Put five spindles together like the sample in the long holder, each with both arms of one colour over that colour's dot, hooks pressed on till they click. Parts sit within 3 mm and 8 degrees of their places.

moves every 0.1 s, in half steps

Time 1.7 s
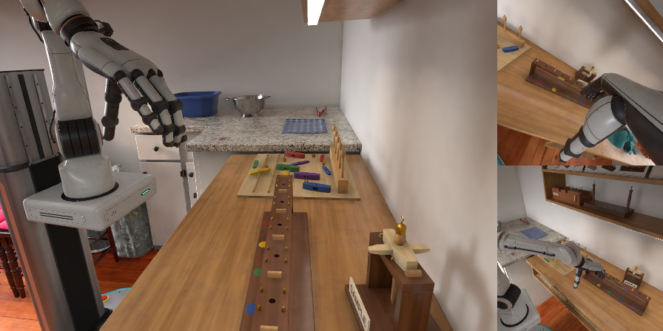C518 R447531405500600500595500469136t521485675i530648677m506649678r482650673l460647646e364461499

hold
Ri499500500m500498500
Ri497500500m500473498r500485502l500497502
Ri494500500m501437479r501441491l502469509
Ri493500499m502422446r502416458l509424494
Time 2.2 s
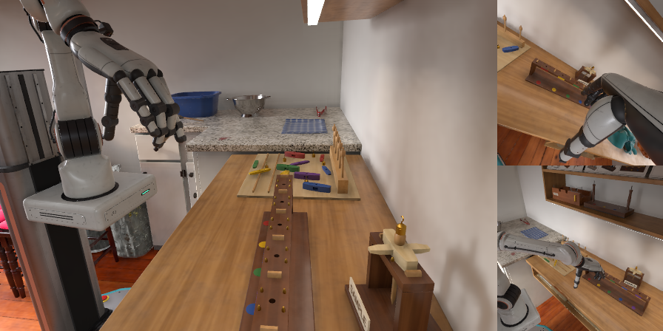C518 R447531405500600500595500469119t521485675i525648677m506602667r483610671l461628653e364461499

Rm503443439r503428424l511413455
Rm502476455r501466433l506444432
Rm501495482r501493464l502483451
R500500500m500498491r501500491l501500480
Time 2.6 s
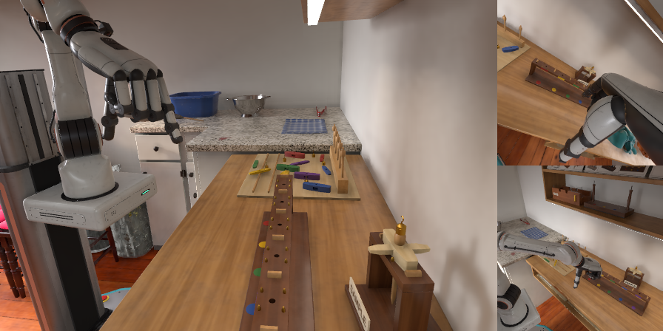C518 R447531405500600500595500469097t521484675i522643678m509562611r485556596l469554591e364461499

Ri499501500m500500494r501501497l501501494
R503494507t500506501i499496500l501502495
R511484515t500511501i500490500l500502496
R519480529t500513501i500488500
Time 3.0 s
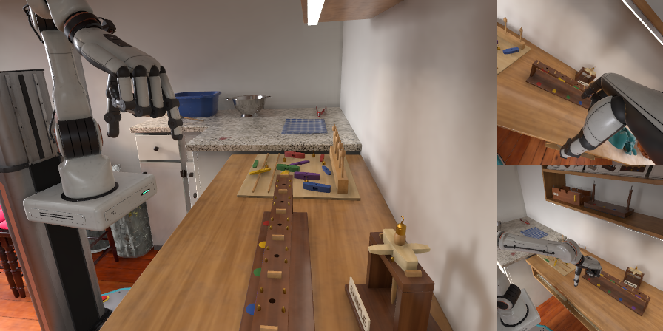C518 R449529407500600500595500469085t522493676i521635678m509562606r486557594l470556585e363461500

R528486540500502500500t500513500i500489500
R536494552t500512500i500488500
R543500560500502500500t500513500i500488500
R546506567t500513500i500489500
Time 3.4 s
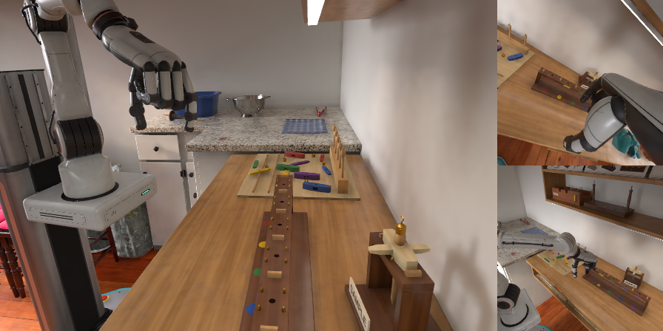C518 R456528417499600500595501468065t522506677i521622678m509562606r486557594l469556585e359462502

R550512570500502500500t500512500i500488495
R551518572t500510499i500488489
R554520575502502499500t500509494i501488482
R552522576502502499500t500510486i502489483
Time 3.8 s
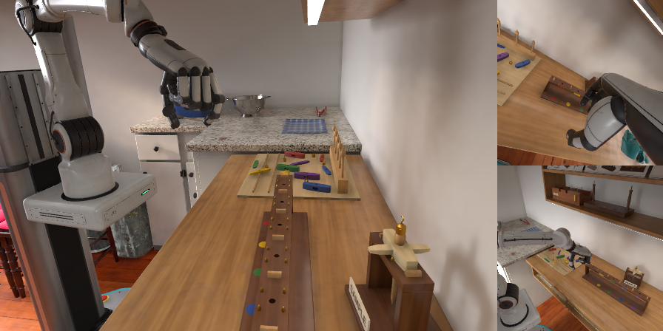C518 R469533435498600501594502466039t522522673i522604663m509562606r486557594l469556585e354463501

R551526574502502499500t500509485i502490490
R551526574501504497500t500503491i501497496
R551528574t501506490i500497499
R551528572502502499500t502507493i501497500
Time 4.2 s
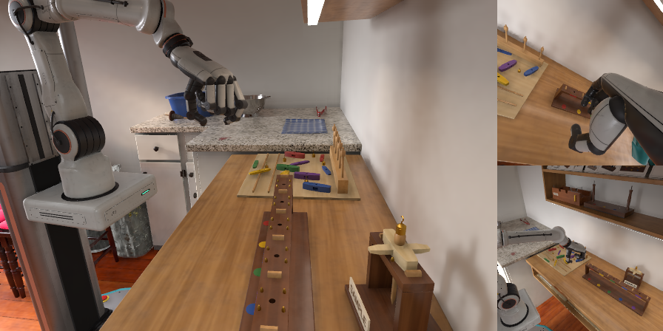C518 R480539451497600500593503463027t522531658i524597656m509562606r486557594l469556585e354462497

R550530570502502499500t501505498i500499500
R550532570502502499500t500503501i501494498m500500498r500500498l501500498
R549534573502502499500t500499499i500499500m500500499r500499500l501500500
R550534570502504499500t501501497m500500501r500500501
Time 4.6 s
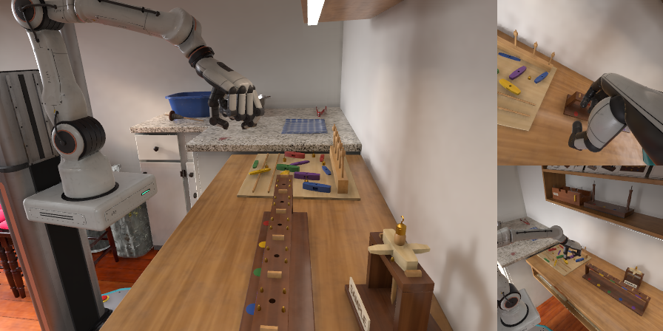C518 R491546466496600501592504461022t523535656i524594656m509562604r486557593l470556584e360461492

R549536568t501501498m500500501
R548538571504502498500t500503499i500498499
R548540571504502498500t500509498i501492497m500500497r500500497l500500497
R547540569502502499500t500503500i499500500m500500501r500499500l500499500
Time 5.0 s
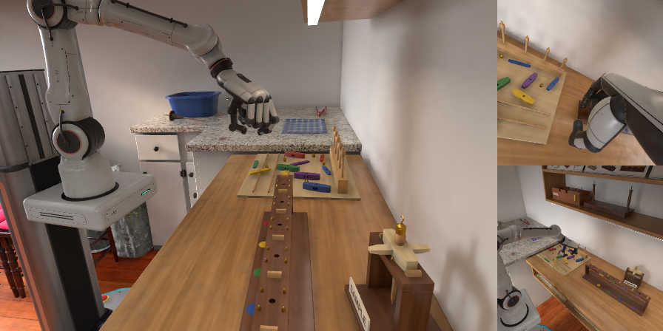C518 R501555481495600502591505459015t524540654i525591655m509562604r486557592l470556583e372461490

R546542565502504499500i499502501m500500501r500500501
R546544565r500500502l500500501
R544546566502502499500i500501500
R543546564502502499500
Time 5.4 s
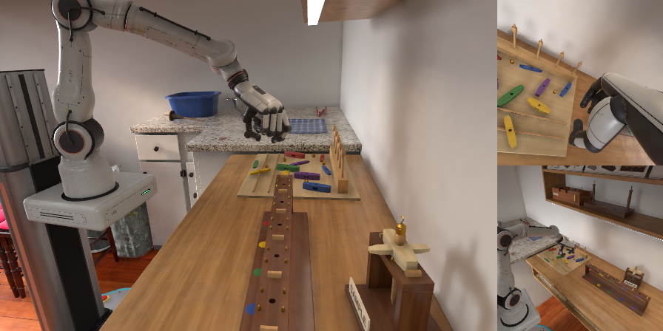C518 R510563494495600502590506457018t524539654i524594656m509562605r486557594l469555584e386462492

R544548562502502499500
R541552559502502499500
R540558557502504499500
R535558550
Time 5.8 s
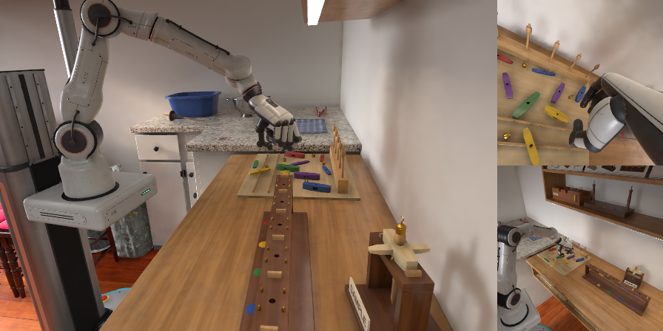C518 R521577509493600502589507455018t524539654i524594656m509562605r486557594l469555584e401467497

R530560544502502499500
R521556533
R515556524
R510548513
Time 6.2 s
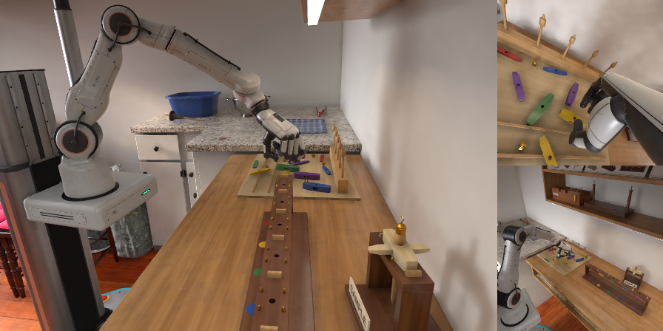C518 R526589517493600503589507454018t524539654i524594656m509562605r486557594l469555584e411472502

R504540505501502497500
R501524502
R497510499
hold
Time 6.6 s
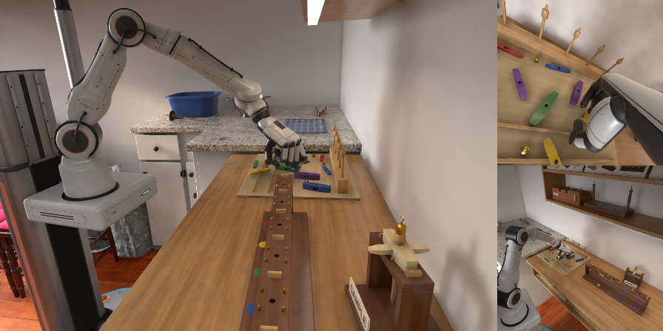C518 R527594517494600503588507453018t524539654i524594656m509562605r486557594l469555584e414474503

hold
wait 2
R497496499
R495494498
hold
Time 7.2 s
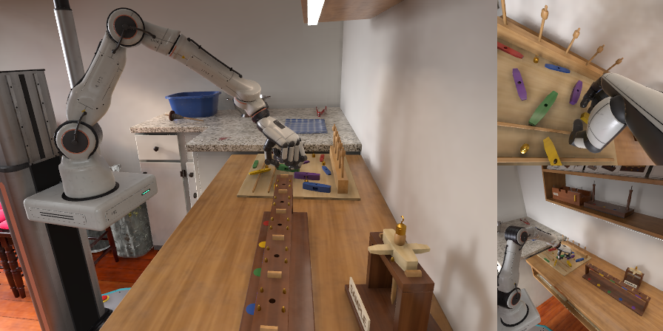C518 R527594517494600503588507453018t524539654i524594656m509562605r486557594l469555584e414474503

hold
R498496496
R497484482
R492474462
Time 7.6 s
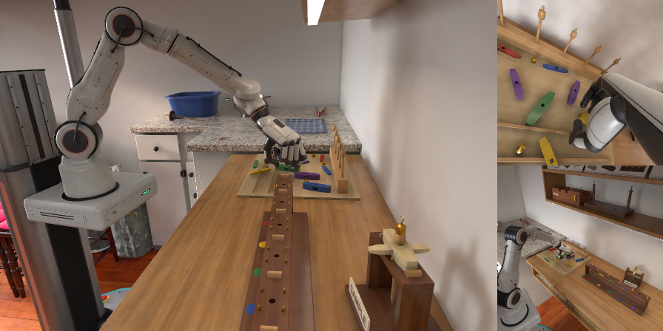C518 R526593515494600503588507453018t524539654i524594656m509562605r486557594l469555584e413473502

R485476435
R481488415501500502500
R487512434
R491528465
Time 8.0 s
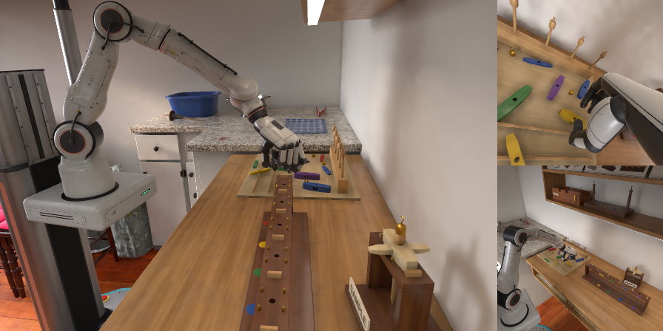C518 R523592500493600504588508454018t524539654i524594656m509562605r486557594l469555584e409471496

R494524487
hold
hold
hold
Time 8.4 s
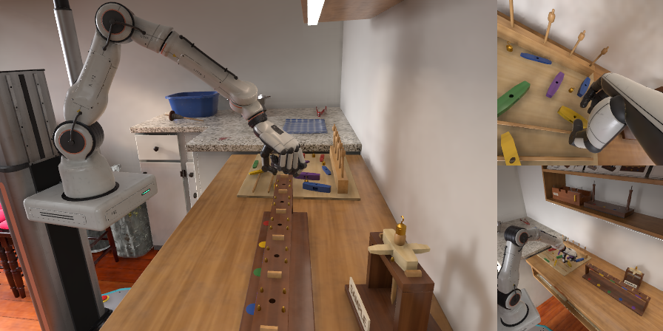C518 R523594499493600503588507454018t524539654i524594656m509562605r486557594l469555584e411471496

R496504502
R493514505
R494522502499500498500
R496522500
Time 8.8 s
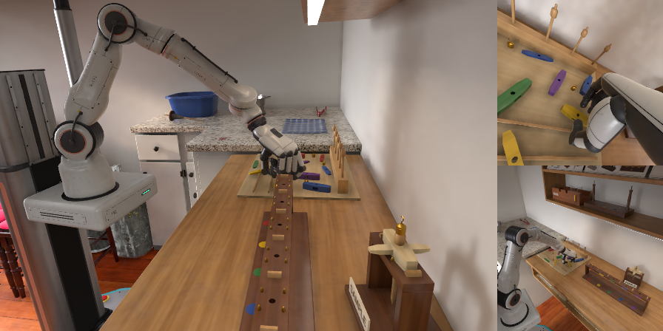C518 R523598500494600503588507454018t524539654i524594656m509562605r486557594l469555584e412472497

R497514499
R497504499
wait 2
R497498499
R497502499
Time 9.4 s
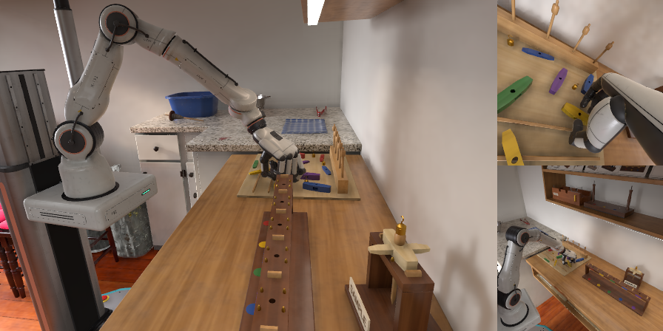C518 R523599500494600503588507453018t524539654i524594656m509562605r486557594l469555584e413472497

R497506499
R497506499
R499504498
R497504499
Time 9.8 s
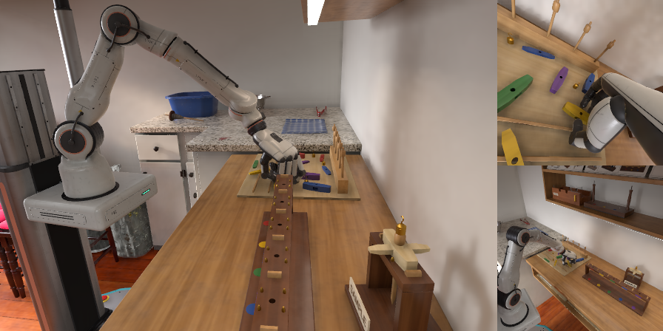C518 R523601500494600503588507453018t524539654i524594656m509562605r486557594l469555584e413473497

R497506499
R497506499
R497506499
R497506497
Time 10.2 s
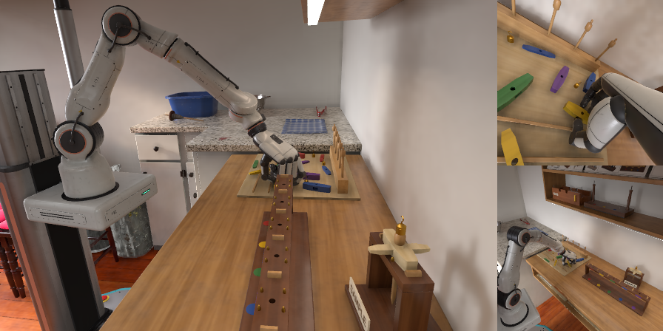C518 R523602500494600503588507454017t524539654i524594656m509562605r486557594l469555584e414473497

R497498499
hold
Rt500499501
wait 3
R497498497t500503500i500497500
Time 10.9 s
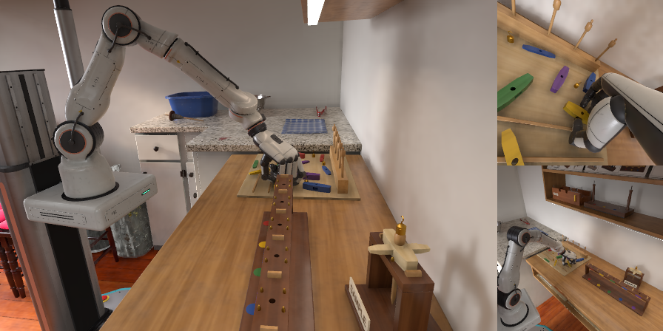C518 R523602500494600503588507453017t524539654i524594656m509562605r486557594l469555584e414473497

Rt500505500i500495500
hold
Ri500495500
Rt500502500i500495500
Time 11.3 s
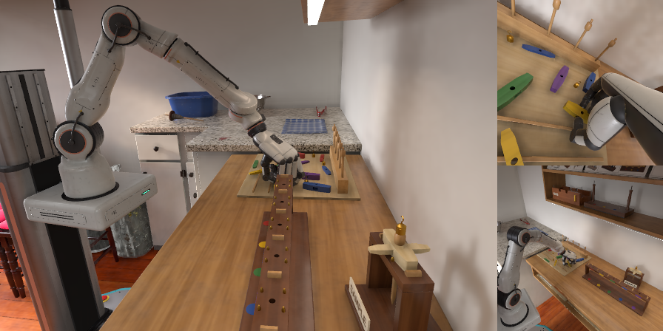C518 R523602500494600503588507453011t524544654i525590656m509561605r486557594l469555584e414473497

hold
Rt500502500i500498500
Rt500500499i500498499m500500499r500500499
Rt501503498i501494497m500500496r500500496l501501497
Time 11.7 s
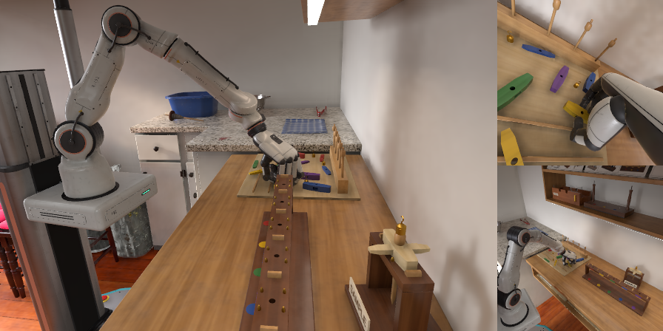C518 R523602500494600503588507453009t524545654i525587657m509561605r486557594l469555584e414473497

Rt501507497i502491496m500500495l501501496
Rt501507497m500500495r500500496
Rt501509497i502492497m500500495r500500496l501501496
Ri501492497m500500496r500500496
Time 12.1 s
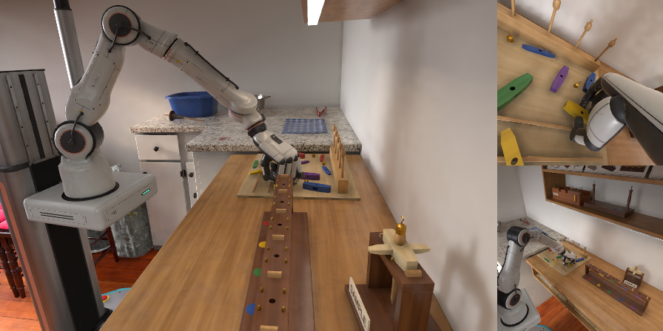C518 R523602500494600503588507453007t525546653i526586656m509562598r486557588l470557579e414473497

Rm500500496r500501496l501501497
Ri501491496m500500496r500501496l500501497
R497494499
R497474499m500500496r500501496l500501497
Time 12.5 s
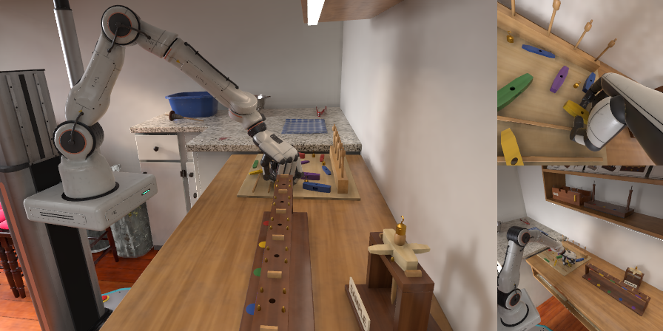C518 R522601500494600503588507453006t525546654i525586657m509562593r486558584l470558576e414473497

R498450496
R498426490500498500500m500501497r499501497l500501497
R493410479500496500500
R489402459500492500500m500502498r499502498
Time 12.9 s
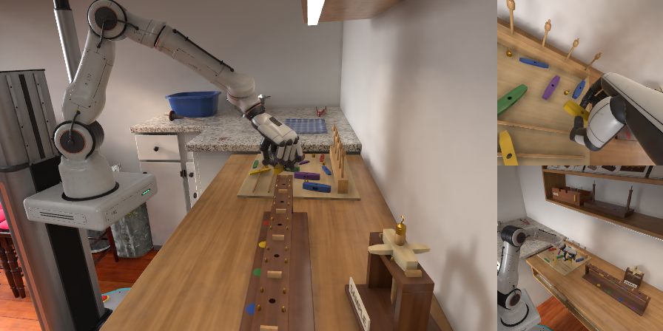C518 R522588498495600503589506455007t525546654i525586657m509562590r486558581l469559573e406469495

R486406436501490502500
R483420416501490502500
R481432399501490502500
R476450395501490502500
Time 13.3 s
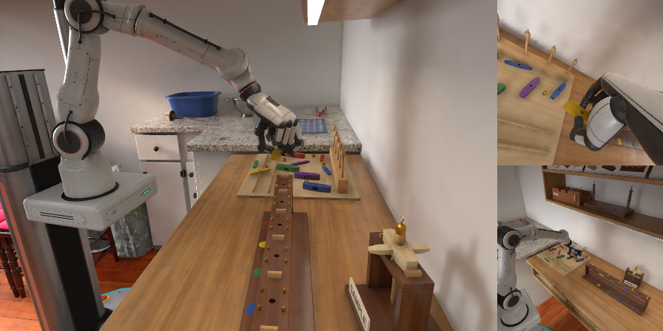C518 R518569479494600503593507463008t525546654i525586657m509564589r486560580l469559572e395465490

R477460390500490500500
R474470385498488501500
R475478382498488501500
R475486380498490501500
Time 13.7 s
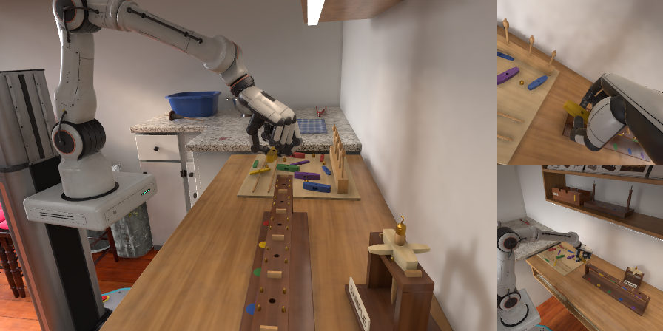C518 R514563454494600503596507471008t525546654i525586657m509564589r486560580l469559572e391464485

R473492383498490501500
R472496386498488501500
R473502383498488501500
R473508383498490501500
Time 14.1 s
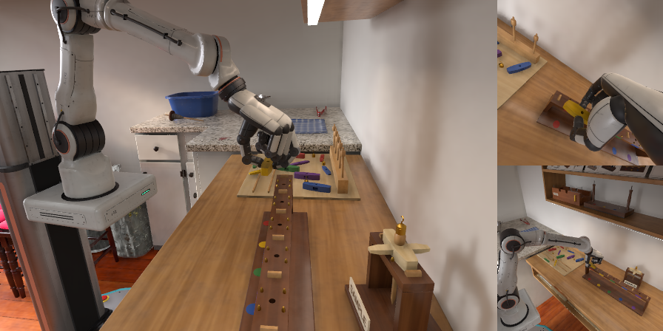C518 R508563429493600502598507480008t525546654i525586657m509564589r486560580l469559572e393465478

R474512385498492501500
R475516397498492501500
R477520412498494501500
R482522434498496501500
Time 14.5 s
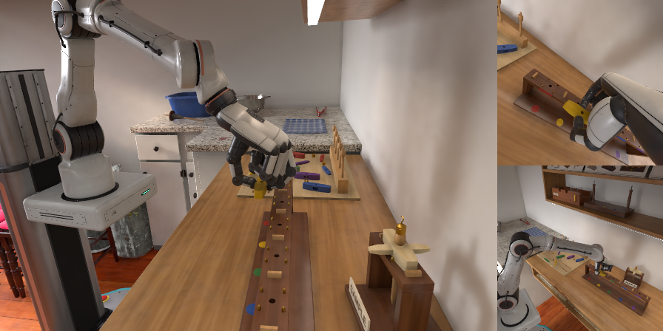C518 R504567407493600501599507485008t525546654i525586657m509564589r486560580l469559572e398468468

R490522456497496499500
R495512483
hold
hold
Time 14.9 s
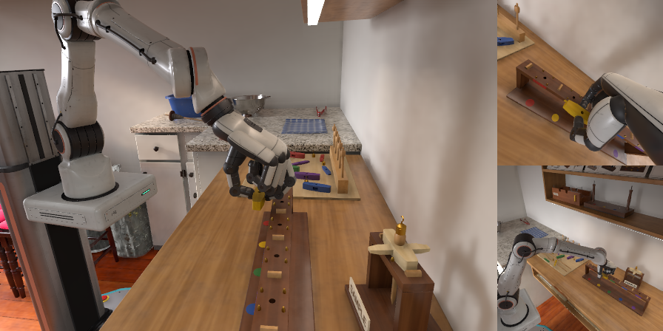C518 R503569403494600501599507487008t525546654i525586657m509564589r486560580l469559572e400470465

R499498503500500500500
hold
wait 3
R499498503
hold
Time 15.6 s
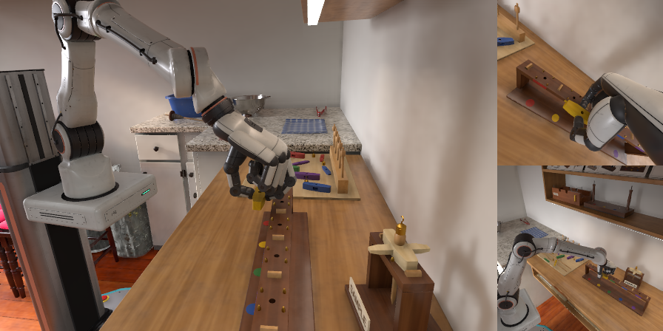C518 R503570403493600501599507487008t525546654i525586657m509564589r486560580l469559572e400470465

R497498503
hold
hold
R501498502t500507498r500502499
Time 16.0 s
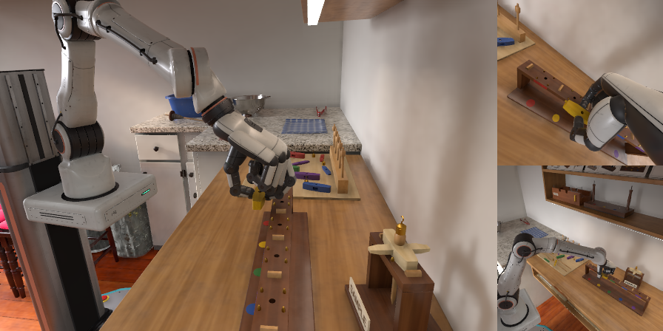C518 R503570404493600501599507487008t525546654i525586657m509564589r486560580l469559572e400470465

R513498505
R524498511500498500500
R530500513
R532502513500498500500
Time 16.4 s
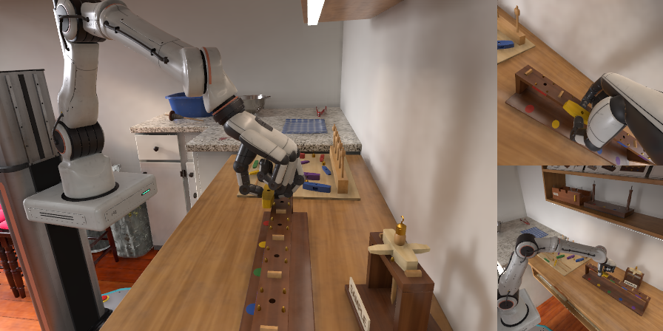C518 R509570406493600501599507488008t525546654i525586657m509564589r486561579l469559572e402471464

R532500513499498498500
R530500513499498498500
R522500510
R514502507
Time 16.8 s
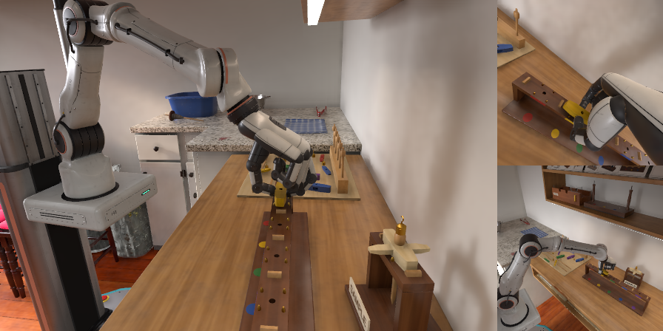C518 R515570408493600501599507489008t524546654i525586657m509564589r486561579l469559572e406473464

hold
hold
hold
hold
hold
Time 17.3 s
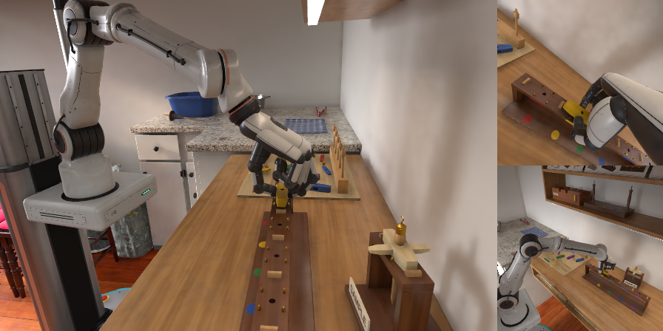C518 R515571408493600501599507489008t524546654i525586657m509564589r486561579l469559572e407473464

R500500500
R500502500500502500500
R498506501
R498506501
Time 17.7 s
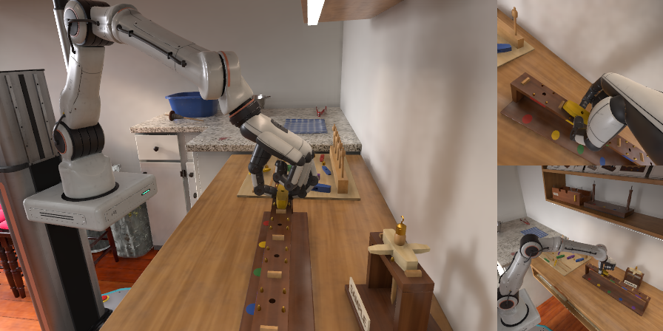C518 R516572408493600501599507488008t524546654i525586657m509564589r486561579l469559572e407474463

R498506501
R498506501
R498508501
R498508501
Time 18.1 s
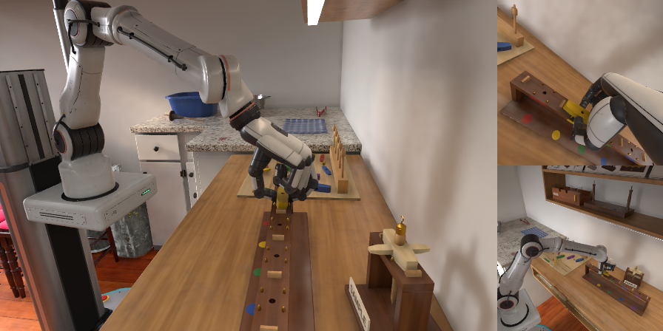C518 R516574408493600501599507488008t524545654i525585656m509564589r486561579l469559572e407474463

R498508501
R498498501
hold
hold
hold
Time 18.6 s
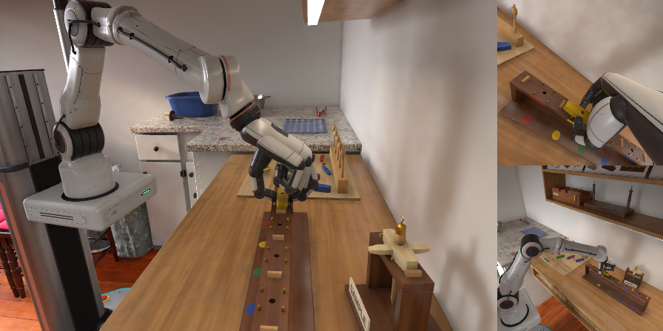C518 R516574408493600501599507488008t524545654i526585656m509564589r486561579l469559572e407474463

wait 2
Rt501505498i501495498
R496500502t500501500i500499500
Rt500499500i500501500
Rt500498500i500502500
Rt500498500i500502500
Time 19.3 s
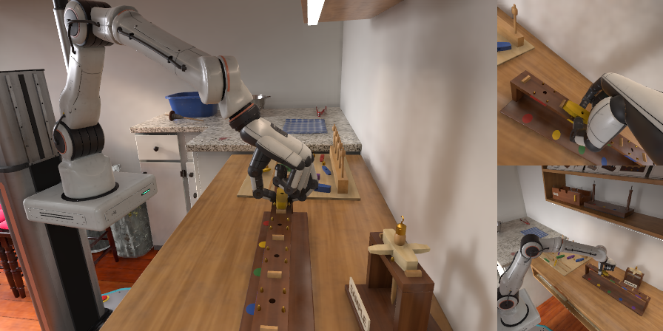C518 R515574408493600501599507488010t524543655i526586656m509564589r486561579l469559572e407474463

Rt500497499i499503500
Rt500495501i499507501m500499505r500498503l501498503
Rt500497500i499508501m500499508r500498505l500498505
Rt500499500i499508501m500499508r500497510l501497508
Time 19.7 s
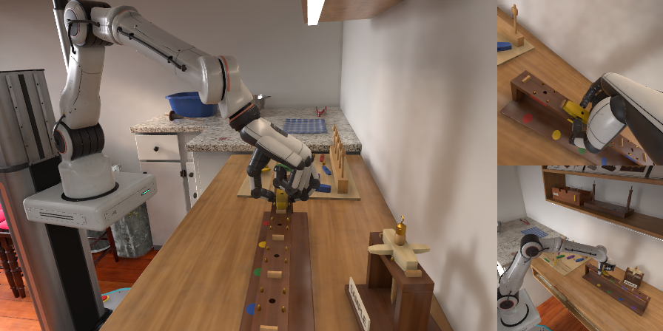C518 R515574408493600501599507488016t524539655i525590655m509563593r486560582l469558575e407474463

Ri499507502m500500509l501498507
R498496501t500504500i499501502m500499509r500498509l501499508
R498478501t500506500i500498500r500499505l501500504
R498456505500502500500t501508498i501493497m500499500r499500500l501500500
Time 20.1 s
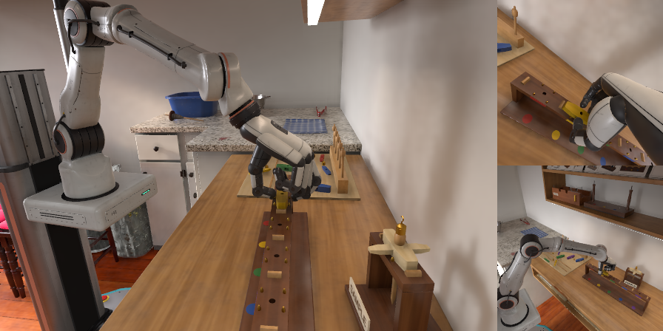C518 R516572408493600501599507488014t524542655i524594657m509562604r486557593l470556584e407474463

R495446533499508498500t500501500i500496499m500500501r500500501l500500501
R490452568497514499500t500499499i500497499m500501500r500501500l500499500
R486466600496520502500t500496501i500500501m500501502r500500502l500500502
R484482614496524502500t500499500i500498500l501500500
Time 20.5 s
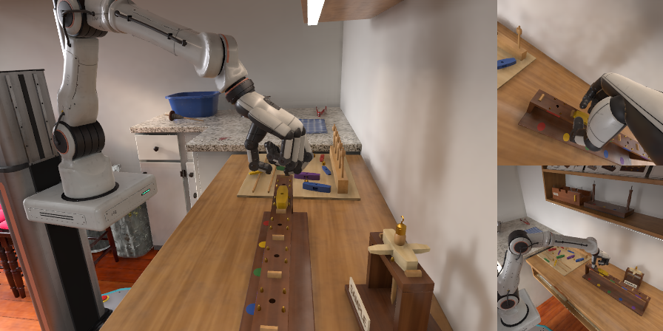C518 R514563421494600500597506478011t524544654i525591656m509562604r486557593l470555584e399468473

R484496616496524502500t501504499i501495499m500500497r500500497l501501497
R485502611494524502500t500500501i500500501m500500501r500500501l501500500
R485506607494524502500t500499501r500500501l500500501
R486508604496524502500i499503501
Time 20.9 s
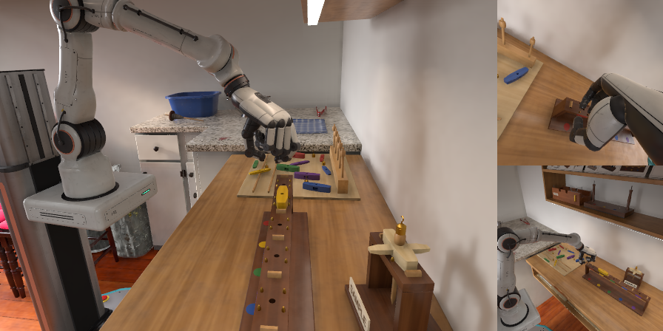C518 R510564448493600497590505457011t525544655i525590657m509562605r486557594l470555584e390463484

R486512608497526503500
R485516611497528503500
R485518616497528503500
R485522616498528505500
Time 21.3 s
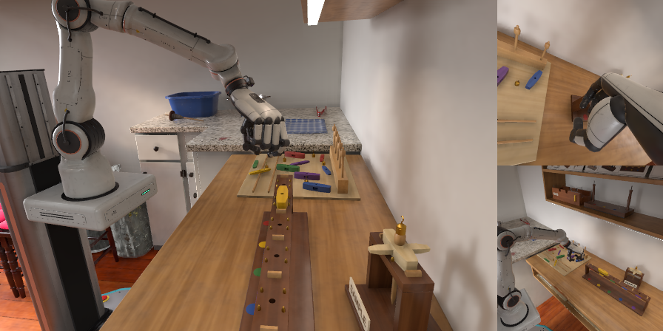C518 R507567472491600496579505438012t524543655i524591657m509562605r486557594l470556585e387463490

R483526618498530505500
R483528618498530505500
R484530614499530507500
R483536612499528507500
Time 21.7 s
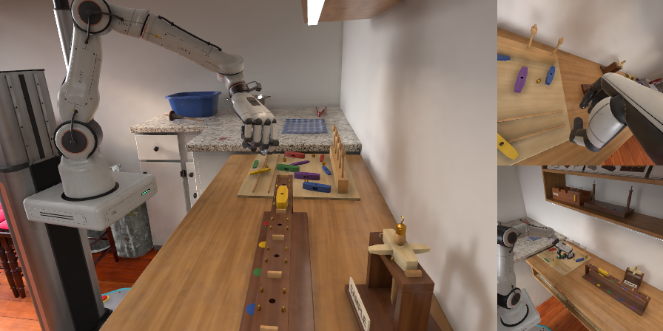C518 R503573497487599495562504422012t524543655i524591657m509562605r486557594l470556585e395465496

R484542614499526507500
R483544612501526506500
R483550601501524506500
R483558588502520506500
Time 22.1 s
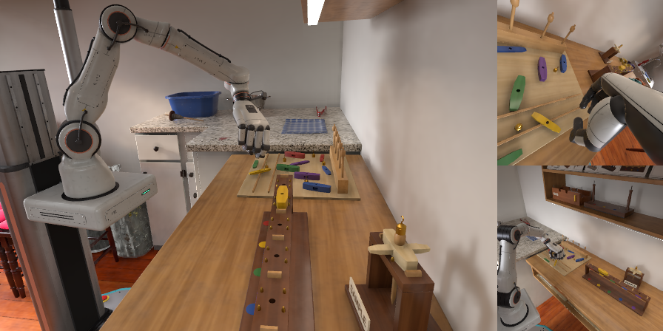C518 R500583520484599496546504411012t524543655i524591657m509562605r486557594l470556585e406471508

R488558562502514506500
R494554531502510506500
R496540511
hold
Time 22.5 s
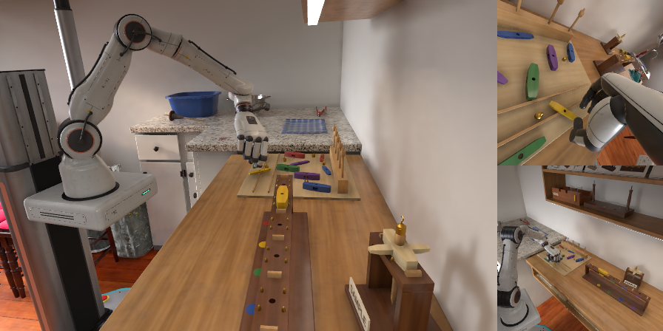C518 R499593526481598497540505409012t524543655i524591657m509562605r486557594l470556585e413476514

R497502499
hold
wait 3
R498498496
hold
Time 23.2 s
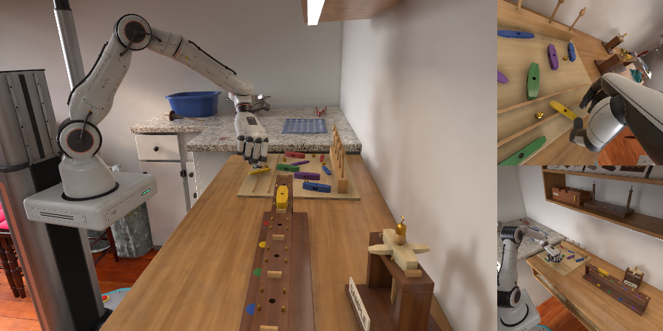C518 R499593526481598498541506409012t524543655i524591657m509562605r486557594l470556585e414476514

hold
hold
R496502500499496487500
R496504500499492477500
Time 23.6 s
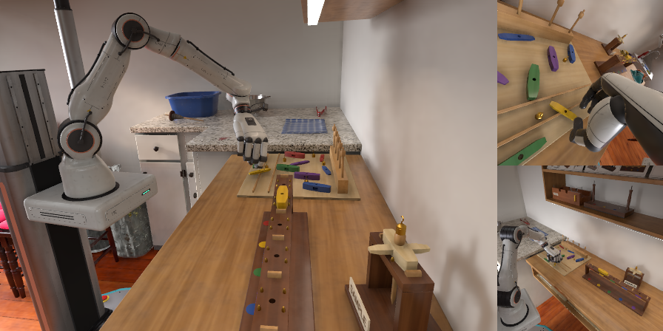C518 R499594526487599497543503410012t524543655i524591657m509562605r486557594l470556585e412476514

R492506501499490472500
R494506501500490474500
R494512501501492482500
R497518499
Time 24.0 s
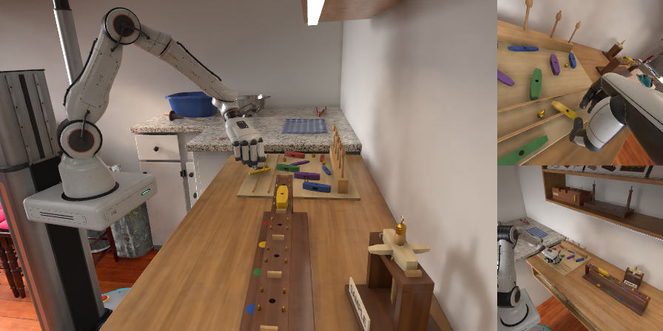C518 R499596526503600497548496412012t524543655i524591657m509562605r486557594l470556585e406472513

R499522498
R500520500
R497516499
R497512499
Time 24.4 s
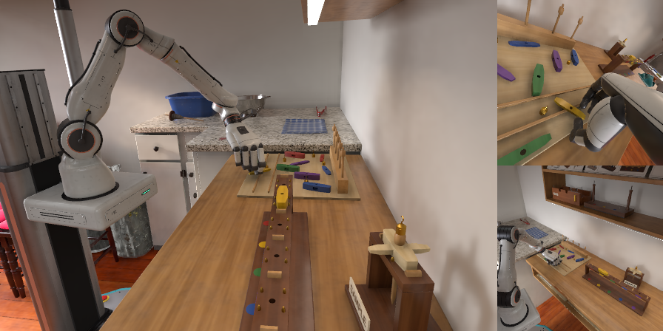C518 R499601526502600496548496412012t524543655i524591657m509562605r486557594l470556585e408473514

hold
hold
hold
R498498496t500507500i501495500
R500498496
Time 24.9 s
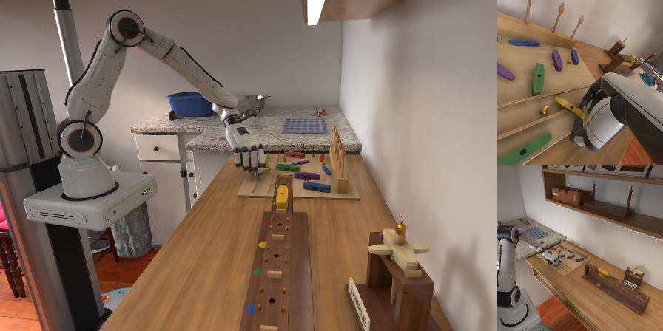C518 R499601526502600496548496412011t525544655i525590657m509562605r486557594l470556585e409474514

R500498496i501495500
Ri500495500
Ri500495500
Rt500502500i500495500
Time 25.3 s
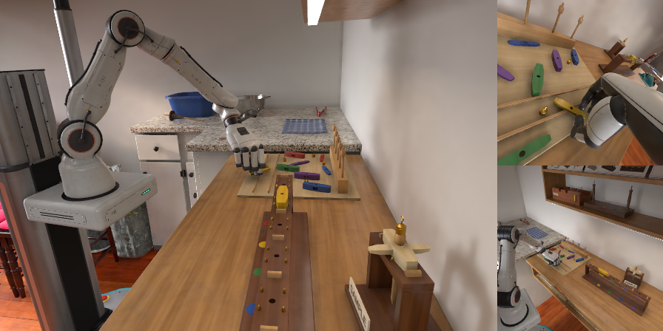C518 R500601526502600496548496412002t525550655i525584657m509562605r486557594l470556585e409474514

Rt500500499i500498499m500500499
Rt501503497i501496497m500500496r500500496l501500497
Rt501509496i502491496m500499495l501501496
Ri502491496m500500495r500500496
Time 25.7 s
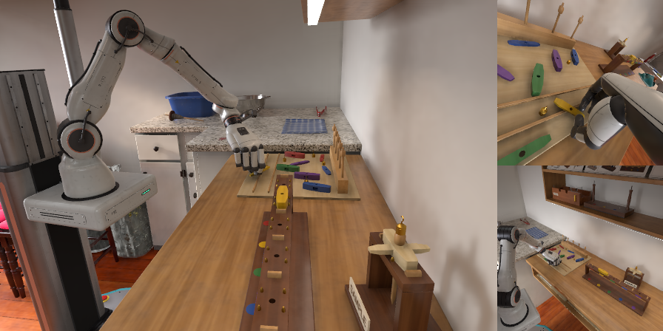C518 R500601526502600496548496412000t525550654i526581656m509562602r486557591l470556582e409474514

Rm500500495r500500496l501501496
Rt501509496m500500496r500500496
Rm500500496r500501496l501501497
Rm500500496r500501496l500501497
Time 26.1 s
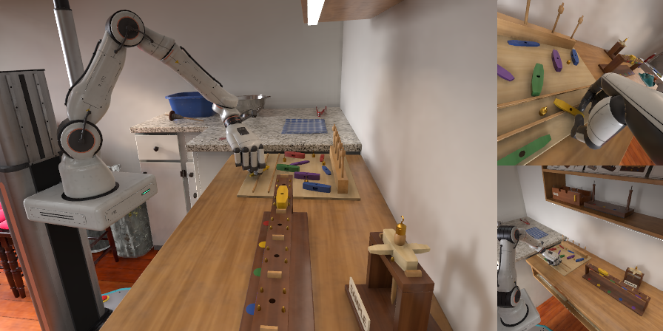C518 R500601526503600496548496412000t525550655i526581657m509562597r486557586l470557578e409474514

R499496498m500500496r500501496l500501497
R499476498m500500496r500501496l500501497
R497456493500502500500m500501496r500501496l500501497
R489446465500506500500
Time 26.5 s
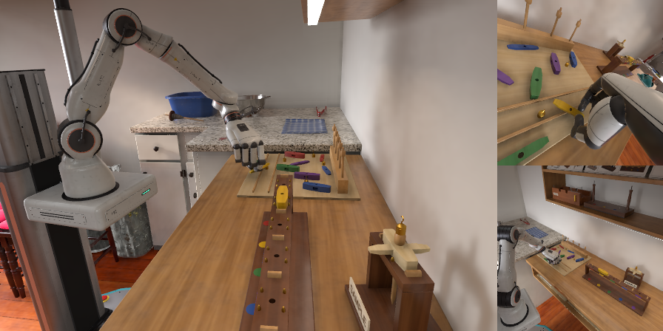C518 R499596525503600496548496412000t525550655i526581657m509562591r486559582l469559574e406472512

R481450432500510500500m500502498r499502498l500501498
R478454403500512500500
R475460387500516500500
R473466381500518500500
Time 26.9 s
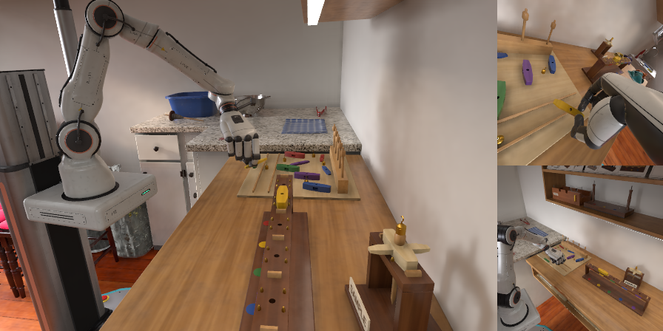C518 R495586506503600497539496408001t525550655i526581657m509564589r486560580l469560572e397466503

R473468381498520501500
R474470378498522501500
R476472378498522501500
R477472377496522500500
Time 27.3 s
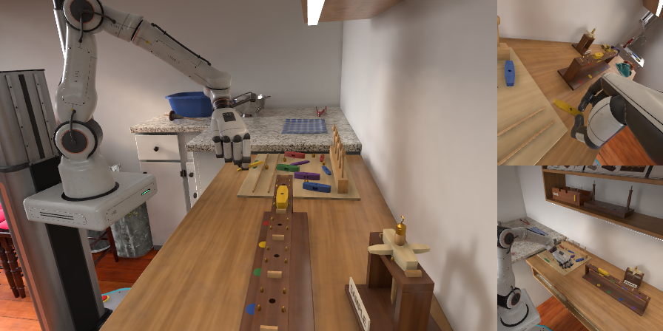C518 R490580480502600498525498403001t525550655i526581657m509564589r486560580l469560572e389463494

R478474379496522500500
R480476378496522502500
R482478377496522502500
R484478376496522500500
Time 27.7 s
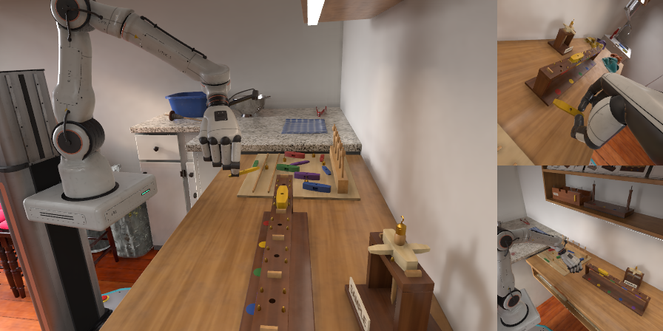C518 R486575458501600498511497401001t525550655i526581657m509564589r486560580l469560572e386462490

R487480375496522500500
R491482373496520500500
R497486377496518500500
R507492386496516500500
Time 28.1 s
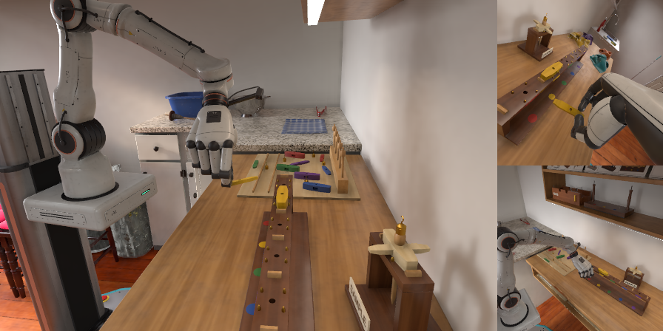C518 R484571427501600497494497400001t525550655i526581657m509564589r486560580l469560572e390463485

R519498403496514500500
R529504431496512500500
R533508460497508499500
R523508482
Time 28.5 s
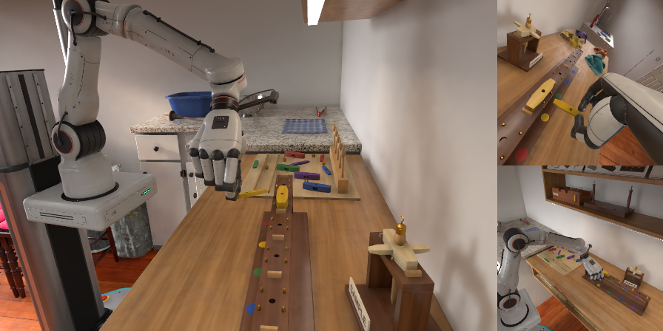C518 R488571412500600497486497401001t525550655i526581657m509564589r486560580l469560572e400467479

hold
hold
hold
R498496501508500494500
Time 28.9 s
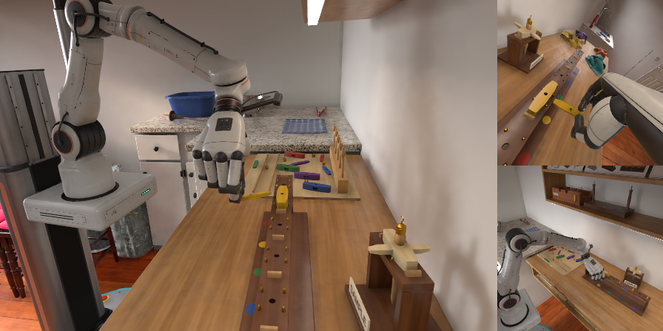C518 R490572411501600496486496401001t525550655i526581657m509564589r486560580l469560572e401467479

R496494502518498490500
R494490501520498487500
R494492502519498488500
R504494500512498493500
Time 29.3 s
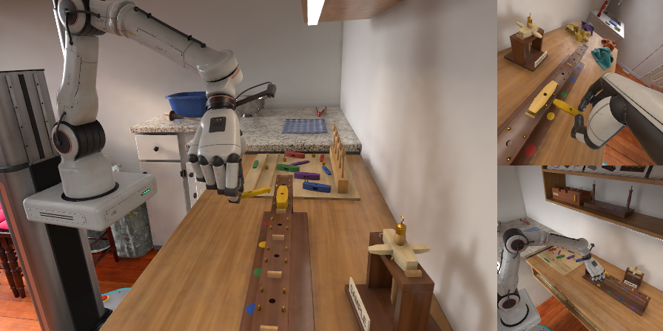C518 R490571412508599508487509401001t525550655i526581657m509564589r486560580l469560572e397466478

R513500499
R511506500
R503510501
R498510501
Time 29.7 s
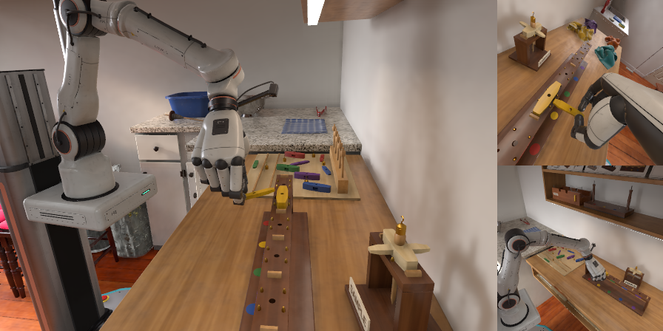C518 R493572412509599512488513402001t525550655i526581657m509564589r486560580l469560572e399467477

R498510501501500497500
R498506501
hold
hold
hold
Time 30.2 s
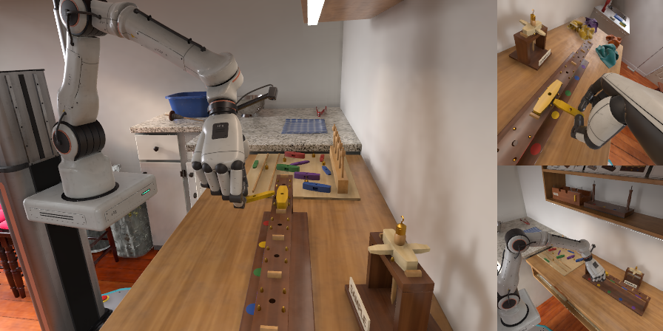C518 R493574412510599512488513402001t525550655i526581657m509564589r486560580l469560572e399467477

R498486501500502504500
R498476501499504509500
R498482501501502506500
R498494501
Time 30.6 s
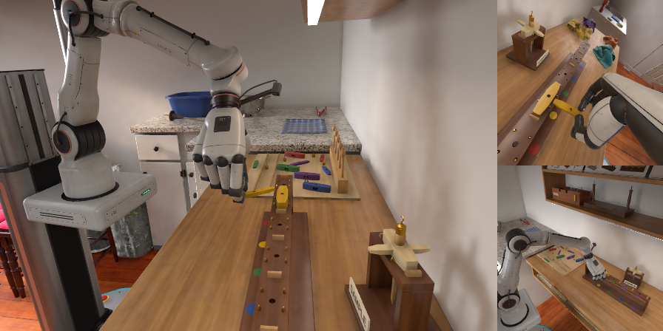C518 R492571412507599512486513402001t525550655i526581657m509564589r486560580l469560572e400467477

hold
hold
hold
R500498500501500502500
R504498498502500504500
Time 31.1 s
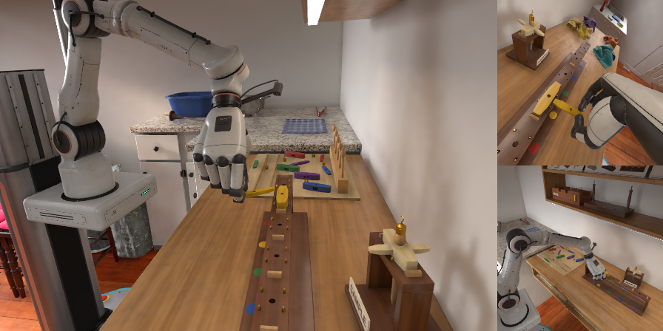C518 R493571412506599512486513402001t525550655i526581657m509564589r486560580l469560572e400467477

R506500499
R508500499
R508498499
R508498499
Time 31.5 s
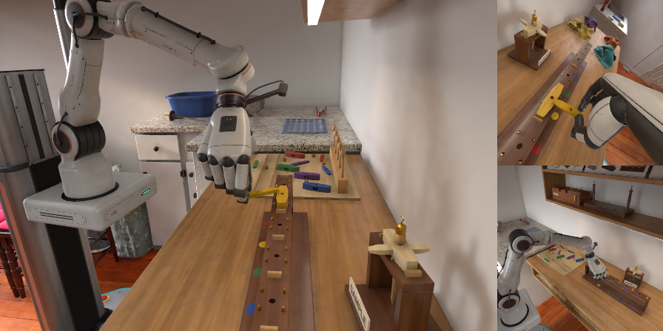C518 R495571412505599513486513402001t525550655i526581657m509564589r486560580l469560572e403469476

R506498499
R506498499
Rt502510495i501492496r500501499
hold
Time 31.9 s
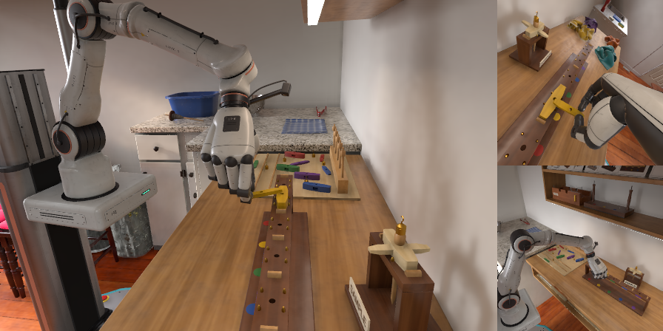C518 R496571412505599513486513402001t525550655i526581657m509564589r486561579l469560572e404469475

hold
hold
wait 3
R504498500
R513498499
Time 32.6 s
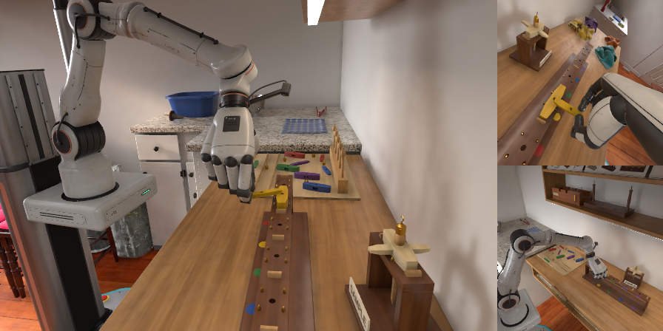C518 R497571411505599513486513402001t525551655i526581657m509564589r486561579l469560572e404469475

R519500498
R523500497
R523498497
R523498497
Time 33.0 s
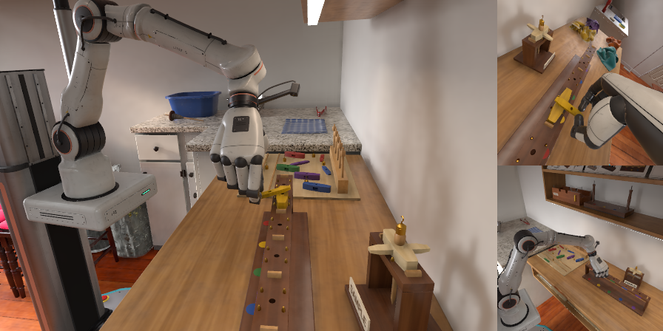C518 R502571411505599513486513402001t525551655i526581657m509564589r486561579l469560572e408471474

R523498497
R521500498t501507497i501495498m500500499
R515498500t500504498i500497499
R509500501
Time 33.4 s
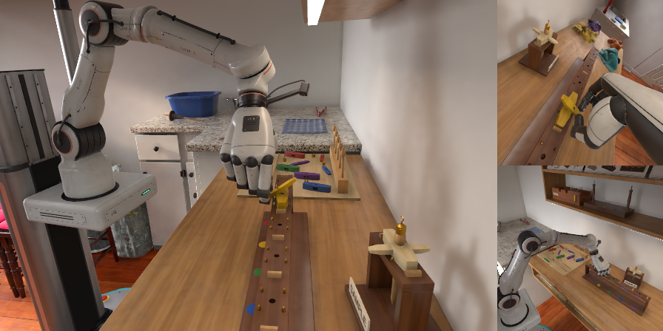C518 R506571410505599513486513402001t525551655i526581657m509564589r486561579l469560572e412474473

R506498499m500500501r500500501
R504498498
R502498499l501499501
hold
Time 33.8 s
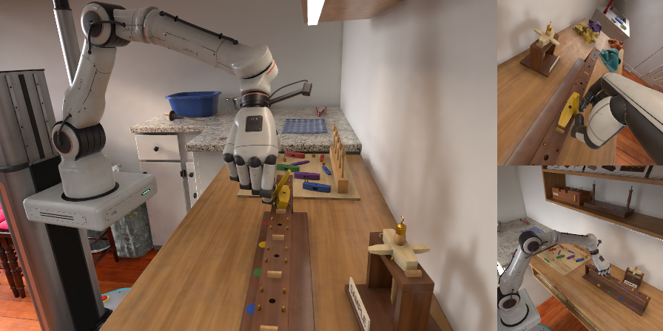C518 R508571410505599513486513402000t525551654i526581657m509564589r486561580l469559572e413474473

hold
hold
Rt500501500i500499500
R498500501t500499500i500501500
Rt500498500i500502500
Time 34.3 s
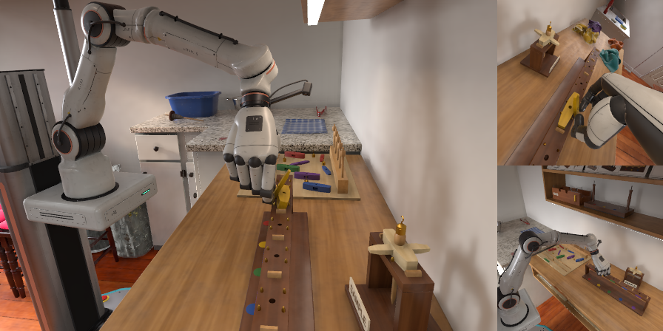C518 R508571410505599513486513402000t525551654i526581657m509564590r486561580l469559573e413474473

Rt500497500i500503500
Rt500497500
Rt500494500i499506500m500499502r500499502l500499502
R497498499t500494500i499507499m500499508r500497504l500500504
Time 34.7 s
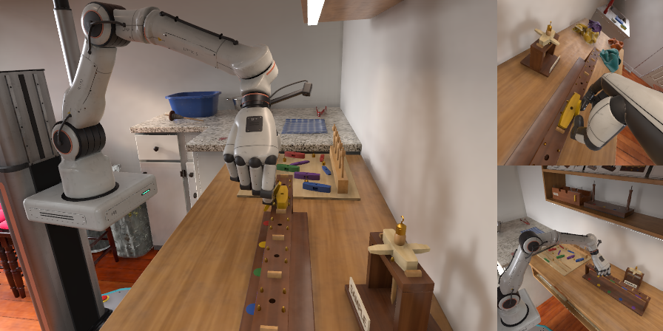C518 R508571410505599513486513402006t525547654i525585657m509564590r486560581l469558573e413474473

Rm500497510r500496506l500498504
Rm500498510r500498508l502496505
Ri500501500m500500508l501497505
Rr500501505
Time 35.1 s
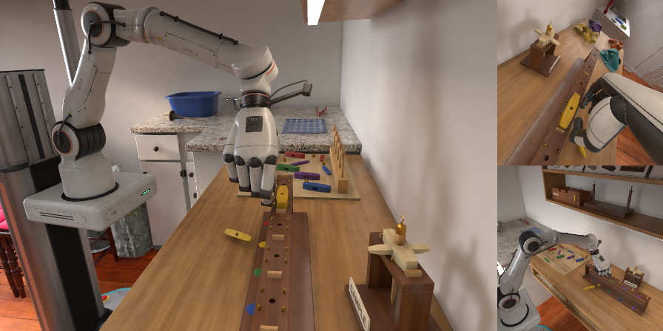C518 R508571410505599513486513402012t525543654i525591656m509561602r486557589l470555580e413474473

Rr500500503l500500503
Rm499500502r500500503l501500502
Rl501500502
Rl500501502
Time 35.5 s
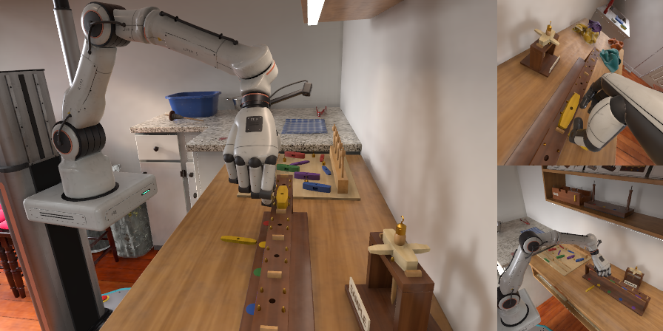C518 R508571410505599513486513402013t525543654i525591656m509562605r486557593l470555583e413474473

hold
hold
R482502503498500501500
R466506506496500500500
R459506507496500500500
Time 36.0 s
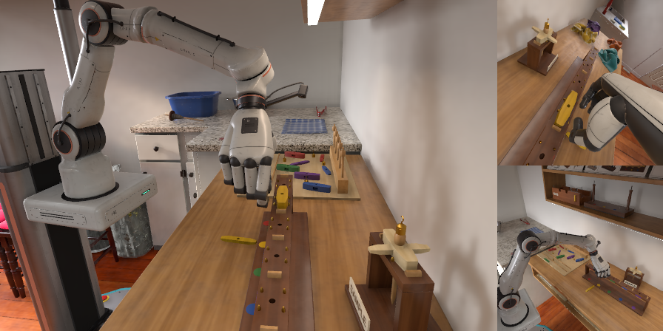C518 R505572410504599512486512402013t525543654i525591656m508562605r486557593l469556584e410473474

R462506508496500502500
R461508506494500502500
R461508506494500502500
R460508508494500502500
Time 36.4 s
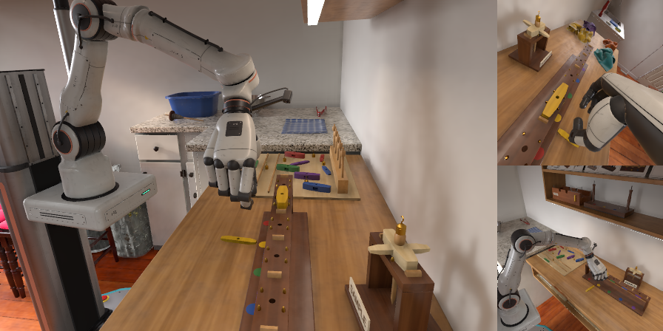C518 R496574412504600508486508401013t525543654i525591656m508562605r486557593l469556584e405469476

R463506510494500502500
R479504518491500504500
R496502526487500506500
R505502531485498504500
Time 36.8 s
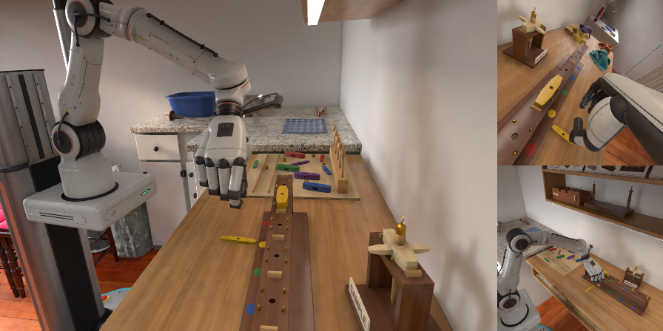C518 R491575415501600501486501401013t525543654i525591656m508562606r486557593l469556585e402468479

R506500528485498504500
R510500518
R513500505
R518496497
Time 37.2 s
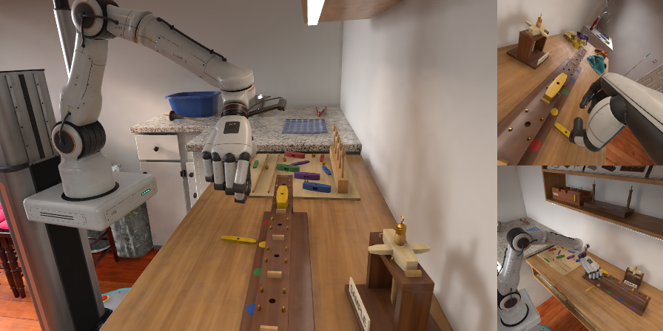C518 R494576418499600493487493401013t525543654i525591656m508562606r486557593l469556585e405469481

R523488497500500500500
R525490498
R524496496
R518498497
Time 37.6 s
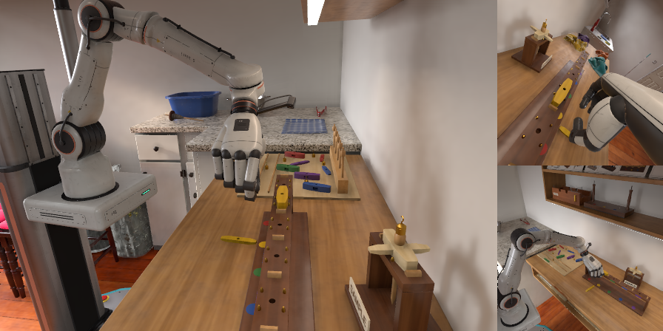C518 R499574417499600493487493401013t525543654i525591656m508562606r486557593l469556585e409471480

R508498499
R504498498
R504498498
hold
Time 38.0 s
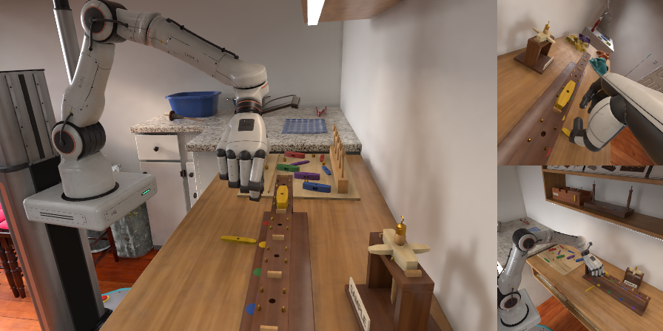C518 R501574417499600493487493401013t525543654i525591656m508562606r486557593l469556585e410472479

hold
hold
R504498498
R508498499
R506500499
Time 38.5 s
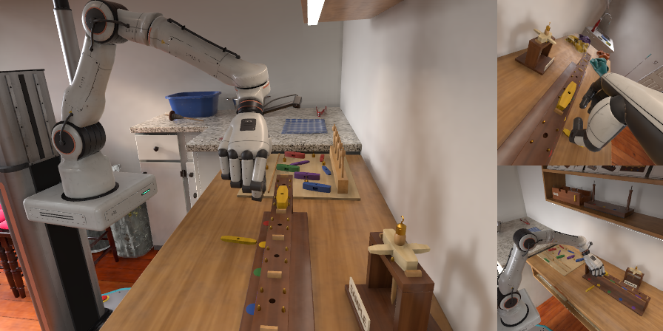C518 R502574417499600493487493401013t525543654i525591656m508562606r486557593l469556585e411472479

hold
hold
hold
R504498498
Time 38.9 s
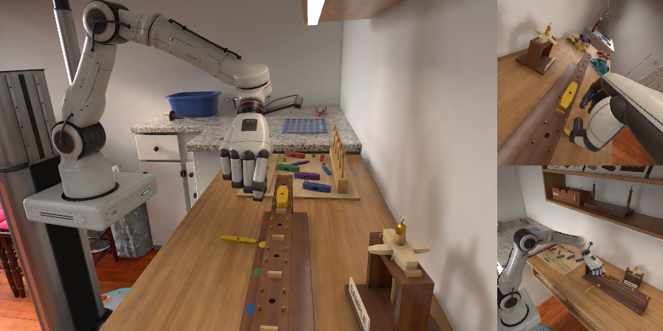C518 R503575417499600493487493401013t525543654i525591656m508562606r486557593l469556585e412472479

R508498499
R506498499
hold
hold
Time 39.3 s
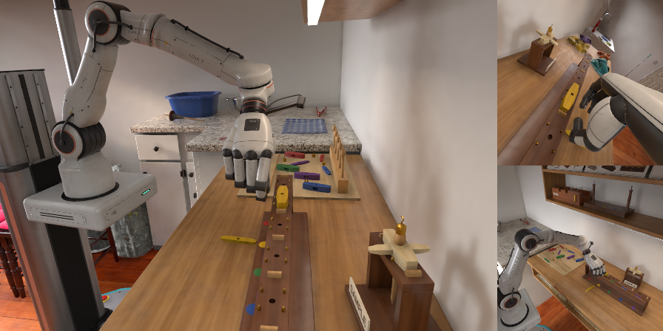C518 R505574417499600493487493401013t525543654i525591656m508562606r486557593l469556585e413473479

R504498498
R508498499
hold
R500498500
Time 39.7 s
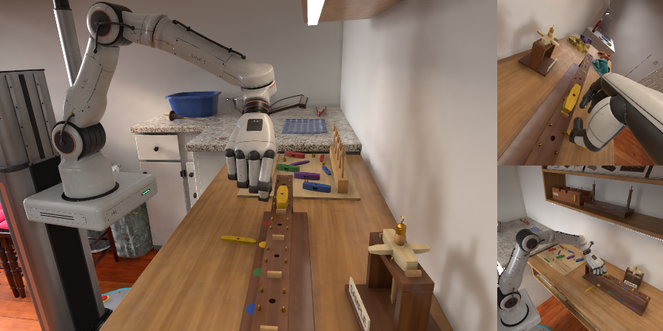C518 R506575417499600493487493401013t525543654i525591656m508562606r486557593l469556585e414474479

hold
hold
R491478499
R481466502
R458490509500506500500
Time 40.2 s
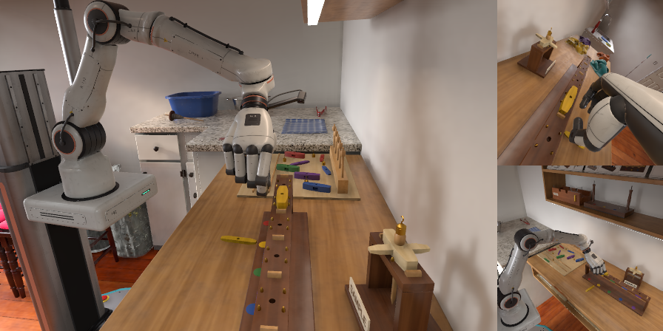C518 R504571417499600493487493401013t525543654i525591656m508562606r486557593l469556585e411472479

R435530517502510499500
R424564522502514499500
R424578520502516499500
R435580517503514501500
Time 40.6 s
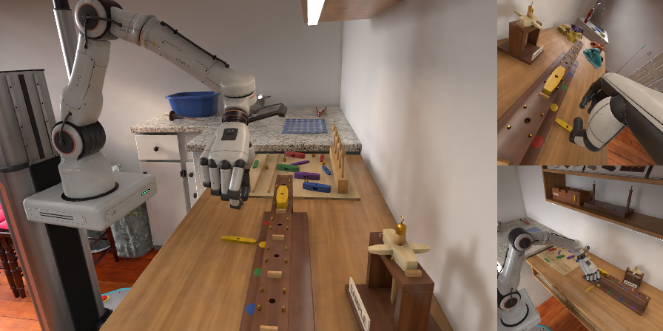C518 R490582421500600494477494403013t525543654i525591656m508562606r486557593l469556585e406469481

R444578516503512501500
R465566511503508501500
R485548504
R494526501501502502500
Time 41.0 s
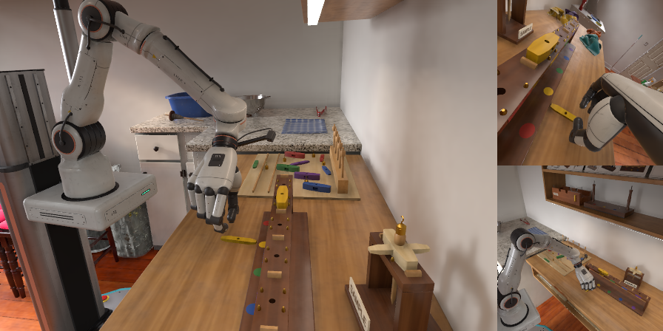C518 R482597423499600495471495404013t525543654i525591656m508562606r486557593l469556585e409471480

hold
hold
hold
hold
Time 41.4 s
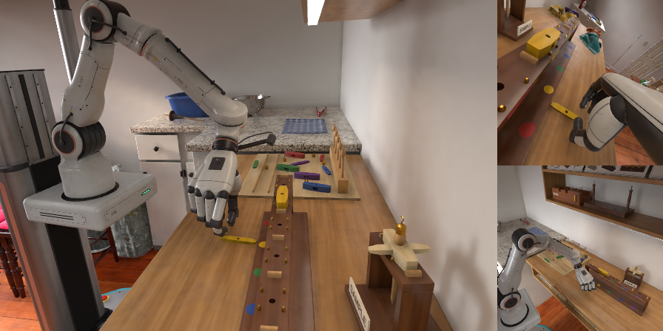C518 R482598423499600496471495405013t525543654i525591656m508562606r486557593l469556585e410471480

R497506497
R494516496502498499500
R495524498
R497524499
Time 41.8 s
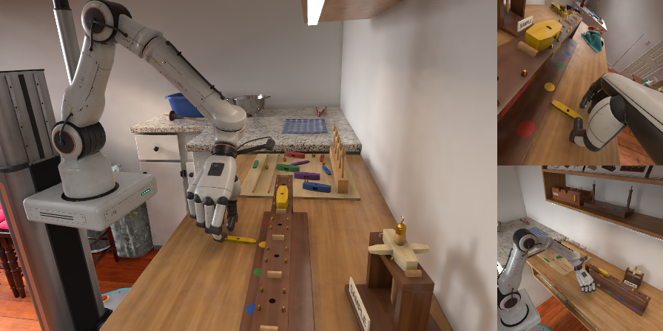C518 R481602423499600496471496404013t525543654i525591656m508562606r486557593l469556585e411472479

R500516500
hold
hold
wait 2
R497502499
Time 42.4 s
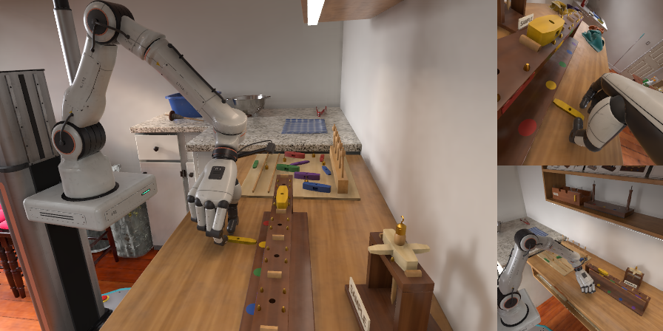C518 R481603423499600496472496404013t525543654i525591656m508562606r486557593l469556585e412473479

R497506499
R498508501
R498506501
R498506501
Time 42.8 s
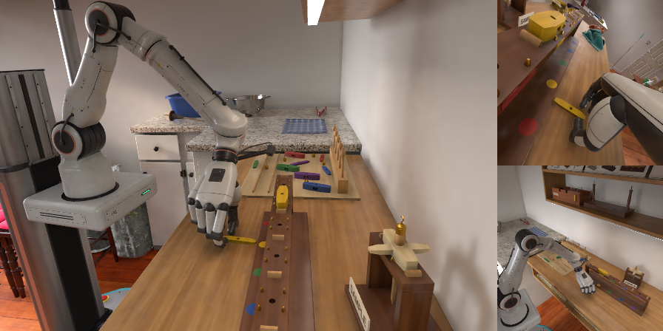C518 R481605423499600496472496404013t525543654i525591656m508562606r486557593l469556585e413473479

R498508501
R498498501
Rt500499501
hold
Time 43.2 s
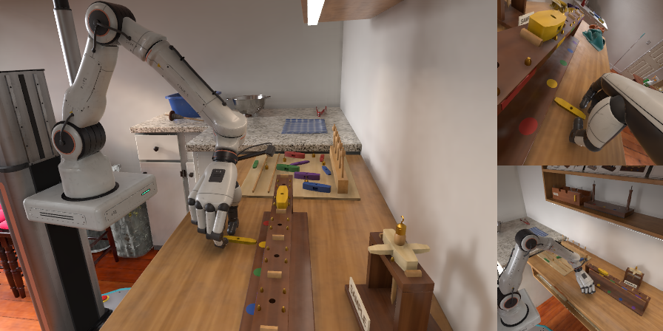C518 R481605423499600496472496404012t525543654i525591656m508562606r486557593l469556585e413473479

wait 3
R497502499t500501500i500499500
R497504499t500504500i500495500
hold
hold
Rt500502501i501495501
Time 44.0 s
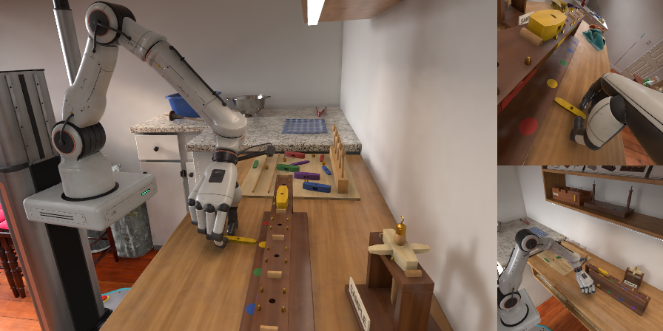C518 R481605423499600496472496404007t525546654i525588656m508561605r486557593l469556585e413473478

hold
Rt500502500i501495500
Rt500503500i500495500
Rt500503500i500495500
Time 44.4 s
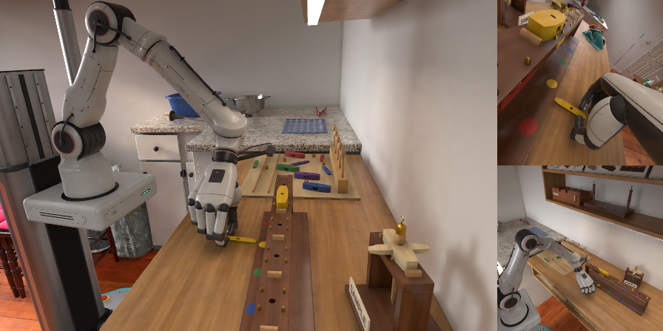C518 R481605423499600496472496404003t525548654i526583656m508562605r486557593l469556585e413473478

Rt500499500i499500500
Rt500502499i500498499m500500499r500500499l501500499
Rt501505497i501495497m500500496r500500496l501501496
R496504502t501508497i502492496m500500495
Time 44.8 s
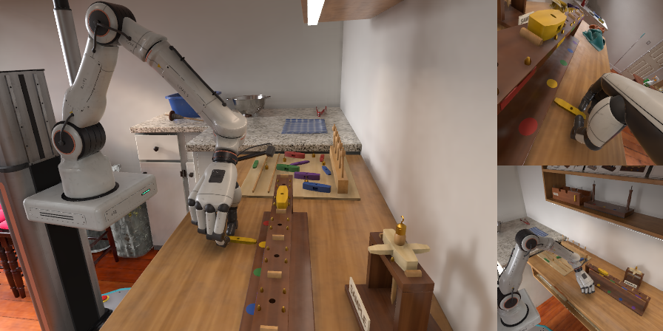C518 R481605423499600496472496404002t525548654i526581656m509562604r486557592l470556583e413473478

Rm500500495r500500496l501501496
Rt501508498m500500495r500500496l501501497
Ri501492497m500500496r500500496l501501497
Rm500500496r500501496l500501497
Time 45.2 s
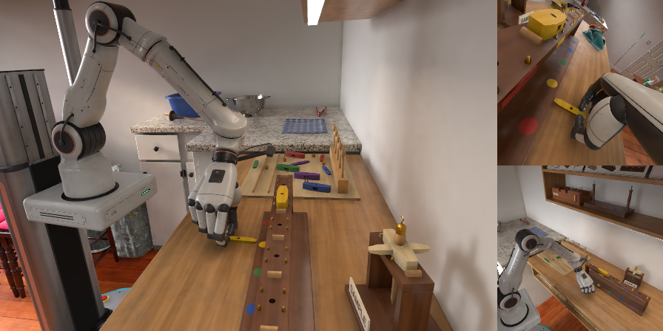C518 R481605423499600496472496404001t525549654i527581656m509562597r486557586l470557578e413473478

Rm500500496r500501496l500500497
Rm500500496r499501496l500500497
Rm501500496r499501496l500501497
R497500499m501501496l500501497
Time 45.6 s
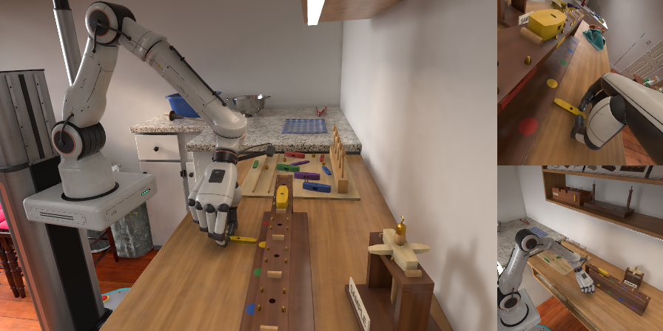C518 R481605423499600496472496404001t525549654i527581656m509562593r486558582l470558575e413473478

R497478499
R499450498m500502498r500502498l500501499
R510420487499496498500t501509496i501491496l500501499
R519402472499492498500
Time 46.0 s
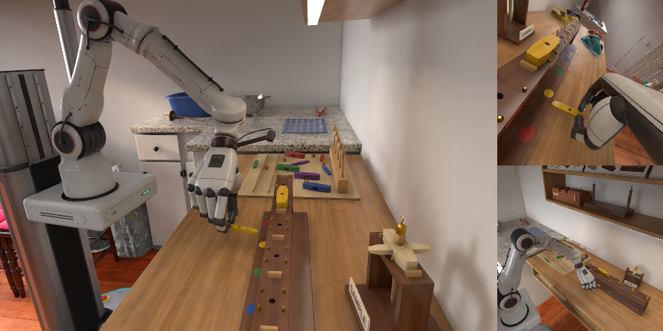C518 R483593421500600496474496404002t525549654i526580656m510564589r486560580l469560572e408470480

R525398463500490500500
R528400459500490500500
R524426466500492500500
R519450472498494501500
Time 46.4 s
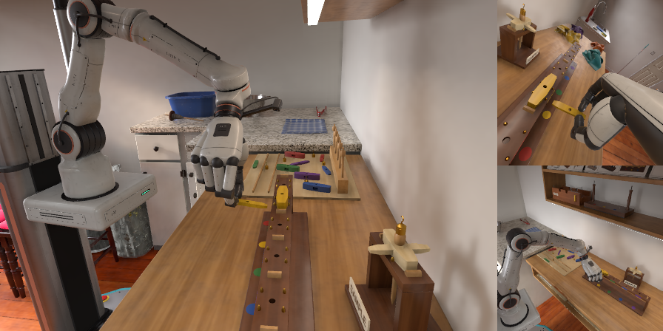C518 R489575413500600497480497402002t525549654i526580656m509564589r486560579l469560572e402468479

R511474484
hold
R497500499499500498500
hold
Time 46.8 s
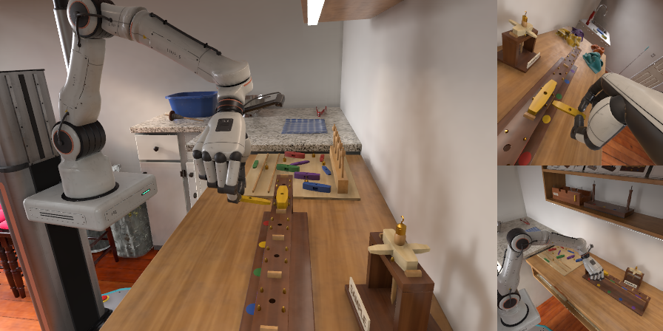C518 R490573412500600496481496402002t525549654i526580656m509564589r486560579l469560572e403468479

hold
R497492503499504494500
R498488505500508489500
R503490503499504492500
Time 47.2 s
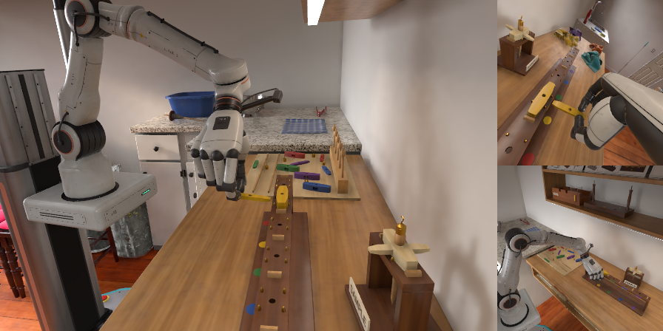C518 R490572412504600496478497403002t525549654i526580656m509564589r486560579l469560572e401467479

R511498500
R510506498
R504510498
R500512500
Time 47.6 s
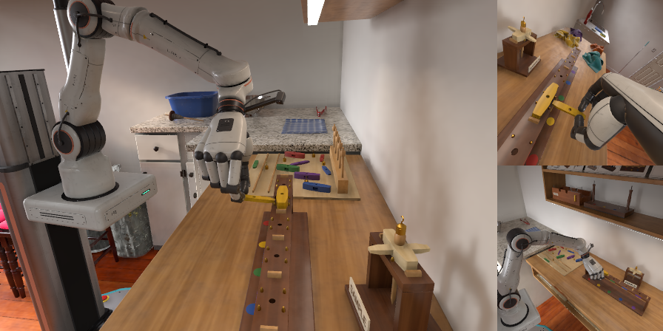C518 R492573412505600495478496403002t525549654i526580656m509564589r486560579l469560572e403468479

R498510501
R498506501
hold
hold
hold
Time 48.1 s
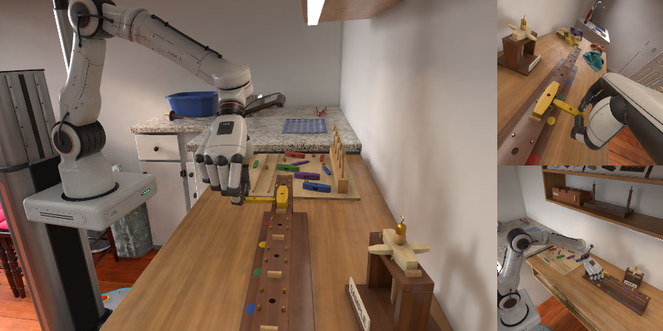C518 R492574412505600495478496403002t525549654i526580656m509564589r486560579l469560572e403468479

R496488500502498504500
R496478500502494510500
hold
R498494501
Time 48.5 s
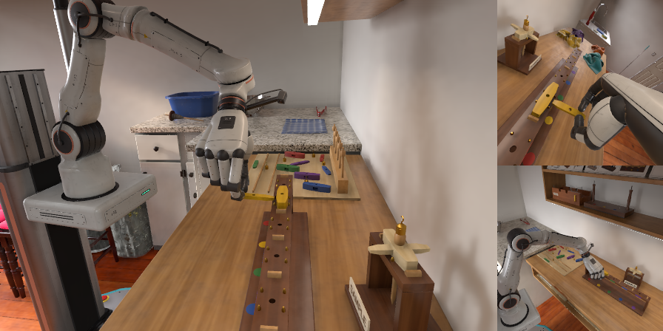C518 R492571412501600496481497402002t525549654i526580656m509564589r486560579l469560572e403468479

hold
R498498501
hold
R500500500499500494500
R504500500498500490500
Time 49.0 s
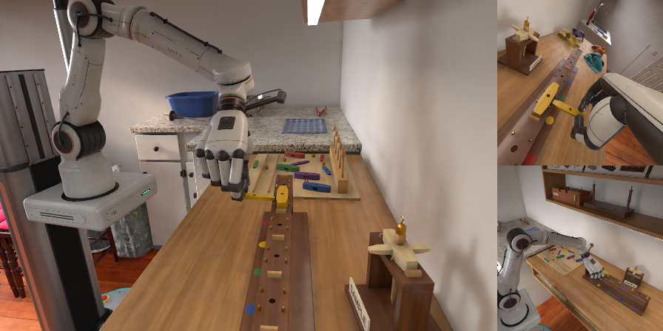C518 R492572412504600496480497402002t525549654i526580656m509564589r486560579l469560572e403468479

R506498499499500492500
R508498499
R507498497
R506498499
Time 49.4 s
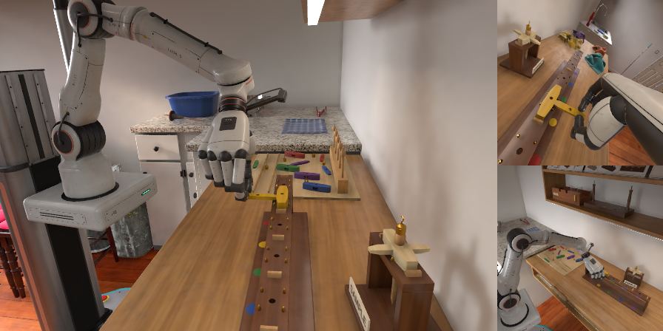C518 R495572412506600495480497402002t525549654i526580656m509564589r486560579l469560572e403468479

R506498499
R506498499
R504498498
R500498500
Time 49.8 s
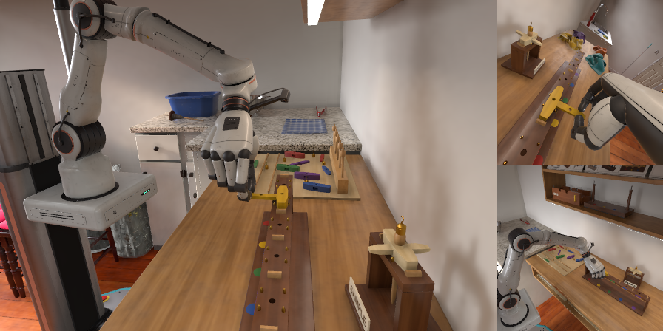C518 R496572411506600496480497402002t525549654i526580656m509564589r486560579l469560572e404469478

hold
hold
R504498500
R513498499
R519500498
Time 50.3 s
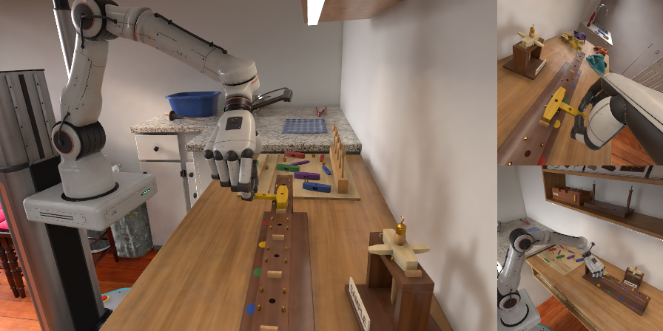C518 R498572411506600495480497402002t525549654i526580656m509564589r486560579l469560572e405469478

R521500498
R523498497
R523498497
R523500497
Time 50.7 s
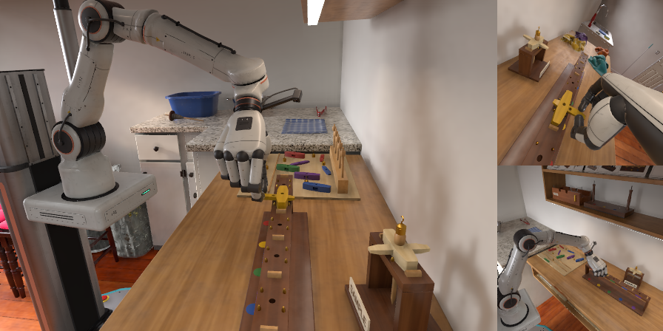C518 R503572411506600496480497402002t525549654i526580657m509564589r486560579l469560572e410472477

R521498498
R514498498t500508497i502493496r499501500
R508498499i502492496
R507500501499500498500t501509496i502491495
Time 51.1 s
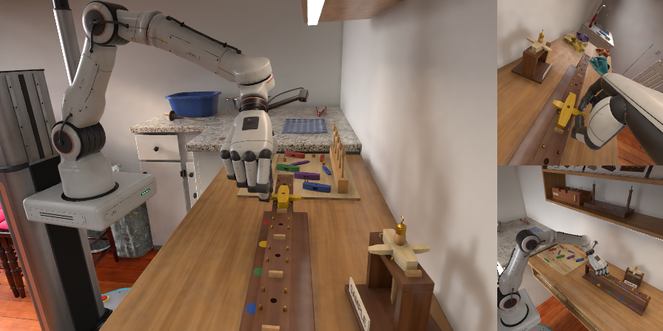C518 R507572410506600496480497402001t524550654i526581657m509564589r485561580l469560572e413473476

R507500501
R503498501
hold
hold
Rt500506497i501493496
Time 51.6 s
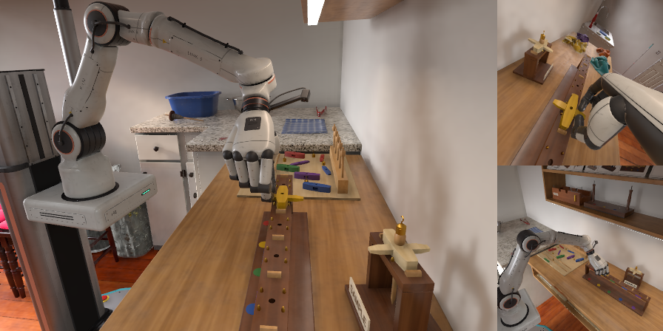C518 R508572410507600495480497402001t525550654i526581657m509564589r485561580l469560572e413474476

R501500502t500502499i500497499
Rt500499500i500501500
Rt500498500i500501500
R498498501t500497500i500502500
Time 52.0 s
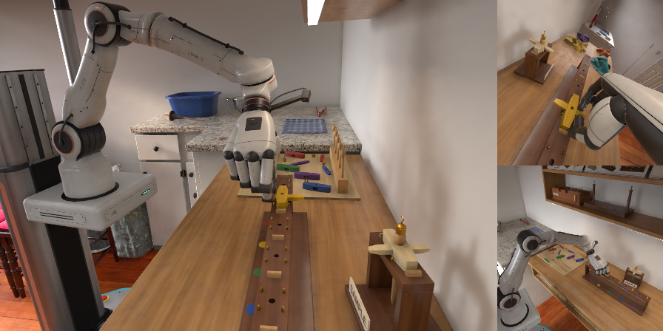C518 R508572410507600495480497402003t524549654i526583657m509564589r485561580l469560572e414474476

Rt500497500i500502500
Rt500494500i499507500m500499502r500499502l500499502
Ri499509499m500499508r501496505
Ri499506499m500497511r500497509l501497507
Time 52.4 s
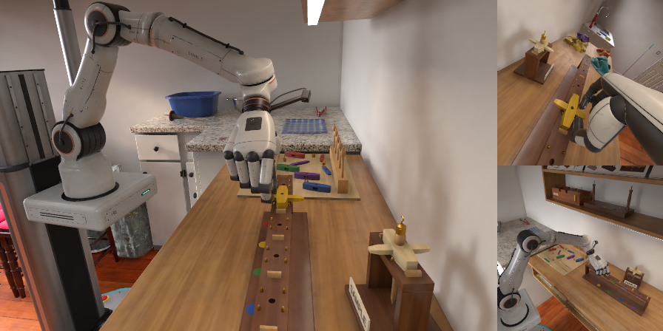C518 R508572410507600495480497402011t524544654i525589657m510563592r486559582l468559574e414474476

Ri499502500m499498510r500500506l502496506
Rm499500508r500500504l501498507
Rr500500503l501499506
Rm500501503r500500503l500501504
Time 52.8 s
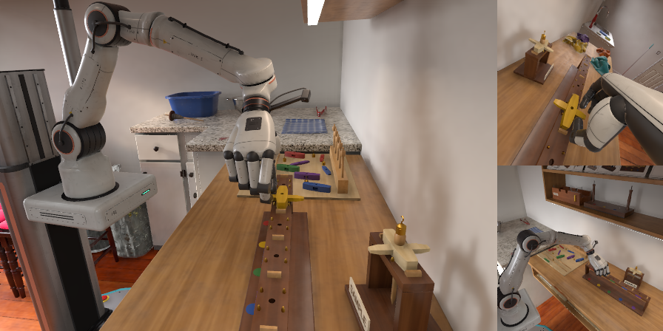C518 R508572410507600495480497402013t524542654i524591657m509562604r486557590l469555583e414474476

Rr500500503l501500503
Rm500500501r500500503
Rm500500501
R496494502t500498501i500502500
R493474503r500500501
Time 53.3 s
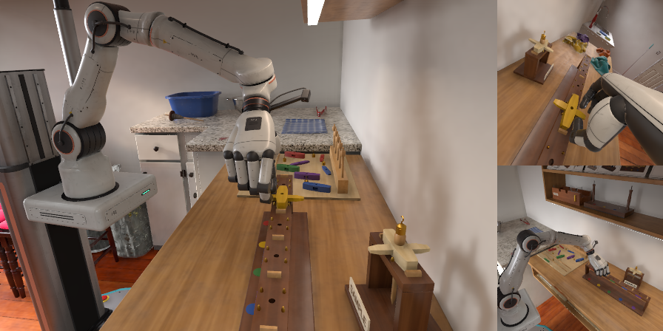C518 R508572410507600495480497402013t524542654i524592657m509561605r486557593l470555585e413474476

R497458512498496501500t500498500
R524456540499482503500
R552466569499468503500
R571474589497458503500
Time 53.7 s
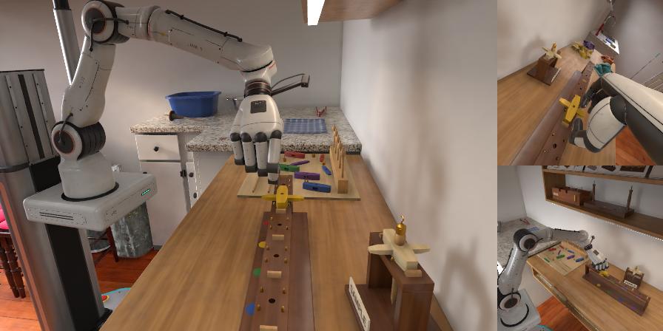C518 R513564418506600495493496400016t524540654i524593657m509562605r486557594l470555585e411472480

R576482596494452502500
R581486602496446502500
R579488603496444502500
R579490603497442499500
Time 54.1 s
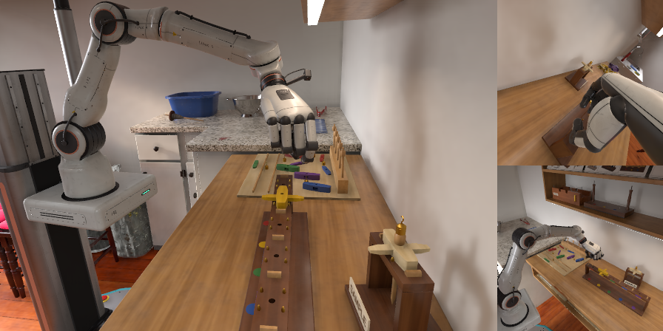C518 R531561439505600493532492405016t524540654i524593657m509562605r486557594l470555585e413473485

R578492601497442497500
R578494601497440497500
R578496601497442497500
R577498598498446496500
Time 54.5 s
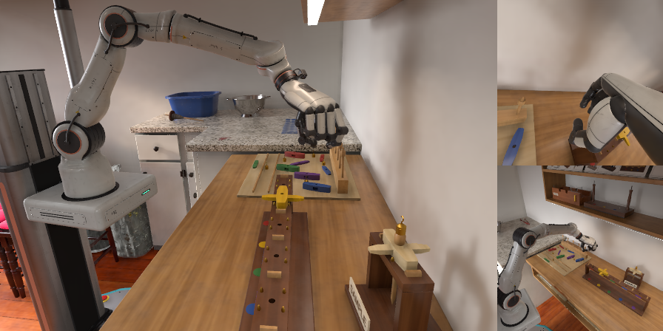C518 R549560461507599492569489428016t524540654i524593657m509562605r486557594l470555585e417475489

R576502596498448496500
R572508591498454496500
R561514576499464494500
R542524552502476495500
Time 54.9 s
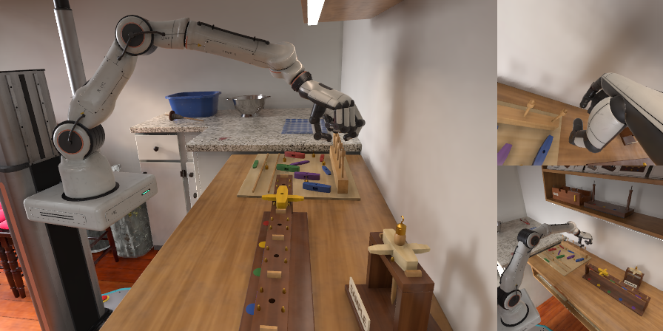C518 R563561479509599492588488453016t524540654i524593657m509562605r486557594l470555585e426481492

R519530524502486495500
R505520507
hold
R497498497
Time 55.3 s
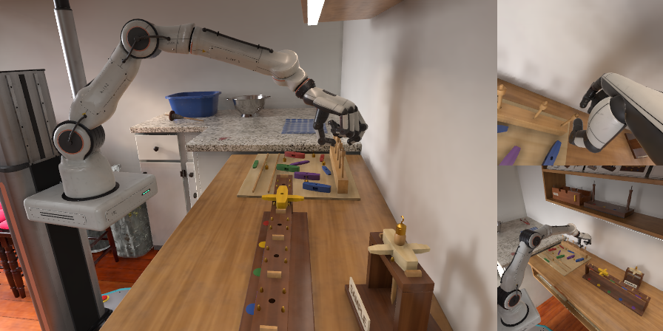C518 R568566485512599494591486461016t524540654i524593657m509562605r486557594l470555585e427482493

R497498499502500499500
hold
hold
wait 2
R498498496
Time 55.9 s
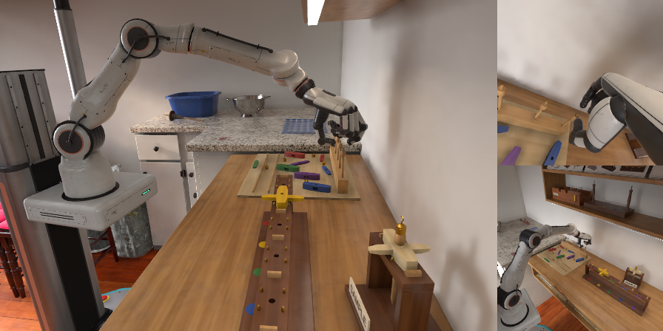C518 R568566485512599494591486461016t524540654i524593657m509562605r486557594l470555585e427482493

R498498494
hold
hold
R497498499
R504504498
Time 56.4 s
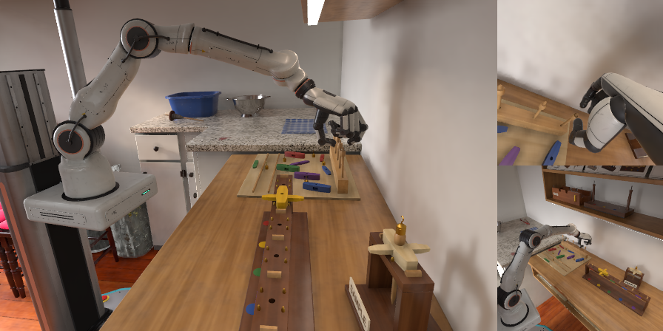C518 R568566484512599494591486461016t524540654i524593657m509562605r486557594l470555585e427482493

R509512496
R507518495
R501518497
R497514499
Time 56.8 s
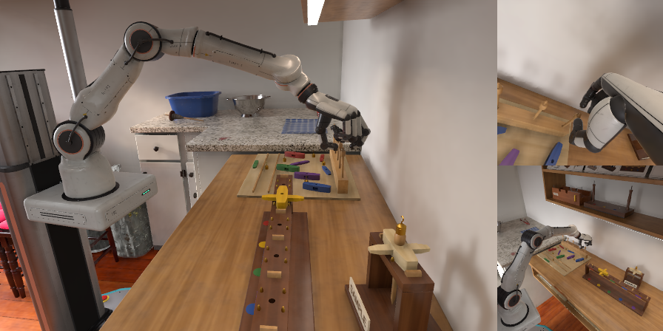C518 R570570484512599494591486461016t524540654i524593657m509562605r486557594l470555585e430484492

R496514500
R497512499
R497510499
hold
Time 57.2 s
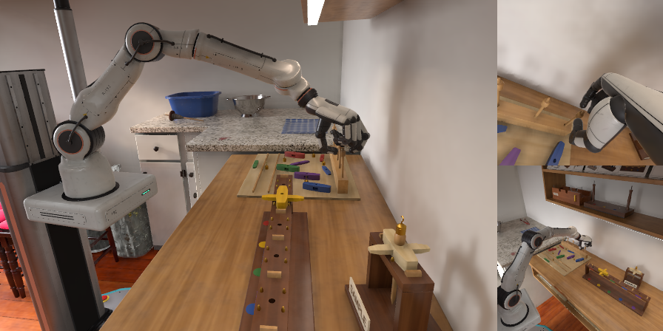C518 R570573484512599494591486461016t524540654i524593657m509562605r486557594l470555585e430485493

R497500499
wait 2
R497498497t500506500i500494499
R498498494
hold
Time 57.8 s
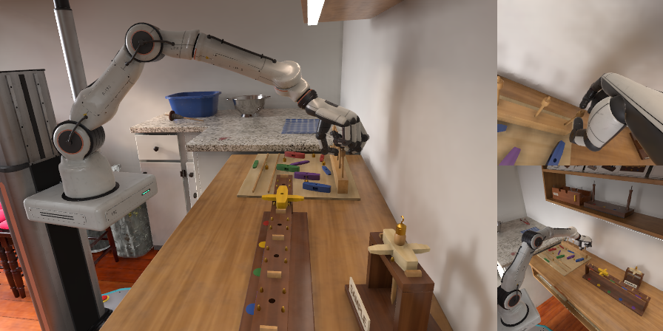C518 R569573483512599494591486461010t524544654i525589656m509562605r486557594l470555585e430485492

Ri500495500
hold
Rt500501500i500495500
R497496499t500503500i501495500
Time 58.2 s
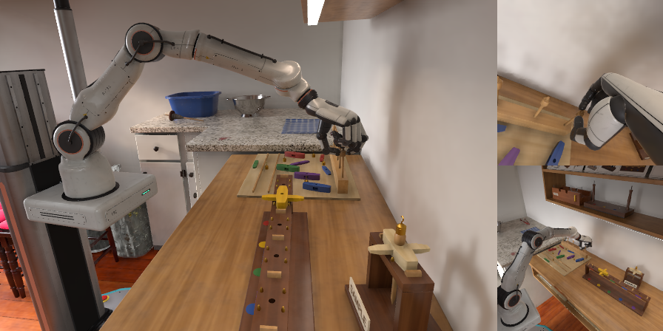C518 R570573483512599494591486461006t524546654i525586657m509561605r486557594l470555585e430485492

Rt500503500i501495500
Rt500504500i501495500
Rt500501499i500498499
Rt501504498i501496497m500500497r500500497l500501497
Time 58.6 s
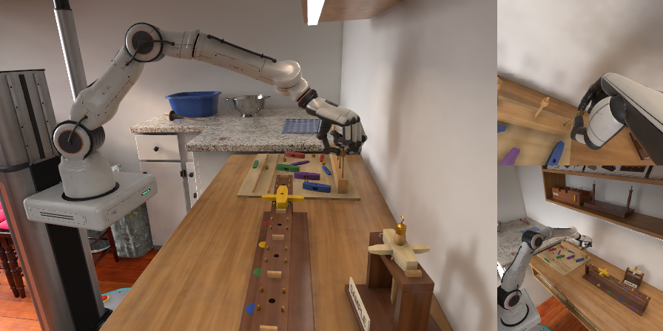C518 R570573483512599494591486461002t524548655i526582657m509561605r486557594l470555585e430485492

Rt501507496i501493495m500500495r500500496l501500496
Rt501508496r500500496l501501496
Rt501509497i501492497m500500495r500500496l501501496
Rm500500496r500500496l501501496
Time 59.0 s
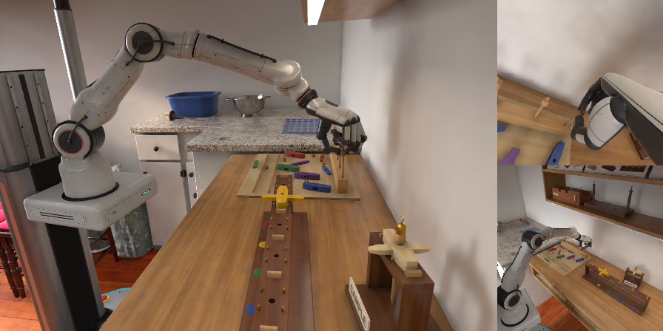C518 R570573483512599494591486461001t524549654i526581656m509562600r486557589l470557580e430485492

Rm500500496r500501496
Ri501492496m500500496r500501496l500501497
R497498499m500500496r500501496l500501497
Rm500500496r499501496l500501497
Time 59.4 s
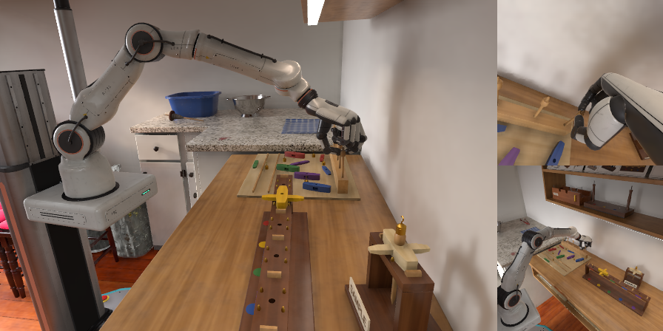C518 R570573483512599494591486461001t524549654i526581656m509562594r486558584l470558576e430485492

Rm500500496r499501497l500501497
hold
R497494499t502509496m500502498r500502498l500501498
R497474499
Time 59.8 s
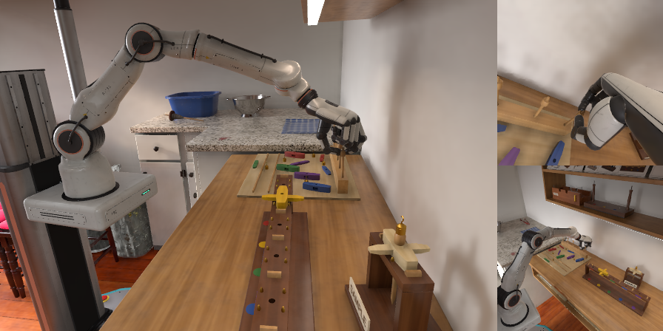C518 R569573483512599494591486461001t524549654i526581656m509562591r486559581l469559573e430485492

R497450497
R487426486
R477416471500498500500
R455422441
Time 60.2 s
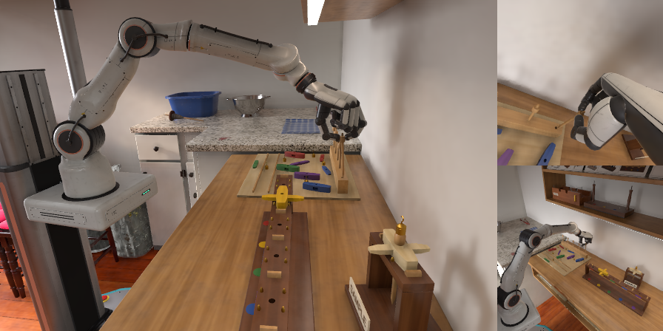C518 R567559480513599494591486462002t525549654i526581656m509564590r486560580l469559572e425481491

R433440416501498502500
R423454402503496501500
R422458401501496502500
R422462399502496504500
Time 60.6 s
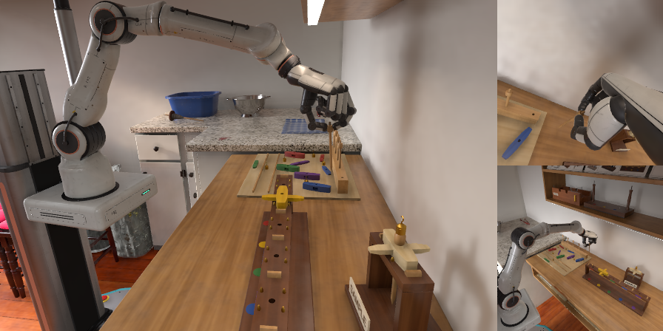C518 R552548461513599495592486464002t525549654i526581656m509564590r486560580l469559572e411471485

R422464401502496504500
R418466396
R416468397499498503500
R418472396500496504500
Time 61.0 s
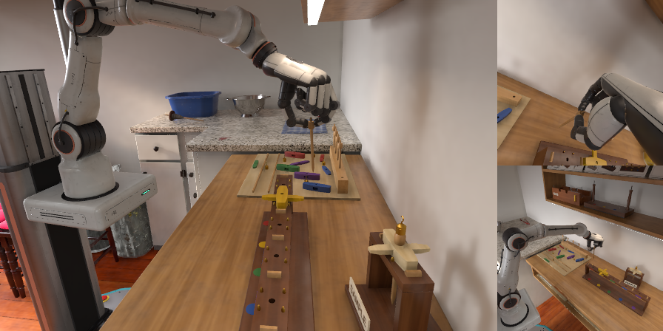C518 R535541439513599496593486467002t525549654i526581656m509564590r486560580l469559572e398466481

R421476397500496504500
R427480405
R430486415501498502500
R446498436
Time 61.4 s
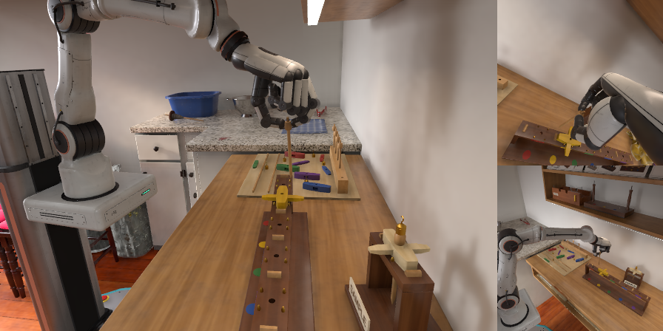C518 R521537421512599496594487469002t525549654i526581656m509564590r486560580l469559572e390464478

R461508454499498503500
R480506478
R493502494
hold
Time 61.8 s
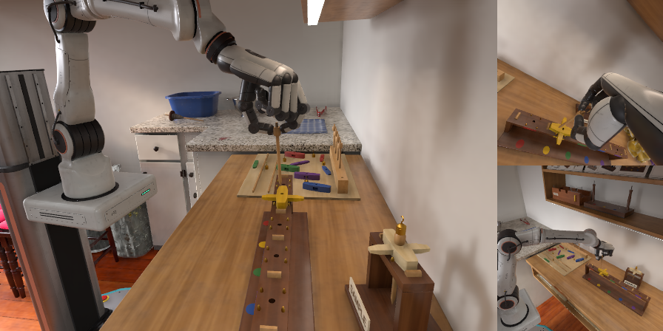C518 R514538413512599496595488470002t525549654i526581656m509564590r486560580l469559572e389464477

R498498501501502502500
R498498501
hold
hold
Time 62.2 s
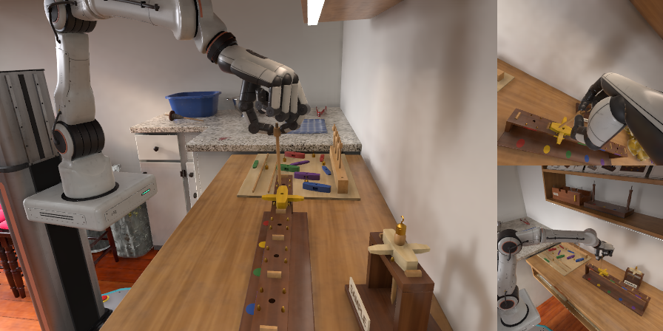C518 R514538413511599497595489470002t525549654i526581656m509564590r486560580l469559572e390464477

hold
R499498503
hold
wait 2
R501500493498500501500
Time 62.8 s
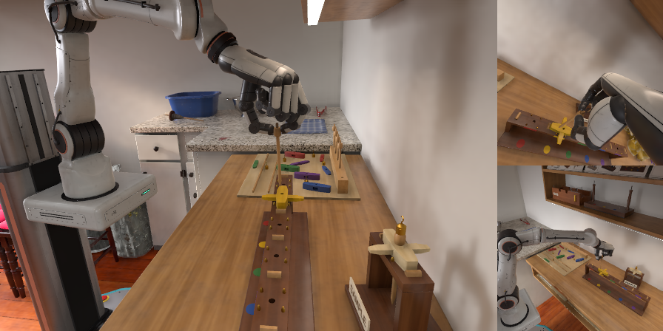C518 R514538413511599496595489470002t525549654i526581656m509564590r486560580l469559572e390464477

R504500483496500502500
R505500481497500503500
R503500481497500503500
R502498488496500502500
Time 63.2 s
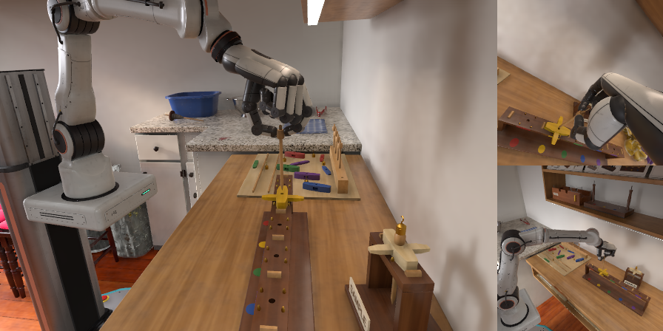C518 R516538409508599494595490470002t525549654i526581656m509564590r486560580l469559572e392465475

R500500496
R497498499
hold
hold
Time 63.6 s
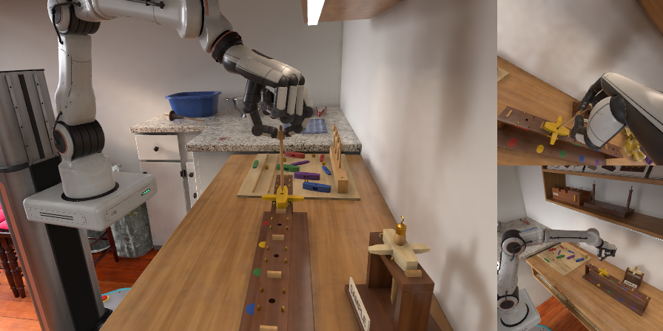C518 R516538408508599494595490470002t525549654i526581656m509564590r486560580l469559572e393465474

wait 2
R498502501
R497506499501500497500
R497508499
R496508500502500499500
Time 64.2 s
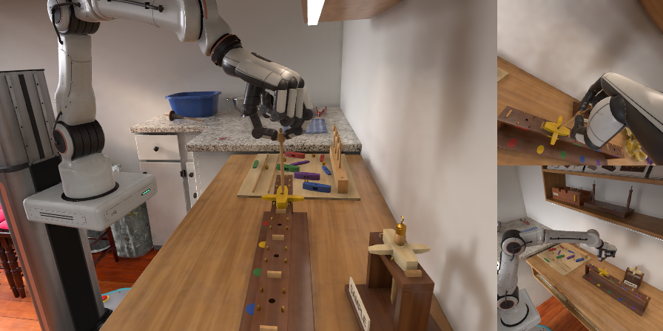C518 R516540408509599494595489470002t525549654i526581656m509564590r486560580l469559572e393465474

R496510502
R498510501
R498508501
R498508501
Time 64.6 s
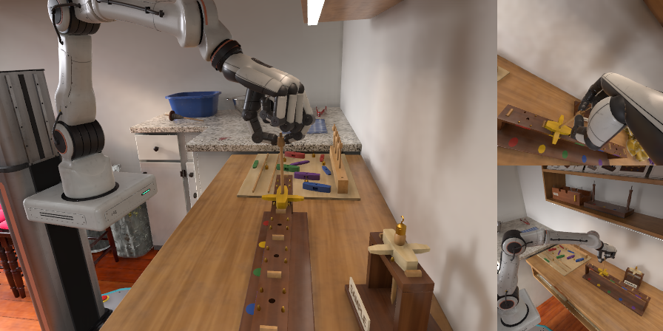C518 R516542408509599495595490470002t525549654i526581656m509564590r486560580l469559572e393466474

R498508501
R498510501
R498510501
R498508501
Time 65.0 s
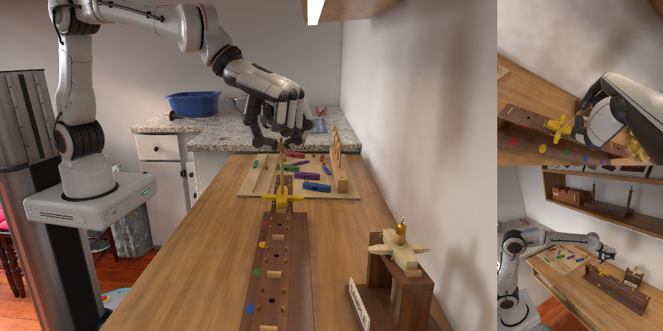C518 R516545408509599495595490470002t525549654i526581656m509564590r486560580l469559572e394466474

R498504501
hold
hold
hold
R498504501
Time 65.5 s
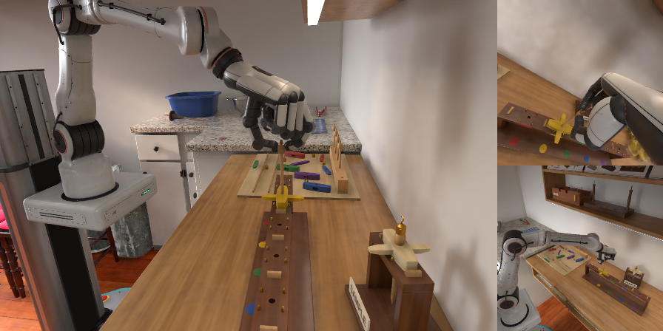C518 R516546408509599495595490470002t525549654i526581656m509564590r486560580l469559572e394466474

R498510501
R496512502
R496514502
R498528501
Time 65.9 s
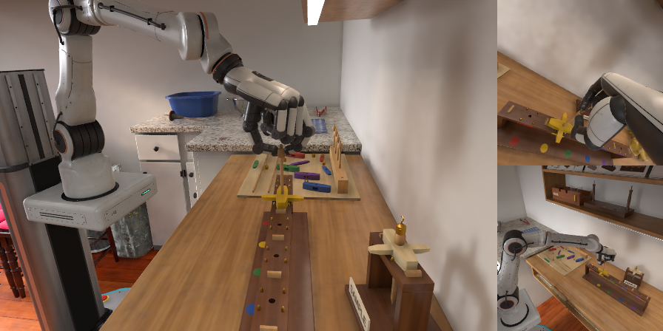C518 R516548408509599495595490470002t525549654i526581656m509564590r486560580l469559572e394466473

R498540501
R498546501
R498546501
R498546501
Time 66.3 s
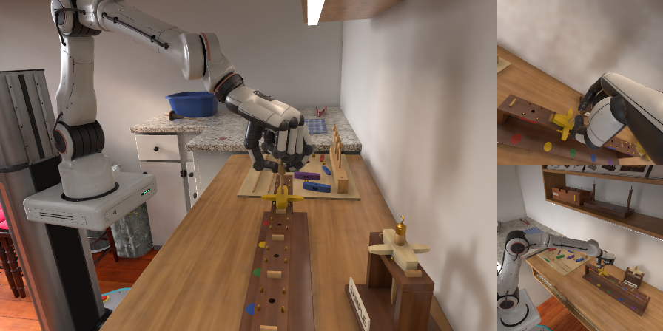C518 R516558408509599495595490470002t524549654i526581656m509564590r486560580l469559572e396467472

R498544501
R498536501i501493497m500500499r499501499
R496524502
R496514502
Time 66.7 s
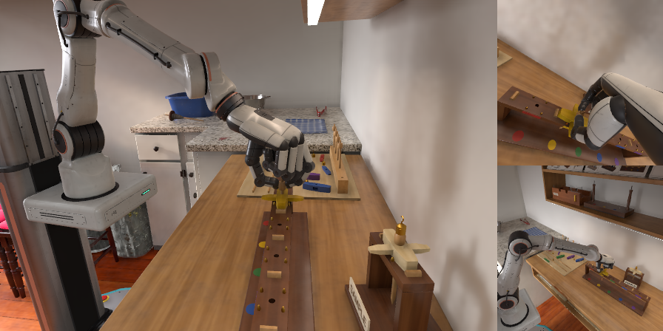C518 R516566408509599495595490470002t524549654i526581656m509564589r486561579l469559572e398468471

R498508501
hold
R498500501
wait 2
Rt501505498i501496499
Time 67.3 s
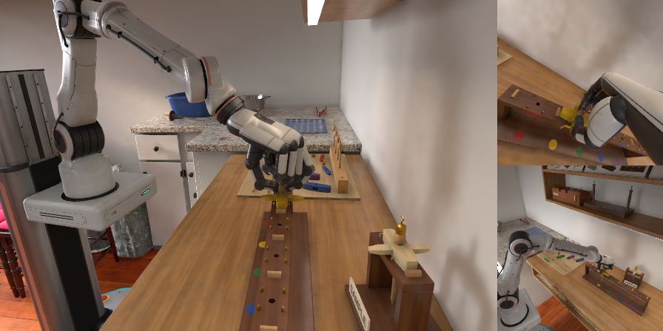C518 R516568408509599495595490470002t524549654i526581656m509564589r485561579l469559572e399468470

R498500501t501500500i500499500
Rt500499500i500501500
Rt500498500i500502500
Rt500498499i500502499
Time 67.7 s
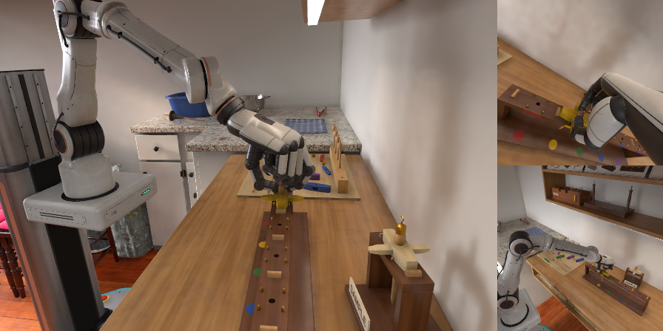C518 R516568408509599495595490470004t524547655i526582657m509564589r485561579l469559572e399468470

Rt500497500i500503500
Rt500494500i499508500m500499506r500498505l501498504
Rt500496500m500499508l500498504
Rt500498500m500499508r500498510l501497508
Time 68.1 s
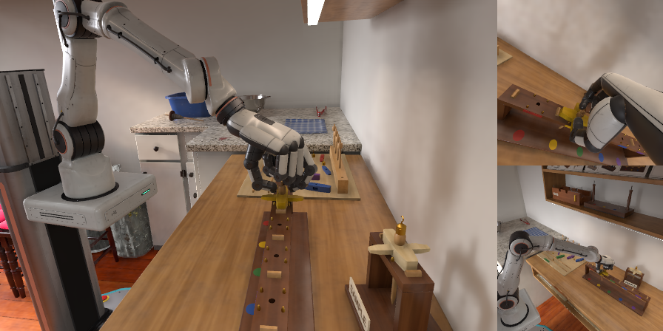C518 R516568408509599495595490470012t524542654i525589657m509563594r486559583l469558575e399468470

Rm500500509r500499507l500499505
R498492501m500500508r500500505l501500505
R496472502m500500507r500500503l501500502
R498454512500496500500m500500503r500500503l501500502
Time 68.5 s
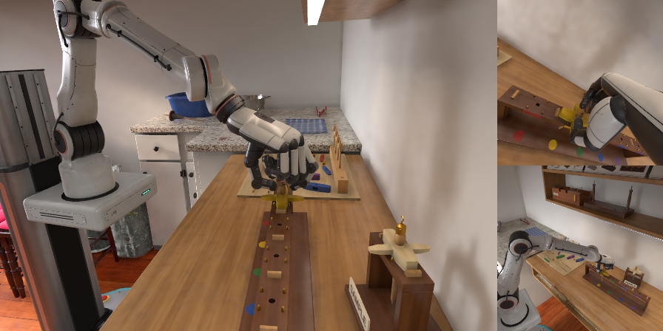C518 R516567408509599495595490470013t524542654i525591657m509562603r486558590l469557581e398468471

R503458547500488500500l500500502
R508474584500480500500r500499502l500500502
R508492610501472502500
R509502622501466502500r500499501l501499501
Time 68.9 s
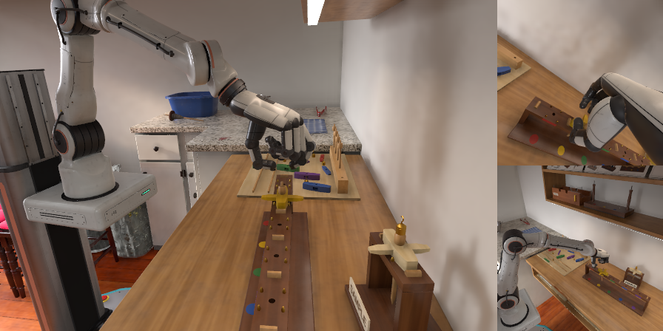C518 R517560424510599496598490484013t524542654i525591657m509562605r486557593l469556584e394465476

R511508626503464501500l501499501
R511510626503462501500
R509510622503460501500
R510512624503460501500
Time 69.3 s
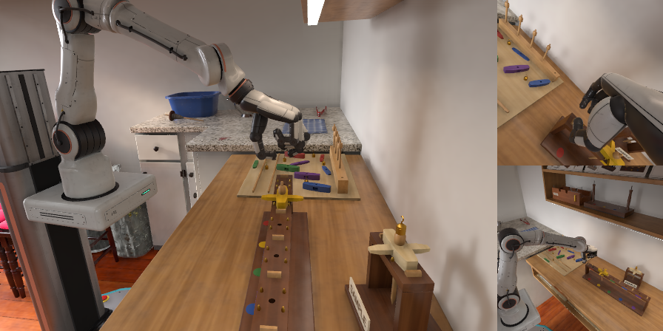C518 R520562452509600498599491512013t524542654i525591657m509562605r486557594l470555585e393465480

R513514625504458500500
R511516626504456500500
R511516622503456501500
R512518623503456503500
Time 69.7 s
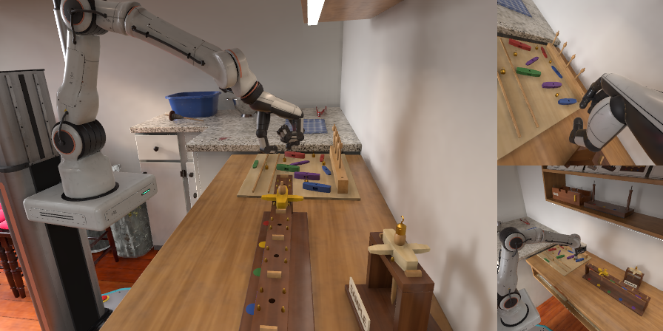C518 R523566479509600501590492543013t524542654i525591657m509562605r486557594l470555585e398466483

R510518624505456502500
R510520624504456500500
R510522624503456501500
R512524623503456501500
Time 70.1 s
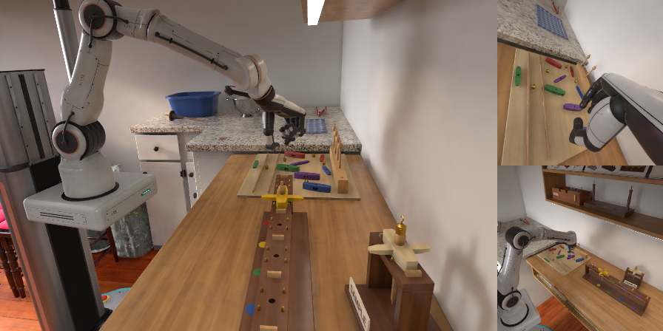C518 R526570506506600503571493570013t524542654i525591657m509562605r486557594l470555585e407469486

R511524622504458500500
R512526623504458500500
R511528622503460501500
R509532622503462501500
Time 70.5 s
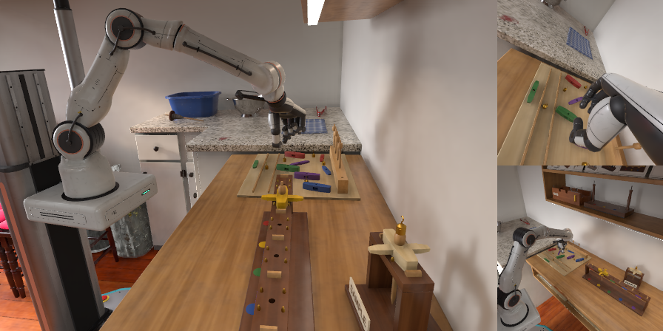C518 R529576533503600505545494589013t524542654i525591657m509562605r486557594l470555585e420477493

R509534622503464501500
R510538613502468499500
R508546603504470498500
R505550583504476498500
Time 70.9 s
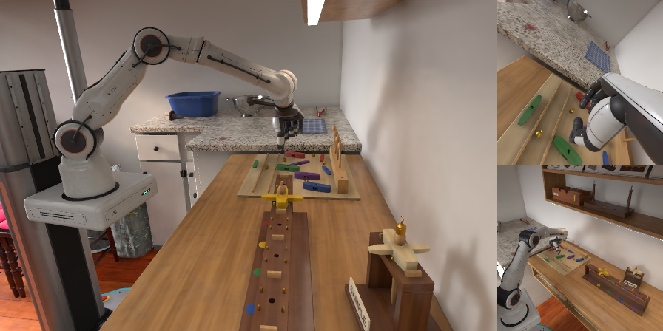C518 R531585558501600505521494598013t524542654i525591657m509562605r486557594l470555585e433489503

R504550550502484499500
R500542520502492499500
R499522503
hold
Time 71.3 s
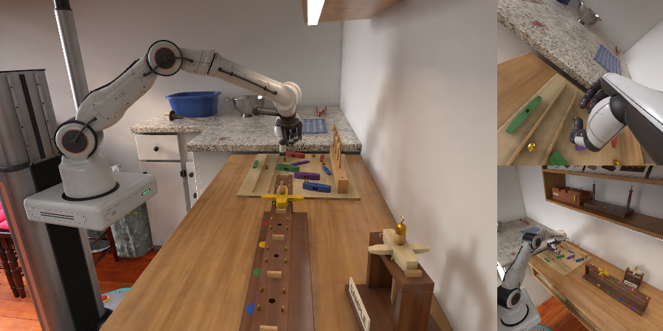C518 R532593565501600506513494599013t524542654i525591657m509562605r486557594l470555585e438496506

R499498498
hold
R497498499
hold
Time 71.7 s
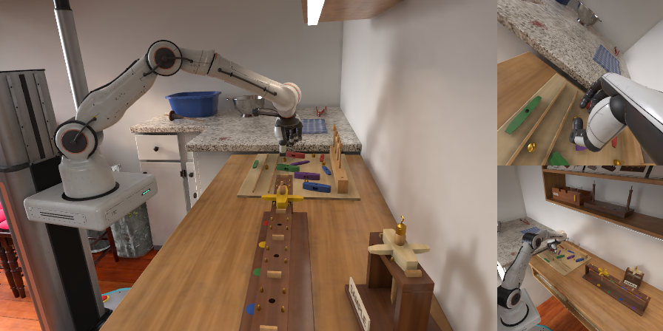C518 R532593565501600506513494599013t524542654i525591657m509562605r486557594l470555585e438496506

R500500500
R505504502502500499500
R508508503
R507508501
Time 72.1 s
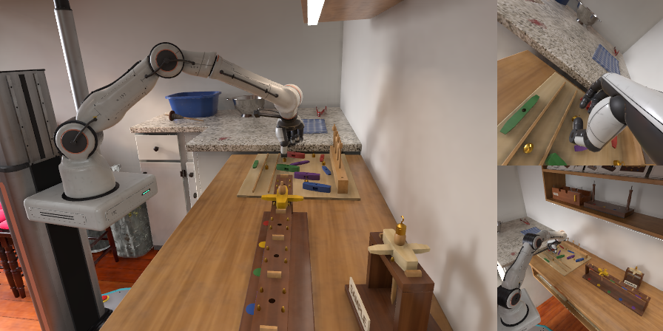C518 R533595566501600507513493599013t524542654i525591657m509562605r486557594l470555585e439497507

R504512500
R500516500
R497520499
R497522499
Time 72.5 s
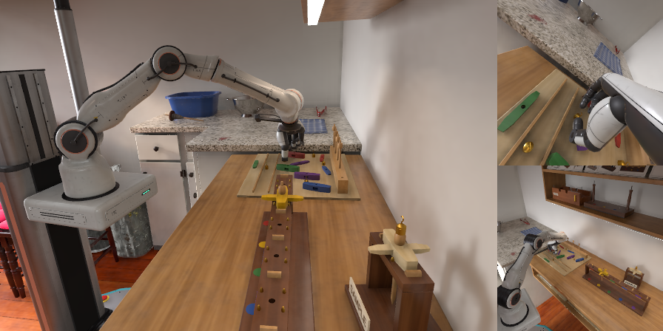C518 R534599566501600507513493599013t524542654i525591657m509562605r486557594l470555585e441499507

R497514499
hold
hold
hold
R497498499500502500500
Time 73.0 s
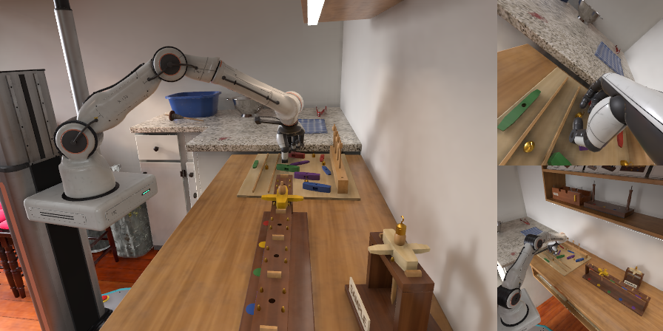C518 R534601566501600507513493599013t524542654i525591657m509562605r486557594l470555585e441500507

hold
hold
R497502499
R497506499
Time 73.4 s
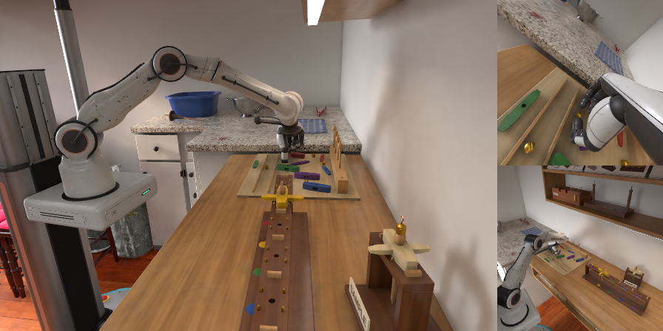C518 R534601566501600507514493599013t524542654i525591657m509562605r486557594l470555585e441500507

R497508499
R497506499
R497498499
hold
hold
Rt500500501
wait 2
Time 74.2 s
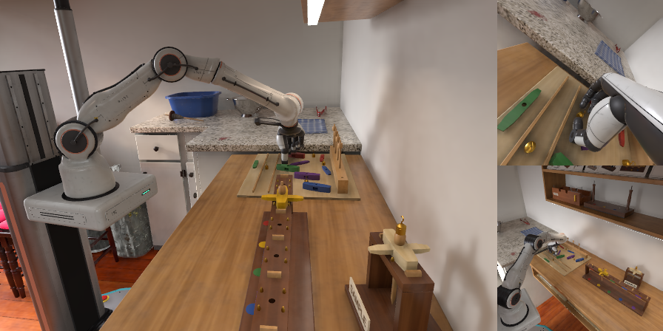C518 R534602566501600507514493599013t524542654i525591657m509562605r486557594l470555585e441500507

Rt500501501i500497500
Rt500504500i500495500
Ri500495500
Rt500504500i501495500
Ri501494500
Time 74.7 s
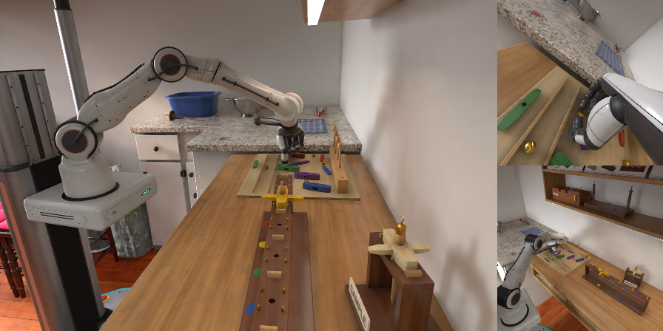C518 R534602566501600507514493599007t524546654i525587657m509562605r486557594l470555585e441500507

Rt500502500
Rt500503500i500494500
Rt500503500i500494500
Rt500499500i500498500
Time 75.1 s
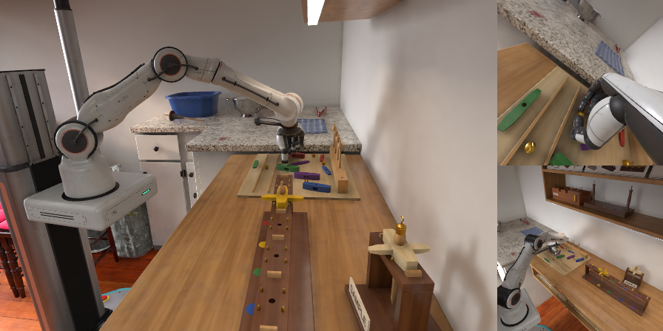C518 R534602566501600507514493599002t524548655i526580657m509562605r486557594l470555585e441500507

Rt501502499i501497498r500500499l500500499
Rt501506497i501495496m500500496r500500496l500500497
Rt501509496i501492495l501501496
Rt501507497i501494497m500500495r500500496
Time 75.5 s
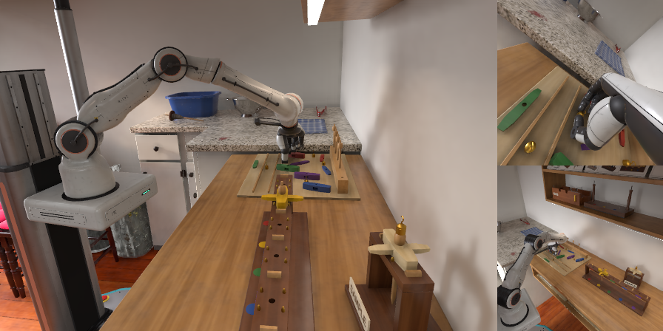C518 R534602566501600507514493599000t525549654i526579656m509562602r486557591l470556582e441500507

Rt500504499i500496499m500500495r500500496l501501496
Ri500497499r500500496
Rm500500496r500501496l501501497
Rm500500496r500501496l500501497
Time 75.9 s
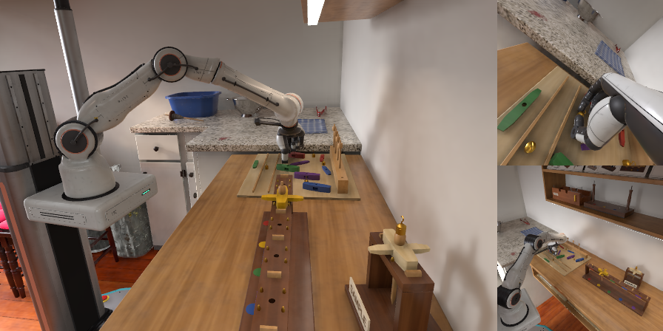C518 R534602566501600507514493599000t524549654i526579657m510562597r486557586l470557578e441500507

hold
Rm500500496r500501496l500501497
hold
R499494498t501504499m500501497r500502498l500501498
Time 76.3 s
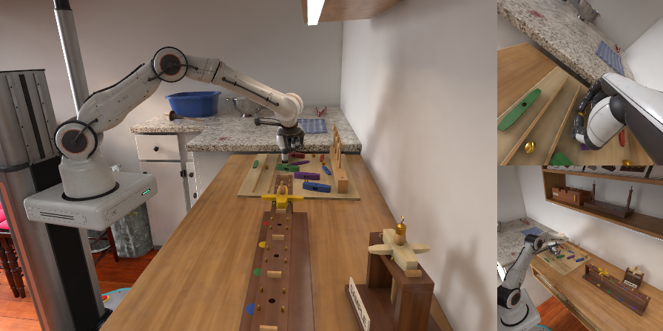C518 R534602566501600507514493599000t524549654i526579657m510562592r486558582l470558575e441500507

R499476498
R498456494r499502499
R494442470500504500500i501496498
R491440439500510500500
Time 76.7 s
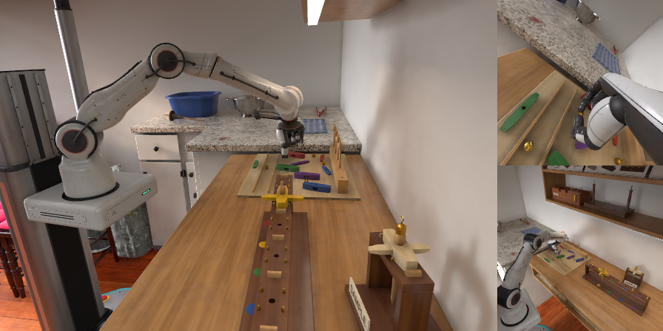C518 R534595564501600507515493599001t524549654i526579657m510563590r486560581l469559573e439496506

R490444406500514500500r500501499
R487452388500518500500t501505498i501495498
R485462380501520502500t501506497i501494497m500501499l500500499
R484462378499522503500t501507497i501493497
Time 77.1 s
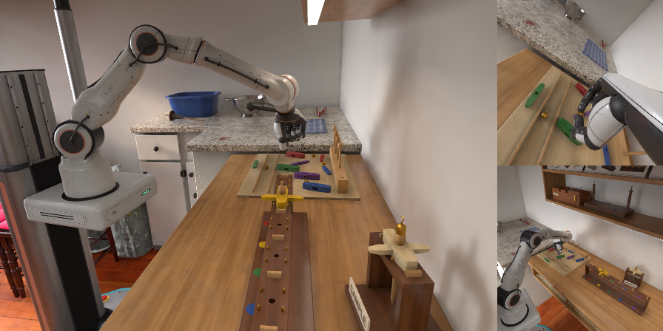C518 R532585544503600508526492596001t524549654i526579657m510563590r486561580l469559573e430485495

R484464378499522503500t501508497r500501499
R486464376498524501500t501509497i501492496
R484468376498524501500
R484468376499524503500i502491496
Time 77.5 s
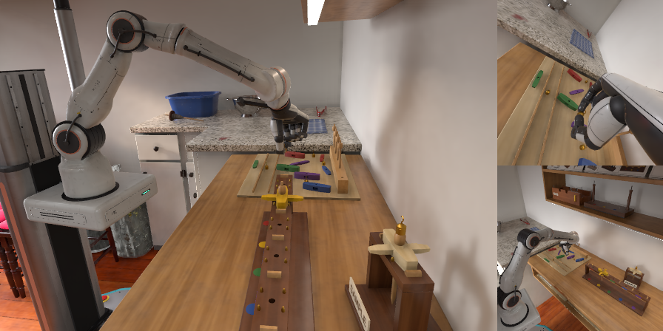C518 R528577514505600507545491589000t524550654i526579657m510564589r486561580l468559572e420477486

R484468376499526503500
R486468376496526502500
R485468374496526502500
R485468374499526503500
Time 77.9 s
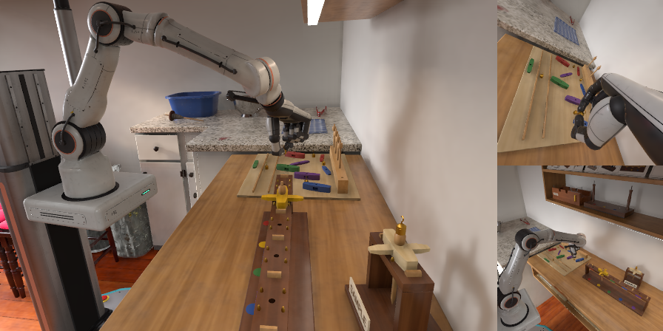C518 R526570488505600506561492579000t524550654i527579657m510564589r486561580l468559572e413473479

R485470374499526503500
R486472376498526501500
R485472378498526501500
R484474376498526501500
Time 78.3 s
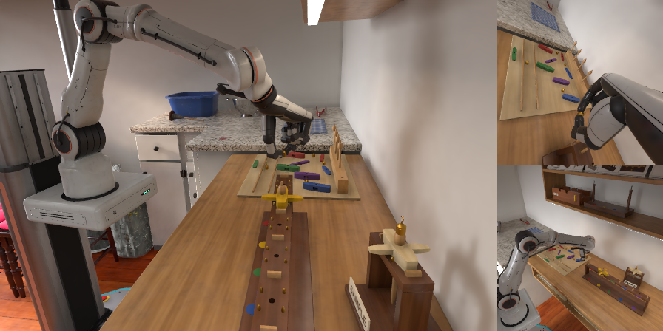C518 R523565464506600506574491566000t524550654i527579657m510564589r486561580l468559572e408472472

R485474374496524502500
R485476374496524502500
R484478378498522501500
R485478378497520499500
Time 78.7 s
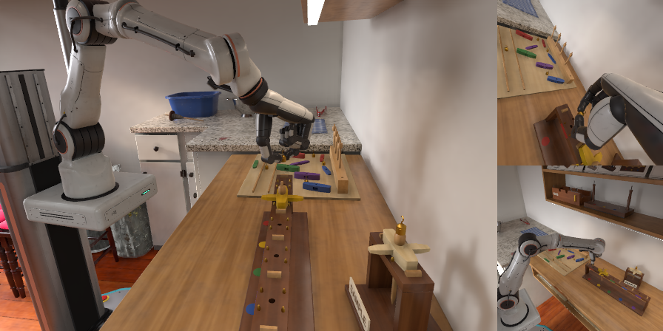C518 R520560437506600505585492552000t524550654i527579657m510564589r486561580l468559572e407473465

R487482384497518499500t502508497i501493497
R487490394498516501500t502509496i501492496
R489506424498512501500
R493518459498508501500i501491495
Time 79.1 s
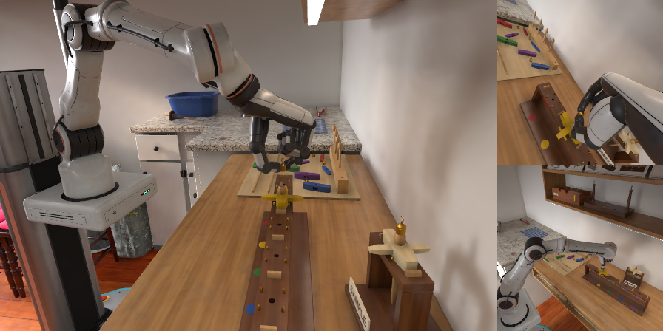C518 R517557411507600504592492539000t524550654i526579657m510564589r486561580l468559572e408477457

R497514484
Rt502508496i501493496
R498498501t502507497i501494497l501501500
Rt501504498i500496498m500500499
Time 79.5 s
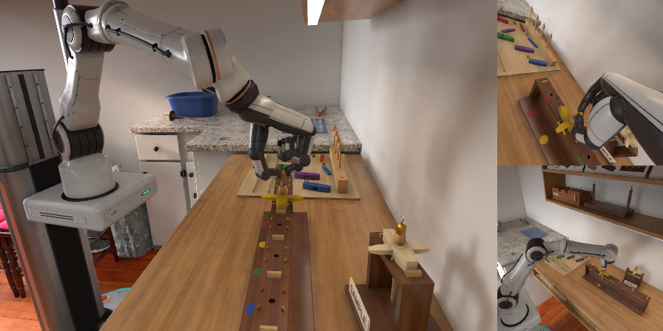C518 R517559409506600503592493538001t525550654i526579657m510564589r486561580l469559572e409478456

R498500501i501496498m499500500l501500500
R500502500497500499500
R500506500
R499504503
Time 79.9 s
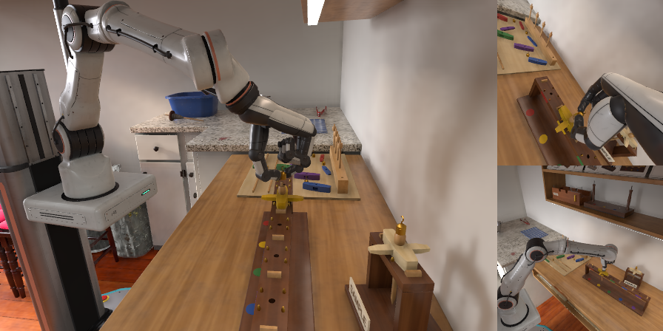C518 R517560408507600502592493538001t525549654i526579657m509564589r486561580l469559572e409478456

R499502503
R498500501
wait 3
Rm500499501r499499501l501500501
R497500503
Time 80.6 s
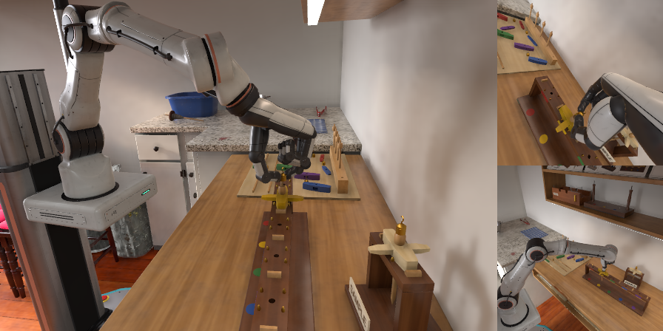C518 R517561408507600502592493538001t525549654i526579657m509564589r486561580l469559572e409478456

R497504503
R498506501
R500506500
R498508501
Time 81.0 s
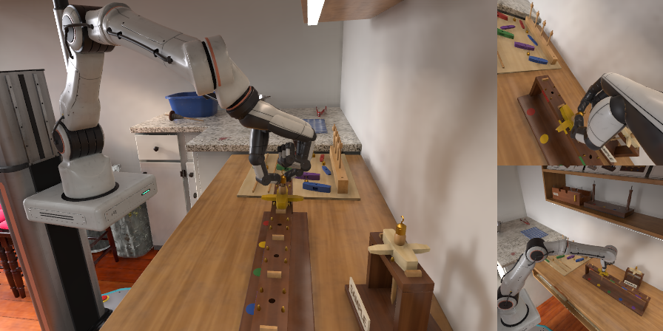C518 R517562409507600502592493538001t525549654i526579657m509563590r485560581l469559573e409478456

R498508501
R498508501
R498508501
R498498501t501505498
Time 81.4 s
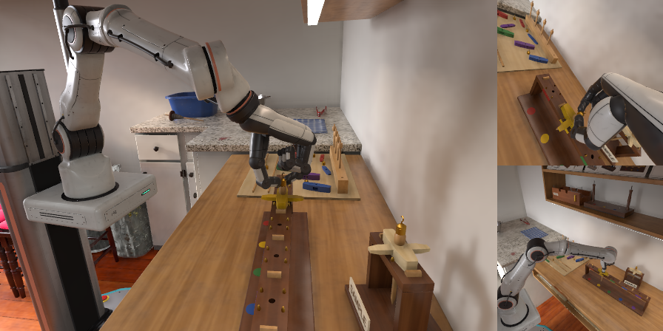C518 R517564409507600502592493538001t525549654i526579657m509563590r485560581l469559573e409478456

Rt501506498i501495498r500501499
Rm500501499l500500499
hold
Rr500500499
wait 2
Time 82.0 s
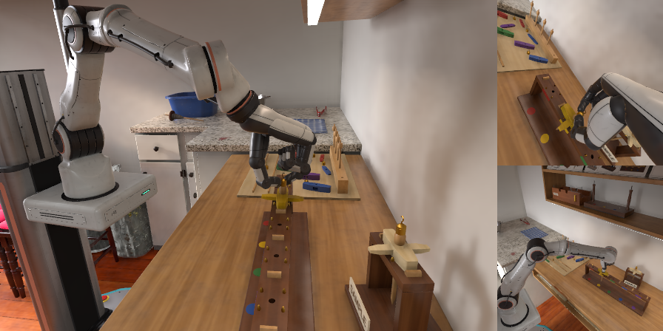C518 R517564409507600502592493538001t525549654i526579657m509564589r486561580l468559572e409478456

Rt500503499i500497499
R498500501t500499500i500501500
hold
Rt500498500i500502500
Rt500498500i500502500
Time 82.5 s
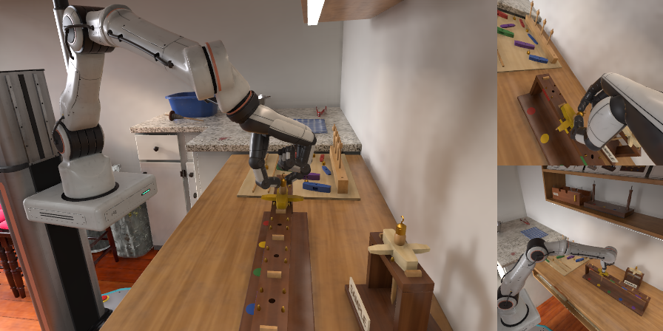C518 R517564409507600502592493538003t525548654i526580657m509564589r486561580l468559572e409478456

Rt500496500i499503500
Rt500492500i499510499m500498507r500499502l500499502
Rt500494500m500499508r500497509l501497508
Rt500498500m500500508r500498506l501498506
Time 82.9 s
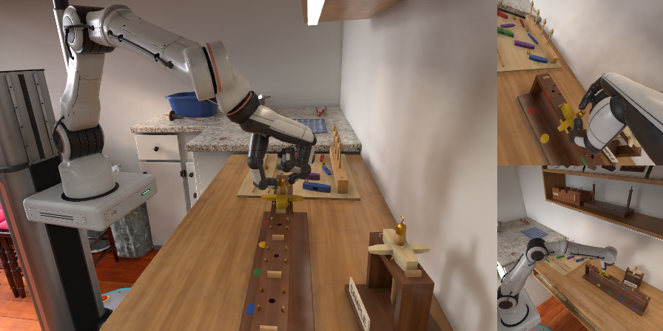C518 R517564409507600502592493538014t525541654i525589656m509563595r486559582l468558575e409478456

Rt500503500i499501500m500500508r500499504l502497506
R496482502t500498500i499504500m500499507r500498505l501498504
R497458503m500499506
R500450526500498500500r500498504l501500503
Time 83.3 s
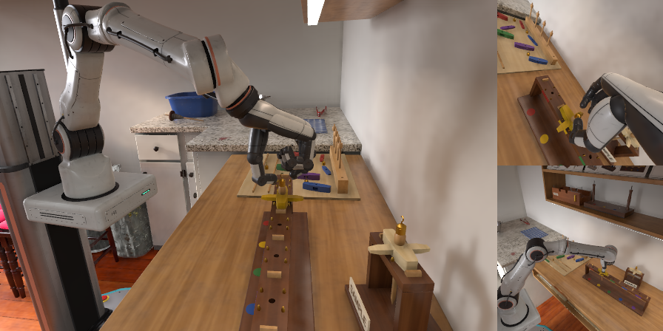C518 R517560409507600502592493538017t524540654i524594656m509562603r486557590l470554582e408477456

R506462560500494500500m500500502r500500503
R511482596500490500500l501501502
R515500620500486500500r500501502
R516512628500484500500
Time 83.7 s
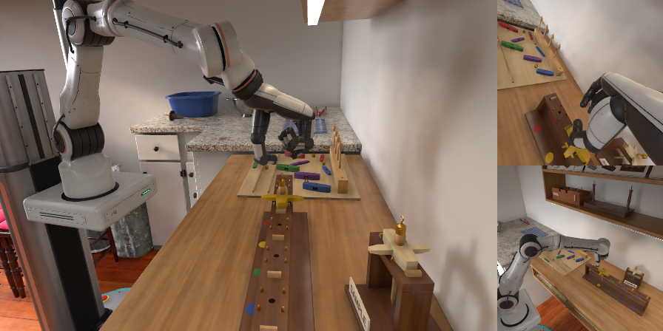C518 R520556427507600502589493544019t524538654i524595656m509562605r486557593l470555584e406473464

R515516631500482500500
R513518625500482500500
R514522624502480499500
R516524628502480499500
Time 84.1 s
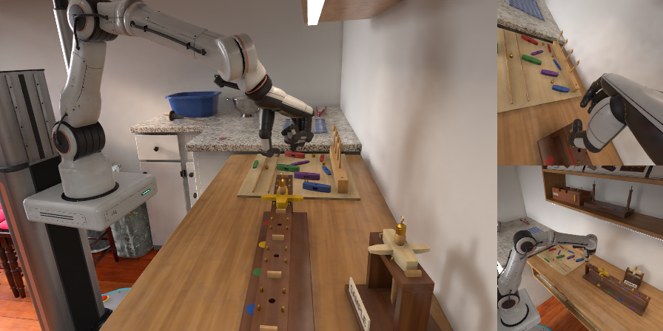C518 R523560452506600502583494555019t524538654i524595656m509562605r486557594l470555584e406470473

R513526625503480501500
R513526627502480499500
R513530627504480498500
R514532624504480498500
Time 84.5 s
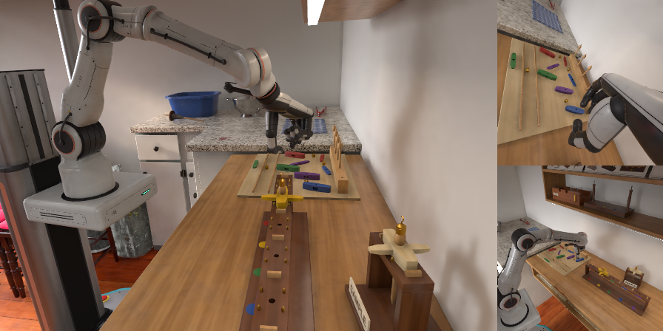C518 R527567483505600504573494568019t524538654i524595656m509562605r486557594l470555584e409471480

R515532620502480499500
R513534621502480499500
R513536621502482499500
R512540619503482497500
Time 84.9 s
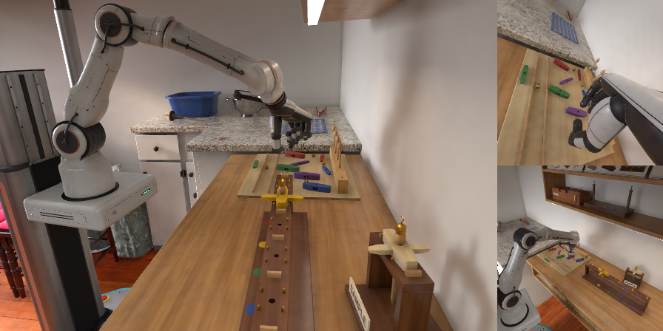C518 R530575510503600504562495578019t524538654i524595656m509562605r486557594l470555584e416474486

R514544618503482497500
R513550606502486499500
R509556592504488498500
R505556563503492497500
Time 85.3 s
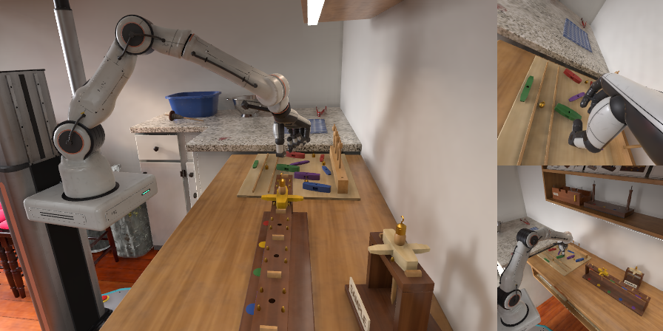C518 R533586534502600505552495585019t524538654i524595656m509562605r486557594l470555584e425481494

R504552529503494497500
R501532506
hold
hold
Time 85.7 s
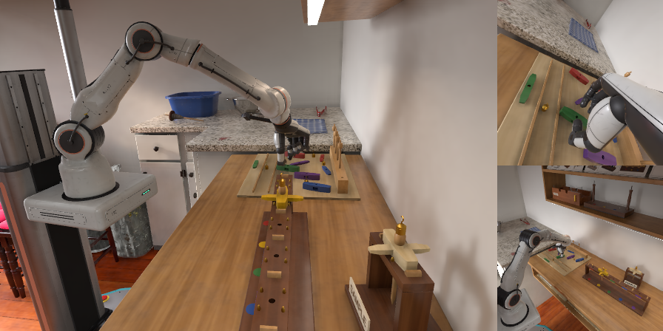C518 R533594538503600506550493587019t524538654i524595656m509562605r486557594l470555584e429484496

R499496498
hold
hold
R498498496
hold
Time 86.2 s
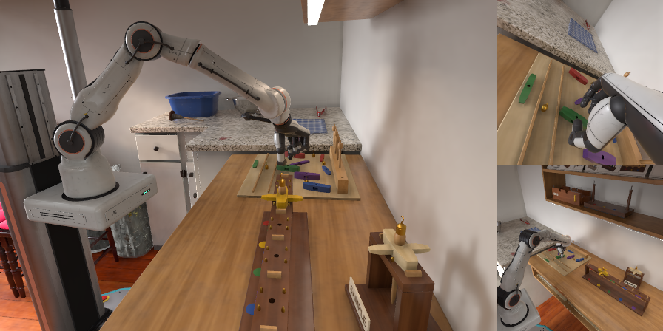C518 R534594538504600506550493586019t524538654i524595656m509562605r486557594l470555584e429484495

hold
hold
R500504500
R500514500
R498526501
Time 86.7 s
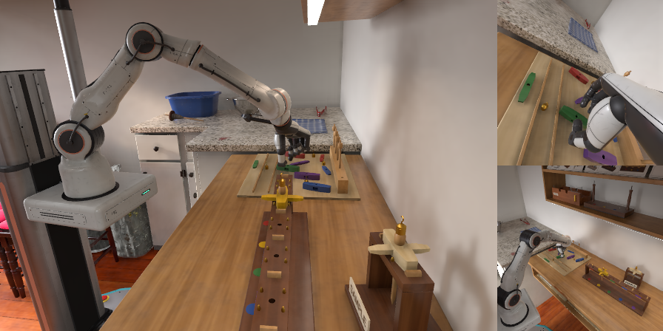C518 R534596538504600506550493586019t524538654i524595656m509562605r486557594l470555584e430485496

R497530499
R497520499500500500500
R497504499
hold
hold
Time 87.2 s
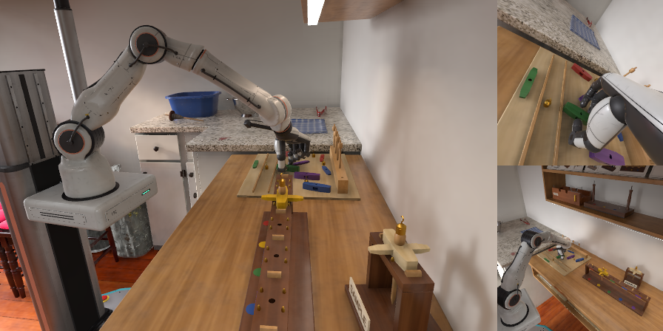C518 R534600538503600506550493586019t524538654i524595656m509562605r486557594l470555584e431486496

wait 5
R497498499
R497502499
R497506499
R497508499
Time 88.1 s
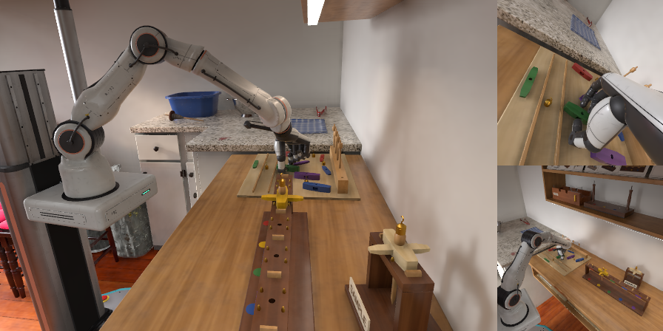C518 R534602538503600506550493586019t524538654i524595656m509562605r486557594l470555584e432487496

R497506499
R497506499
R497498499
hold
Rt500500501
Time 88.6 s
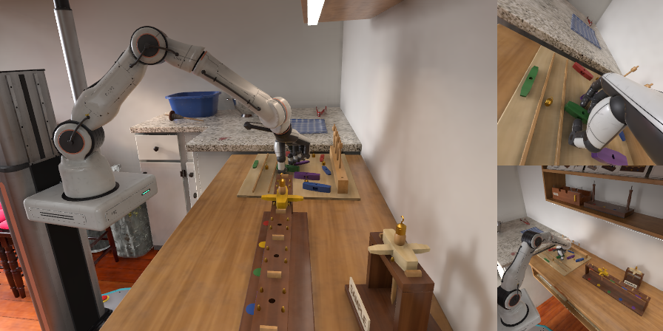C518 R534602538503600506550493586018t524539654i524595656m509562605r486557594l470555584e432487496

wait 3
R497498499t500502500i500498500
Rt500505500i500495500
hold
Ri501495500
Ri501495500
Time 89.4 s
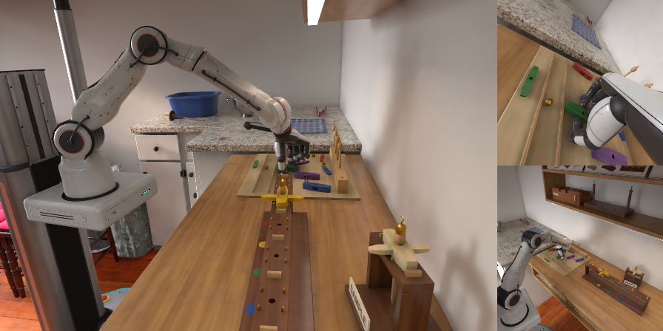C518 R534602538503600506550493586012t524543654i525591657m509562605r486557594l470555584e432487496

Rt500501500i501495500
Rt500502500i500495500
Rt500503500i500495500
Rt500500499i500498499
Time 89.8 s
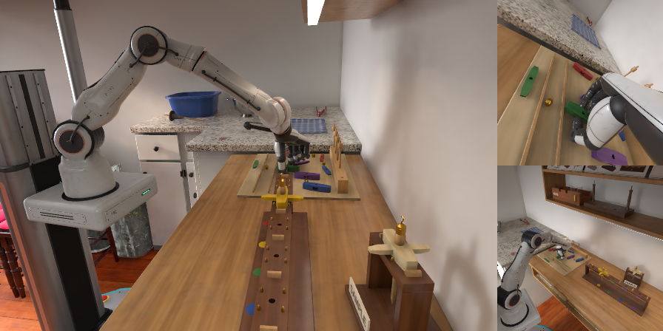C518 R534602538503600506550493586009t524544655i525586657m509562605r486557594l470555584e432487496

Rt501503498i501496497m500500497r500500497l500501498
Rt501507497i502493496m500499495r500500496l501500496
Rt501508497i501493496r500500496l501501496
Rt500509497i501492497m500500495r500500496l501501496
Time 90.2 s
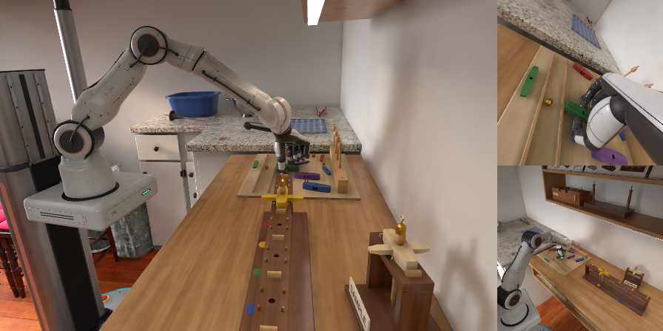C518 R534602538503600506550493586007t525545654i526585656m509561602r486557591l470556582e432487496

Rm500500495r500500496l501501496
Rr500501496
Rt501509497m500500496r500501496l500501497
Rm500500496r500501496l500501497
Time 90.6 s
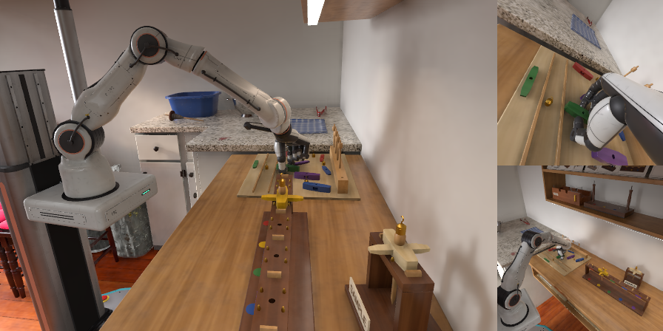C518 R534602538503600506550493586007t524545654i525585656m509561596r486558585l470557577e432487496

R497496499
R497478499m500501496r499501496l500501497
R496456495
R485446470500506500500
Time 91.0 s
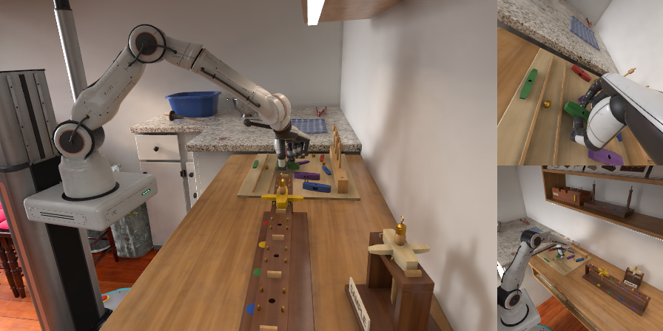C518 R534598538504600506550493586007t524545654i525585656m509562591r486559581l469559573e430485496

R469448437500512500500m500502498r500502499l500501499
R456454412500516500500
R449458398501518502500
R448466394501520502500
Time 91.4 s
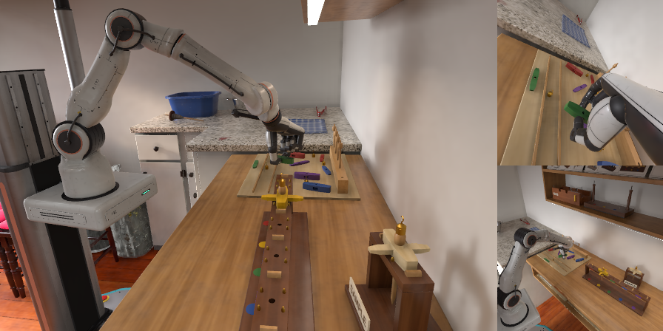C518 R525588521505600506559492580008t524545654i525585656m509564589r486560580l469560572e418475489

R448468390499522503500
R447468388497524503500
R450470389499524503500
R449472387499526503500
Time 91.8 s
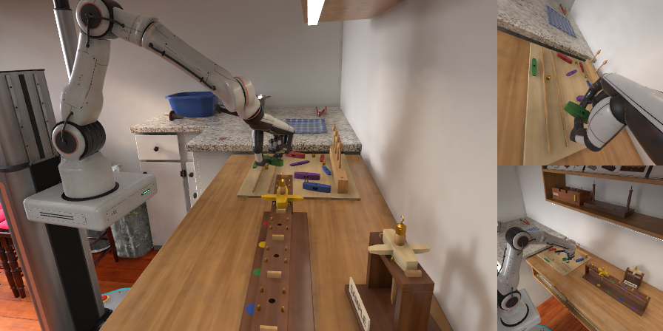C518 R515581497506600506573492568008t524545654i525585656m509564589r486560580l469560572e403468484

R448472385497526503500
R451472386497526503500
R453474385497526503500
R455476386497528503500
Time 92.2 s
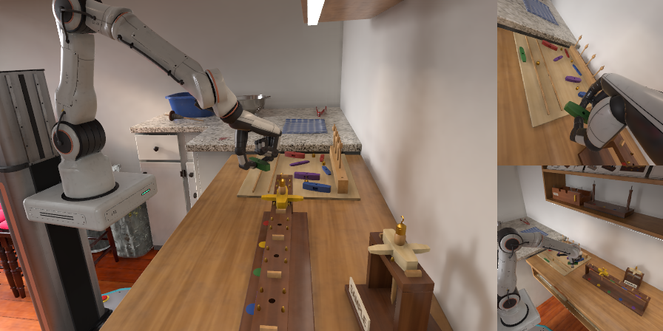C518 R505576476507600505584492554008t524545654i525585656m509564589r486560580l469560572e391464481

R457478386499528503500
R457478386499528503500
R458478383497528503500
R463480383496526502500
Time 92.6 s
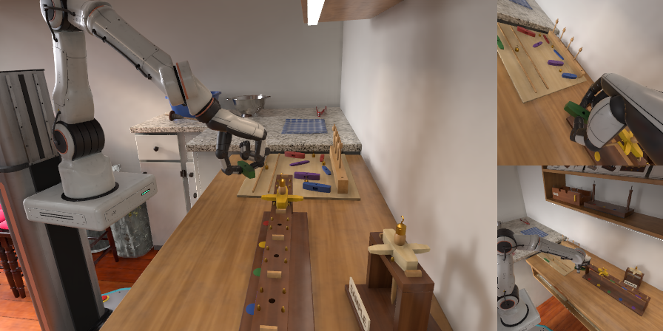C518 R495571448507600504594492532008t524545654i525585656m509564589r486560580l469560572e385463480

R466480380496526502500
R467482379497528503500
R471484377499528503500
R479486376498526501500
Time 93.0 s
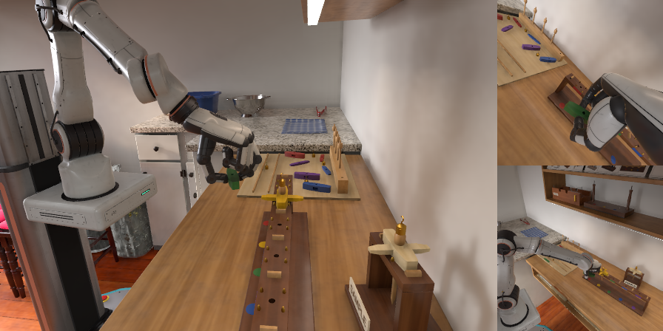C518 R489567425507600502599493515008t524545654i525585656m509564589r486560580l469560572e384463476

R486490376496524502500
R497496377496524502500
R512502382496522502500
R534510396496520500500
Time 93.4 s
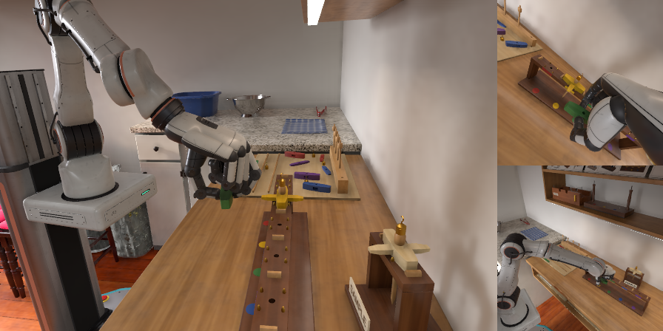C518 R488566395506600501600494496008t524545654i525585656m509564589r486560580l469560572e390467465

R551518417497518499500
R555520450497514499500
R550518474495510498500
R530508494495506498500
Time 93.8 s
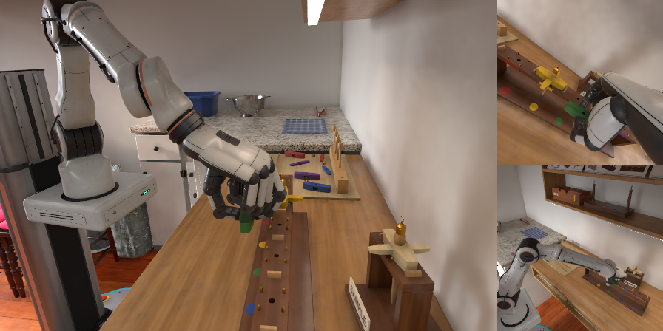C518 R499570382506600501599494485008t524545654i525585656m509564589r486560580l469560572e399473456

R511500500
hold
hold
hold
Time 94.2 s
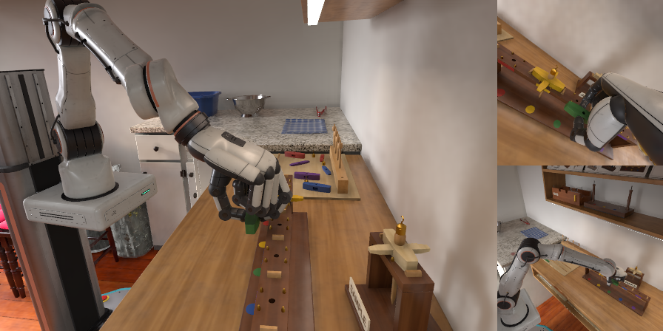C518 R500570382506600499599494484008t524545654i525585656m509564589r486560580l469560572e399473456

hold
R499498503
R499500503
hold
R499498503
hold
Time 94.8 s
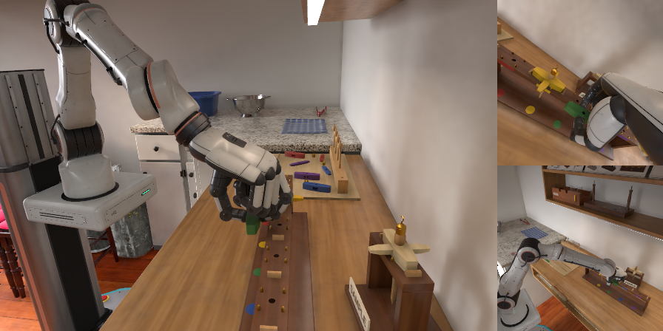C518 R501571382506600499599493484008t524545654i525585656m509564589r486560580l469560572e400473456

hold
R512498503
R526498504
R531498506500498500500
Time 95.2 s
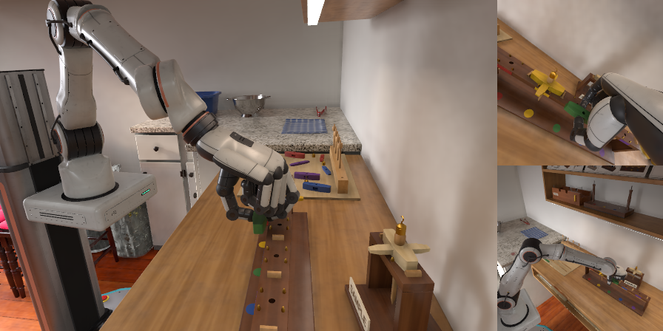C518 R504571383506600499599494484008t524545654i525585656m509564589r486560580l469560572e401474455

R531496506
R530496509
R529496507
R524500505
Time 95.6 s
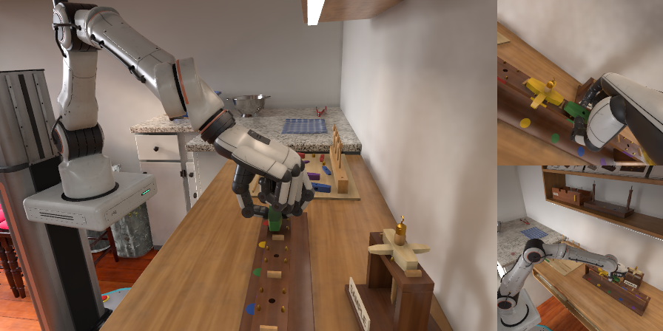C518 R511570384506600499599494485008t524545654i525585656m509564589r486560580l469560572e405476454

R515504504
hold
hold
hold
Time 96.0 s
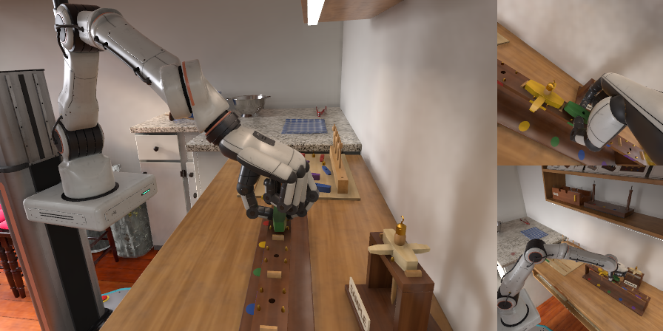C518 R513571384506600499599494485008t524545654i525585656m509564589r486560580l469560572e406477454

hold
hold
R500500500499502498500
R500502500499506498500
R499504503
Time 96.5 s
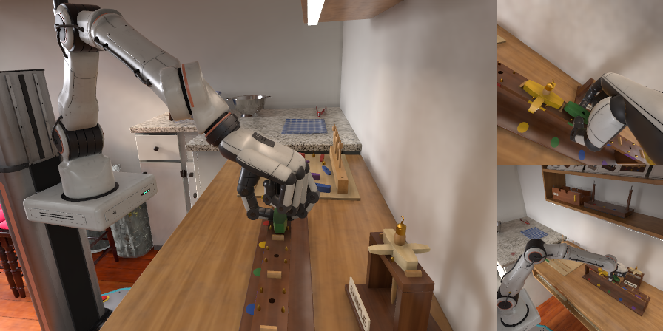C518 R513572384507600499598493482008t524545654i525585656m509564589r486560580l469560572e406477454

R497504503
R498506501
R498506501
R498508501
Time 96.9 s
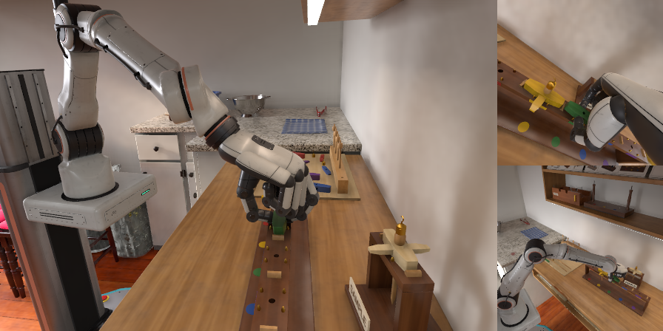C518 R513573384507600498598493482008t524545654i525585656m509564589r486560580l469560572e406477454

R499496503
R499494503
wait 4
Rt501504498i500496498
R498500501t500501500i500499500
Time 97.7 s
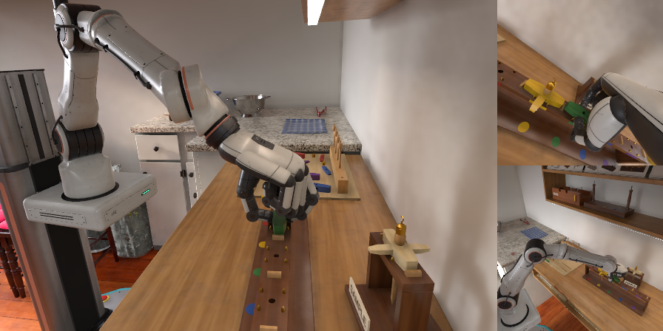C518 R513573384507600499598493482008t524545654i525585656m509564589r486560580l469560572e406477454

Rt500499500i500501500
Rt500498500i500502500
Rt500497500i500503500
Rt500497500i500503500
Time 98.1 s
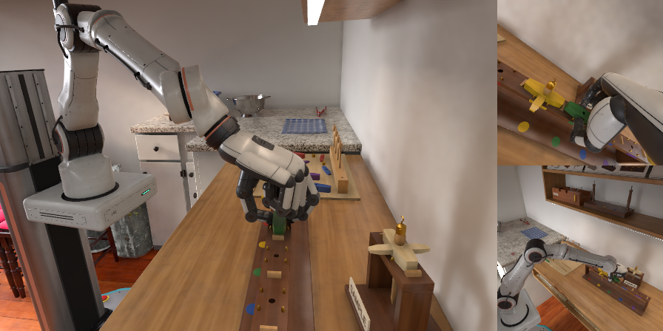C518 R513573384507600499598493482012t524542654i525587657m509564589r486560580l469560572e406477454

Rt500496500i499506500m500498506r500499502l501497503
Rm500497510r500497509l500498503
Rt500499501m500498512l501497508
Rm500500509r500499505l500500505
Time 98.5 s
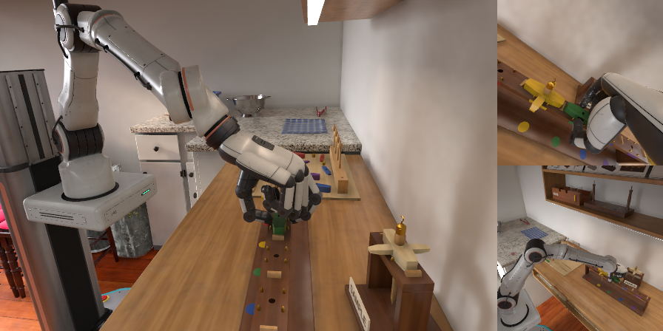C518 R513573384507600499598493482016t524539655i524593657m509561600r486557588l469556578e406477454

R499494503t500503500m500501507r500500507l501499508
R496476502t501505499i501497499m500500503r500500504
R489458505t500503500i500498500m500500503r500500505l501499504
R461448517t500502499i500497499m500500501r500500501l501500501
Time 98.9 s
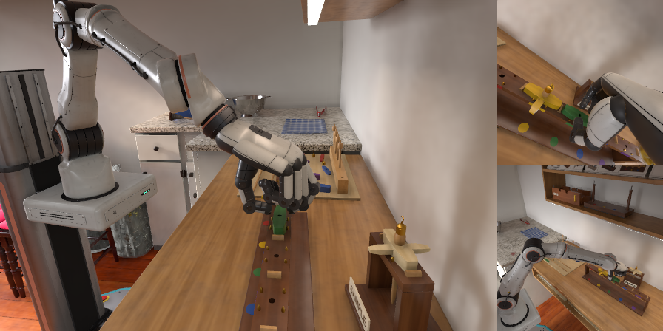C518 R512568384507600498598493482012t524543654i525591656m509562604r486557593l470556584e404476455

R435450537t500504498i500495498m500500496r500501497l501500497
R426454565t500499500i500499500m500500501r499500500l500499500
R433464592t500499500i500498500m500500501l500499500
R447478610t500497501i500502501r500499502l500500502
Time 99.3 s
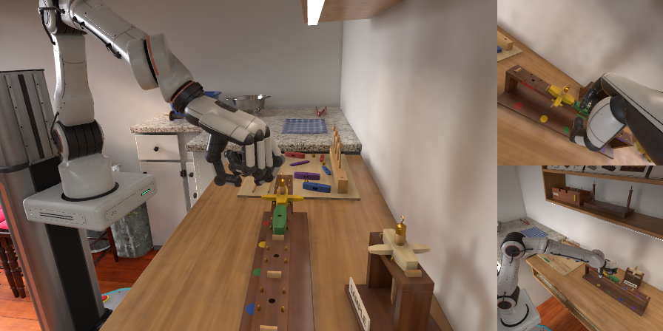C518 R498559397508600498598491482010t524544654i525589656m509561605r486557593l470555584e390466469

R460488620t500499501
R471498626
R480504626
R487508626
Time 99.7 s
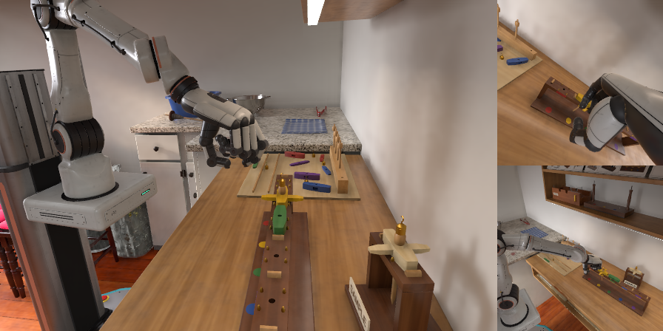C518 R491558423508600497598492482012t524543655i525590656m509562605r486557594l470556585e376461484

R492510628503498501500
R497514625
R500518626
R501518624503498501500
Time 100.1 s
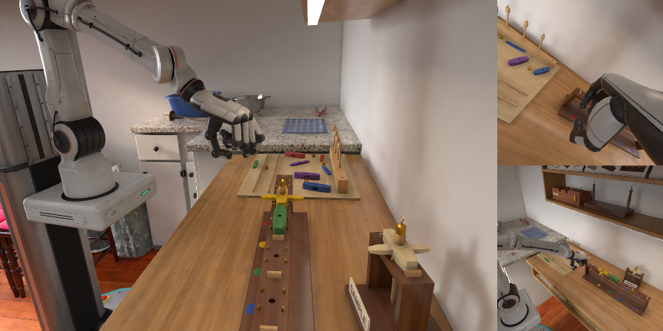C518 R490562454507600497598492482012t524543655i525590656m509562605r486557594l470556585e365461492

R504518620
R507520617504498498500
R507520608504498498500
R508520603
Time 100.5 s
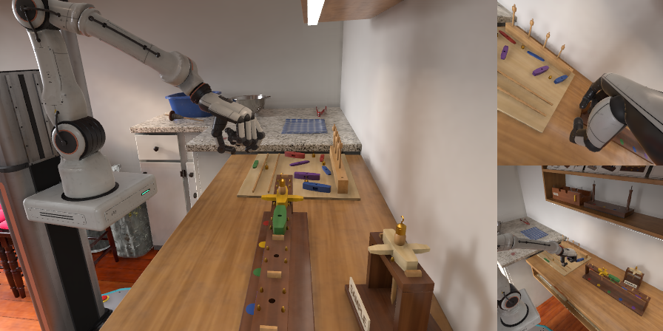C518 R491567478507600497598492483012t524543655i525590656m509562605r486557594l470556585e361461491

R508522605
R508524605
R511526611504498498500
R513528616
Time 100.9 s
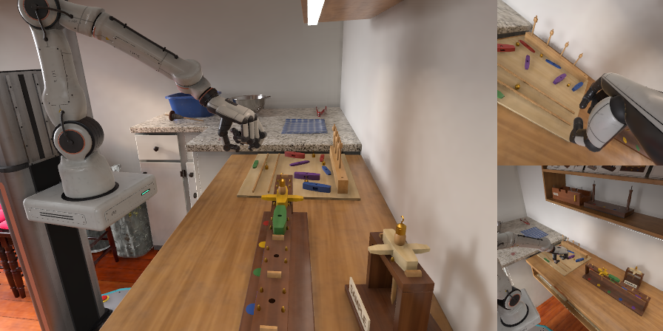C518 R494572502508600497598492483012t524543655i525590656m509562605r486557594l470556585e366461489

R515530620
R514534618
R515536620
R516536617
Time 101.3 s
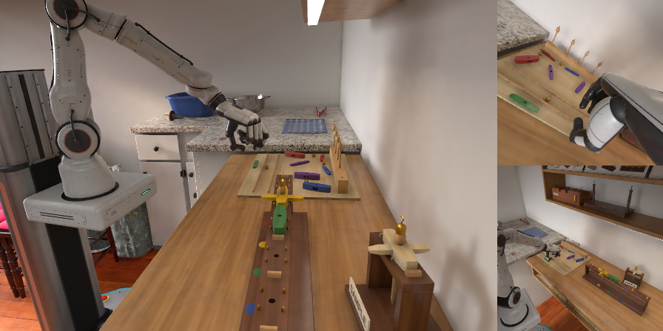C518 R498580527507600497598492483012t524543655i525590656m509562605r486557594l470556585e379461494

R516536617
R517538615504498498500
R516538602
R514538588
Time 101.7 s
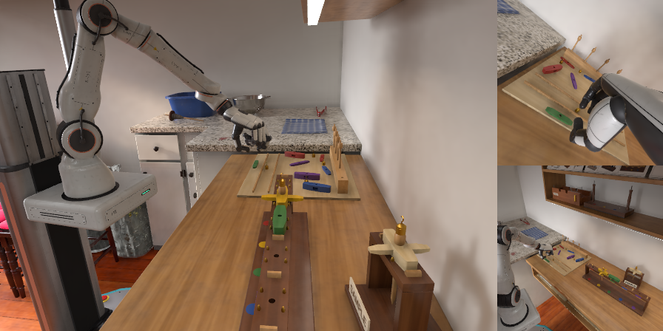C518 R502588552508600498598492484012t524543655i525590656m509562605r486557594l470556585e393465506

R510538554
R505536526
R501520508
hold
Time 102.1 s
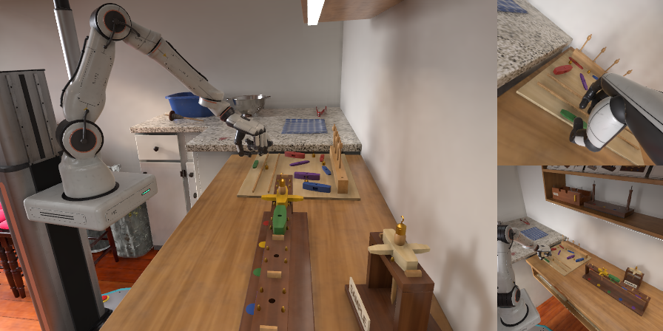C518 R503594558508600498598492484012t524543655i525590656m509562605r486557594l470556585e399469512

hold
hold
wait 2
R498498496
R498498494
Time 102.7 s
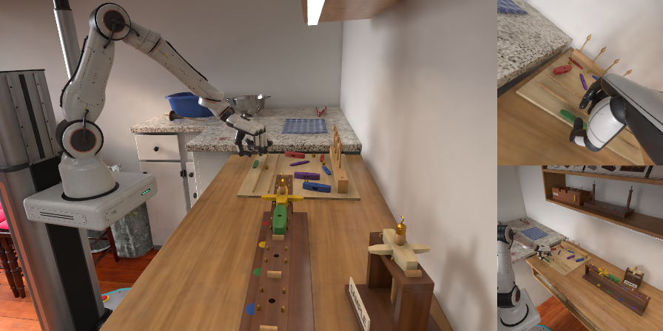C518 R503594557508600499598492484012t524543655i525590656m509562605r486557594l470556585e399469512

hold
hold
R499498498
R499506494
R501514491
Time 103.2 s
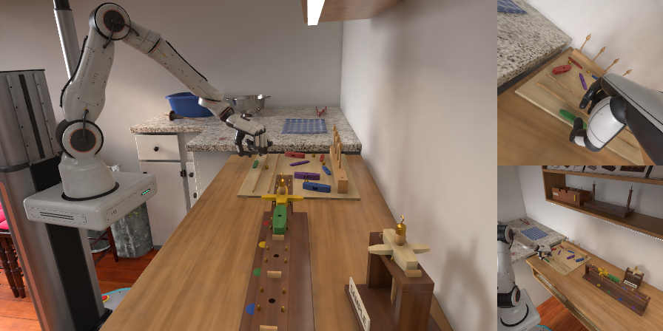C518 R503595557508600499598492484012t524543655i525590656m509562605r486557594l470556585e399469512

R499524494
R497528499
R497520499
hold
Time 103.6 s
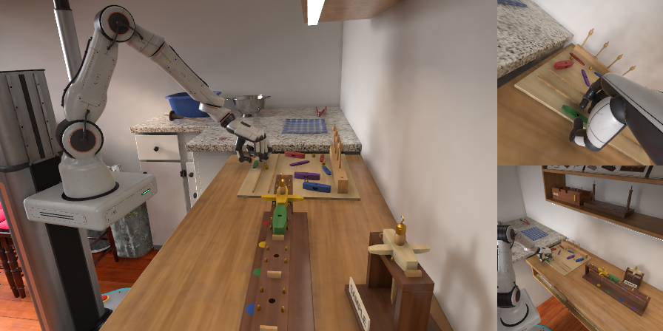C518 R503600556508600499598492484012t524543655i525590656m509562605r486557594l470556585e402470513

hold
hold
hold
R499502498
R499504498
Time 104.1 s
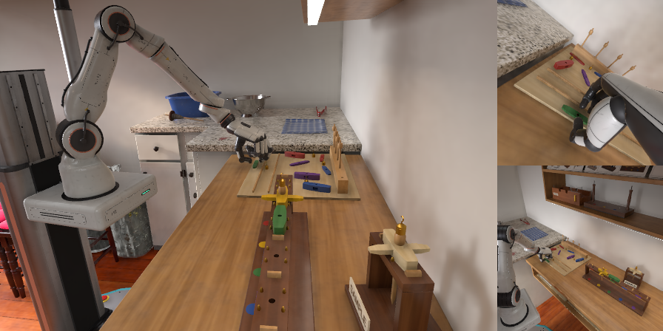C518 R503601556508600499598492484012t524543655i525590656m509562605r486557594l470556585e402470513

R497506499
R497504499
R497504499
R499506498
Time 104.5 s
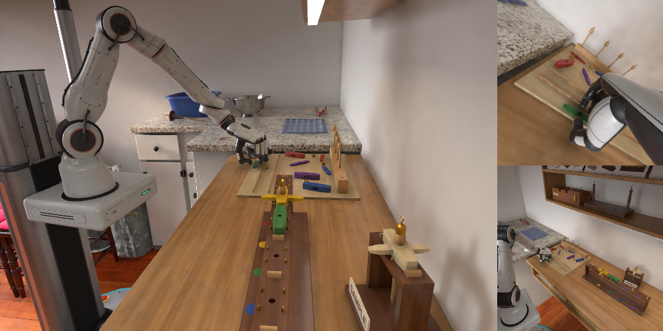C518 R503602556508600499598492484012t524543655i525590656m509562605r486557594l470556585e402471514

R499506498
R499504498
R497498499i499501501
hold
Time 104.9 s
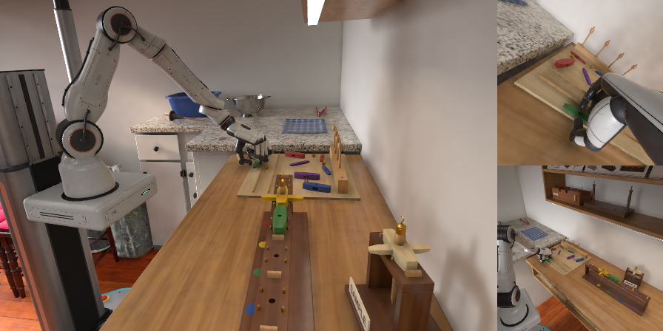C518 R503602556509600499598491484012t524543655i525590656m509562605r486557594l470556585e403471514

hold
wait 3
R499502498501500502500t500505500i500495500
R499504498
hold
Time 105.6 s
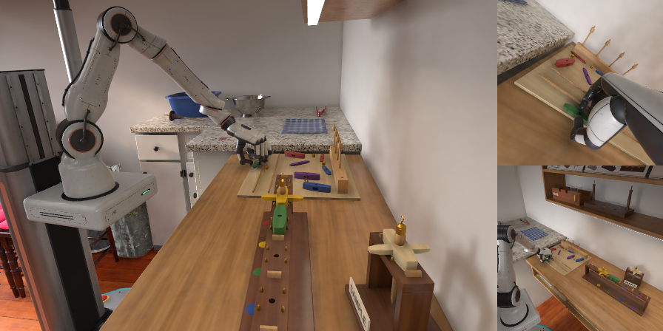C518 R503603556508600499598492484005t524547655i525586656m509561605r486557594l470556585e403471514

Rt500503500i500496501
Ri500496501
Rt500502500i500495500
Rt500503500i501495500
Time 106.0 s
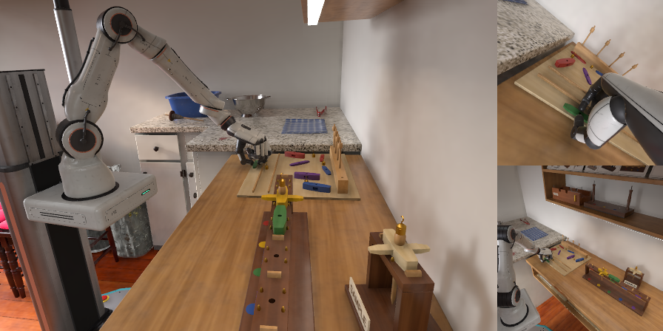C518 R503603556508600499598492484001t524549655i525582657m509561605r486557594l470556585e403471514

Rt500500499i500498499
Rt501503498i501497498m500500498r500501498l500500498
Rm500500496r500501496l501500496
Rt501504499i501496499m500500496r500500496
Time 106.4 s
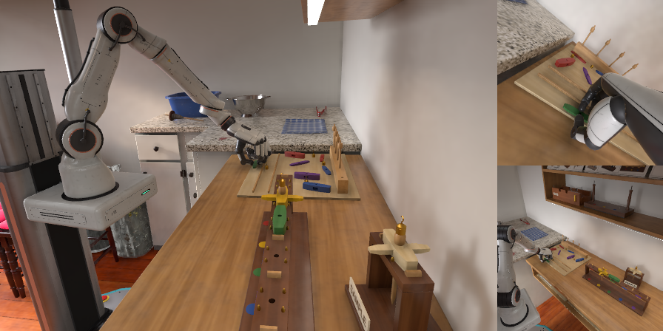C518 R503603556508600499598492484001t525549654i526581656m509562603r486557592l470556583e403471514

Rt500504499m500500496r500501496l501501497
Rm500500497l500501498
hold
hold
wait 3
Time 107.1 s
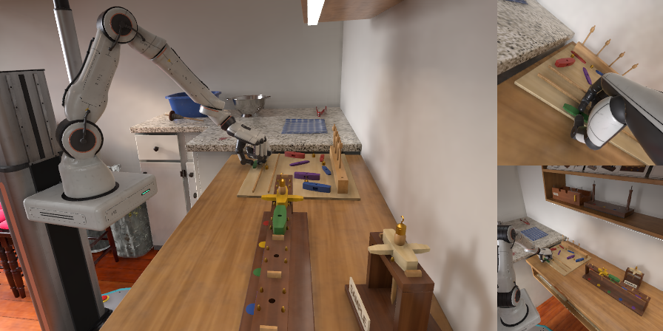C518 R503603556508600499598492484001t524549655i526581657m509562599r486558588l470557579e403471514

R497478499
R497456493
R494446461500506500500t501505498i500496498m500501499r500500499l500500499
R488450427500516500500
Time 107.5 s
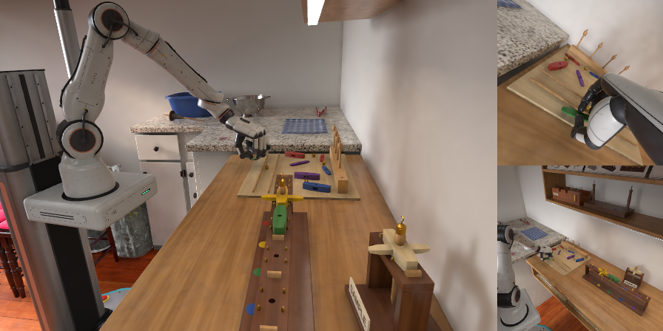C518 R502594551508600498598492480001t524550655i526581657m509562598r486558587l469557579e399468510

R485456400500522500500t501506497i501494497m500501497r499501497l500501498
R483462385500526500500
R482466377500530500500t501507497i501493497m500500497r500501497l501501497
R482468377498532501500t501508497m500500497r500501497
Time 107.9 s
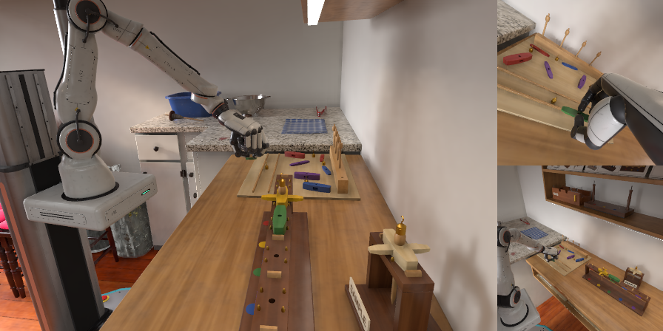C518 R498586526508600498592492461001t525550655i526581657m509563595r486559584l469558576e389463500

R484470376498532501500i501492496m500500497r500501497l501501498
R483470375498534501500t501510496i502491495m500501497r499501497l500501498
R484472376498534501500
R485474374498536501500i502490495m500501497r500501498l500500498
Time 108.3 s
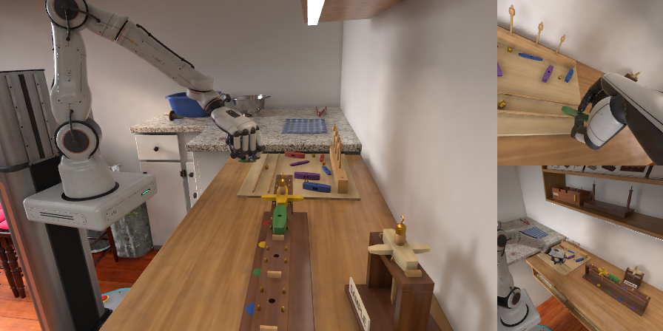C518 R495581500507600497580493440001t524550655i526581657m509564592r485560581l469559574e380461494

R485474374498538501500
R485474374496538502500
R486476376496536500500r500501499
R487478375496538500500
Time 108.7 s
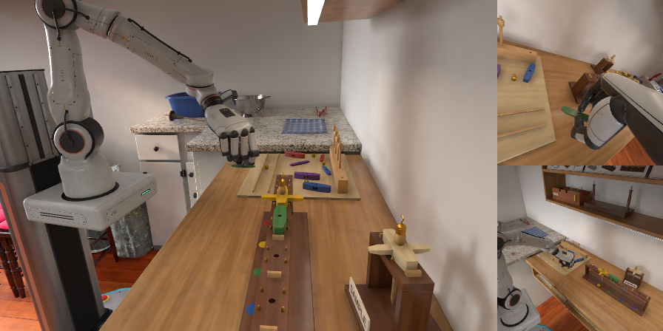C518 R491576473506600496560493420001t524550655i526581657m509564590r486561580l469559573e376461491

R488478372496538500500
R487478375496538502500
R489480374496538502500
R491482373497536499500
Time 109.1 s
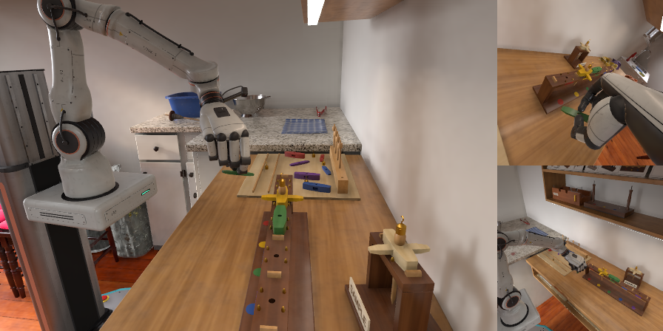C518 R489571446503600495536494407001t524550655i526581657m509564590r486561580l469559573e379461489

R492484375496536500500
R490484371496536500500
R495486372496534500500
R497488373496532500500
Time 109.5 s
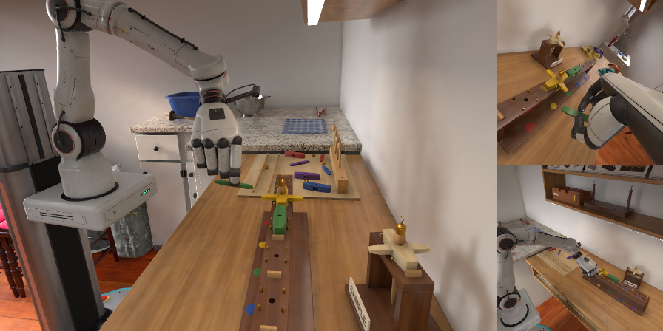C518 R487568419502600494511494401001t524550655i526581657m509564590r486561580l469559573e387463485

R502494373496532500500
R506498373496530500500
R513506383496526500500
R519514403496522500500
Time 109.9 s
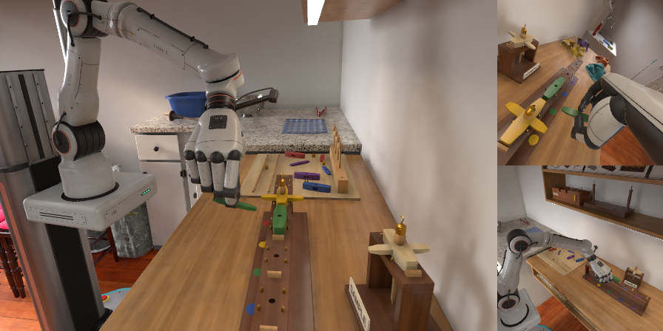C518 R490569394500600494491494401001t524550655i526581657m509564590r486561580l469559573e400468475

R526522430496518500500
R529524457496512500500
R519514483496506500500
R505502496497502499500
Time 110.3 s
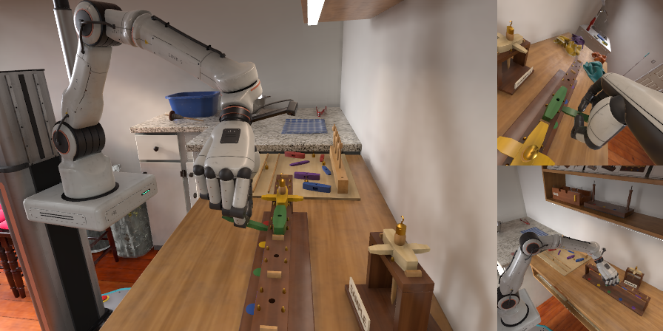C518 R494573386499600493483493402001t524550655i526581657m509564590r486561580l469559573e411474469

hold
hold
hold
hold
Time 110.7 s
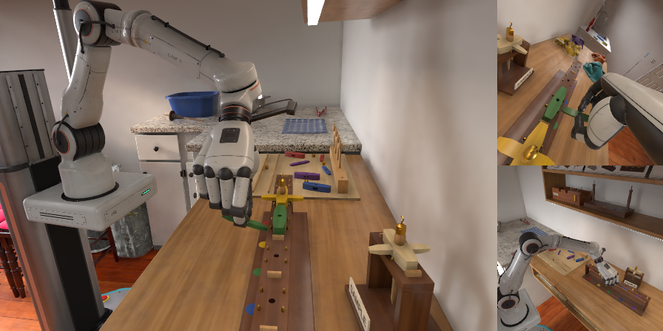C518 R494572386500600492483493402001t524550655i526581657m509564590r486561580l469559573e410474469

R494494502502504488500t502511495i501491496m500500499l500501499
R491490504506506478500
R486488504507506475500
R488490503508506477500
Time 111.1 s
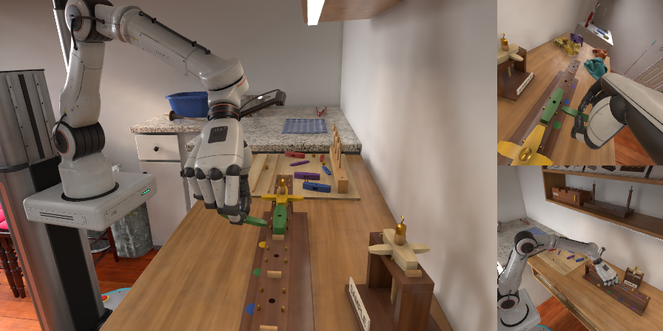C518 R493571386514599496478499402001t525550655i526581658m509564589r486561580l468560572e405471470

R498494501504504485500
R508498499502502495500
R508506499
R504510500
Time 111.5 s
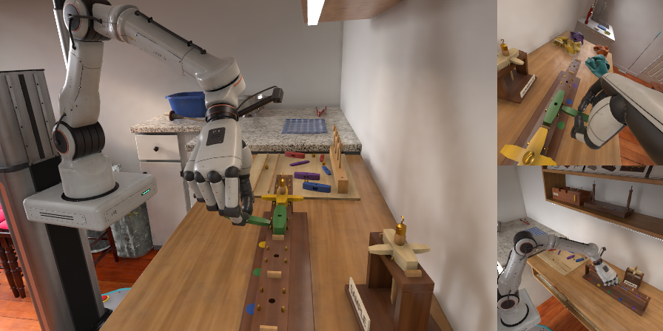C518 R495572386518598497477501403001t525550655i526581658m509564589r486561580l468560572e404470470

R500510500
R498510501
hold
hold
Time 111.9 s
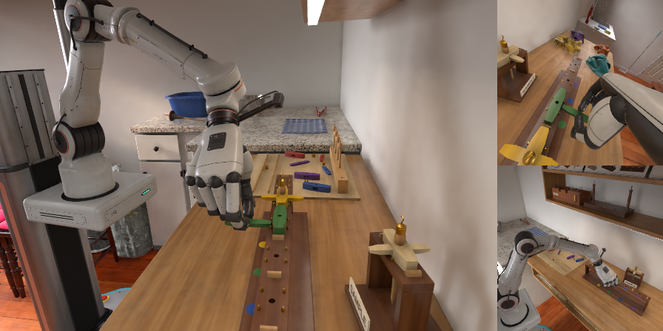C518 R495574386518598497477501403001t525550655i526581658m509564589r486561580l468560572e405471470

R498498501
hold
hold
hold
R497498503
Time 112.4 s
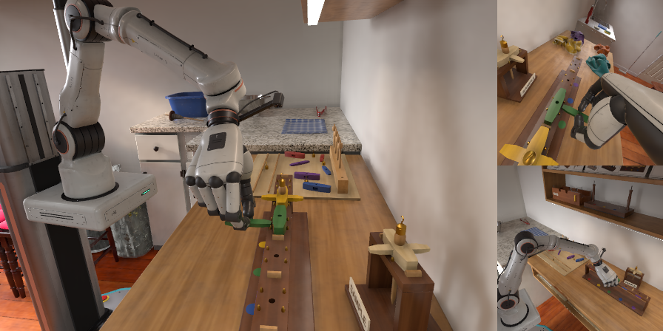C518 R495574386518598497477501403001t525550655i526581658m509564589r486561580l468560572e405471470

hold
hold
hold
R496488502501490508500
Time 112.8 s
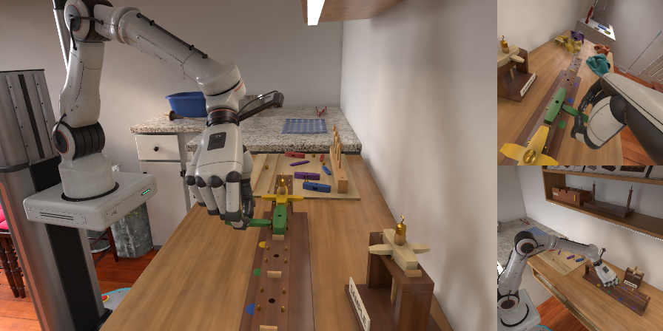C518 R495573387517598497478501402001t525550655i526581658m509564589r486561580l468560572e405471470

R496480502501482513500
R498484501501488508500
hold
R498498501
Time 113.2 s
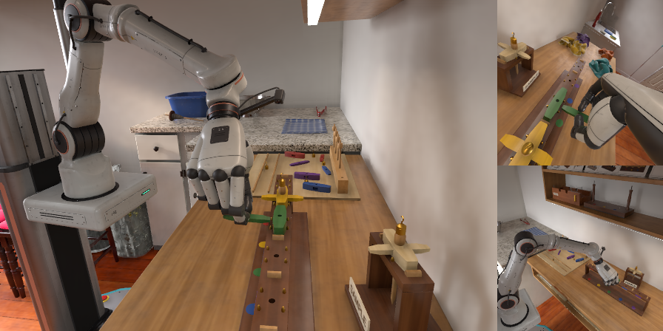C518 R495571387512599499485501401001t525550655i526581658m509564589r486561580l468560572e404471470

hold
R498498501499500498500i502490494r499500499
R501498497500500496500
R503498497499500494500
R506498498499500494500
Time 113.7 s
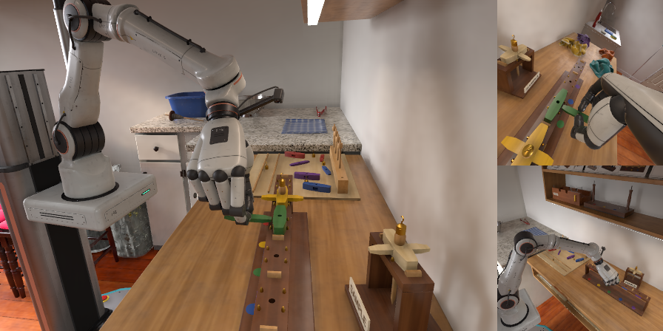C518 R496571386514599499485501401001t525550655i526581657m509564589r485561579l468560572e404470470

R506498499
R506498499
R507498501
R509498501
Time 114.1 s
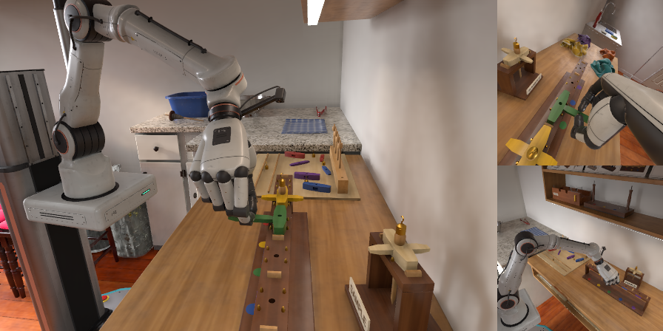C518 R498571386516599499485502401001t525550655i526581657m509564589r485561579l468560572e405471469

R508498499
hold
hold
hold
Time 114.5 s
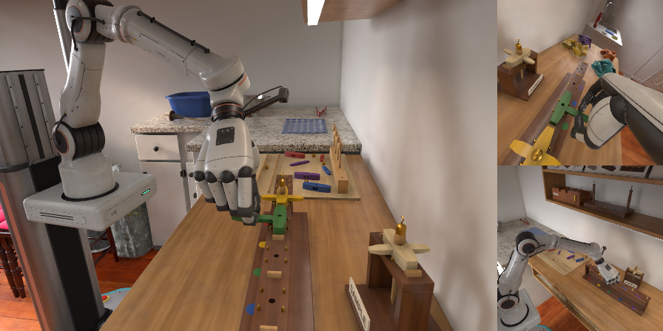C518 R499571386516599499485502401001t525550655i526581657m509564589r485561579l468560572e406471469

R504498500500502500500
R513498499
R517500499
R514500498
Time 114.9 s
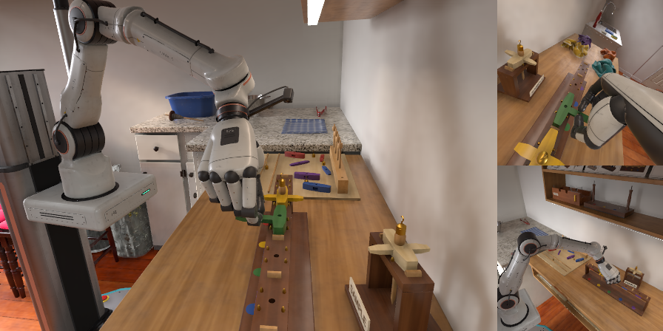C518 R502571385516599499485502401001t525550655i526581657m509564589r485561579l468560572e408473468

R511498500
R507498501
R504498500
R504498500
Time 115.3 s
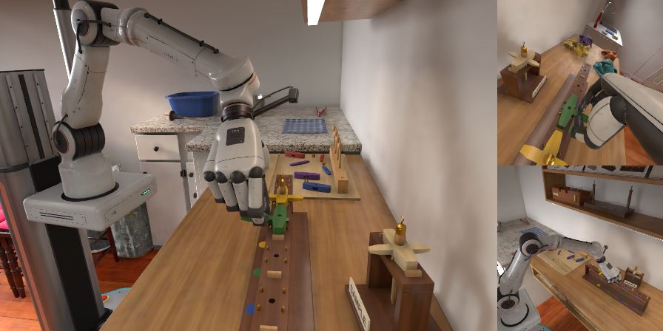C518 R504571385516599499485502401001t525550655i526581657m509564589r485561579l468560572e410474467

hold
R500498500
hold
hold
Rt500508496i501493496
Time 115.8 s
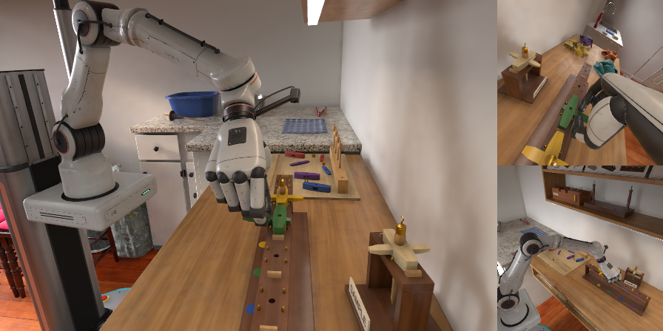C518 R504571385516599499485502401001t525550655i526581657m509564589r485561579l468560572e410474467

R500498500t500503499i500497499
Rt500499500i500501500
Rt500498500
Rt500497500i500503500
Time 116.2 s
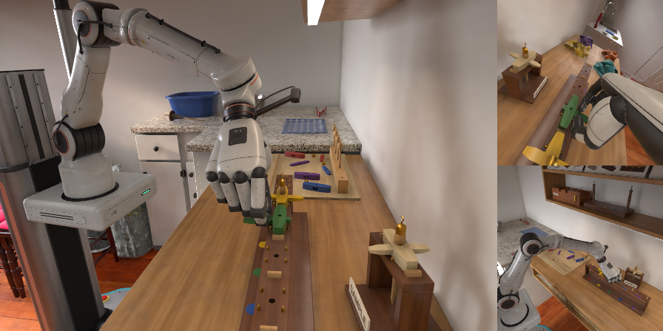C518 R505571385516599499485502401003t525549655i526581657m509564589r485561579l468560572e410474467

Rt500495500i499506500m500499504r500499502l500499502
Rt500493499i499509499m500499508r501495505l502496504
Rt500495499m500499508r500497509l501498505
Rm499500509r500499506l501498508
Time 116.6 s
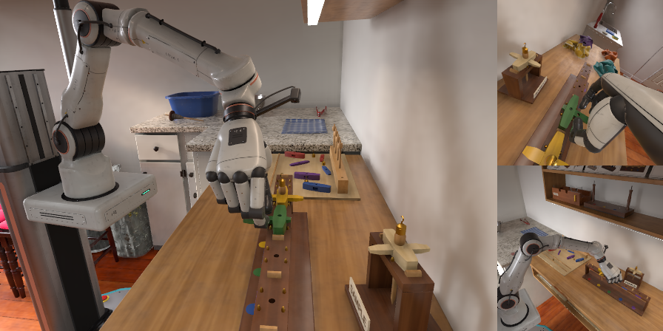C518 R505571385516599499485502401013t525542655i525590656m509563596r486557584l469557575e410474467

Rm499500508r500500504l501499507
R490500502m500499507r500500503l500500504
R476504506499500503500r500500503l501500502
R466504506497500503500m500500502r500500503l501500502
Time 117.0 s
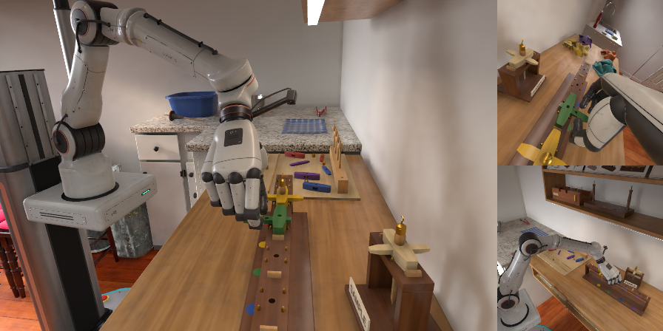C518 R502572385515599499485501401013t525542654i525591656m509562604r486557589l469556582e409473468

R464506507498500505500r500500503l501500502
R461506506498500505500r500500503l500500502
R461506506500502504500m500500501
R464506507500500504500
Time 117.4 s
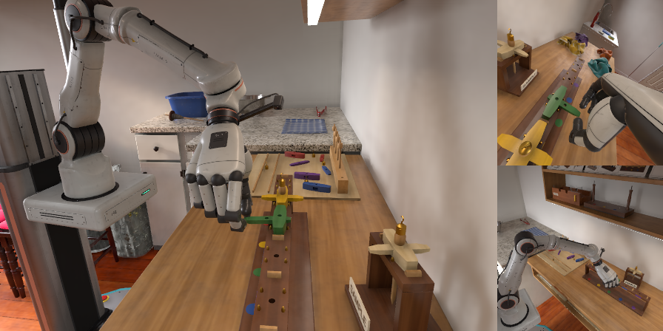C518 R494574387512599497484499401014t525542654i525591656m509562605r486557593l469556584e405471470

R464506507498500505500r500500501
R473506509497500508500
R490502517496500511500
R504500524495500513500
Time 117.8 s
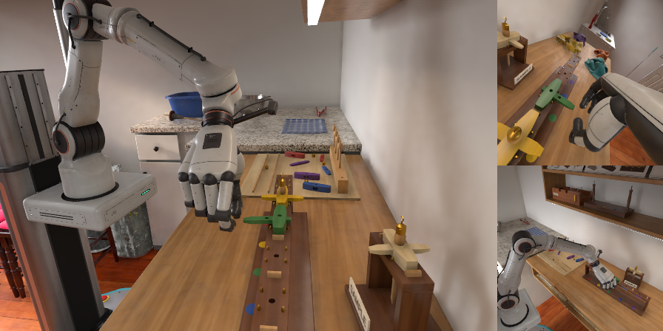C518 R489575390506600495485496401013t525542654i525591656m509562605r486557594l469556585e403470471

R508502525496500515500
R510500518498500510500
R512500508500500504500
R515496500
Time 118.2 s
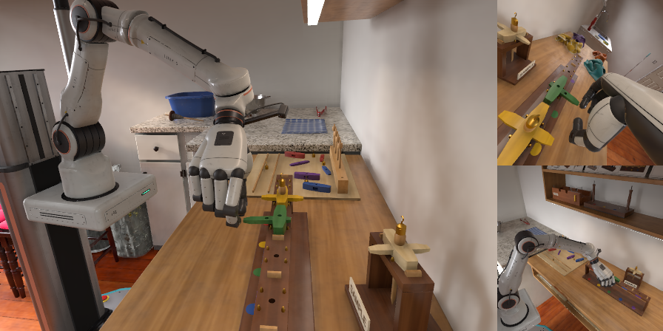C518 R491575392499600493485493401013t525542654i525591656m509562605r486557594l469556585e407471472

R519492498
R521492498500500500500
R519496498
R514498498
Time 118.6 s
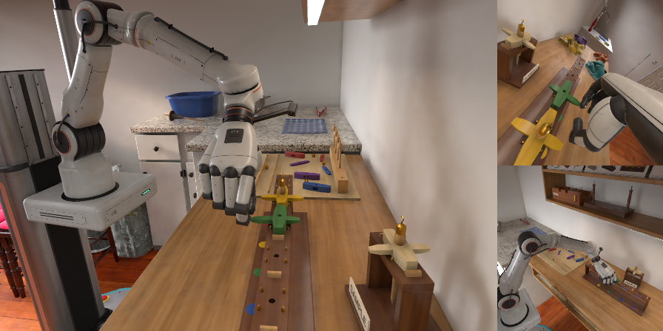C518 R496574392499600493485493401013t525542654i525591656m509562605r486557594l469556585e410473471

R508498499
R506498498
R504498498
R502498499
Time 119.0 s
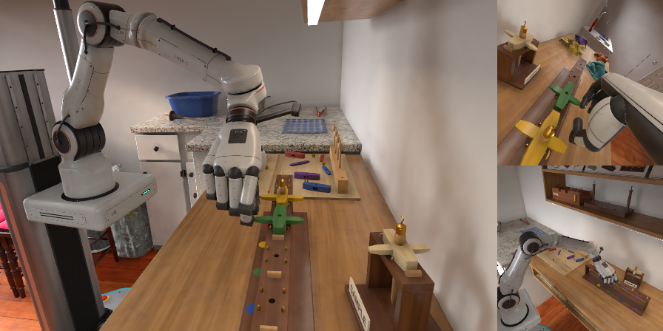C518 R498574391499600493485493401013t525542654i525591656m509562605r486557594l469556585e412474470

hold
hold
hold
R490478502t499499500i499502500
R482458508500498500500
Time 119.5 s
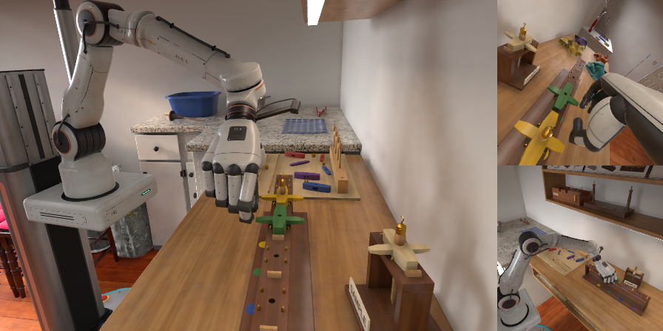C518 R497573391499600493485493401014t525542654i525592656m509562605r486557594l469556585e411474471

R477442534500490500500i500501500
R482444564498482501500t500499500
R503446592498478501500
R527460608500474500500
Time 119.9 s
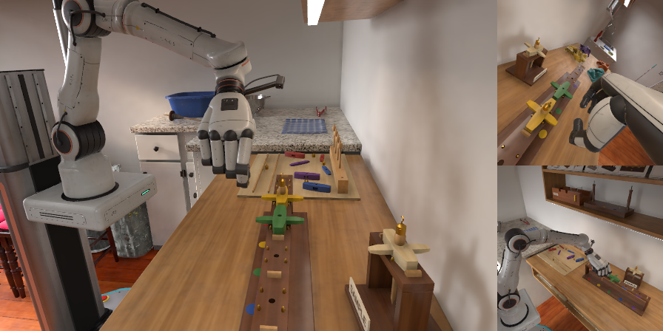C518 R496560407501600491499491400016t524541654i525593656m509562606r486557594l469556585e400467478

R543470614500470500500
R549476614499468503500
R555480611501468502500
R558484610502466499500
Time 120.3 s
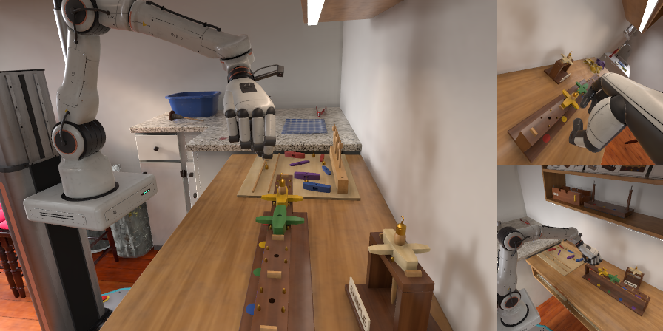C518 R507555431502599490523490403016t524540654i525593656m509562606r486557594l469556585e396465485

R562488608501464497500
R565490609499464498500
R566492609500464500500
R568494608502462499500
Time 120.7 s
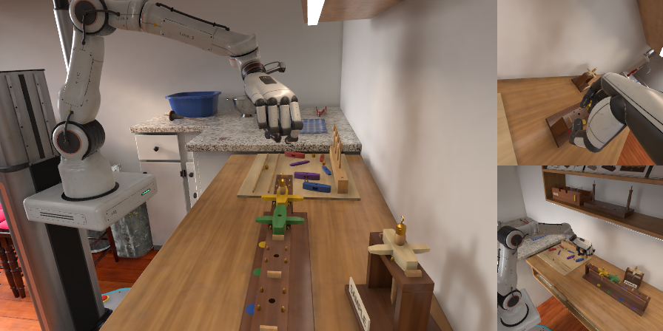C518 R519553452504599489545489411016t524540654i525593656m509562606r486557594l469556585e398466489

R571496604501462497500
R570498603501464497500
R573500604501464497500
R576504600501464497500
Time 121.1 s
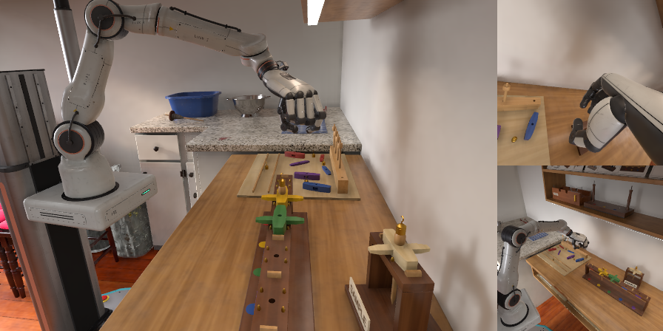C518 R538553477507599490570488429016t524540654i525593656m509562606r486557594l469556585e406469493

R576508596503466497500
R580510594502466495500
R585514590502468495500
R586520583500470496500
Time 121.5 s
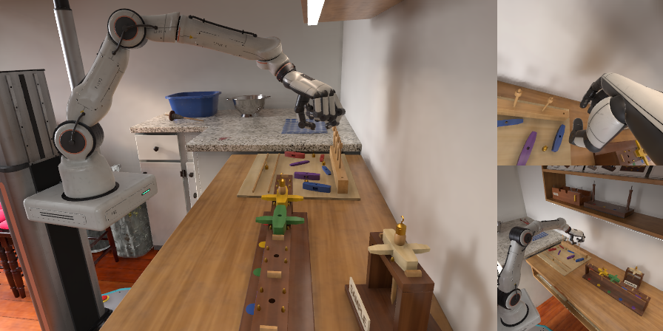C518 R556556497510599492585488448016t524540654i525593656m509562606r486557594l469556585e417475498

R584528568500474496500
R577534552502478495500
R555538526503484497500
R532536508503490497500
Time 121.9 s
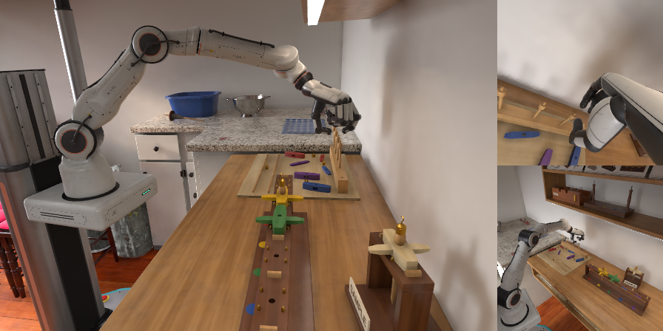C518 R571564507511599493591488461016t524540654i525593656m509562606r486557594l469556585e430486501

R515524500502496495500
hold
hold
hold
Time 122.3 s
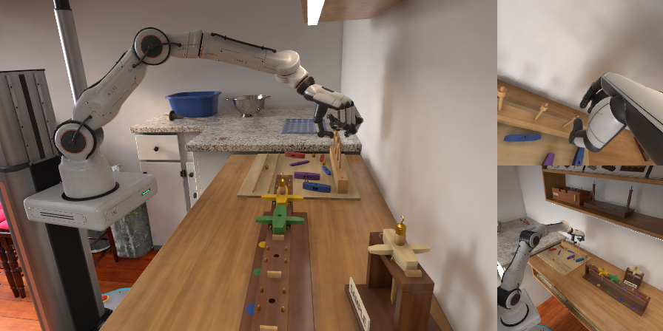C518 R572566507513599494591486462016t524540654i525593656m509562606r486557594l469556585e432487501

hold
hold
R497498497
R498498494
hold
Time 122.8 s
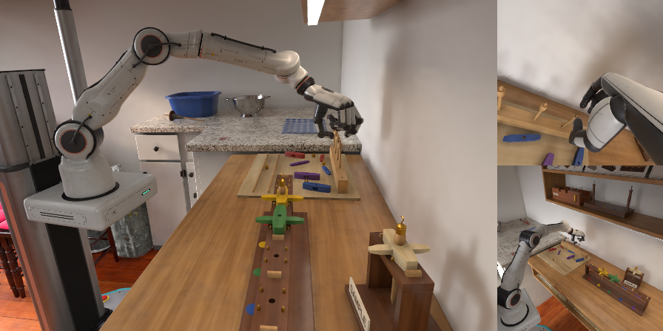C518 R572566506513599494591486462016t524540654i525593656m509562606r486557594l469556585e432487501

hold
hold
R500504496
R504512494
R504518494
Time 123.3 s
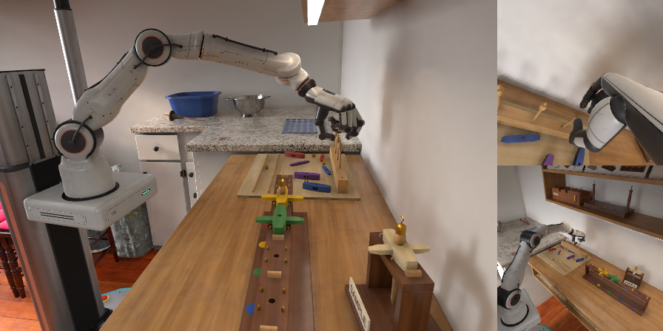C518 R573568506513599494591486462016t524540654i525593656m509562606r486557594l469556585e433488501

R500518496
R497516497
R497516499502500499500
R497514499
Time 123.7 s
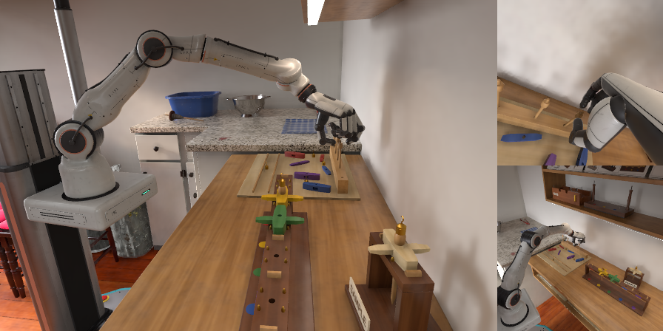C518 R573572505513599495591486462016t524540654i525593656m509562606r486557594l469556585e434489501

R497510499
R497502499500500500500
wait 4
R497496499
hold
hold
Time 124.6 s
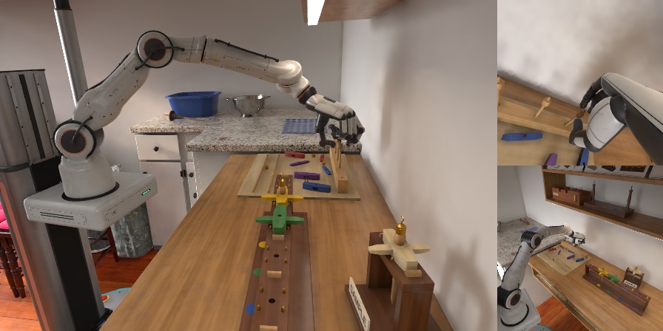C518 R573573505513599495591486462016t524540654i525593656m509562606r486557594l469556585e434490501

R497496499
hold
Rt500503500i500497500
R497498497t500505500i500495500
R498498494
Rt500503500i501495500
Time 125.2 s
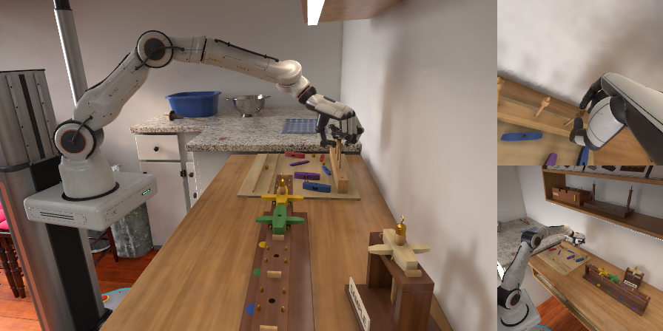C518 R573573505513599495591486462010t524545654i525589657m509562605r486557594l469556585e434489501

Ri501495500
Rt500501500i501495500
Rt500502500i500495500
Rt500503500i500495500
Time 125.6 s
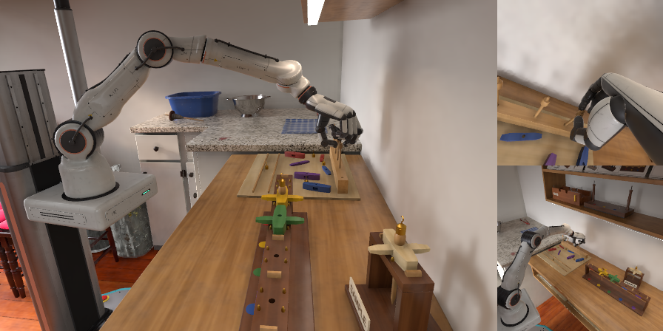C518 R573573505513599495591486462005t524546654i526584657m509562605r486557594l469556585e434489501

Rt500504500i500495500
Rt500499500i500499499
Rt501502499i501497498m500500498r500500499l501500499
Rt501506497i502494496m500499495r500500496l501501496
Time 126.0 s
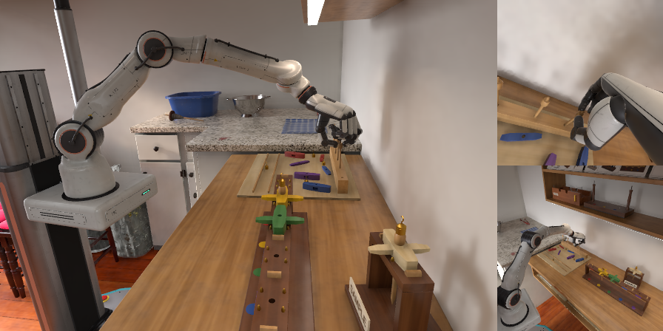C518 R573573505513599495591486462004t524547655i526582657m509562605r486557594l469556584e434489501

Rt501509496i502492496
Ri501493496m500500495r500500496l501501496
Rt501509497i501492497m500500495r500500496l501501497
Rr500500496l501501497
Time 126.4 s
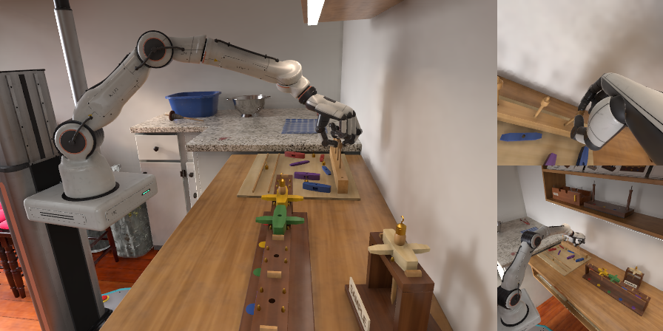C518 R573573505513599495591486462001t524548654i526580656m509561599r486557588l470557580e434489501

Rm500500496r500501496l500501497
Ri501492496m500500496r500501496l500500497
Rm500500496r500501496l500500497
Rm500500496r500501496l500501497
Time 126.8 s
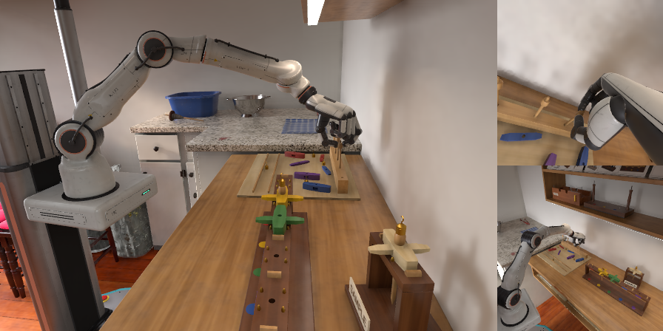C518 R573573505513599495591486462001t524549654i526580656m509561593r486558584l470558576e434489501

hold
Rm500502498r499502498l500501498
R497492499
R497474499
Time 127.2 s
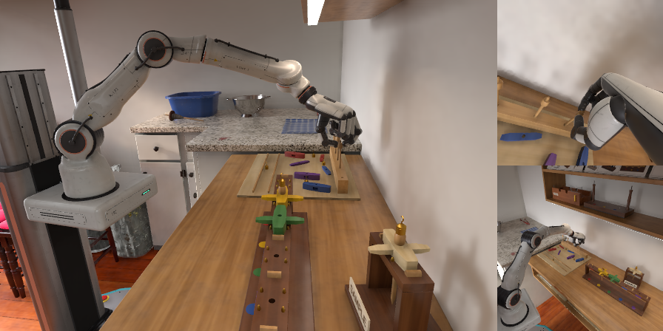C518 R573573505513599495591486462002t524549654i526580656m509562590r486559581l469559573e434489501

R497450497m500501499r500502498l500500499
R490426487
R481414471
R467414438
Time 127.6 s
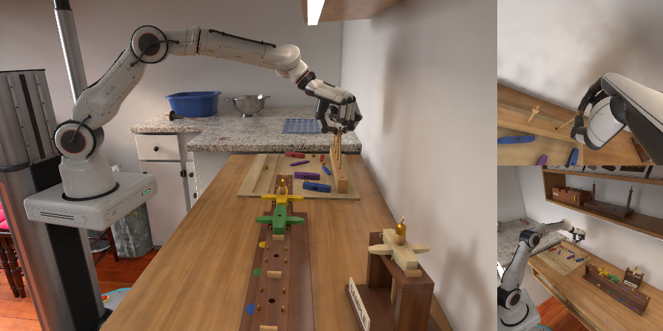C518 R572559502513599495591486462002t524549654i526580656m509564589r486561579l469559572e430485499

R451428412501498502500
R446438399
R444440396501498502500
R443444394
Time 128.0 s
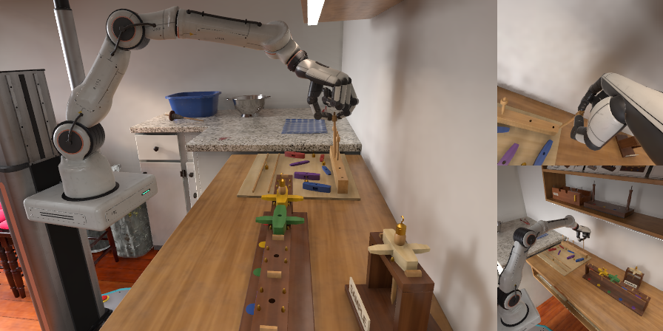C518 R563546485513599495592486463002t524549654i526580656m509564589r486561579l469559572e418475491

R441448393499498503500
R440448391499498503500
R440450391501498502500
R441454393501498502500
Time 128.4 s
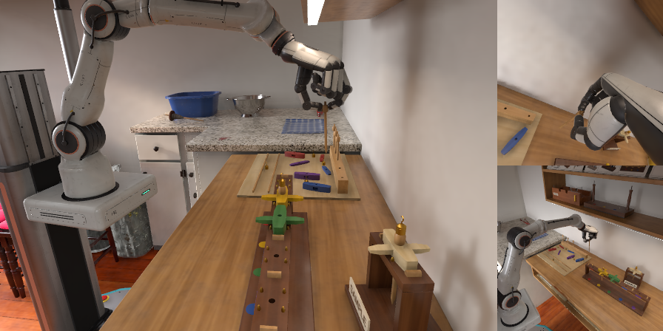C518 R550535462513599495592486465002t524549654i526580656m509564589r486561579l469559572e406469485

R440456391499498503500
R440460391499498503500
R440464391
R438468387
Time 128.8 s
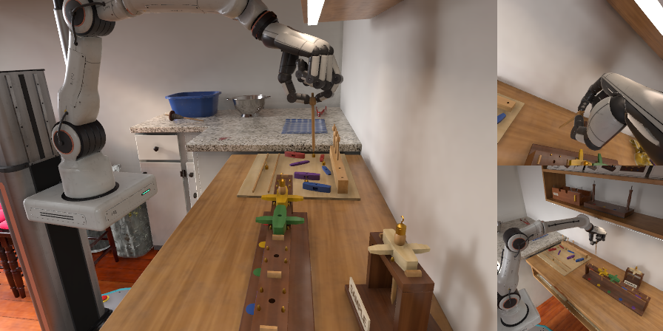C518 R537526438512599496593487466002t524549654i526580656m509564589r486561579l469559572e399466479

R438472387501498502500
R438480387
R438488387499498503500
R437504390499498503500
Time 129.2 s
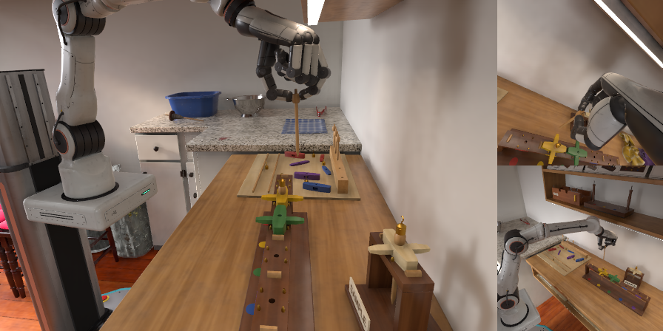C518 R523521411512599497594487468002t524549654i526580656m509564589r486561579l469559572e396466474

R438520392
R449542411
R460562432499498503500
R477566462
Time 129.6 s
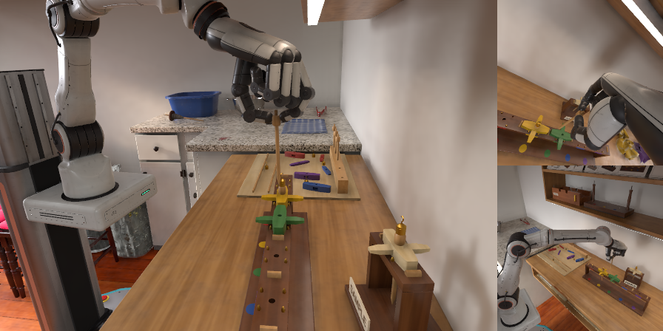C518 R512529391511599497595488470002t524549654i526580656m509564589r486561579l469559572e395468467

R489552485
R495528498
R496506502
hold
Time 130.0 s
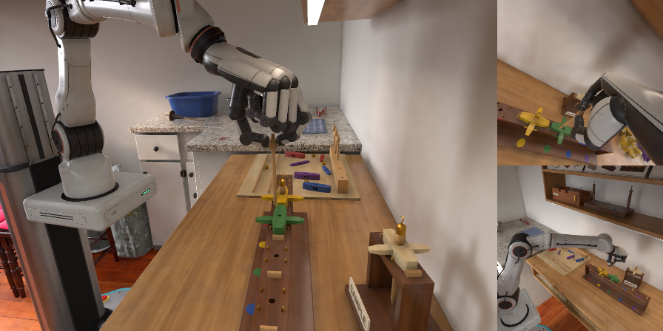C518 R511537388511599497595488470002t524549654i526580656m509564589r486561579l469559572e396468466

R499498503
hold
hold
R499498503
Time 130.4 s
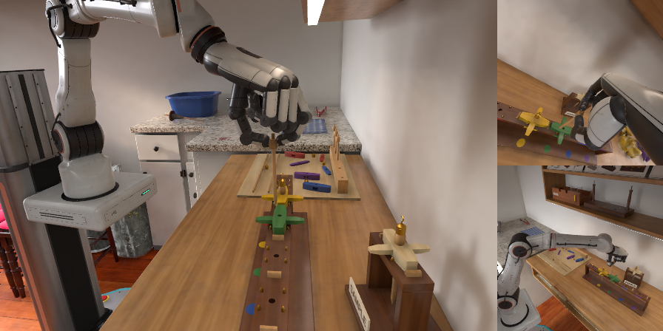C518 R511537389511599497595489470002t524549654i526580656m509564589r486561579l469559572e396468466

R500498504
hold
hold
hold
R501500491
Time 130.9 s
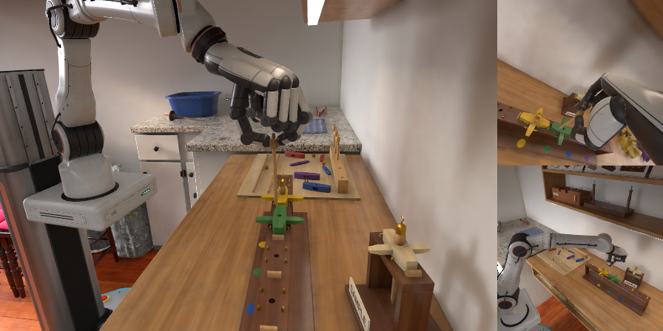C518 R511537389511599496595489470002t524549654i526580656m509564589r486561579l469559572e396468466

R503504481t502509496i501493497
R503504477498500501500
R502502480
R502500488
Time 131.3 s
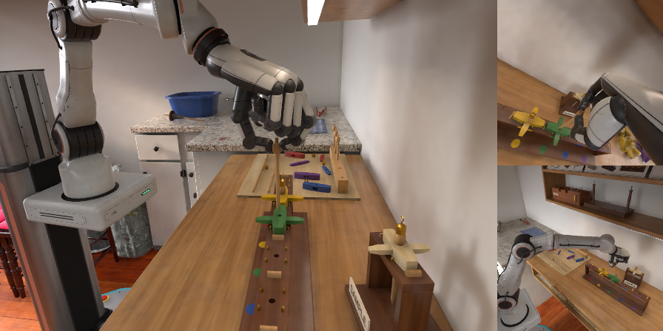C518 R512538384510599496595489470002t525549654i526580656m509564589r486561579l469559572e398470463

R500500496
hold
R498498501
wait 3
R498502501
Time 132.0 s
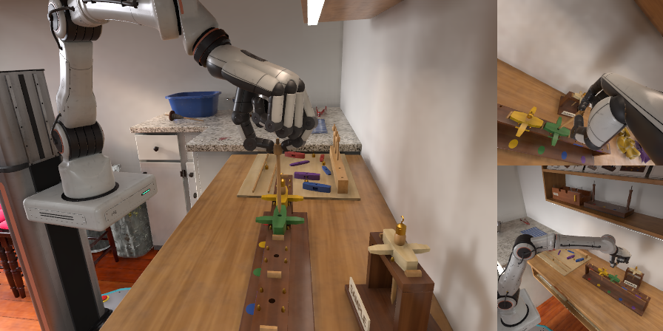C518 R512538384510599496595489470002t525549654i526580656m509564589r486561579l469559572e399470462

R497504499498500501500
R498508501
R499510503
R498510501
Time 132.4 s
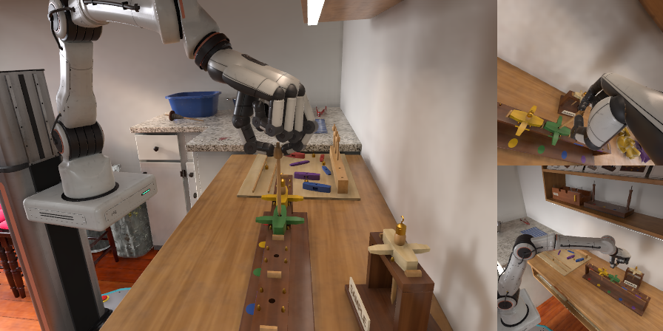C518 R512540383510599495595489470002t525549654i526580656m509564589r486561579l469559572e399471462

R498508501
R498508501
R498508501
R498510501
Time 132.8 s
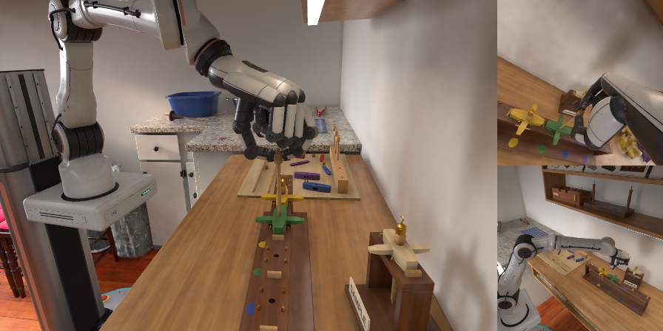C518 R512543383510599495595489470002t525549654i526580656m509564589r486561579l469559572e399471462

R498510501
R498510501
R498506501
hold
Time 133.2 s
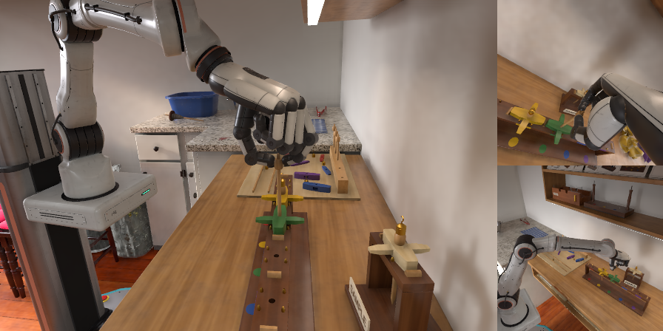C518 R512545383510599495595489470002t525549654i526580656m509564589r486561579l469559572e399471462

hold
R497502503
R497510503
R498512501
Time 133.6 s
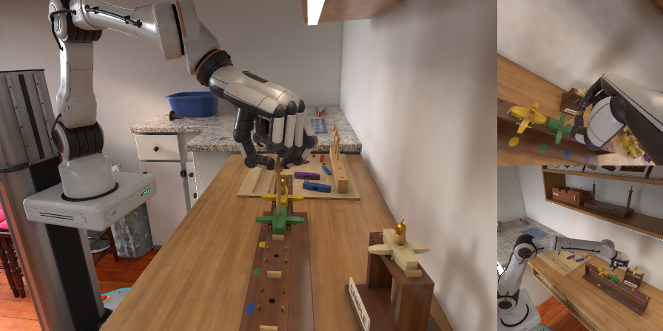C518 R512547383510599495595489470002t525549654i526580656m509564589r486561579l469559572e399471462

R498516501
R498528501
R498540501
R498546501
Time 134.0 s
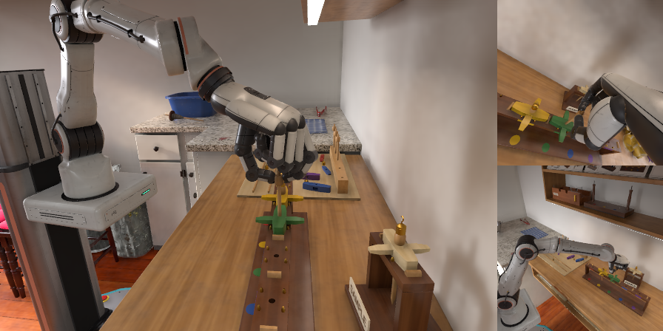C518 R513554383510599495595489470002t525549654i526580656m509564589r486561579l469559572e400472461

R498548501
R496548502
R497544503
R499534503
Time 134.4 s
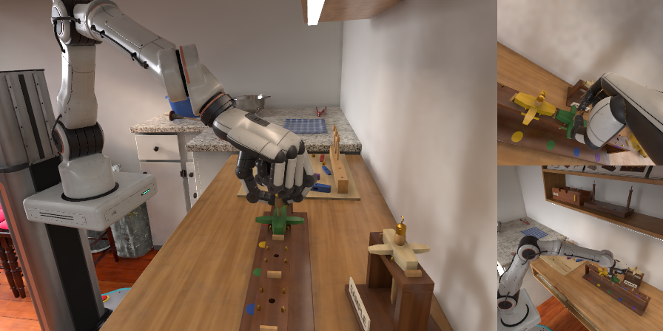C518 R512564383510599495595489470002t525549654i526580656m509564589r486561579l469559572e402473459

R498524501
R498514501
R498508501
hold
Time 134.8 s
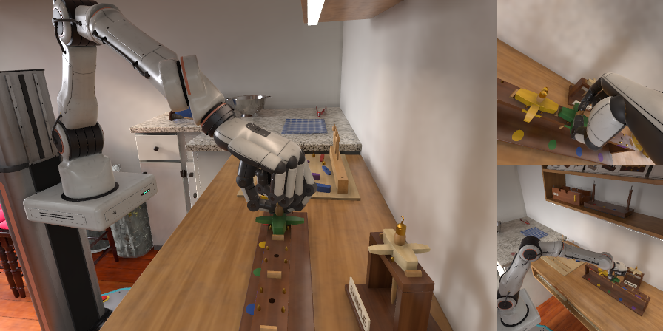C518 R512568383510599495595489470002t525549654i526580656m509564589r486561579l469559572e403474459

hold
hold
R499498503t501505498i501496499
R499500503t500499500i500499500
Ri500501500
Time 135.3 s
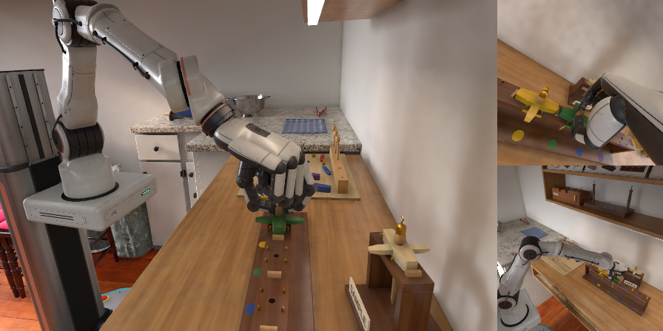C518 R512568383510599495595489470003t525548654i526581657m509564589r486561579l469559572e403474459

Rt500498500i500502500
Rt500498500i500502500
Rt500497500i499503500
Rt500493500i499508499m500499506r500498505l501498504
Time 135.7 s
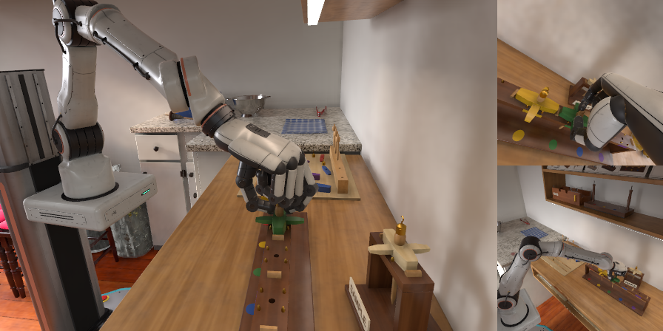C518 R512568383510599495595489470007t525545655i526583657m509564589r486561579l469559572e403474459

Rt500496500m500498510
Rt500498500m500497511r500497510l501497508
Rm500500508r500499506l500499505
Rt500501500m500500506r500500505l500499503
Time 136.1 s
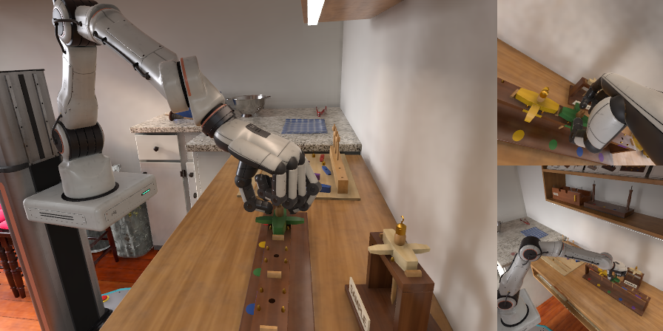C518 R512568383510599495595489470013t525541655i525591656m509561600r486558587l469556578e403474459

R498498501r500500503l501500502
Rm500500503r500500503l501500502
Rr500500503l501500502
Rr500499502l500500503
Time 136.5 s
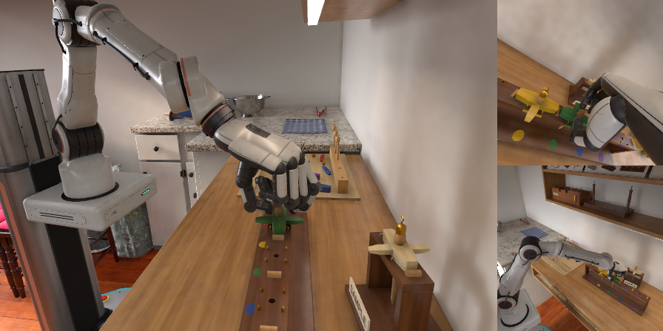C518 R512568383510599495595489470013t525542655i525591656m509562605r486558592l470556583e403474459

Rr500499502
R498492501
R498470501l501499501
R492448508500502500500
R474434526500508500500
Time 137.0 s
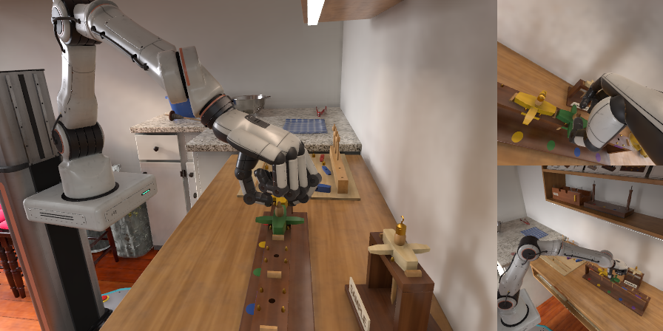C518 R512562384510599495594489469013t525542655i525591656m509562605r486557594l470555585e401472460

R464434553500516500500
R467446584500520500500
R475468604501520502500
R485484607501520502500
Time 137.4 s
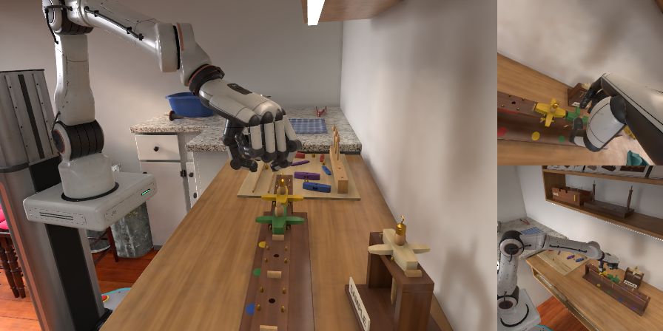C518 R505552400510599494589488456013t525542655i525591656m509562605r486557594l470555585e389464475

R491492600501520502500
R495498594502520504500
R497502595502520504500
R501506593501520502500
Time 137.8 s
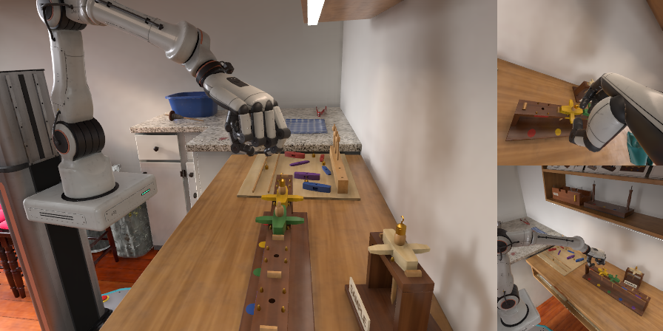C518 R504551421508599493581489442013t525542655i525591656m509562605r486557594l470555585e380462484

R501508593503520501500
R502512601503522501500
R503516612503526501500
R506520619503528503500
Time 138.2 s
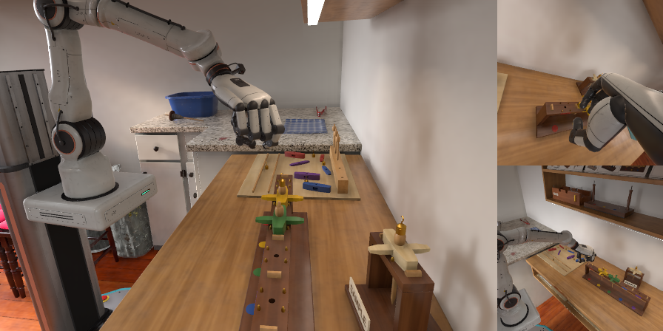C518 R504553442507599492569489428013t525542655i525591656m509562605r486557594l470555585e377461488

R506522626503530503500
R507526628503532501500
R508528625503532501500
R508532625503530503500
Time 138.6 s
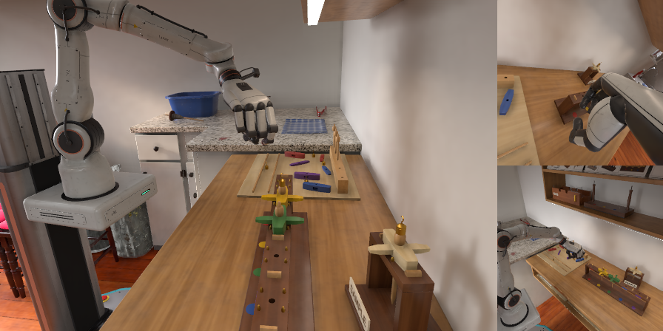C518 R505558469506599491549489414013t525542655i525591656m509562605r486557594l470555585e385462492

R509534627504530505500
R508536625503530503500
R510538624503530503500
R510540624505530502500
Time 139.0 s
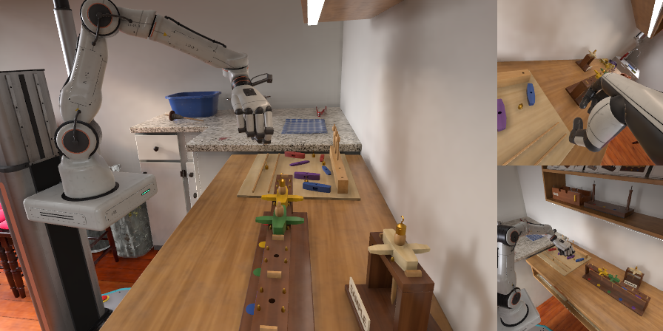C518 R507565496503600491528490404013t525542655i525591656m509562605r486557594l470555585e401467501

R509542622505530502500
R509544622504530500500
R509548616504526500500
R508552614503524503500
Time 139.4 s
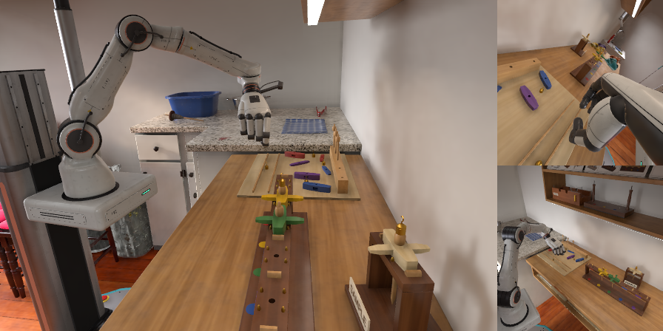C518 R510574522501600491505491401013t525542655i525591656m509562605r486557594l470555585e416479515

R509556612503524503500
R510560598504520500500
R505560578504516500500
R501556548504510500500
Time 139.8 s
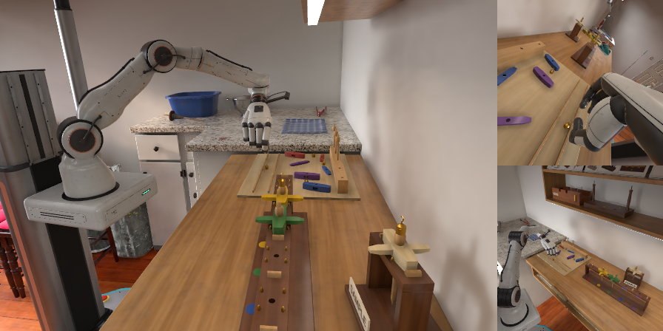C518 R512586544499600492489492401013t525542655i525591656m509562605r486557594l470555585e428496529

R500546520504506498500
R500526504
hold
hold
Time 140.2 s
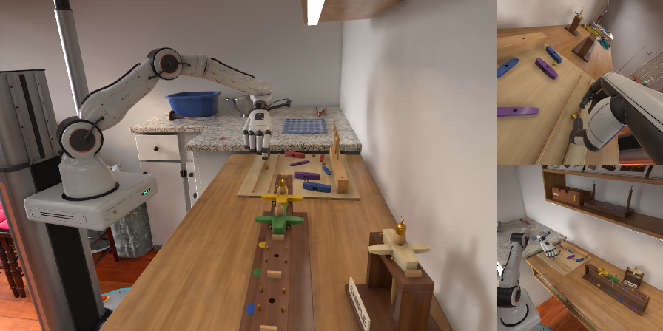C518 R513593546499600493486493401013t525542655i525591656m509562605r486557594l470555585e430500531

hold
hold
hold
R497498497
hold
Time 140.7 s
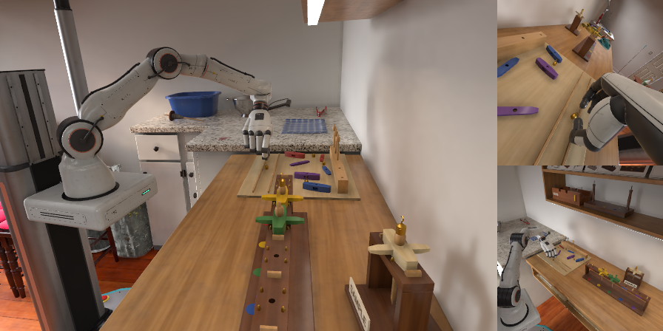C518 R513593546499600493486493401013t525542655i525591656m509562605r486557594l470555585e430499531

hold
R496502495
R495506489
R494508485
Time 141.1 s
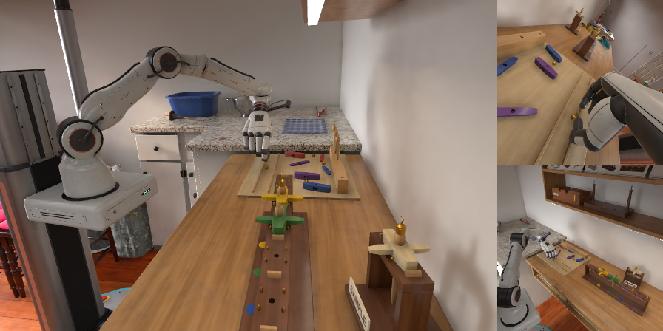C518 R512594545499600493486493401013t525542655i525591656m509562605r486557594l470555585e430499530

R494508487501498502500
R497514493
R498520496
R497524499
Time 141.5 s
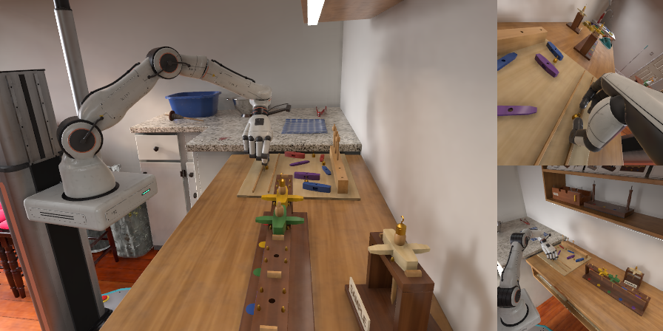C518 R512598544498600493487493401013t525542655i525591656m509562605r486557594l470555585e431499530

R497522499
R497514499
hold
hold
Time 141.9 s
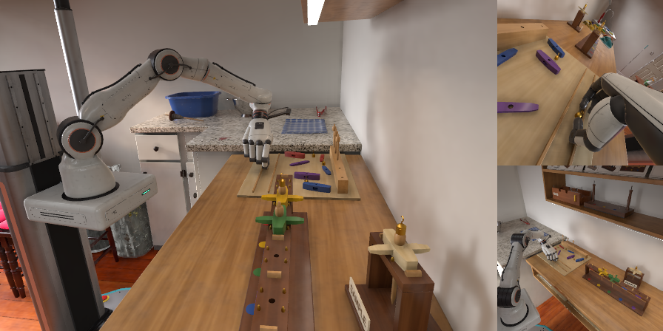C518 R512601544498600493487493401013t525542655i525591656m509562605r486557594l470555585e431501531

hold
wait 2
R497500499
R497504499
R497508499
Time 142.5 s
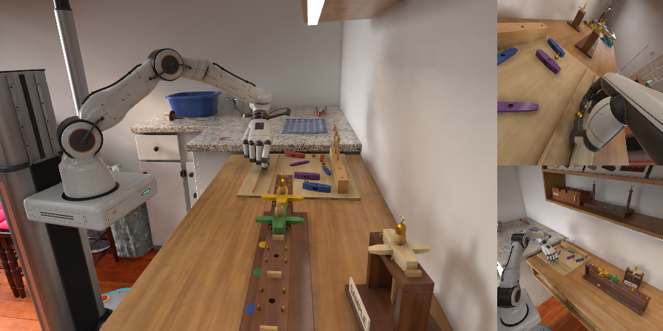C518 R512601544498600493487493401013t525542655i525591656m509562605r486557594l470555585e431501531

R497506499
R497506499
R497498499
hold
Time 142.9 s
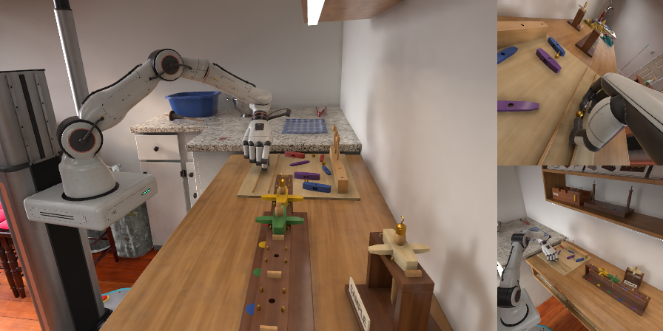C518 R512602544499600494487494401013t525542654i525591656m509562605r486557594l470555585e432501531

hold
Rt499500500
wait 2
R498498494t499502500i500498500
Rt500505500i500495500
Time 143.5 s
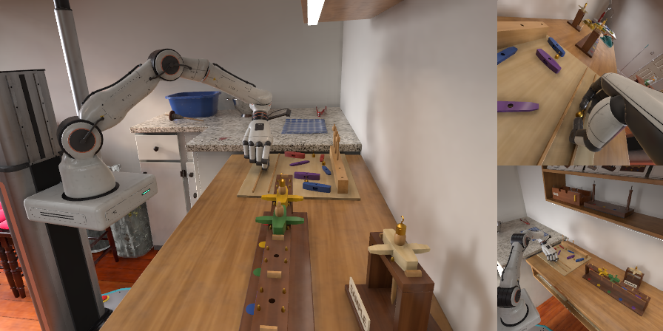C518 R512602543498600493487493401012t524543654i525590656m509562605r486557594l470555585e432501530

R498498494
Ri500495500
Rt500502500i501495500
Rt499502500
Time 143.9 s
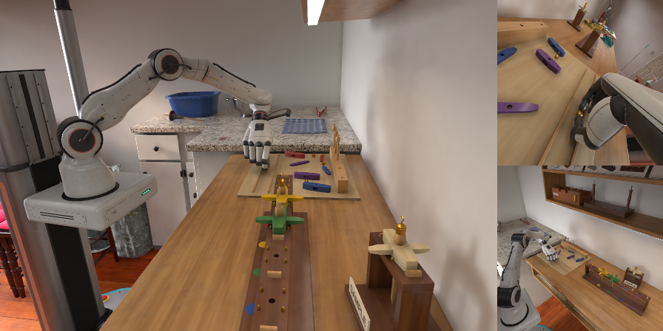C518 R512602543498600493487493401004t525547655i526584657m509562605r486557594l470555585e431501530

Rt499503500i500495500
Rt499503500i500495500
Rt500504500i500495500
Rt500501499i500498499
Rt501504497i501496497m500500496r500500497l500501497
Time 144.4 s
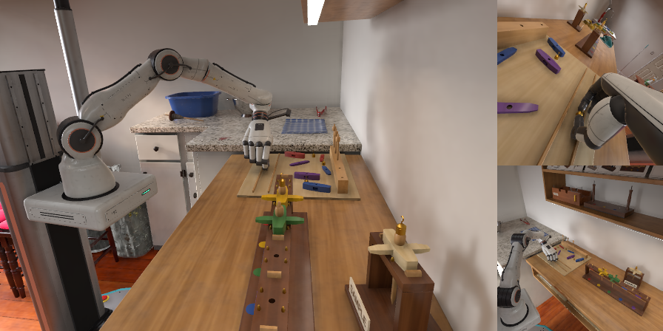C518 R512602543499600493487493401001t524549655i526581657m509562605r486557594l470555585e431501530

Rt501507496i501494495m500499495r500500496l501500496
Rt501504498i501497498r500500496l501501496
Rt500504499i500497499m500500495r500500496l501501496
Rm500500495r500500496l501501496
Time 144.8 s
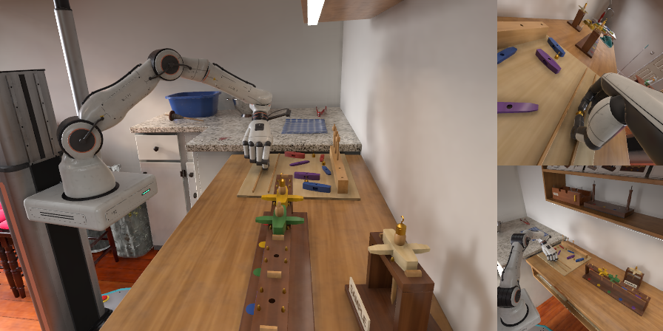C518 R512602543498600493487493401000t525550654i526580656m509561601r486557590l470556581e431501530

Rr500500496
Ri501496498m500500496r500501496l500501497
Rm500500496r499501496l500501497
hold
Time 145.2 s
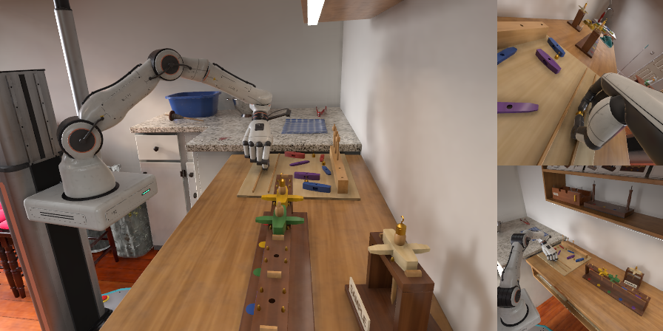C518 R512602543498600493487493401000t525550654i526581656m509561594r486558584l470557576e431501530

Rm500501497r499501497l500501498
hold
R497494499
R497476499m500502499r500502499
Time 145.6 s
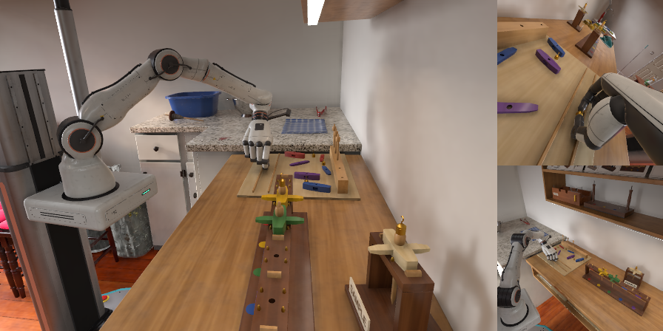C518 R512602543498600493487493401000t524550654i526581656m509562591r486558581l469558574e431500530

R498454494
R495440469500496500500
R492436440500490500500
R489438413500486500500l500501499
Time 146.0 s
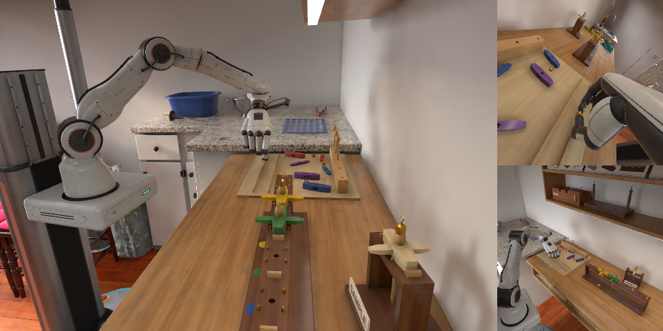C518 R511589534499600494492494400001t524550654i526581656m509564590r486560581l469559574e427492525

R485440395500484500500t501505499i501495498m500500499r500501499
R486446386498482501500t501506498i501494497
R486448386497480499500t501507498i501493497
R485450384497480499500t501508497i501492497r499501499
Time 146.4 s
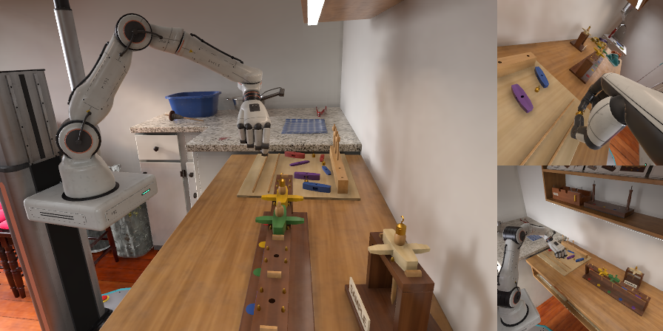C518 R509579513500600494505494400001t525550654i526580656m509564589r486561580l469560573e415477511

R484452383498480501500t501508496i501491496
R487454379496478502500
R488454381496478500500
R488456381497478499500t501508497
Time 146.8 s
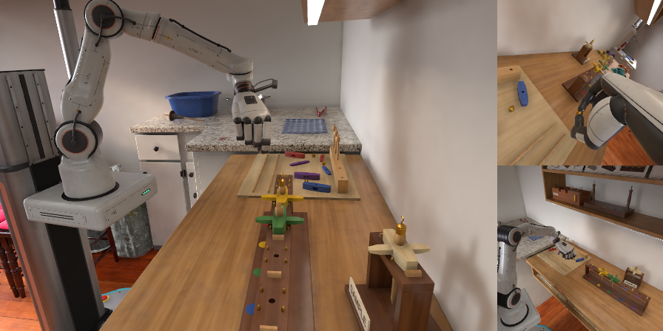C518 R506570488501600494522494403000t525550654i526580657m510564589r485561580l469560573e402467499

R488458381497476499500
R490458380496476500500
R488458377497476499500
R490462380497478499500
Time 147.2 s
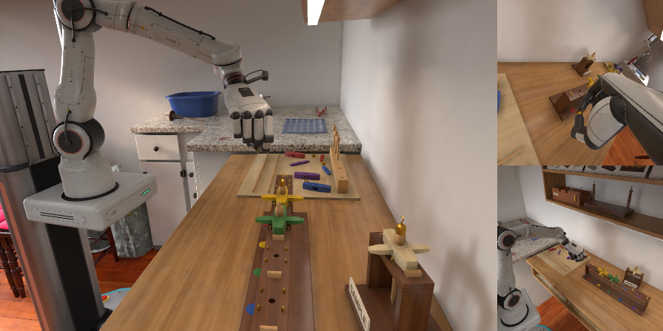C518 R504561462502600495539495408000t525550654i526580657m510564589r485561580l469560573e389463491

R490464376497476497500
R493466377497476497500
R493468377497478499500
R496468373497478499500
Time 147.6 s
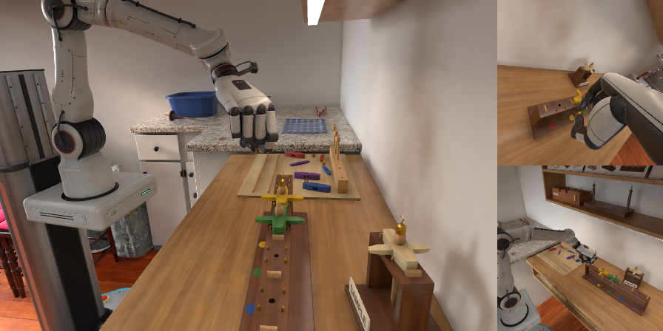C518 R503554432503600495558495418000t525550654i526580657m510564589r485561580l469560573e383462487

R496472375497478499500
R499478376497480497500
R502482373497480497500
R507492371497482499500
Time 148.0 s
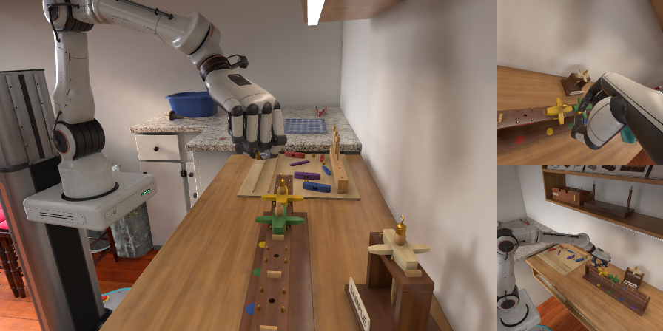C518 R503550409504600496569494428000t525550654i526580657m510564589r485561580l469560573e387463480

R515502378499482498500
R525520391498484496500
R531536415497488497500
R529544446497492497500
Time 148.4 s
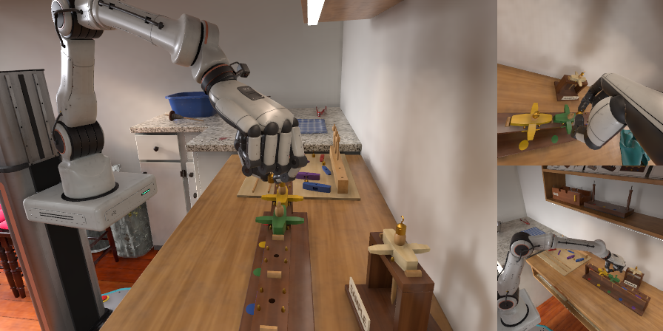C518 R509555384504600496578495438000t525550654i526580657m510564589r485561580l469560573e398469467

R521542478497494497500
R509526496
hold
R501498502
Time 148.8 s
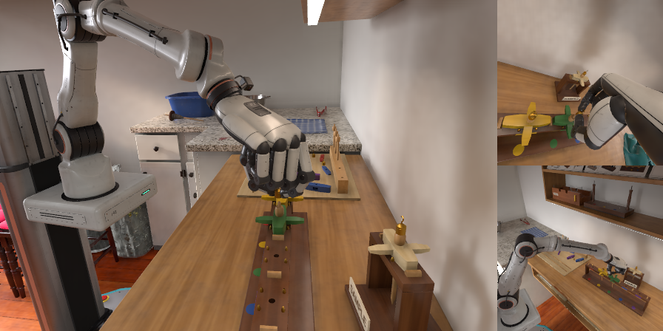C518 R511559383505600495579493439000t525550654i526580657m510564589r485561580l469560573e402471464

Rt500505498i501494497m500500499l500500499
Rt500503499i501496498
R501502502m499500500l501500500
R501504502m500500501
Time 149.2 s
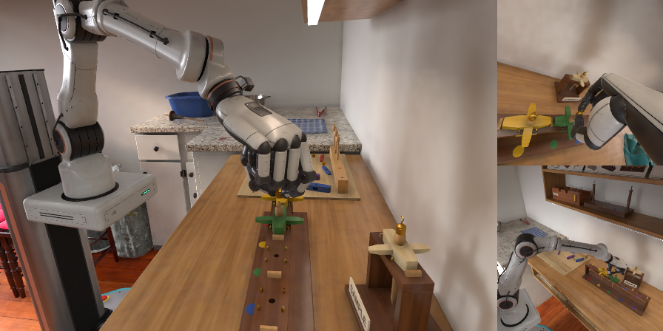C518 R512560383505600495579493439001t524550655i526580657m509564589r485561579l468560572e402471464

R501504502r500500501
R499502503
hold
R498498501
hold
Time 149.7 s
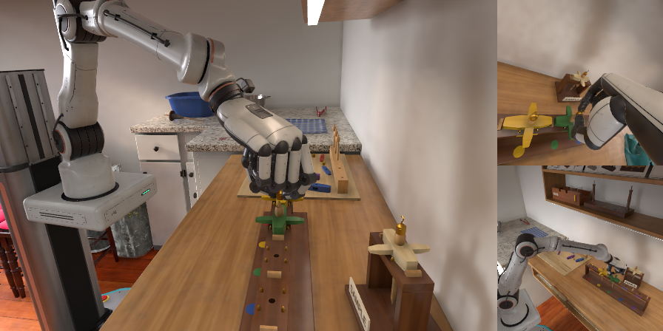C518 R512561383505600495579493439001t524549655i526580657m509564590r485561580l469560573e402471464

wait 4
R499498503
hold
hold
hold
R496498502
R496500502502500499500
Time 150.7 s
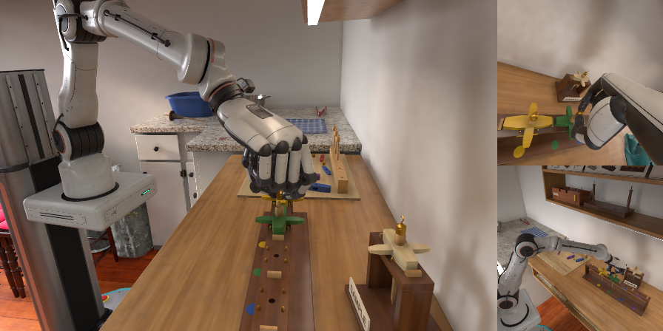C518 R512561383505600495579493439001t524549655i526580657m510564590r485561580l469560573e402471464

R496504500
R497506499
R498508501
R498508501
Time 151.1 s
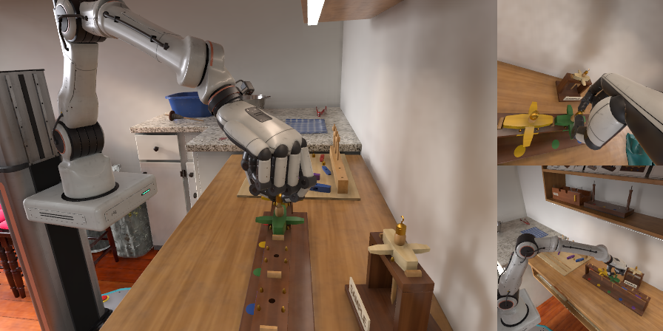C518 R512562383505600496579493439001t524549655i526580657m510564590r485561580l469560573e402471464

R498508501
R498508501
R497508503
R497508503
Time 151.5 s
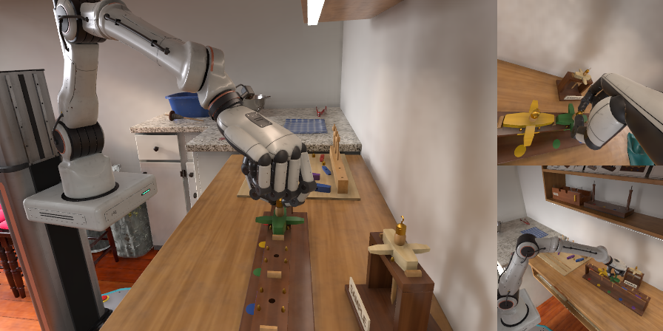C518 R512564383505600496579493439001t524549655i526580657m509564590r485561580l469560573e403472464

R498506501
R498496501t501504499
Rr500500499
hold
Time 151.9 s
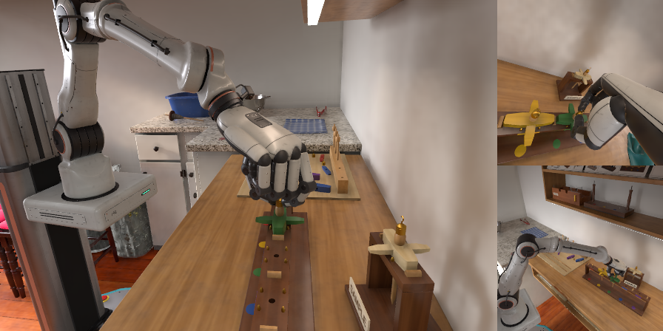C518 R512564383505600496579493439001t525549655i526580657m509564590r485561580l469560573e403472464

hold
R498498501
hold
Rt500502499i500498499
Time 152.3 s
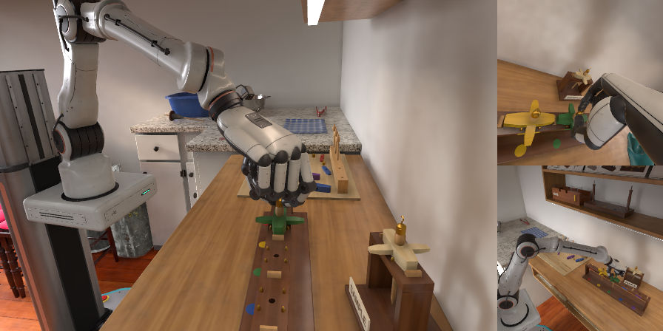C518 R512564383505600496579493439001t525549655i526580657m509564590r486561580l469560572e403472464

R498500501t500499500i500499500
Ri500501500
Rt500498500i500502500
Rt500498500i500503500
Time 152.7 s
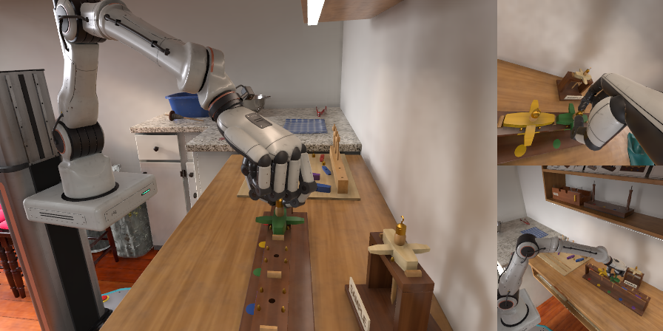C518 R512564383505600496579493439004t525548655i526581657m510564590r486561580l469560572e403472464

Rt500497500i500503500
Rt500493500i499509500m500499506r500499502l501497503
Rt500496500m500498510r501495505l500498504
Rm499497511r500497509l501497508
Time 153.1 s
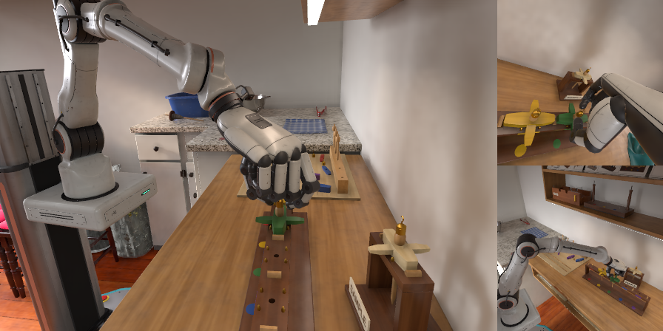C518 R512565383505600496579493439012t524542655i525589657m510562595r486559582l469557575e403472464

Rm499500508r500499505l500500506
R498496501m499500506r500500503l501499503
R498478501t500497500i499503500r500500503l500500502
R499454503l501500502
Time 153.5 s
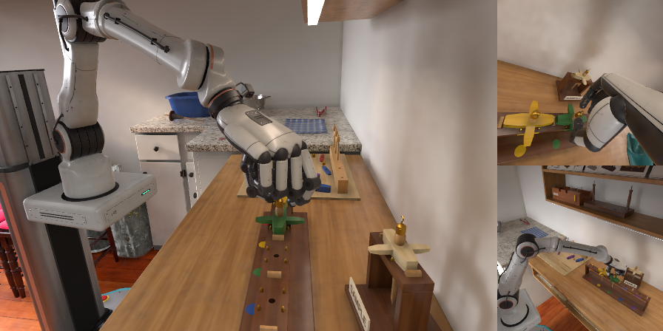C518 R512562383505600496579493439015t524541655i524593657m508561605r486557589l469556581e402471464

R505434522498492501500r500500503
R516430547496482502500m500500501r500500503l501500502
R528446580497472503500t500499500r500500503
R538466603495462504500l500499502
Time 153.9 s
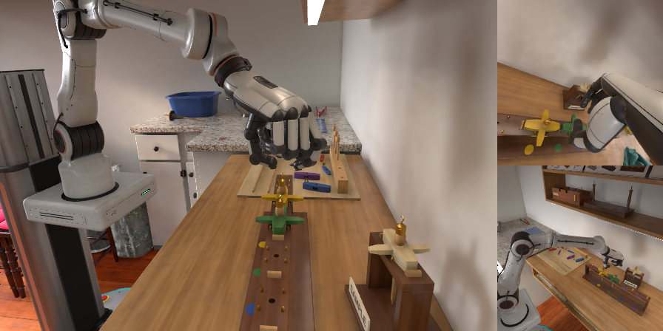C518 R515550393505600494586493450018t524539655i524594657m508561605r486557593l470556583e399469468

R544484616494456502500
R543494619494454502500
R543504619494452502500
R544508623496450502500
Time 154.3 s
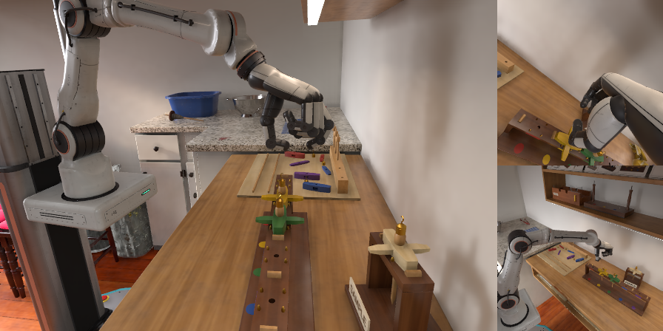C518 R527548421505599489599493487018t524539655i524594657m509561605r486557594l469555584e400468474

R543514619496448500500
R543520619496446500500
R541528615496448500500
R541534615497446497500
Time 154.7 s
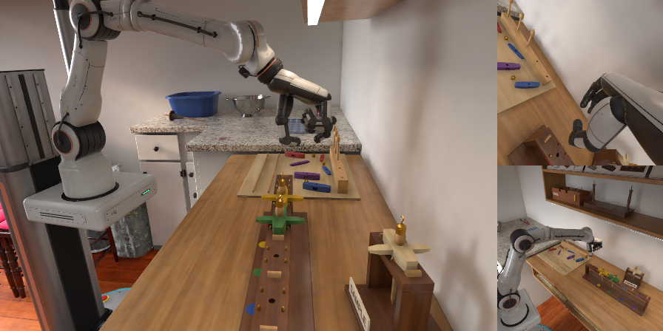C518 R537553447509599486596495527018t524539655i524594657m509561605r486557594l469555584e405469476

R538538612497448497500
R539544610496448495500
R537556606498450494500
R534564599498452494500
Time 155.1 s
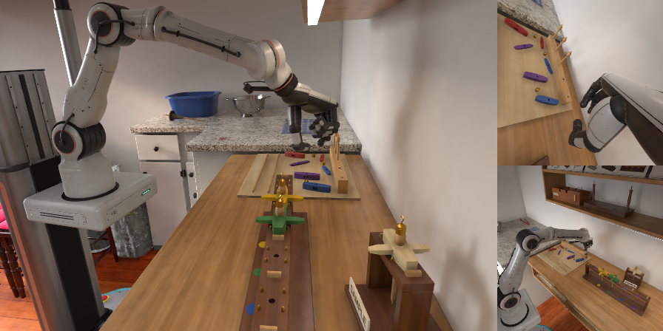C518 R546563470517598487578495562018t524539655i524594657m509561605r486557594l469555584e414474478

R531578593498452494500
R529590581498454494500
R519596559500462496500
R511598541502468495500
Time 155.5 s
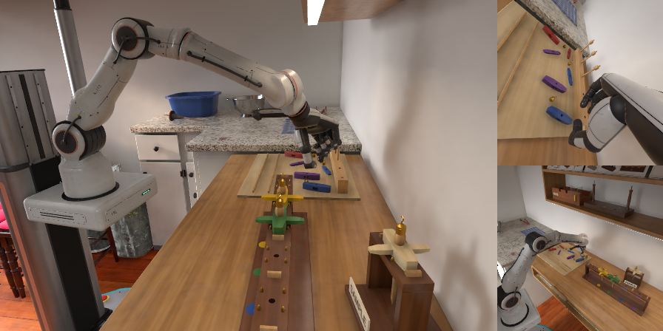C518 R552583487524597491554495584018t524539655i524594657m509561605r486557594l469555584e427483480

R505580517502478495500
R500560504501488497500
R497532497502494499500
R497512497
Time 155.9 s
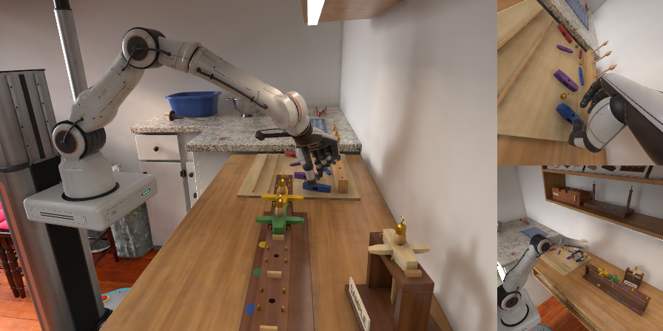C518 R553594488526596493546494588018t524539655i524594657m509561605r486557594l469555584e433489479

hold
hold
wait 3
R498500496
hold
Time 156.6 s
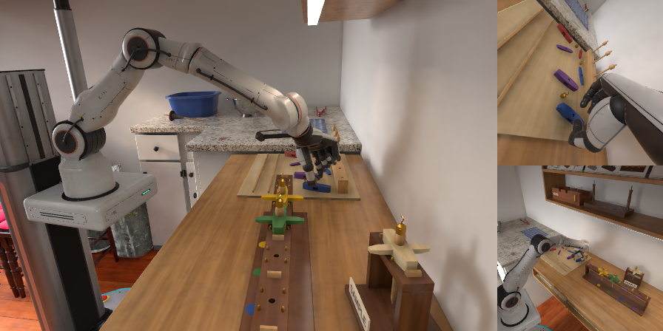C518 R553594488526596493547494588018t524539655i524594657m509561605r486557594l469555584e434489478

hold
R497496499
hold
R496500500
R494508502500502500500
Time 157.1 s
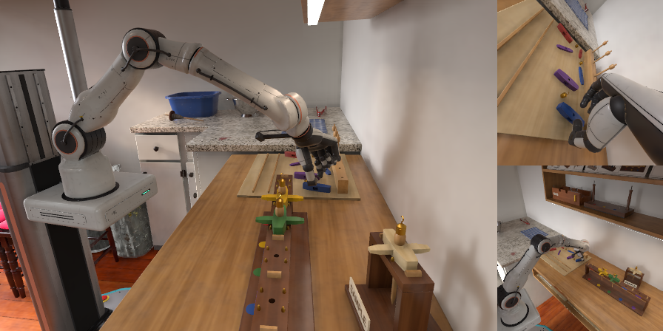C518 R553594488526596493547494588018t524539655i524594657m509561605r486557594l469555584e434489478

R494518502
R494528502
R497526499
hold
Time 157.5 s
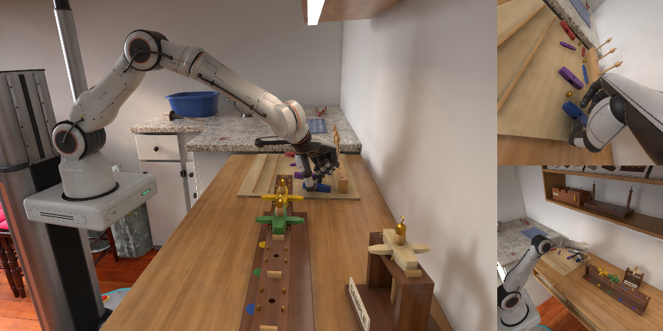C518 R552600489525596493548494588018t524539655i524594657m509561605r486557594l469555584e435491478

R497500499
hold
hold
R497500499
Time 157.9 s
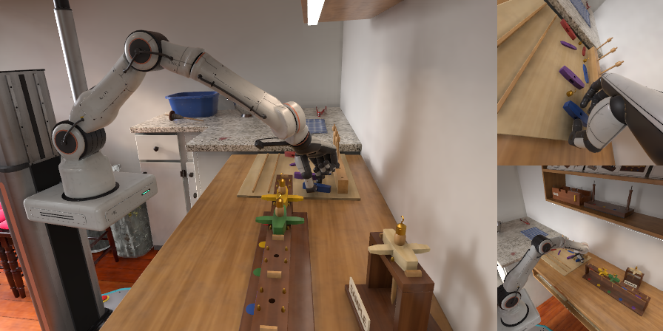C518 R552600488526596493547494588018t524539655i524594657m509561605r486557594l469555584e435491478

R497504499
R497506499
R497506499
R497506499
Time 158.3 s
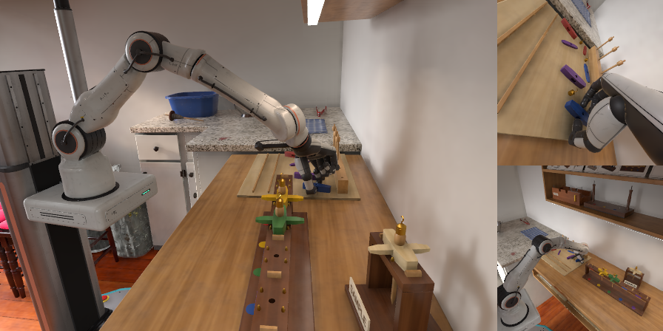C518 R552601488526596493547494588018t524539655i524594657m509561605r486557594l469555584e435491478

R497506499
R497498499
hold
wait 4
Rt500504500i500495499
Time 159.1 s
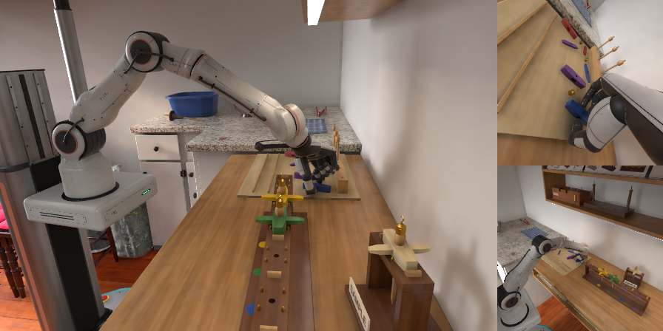C518 R552602488526596493547494588018t524539654i524594657m509561605r486557594l469555584e435491478

Rt501505500
Rt500505500i501494500
Ri501495500
Ri501495500
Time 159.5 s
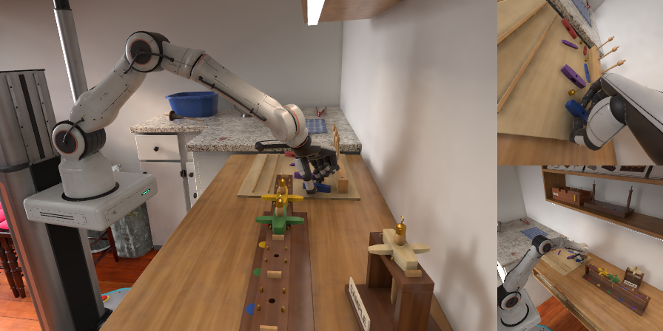C518 R552602488526596493547494588010t524544654i525589657m509561605r486557594l469555584e435491478

Rt500501500i500495500
Rt500498500i500499500
Rt500502499i500497498m500501498r500500498l501500499
Rt501506497i501494496m500500495r500500496l501501496
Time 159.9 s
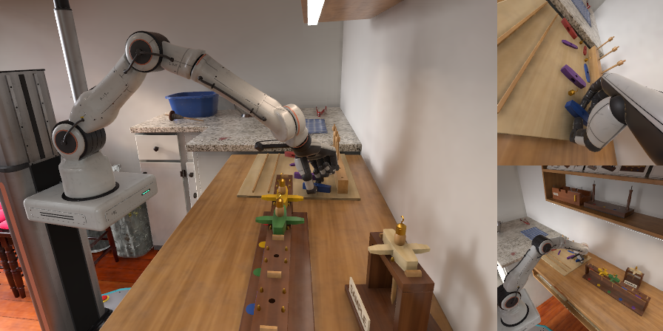C518 R552602488526596493547494588009t524543654i525586657m509561605r486557593l470555584e435491478

Rt501508497i501492496r500500496
Rm500500495r500500496l501501496
Rt501508498i501492498m500500496r500500496l501501497
Rm500500496r500500496l501501497
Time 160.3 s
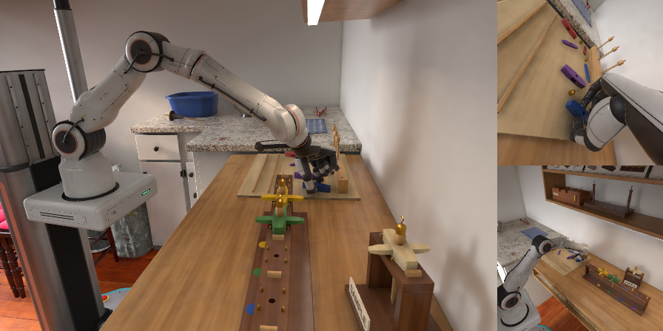C518 R552602488526596493547494588007t524545654i525585656m509562598r486557588l470557579e435491478

Rt501509497m500500496r500501496l500501497
Ri502492496m500500496r500501496l500500497
R499488498m500500496r499501496l500501497
R499468498m500500496r499501496l500501497
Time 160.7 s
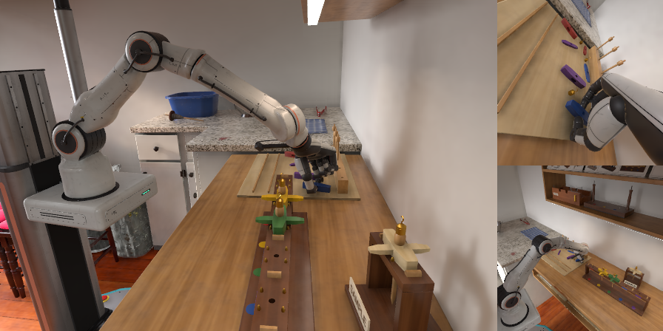C518 R552601488526596493547494588007t525545654i526585657m509562593r486558583l470558575e435491478

R497444497500502500500
R493420490500508500500m500501497r500502498l500501498
R487404475500514500500
R478402453500518500500m500502498r500502499
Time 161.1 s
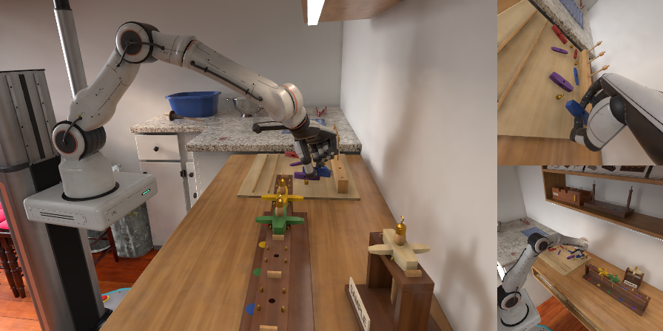C518 R552588487526596492551493586007t525545654i526585656m509562590r486559580l469559573e429484479

R471404432500520500500
R465414419500522500500
R461424410500524500500
R457436405501524502500
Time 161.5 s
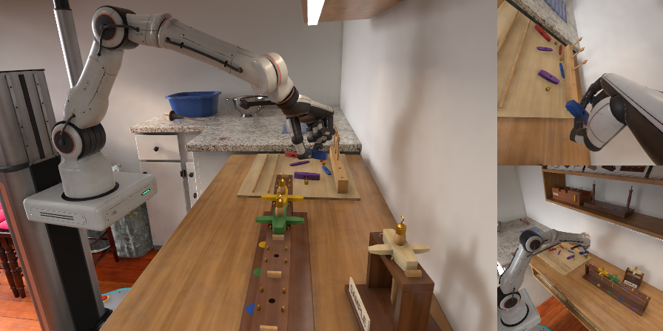C518 R544567469525596488566492575008t525545654i526585656m509564589r486560580l469559573e416475477

R455442400499524503500
R454450398499526503500
R455454395499526503500
R453460392498526501500
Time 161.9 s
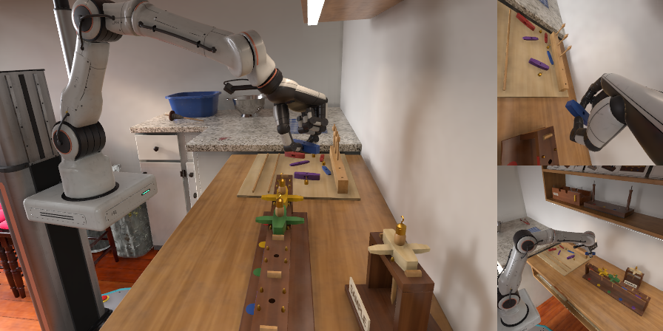C518 R534556447522596484579493561008t525545654i526585656m509564589r486560580l469559573e406470474

R453466392498528501500
R453470392499528503500
R452472388499528503500
R452478390498528501500
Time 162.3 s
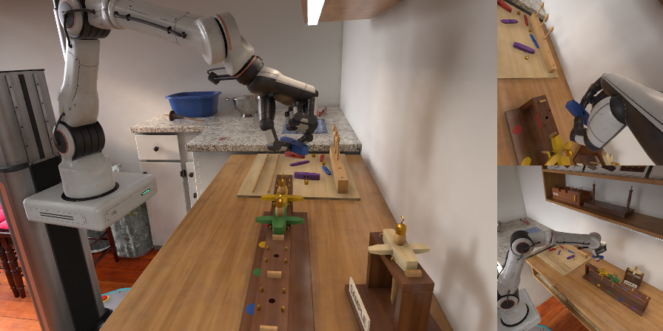C518 R525550426518596481589493546008t525545654i526585656m509564589r486560580l469559573e400469471

R452484390498528501500
R452488388498528501500
R451494386498528501500
R450498389498526501500
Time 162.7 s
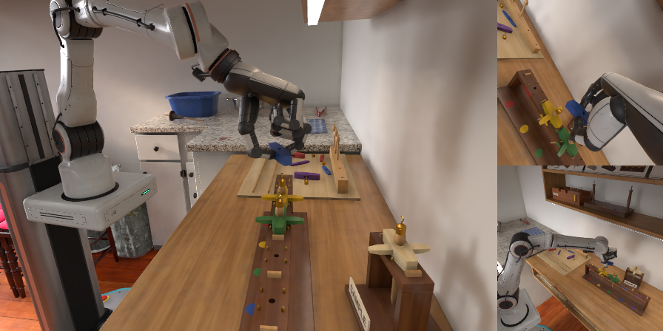C518 R514546399513597478597492524008t525545654i526585656m509564589r486560580l469559573e397469466

R450506389498526501500
R453516392498524501500
R454526393496524502500
R455540395496524502500
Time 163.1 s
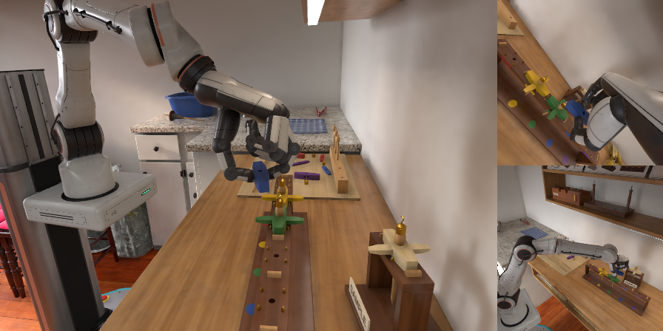C518 R503550374508597476600493505008t525545654i526585656m509564589r486560580l469559573e398471459

R460554408498522501500
R468570427497518499500
R479574450497514499500
R488564477496510500500
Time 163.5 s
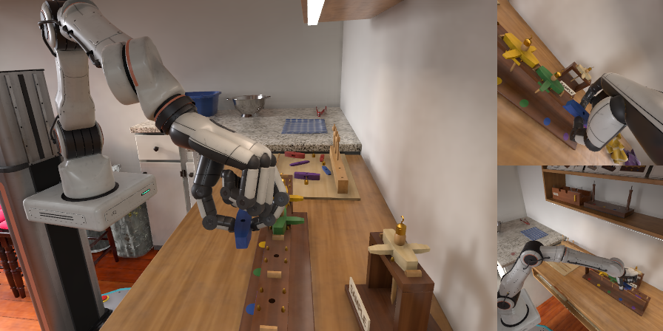C518 R496564358504597476599493491008t525545654i526585656m509564589r486560580l469559573e400476450

R495544493496508500500
R499520503
hold
hold
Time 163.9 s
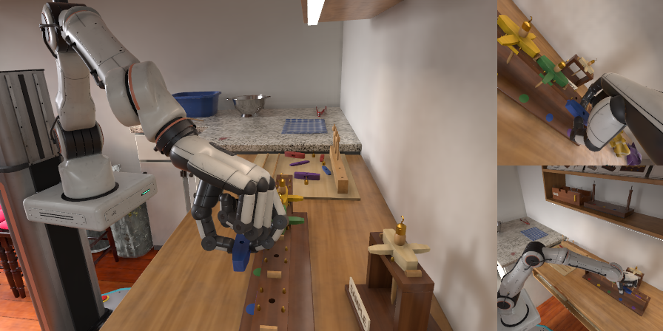C518 R496570356503596474599493488008t525545654i526585656m509564589r486560580l469559573e401477450

hold
hold
hold
R500498504
hold
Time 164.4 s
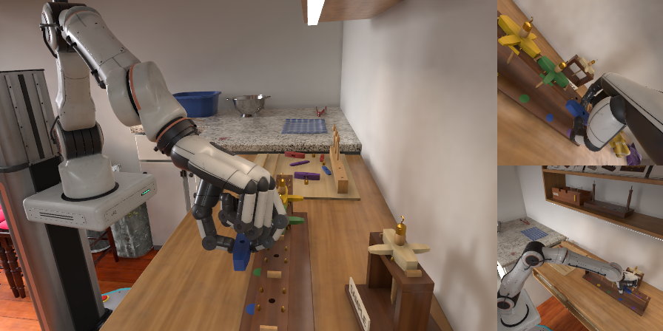C518 R496570357503596474599493488008t525545654i526585656m509564589r486560580l469559573e401477450

hold
hold
R512498503
R527498506
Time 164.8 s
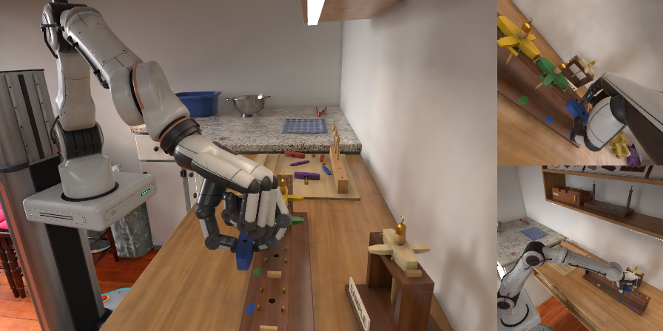C518 R498570357504596474599493488008t525545654i526585656m509564589r486560580l469559573e401477450

R534498507
R534496507
R534496507
R533496505498500501500
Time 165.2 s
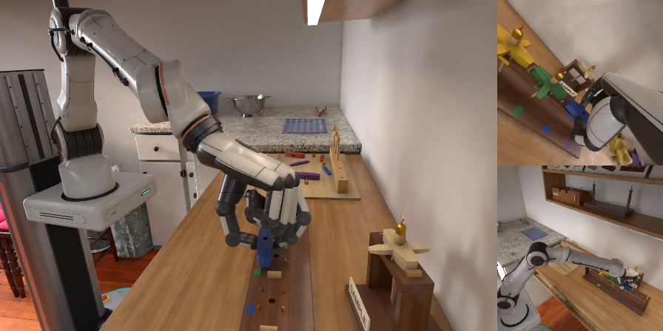C518 R506570358503596474599494488008t525545654i526585656m509564589r486560580l469559573e405479449

R524500505
R515502504
R505500502
hold
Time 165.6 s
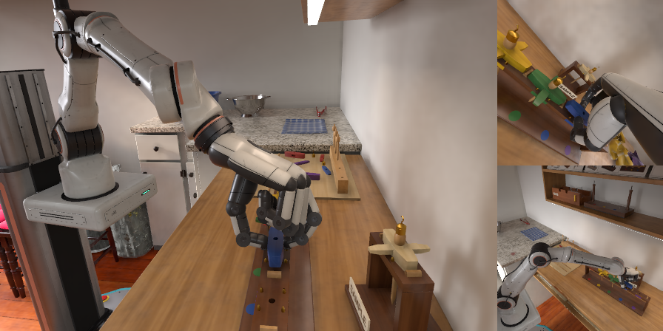C518 R509571358502596473599494488008t525545654i526585656m509564589r486560580l469559573e408481448

hold
hold
hold
R499500503502498499500
R499502503
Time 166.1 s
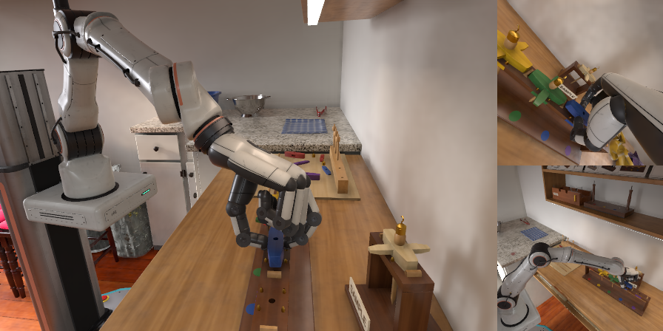C518 R509571359503596474599494489008t525545654i526585656m509564589r486560580l469559573e408481448

R498504501
R498506501
R499506503
R499506503
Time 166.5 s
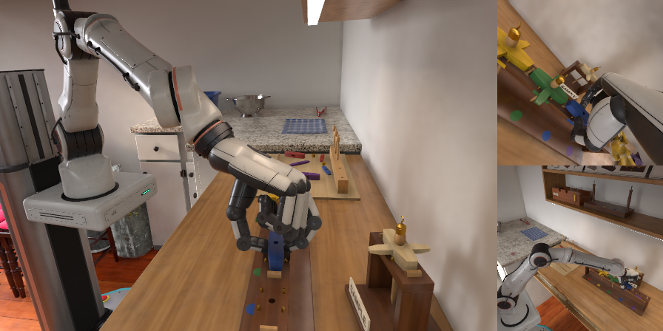C518 R509572359503597474599494489008t525545654i526585656m509564589r486560580l469559573e408482448

R498506501
R498498501
hold
hold
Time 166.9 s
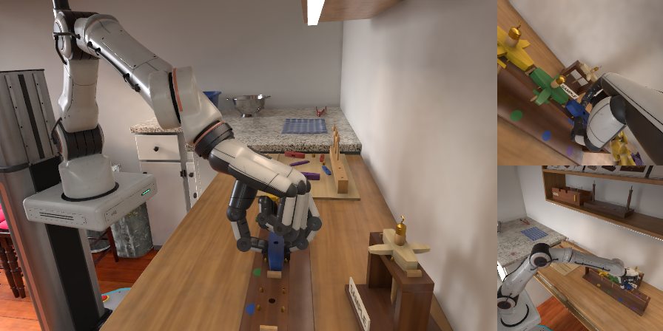C518 R509573359503597474599494489008t524545654i526585656m509564589r486560580l469559573e408482447

hold
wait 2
Rt502509497i501492497r499501499
R499498503t501504499i500496499
R499500503t500499500i500500499r500499500
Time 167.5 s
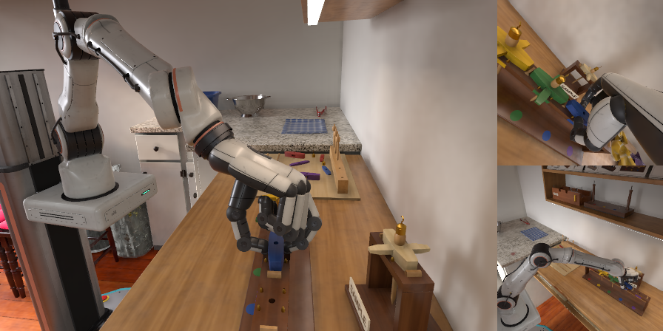C518 R509573359503597474599494489008t525545654i526585657m509564589r485561580l469559572e408482447

Ri500501500r501499500
Rt500498500i500502500
Rt500498500i500502500
Rt500496500i500504500
Rt500495500i499506500m500498507r499499502l500499502
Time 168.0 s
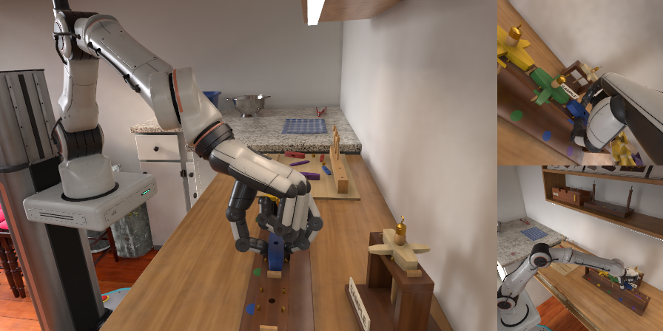C518 R509573359503597474599494489011t524543654i526587656m509564589r487560580l469559572e408482447

Rt500498500m500497510r499498509l501497507
Rm500497511r499499507l500498505
Rm500500509r500499505l501498508
R498494501t500499500i500502500m500501507r500500503l501499506
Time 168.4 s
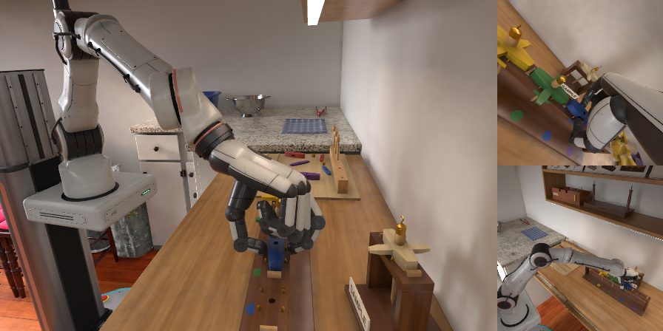C518 R509573359503597474599494489015t524540654i525592657m509560601r486558587l469557579e408482447

R498478501t499493500i499507500r500500503
R499456503t497488507i497512507r500500503
R499434509t495486515i497516517r500500503l500500501
R500426520t498485520i498512519r500500503
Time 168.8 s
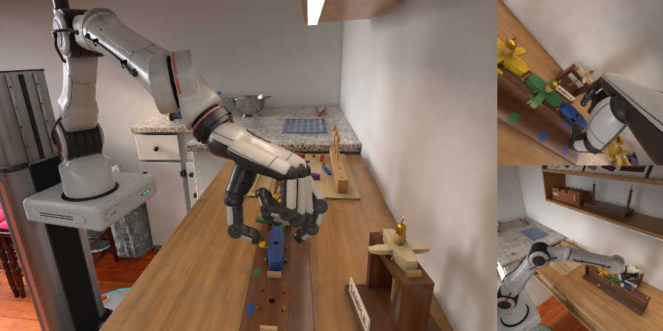C518 R509565359503597474599494489033t522529662i522605665m509562605r486558591l470556584e407480449

R504426544t502485515i499516513r500500502
R507440571503500501500t502485507i500513504r500499502
R509454592505500502500t500482502i500519501
R509466603t499481500i500519500
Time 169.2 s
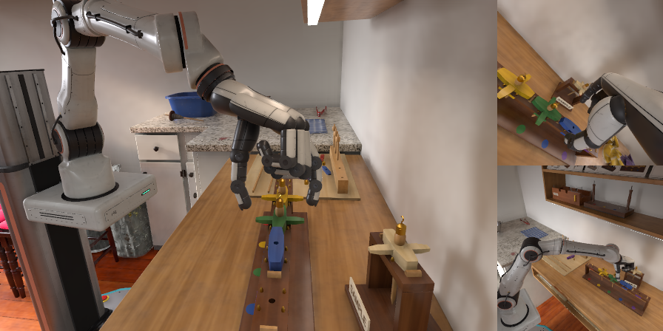C518 R510551373503597475599494489063t522509677i521625678m509562605r486557594l469556584e402473458

R512478608505502502500t499480500i500519500
R513484610t500484499i500514499
R513490610505500502500t500489499i501509499
R513494610505500502500
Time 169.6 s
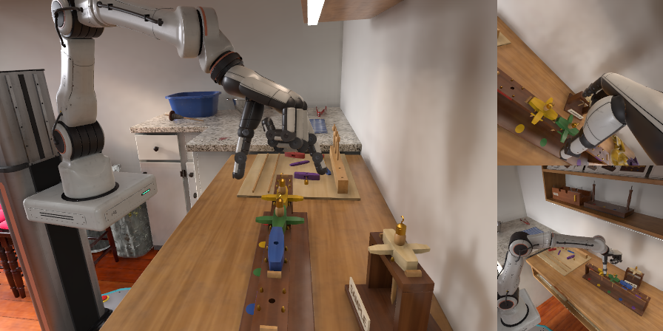C518 R513548393502597477599495487094t521488676i521645677m509562605r486557594l469556584e397468470

R513498610507500501500i500501500
R513500612507500501500
R514502607507500501500
R514504609507500501500
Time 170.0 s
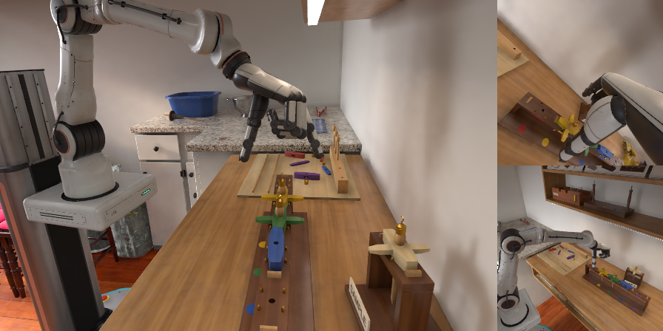C518 R516548418501598481599496487098t522485675i521647677m509562605r486557594l469556584e393465478

R514506609505500502500
R514508609505500502500
R514512609507500501500
R515512607507502501500
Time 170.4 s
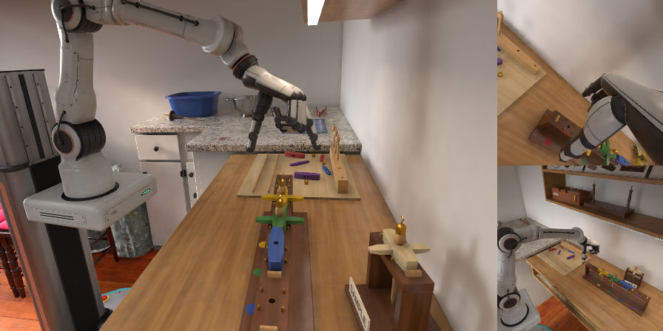C518 R520551445500599485599498486098t522485675i521647676m509562605r486557594l469556584e391464483

R515512607507502501500
R515514607506500499500
R517518606506500499500
R517520606507500501500
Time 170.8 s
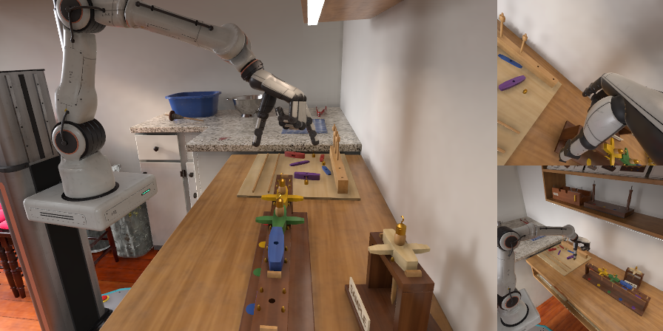C518 R524555468499599489599499484098t522485675i521647676m509562605r486557594l469556584e393464487

R519522605507500501500
R518522603506500499500
R518524603506500499500
R520526602506500499500
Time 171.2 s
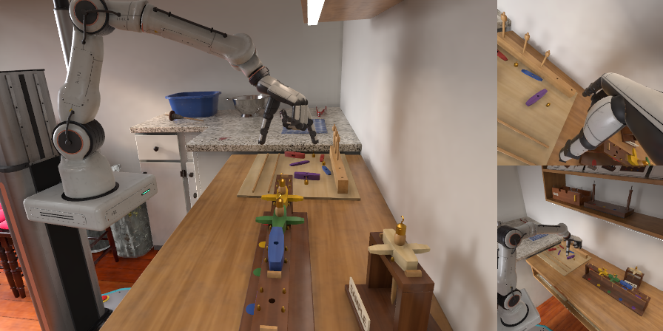C518 R529560492498600492599501484098t522485675i521647676m509562605r486557594l469556584e398466492

R521532600506500499500
R525534598506500499500
R526536596506500499500
R529540592506500499500
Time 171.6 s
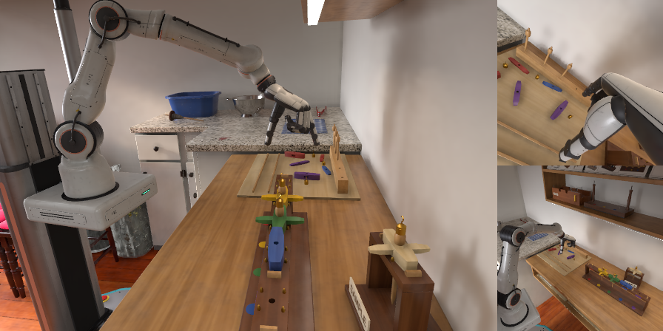C518 R534568514497600496599502483098t522485675i521647676m509562605r486557594l469556584e407470498

R531546587506500499500
R533552577
R535556561506500498500
R533556542
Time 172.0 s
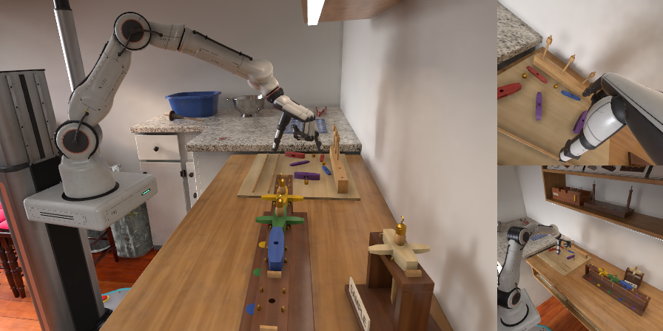C518 R541578530496600498598504483098t522485675i521647676m509562605r486557594l469556584e419478505

R526548519504500498500
R516540506
R508520499
hold
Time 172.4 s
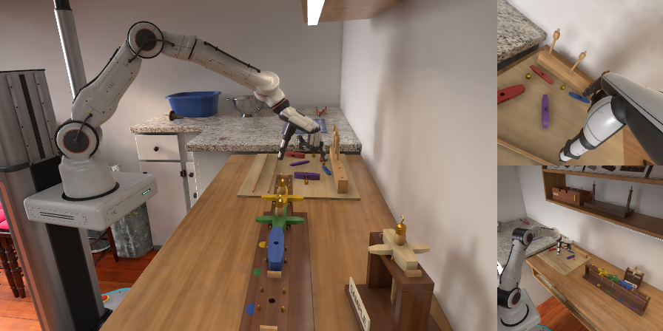C518 R546588534495600500598504483098t522485675i521647676m509562605r486557594l469556584e425483508

R498496496
hold
hold
hold
R497496497
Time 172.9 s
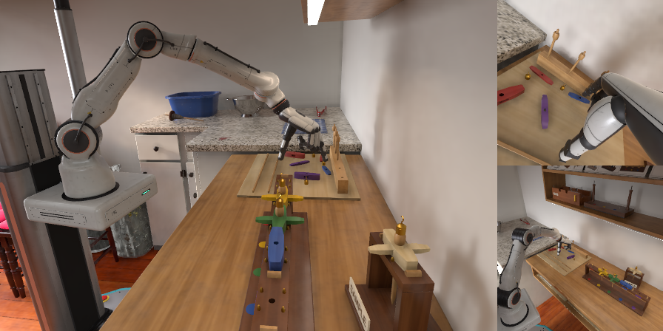C518 R547588534496600500598503483098t522485675i521647676m509562605r486557594l469556584e425482507

R496496495
hold
hold
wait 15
R502500499
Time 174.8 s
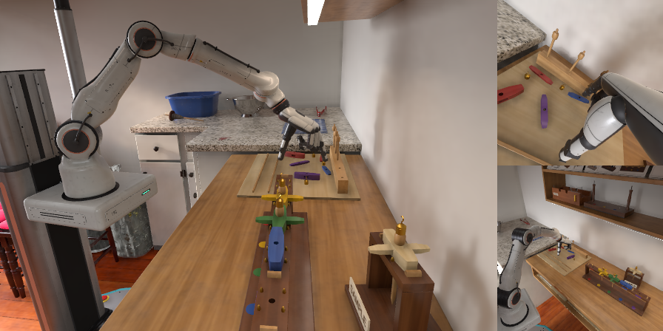C518 R547588534496600500598503483098t522485675i521647676m509562605r486557594l469556584e425482507

R506504499
R508508499502500499500
R508510499
R504514498
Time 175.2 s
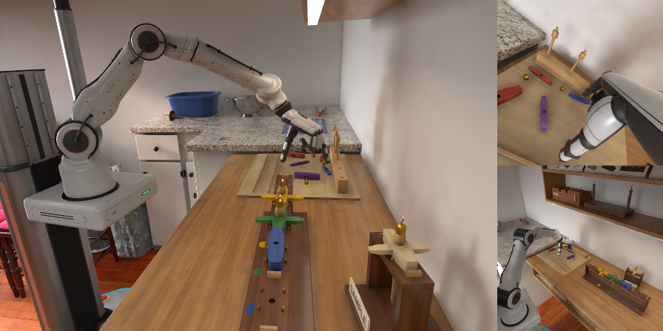C518 R549591534496600501598504483098t522485675i521647676m509562605r486557594l469556584e427484507

R499518498
R497512497
hold
R497498499
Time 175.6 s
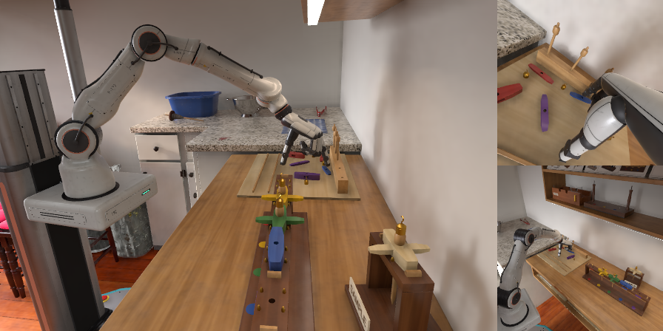C518 R549593534497600501598503483098t522485675i521647676m509562605r486557594l469556584e427485508

hold
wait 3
R497500499
R497502499
R497504499
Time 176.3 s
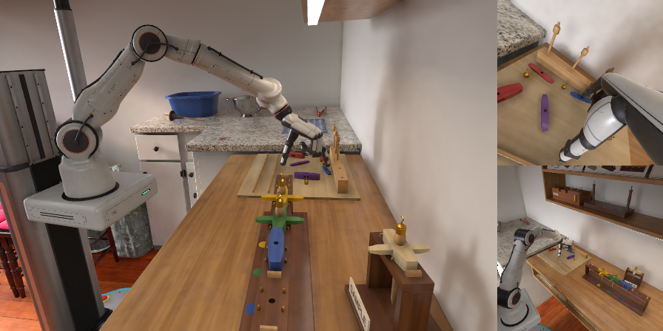C518 R549594534497600501598503483098t522485675i521647676m509562605r486557594l469556584e428485508

R497506499
R497506499
R497504499
R499502498
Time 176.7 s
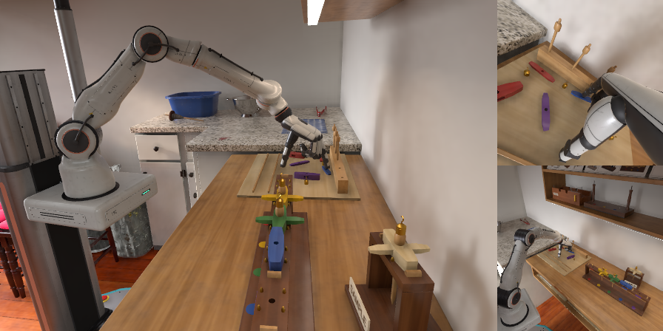C518 R549595534497600501598503483098t522485675i521647676m509562605r486557594l469556584e428486508

R499504498
hold
R497498499
hold
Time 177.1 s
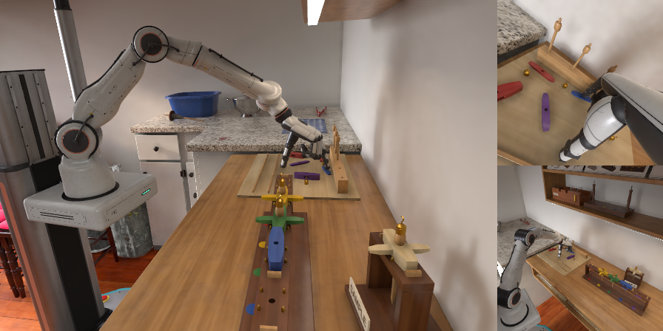C518 R549596534497600501598503483098t522485675i521647676m509562605r486557594l469556584e428486508

hold
Ri501500500
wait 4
R488500503
R478502510
R473500514
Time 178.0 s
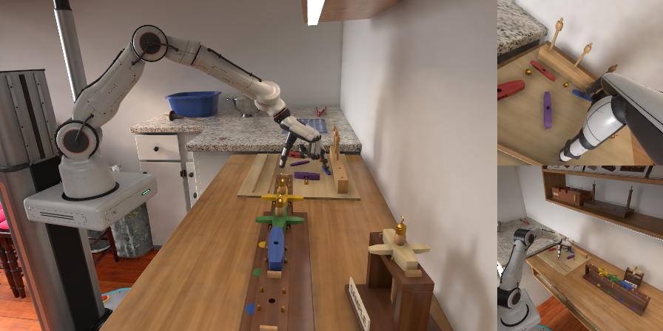C518 R547596535497600501598503483099t522485675i522649676m509562605r486557594l469556584e427485508

R473500514i500499500
R473500514i500497500
R473500514i500496501
R473500514i500497501
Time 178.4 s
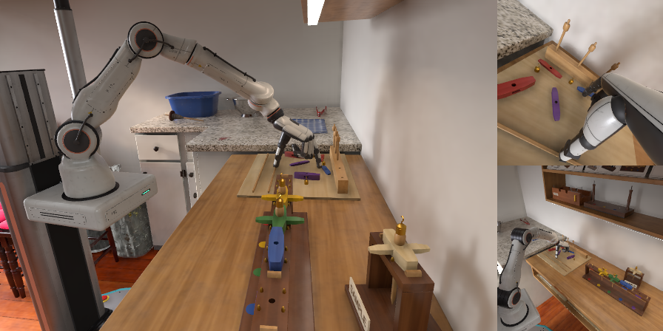C518 R542596538497600500598503483098t522485675i522646676m509562605r486557594l469556584e424482509

R473498514i500501500
R473498514i500502500
R475500513
R473500514
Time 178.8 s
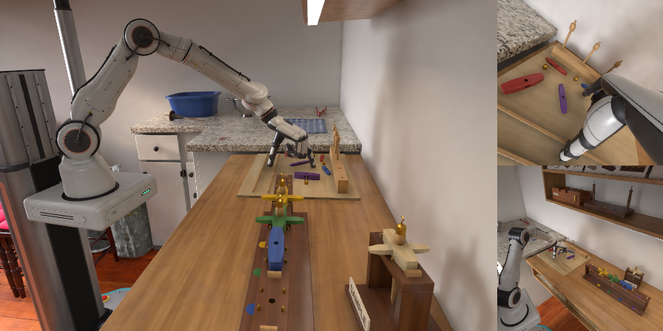C518 R537597541497600500598503483098t522485675i522648676m509562605r486557594l469556584e421480510

R473500514
R474500511
R476502510
R483502507
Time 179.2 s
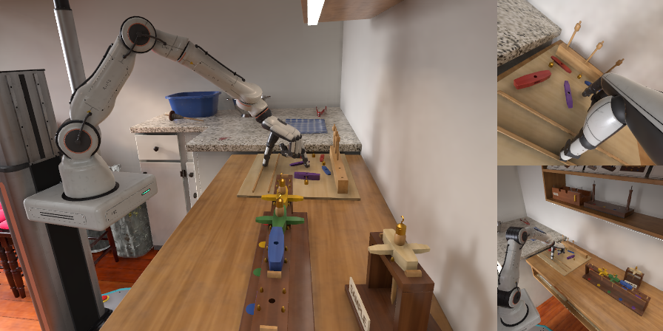C518 R532597544497600501598503483096t521488676i522647677m509562605r486557594l469556584e418478511

hold
Rt502495499
hold
Rt502493498
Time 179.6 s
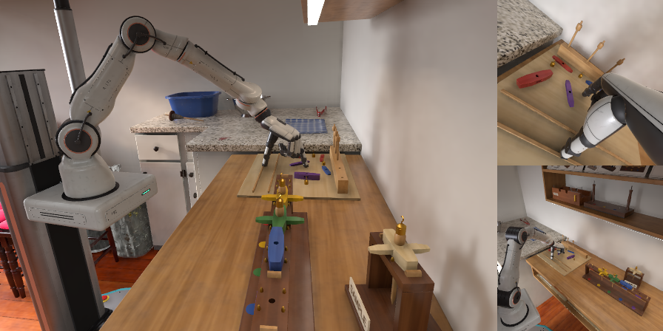C518 R531597544496600501598504483094t520489677i522647677m509562605r486557594l469556584e418478511

R496498500
R495490498t503492497
R496488500t502494498
Rt500499500
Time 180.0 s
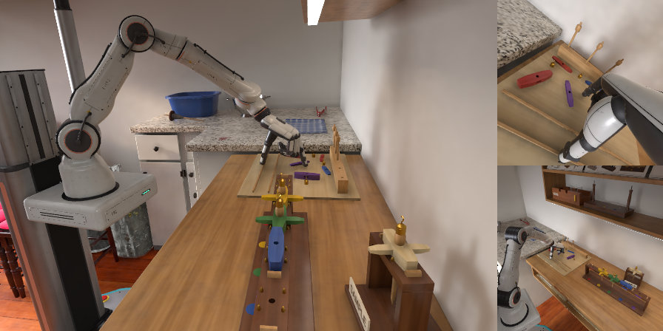C518 R530596544497600501598504483101t523482674i522647677m509562605r486557594l469556584e417478511

Rt499503501
hold
Rt499508502i500499500
R498494496t499512501i499494501
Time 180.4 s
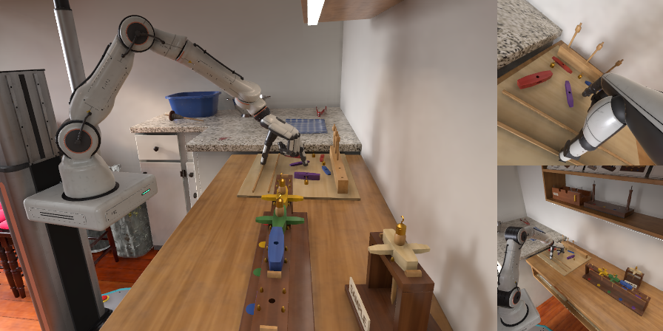C518 R531596545497600500598503483097t522486675i522647677m509562605r486557594l469556584e417478511

R498490496t500516501i500490501
R498488496t500514501i500487501
R498488496500498500500t500512500i500487500
R498488496t500513500i500488500
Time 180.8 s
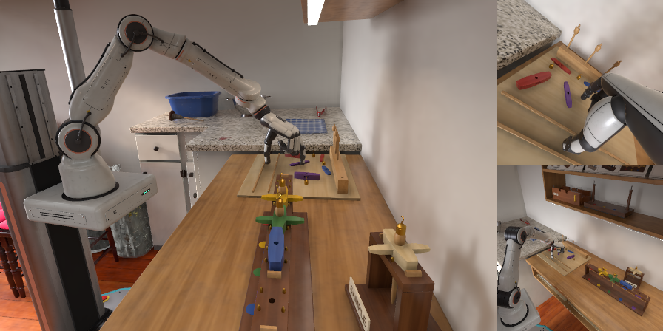C518 R531594544497600500599503483072t522503677i521632678m509562605r486557594l469556584e417477510

R499488494t500512500i500488500
R499488494501498497500t500512500i500487500
R498488496t500510497i500488498
R498488496500498500500t500509493i500488491
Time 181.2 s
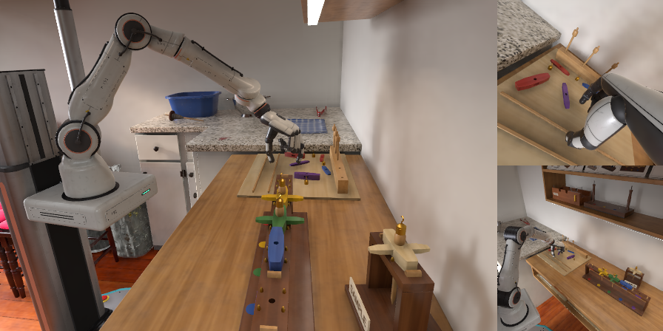C518 R531592543498600501599502485049t522519676i521616678m509562605r486557594l469556584e416476509

R502490495500498500500t500509486i501488483
R505492491499498498500t501508484i502488481
R510494487499496498500t500503493i502490488
R512496486499494498500t501505491i501490495
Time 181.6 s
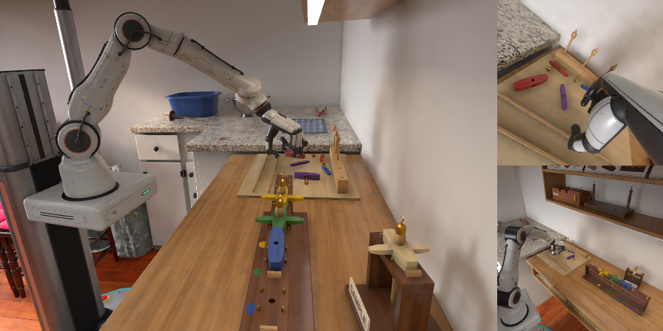C518 R533590542498600500599502487030t523529660i523599657m509562605r486557594l469556584e416476508

R512496486t502510494i501494499
R512496486501496497500t502512494i501495500
R512494486501494497500i500496500
R512496486501494497500t500505500i500497500m500500501
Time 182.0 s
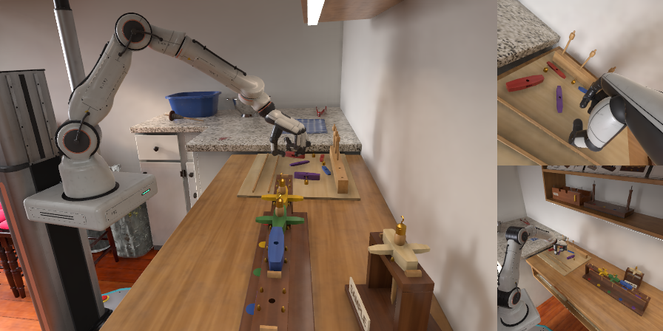C518 R536590539499600500600501491015t524540654i524592657m509562605r486557594l469556584e417477507

R512496486499496498500t499496500i500496499m500501500r500500499l501500500
R512496488499496498500t500496500i500499500m500500501r500501500
R512496488501496497500t500501500
R513500490501496497500t501504499i501497499m500500499r500500499
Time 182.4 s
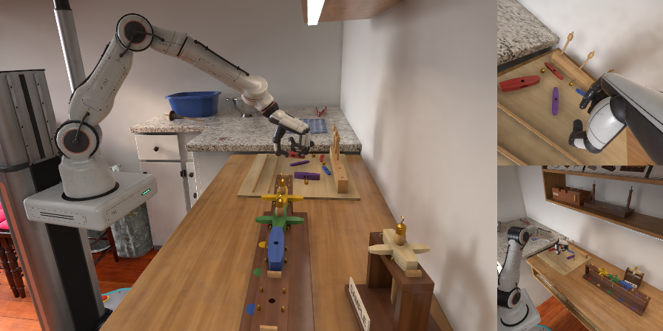C518 R539590537500600500600500494016t524538655i525590657m509561605r486557594l470556584e418477506

R516502491501494497500t501504500i500501500m500501500r500500499
R517502493499494498500t500502500i500501500r500499500
R515502494499496498500m500500501r500500501
R515500496501496497500
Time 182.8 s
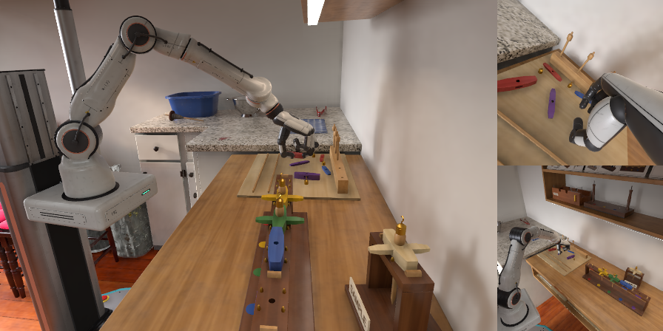C518 R543591535501600500600499498013t524542655i525591657m509562605r486557594l470556584e421479505

R517502493501496497500
R517502493501496497500
R515502494501496497500
R513502494501496497500
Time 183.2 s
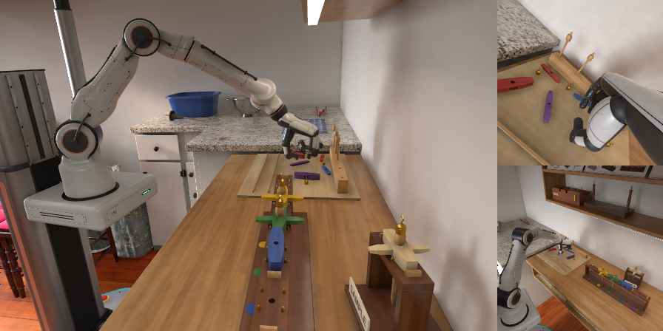C518 R547592534503600500600497502012t524543655i525591657m509562606r486557594l470556584e424481505

R508504494
R505504496499498498500
R503502497
R504502498
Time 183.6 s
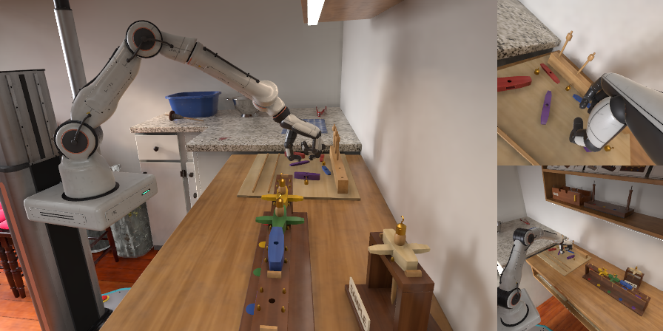C518 R549593534503600500600497503012t524543655i525591657m509562606r486557594l470556584e425482505

R504504498
R502504499
R501504497501498497500
R503504497
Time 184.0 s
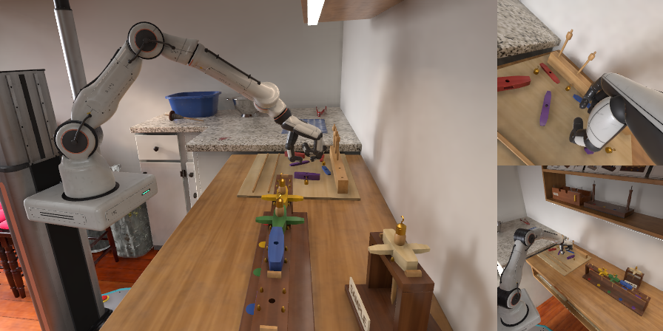C518 R550594533504600500600496504012t524543655i525591657m509562606r486557594l470556584e426483505

R503504497
R502502499
hold
hold
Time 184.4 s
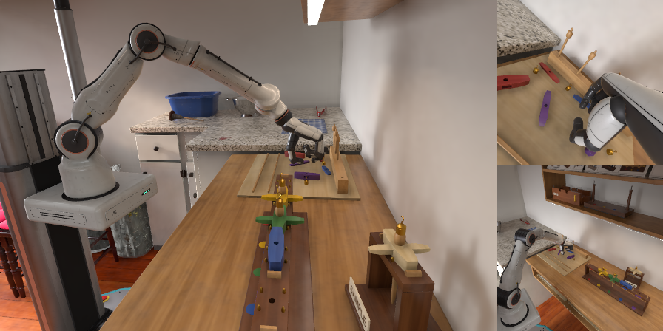C518 R551596533504600501600496504012t524543655i525591657m509562606r486557594l470556584e427484505

R493482499500512504500
R488468498501524506500
R486462497501528506500
R485468496499526507500
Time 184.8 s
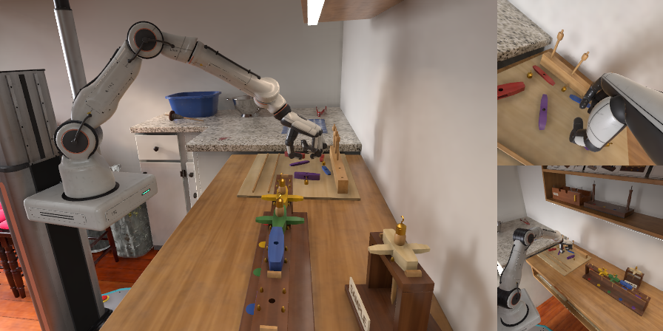C518 R550591533501600501600499493012t524543655i525591657m509562606r486557594l470556584e425482506

R490480498498516505500
R495490498
hold
hold
hold
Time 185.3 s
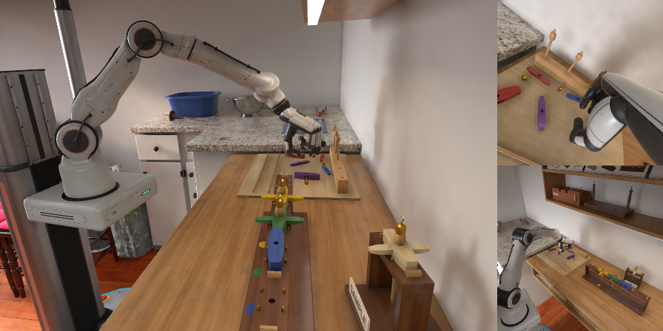C518 R548588533498600500599502483012t524543655i525591657m509562606r486557594l470556584e425482507

Rt500496505i498506507
Rt500485517i496523519
Rt499460522i495544520
Rt498454516i499544512
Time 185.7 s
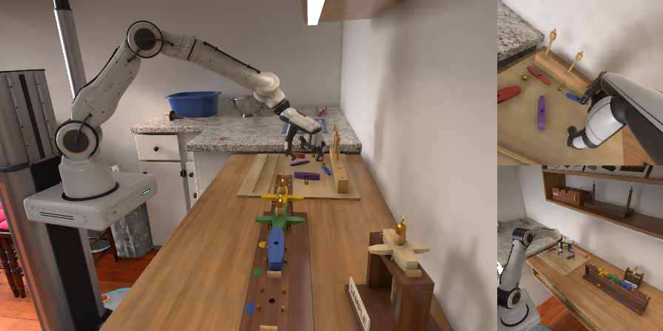C518 R548588533498600500599502483057t524516675i520626678m509562606r486557594l470556584e425482507

Rt500463505
Rt498478498
Ri501506498
hold
hold
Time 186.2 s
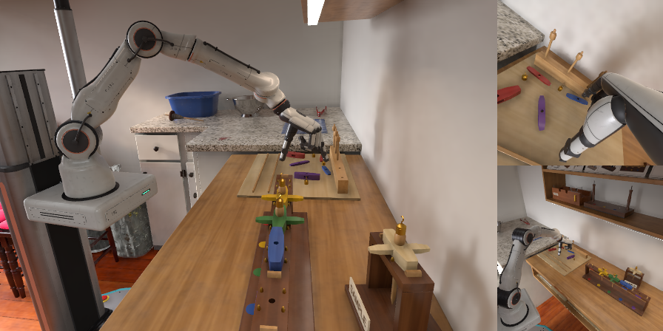C518 R548588533498600500599502483096t521486676i522644678m509562606r486557594l470556584e425482507

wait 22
R506506498
R512516497
R508528499
R502530499
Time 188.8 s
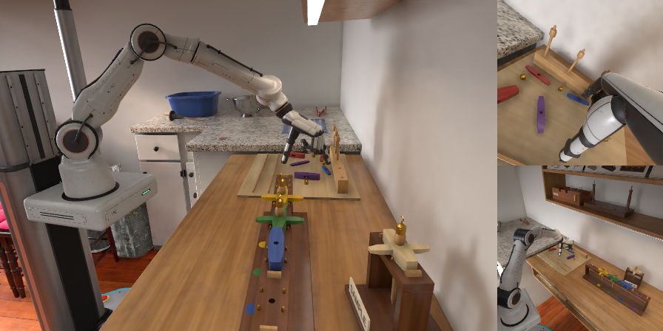C518 R550592532498600500599502483097t521485675i522644678m509562606r486557594l470556584e427485507

R499518498
hold
R497496499
hold
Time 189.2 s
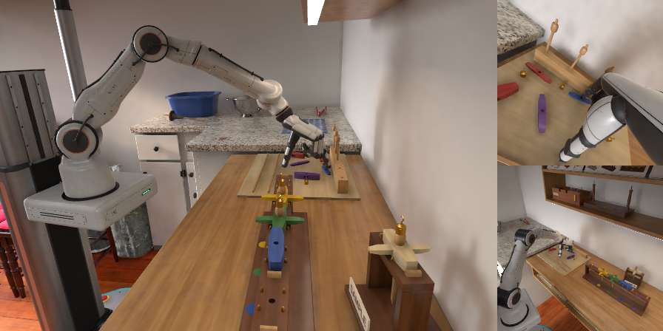C518 R550595532498600500599502483097t521485675i522644678m509562606r486557594l470556584e428485507

hold
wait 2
R499498498
R499502498
R499504498
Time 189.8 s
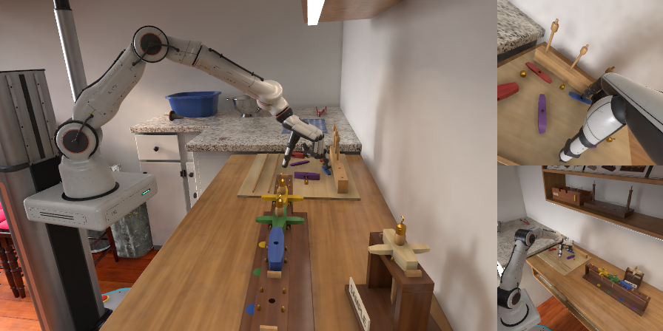C518 R550595532498600500599502483097t521485675i522644678m509562606r486557594l470556584e428486507

R499504498
R499504498
R499504498
R500506500i499505498
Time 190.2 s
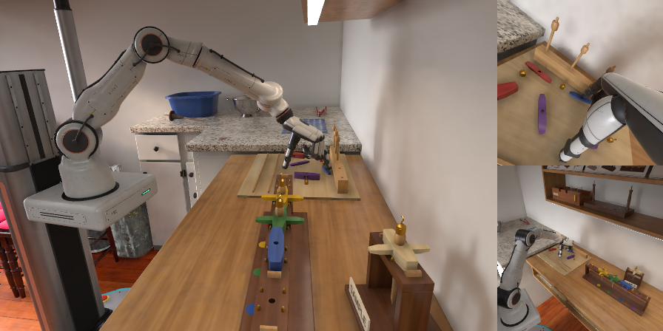C518 R551596532499600500599501483097t521485675i522644678m509562606r486557594l470556584e429486508

R497496499i499506498
Ri499506498
Ri500506498
R497498499i500501500
Ri500499501
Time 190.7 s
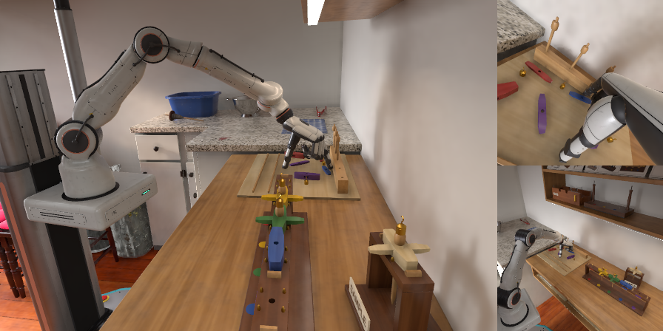C518 R551596532498600500599502483100t521485675i521650676m509562606r486557594l470556584e429486508

hold
R496498500
R496500500
R496502500502500499500
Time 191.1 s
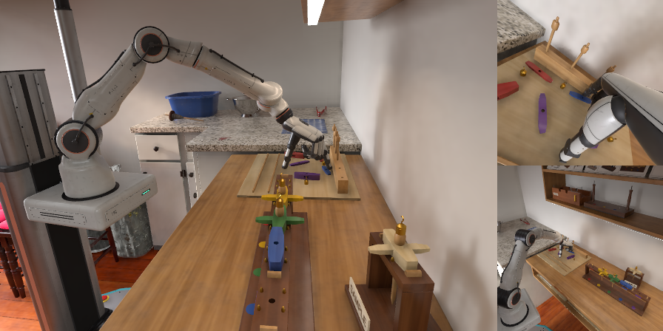C518 R550596532498600500599502483099t521485675i521648676m509562606r486557594l470556584e429486508

R496504500
R497504499i501500500
R497498499500500500500
hold
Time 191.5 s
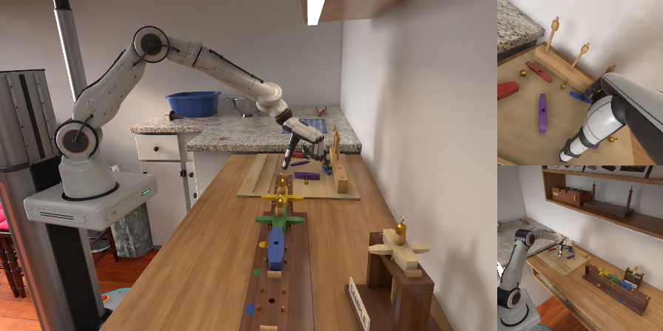C518 R550596532499600501599501483098t521485675i522647677m509562606r486557594l470556584e429486507

hold
Ri500502499
Ri500503499
hold
hold
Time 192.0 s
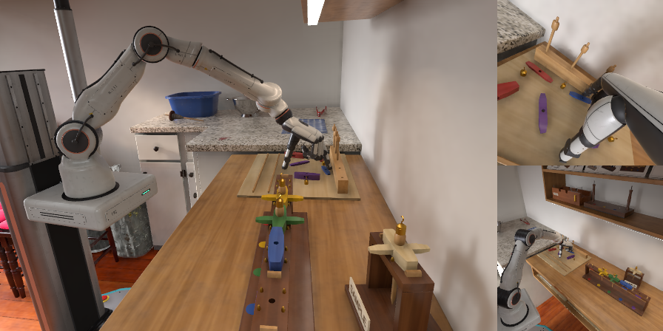C518 R550596533499600501599501483099t521485675i522649676m509562606r486557594l470556584e429486508

R494498501501500502500i500502499
R486498504
R479500507
R475500508
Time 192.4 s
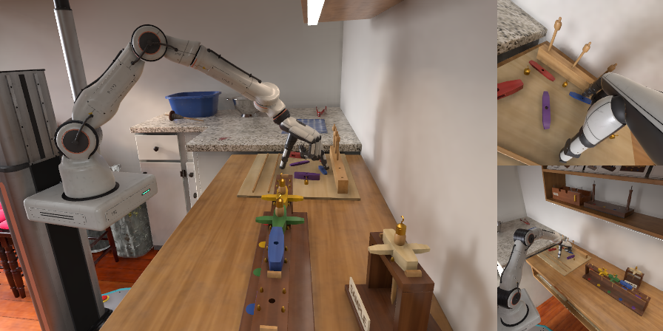C518 R548596533499600501599501483099t521485675i522647677m509562606r486557594l470556584e427485508

R473500507
R473500507
R481500506
R491500504
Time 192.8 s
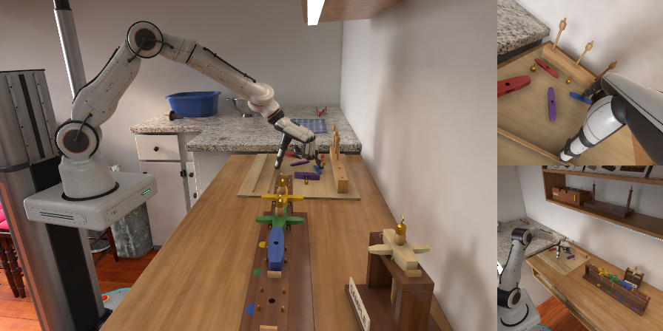C518 R543597535499600501599501483098t521485675i522647677m509562606r486557594l470556584e424482508

Ri500504499
hold
Rt501498499i500504498
R490498502i501500500
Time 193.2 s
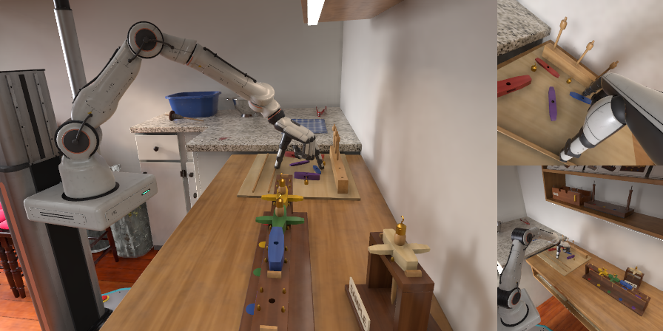C518 R543597535498600501599502483099t521486676i522650675m509562606r486557594l470556584e425483508

R481498506i500499500
R474500511t502496499i500498501
R474500511
R475498513
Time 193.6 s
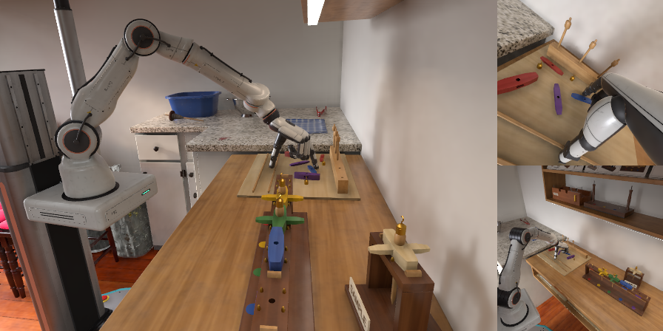C518 R538597538498600501598502483101t522483674i522649676m509562606r486557594l470556584e422481509

R475496513t500501500
R477496512
R481500506t499501501
R488500503
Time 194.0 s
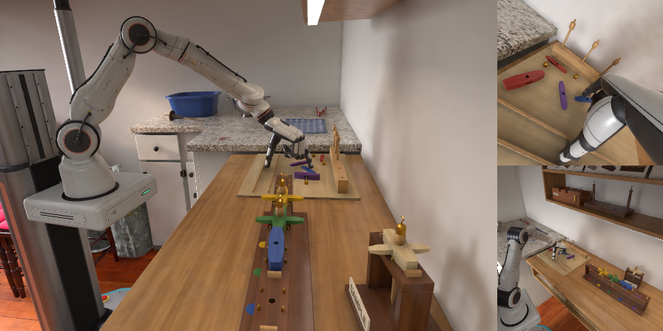C518 R534597540499600501598502483101t521483675i522649676m509562606r486557594l470556584e419479509

hold
hold
hold
hold
R499488498
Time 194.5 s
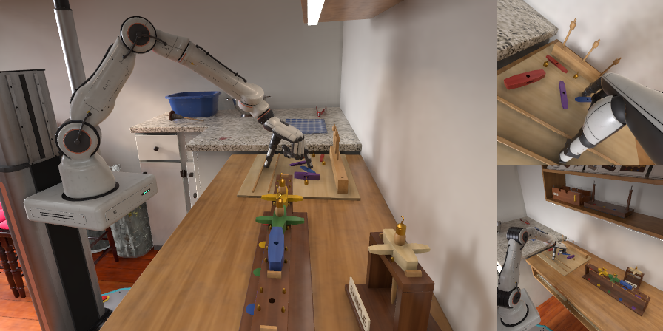C518 R534597540498600501598502483100t521484675i522649676m509562606r486557594l470556584e419479509

R500480500
R500484500
hold
hold
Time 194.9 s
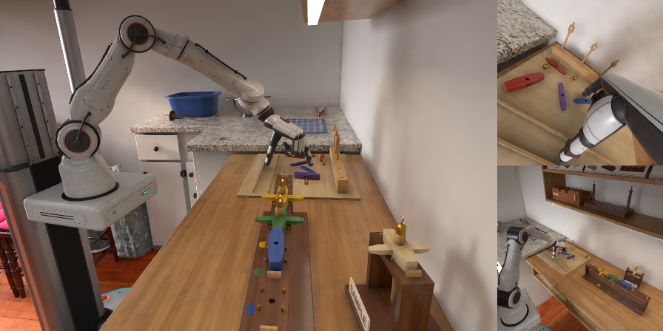C518 R534595540498600501598502483100t521484675i522649676m509562606r486557594l470556584e419478509

hold
hold
hold
hold
hold
hold
hold
hold
hold
hold
hold
hold
hold
hold
hold
hold
hold
R497496499
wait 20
R497492499500498500500t500505502i500488502
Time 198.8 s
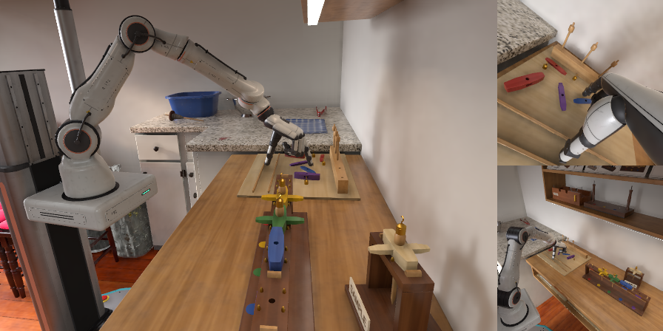C518 R534595540498600501598502483100t521484675i522649676m509562606r486557594l470556584e419478509

R497488499t500511502i500483502
R498486496500498500500t500511501i500484501
R498486496500496500500t500512500i500488500
R497486499500496500500i500489500
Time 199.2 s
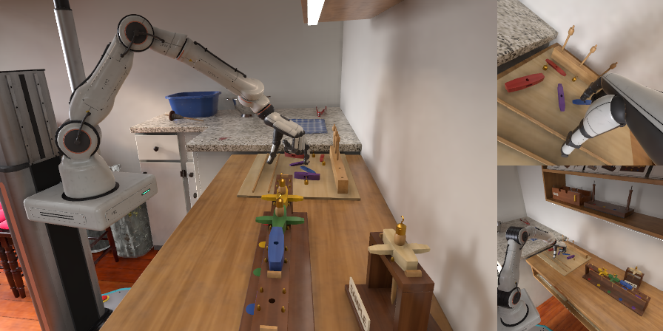C518 R534592540498600501599502485078t521496678i522629678m509562606r486557594l470556584e418477508

R497486499499496498500i500488500
R499484498499496498500t500502498i500488500
R498484496500496500500t500508500i500488494
R499484492502492499500t500513500i500488487
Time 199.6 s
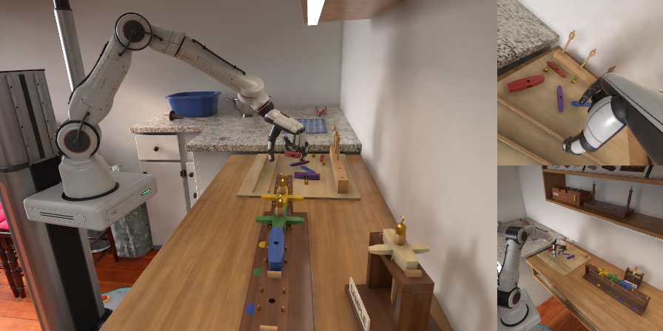C518 R535590540499600500599501488063t522503677i522613677m509562606r486557594l470556584e416476508

R502486488501490497500t500513500i502488479
R503486488499490498500t500511500i502490484
R502486490500490500500t500510497i502490492
R502484488500490500500t500510490i501490499
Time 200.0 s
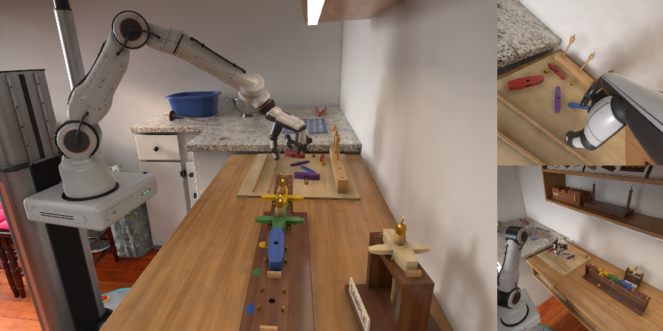C518 R536587538499600500600501496040t522518676i524598657m509562606r486557594l470556584e416475506

R501484487499490498500t501512481i500495500
R502488488501488497500t501510481i500496500
R504494489502488499500t501510488
R510502489500488500500t501510495
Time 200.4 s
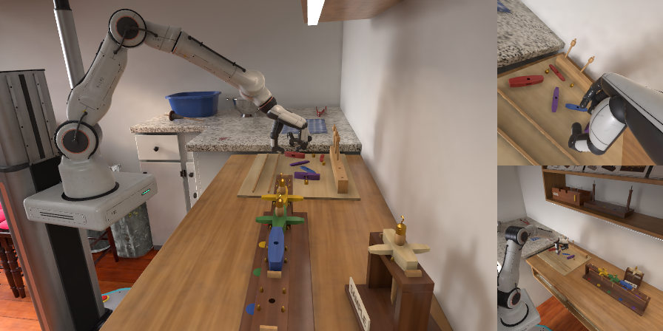C518 R537585536500600500600500505023t523533656i524592657m509562605r486557594l470556584e415475504

R514506487500488500500t501509499
R512508488502488499500
R514506487501488497500t501503500
R514508487501488497500
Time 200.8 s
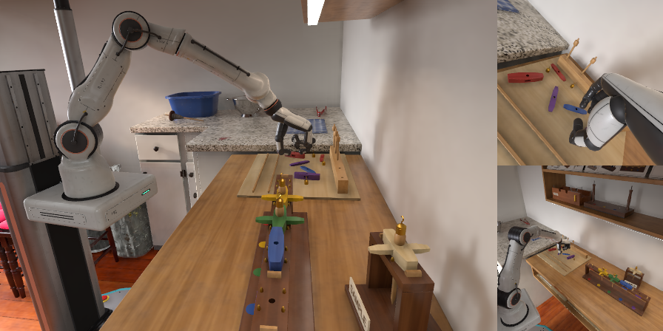C518 R540587533501600500599499515014t524541655i524591657m509562605r486557594l470556584e418476502

R512510488501488497500t500498499i500498499
R512508488501488497500t500501499i501495498m500500498r500500498l500500499
R515506489501488497500t500499500i500499500m499500500r500500499l500500501
R517506493501490497500t500502500m500500501r499500500
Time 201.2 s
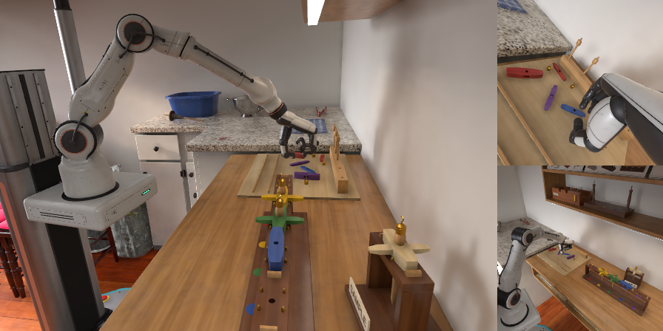C518 R544589531502600500597498524012t524542654i525588656m509562604r486557593l470556584e422479501

R517506493501490497500r500500501l500500501
R517504493501490497500t500501500i500501500
R515504494502490499500
R515504494502490499500
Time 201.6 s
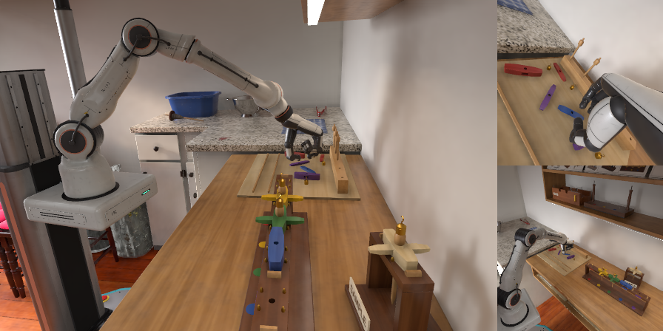C518 R548591530503600501595497532012t524543654i525590657m509562606r486557594l469556585e426481500

R515508494502490499500
R511506495501494497500
R507506497499496498500
R504504498
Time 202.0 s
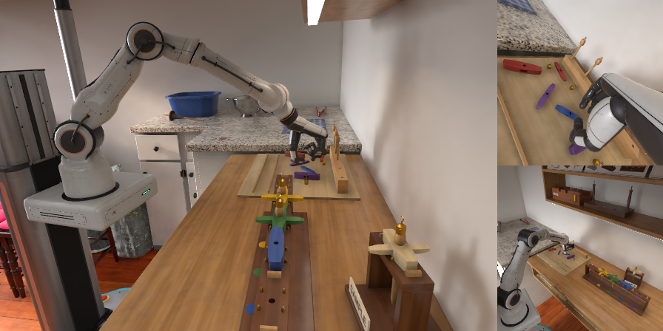C518 R551593529503600501593496537012t524543654i525590657m509562606r486557594l469556585e429484499

R503504497502498499500
R503506497502498499500
R504506498500498500500
R502506499500498500500
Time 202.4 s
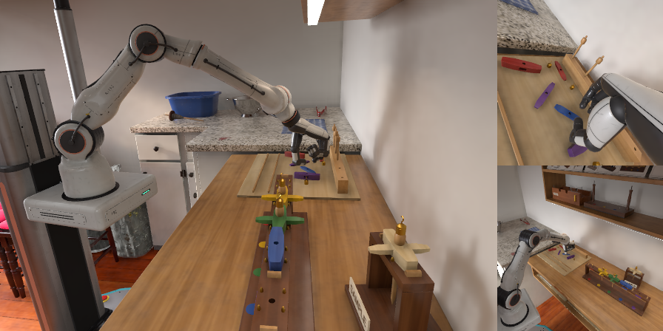C518 R552594529504600501592496539012t524543654i525590657m509562606r486557594l469556585e430486499

R502504499
R501500497502498499500
hold
hold
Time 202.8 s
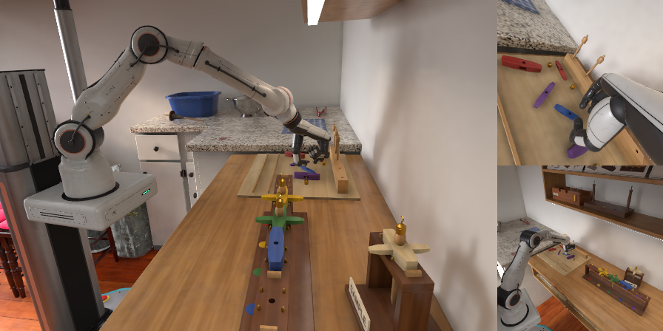C518 R553595529503600502592496540012t524543654i525590657m509562606r486557594l469556585e431486498

hold
R498506501499502498500
R498514501
R498522501
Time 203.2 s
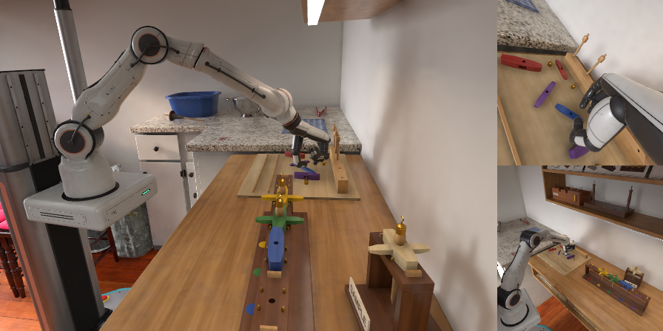C518 R553597529504600502592496539012t524543654i525590657m509562606r486557594l469556585e432487499

R500524500
R497516499
R497502499
hold
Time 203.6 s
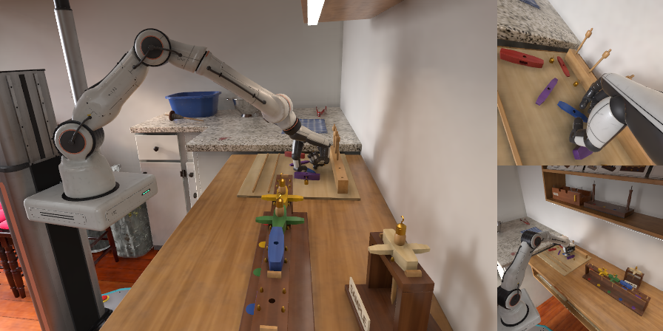C518 R553601529504600502592496539012t524543654i525590657m509562606r486557594l469556585e433488499

hold
hold
R497502499
R497506499
R497508499
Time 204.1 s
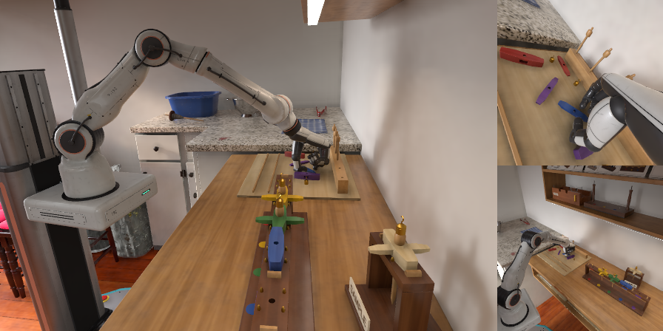C518 R553602529504600501592496539012t524543654i525590657m509562606r486557594l469556585e433489499

R497506499
R497506499
R497506499
R497498499t500500501
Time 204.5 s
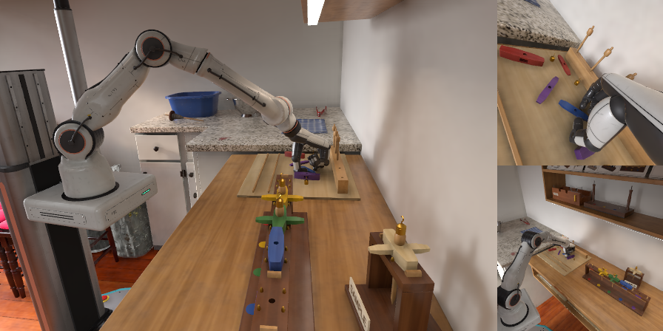C518 R553603529504600502592495539012t524543654i525590656m509562606r486557594l469556585e434489499

hold
hold
R497498499
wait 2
R497502499t500505500i500495500
R497504499
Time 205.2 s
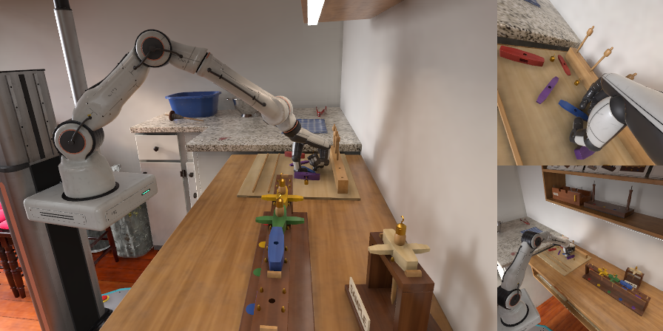C518 R553603529504600502592496539011t524543654i525590657m509562606r486557594l469556585e434489499

Ri500495500
Ri500495500
Rt500501500
Rt500502500i501495500
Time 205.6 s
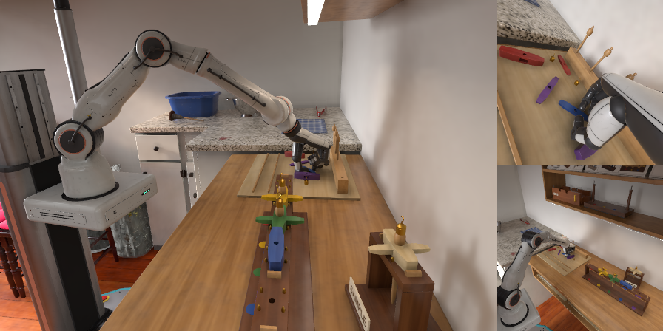C518 R553603529504600502592495539003t524548654i525583656m509562606r486557594l469556585e434489499

Rt500503500i501495500
Rt500499500i500500501
Rt500502499i500498499m500500498r500500499l501500499
Rt501505497i501495497m500499495r500500496l501500496
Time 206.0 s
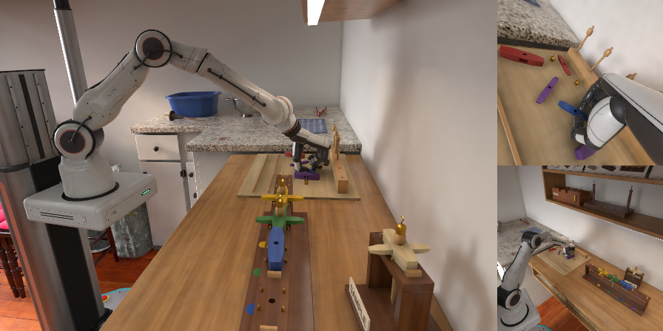C518 R553603529504600502592495539002t524548654i526582656m509562605r486557594l470556585e434489499

Rt501508497i501493496
Rm500500495r500500496l501501496
Rt501508497i501493497m500500495r500500496l501501496
R497498499r500500496
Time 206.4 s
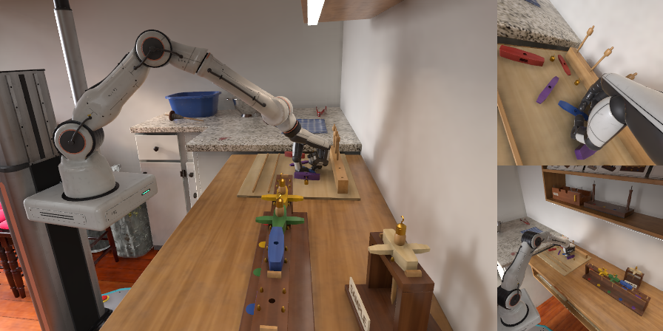C518 R553603529504600502592496539001t524549653i526581656m509561599r486557589l470557580e434489499

R497480499m500500496r500501496l500501497
R494456496m500500496r500501496l500501497
R475434487500508500500
R454424474500518500500t501509497i501492497m500500496r499501496l500501497
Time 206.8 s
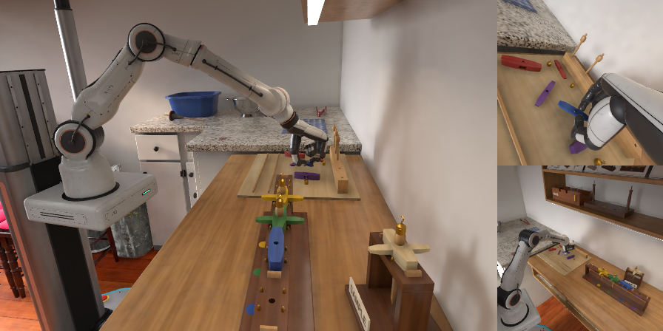C518 R550593528504600502594496535001t524549654i526581656m509561593r487558583l470558576e429485498

R440424452500526500500
R435432430500530500500m500501497r499501497l500501497
R435442415499534503500m500502498r500502498l500501498
R437448405499536503500
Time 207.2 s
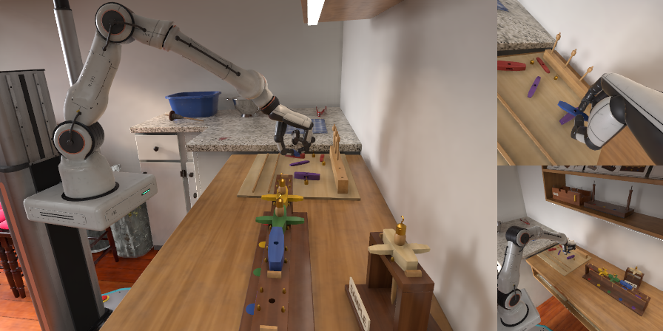C518 R536579512505600501599494511001t524550654i526581657m509563590r486559580l469559573e411472495

R442454401499536503500
R443460398499536503500m500501499r499502499
R444462396497538503500
R445464393497540503500
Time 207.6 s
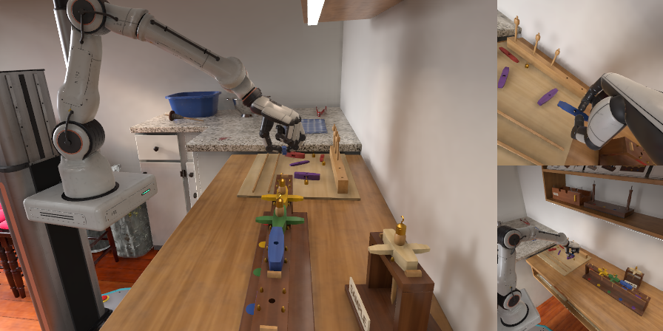C518 R524571490506600501598495483002t524550654i526581657m509564589r485561579l469560572e396465490

R447468392497542503500
R448470390497544503500
R449472387496544502500
R451476386496544502500
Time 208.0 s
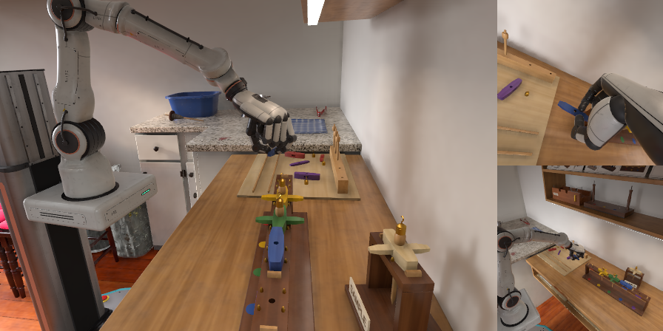C518 R513565467505600499588495452002t524550654i526581657m509564589r485561579l469560572e385462489

R453478385497544503500
R454478389497544503500
R453480385496546502500
R454482383496546502500
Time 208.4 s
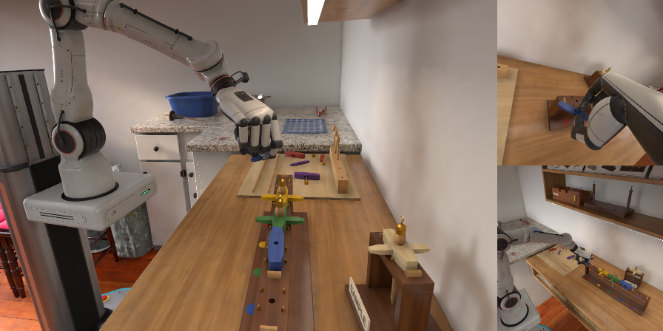C518 R503561442504600498567496426002t524550654i526581657m509564589r485561579l469560572e381462487

R456484384496544502500
R458488383496544502500
R459490385498542501500
R460492382498542501500
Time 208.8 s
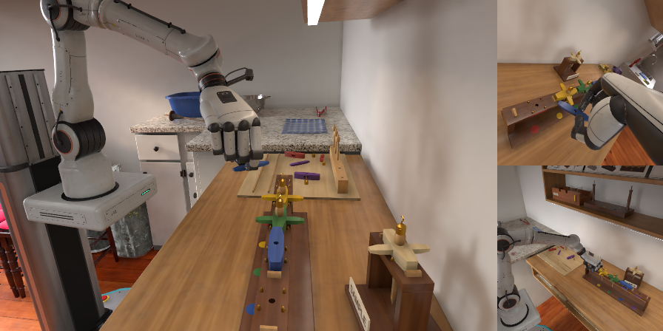C518 R494559418503600498541497409002t524550654i526581657m509564589r485561579l469560572e383462485

R462496381497542503500
R463498379497542503500
R466502382496540502500
R469506378496538500500
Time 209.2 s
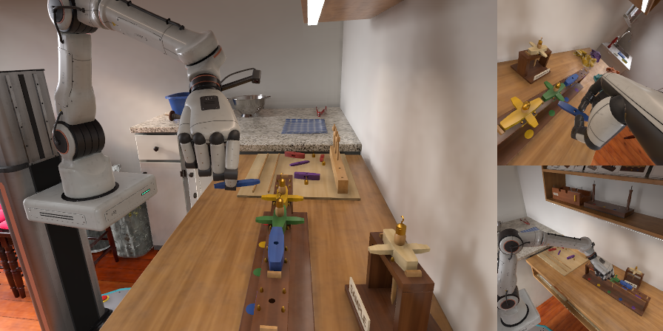C518 R487559392502600497512497401002t524550654i526581657m509564589r485561579l469560572e391464478

R475516380496536502500
R480524382496534502500
R492536395496532500500
R502544414496526500500
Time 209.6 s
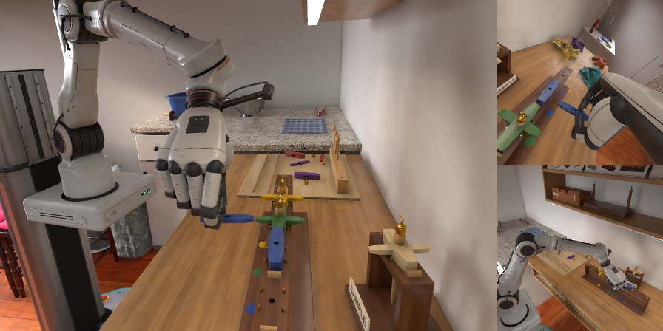C518 R484565368501600497487497401002t524550654i526581657m509564589r485561579l469560572e403471465

R512546442496520502500
R518540471498514501500
R513522490497508499500
R504506498
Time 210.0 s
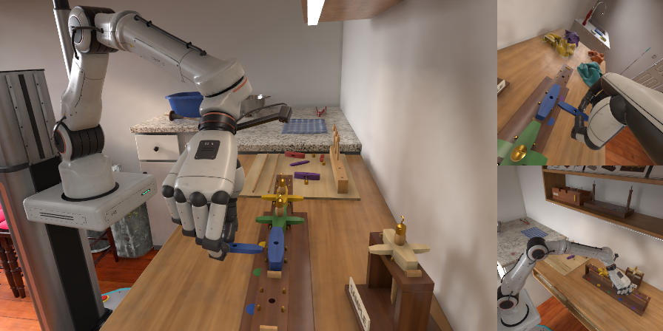C518 R487572362500600497479497402002t524550654i526581657m509564589r485561579l469560572e411478458

hold
hold
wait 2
R499500503
hold
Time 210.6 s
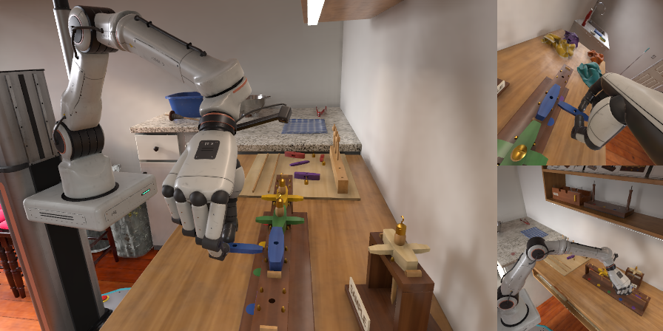C518 R487572362500600496479496402002t524550654i526581657m509564589r485561579l469560572e411478458

hold
hold
R498496501500492500500
R497496499499488498500
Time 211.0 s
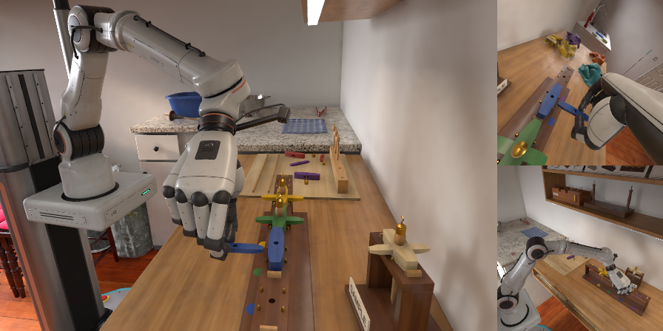C518 R487572362500600496482496402002t524550654i526581657m509564589r485561579l469560572e411478459

R501496497499492498500
R506498499
hold
hold
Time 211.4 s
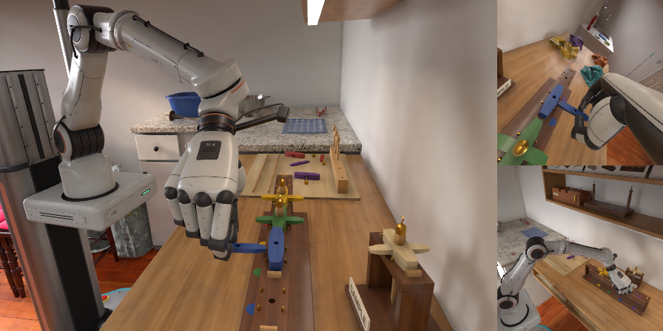C518 R488572362501600495484496401002t524550654i526581657m509564589r485561579l469560572e411478459

hold
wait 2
R502496499t503509497
R504496498
R506498499
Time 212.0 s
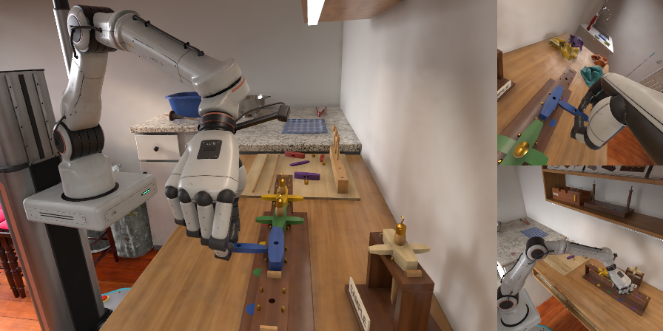C518 R489572361501600495484496401002t525550655i526581657m509564589r485561579l469560572e411478458

R507500501
R509498501
R498496501
hold
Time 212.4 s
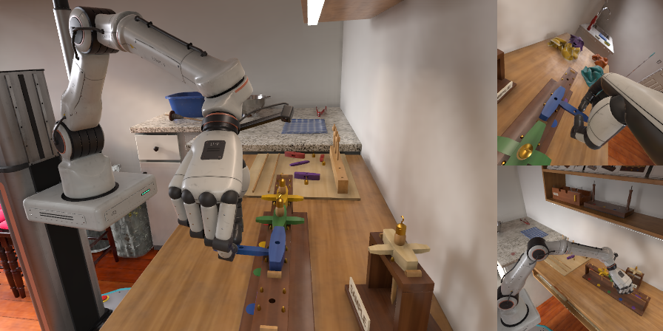C518 R490572361501600496484496401001t525550655i526581657m509564589r485561579l469560572e412478458

hold
hold
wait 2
R490498502t500509496
R484496503
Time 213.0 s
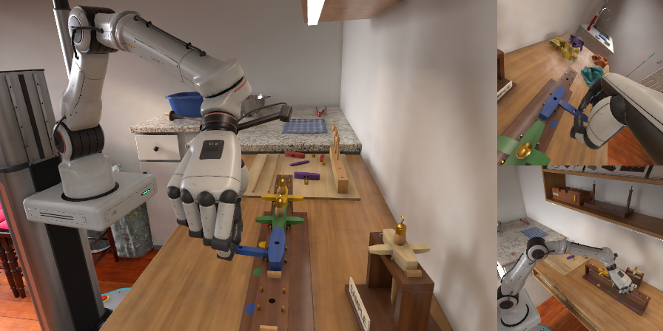C518 R489572361501600495484496401001t526550655i526581657m509564589r485561579l469560572e411478458

R482496503
R484496503
R490496502
hold
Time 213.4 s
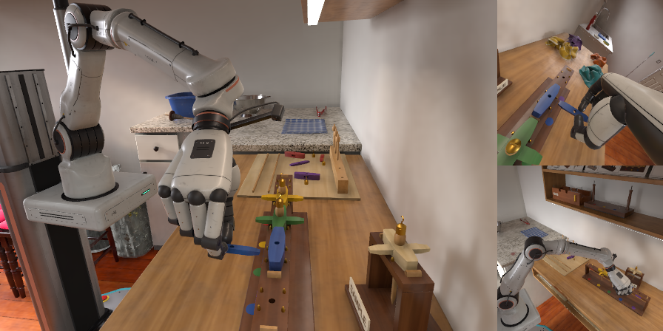C518 R486571362501600495484496401001t525550655i526581657m509564589r485561579l469560572e409476459

hold
R499494503508500499500
R499490503515498496500
R501486502519498494500
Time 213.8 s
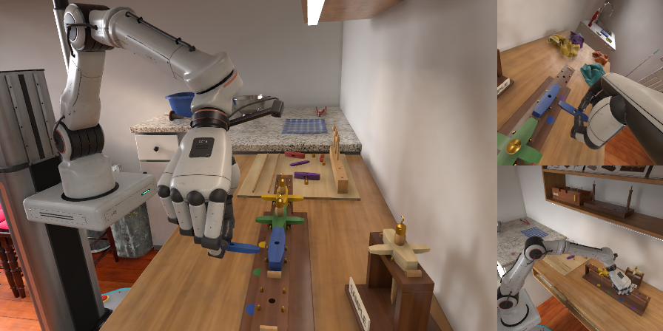C518 R486571362502600501485501401001t525550655i526581657m509564589r485561579l469560572e409477458

R503486501519498494500
R507492501513498494500
R511500500506500498500
R509506501
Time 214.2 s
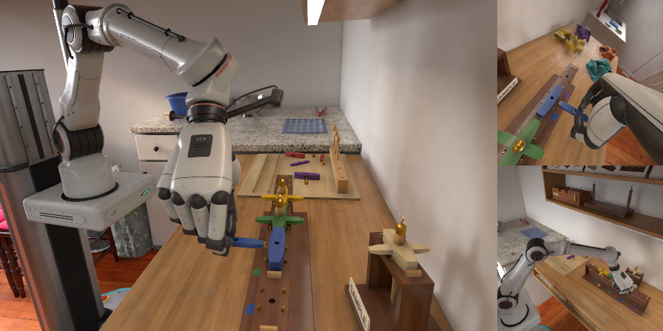C518 R488569363505599511486512402001t525550655i526581657m509564589r485561579l469560572e409478456

R503510501
R498508501
R498510501
R498512501
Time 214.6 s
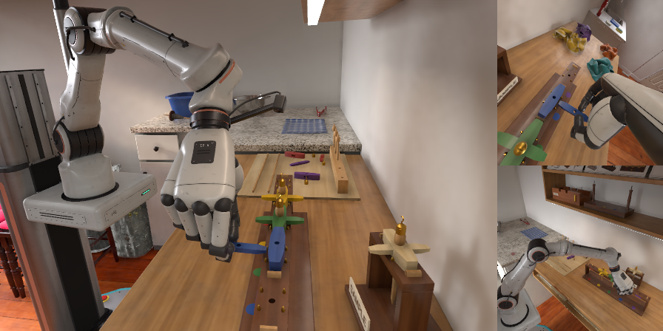C518 R489572363505599511486512402001t525550655i526581657m509564589r485561579l469560572e410479455

R498510501
R498504501
hold
hold
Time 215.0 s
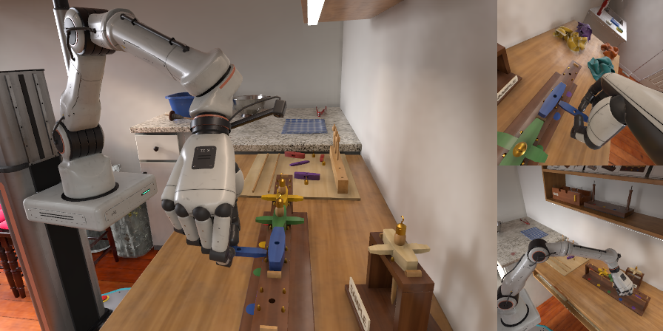C518 R489573363505599511486512402001t525550655i526581657m509564589r485561579l469560572e410479455

R498488501501502506500
R498480501501504513500
R501484502
hold
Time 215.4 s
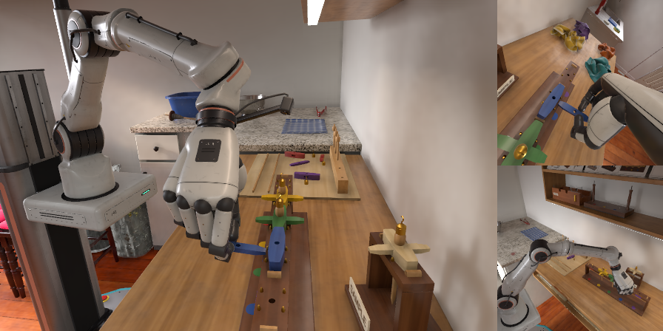C518 R489571363501599511483511402001t525550655i526581657m509564589r485561579l469560572e413481454

hold
hold
R501498502501502497500
R503498503499502494500
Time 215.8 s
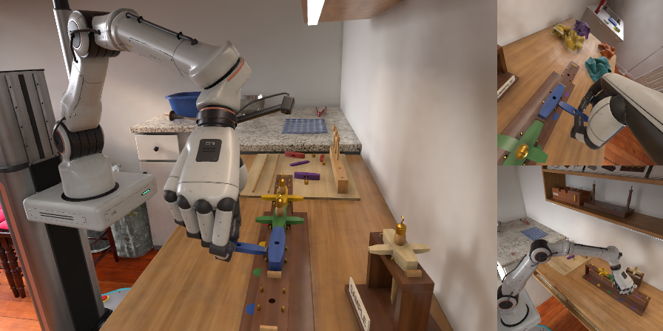C518 R489571363502599512483512402001t525550655i526581657m509564589r485561579l469560572e413481454

R505498502
R507498501
R509498501
R498498501
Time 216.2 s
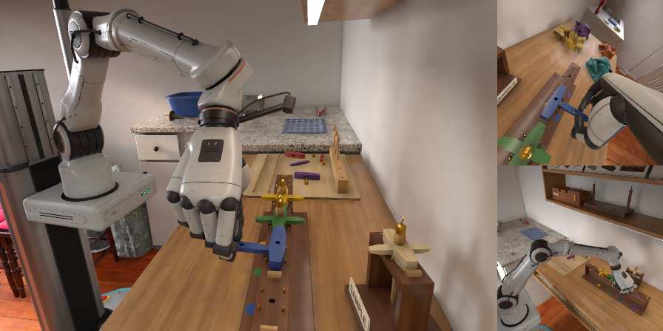C518 R491571363503599511483512402001t524550655i526581657m509564589r485561579l469560572e413481454

hold
hold
hold
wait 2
R493496503
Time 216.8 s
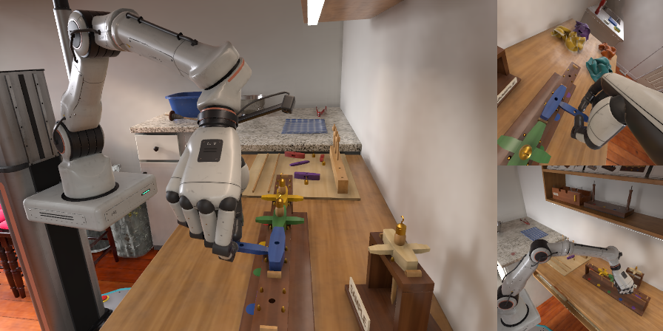C518 R490571363503599511483512402001t524550655i526581657m509564589r485561579l469560572e413481454

R485496504
R482496503
R484496503
R490496502
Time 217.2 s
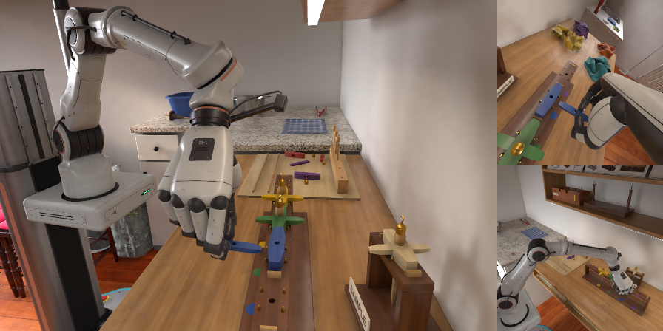C518 R487571363503599511483511402001t524550655i526581657m509564589r485561579l469560572e410479455

hold
hold
R503496503501500497500
R506496504
R508496503
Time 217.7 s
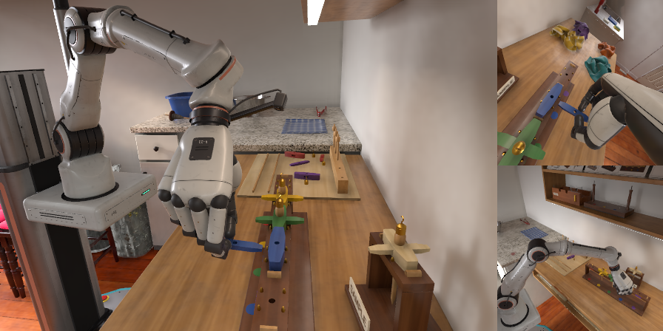C518 R488570363504599512483512402001t524550655i526581657m509564589r485561579l469560572e410479455

R508498503
Rt501509495
R500498500
hold
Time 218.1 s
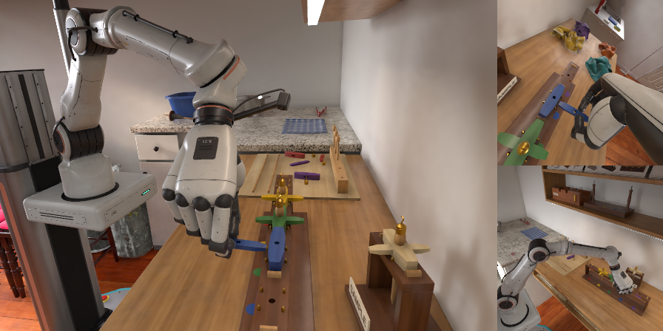C518 R489570364504599512483512402001t524550655i526581657m509564589r485561579l469560572e411479455

hold
hold
R501498502499500498500
R505498502
R507498501
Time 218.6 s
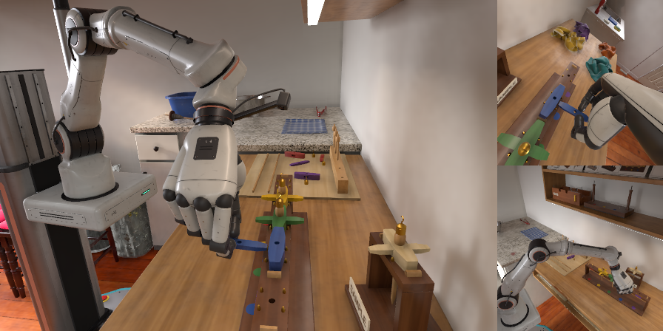C518 R490570363505599511483512402001t524550655i526581657m509564589r485561579l469560572e411480455

R506500499
R504500500
R505498502499502498500
R507496501
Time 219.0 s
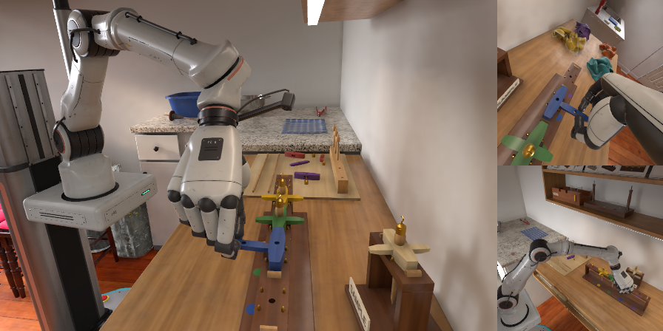C518 R492570363505599511483512402001t524550655i526581657m509564589r485561579l469560572e412480454

R506498499
R502498499
hold
hold
hold
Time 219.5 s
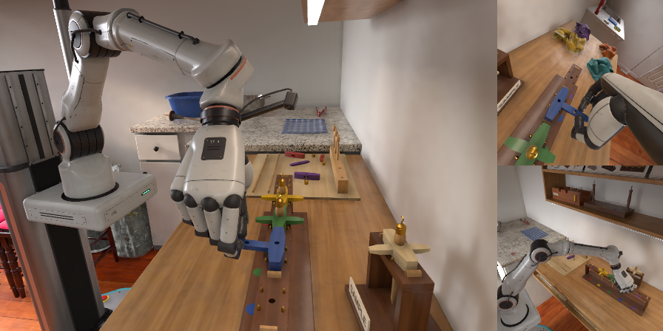C518 R493570363505599511482512402001t524550655i526581657m509564589r485561579l469560572e413481454

R502498499
R505498496
R503498497
R498498496
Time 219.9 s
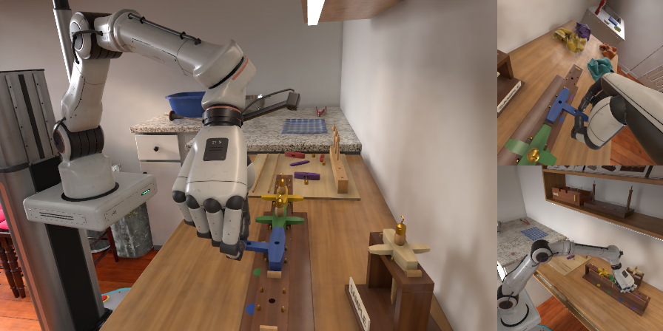C518 R494570362505599511482512402001t524550655i526581657m509564589r485561579l469560572e414482453

R498498496
R500500500
R499502503
hold
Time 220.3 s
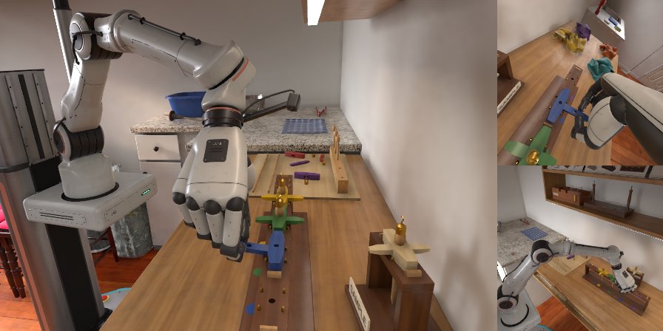C518 R494571362505599511482512402001t524550655i526581657m509564589r485561579l469560572e414482453

R499500503
hold
hold
hold
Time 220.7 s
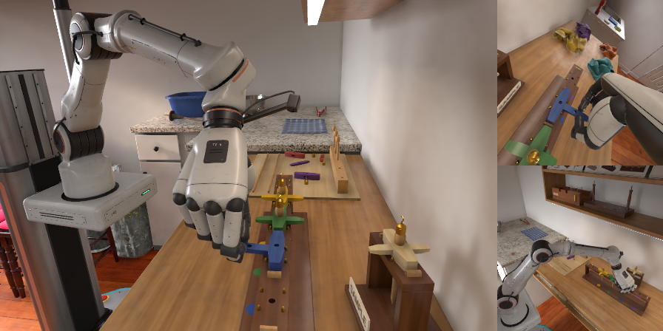C518 R494571362505599511482512402001t524550655i526581657m509564589r485561579l469560572e414482453

R503498501500498500500
R509498501
R515498500
R518500501
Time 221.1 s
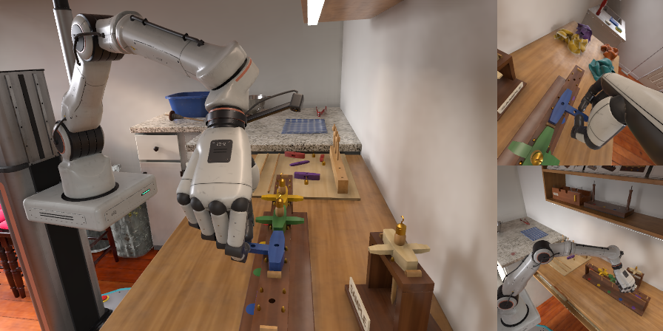C518 R495571362505599511483512402001t525550655i526581657m509564589r485561579l469560572e415483453

R520500500
R517498499
R513498501
R509498501
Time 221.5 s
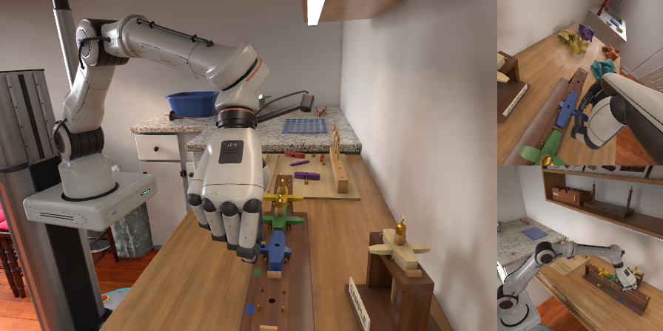C518 R499571361505599511483512402001t525550655i526581657m509564589r485561579l469560572e418486451

R507498501
R505498502
R503498503
hold
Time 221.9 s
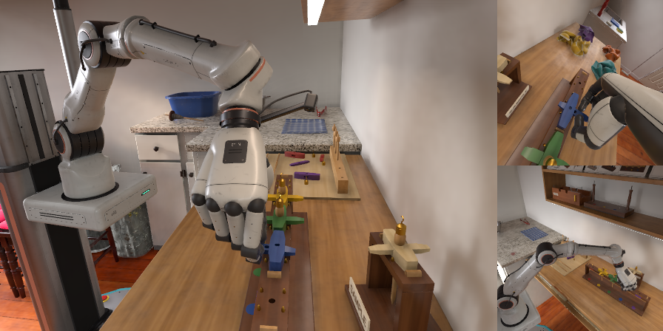C518 R501571361505599511483512402001t524550655i526581657m509564589r485561579l469560572e419487451

hold
R502500504t501504498i501496498
Rt501500500i500499500
Rt500499500i500501500
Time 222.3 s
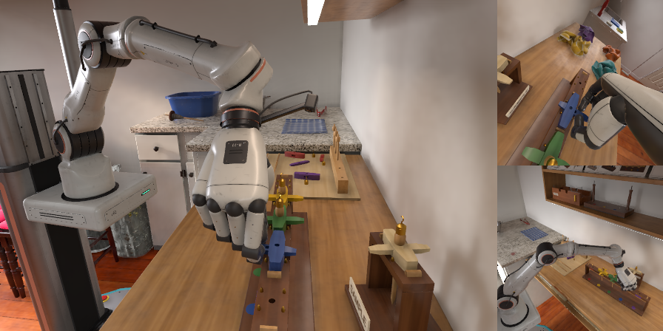C518 R501571361505599511483512402001t525550655i526582657m509564589r485561579l469560572e419487451

Rt500498500i500502500
Rt500497500i500503500
R498498501t500496500i500503500
Rt500493500i499508500m500499506r500498505l501498504
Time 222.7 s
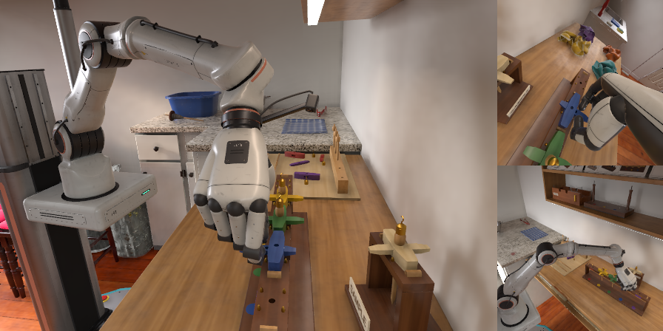C518 R501571361505599511483512402007t525547655i526585657m509564589r485561579l469560572e419487451

Rt500495500m500499508l500498504
Rm500499508r500497510l501497508
Rm499500509l500499505
Rm499500508r500500505l501500504
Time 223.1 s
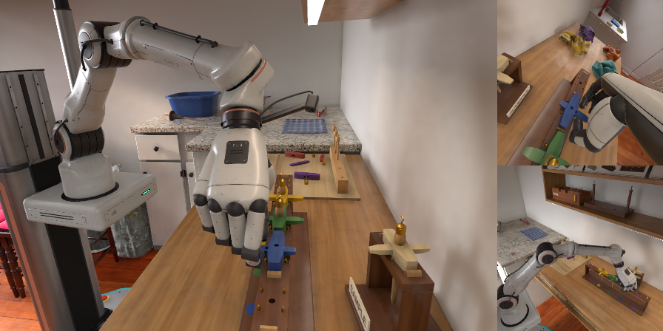C518 R501571361505599511483512402013t525542655i525591657m509562600r486557589l469556580e419487451

Rm500499507r500500503l501500502
Rm500500503r500500503l501500502
Rm500500502l500500502
Rr500500502l500500502
hold
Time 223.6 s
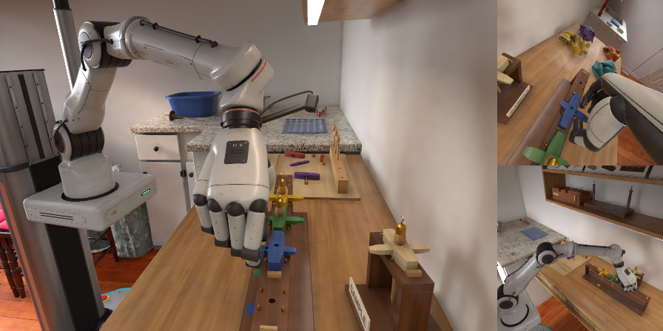C518 R501571361505599511483512402013t525542655i525592657m509562605r486558593l469557583e419487451

R488498503498500501500l501499501
R473502507494498502500l501499501
R462504508494498502500
R458504509494500501500
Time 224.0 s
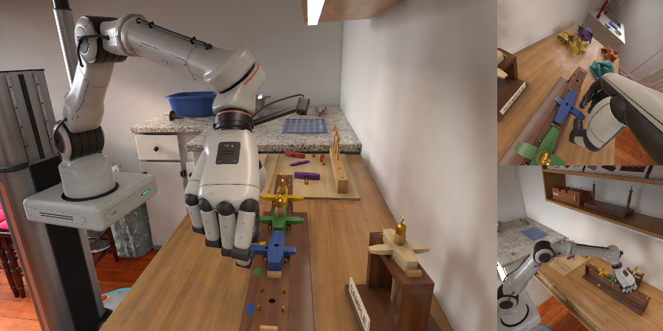C518 R496572362504600509484509402013t525542655i525592657m509562605r486558593l470556584e416483453

R458504509492500501500
R458506509493500503500
R471504513493500503500
R490502522489498505500
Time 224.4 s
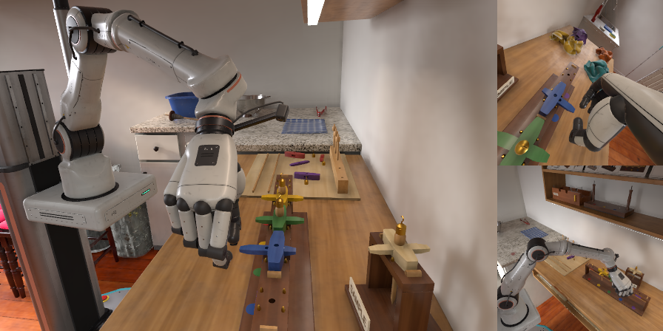C518 R489574363503600504484504401013t525542655i525592657m509562605r486558593l470555584e410478457

R505500531487498506500
R508502534485498506500
R508500525489500505500
R511498510
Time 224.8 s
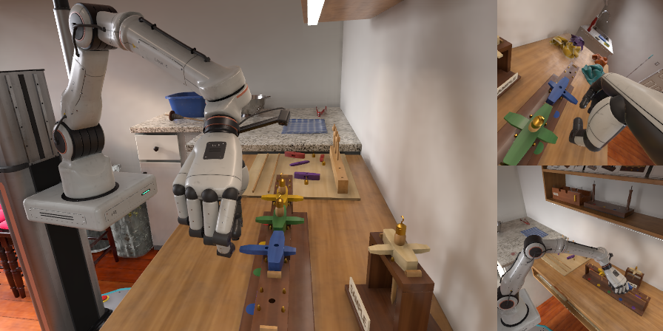C518 R489574368499600494486494401013t525542655i525592657m509562605r486558593l470555584e411476462

R515498500
R518498497
R515496500
R507496501
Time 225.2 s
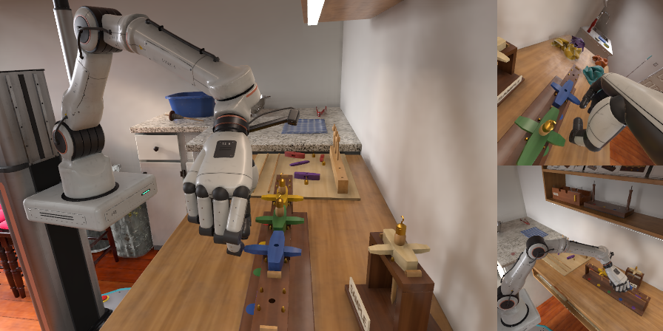C518 R493574368499600493485493401013t525542655i525592657m509562605r486558593l470555584e414478461

R503496501
R502496499
R504498500
R504498500
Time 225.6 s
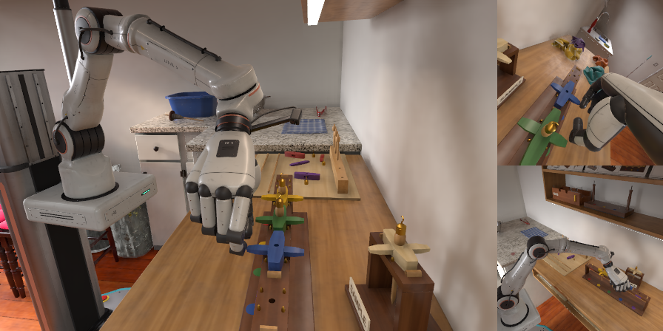C518 R494574368499600493485493401013t525542655i525592657m509562605r486558593l470555584e414479461

R504498500
hold
hold
hold
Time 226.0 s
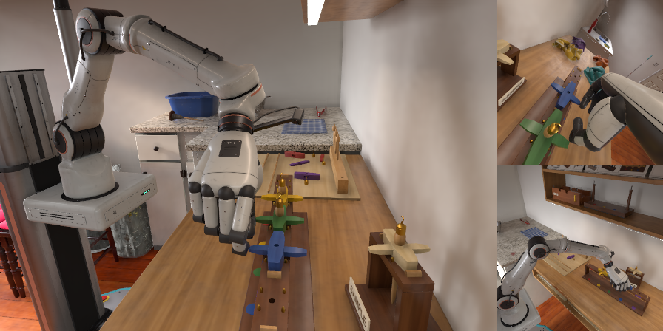C518 R495574368499600493485493401013t525542655i525592657m509562605r486558593l470555584e415479460

R492478501t500498500i500501499
R489452505500498500500
R497426519500492500500
R511418536498486501500
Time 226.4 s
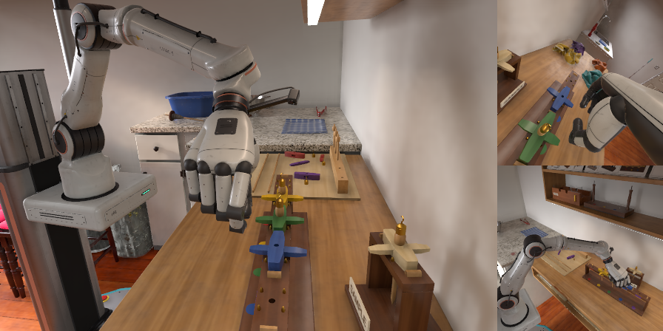C518 R495562371499600493489493401016t525541655i525593656m509562606r486558593l470555584e411476463

R530420563498482501500
R542432588500480500500
R548450601500478500500
R551464609500476500500
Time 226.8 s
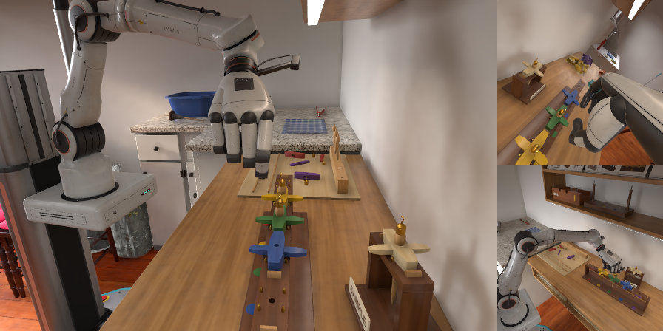C518 R504549390500600491505491401016t525541655i525593656m509562606r486558593l470555584e406471472

R552474610500476500500
R554482610500476500500
R555488611500474500500
R555492613502472499500
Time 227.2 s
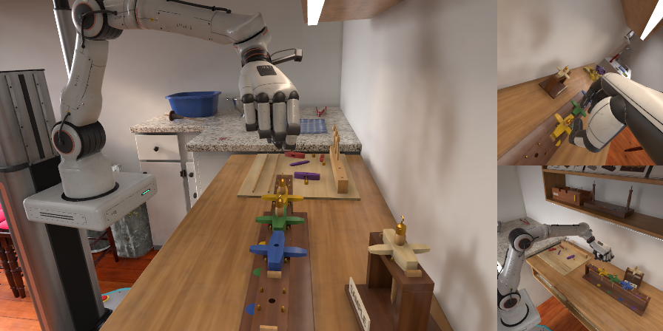C518 R517546414502599490524490404016t525540655i525593656m509562606r486558593l470555584e405469479

R553496612502472499500
R553500612501472497500
R555502611501472497500
R555504611501472497500
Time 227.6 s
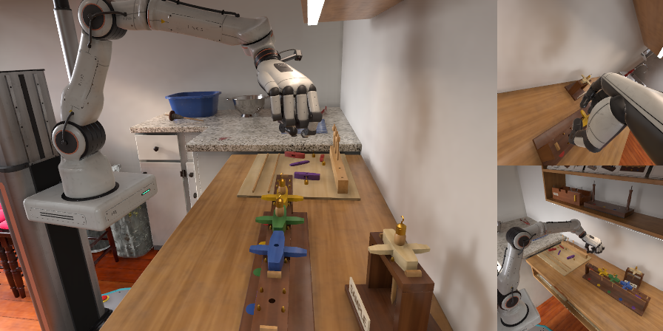C518 R528546436504599490542489410016t525540655i525593656m509562606r486558593l470555584e406469485

R555506611501472497500
R553508612502470499500
R551510609502470499500
R554512610501472497500
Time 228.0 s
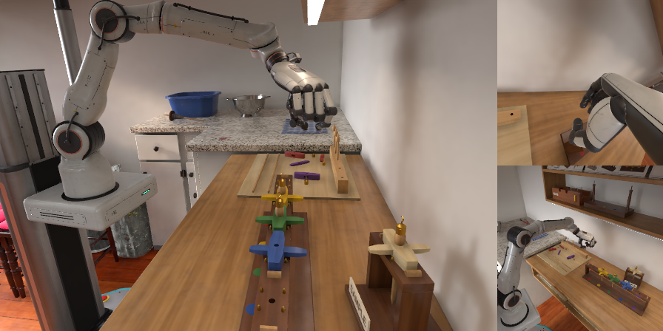C518 R541548463506599490562489422016t525540655i525593656m509562606r486558593l470555584e410471490

R555514611501472497500
R555516611501472497500
R554518610501472497500
R554520610501474497500
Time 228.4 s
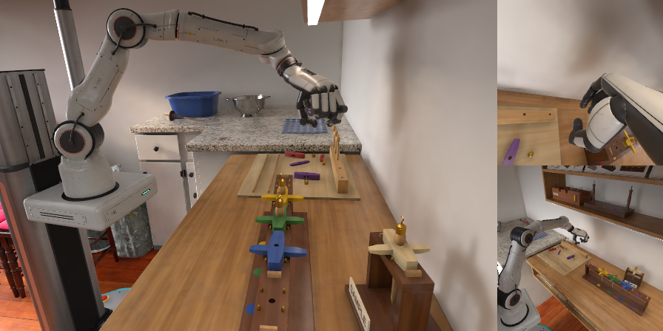C518 R554552487508599491577488437016t525540655i525593656m509562606r486558593l470555584e418475496

R553520608500474496500
R551522609502476495500
R552524606503476497500
R552526606501478497500
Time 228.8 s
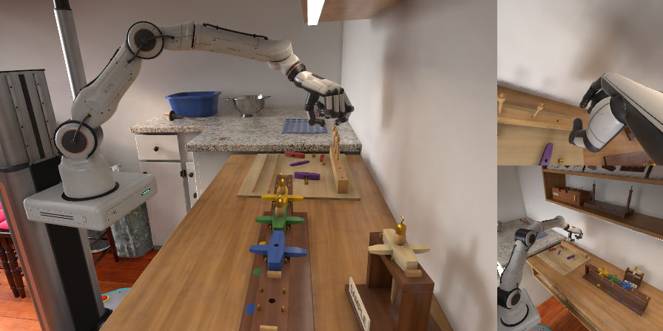C518 R566557511511599492587487452016t525540655i525593656m509562606r486558593l470555584e427483503

R549528599501480497500
R541530585503482497500
R528534555503488497500
R515536530503494497500
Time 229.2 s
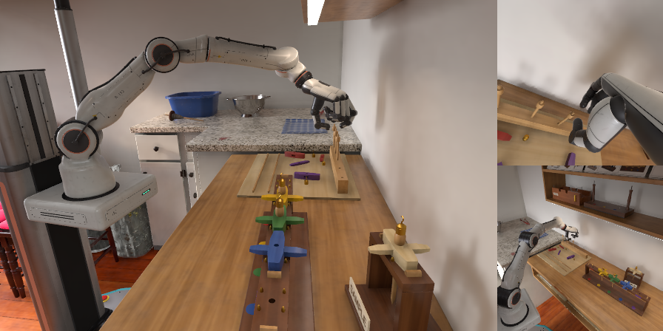C518 R574564527512599493591487461016t525540655i525593656m509562606r486558593l470555584e435493510

R507522510
hold
hold
hold
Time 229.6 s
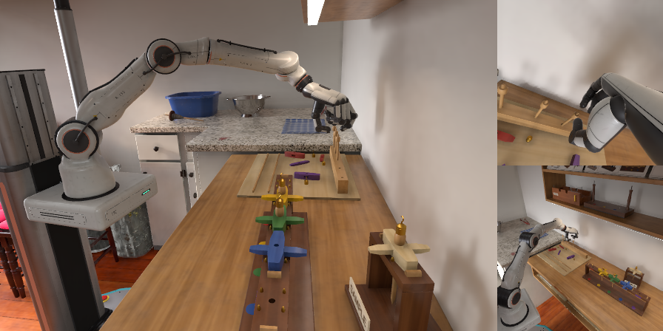C518 R575566528513599494591486462016t525540655i525593656m509562606r486558593l470555584e436494511

hold
R498498496
hold
R498498496
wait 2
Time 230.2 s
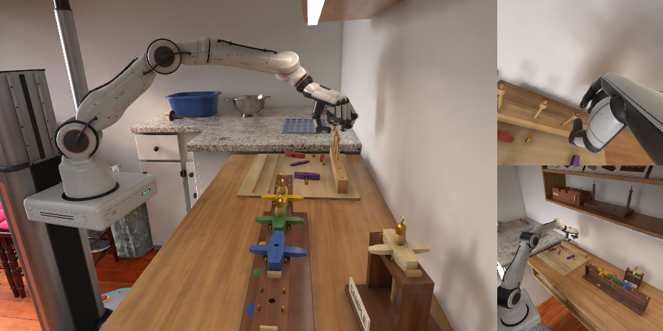C518 R575566528513599494591486462016t525540655i525593656m509562606r486558593l470555584e436494510

hold
R503500497
R507504495
R508508494
R508510494
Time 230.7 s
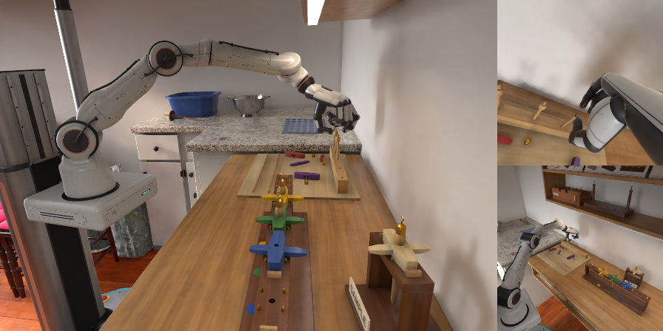C518 R577567527513599494591486462016t525540655i525593656m509562606r486558593l470555584e437496510

R505510496
R499512498
R496516500
R497516499
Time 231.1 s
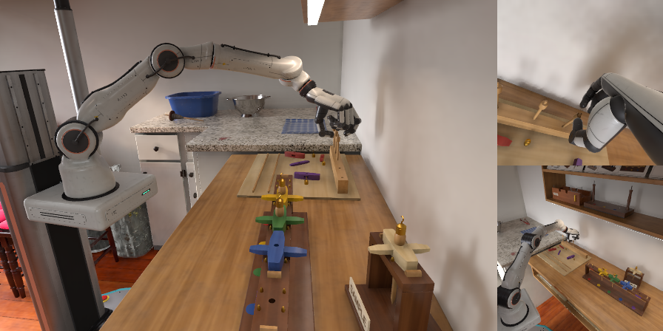C518 R577571527513599494591486461016t525540655i525593656m509562606r486558593l470555584e438498510

R497514499
R497510499
hold
hold
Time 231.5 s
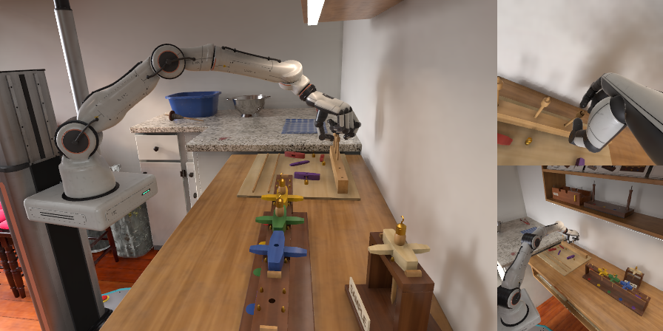C518 R578573527513599494591486462016t525540655i525593656m509562606r486558593l470555584e439498511

hold
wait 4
Rt500506500i500496500
hold
Ri500495500
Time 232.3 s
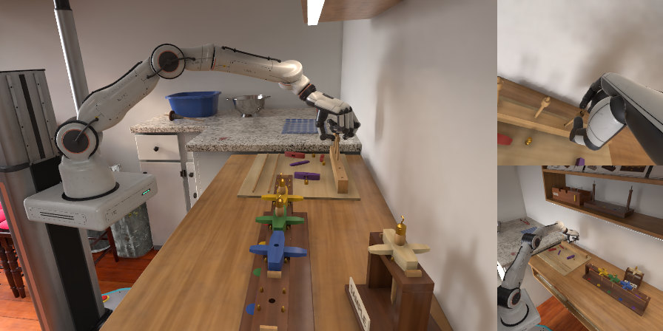C518 R578573527513599494591486462010t525545655i525590656m509562605r486558593l470555584e439498511

Ri500495500
Ri500495500
Rt500501500i501495500
Rt500503500i501495500
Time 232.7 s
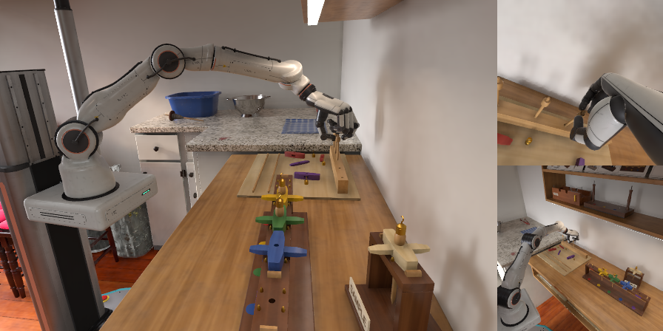C518 R578573527513599494591486462005t525547655i525585657m509562605r486558593l470555584e439498511

Ri501495500
Rt499504500i500495500
Rt500500499i500499499
Rt500502498i500497498m500500498r500500498l500500498
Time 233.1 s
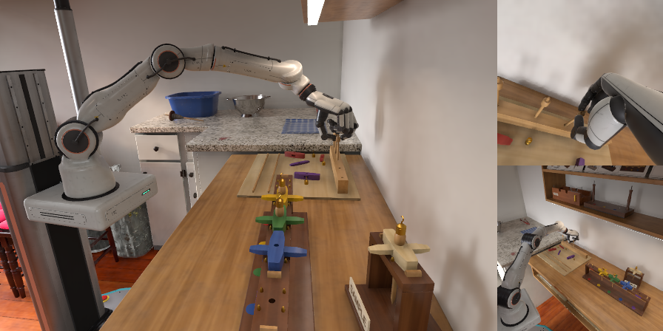C518 R578573527513599494591486462002t524549655i526582657m509562605r486558593l470555584e439498511

Rt501504498i501496497m500499495r500500496l501500496
Rr500500496l501501496
Rt501505498i501495498m500500495r500500496l501501496
Rt501505498m500500495r500500496l501501496
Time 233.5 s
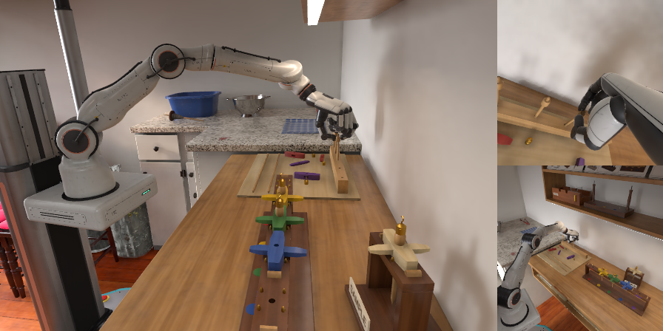C518 R577573527513599494591486462001t524549654i526581656m509562599r486557588l470556579e439498511

Rr500501496
Rm500500496r500501496l500501497
Rm500500496r500501496l500501497
hold
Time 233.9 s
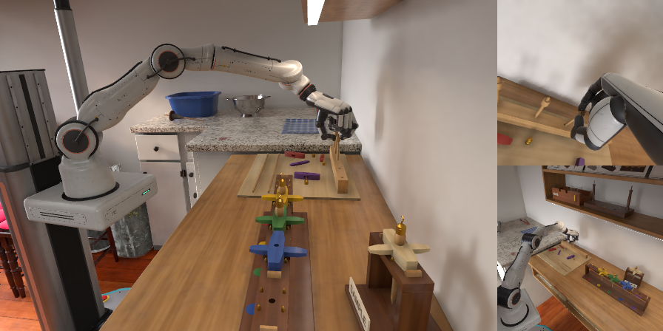C518 R577573527513599494591486462001t525549654i526581656m509562595r486558584l470558576e439498511

Rm500500496r500501496l500501497
hold
Rm500501497r499502498l500501498
hold
Rm500502498r499502499
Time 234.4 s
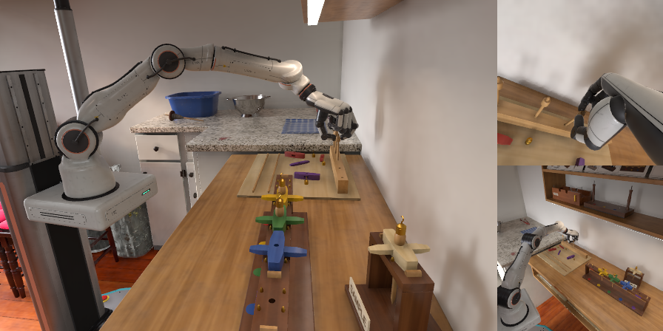C518 R577573527513599494591486462002t525549654i526581656m509562590r486560580l469559572e439498511

R497486499
R497464497
R489438496t501506498r500501499
R480420493i501494498
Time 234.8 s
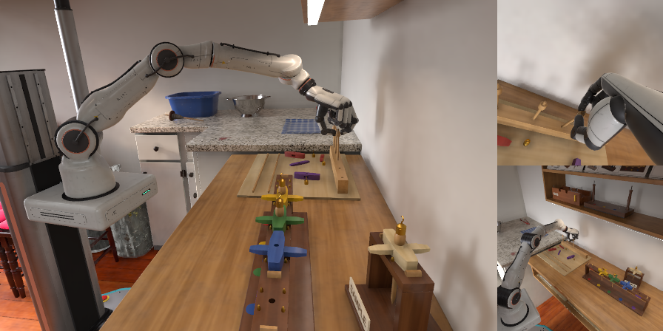C518 R577567526513599494591486462002t525549654i526581656m509564589r485561580l469559572e437496510

R462416477
R443424448500498500500t501507497
R434434422t501508497i501494497
R437442410t501509496i501493496
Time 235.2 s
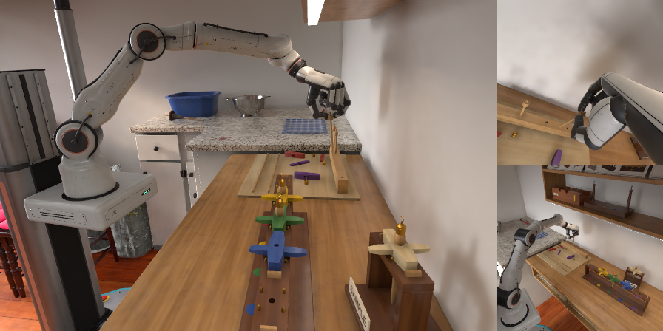C518 R566550517514599495591485462002t525549655i526580656m509564589r486561580l469559572e425482504

R442448401i501492496
R446452395500498504500
R448456394
R448458390t501510496
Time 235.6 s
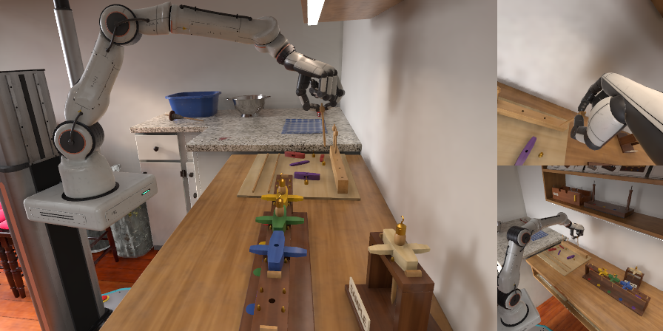C518 R555540495513599495592486464002t525549655i526580656m509564589r486561580l469559572e412472495

R450458389
R452460390499498503500
R452464390
R454466387
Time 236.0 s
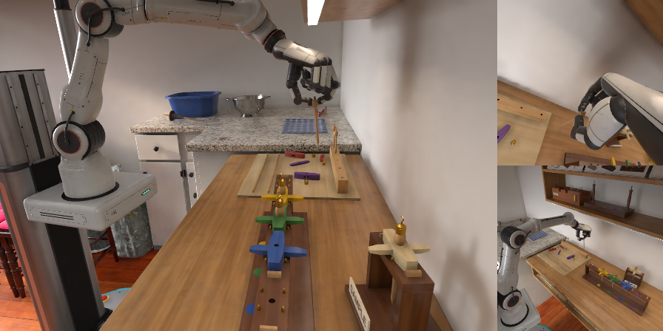C518 R545532471513599495593486465001t524549655i526581656m509564589r486561580l469559572e401467488

R454466387501500502500
R455468385501498502500
R455472386
R456472384
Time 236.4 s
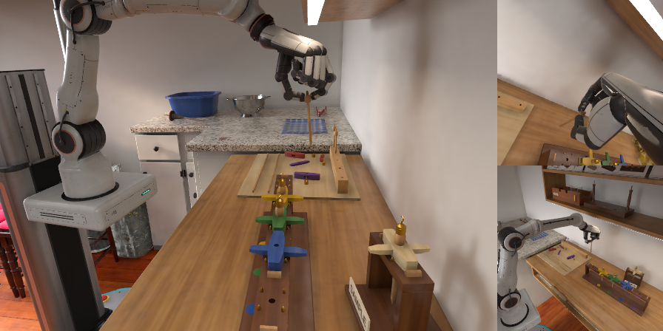C518 R535526447513599496593487466001t524549655i526581656m509564589r486561580l469559572e395465483

R457474386498500501500
R456476384
R458482387499498503500
R457486386
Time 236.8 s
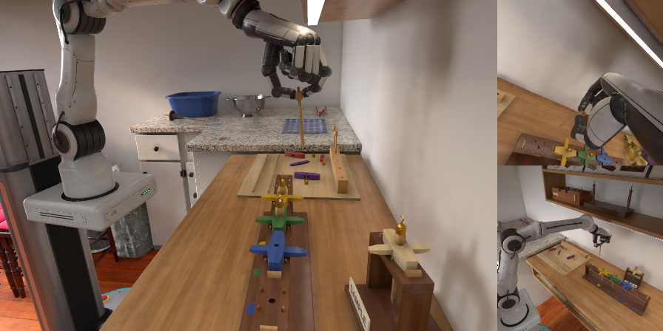C518 R526521422512599496594487467001t524549655i526581656m509564589r486561580l469559572e395465477

R458488383
R458490383498500501500
R460498387
R459504385
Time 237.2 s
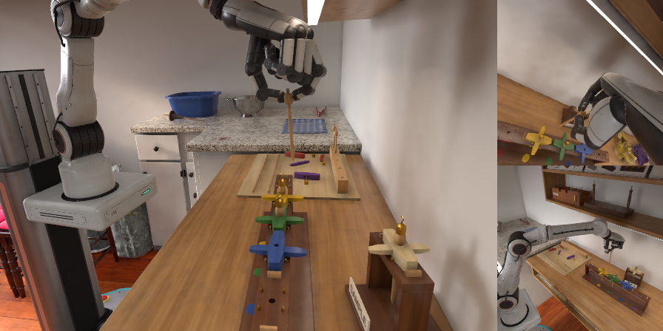C518 R519519399512599496594488468001t524549655i526581656m509564589r486561580l469559572e397468468

R461512388500498500500
R461524388
R465542398
R471558419
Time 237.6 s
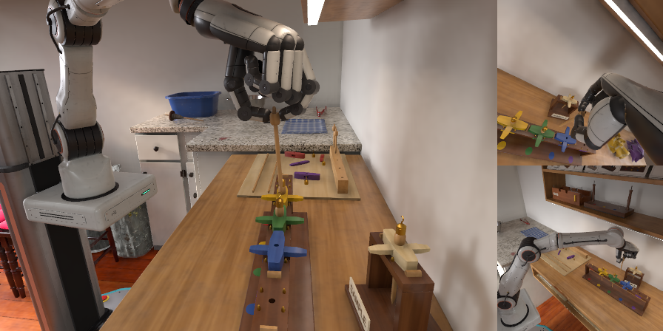C518 R510525372512599497594488469001t524549655i526581656m509564589r486561580l469559572e401474456

R481564445498500501500
R489556474
R495538493
R498514501
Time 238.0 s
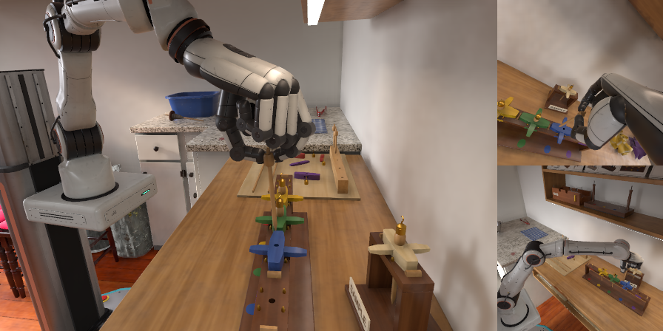C518 R508537364511599497595488470001t524549655i526581656m509564589r486561580l469559572e402477451

hold
Rt502507497i501495498
Rt501505498i500497499
Rm500500501
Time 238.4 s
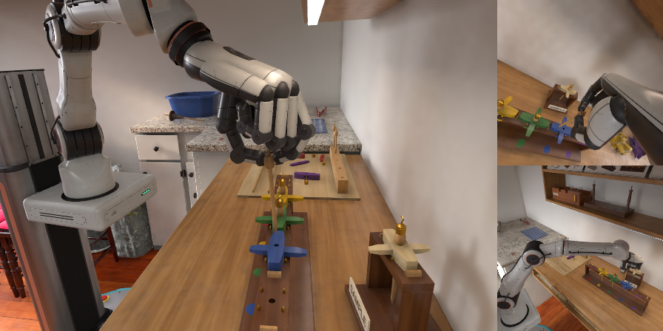C518 R508537364511599496594488469002t525549655i526581657m509564589r486561580l469559572e402477451

hold
R501498506r500500501l500500501
hold
hold
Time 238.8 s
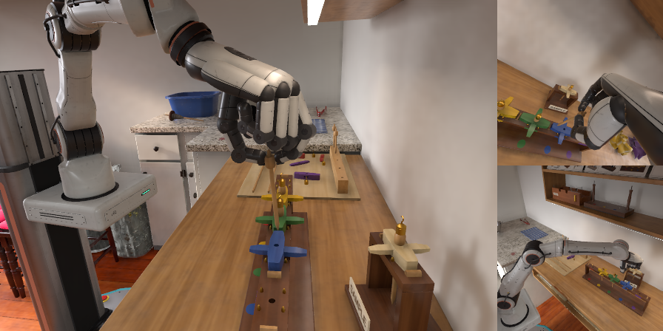C518 R508537365511599496594488469001t525550655i526581657m509564589r486561580l469559573e402476451

hold
R501500491497500503500
R503502481494500507500
R504502479492500508500
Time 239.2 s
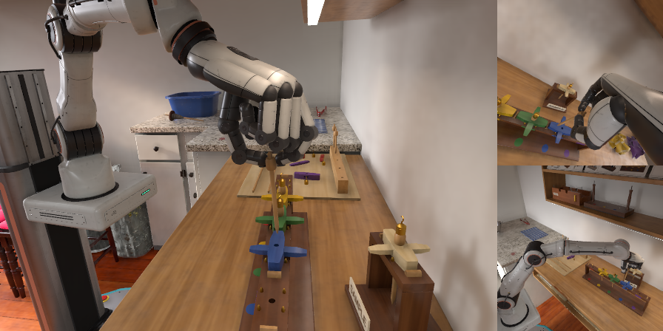C518 R508538362509599494595490470001t525550655i526581657m509564589r486561581l468559573e404478450

R504500483492500508500
R502498490
R500500496
R499498498498500501500
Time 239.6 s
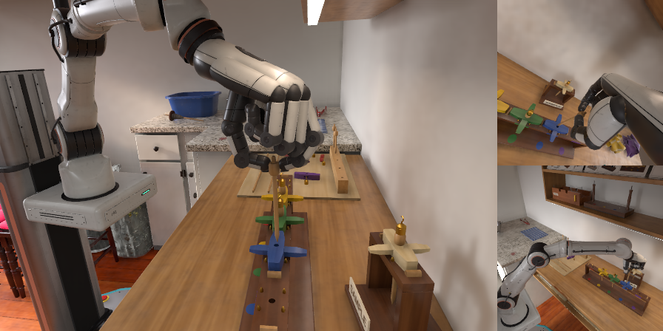C518 R509538359505599491595493470001t525550655i526581657m509564589r486561581l468559573e406480448

R498496501
hold
hold
R499498503
R499502503
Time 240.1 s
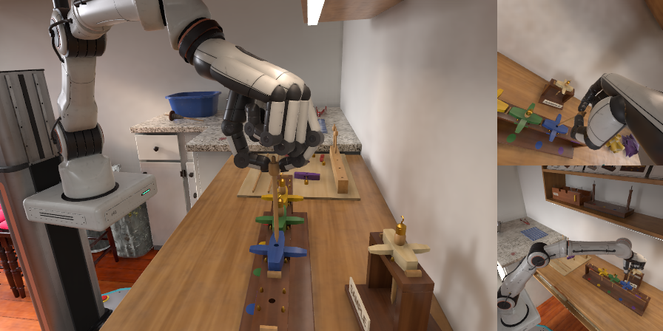C518 R509538359505599490595493470001t525550655i526581657m509564589r486561581l468559573e406480448

R499504503498502501500
R499506503
R499508503
R498510501
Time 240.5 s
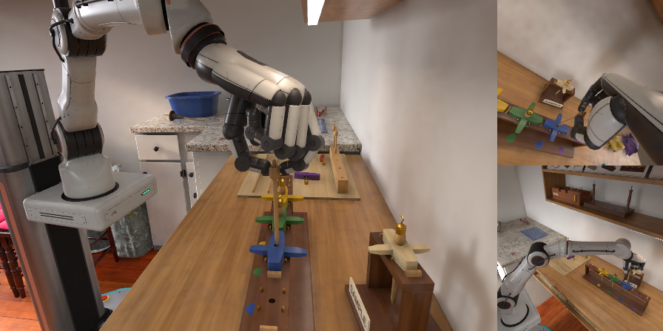C518 R509540359504599490595493469001t525550655i526581657m509564589r486561581l468559573e406480449

R498510501
R496508502
R496508502
R499508503
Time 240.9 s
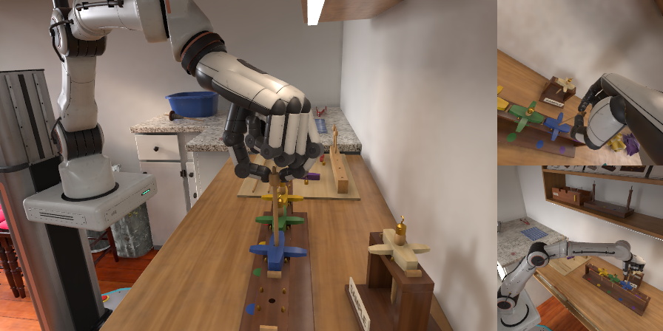C518 R509542359504599489595493469001t525550655i526581657m509564589r486561581l468559573e406480449

R499510503
R499508503
R498506501
R498504501
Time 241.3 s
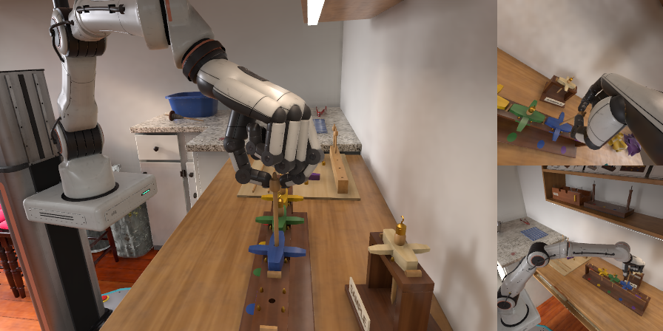C518 R509545359504599489595493469001t525550655i526581657m509564589r486561581l468559573e406480449

hold
R497498503
hold
R499498503
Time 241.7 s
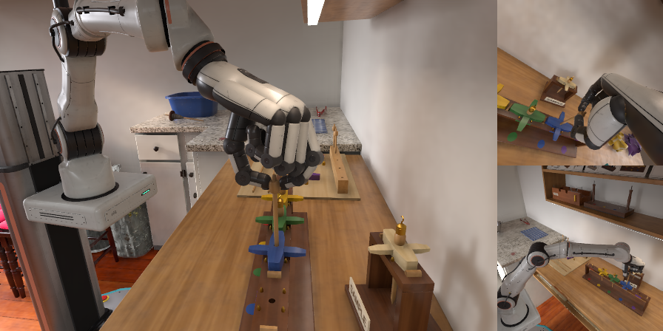C518 R509545359504599490595493469001t525550655i526581657m509564589r486561581l468559573e406480449

R498504501
R498510501
R499512503
R499514503
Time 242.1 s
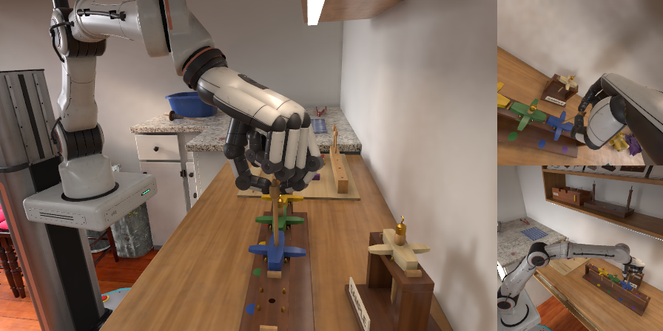C518 R509547359504599490595493469001t525550655i526581657m509564589r486561581l468559573e406480449

R499526503
R498540501
R498546501
R498546501
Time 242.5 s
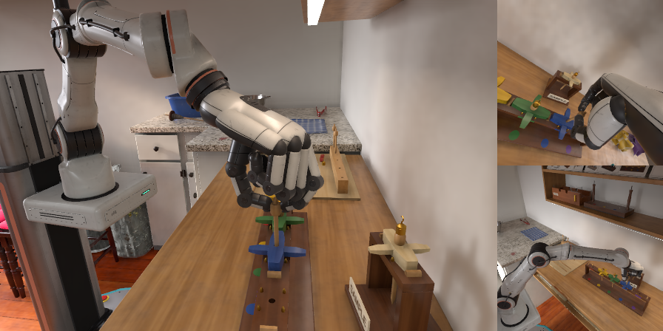C518 R509554359504599490595493469001t525550655i526581657m509564589r486561581l468559573e406481448

R497546503
R497546503
R499534503
R498524501
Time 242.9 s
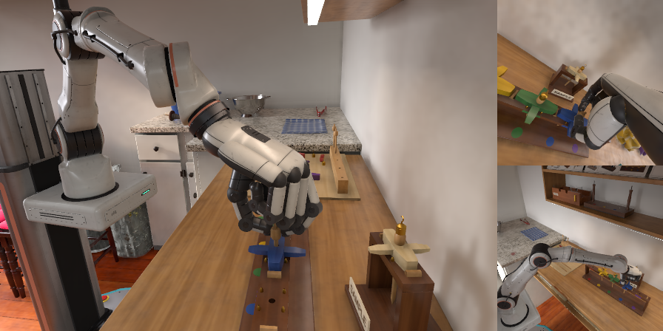C518 R509565359504599490595493469001t525550655i526581657m509564590r486561581l468559573e407482447

R498512501
R498508501
R499502503
hold
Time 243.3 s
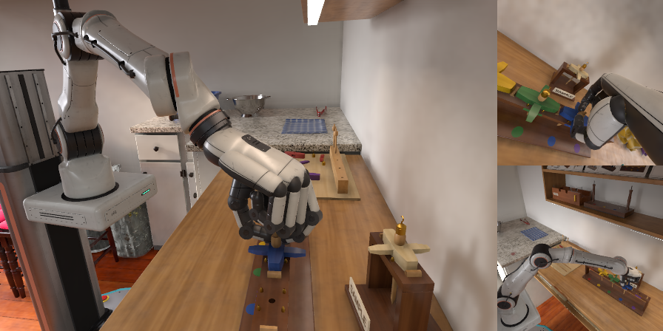C518 R509568359504599490595493469001t525550655i526581657m509564590r486561581l468559573e408482447

hold
Rt500502499i500498499
R498500501t499500500i500499500
Rt500499500i500501500
Rt500498500i500502500
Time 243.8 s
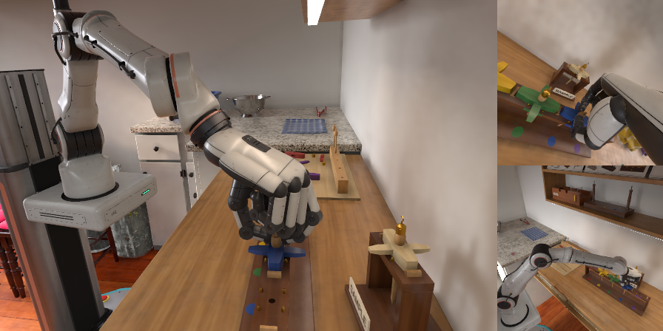C518 R509568359504599489595493469002t524549655i526581657m509564590r486561581l468559573e408482447

Rt501497500i500503500
Rt500497500i499503500
Rt500493500i499508500m500499506r500499502l500499502
Rt499495500m500498510r500497508l502496505
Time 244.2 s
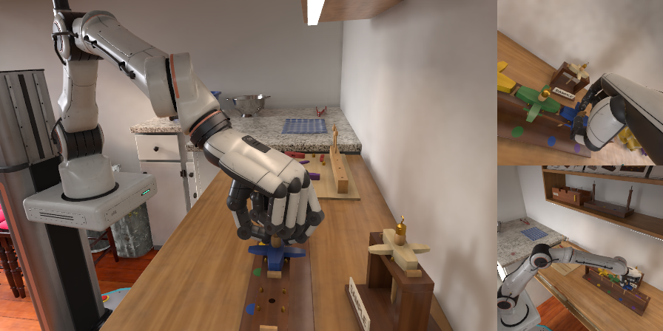C518 R509568359504599489595493469008t525545655i525586657m509563591r486561581l468559573e408482447

Rt500497500m500498511r500497508l501497508
Rm500500508r500499504l501499504
R499490503i500500499m500500506r500500503l500500502
R499470503r500500503l501500502
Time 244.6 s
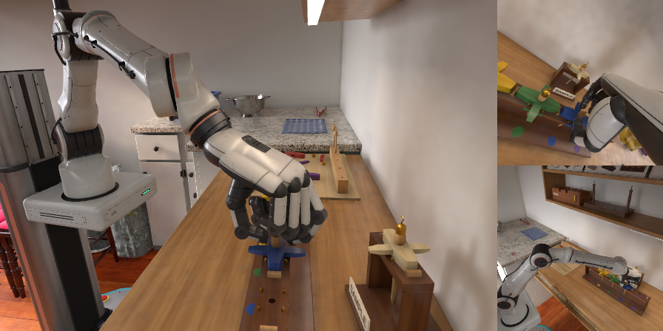C518 R509568359504599490595493469013t525542655i525591657m509562603r486558588l469556580e408482447

R499444507l501499504
R502420519m500500501r500500503l501500502
R508410538502502499500l500500503
R516422573r500499502
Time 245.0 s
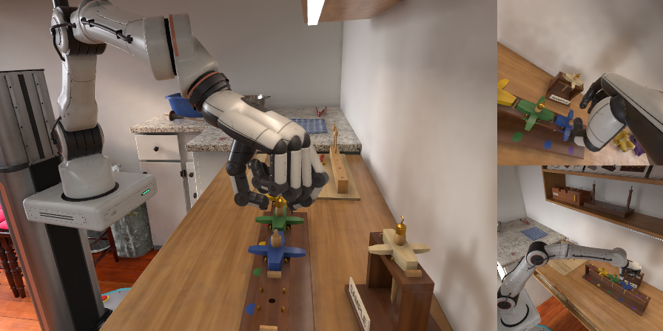C518 R510555362505599489595492469013t525542655i525591656m509561605r486558592l470555583e405478451

R524442605503502501500
R528468621501504502500
R529488623502504499500l501500500
R528502625
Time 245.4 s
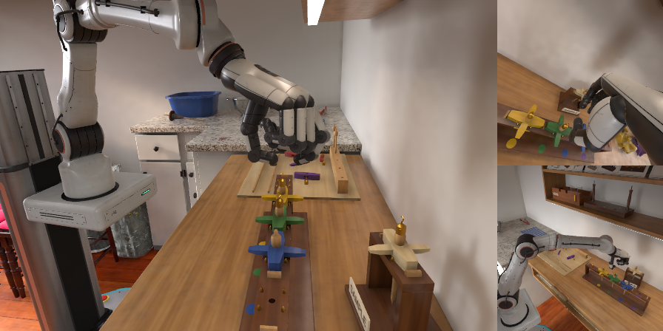C518 R516545387505599491594492466013t525542655i525591656m509561605r486557594l469555585e401471464

R527510628503502501500
R529516629503504501500
R530520624504504498500
R527526623504502498500
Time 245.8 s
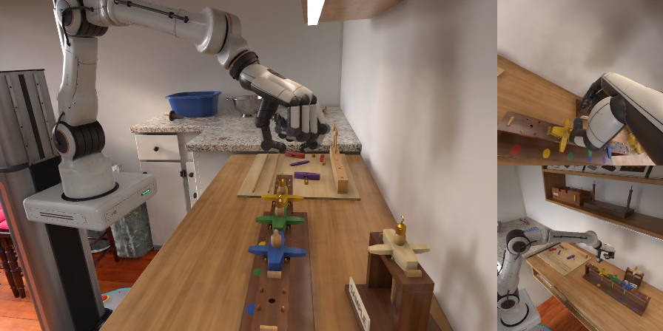C518 R522549415505600492593493463013t525542655i525591656m509561605r486557594l470555585e398467475

R525530620504502498500
R526532622504504498500
R526536622504504500500
R525538618504504498500
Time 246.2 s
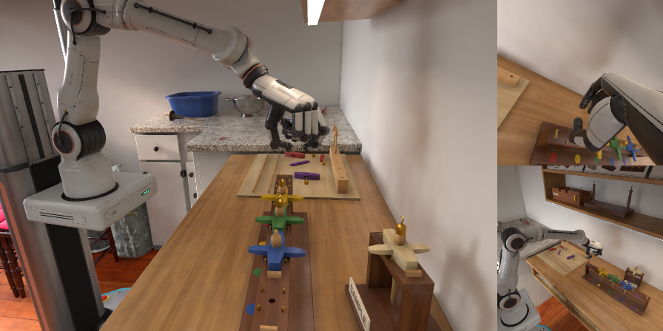C518 R528556441505600493591493460013t525542655i525591656m509561605r486557594l470555585e398466482

R525544618504504498500
R525546618504502498500
R524548616504502498500
R524550616504504498500
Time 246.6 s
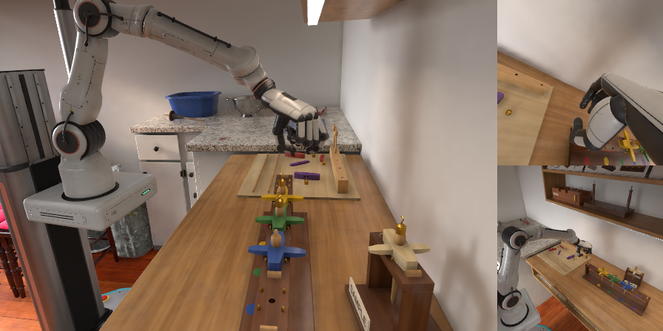C518 R534566467505600494590493457013t525542655i525591656m509561605r486557594l470555585e403467488

R524554616504504498500
R525560613504502498500
R522562602504502498500
R517564591504502498500
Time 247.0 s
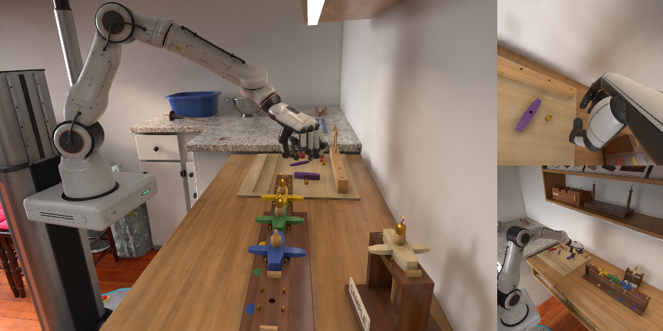C518 R539578489505600496589493455013t525542655i525591656m509561605r486557594l470555585e413472495

R514564572
R507558541
R500544515
R497520503
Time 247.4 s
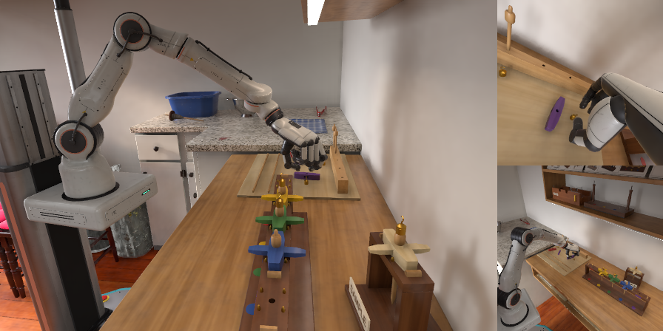C518 R542593502505600496589494454013t525542655i525591656m509561605r486557594l470555585e420478500

R497504499
hold
hold
hold
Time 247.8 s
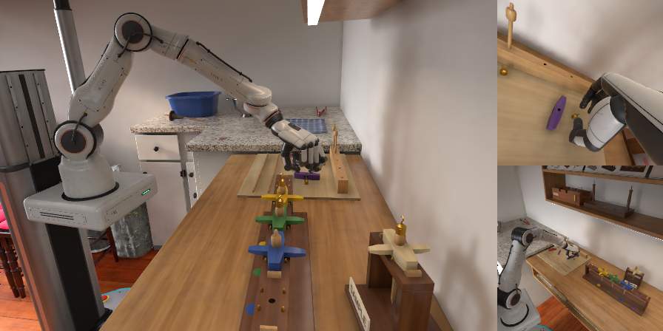C518 R542593502506600497589493454013t525542655i525591656m509561605r486557594l470555585e421478500

hold
R497498497
R498498494
hold
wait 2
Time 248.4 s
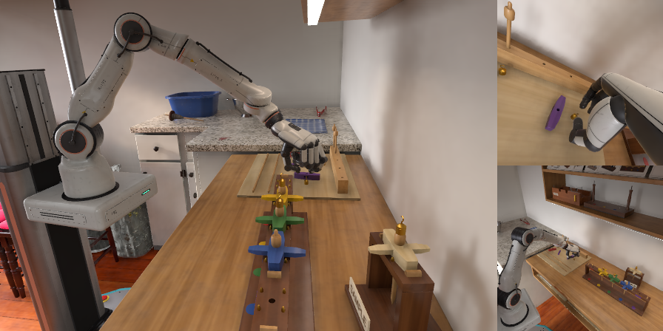C518 R542593501506600497589493454013t525542655i525591656m509561605r486557594l470555585e421478499

R502504495502502499500
R507514491
R505520491499502498500
R503520497
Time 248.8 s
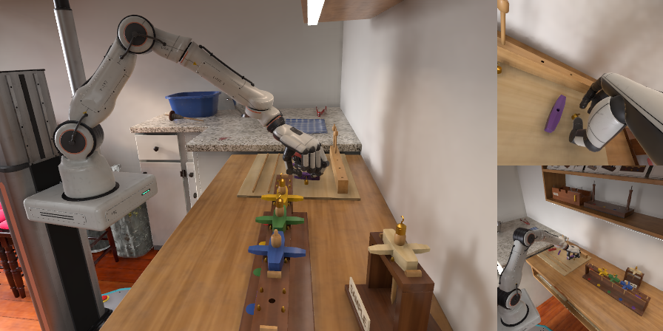C518 R544597500506600497588493453013t525542655i525591656m509561605r486557594l470555585e423479499

R498520501
R497520499
R497512499
hold
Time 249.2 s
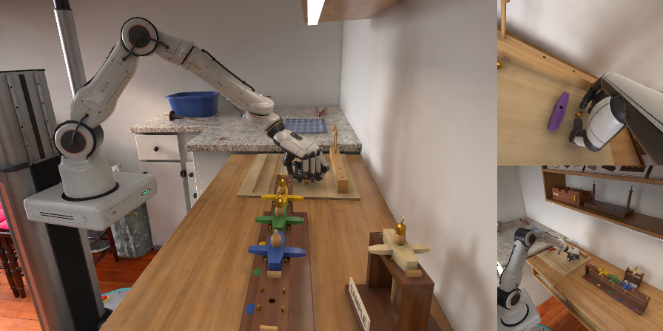C518 R544601500507600497588493453013t525542655i525591656m509561605r486557594l470555585e425481500

hold
R497498499
R497502499
R497504499
R497506499
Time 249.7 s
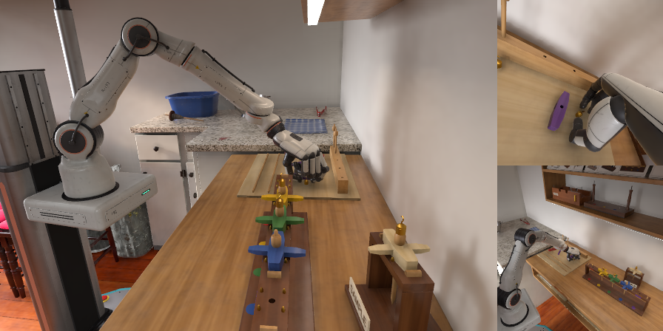C518 R544601500507600497588493453013t525542655i525591656m509561605r486557594l470555585e425481500

R497506499
R497508499
R497506499
R497498499
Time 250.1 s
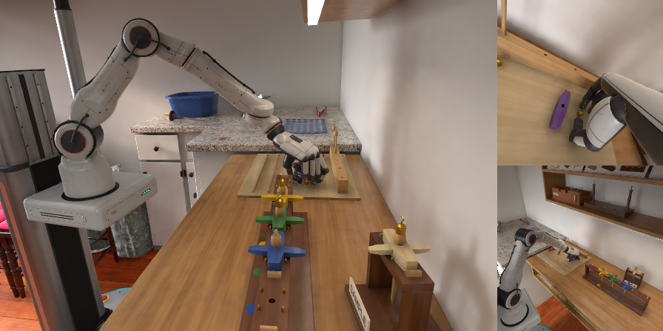C518 R544603500507600497588492453013t525542654i525591656m509561605r486557594l470555585e425481500

hold
hold
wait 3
R500498496t499503500i500497500
R501498493t500504500i501495500
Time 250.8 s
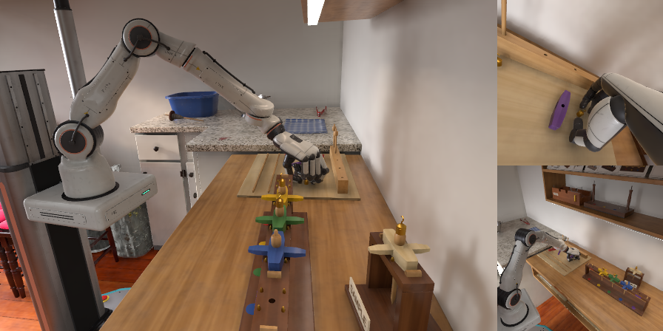C518 R544603500507600497588493453012t525543654i525591656m509561605r486557594l470555585e425481500

Rt500504500
Rt500503500i500495500
Ri500495500
Rt500502500i500495500
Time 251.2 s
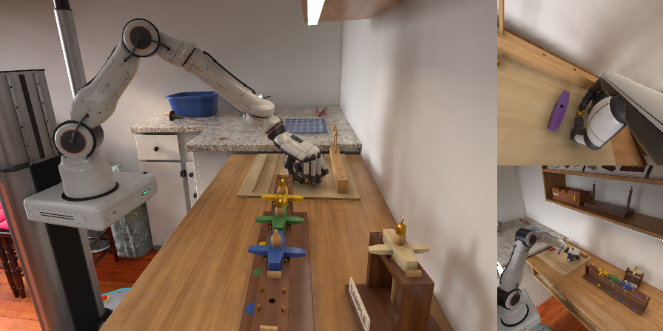C518 R544603500507600497588493453005t524547654i525585657m509561605r486557594l470555585e426482500

Rt500503500i501495500
Rt500503500i501495500
Rt500499500i500498500
Rt500502499i500497498m500500499r500500499l500500499
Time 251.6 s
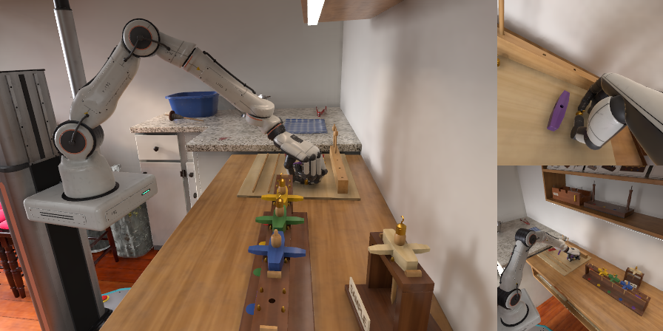C518 R544603500507600497588493453001t524549655i526581657m509561605r486557594l470555585e426482500

Rt501505497i501495496m500500496r500500496l500500496
Rt501509496i501493495m500500495l501501496
Ri501493497m500500495r500500496l501501496
Rt501509497i501493497m500500495r500500496l501501496
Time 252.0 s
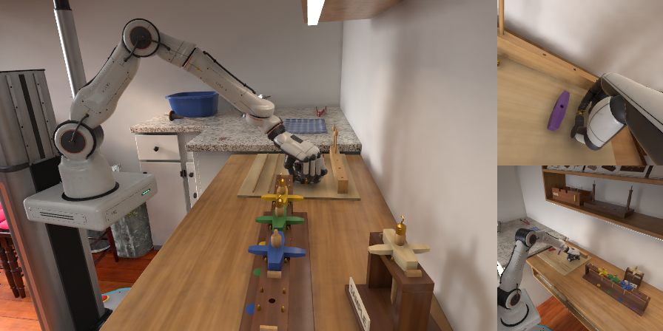C518 R544603500507600497588493453000t524550653i526579655m509561600r486557589l470556581e426482500

Rm500500496r500500496
Ri501492497m500500496r500501496l501501497
Rm500500496r500501496l500501497
hold
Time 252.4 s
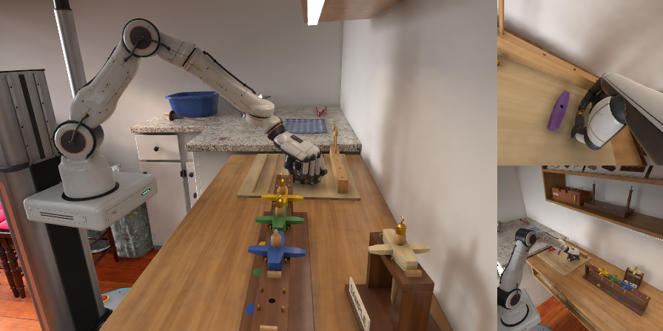C518 R544603500507600496588493453000t524550654i526580656m509562595r486558585l470557576e426482500

Rm500500496r499501496l500501497
hold
Rm500501497r499501497l500501498
R497494499m500502498r500502498l500501498
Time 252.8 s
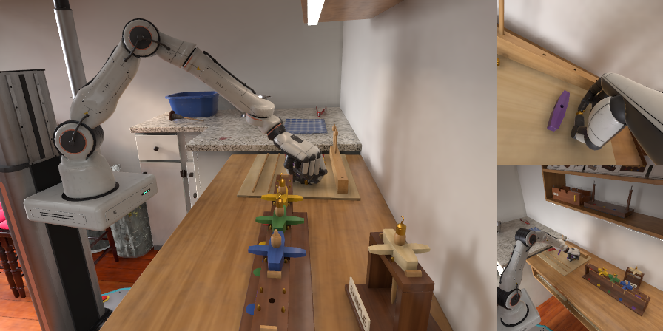C518 R544603500507600496588493453000t524550654i526580657m509562591r486558581l469558573e426482500

R497476499
R497454497
R494432481
R489418459
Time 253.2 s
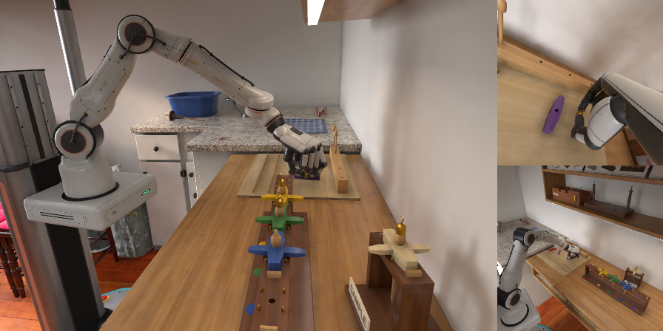C518 R544594498507600496588492453000t524550654i526580657m509564589r486560580l469559572e422478499

R481416432
R477424412
R474430400
R473436398
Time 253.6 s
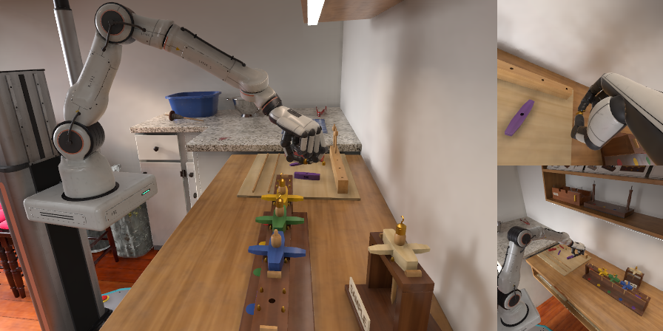C518 R540578481507600497588492453000t524550654i526580657m509564589r486560580l469559572e411471492

R472440394
R473442392
R472446394
R471446393
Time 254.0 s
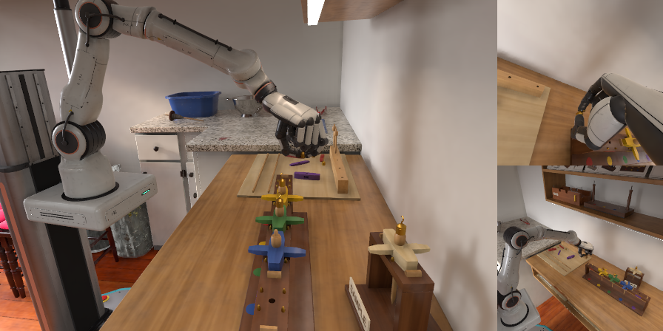C518 R534565458507600497588492453000t524550654i526580657m509564589r486560580l469559572e403467485

R471450393
R470452391
R470454391
R470454389496500502500
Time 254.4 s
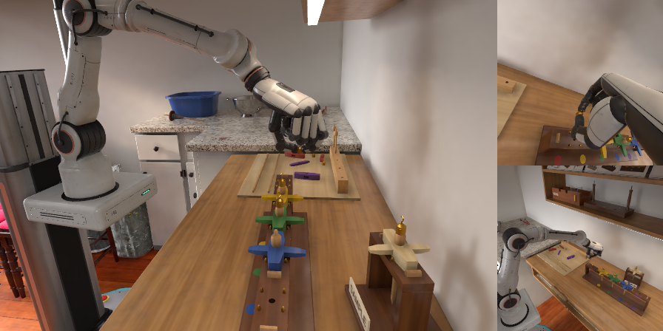C518 R528555435507600498588493453000t524550654i526580657m509564589r486560580l469559572e399466480

R468460390
R469462387
R469466387
R469470387
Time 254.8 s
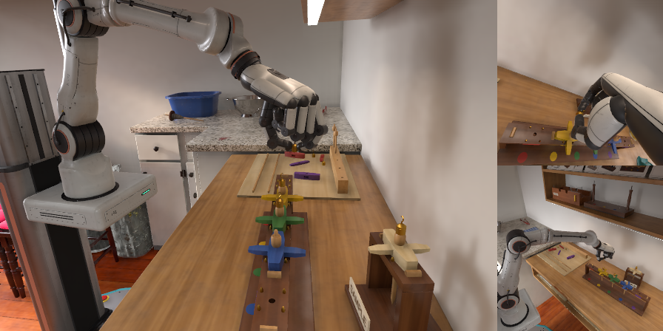C518 R522547410507600497588493454000t524550654i526580657m509564589r486560580l469559572e399467473

R468474385
R468476385498502501500
R469486387
R468494385
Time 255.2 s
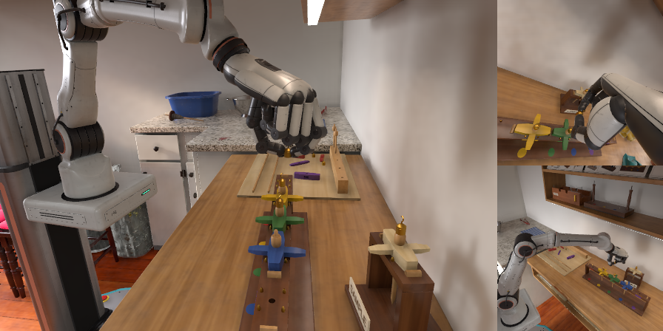C518 R516542385506600497588493454000t524550654i526580657m509564589r486560580l469559572e402471464

R467510383
R469526393
R476550414
R483566440
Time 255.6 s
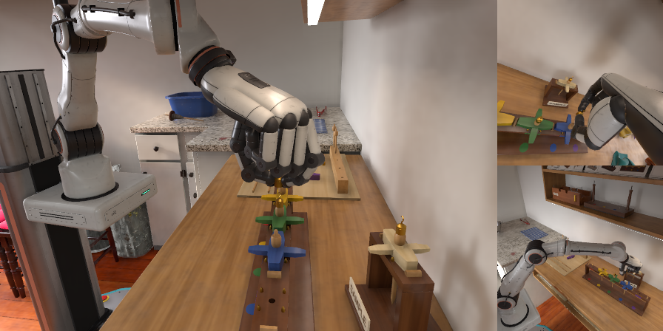C518 R510548362506600497588493454000t524550654i526580657m509564589r486560580l469559572e406479451

R491564473
R495552493
R499526503
hold
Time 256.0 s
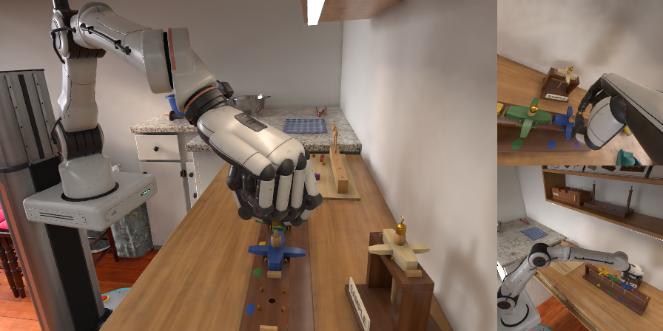C518 R509559358506600497588493453000t524550654i526580657m509564589r486560580l469559572e407481448

hold
R499498503500500500500
hold
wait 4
R498498505
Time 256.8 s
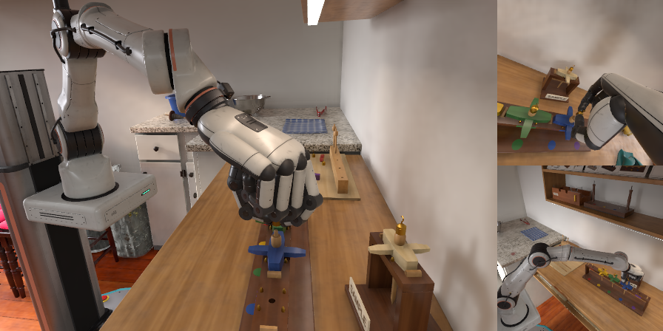C518 R509560358506600497588493453000t524550654i526580657m509564589r486560580l469559572e407481448

hold
R500496504
Rt502508497r499501500
hold
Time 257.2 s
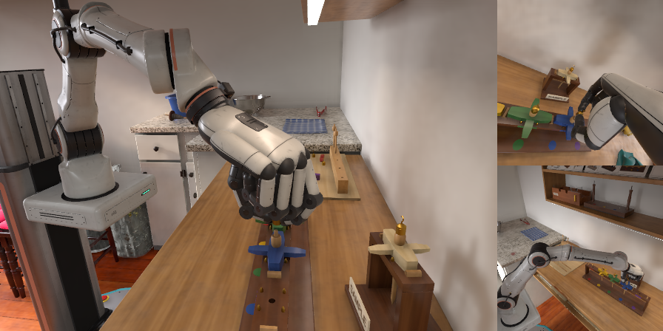C518 R509559358506600497588493453000t524550654i526580657m509564589r486560579l469559572e407481448

R498500501
R497502499
R496502500
hold
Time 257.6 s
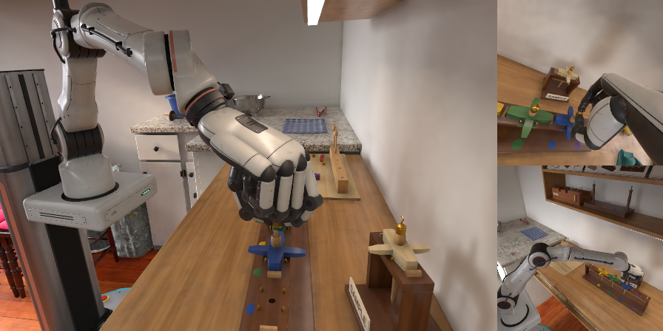C518 R509560358506600497588493453000t525550654i526579657m509564589r485561580l469559572e407481448

R498500501
hold
hold
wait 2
R497500503
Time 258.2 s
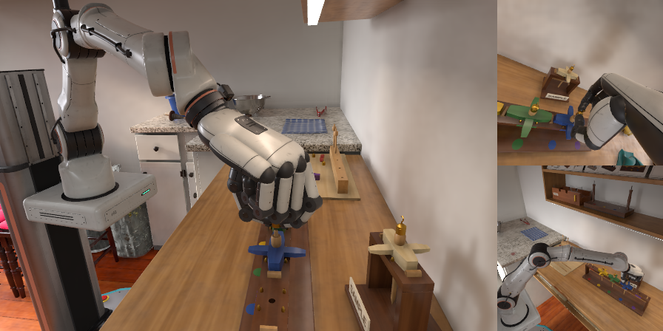C518 R509560358506600497588493453000t525550654i526579657m509564589r485561580l469559572e407481448

R497504503500498500500
R499506503
R498508501
R499508503
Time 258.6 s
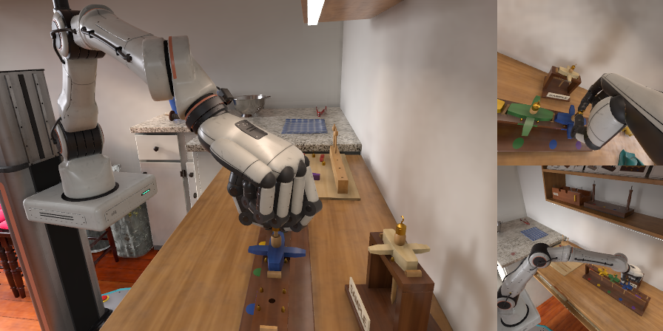C518 R509562358506600497589493454000t525550654i526579657m509564589r485561580l469559572e407481447

R499508503
R499496503
R498490501
hold
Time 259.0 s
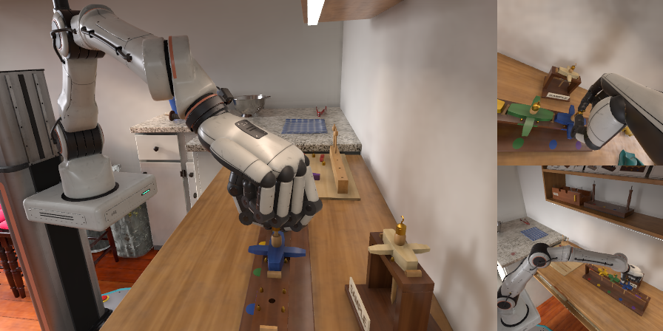C518 R509562358506600497589493454000t525550654i526580657m509564589r485561580l469559572e407481448

hold
hold
hold
R499490503
R499482503
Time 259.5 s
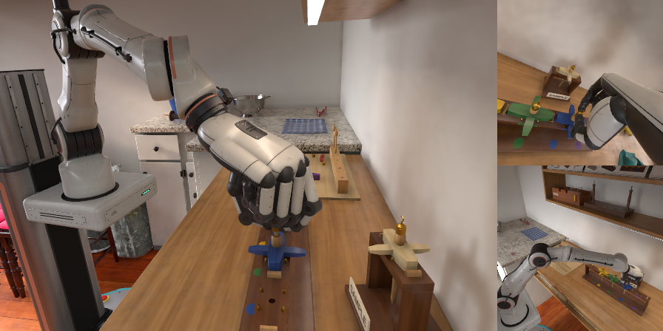C518 R509562358506600497589493454000t525550654i526580657m509564589r485561580l469559572e407481448

hold
R498494501
hold
hold
hold
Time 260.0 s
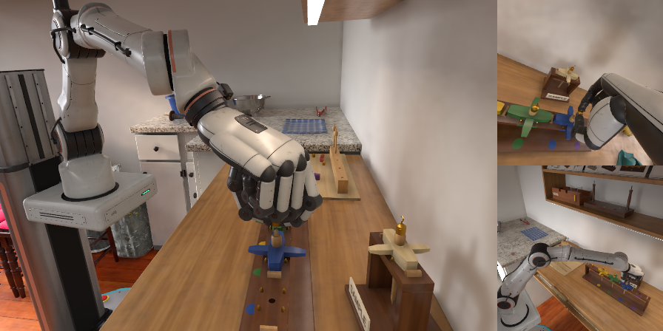C518 R509560358506600497589493454000t525550654i526580657m509564589r485561580l469559572e407481448

R496500502499502498500
R496502500
R497502499
R500502500
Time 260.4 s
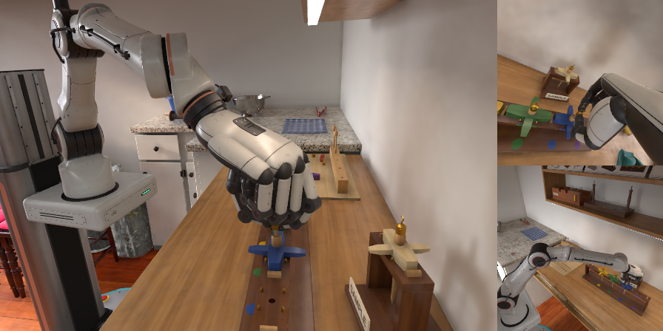C518 R508561358507600496588492453000t525550654i526580657m509564589r485561580l469559572e406481448

R498504501
R497506503
R499508503
R499506503
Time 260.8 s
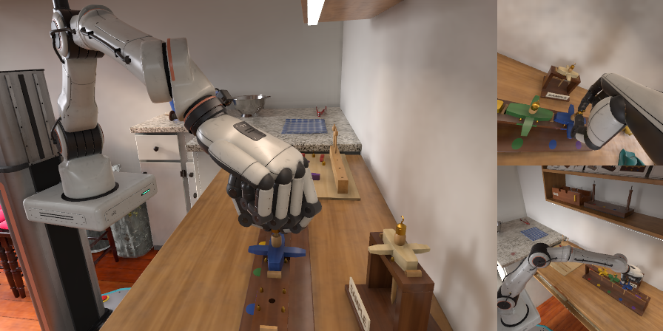C518 R509562358507600496588492453000t525550654i526580657m509564589r485561580l469559572e407481447

R498508501
R498508501i502492495
R498508501
R499506503
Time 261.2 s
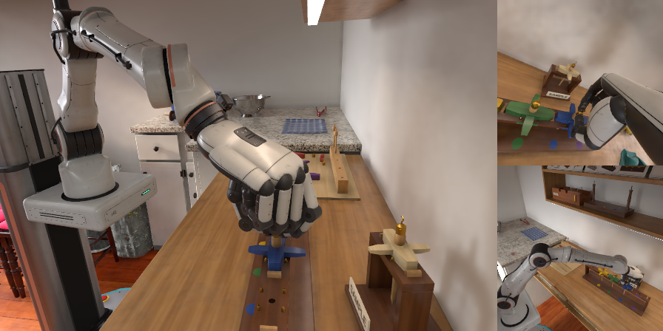C518 R509564358507600496588492453000t525550654i526579656m509564589r485561580l469559572e407481447

R499496503
R499496503
hold
hold
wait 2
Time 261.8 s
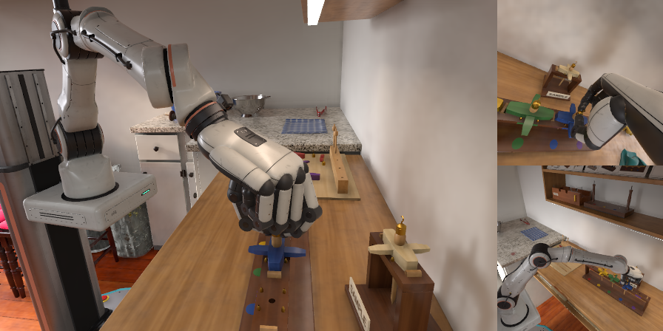C518 R509564358507600496588492453000t525550654i527579656m509564589r485561580l469559572e407481447

Rt501505498i500494497
R498500501t500502499i500498499
Rt500499500i500501500
Rt500499500
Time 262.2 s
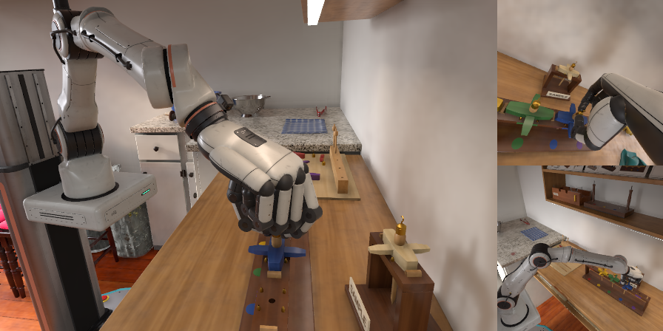C518 R509564358507600496588492453003t524548654i526581656m509564589r485561580l469559572e407481447

Rt500498500i500502500
Rt500498500i500502500
Rt500494500i499508500m500499503r500499502l500499502
Rt500493500i499509500m500499508l501498505
Rt500496500m500497510r500497509l500498504
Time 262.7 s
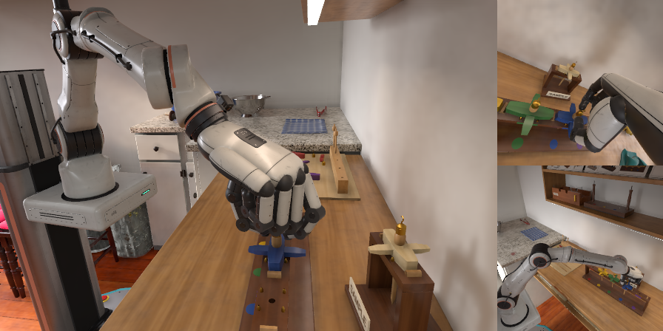C518 R509565358507600496588492453011t524543654i525588656m509563593r485560581l469558574e407481447

Rm500499510r500498506l501498508
Rm499500508r500499504l501499505
Rr500500503l501500504
Rt500500501m500501503l501500502
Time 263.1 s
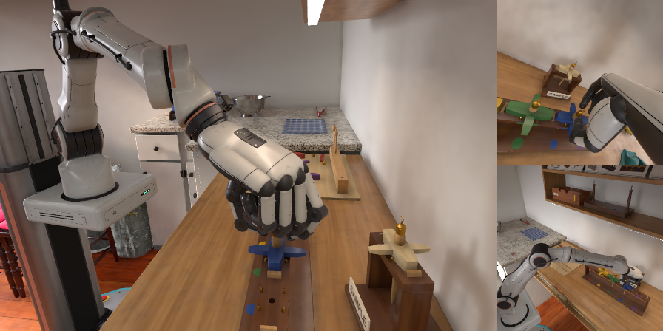C518 R509565358507600496588492453013t524542654i525591656m509562604r486558588l469556581e407481447

Rr500500503l501499503
Rm500500501r500500503l500500502
Rr500500503l500500502
R497488503t500497500i499503500r500500503
R497468503
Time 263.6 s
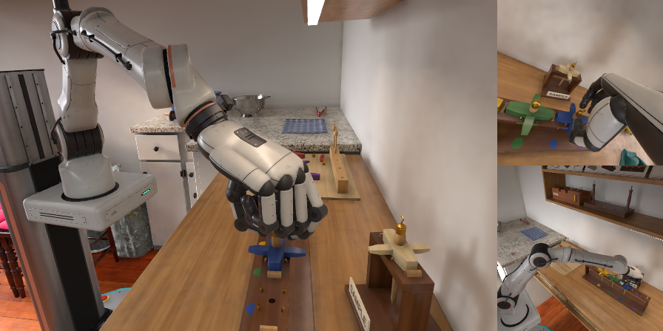C518 R509564358507600496588492453014t524541655i525592656m509562605r486558593l469556584e407481447

R499442507500498500500
R503418516500490500500
R508410538500482500500
R517424575500476500500
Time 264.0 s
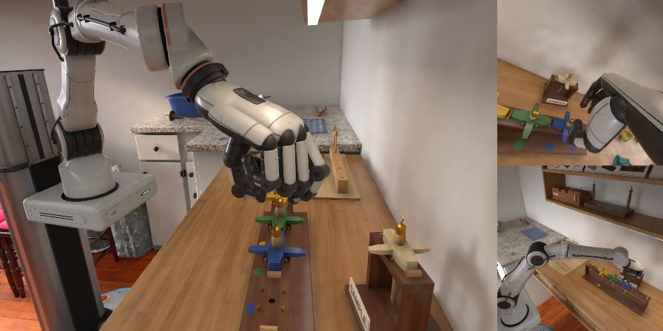C518 R509551360508600496590492458018t524539655i524594656m509562605r486558594l469556584e405479450

R524450607501472502500
R528476621501470502500
R530496624503466501500
R530510624503464501500
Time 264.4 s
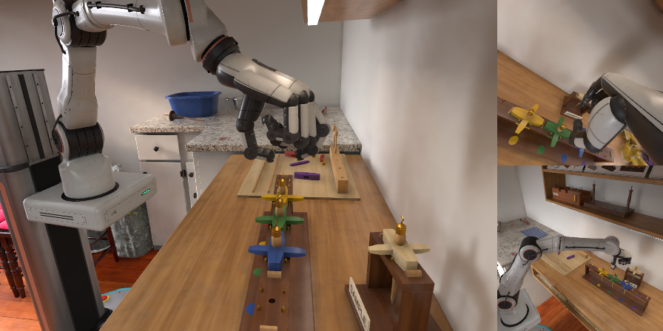C518 R516542386508600498598492481018t524539655i524594656m509562605r486558594l469556584e403473459

R530518626503464501500
R529524627503462501500
R526528622503462501500
R528534625503460501500
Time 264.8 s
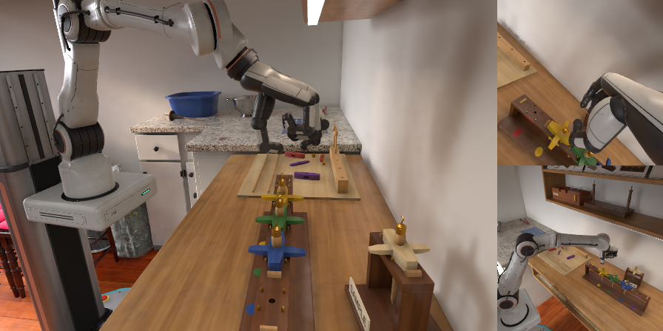C518 R522547413507600499599493509018t524539655i524594656m509562605r486558594l469556584e403471465

R529536623503460501500
R528538621504460500500
R527540619504460500500
R528542616503462501500
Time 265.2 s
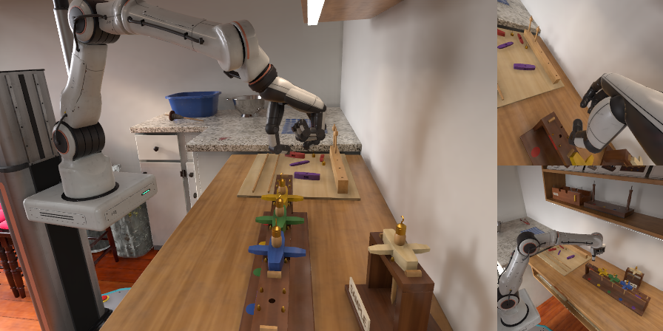C518 R529555440506600502592493539018t524539655i524594656m509562605r486558594l469556584e408472469

R529544618502462499500
R527546619504460498500
R525548613502462499500
R526550615503464501500
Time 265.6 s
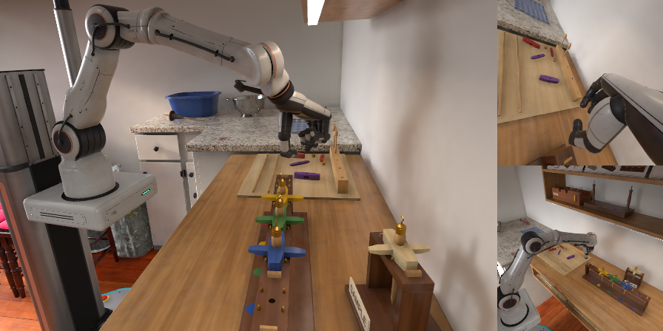C518 R535565465505600503577494564018t524539655i524594656m509562605r486558594l469556584e417477473

R528550616503464501500
R527550613502464499500
R524552612504466498500
R524556612504470498500
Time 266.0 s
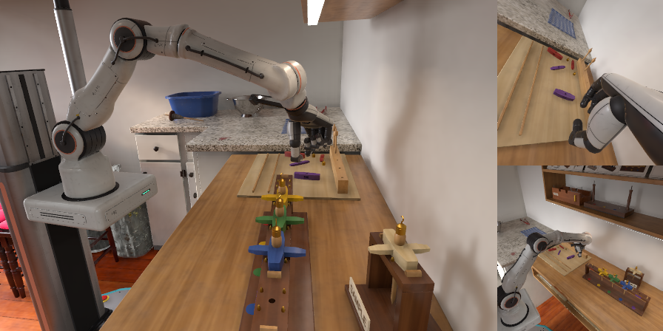C518 R541575487504600504559494581018t524539655i524594656m509562605r486558594l469556584e429485478

R524556605502472499500
R522556597502474499500
R518552577502480499500
R511550550502488499500
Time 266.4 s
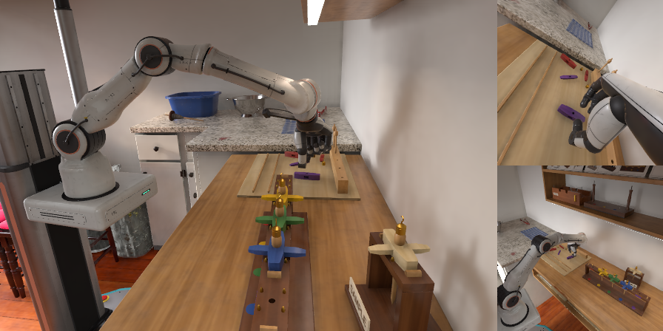C518 R546587510502600506540494591018t524539655i524594656m509562605r486558594l469556584e440496485

R504536520503494497500
R500518504
hold
hold
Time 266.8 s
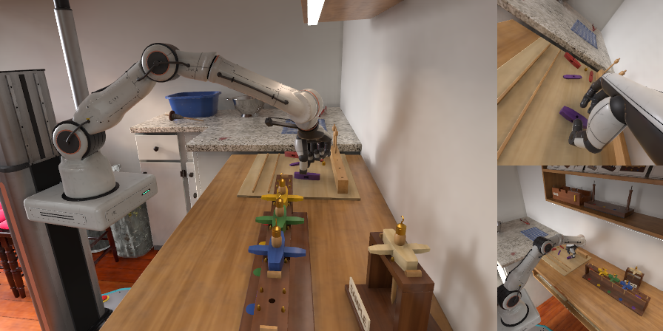C518 R548594515502600506536493593018t524539655i524594656m509562605r486558594l469556584e442499485

hold
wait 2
R498498496
R498498494
hold
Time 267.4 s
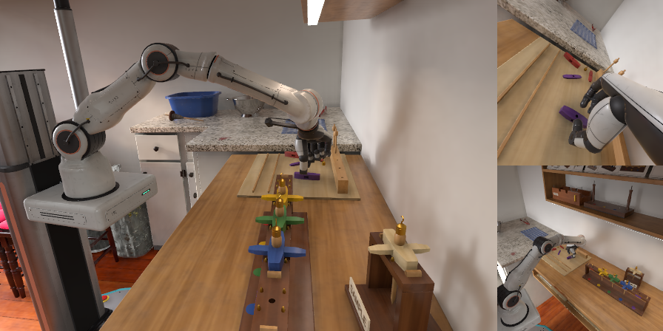C518 R548594514503600507536493593018t524539655i524594656m509562605r486558594l469556584e442498485

hold
R500504504498500501500
R501514508
R501526506
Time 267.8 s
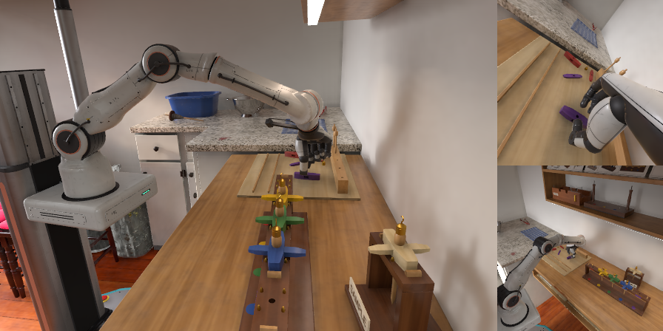C518 R548596515502600506536494593018t524539655i524594656m509562605r486558594l469556584e443499486

R500532500
R497522499
hold
R497496499
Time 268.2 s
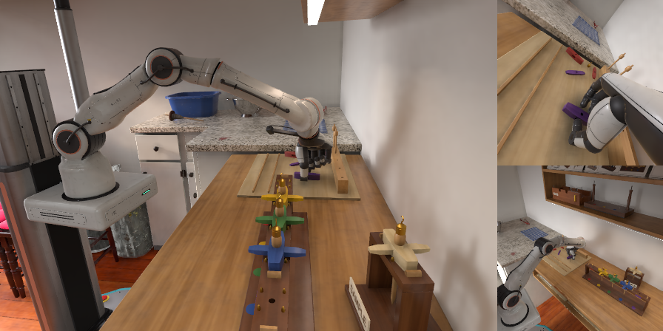C518 R548601516502600506536494593018t524539655i524594656m509562605r486558594l469556584e444501486

hold
hold
R497502499
R497504499
R497506499
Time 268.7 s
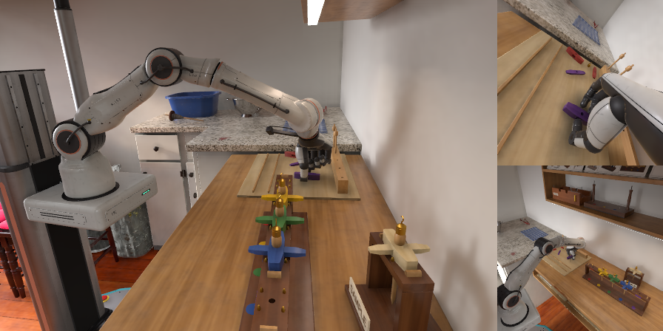C518 R548601516502600506536494593018t524539655i524594656m509562605r486558594l469556584e444502486

R497506499
R497506499
R497498499
hold
hold
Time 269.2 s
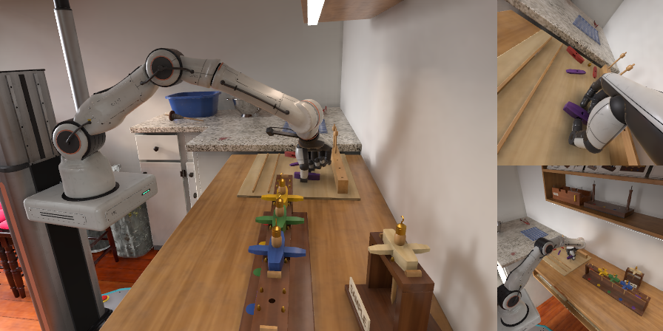C518 R548602515502600506536494593018t524539654i524594656m509562605r486558594l469556584e444502486

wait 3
Rt500505500i500497500
Rt500507500i500495500
hold
Rt500503500i501495500
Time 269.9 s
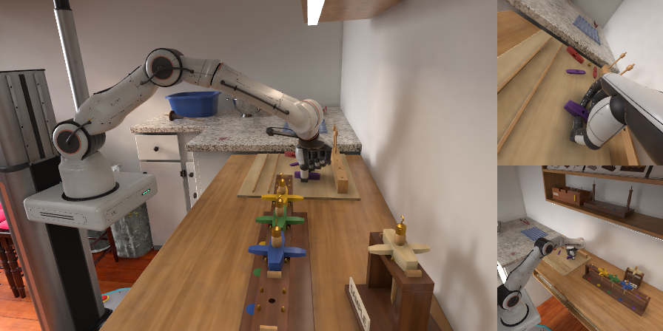C518 R548602515502600506536494593009t524545654i525590657m509562605r486558594l469556584e444502486

Ri501495500
Ri501495500
Rt500497500i500499500
Rt500501499i500497498m500500499r500500499l501500499
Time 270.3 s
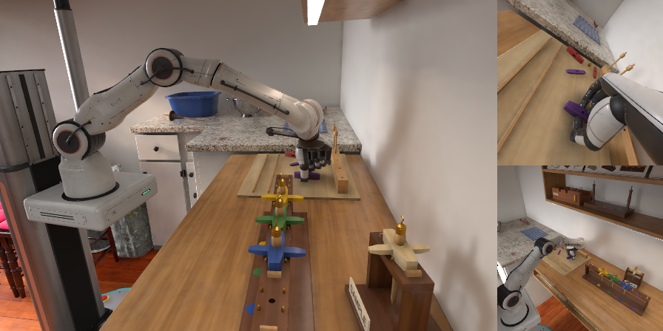C518 R548602516502600506536494593009t524544654i525587657m509562605r486558594l469556584e444502486

Rt501505498i501495497m500500495r500500496l501501496
Rt501508497i501492496
Rm500500495r500500496l501501496
Rt501508497i501492497m500500496r500500496l501501497
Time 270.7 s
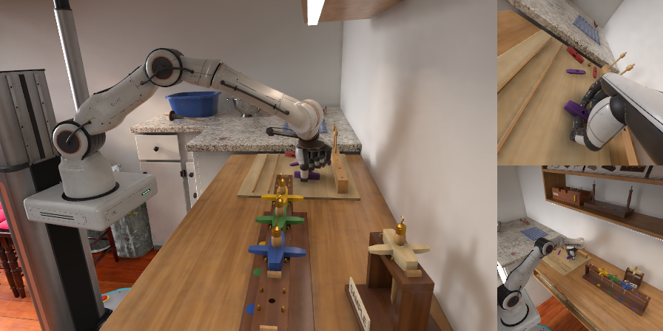C518 R548602515502600506537494593007t525546654i525585656m509562599r486558589l470557580e444502486

Rm500500496r500501496l501501497
Rm500500496r500501496l500501497
Rm500500496r500501496l500501497
Rm500500496r500501496l500501497
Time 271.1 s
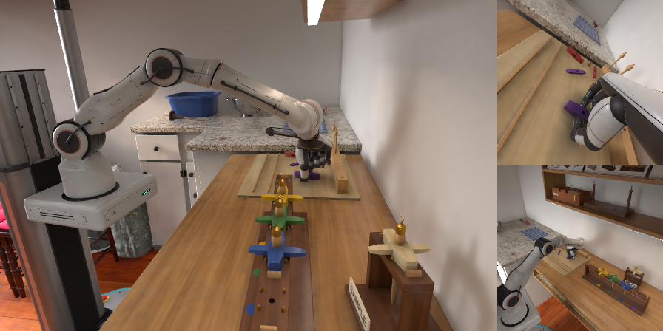C518 R548602515502600506537494593007t525546654i525585656m509562595r486558585l470558576e444502486

Rm500500496r500501496l500501497
hold
R497492499m500501497r499501497l500500498
R497472499
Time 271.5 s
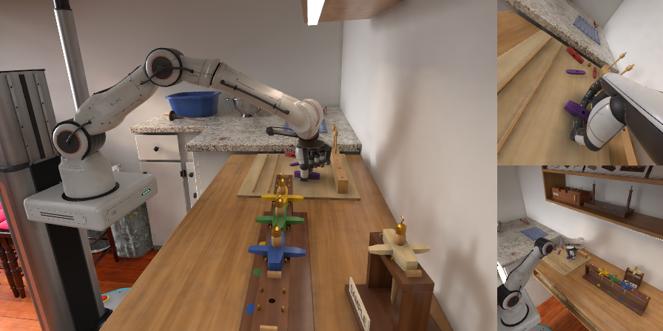C518 R548601516502600506536494593007t525546654i525585656m509562590r486559580l469559573e444502486

R490454498m500502498r499502498l500500499
R457450492500506500500
R422454481500512500500
R406458458500514500500
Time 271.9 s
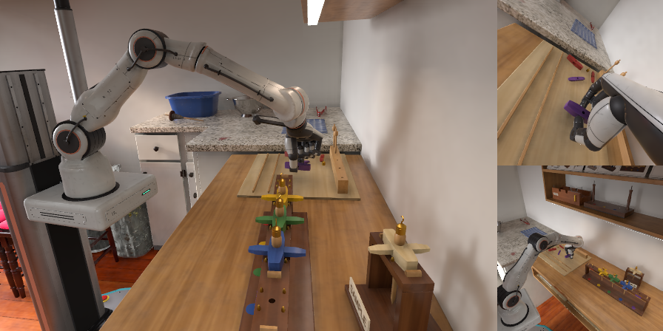C518 R537591513504600506542493590008t525546654i525585656m509564589r485561579l469559572e435490485

R405462436501516502500
R408466418501518502500
R415468408501518502500
R423472402500520504500
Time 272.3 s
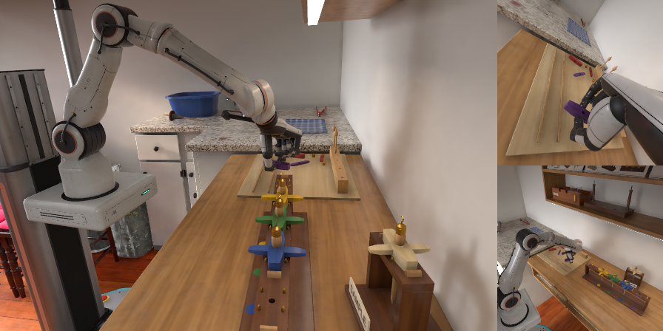C518 R518584495505600506554492583008t525546654i525585656m509564589r485561579l469559572e416474481

R429474396500520504500
R434476393500520504500
R440478391498522505500
R443478387497522503500
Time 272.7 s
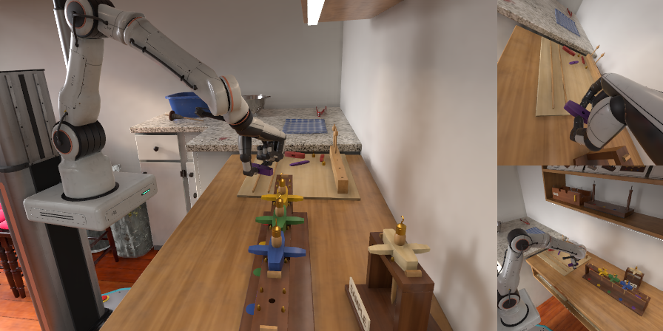C518 R506580475505600506566492574008t525546654i525585656m509564589r485561579l469559572e402468477

R444480385499522503500
R448482385499522503500
R451484382497524503500
R453484381497526503500
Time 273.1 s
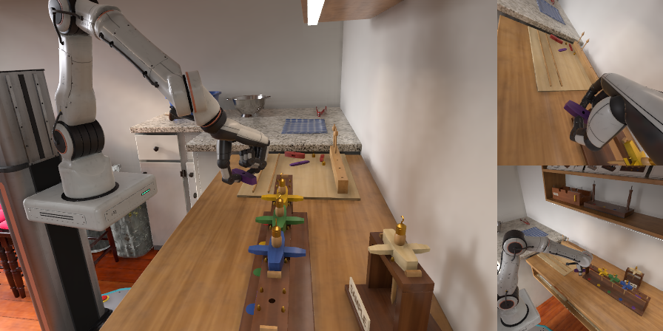C518 R494576447506600505580492560008t525546654i525585656m509564589r485561579l469559572e394466473

R457484379497526503500
R461484380499524503500
R463486379499524503500
R465488378497524503500
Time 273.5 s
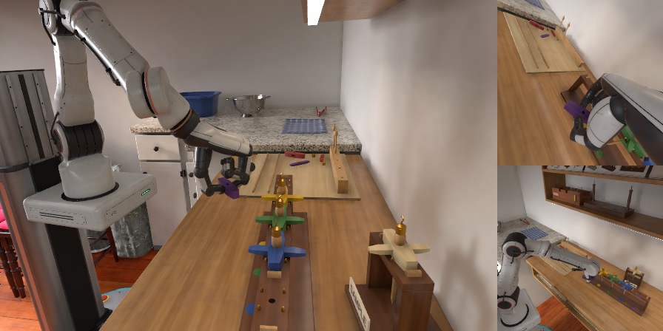C518 R485573421506600504590493543008t525546654i525585656m509564589r485561579l469559572e391466468

R467488377496524502500
R472488379496524502500
R474490378496524502500
R476490373498524501500
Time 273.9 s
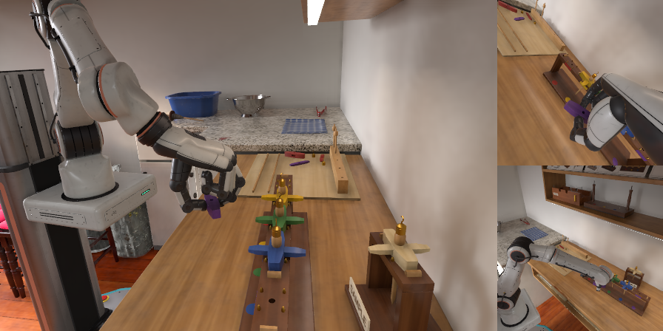C518 R480570398506600503596493529008t525546654i525585656m509564589r485561579l469559572e391469459

R480490373498524501500
R486492376496524502500
R491492373496524500500
R496494375496522500500
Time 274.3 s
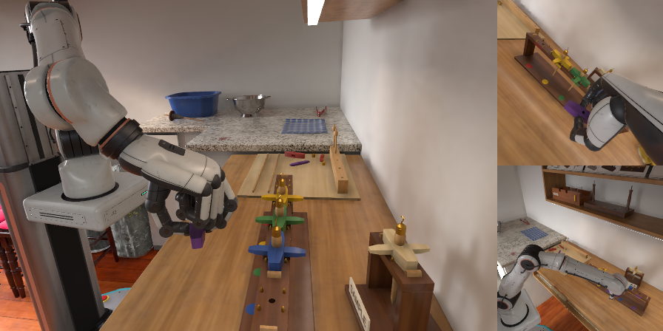C518 R477569371506600502599494512008t525546654i525585656m509564589r485561579l469559572e394476446

R504496374496520500500
R518498379497520499500
R530500383497520499500
R546504404496518500500
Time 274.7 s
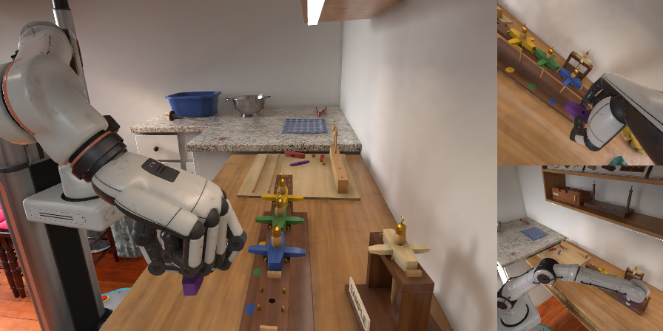C518 R480568343506600502600495497008t525546654i525585656m509564589r485561579l469559572e399492430

R555508426495514498500
R558506453495512498500
R550506474495508498500
R531500491
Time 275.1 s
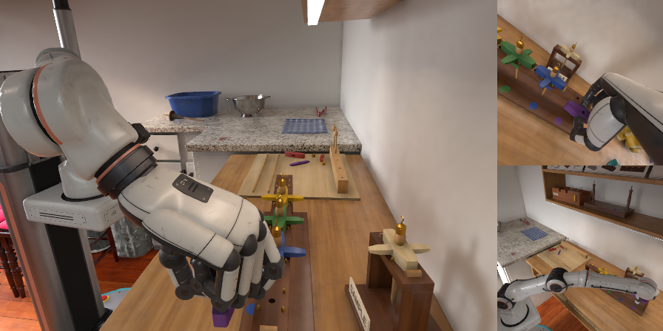C518 R492570332505600501599495488008t525546654i525585656m509564589r485561579l469559572e407507421

R510500498
Rt500508497
hold
R501498502
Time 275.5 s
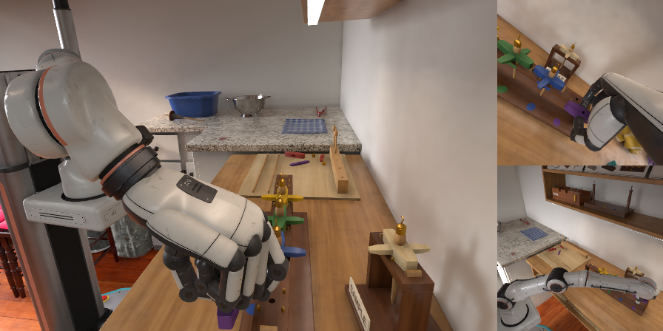C518 R493570331506600500599494488008t524546654i525585656m509564589r485561579l469559572e407508421

hold
R508498503499502498500
R520496507
R531496511
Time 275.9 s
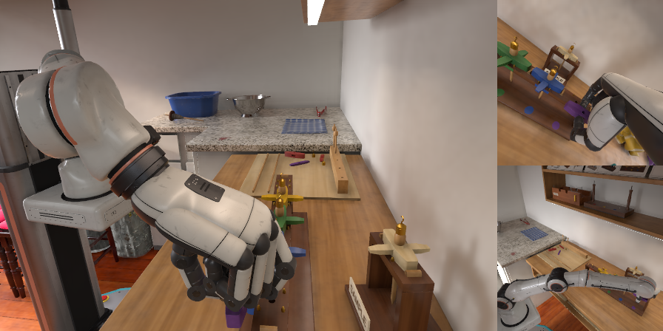C518 R496570332507600500599493487008t524546654i525585656m509564589r485561579l469559572e408508421

R535498511498502501500
R533498510
R533496512
R527498508
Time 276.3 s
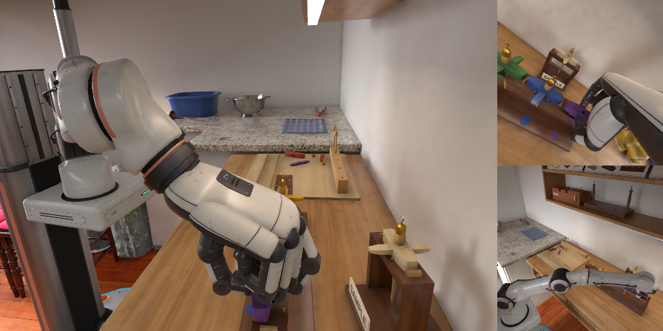C518 R504570334506600499599494486008t524546654i525585656m509564589r485561579l469559572e412512421

R520502507499500498500
R511500506
R504498505
hold
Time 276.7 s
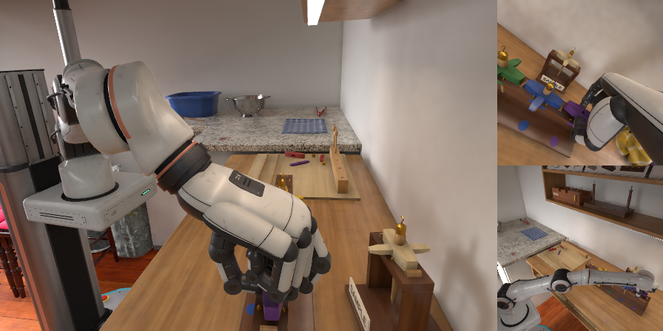C518 R506571334507600499599493486008t524546654i525585656m509564589r485561579l469559572e414514421

hold
hold
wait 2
R498496505
hold
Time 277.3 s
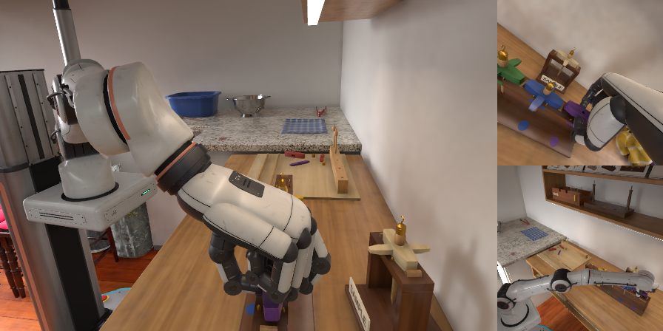C518 R506571334507600499599493486008t524546654i525585656m509564589r485561579l469559572e413514422

hold
hold
hold
R497500503500502500500
R497502503
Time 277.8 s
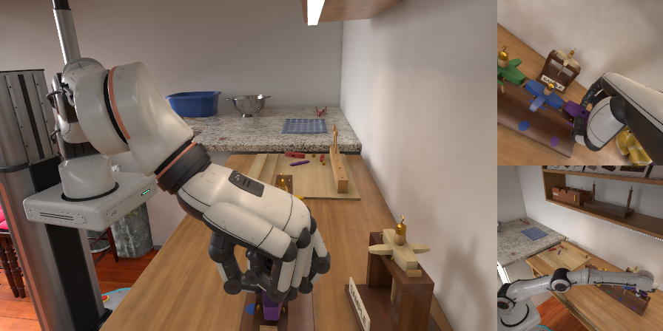C518 R506571334507600499599493486008t524546654i525585656m509564589r485561579l469559572e413513422

R499504503
R499506503
R499506503
R499504503
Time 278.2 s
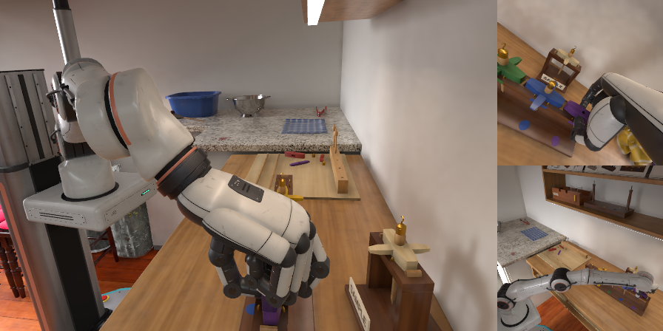C518 R506572334507600499599493485008t524546654i525585656m509564589r485561579l469559572e413513422

R499508503
R499496503
hold
hold
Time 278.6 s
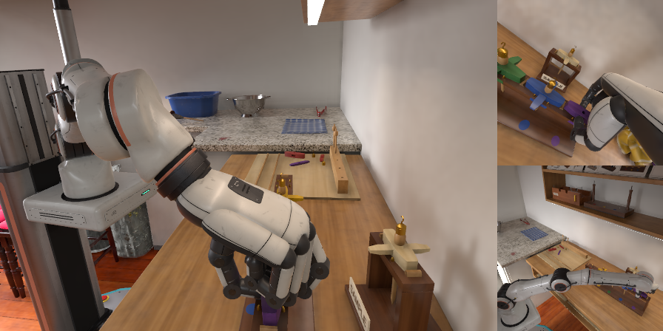C518 R506573334507600499599493485008t524546654i525585656m509564589r485561579l469559572e413513422

hold
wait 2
R500498504t500506497i501495498
Rt500502499i500498499
R499500503t500499500i500501500
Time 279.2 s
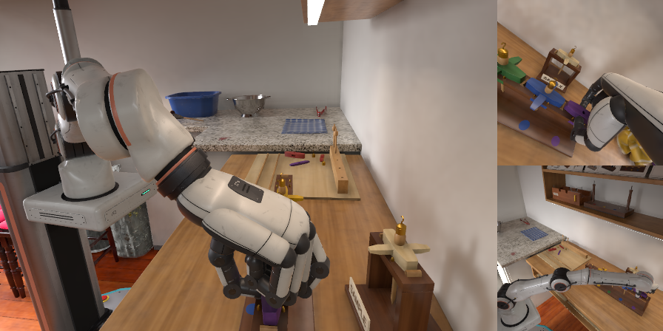C518 R506572334507600499599493485008t524546654i525585656m509564589r485561579l469559572e413512422

R499500503t500498500i500502500
Rt500498500
Rt500497500i499503500
Rt500496500i499505500m500499503r500499502l500499502
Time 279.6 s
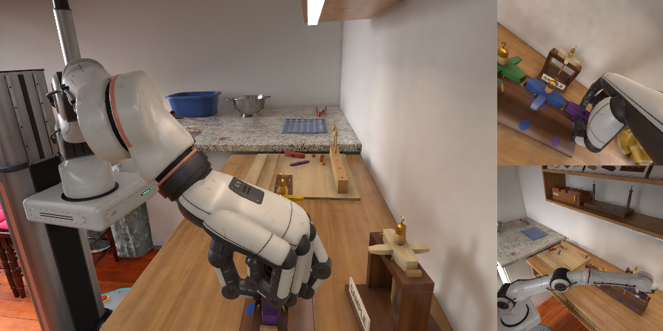C518 R506573334507600499599493486012t524543654i525588656m509564589r485561579l469559572e413513422

Ri499505500m500498509r500498506l501497504
Rm500497511r500498505l501497508
Rm500498510r500498509l501499505
R499492503t501503500i500498500m500500509r500498510l501499508
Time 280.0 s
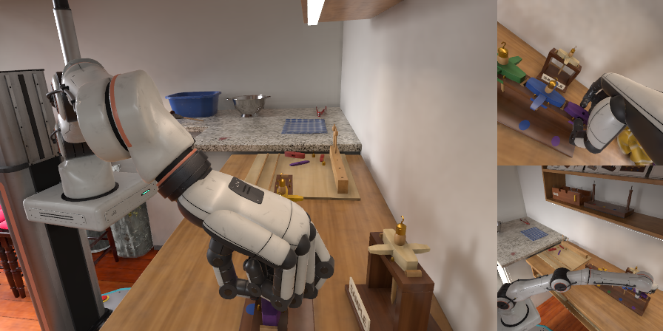C518 R506573334507600499599493486016t524540654i524593656m509561601r486558588l469557579e413513422

R499474503t501505500m500501505r500499507l501499505
R499452507500502500500t500503500m500501503r500500504l501499504
R500428524500504500500t500502500i500498499m500501500r500501500
R503416547500508500500t500499501i500499500m500501501r500500501
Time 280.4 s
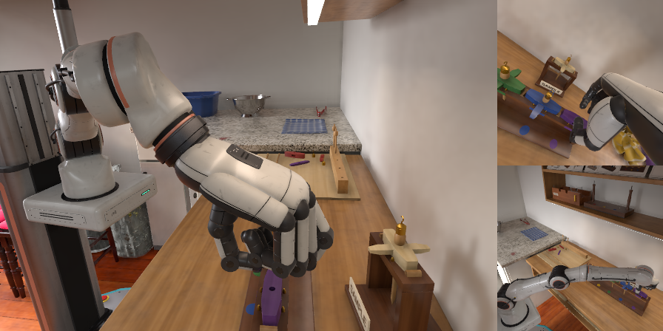C518 R506561337507600499598493483011t524544654i525590656m509562604r486557593l470555584e413509424

R503430568498510501500t501500500i500498499m500501500r500500499
R504450581498508501500t500499500i500500501m500500501r500500501
R506462589501508502500
R508468603501510502500
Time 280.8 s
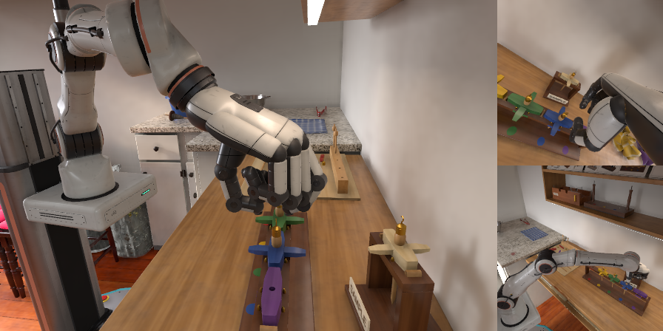C518 R508551355507600498597493476012t524543654i525591657m509562605r486557594l470555584e408488439

R509472618500512500500
R509478627500514500500
R509486631501514502500
R511494630501514502500
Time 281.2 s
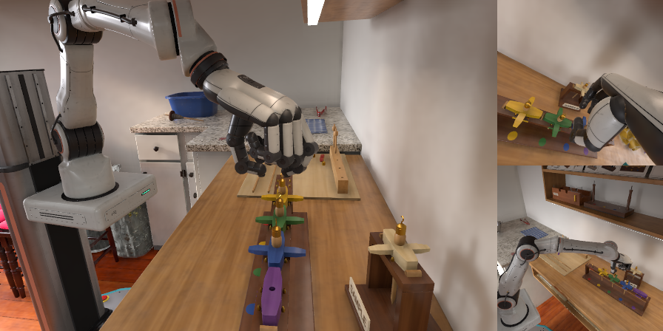C518 R509548379507600497594493466012t524543654i525591657m509562605r486557594l470555584e400472459

R511496632501514502500
R511498630501514502500
R513502632501514502500
R513506632501516502500
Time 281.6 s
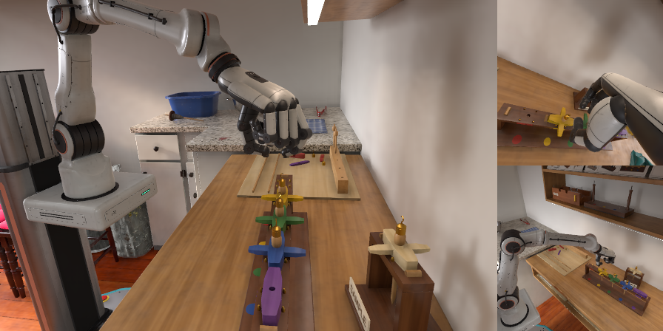C518 R512549411506600496589493454012t524543654i525591657m509562605r486557594l470555584e392465475

R512508630503516501500
R512510630503516501500
R512514630503516501500
R513516627503516501500
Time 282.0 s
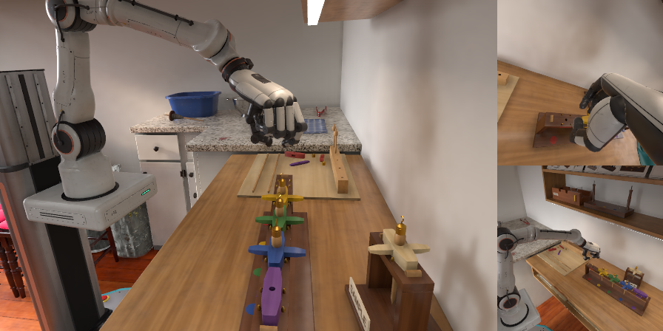C518 R515552439505600496582494443012t524543654i525591657m509562605r486557594l470555584e387463484

R513518627503518501500
R513520625503518501500
R514522629503516501500
R515524626503516501500
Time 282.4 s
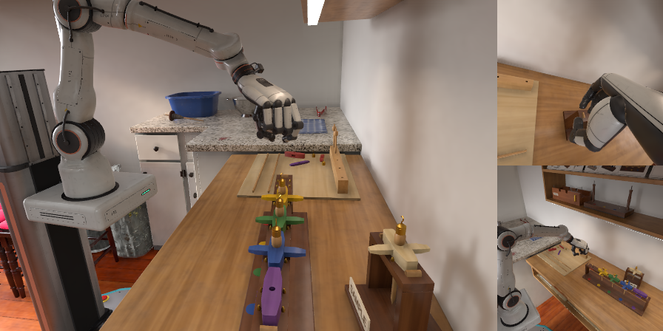C518 R518556464504600496575494434012t524543654i525591657m509562605r486557594l470555584e389463489

R516526624503516501500
R516528622503516501500
R516532624503516501500
R517534625503516501500
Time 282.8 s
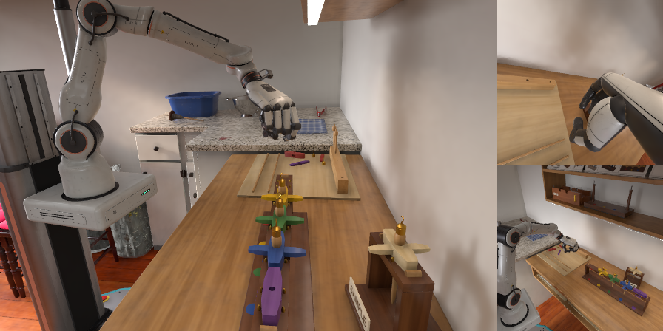C518 R522563494504600495564494423012t524543654i525591657m509562605r486557594l470555584e399466496

R517536621503514501500
R518538618503514501500
R520540618503514501500
R522544617503514501500
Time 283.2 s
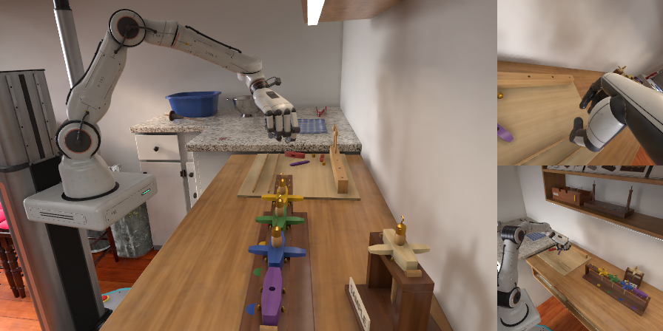C518 R527571521503600495555494416012t524543654i525591657m509562605r486557594l470555584e412474508

R524548612503512501500
R529554607503512501500
R531560602502510499500
R536564583504510498500
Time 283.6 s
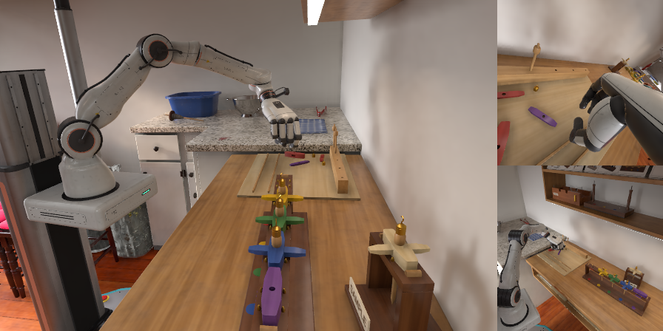C518 R534584545502600494546494412012t524543654i525591657m509562605r486557594l470555584e426490523

R537566560504508498500
R530560529502504499500
R517546510502502499500
R508522499504500498500
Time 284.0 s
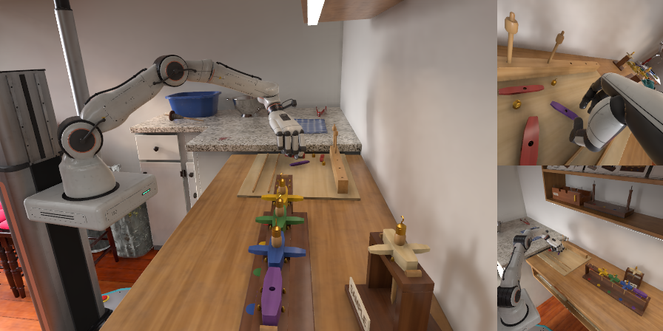C518 R539595551501600494543495410012t524543654i525591657m509562605r486557594l470555584e435506531

hold
hold
hold
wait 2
R498498496
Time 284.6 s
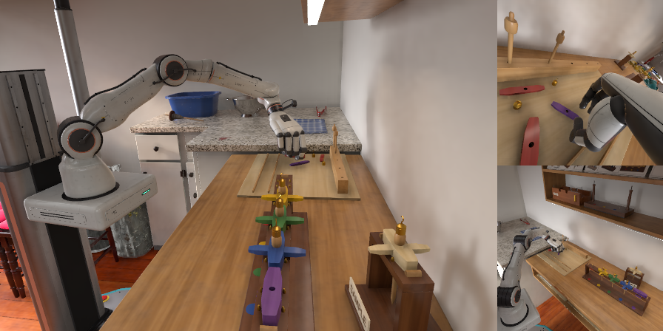C518 R540596551501600496543496410012t524543654i525591657m509562605r486557594l470555584e435505530

R498498494
hold
hold
hold
R497506497
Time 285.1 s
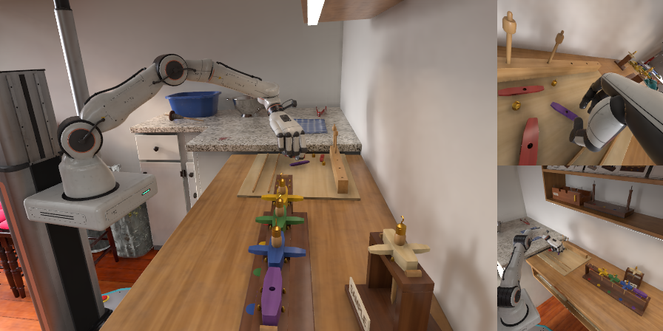C518 R540596551501600496543496410012t524543654i525591657m509562605r486557594l470555584e435505530

R498514496
R498520496
R497520497
R497512499499498498500
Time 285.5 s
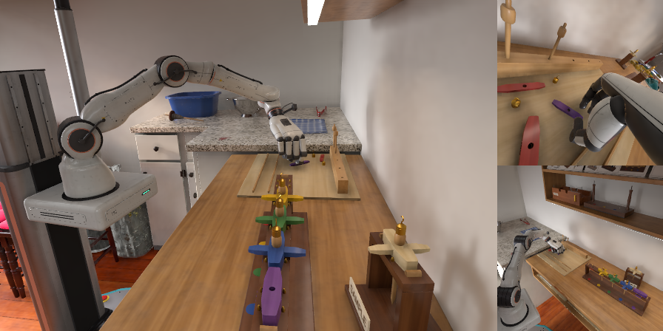C518 R540600550501600496543496410012t524543654i525591657m509562605r486557594l470555584e435506530

hold
hold
hold
hold
R497502499
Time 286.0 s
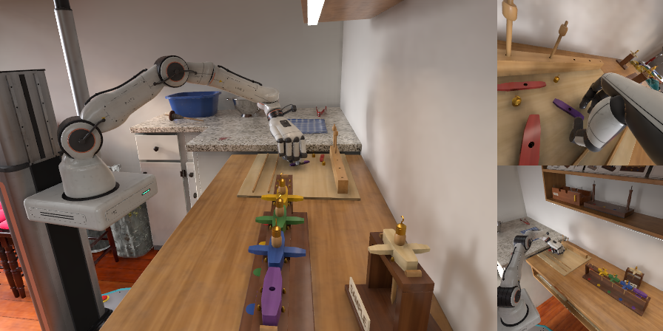C518 R540601550502600495544495410012t524543654i525591657m509562605r486557594l470555584e435506531

R497504499
R497506499
R497506499
R497508497
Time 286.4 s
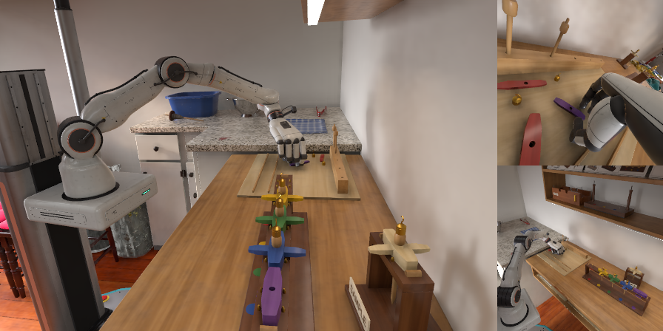C518 R540603550502600495544495410012t524543654i525591657m509562605r486557594l470555584e436507531

R497506497
R497498499t500500501
hold
hold
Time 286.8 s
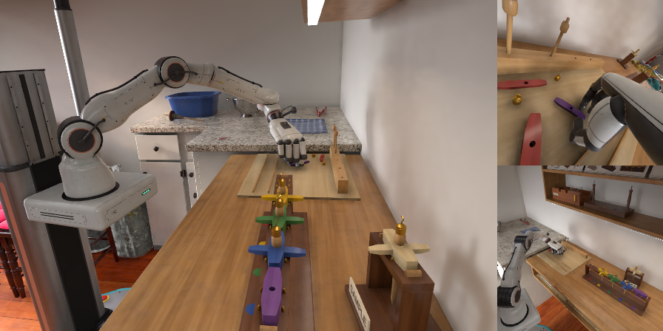C518 R540603550502600496544495410012t524543655i525591657m509562605r486557594l470555584e436507531

Rt500499501
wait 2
R497502497t500504500i500495499
R497504497
Rt500504500i501495500
Rt500503500i501495500
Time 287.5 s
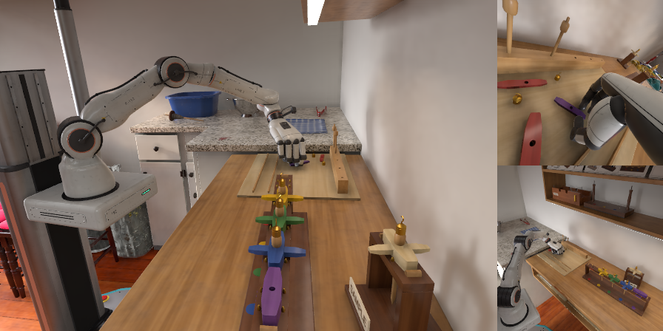C518 R540603550502600496544495410006t524546654i525586656m509562605r486557594l470555584e436507531

Ri501495500
Ri500495500
Rt500503501i500495501
Rt501500500i500499499r500500499
Rt501504498i501496497m500500496r500500496l501501497
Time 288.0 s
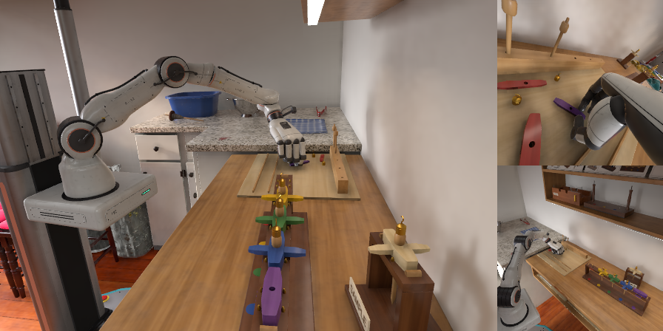C518 R540603550502600496544495410002t524548655i526581657m509562605r486557594l470555584e436507531

R497504499t501507496i501494495m500499495l501501496
Rr500500496
Rt501508498i501493497m500500495r500500496l501501496
Rm500500495r500500496
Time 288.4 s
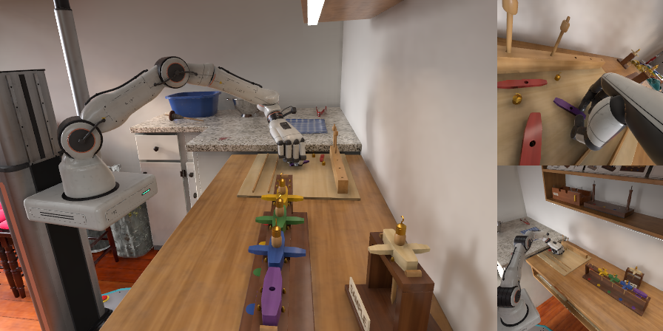C518 R540603550502600496544495410000t524549653i526581655m509561600r486557589l470557580e436507531

Rr500501496l501501497
Ri501492497m500500496r500501496l500501497
Rm500500496r500501496l500501497
hold
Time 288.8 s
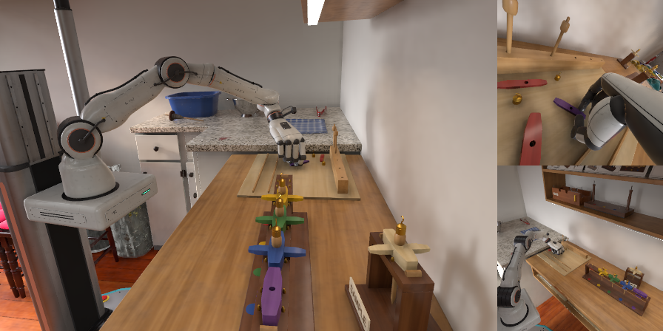C518 R540603550502600496544495410000t524549654i526581656m509561594r486558584l470558576e436507531

Rm500501496r500501496l500501497
hold
hold
R497480497m500502498r499502498
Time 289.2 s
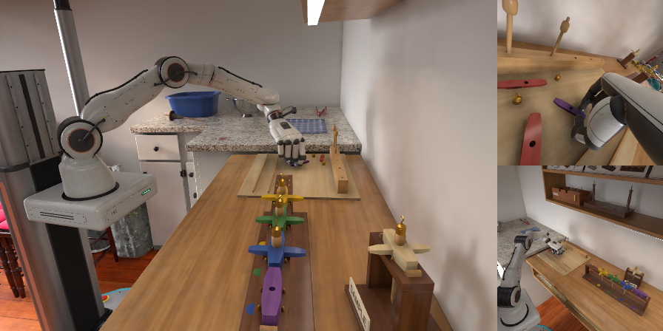C518 R540603550502600496544495410001t524549654i526581656m509562590r486559581l469559573e436507531

R492458492
R467452475500502500500t501509496i502492496r499502499l500500499
R438460453500506500500
R426468425500508500500
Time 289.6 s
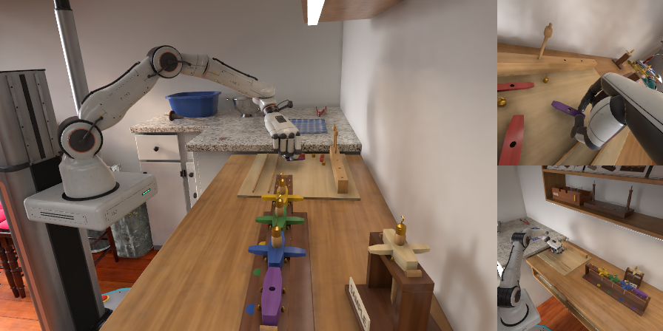C518 R533595545502600496542495409001t524549654i526580656m509564589r485561579l469559572e430496527

R427472405500508500500
R433474394501508502500
R436476392499510503500
R439478389498510501500
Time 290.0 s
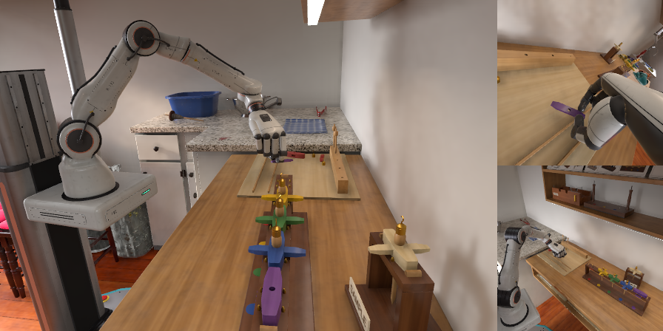C518 R518590523502600497536496407001t524550654i527580656m509564589r485561579l469559572e418479514

R442478386498510501500
R442478381499512503500
R445480382499512503500
R448482385496510502500
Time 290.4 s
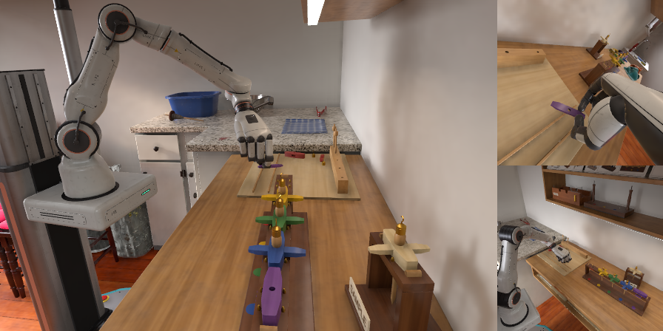C518 R506586498502600497529497404001t524550654i527580656m509564589r485561579l469559572e406470503

R449480381496512502500
R449480382498512501500
R450482380498512501500
R452482379496512502500
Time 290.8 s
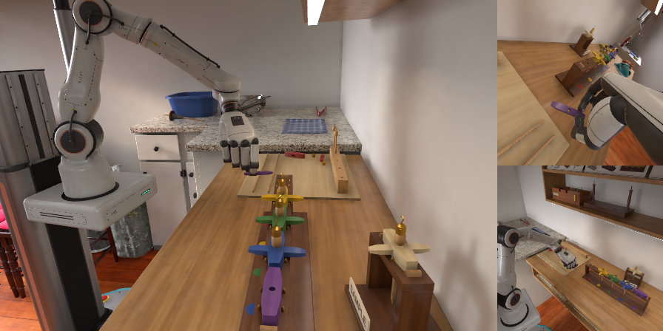C518 R495582473502600497522497402001t524550654i527580656m509564589r485561579l469559572e395465494

R454482378496512502500
R456482377497512499500
R456484377497512499500
R458484377496512500500
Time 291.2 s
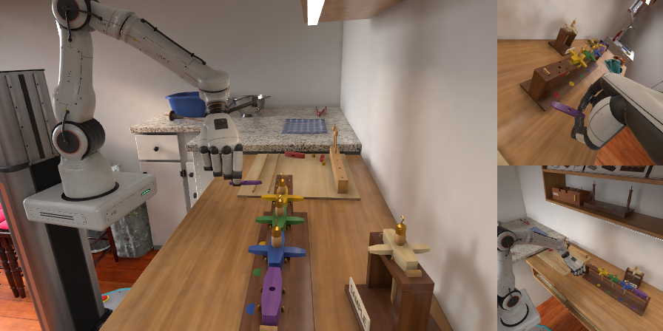C518 R486579450502600497515497401001t524550654i527580656m509564589r485561579l469559572e387463489

R460484378496512502500
R461484375496512502500
R464484376496512500500
R463486374496512500500
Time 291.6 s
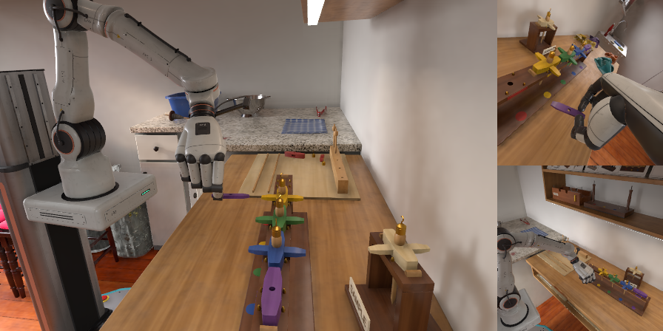C518 R478577424501600497506497400001t524550654i527580656m509564589r485561579l469559572e385462485

R466486375496512500500
R470486374496512500500
R471486373496512500500
R476488373496512500500
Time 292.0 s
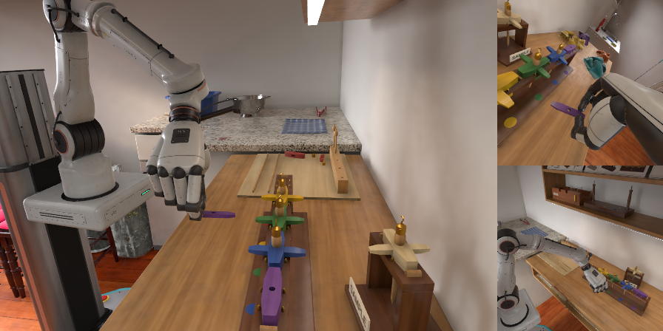C518 R471574397501600497498497400001t524550654i527580656m509564589r485561579l469559572e388464478

R479488372496510500500
R484488372496510500500
R488490372496510500500
R499492372496510500500
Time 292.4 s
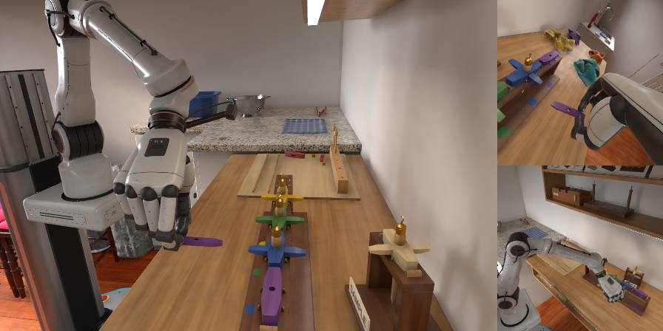C518 R466572366500600497490497401001t524550654i527580656m509564589r485561579l469559572e396468466

R512494377496510500500
R530498389496508500500
R545502409496506500500
R551504441496506500500
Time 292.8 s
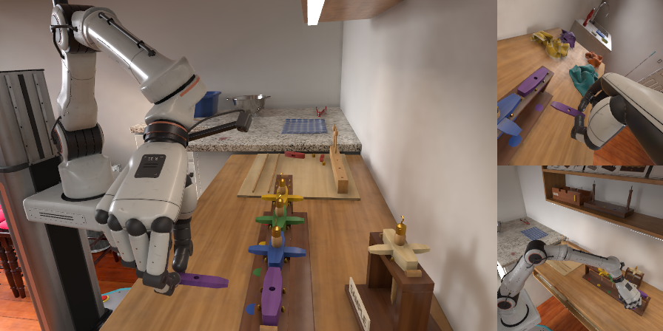C518 R471571344500600498484497401001t524550654i527580656m509564589r485561579l469559572e406479450

R548504470
R531502491
Rt502510496i501492497
hold
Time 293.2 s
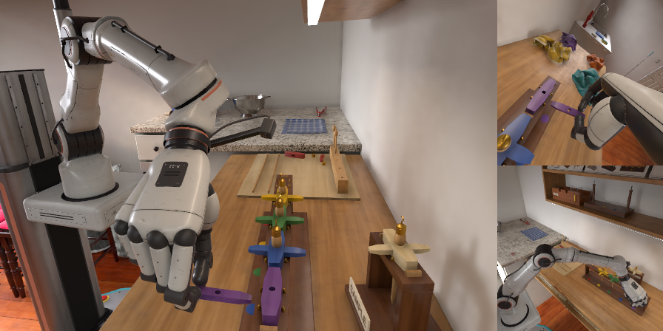C518 R479572338499600496482496402001t524550654i527580656m509564589r485561579l469559572e411485446

hold
hold
hold
hold
R502496504
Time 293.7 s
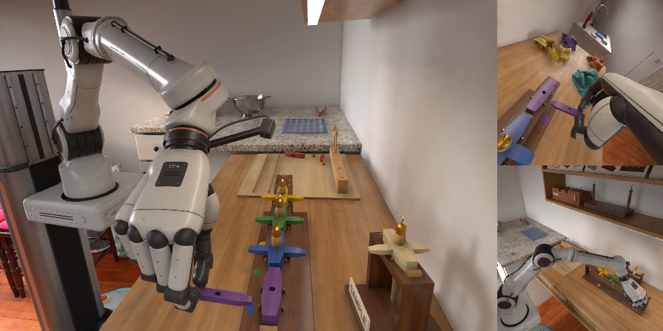C518 R479572338500600496482496402001t525550654i526581657m509564589r485561579l469559572e411484447

hold
R499498503
hold
hold
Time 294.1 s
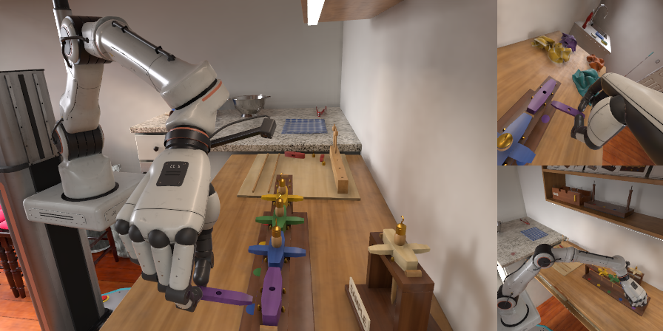C518 R479572338500600496482496402001t525550654i526581657m509564589r485561579l469559572e411484447

R498490505497506488500
R498484510497510477500
R501488508497506484500
R510498502499502494500
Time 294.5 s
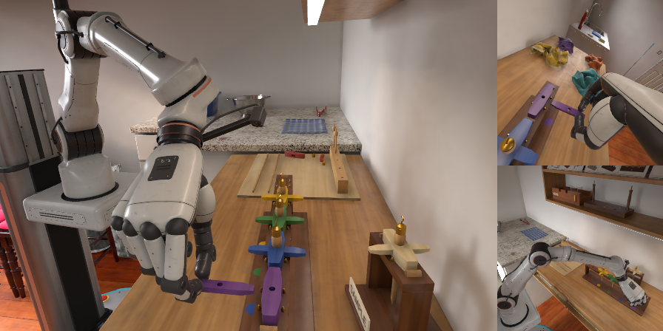C518 R480571339510599493477496403001t525550654i526581657m509564589r485561579l469559572e409481449

R512508502
R504510500
R498508501
R498508501
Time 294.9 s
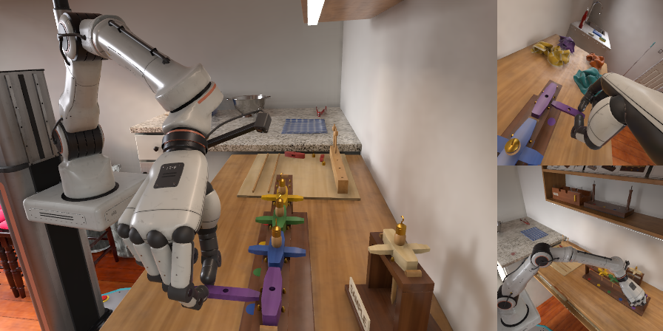C518 R482573338511599494477496403001t525550654i526581657m509564589r485561579l469559572e410482448

R499506503
hold
hold
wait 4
R496498502
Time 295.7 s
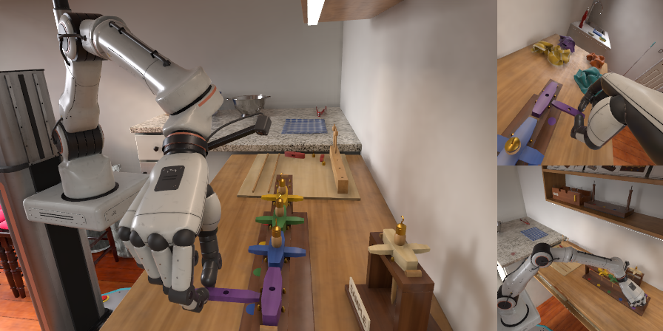C518 R482574339511599494477496403001t525550654i526581657m509564589r485561579l469559572e410483448

hold
hold
hold
R499488503501502506500
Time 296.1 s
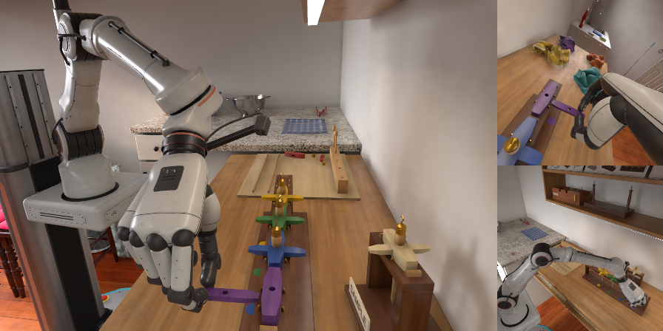C518 R481574339510599494477496403001t525550654i526581657m509564589r485561579l469559572e410483448

R499478503500502511500
R499480503
R499494503502500504500
R499498503501500502500
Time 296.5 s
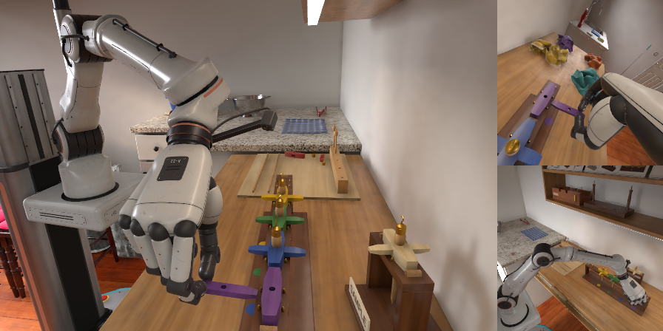C518 R481571339505600494476496403001t525550654i526581657m509564589r485561579l469559572e411484448

hold
hold
R500498500498500496500
R504498500499498494500
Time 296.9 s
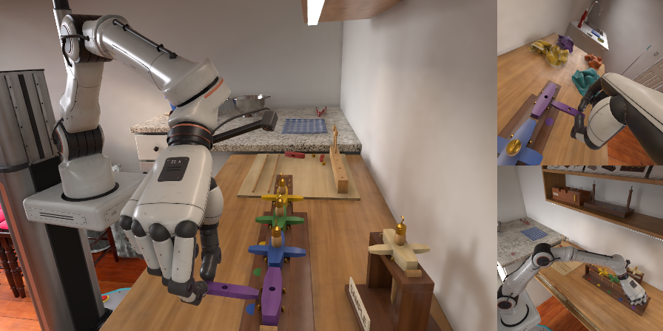C518 R482571339507600494477496403001t525550654i526581657m509564589r485561579l469559572e411484448

R508498499
R508498499
R509500501
R509496501
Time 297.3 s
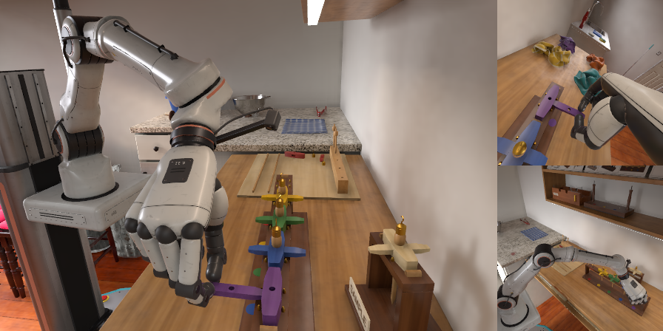C518 R484571338508600494477496403001t525550654i526581657m509564589r485561579l469559572e412484447

R507496501
R507498501
hold
R501498502
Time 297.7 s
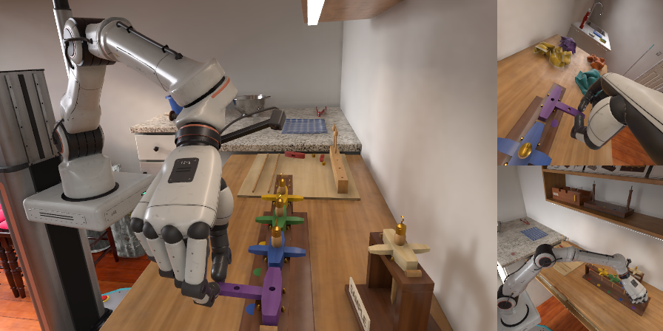C518 R486571338508600494477496403001t525550654i526581657m509564589r485561579l469559572e413485447

hold
hold
R504498500
R513498499500502500500
R519498498
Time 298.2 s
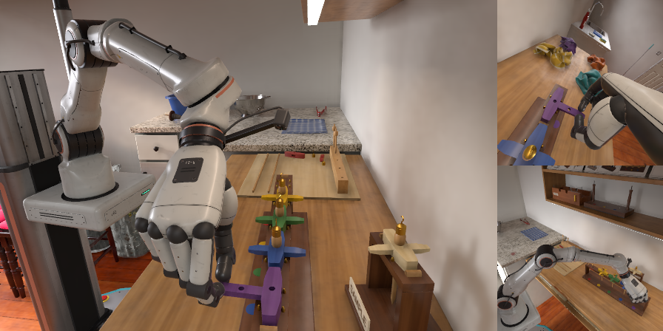C518 R487571338508600494477496403001t525550654i526581657m509564589r485561579l469559572e414486446

R522498499
R522500499
R522498499
R523498499
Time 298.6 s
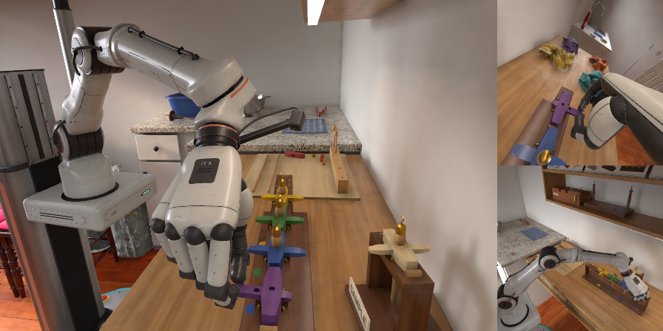C518 R493571337507600494476496403001t525550654i526581657m509564589r485561579l469559572e417490445

R522496499
R516498502
R511498500t501508496i501490495
R507498501
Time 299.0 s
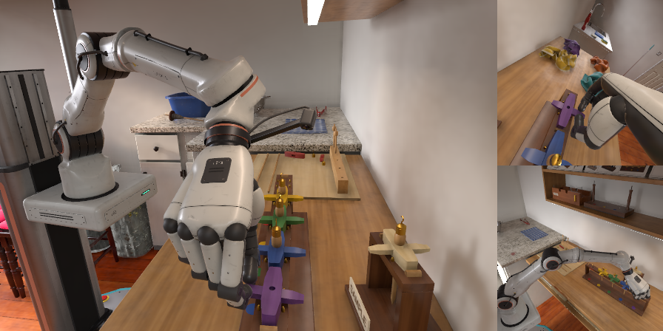C518 R496571336507600494476496403001t525551654i526581657m509564589r485561579l469559572e420493443

R505498502
hold
Rt502507497i502491496
Rt502508496i502491495
hold
Rt501508496
hold
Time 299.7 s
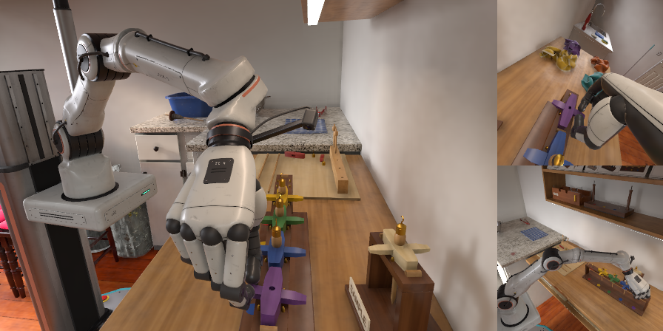C518 R497571336508600494476496403001t525550654i526581657m509564589r485561579l469559572e420494443

R503498503
R505498502
hold
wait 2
Rt501504499i501496498
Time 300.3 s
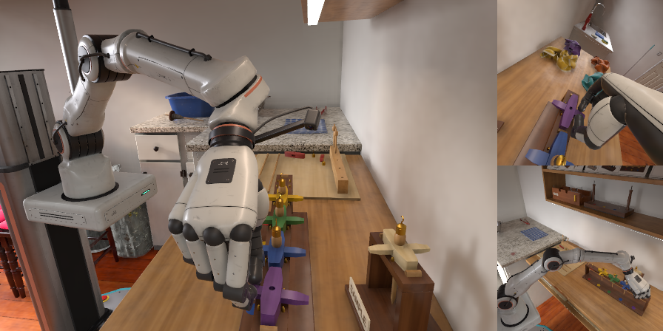C518 R498571336508600494476496403001t525550654i526581657m509564589r485561579l469559572e421495443

Rt500499500i500500501
Ri500501500
Rt500498500i500502500
Rt500497500i500503499
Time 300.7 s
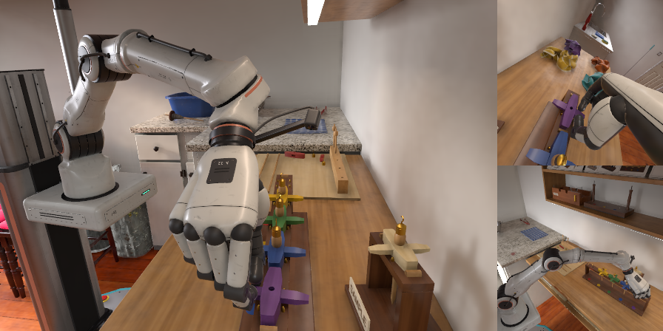C518 R498571336508600494476496403003t525549654i526583658m509564589r485561579l469559572e421495443

R499498503t500496500i499504500
Rt500492500i499509499m500498507r500497504l500499502
R498498501t500495500i499507499m500499508r500497509l501497508
R498498501t499497500m499501510r500500507l501498506
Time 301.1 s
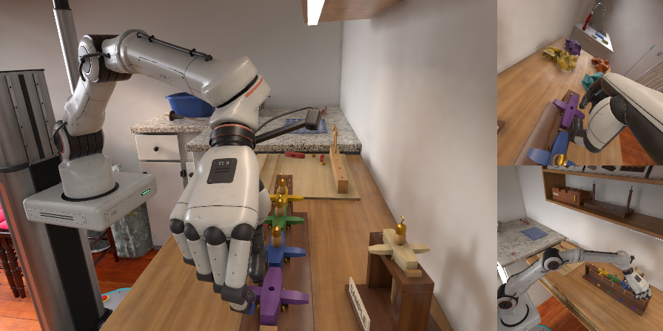C518 R498572336508600494476496403013t525542654i525591656m509563595r486558586l469557577e421495443

Rm499500509r500499504l502497506
Rm500499507r500500503l501498504
Rm500498506l501498504
Rm500500503r500500503
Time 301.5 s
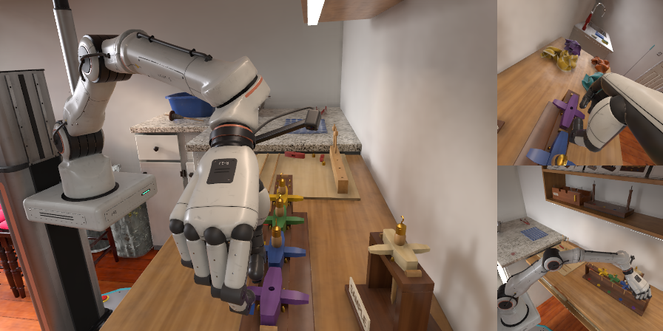C518 R498572336508600494476496403013t524542654i525591656m509562604r486558590l470554582e421495443

Rm500500502r500500503l501501502
Rr500500503
Rl500501502
Rr500499502
hold
Rt500499500i499501500
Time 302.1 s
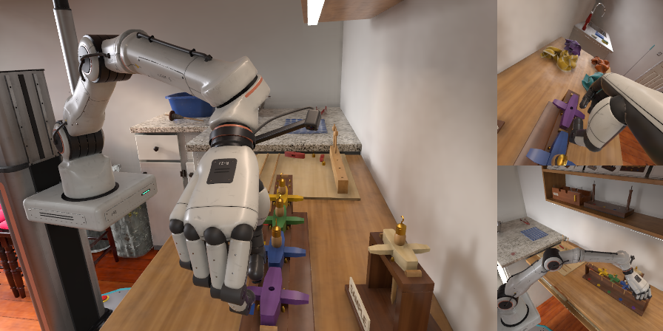C518 R498572336508600494476496403013t524542654i525592656m509562605r486557594l469555585e421495443

R493486503t500498500
R485466504
R478450525498496501500
R473450558498490501500
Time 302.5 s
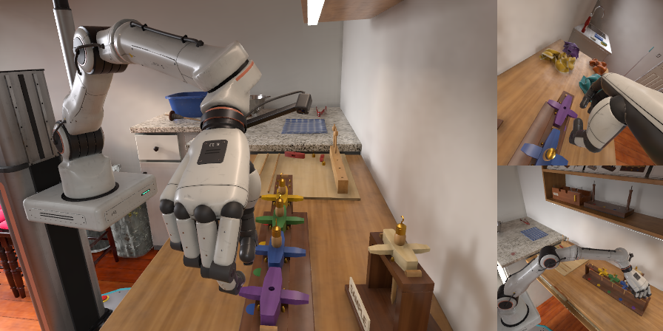C518 R495565340507600494479495402015t524541654i524593656m509562605r486557594l469555585e418490446

R481458591498486501500
R494466612499484503500
R507474621501482502500
R513480625501480502500
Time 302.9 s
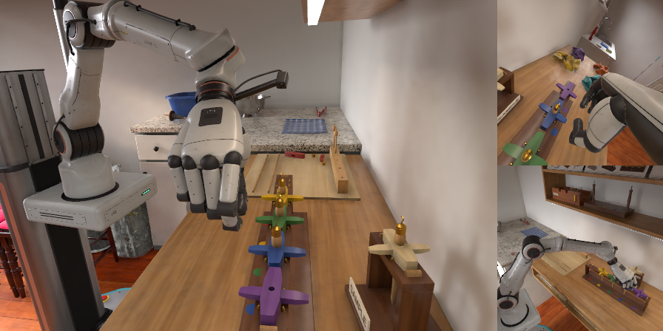C518 R494558364508599493491493401015t524541654i524593656m509562605r486557594l469555585e408475461

R514482624502480504500
R517486621502480504500
R518488623502478504500
R521488624501478502500
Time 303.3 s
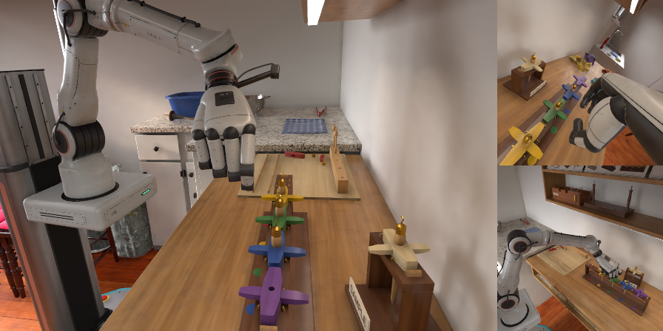C518 R497555391507599492507492401015t524541654i524593656m509562605r486557594l469555585e399467474

R522488621503478501500
R523490623503476501500
R525492624501476502500
R525494624501476502500
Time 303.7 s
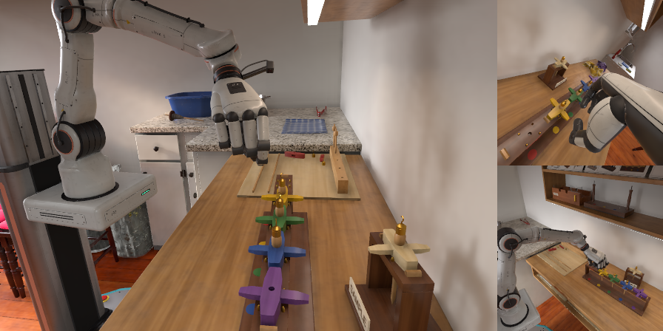C518 R502554414508599492522490403015t524541654i524593656m509562605r486557594l469555585e392464482

R526494622502476504500
R526494622501474502500
R527496623503474501500
R527496623503476501500
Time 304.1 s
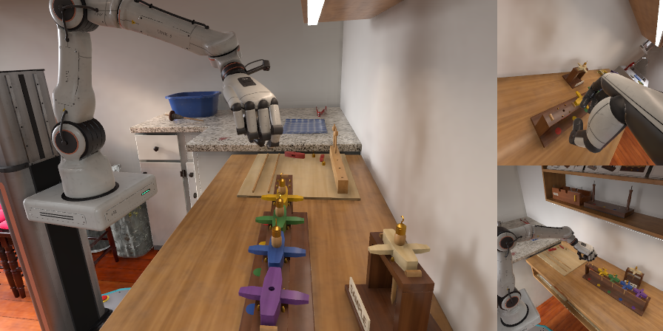C518 R509553444508599492542490410015t524541654i524593656m509562605r486557594l469555585e387463488

R528496621501476502500
R529496623500474500500
R529496623502474499500
R529498623503474501500
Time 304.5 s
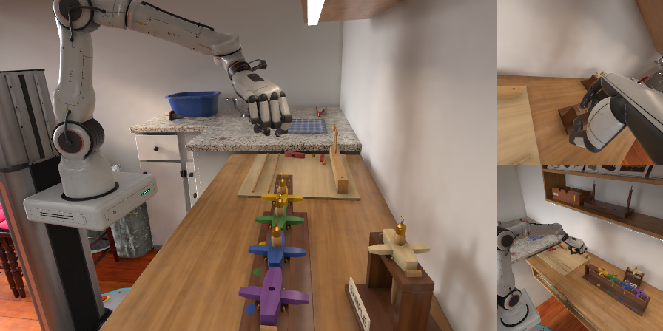C518 R514552467509599492556488418015t524541654i524593656m509562605r486557594l469555585e387463491

R529498623501474502500
R529498618500476500500
R530500620502476499500
R529500623502476499500
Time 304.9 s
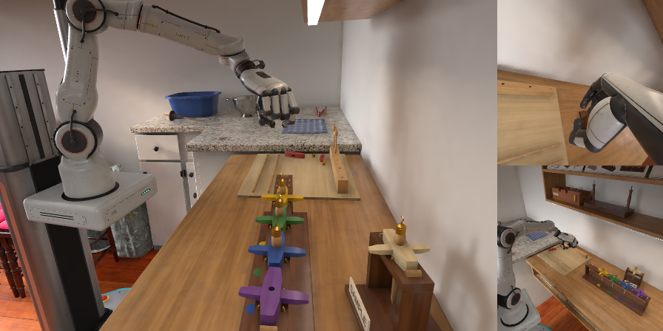C518 R521552493509599492570488430015t524541654i524593656m509562605r486557594l469555585e392464495

R528500621502476499500
R529500618502478499500
R531502622500478500500
R531504622499478498500
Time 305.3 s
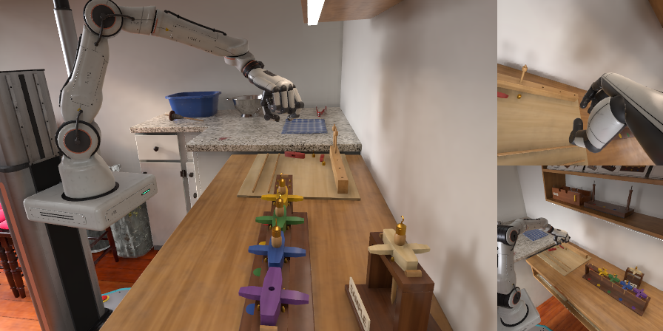C518 R528553523510599492582487445015t524541654i524593656m509562605r486557594l469555585e399467502

R530504620501480497500
R528506616502480499500
R529506614502482499500
R526508602501484497500
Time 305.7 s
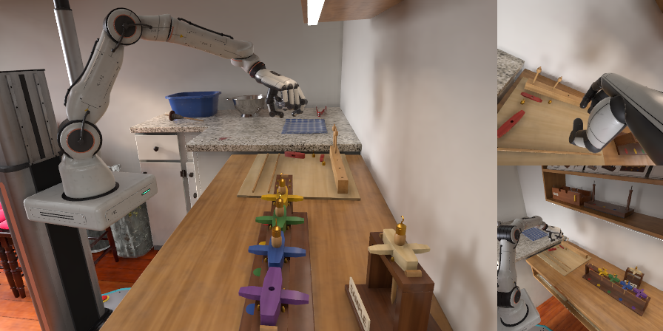C518 R535554548511599493589487456015t524541654i524593656m509562605r486557594l469555585e408472512

R520510583501486497500
R515514561503490497500
R508510534
R504504514502498499500
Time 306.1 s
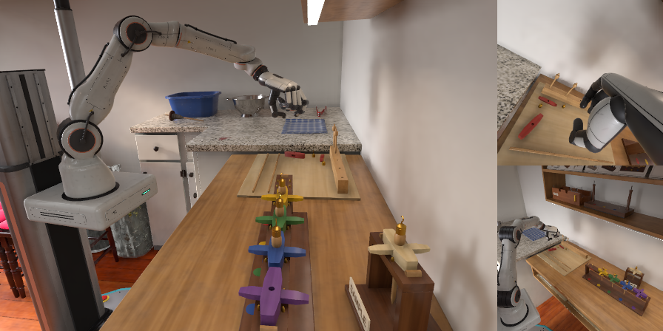C518 R538557560512599494591486462015t524541654i524593656m509562605r486557594l469555585e412477518

hold
R498498496
hold
hold
hold
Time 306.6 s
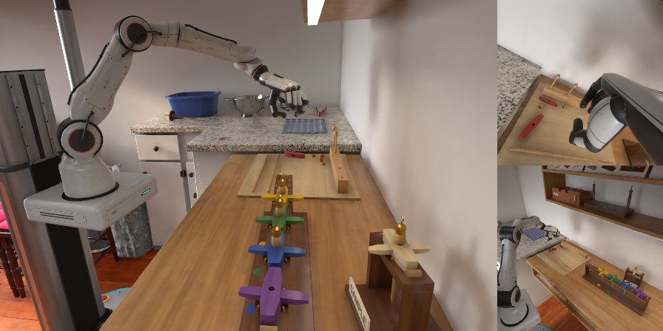C518 R539557560512599494591486462015t524541654i524593656m509562605r486557594l469555585e413477518

R498498494
hold
hold
hold
B501501500
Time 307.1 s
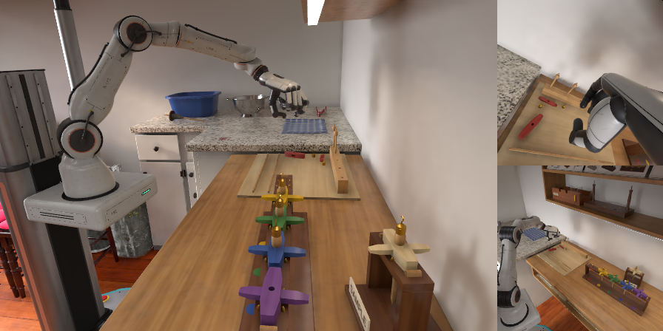C518 R539557559512599494591486462015t524541654i524593656m509562605r486557594l469555585e413477518

R497496499 B508505500
B519513500
B532522499
B540529499
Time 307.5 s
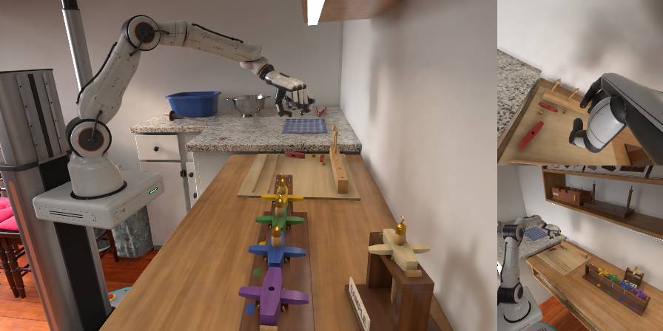C518 R547556562513599494591486462015t524541654i524593656m509562605r486557594l469555585e422477520

B545532500
B545532500
B541529499
B533523499
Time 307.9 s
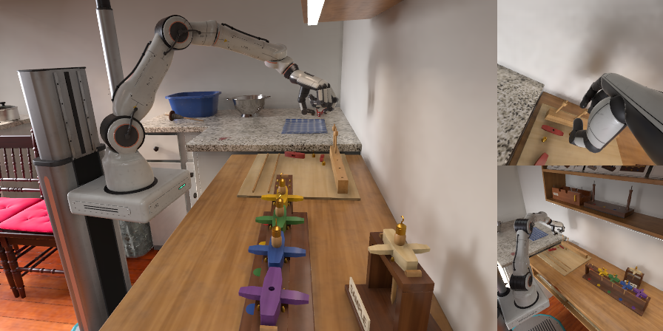C518 R571557569512599494591486462015t524541654i524593656m509562605r486557594l469555585e444477527

B523516500
B510507500
hold
hold
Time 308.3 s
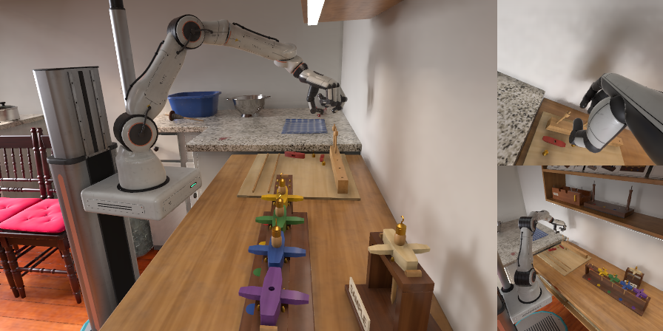C518 R577557570512599494591486461015t524541654i524593656m509562605r486557594l469555585e451477529

hold
hold
hold
hold
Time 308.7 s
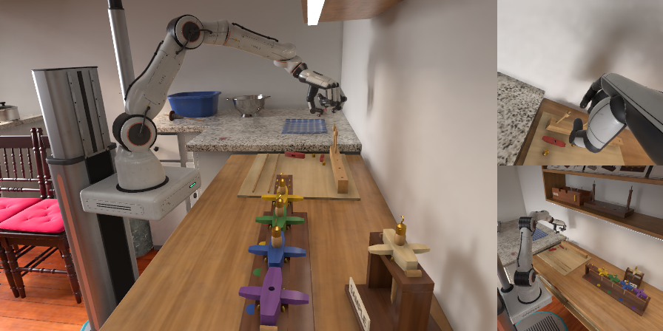C518 R577557570512599494591486461015t524541654i524593656m509562605r486557594l469555585e451477529

R513512499
R526528500
R524540500502498499500
R513536501
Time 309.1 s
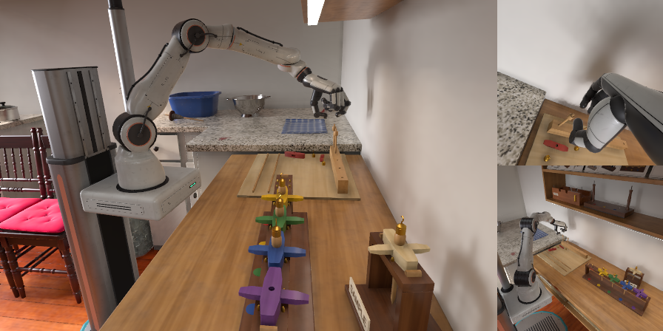C518 R582562571512599494591487462015t524541654i524593656m509562605r486557594l469555585e455480531

R504522498
R499506498
hold
hold
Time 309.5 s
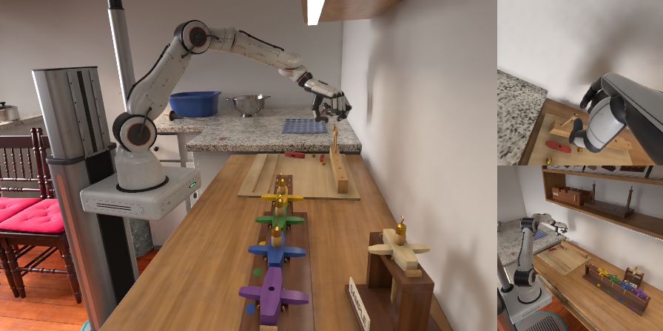C518 R583566571513599495591486462015t524541654i524593656m509562605r486557594l469555585e456481531

R506506498
R512514497
R509518496
R501516497
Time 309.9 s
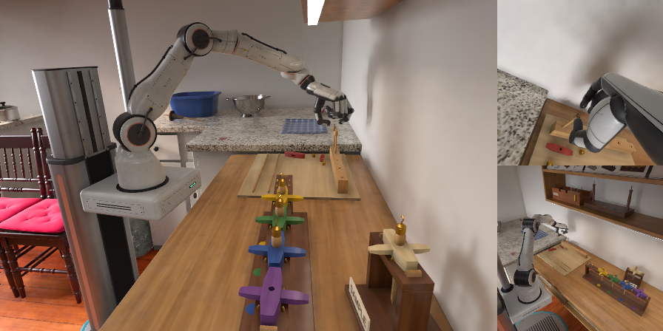C518 R585569570513599495592486462015t524541654i524593656m509562605r486557594l469555585e458483532

R497516499
R497518499
R497514499
R497510499
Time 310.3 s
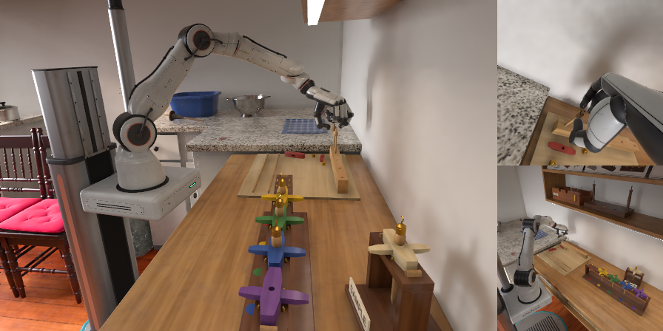C518 R585573570513599495591486462015t524541654i524593656m509562605r486557594l469555585e459484532

hold
hold
hold
hold
R500498496t500504500i500497500
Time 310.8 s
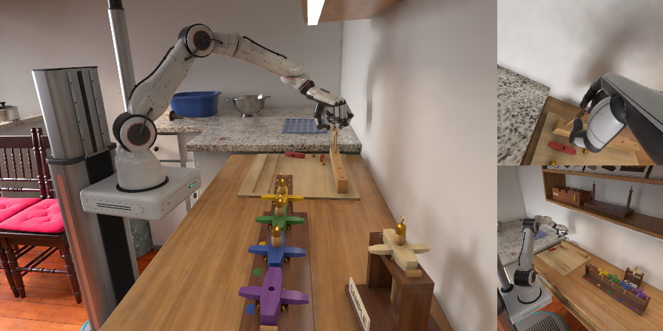C518 R585573570513599495591486462015t524541654i524593656m509562605r486557594l469555585e459484532

R501498493t500506500i500495500
hold
Ri501495500
R497496499i501495500
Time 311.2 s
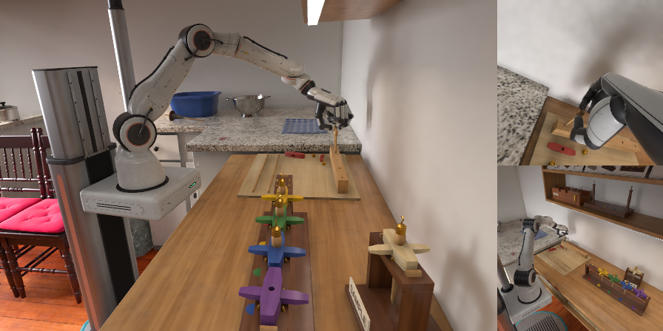C518 R585573570513599495591486462007t524546654i525587657m509562605r486557594l469555585e459484532

Rt500501500i501495500
Rt500502500i500495500
Rt500503500i500495500
Rt500504500i500495500
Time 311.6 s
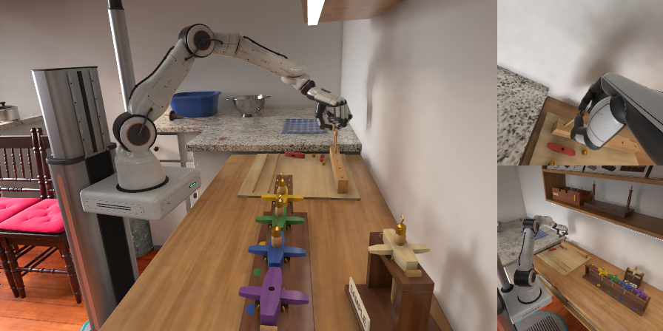C518 R585573570513599495591486462003t524548655i525582657m509562605r486557594l469555585e459484532

Rt500501500i500498499
Rt501504498i501495497m500500497r500501497l501501497
Rt501507496i501492495m500499495r500500496l501501496
Rt501508496r500500496
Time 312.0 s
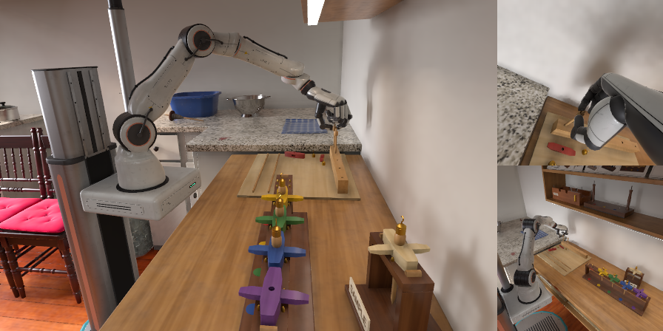C518 R585573570513599495591486462002t524548654i526581657m509562603r486558592l470556582e459484532

Rt501509496i502491496m500500495r500500496l501501496
Rm500500495r500500496
Rr500501496l501501497
Rm500500496r500501496l500501497
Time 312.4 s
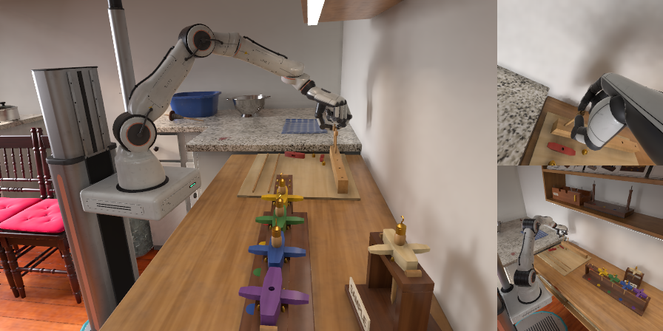C518 R585573570513599495591486462001t524549654i526580657m509561596r486558586l470557578e459484532

Rm500500496r500501496l500501497
hold
Rm500501496r500501496l500501497
hold
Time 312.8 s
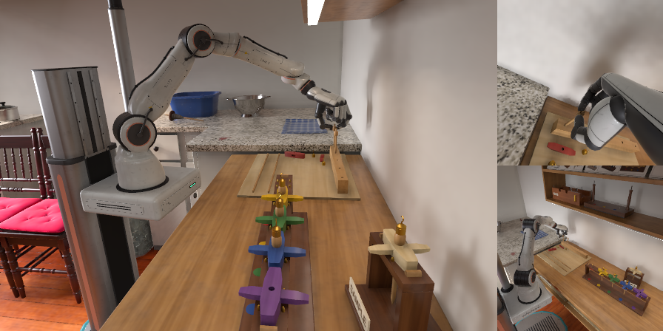C518 R585573570513599495591486462001t524549654i526580657m509562591r486559582l469559574e459484532

R497494499
R497476499t502509496m500502498r499502498l500501499
R495452498
R483434492
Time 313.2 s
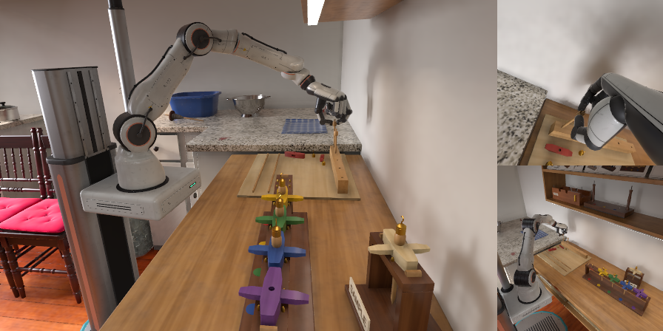C518 R585567569513599495591486462002t524549654i526580657m509564589r486560580l469560573e458482531

R467428484
R444440457
R429458426
R426468406
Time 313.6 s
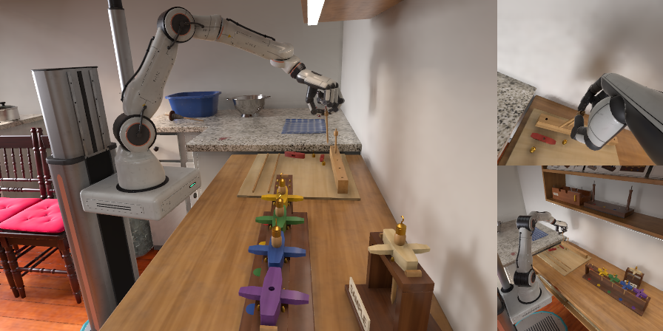C518 R572555558514599495591485462002t524549654i526580656m509564589r486560580l469560573e446472523

R428470400
R434472398499500503500
R435474395
R438474394499500503500
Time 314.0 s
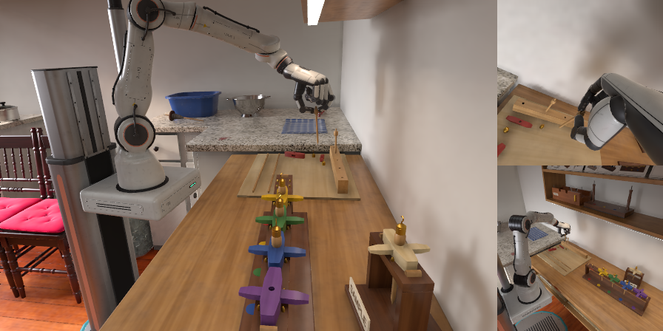C518 R558550536514599495592485463002t524549654i526580656m509564589r486560580l469560573e427463510

R440476391
R441476388499500503500
R442476392
R443476389499500503500
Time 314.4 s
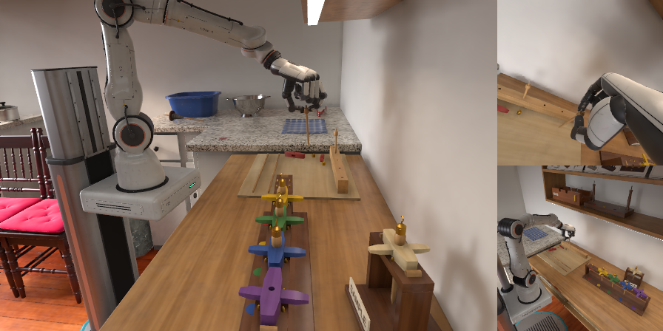C518 R545545513514599496592486463002t524549654i526580656m509564589r486560580l469560573e409461502

R444476387499498503500
R445476389
R446478386497500503500
R449480389
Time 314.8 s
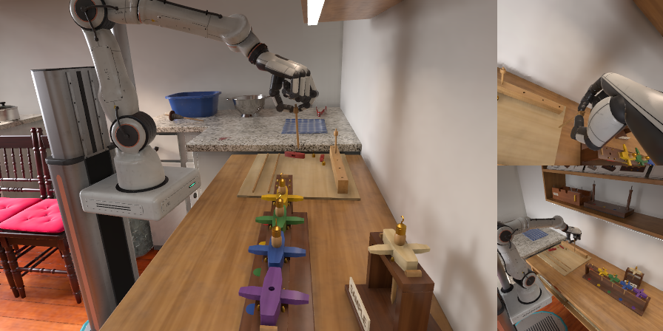C518 R535541492513599496593486465002t524549654i526580656m509564589r486560580l469560573e393462502

R448480385
R447480383
R449480383
R452480384497500503500
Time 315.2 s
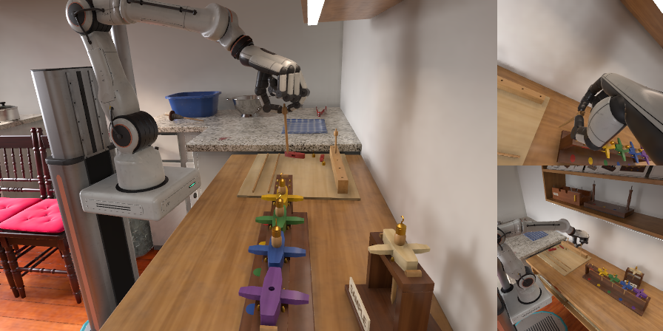C518 R523536464513599497593486465002t524549654i526580656m509564589r486560580l469560573e387464509

R452482384
R452486385
R455488387499498503500
R456486384t503510496i501493497r500501499
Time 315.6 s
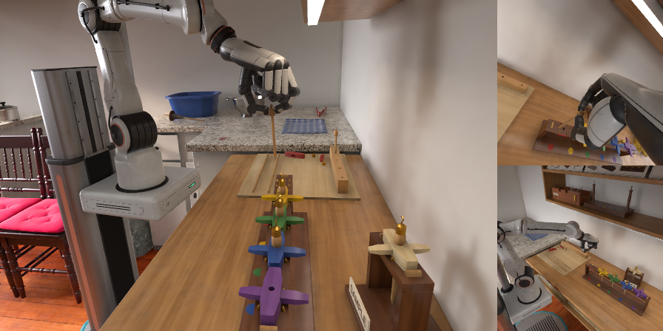C518 R513532440513599497593487467002t524549654i526580656m509564589r486560580l469560573e392463513

R455486382
R456488384497500503500
R459490385
R462492383
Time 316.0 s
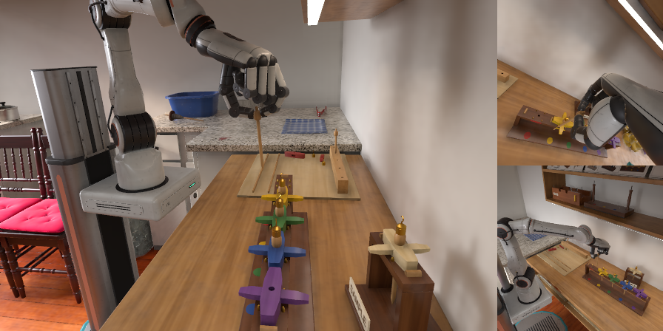C518 R504529414512599497594487467002t525549654i526580657m509564589r486561579l469560573e403461507

R463492381499500503500
R464492383
R467494384
R470496382498500501500
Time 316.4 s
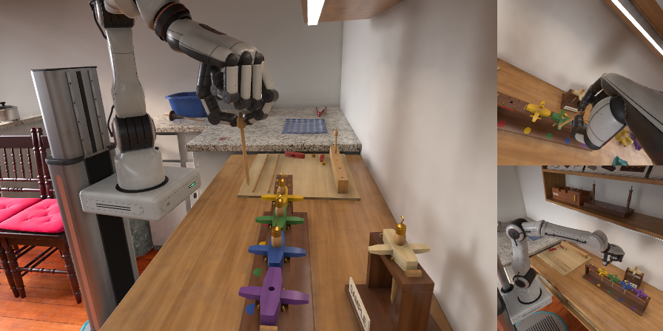C518 R497527388512599497594488468002t525549654i526580657m509564589r486561579l469560573e413462491

R475498382
R479502382498500501500
R485504380
R496512380498500501500
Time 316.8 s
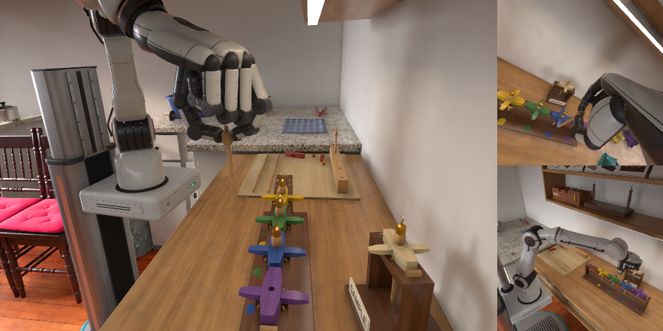C518 R493528362511599498594489469002t525549654i526580657m509564589r486561579l469560573e419468469

R508518383
R529530400497500499500
R542536425
R548534455
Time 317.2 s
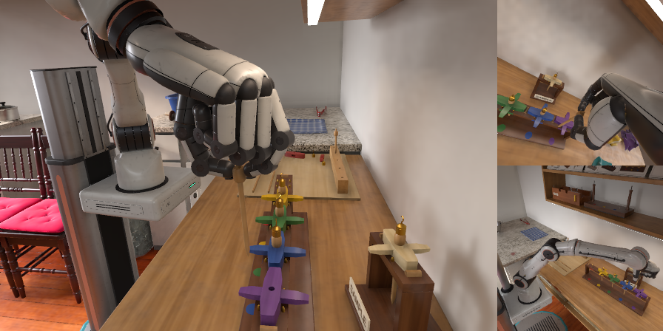C518 R499535341511599498595489469002t525549654i526580657m509564589r486561579l469560573e426482447

R543524479
R526510495
hold
R502496504497500499500
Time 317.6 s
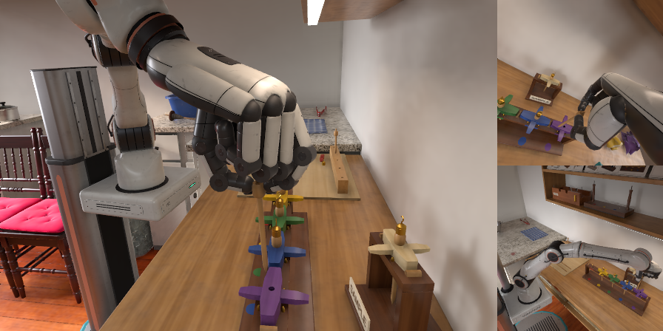C518 R503537339511599497594489469002t525549655i526580657m509564589r486561579l469560573e429486443

hold
hold
hold
hold
R498496505
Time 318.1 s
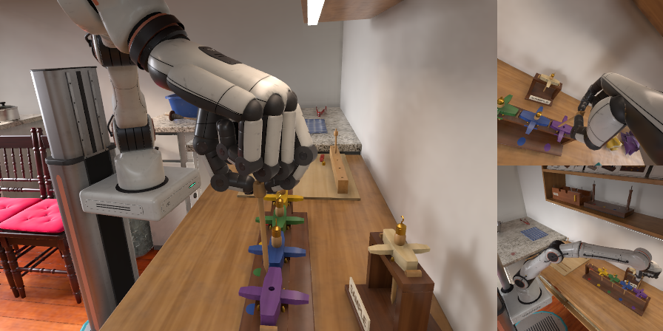C518 R503537339511599497594488469002t525549655i526580657m509564589r486561579l469560573e429486443

R500496509
hold
hold
hold
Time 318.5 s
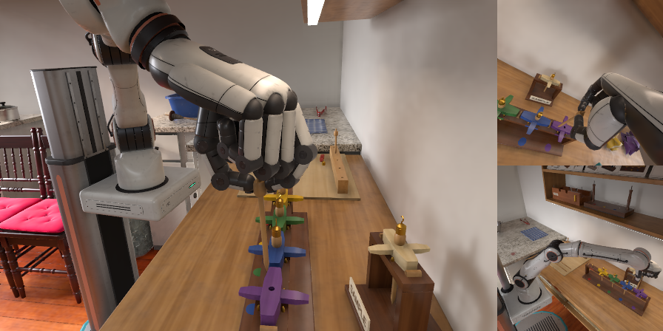C518 R504537340511599497594488469002t525549655i526580657m509564589r486561579l469560573e429486444

R503498492496500502500
R508500483495500504500
R511502480495500504500
R510502483495500504500
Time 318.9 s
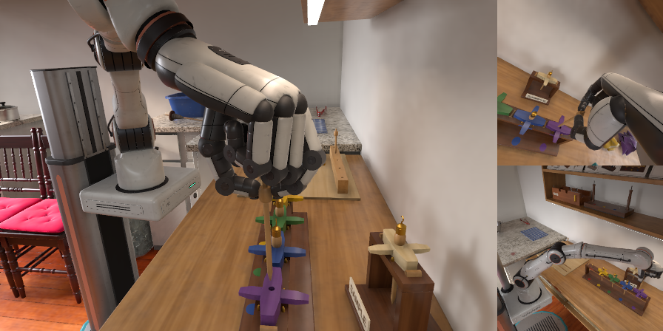C518 R505538336509599494595490470002t525549655i526580657m509564589r486561579l469560573e431489441

R507498491
R504496498
R500496500497500499500
R498498501
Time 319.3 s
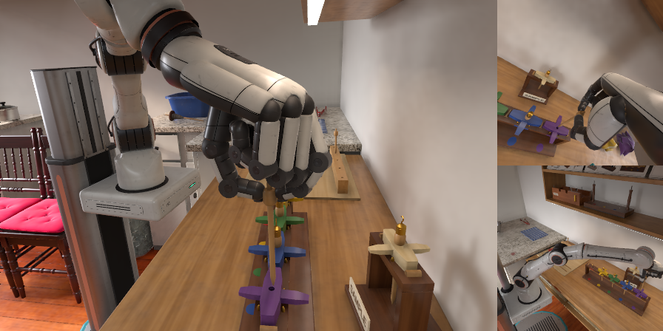C518 R506538334508599492595490470002t525549655i526580657m509564589r486561579l469560573e432491439

hold
hold
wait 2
R500498504499500503500
hold
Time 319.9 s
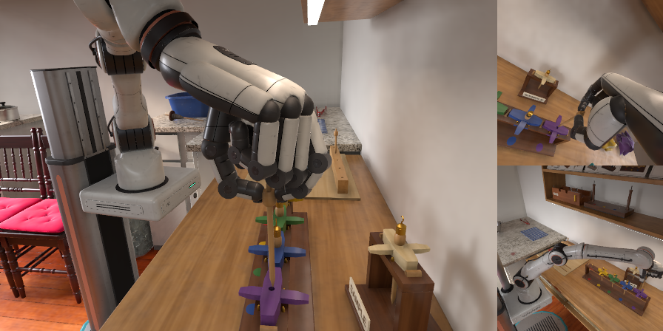C518 R506538334508599492595490470002t525549655i526580657m509564589r486561579l469560573e432491440

R500500504499500503500
R497502503501500502500
R499504503
R499506503
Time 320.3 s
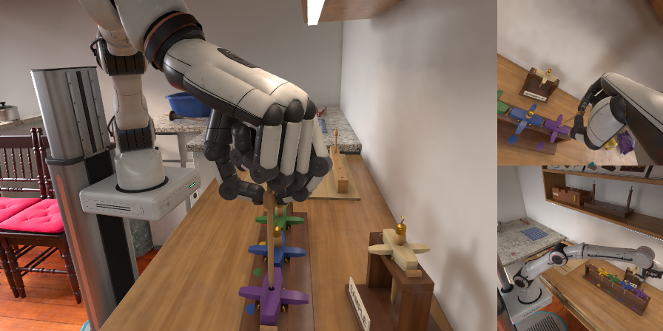C518 R506539334506600493595492470002t525549655i526580657m509564589r486561579l469560573e433491439

R497508503
R497508503
R499508503
R500508504
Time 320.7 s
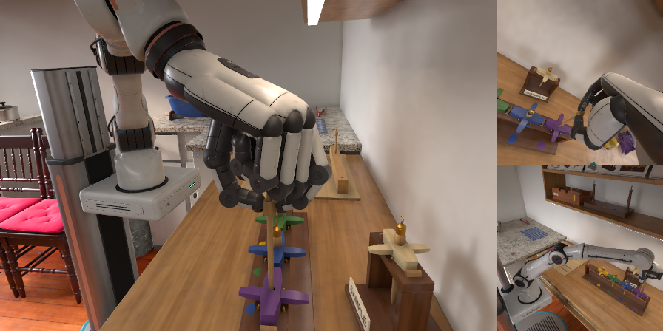C518 R506542334506600493595492470002t525549655i526580657m509564589r486561579l469560573e432491440

R498508505
R497508503
R498508501
R499508503
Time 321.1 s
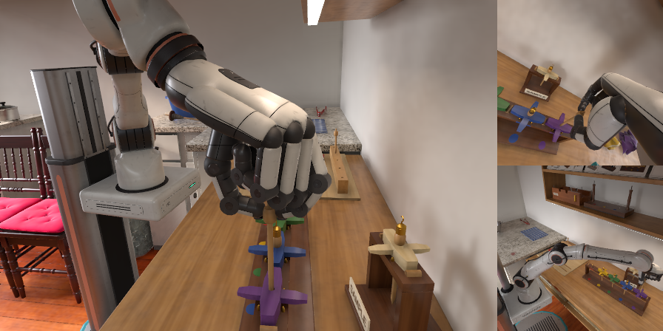C518 R506544334506600492595492470002t525549655i526580657m509564589r486561579l469560573e432491440

R499506503
hold
hold
R498496505
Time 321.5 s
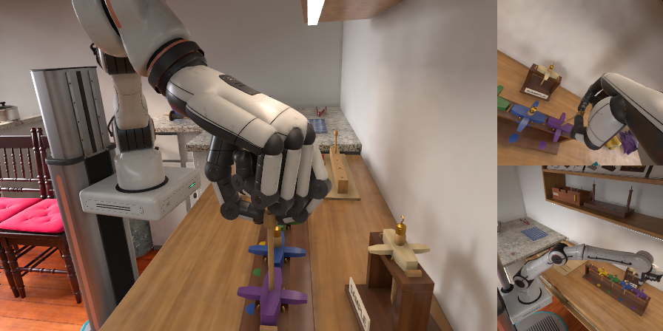C518 R506545334506600493595492470002t525549655i526580657m509564589r486561579l469560573e432491440

hold
hold
R499502503
R499510503
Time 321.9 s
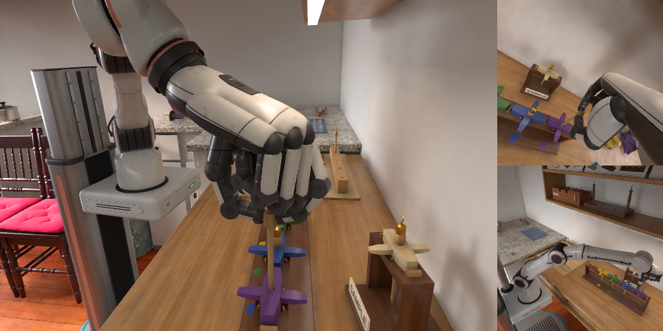C518 R506545334506600493595492470002t525549655i526580657m509564589r486561579l469560573e432490440

R499512503
R499514503
R497526503
R497540503
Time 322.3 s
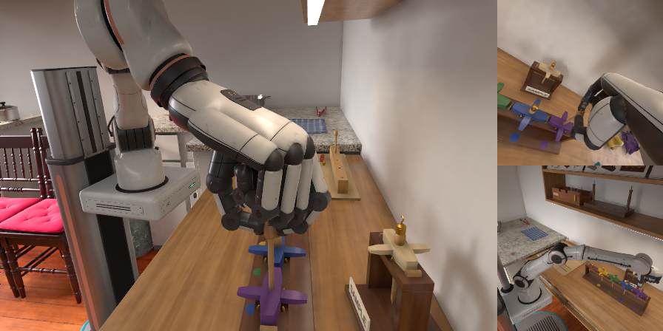C518 R506550334506600493595492470002t525549655i526580657m509564589r486561579l469560573e432490440

R499546503
R499544503
R499544503
R497544503
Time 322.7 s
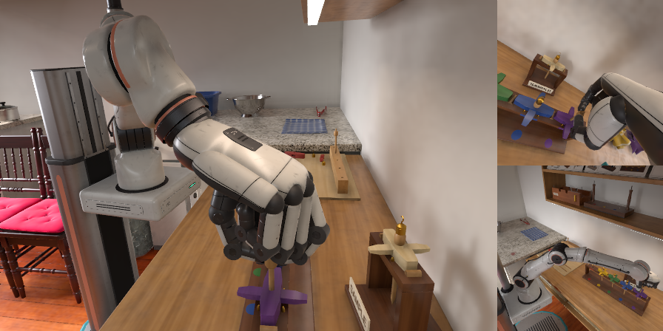C518 R506561334506600493595492470002t525549655i526580657m509564589r486561579l469560573e432491440

R499534503
R499524503
R500512504
R497508503
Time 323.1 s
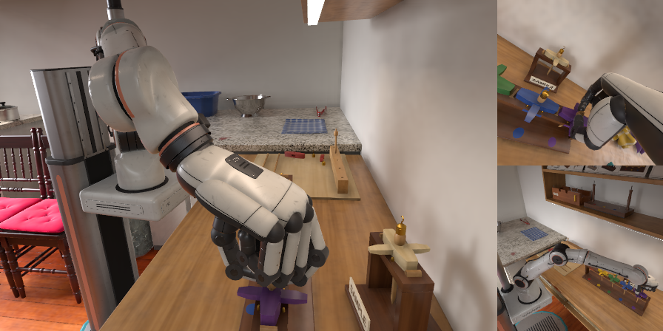C518 R506567334506600493595492470002t525549654i526580657m509564589r486561579l469560573e433491439

hold
R499498503
hold
hold
R499498503t501508496i501495498
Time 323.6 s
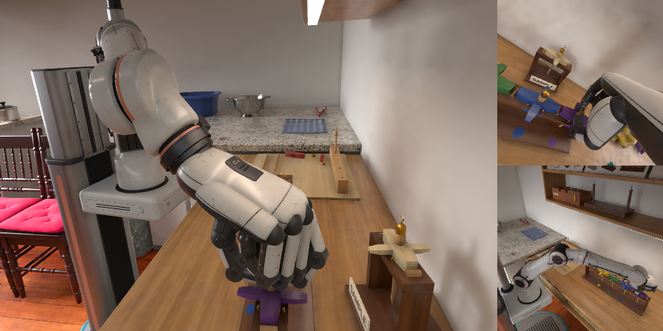C518 R506568334506600492595492470002t525549655i526580657m509564589r486561579l469560573e433491439

R499500503t500503499i500498500
Rt500499500i500501500
Rt500498500i500501500
Rt500498500i500502499
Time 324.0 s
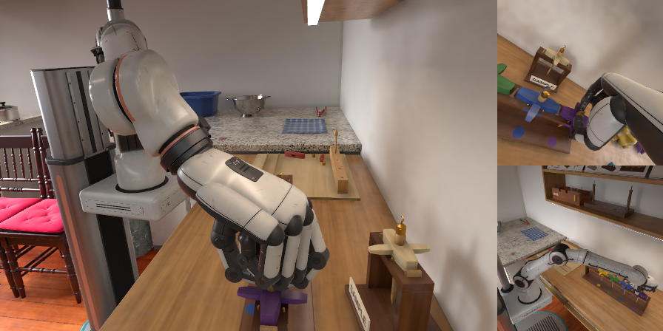C518 R506568334506600493595492470004t525548655i526582657m509564589r486561579l469560573e433491439

Rt500497500i500502500
Rt500494501i499507500m500499503r500499502l500499502
Rt500494500i499508500m500499508l499500504
Rt500497500i499507500m500499508r500497508l500498505
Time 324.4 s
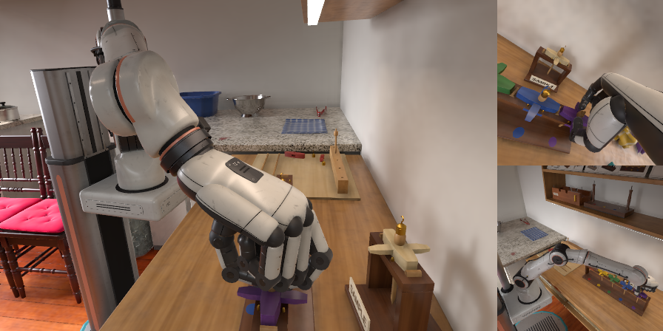C518 R506568334506600493595492470012t525542655i526588657m509563592r486560581l468559574e433491439

Ri499503500m500500509r500498506l502497508
Rm500499508l502496505
Rm500499507r500498505l501499503
Rl500500503
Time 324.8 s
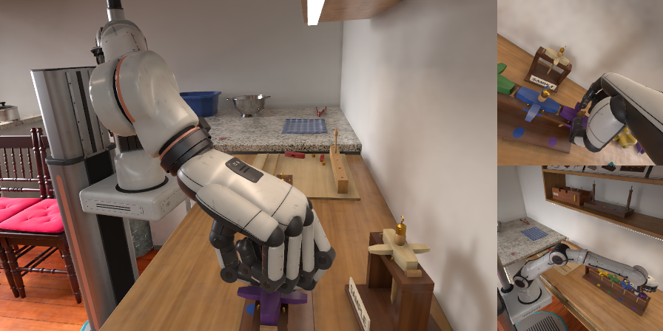C518 R506568334506600493595492470014t525542655i525591657m509562603r486557588l469556581e433491439

Rr500499504
Rm499500501r500500503
Rr500501502l501499501
R499490503r500501502l501499501
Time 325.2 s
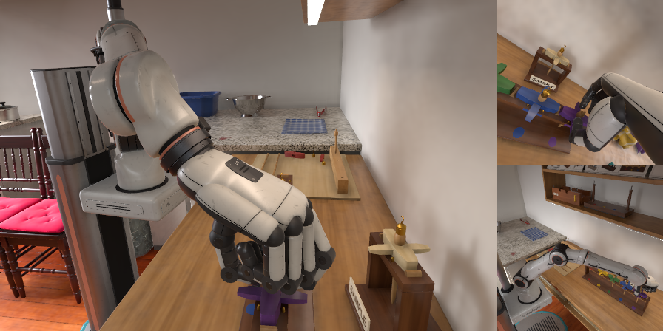C518 R506568334506600493595492470013t525542655i525591657m508562605r486557593l470556584e433491439

R499470503
R500446509500498500500
R500424526500494500500
R506418550500492500500
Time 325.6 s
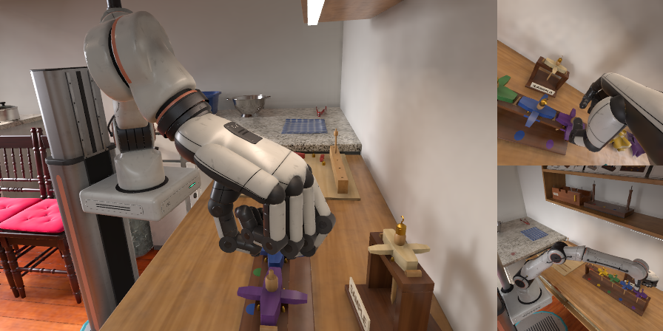C518 R506558336506600493596492472013t525542655i525591657m508562605r486557594l470555585e432489441

R512428582500488500500
R517446610501486502500
R519464623503486501500
R519478625503484501500
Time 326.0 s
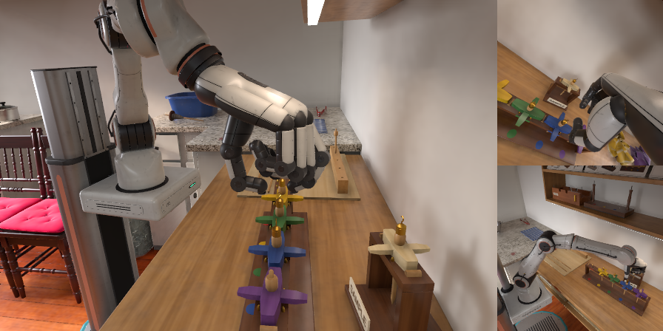C518 R510546357507599492598492480013t525542655i525591657m508562605r486557594l470555585e429476457

R520488626503482501500
R521494628503482501500
R520498626504484500500
R520502626505482502500
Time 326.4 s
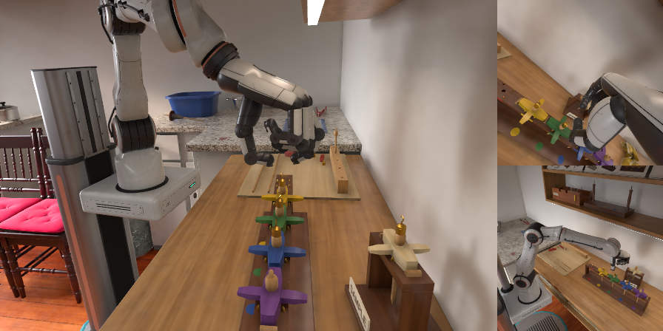C518 R515544388508599493599492494013t525542655i525591657m508562605r486557594l470555585e424467474

R521506628505480502500
R522510630504480500500
R522510626504482500500
R521512624504482500500
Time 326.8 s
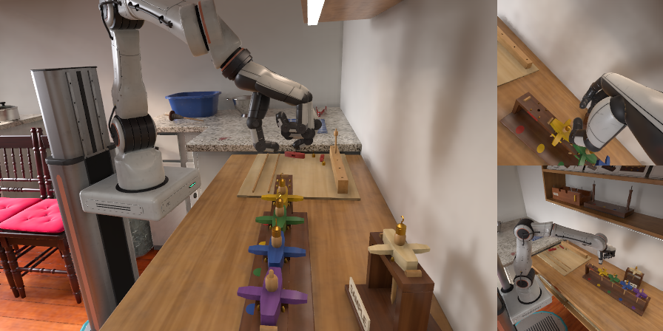C518 R520547416508600496599492508013t525542655i525591657m508562605r486557594l470555585e419463487

R523514628503480501500
R523516623503480501500
R523518623504480500500
R522518621504480500500
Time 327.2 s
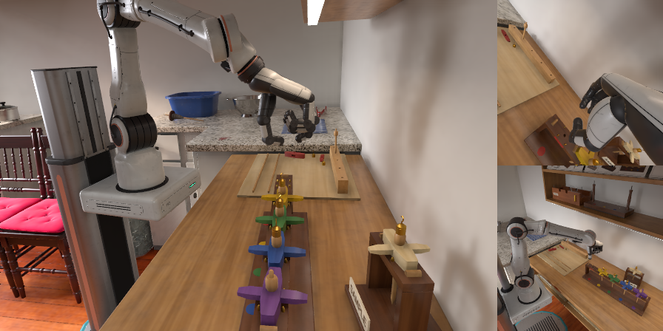C518 R525551443508600497597493523013t525542655i525591657m508562605r486557594l470555585e414461496

R522520621504480500500
R524522625504480498500
R526522624504480498500
R526524624504480500500
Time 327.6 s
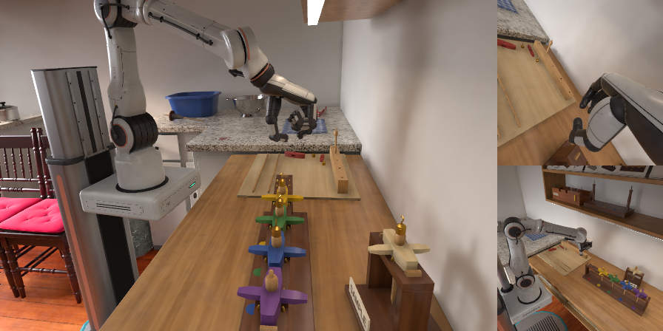C518 R530556470507600499593494537013t525542655i525591657m508562605r486557594l470555585e411461500

R526524624504480500500
R526526626504480498500
R526526620501480497500
R525528622504480498500
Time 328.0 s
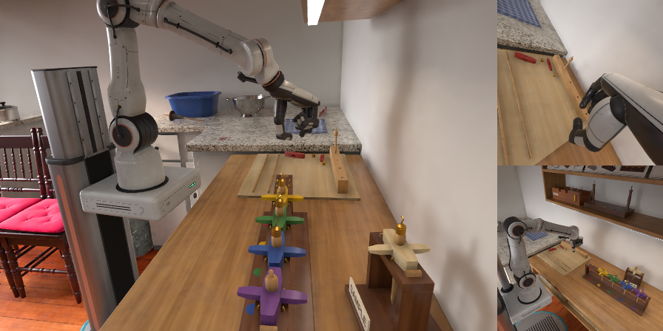C518 R536561497506600500586494550013t525542655i525591657m508562605r486557594l470555585e413461500

R527530621504482498500
R528530621504482498500
R529532622504482498500
R531532622504482498500
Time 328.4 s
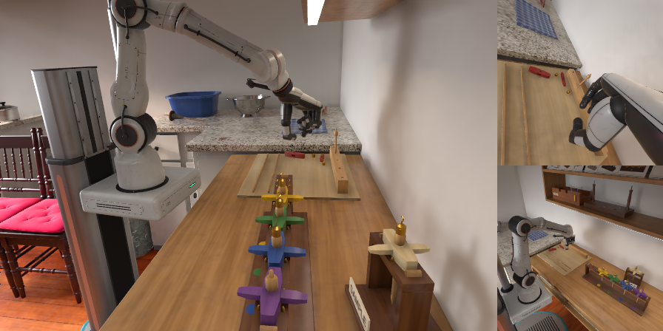C518 R542568523505600502578495562013t525542655i525591657m508562605r486557594l470555585e422462501

R531534622504482498500
R531534615506484498500
R532538615506486498500
R535540616504486498500
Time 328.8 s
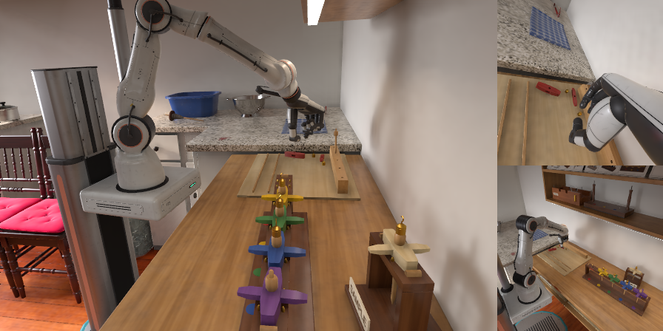C518 R549577549504600503571495571013t525542655i525591657m508562605r486557594l470555585e435465505

R540544616504484498500
R542546606503486497500
R545548589503488497500
R545548572505490496500
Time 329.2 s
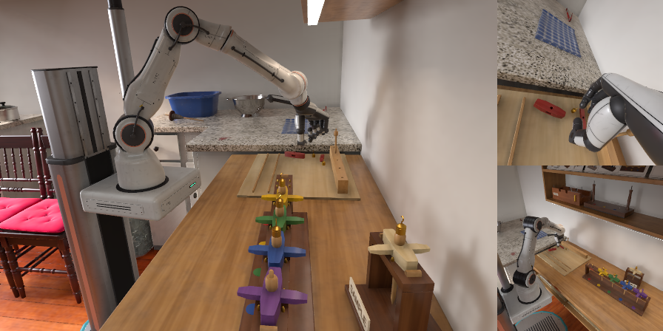C518 R559587570503600503563496578013t525542655i525591657m508562605r486557594l470555585e452473514

R535546541506494498500
R523538514
R511518500503500497500
R503502497
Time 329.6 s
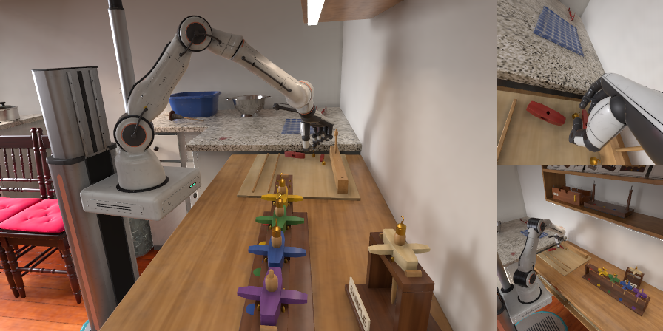C518 R563594574503600504561494579013t525542655i525591657m508562605r486557594l470555585e460479517

R499498498
hold
hold
hold
R498498496
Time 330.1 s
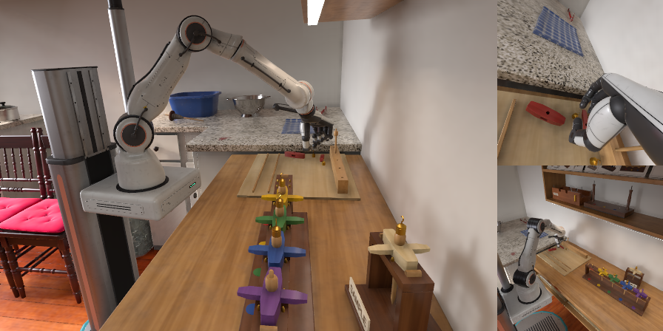C518 R564594574504600505561494579013t525542655i525591657m508562605r486557594l470555585e460479517

R498498494
hold
hold
hold
R501502502
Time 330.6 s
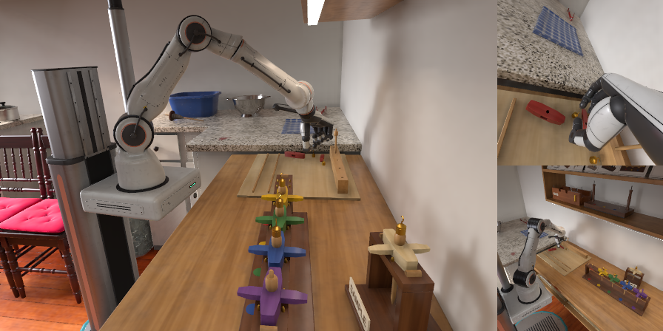C518 R564594574504600505561493579013t525542655i525591657m508562605r486557594l470555585e460479517

R505506507
R507508510
R506508508
R502520504502500499500
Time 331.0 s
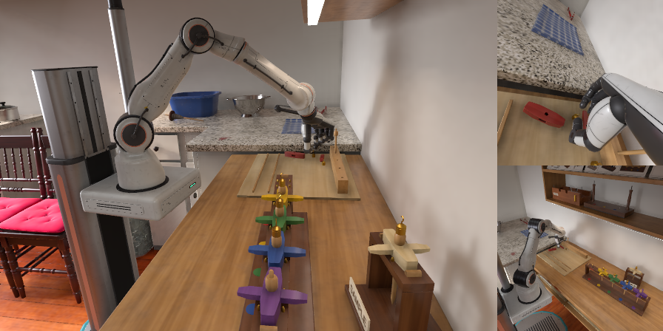C518 R565596575504600505561494579013t525542655i525591657m508562605r486557594l470555585e462481518

R498532501
R497524499
hold
hold
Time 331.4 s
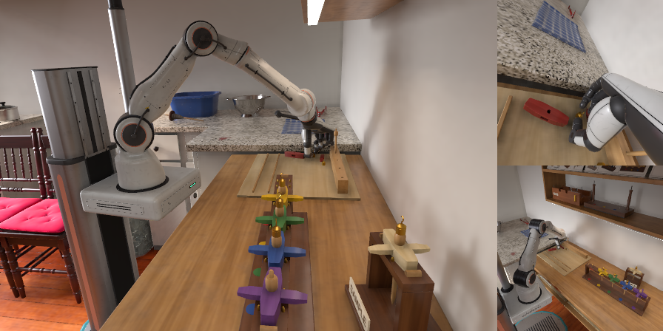C518 R565601576504600506561493579013t525542655i525591657m508562605r486557594l470555585e464483519

hold
hold
R499500498
R497502499
R497506499
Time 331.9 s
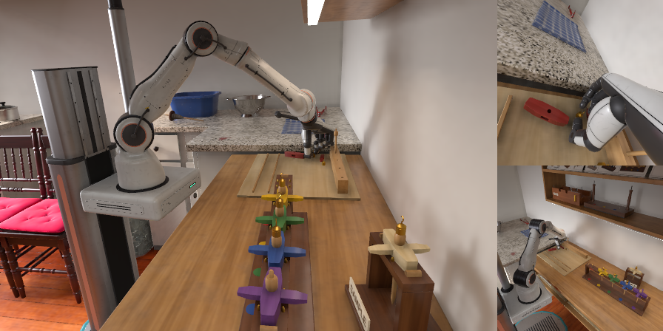C518 R565601576504600506561493579013t525542655i525591657m508562605r486557594l470555585e464483519

R497506499
R497506499
R497498499
Rt499501500
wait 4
Ri500499500
Rt500504501i500495500
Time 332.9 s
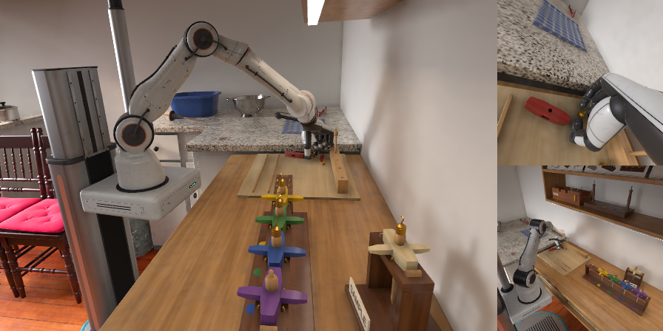C518 R565602576504600506561493579012t524543654i525591657m508562605r486557594l470555585e464483519

Rt500504500
Rt500504500i500494500
R499498498t500503500i501494500
Ri501494499
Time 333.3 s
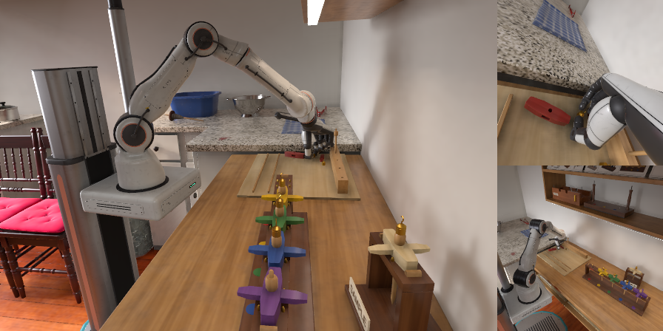C518 R565602576504600506561493579005t524547655i525586657m508561605r486557594l470555585e465483519

Rt500502500i501494499
Rt500503500i500494500
Rt500504500i500495500
Rt500501499i500498499
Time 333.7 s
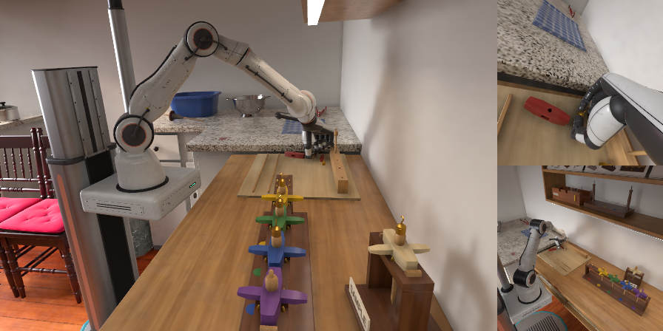C518 R566602576504600506561493579001t524549655i526581657m508561605r486557594l470555585e465483519

Rt501504497i501496496m500500497r500501497l500501497
Rt501507496i501493495m501500495r500500496l501500496
Rr500500496l501501496
Rt501508497i501492497m500500495r500500496l501501496
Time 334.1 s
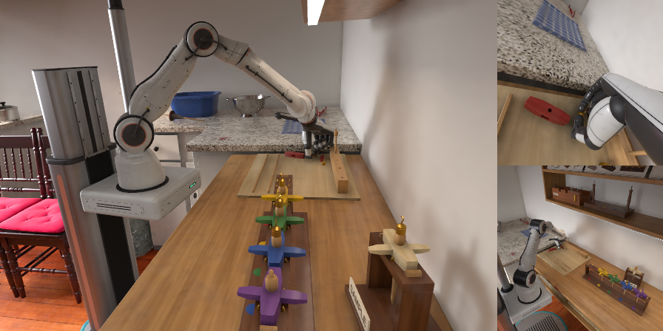C518 R566602576504600506561493579000t524550654i526579656m509561600r486557590l470556581e465484519

Rt501508497m500500496r500500496l501501496
Rm500500496r500500496
Rm500500496r500501496l500501497
Rm500500496r500501496l500501497
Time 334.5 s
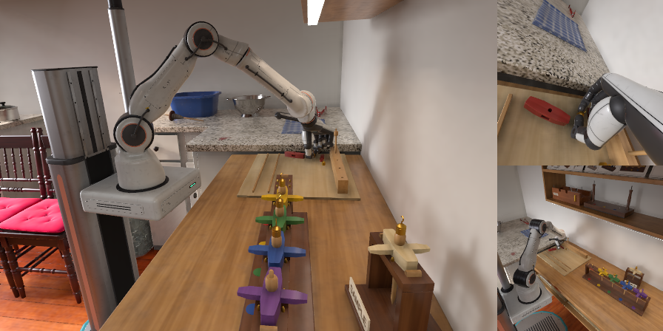C518 R566602576504600506561493579000t524550654i526579656m509562596r486557586l470557577e465484519

Rm500500496r499501496l500501497
Rm500501496r499501496l500501497
hold
R497482499
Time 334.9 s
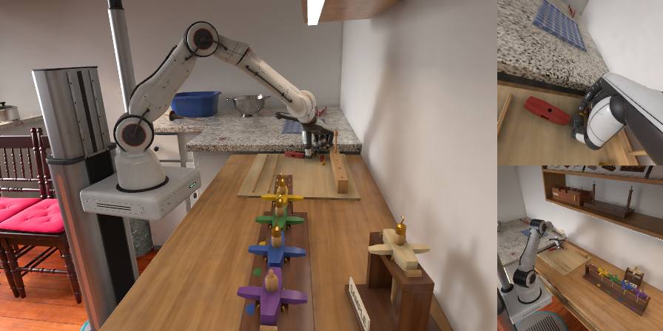C518 R566602576504600506561493579000t524550654i526579656m509562590r486558581l469559573e465483519

R497460499m500502499r500502499l500501499
R484438489500502500500
R467424475500504500500
R455424447500508500500
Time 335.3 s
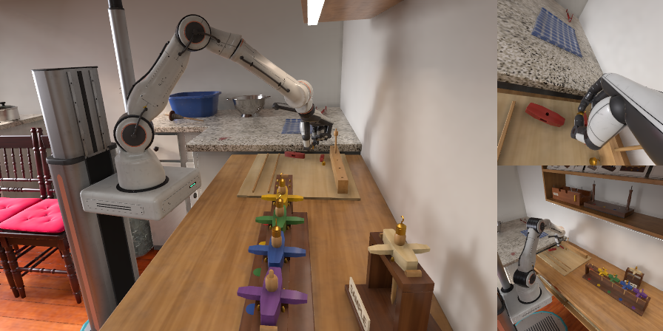C518 R564593574505600506562493578001t524550654i526579656m509564589r486560580l469560572e457477516

R450428419498510501500
R451436397499512503500
R456446388499512503500
R459454385499512503500
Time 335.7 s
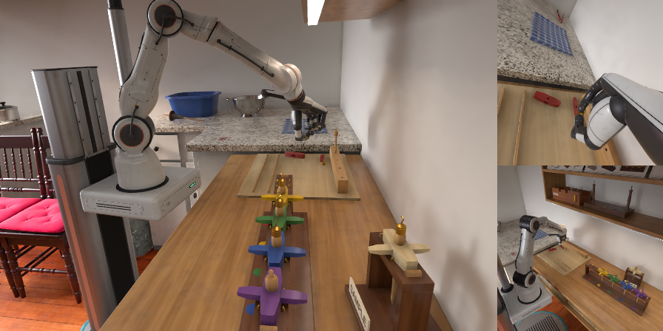C518 R553577553506600506569491572001t524550654i526579656m509564589r486560580l469560572e440467507

R462458383499512503500
R463460379497514503500
R464464376497514503500
R465466375498514505500
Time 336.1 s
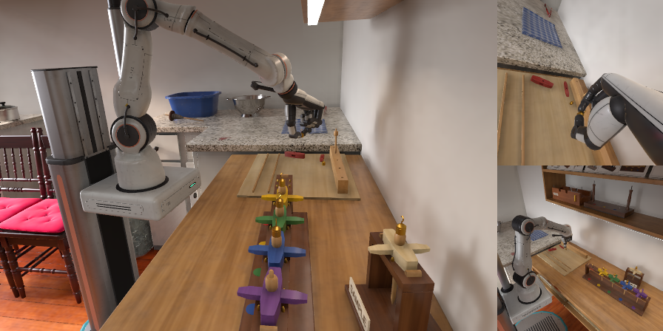C518 R545568528507600506576491564001t524550654i526579656m509564589r486560580l469560572e426463501

R469470378498514505500
R469470374497516503500
R468472376497516503500
R469472374497516503500
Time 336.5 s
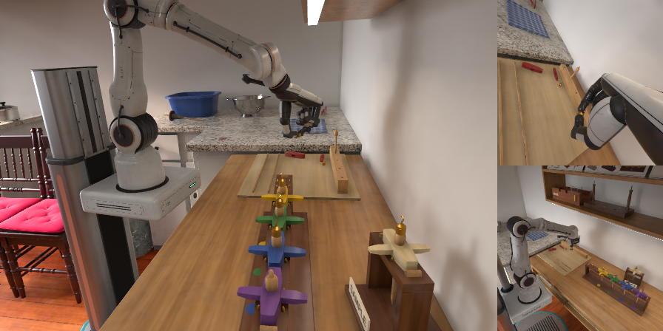C518 R539562505507600505582491556001t524550654i526579656m509564589r486560580l469560572e417461499

R470476376497516503500
R471476373497516503500
R470478371497516503500
R473478372497518503500
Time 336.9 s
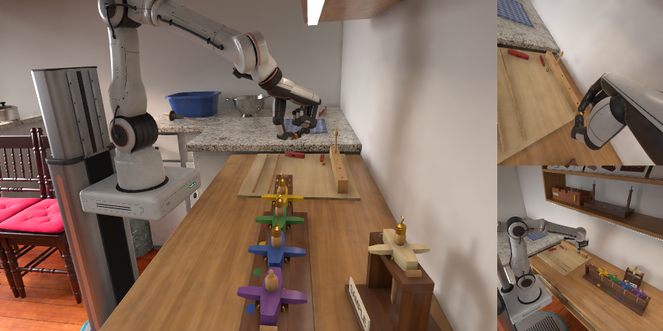C518 R532556474507600504589491544001t524550654i526579656m509564589r486560580l469560572e415461498

R472480375497518503500
R473482372497516503500
R473482372499516503500
R474484374498518501500
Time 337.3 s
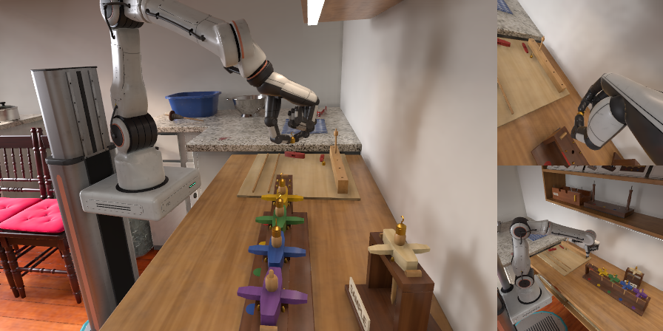C518 R527552447507600504594492533001t524550654i526579656m509564589r486560580l469560572e418462493

R474484374496518502500i502492495r499501499
R474486374497516503500
R475488373498516501500
R476490375498516501500
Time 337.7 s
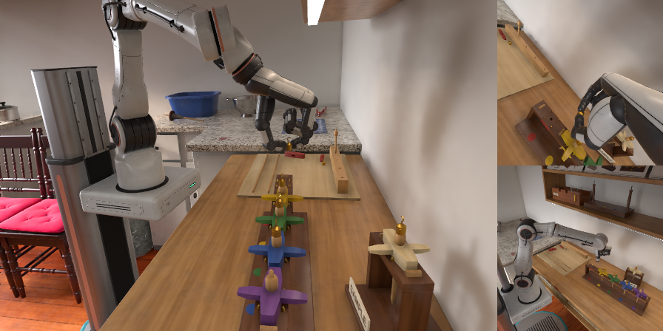C518 R522548420507600503598492521000t524550654i527579656m509564589r485561579l469560572e423464484

R474490374498516501500
R475490373498516501500
R475492371496516502500
R476496375496516502500
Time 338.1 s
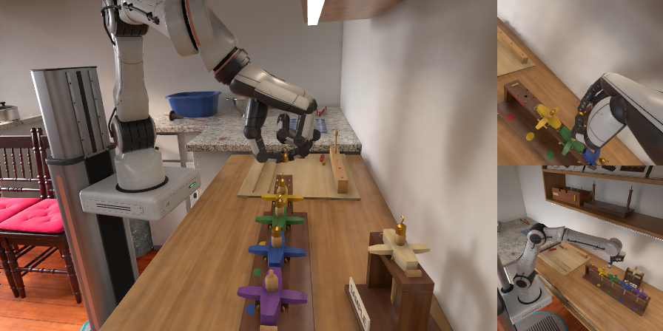C518 R516546392507600502599493509000t524550654i527579656m509564589r485561579l469560572e427469470

R477496377497516499500
R477500377497514499500
R475504378497514499500
R476510375497514499500
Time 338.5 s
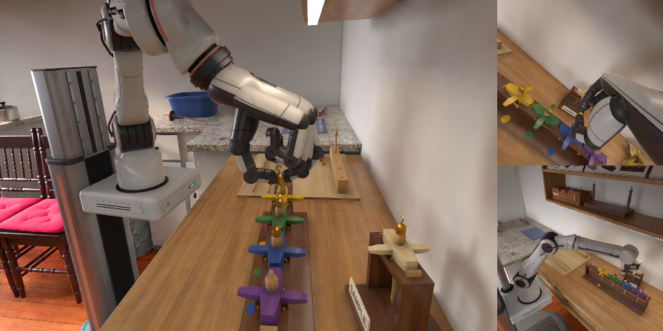C518 R512546368507600501600493500000t524550654i527579656m509564589r485561579l469560572e431480452

R479514381497512499500
R481522391497512499500
R483536401496512500500
R486544428496510500500
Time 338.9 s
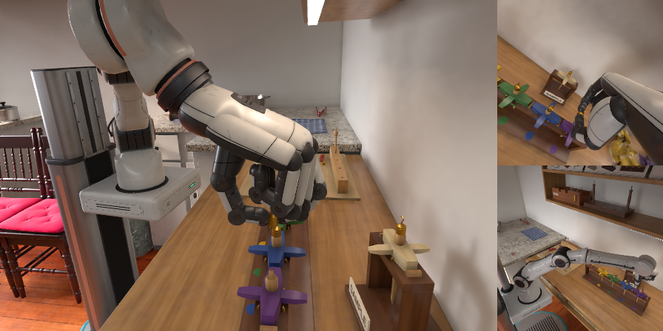C518 R507551340507600501599493490000t524550654i527579656m509564589r485561579l469560572e434498434

R494548461
R498536486
R499516498497502499500
hold
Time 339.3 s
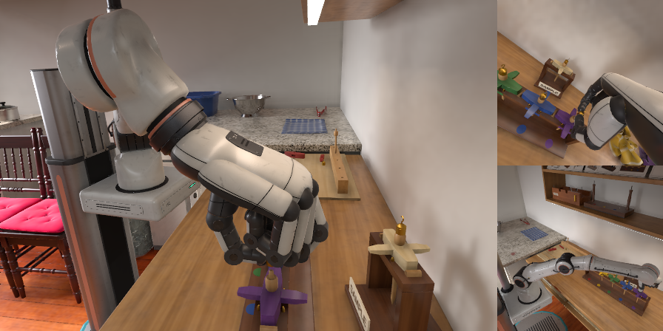C518 R506559334507600500599493487000t524550654i527579656m509564589r485561579l469560572e434504430

hold
hold
hold
hold
R500496504
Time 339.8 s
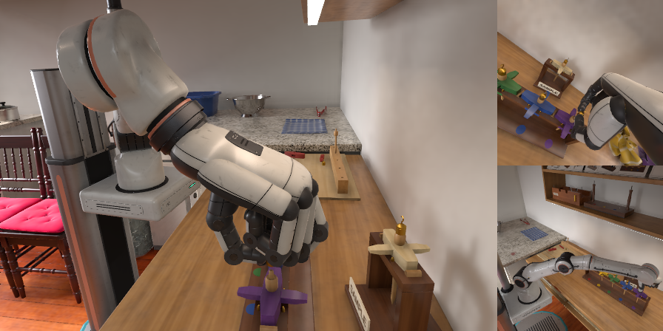C518 R506559334507600500599493487000t524550654i527579656m509564589r485561579l469560572e434503431

hold
hold
hold
R499502503
R499504503498500501500
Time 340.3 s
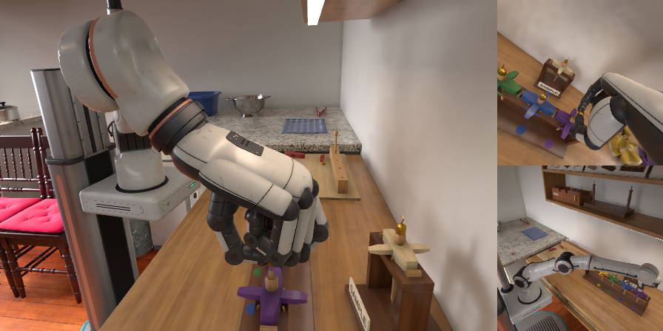C518 R506559334507600499599493487000t524550654i527579656m509564589r485561579l469560572e434503431

R499504503
hold
R497500503
hold
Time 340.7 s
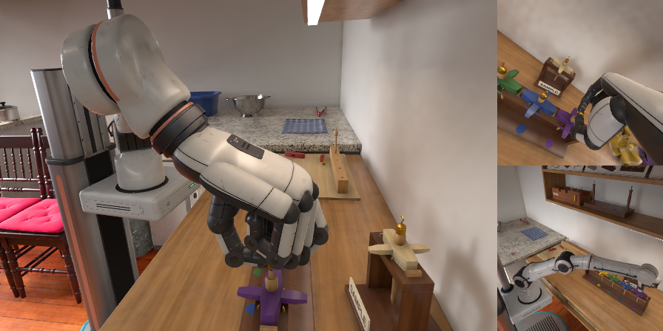C518 R506560334507600499599493487000t524550654i527579656m509564589r485561579l469560572e434502431

R499498503
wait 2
R499500503
R499502503
R499504503
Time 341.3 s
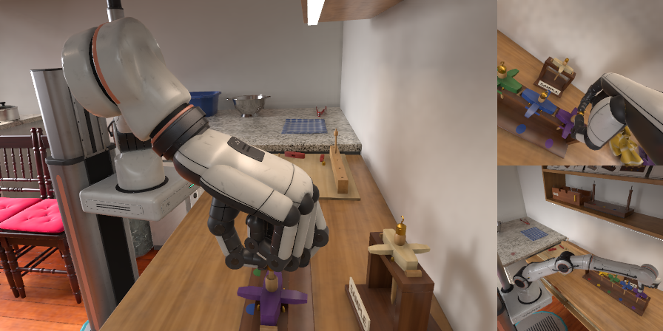C518 R506561334507600499599493487000t524550654i527579656m509564589r485561579l469560572e434502431

R499506503
R499506503
R499498503
hold
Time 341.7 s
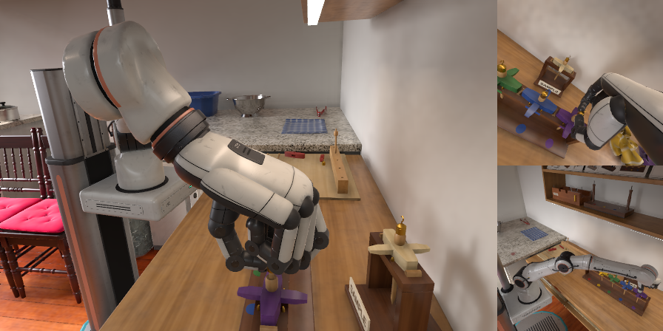C518 R507562334507600499599493487000t524550654i527579656m509564589r485561579l469560572e434502431

hold
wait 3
R499496503
R497490503
R497484503
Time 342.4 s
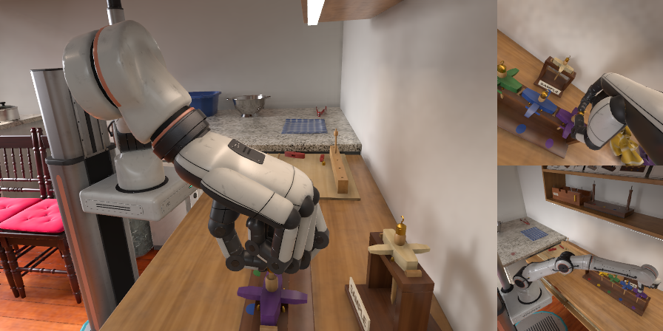C518 R507561334507600499599493487000t524550654i527579656m509564589r485561579l469560572e434502431

R499486503
Rt502508497i501493497
hold
hold
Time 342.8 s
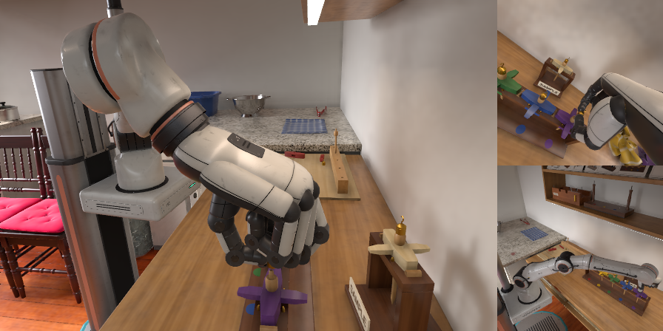C518 R507560334507600499599493487000t525550654i527579656m509564589r485561579l469560572e434502431

hold
R496498502502500499500
R496500502
R496502502
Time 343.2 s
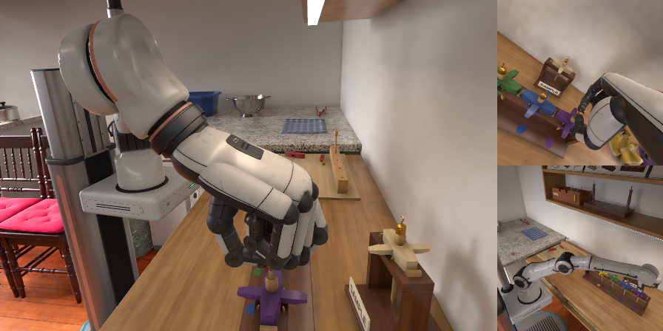C518 R506560334507600500599493487000t525550654i527579656m509564589r485561579l469560572e434503431

R499500503
R499502503
R499506503
R499508503
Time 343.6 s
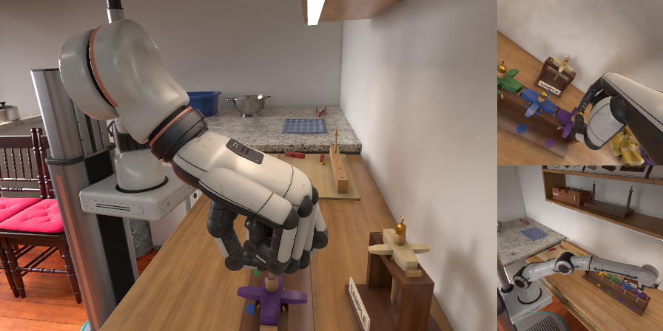C518 R506561334507600500599493487000t525550654i527579656m509564589r485561579l469560572e434503431

R499506503
R499506503
R499506503
R499506503
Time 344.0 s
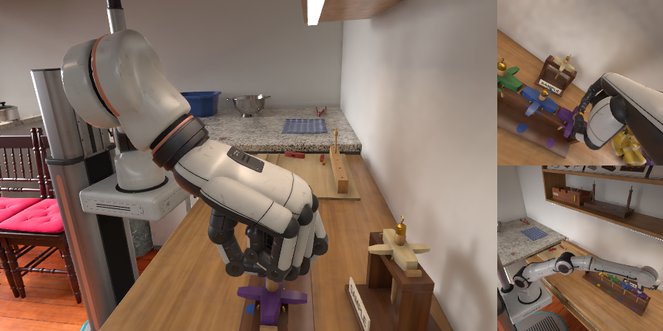C518 R506564334507600500599493487000t525550654i527579656m509564589r485561579l469560572e434503431

R497506503
R499496503
hold
hold
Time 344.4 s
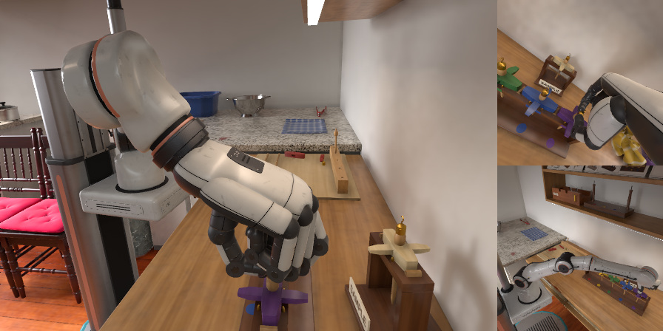C518 R506564334507600500599493486000t525550654i527579656m509564589r485561579l469560572e434503431

hold
hold
hold
R496498502t501506498i501494497
R496500502t500502499i500498499
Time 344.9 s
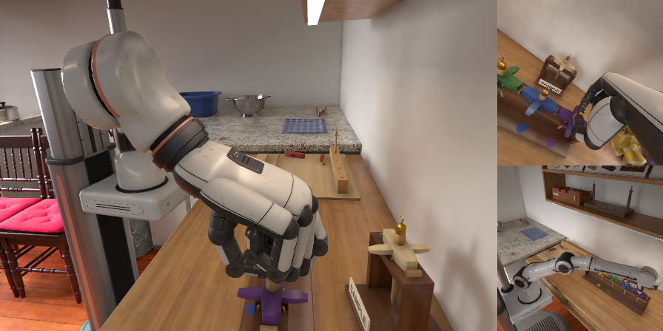C518 R506564334507600500599493487001t525550654i527579656m509564589r485561579l469560572e434503431

Rt500499500i500501500
Rt500498500i500501500
Rt500498500i500502500
Rt500498500i500502500
Rt500494500i499509500m500499503r500499502l500499502
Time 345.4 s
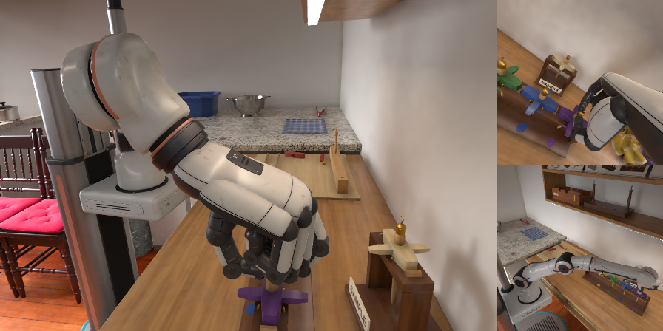C518 R506564334507600500599493486005t525547654i526582656m509564589r485561579l469560572e434503431

Rt500493500i499509500m500498509r500498506l501498505
Rt500496500m500497511r500498505l501497508
Ri499503500m499499510r500498509l501498504
Rm499500507r500500506l501497505
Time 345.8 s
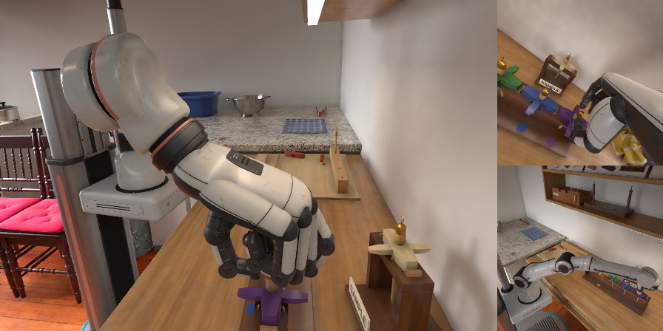C518 R506564334507600500599493486013t525542654i525591656m509561600r486558586l469557579e434503431

Rr500500505l501498504
Rm500500503r500500503l501499505
Rr500500503
Rr500499502
Rr500499502
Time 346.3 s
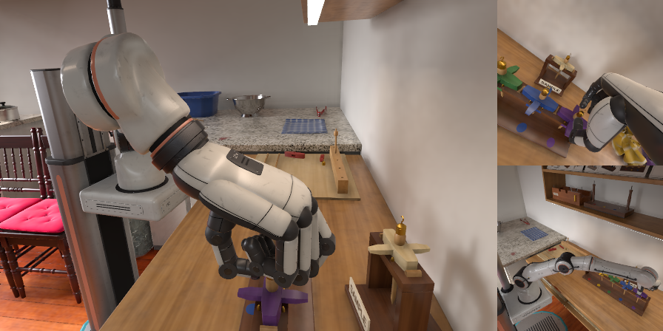C518 R506564334507600500599493486013t525542654i525591657m509561605r486558593l470555584e434503431

R500490504t499497501i499503500
R500470504
R499446507500498500500
R500424520500496500500t500499500
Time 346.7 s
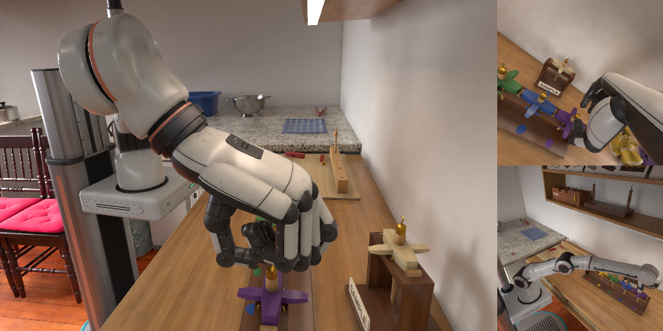C518 R506558334507600500599493487017t524539655i524594657m509562605r486557594l470555584e434503431

R504416540500492500500
R511430570502490499500
R514452592504490500500
R517468608505488502500
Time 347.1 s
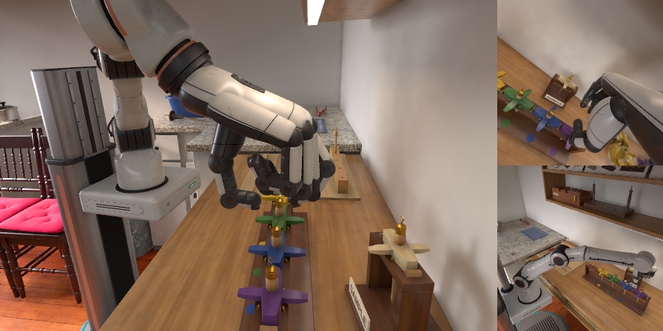C518 R508545345508600501599492492018t524539655i524595657m509562605r486557594l470555584e433491440

R517480619503486501500
R519490629504484500500
R518496627505484502500
R518504627507484501500
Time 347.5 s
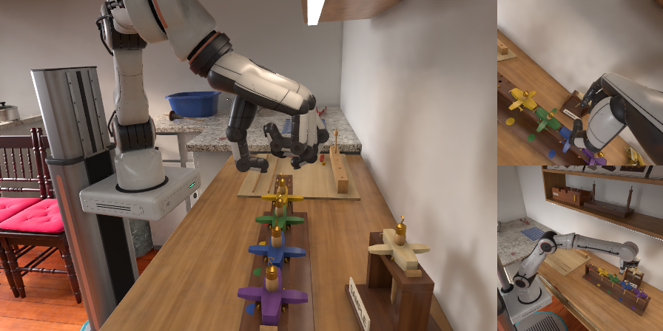C518 R512542374507600503600493504018t524539655i524595657m509562605r486557594l470555584e430476458

R519506629507484501500
R517510625507484501500
R518512627507482501500
R519516625507482501500
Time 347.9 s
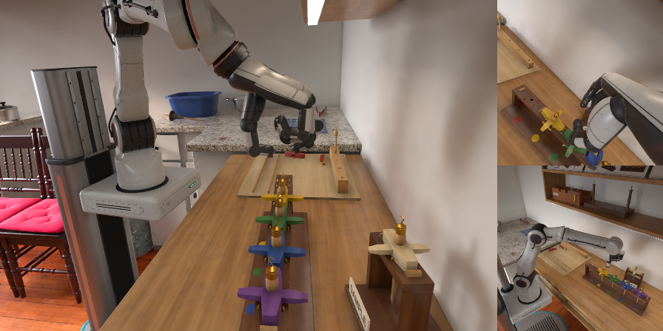C518 R516544398506600506599493514018t524539655i524595657m509562605r486557594l470555584e427468473

R521518628507482501500
R520520626505482502500
R518520627507482501500
R519520623507482501500
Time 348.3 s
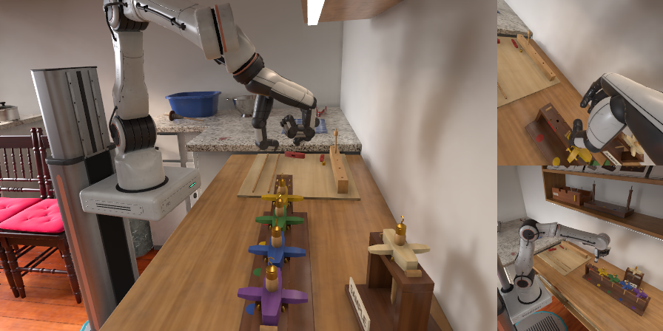C518 R521549430503599511596494528018t524539655i524595657m509562605r486557594l470555584e423464484

R520522622507482501500
R520524622507482501500
R519526625507482501500
R519526625504482500500
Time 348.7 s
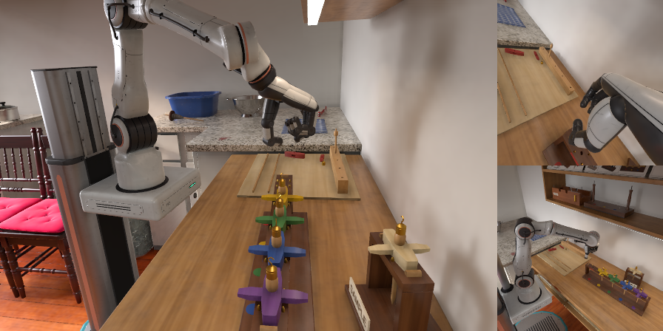C518 R525554457500599514591494541018t524539655i524595657m509562605r486557594l470555584e421462491

R519526623504482500500
R519528623507482501500
R520530620507482501500
R520530622506482499500
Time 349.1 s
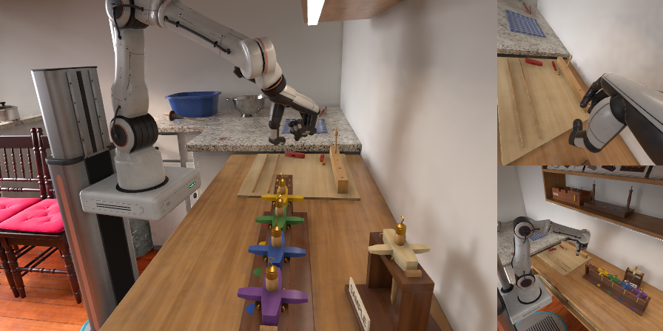C518 R529561484496599517585495553018t524539655i524595657m509562605r486557594l470555584e422462495

R519530625504482500500
R519532625504482500500
R520532622506484499500
R520532620506484499500
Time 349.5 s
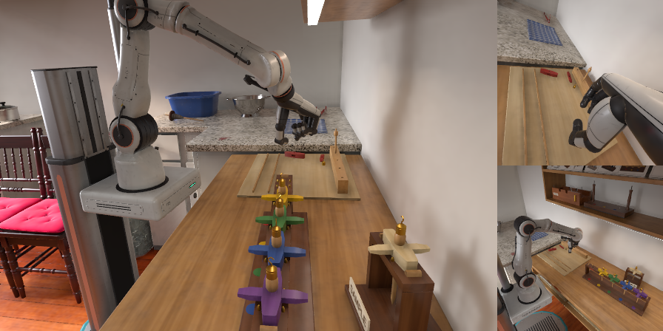C518 R533568511492598518577495564018t524539655i524595657m509562605r486557594l470555584e427463497

R518534621506484499500
R518534621506486499500
R520536622505486502500
R520536620504486500500
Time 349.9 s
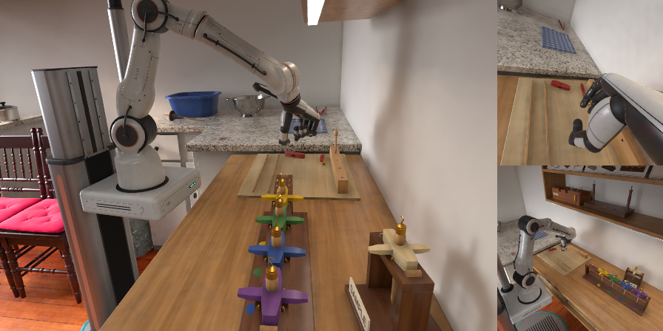C518 R537574534488598518569495572018t524539655i524595657m509562605r486557594l470555584e437466501

R519538623506486499500
R518538621506488499500
R518540617504488500500
R517540608504490498500
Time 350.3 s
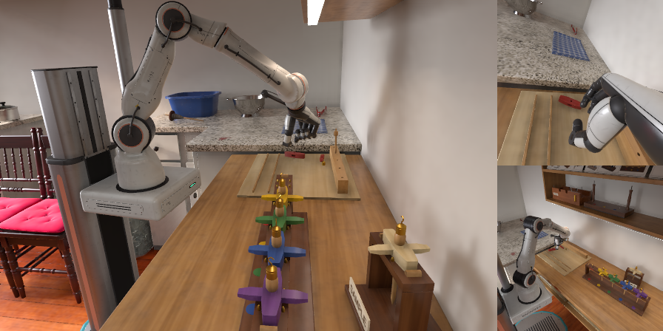C518 R542584564482597518560496580018t524539655i524595657m509562605r486557594l470555584e450472509

R514540598506492498500
R510538572506494498500
R507538541
R504524514504500498500
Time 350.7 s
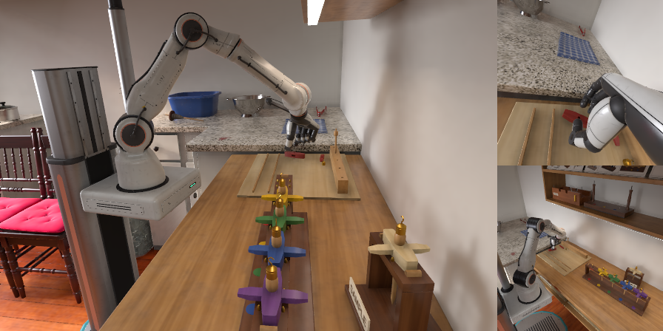C518 R544592579481596518555495583018t524539655i524595657m509562605r486557594l470555584e458478516

R500510504
hold
hold
R499498498
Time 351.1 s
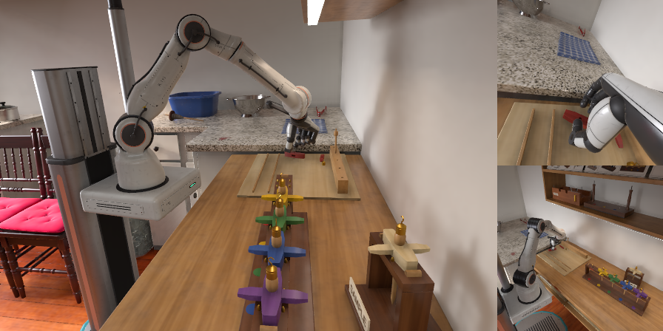C518 R544594581481596520556494583018t524539655i524595657m509562605r486557594l470555584e459479516

hold
R498498496
R500498496
R498498496
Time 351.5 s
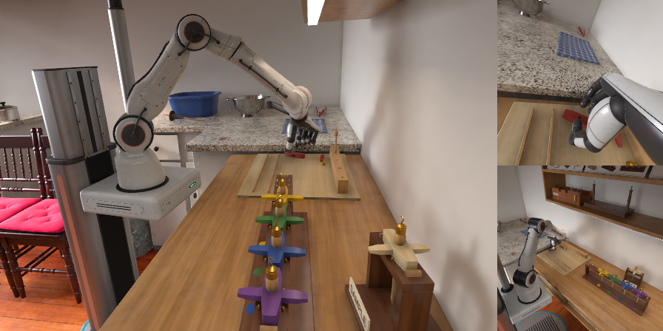C518 R545594580482596520556494583018t524539655i524595657m509562605r486557594l470555584e459479516

hold
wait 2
R502506499
R506514498499502498500
R504524498
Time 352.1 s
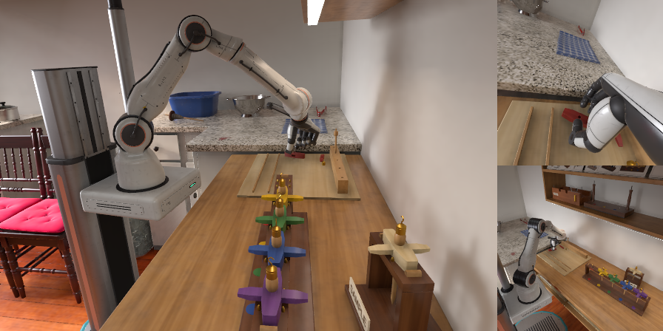C518 R545596580482596519556494583018t524539655i524595657m509562605r486557594l470555584e460479516

R497526499
R497518499
hold
R497498499
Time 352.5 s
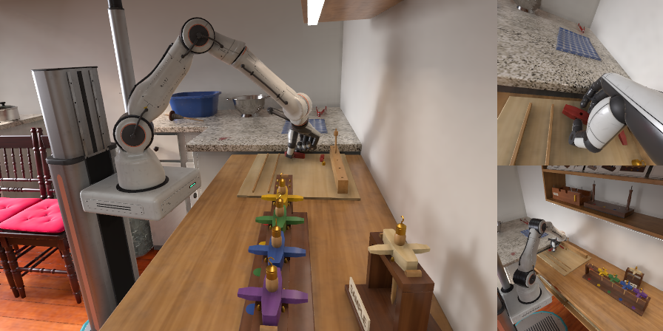C518 R546600580482596520556494582018t524539655i524595657m509562605r486557594l470555584e462481516

hold
hold
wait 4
R496500500
R496502500
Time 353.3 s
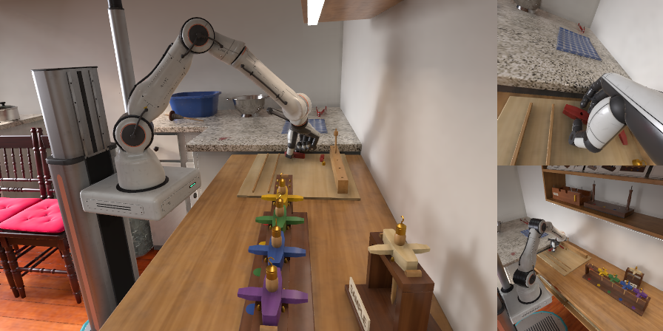C518 R545601580483597519556494582018t524539655i524595657m509562605r486557594l470555584e462481517

R497506499
R499506498
R497506499
R497506499
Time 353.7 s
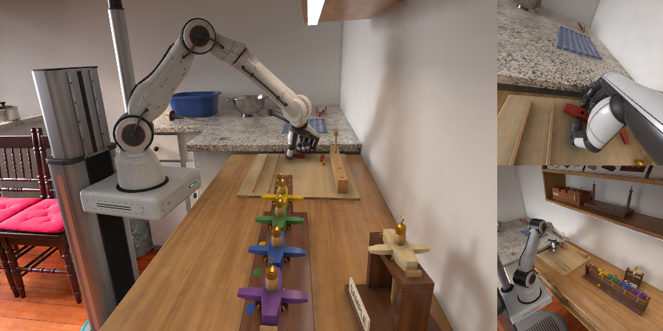C518 R545602580483597519556494582018t524539654i524595657m509562605r486557594l470555584e463481517

R497498499
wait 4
Rt500499500
Rt500503500i500496500
Rt500505500i501495500
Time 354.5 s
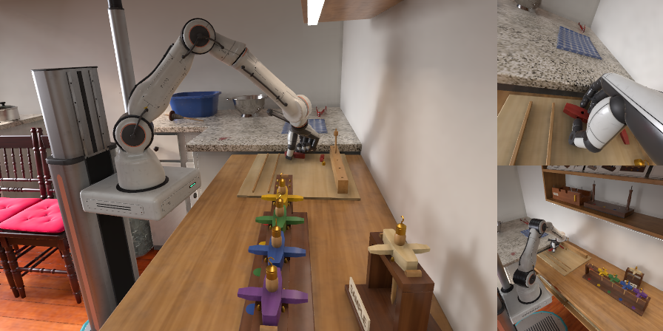C518 R545602580483597519556494582017t524539654i524594657m509562605r486557594l470555584e463481517

Ri501495500
Ri501495500
Ri500495500
Rt500501500i500495500
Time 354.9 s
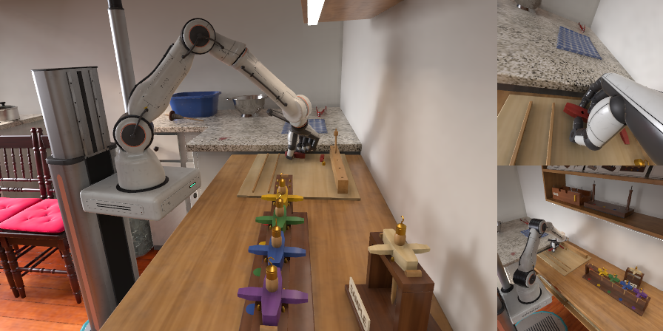C518 R545602580483597519556494582010t524544654i525589657m509562605r486557594l470555584e463481517

Rt500502500i500494500
Rt500500499i500498499
Rt501504498i501495497m500500497r500501497l501501498
Rt501507497i502493495m500500495r500500496l501501496
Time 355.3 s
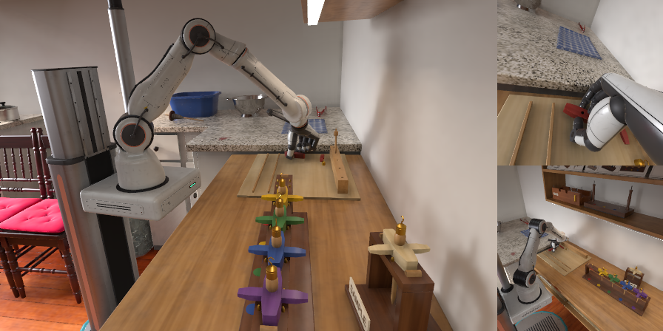C518 R545602580483597519556494582008t524544654i525585657m509562605r486557593l470555584e463481517

Rt501508497r500500496
Rt500509497i501492497m500500495r500500496l501501496
R497496499m500500496r500500496l501501497
Rt501509497m500500496r500501496l501501497
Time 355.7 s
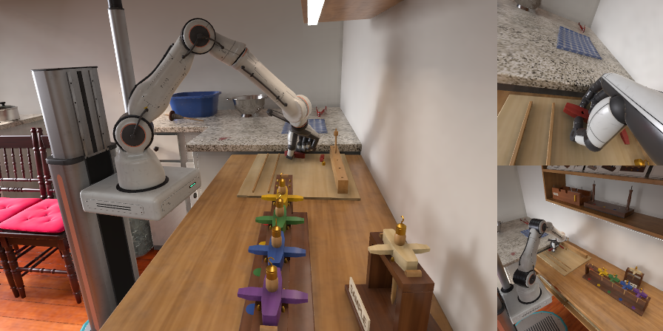C518 R545602580483597519556494582007t524545654i525585656m509562598r486557588l470557579e463481517

Rm500500496r500501496l500501497
R497494499m500500496r500501496l500501497
R497474499m500500496r500501496l500501497
R496454491m500501496r500501496l500501497
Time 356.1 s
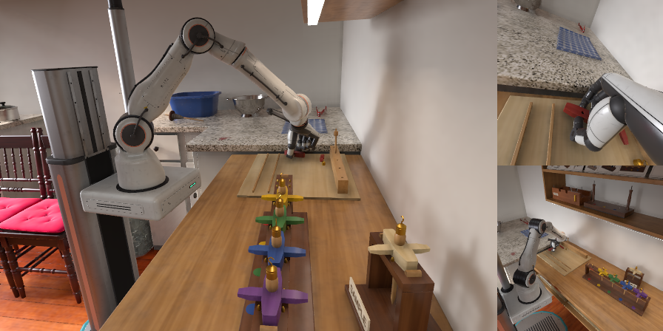C518 R545600580482596520556493582007t524545654i525585656m509562593r486558583l470558575e462481516

R488446462500506500500
R479448431500512500500m500502498r499502498l500501498
R474450405500518500500
R469456394501520502500
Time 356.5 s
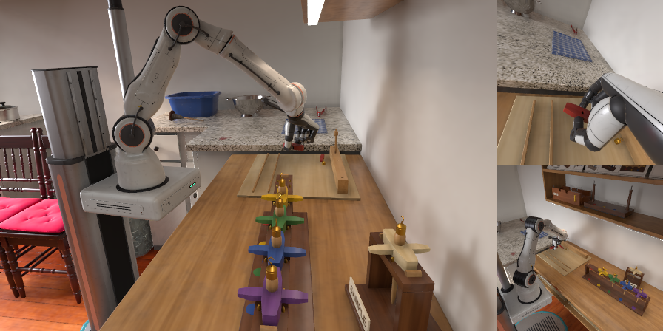C518 R542590570485597521562493578008t524545654i525585656m509563590r486559580l469559573e451472510

R466460386501522502500m500500499r500502499
R468464385499522503500
R467466384497524503500
R464466383497526503500
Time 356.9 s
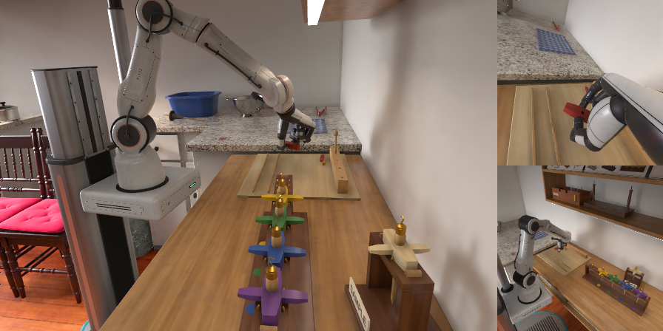C518 R535581543489596525576492564008t524545654i525585656m509564589r486561579l469560572e435465502

R464468387498524501500
R465470384496526502500
R466470382497526503500
R467472384497526503500
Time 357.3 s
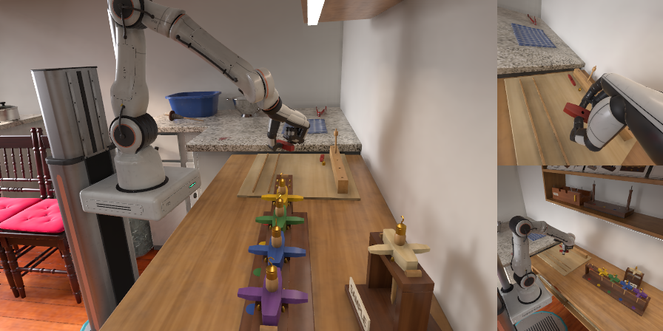C518 R528574518495596527588492547008t524545654i525585656m509564589r486561579l469560572e420462499

R466474386497526503500
R465474384497528503500
R466476382497528503500
R464478383497526503500
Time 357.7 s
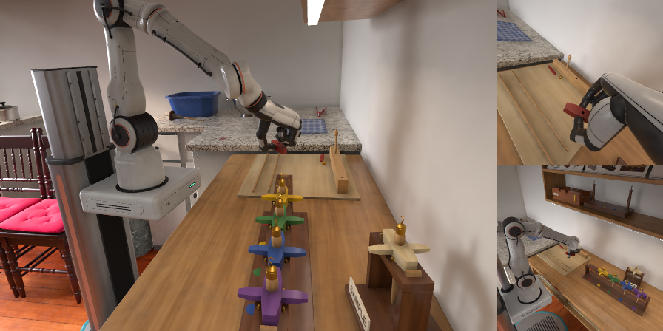C518 R521569493500596528596492527008t524545654i525585656m509564589r486561579l469560572e410461501

R464478383497526503500
R467478384497526503500
R466482382497526503500
R467486384496524502500
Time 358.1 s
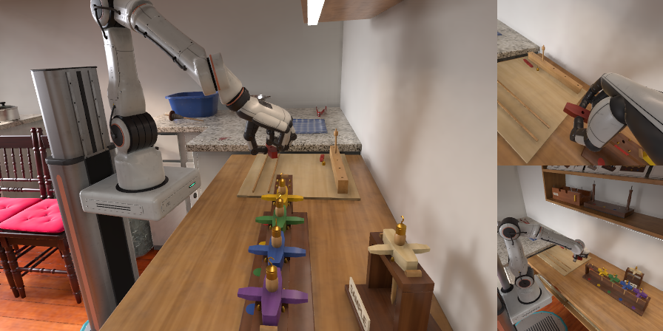C518 R514564468505596527599493507008t524545654i525585656m509564589r486561579l469560572e407461502

R465488380498524501500
R465492384499522503500
R467500390497520503500
R472510405497516503500
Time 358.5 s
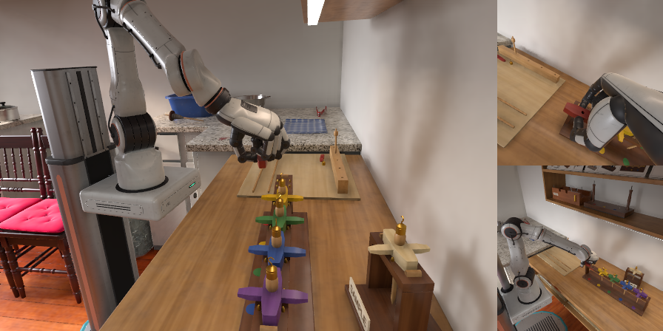C518 R507563443510596526599493491008t524545654i525585656m509564589r486561579l469560572e411461498

R481520432496512502500
R489526459498508501500
R494516481
hold
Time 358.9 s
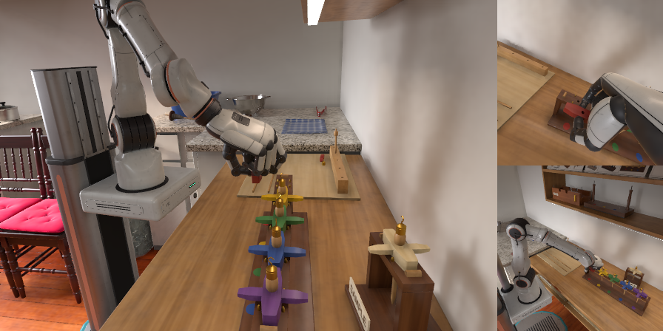C518 R504567433511596526599493484008t524545654i525585656m509564589r486561579l469560572e414461493

hold
R501500502
R501500502498500501500
R503500501
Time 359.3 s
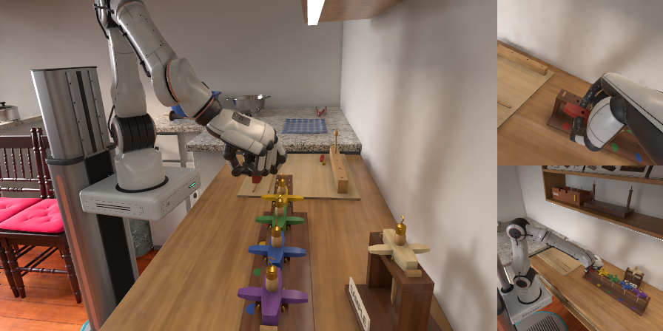C518 R504567433510596525599494484008t524545654i525585656m509564589r486561579l469560572e414461493

R519504503
R535510505
R542510506
R544510505497500499500
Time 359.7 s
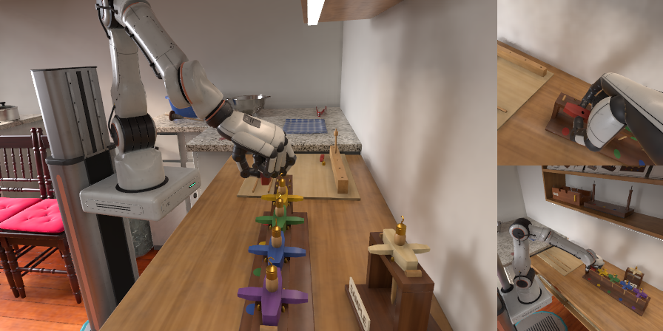C518 R511569434510596525599494485008t524545654i525585656m509564589r486561579l469560572e416462490

R542510506
R539508505
R530506504499500498500
R519504503
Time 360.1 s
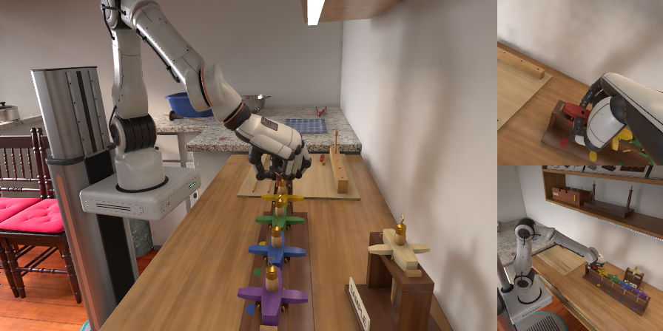C518 R519571434509597524599494485008t524545654i525585656m509564589r486561579l469560572e421463487

R508502503
hold
hold
hold
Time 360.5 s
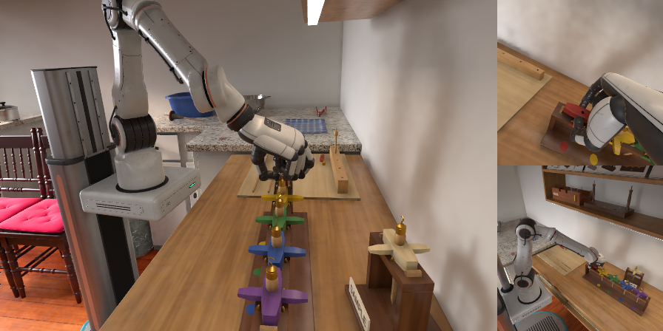C518 R520571435510597523599494485008t524545654i525585656m509564589r486561579l469560572e421463487

R498500501
R497504499502498499500
R497508499
R498508501
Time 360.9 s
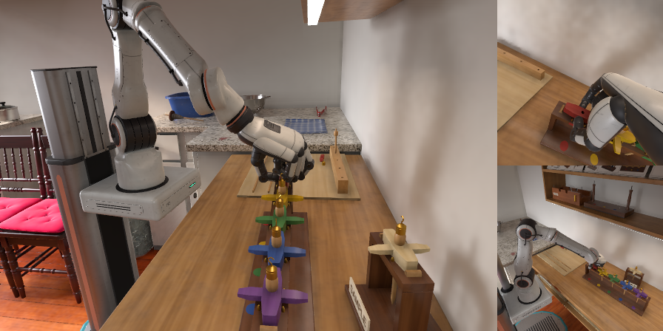C518 R520572434510597524599493486008t525545654i525585656m509564589r486561579l469560572e422463486

R499508503
R498510501
R498498501
hold
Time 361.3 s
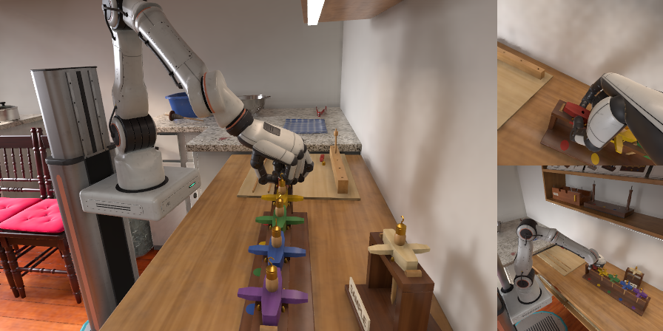C518 R520573435510596524599493486007t525545654i525584656m509564589r486561579l469560572e422463486

R501496502
hold
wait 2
R498500501t501507498i501494498
R498502501t500503499i500498499
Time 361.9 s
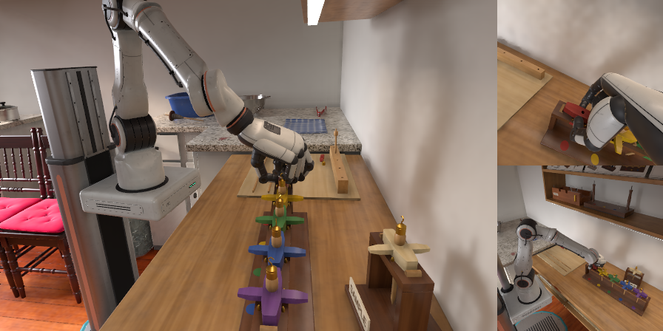C518 R520573435510596524599493486007t525545654i525584656m509564589r486561579l469560572e422463486

Rt500499500i500501500
hold
Rt500498500i500502500
Rt500497500i500502500
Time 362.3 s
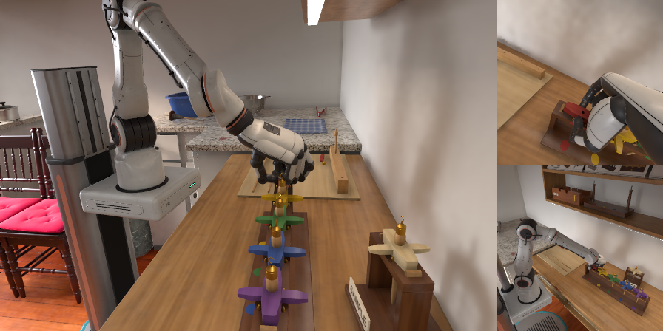C518 R520573435510596524599493486010t525543654i525586657m509564589r486561579l469560572e422463486

Rt500495500i499506500m500500502r500499501l500499501
Ri499506500m500499508r500497504l501498505
Rm500499508r500495506l500498504
Rm500500509r500498509l501498508
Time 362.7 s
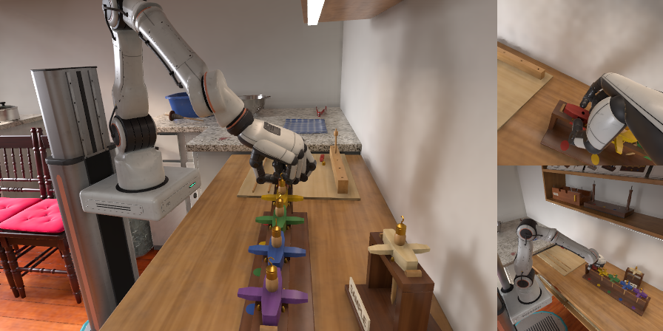C518 R520573435510596524599493486017t525539654i524592657m509563596r486557584l469557576e422463486

Rm500500508r500499506l500499505
Rm500499507r500500504l500500504
Rm500499505r500500503l500500502
R501500502r500500503l501500502
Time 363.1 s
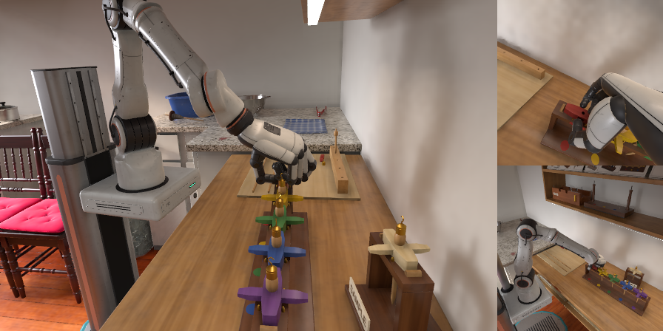C518 R520573435510596524599493486017t525539654i524593657m509561605r486557591l469557582e422463486

Rr500500503l501500502
Rt499501501r500500503l501500502
Rl500499502
hold
R498492501t498493501i499506500l500499501
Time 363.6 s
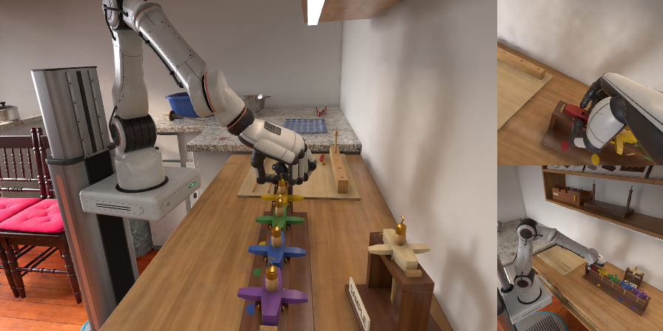C518 R520573435510597524599494486017t524539655i524593657m509561605r486557594l469556584e422463486

R498478501t500486508i498511505l501500500
R500464504t496484515i497516516
R503458512t498485519i498517520
R505458522498500501500t500486513i500513513
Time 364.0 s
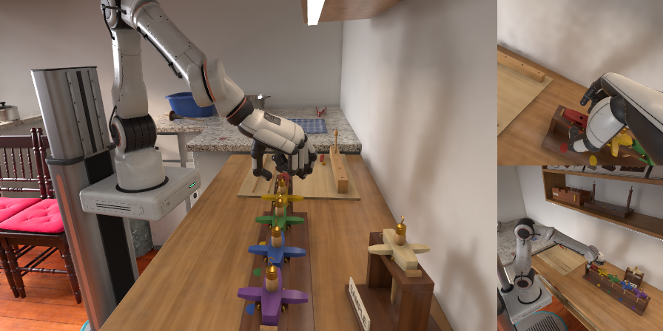C518 R520567436510597524599493486043t521522670i521611672m509562605r486557594l470556585e420463489

R506460530t500483507i500515506
R510470548498500501500t500483502i500517501
R516486567498500501500t503481501i500518501
R520500581496500502500t504481500i500513501
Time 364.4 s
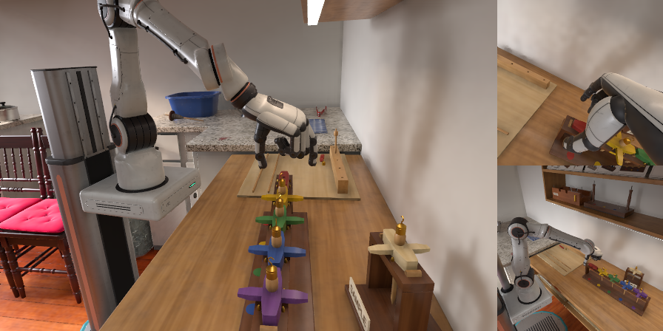C518 R523561446509597522599494486074t522501677i521632678m509562605r486557594l470556585e415461495

R521504583496500502500t499483498i500516498
R521506583496500502500t497491498
R520506581
R520506585498500501500t499499500
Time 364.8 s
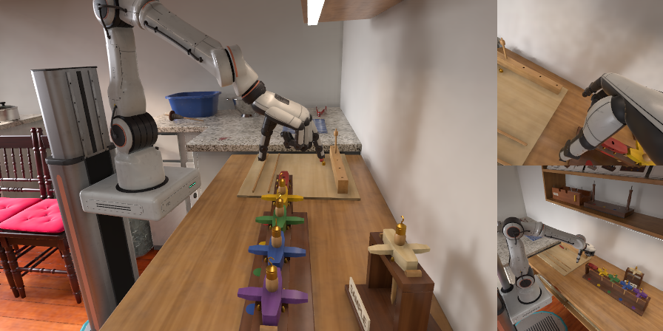C518 R528563464507598519599496485098t522486675i521647676m509562605r486557594l470556585e410461500

R521508584496502502500
R521508583496502502500
R521508583496500500500
R519510583
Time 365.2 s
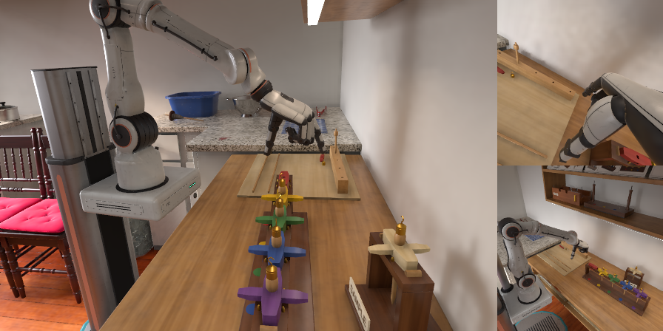C518 R532565482505599516599497485098t521485675i521648676m509562605r486557594l470556585e407461502

R518510582498500501500
R521510583496500502500
R521512584496500502500
R520512585498500501500
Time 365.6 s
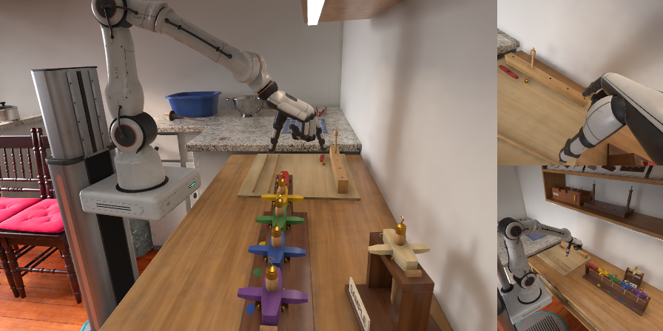C518 R537569500503599512599499485098t521485675i521648676m509562605r486557594l470556585e409461502

R521512583498502501500
R518514582498502501500
R518514582498500501500
R519514583496500502500
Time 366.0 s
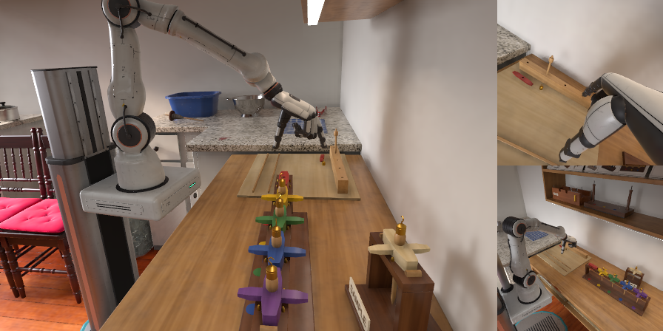C518 R541572518502600509599500484098t521485675i521648676m509562605r486557594l470556585e416461503

R521514583496500502500
R518516582499500503500
R518516582498500501500
R518516582498500501500
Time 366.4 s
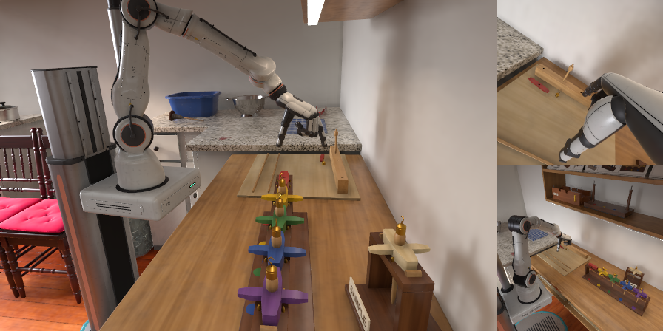C518 R546575536499600505599501483098t521485675i521648676m509562605r486557594l470556585e425463507

R519516579498500501500
R518518577498502501500
R518520582498500501500
R517520575498500501500
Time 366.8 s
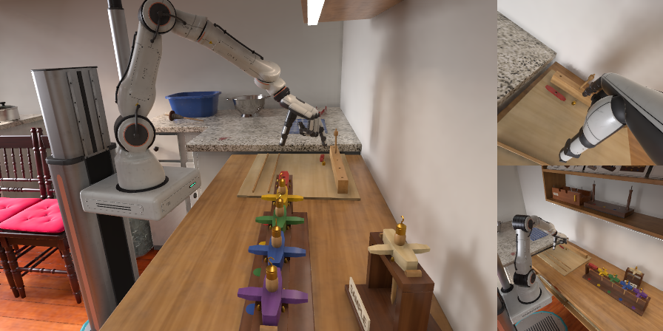C518 R550579551498600503598502482098t521485675i521648676m509562605r486557594l470556585e436466515

R514520568498500501500
R513520560498500501500
R511522550
R507524536500500500500
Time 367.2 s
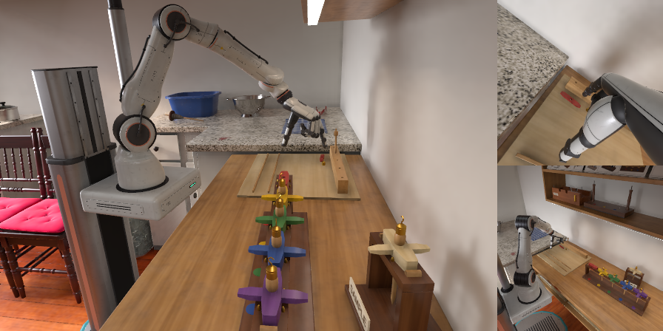C518 R554585567496600500598504482098t521485675i521648676m509562605r486557594l470556585e443471523

R502524521
R502518510
R499508503
hold
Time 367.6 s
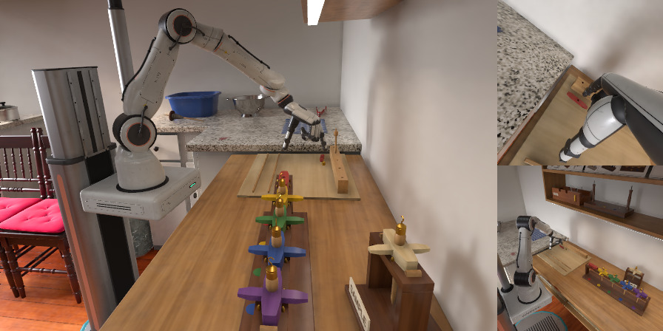C518 R554589570496600500598504482098t521485675i521648676m509562605r486557594l470556585e446473525

hold
hold
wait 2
R498498496
hold
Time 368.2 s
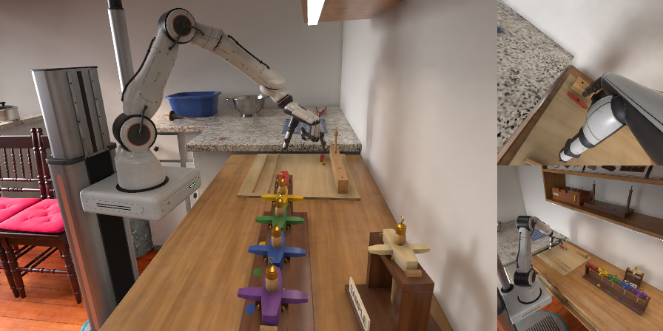C518 R554589570497600500598503482098t521485675i521648676m509562605r486557594l470556585e446473525

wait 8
R499498498
R504502498
R508508499
R507516497
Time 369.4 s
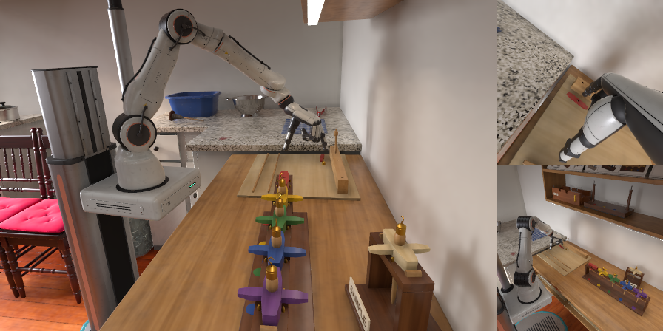C518 R555590570497600500598503482098t521485675i521648676m509562605r486557594l470556585e447474525

R503518497
R499518498
R498518501
R498516501
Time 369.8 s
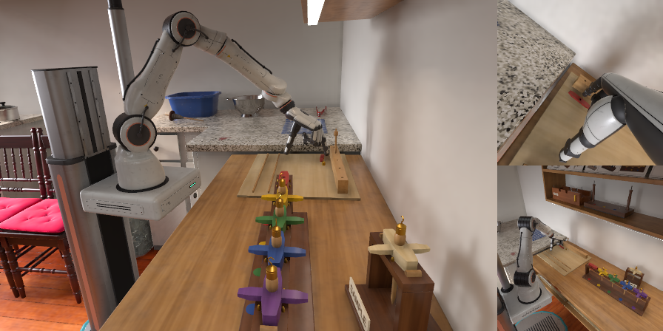C518 R556595570496600500598504482098t521485675i521648676m509562605r486557594l470556585e449475526

R497510499
R498504496
hold
hold
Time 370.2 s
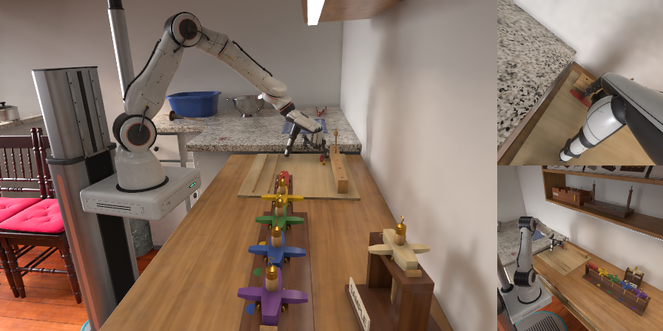C518 R556596569497600500598503482098t521485675i521648676m509562605r486557594l470556585e450476527

hold
Rt500504501i500498501
R496498500t500510501i500487502
R494498501t500514501i500482502
R494498502t500513500
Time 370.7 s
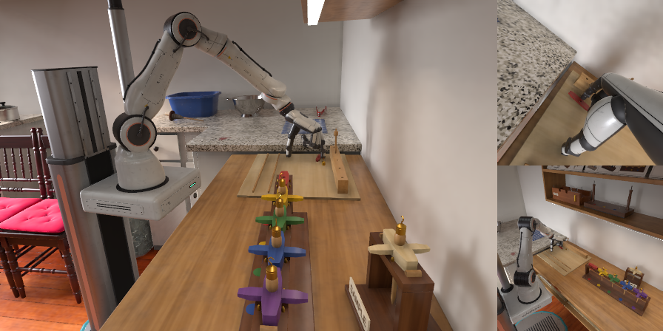C518 R556596570497600500598503482079t521497677i521632678m509562605r486557594l470556585e450475527

R494498502t500511500i500490500
Rt500512500i500489500
R495498498t500513500i500489500
R494496501t500512500i500490500
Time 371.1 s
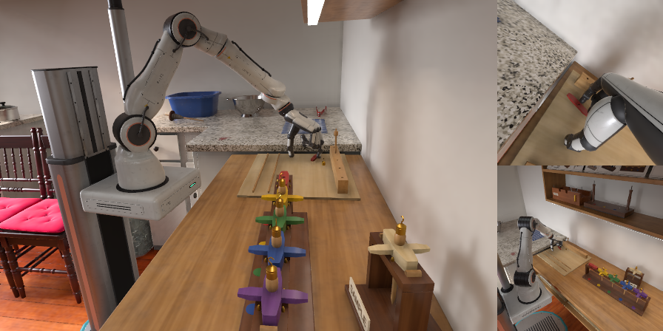C518 R555596570497600500598503482057t521512677i521619678m509562605r486557594l470556585e449475527

R494496501t500510500i500489494
R494498501t500509495i500489488
R494500501t500509489
R494498501t500509485i500496491
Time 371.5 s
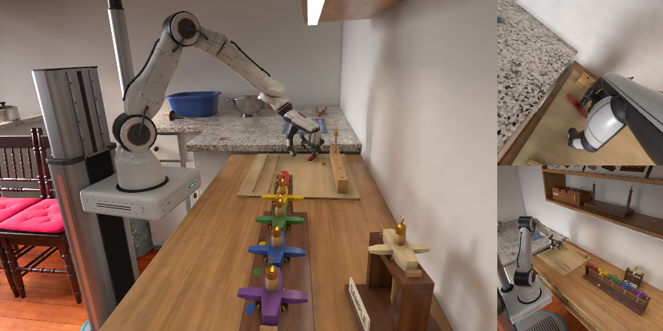C518 R554596571497600500598503482038t522525669i521607667m509562605r486557594l470556585e449475527

Rt501503499i500499502r500500499
R494498501t501503502i503484491
R494498502t502509491i502491491
R494498502t501504488i501499491
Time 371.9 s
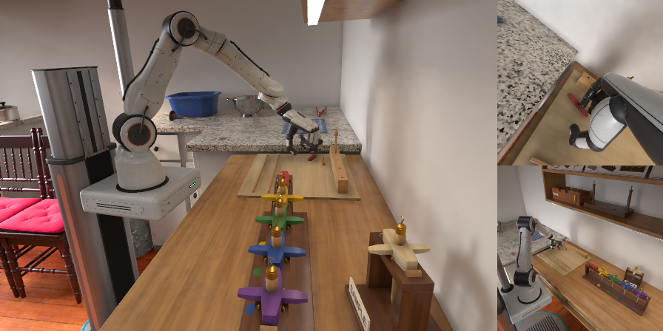C518 R553596571497600500598503482026t523531667i524594659m509562605r486557593l470556584e448475527

R496498500t498497495i498510503
R493498499t498494502i499506503
R494498501i499504504
R494498501
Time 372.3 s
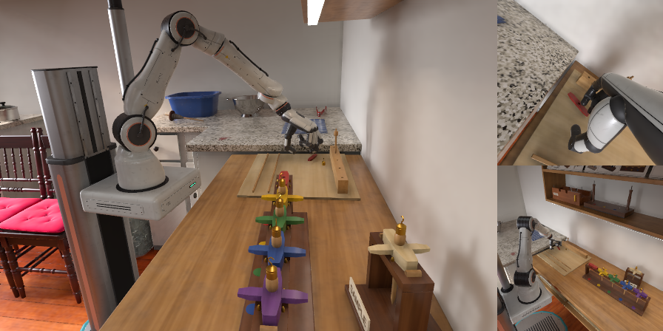C518 R552596571497600500598503482033t522529661i522604661m509562605r486557593l470556584e448474527

R496498500t499500500
R496498500
R494498501t500499500
R494498501
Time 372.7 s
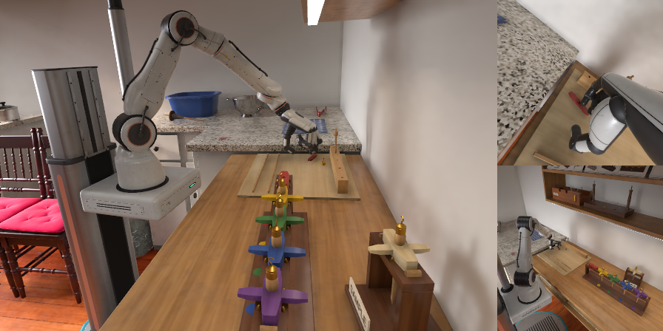C518 R552596572497600500598503482034t521528661i522605662m509562605r486557593l470556584e447474527

R494498501t501500500
hold
R496498500
R494498501
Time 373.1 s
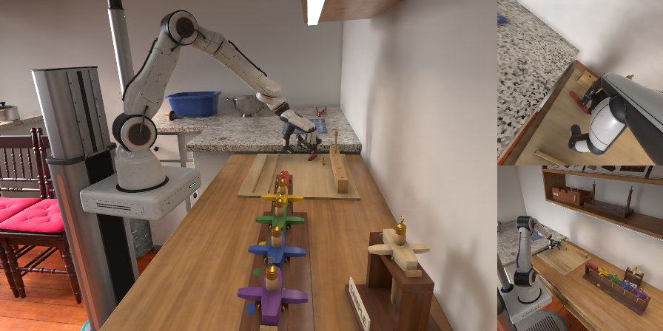C518 R551596572497600500598503482033t522528661i522605662m509562605r486557593l470556584e447474527

hold
hold
R497496499
hold
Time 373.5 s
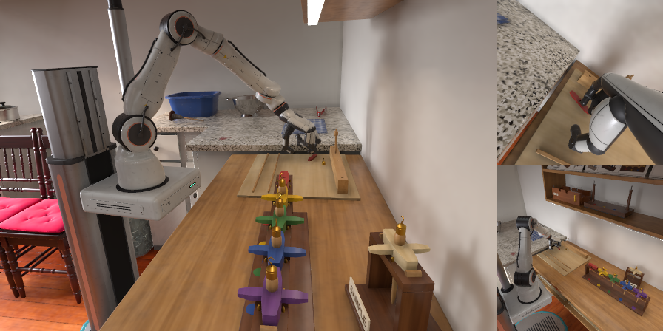C518 R550596572497600500598503482033t522528661i522605662m509562605r486557593l470556584e447474527

hold
R505490491499508498500t501502495i501497495
R511482486500516496500t502508493i502492494
R519480479499522494500t502512494i502488495
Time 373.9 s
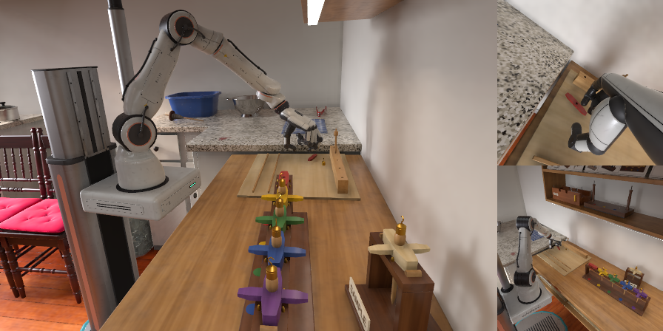C518 R552594570499600501597501474026t524533656i523599657m509562605r486557593l470556584e447474527

R522484475498526494500i501489499
R524492474498528494500i501495500
R522500475498526494500t500502500i500497500
R517512479498520494500t500498500
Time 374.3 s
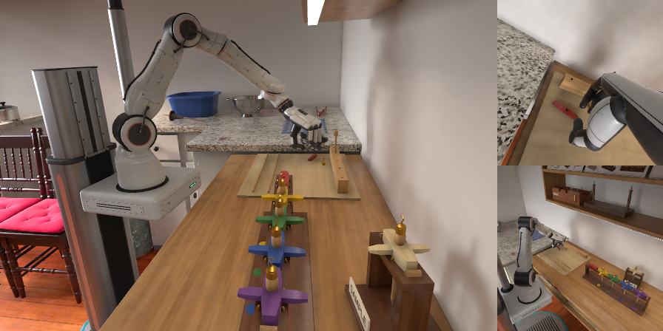C518 R558593565502600499590498456014t524541654i524591657m509562605r486557593l470556584e449476529

R511518486498512496500t500500499i501497499m500500499r500500499l500500499
R504514494499506498500t500500501i500499500m500500501r500500501l500499500
Rt500502500i500498499m500500501r499500500l500499500
R497498499t500505499i500496498m500500498r500500498l500500498
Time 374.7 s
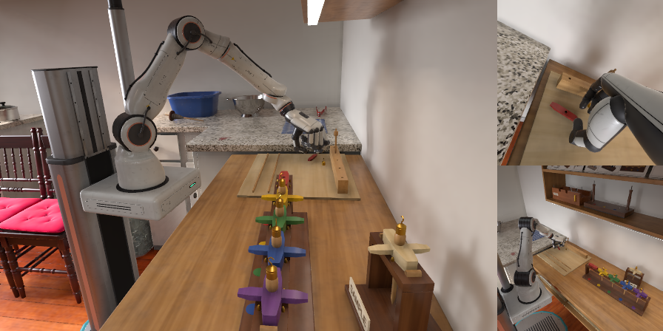C518 R559596564503600499588496452013t524541655i525590656m509561605r486557594l470555584e452478530

Rt500502500i500501500m500501500r499500500l500501500
Rr500500501
R497506499497502499500
R497514499497504499500l501500501
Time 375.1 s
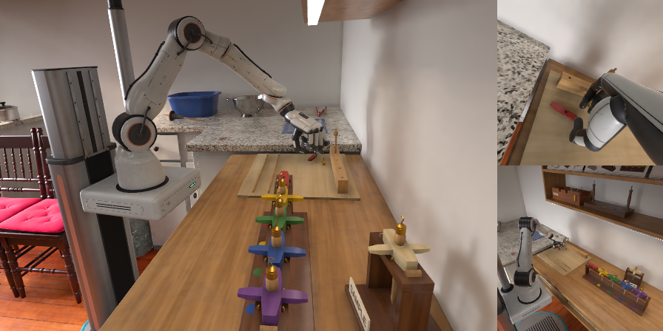C518 R559597564504600498587496451012t524543655i525591656m509562605r486557594l469556584e452478530

R498522501
R498524501
R497516499
hold
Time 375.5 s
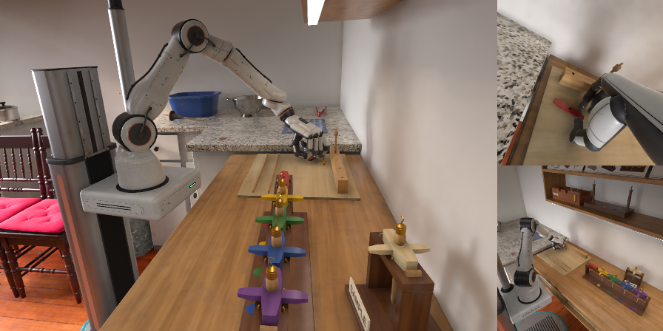C518 R559601564504600497587495451012t524543655i525591656m509562605r486557594l470556585e454480532

hold
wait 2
R497500499
R497504499
R497506499
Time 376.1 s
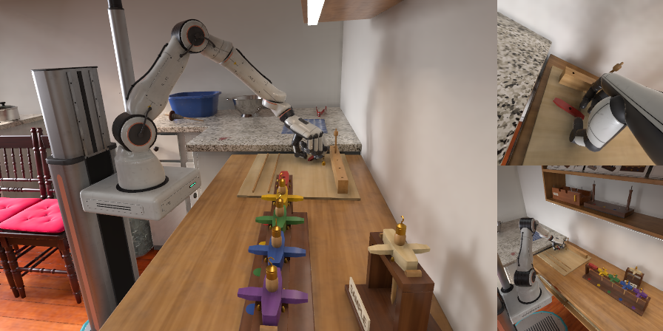C518 R559602564504600497587495451012t524543655i525591656m509562605r486557594l470556585e454480532

R499506498
R499506498
R499506498
R497498499
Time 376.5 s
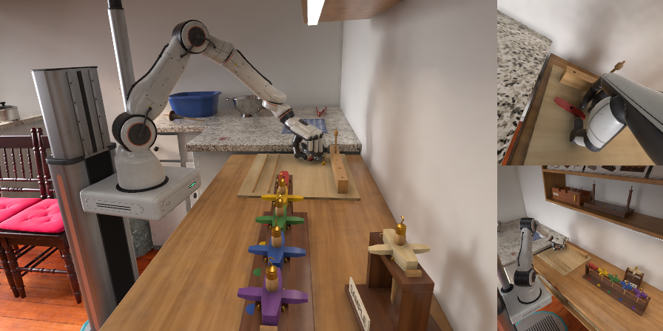C518 R559603564504600497587495451012t524543654i525591656m509562605r486557594l470556585e455481532

hold
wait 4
R499500498t500503500i500497500
R499504498t500505500i500495500
hold
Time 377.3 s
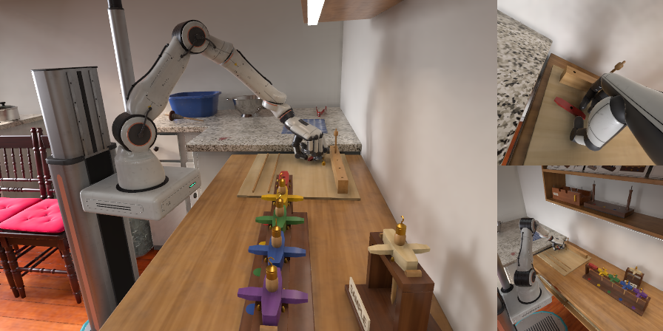C518 R559603564504600497587495451008t524546654i525588657m509562605r486557594l470556585e455481532

Ri500495500
Ri500495500
Rt500501500
Rt500502500i500495500
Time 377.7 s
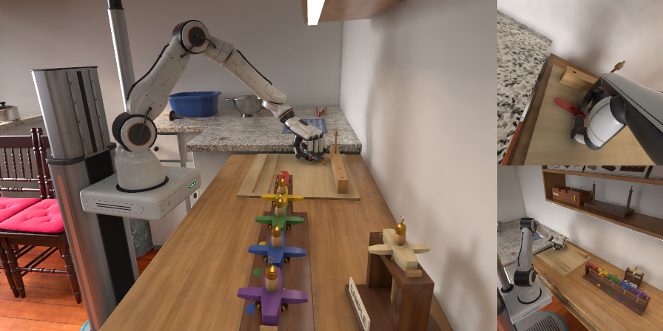C518 R559603564504600497587495451003t524548654i525583656m509562605r486557594l470556585e455481532

Rt500503500i500495500
Rt501500500i500499500
Rt501503499i501497498m500500498r500501497l500500498
Rt501506497i501494496m500499495r500500496l500500496
Rt501508497i501493496r500500496l501500496
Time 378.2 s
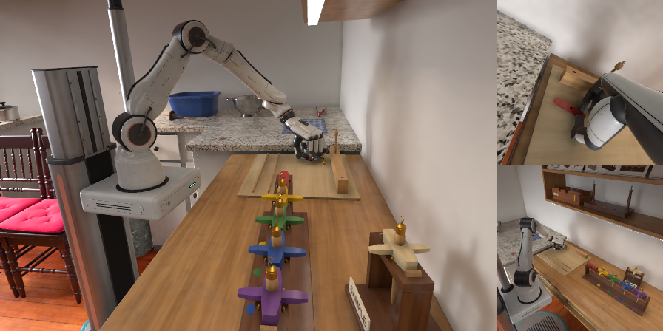C518 R559603564504600497587495451001t525549654i526581656m509562603r486557592l470556583e455481532

Rt501508497i501492497m500500495r500500496l501501496
Rm500500495r500500496l501501496
Rr500501496
Rt501508497m500500496r500501496l500501497
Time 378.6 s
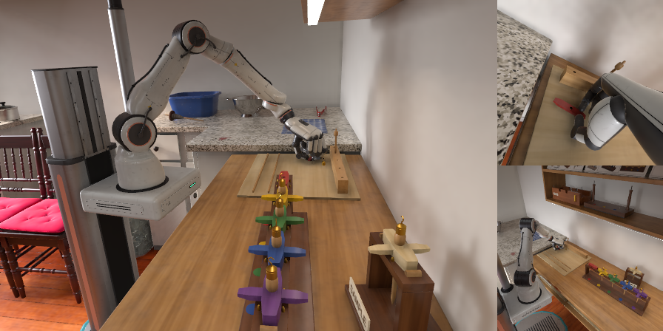C518 R559603564504600497587495451001t524549654i526581656m509562597r486557587l470557578e455481533

Rm500500496r500501496l500501497
hold
Rm500500496r500501496l500501497
hold
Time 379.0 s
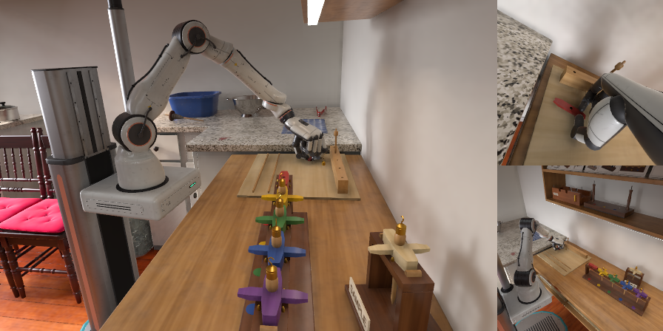C518 R559603564504600497587495451001t524549654i526581656m509562592r486558583l469558575e455481533

R497498497m500501497r499501497l500501498
R497480497m500502498r499502498
R495458493500502500500
R480446469500508500500t501509497i501492496r500502499
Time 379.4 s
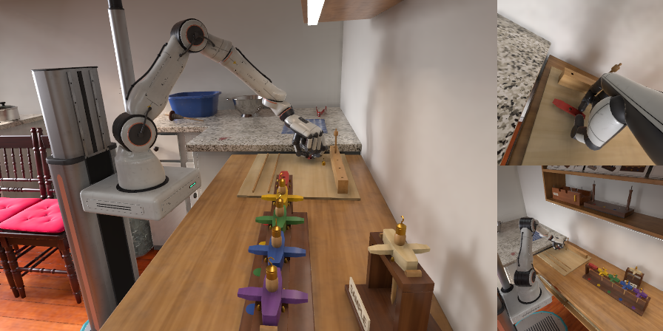C518 R559599563504600497587495450001t524550654i526581656m509564589r486560580l469559573e453479531

R458450440500514500500
R444458415502520499500
R435462402500524500500
R431468397498528501500
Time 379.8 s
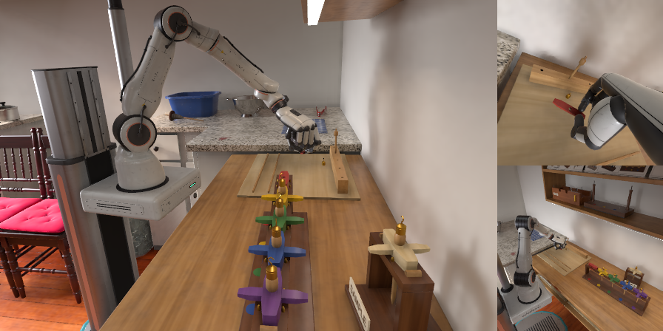C518 R550591550504600498580495440001t525550654i526581657m509564589r486561579l469559573e442470522

R434472398499530503500
R436474397499530503500
R435474395499532503500
R434476393499532503500
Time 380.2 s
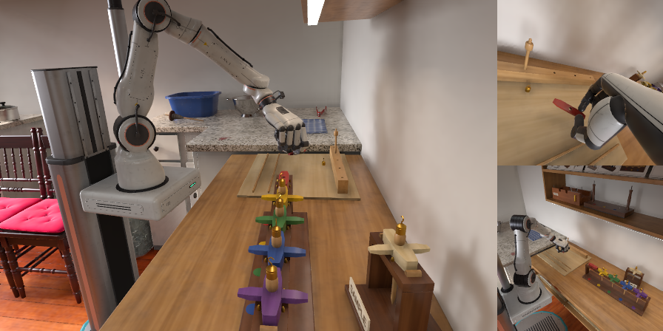C518 R533584525504600497563496422001t525550654i526581657m509564589r486561579l469559573e429464512

R434476393498534501500
R437476395496534502500
R436478393497534503500
R438478392497534503500
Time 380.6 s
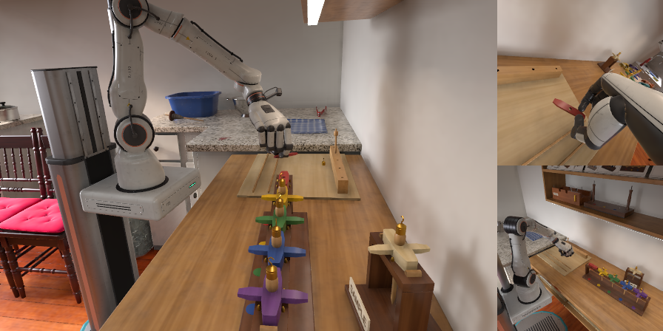C518 R519579502503600497542496409001t525550654i526581657m509564589r486561579l469559573e416461505

R440478391496534502500
R439480389496534502500
R440482391498534501500
R440480387496534502500
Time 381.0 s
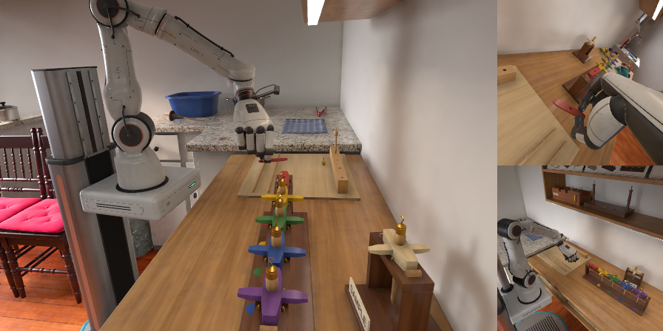C518 R506575479502600497518497402001t525550654i526581657m509564589r486561579l469559573e405461501

R442482386496532502500
R444484382496530502500
R452486384496528502500
R463490390494526502500
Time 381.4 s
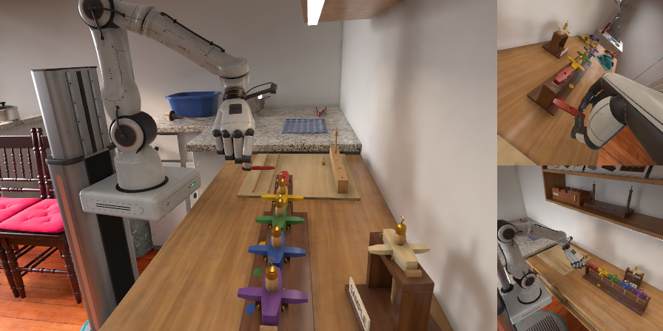C518 R494571454501600497496497400001t525550654i526581657m509564589r486561579l469559573e399461503

R476496399494522502500
R498504425496516502500
R516508452496512502500
R514506477
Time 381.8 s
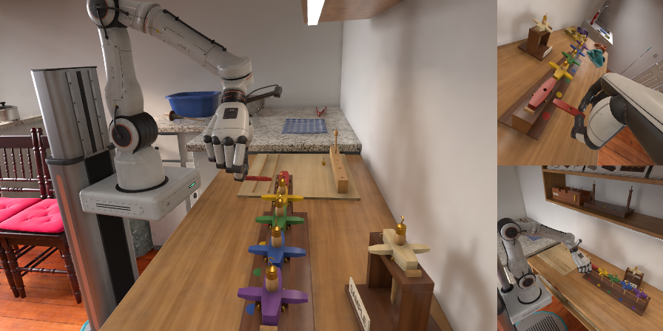C518 R492571439500600498484498401001t525550654i526581657m509564589r486561579l469559573e407461502

hold
R500498500
R500498500497500499500
hold
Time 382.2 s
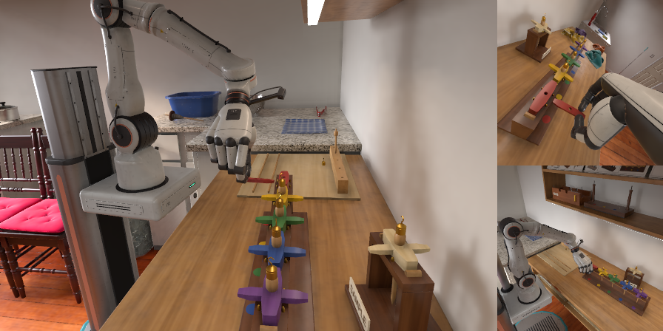C518 R494572437500600495483495402001t525550654i526581657m509564589r486561579l469559573e408461501

hold
R497498499507500497500
R497496499515500494500
R495494498518500492500
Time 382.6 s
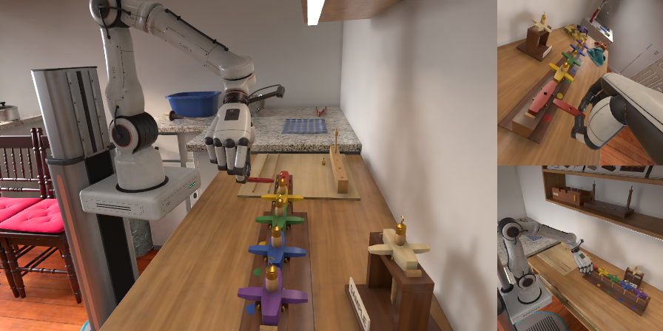C518 R494572437502600501483501402001t525550654i526581657m509564589r486561579l469559573e407461502

R495494498518500492500
R504496498511500495500
R512500497
R510508498
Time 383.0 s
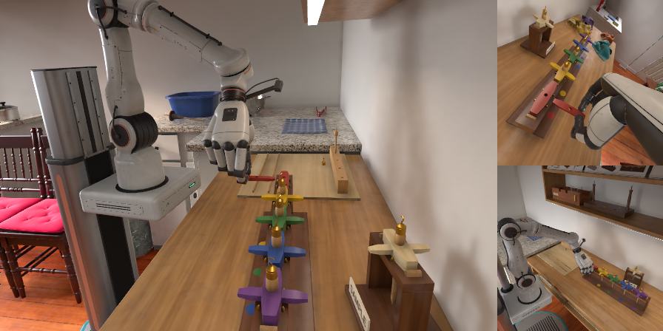C518 R495571437506599509483510402001t525550654i526581657m509564589r486561579l469559573e407461502

R506510499
R500512500
R500512500
hold
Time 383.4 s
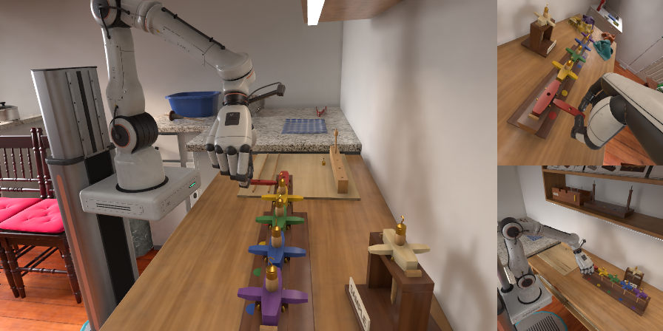C518 R495574437505599509483510402001t525550654i526581657m509564589r486561579l469559573e409461501

hold
R497498499
hold
R498498501
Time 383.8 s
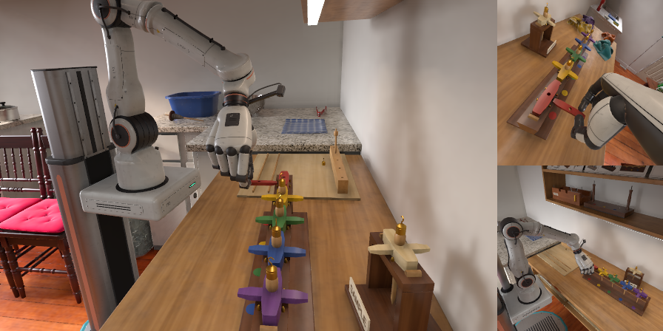C518 R495574437506599509483510402001t525550654i526581657m509564589r486561579l469559573e409461501

R500488500502500506500
R500480500501500508500
R499484498501500506500
hold
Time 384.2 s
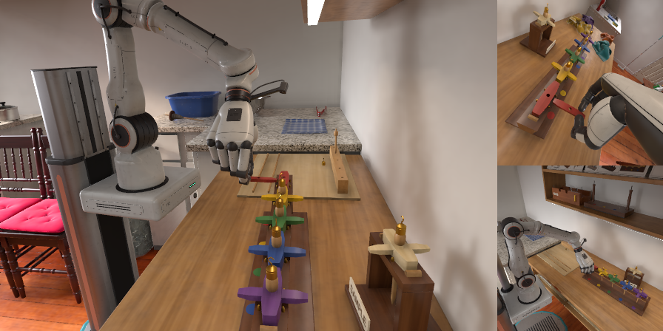C518 R495571437502600510482510402001t525550654i526581657m509564589r486561579l469559573e410461501

R498500501
hold
hold
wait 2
R501500502
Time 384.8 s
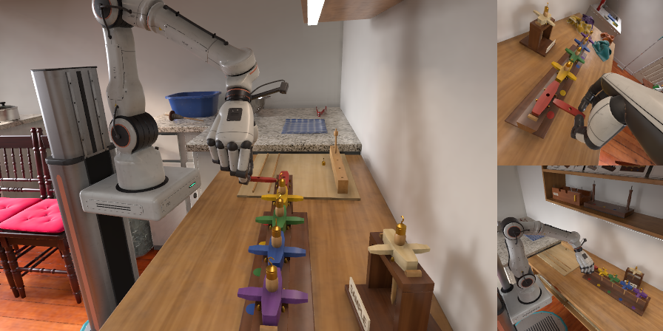C518 R495571437501599510482510402001t525550654i526581657m509564589r486561579l469559573e410461501

hold
hold
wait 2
R502500499500502496500
R506500498
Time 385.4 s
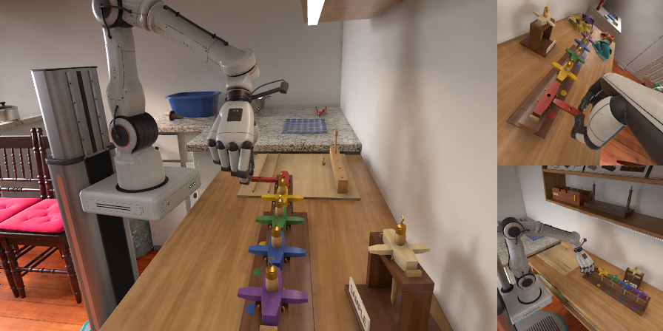C518 R496572437503599510481511402001t525550654i526581657m509564589r486561579l469559573e410461501

R507498497501500497500
R508498499
R508500499
R508500499
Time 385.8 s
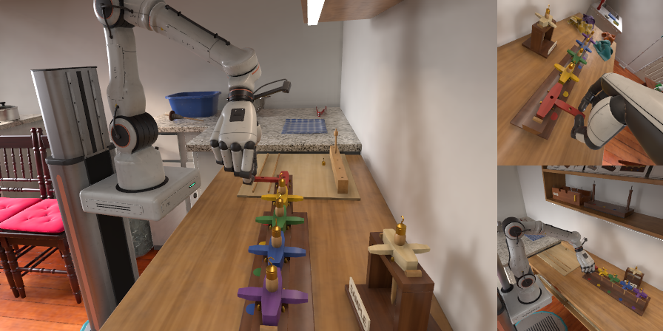C518 R498572437503599511482511402001t525550654i526581657m509564589r486561579l469559573e411461500

R508500499
R506498499
hold
hold
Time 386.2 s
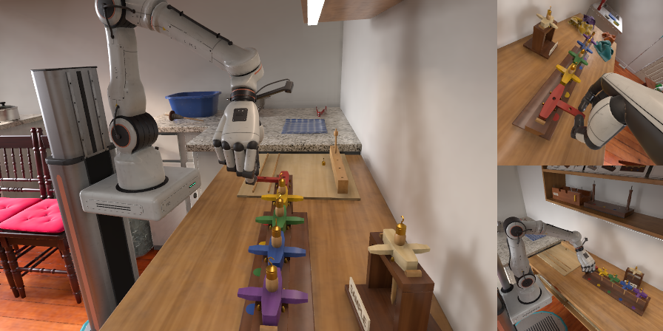C518 R499571437503599511482511402001t525550654i526581657m509564589r486561579l469559573e412461500

hold
R506500499
R514500498
R521500498
R523500497
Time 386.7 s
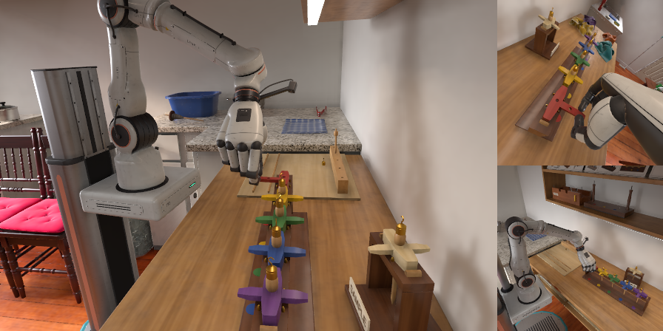C518 R502572437503599511482511402001t525550654i526581657m509564589r486561579l469559573e415461499

R524500496
R523500497
R523498497
R521500498499500498500
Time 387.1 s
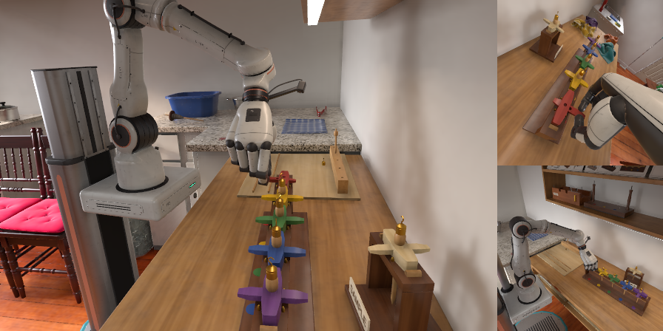C518 R507572436503599511482511402001t525550654i526581657m509564589r486561579l469559573e420462497

R516498497
R510500498
R506498499
R504498500t500506497i501494498
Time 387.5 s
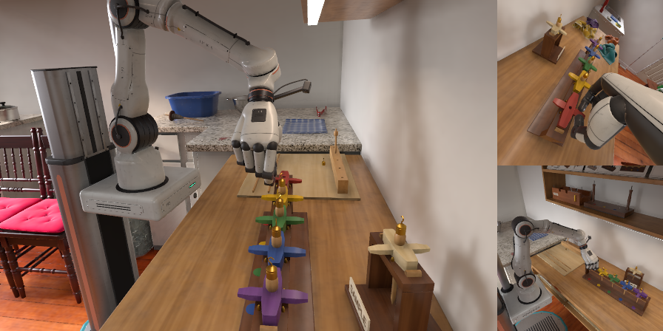C518 R510572435504599510482511402001t525550655i526581657m509564589r486561579l469559573e422462496

R503498501t500504498i501497499
hold
Ri501496498m500500501
Rr500500501
Rt500503499i500497499
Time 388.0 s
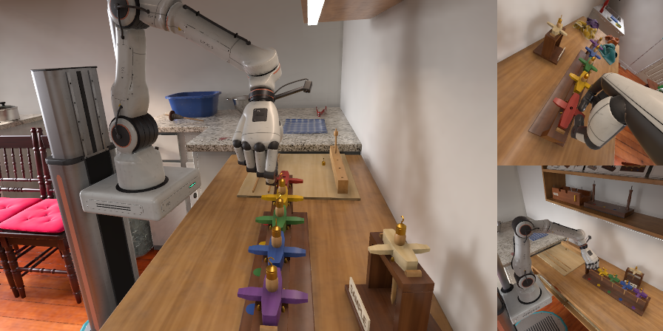C518 R511572435504599510482511402001t525550654i526581657m509564590r486561579l469559573e422462496

R500500500t500501500i500499500r499500500
Rt500499500i500501500m500500499r500500499
Rt500498500i500502500
Rt500497500i500502500
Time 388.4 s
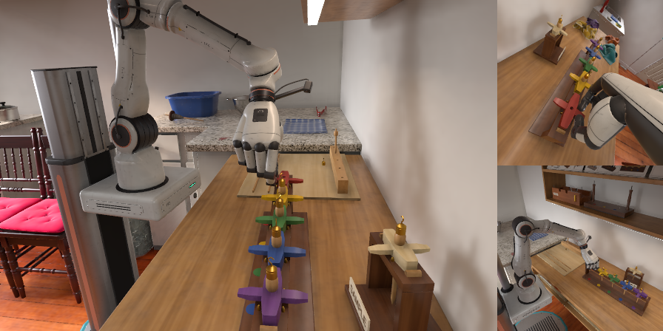C518 R511572435504599510482511402002t524550654i526582657m509564590r486560580l469559573e422462496

Rt500497500i500503500
Rt500494500i499506500m500499505r500499502l500499502
Rt500494500i499508499m500499508r500499505l500499505
Rt500496500i499506499m500499508r500496507l500498504
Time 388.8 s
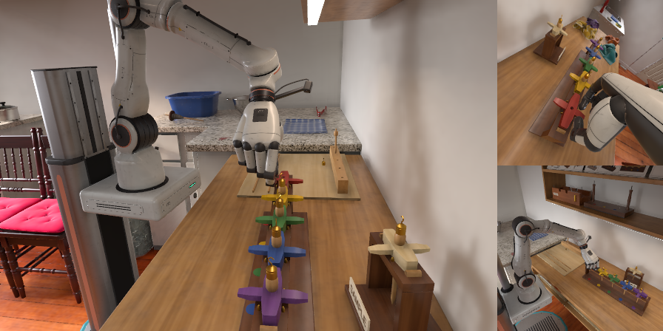C518 R511572435504599510482511402010t524544654i525588657m509563593r486559582l469558574e422462496

Rm499500509r500498508l501498507
Rm499499508r499500506l501499505
Rm500499507r500500506l500501504
Rm500500503r500500503l500500502
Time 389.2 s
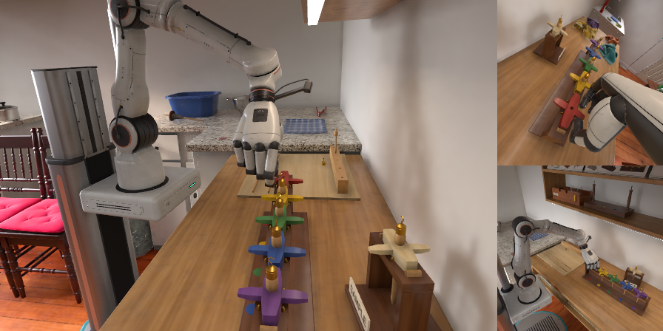C518 R511572435504599510482511402013t524542654i525592656m509562604r486558591l469557581e422462496

Ri500499500m500500502r500500503l501500502
Rr500500502
Rl501499502
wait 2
R493478503t500498500i500502500
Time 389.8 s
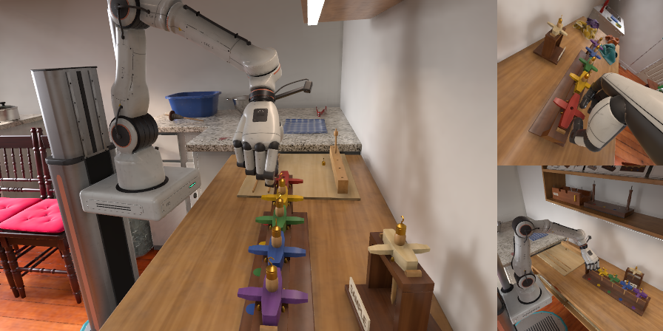C518 R511572435504599510482511402013t524542654i525591657m509561605r486557594l470556584e422462496

R493460509500498500500
R515458539498490501500
R540470572496480502500
R556478593494474502500
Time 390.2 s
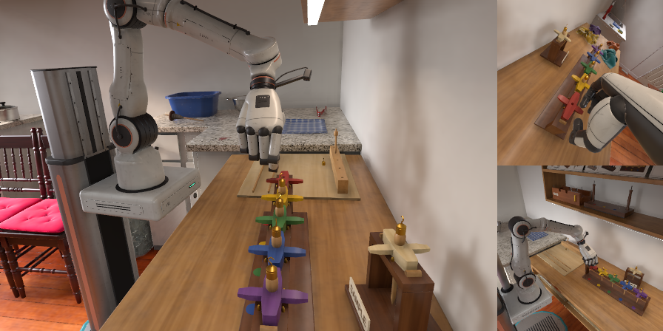C518 R514564443503600509489509401016t524541654i525593657m509562606r486557594l470556584e419462498

R563482604496468502500
R564488607496466500500
R565490609495464498500
R564492607497462499500
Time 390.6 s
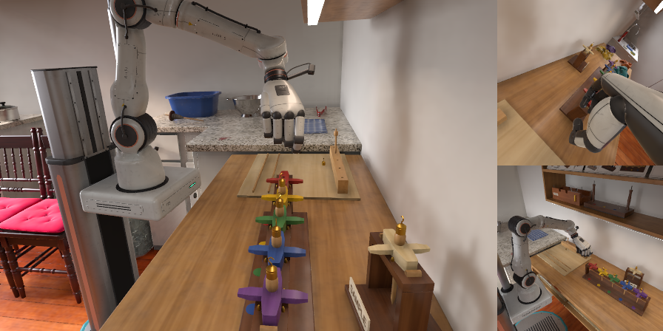C518 R528561466500600503514503401016t524540654i525593657m509562606r486557594l470556584e422462501

R565492609497458499500
R564494607497458497500
R563494610496458495500
R562496608496458495500
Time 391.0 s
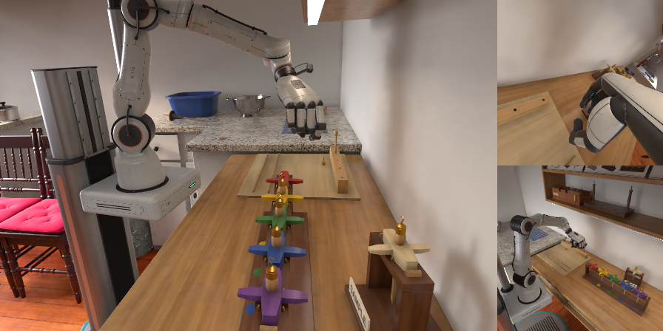C518 R541560486500600499540499408016t524540654i525593657m509562606r486557594l470556584e427463504

R562496606496460495500
R562498606498460494500
R562498606499460494500
R562498606499460492500
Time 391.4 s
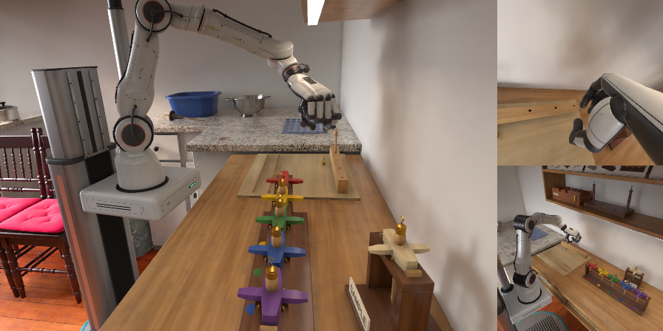C518 R557559512503600495568494427016t524540654i525593657m509562606r486557594l470556584e434465510

R561500604499462492500
R561504604499464492500
R561506604499464494500
R554508594499470494500
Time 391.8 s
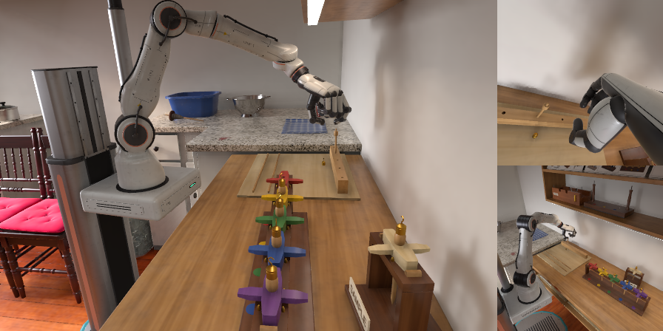C518 R571560535508599493585490449016t524540654i525593657m509562606r486557594l470556584e443469516

R550512585501474493500
R533522555502482495500
R517528530502490495500
R505520511
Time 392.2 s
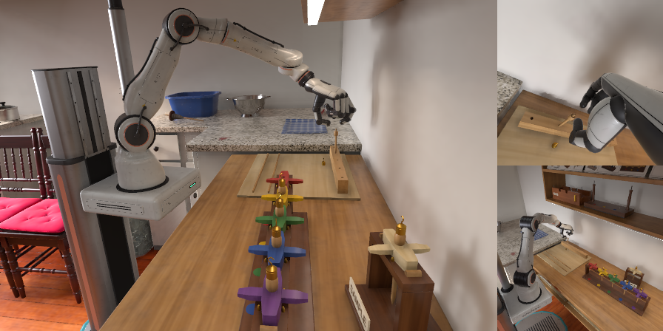C518 R579565548511599494591487461016t524540654i525593657m509562606r486557594l470556584e450474521

hold
hold
hold
hold
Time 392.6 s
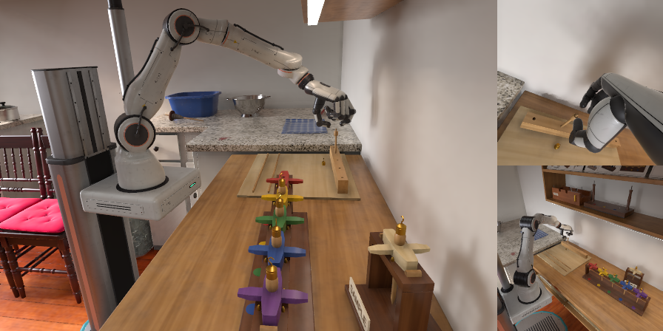C518 R579566549513599495591486461016t524540654i525593657m509562606r486557594l470556584e450474521

hold
R497496497
hold
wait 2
R505506496500498500500
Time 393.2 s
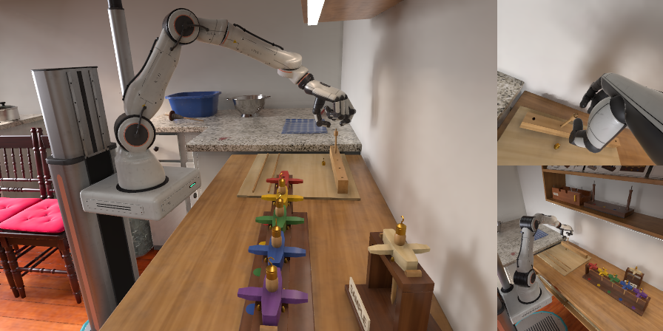C518 R579566549513599495591486461016t524540654i525593657m509562606r486557594l470556584e450474521

R511514495
R508518494
R501518497
R497520499
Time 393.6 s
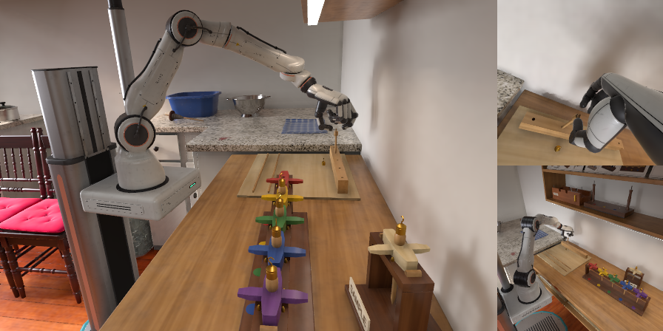C518 R581569548512599495591487462016t524540654i525593657m509562606r486557594l470556584e452475521

R496518500
R497514499
R497508499
hold
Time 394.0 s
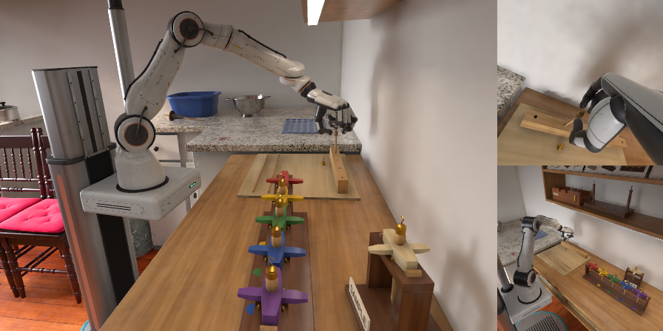C518 R581573548513599495591486462016t524540654i525593657m509562606r486557594l470556584e453476522

hold
R497498499
hold
Rt500504500i500497500
R498498496t500506500i500495500
R499498494i500495500
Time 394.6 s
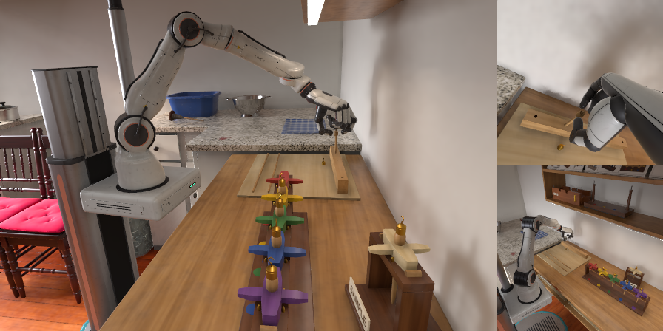C518 R581574548513599495591486462012t524543655i525591657m509561606r486557594l470556584e453476522

Ri500495500
Ri500495500
Rt500501500i501495500
Rt500502500i501494500
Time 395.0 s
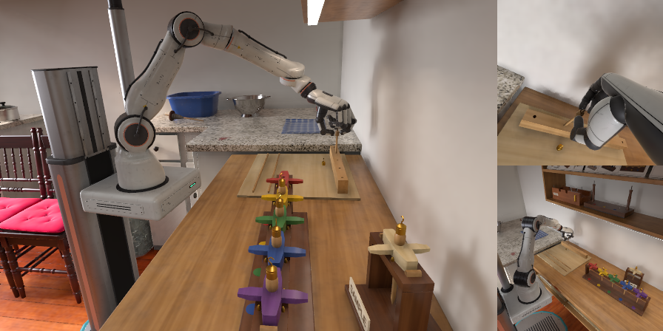C518 R581574548513599495591486462006t524547655i525586657m509561605r486557594l470556584e453476522

Rt500503500i501494500
Rt500504500i500494500
Rt500500499i500498498
Rt501504498i501496497m500500497r500500497l500500498
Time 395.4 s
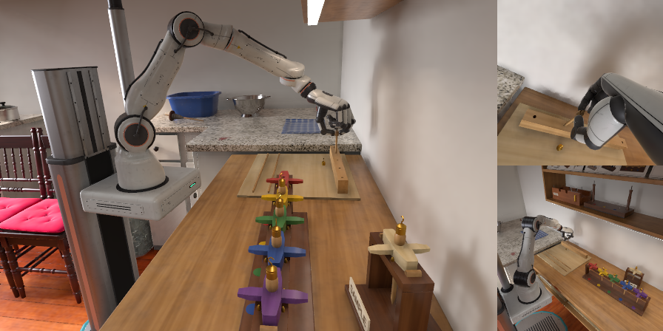C518 R581574548513599495591486462002t524548655i526582658m509561605r486557594l470556584e453476522

R497498499t501507496i501493495m500499495r500500496l501500496
Rt501508497i501492496r500500496l501501496
Rt501509497i501491496m500500495r500500496l501501496
Rm500500495r500500496l501501496
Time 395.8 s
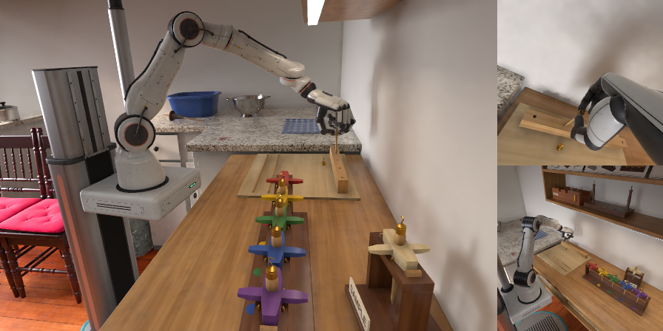C518 R581574548513599495591486462001t524549654i526581656m509561600r486557590l470556580e453476522

R497494499r500500496
R497474499m500500496r500501496l500501497
R497452497m500500496r499501496l500501497
R492430486
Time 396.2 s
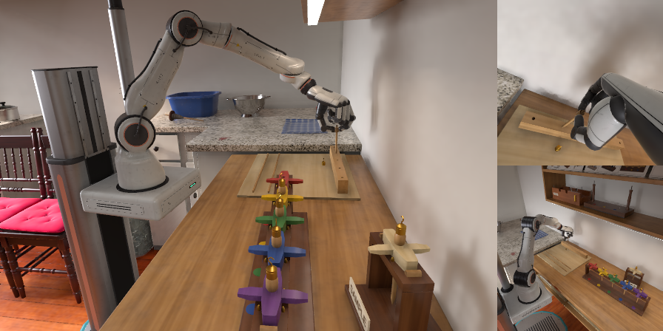C518 R581569548513599495591486462001t524549654i526581656m509561594r486557584l470558576e452475521

R483422470m500501496r499501496l500501497
R465430439
R446448412498498501500
R439460396m500502498r500502499l500501499
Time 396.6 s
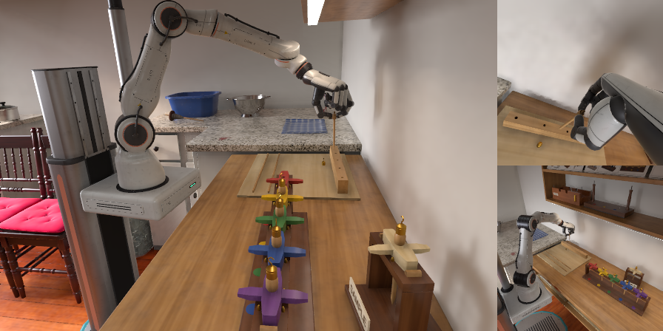C518 R574555535513599494592486462001t524549654i526581656m509562591r486558581l469559573e440468514

R439466396501498502500
R436468393502498504500
R435468391499498503500r500502499
R438470394499498503500
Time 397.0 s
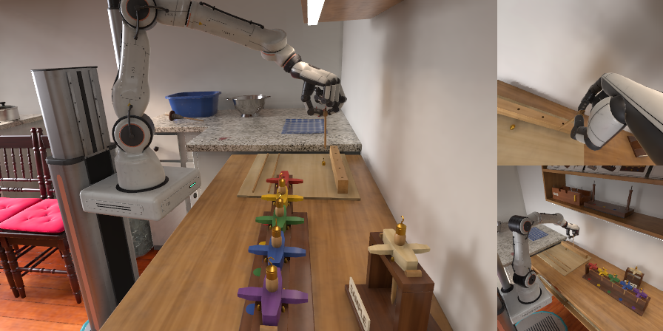C518 R562549515513599496592486464002t524549654i526581656m509564589r486560580l469560572e422462504

R439474396
R437474390499498503500
R437474390
R438476392499498503500
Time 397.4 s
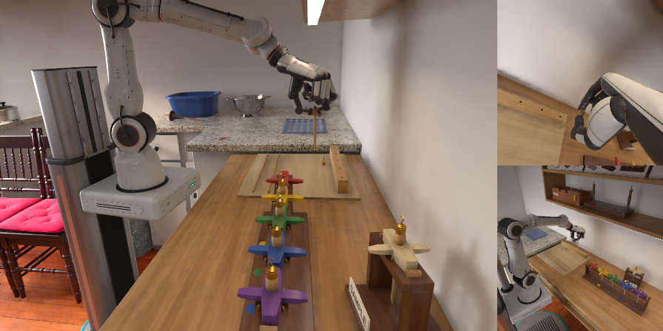C518 R548543489513599496593487466002t524549654i526581656m509564589r486561580l469560572e407461502

R438478392
R437478390
R435480391497498503500
R436484393
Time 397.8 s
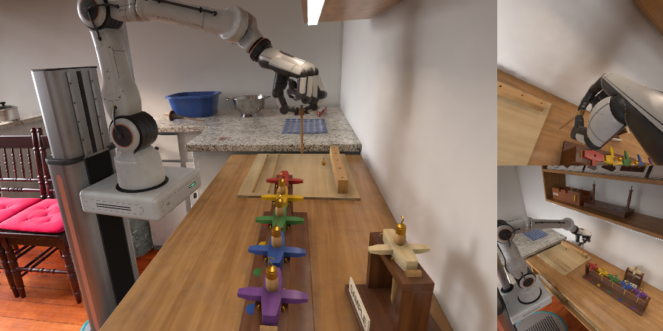C518 R534538466512599497594487468002t524549654i526581656m509564589r486561580l469560572e397461505

R438484392499498503500
R442488401
R448494409
R459504431498500505500
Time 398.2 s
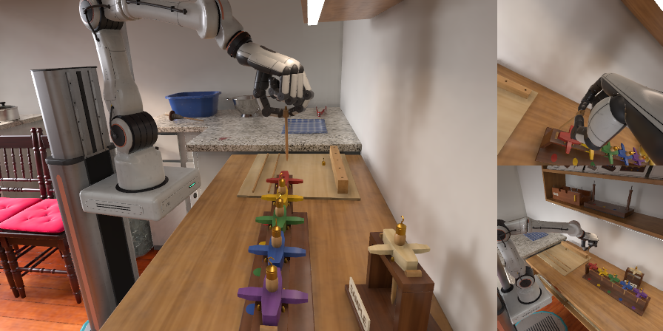C518 R521535445513599497594487469002t524549654i526581656m509564589r486561580l469560572e396462509

R472510451
R487508475
hold
hold
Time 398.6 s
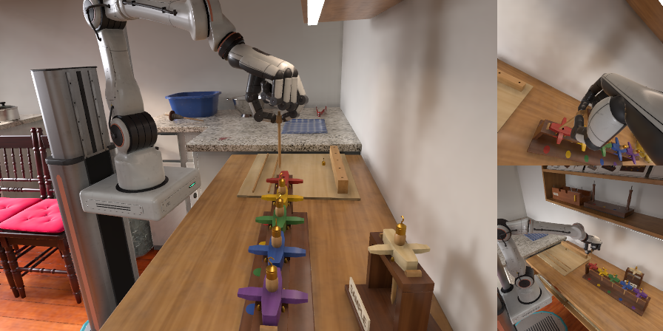C518 R518537438511599497594488469002t524549654i526581656m509564589r486561580l469560572e399462509

hold
R498500501
hold
R498500501
hold
R500502500
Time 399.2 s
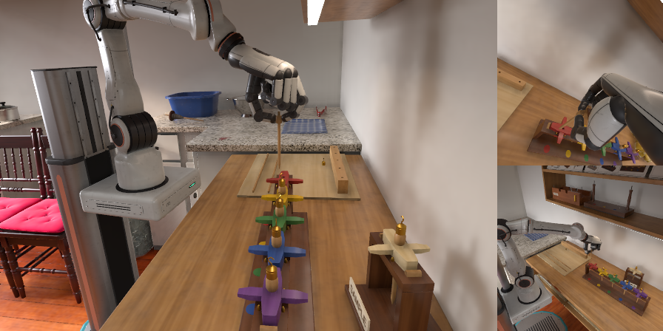C518 R518537439511599496594489469002t524549654i526581656m509564589r486561580l469560572e398462509

R500500500
hold
R498498501
R500502496
R503504486
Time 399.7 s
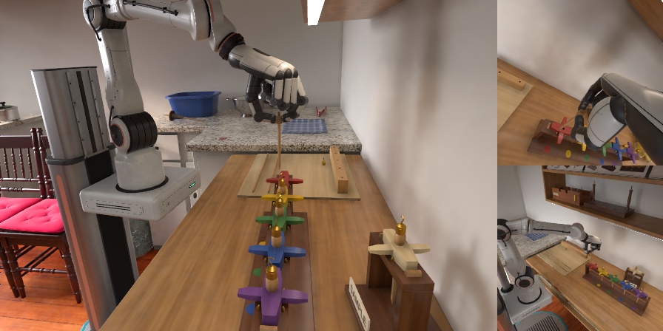C518 R518537439511599496594489469002t524549654i526581656m509564589r486561580l469560572e399462509

R506506478501498497500
R506506478
R504504483
R502502490
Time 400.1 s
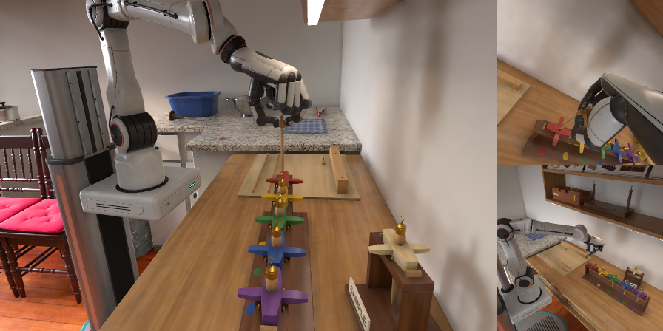C518 R519539434512599497595488470002t524549654i526581656m509564589r486561580l469560572e402461506

hold
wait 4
R500498500
hold
hold
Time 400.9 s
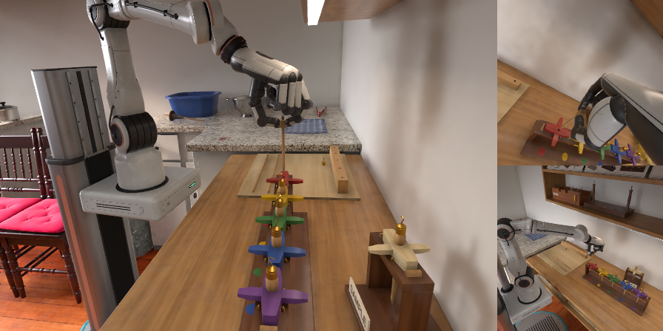C518 R520539434512599497595488470002t524549654i526581656m509564589r486561580l469560572e402461506

hold
R498498501502500499500
R498500501502502499500
R497502499503502501500
R497504499
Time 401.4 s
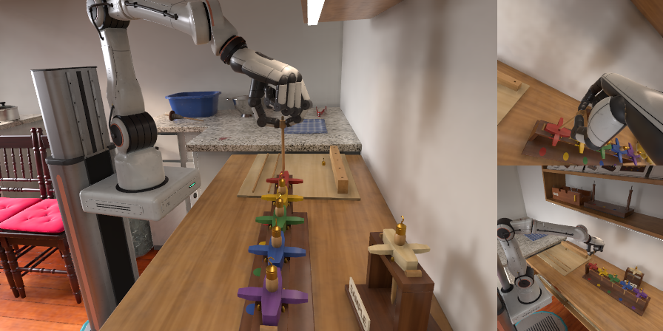C518 R519539434512599498594488469002t524549654i526581656m509564589r486561580l469560572e403461506

R500506500
R500510500
R498510501
R498510501
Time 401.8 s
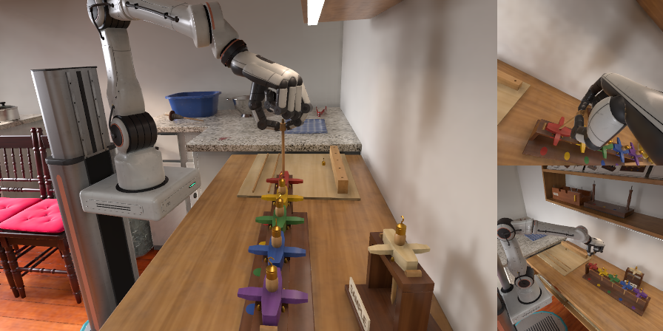C518 R519541434512599498594489469002t524549654i526580656m509564589r486561580l469560572e403461506

R498498501
Rt501509496i501493497
hold
hold
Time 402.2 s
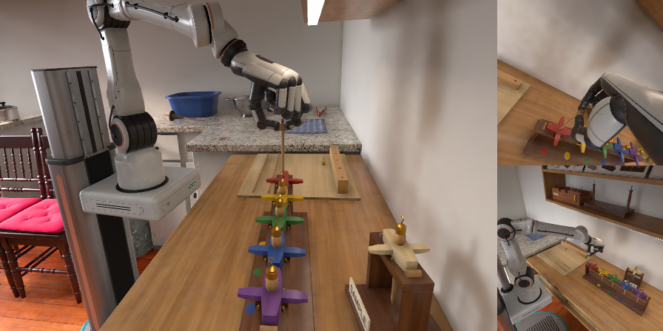C518 R519540434511599498594489469002t524549654i526581656m509564589r486561580l469560572e403461506

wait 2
R499500498
R499504498
R498508501
R498498501
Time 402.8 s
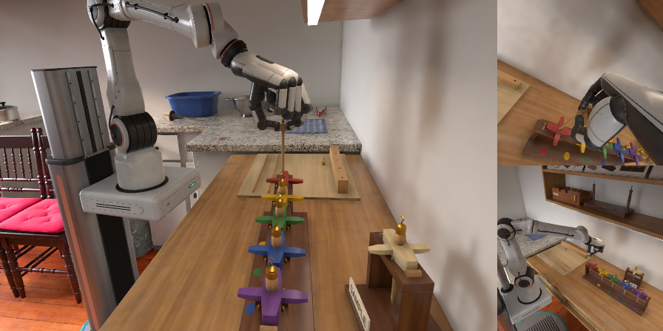C518 R519541434512599498594488469001t524550653i526581657m509564589r486561580l469560572e403461506

hold
R500498500
hold
hold
hold
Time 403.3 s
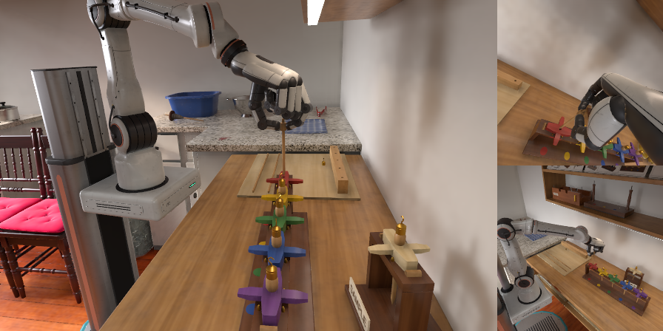C518 R519541434511599498594489469001t524550653i526581657m509564589r486561580l469560572e403461506

R498492501
R498486501
R498488501
hold
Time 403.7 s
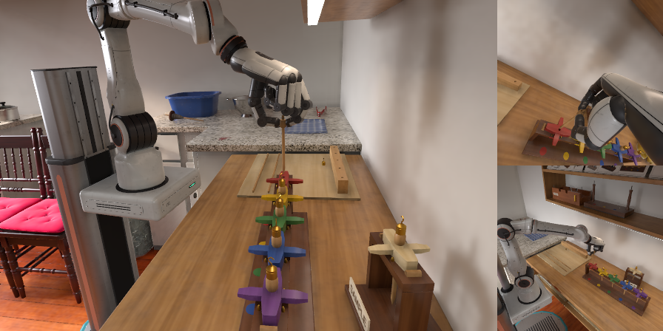C518 R519539434511599498594489469001t524550653i526581657m509564589r486561580l469560572e403461506

R500498500
hold
Rt501507498i502491496
R497500499499500503500
R499502498
R500504500
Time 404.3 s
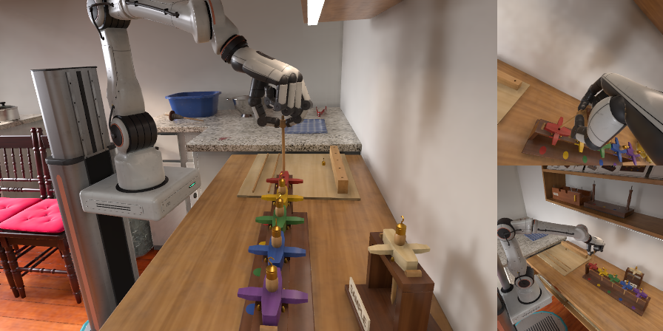C518 R519539433510599498594489469001t524550654i526581657m509564589r486561580l469560572e403461506

R500504500
R500506500
R498510501
R498512501
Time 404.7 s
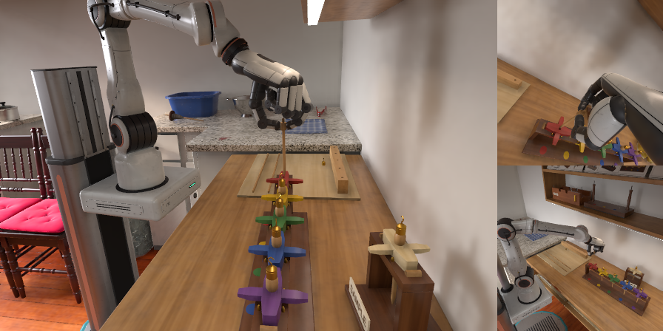C518 R520540433510599498595490469001t524550654i526581657m509564589r486561580l469560572e403461505

R498510501
R498498501
hold
hold
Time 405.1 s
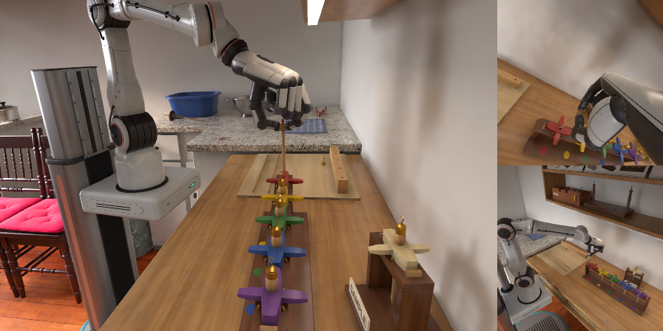C518 R519541434510599498595490469001t524550654i526581657m509564589r486561580l469560572e403461505

hold
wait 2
R499492498
R499486498
R500488500
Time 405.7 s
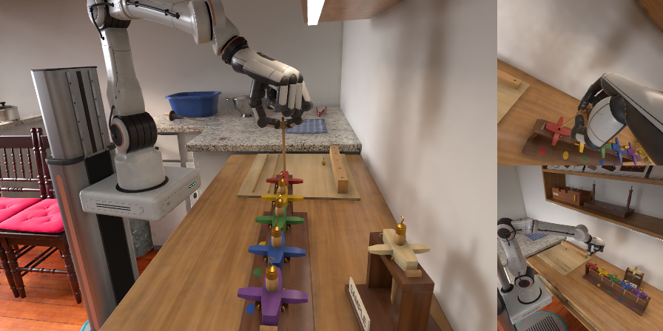C518 R519539433510599498594489469001t524550654i526581657m509564589r486561580l469560572e403461506

hold
hold
hold
R498500501499500503500
R498500501500498504500
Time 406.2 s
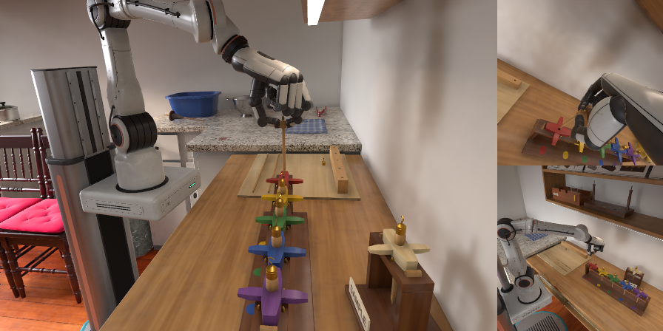C518 R519539433509600498595490469001t524550654i526581657m509564589r486561580l469560572e403461505

R498500501500498504500
R497502499
R498506501
R500508500
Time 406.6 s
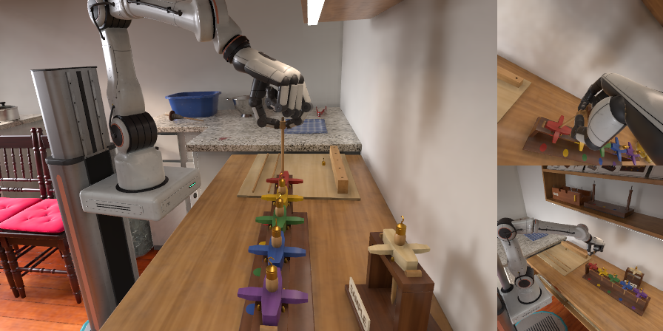C518 R519540434507600498595492470001t524550654i526581657m509564589r486561580l469560572e404461505

R500510500
R497510499
R497510499
R498510501
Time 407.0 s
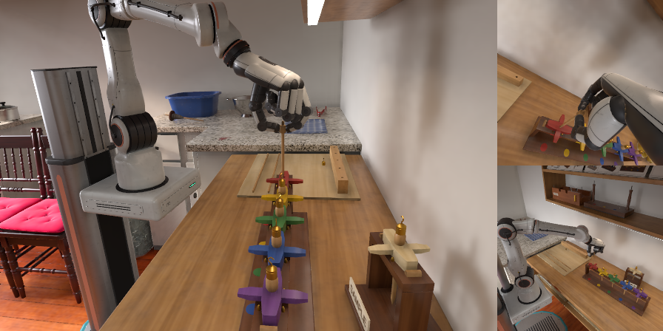C518 R519542433507600498595492470002t524550654i526581657m509564589r486561580l469560572e404461505

R498510501
R498498501
hold
hold
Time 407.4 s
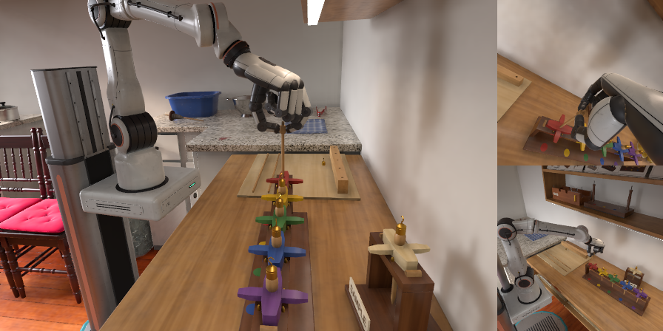C518 R519542433508600498595492470002t524550654i526581657m509564589r486561580l469560572e404461505

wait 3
R500502500
R498506501
R498510501
R500498500
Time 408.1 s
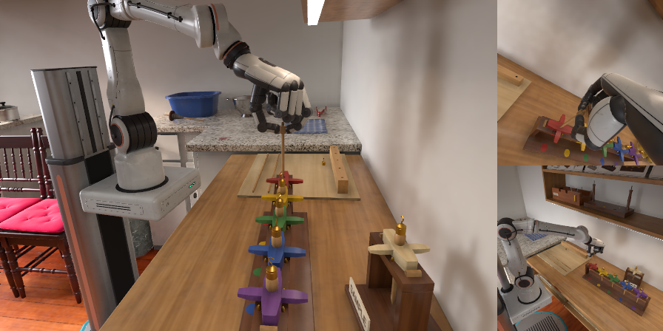C518 R519543434508600497595492470001t524550653i526581657m509564589r486561580l469560572e404461505

Rt502507498i501491495
hold
hold
R497498499
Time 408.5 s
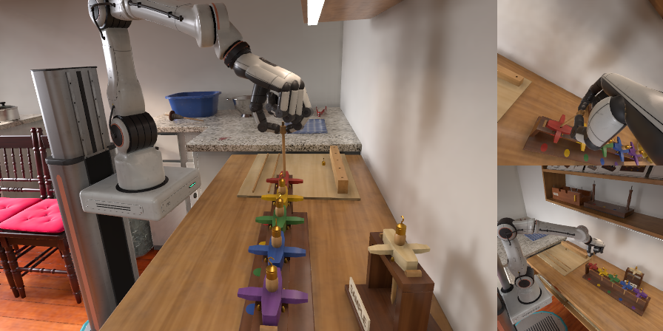C518 R519542433507600498595492470002t525549654i526581657m509564589r486561580l469560572e404461504

hold
R498492501
R498478501
R498474501
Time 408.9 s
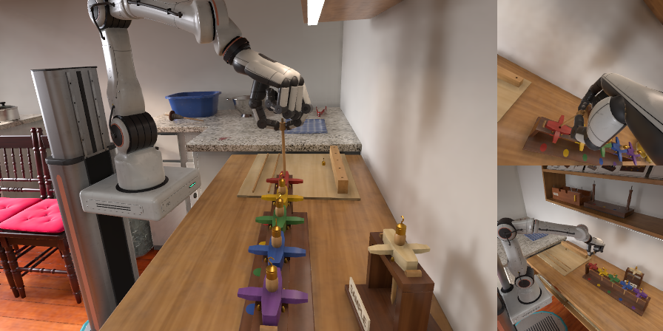C518 R519540433508600497595492470002t525549654i526581657m509564589r486561580l469560572e404461505

hold
R500496500
hold
hold
hold
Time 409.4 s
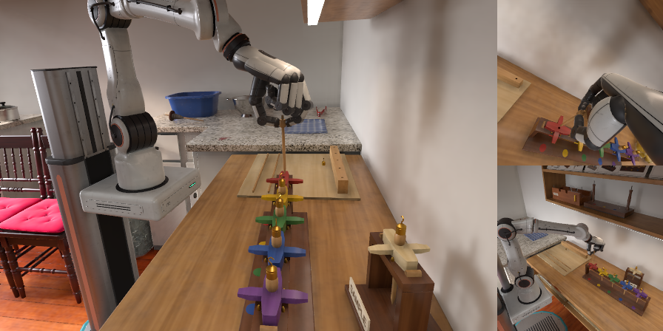C518 R519539433507600498595492470002t525549654i526581657m509564589r486561580l469560572e404461505

R500502500500502504500
R502504499501502506500
R502504499
R499504498
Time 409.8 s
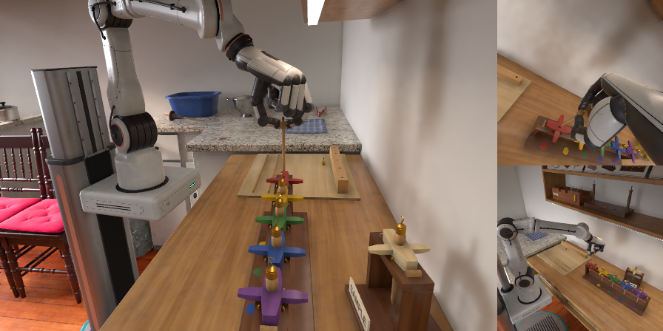C518 R519540433504600498595495469002t525549654i526581657m509564589r486561580l469560572e405461504

R498506501
R498510501
R498510501
R498510501
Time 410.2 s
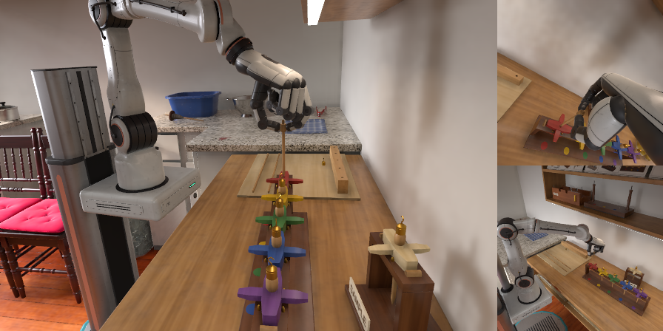C518 R519541433505600498595495469002t525549654i526581657m509564589r486561580l469560572e405461504

R498510501
R498512501
R499510498
R500510500
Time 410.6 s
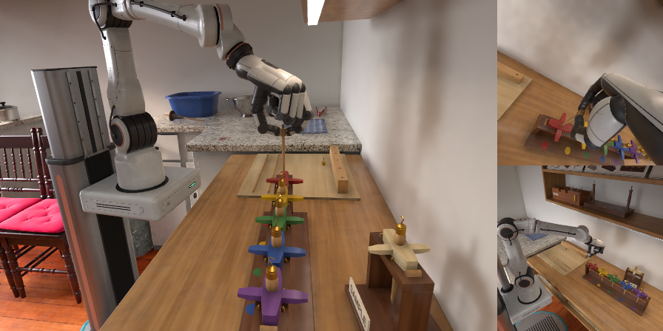C518 R519544433505600498595495469002t525549654i526581657m509564589r486561580l469560572e405461504

R498510501
R498508501
hold
hold
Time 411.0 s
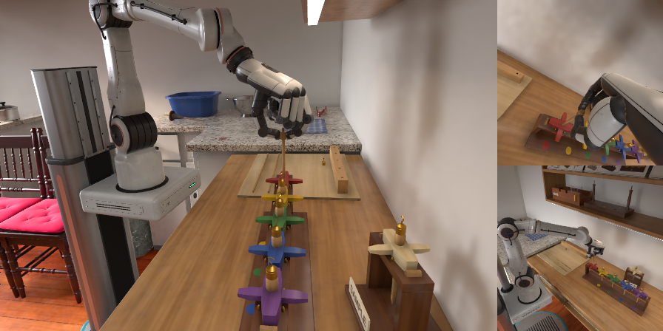C518 R519546433505600498595495469002t525549654i526581657m509564589r486561580l469560572e406461503

hold
R498506501
R498512501
R500514500
R500514500
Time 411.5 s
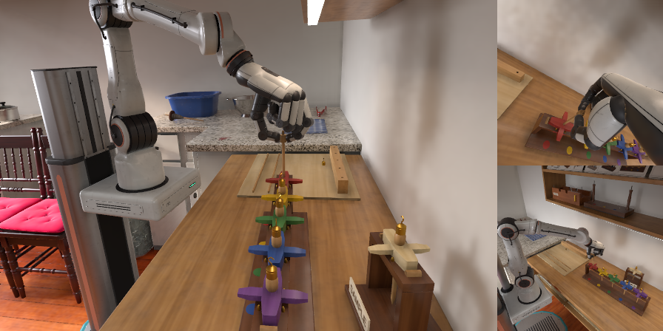C518 R519548433505600498595495469002t525549654i526581657m509564589r486561580l469560572e406461503

R498526501
R498540501
R498548501
R500548500
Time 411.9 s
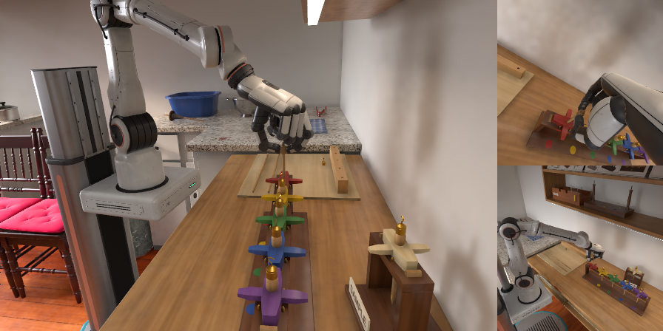C518 R519556433504600498595495469002t525549654i526581657m509564589r486561580l469560572e408461502

R498548501
R498544501
R498536501
R498526501
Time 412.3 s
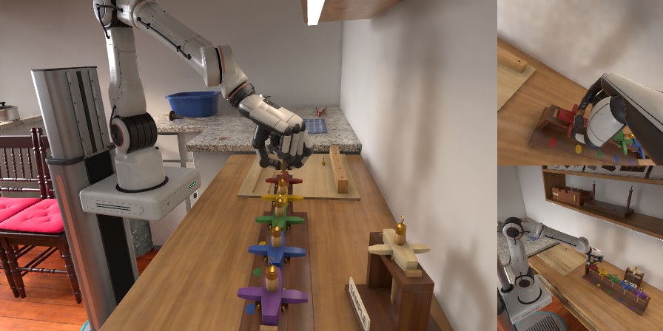C518 R519566433504600498595495469002t525549654i526581657m509564589r486561580l469560572e411461499

R498516501
R500508500
hold
hold
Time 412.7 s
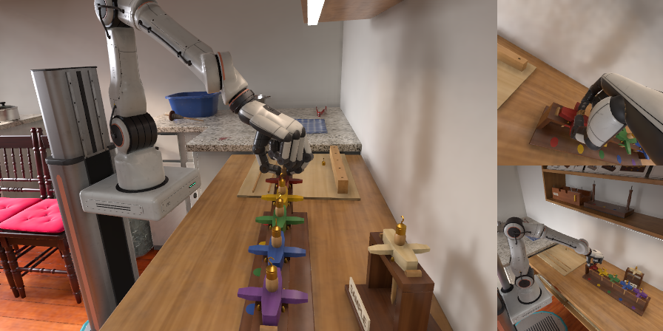C518 R519568433505600498595495469002t525549654i526581656m509564589r486561580l469560572e412461498

R498500501
hold
Rt500506498i501493497
Rt500502499i500498499
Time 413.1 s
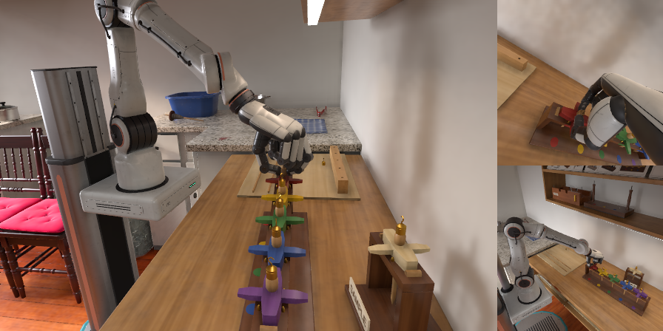C518 R519568433505600498595495469002t525549654i526581657m509564589r486561580l469560572e412461498

R498500501t500499500i500501500
hold
R498500501t501498500i500502500
Rt501498500
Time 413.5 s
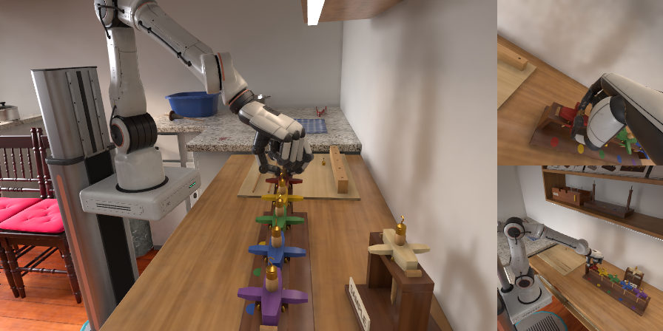C518 R519568433505600498595495469004t524548654i526582657m509564589r486561580l469560572e412461498

Rt500494500i499507499m500499503r500499502l500499502
Rt500493500i499508499m500499508r500500505l500500504
Rt499496500m500497510r500498505l500498505
Rt500499500m500498510r500497509l501497508
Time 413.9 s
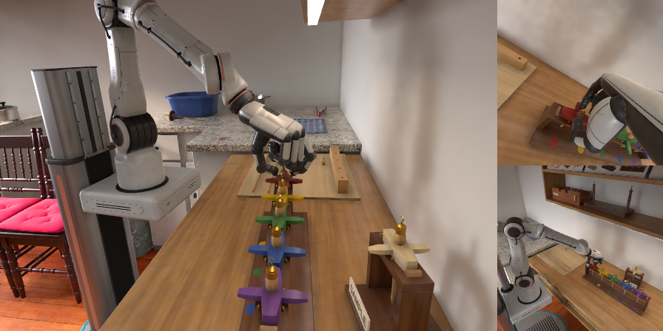C518 R519569433505600498595495469014t525541654i525591656m509562596r486560584l468559576e412461498

R500492500t500501500m500500508l501498505
R500472500r499501505l500500504
R501458508500502500500m500501503r500500503l501500502
R513466534500508500500r500500503l501500502
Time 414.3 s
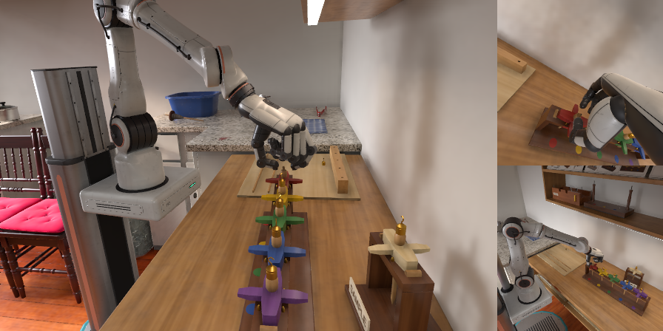C518 R519565434505600498595495469014t524542654i525592656m509562604r486558591l469557582e410461500

R523480558500514500500
R526492565500516500500m500500501r500499502l500499502
R524500559500516500500
R525506557501516497500
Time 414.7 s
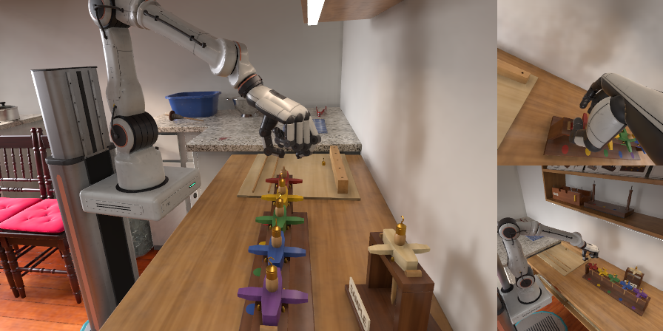C518 R524562446504600497590495458013t525542654i525592656m509562605r486557594l469556584e406461503

R526508559501516497500
R524508559502518499500l501500500
R524508559502520499500
R524510559502520499500
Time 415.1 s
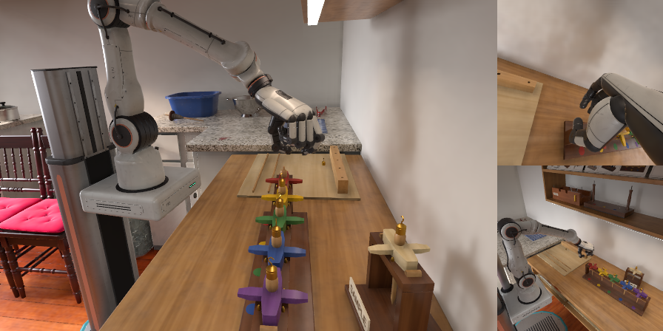C518 R530564459504600497584495445013t525542654i525592656m509562605r486557594l470556584e406461502

R526510561500520500500
R531514572500524500500
R536518587501530497500
R542524602501536497500
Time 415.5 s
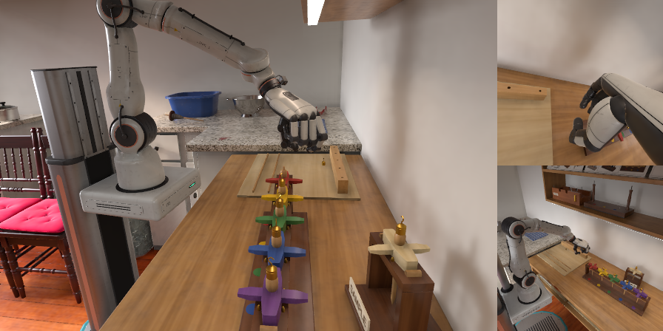C518 R536567475504600496571494430013t525542654i525592656m509562605r486557594l470556584e414461501

R544526605502538499500
R546528611502542499500
R546528611500542500500
R543532610503540501500
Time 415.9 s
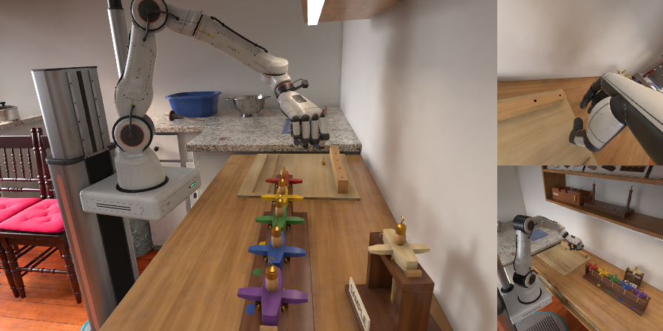C518 R547572498504600493546492411013t525542654i525592656m509562605r486557594l470556584e435465508

R543534610503540501500
R543534608503540501500
R544534605503538501500
R541534600503536501500
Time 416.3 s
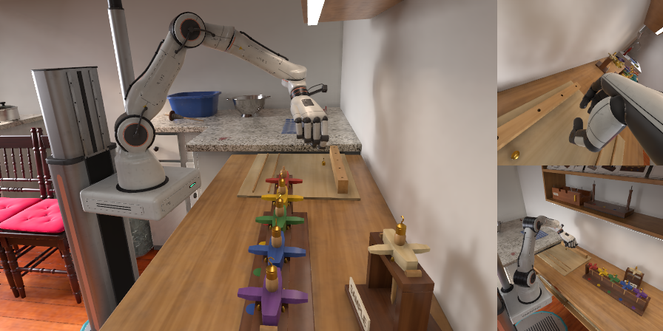C518 R555578519502600492520492402013t525542654i525592656m509562605r486557594l470556584e457479523

R537534595503532501500
R534534588504528500500
R531534576504524498500
R529534566504520500500
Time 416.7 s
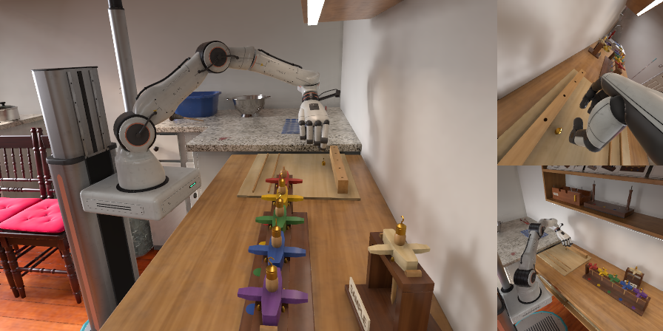C518 R565586542500600492493492401013t525542654i525592656m509562605r486557594l470556584e472499536

R520538546504512500500
R510540524503506501500
R503524507
hold
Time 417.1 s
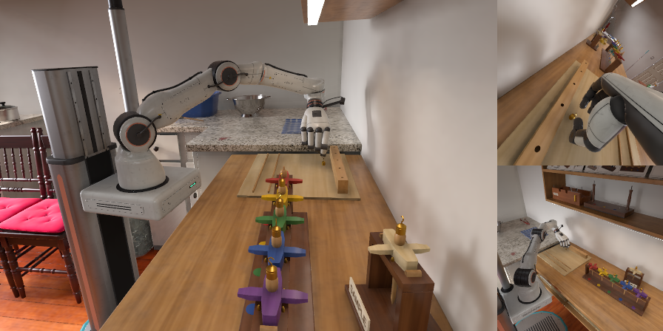C518 R568594550499600492486492401013t525542654i525592656m509562605r486557594l470556584e478513541

R499496498504500498500
hold
hold
hold
hold
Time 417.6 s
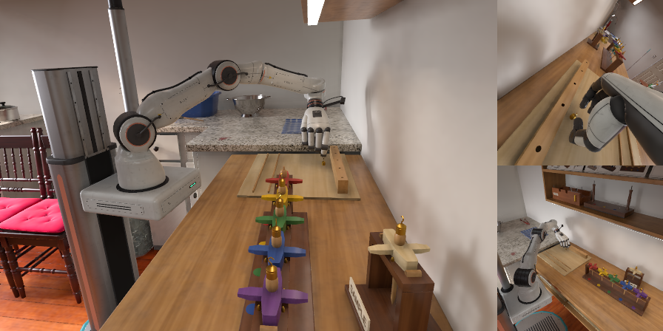C518 R568594550499600493486493401013t525542654i525592656m509562605r486557594l470556584e478512540

R497496497
hold
hold
R498498496
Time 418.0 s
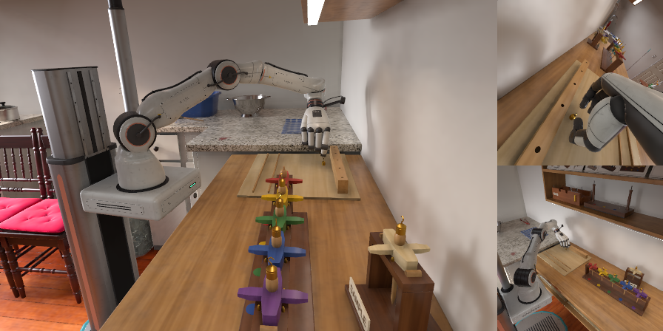C518 R568593550499600493486493401013t525542654i525592656m509562605r486557594l470556584e478511540

hold
hold
R497506493
R499514487
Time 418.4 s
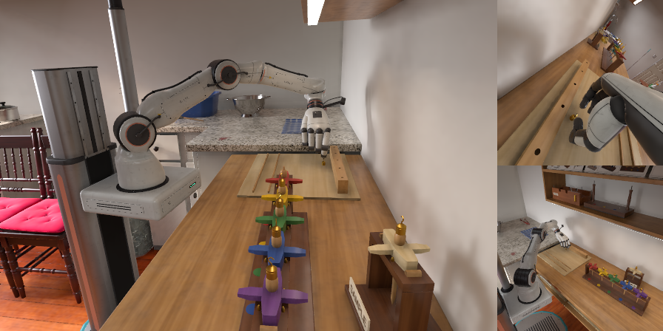C518 R568595548499600493486493401013t525542654i525592656m509562605r486557594l470556584e478511540

R500520489
R497522497
R496524500
R497522499
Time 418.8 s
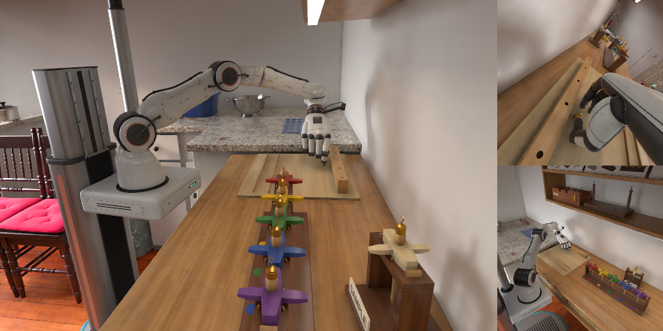C518 R568600548499600493486493401013t525542654i525592656m509562605r486557594l470556584e479512540

hold
hold
R497496499
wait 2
R497502499
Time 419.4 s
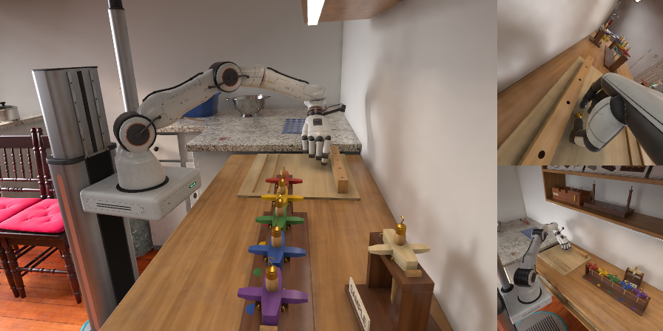C518 R568601548499600493486493401013t525542654i525592656m509562605r486557594l470556584e479513540

R497506499
R497506499
R497506499
R497506497
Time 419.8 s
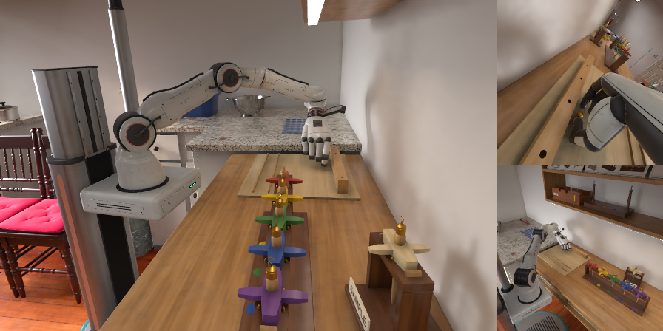C518 R568602548499600493486493401013t525542654i525592656m509562605r486557594l470556584e479514540

R497498499t500500501
hold
hold
R497498497
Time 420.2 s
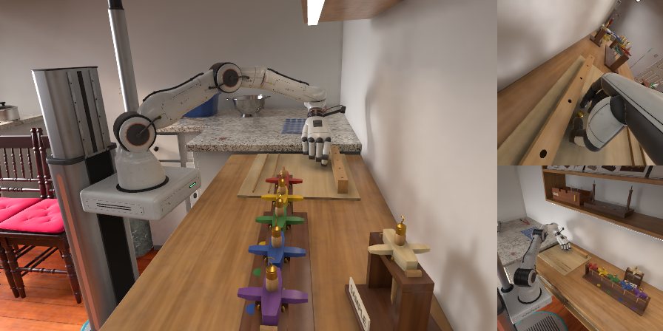C518 R568602548499600493486493401013t525542654i525592656m509562605r486557594l470556584e479514540

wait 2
Rt499501500i500499500
Rt500504500i501496500
hold
Rt500504500i500495500
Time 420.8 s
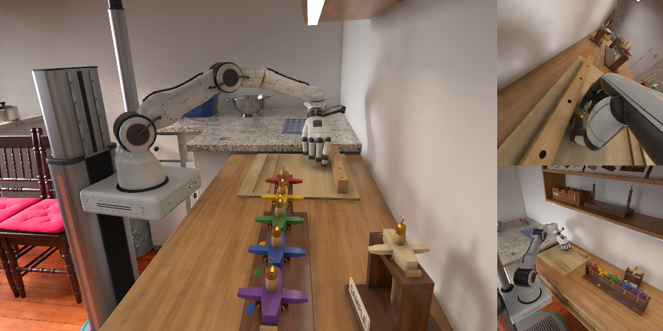C518 R568602548499600493486493401009t524545654i525589656m509562605r486557594l470556584e479514540

Ri500496500
Rt500502500i500496500
Rt500502500i501495500
Rt500503500i500495500
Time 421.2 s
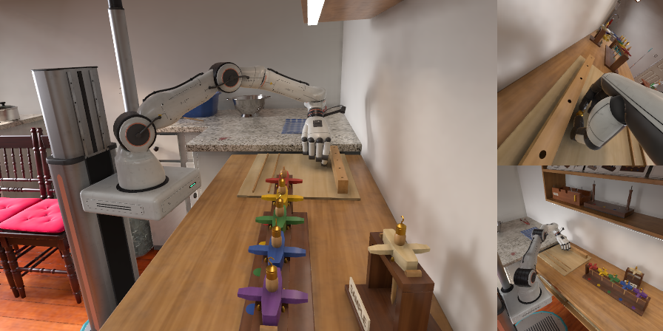C518 R568603548499600493486493401004t524548654i525584656m509562605r486557594l470556584e479514540

Rt500503500i500495500
Rt500504500i500495500
Rt500501499i500498499r500500499
Rt501504498i501495497m500500496r500500496l500501497
Rt501507496i502492495m500499495l501500496
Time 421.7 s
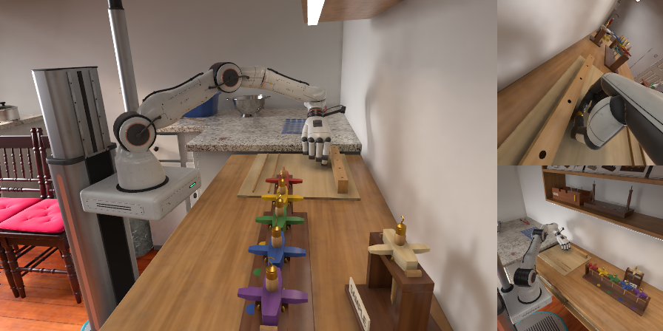C518 R568602548499600493486493401001t524549655i526581657m509562605r486557594l470556584e479514540

Rr500500496l501501496
Rt501509496i502492496m500500495r500500496l501501496
Rt501509497m500500495r500500496
Rr500501496l500501497
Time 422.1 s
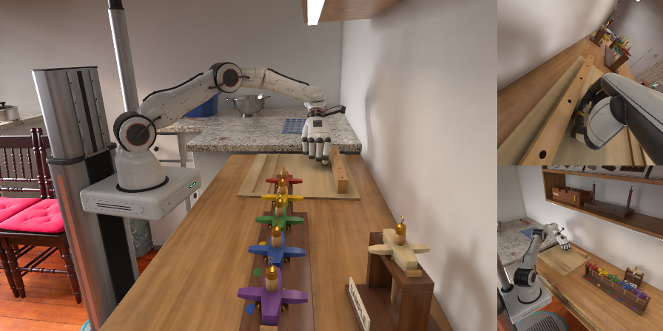C518 R568603548499600493486493401000t525550654i527580656m509561598r486557587l470557578e479514540

R497496499t501508497m500500496r500501496l500501497
R497480499m500500496r500501496l500501497
R497458497
R489440479500494500500m500501496r499501497l500501497
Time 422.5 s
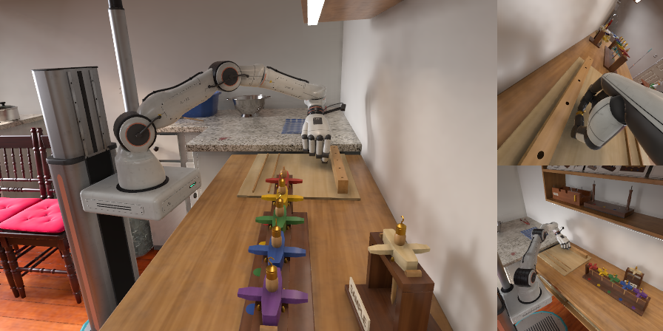C518 R568598548499600493486493401000t525550654i527580656m509561593r486558583l470558575e479512540

R477436451498488501500
R469442428498484501500
R462450414500482500500m500502498r500502498
R459454406500478500500
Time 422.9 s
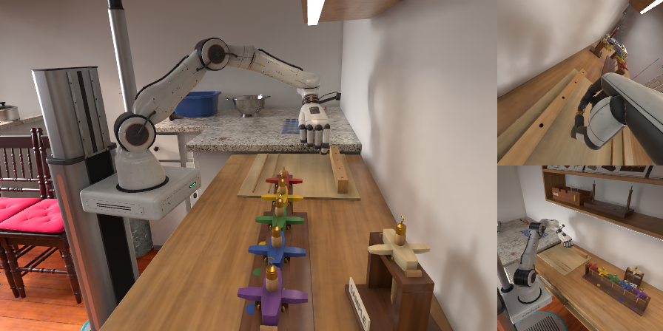C518 R562587534500600493498493400000t525550654i527580656m509563590r486559581l469559573e469492531

R453454398498474501500
R452454394498472501500r499502499
R453456392498472501500
R452456390498470501500
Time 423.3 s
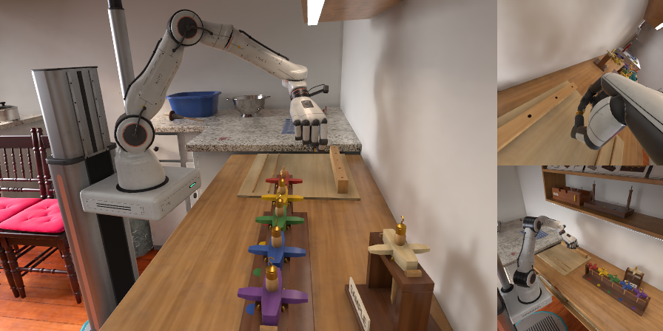C518 R552578511502600494520494402000t525550654i527580656m509564589r485561579l469559573e451473517

R451458393496470502500
R451458393496470500500
R451460388497470499500
R451462388498470501500
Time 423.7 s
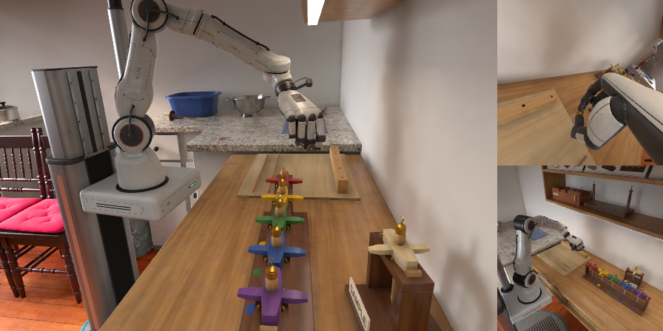C518 R542569487503600494542494410000t525550654i527580656m509564589r485561579l469559573e429463505

R451462388498470501500
R451462388497470499500
R451464388497472499500
R452466390497474499500
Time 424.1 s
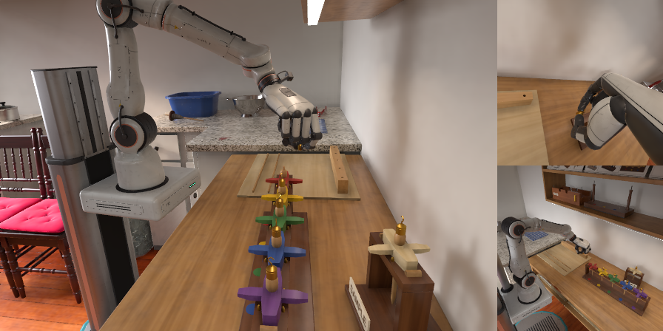C518 R532562464504600496562494422000t525550654i527580656m509564589r485561579l469559573e410461501

R454468394497476499500
R456474399496478500500
R460480408496482500500
R463486416498486501500
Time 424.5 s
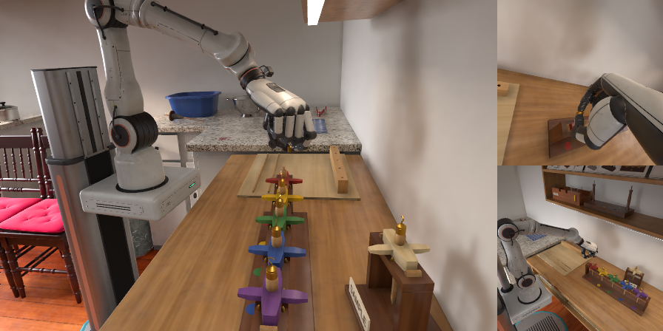C518 R523557442505600496575493434000t525550654i527580656m509564589r485561579l469559573e403461504

R472500436498490501500
R482516460498494501500
R490514482
R496504495
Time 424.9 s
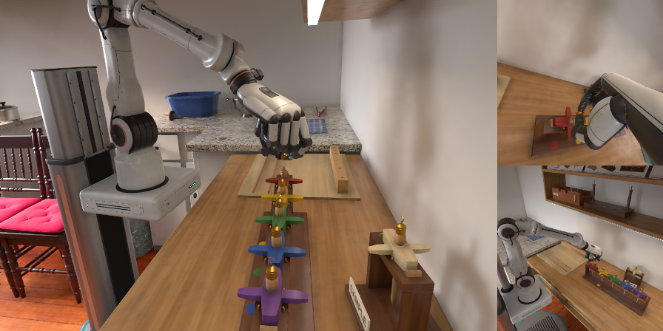C518 R519559433505600496579494439000t524550654i527580656m509564589r485561579l469559573e405461503

hold
Rt502508497i500492497
hold
hold
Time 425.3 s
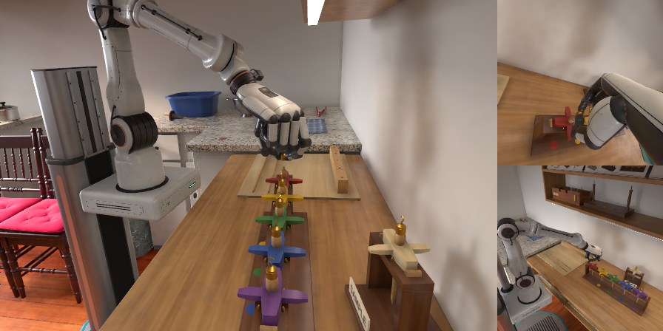C518 R519559433505600495579493439000t525550654i526580657m509564589r485561579l469559573e405461503

hold
R499502503
hold
hold
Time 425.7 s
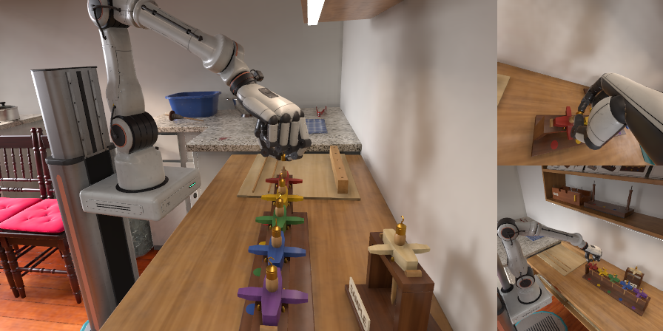C518 R519559433505600495579493438000t525550654i526580657m509564589r485561579l469559573e405461503

hold
R498504496500498500500
R498508494
R497508497
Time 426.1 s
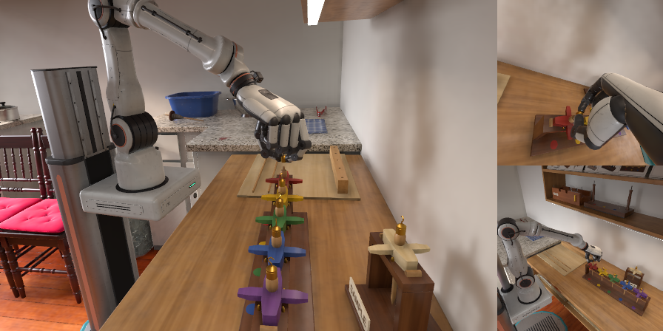C518 R519560432505600496579493439000t525550654i526580657m509564589r485561579l469559573e405461503

hold
R498500501
hold
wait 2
R500500500
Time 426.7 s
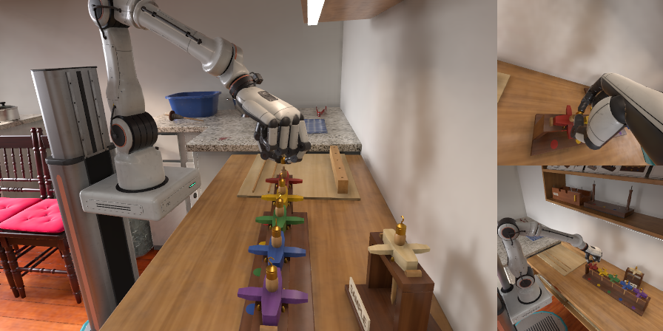C518 R518561433505600495579493439000t525550654i526580657m509564589r485561579l469559573e405461503

R500502500502500499500
R500504500
R497508499
R498510501
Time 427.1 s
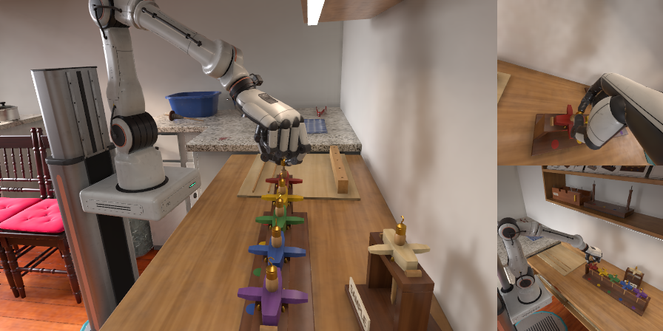C518 R518562433505600496579494439000t525550654i526580657m509564589r485561579l469559573e406461503

R500508500
R500506500
R498508501
R498510501
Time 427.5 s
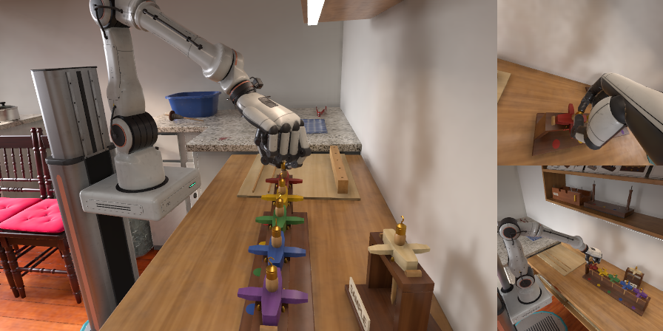C518 R518564433505600496579493439000t525550654i526580657m509564589r485561579l469559573e407461502

R500510500
R500506500
R498498501
hold
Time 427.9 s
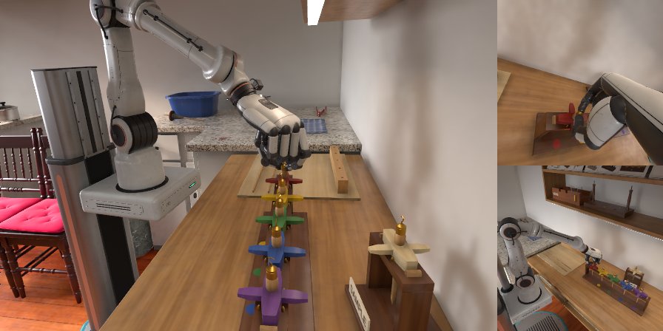C518 R518565433505600496579493439000t525550654i526580657m509564589r485561579l469559573e407461502

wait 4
R499500498t501507497
R497502499t500503499i500497498
Rt500499500i500501500
R498500501
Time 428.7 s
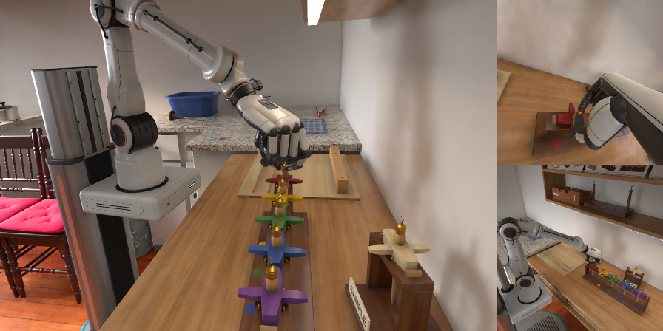C518 R518565432506600496579493439002t525549654i526581657m509564589r485561579l469559573e407461502

Rt500498500i500502500
Rt500498500i500502500
Rt500495500i499505500m500500501r500500501l500500501
Rt500492500i499509500m500499507r500499502l500500504
Rt500495500m500499508r500497508l500499505
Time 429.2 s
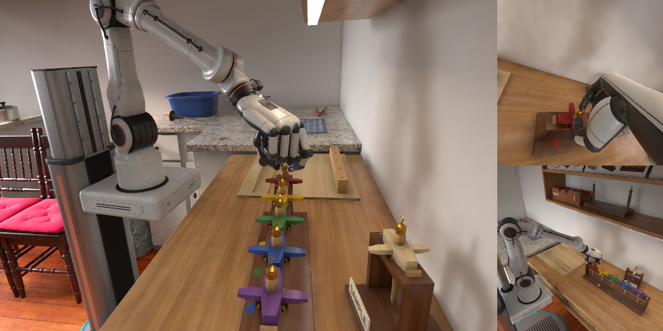C518 R518565433505600496579493439012t525543654i525589657m509563592r485560581l468559575e407461502

Rm500499508r500498505l501497508
Ri500501500m499500508r501496506
Rm499499508r501497505l501499503
Rm500499506l501500502
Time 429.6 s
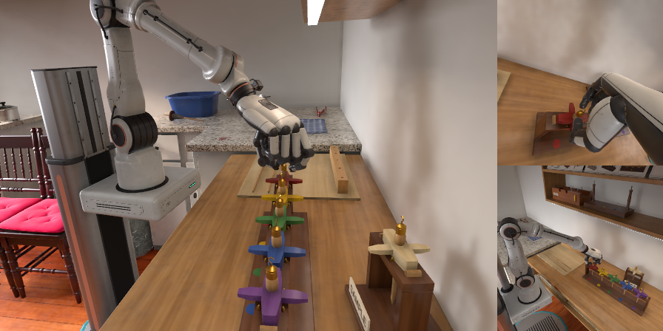C518 R518565433505600496579493439014t525542654i525591657m509562603r486555589l469556581e407461502

Rm500500503r500500503l501500502
Rm500500502r499501502
Rl500499502
R500494500t499497500i499503499r500501502
R500474500t499492500i499508499r500501502
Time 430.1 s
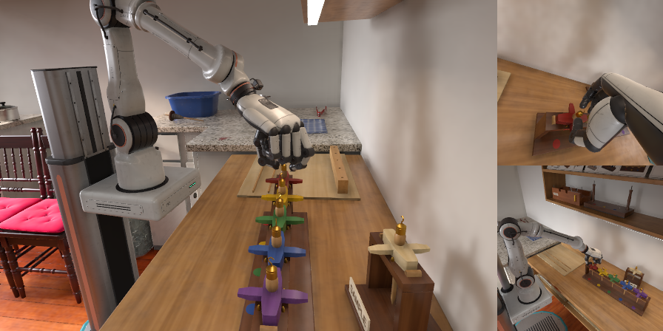C518 R518564433505600496579493439015t525540654i524593656m509562605r486556593l469555584e407461502

R494456501500498500500
R471452499500490500500i499505500
R454462498500482500500
R445466498501476502500
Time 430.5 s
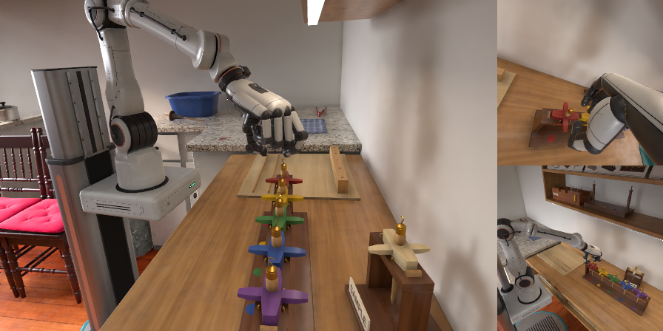C518 R512555433506600496584493447025t524534654i524599656m509562606r486557594l469555584e401461507

R447472493501474502500
R450478489501472502500
R449480487501472502500
R449478487503472501500
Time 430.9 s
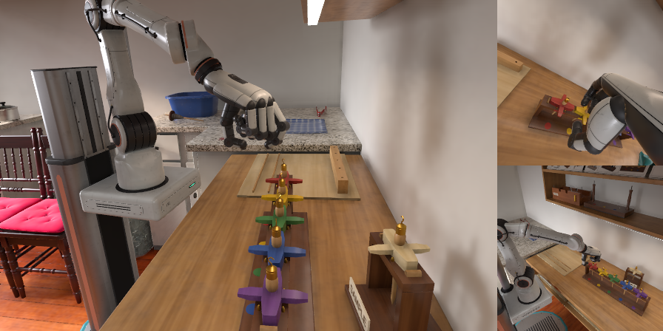C518 R501550431507600497594492466025t524534654i523599656m509562606r486557594l469555584e398462512

R444476483503466503500
R439474474502460504500
R432472469502456504500
R427472462503454503500
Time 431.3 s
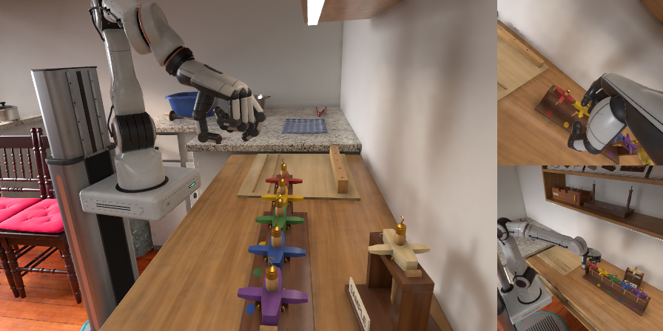C518 R488543426508600498600492496025t524534654i523599656m509562606r486557594l469555584e402462512

R424476457503456503500
R435494461503464503500
R455510472504474505500
R477512482
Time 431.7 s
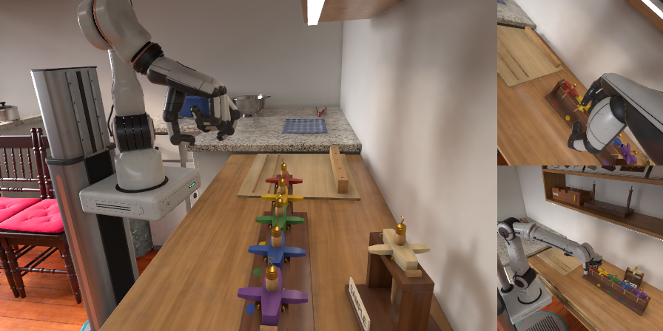C518 R477542419509600500598491519025t524534654i523599656m509562606r486557594l469555584e408461502

hold
R498502501
hold
hold
R500500500500498500500
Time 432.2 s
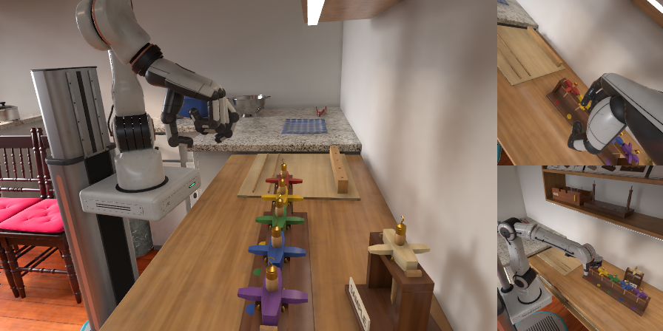C518 R476542418507600502598493520025t524534654i523599656m509562606r486557594l469555584e408461500

hold
hold
hold
hold
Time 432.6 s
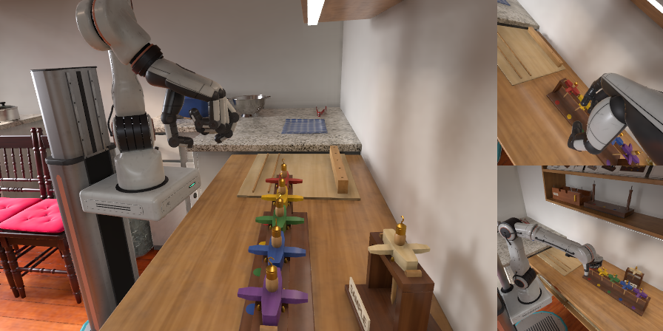C518 R476543418507600502597493521025t524534654i523599656m509562606r486557594l469555584e408461500

hold
hold
hold
hold
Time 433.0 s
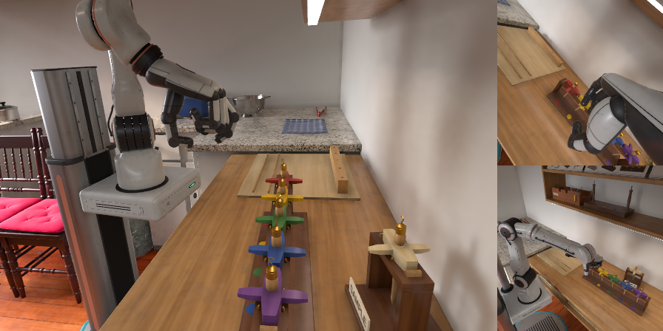C518 R476543418507600502597493521025t524534654i523599656m509562606r486557594l469555584e408461500

done
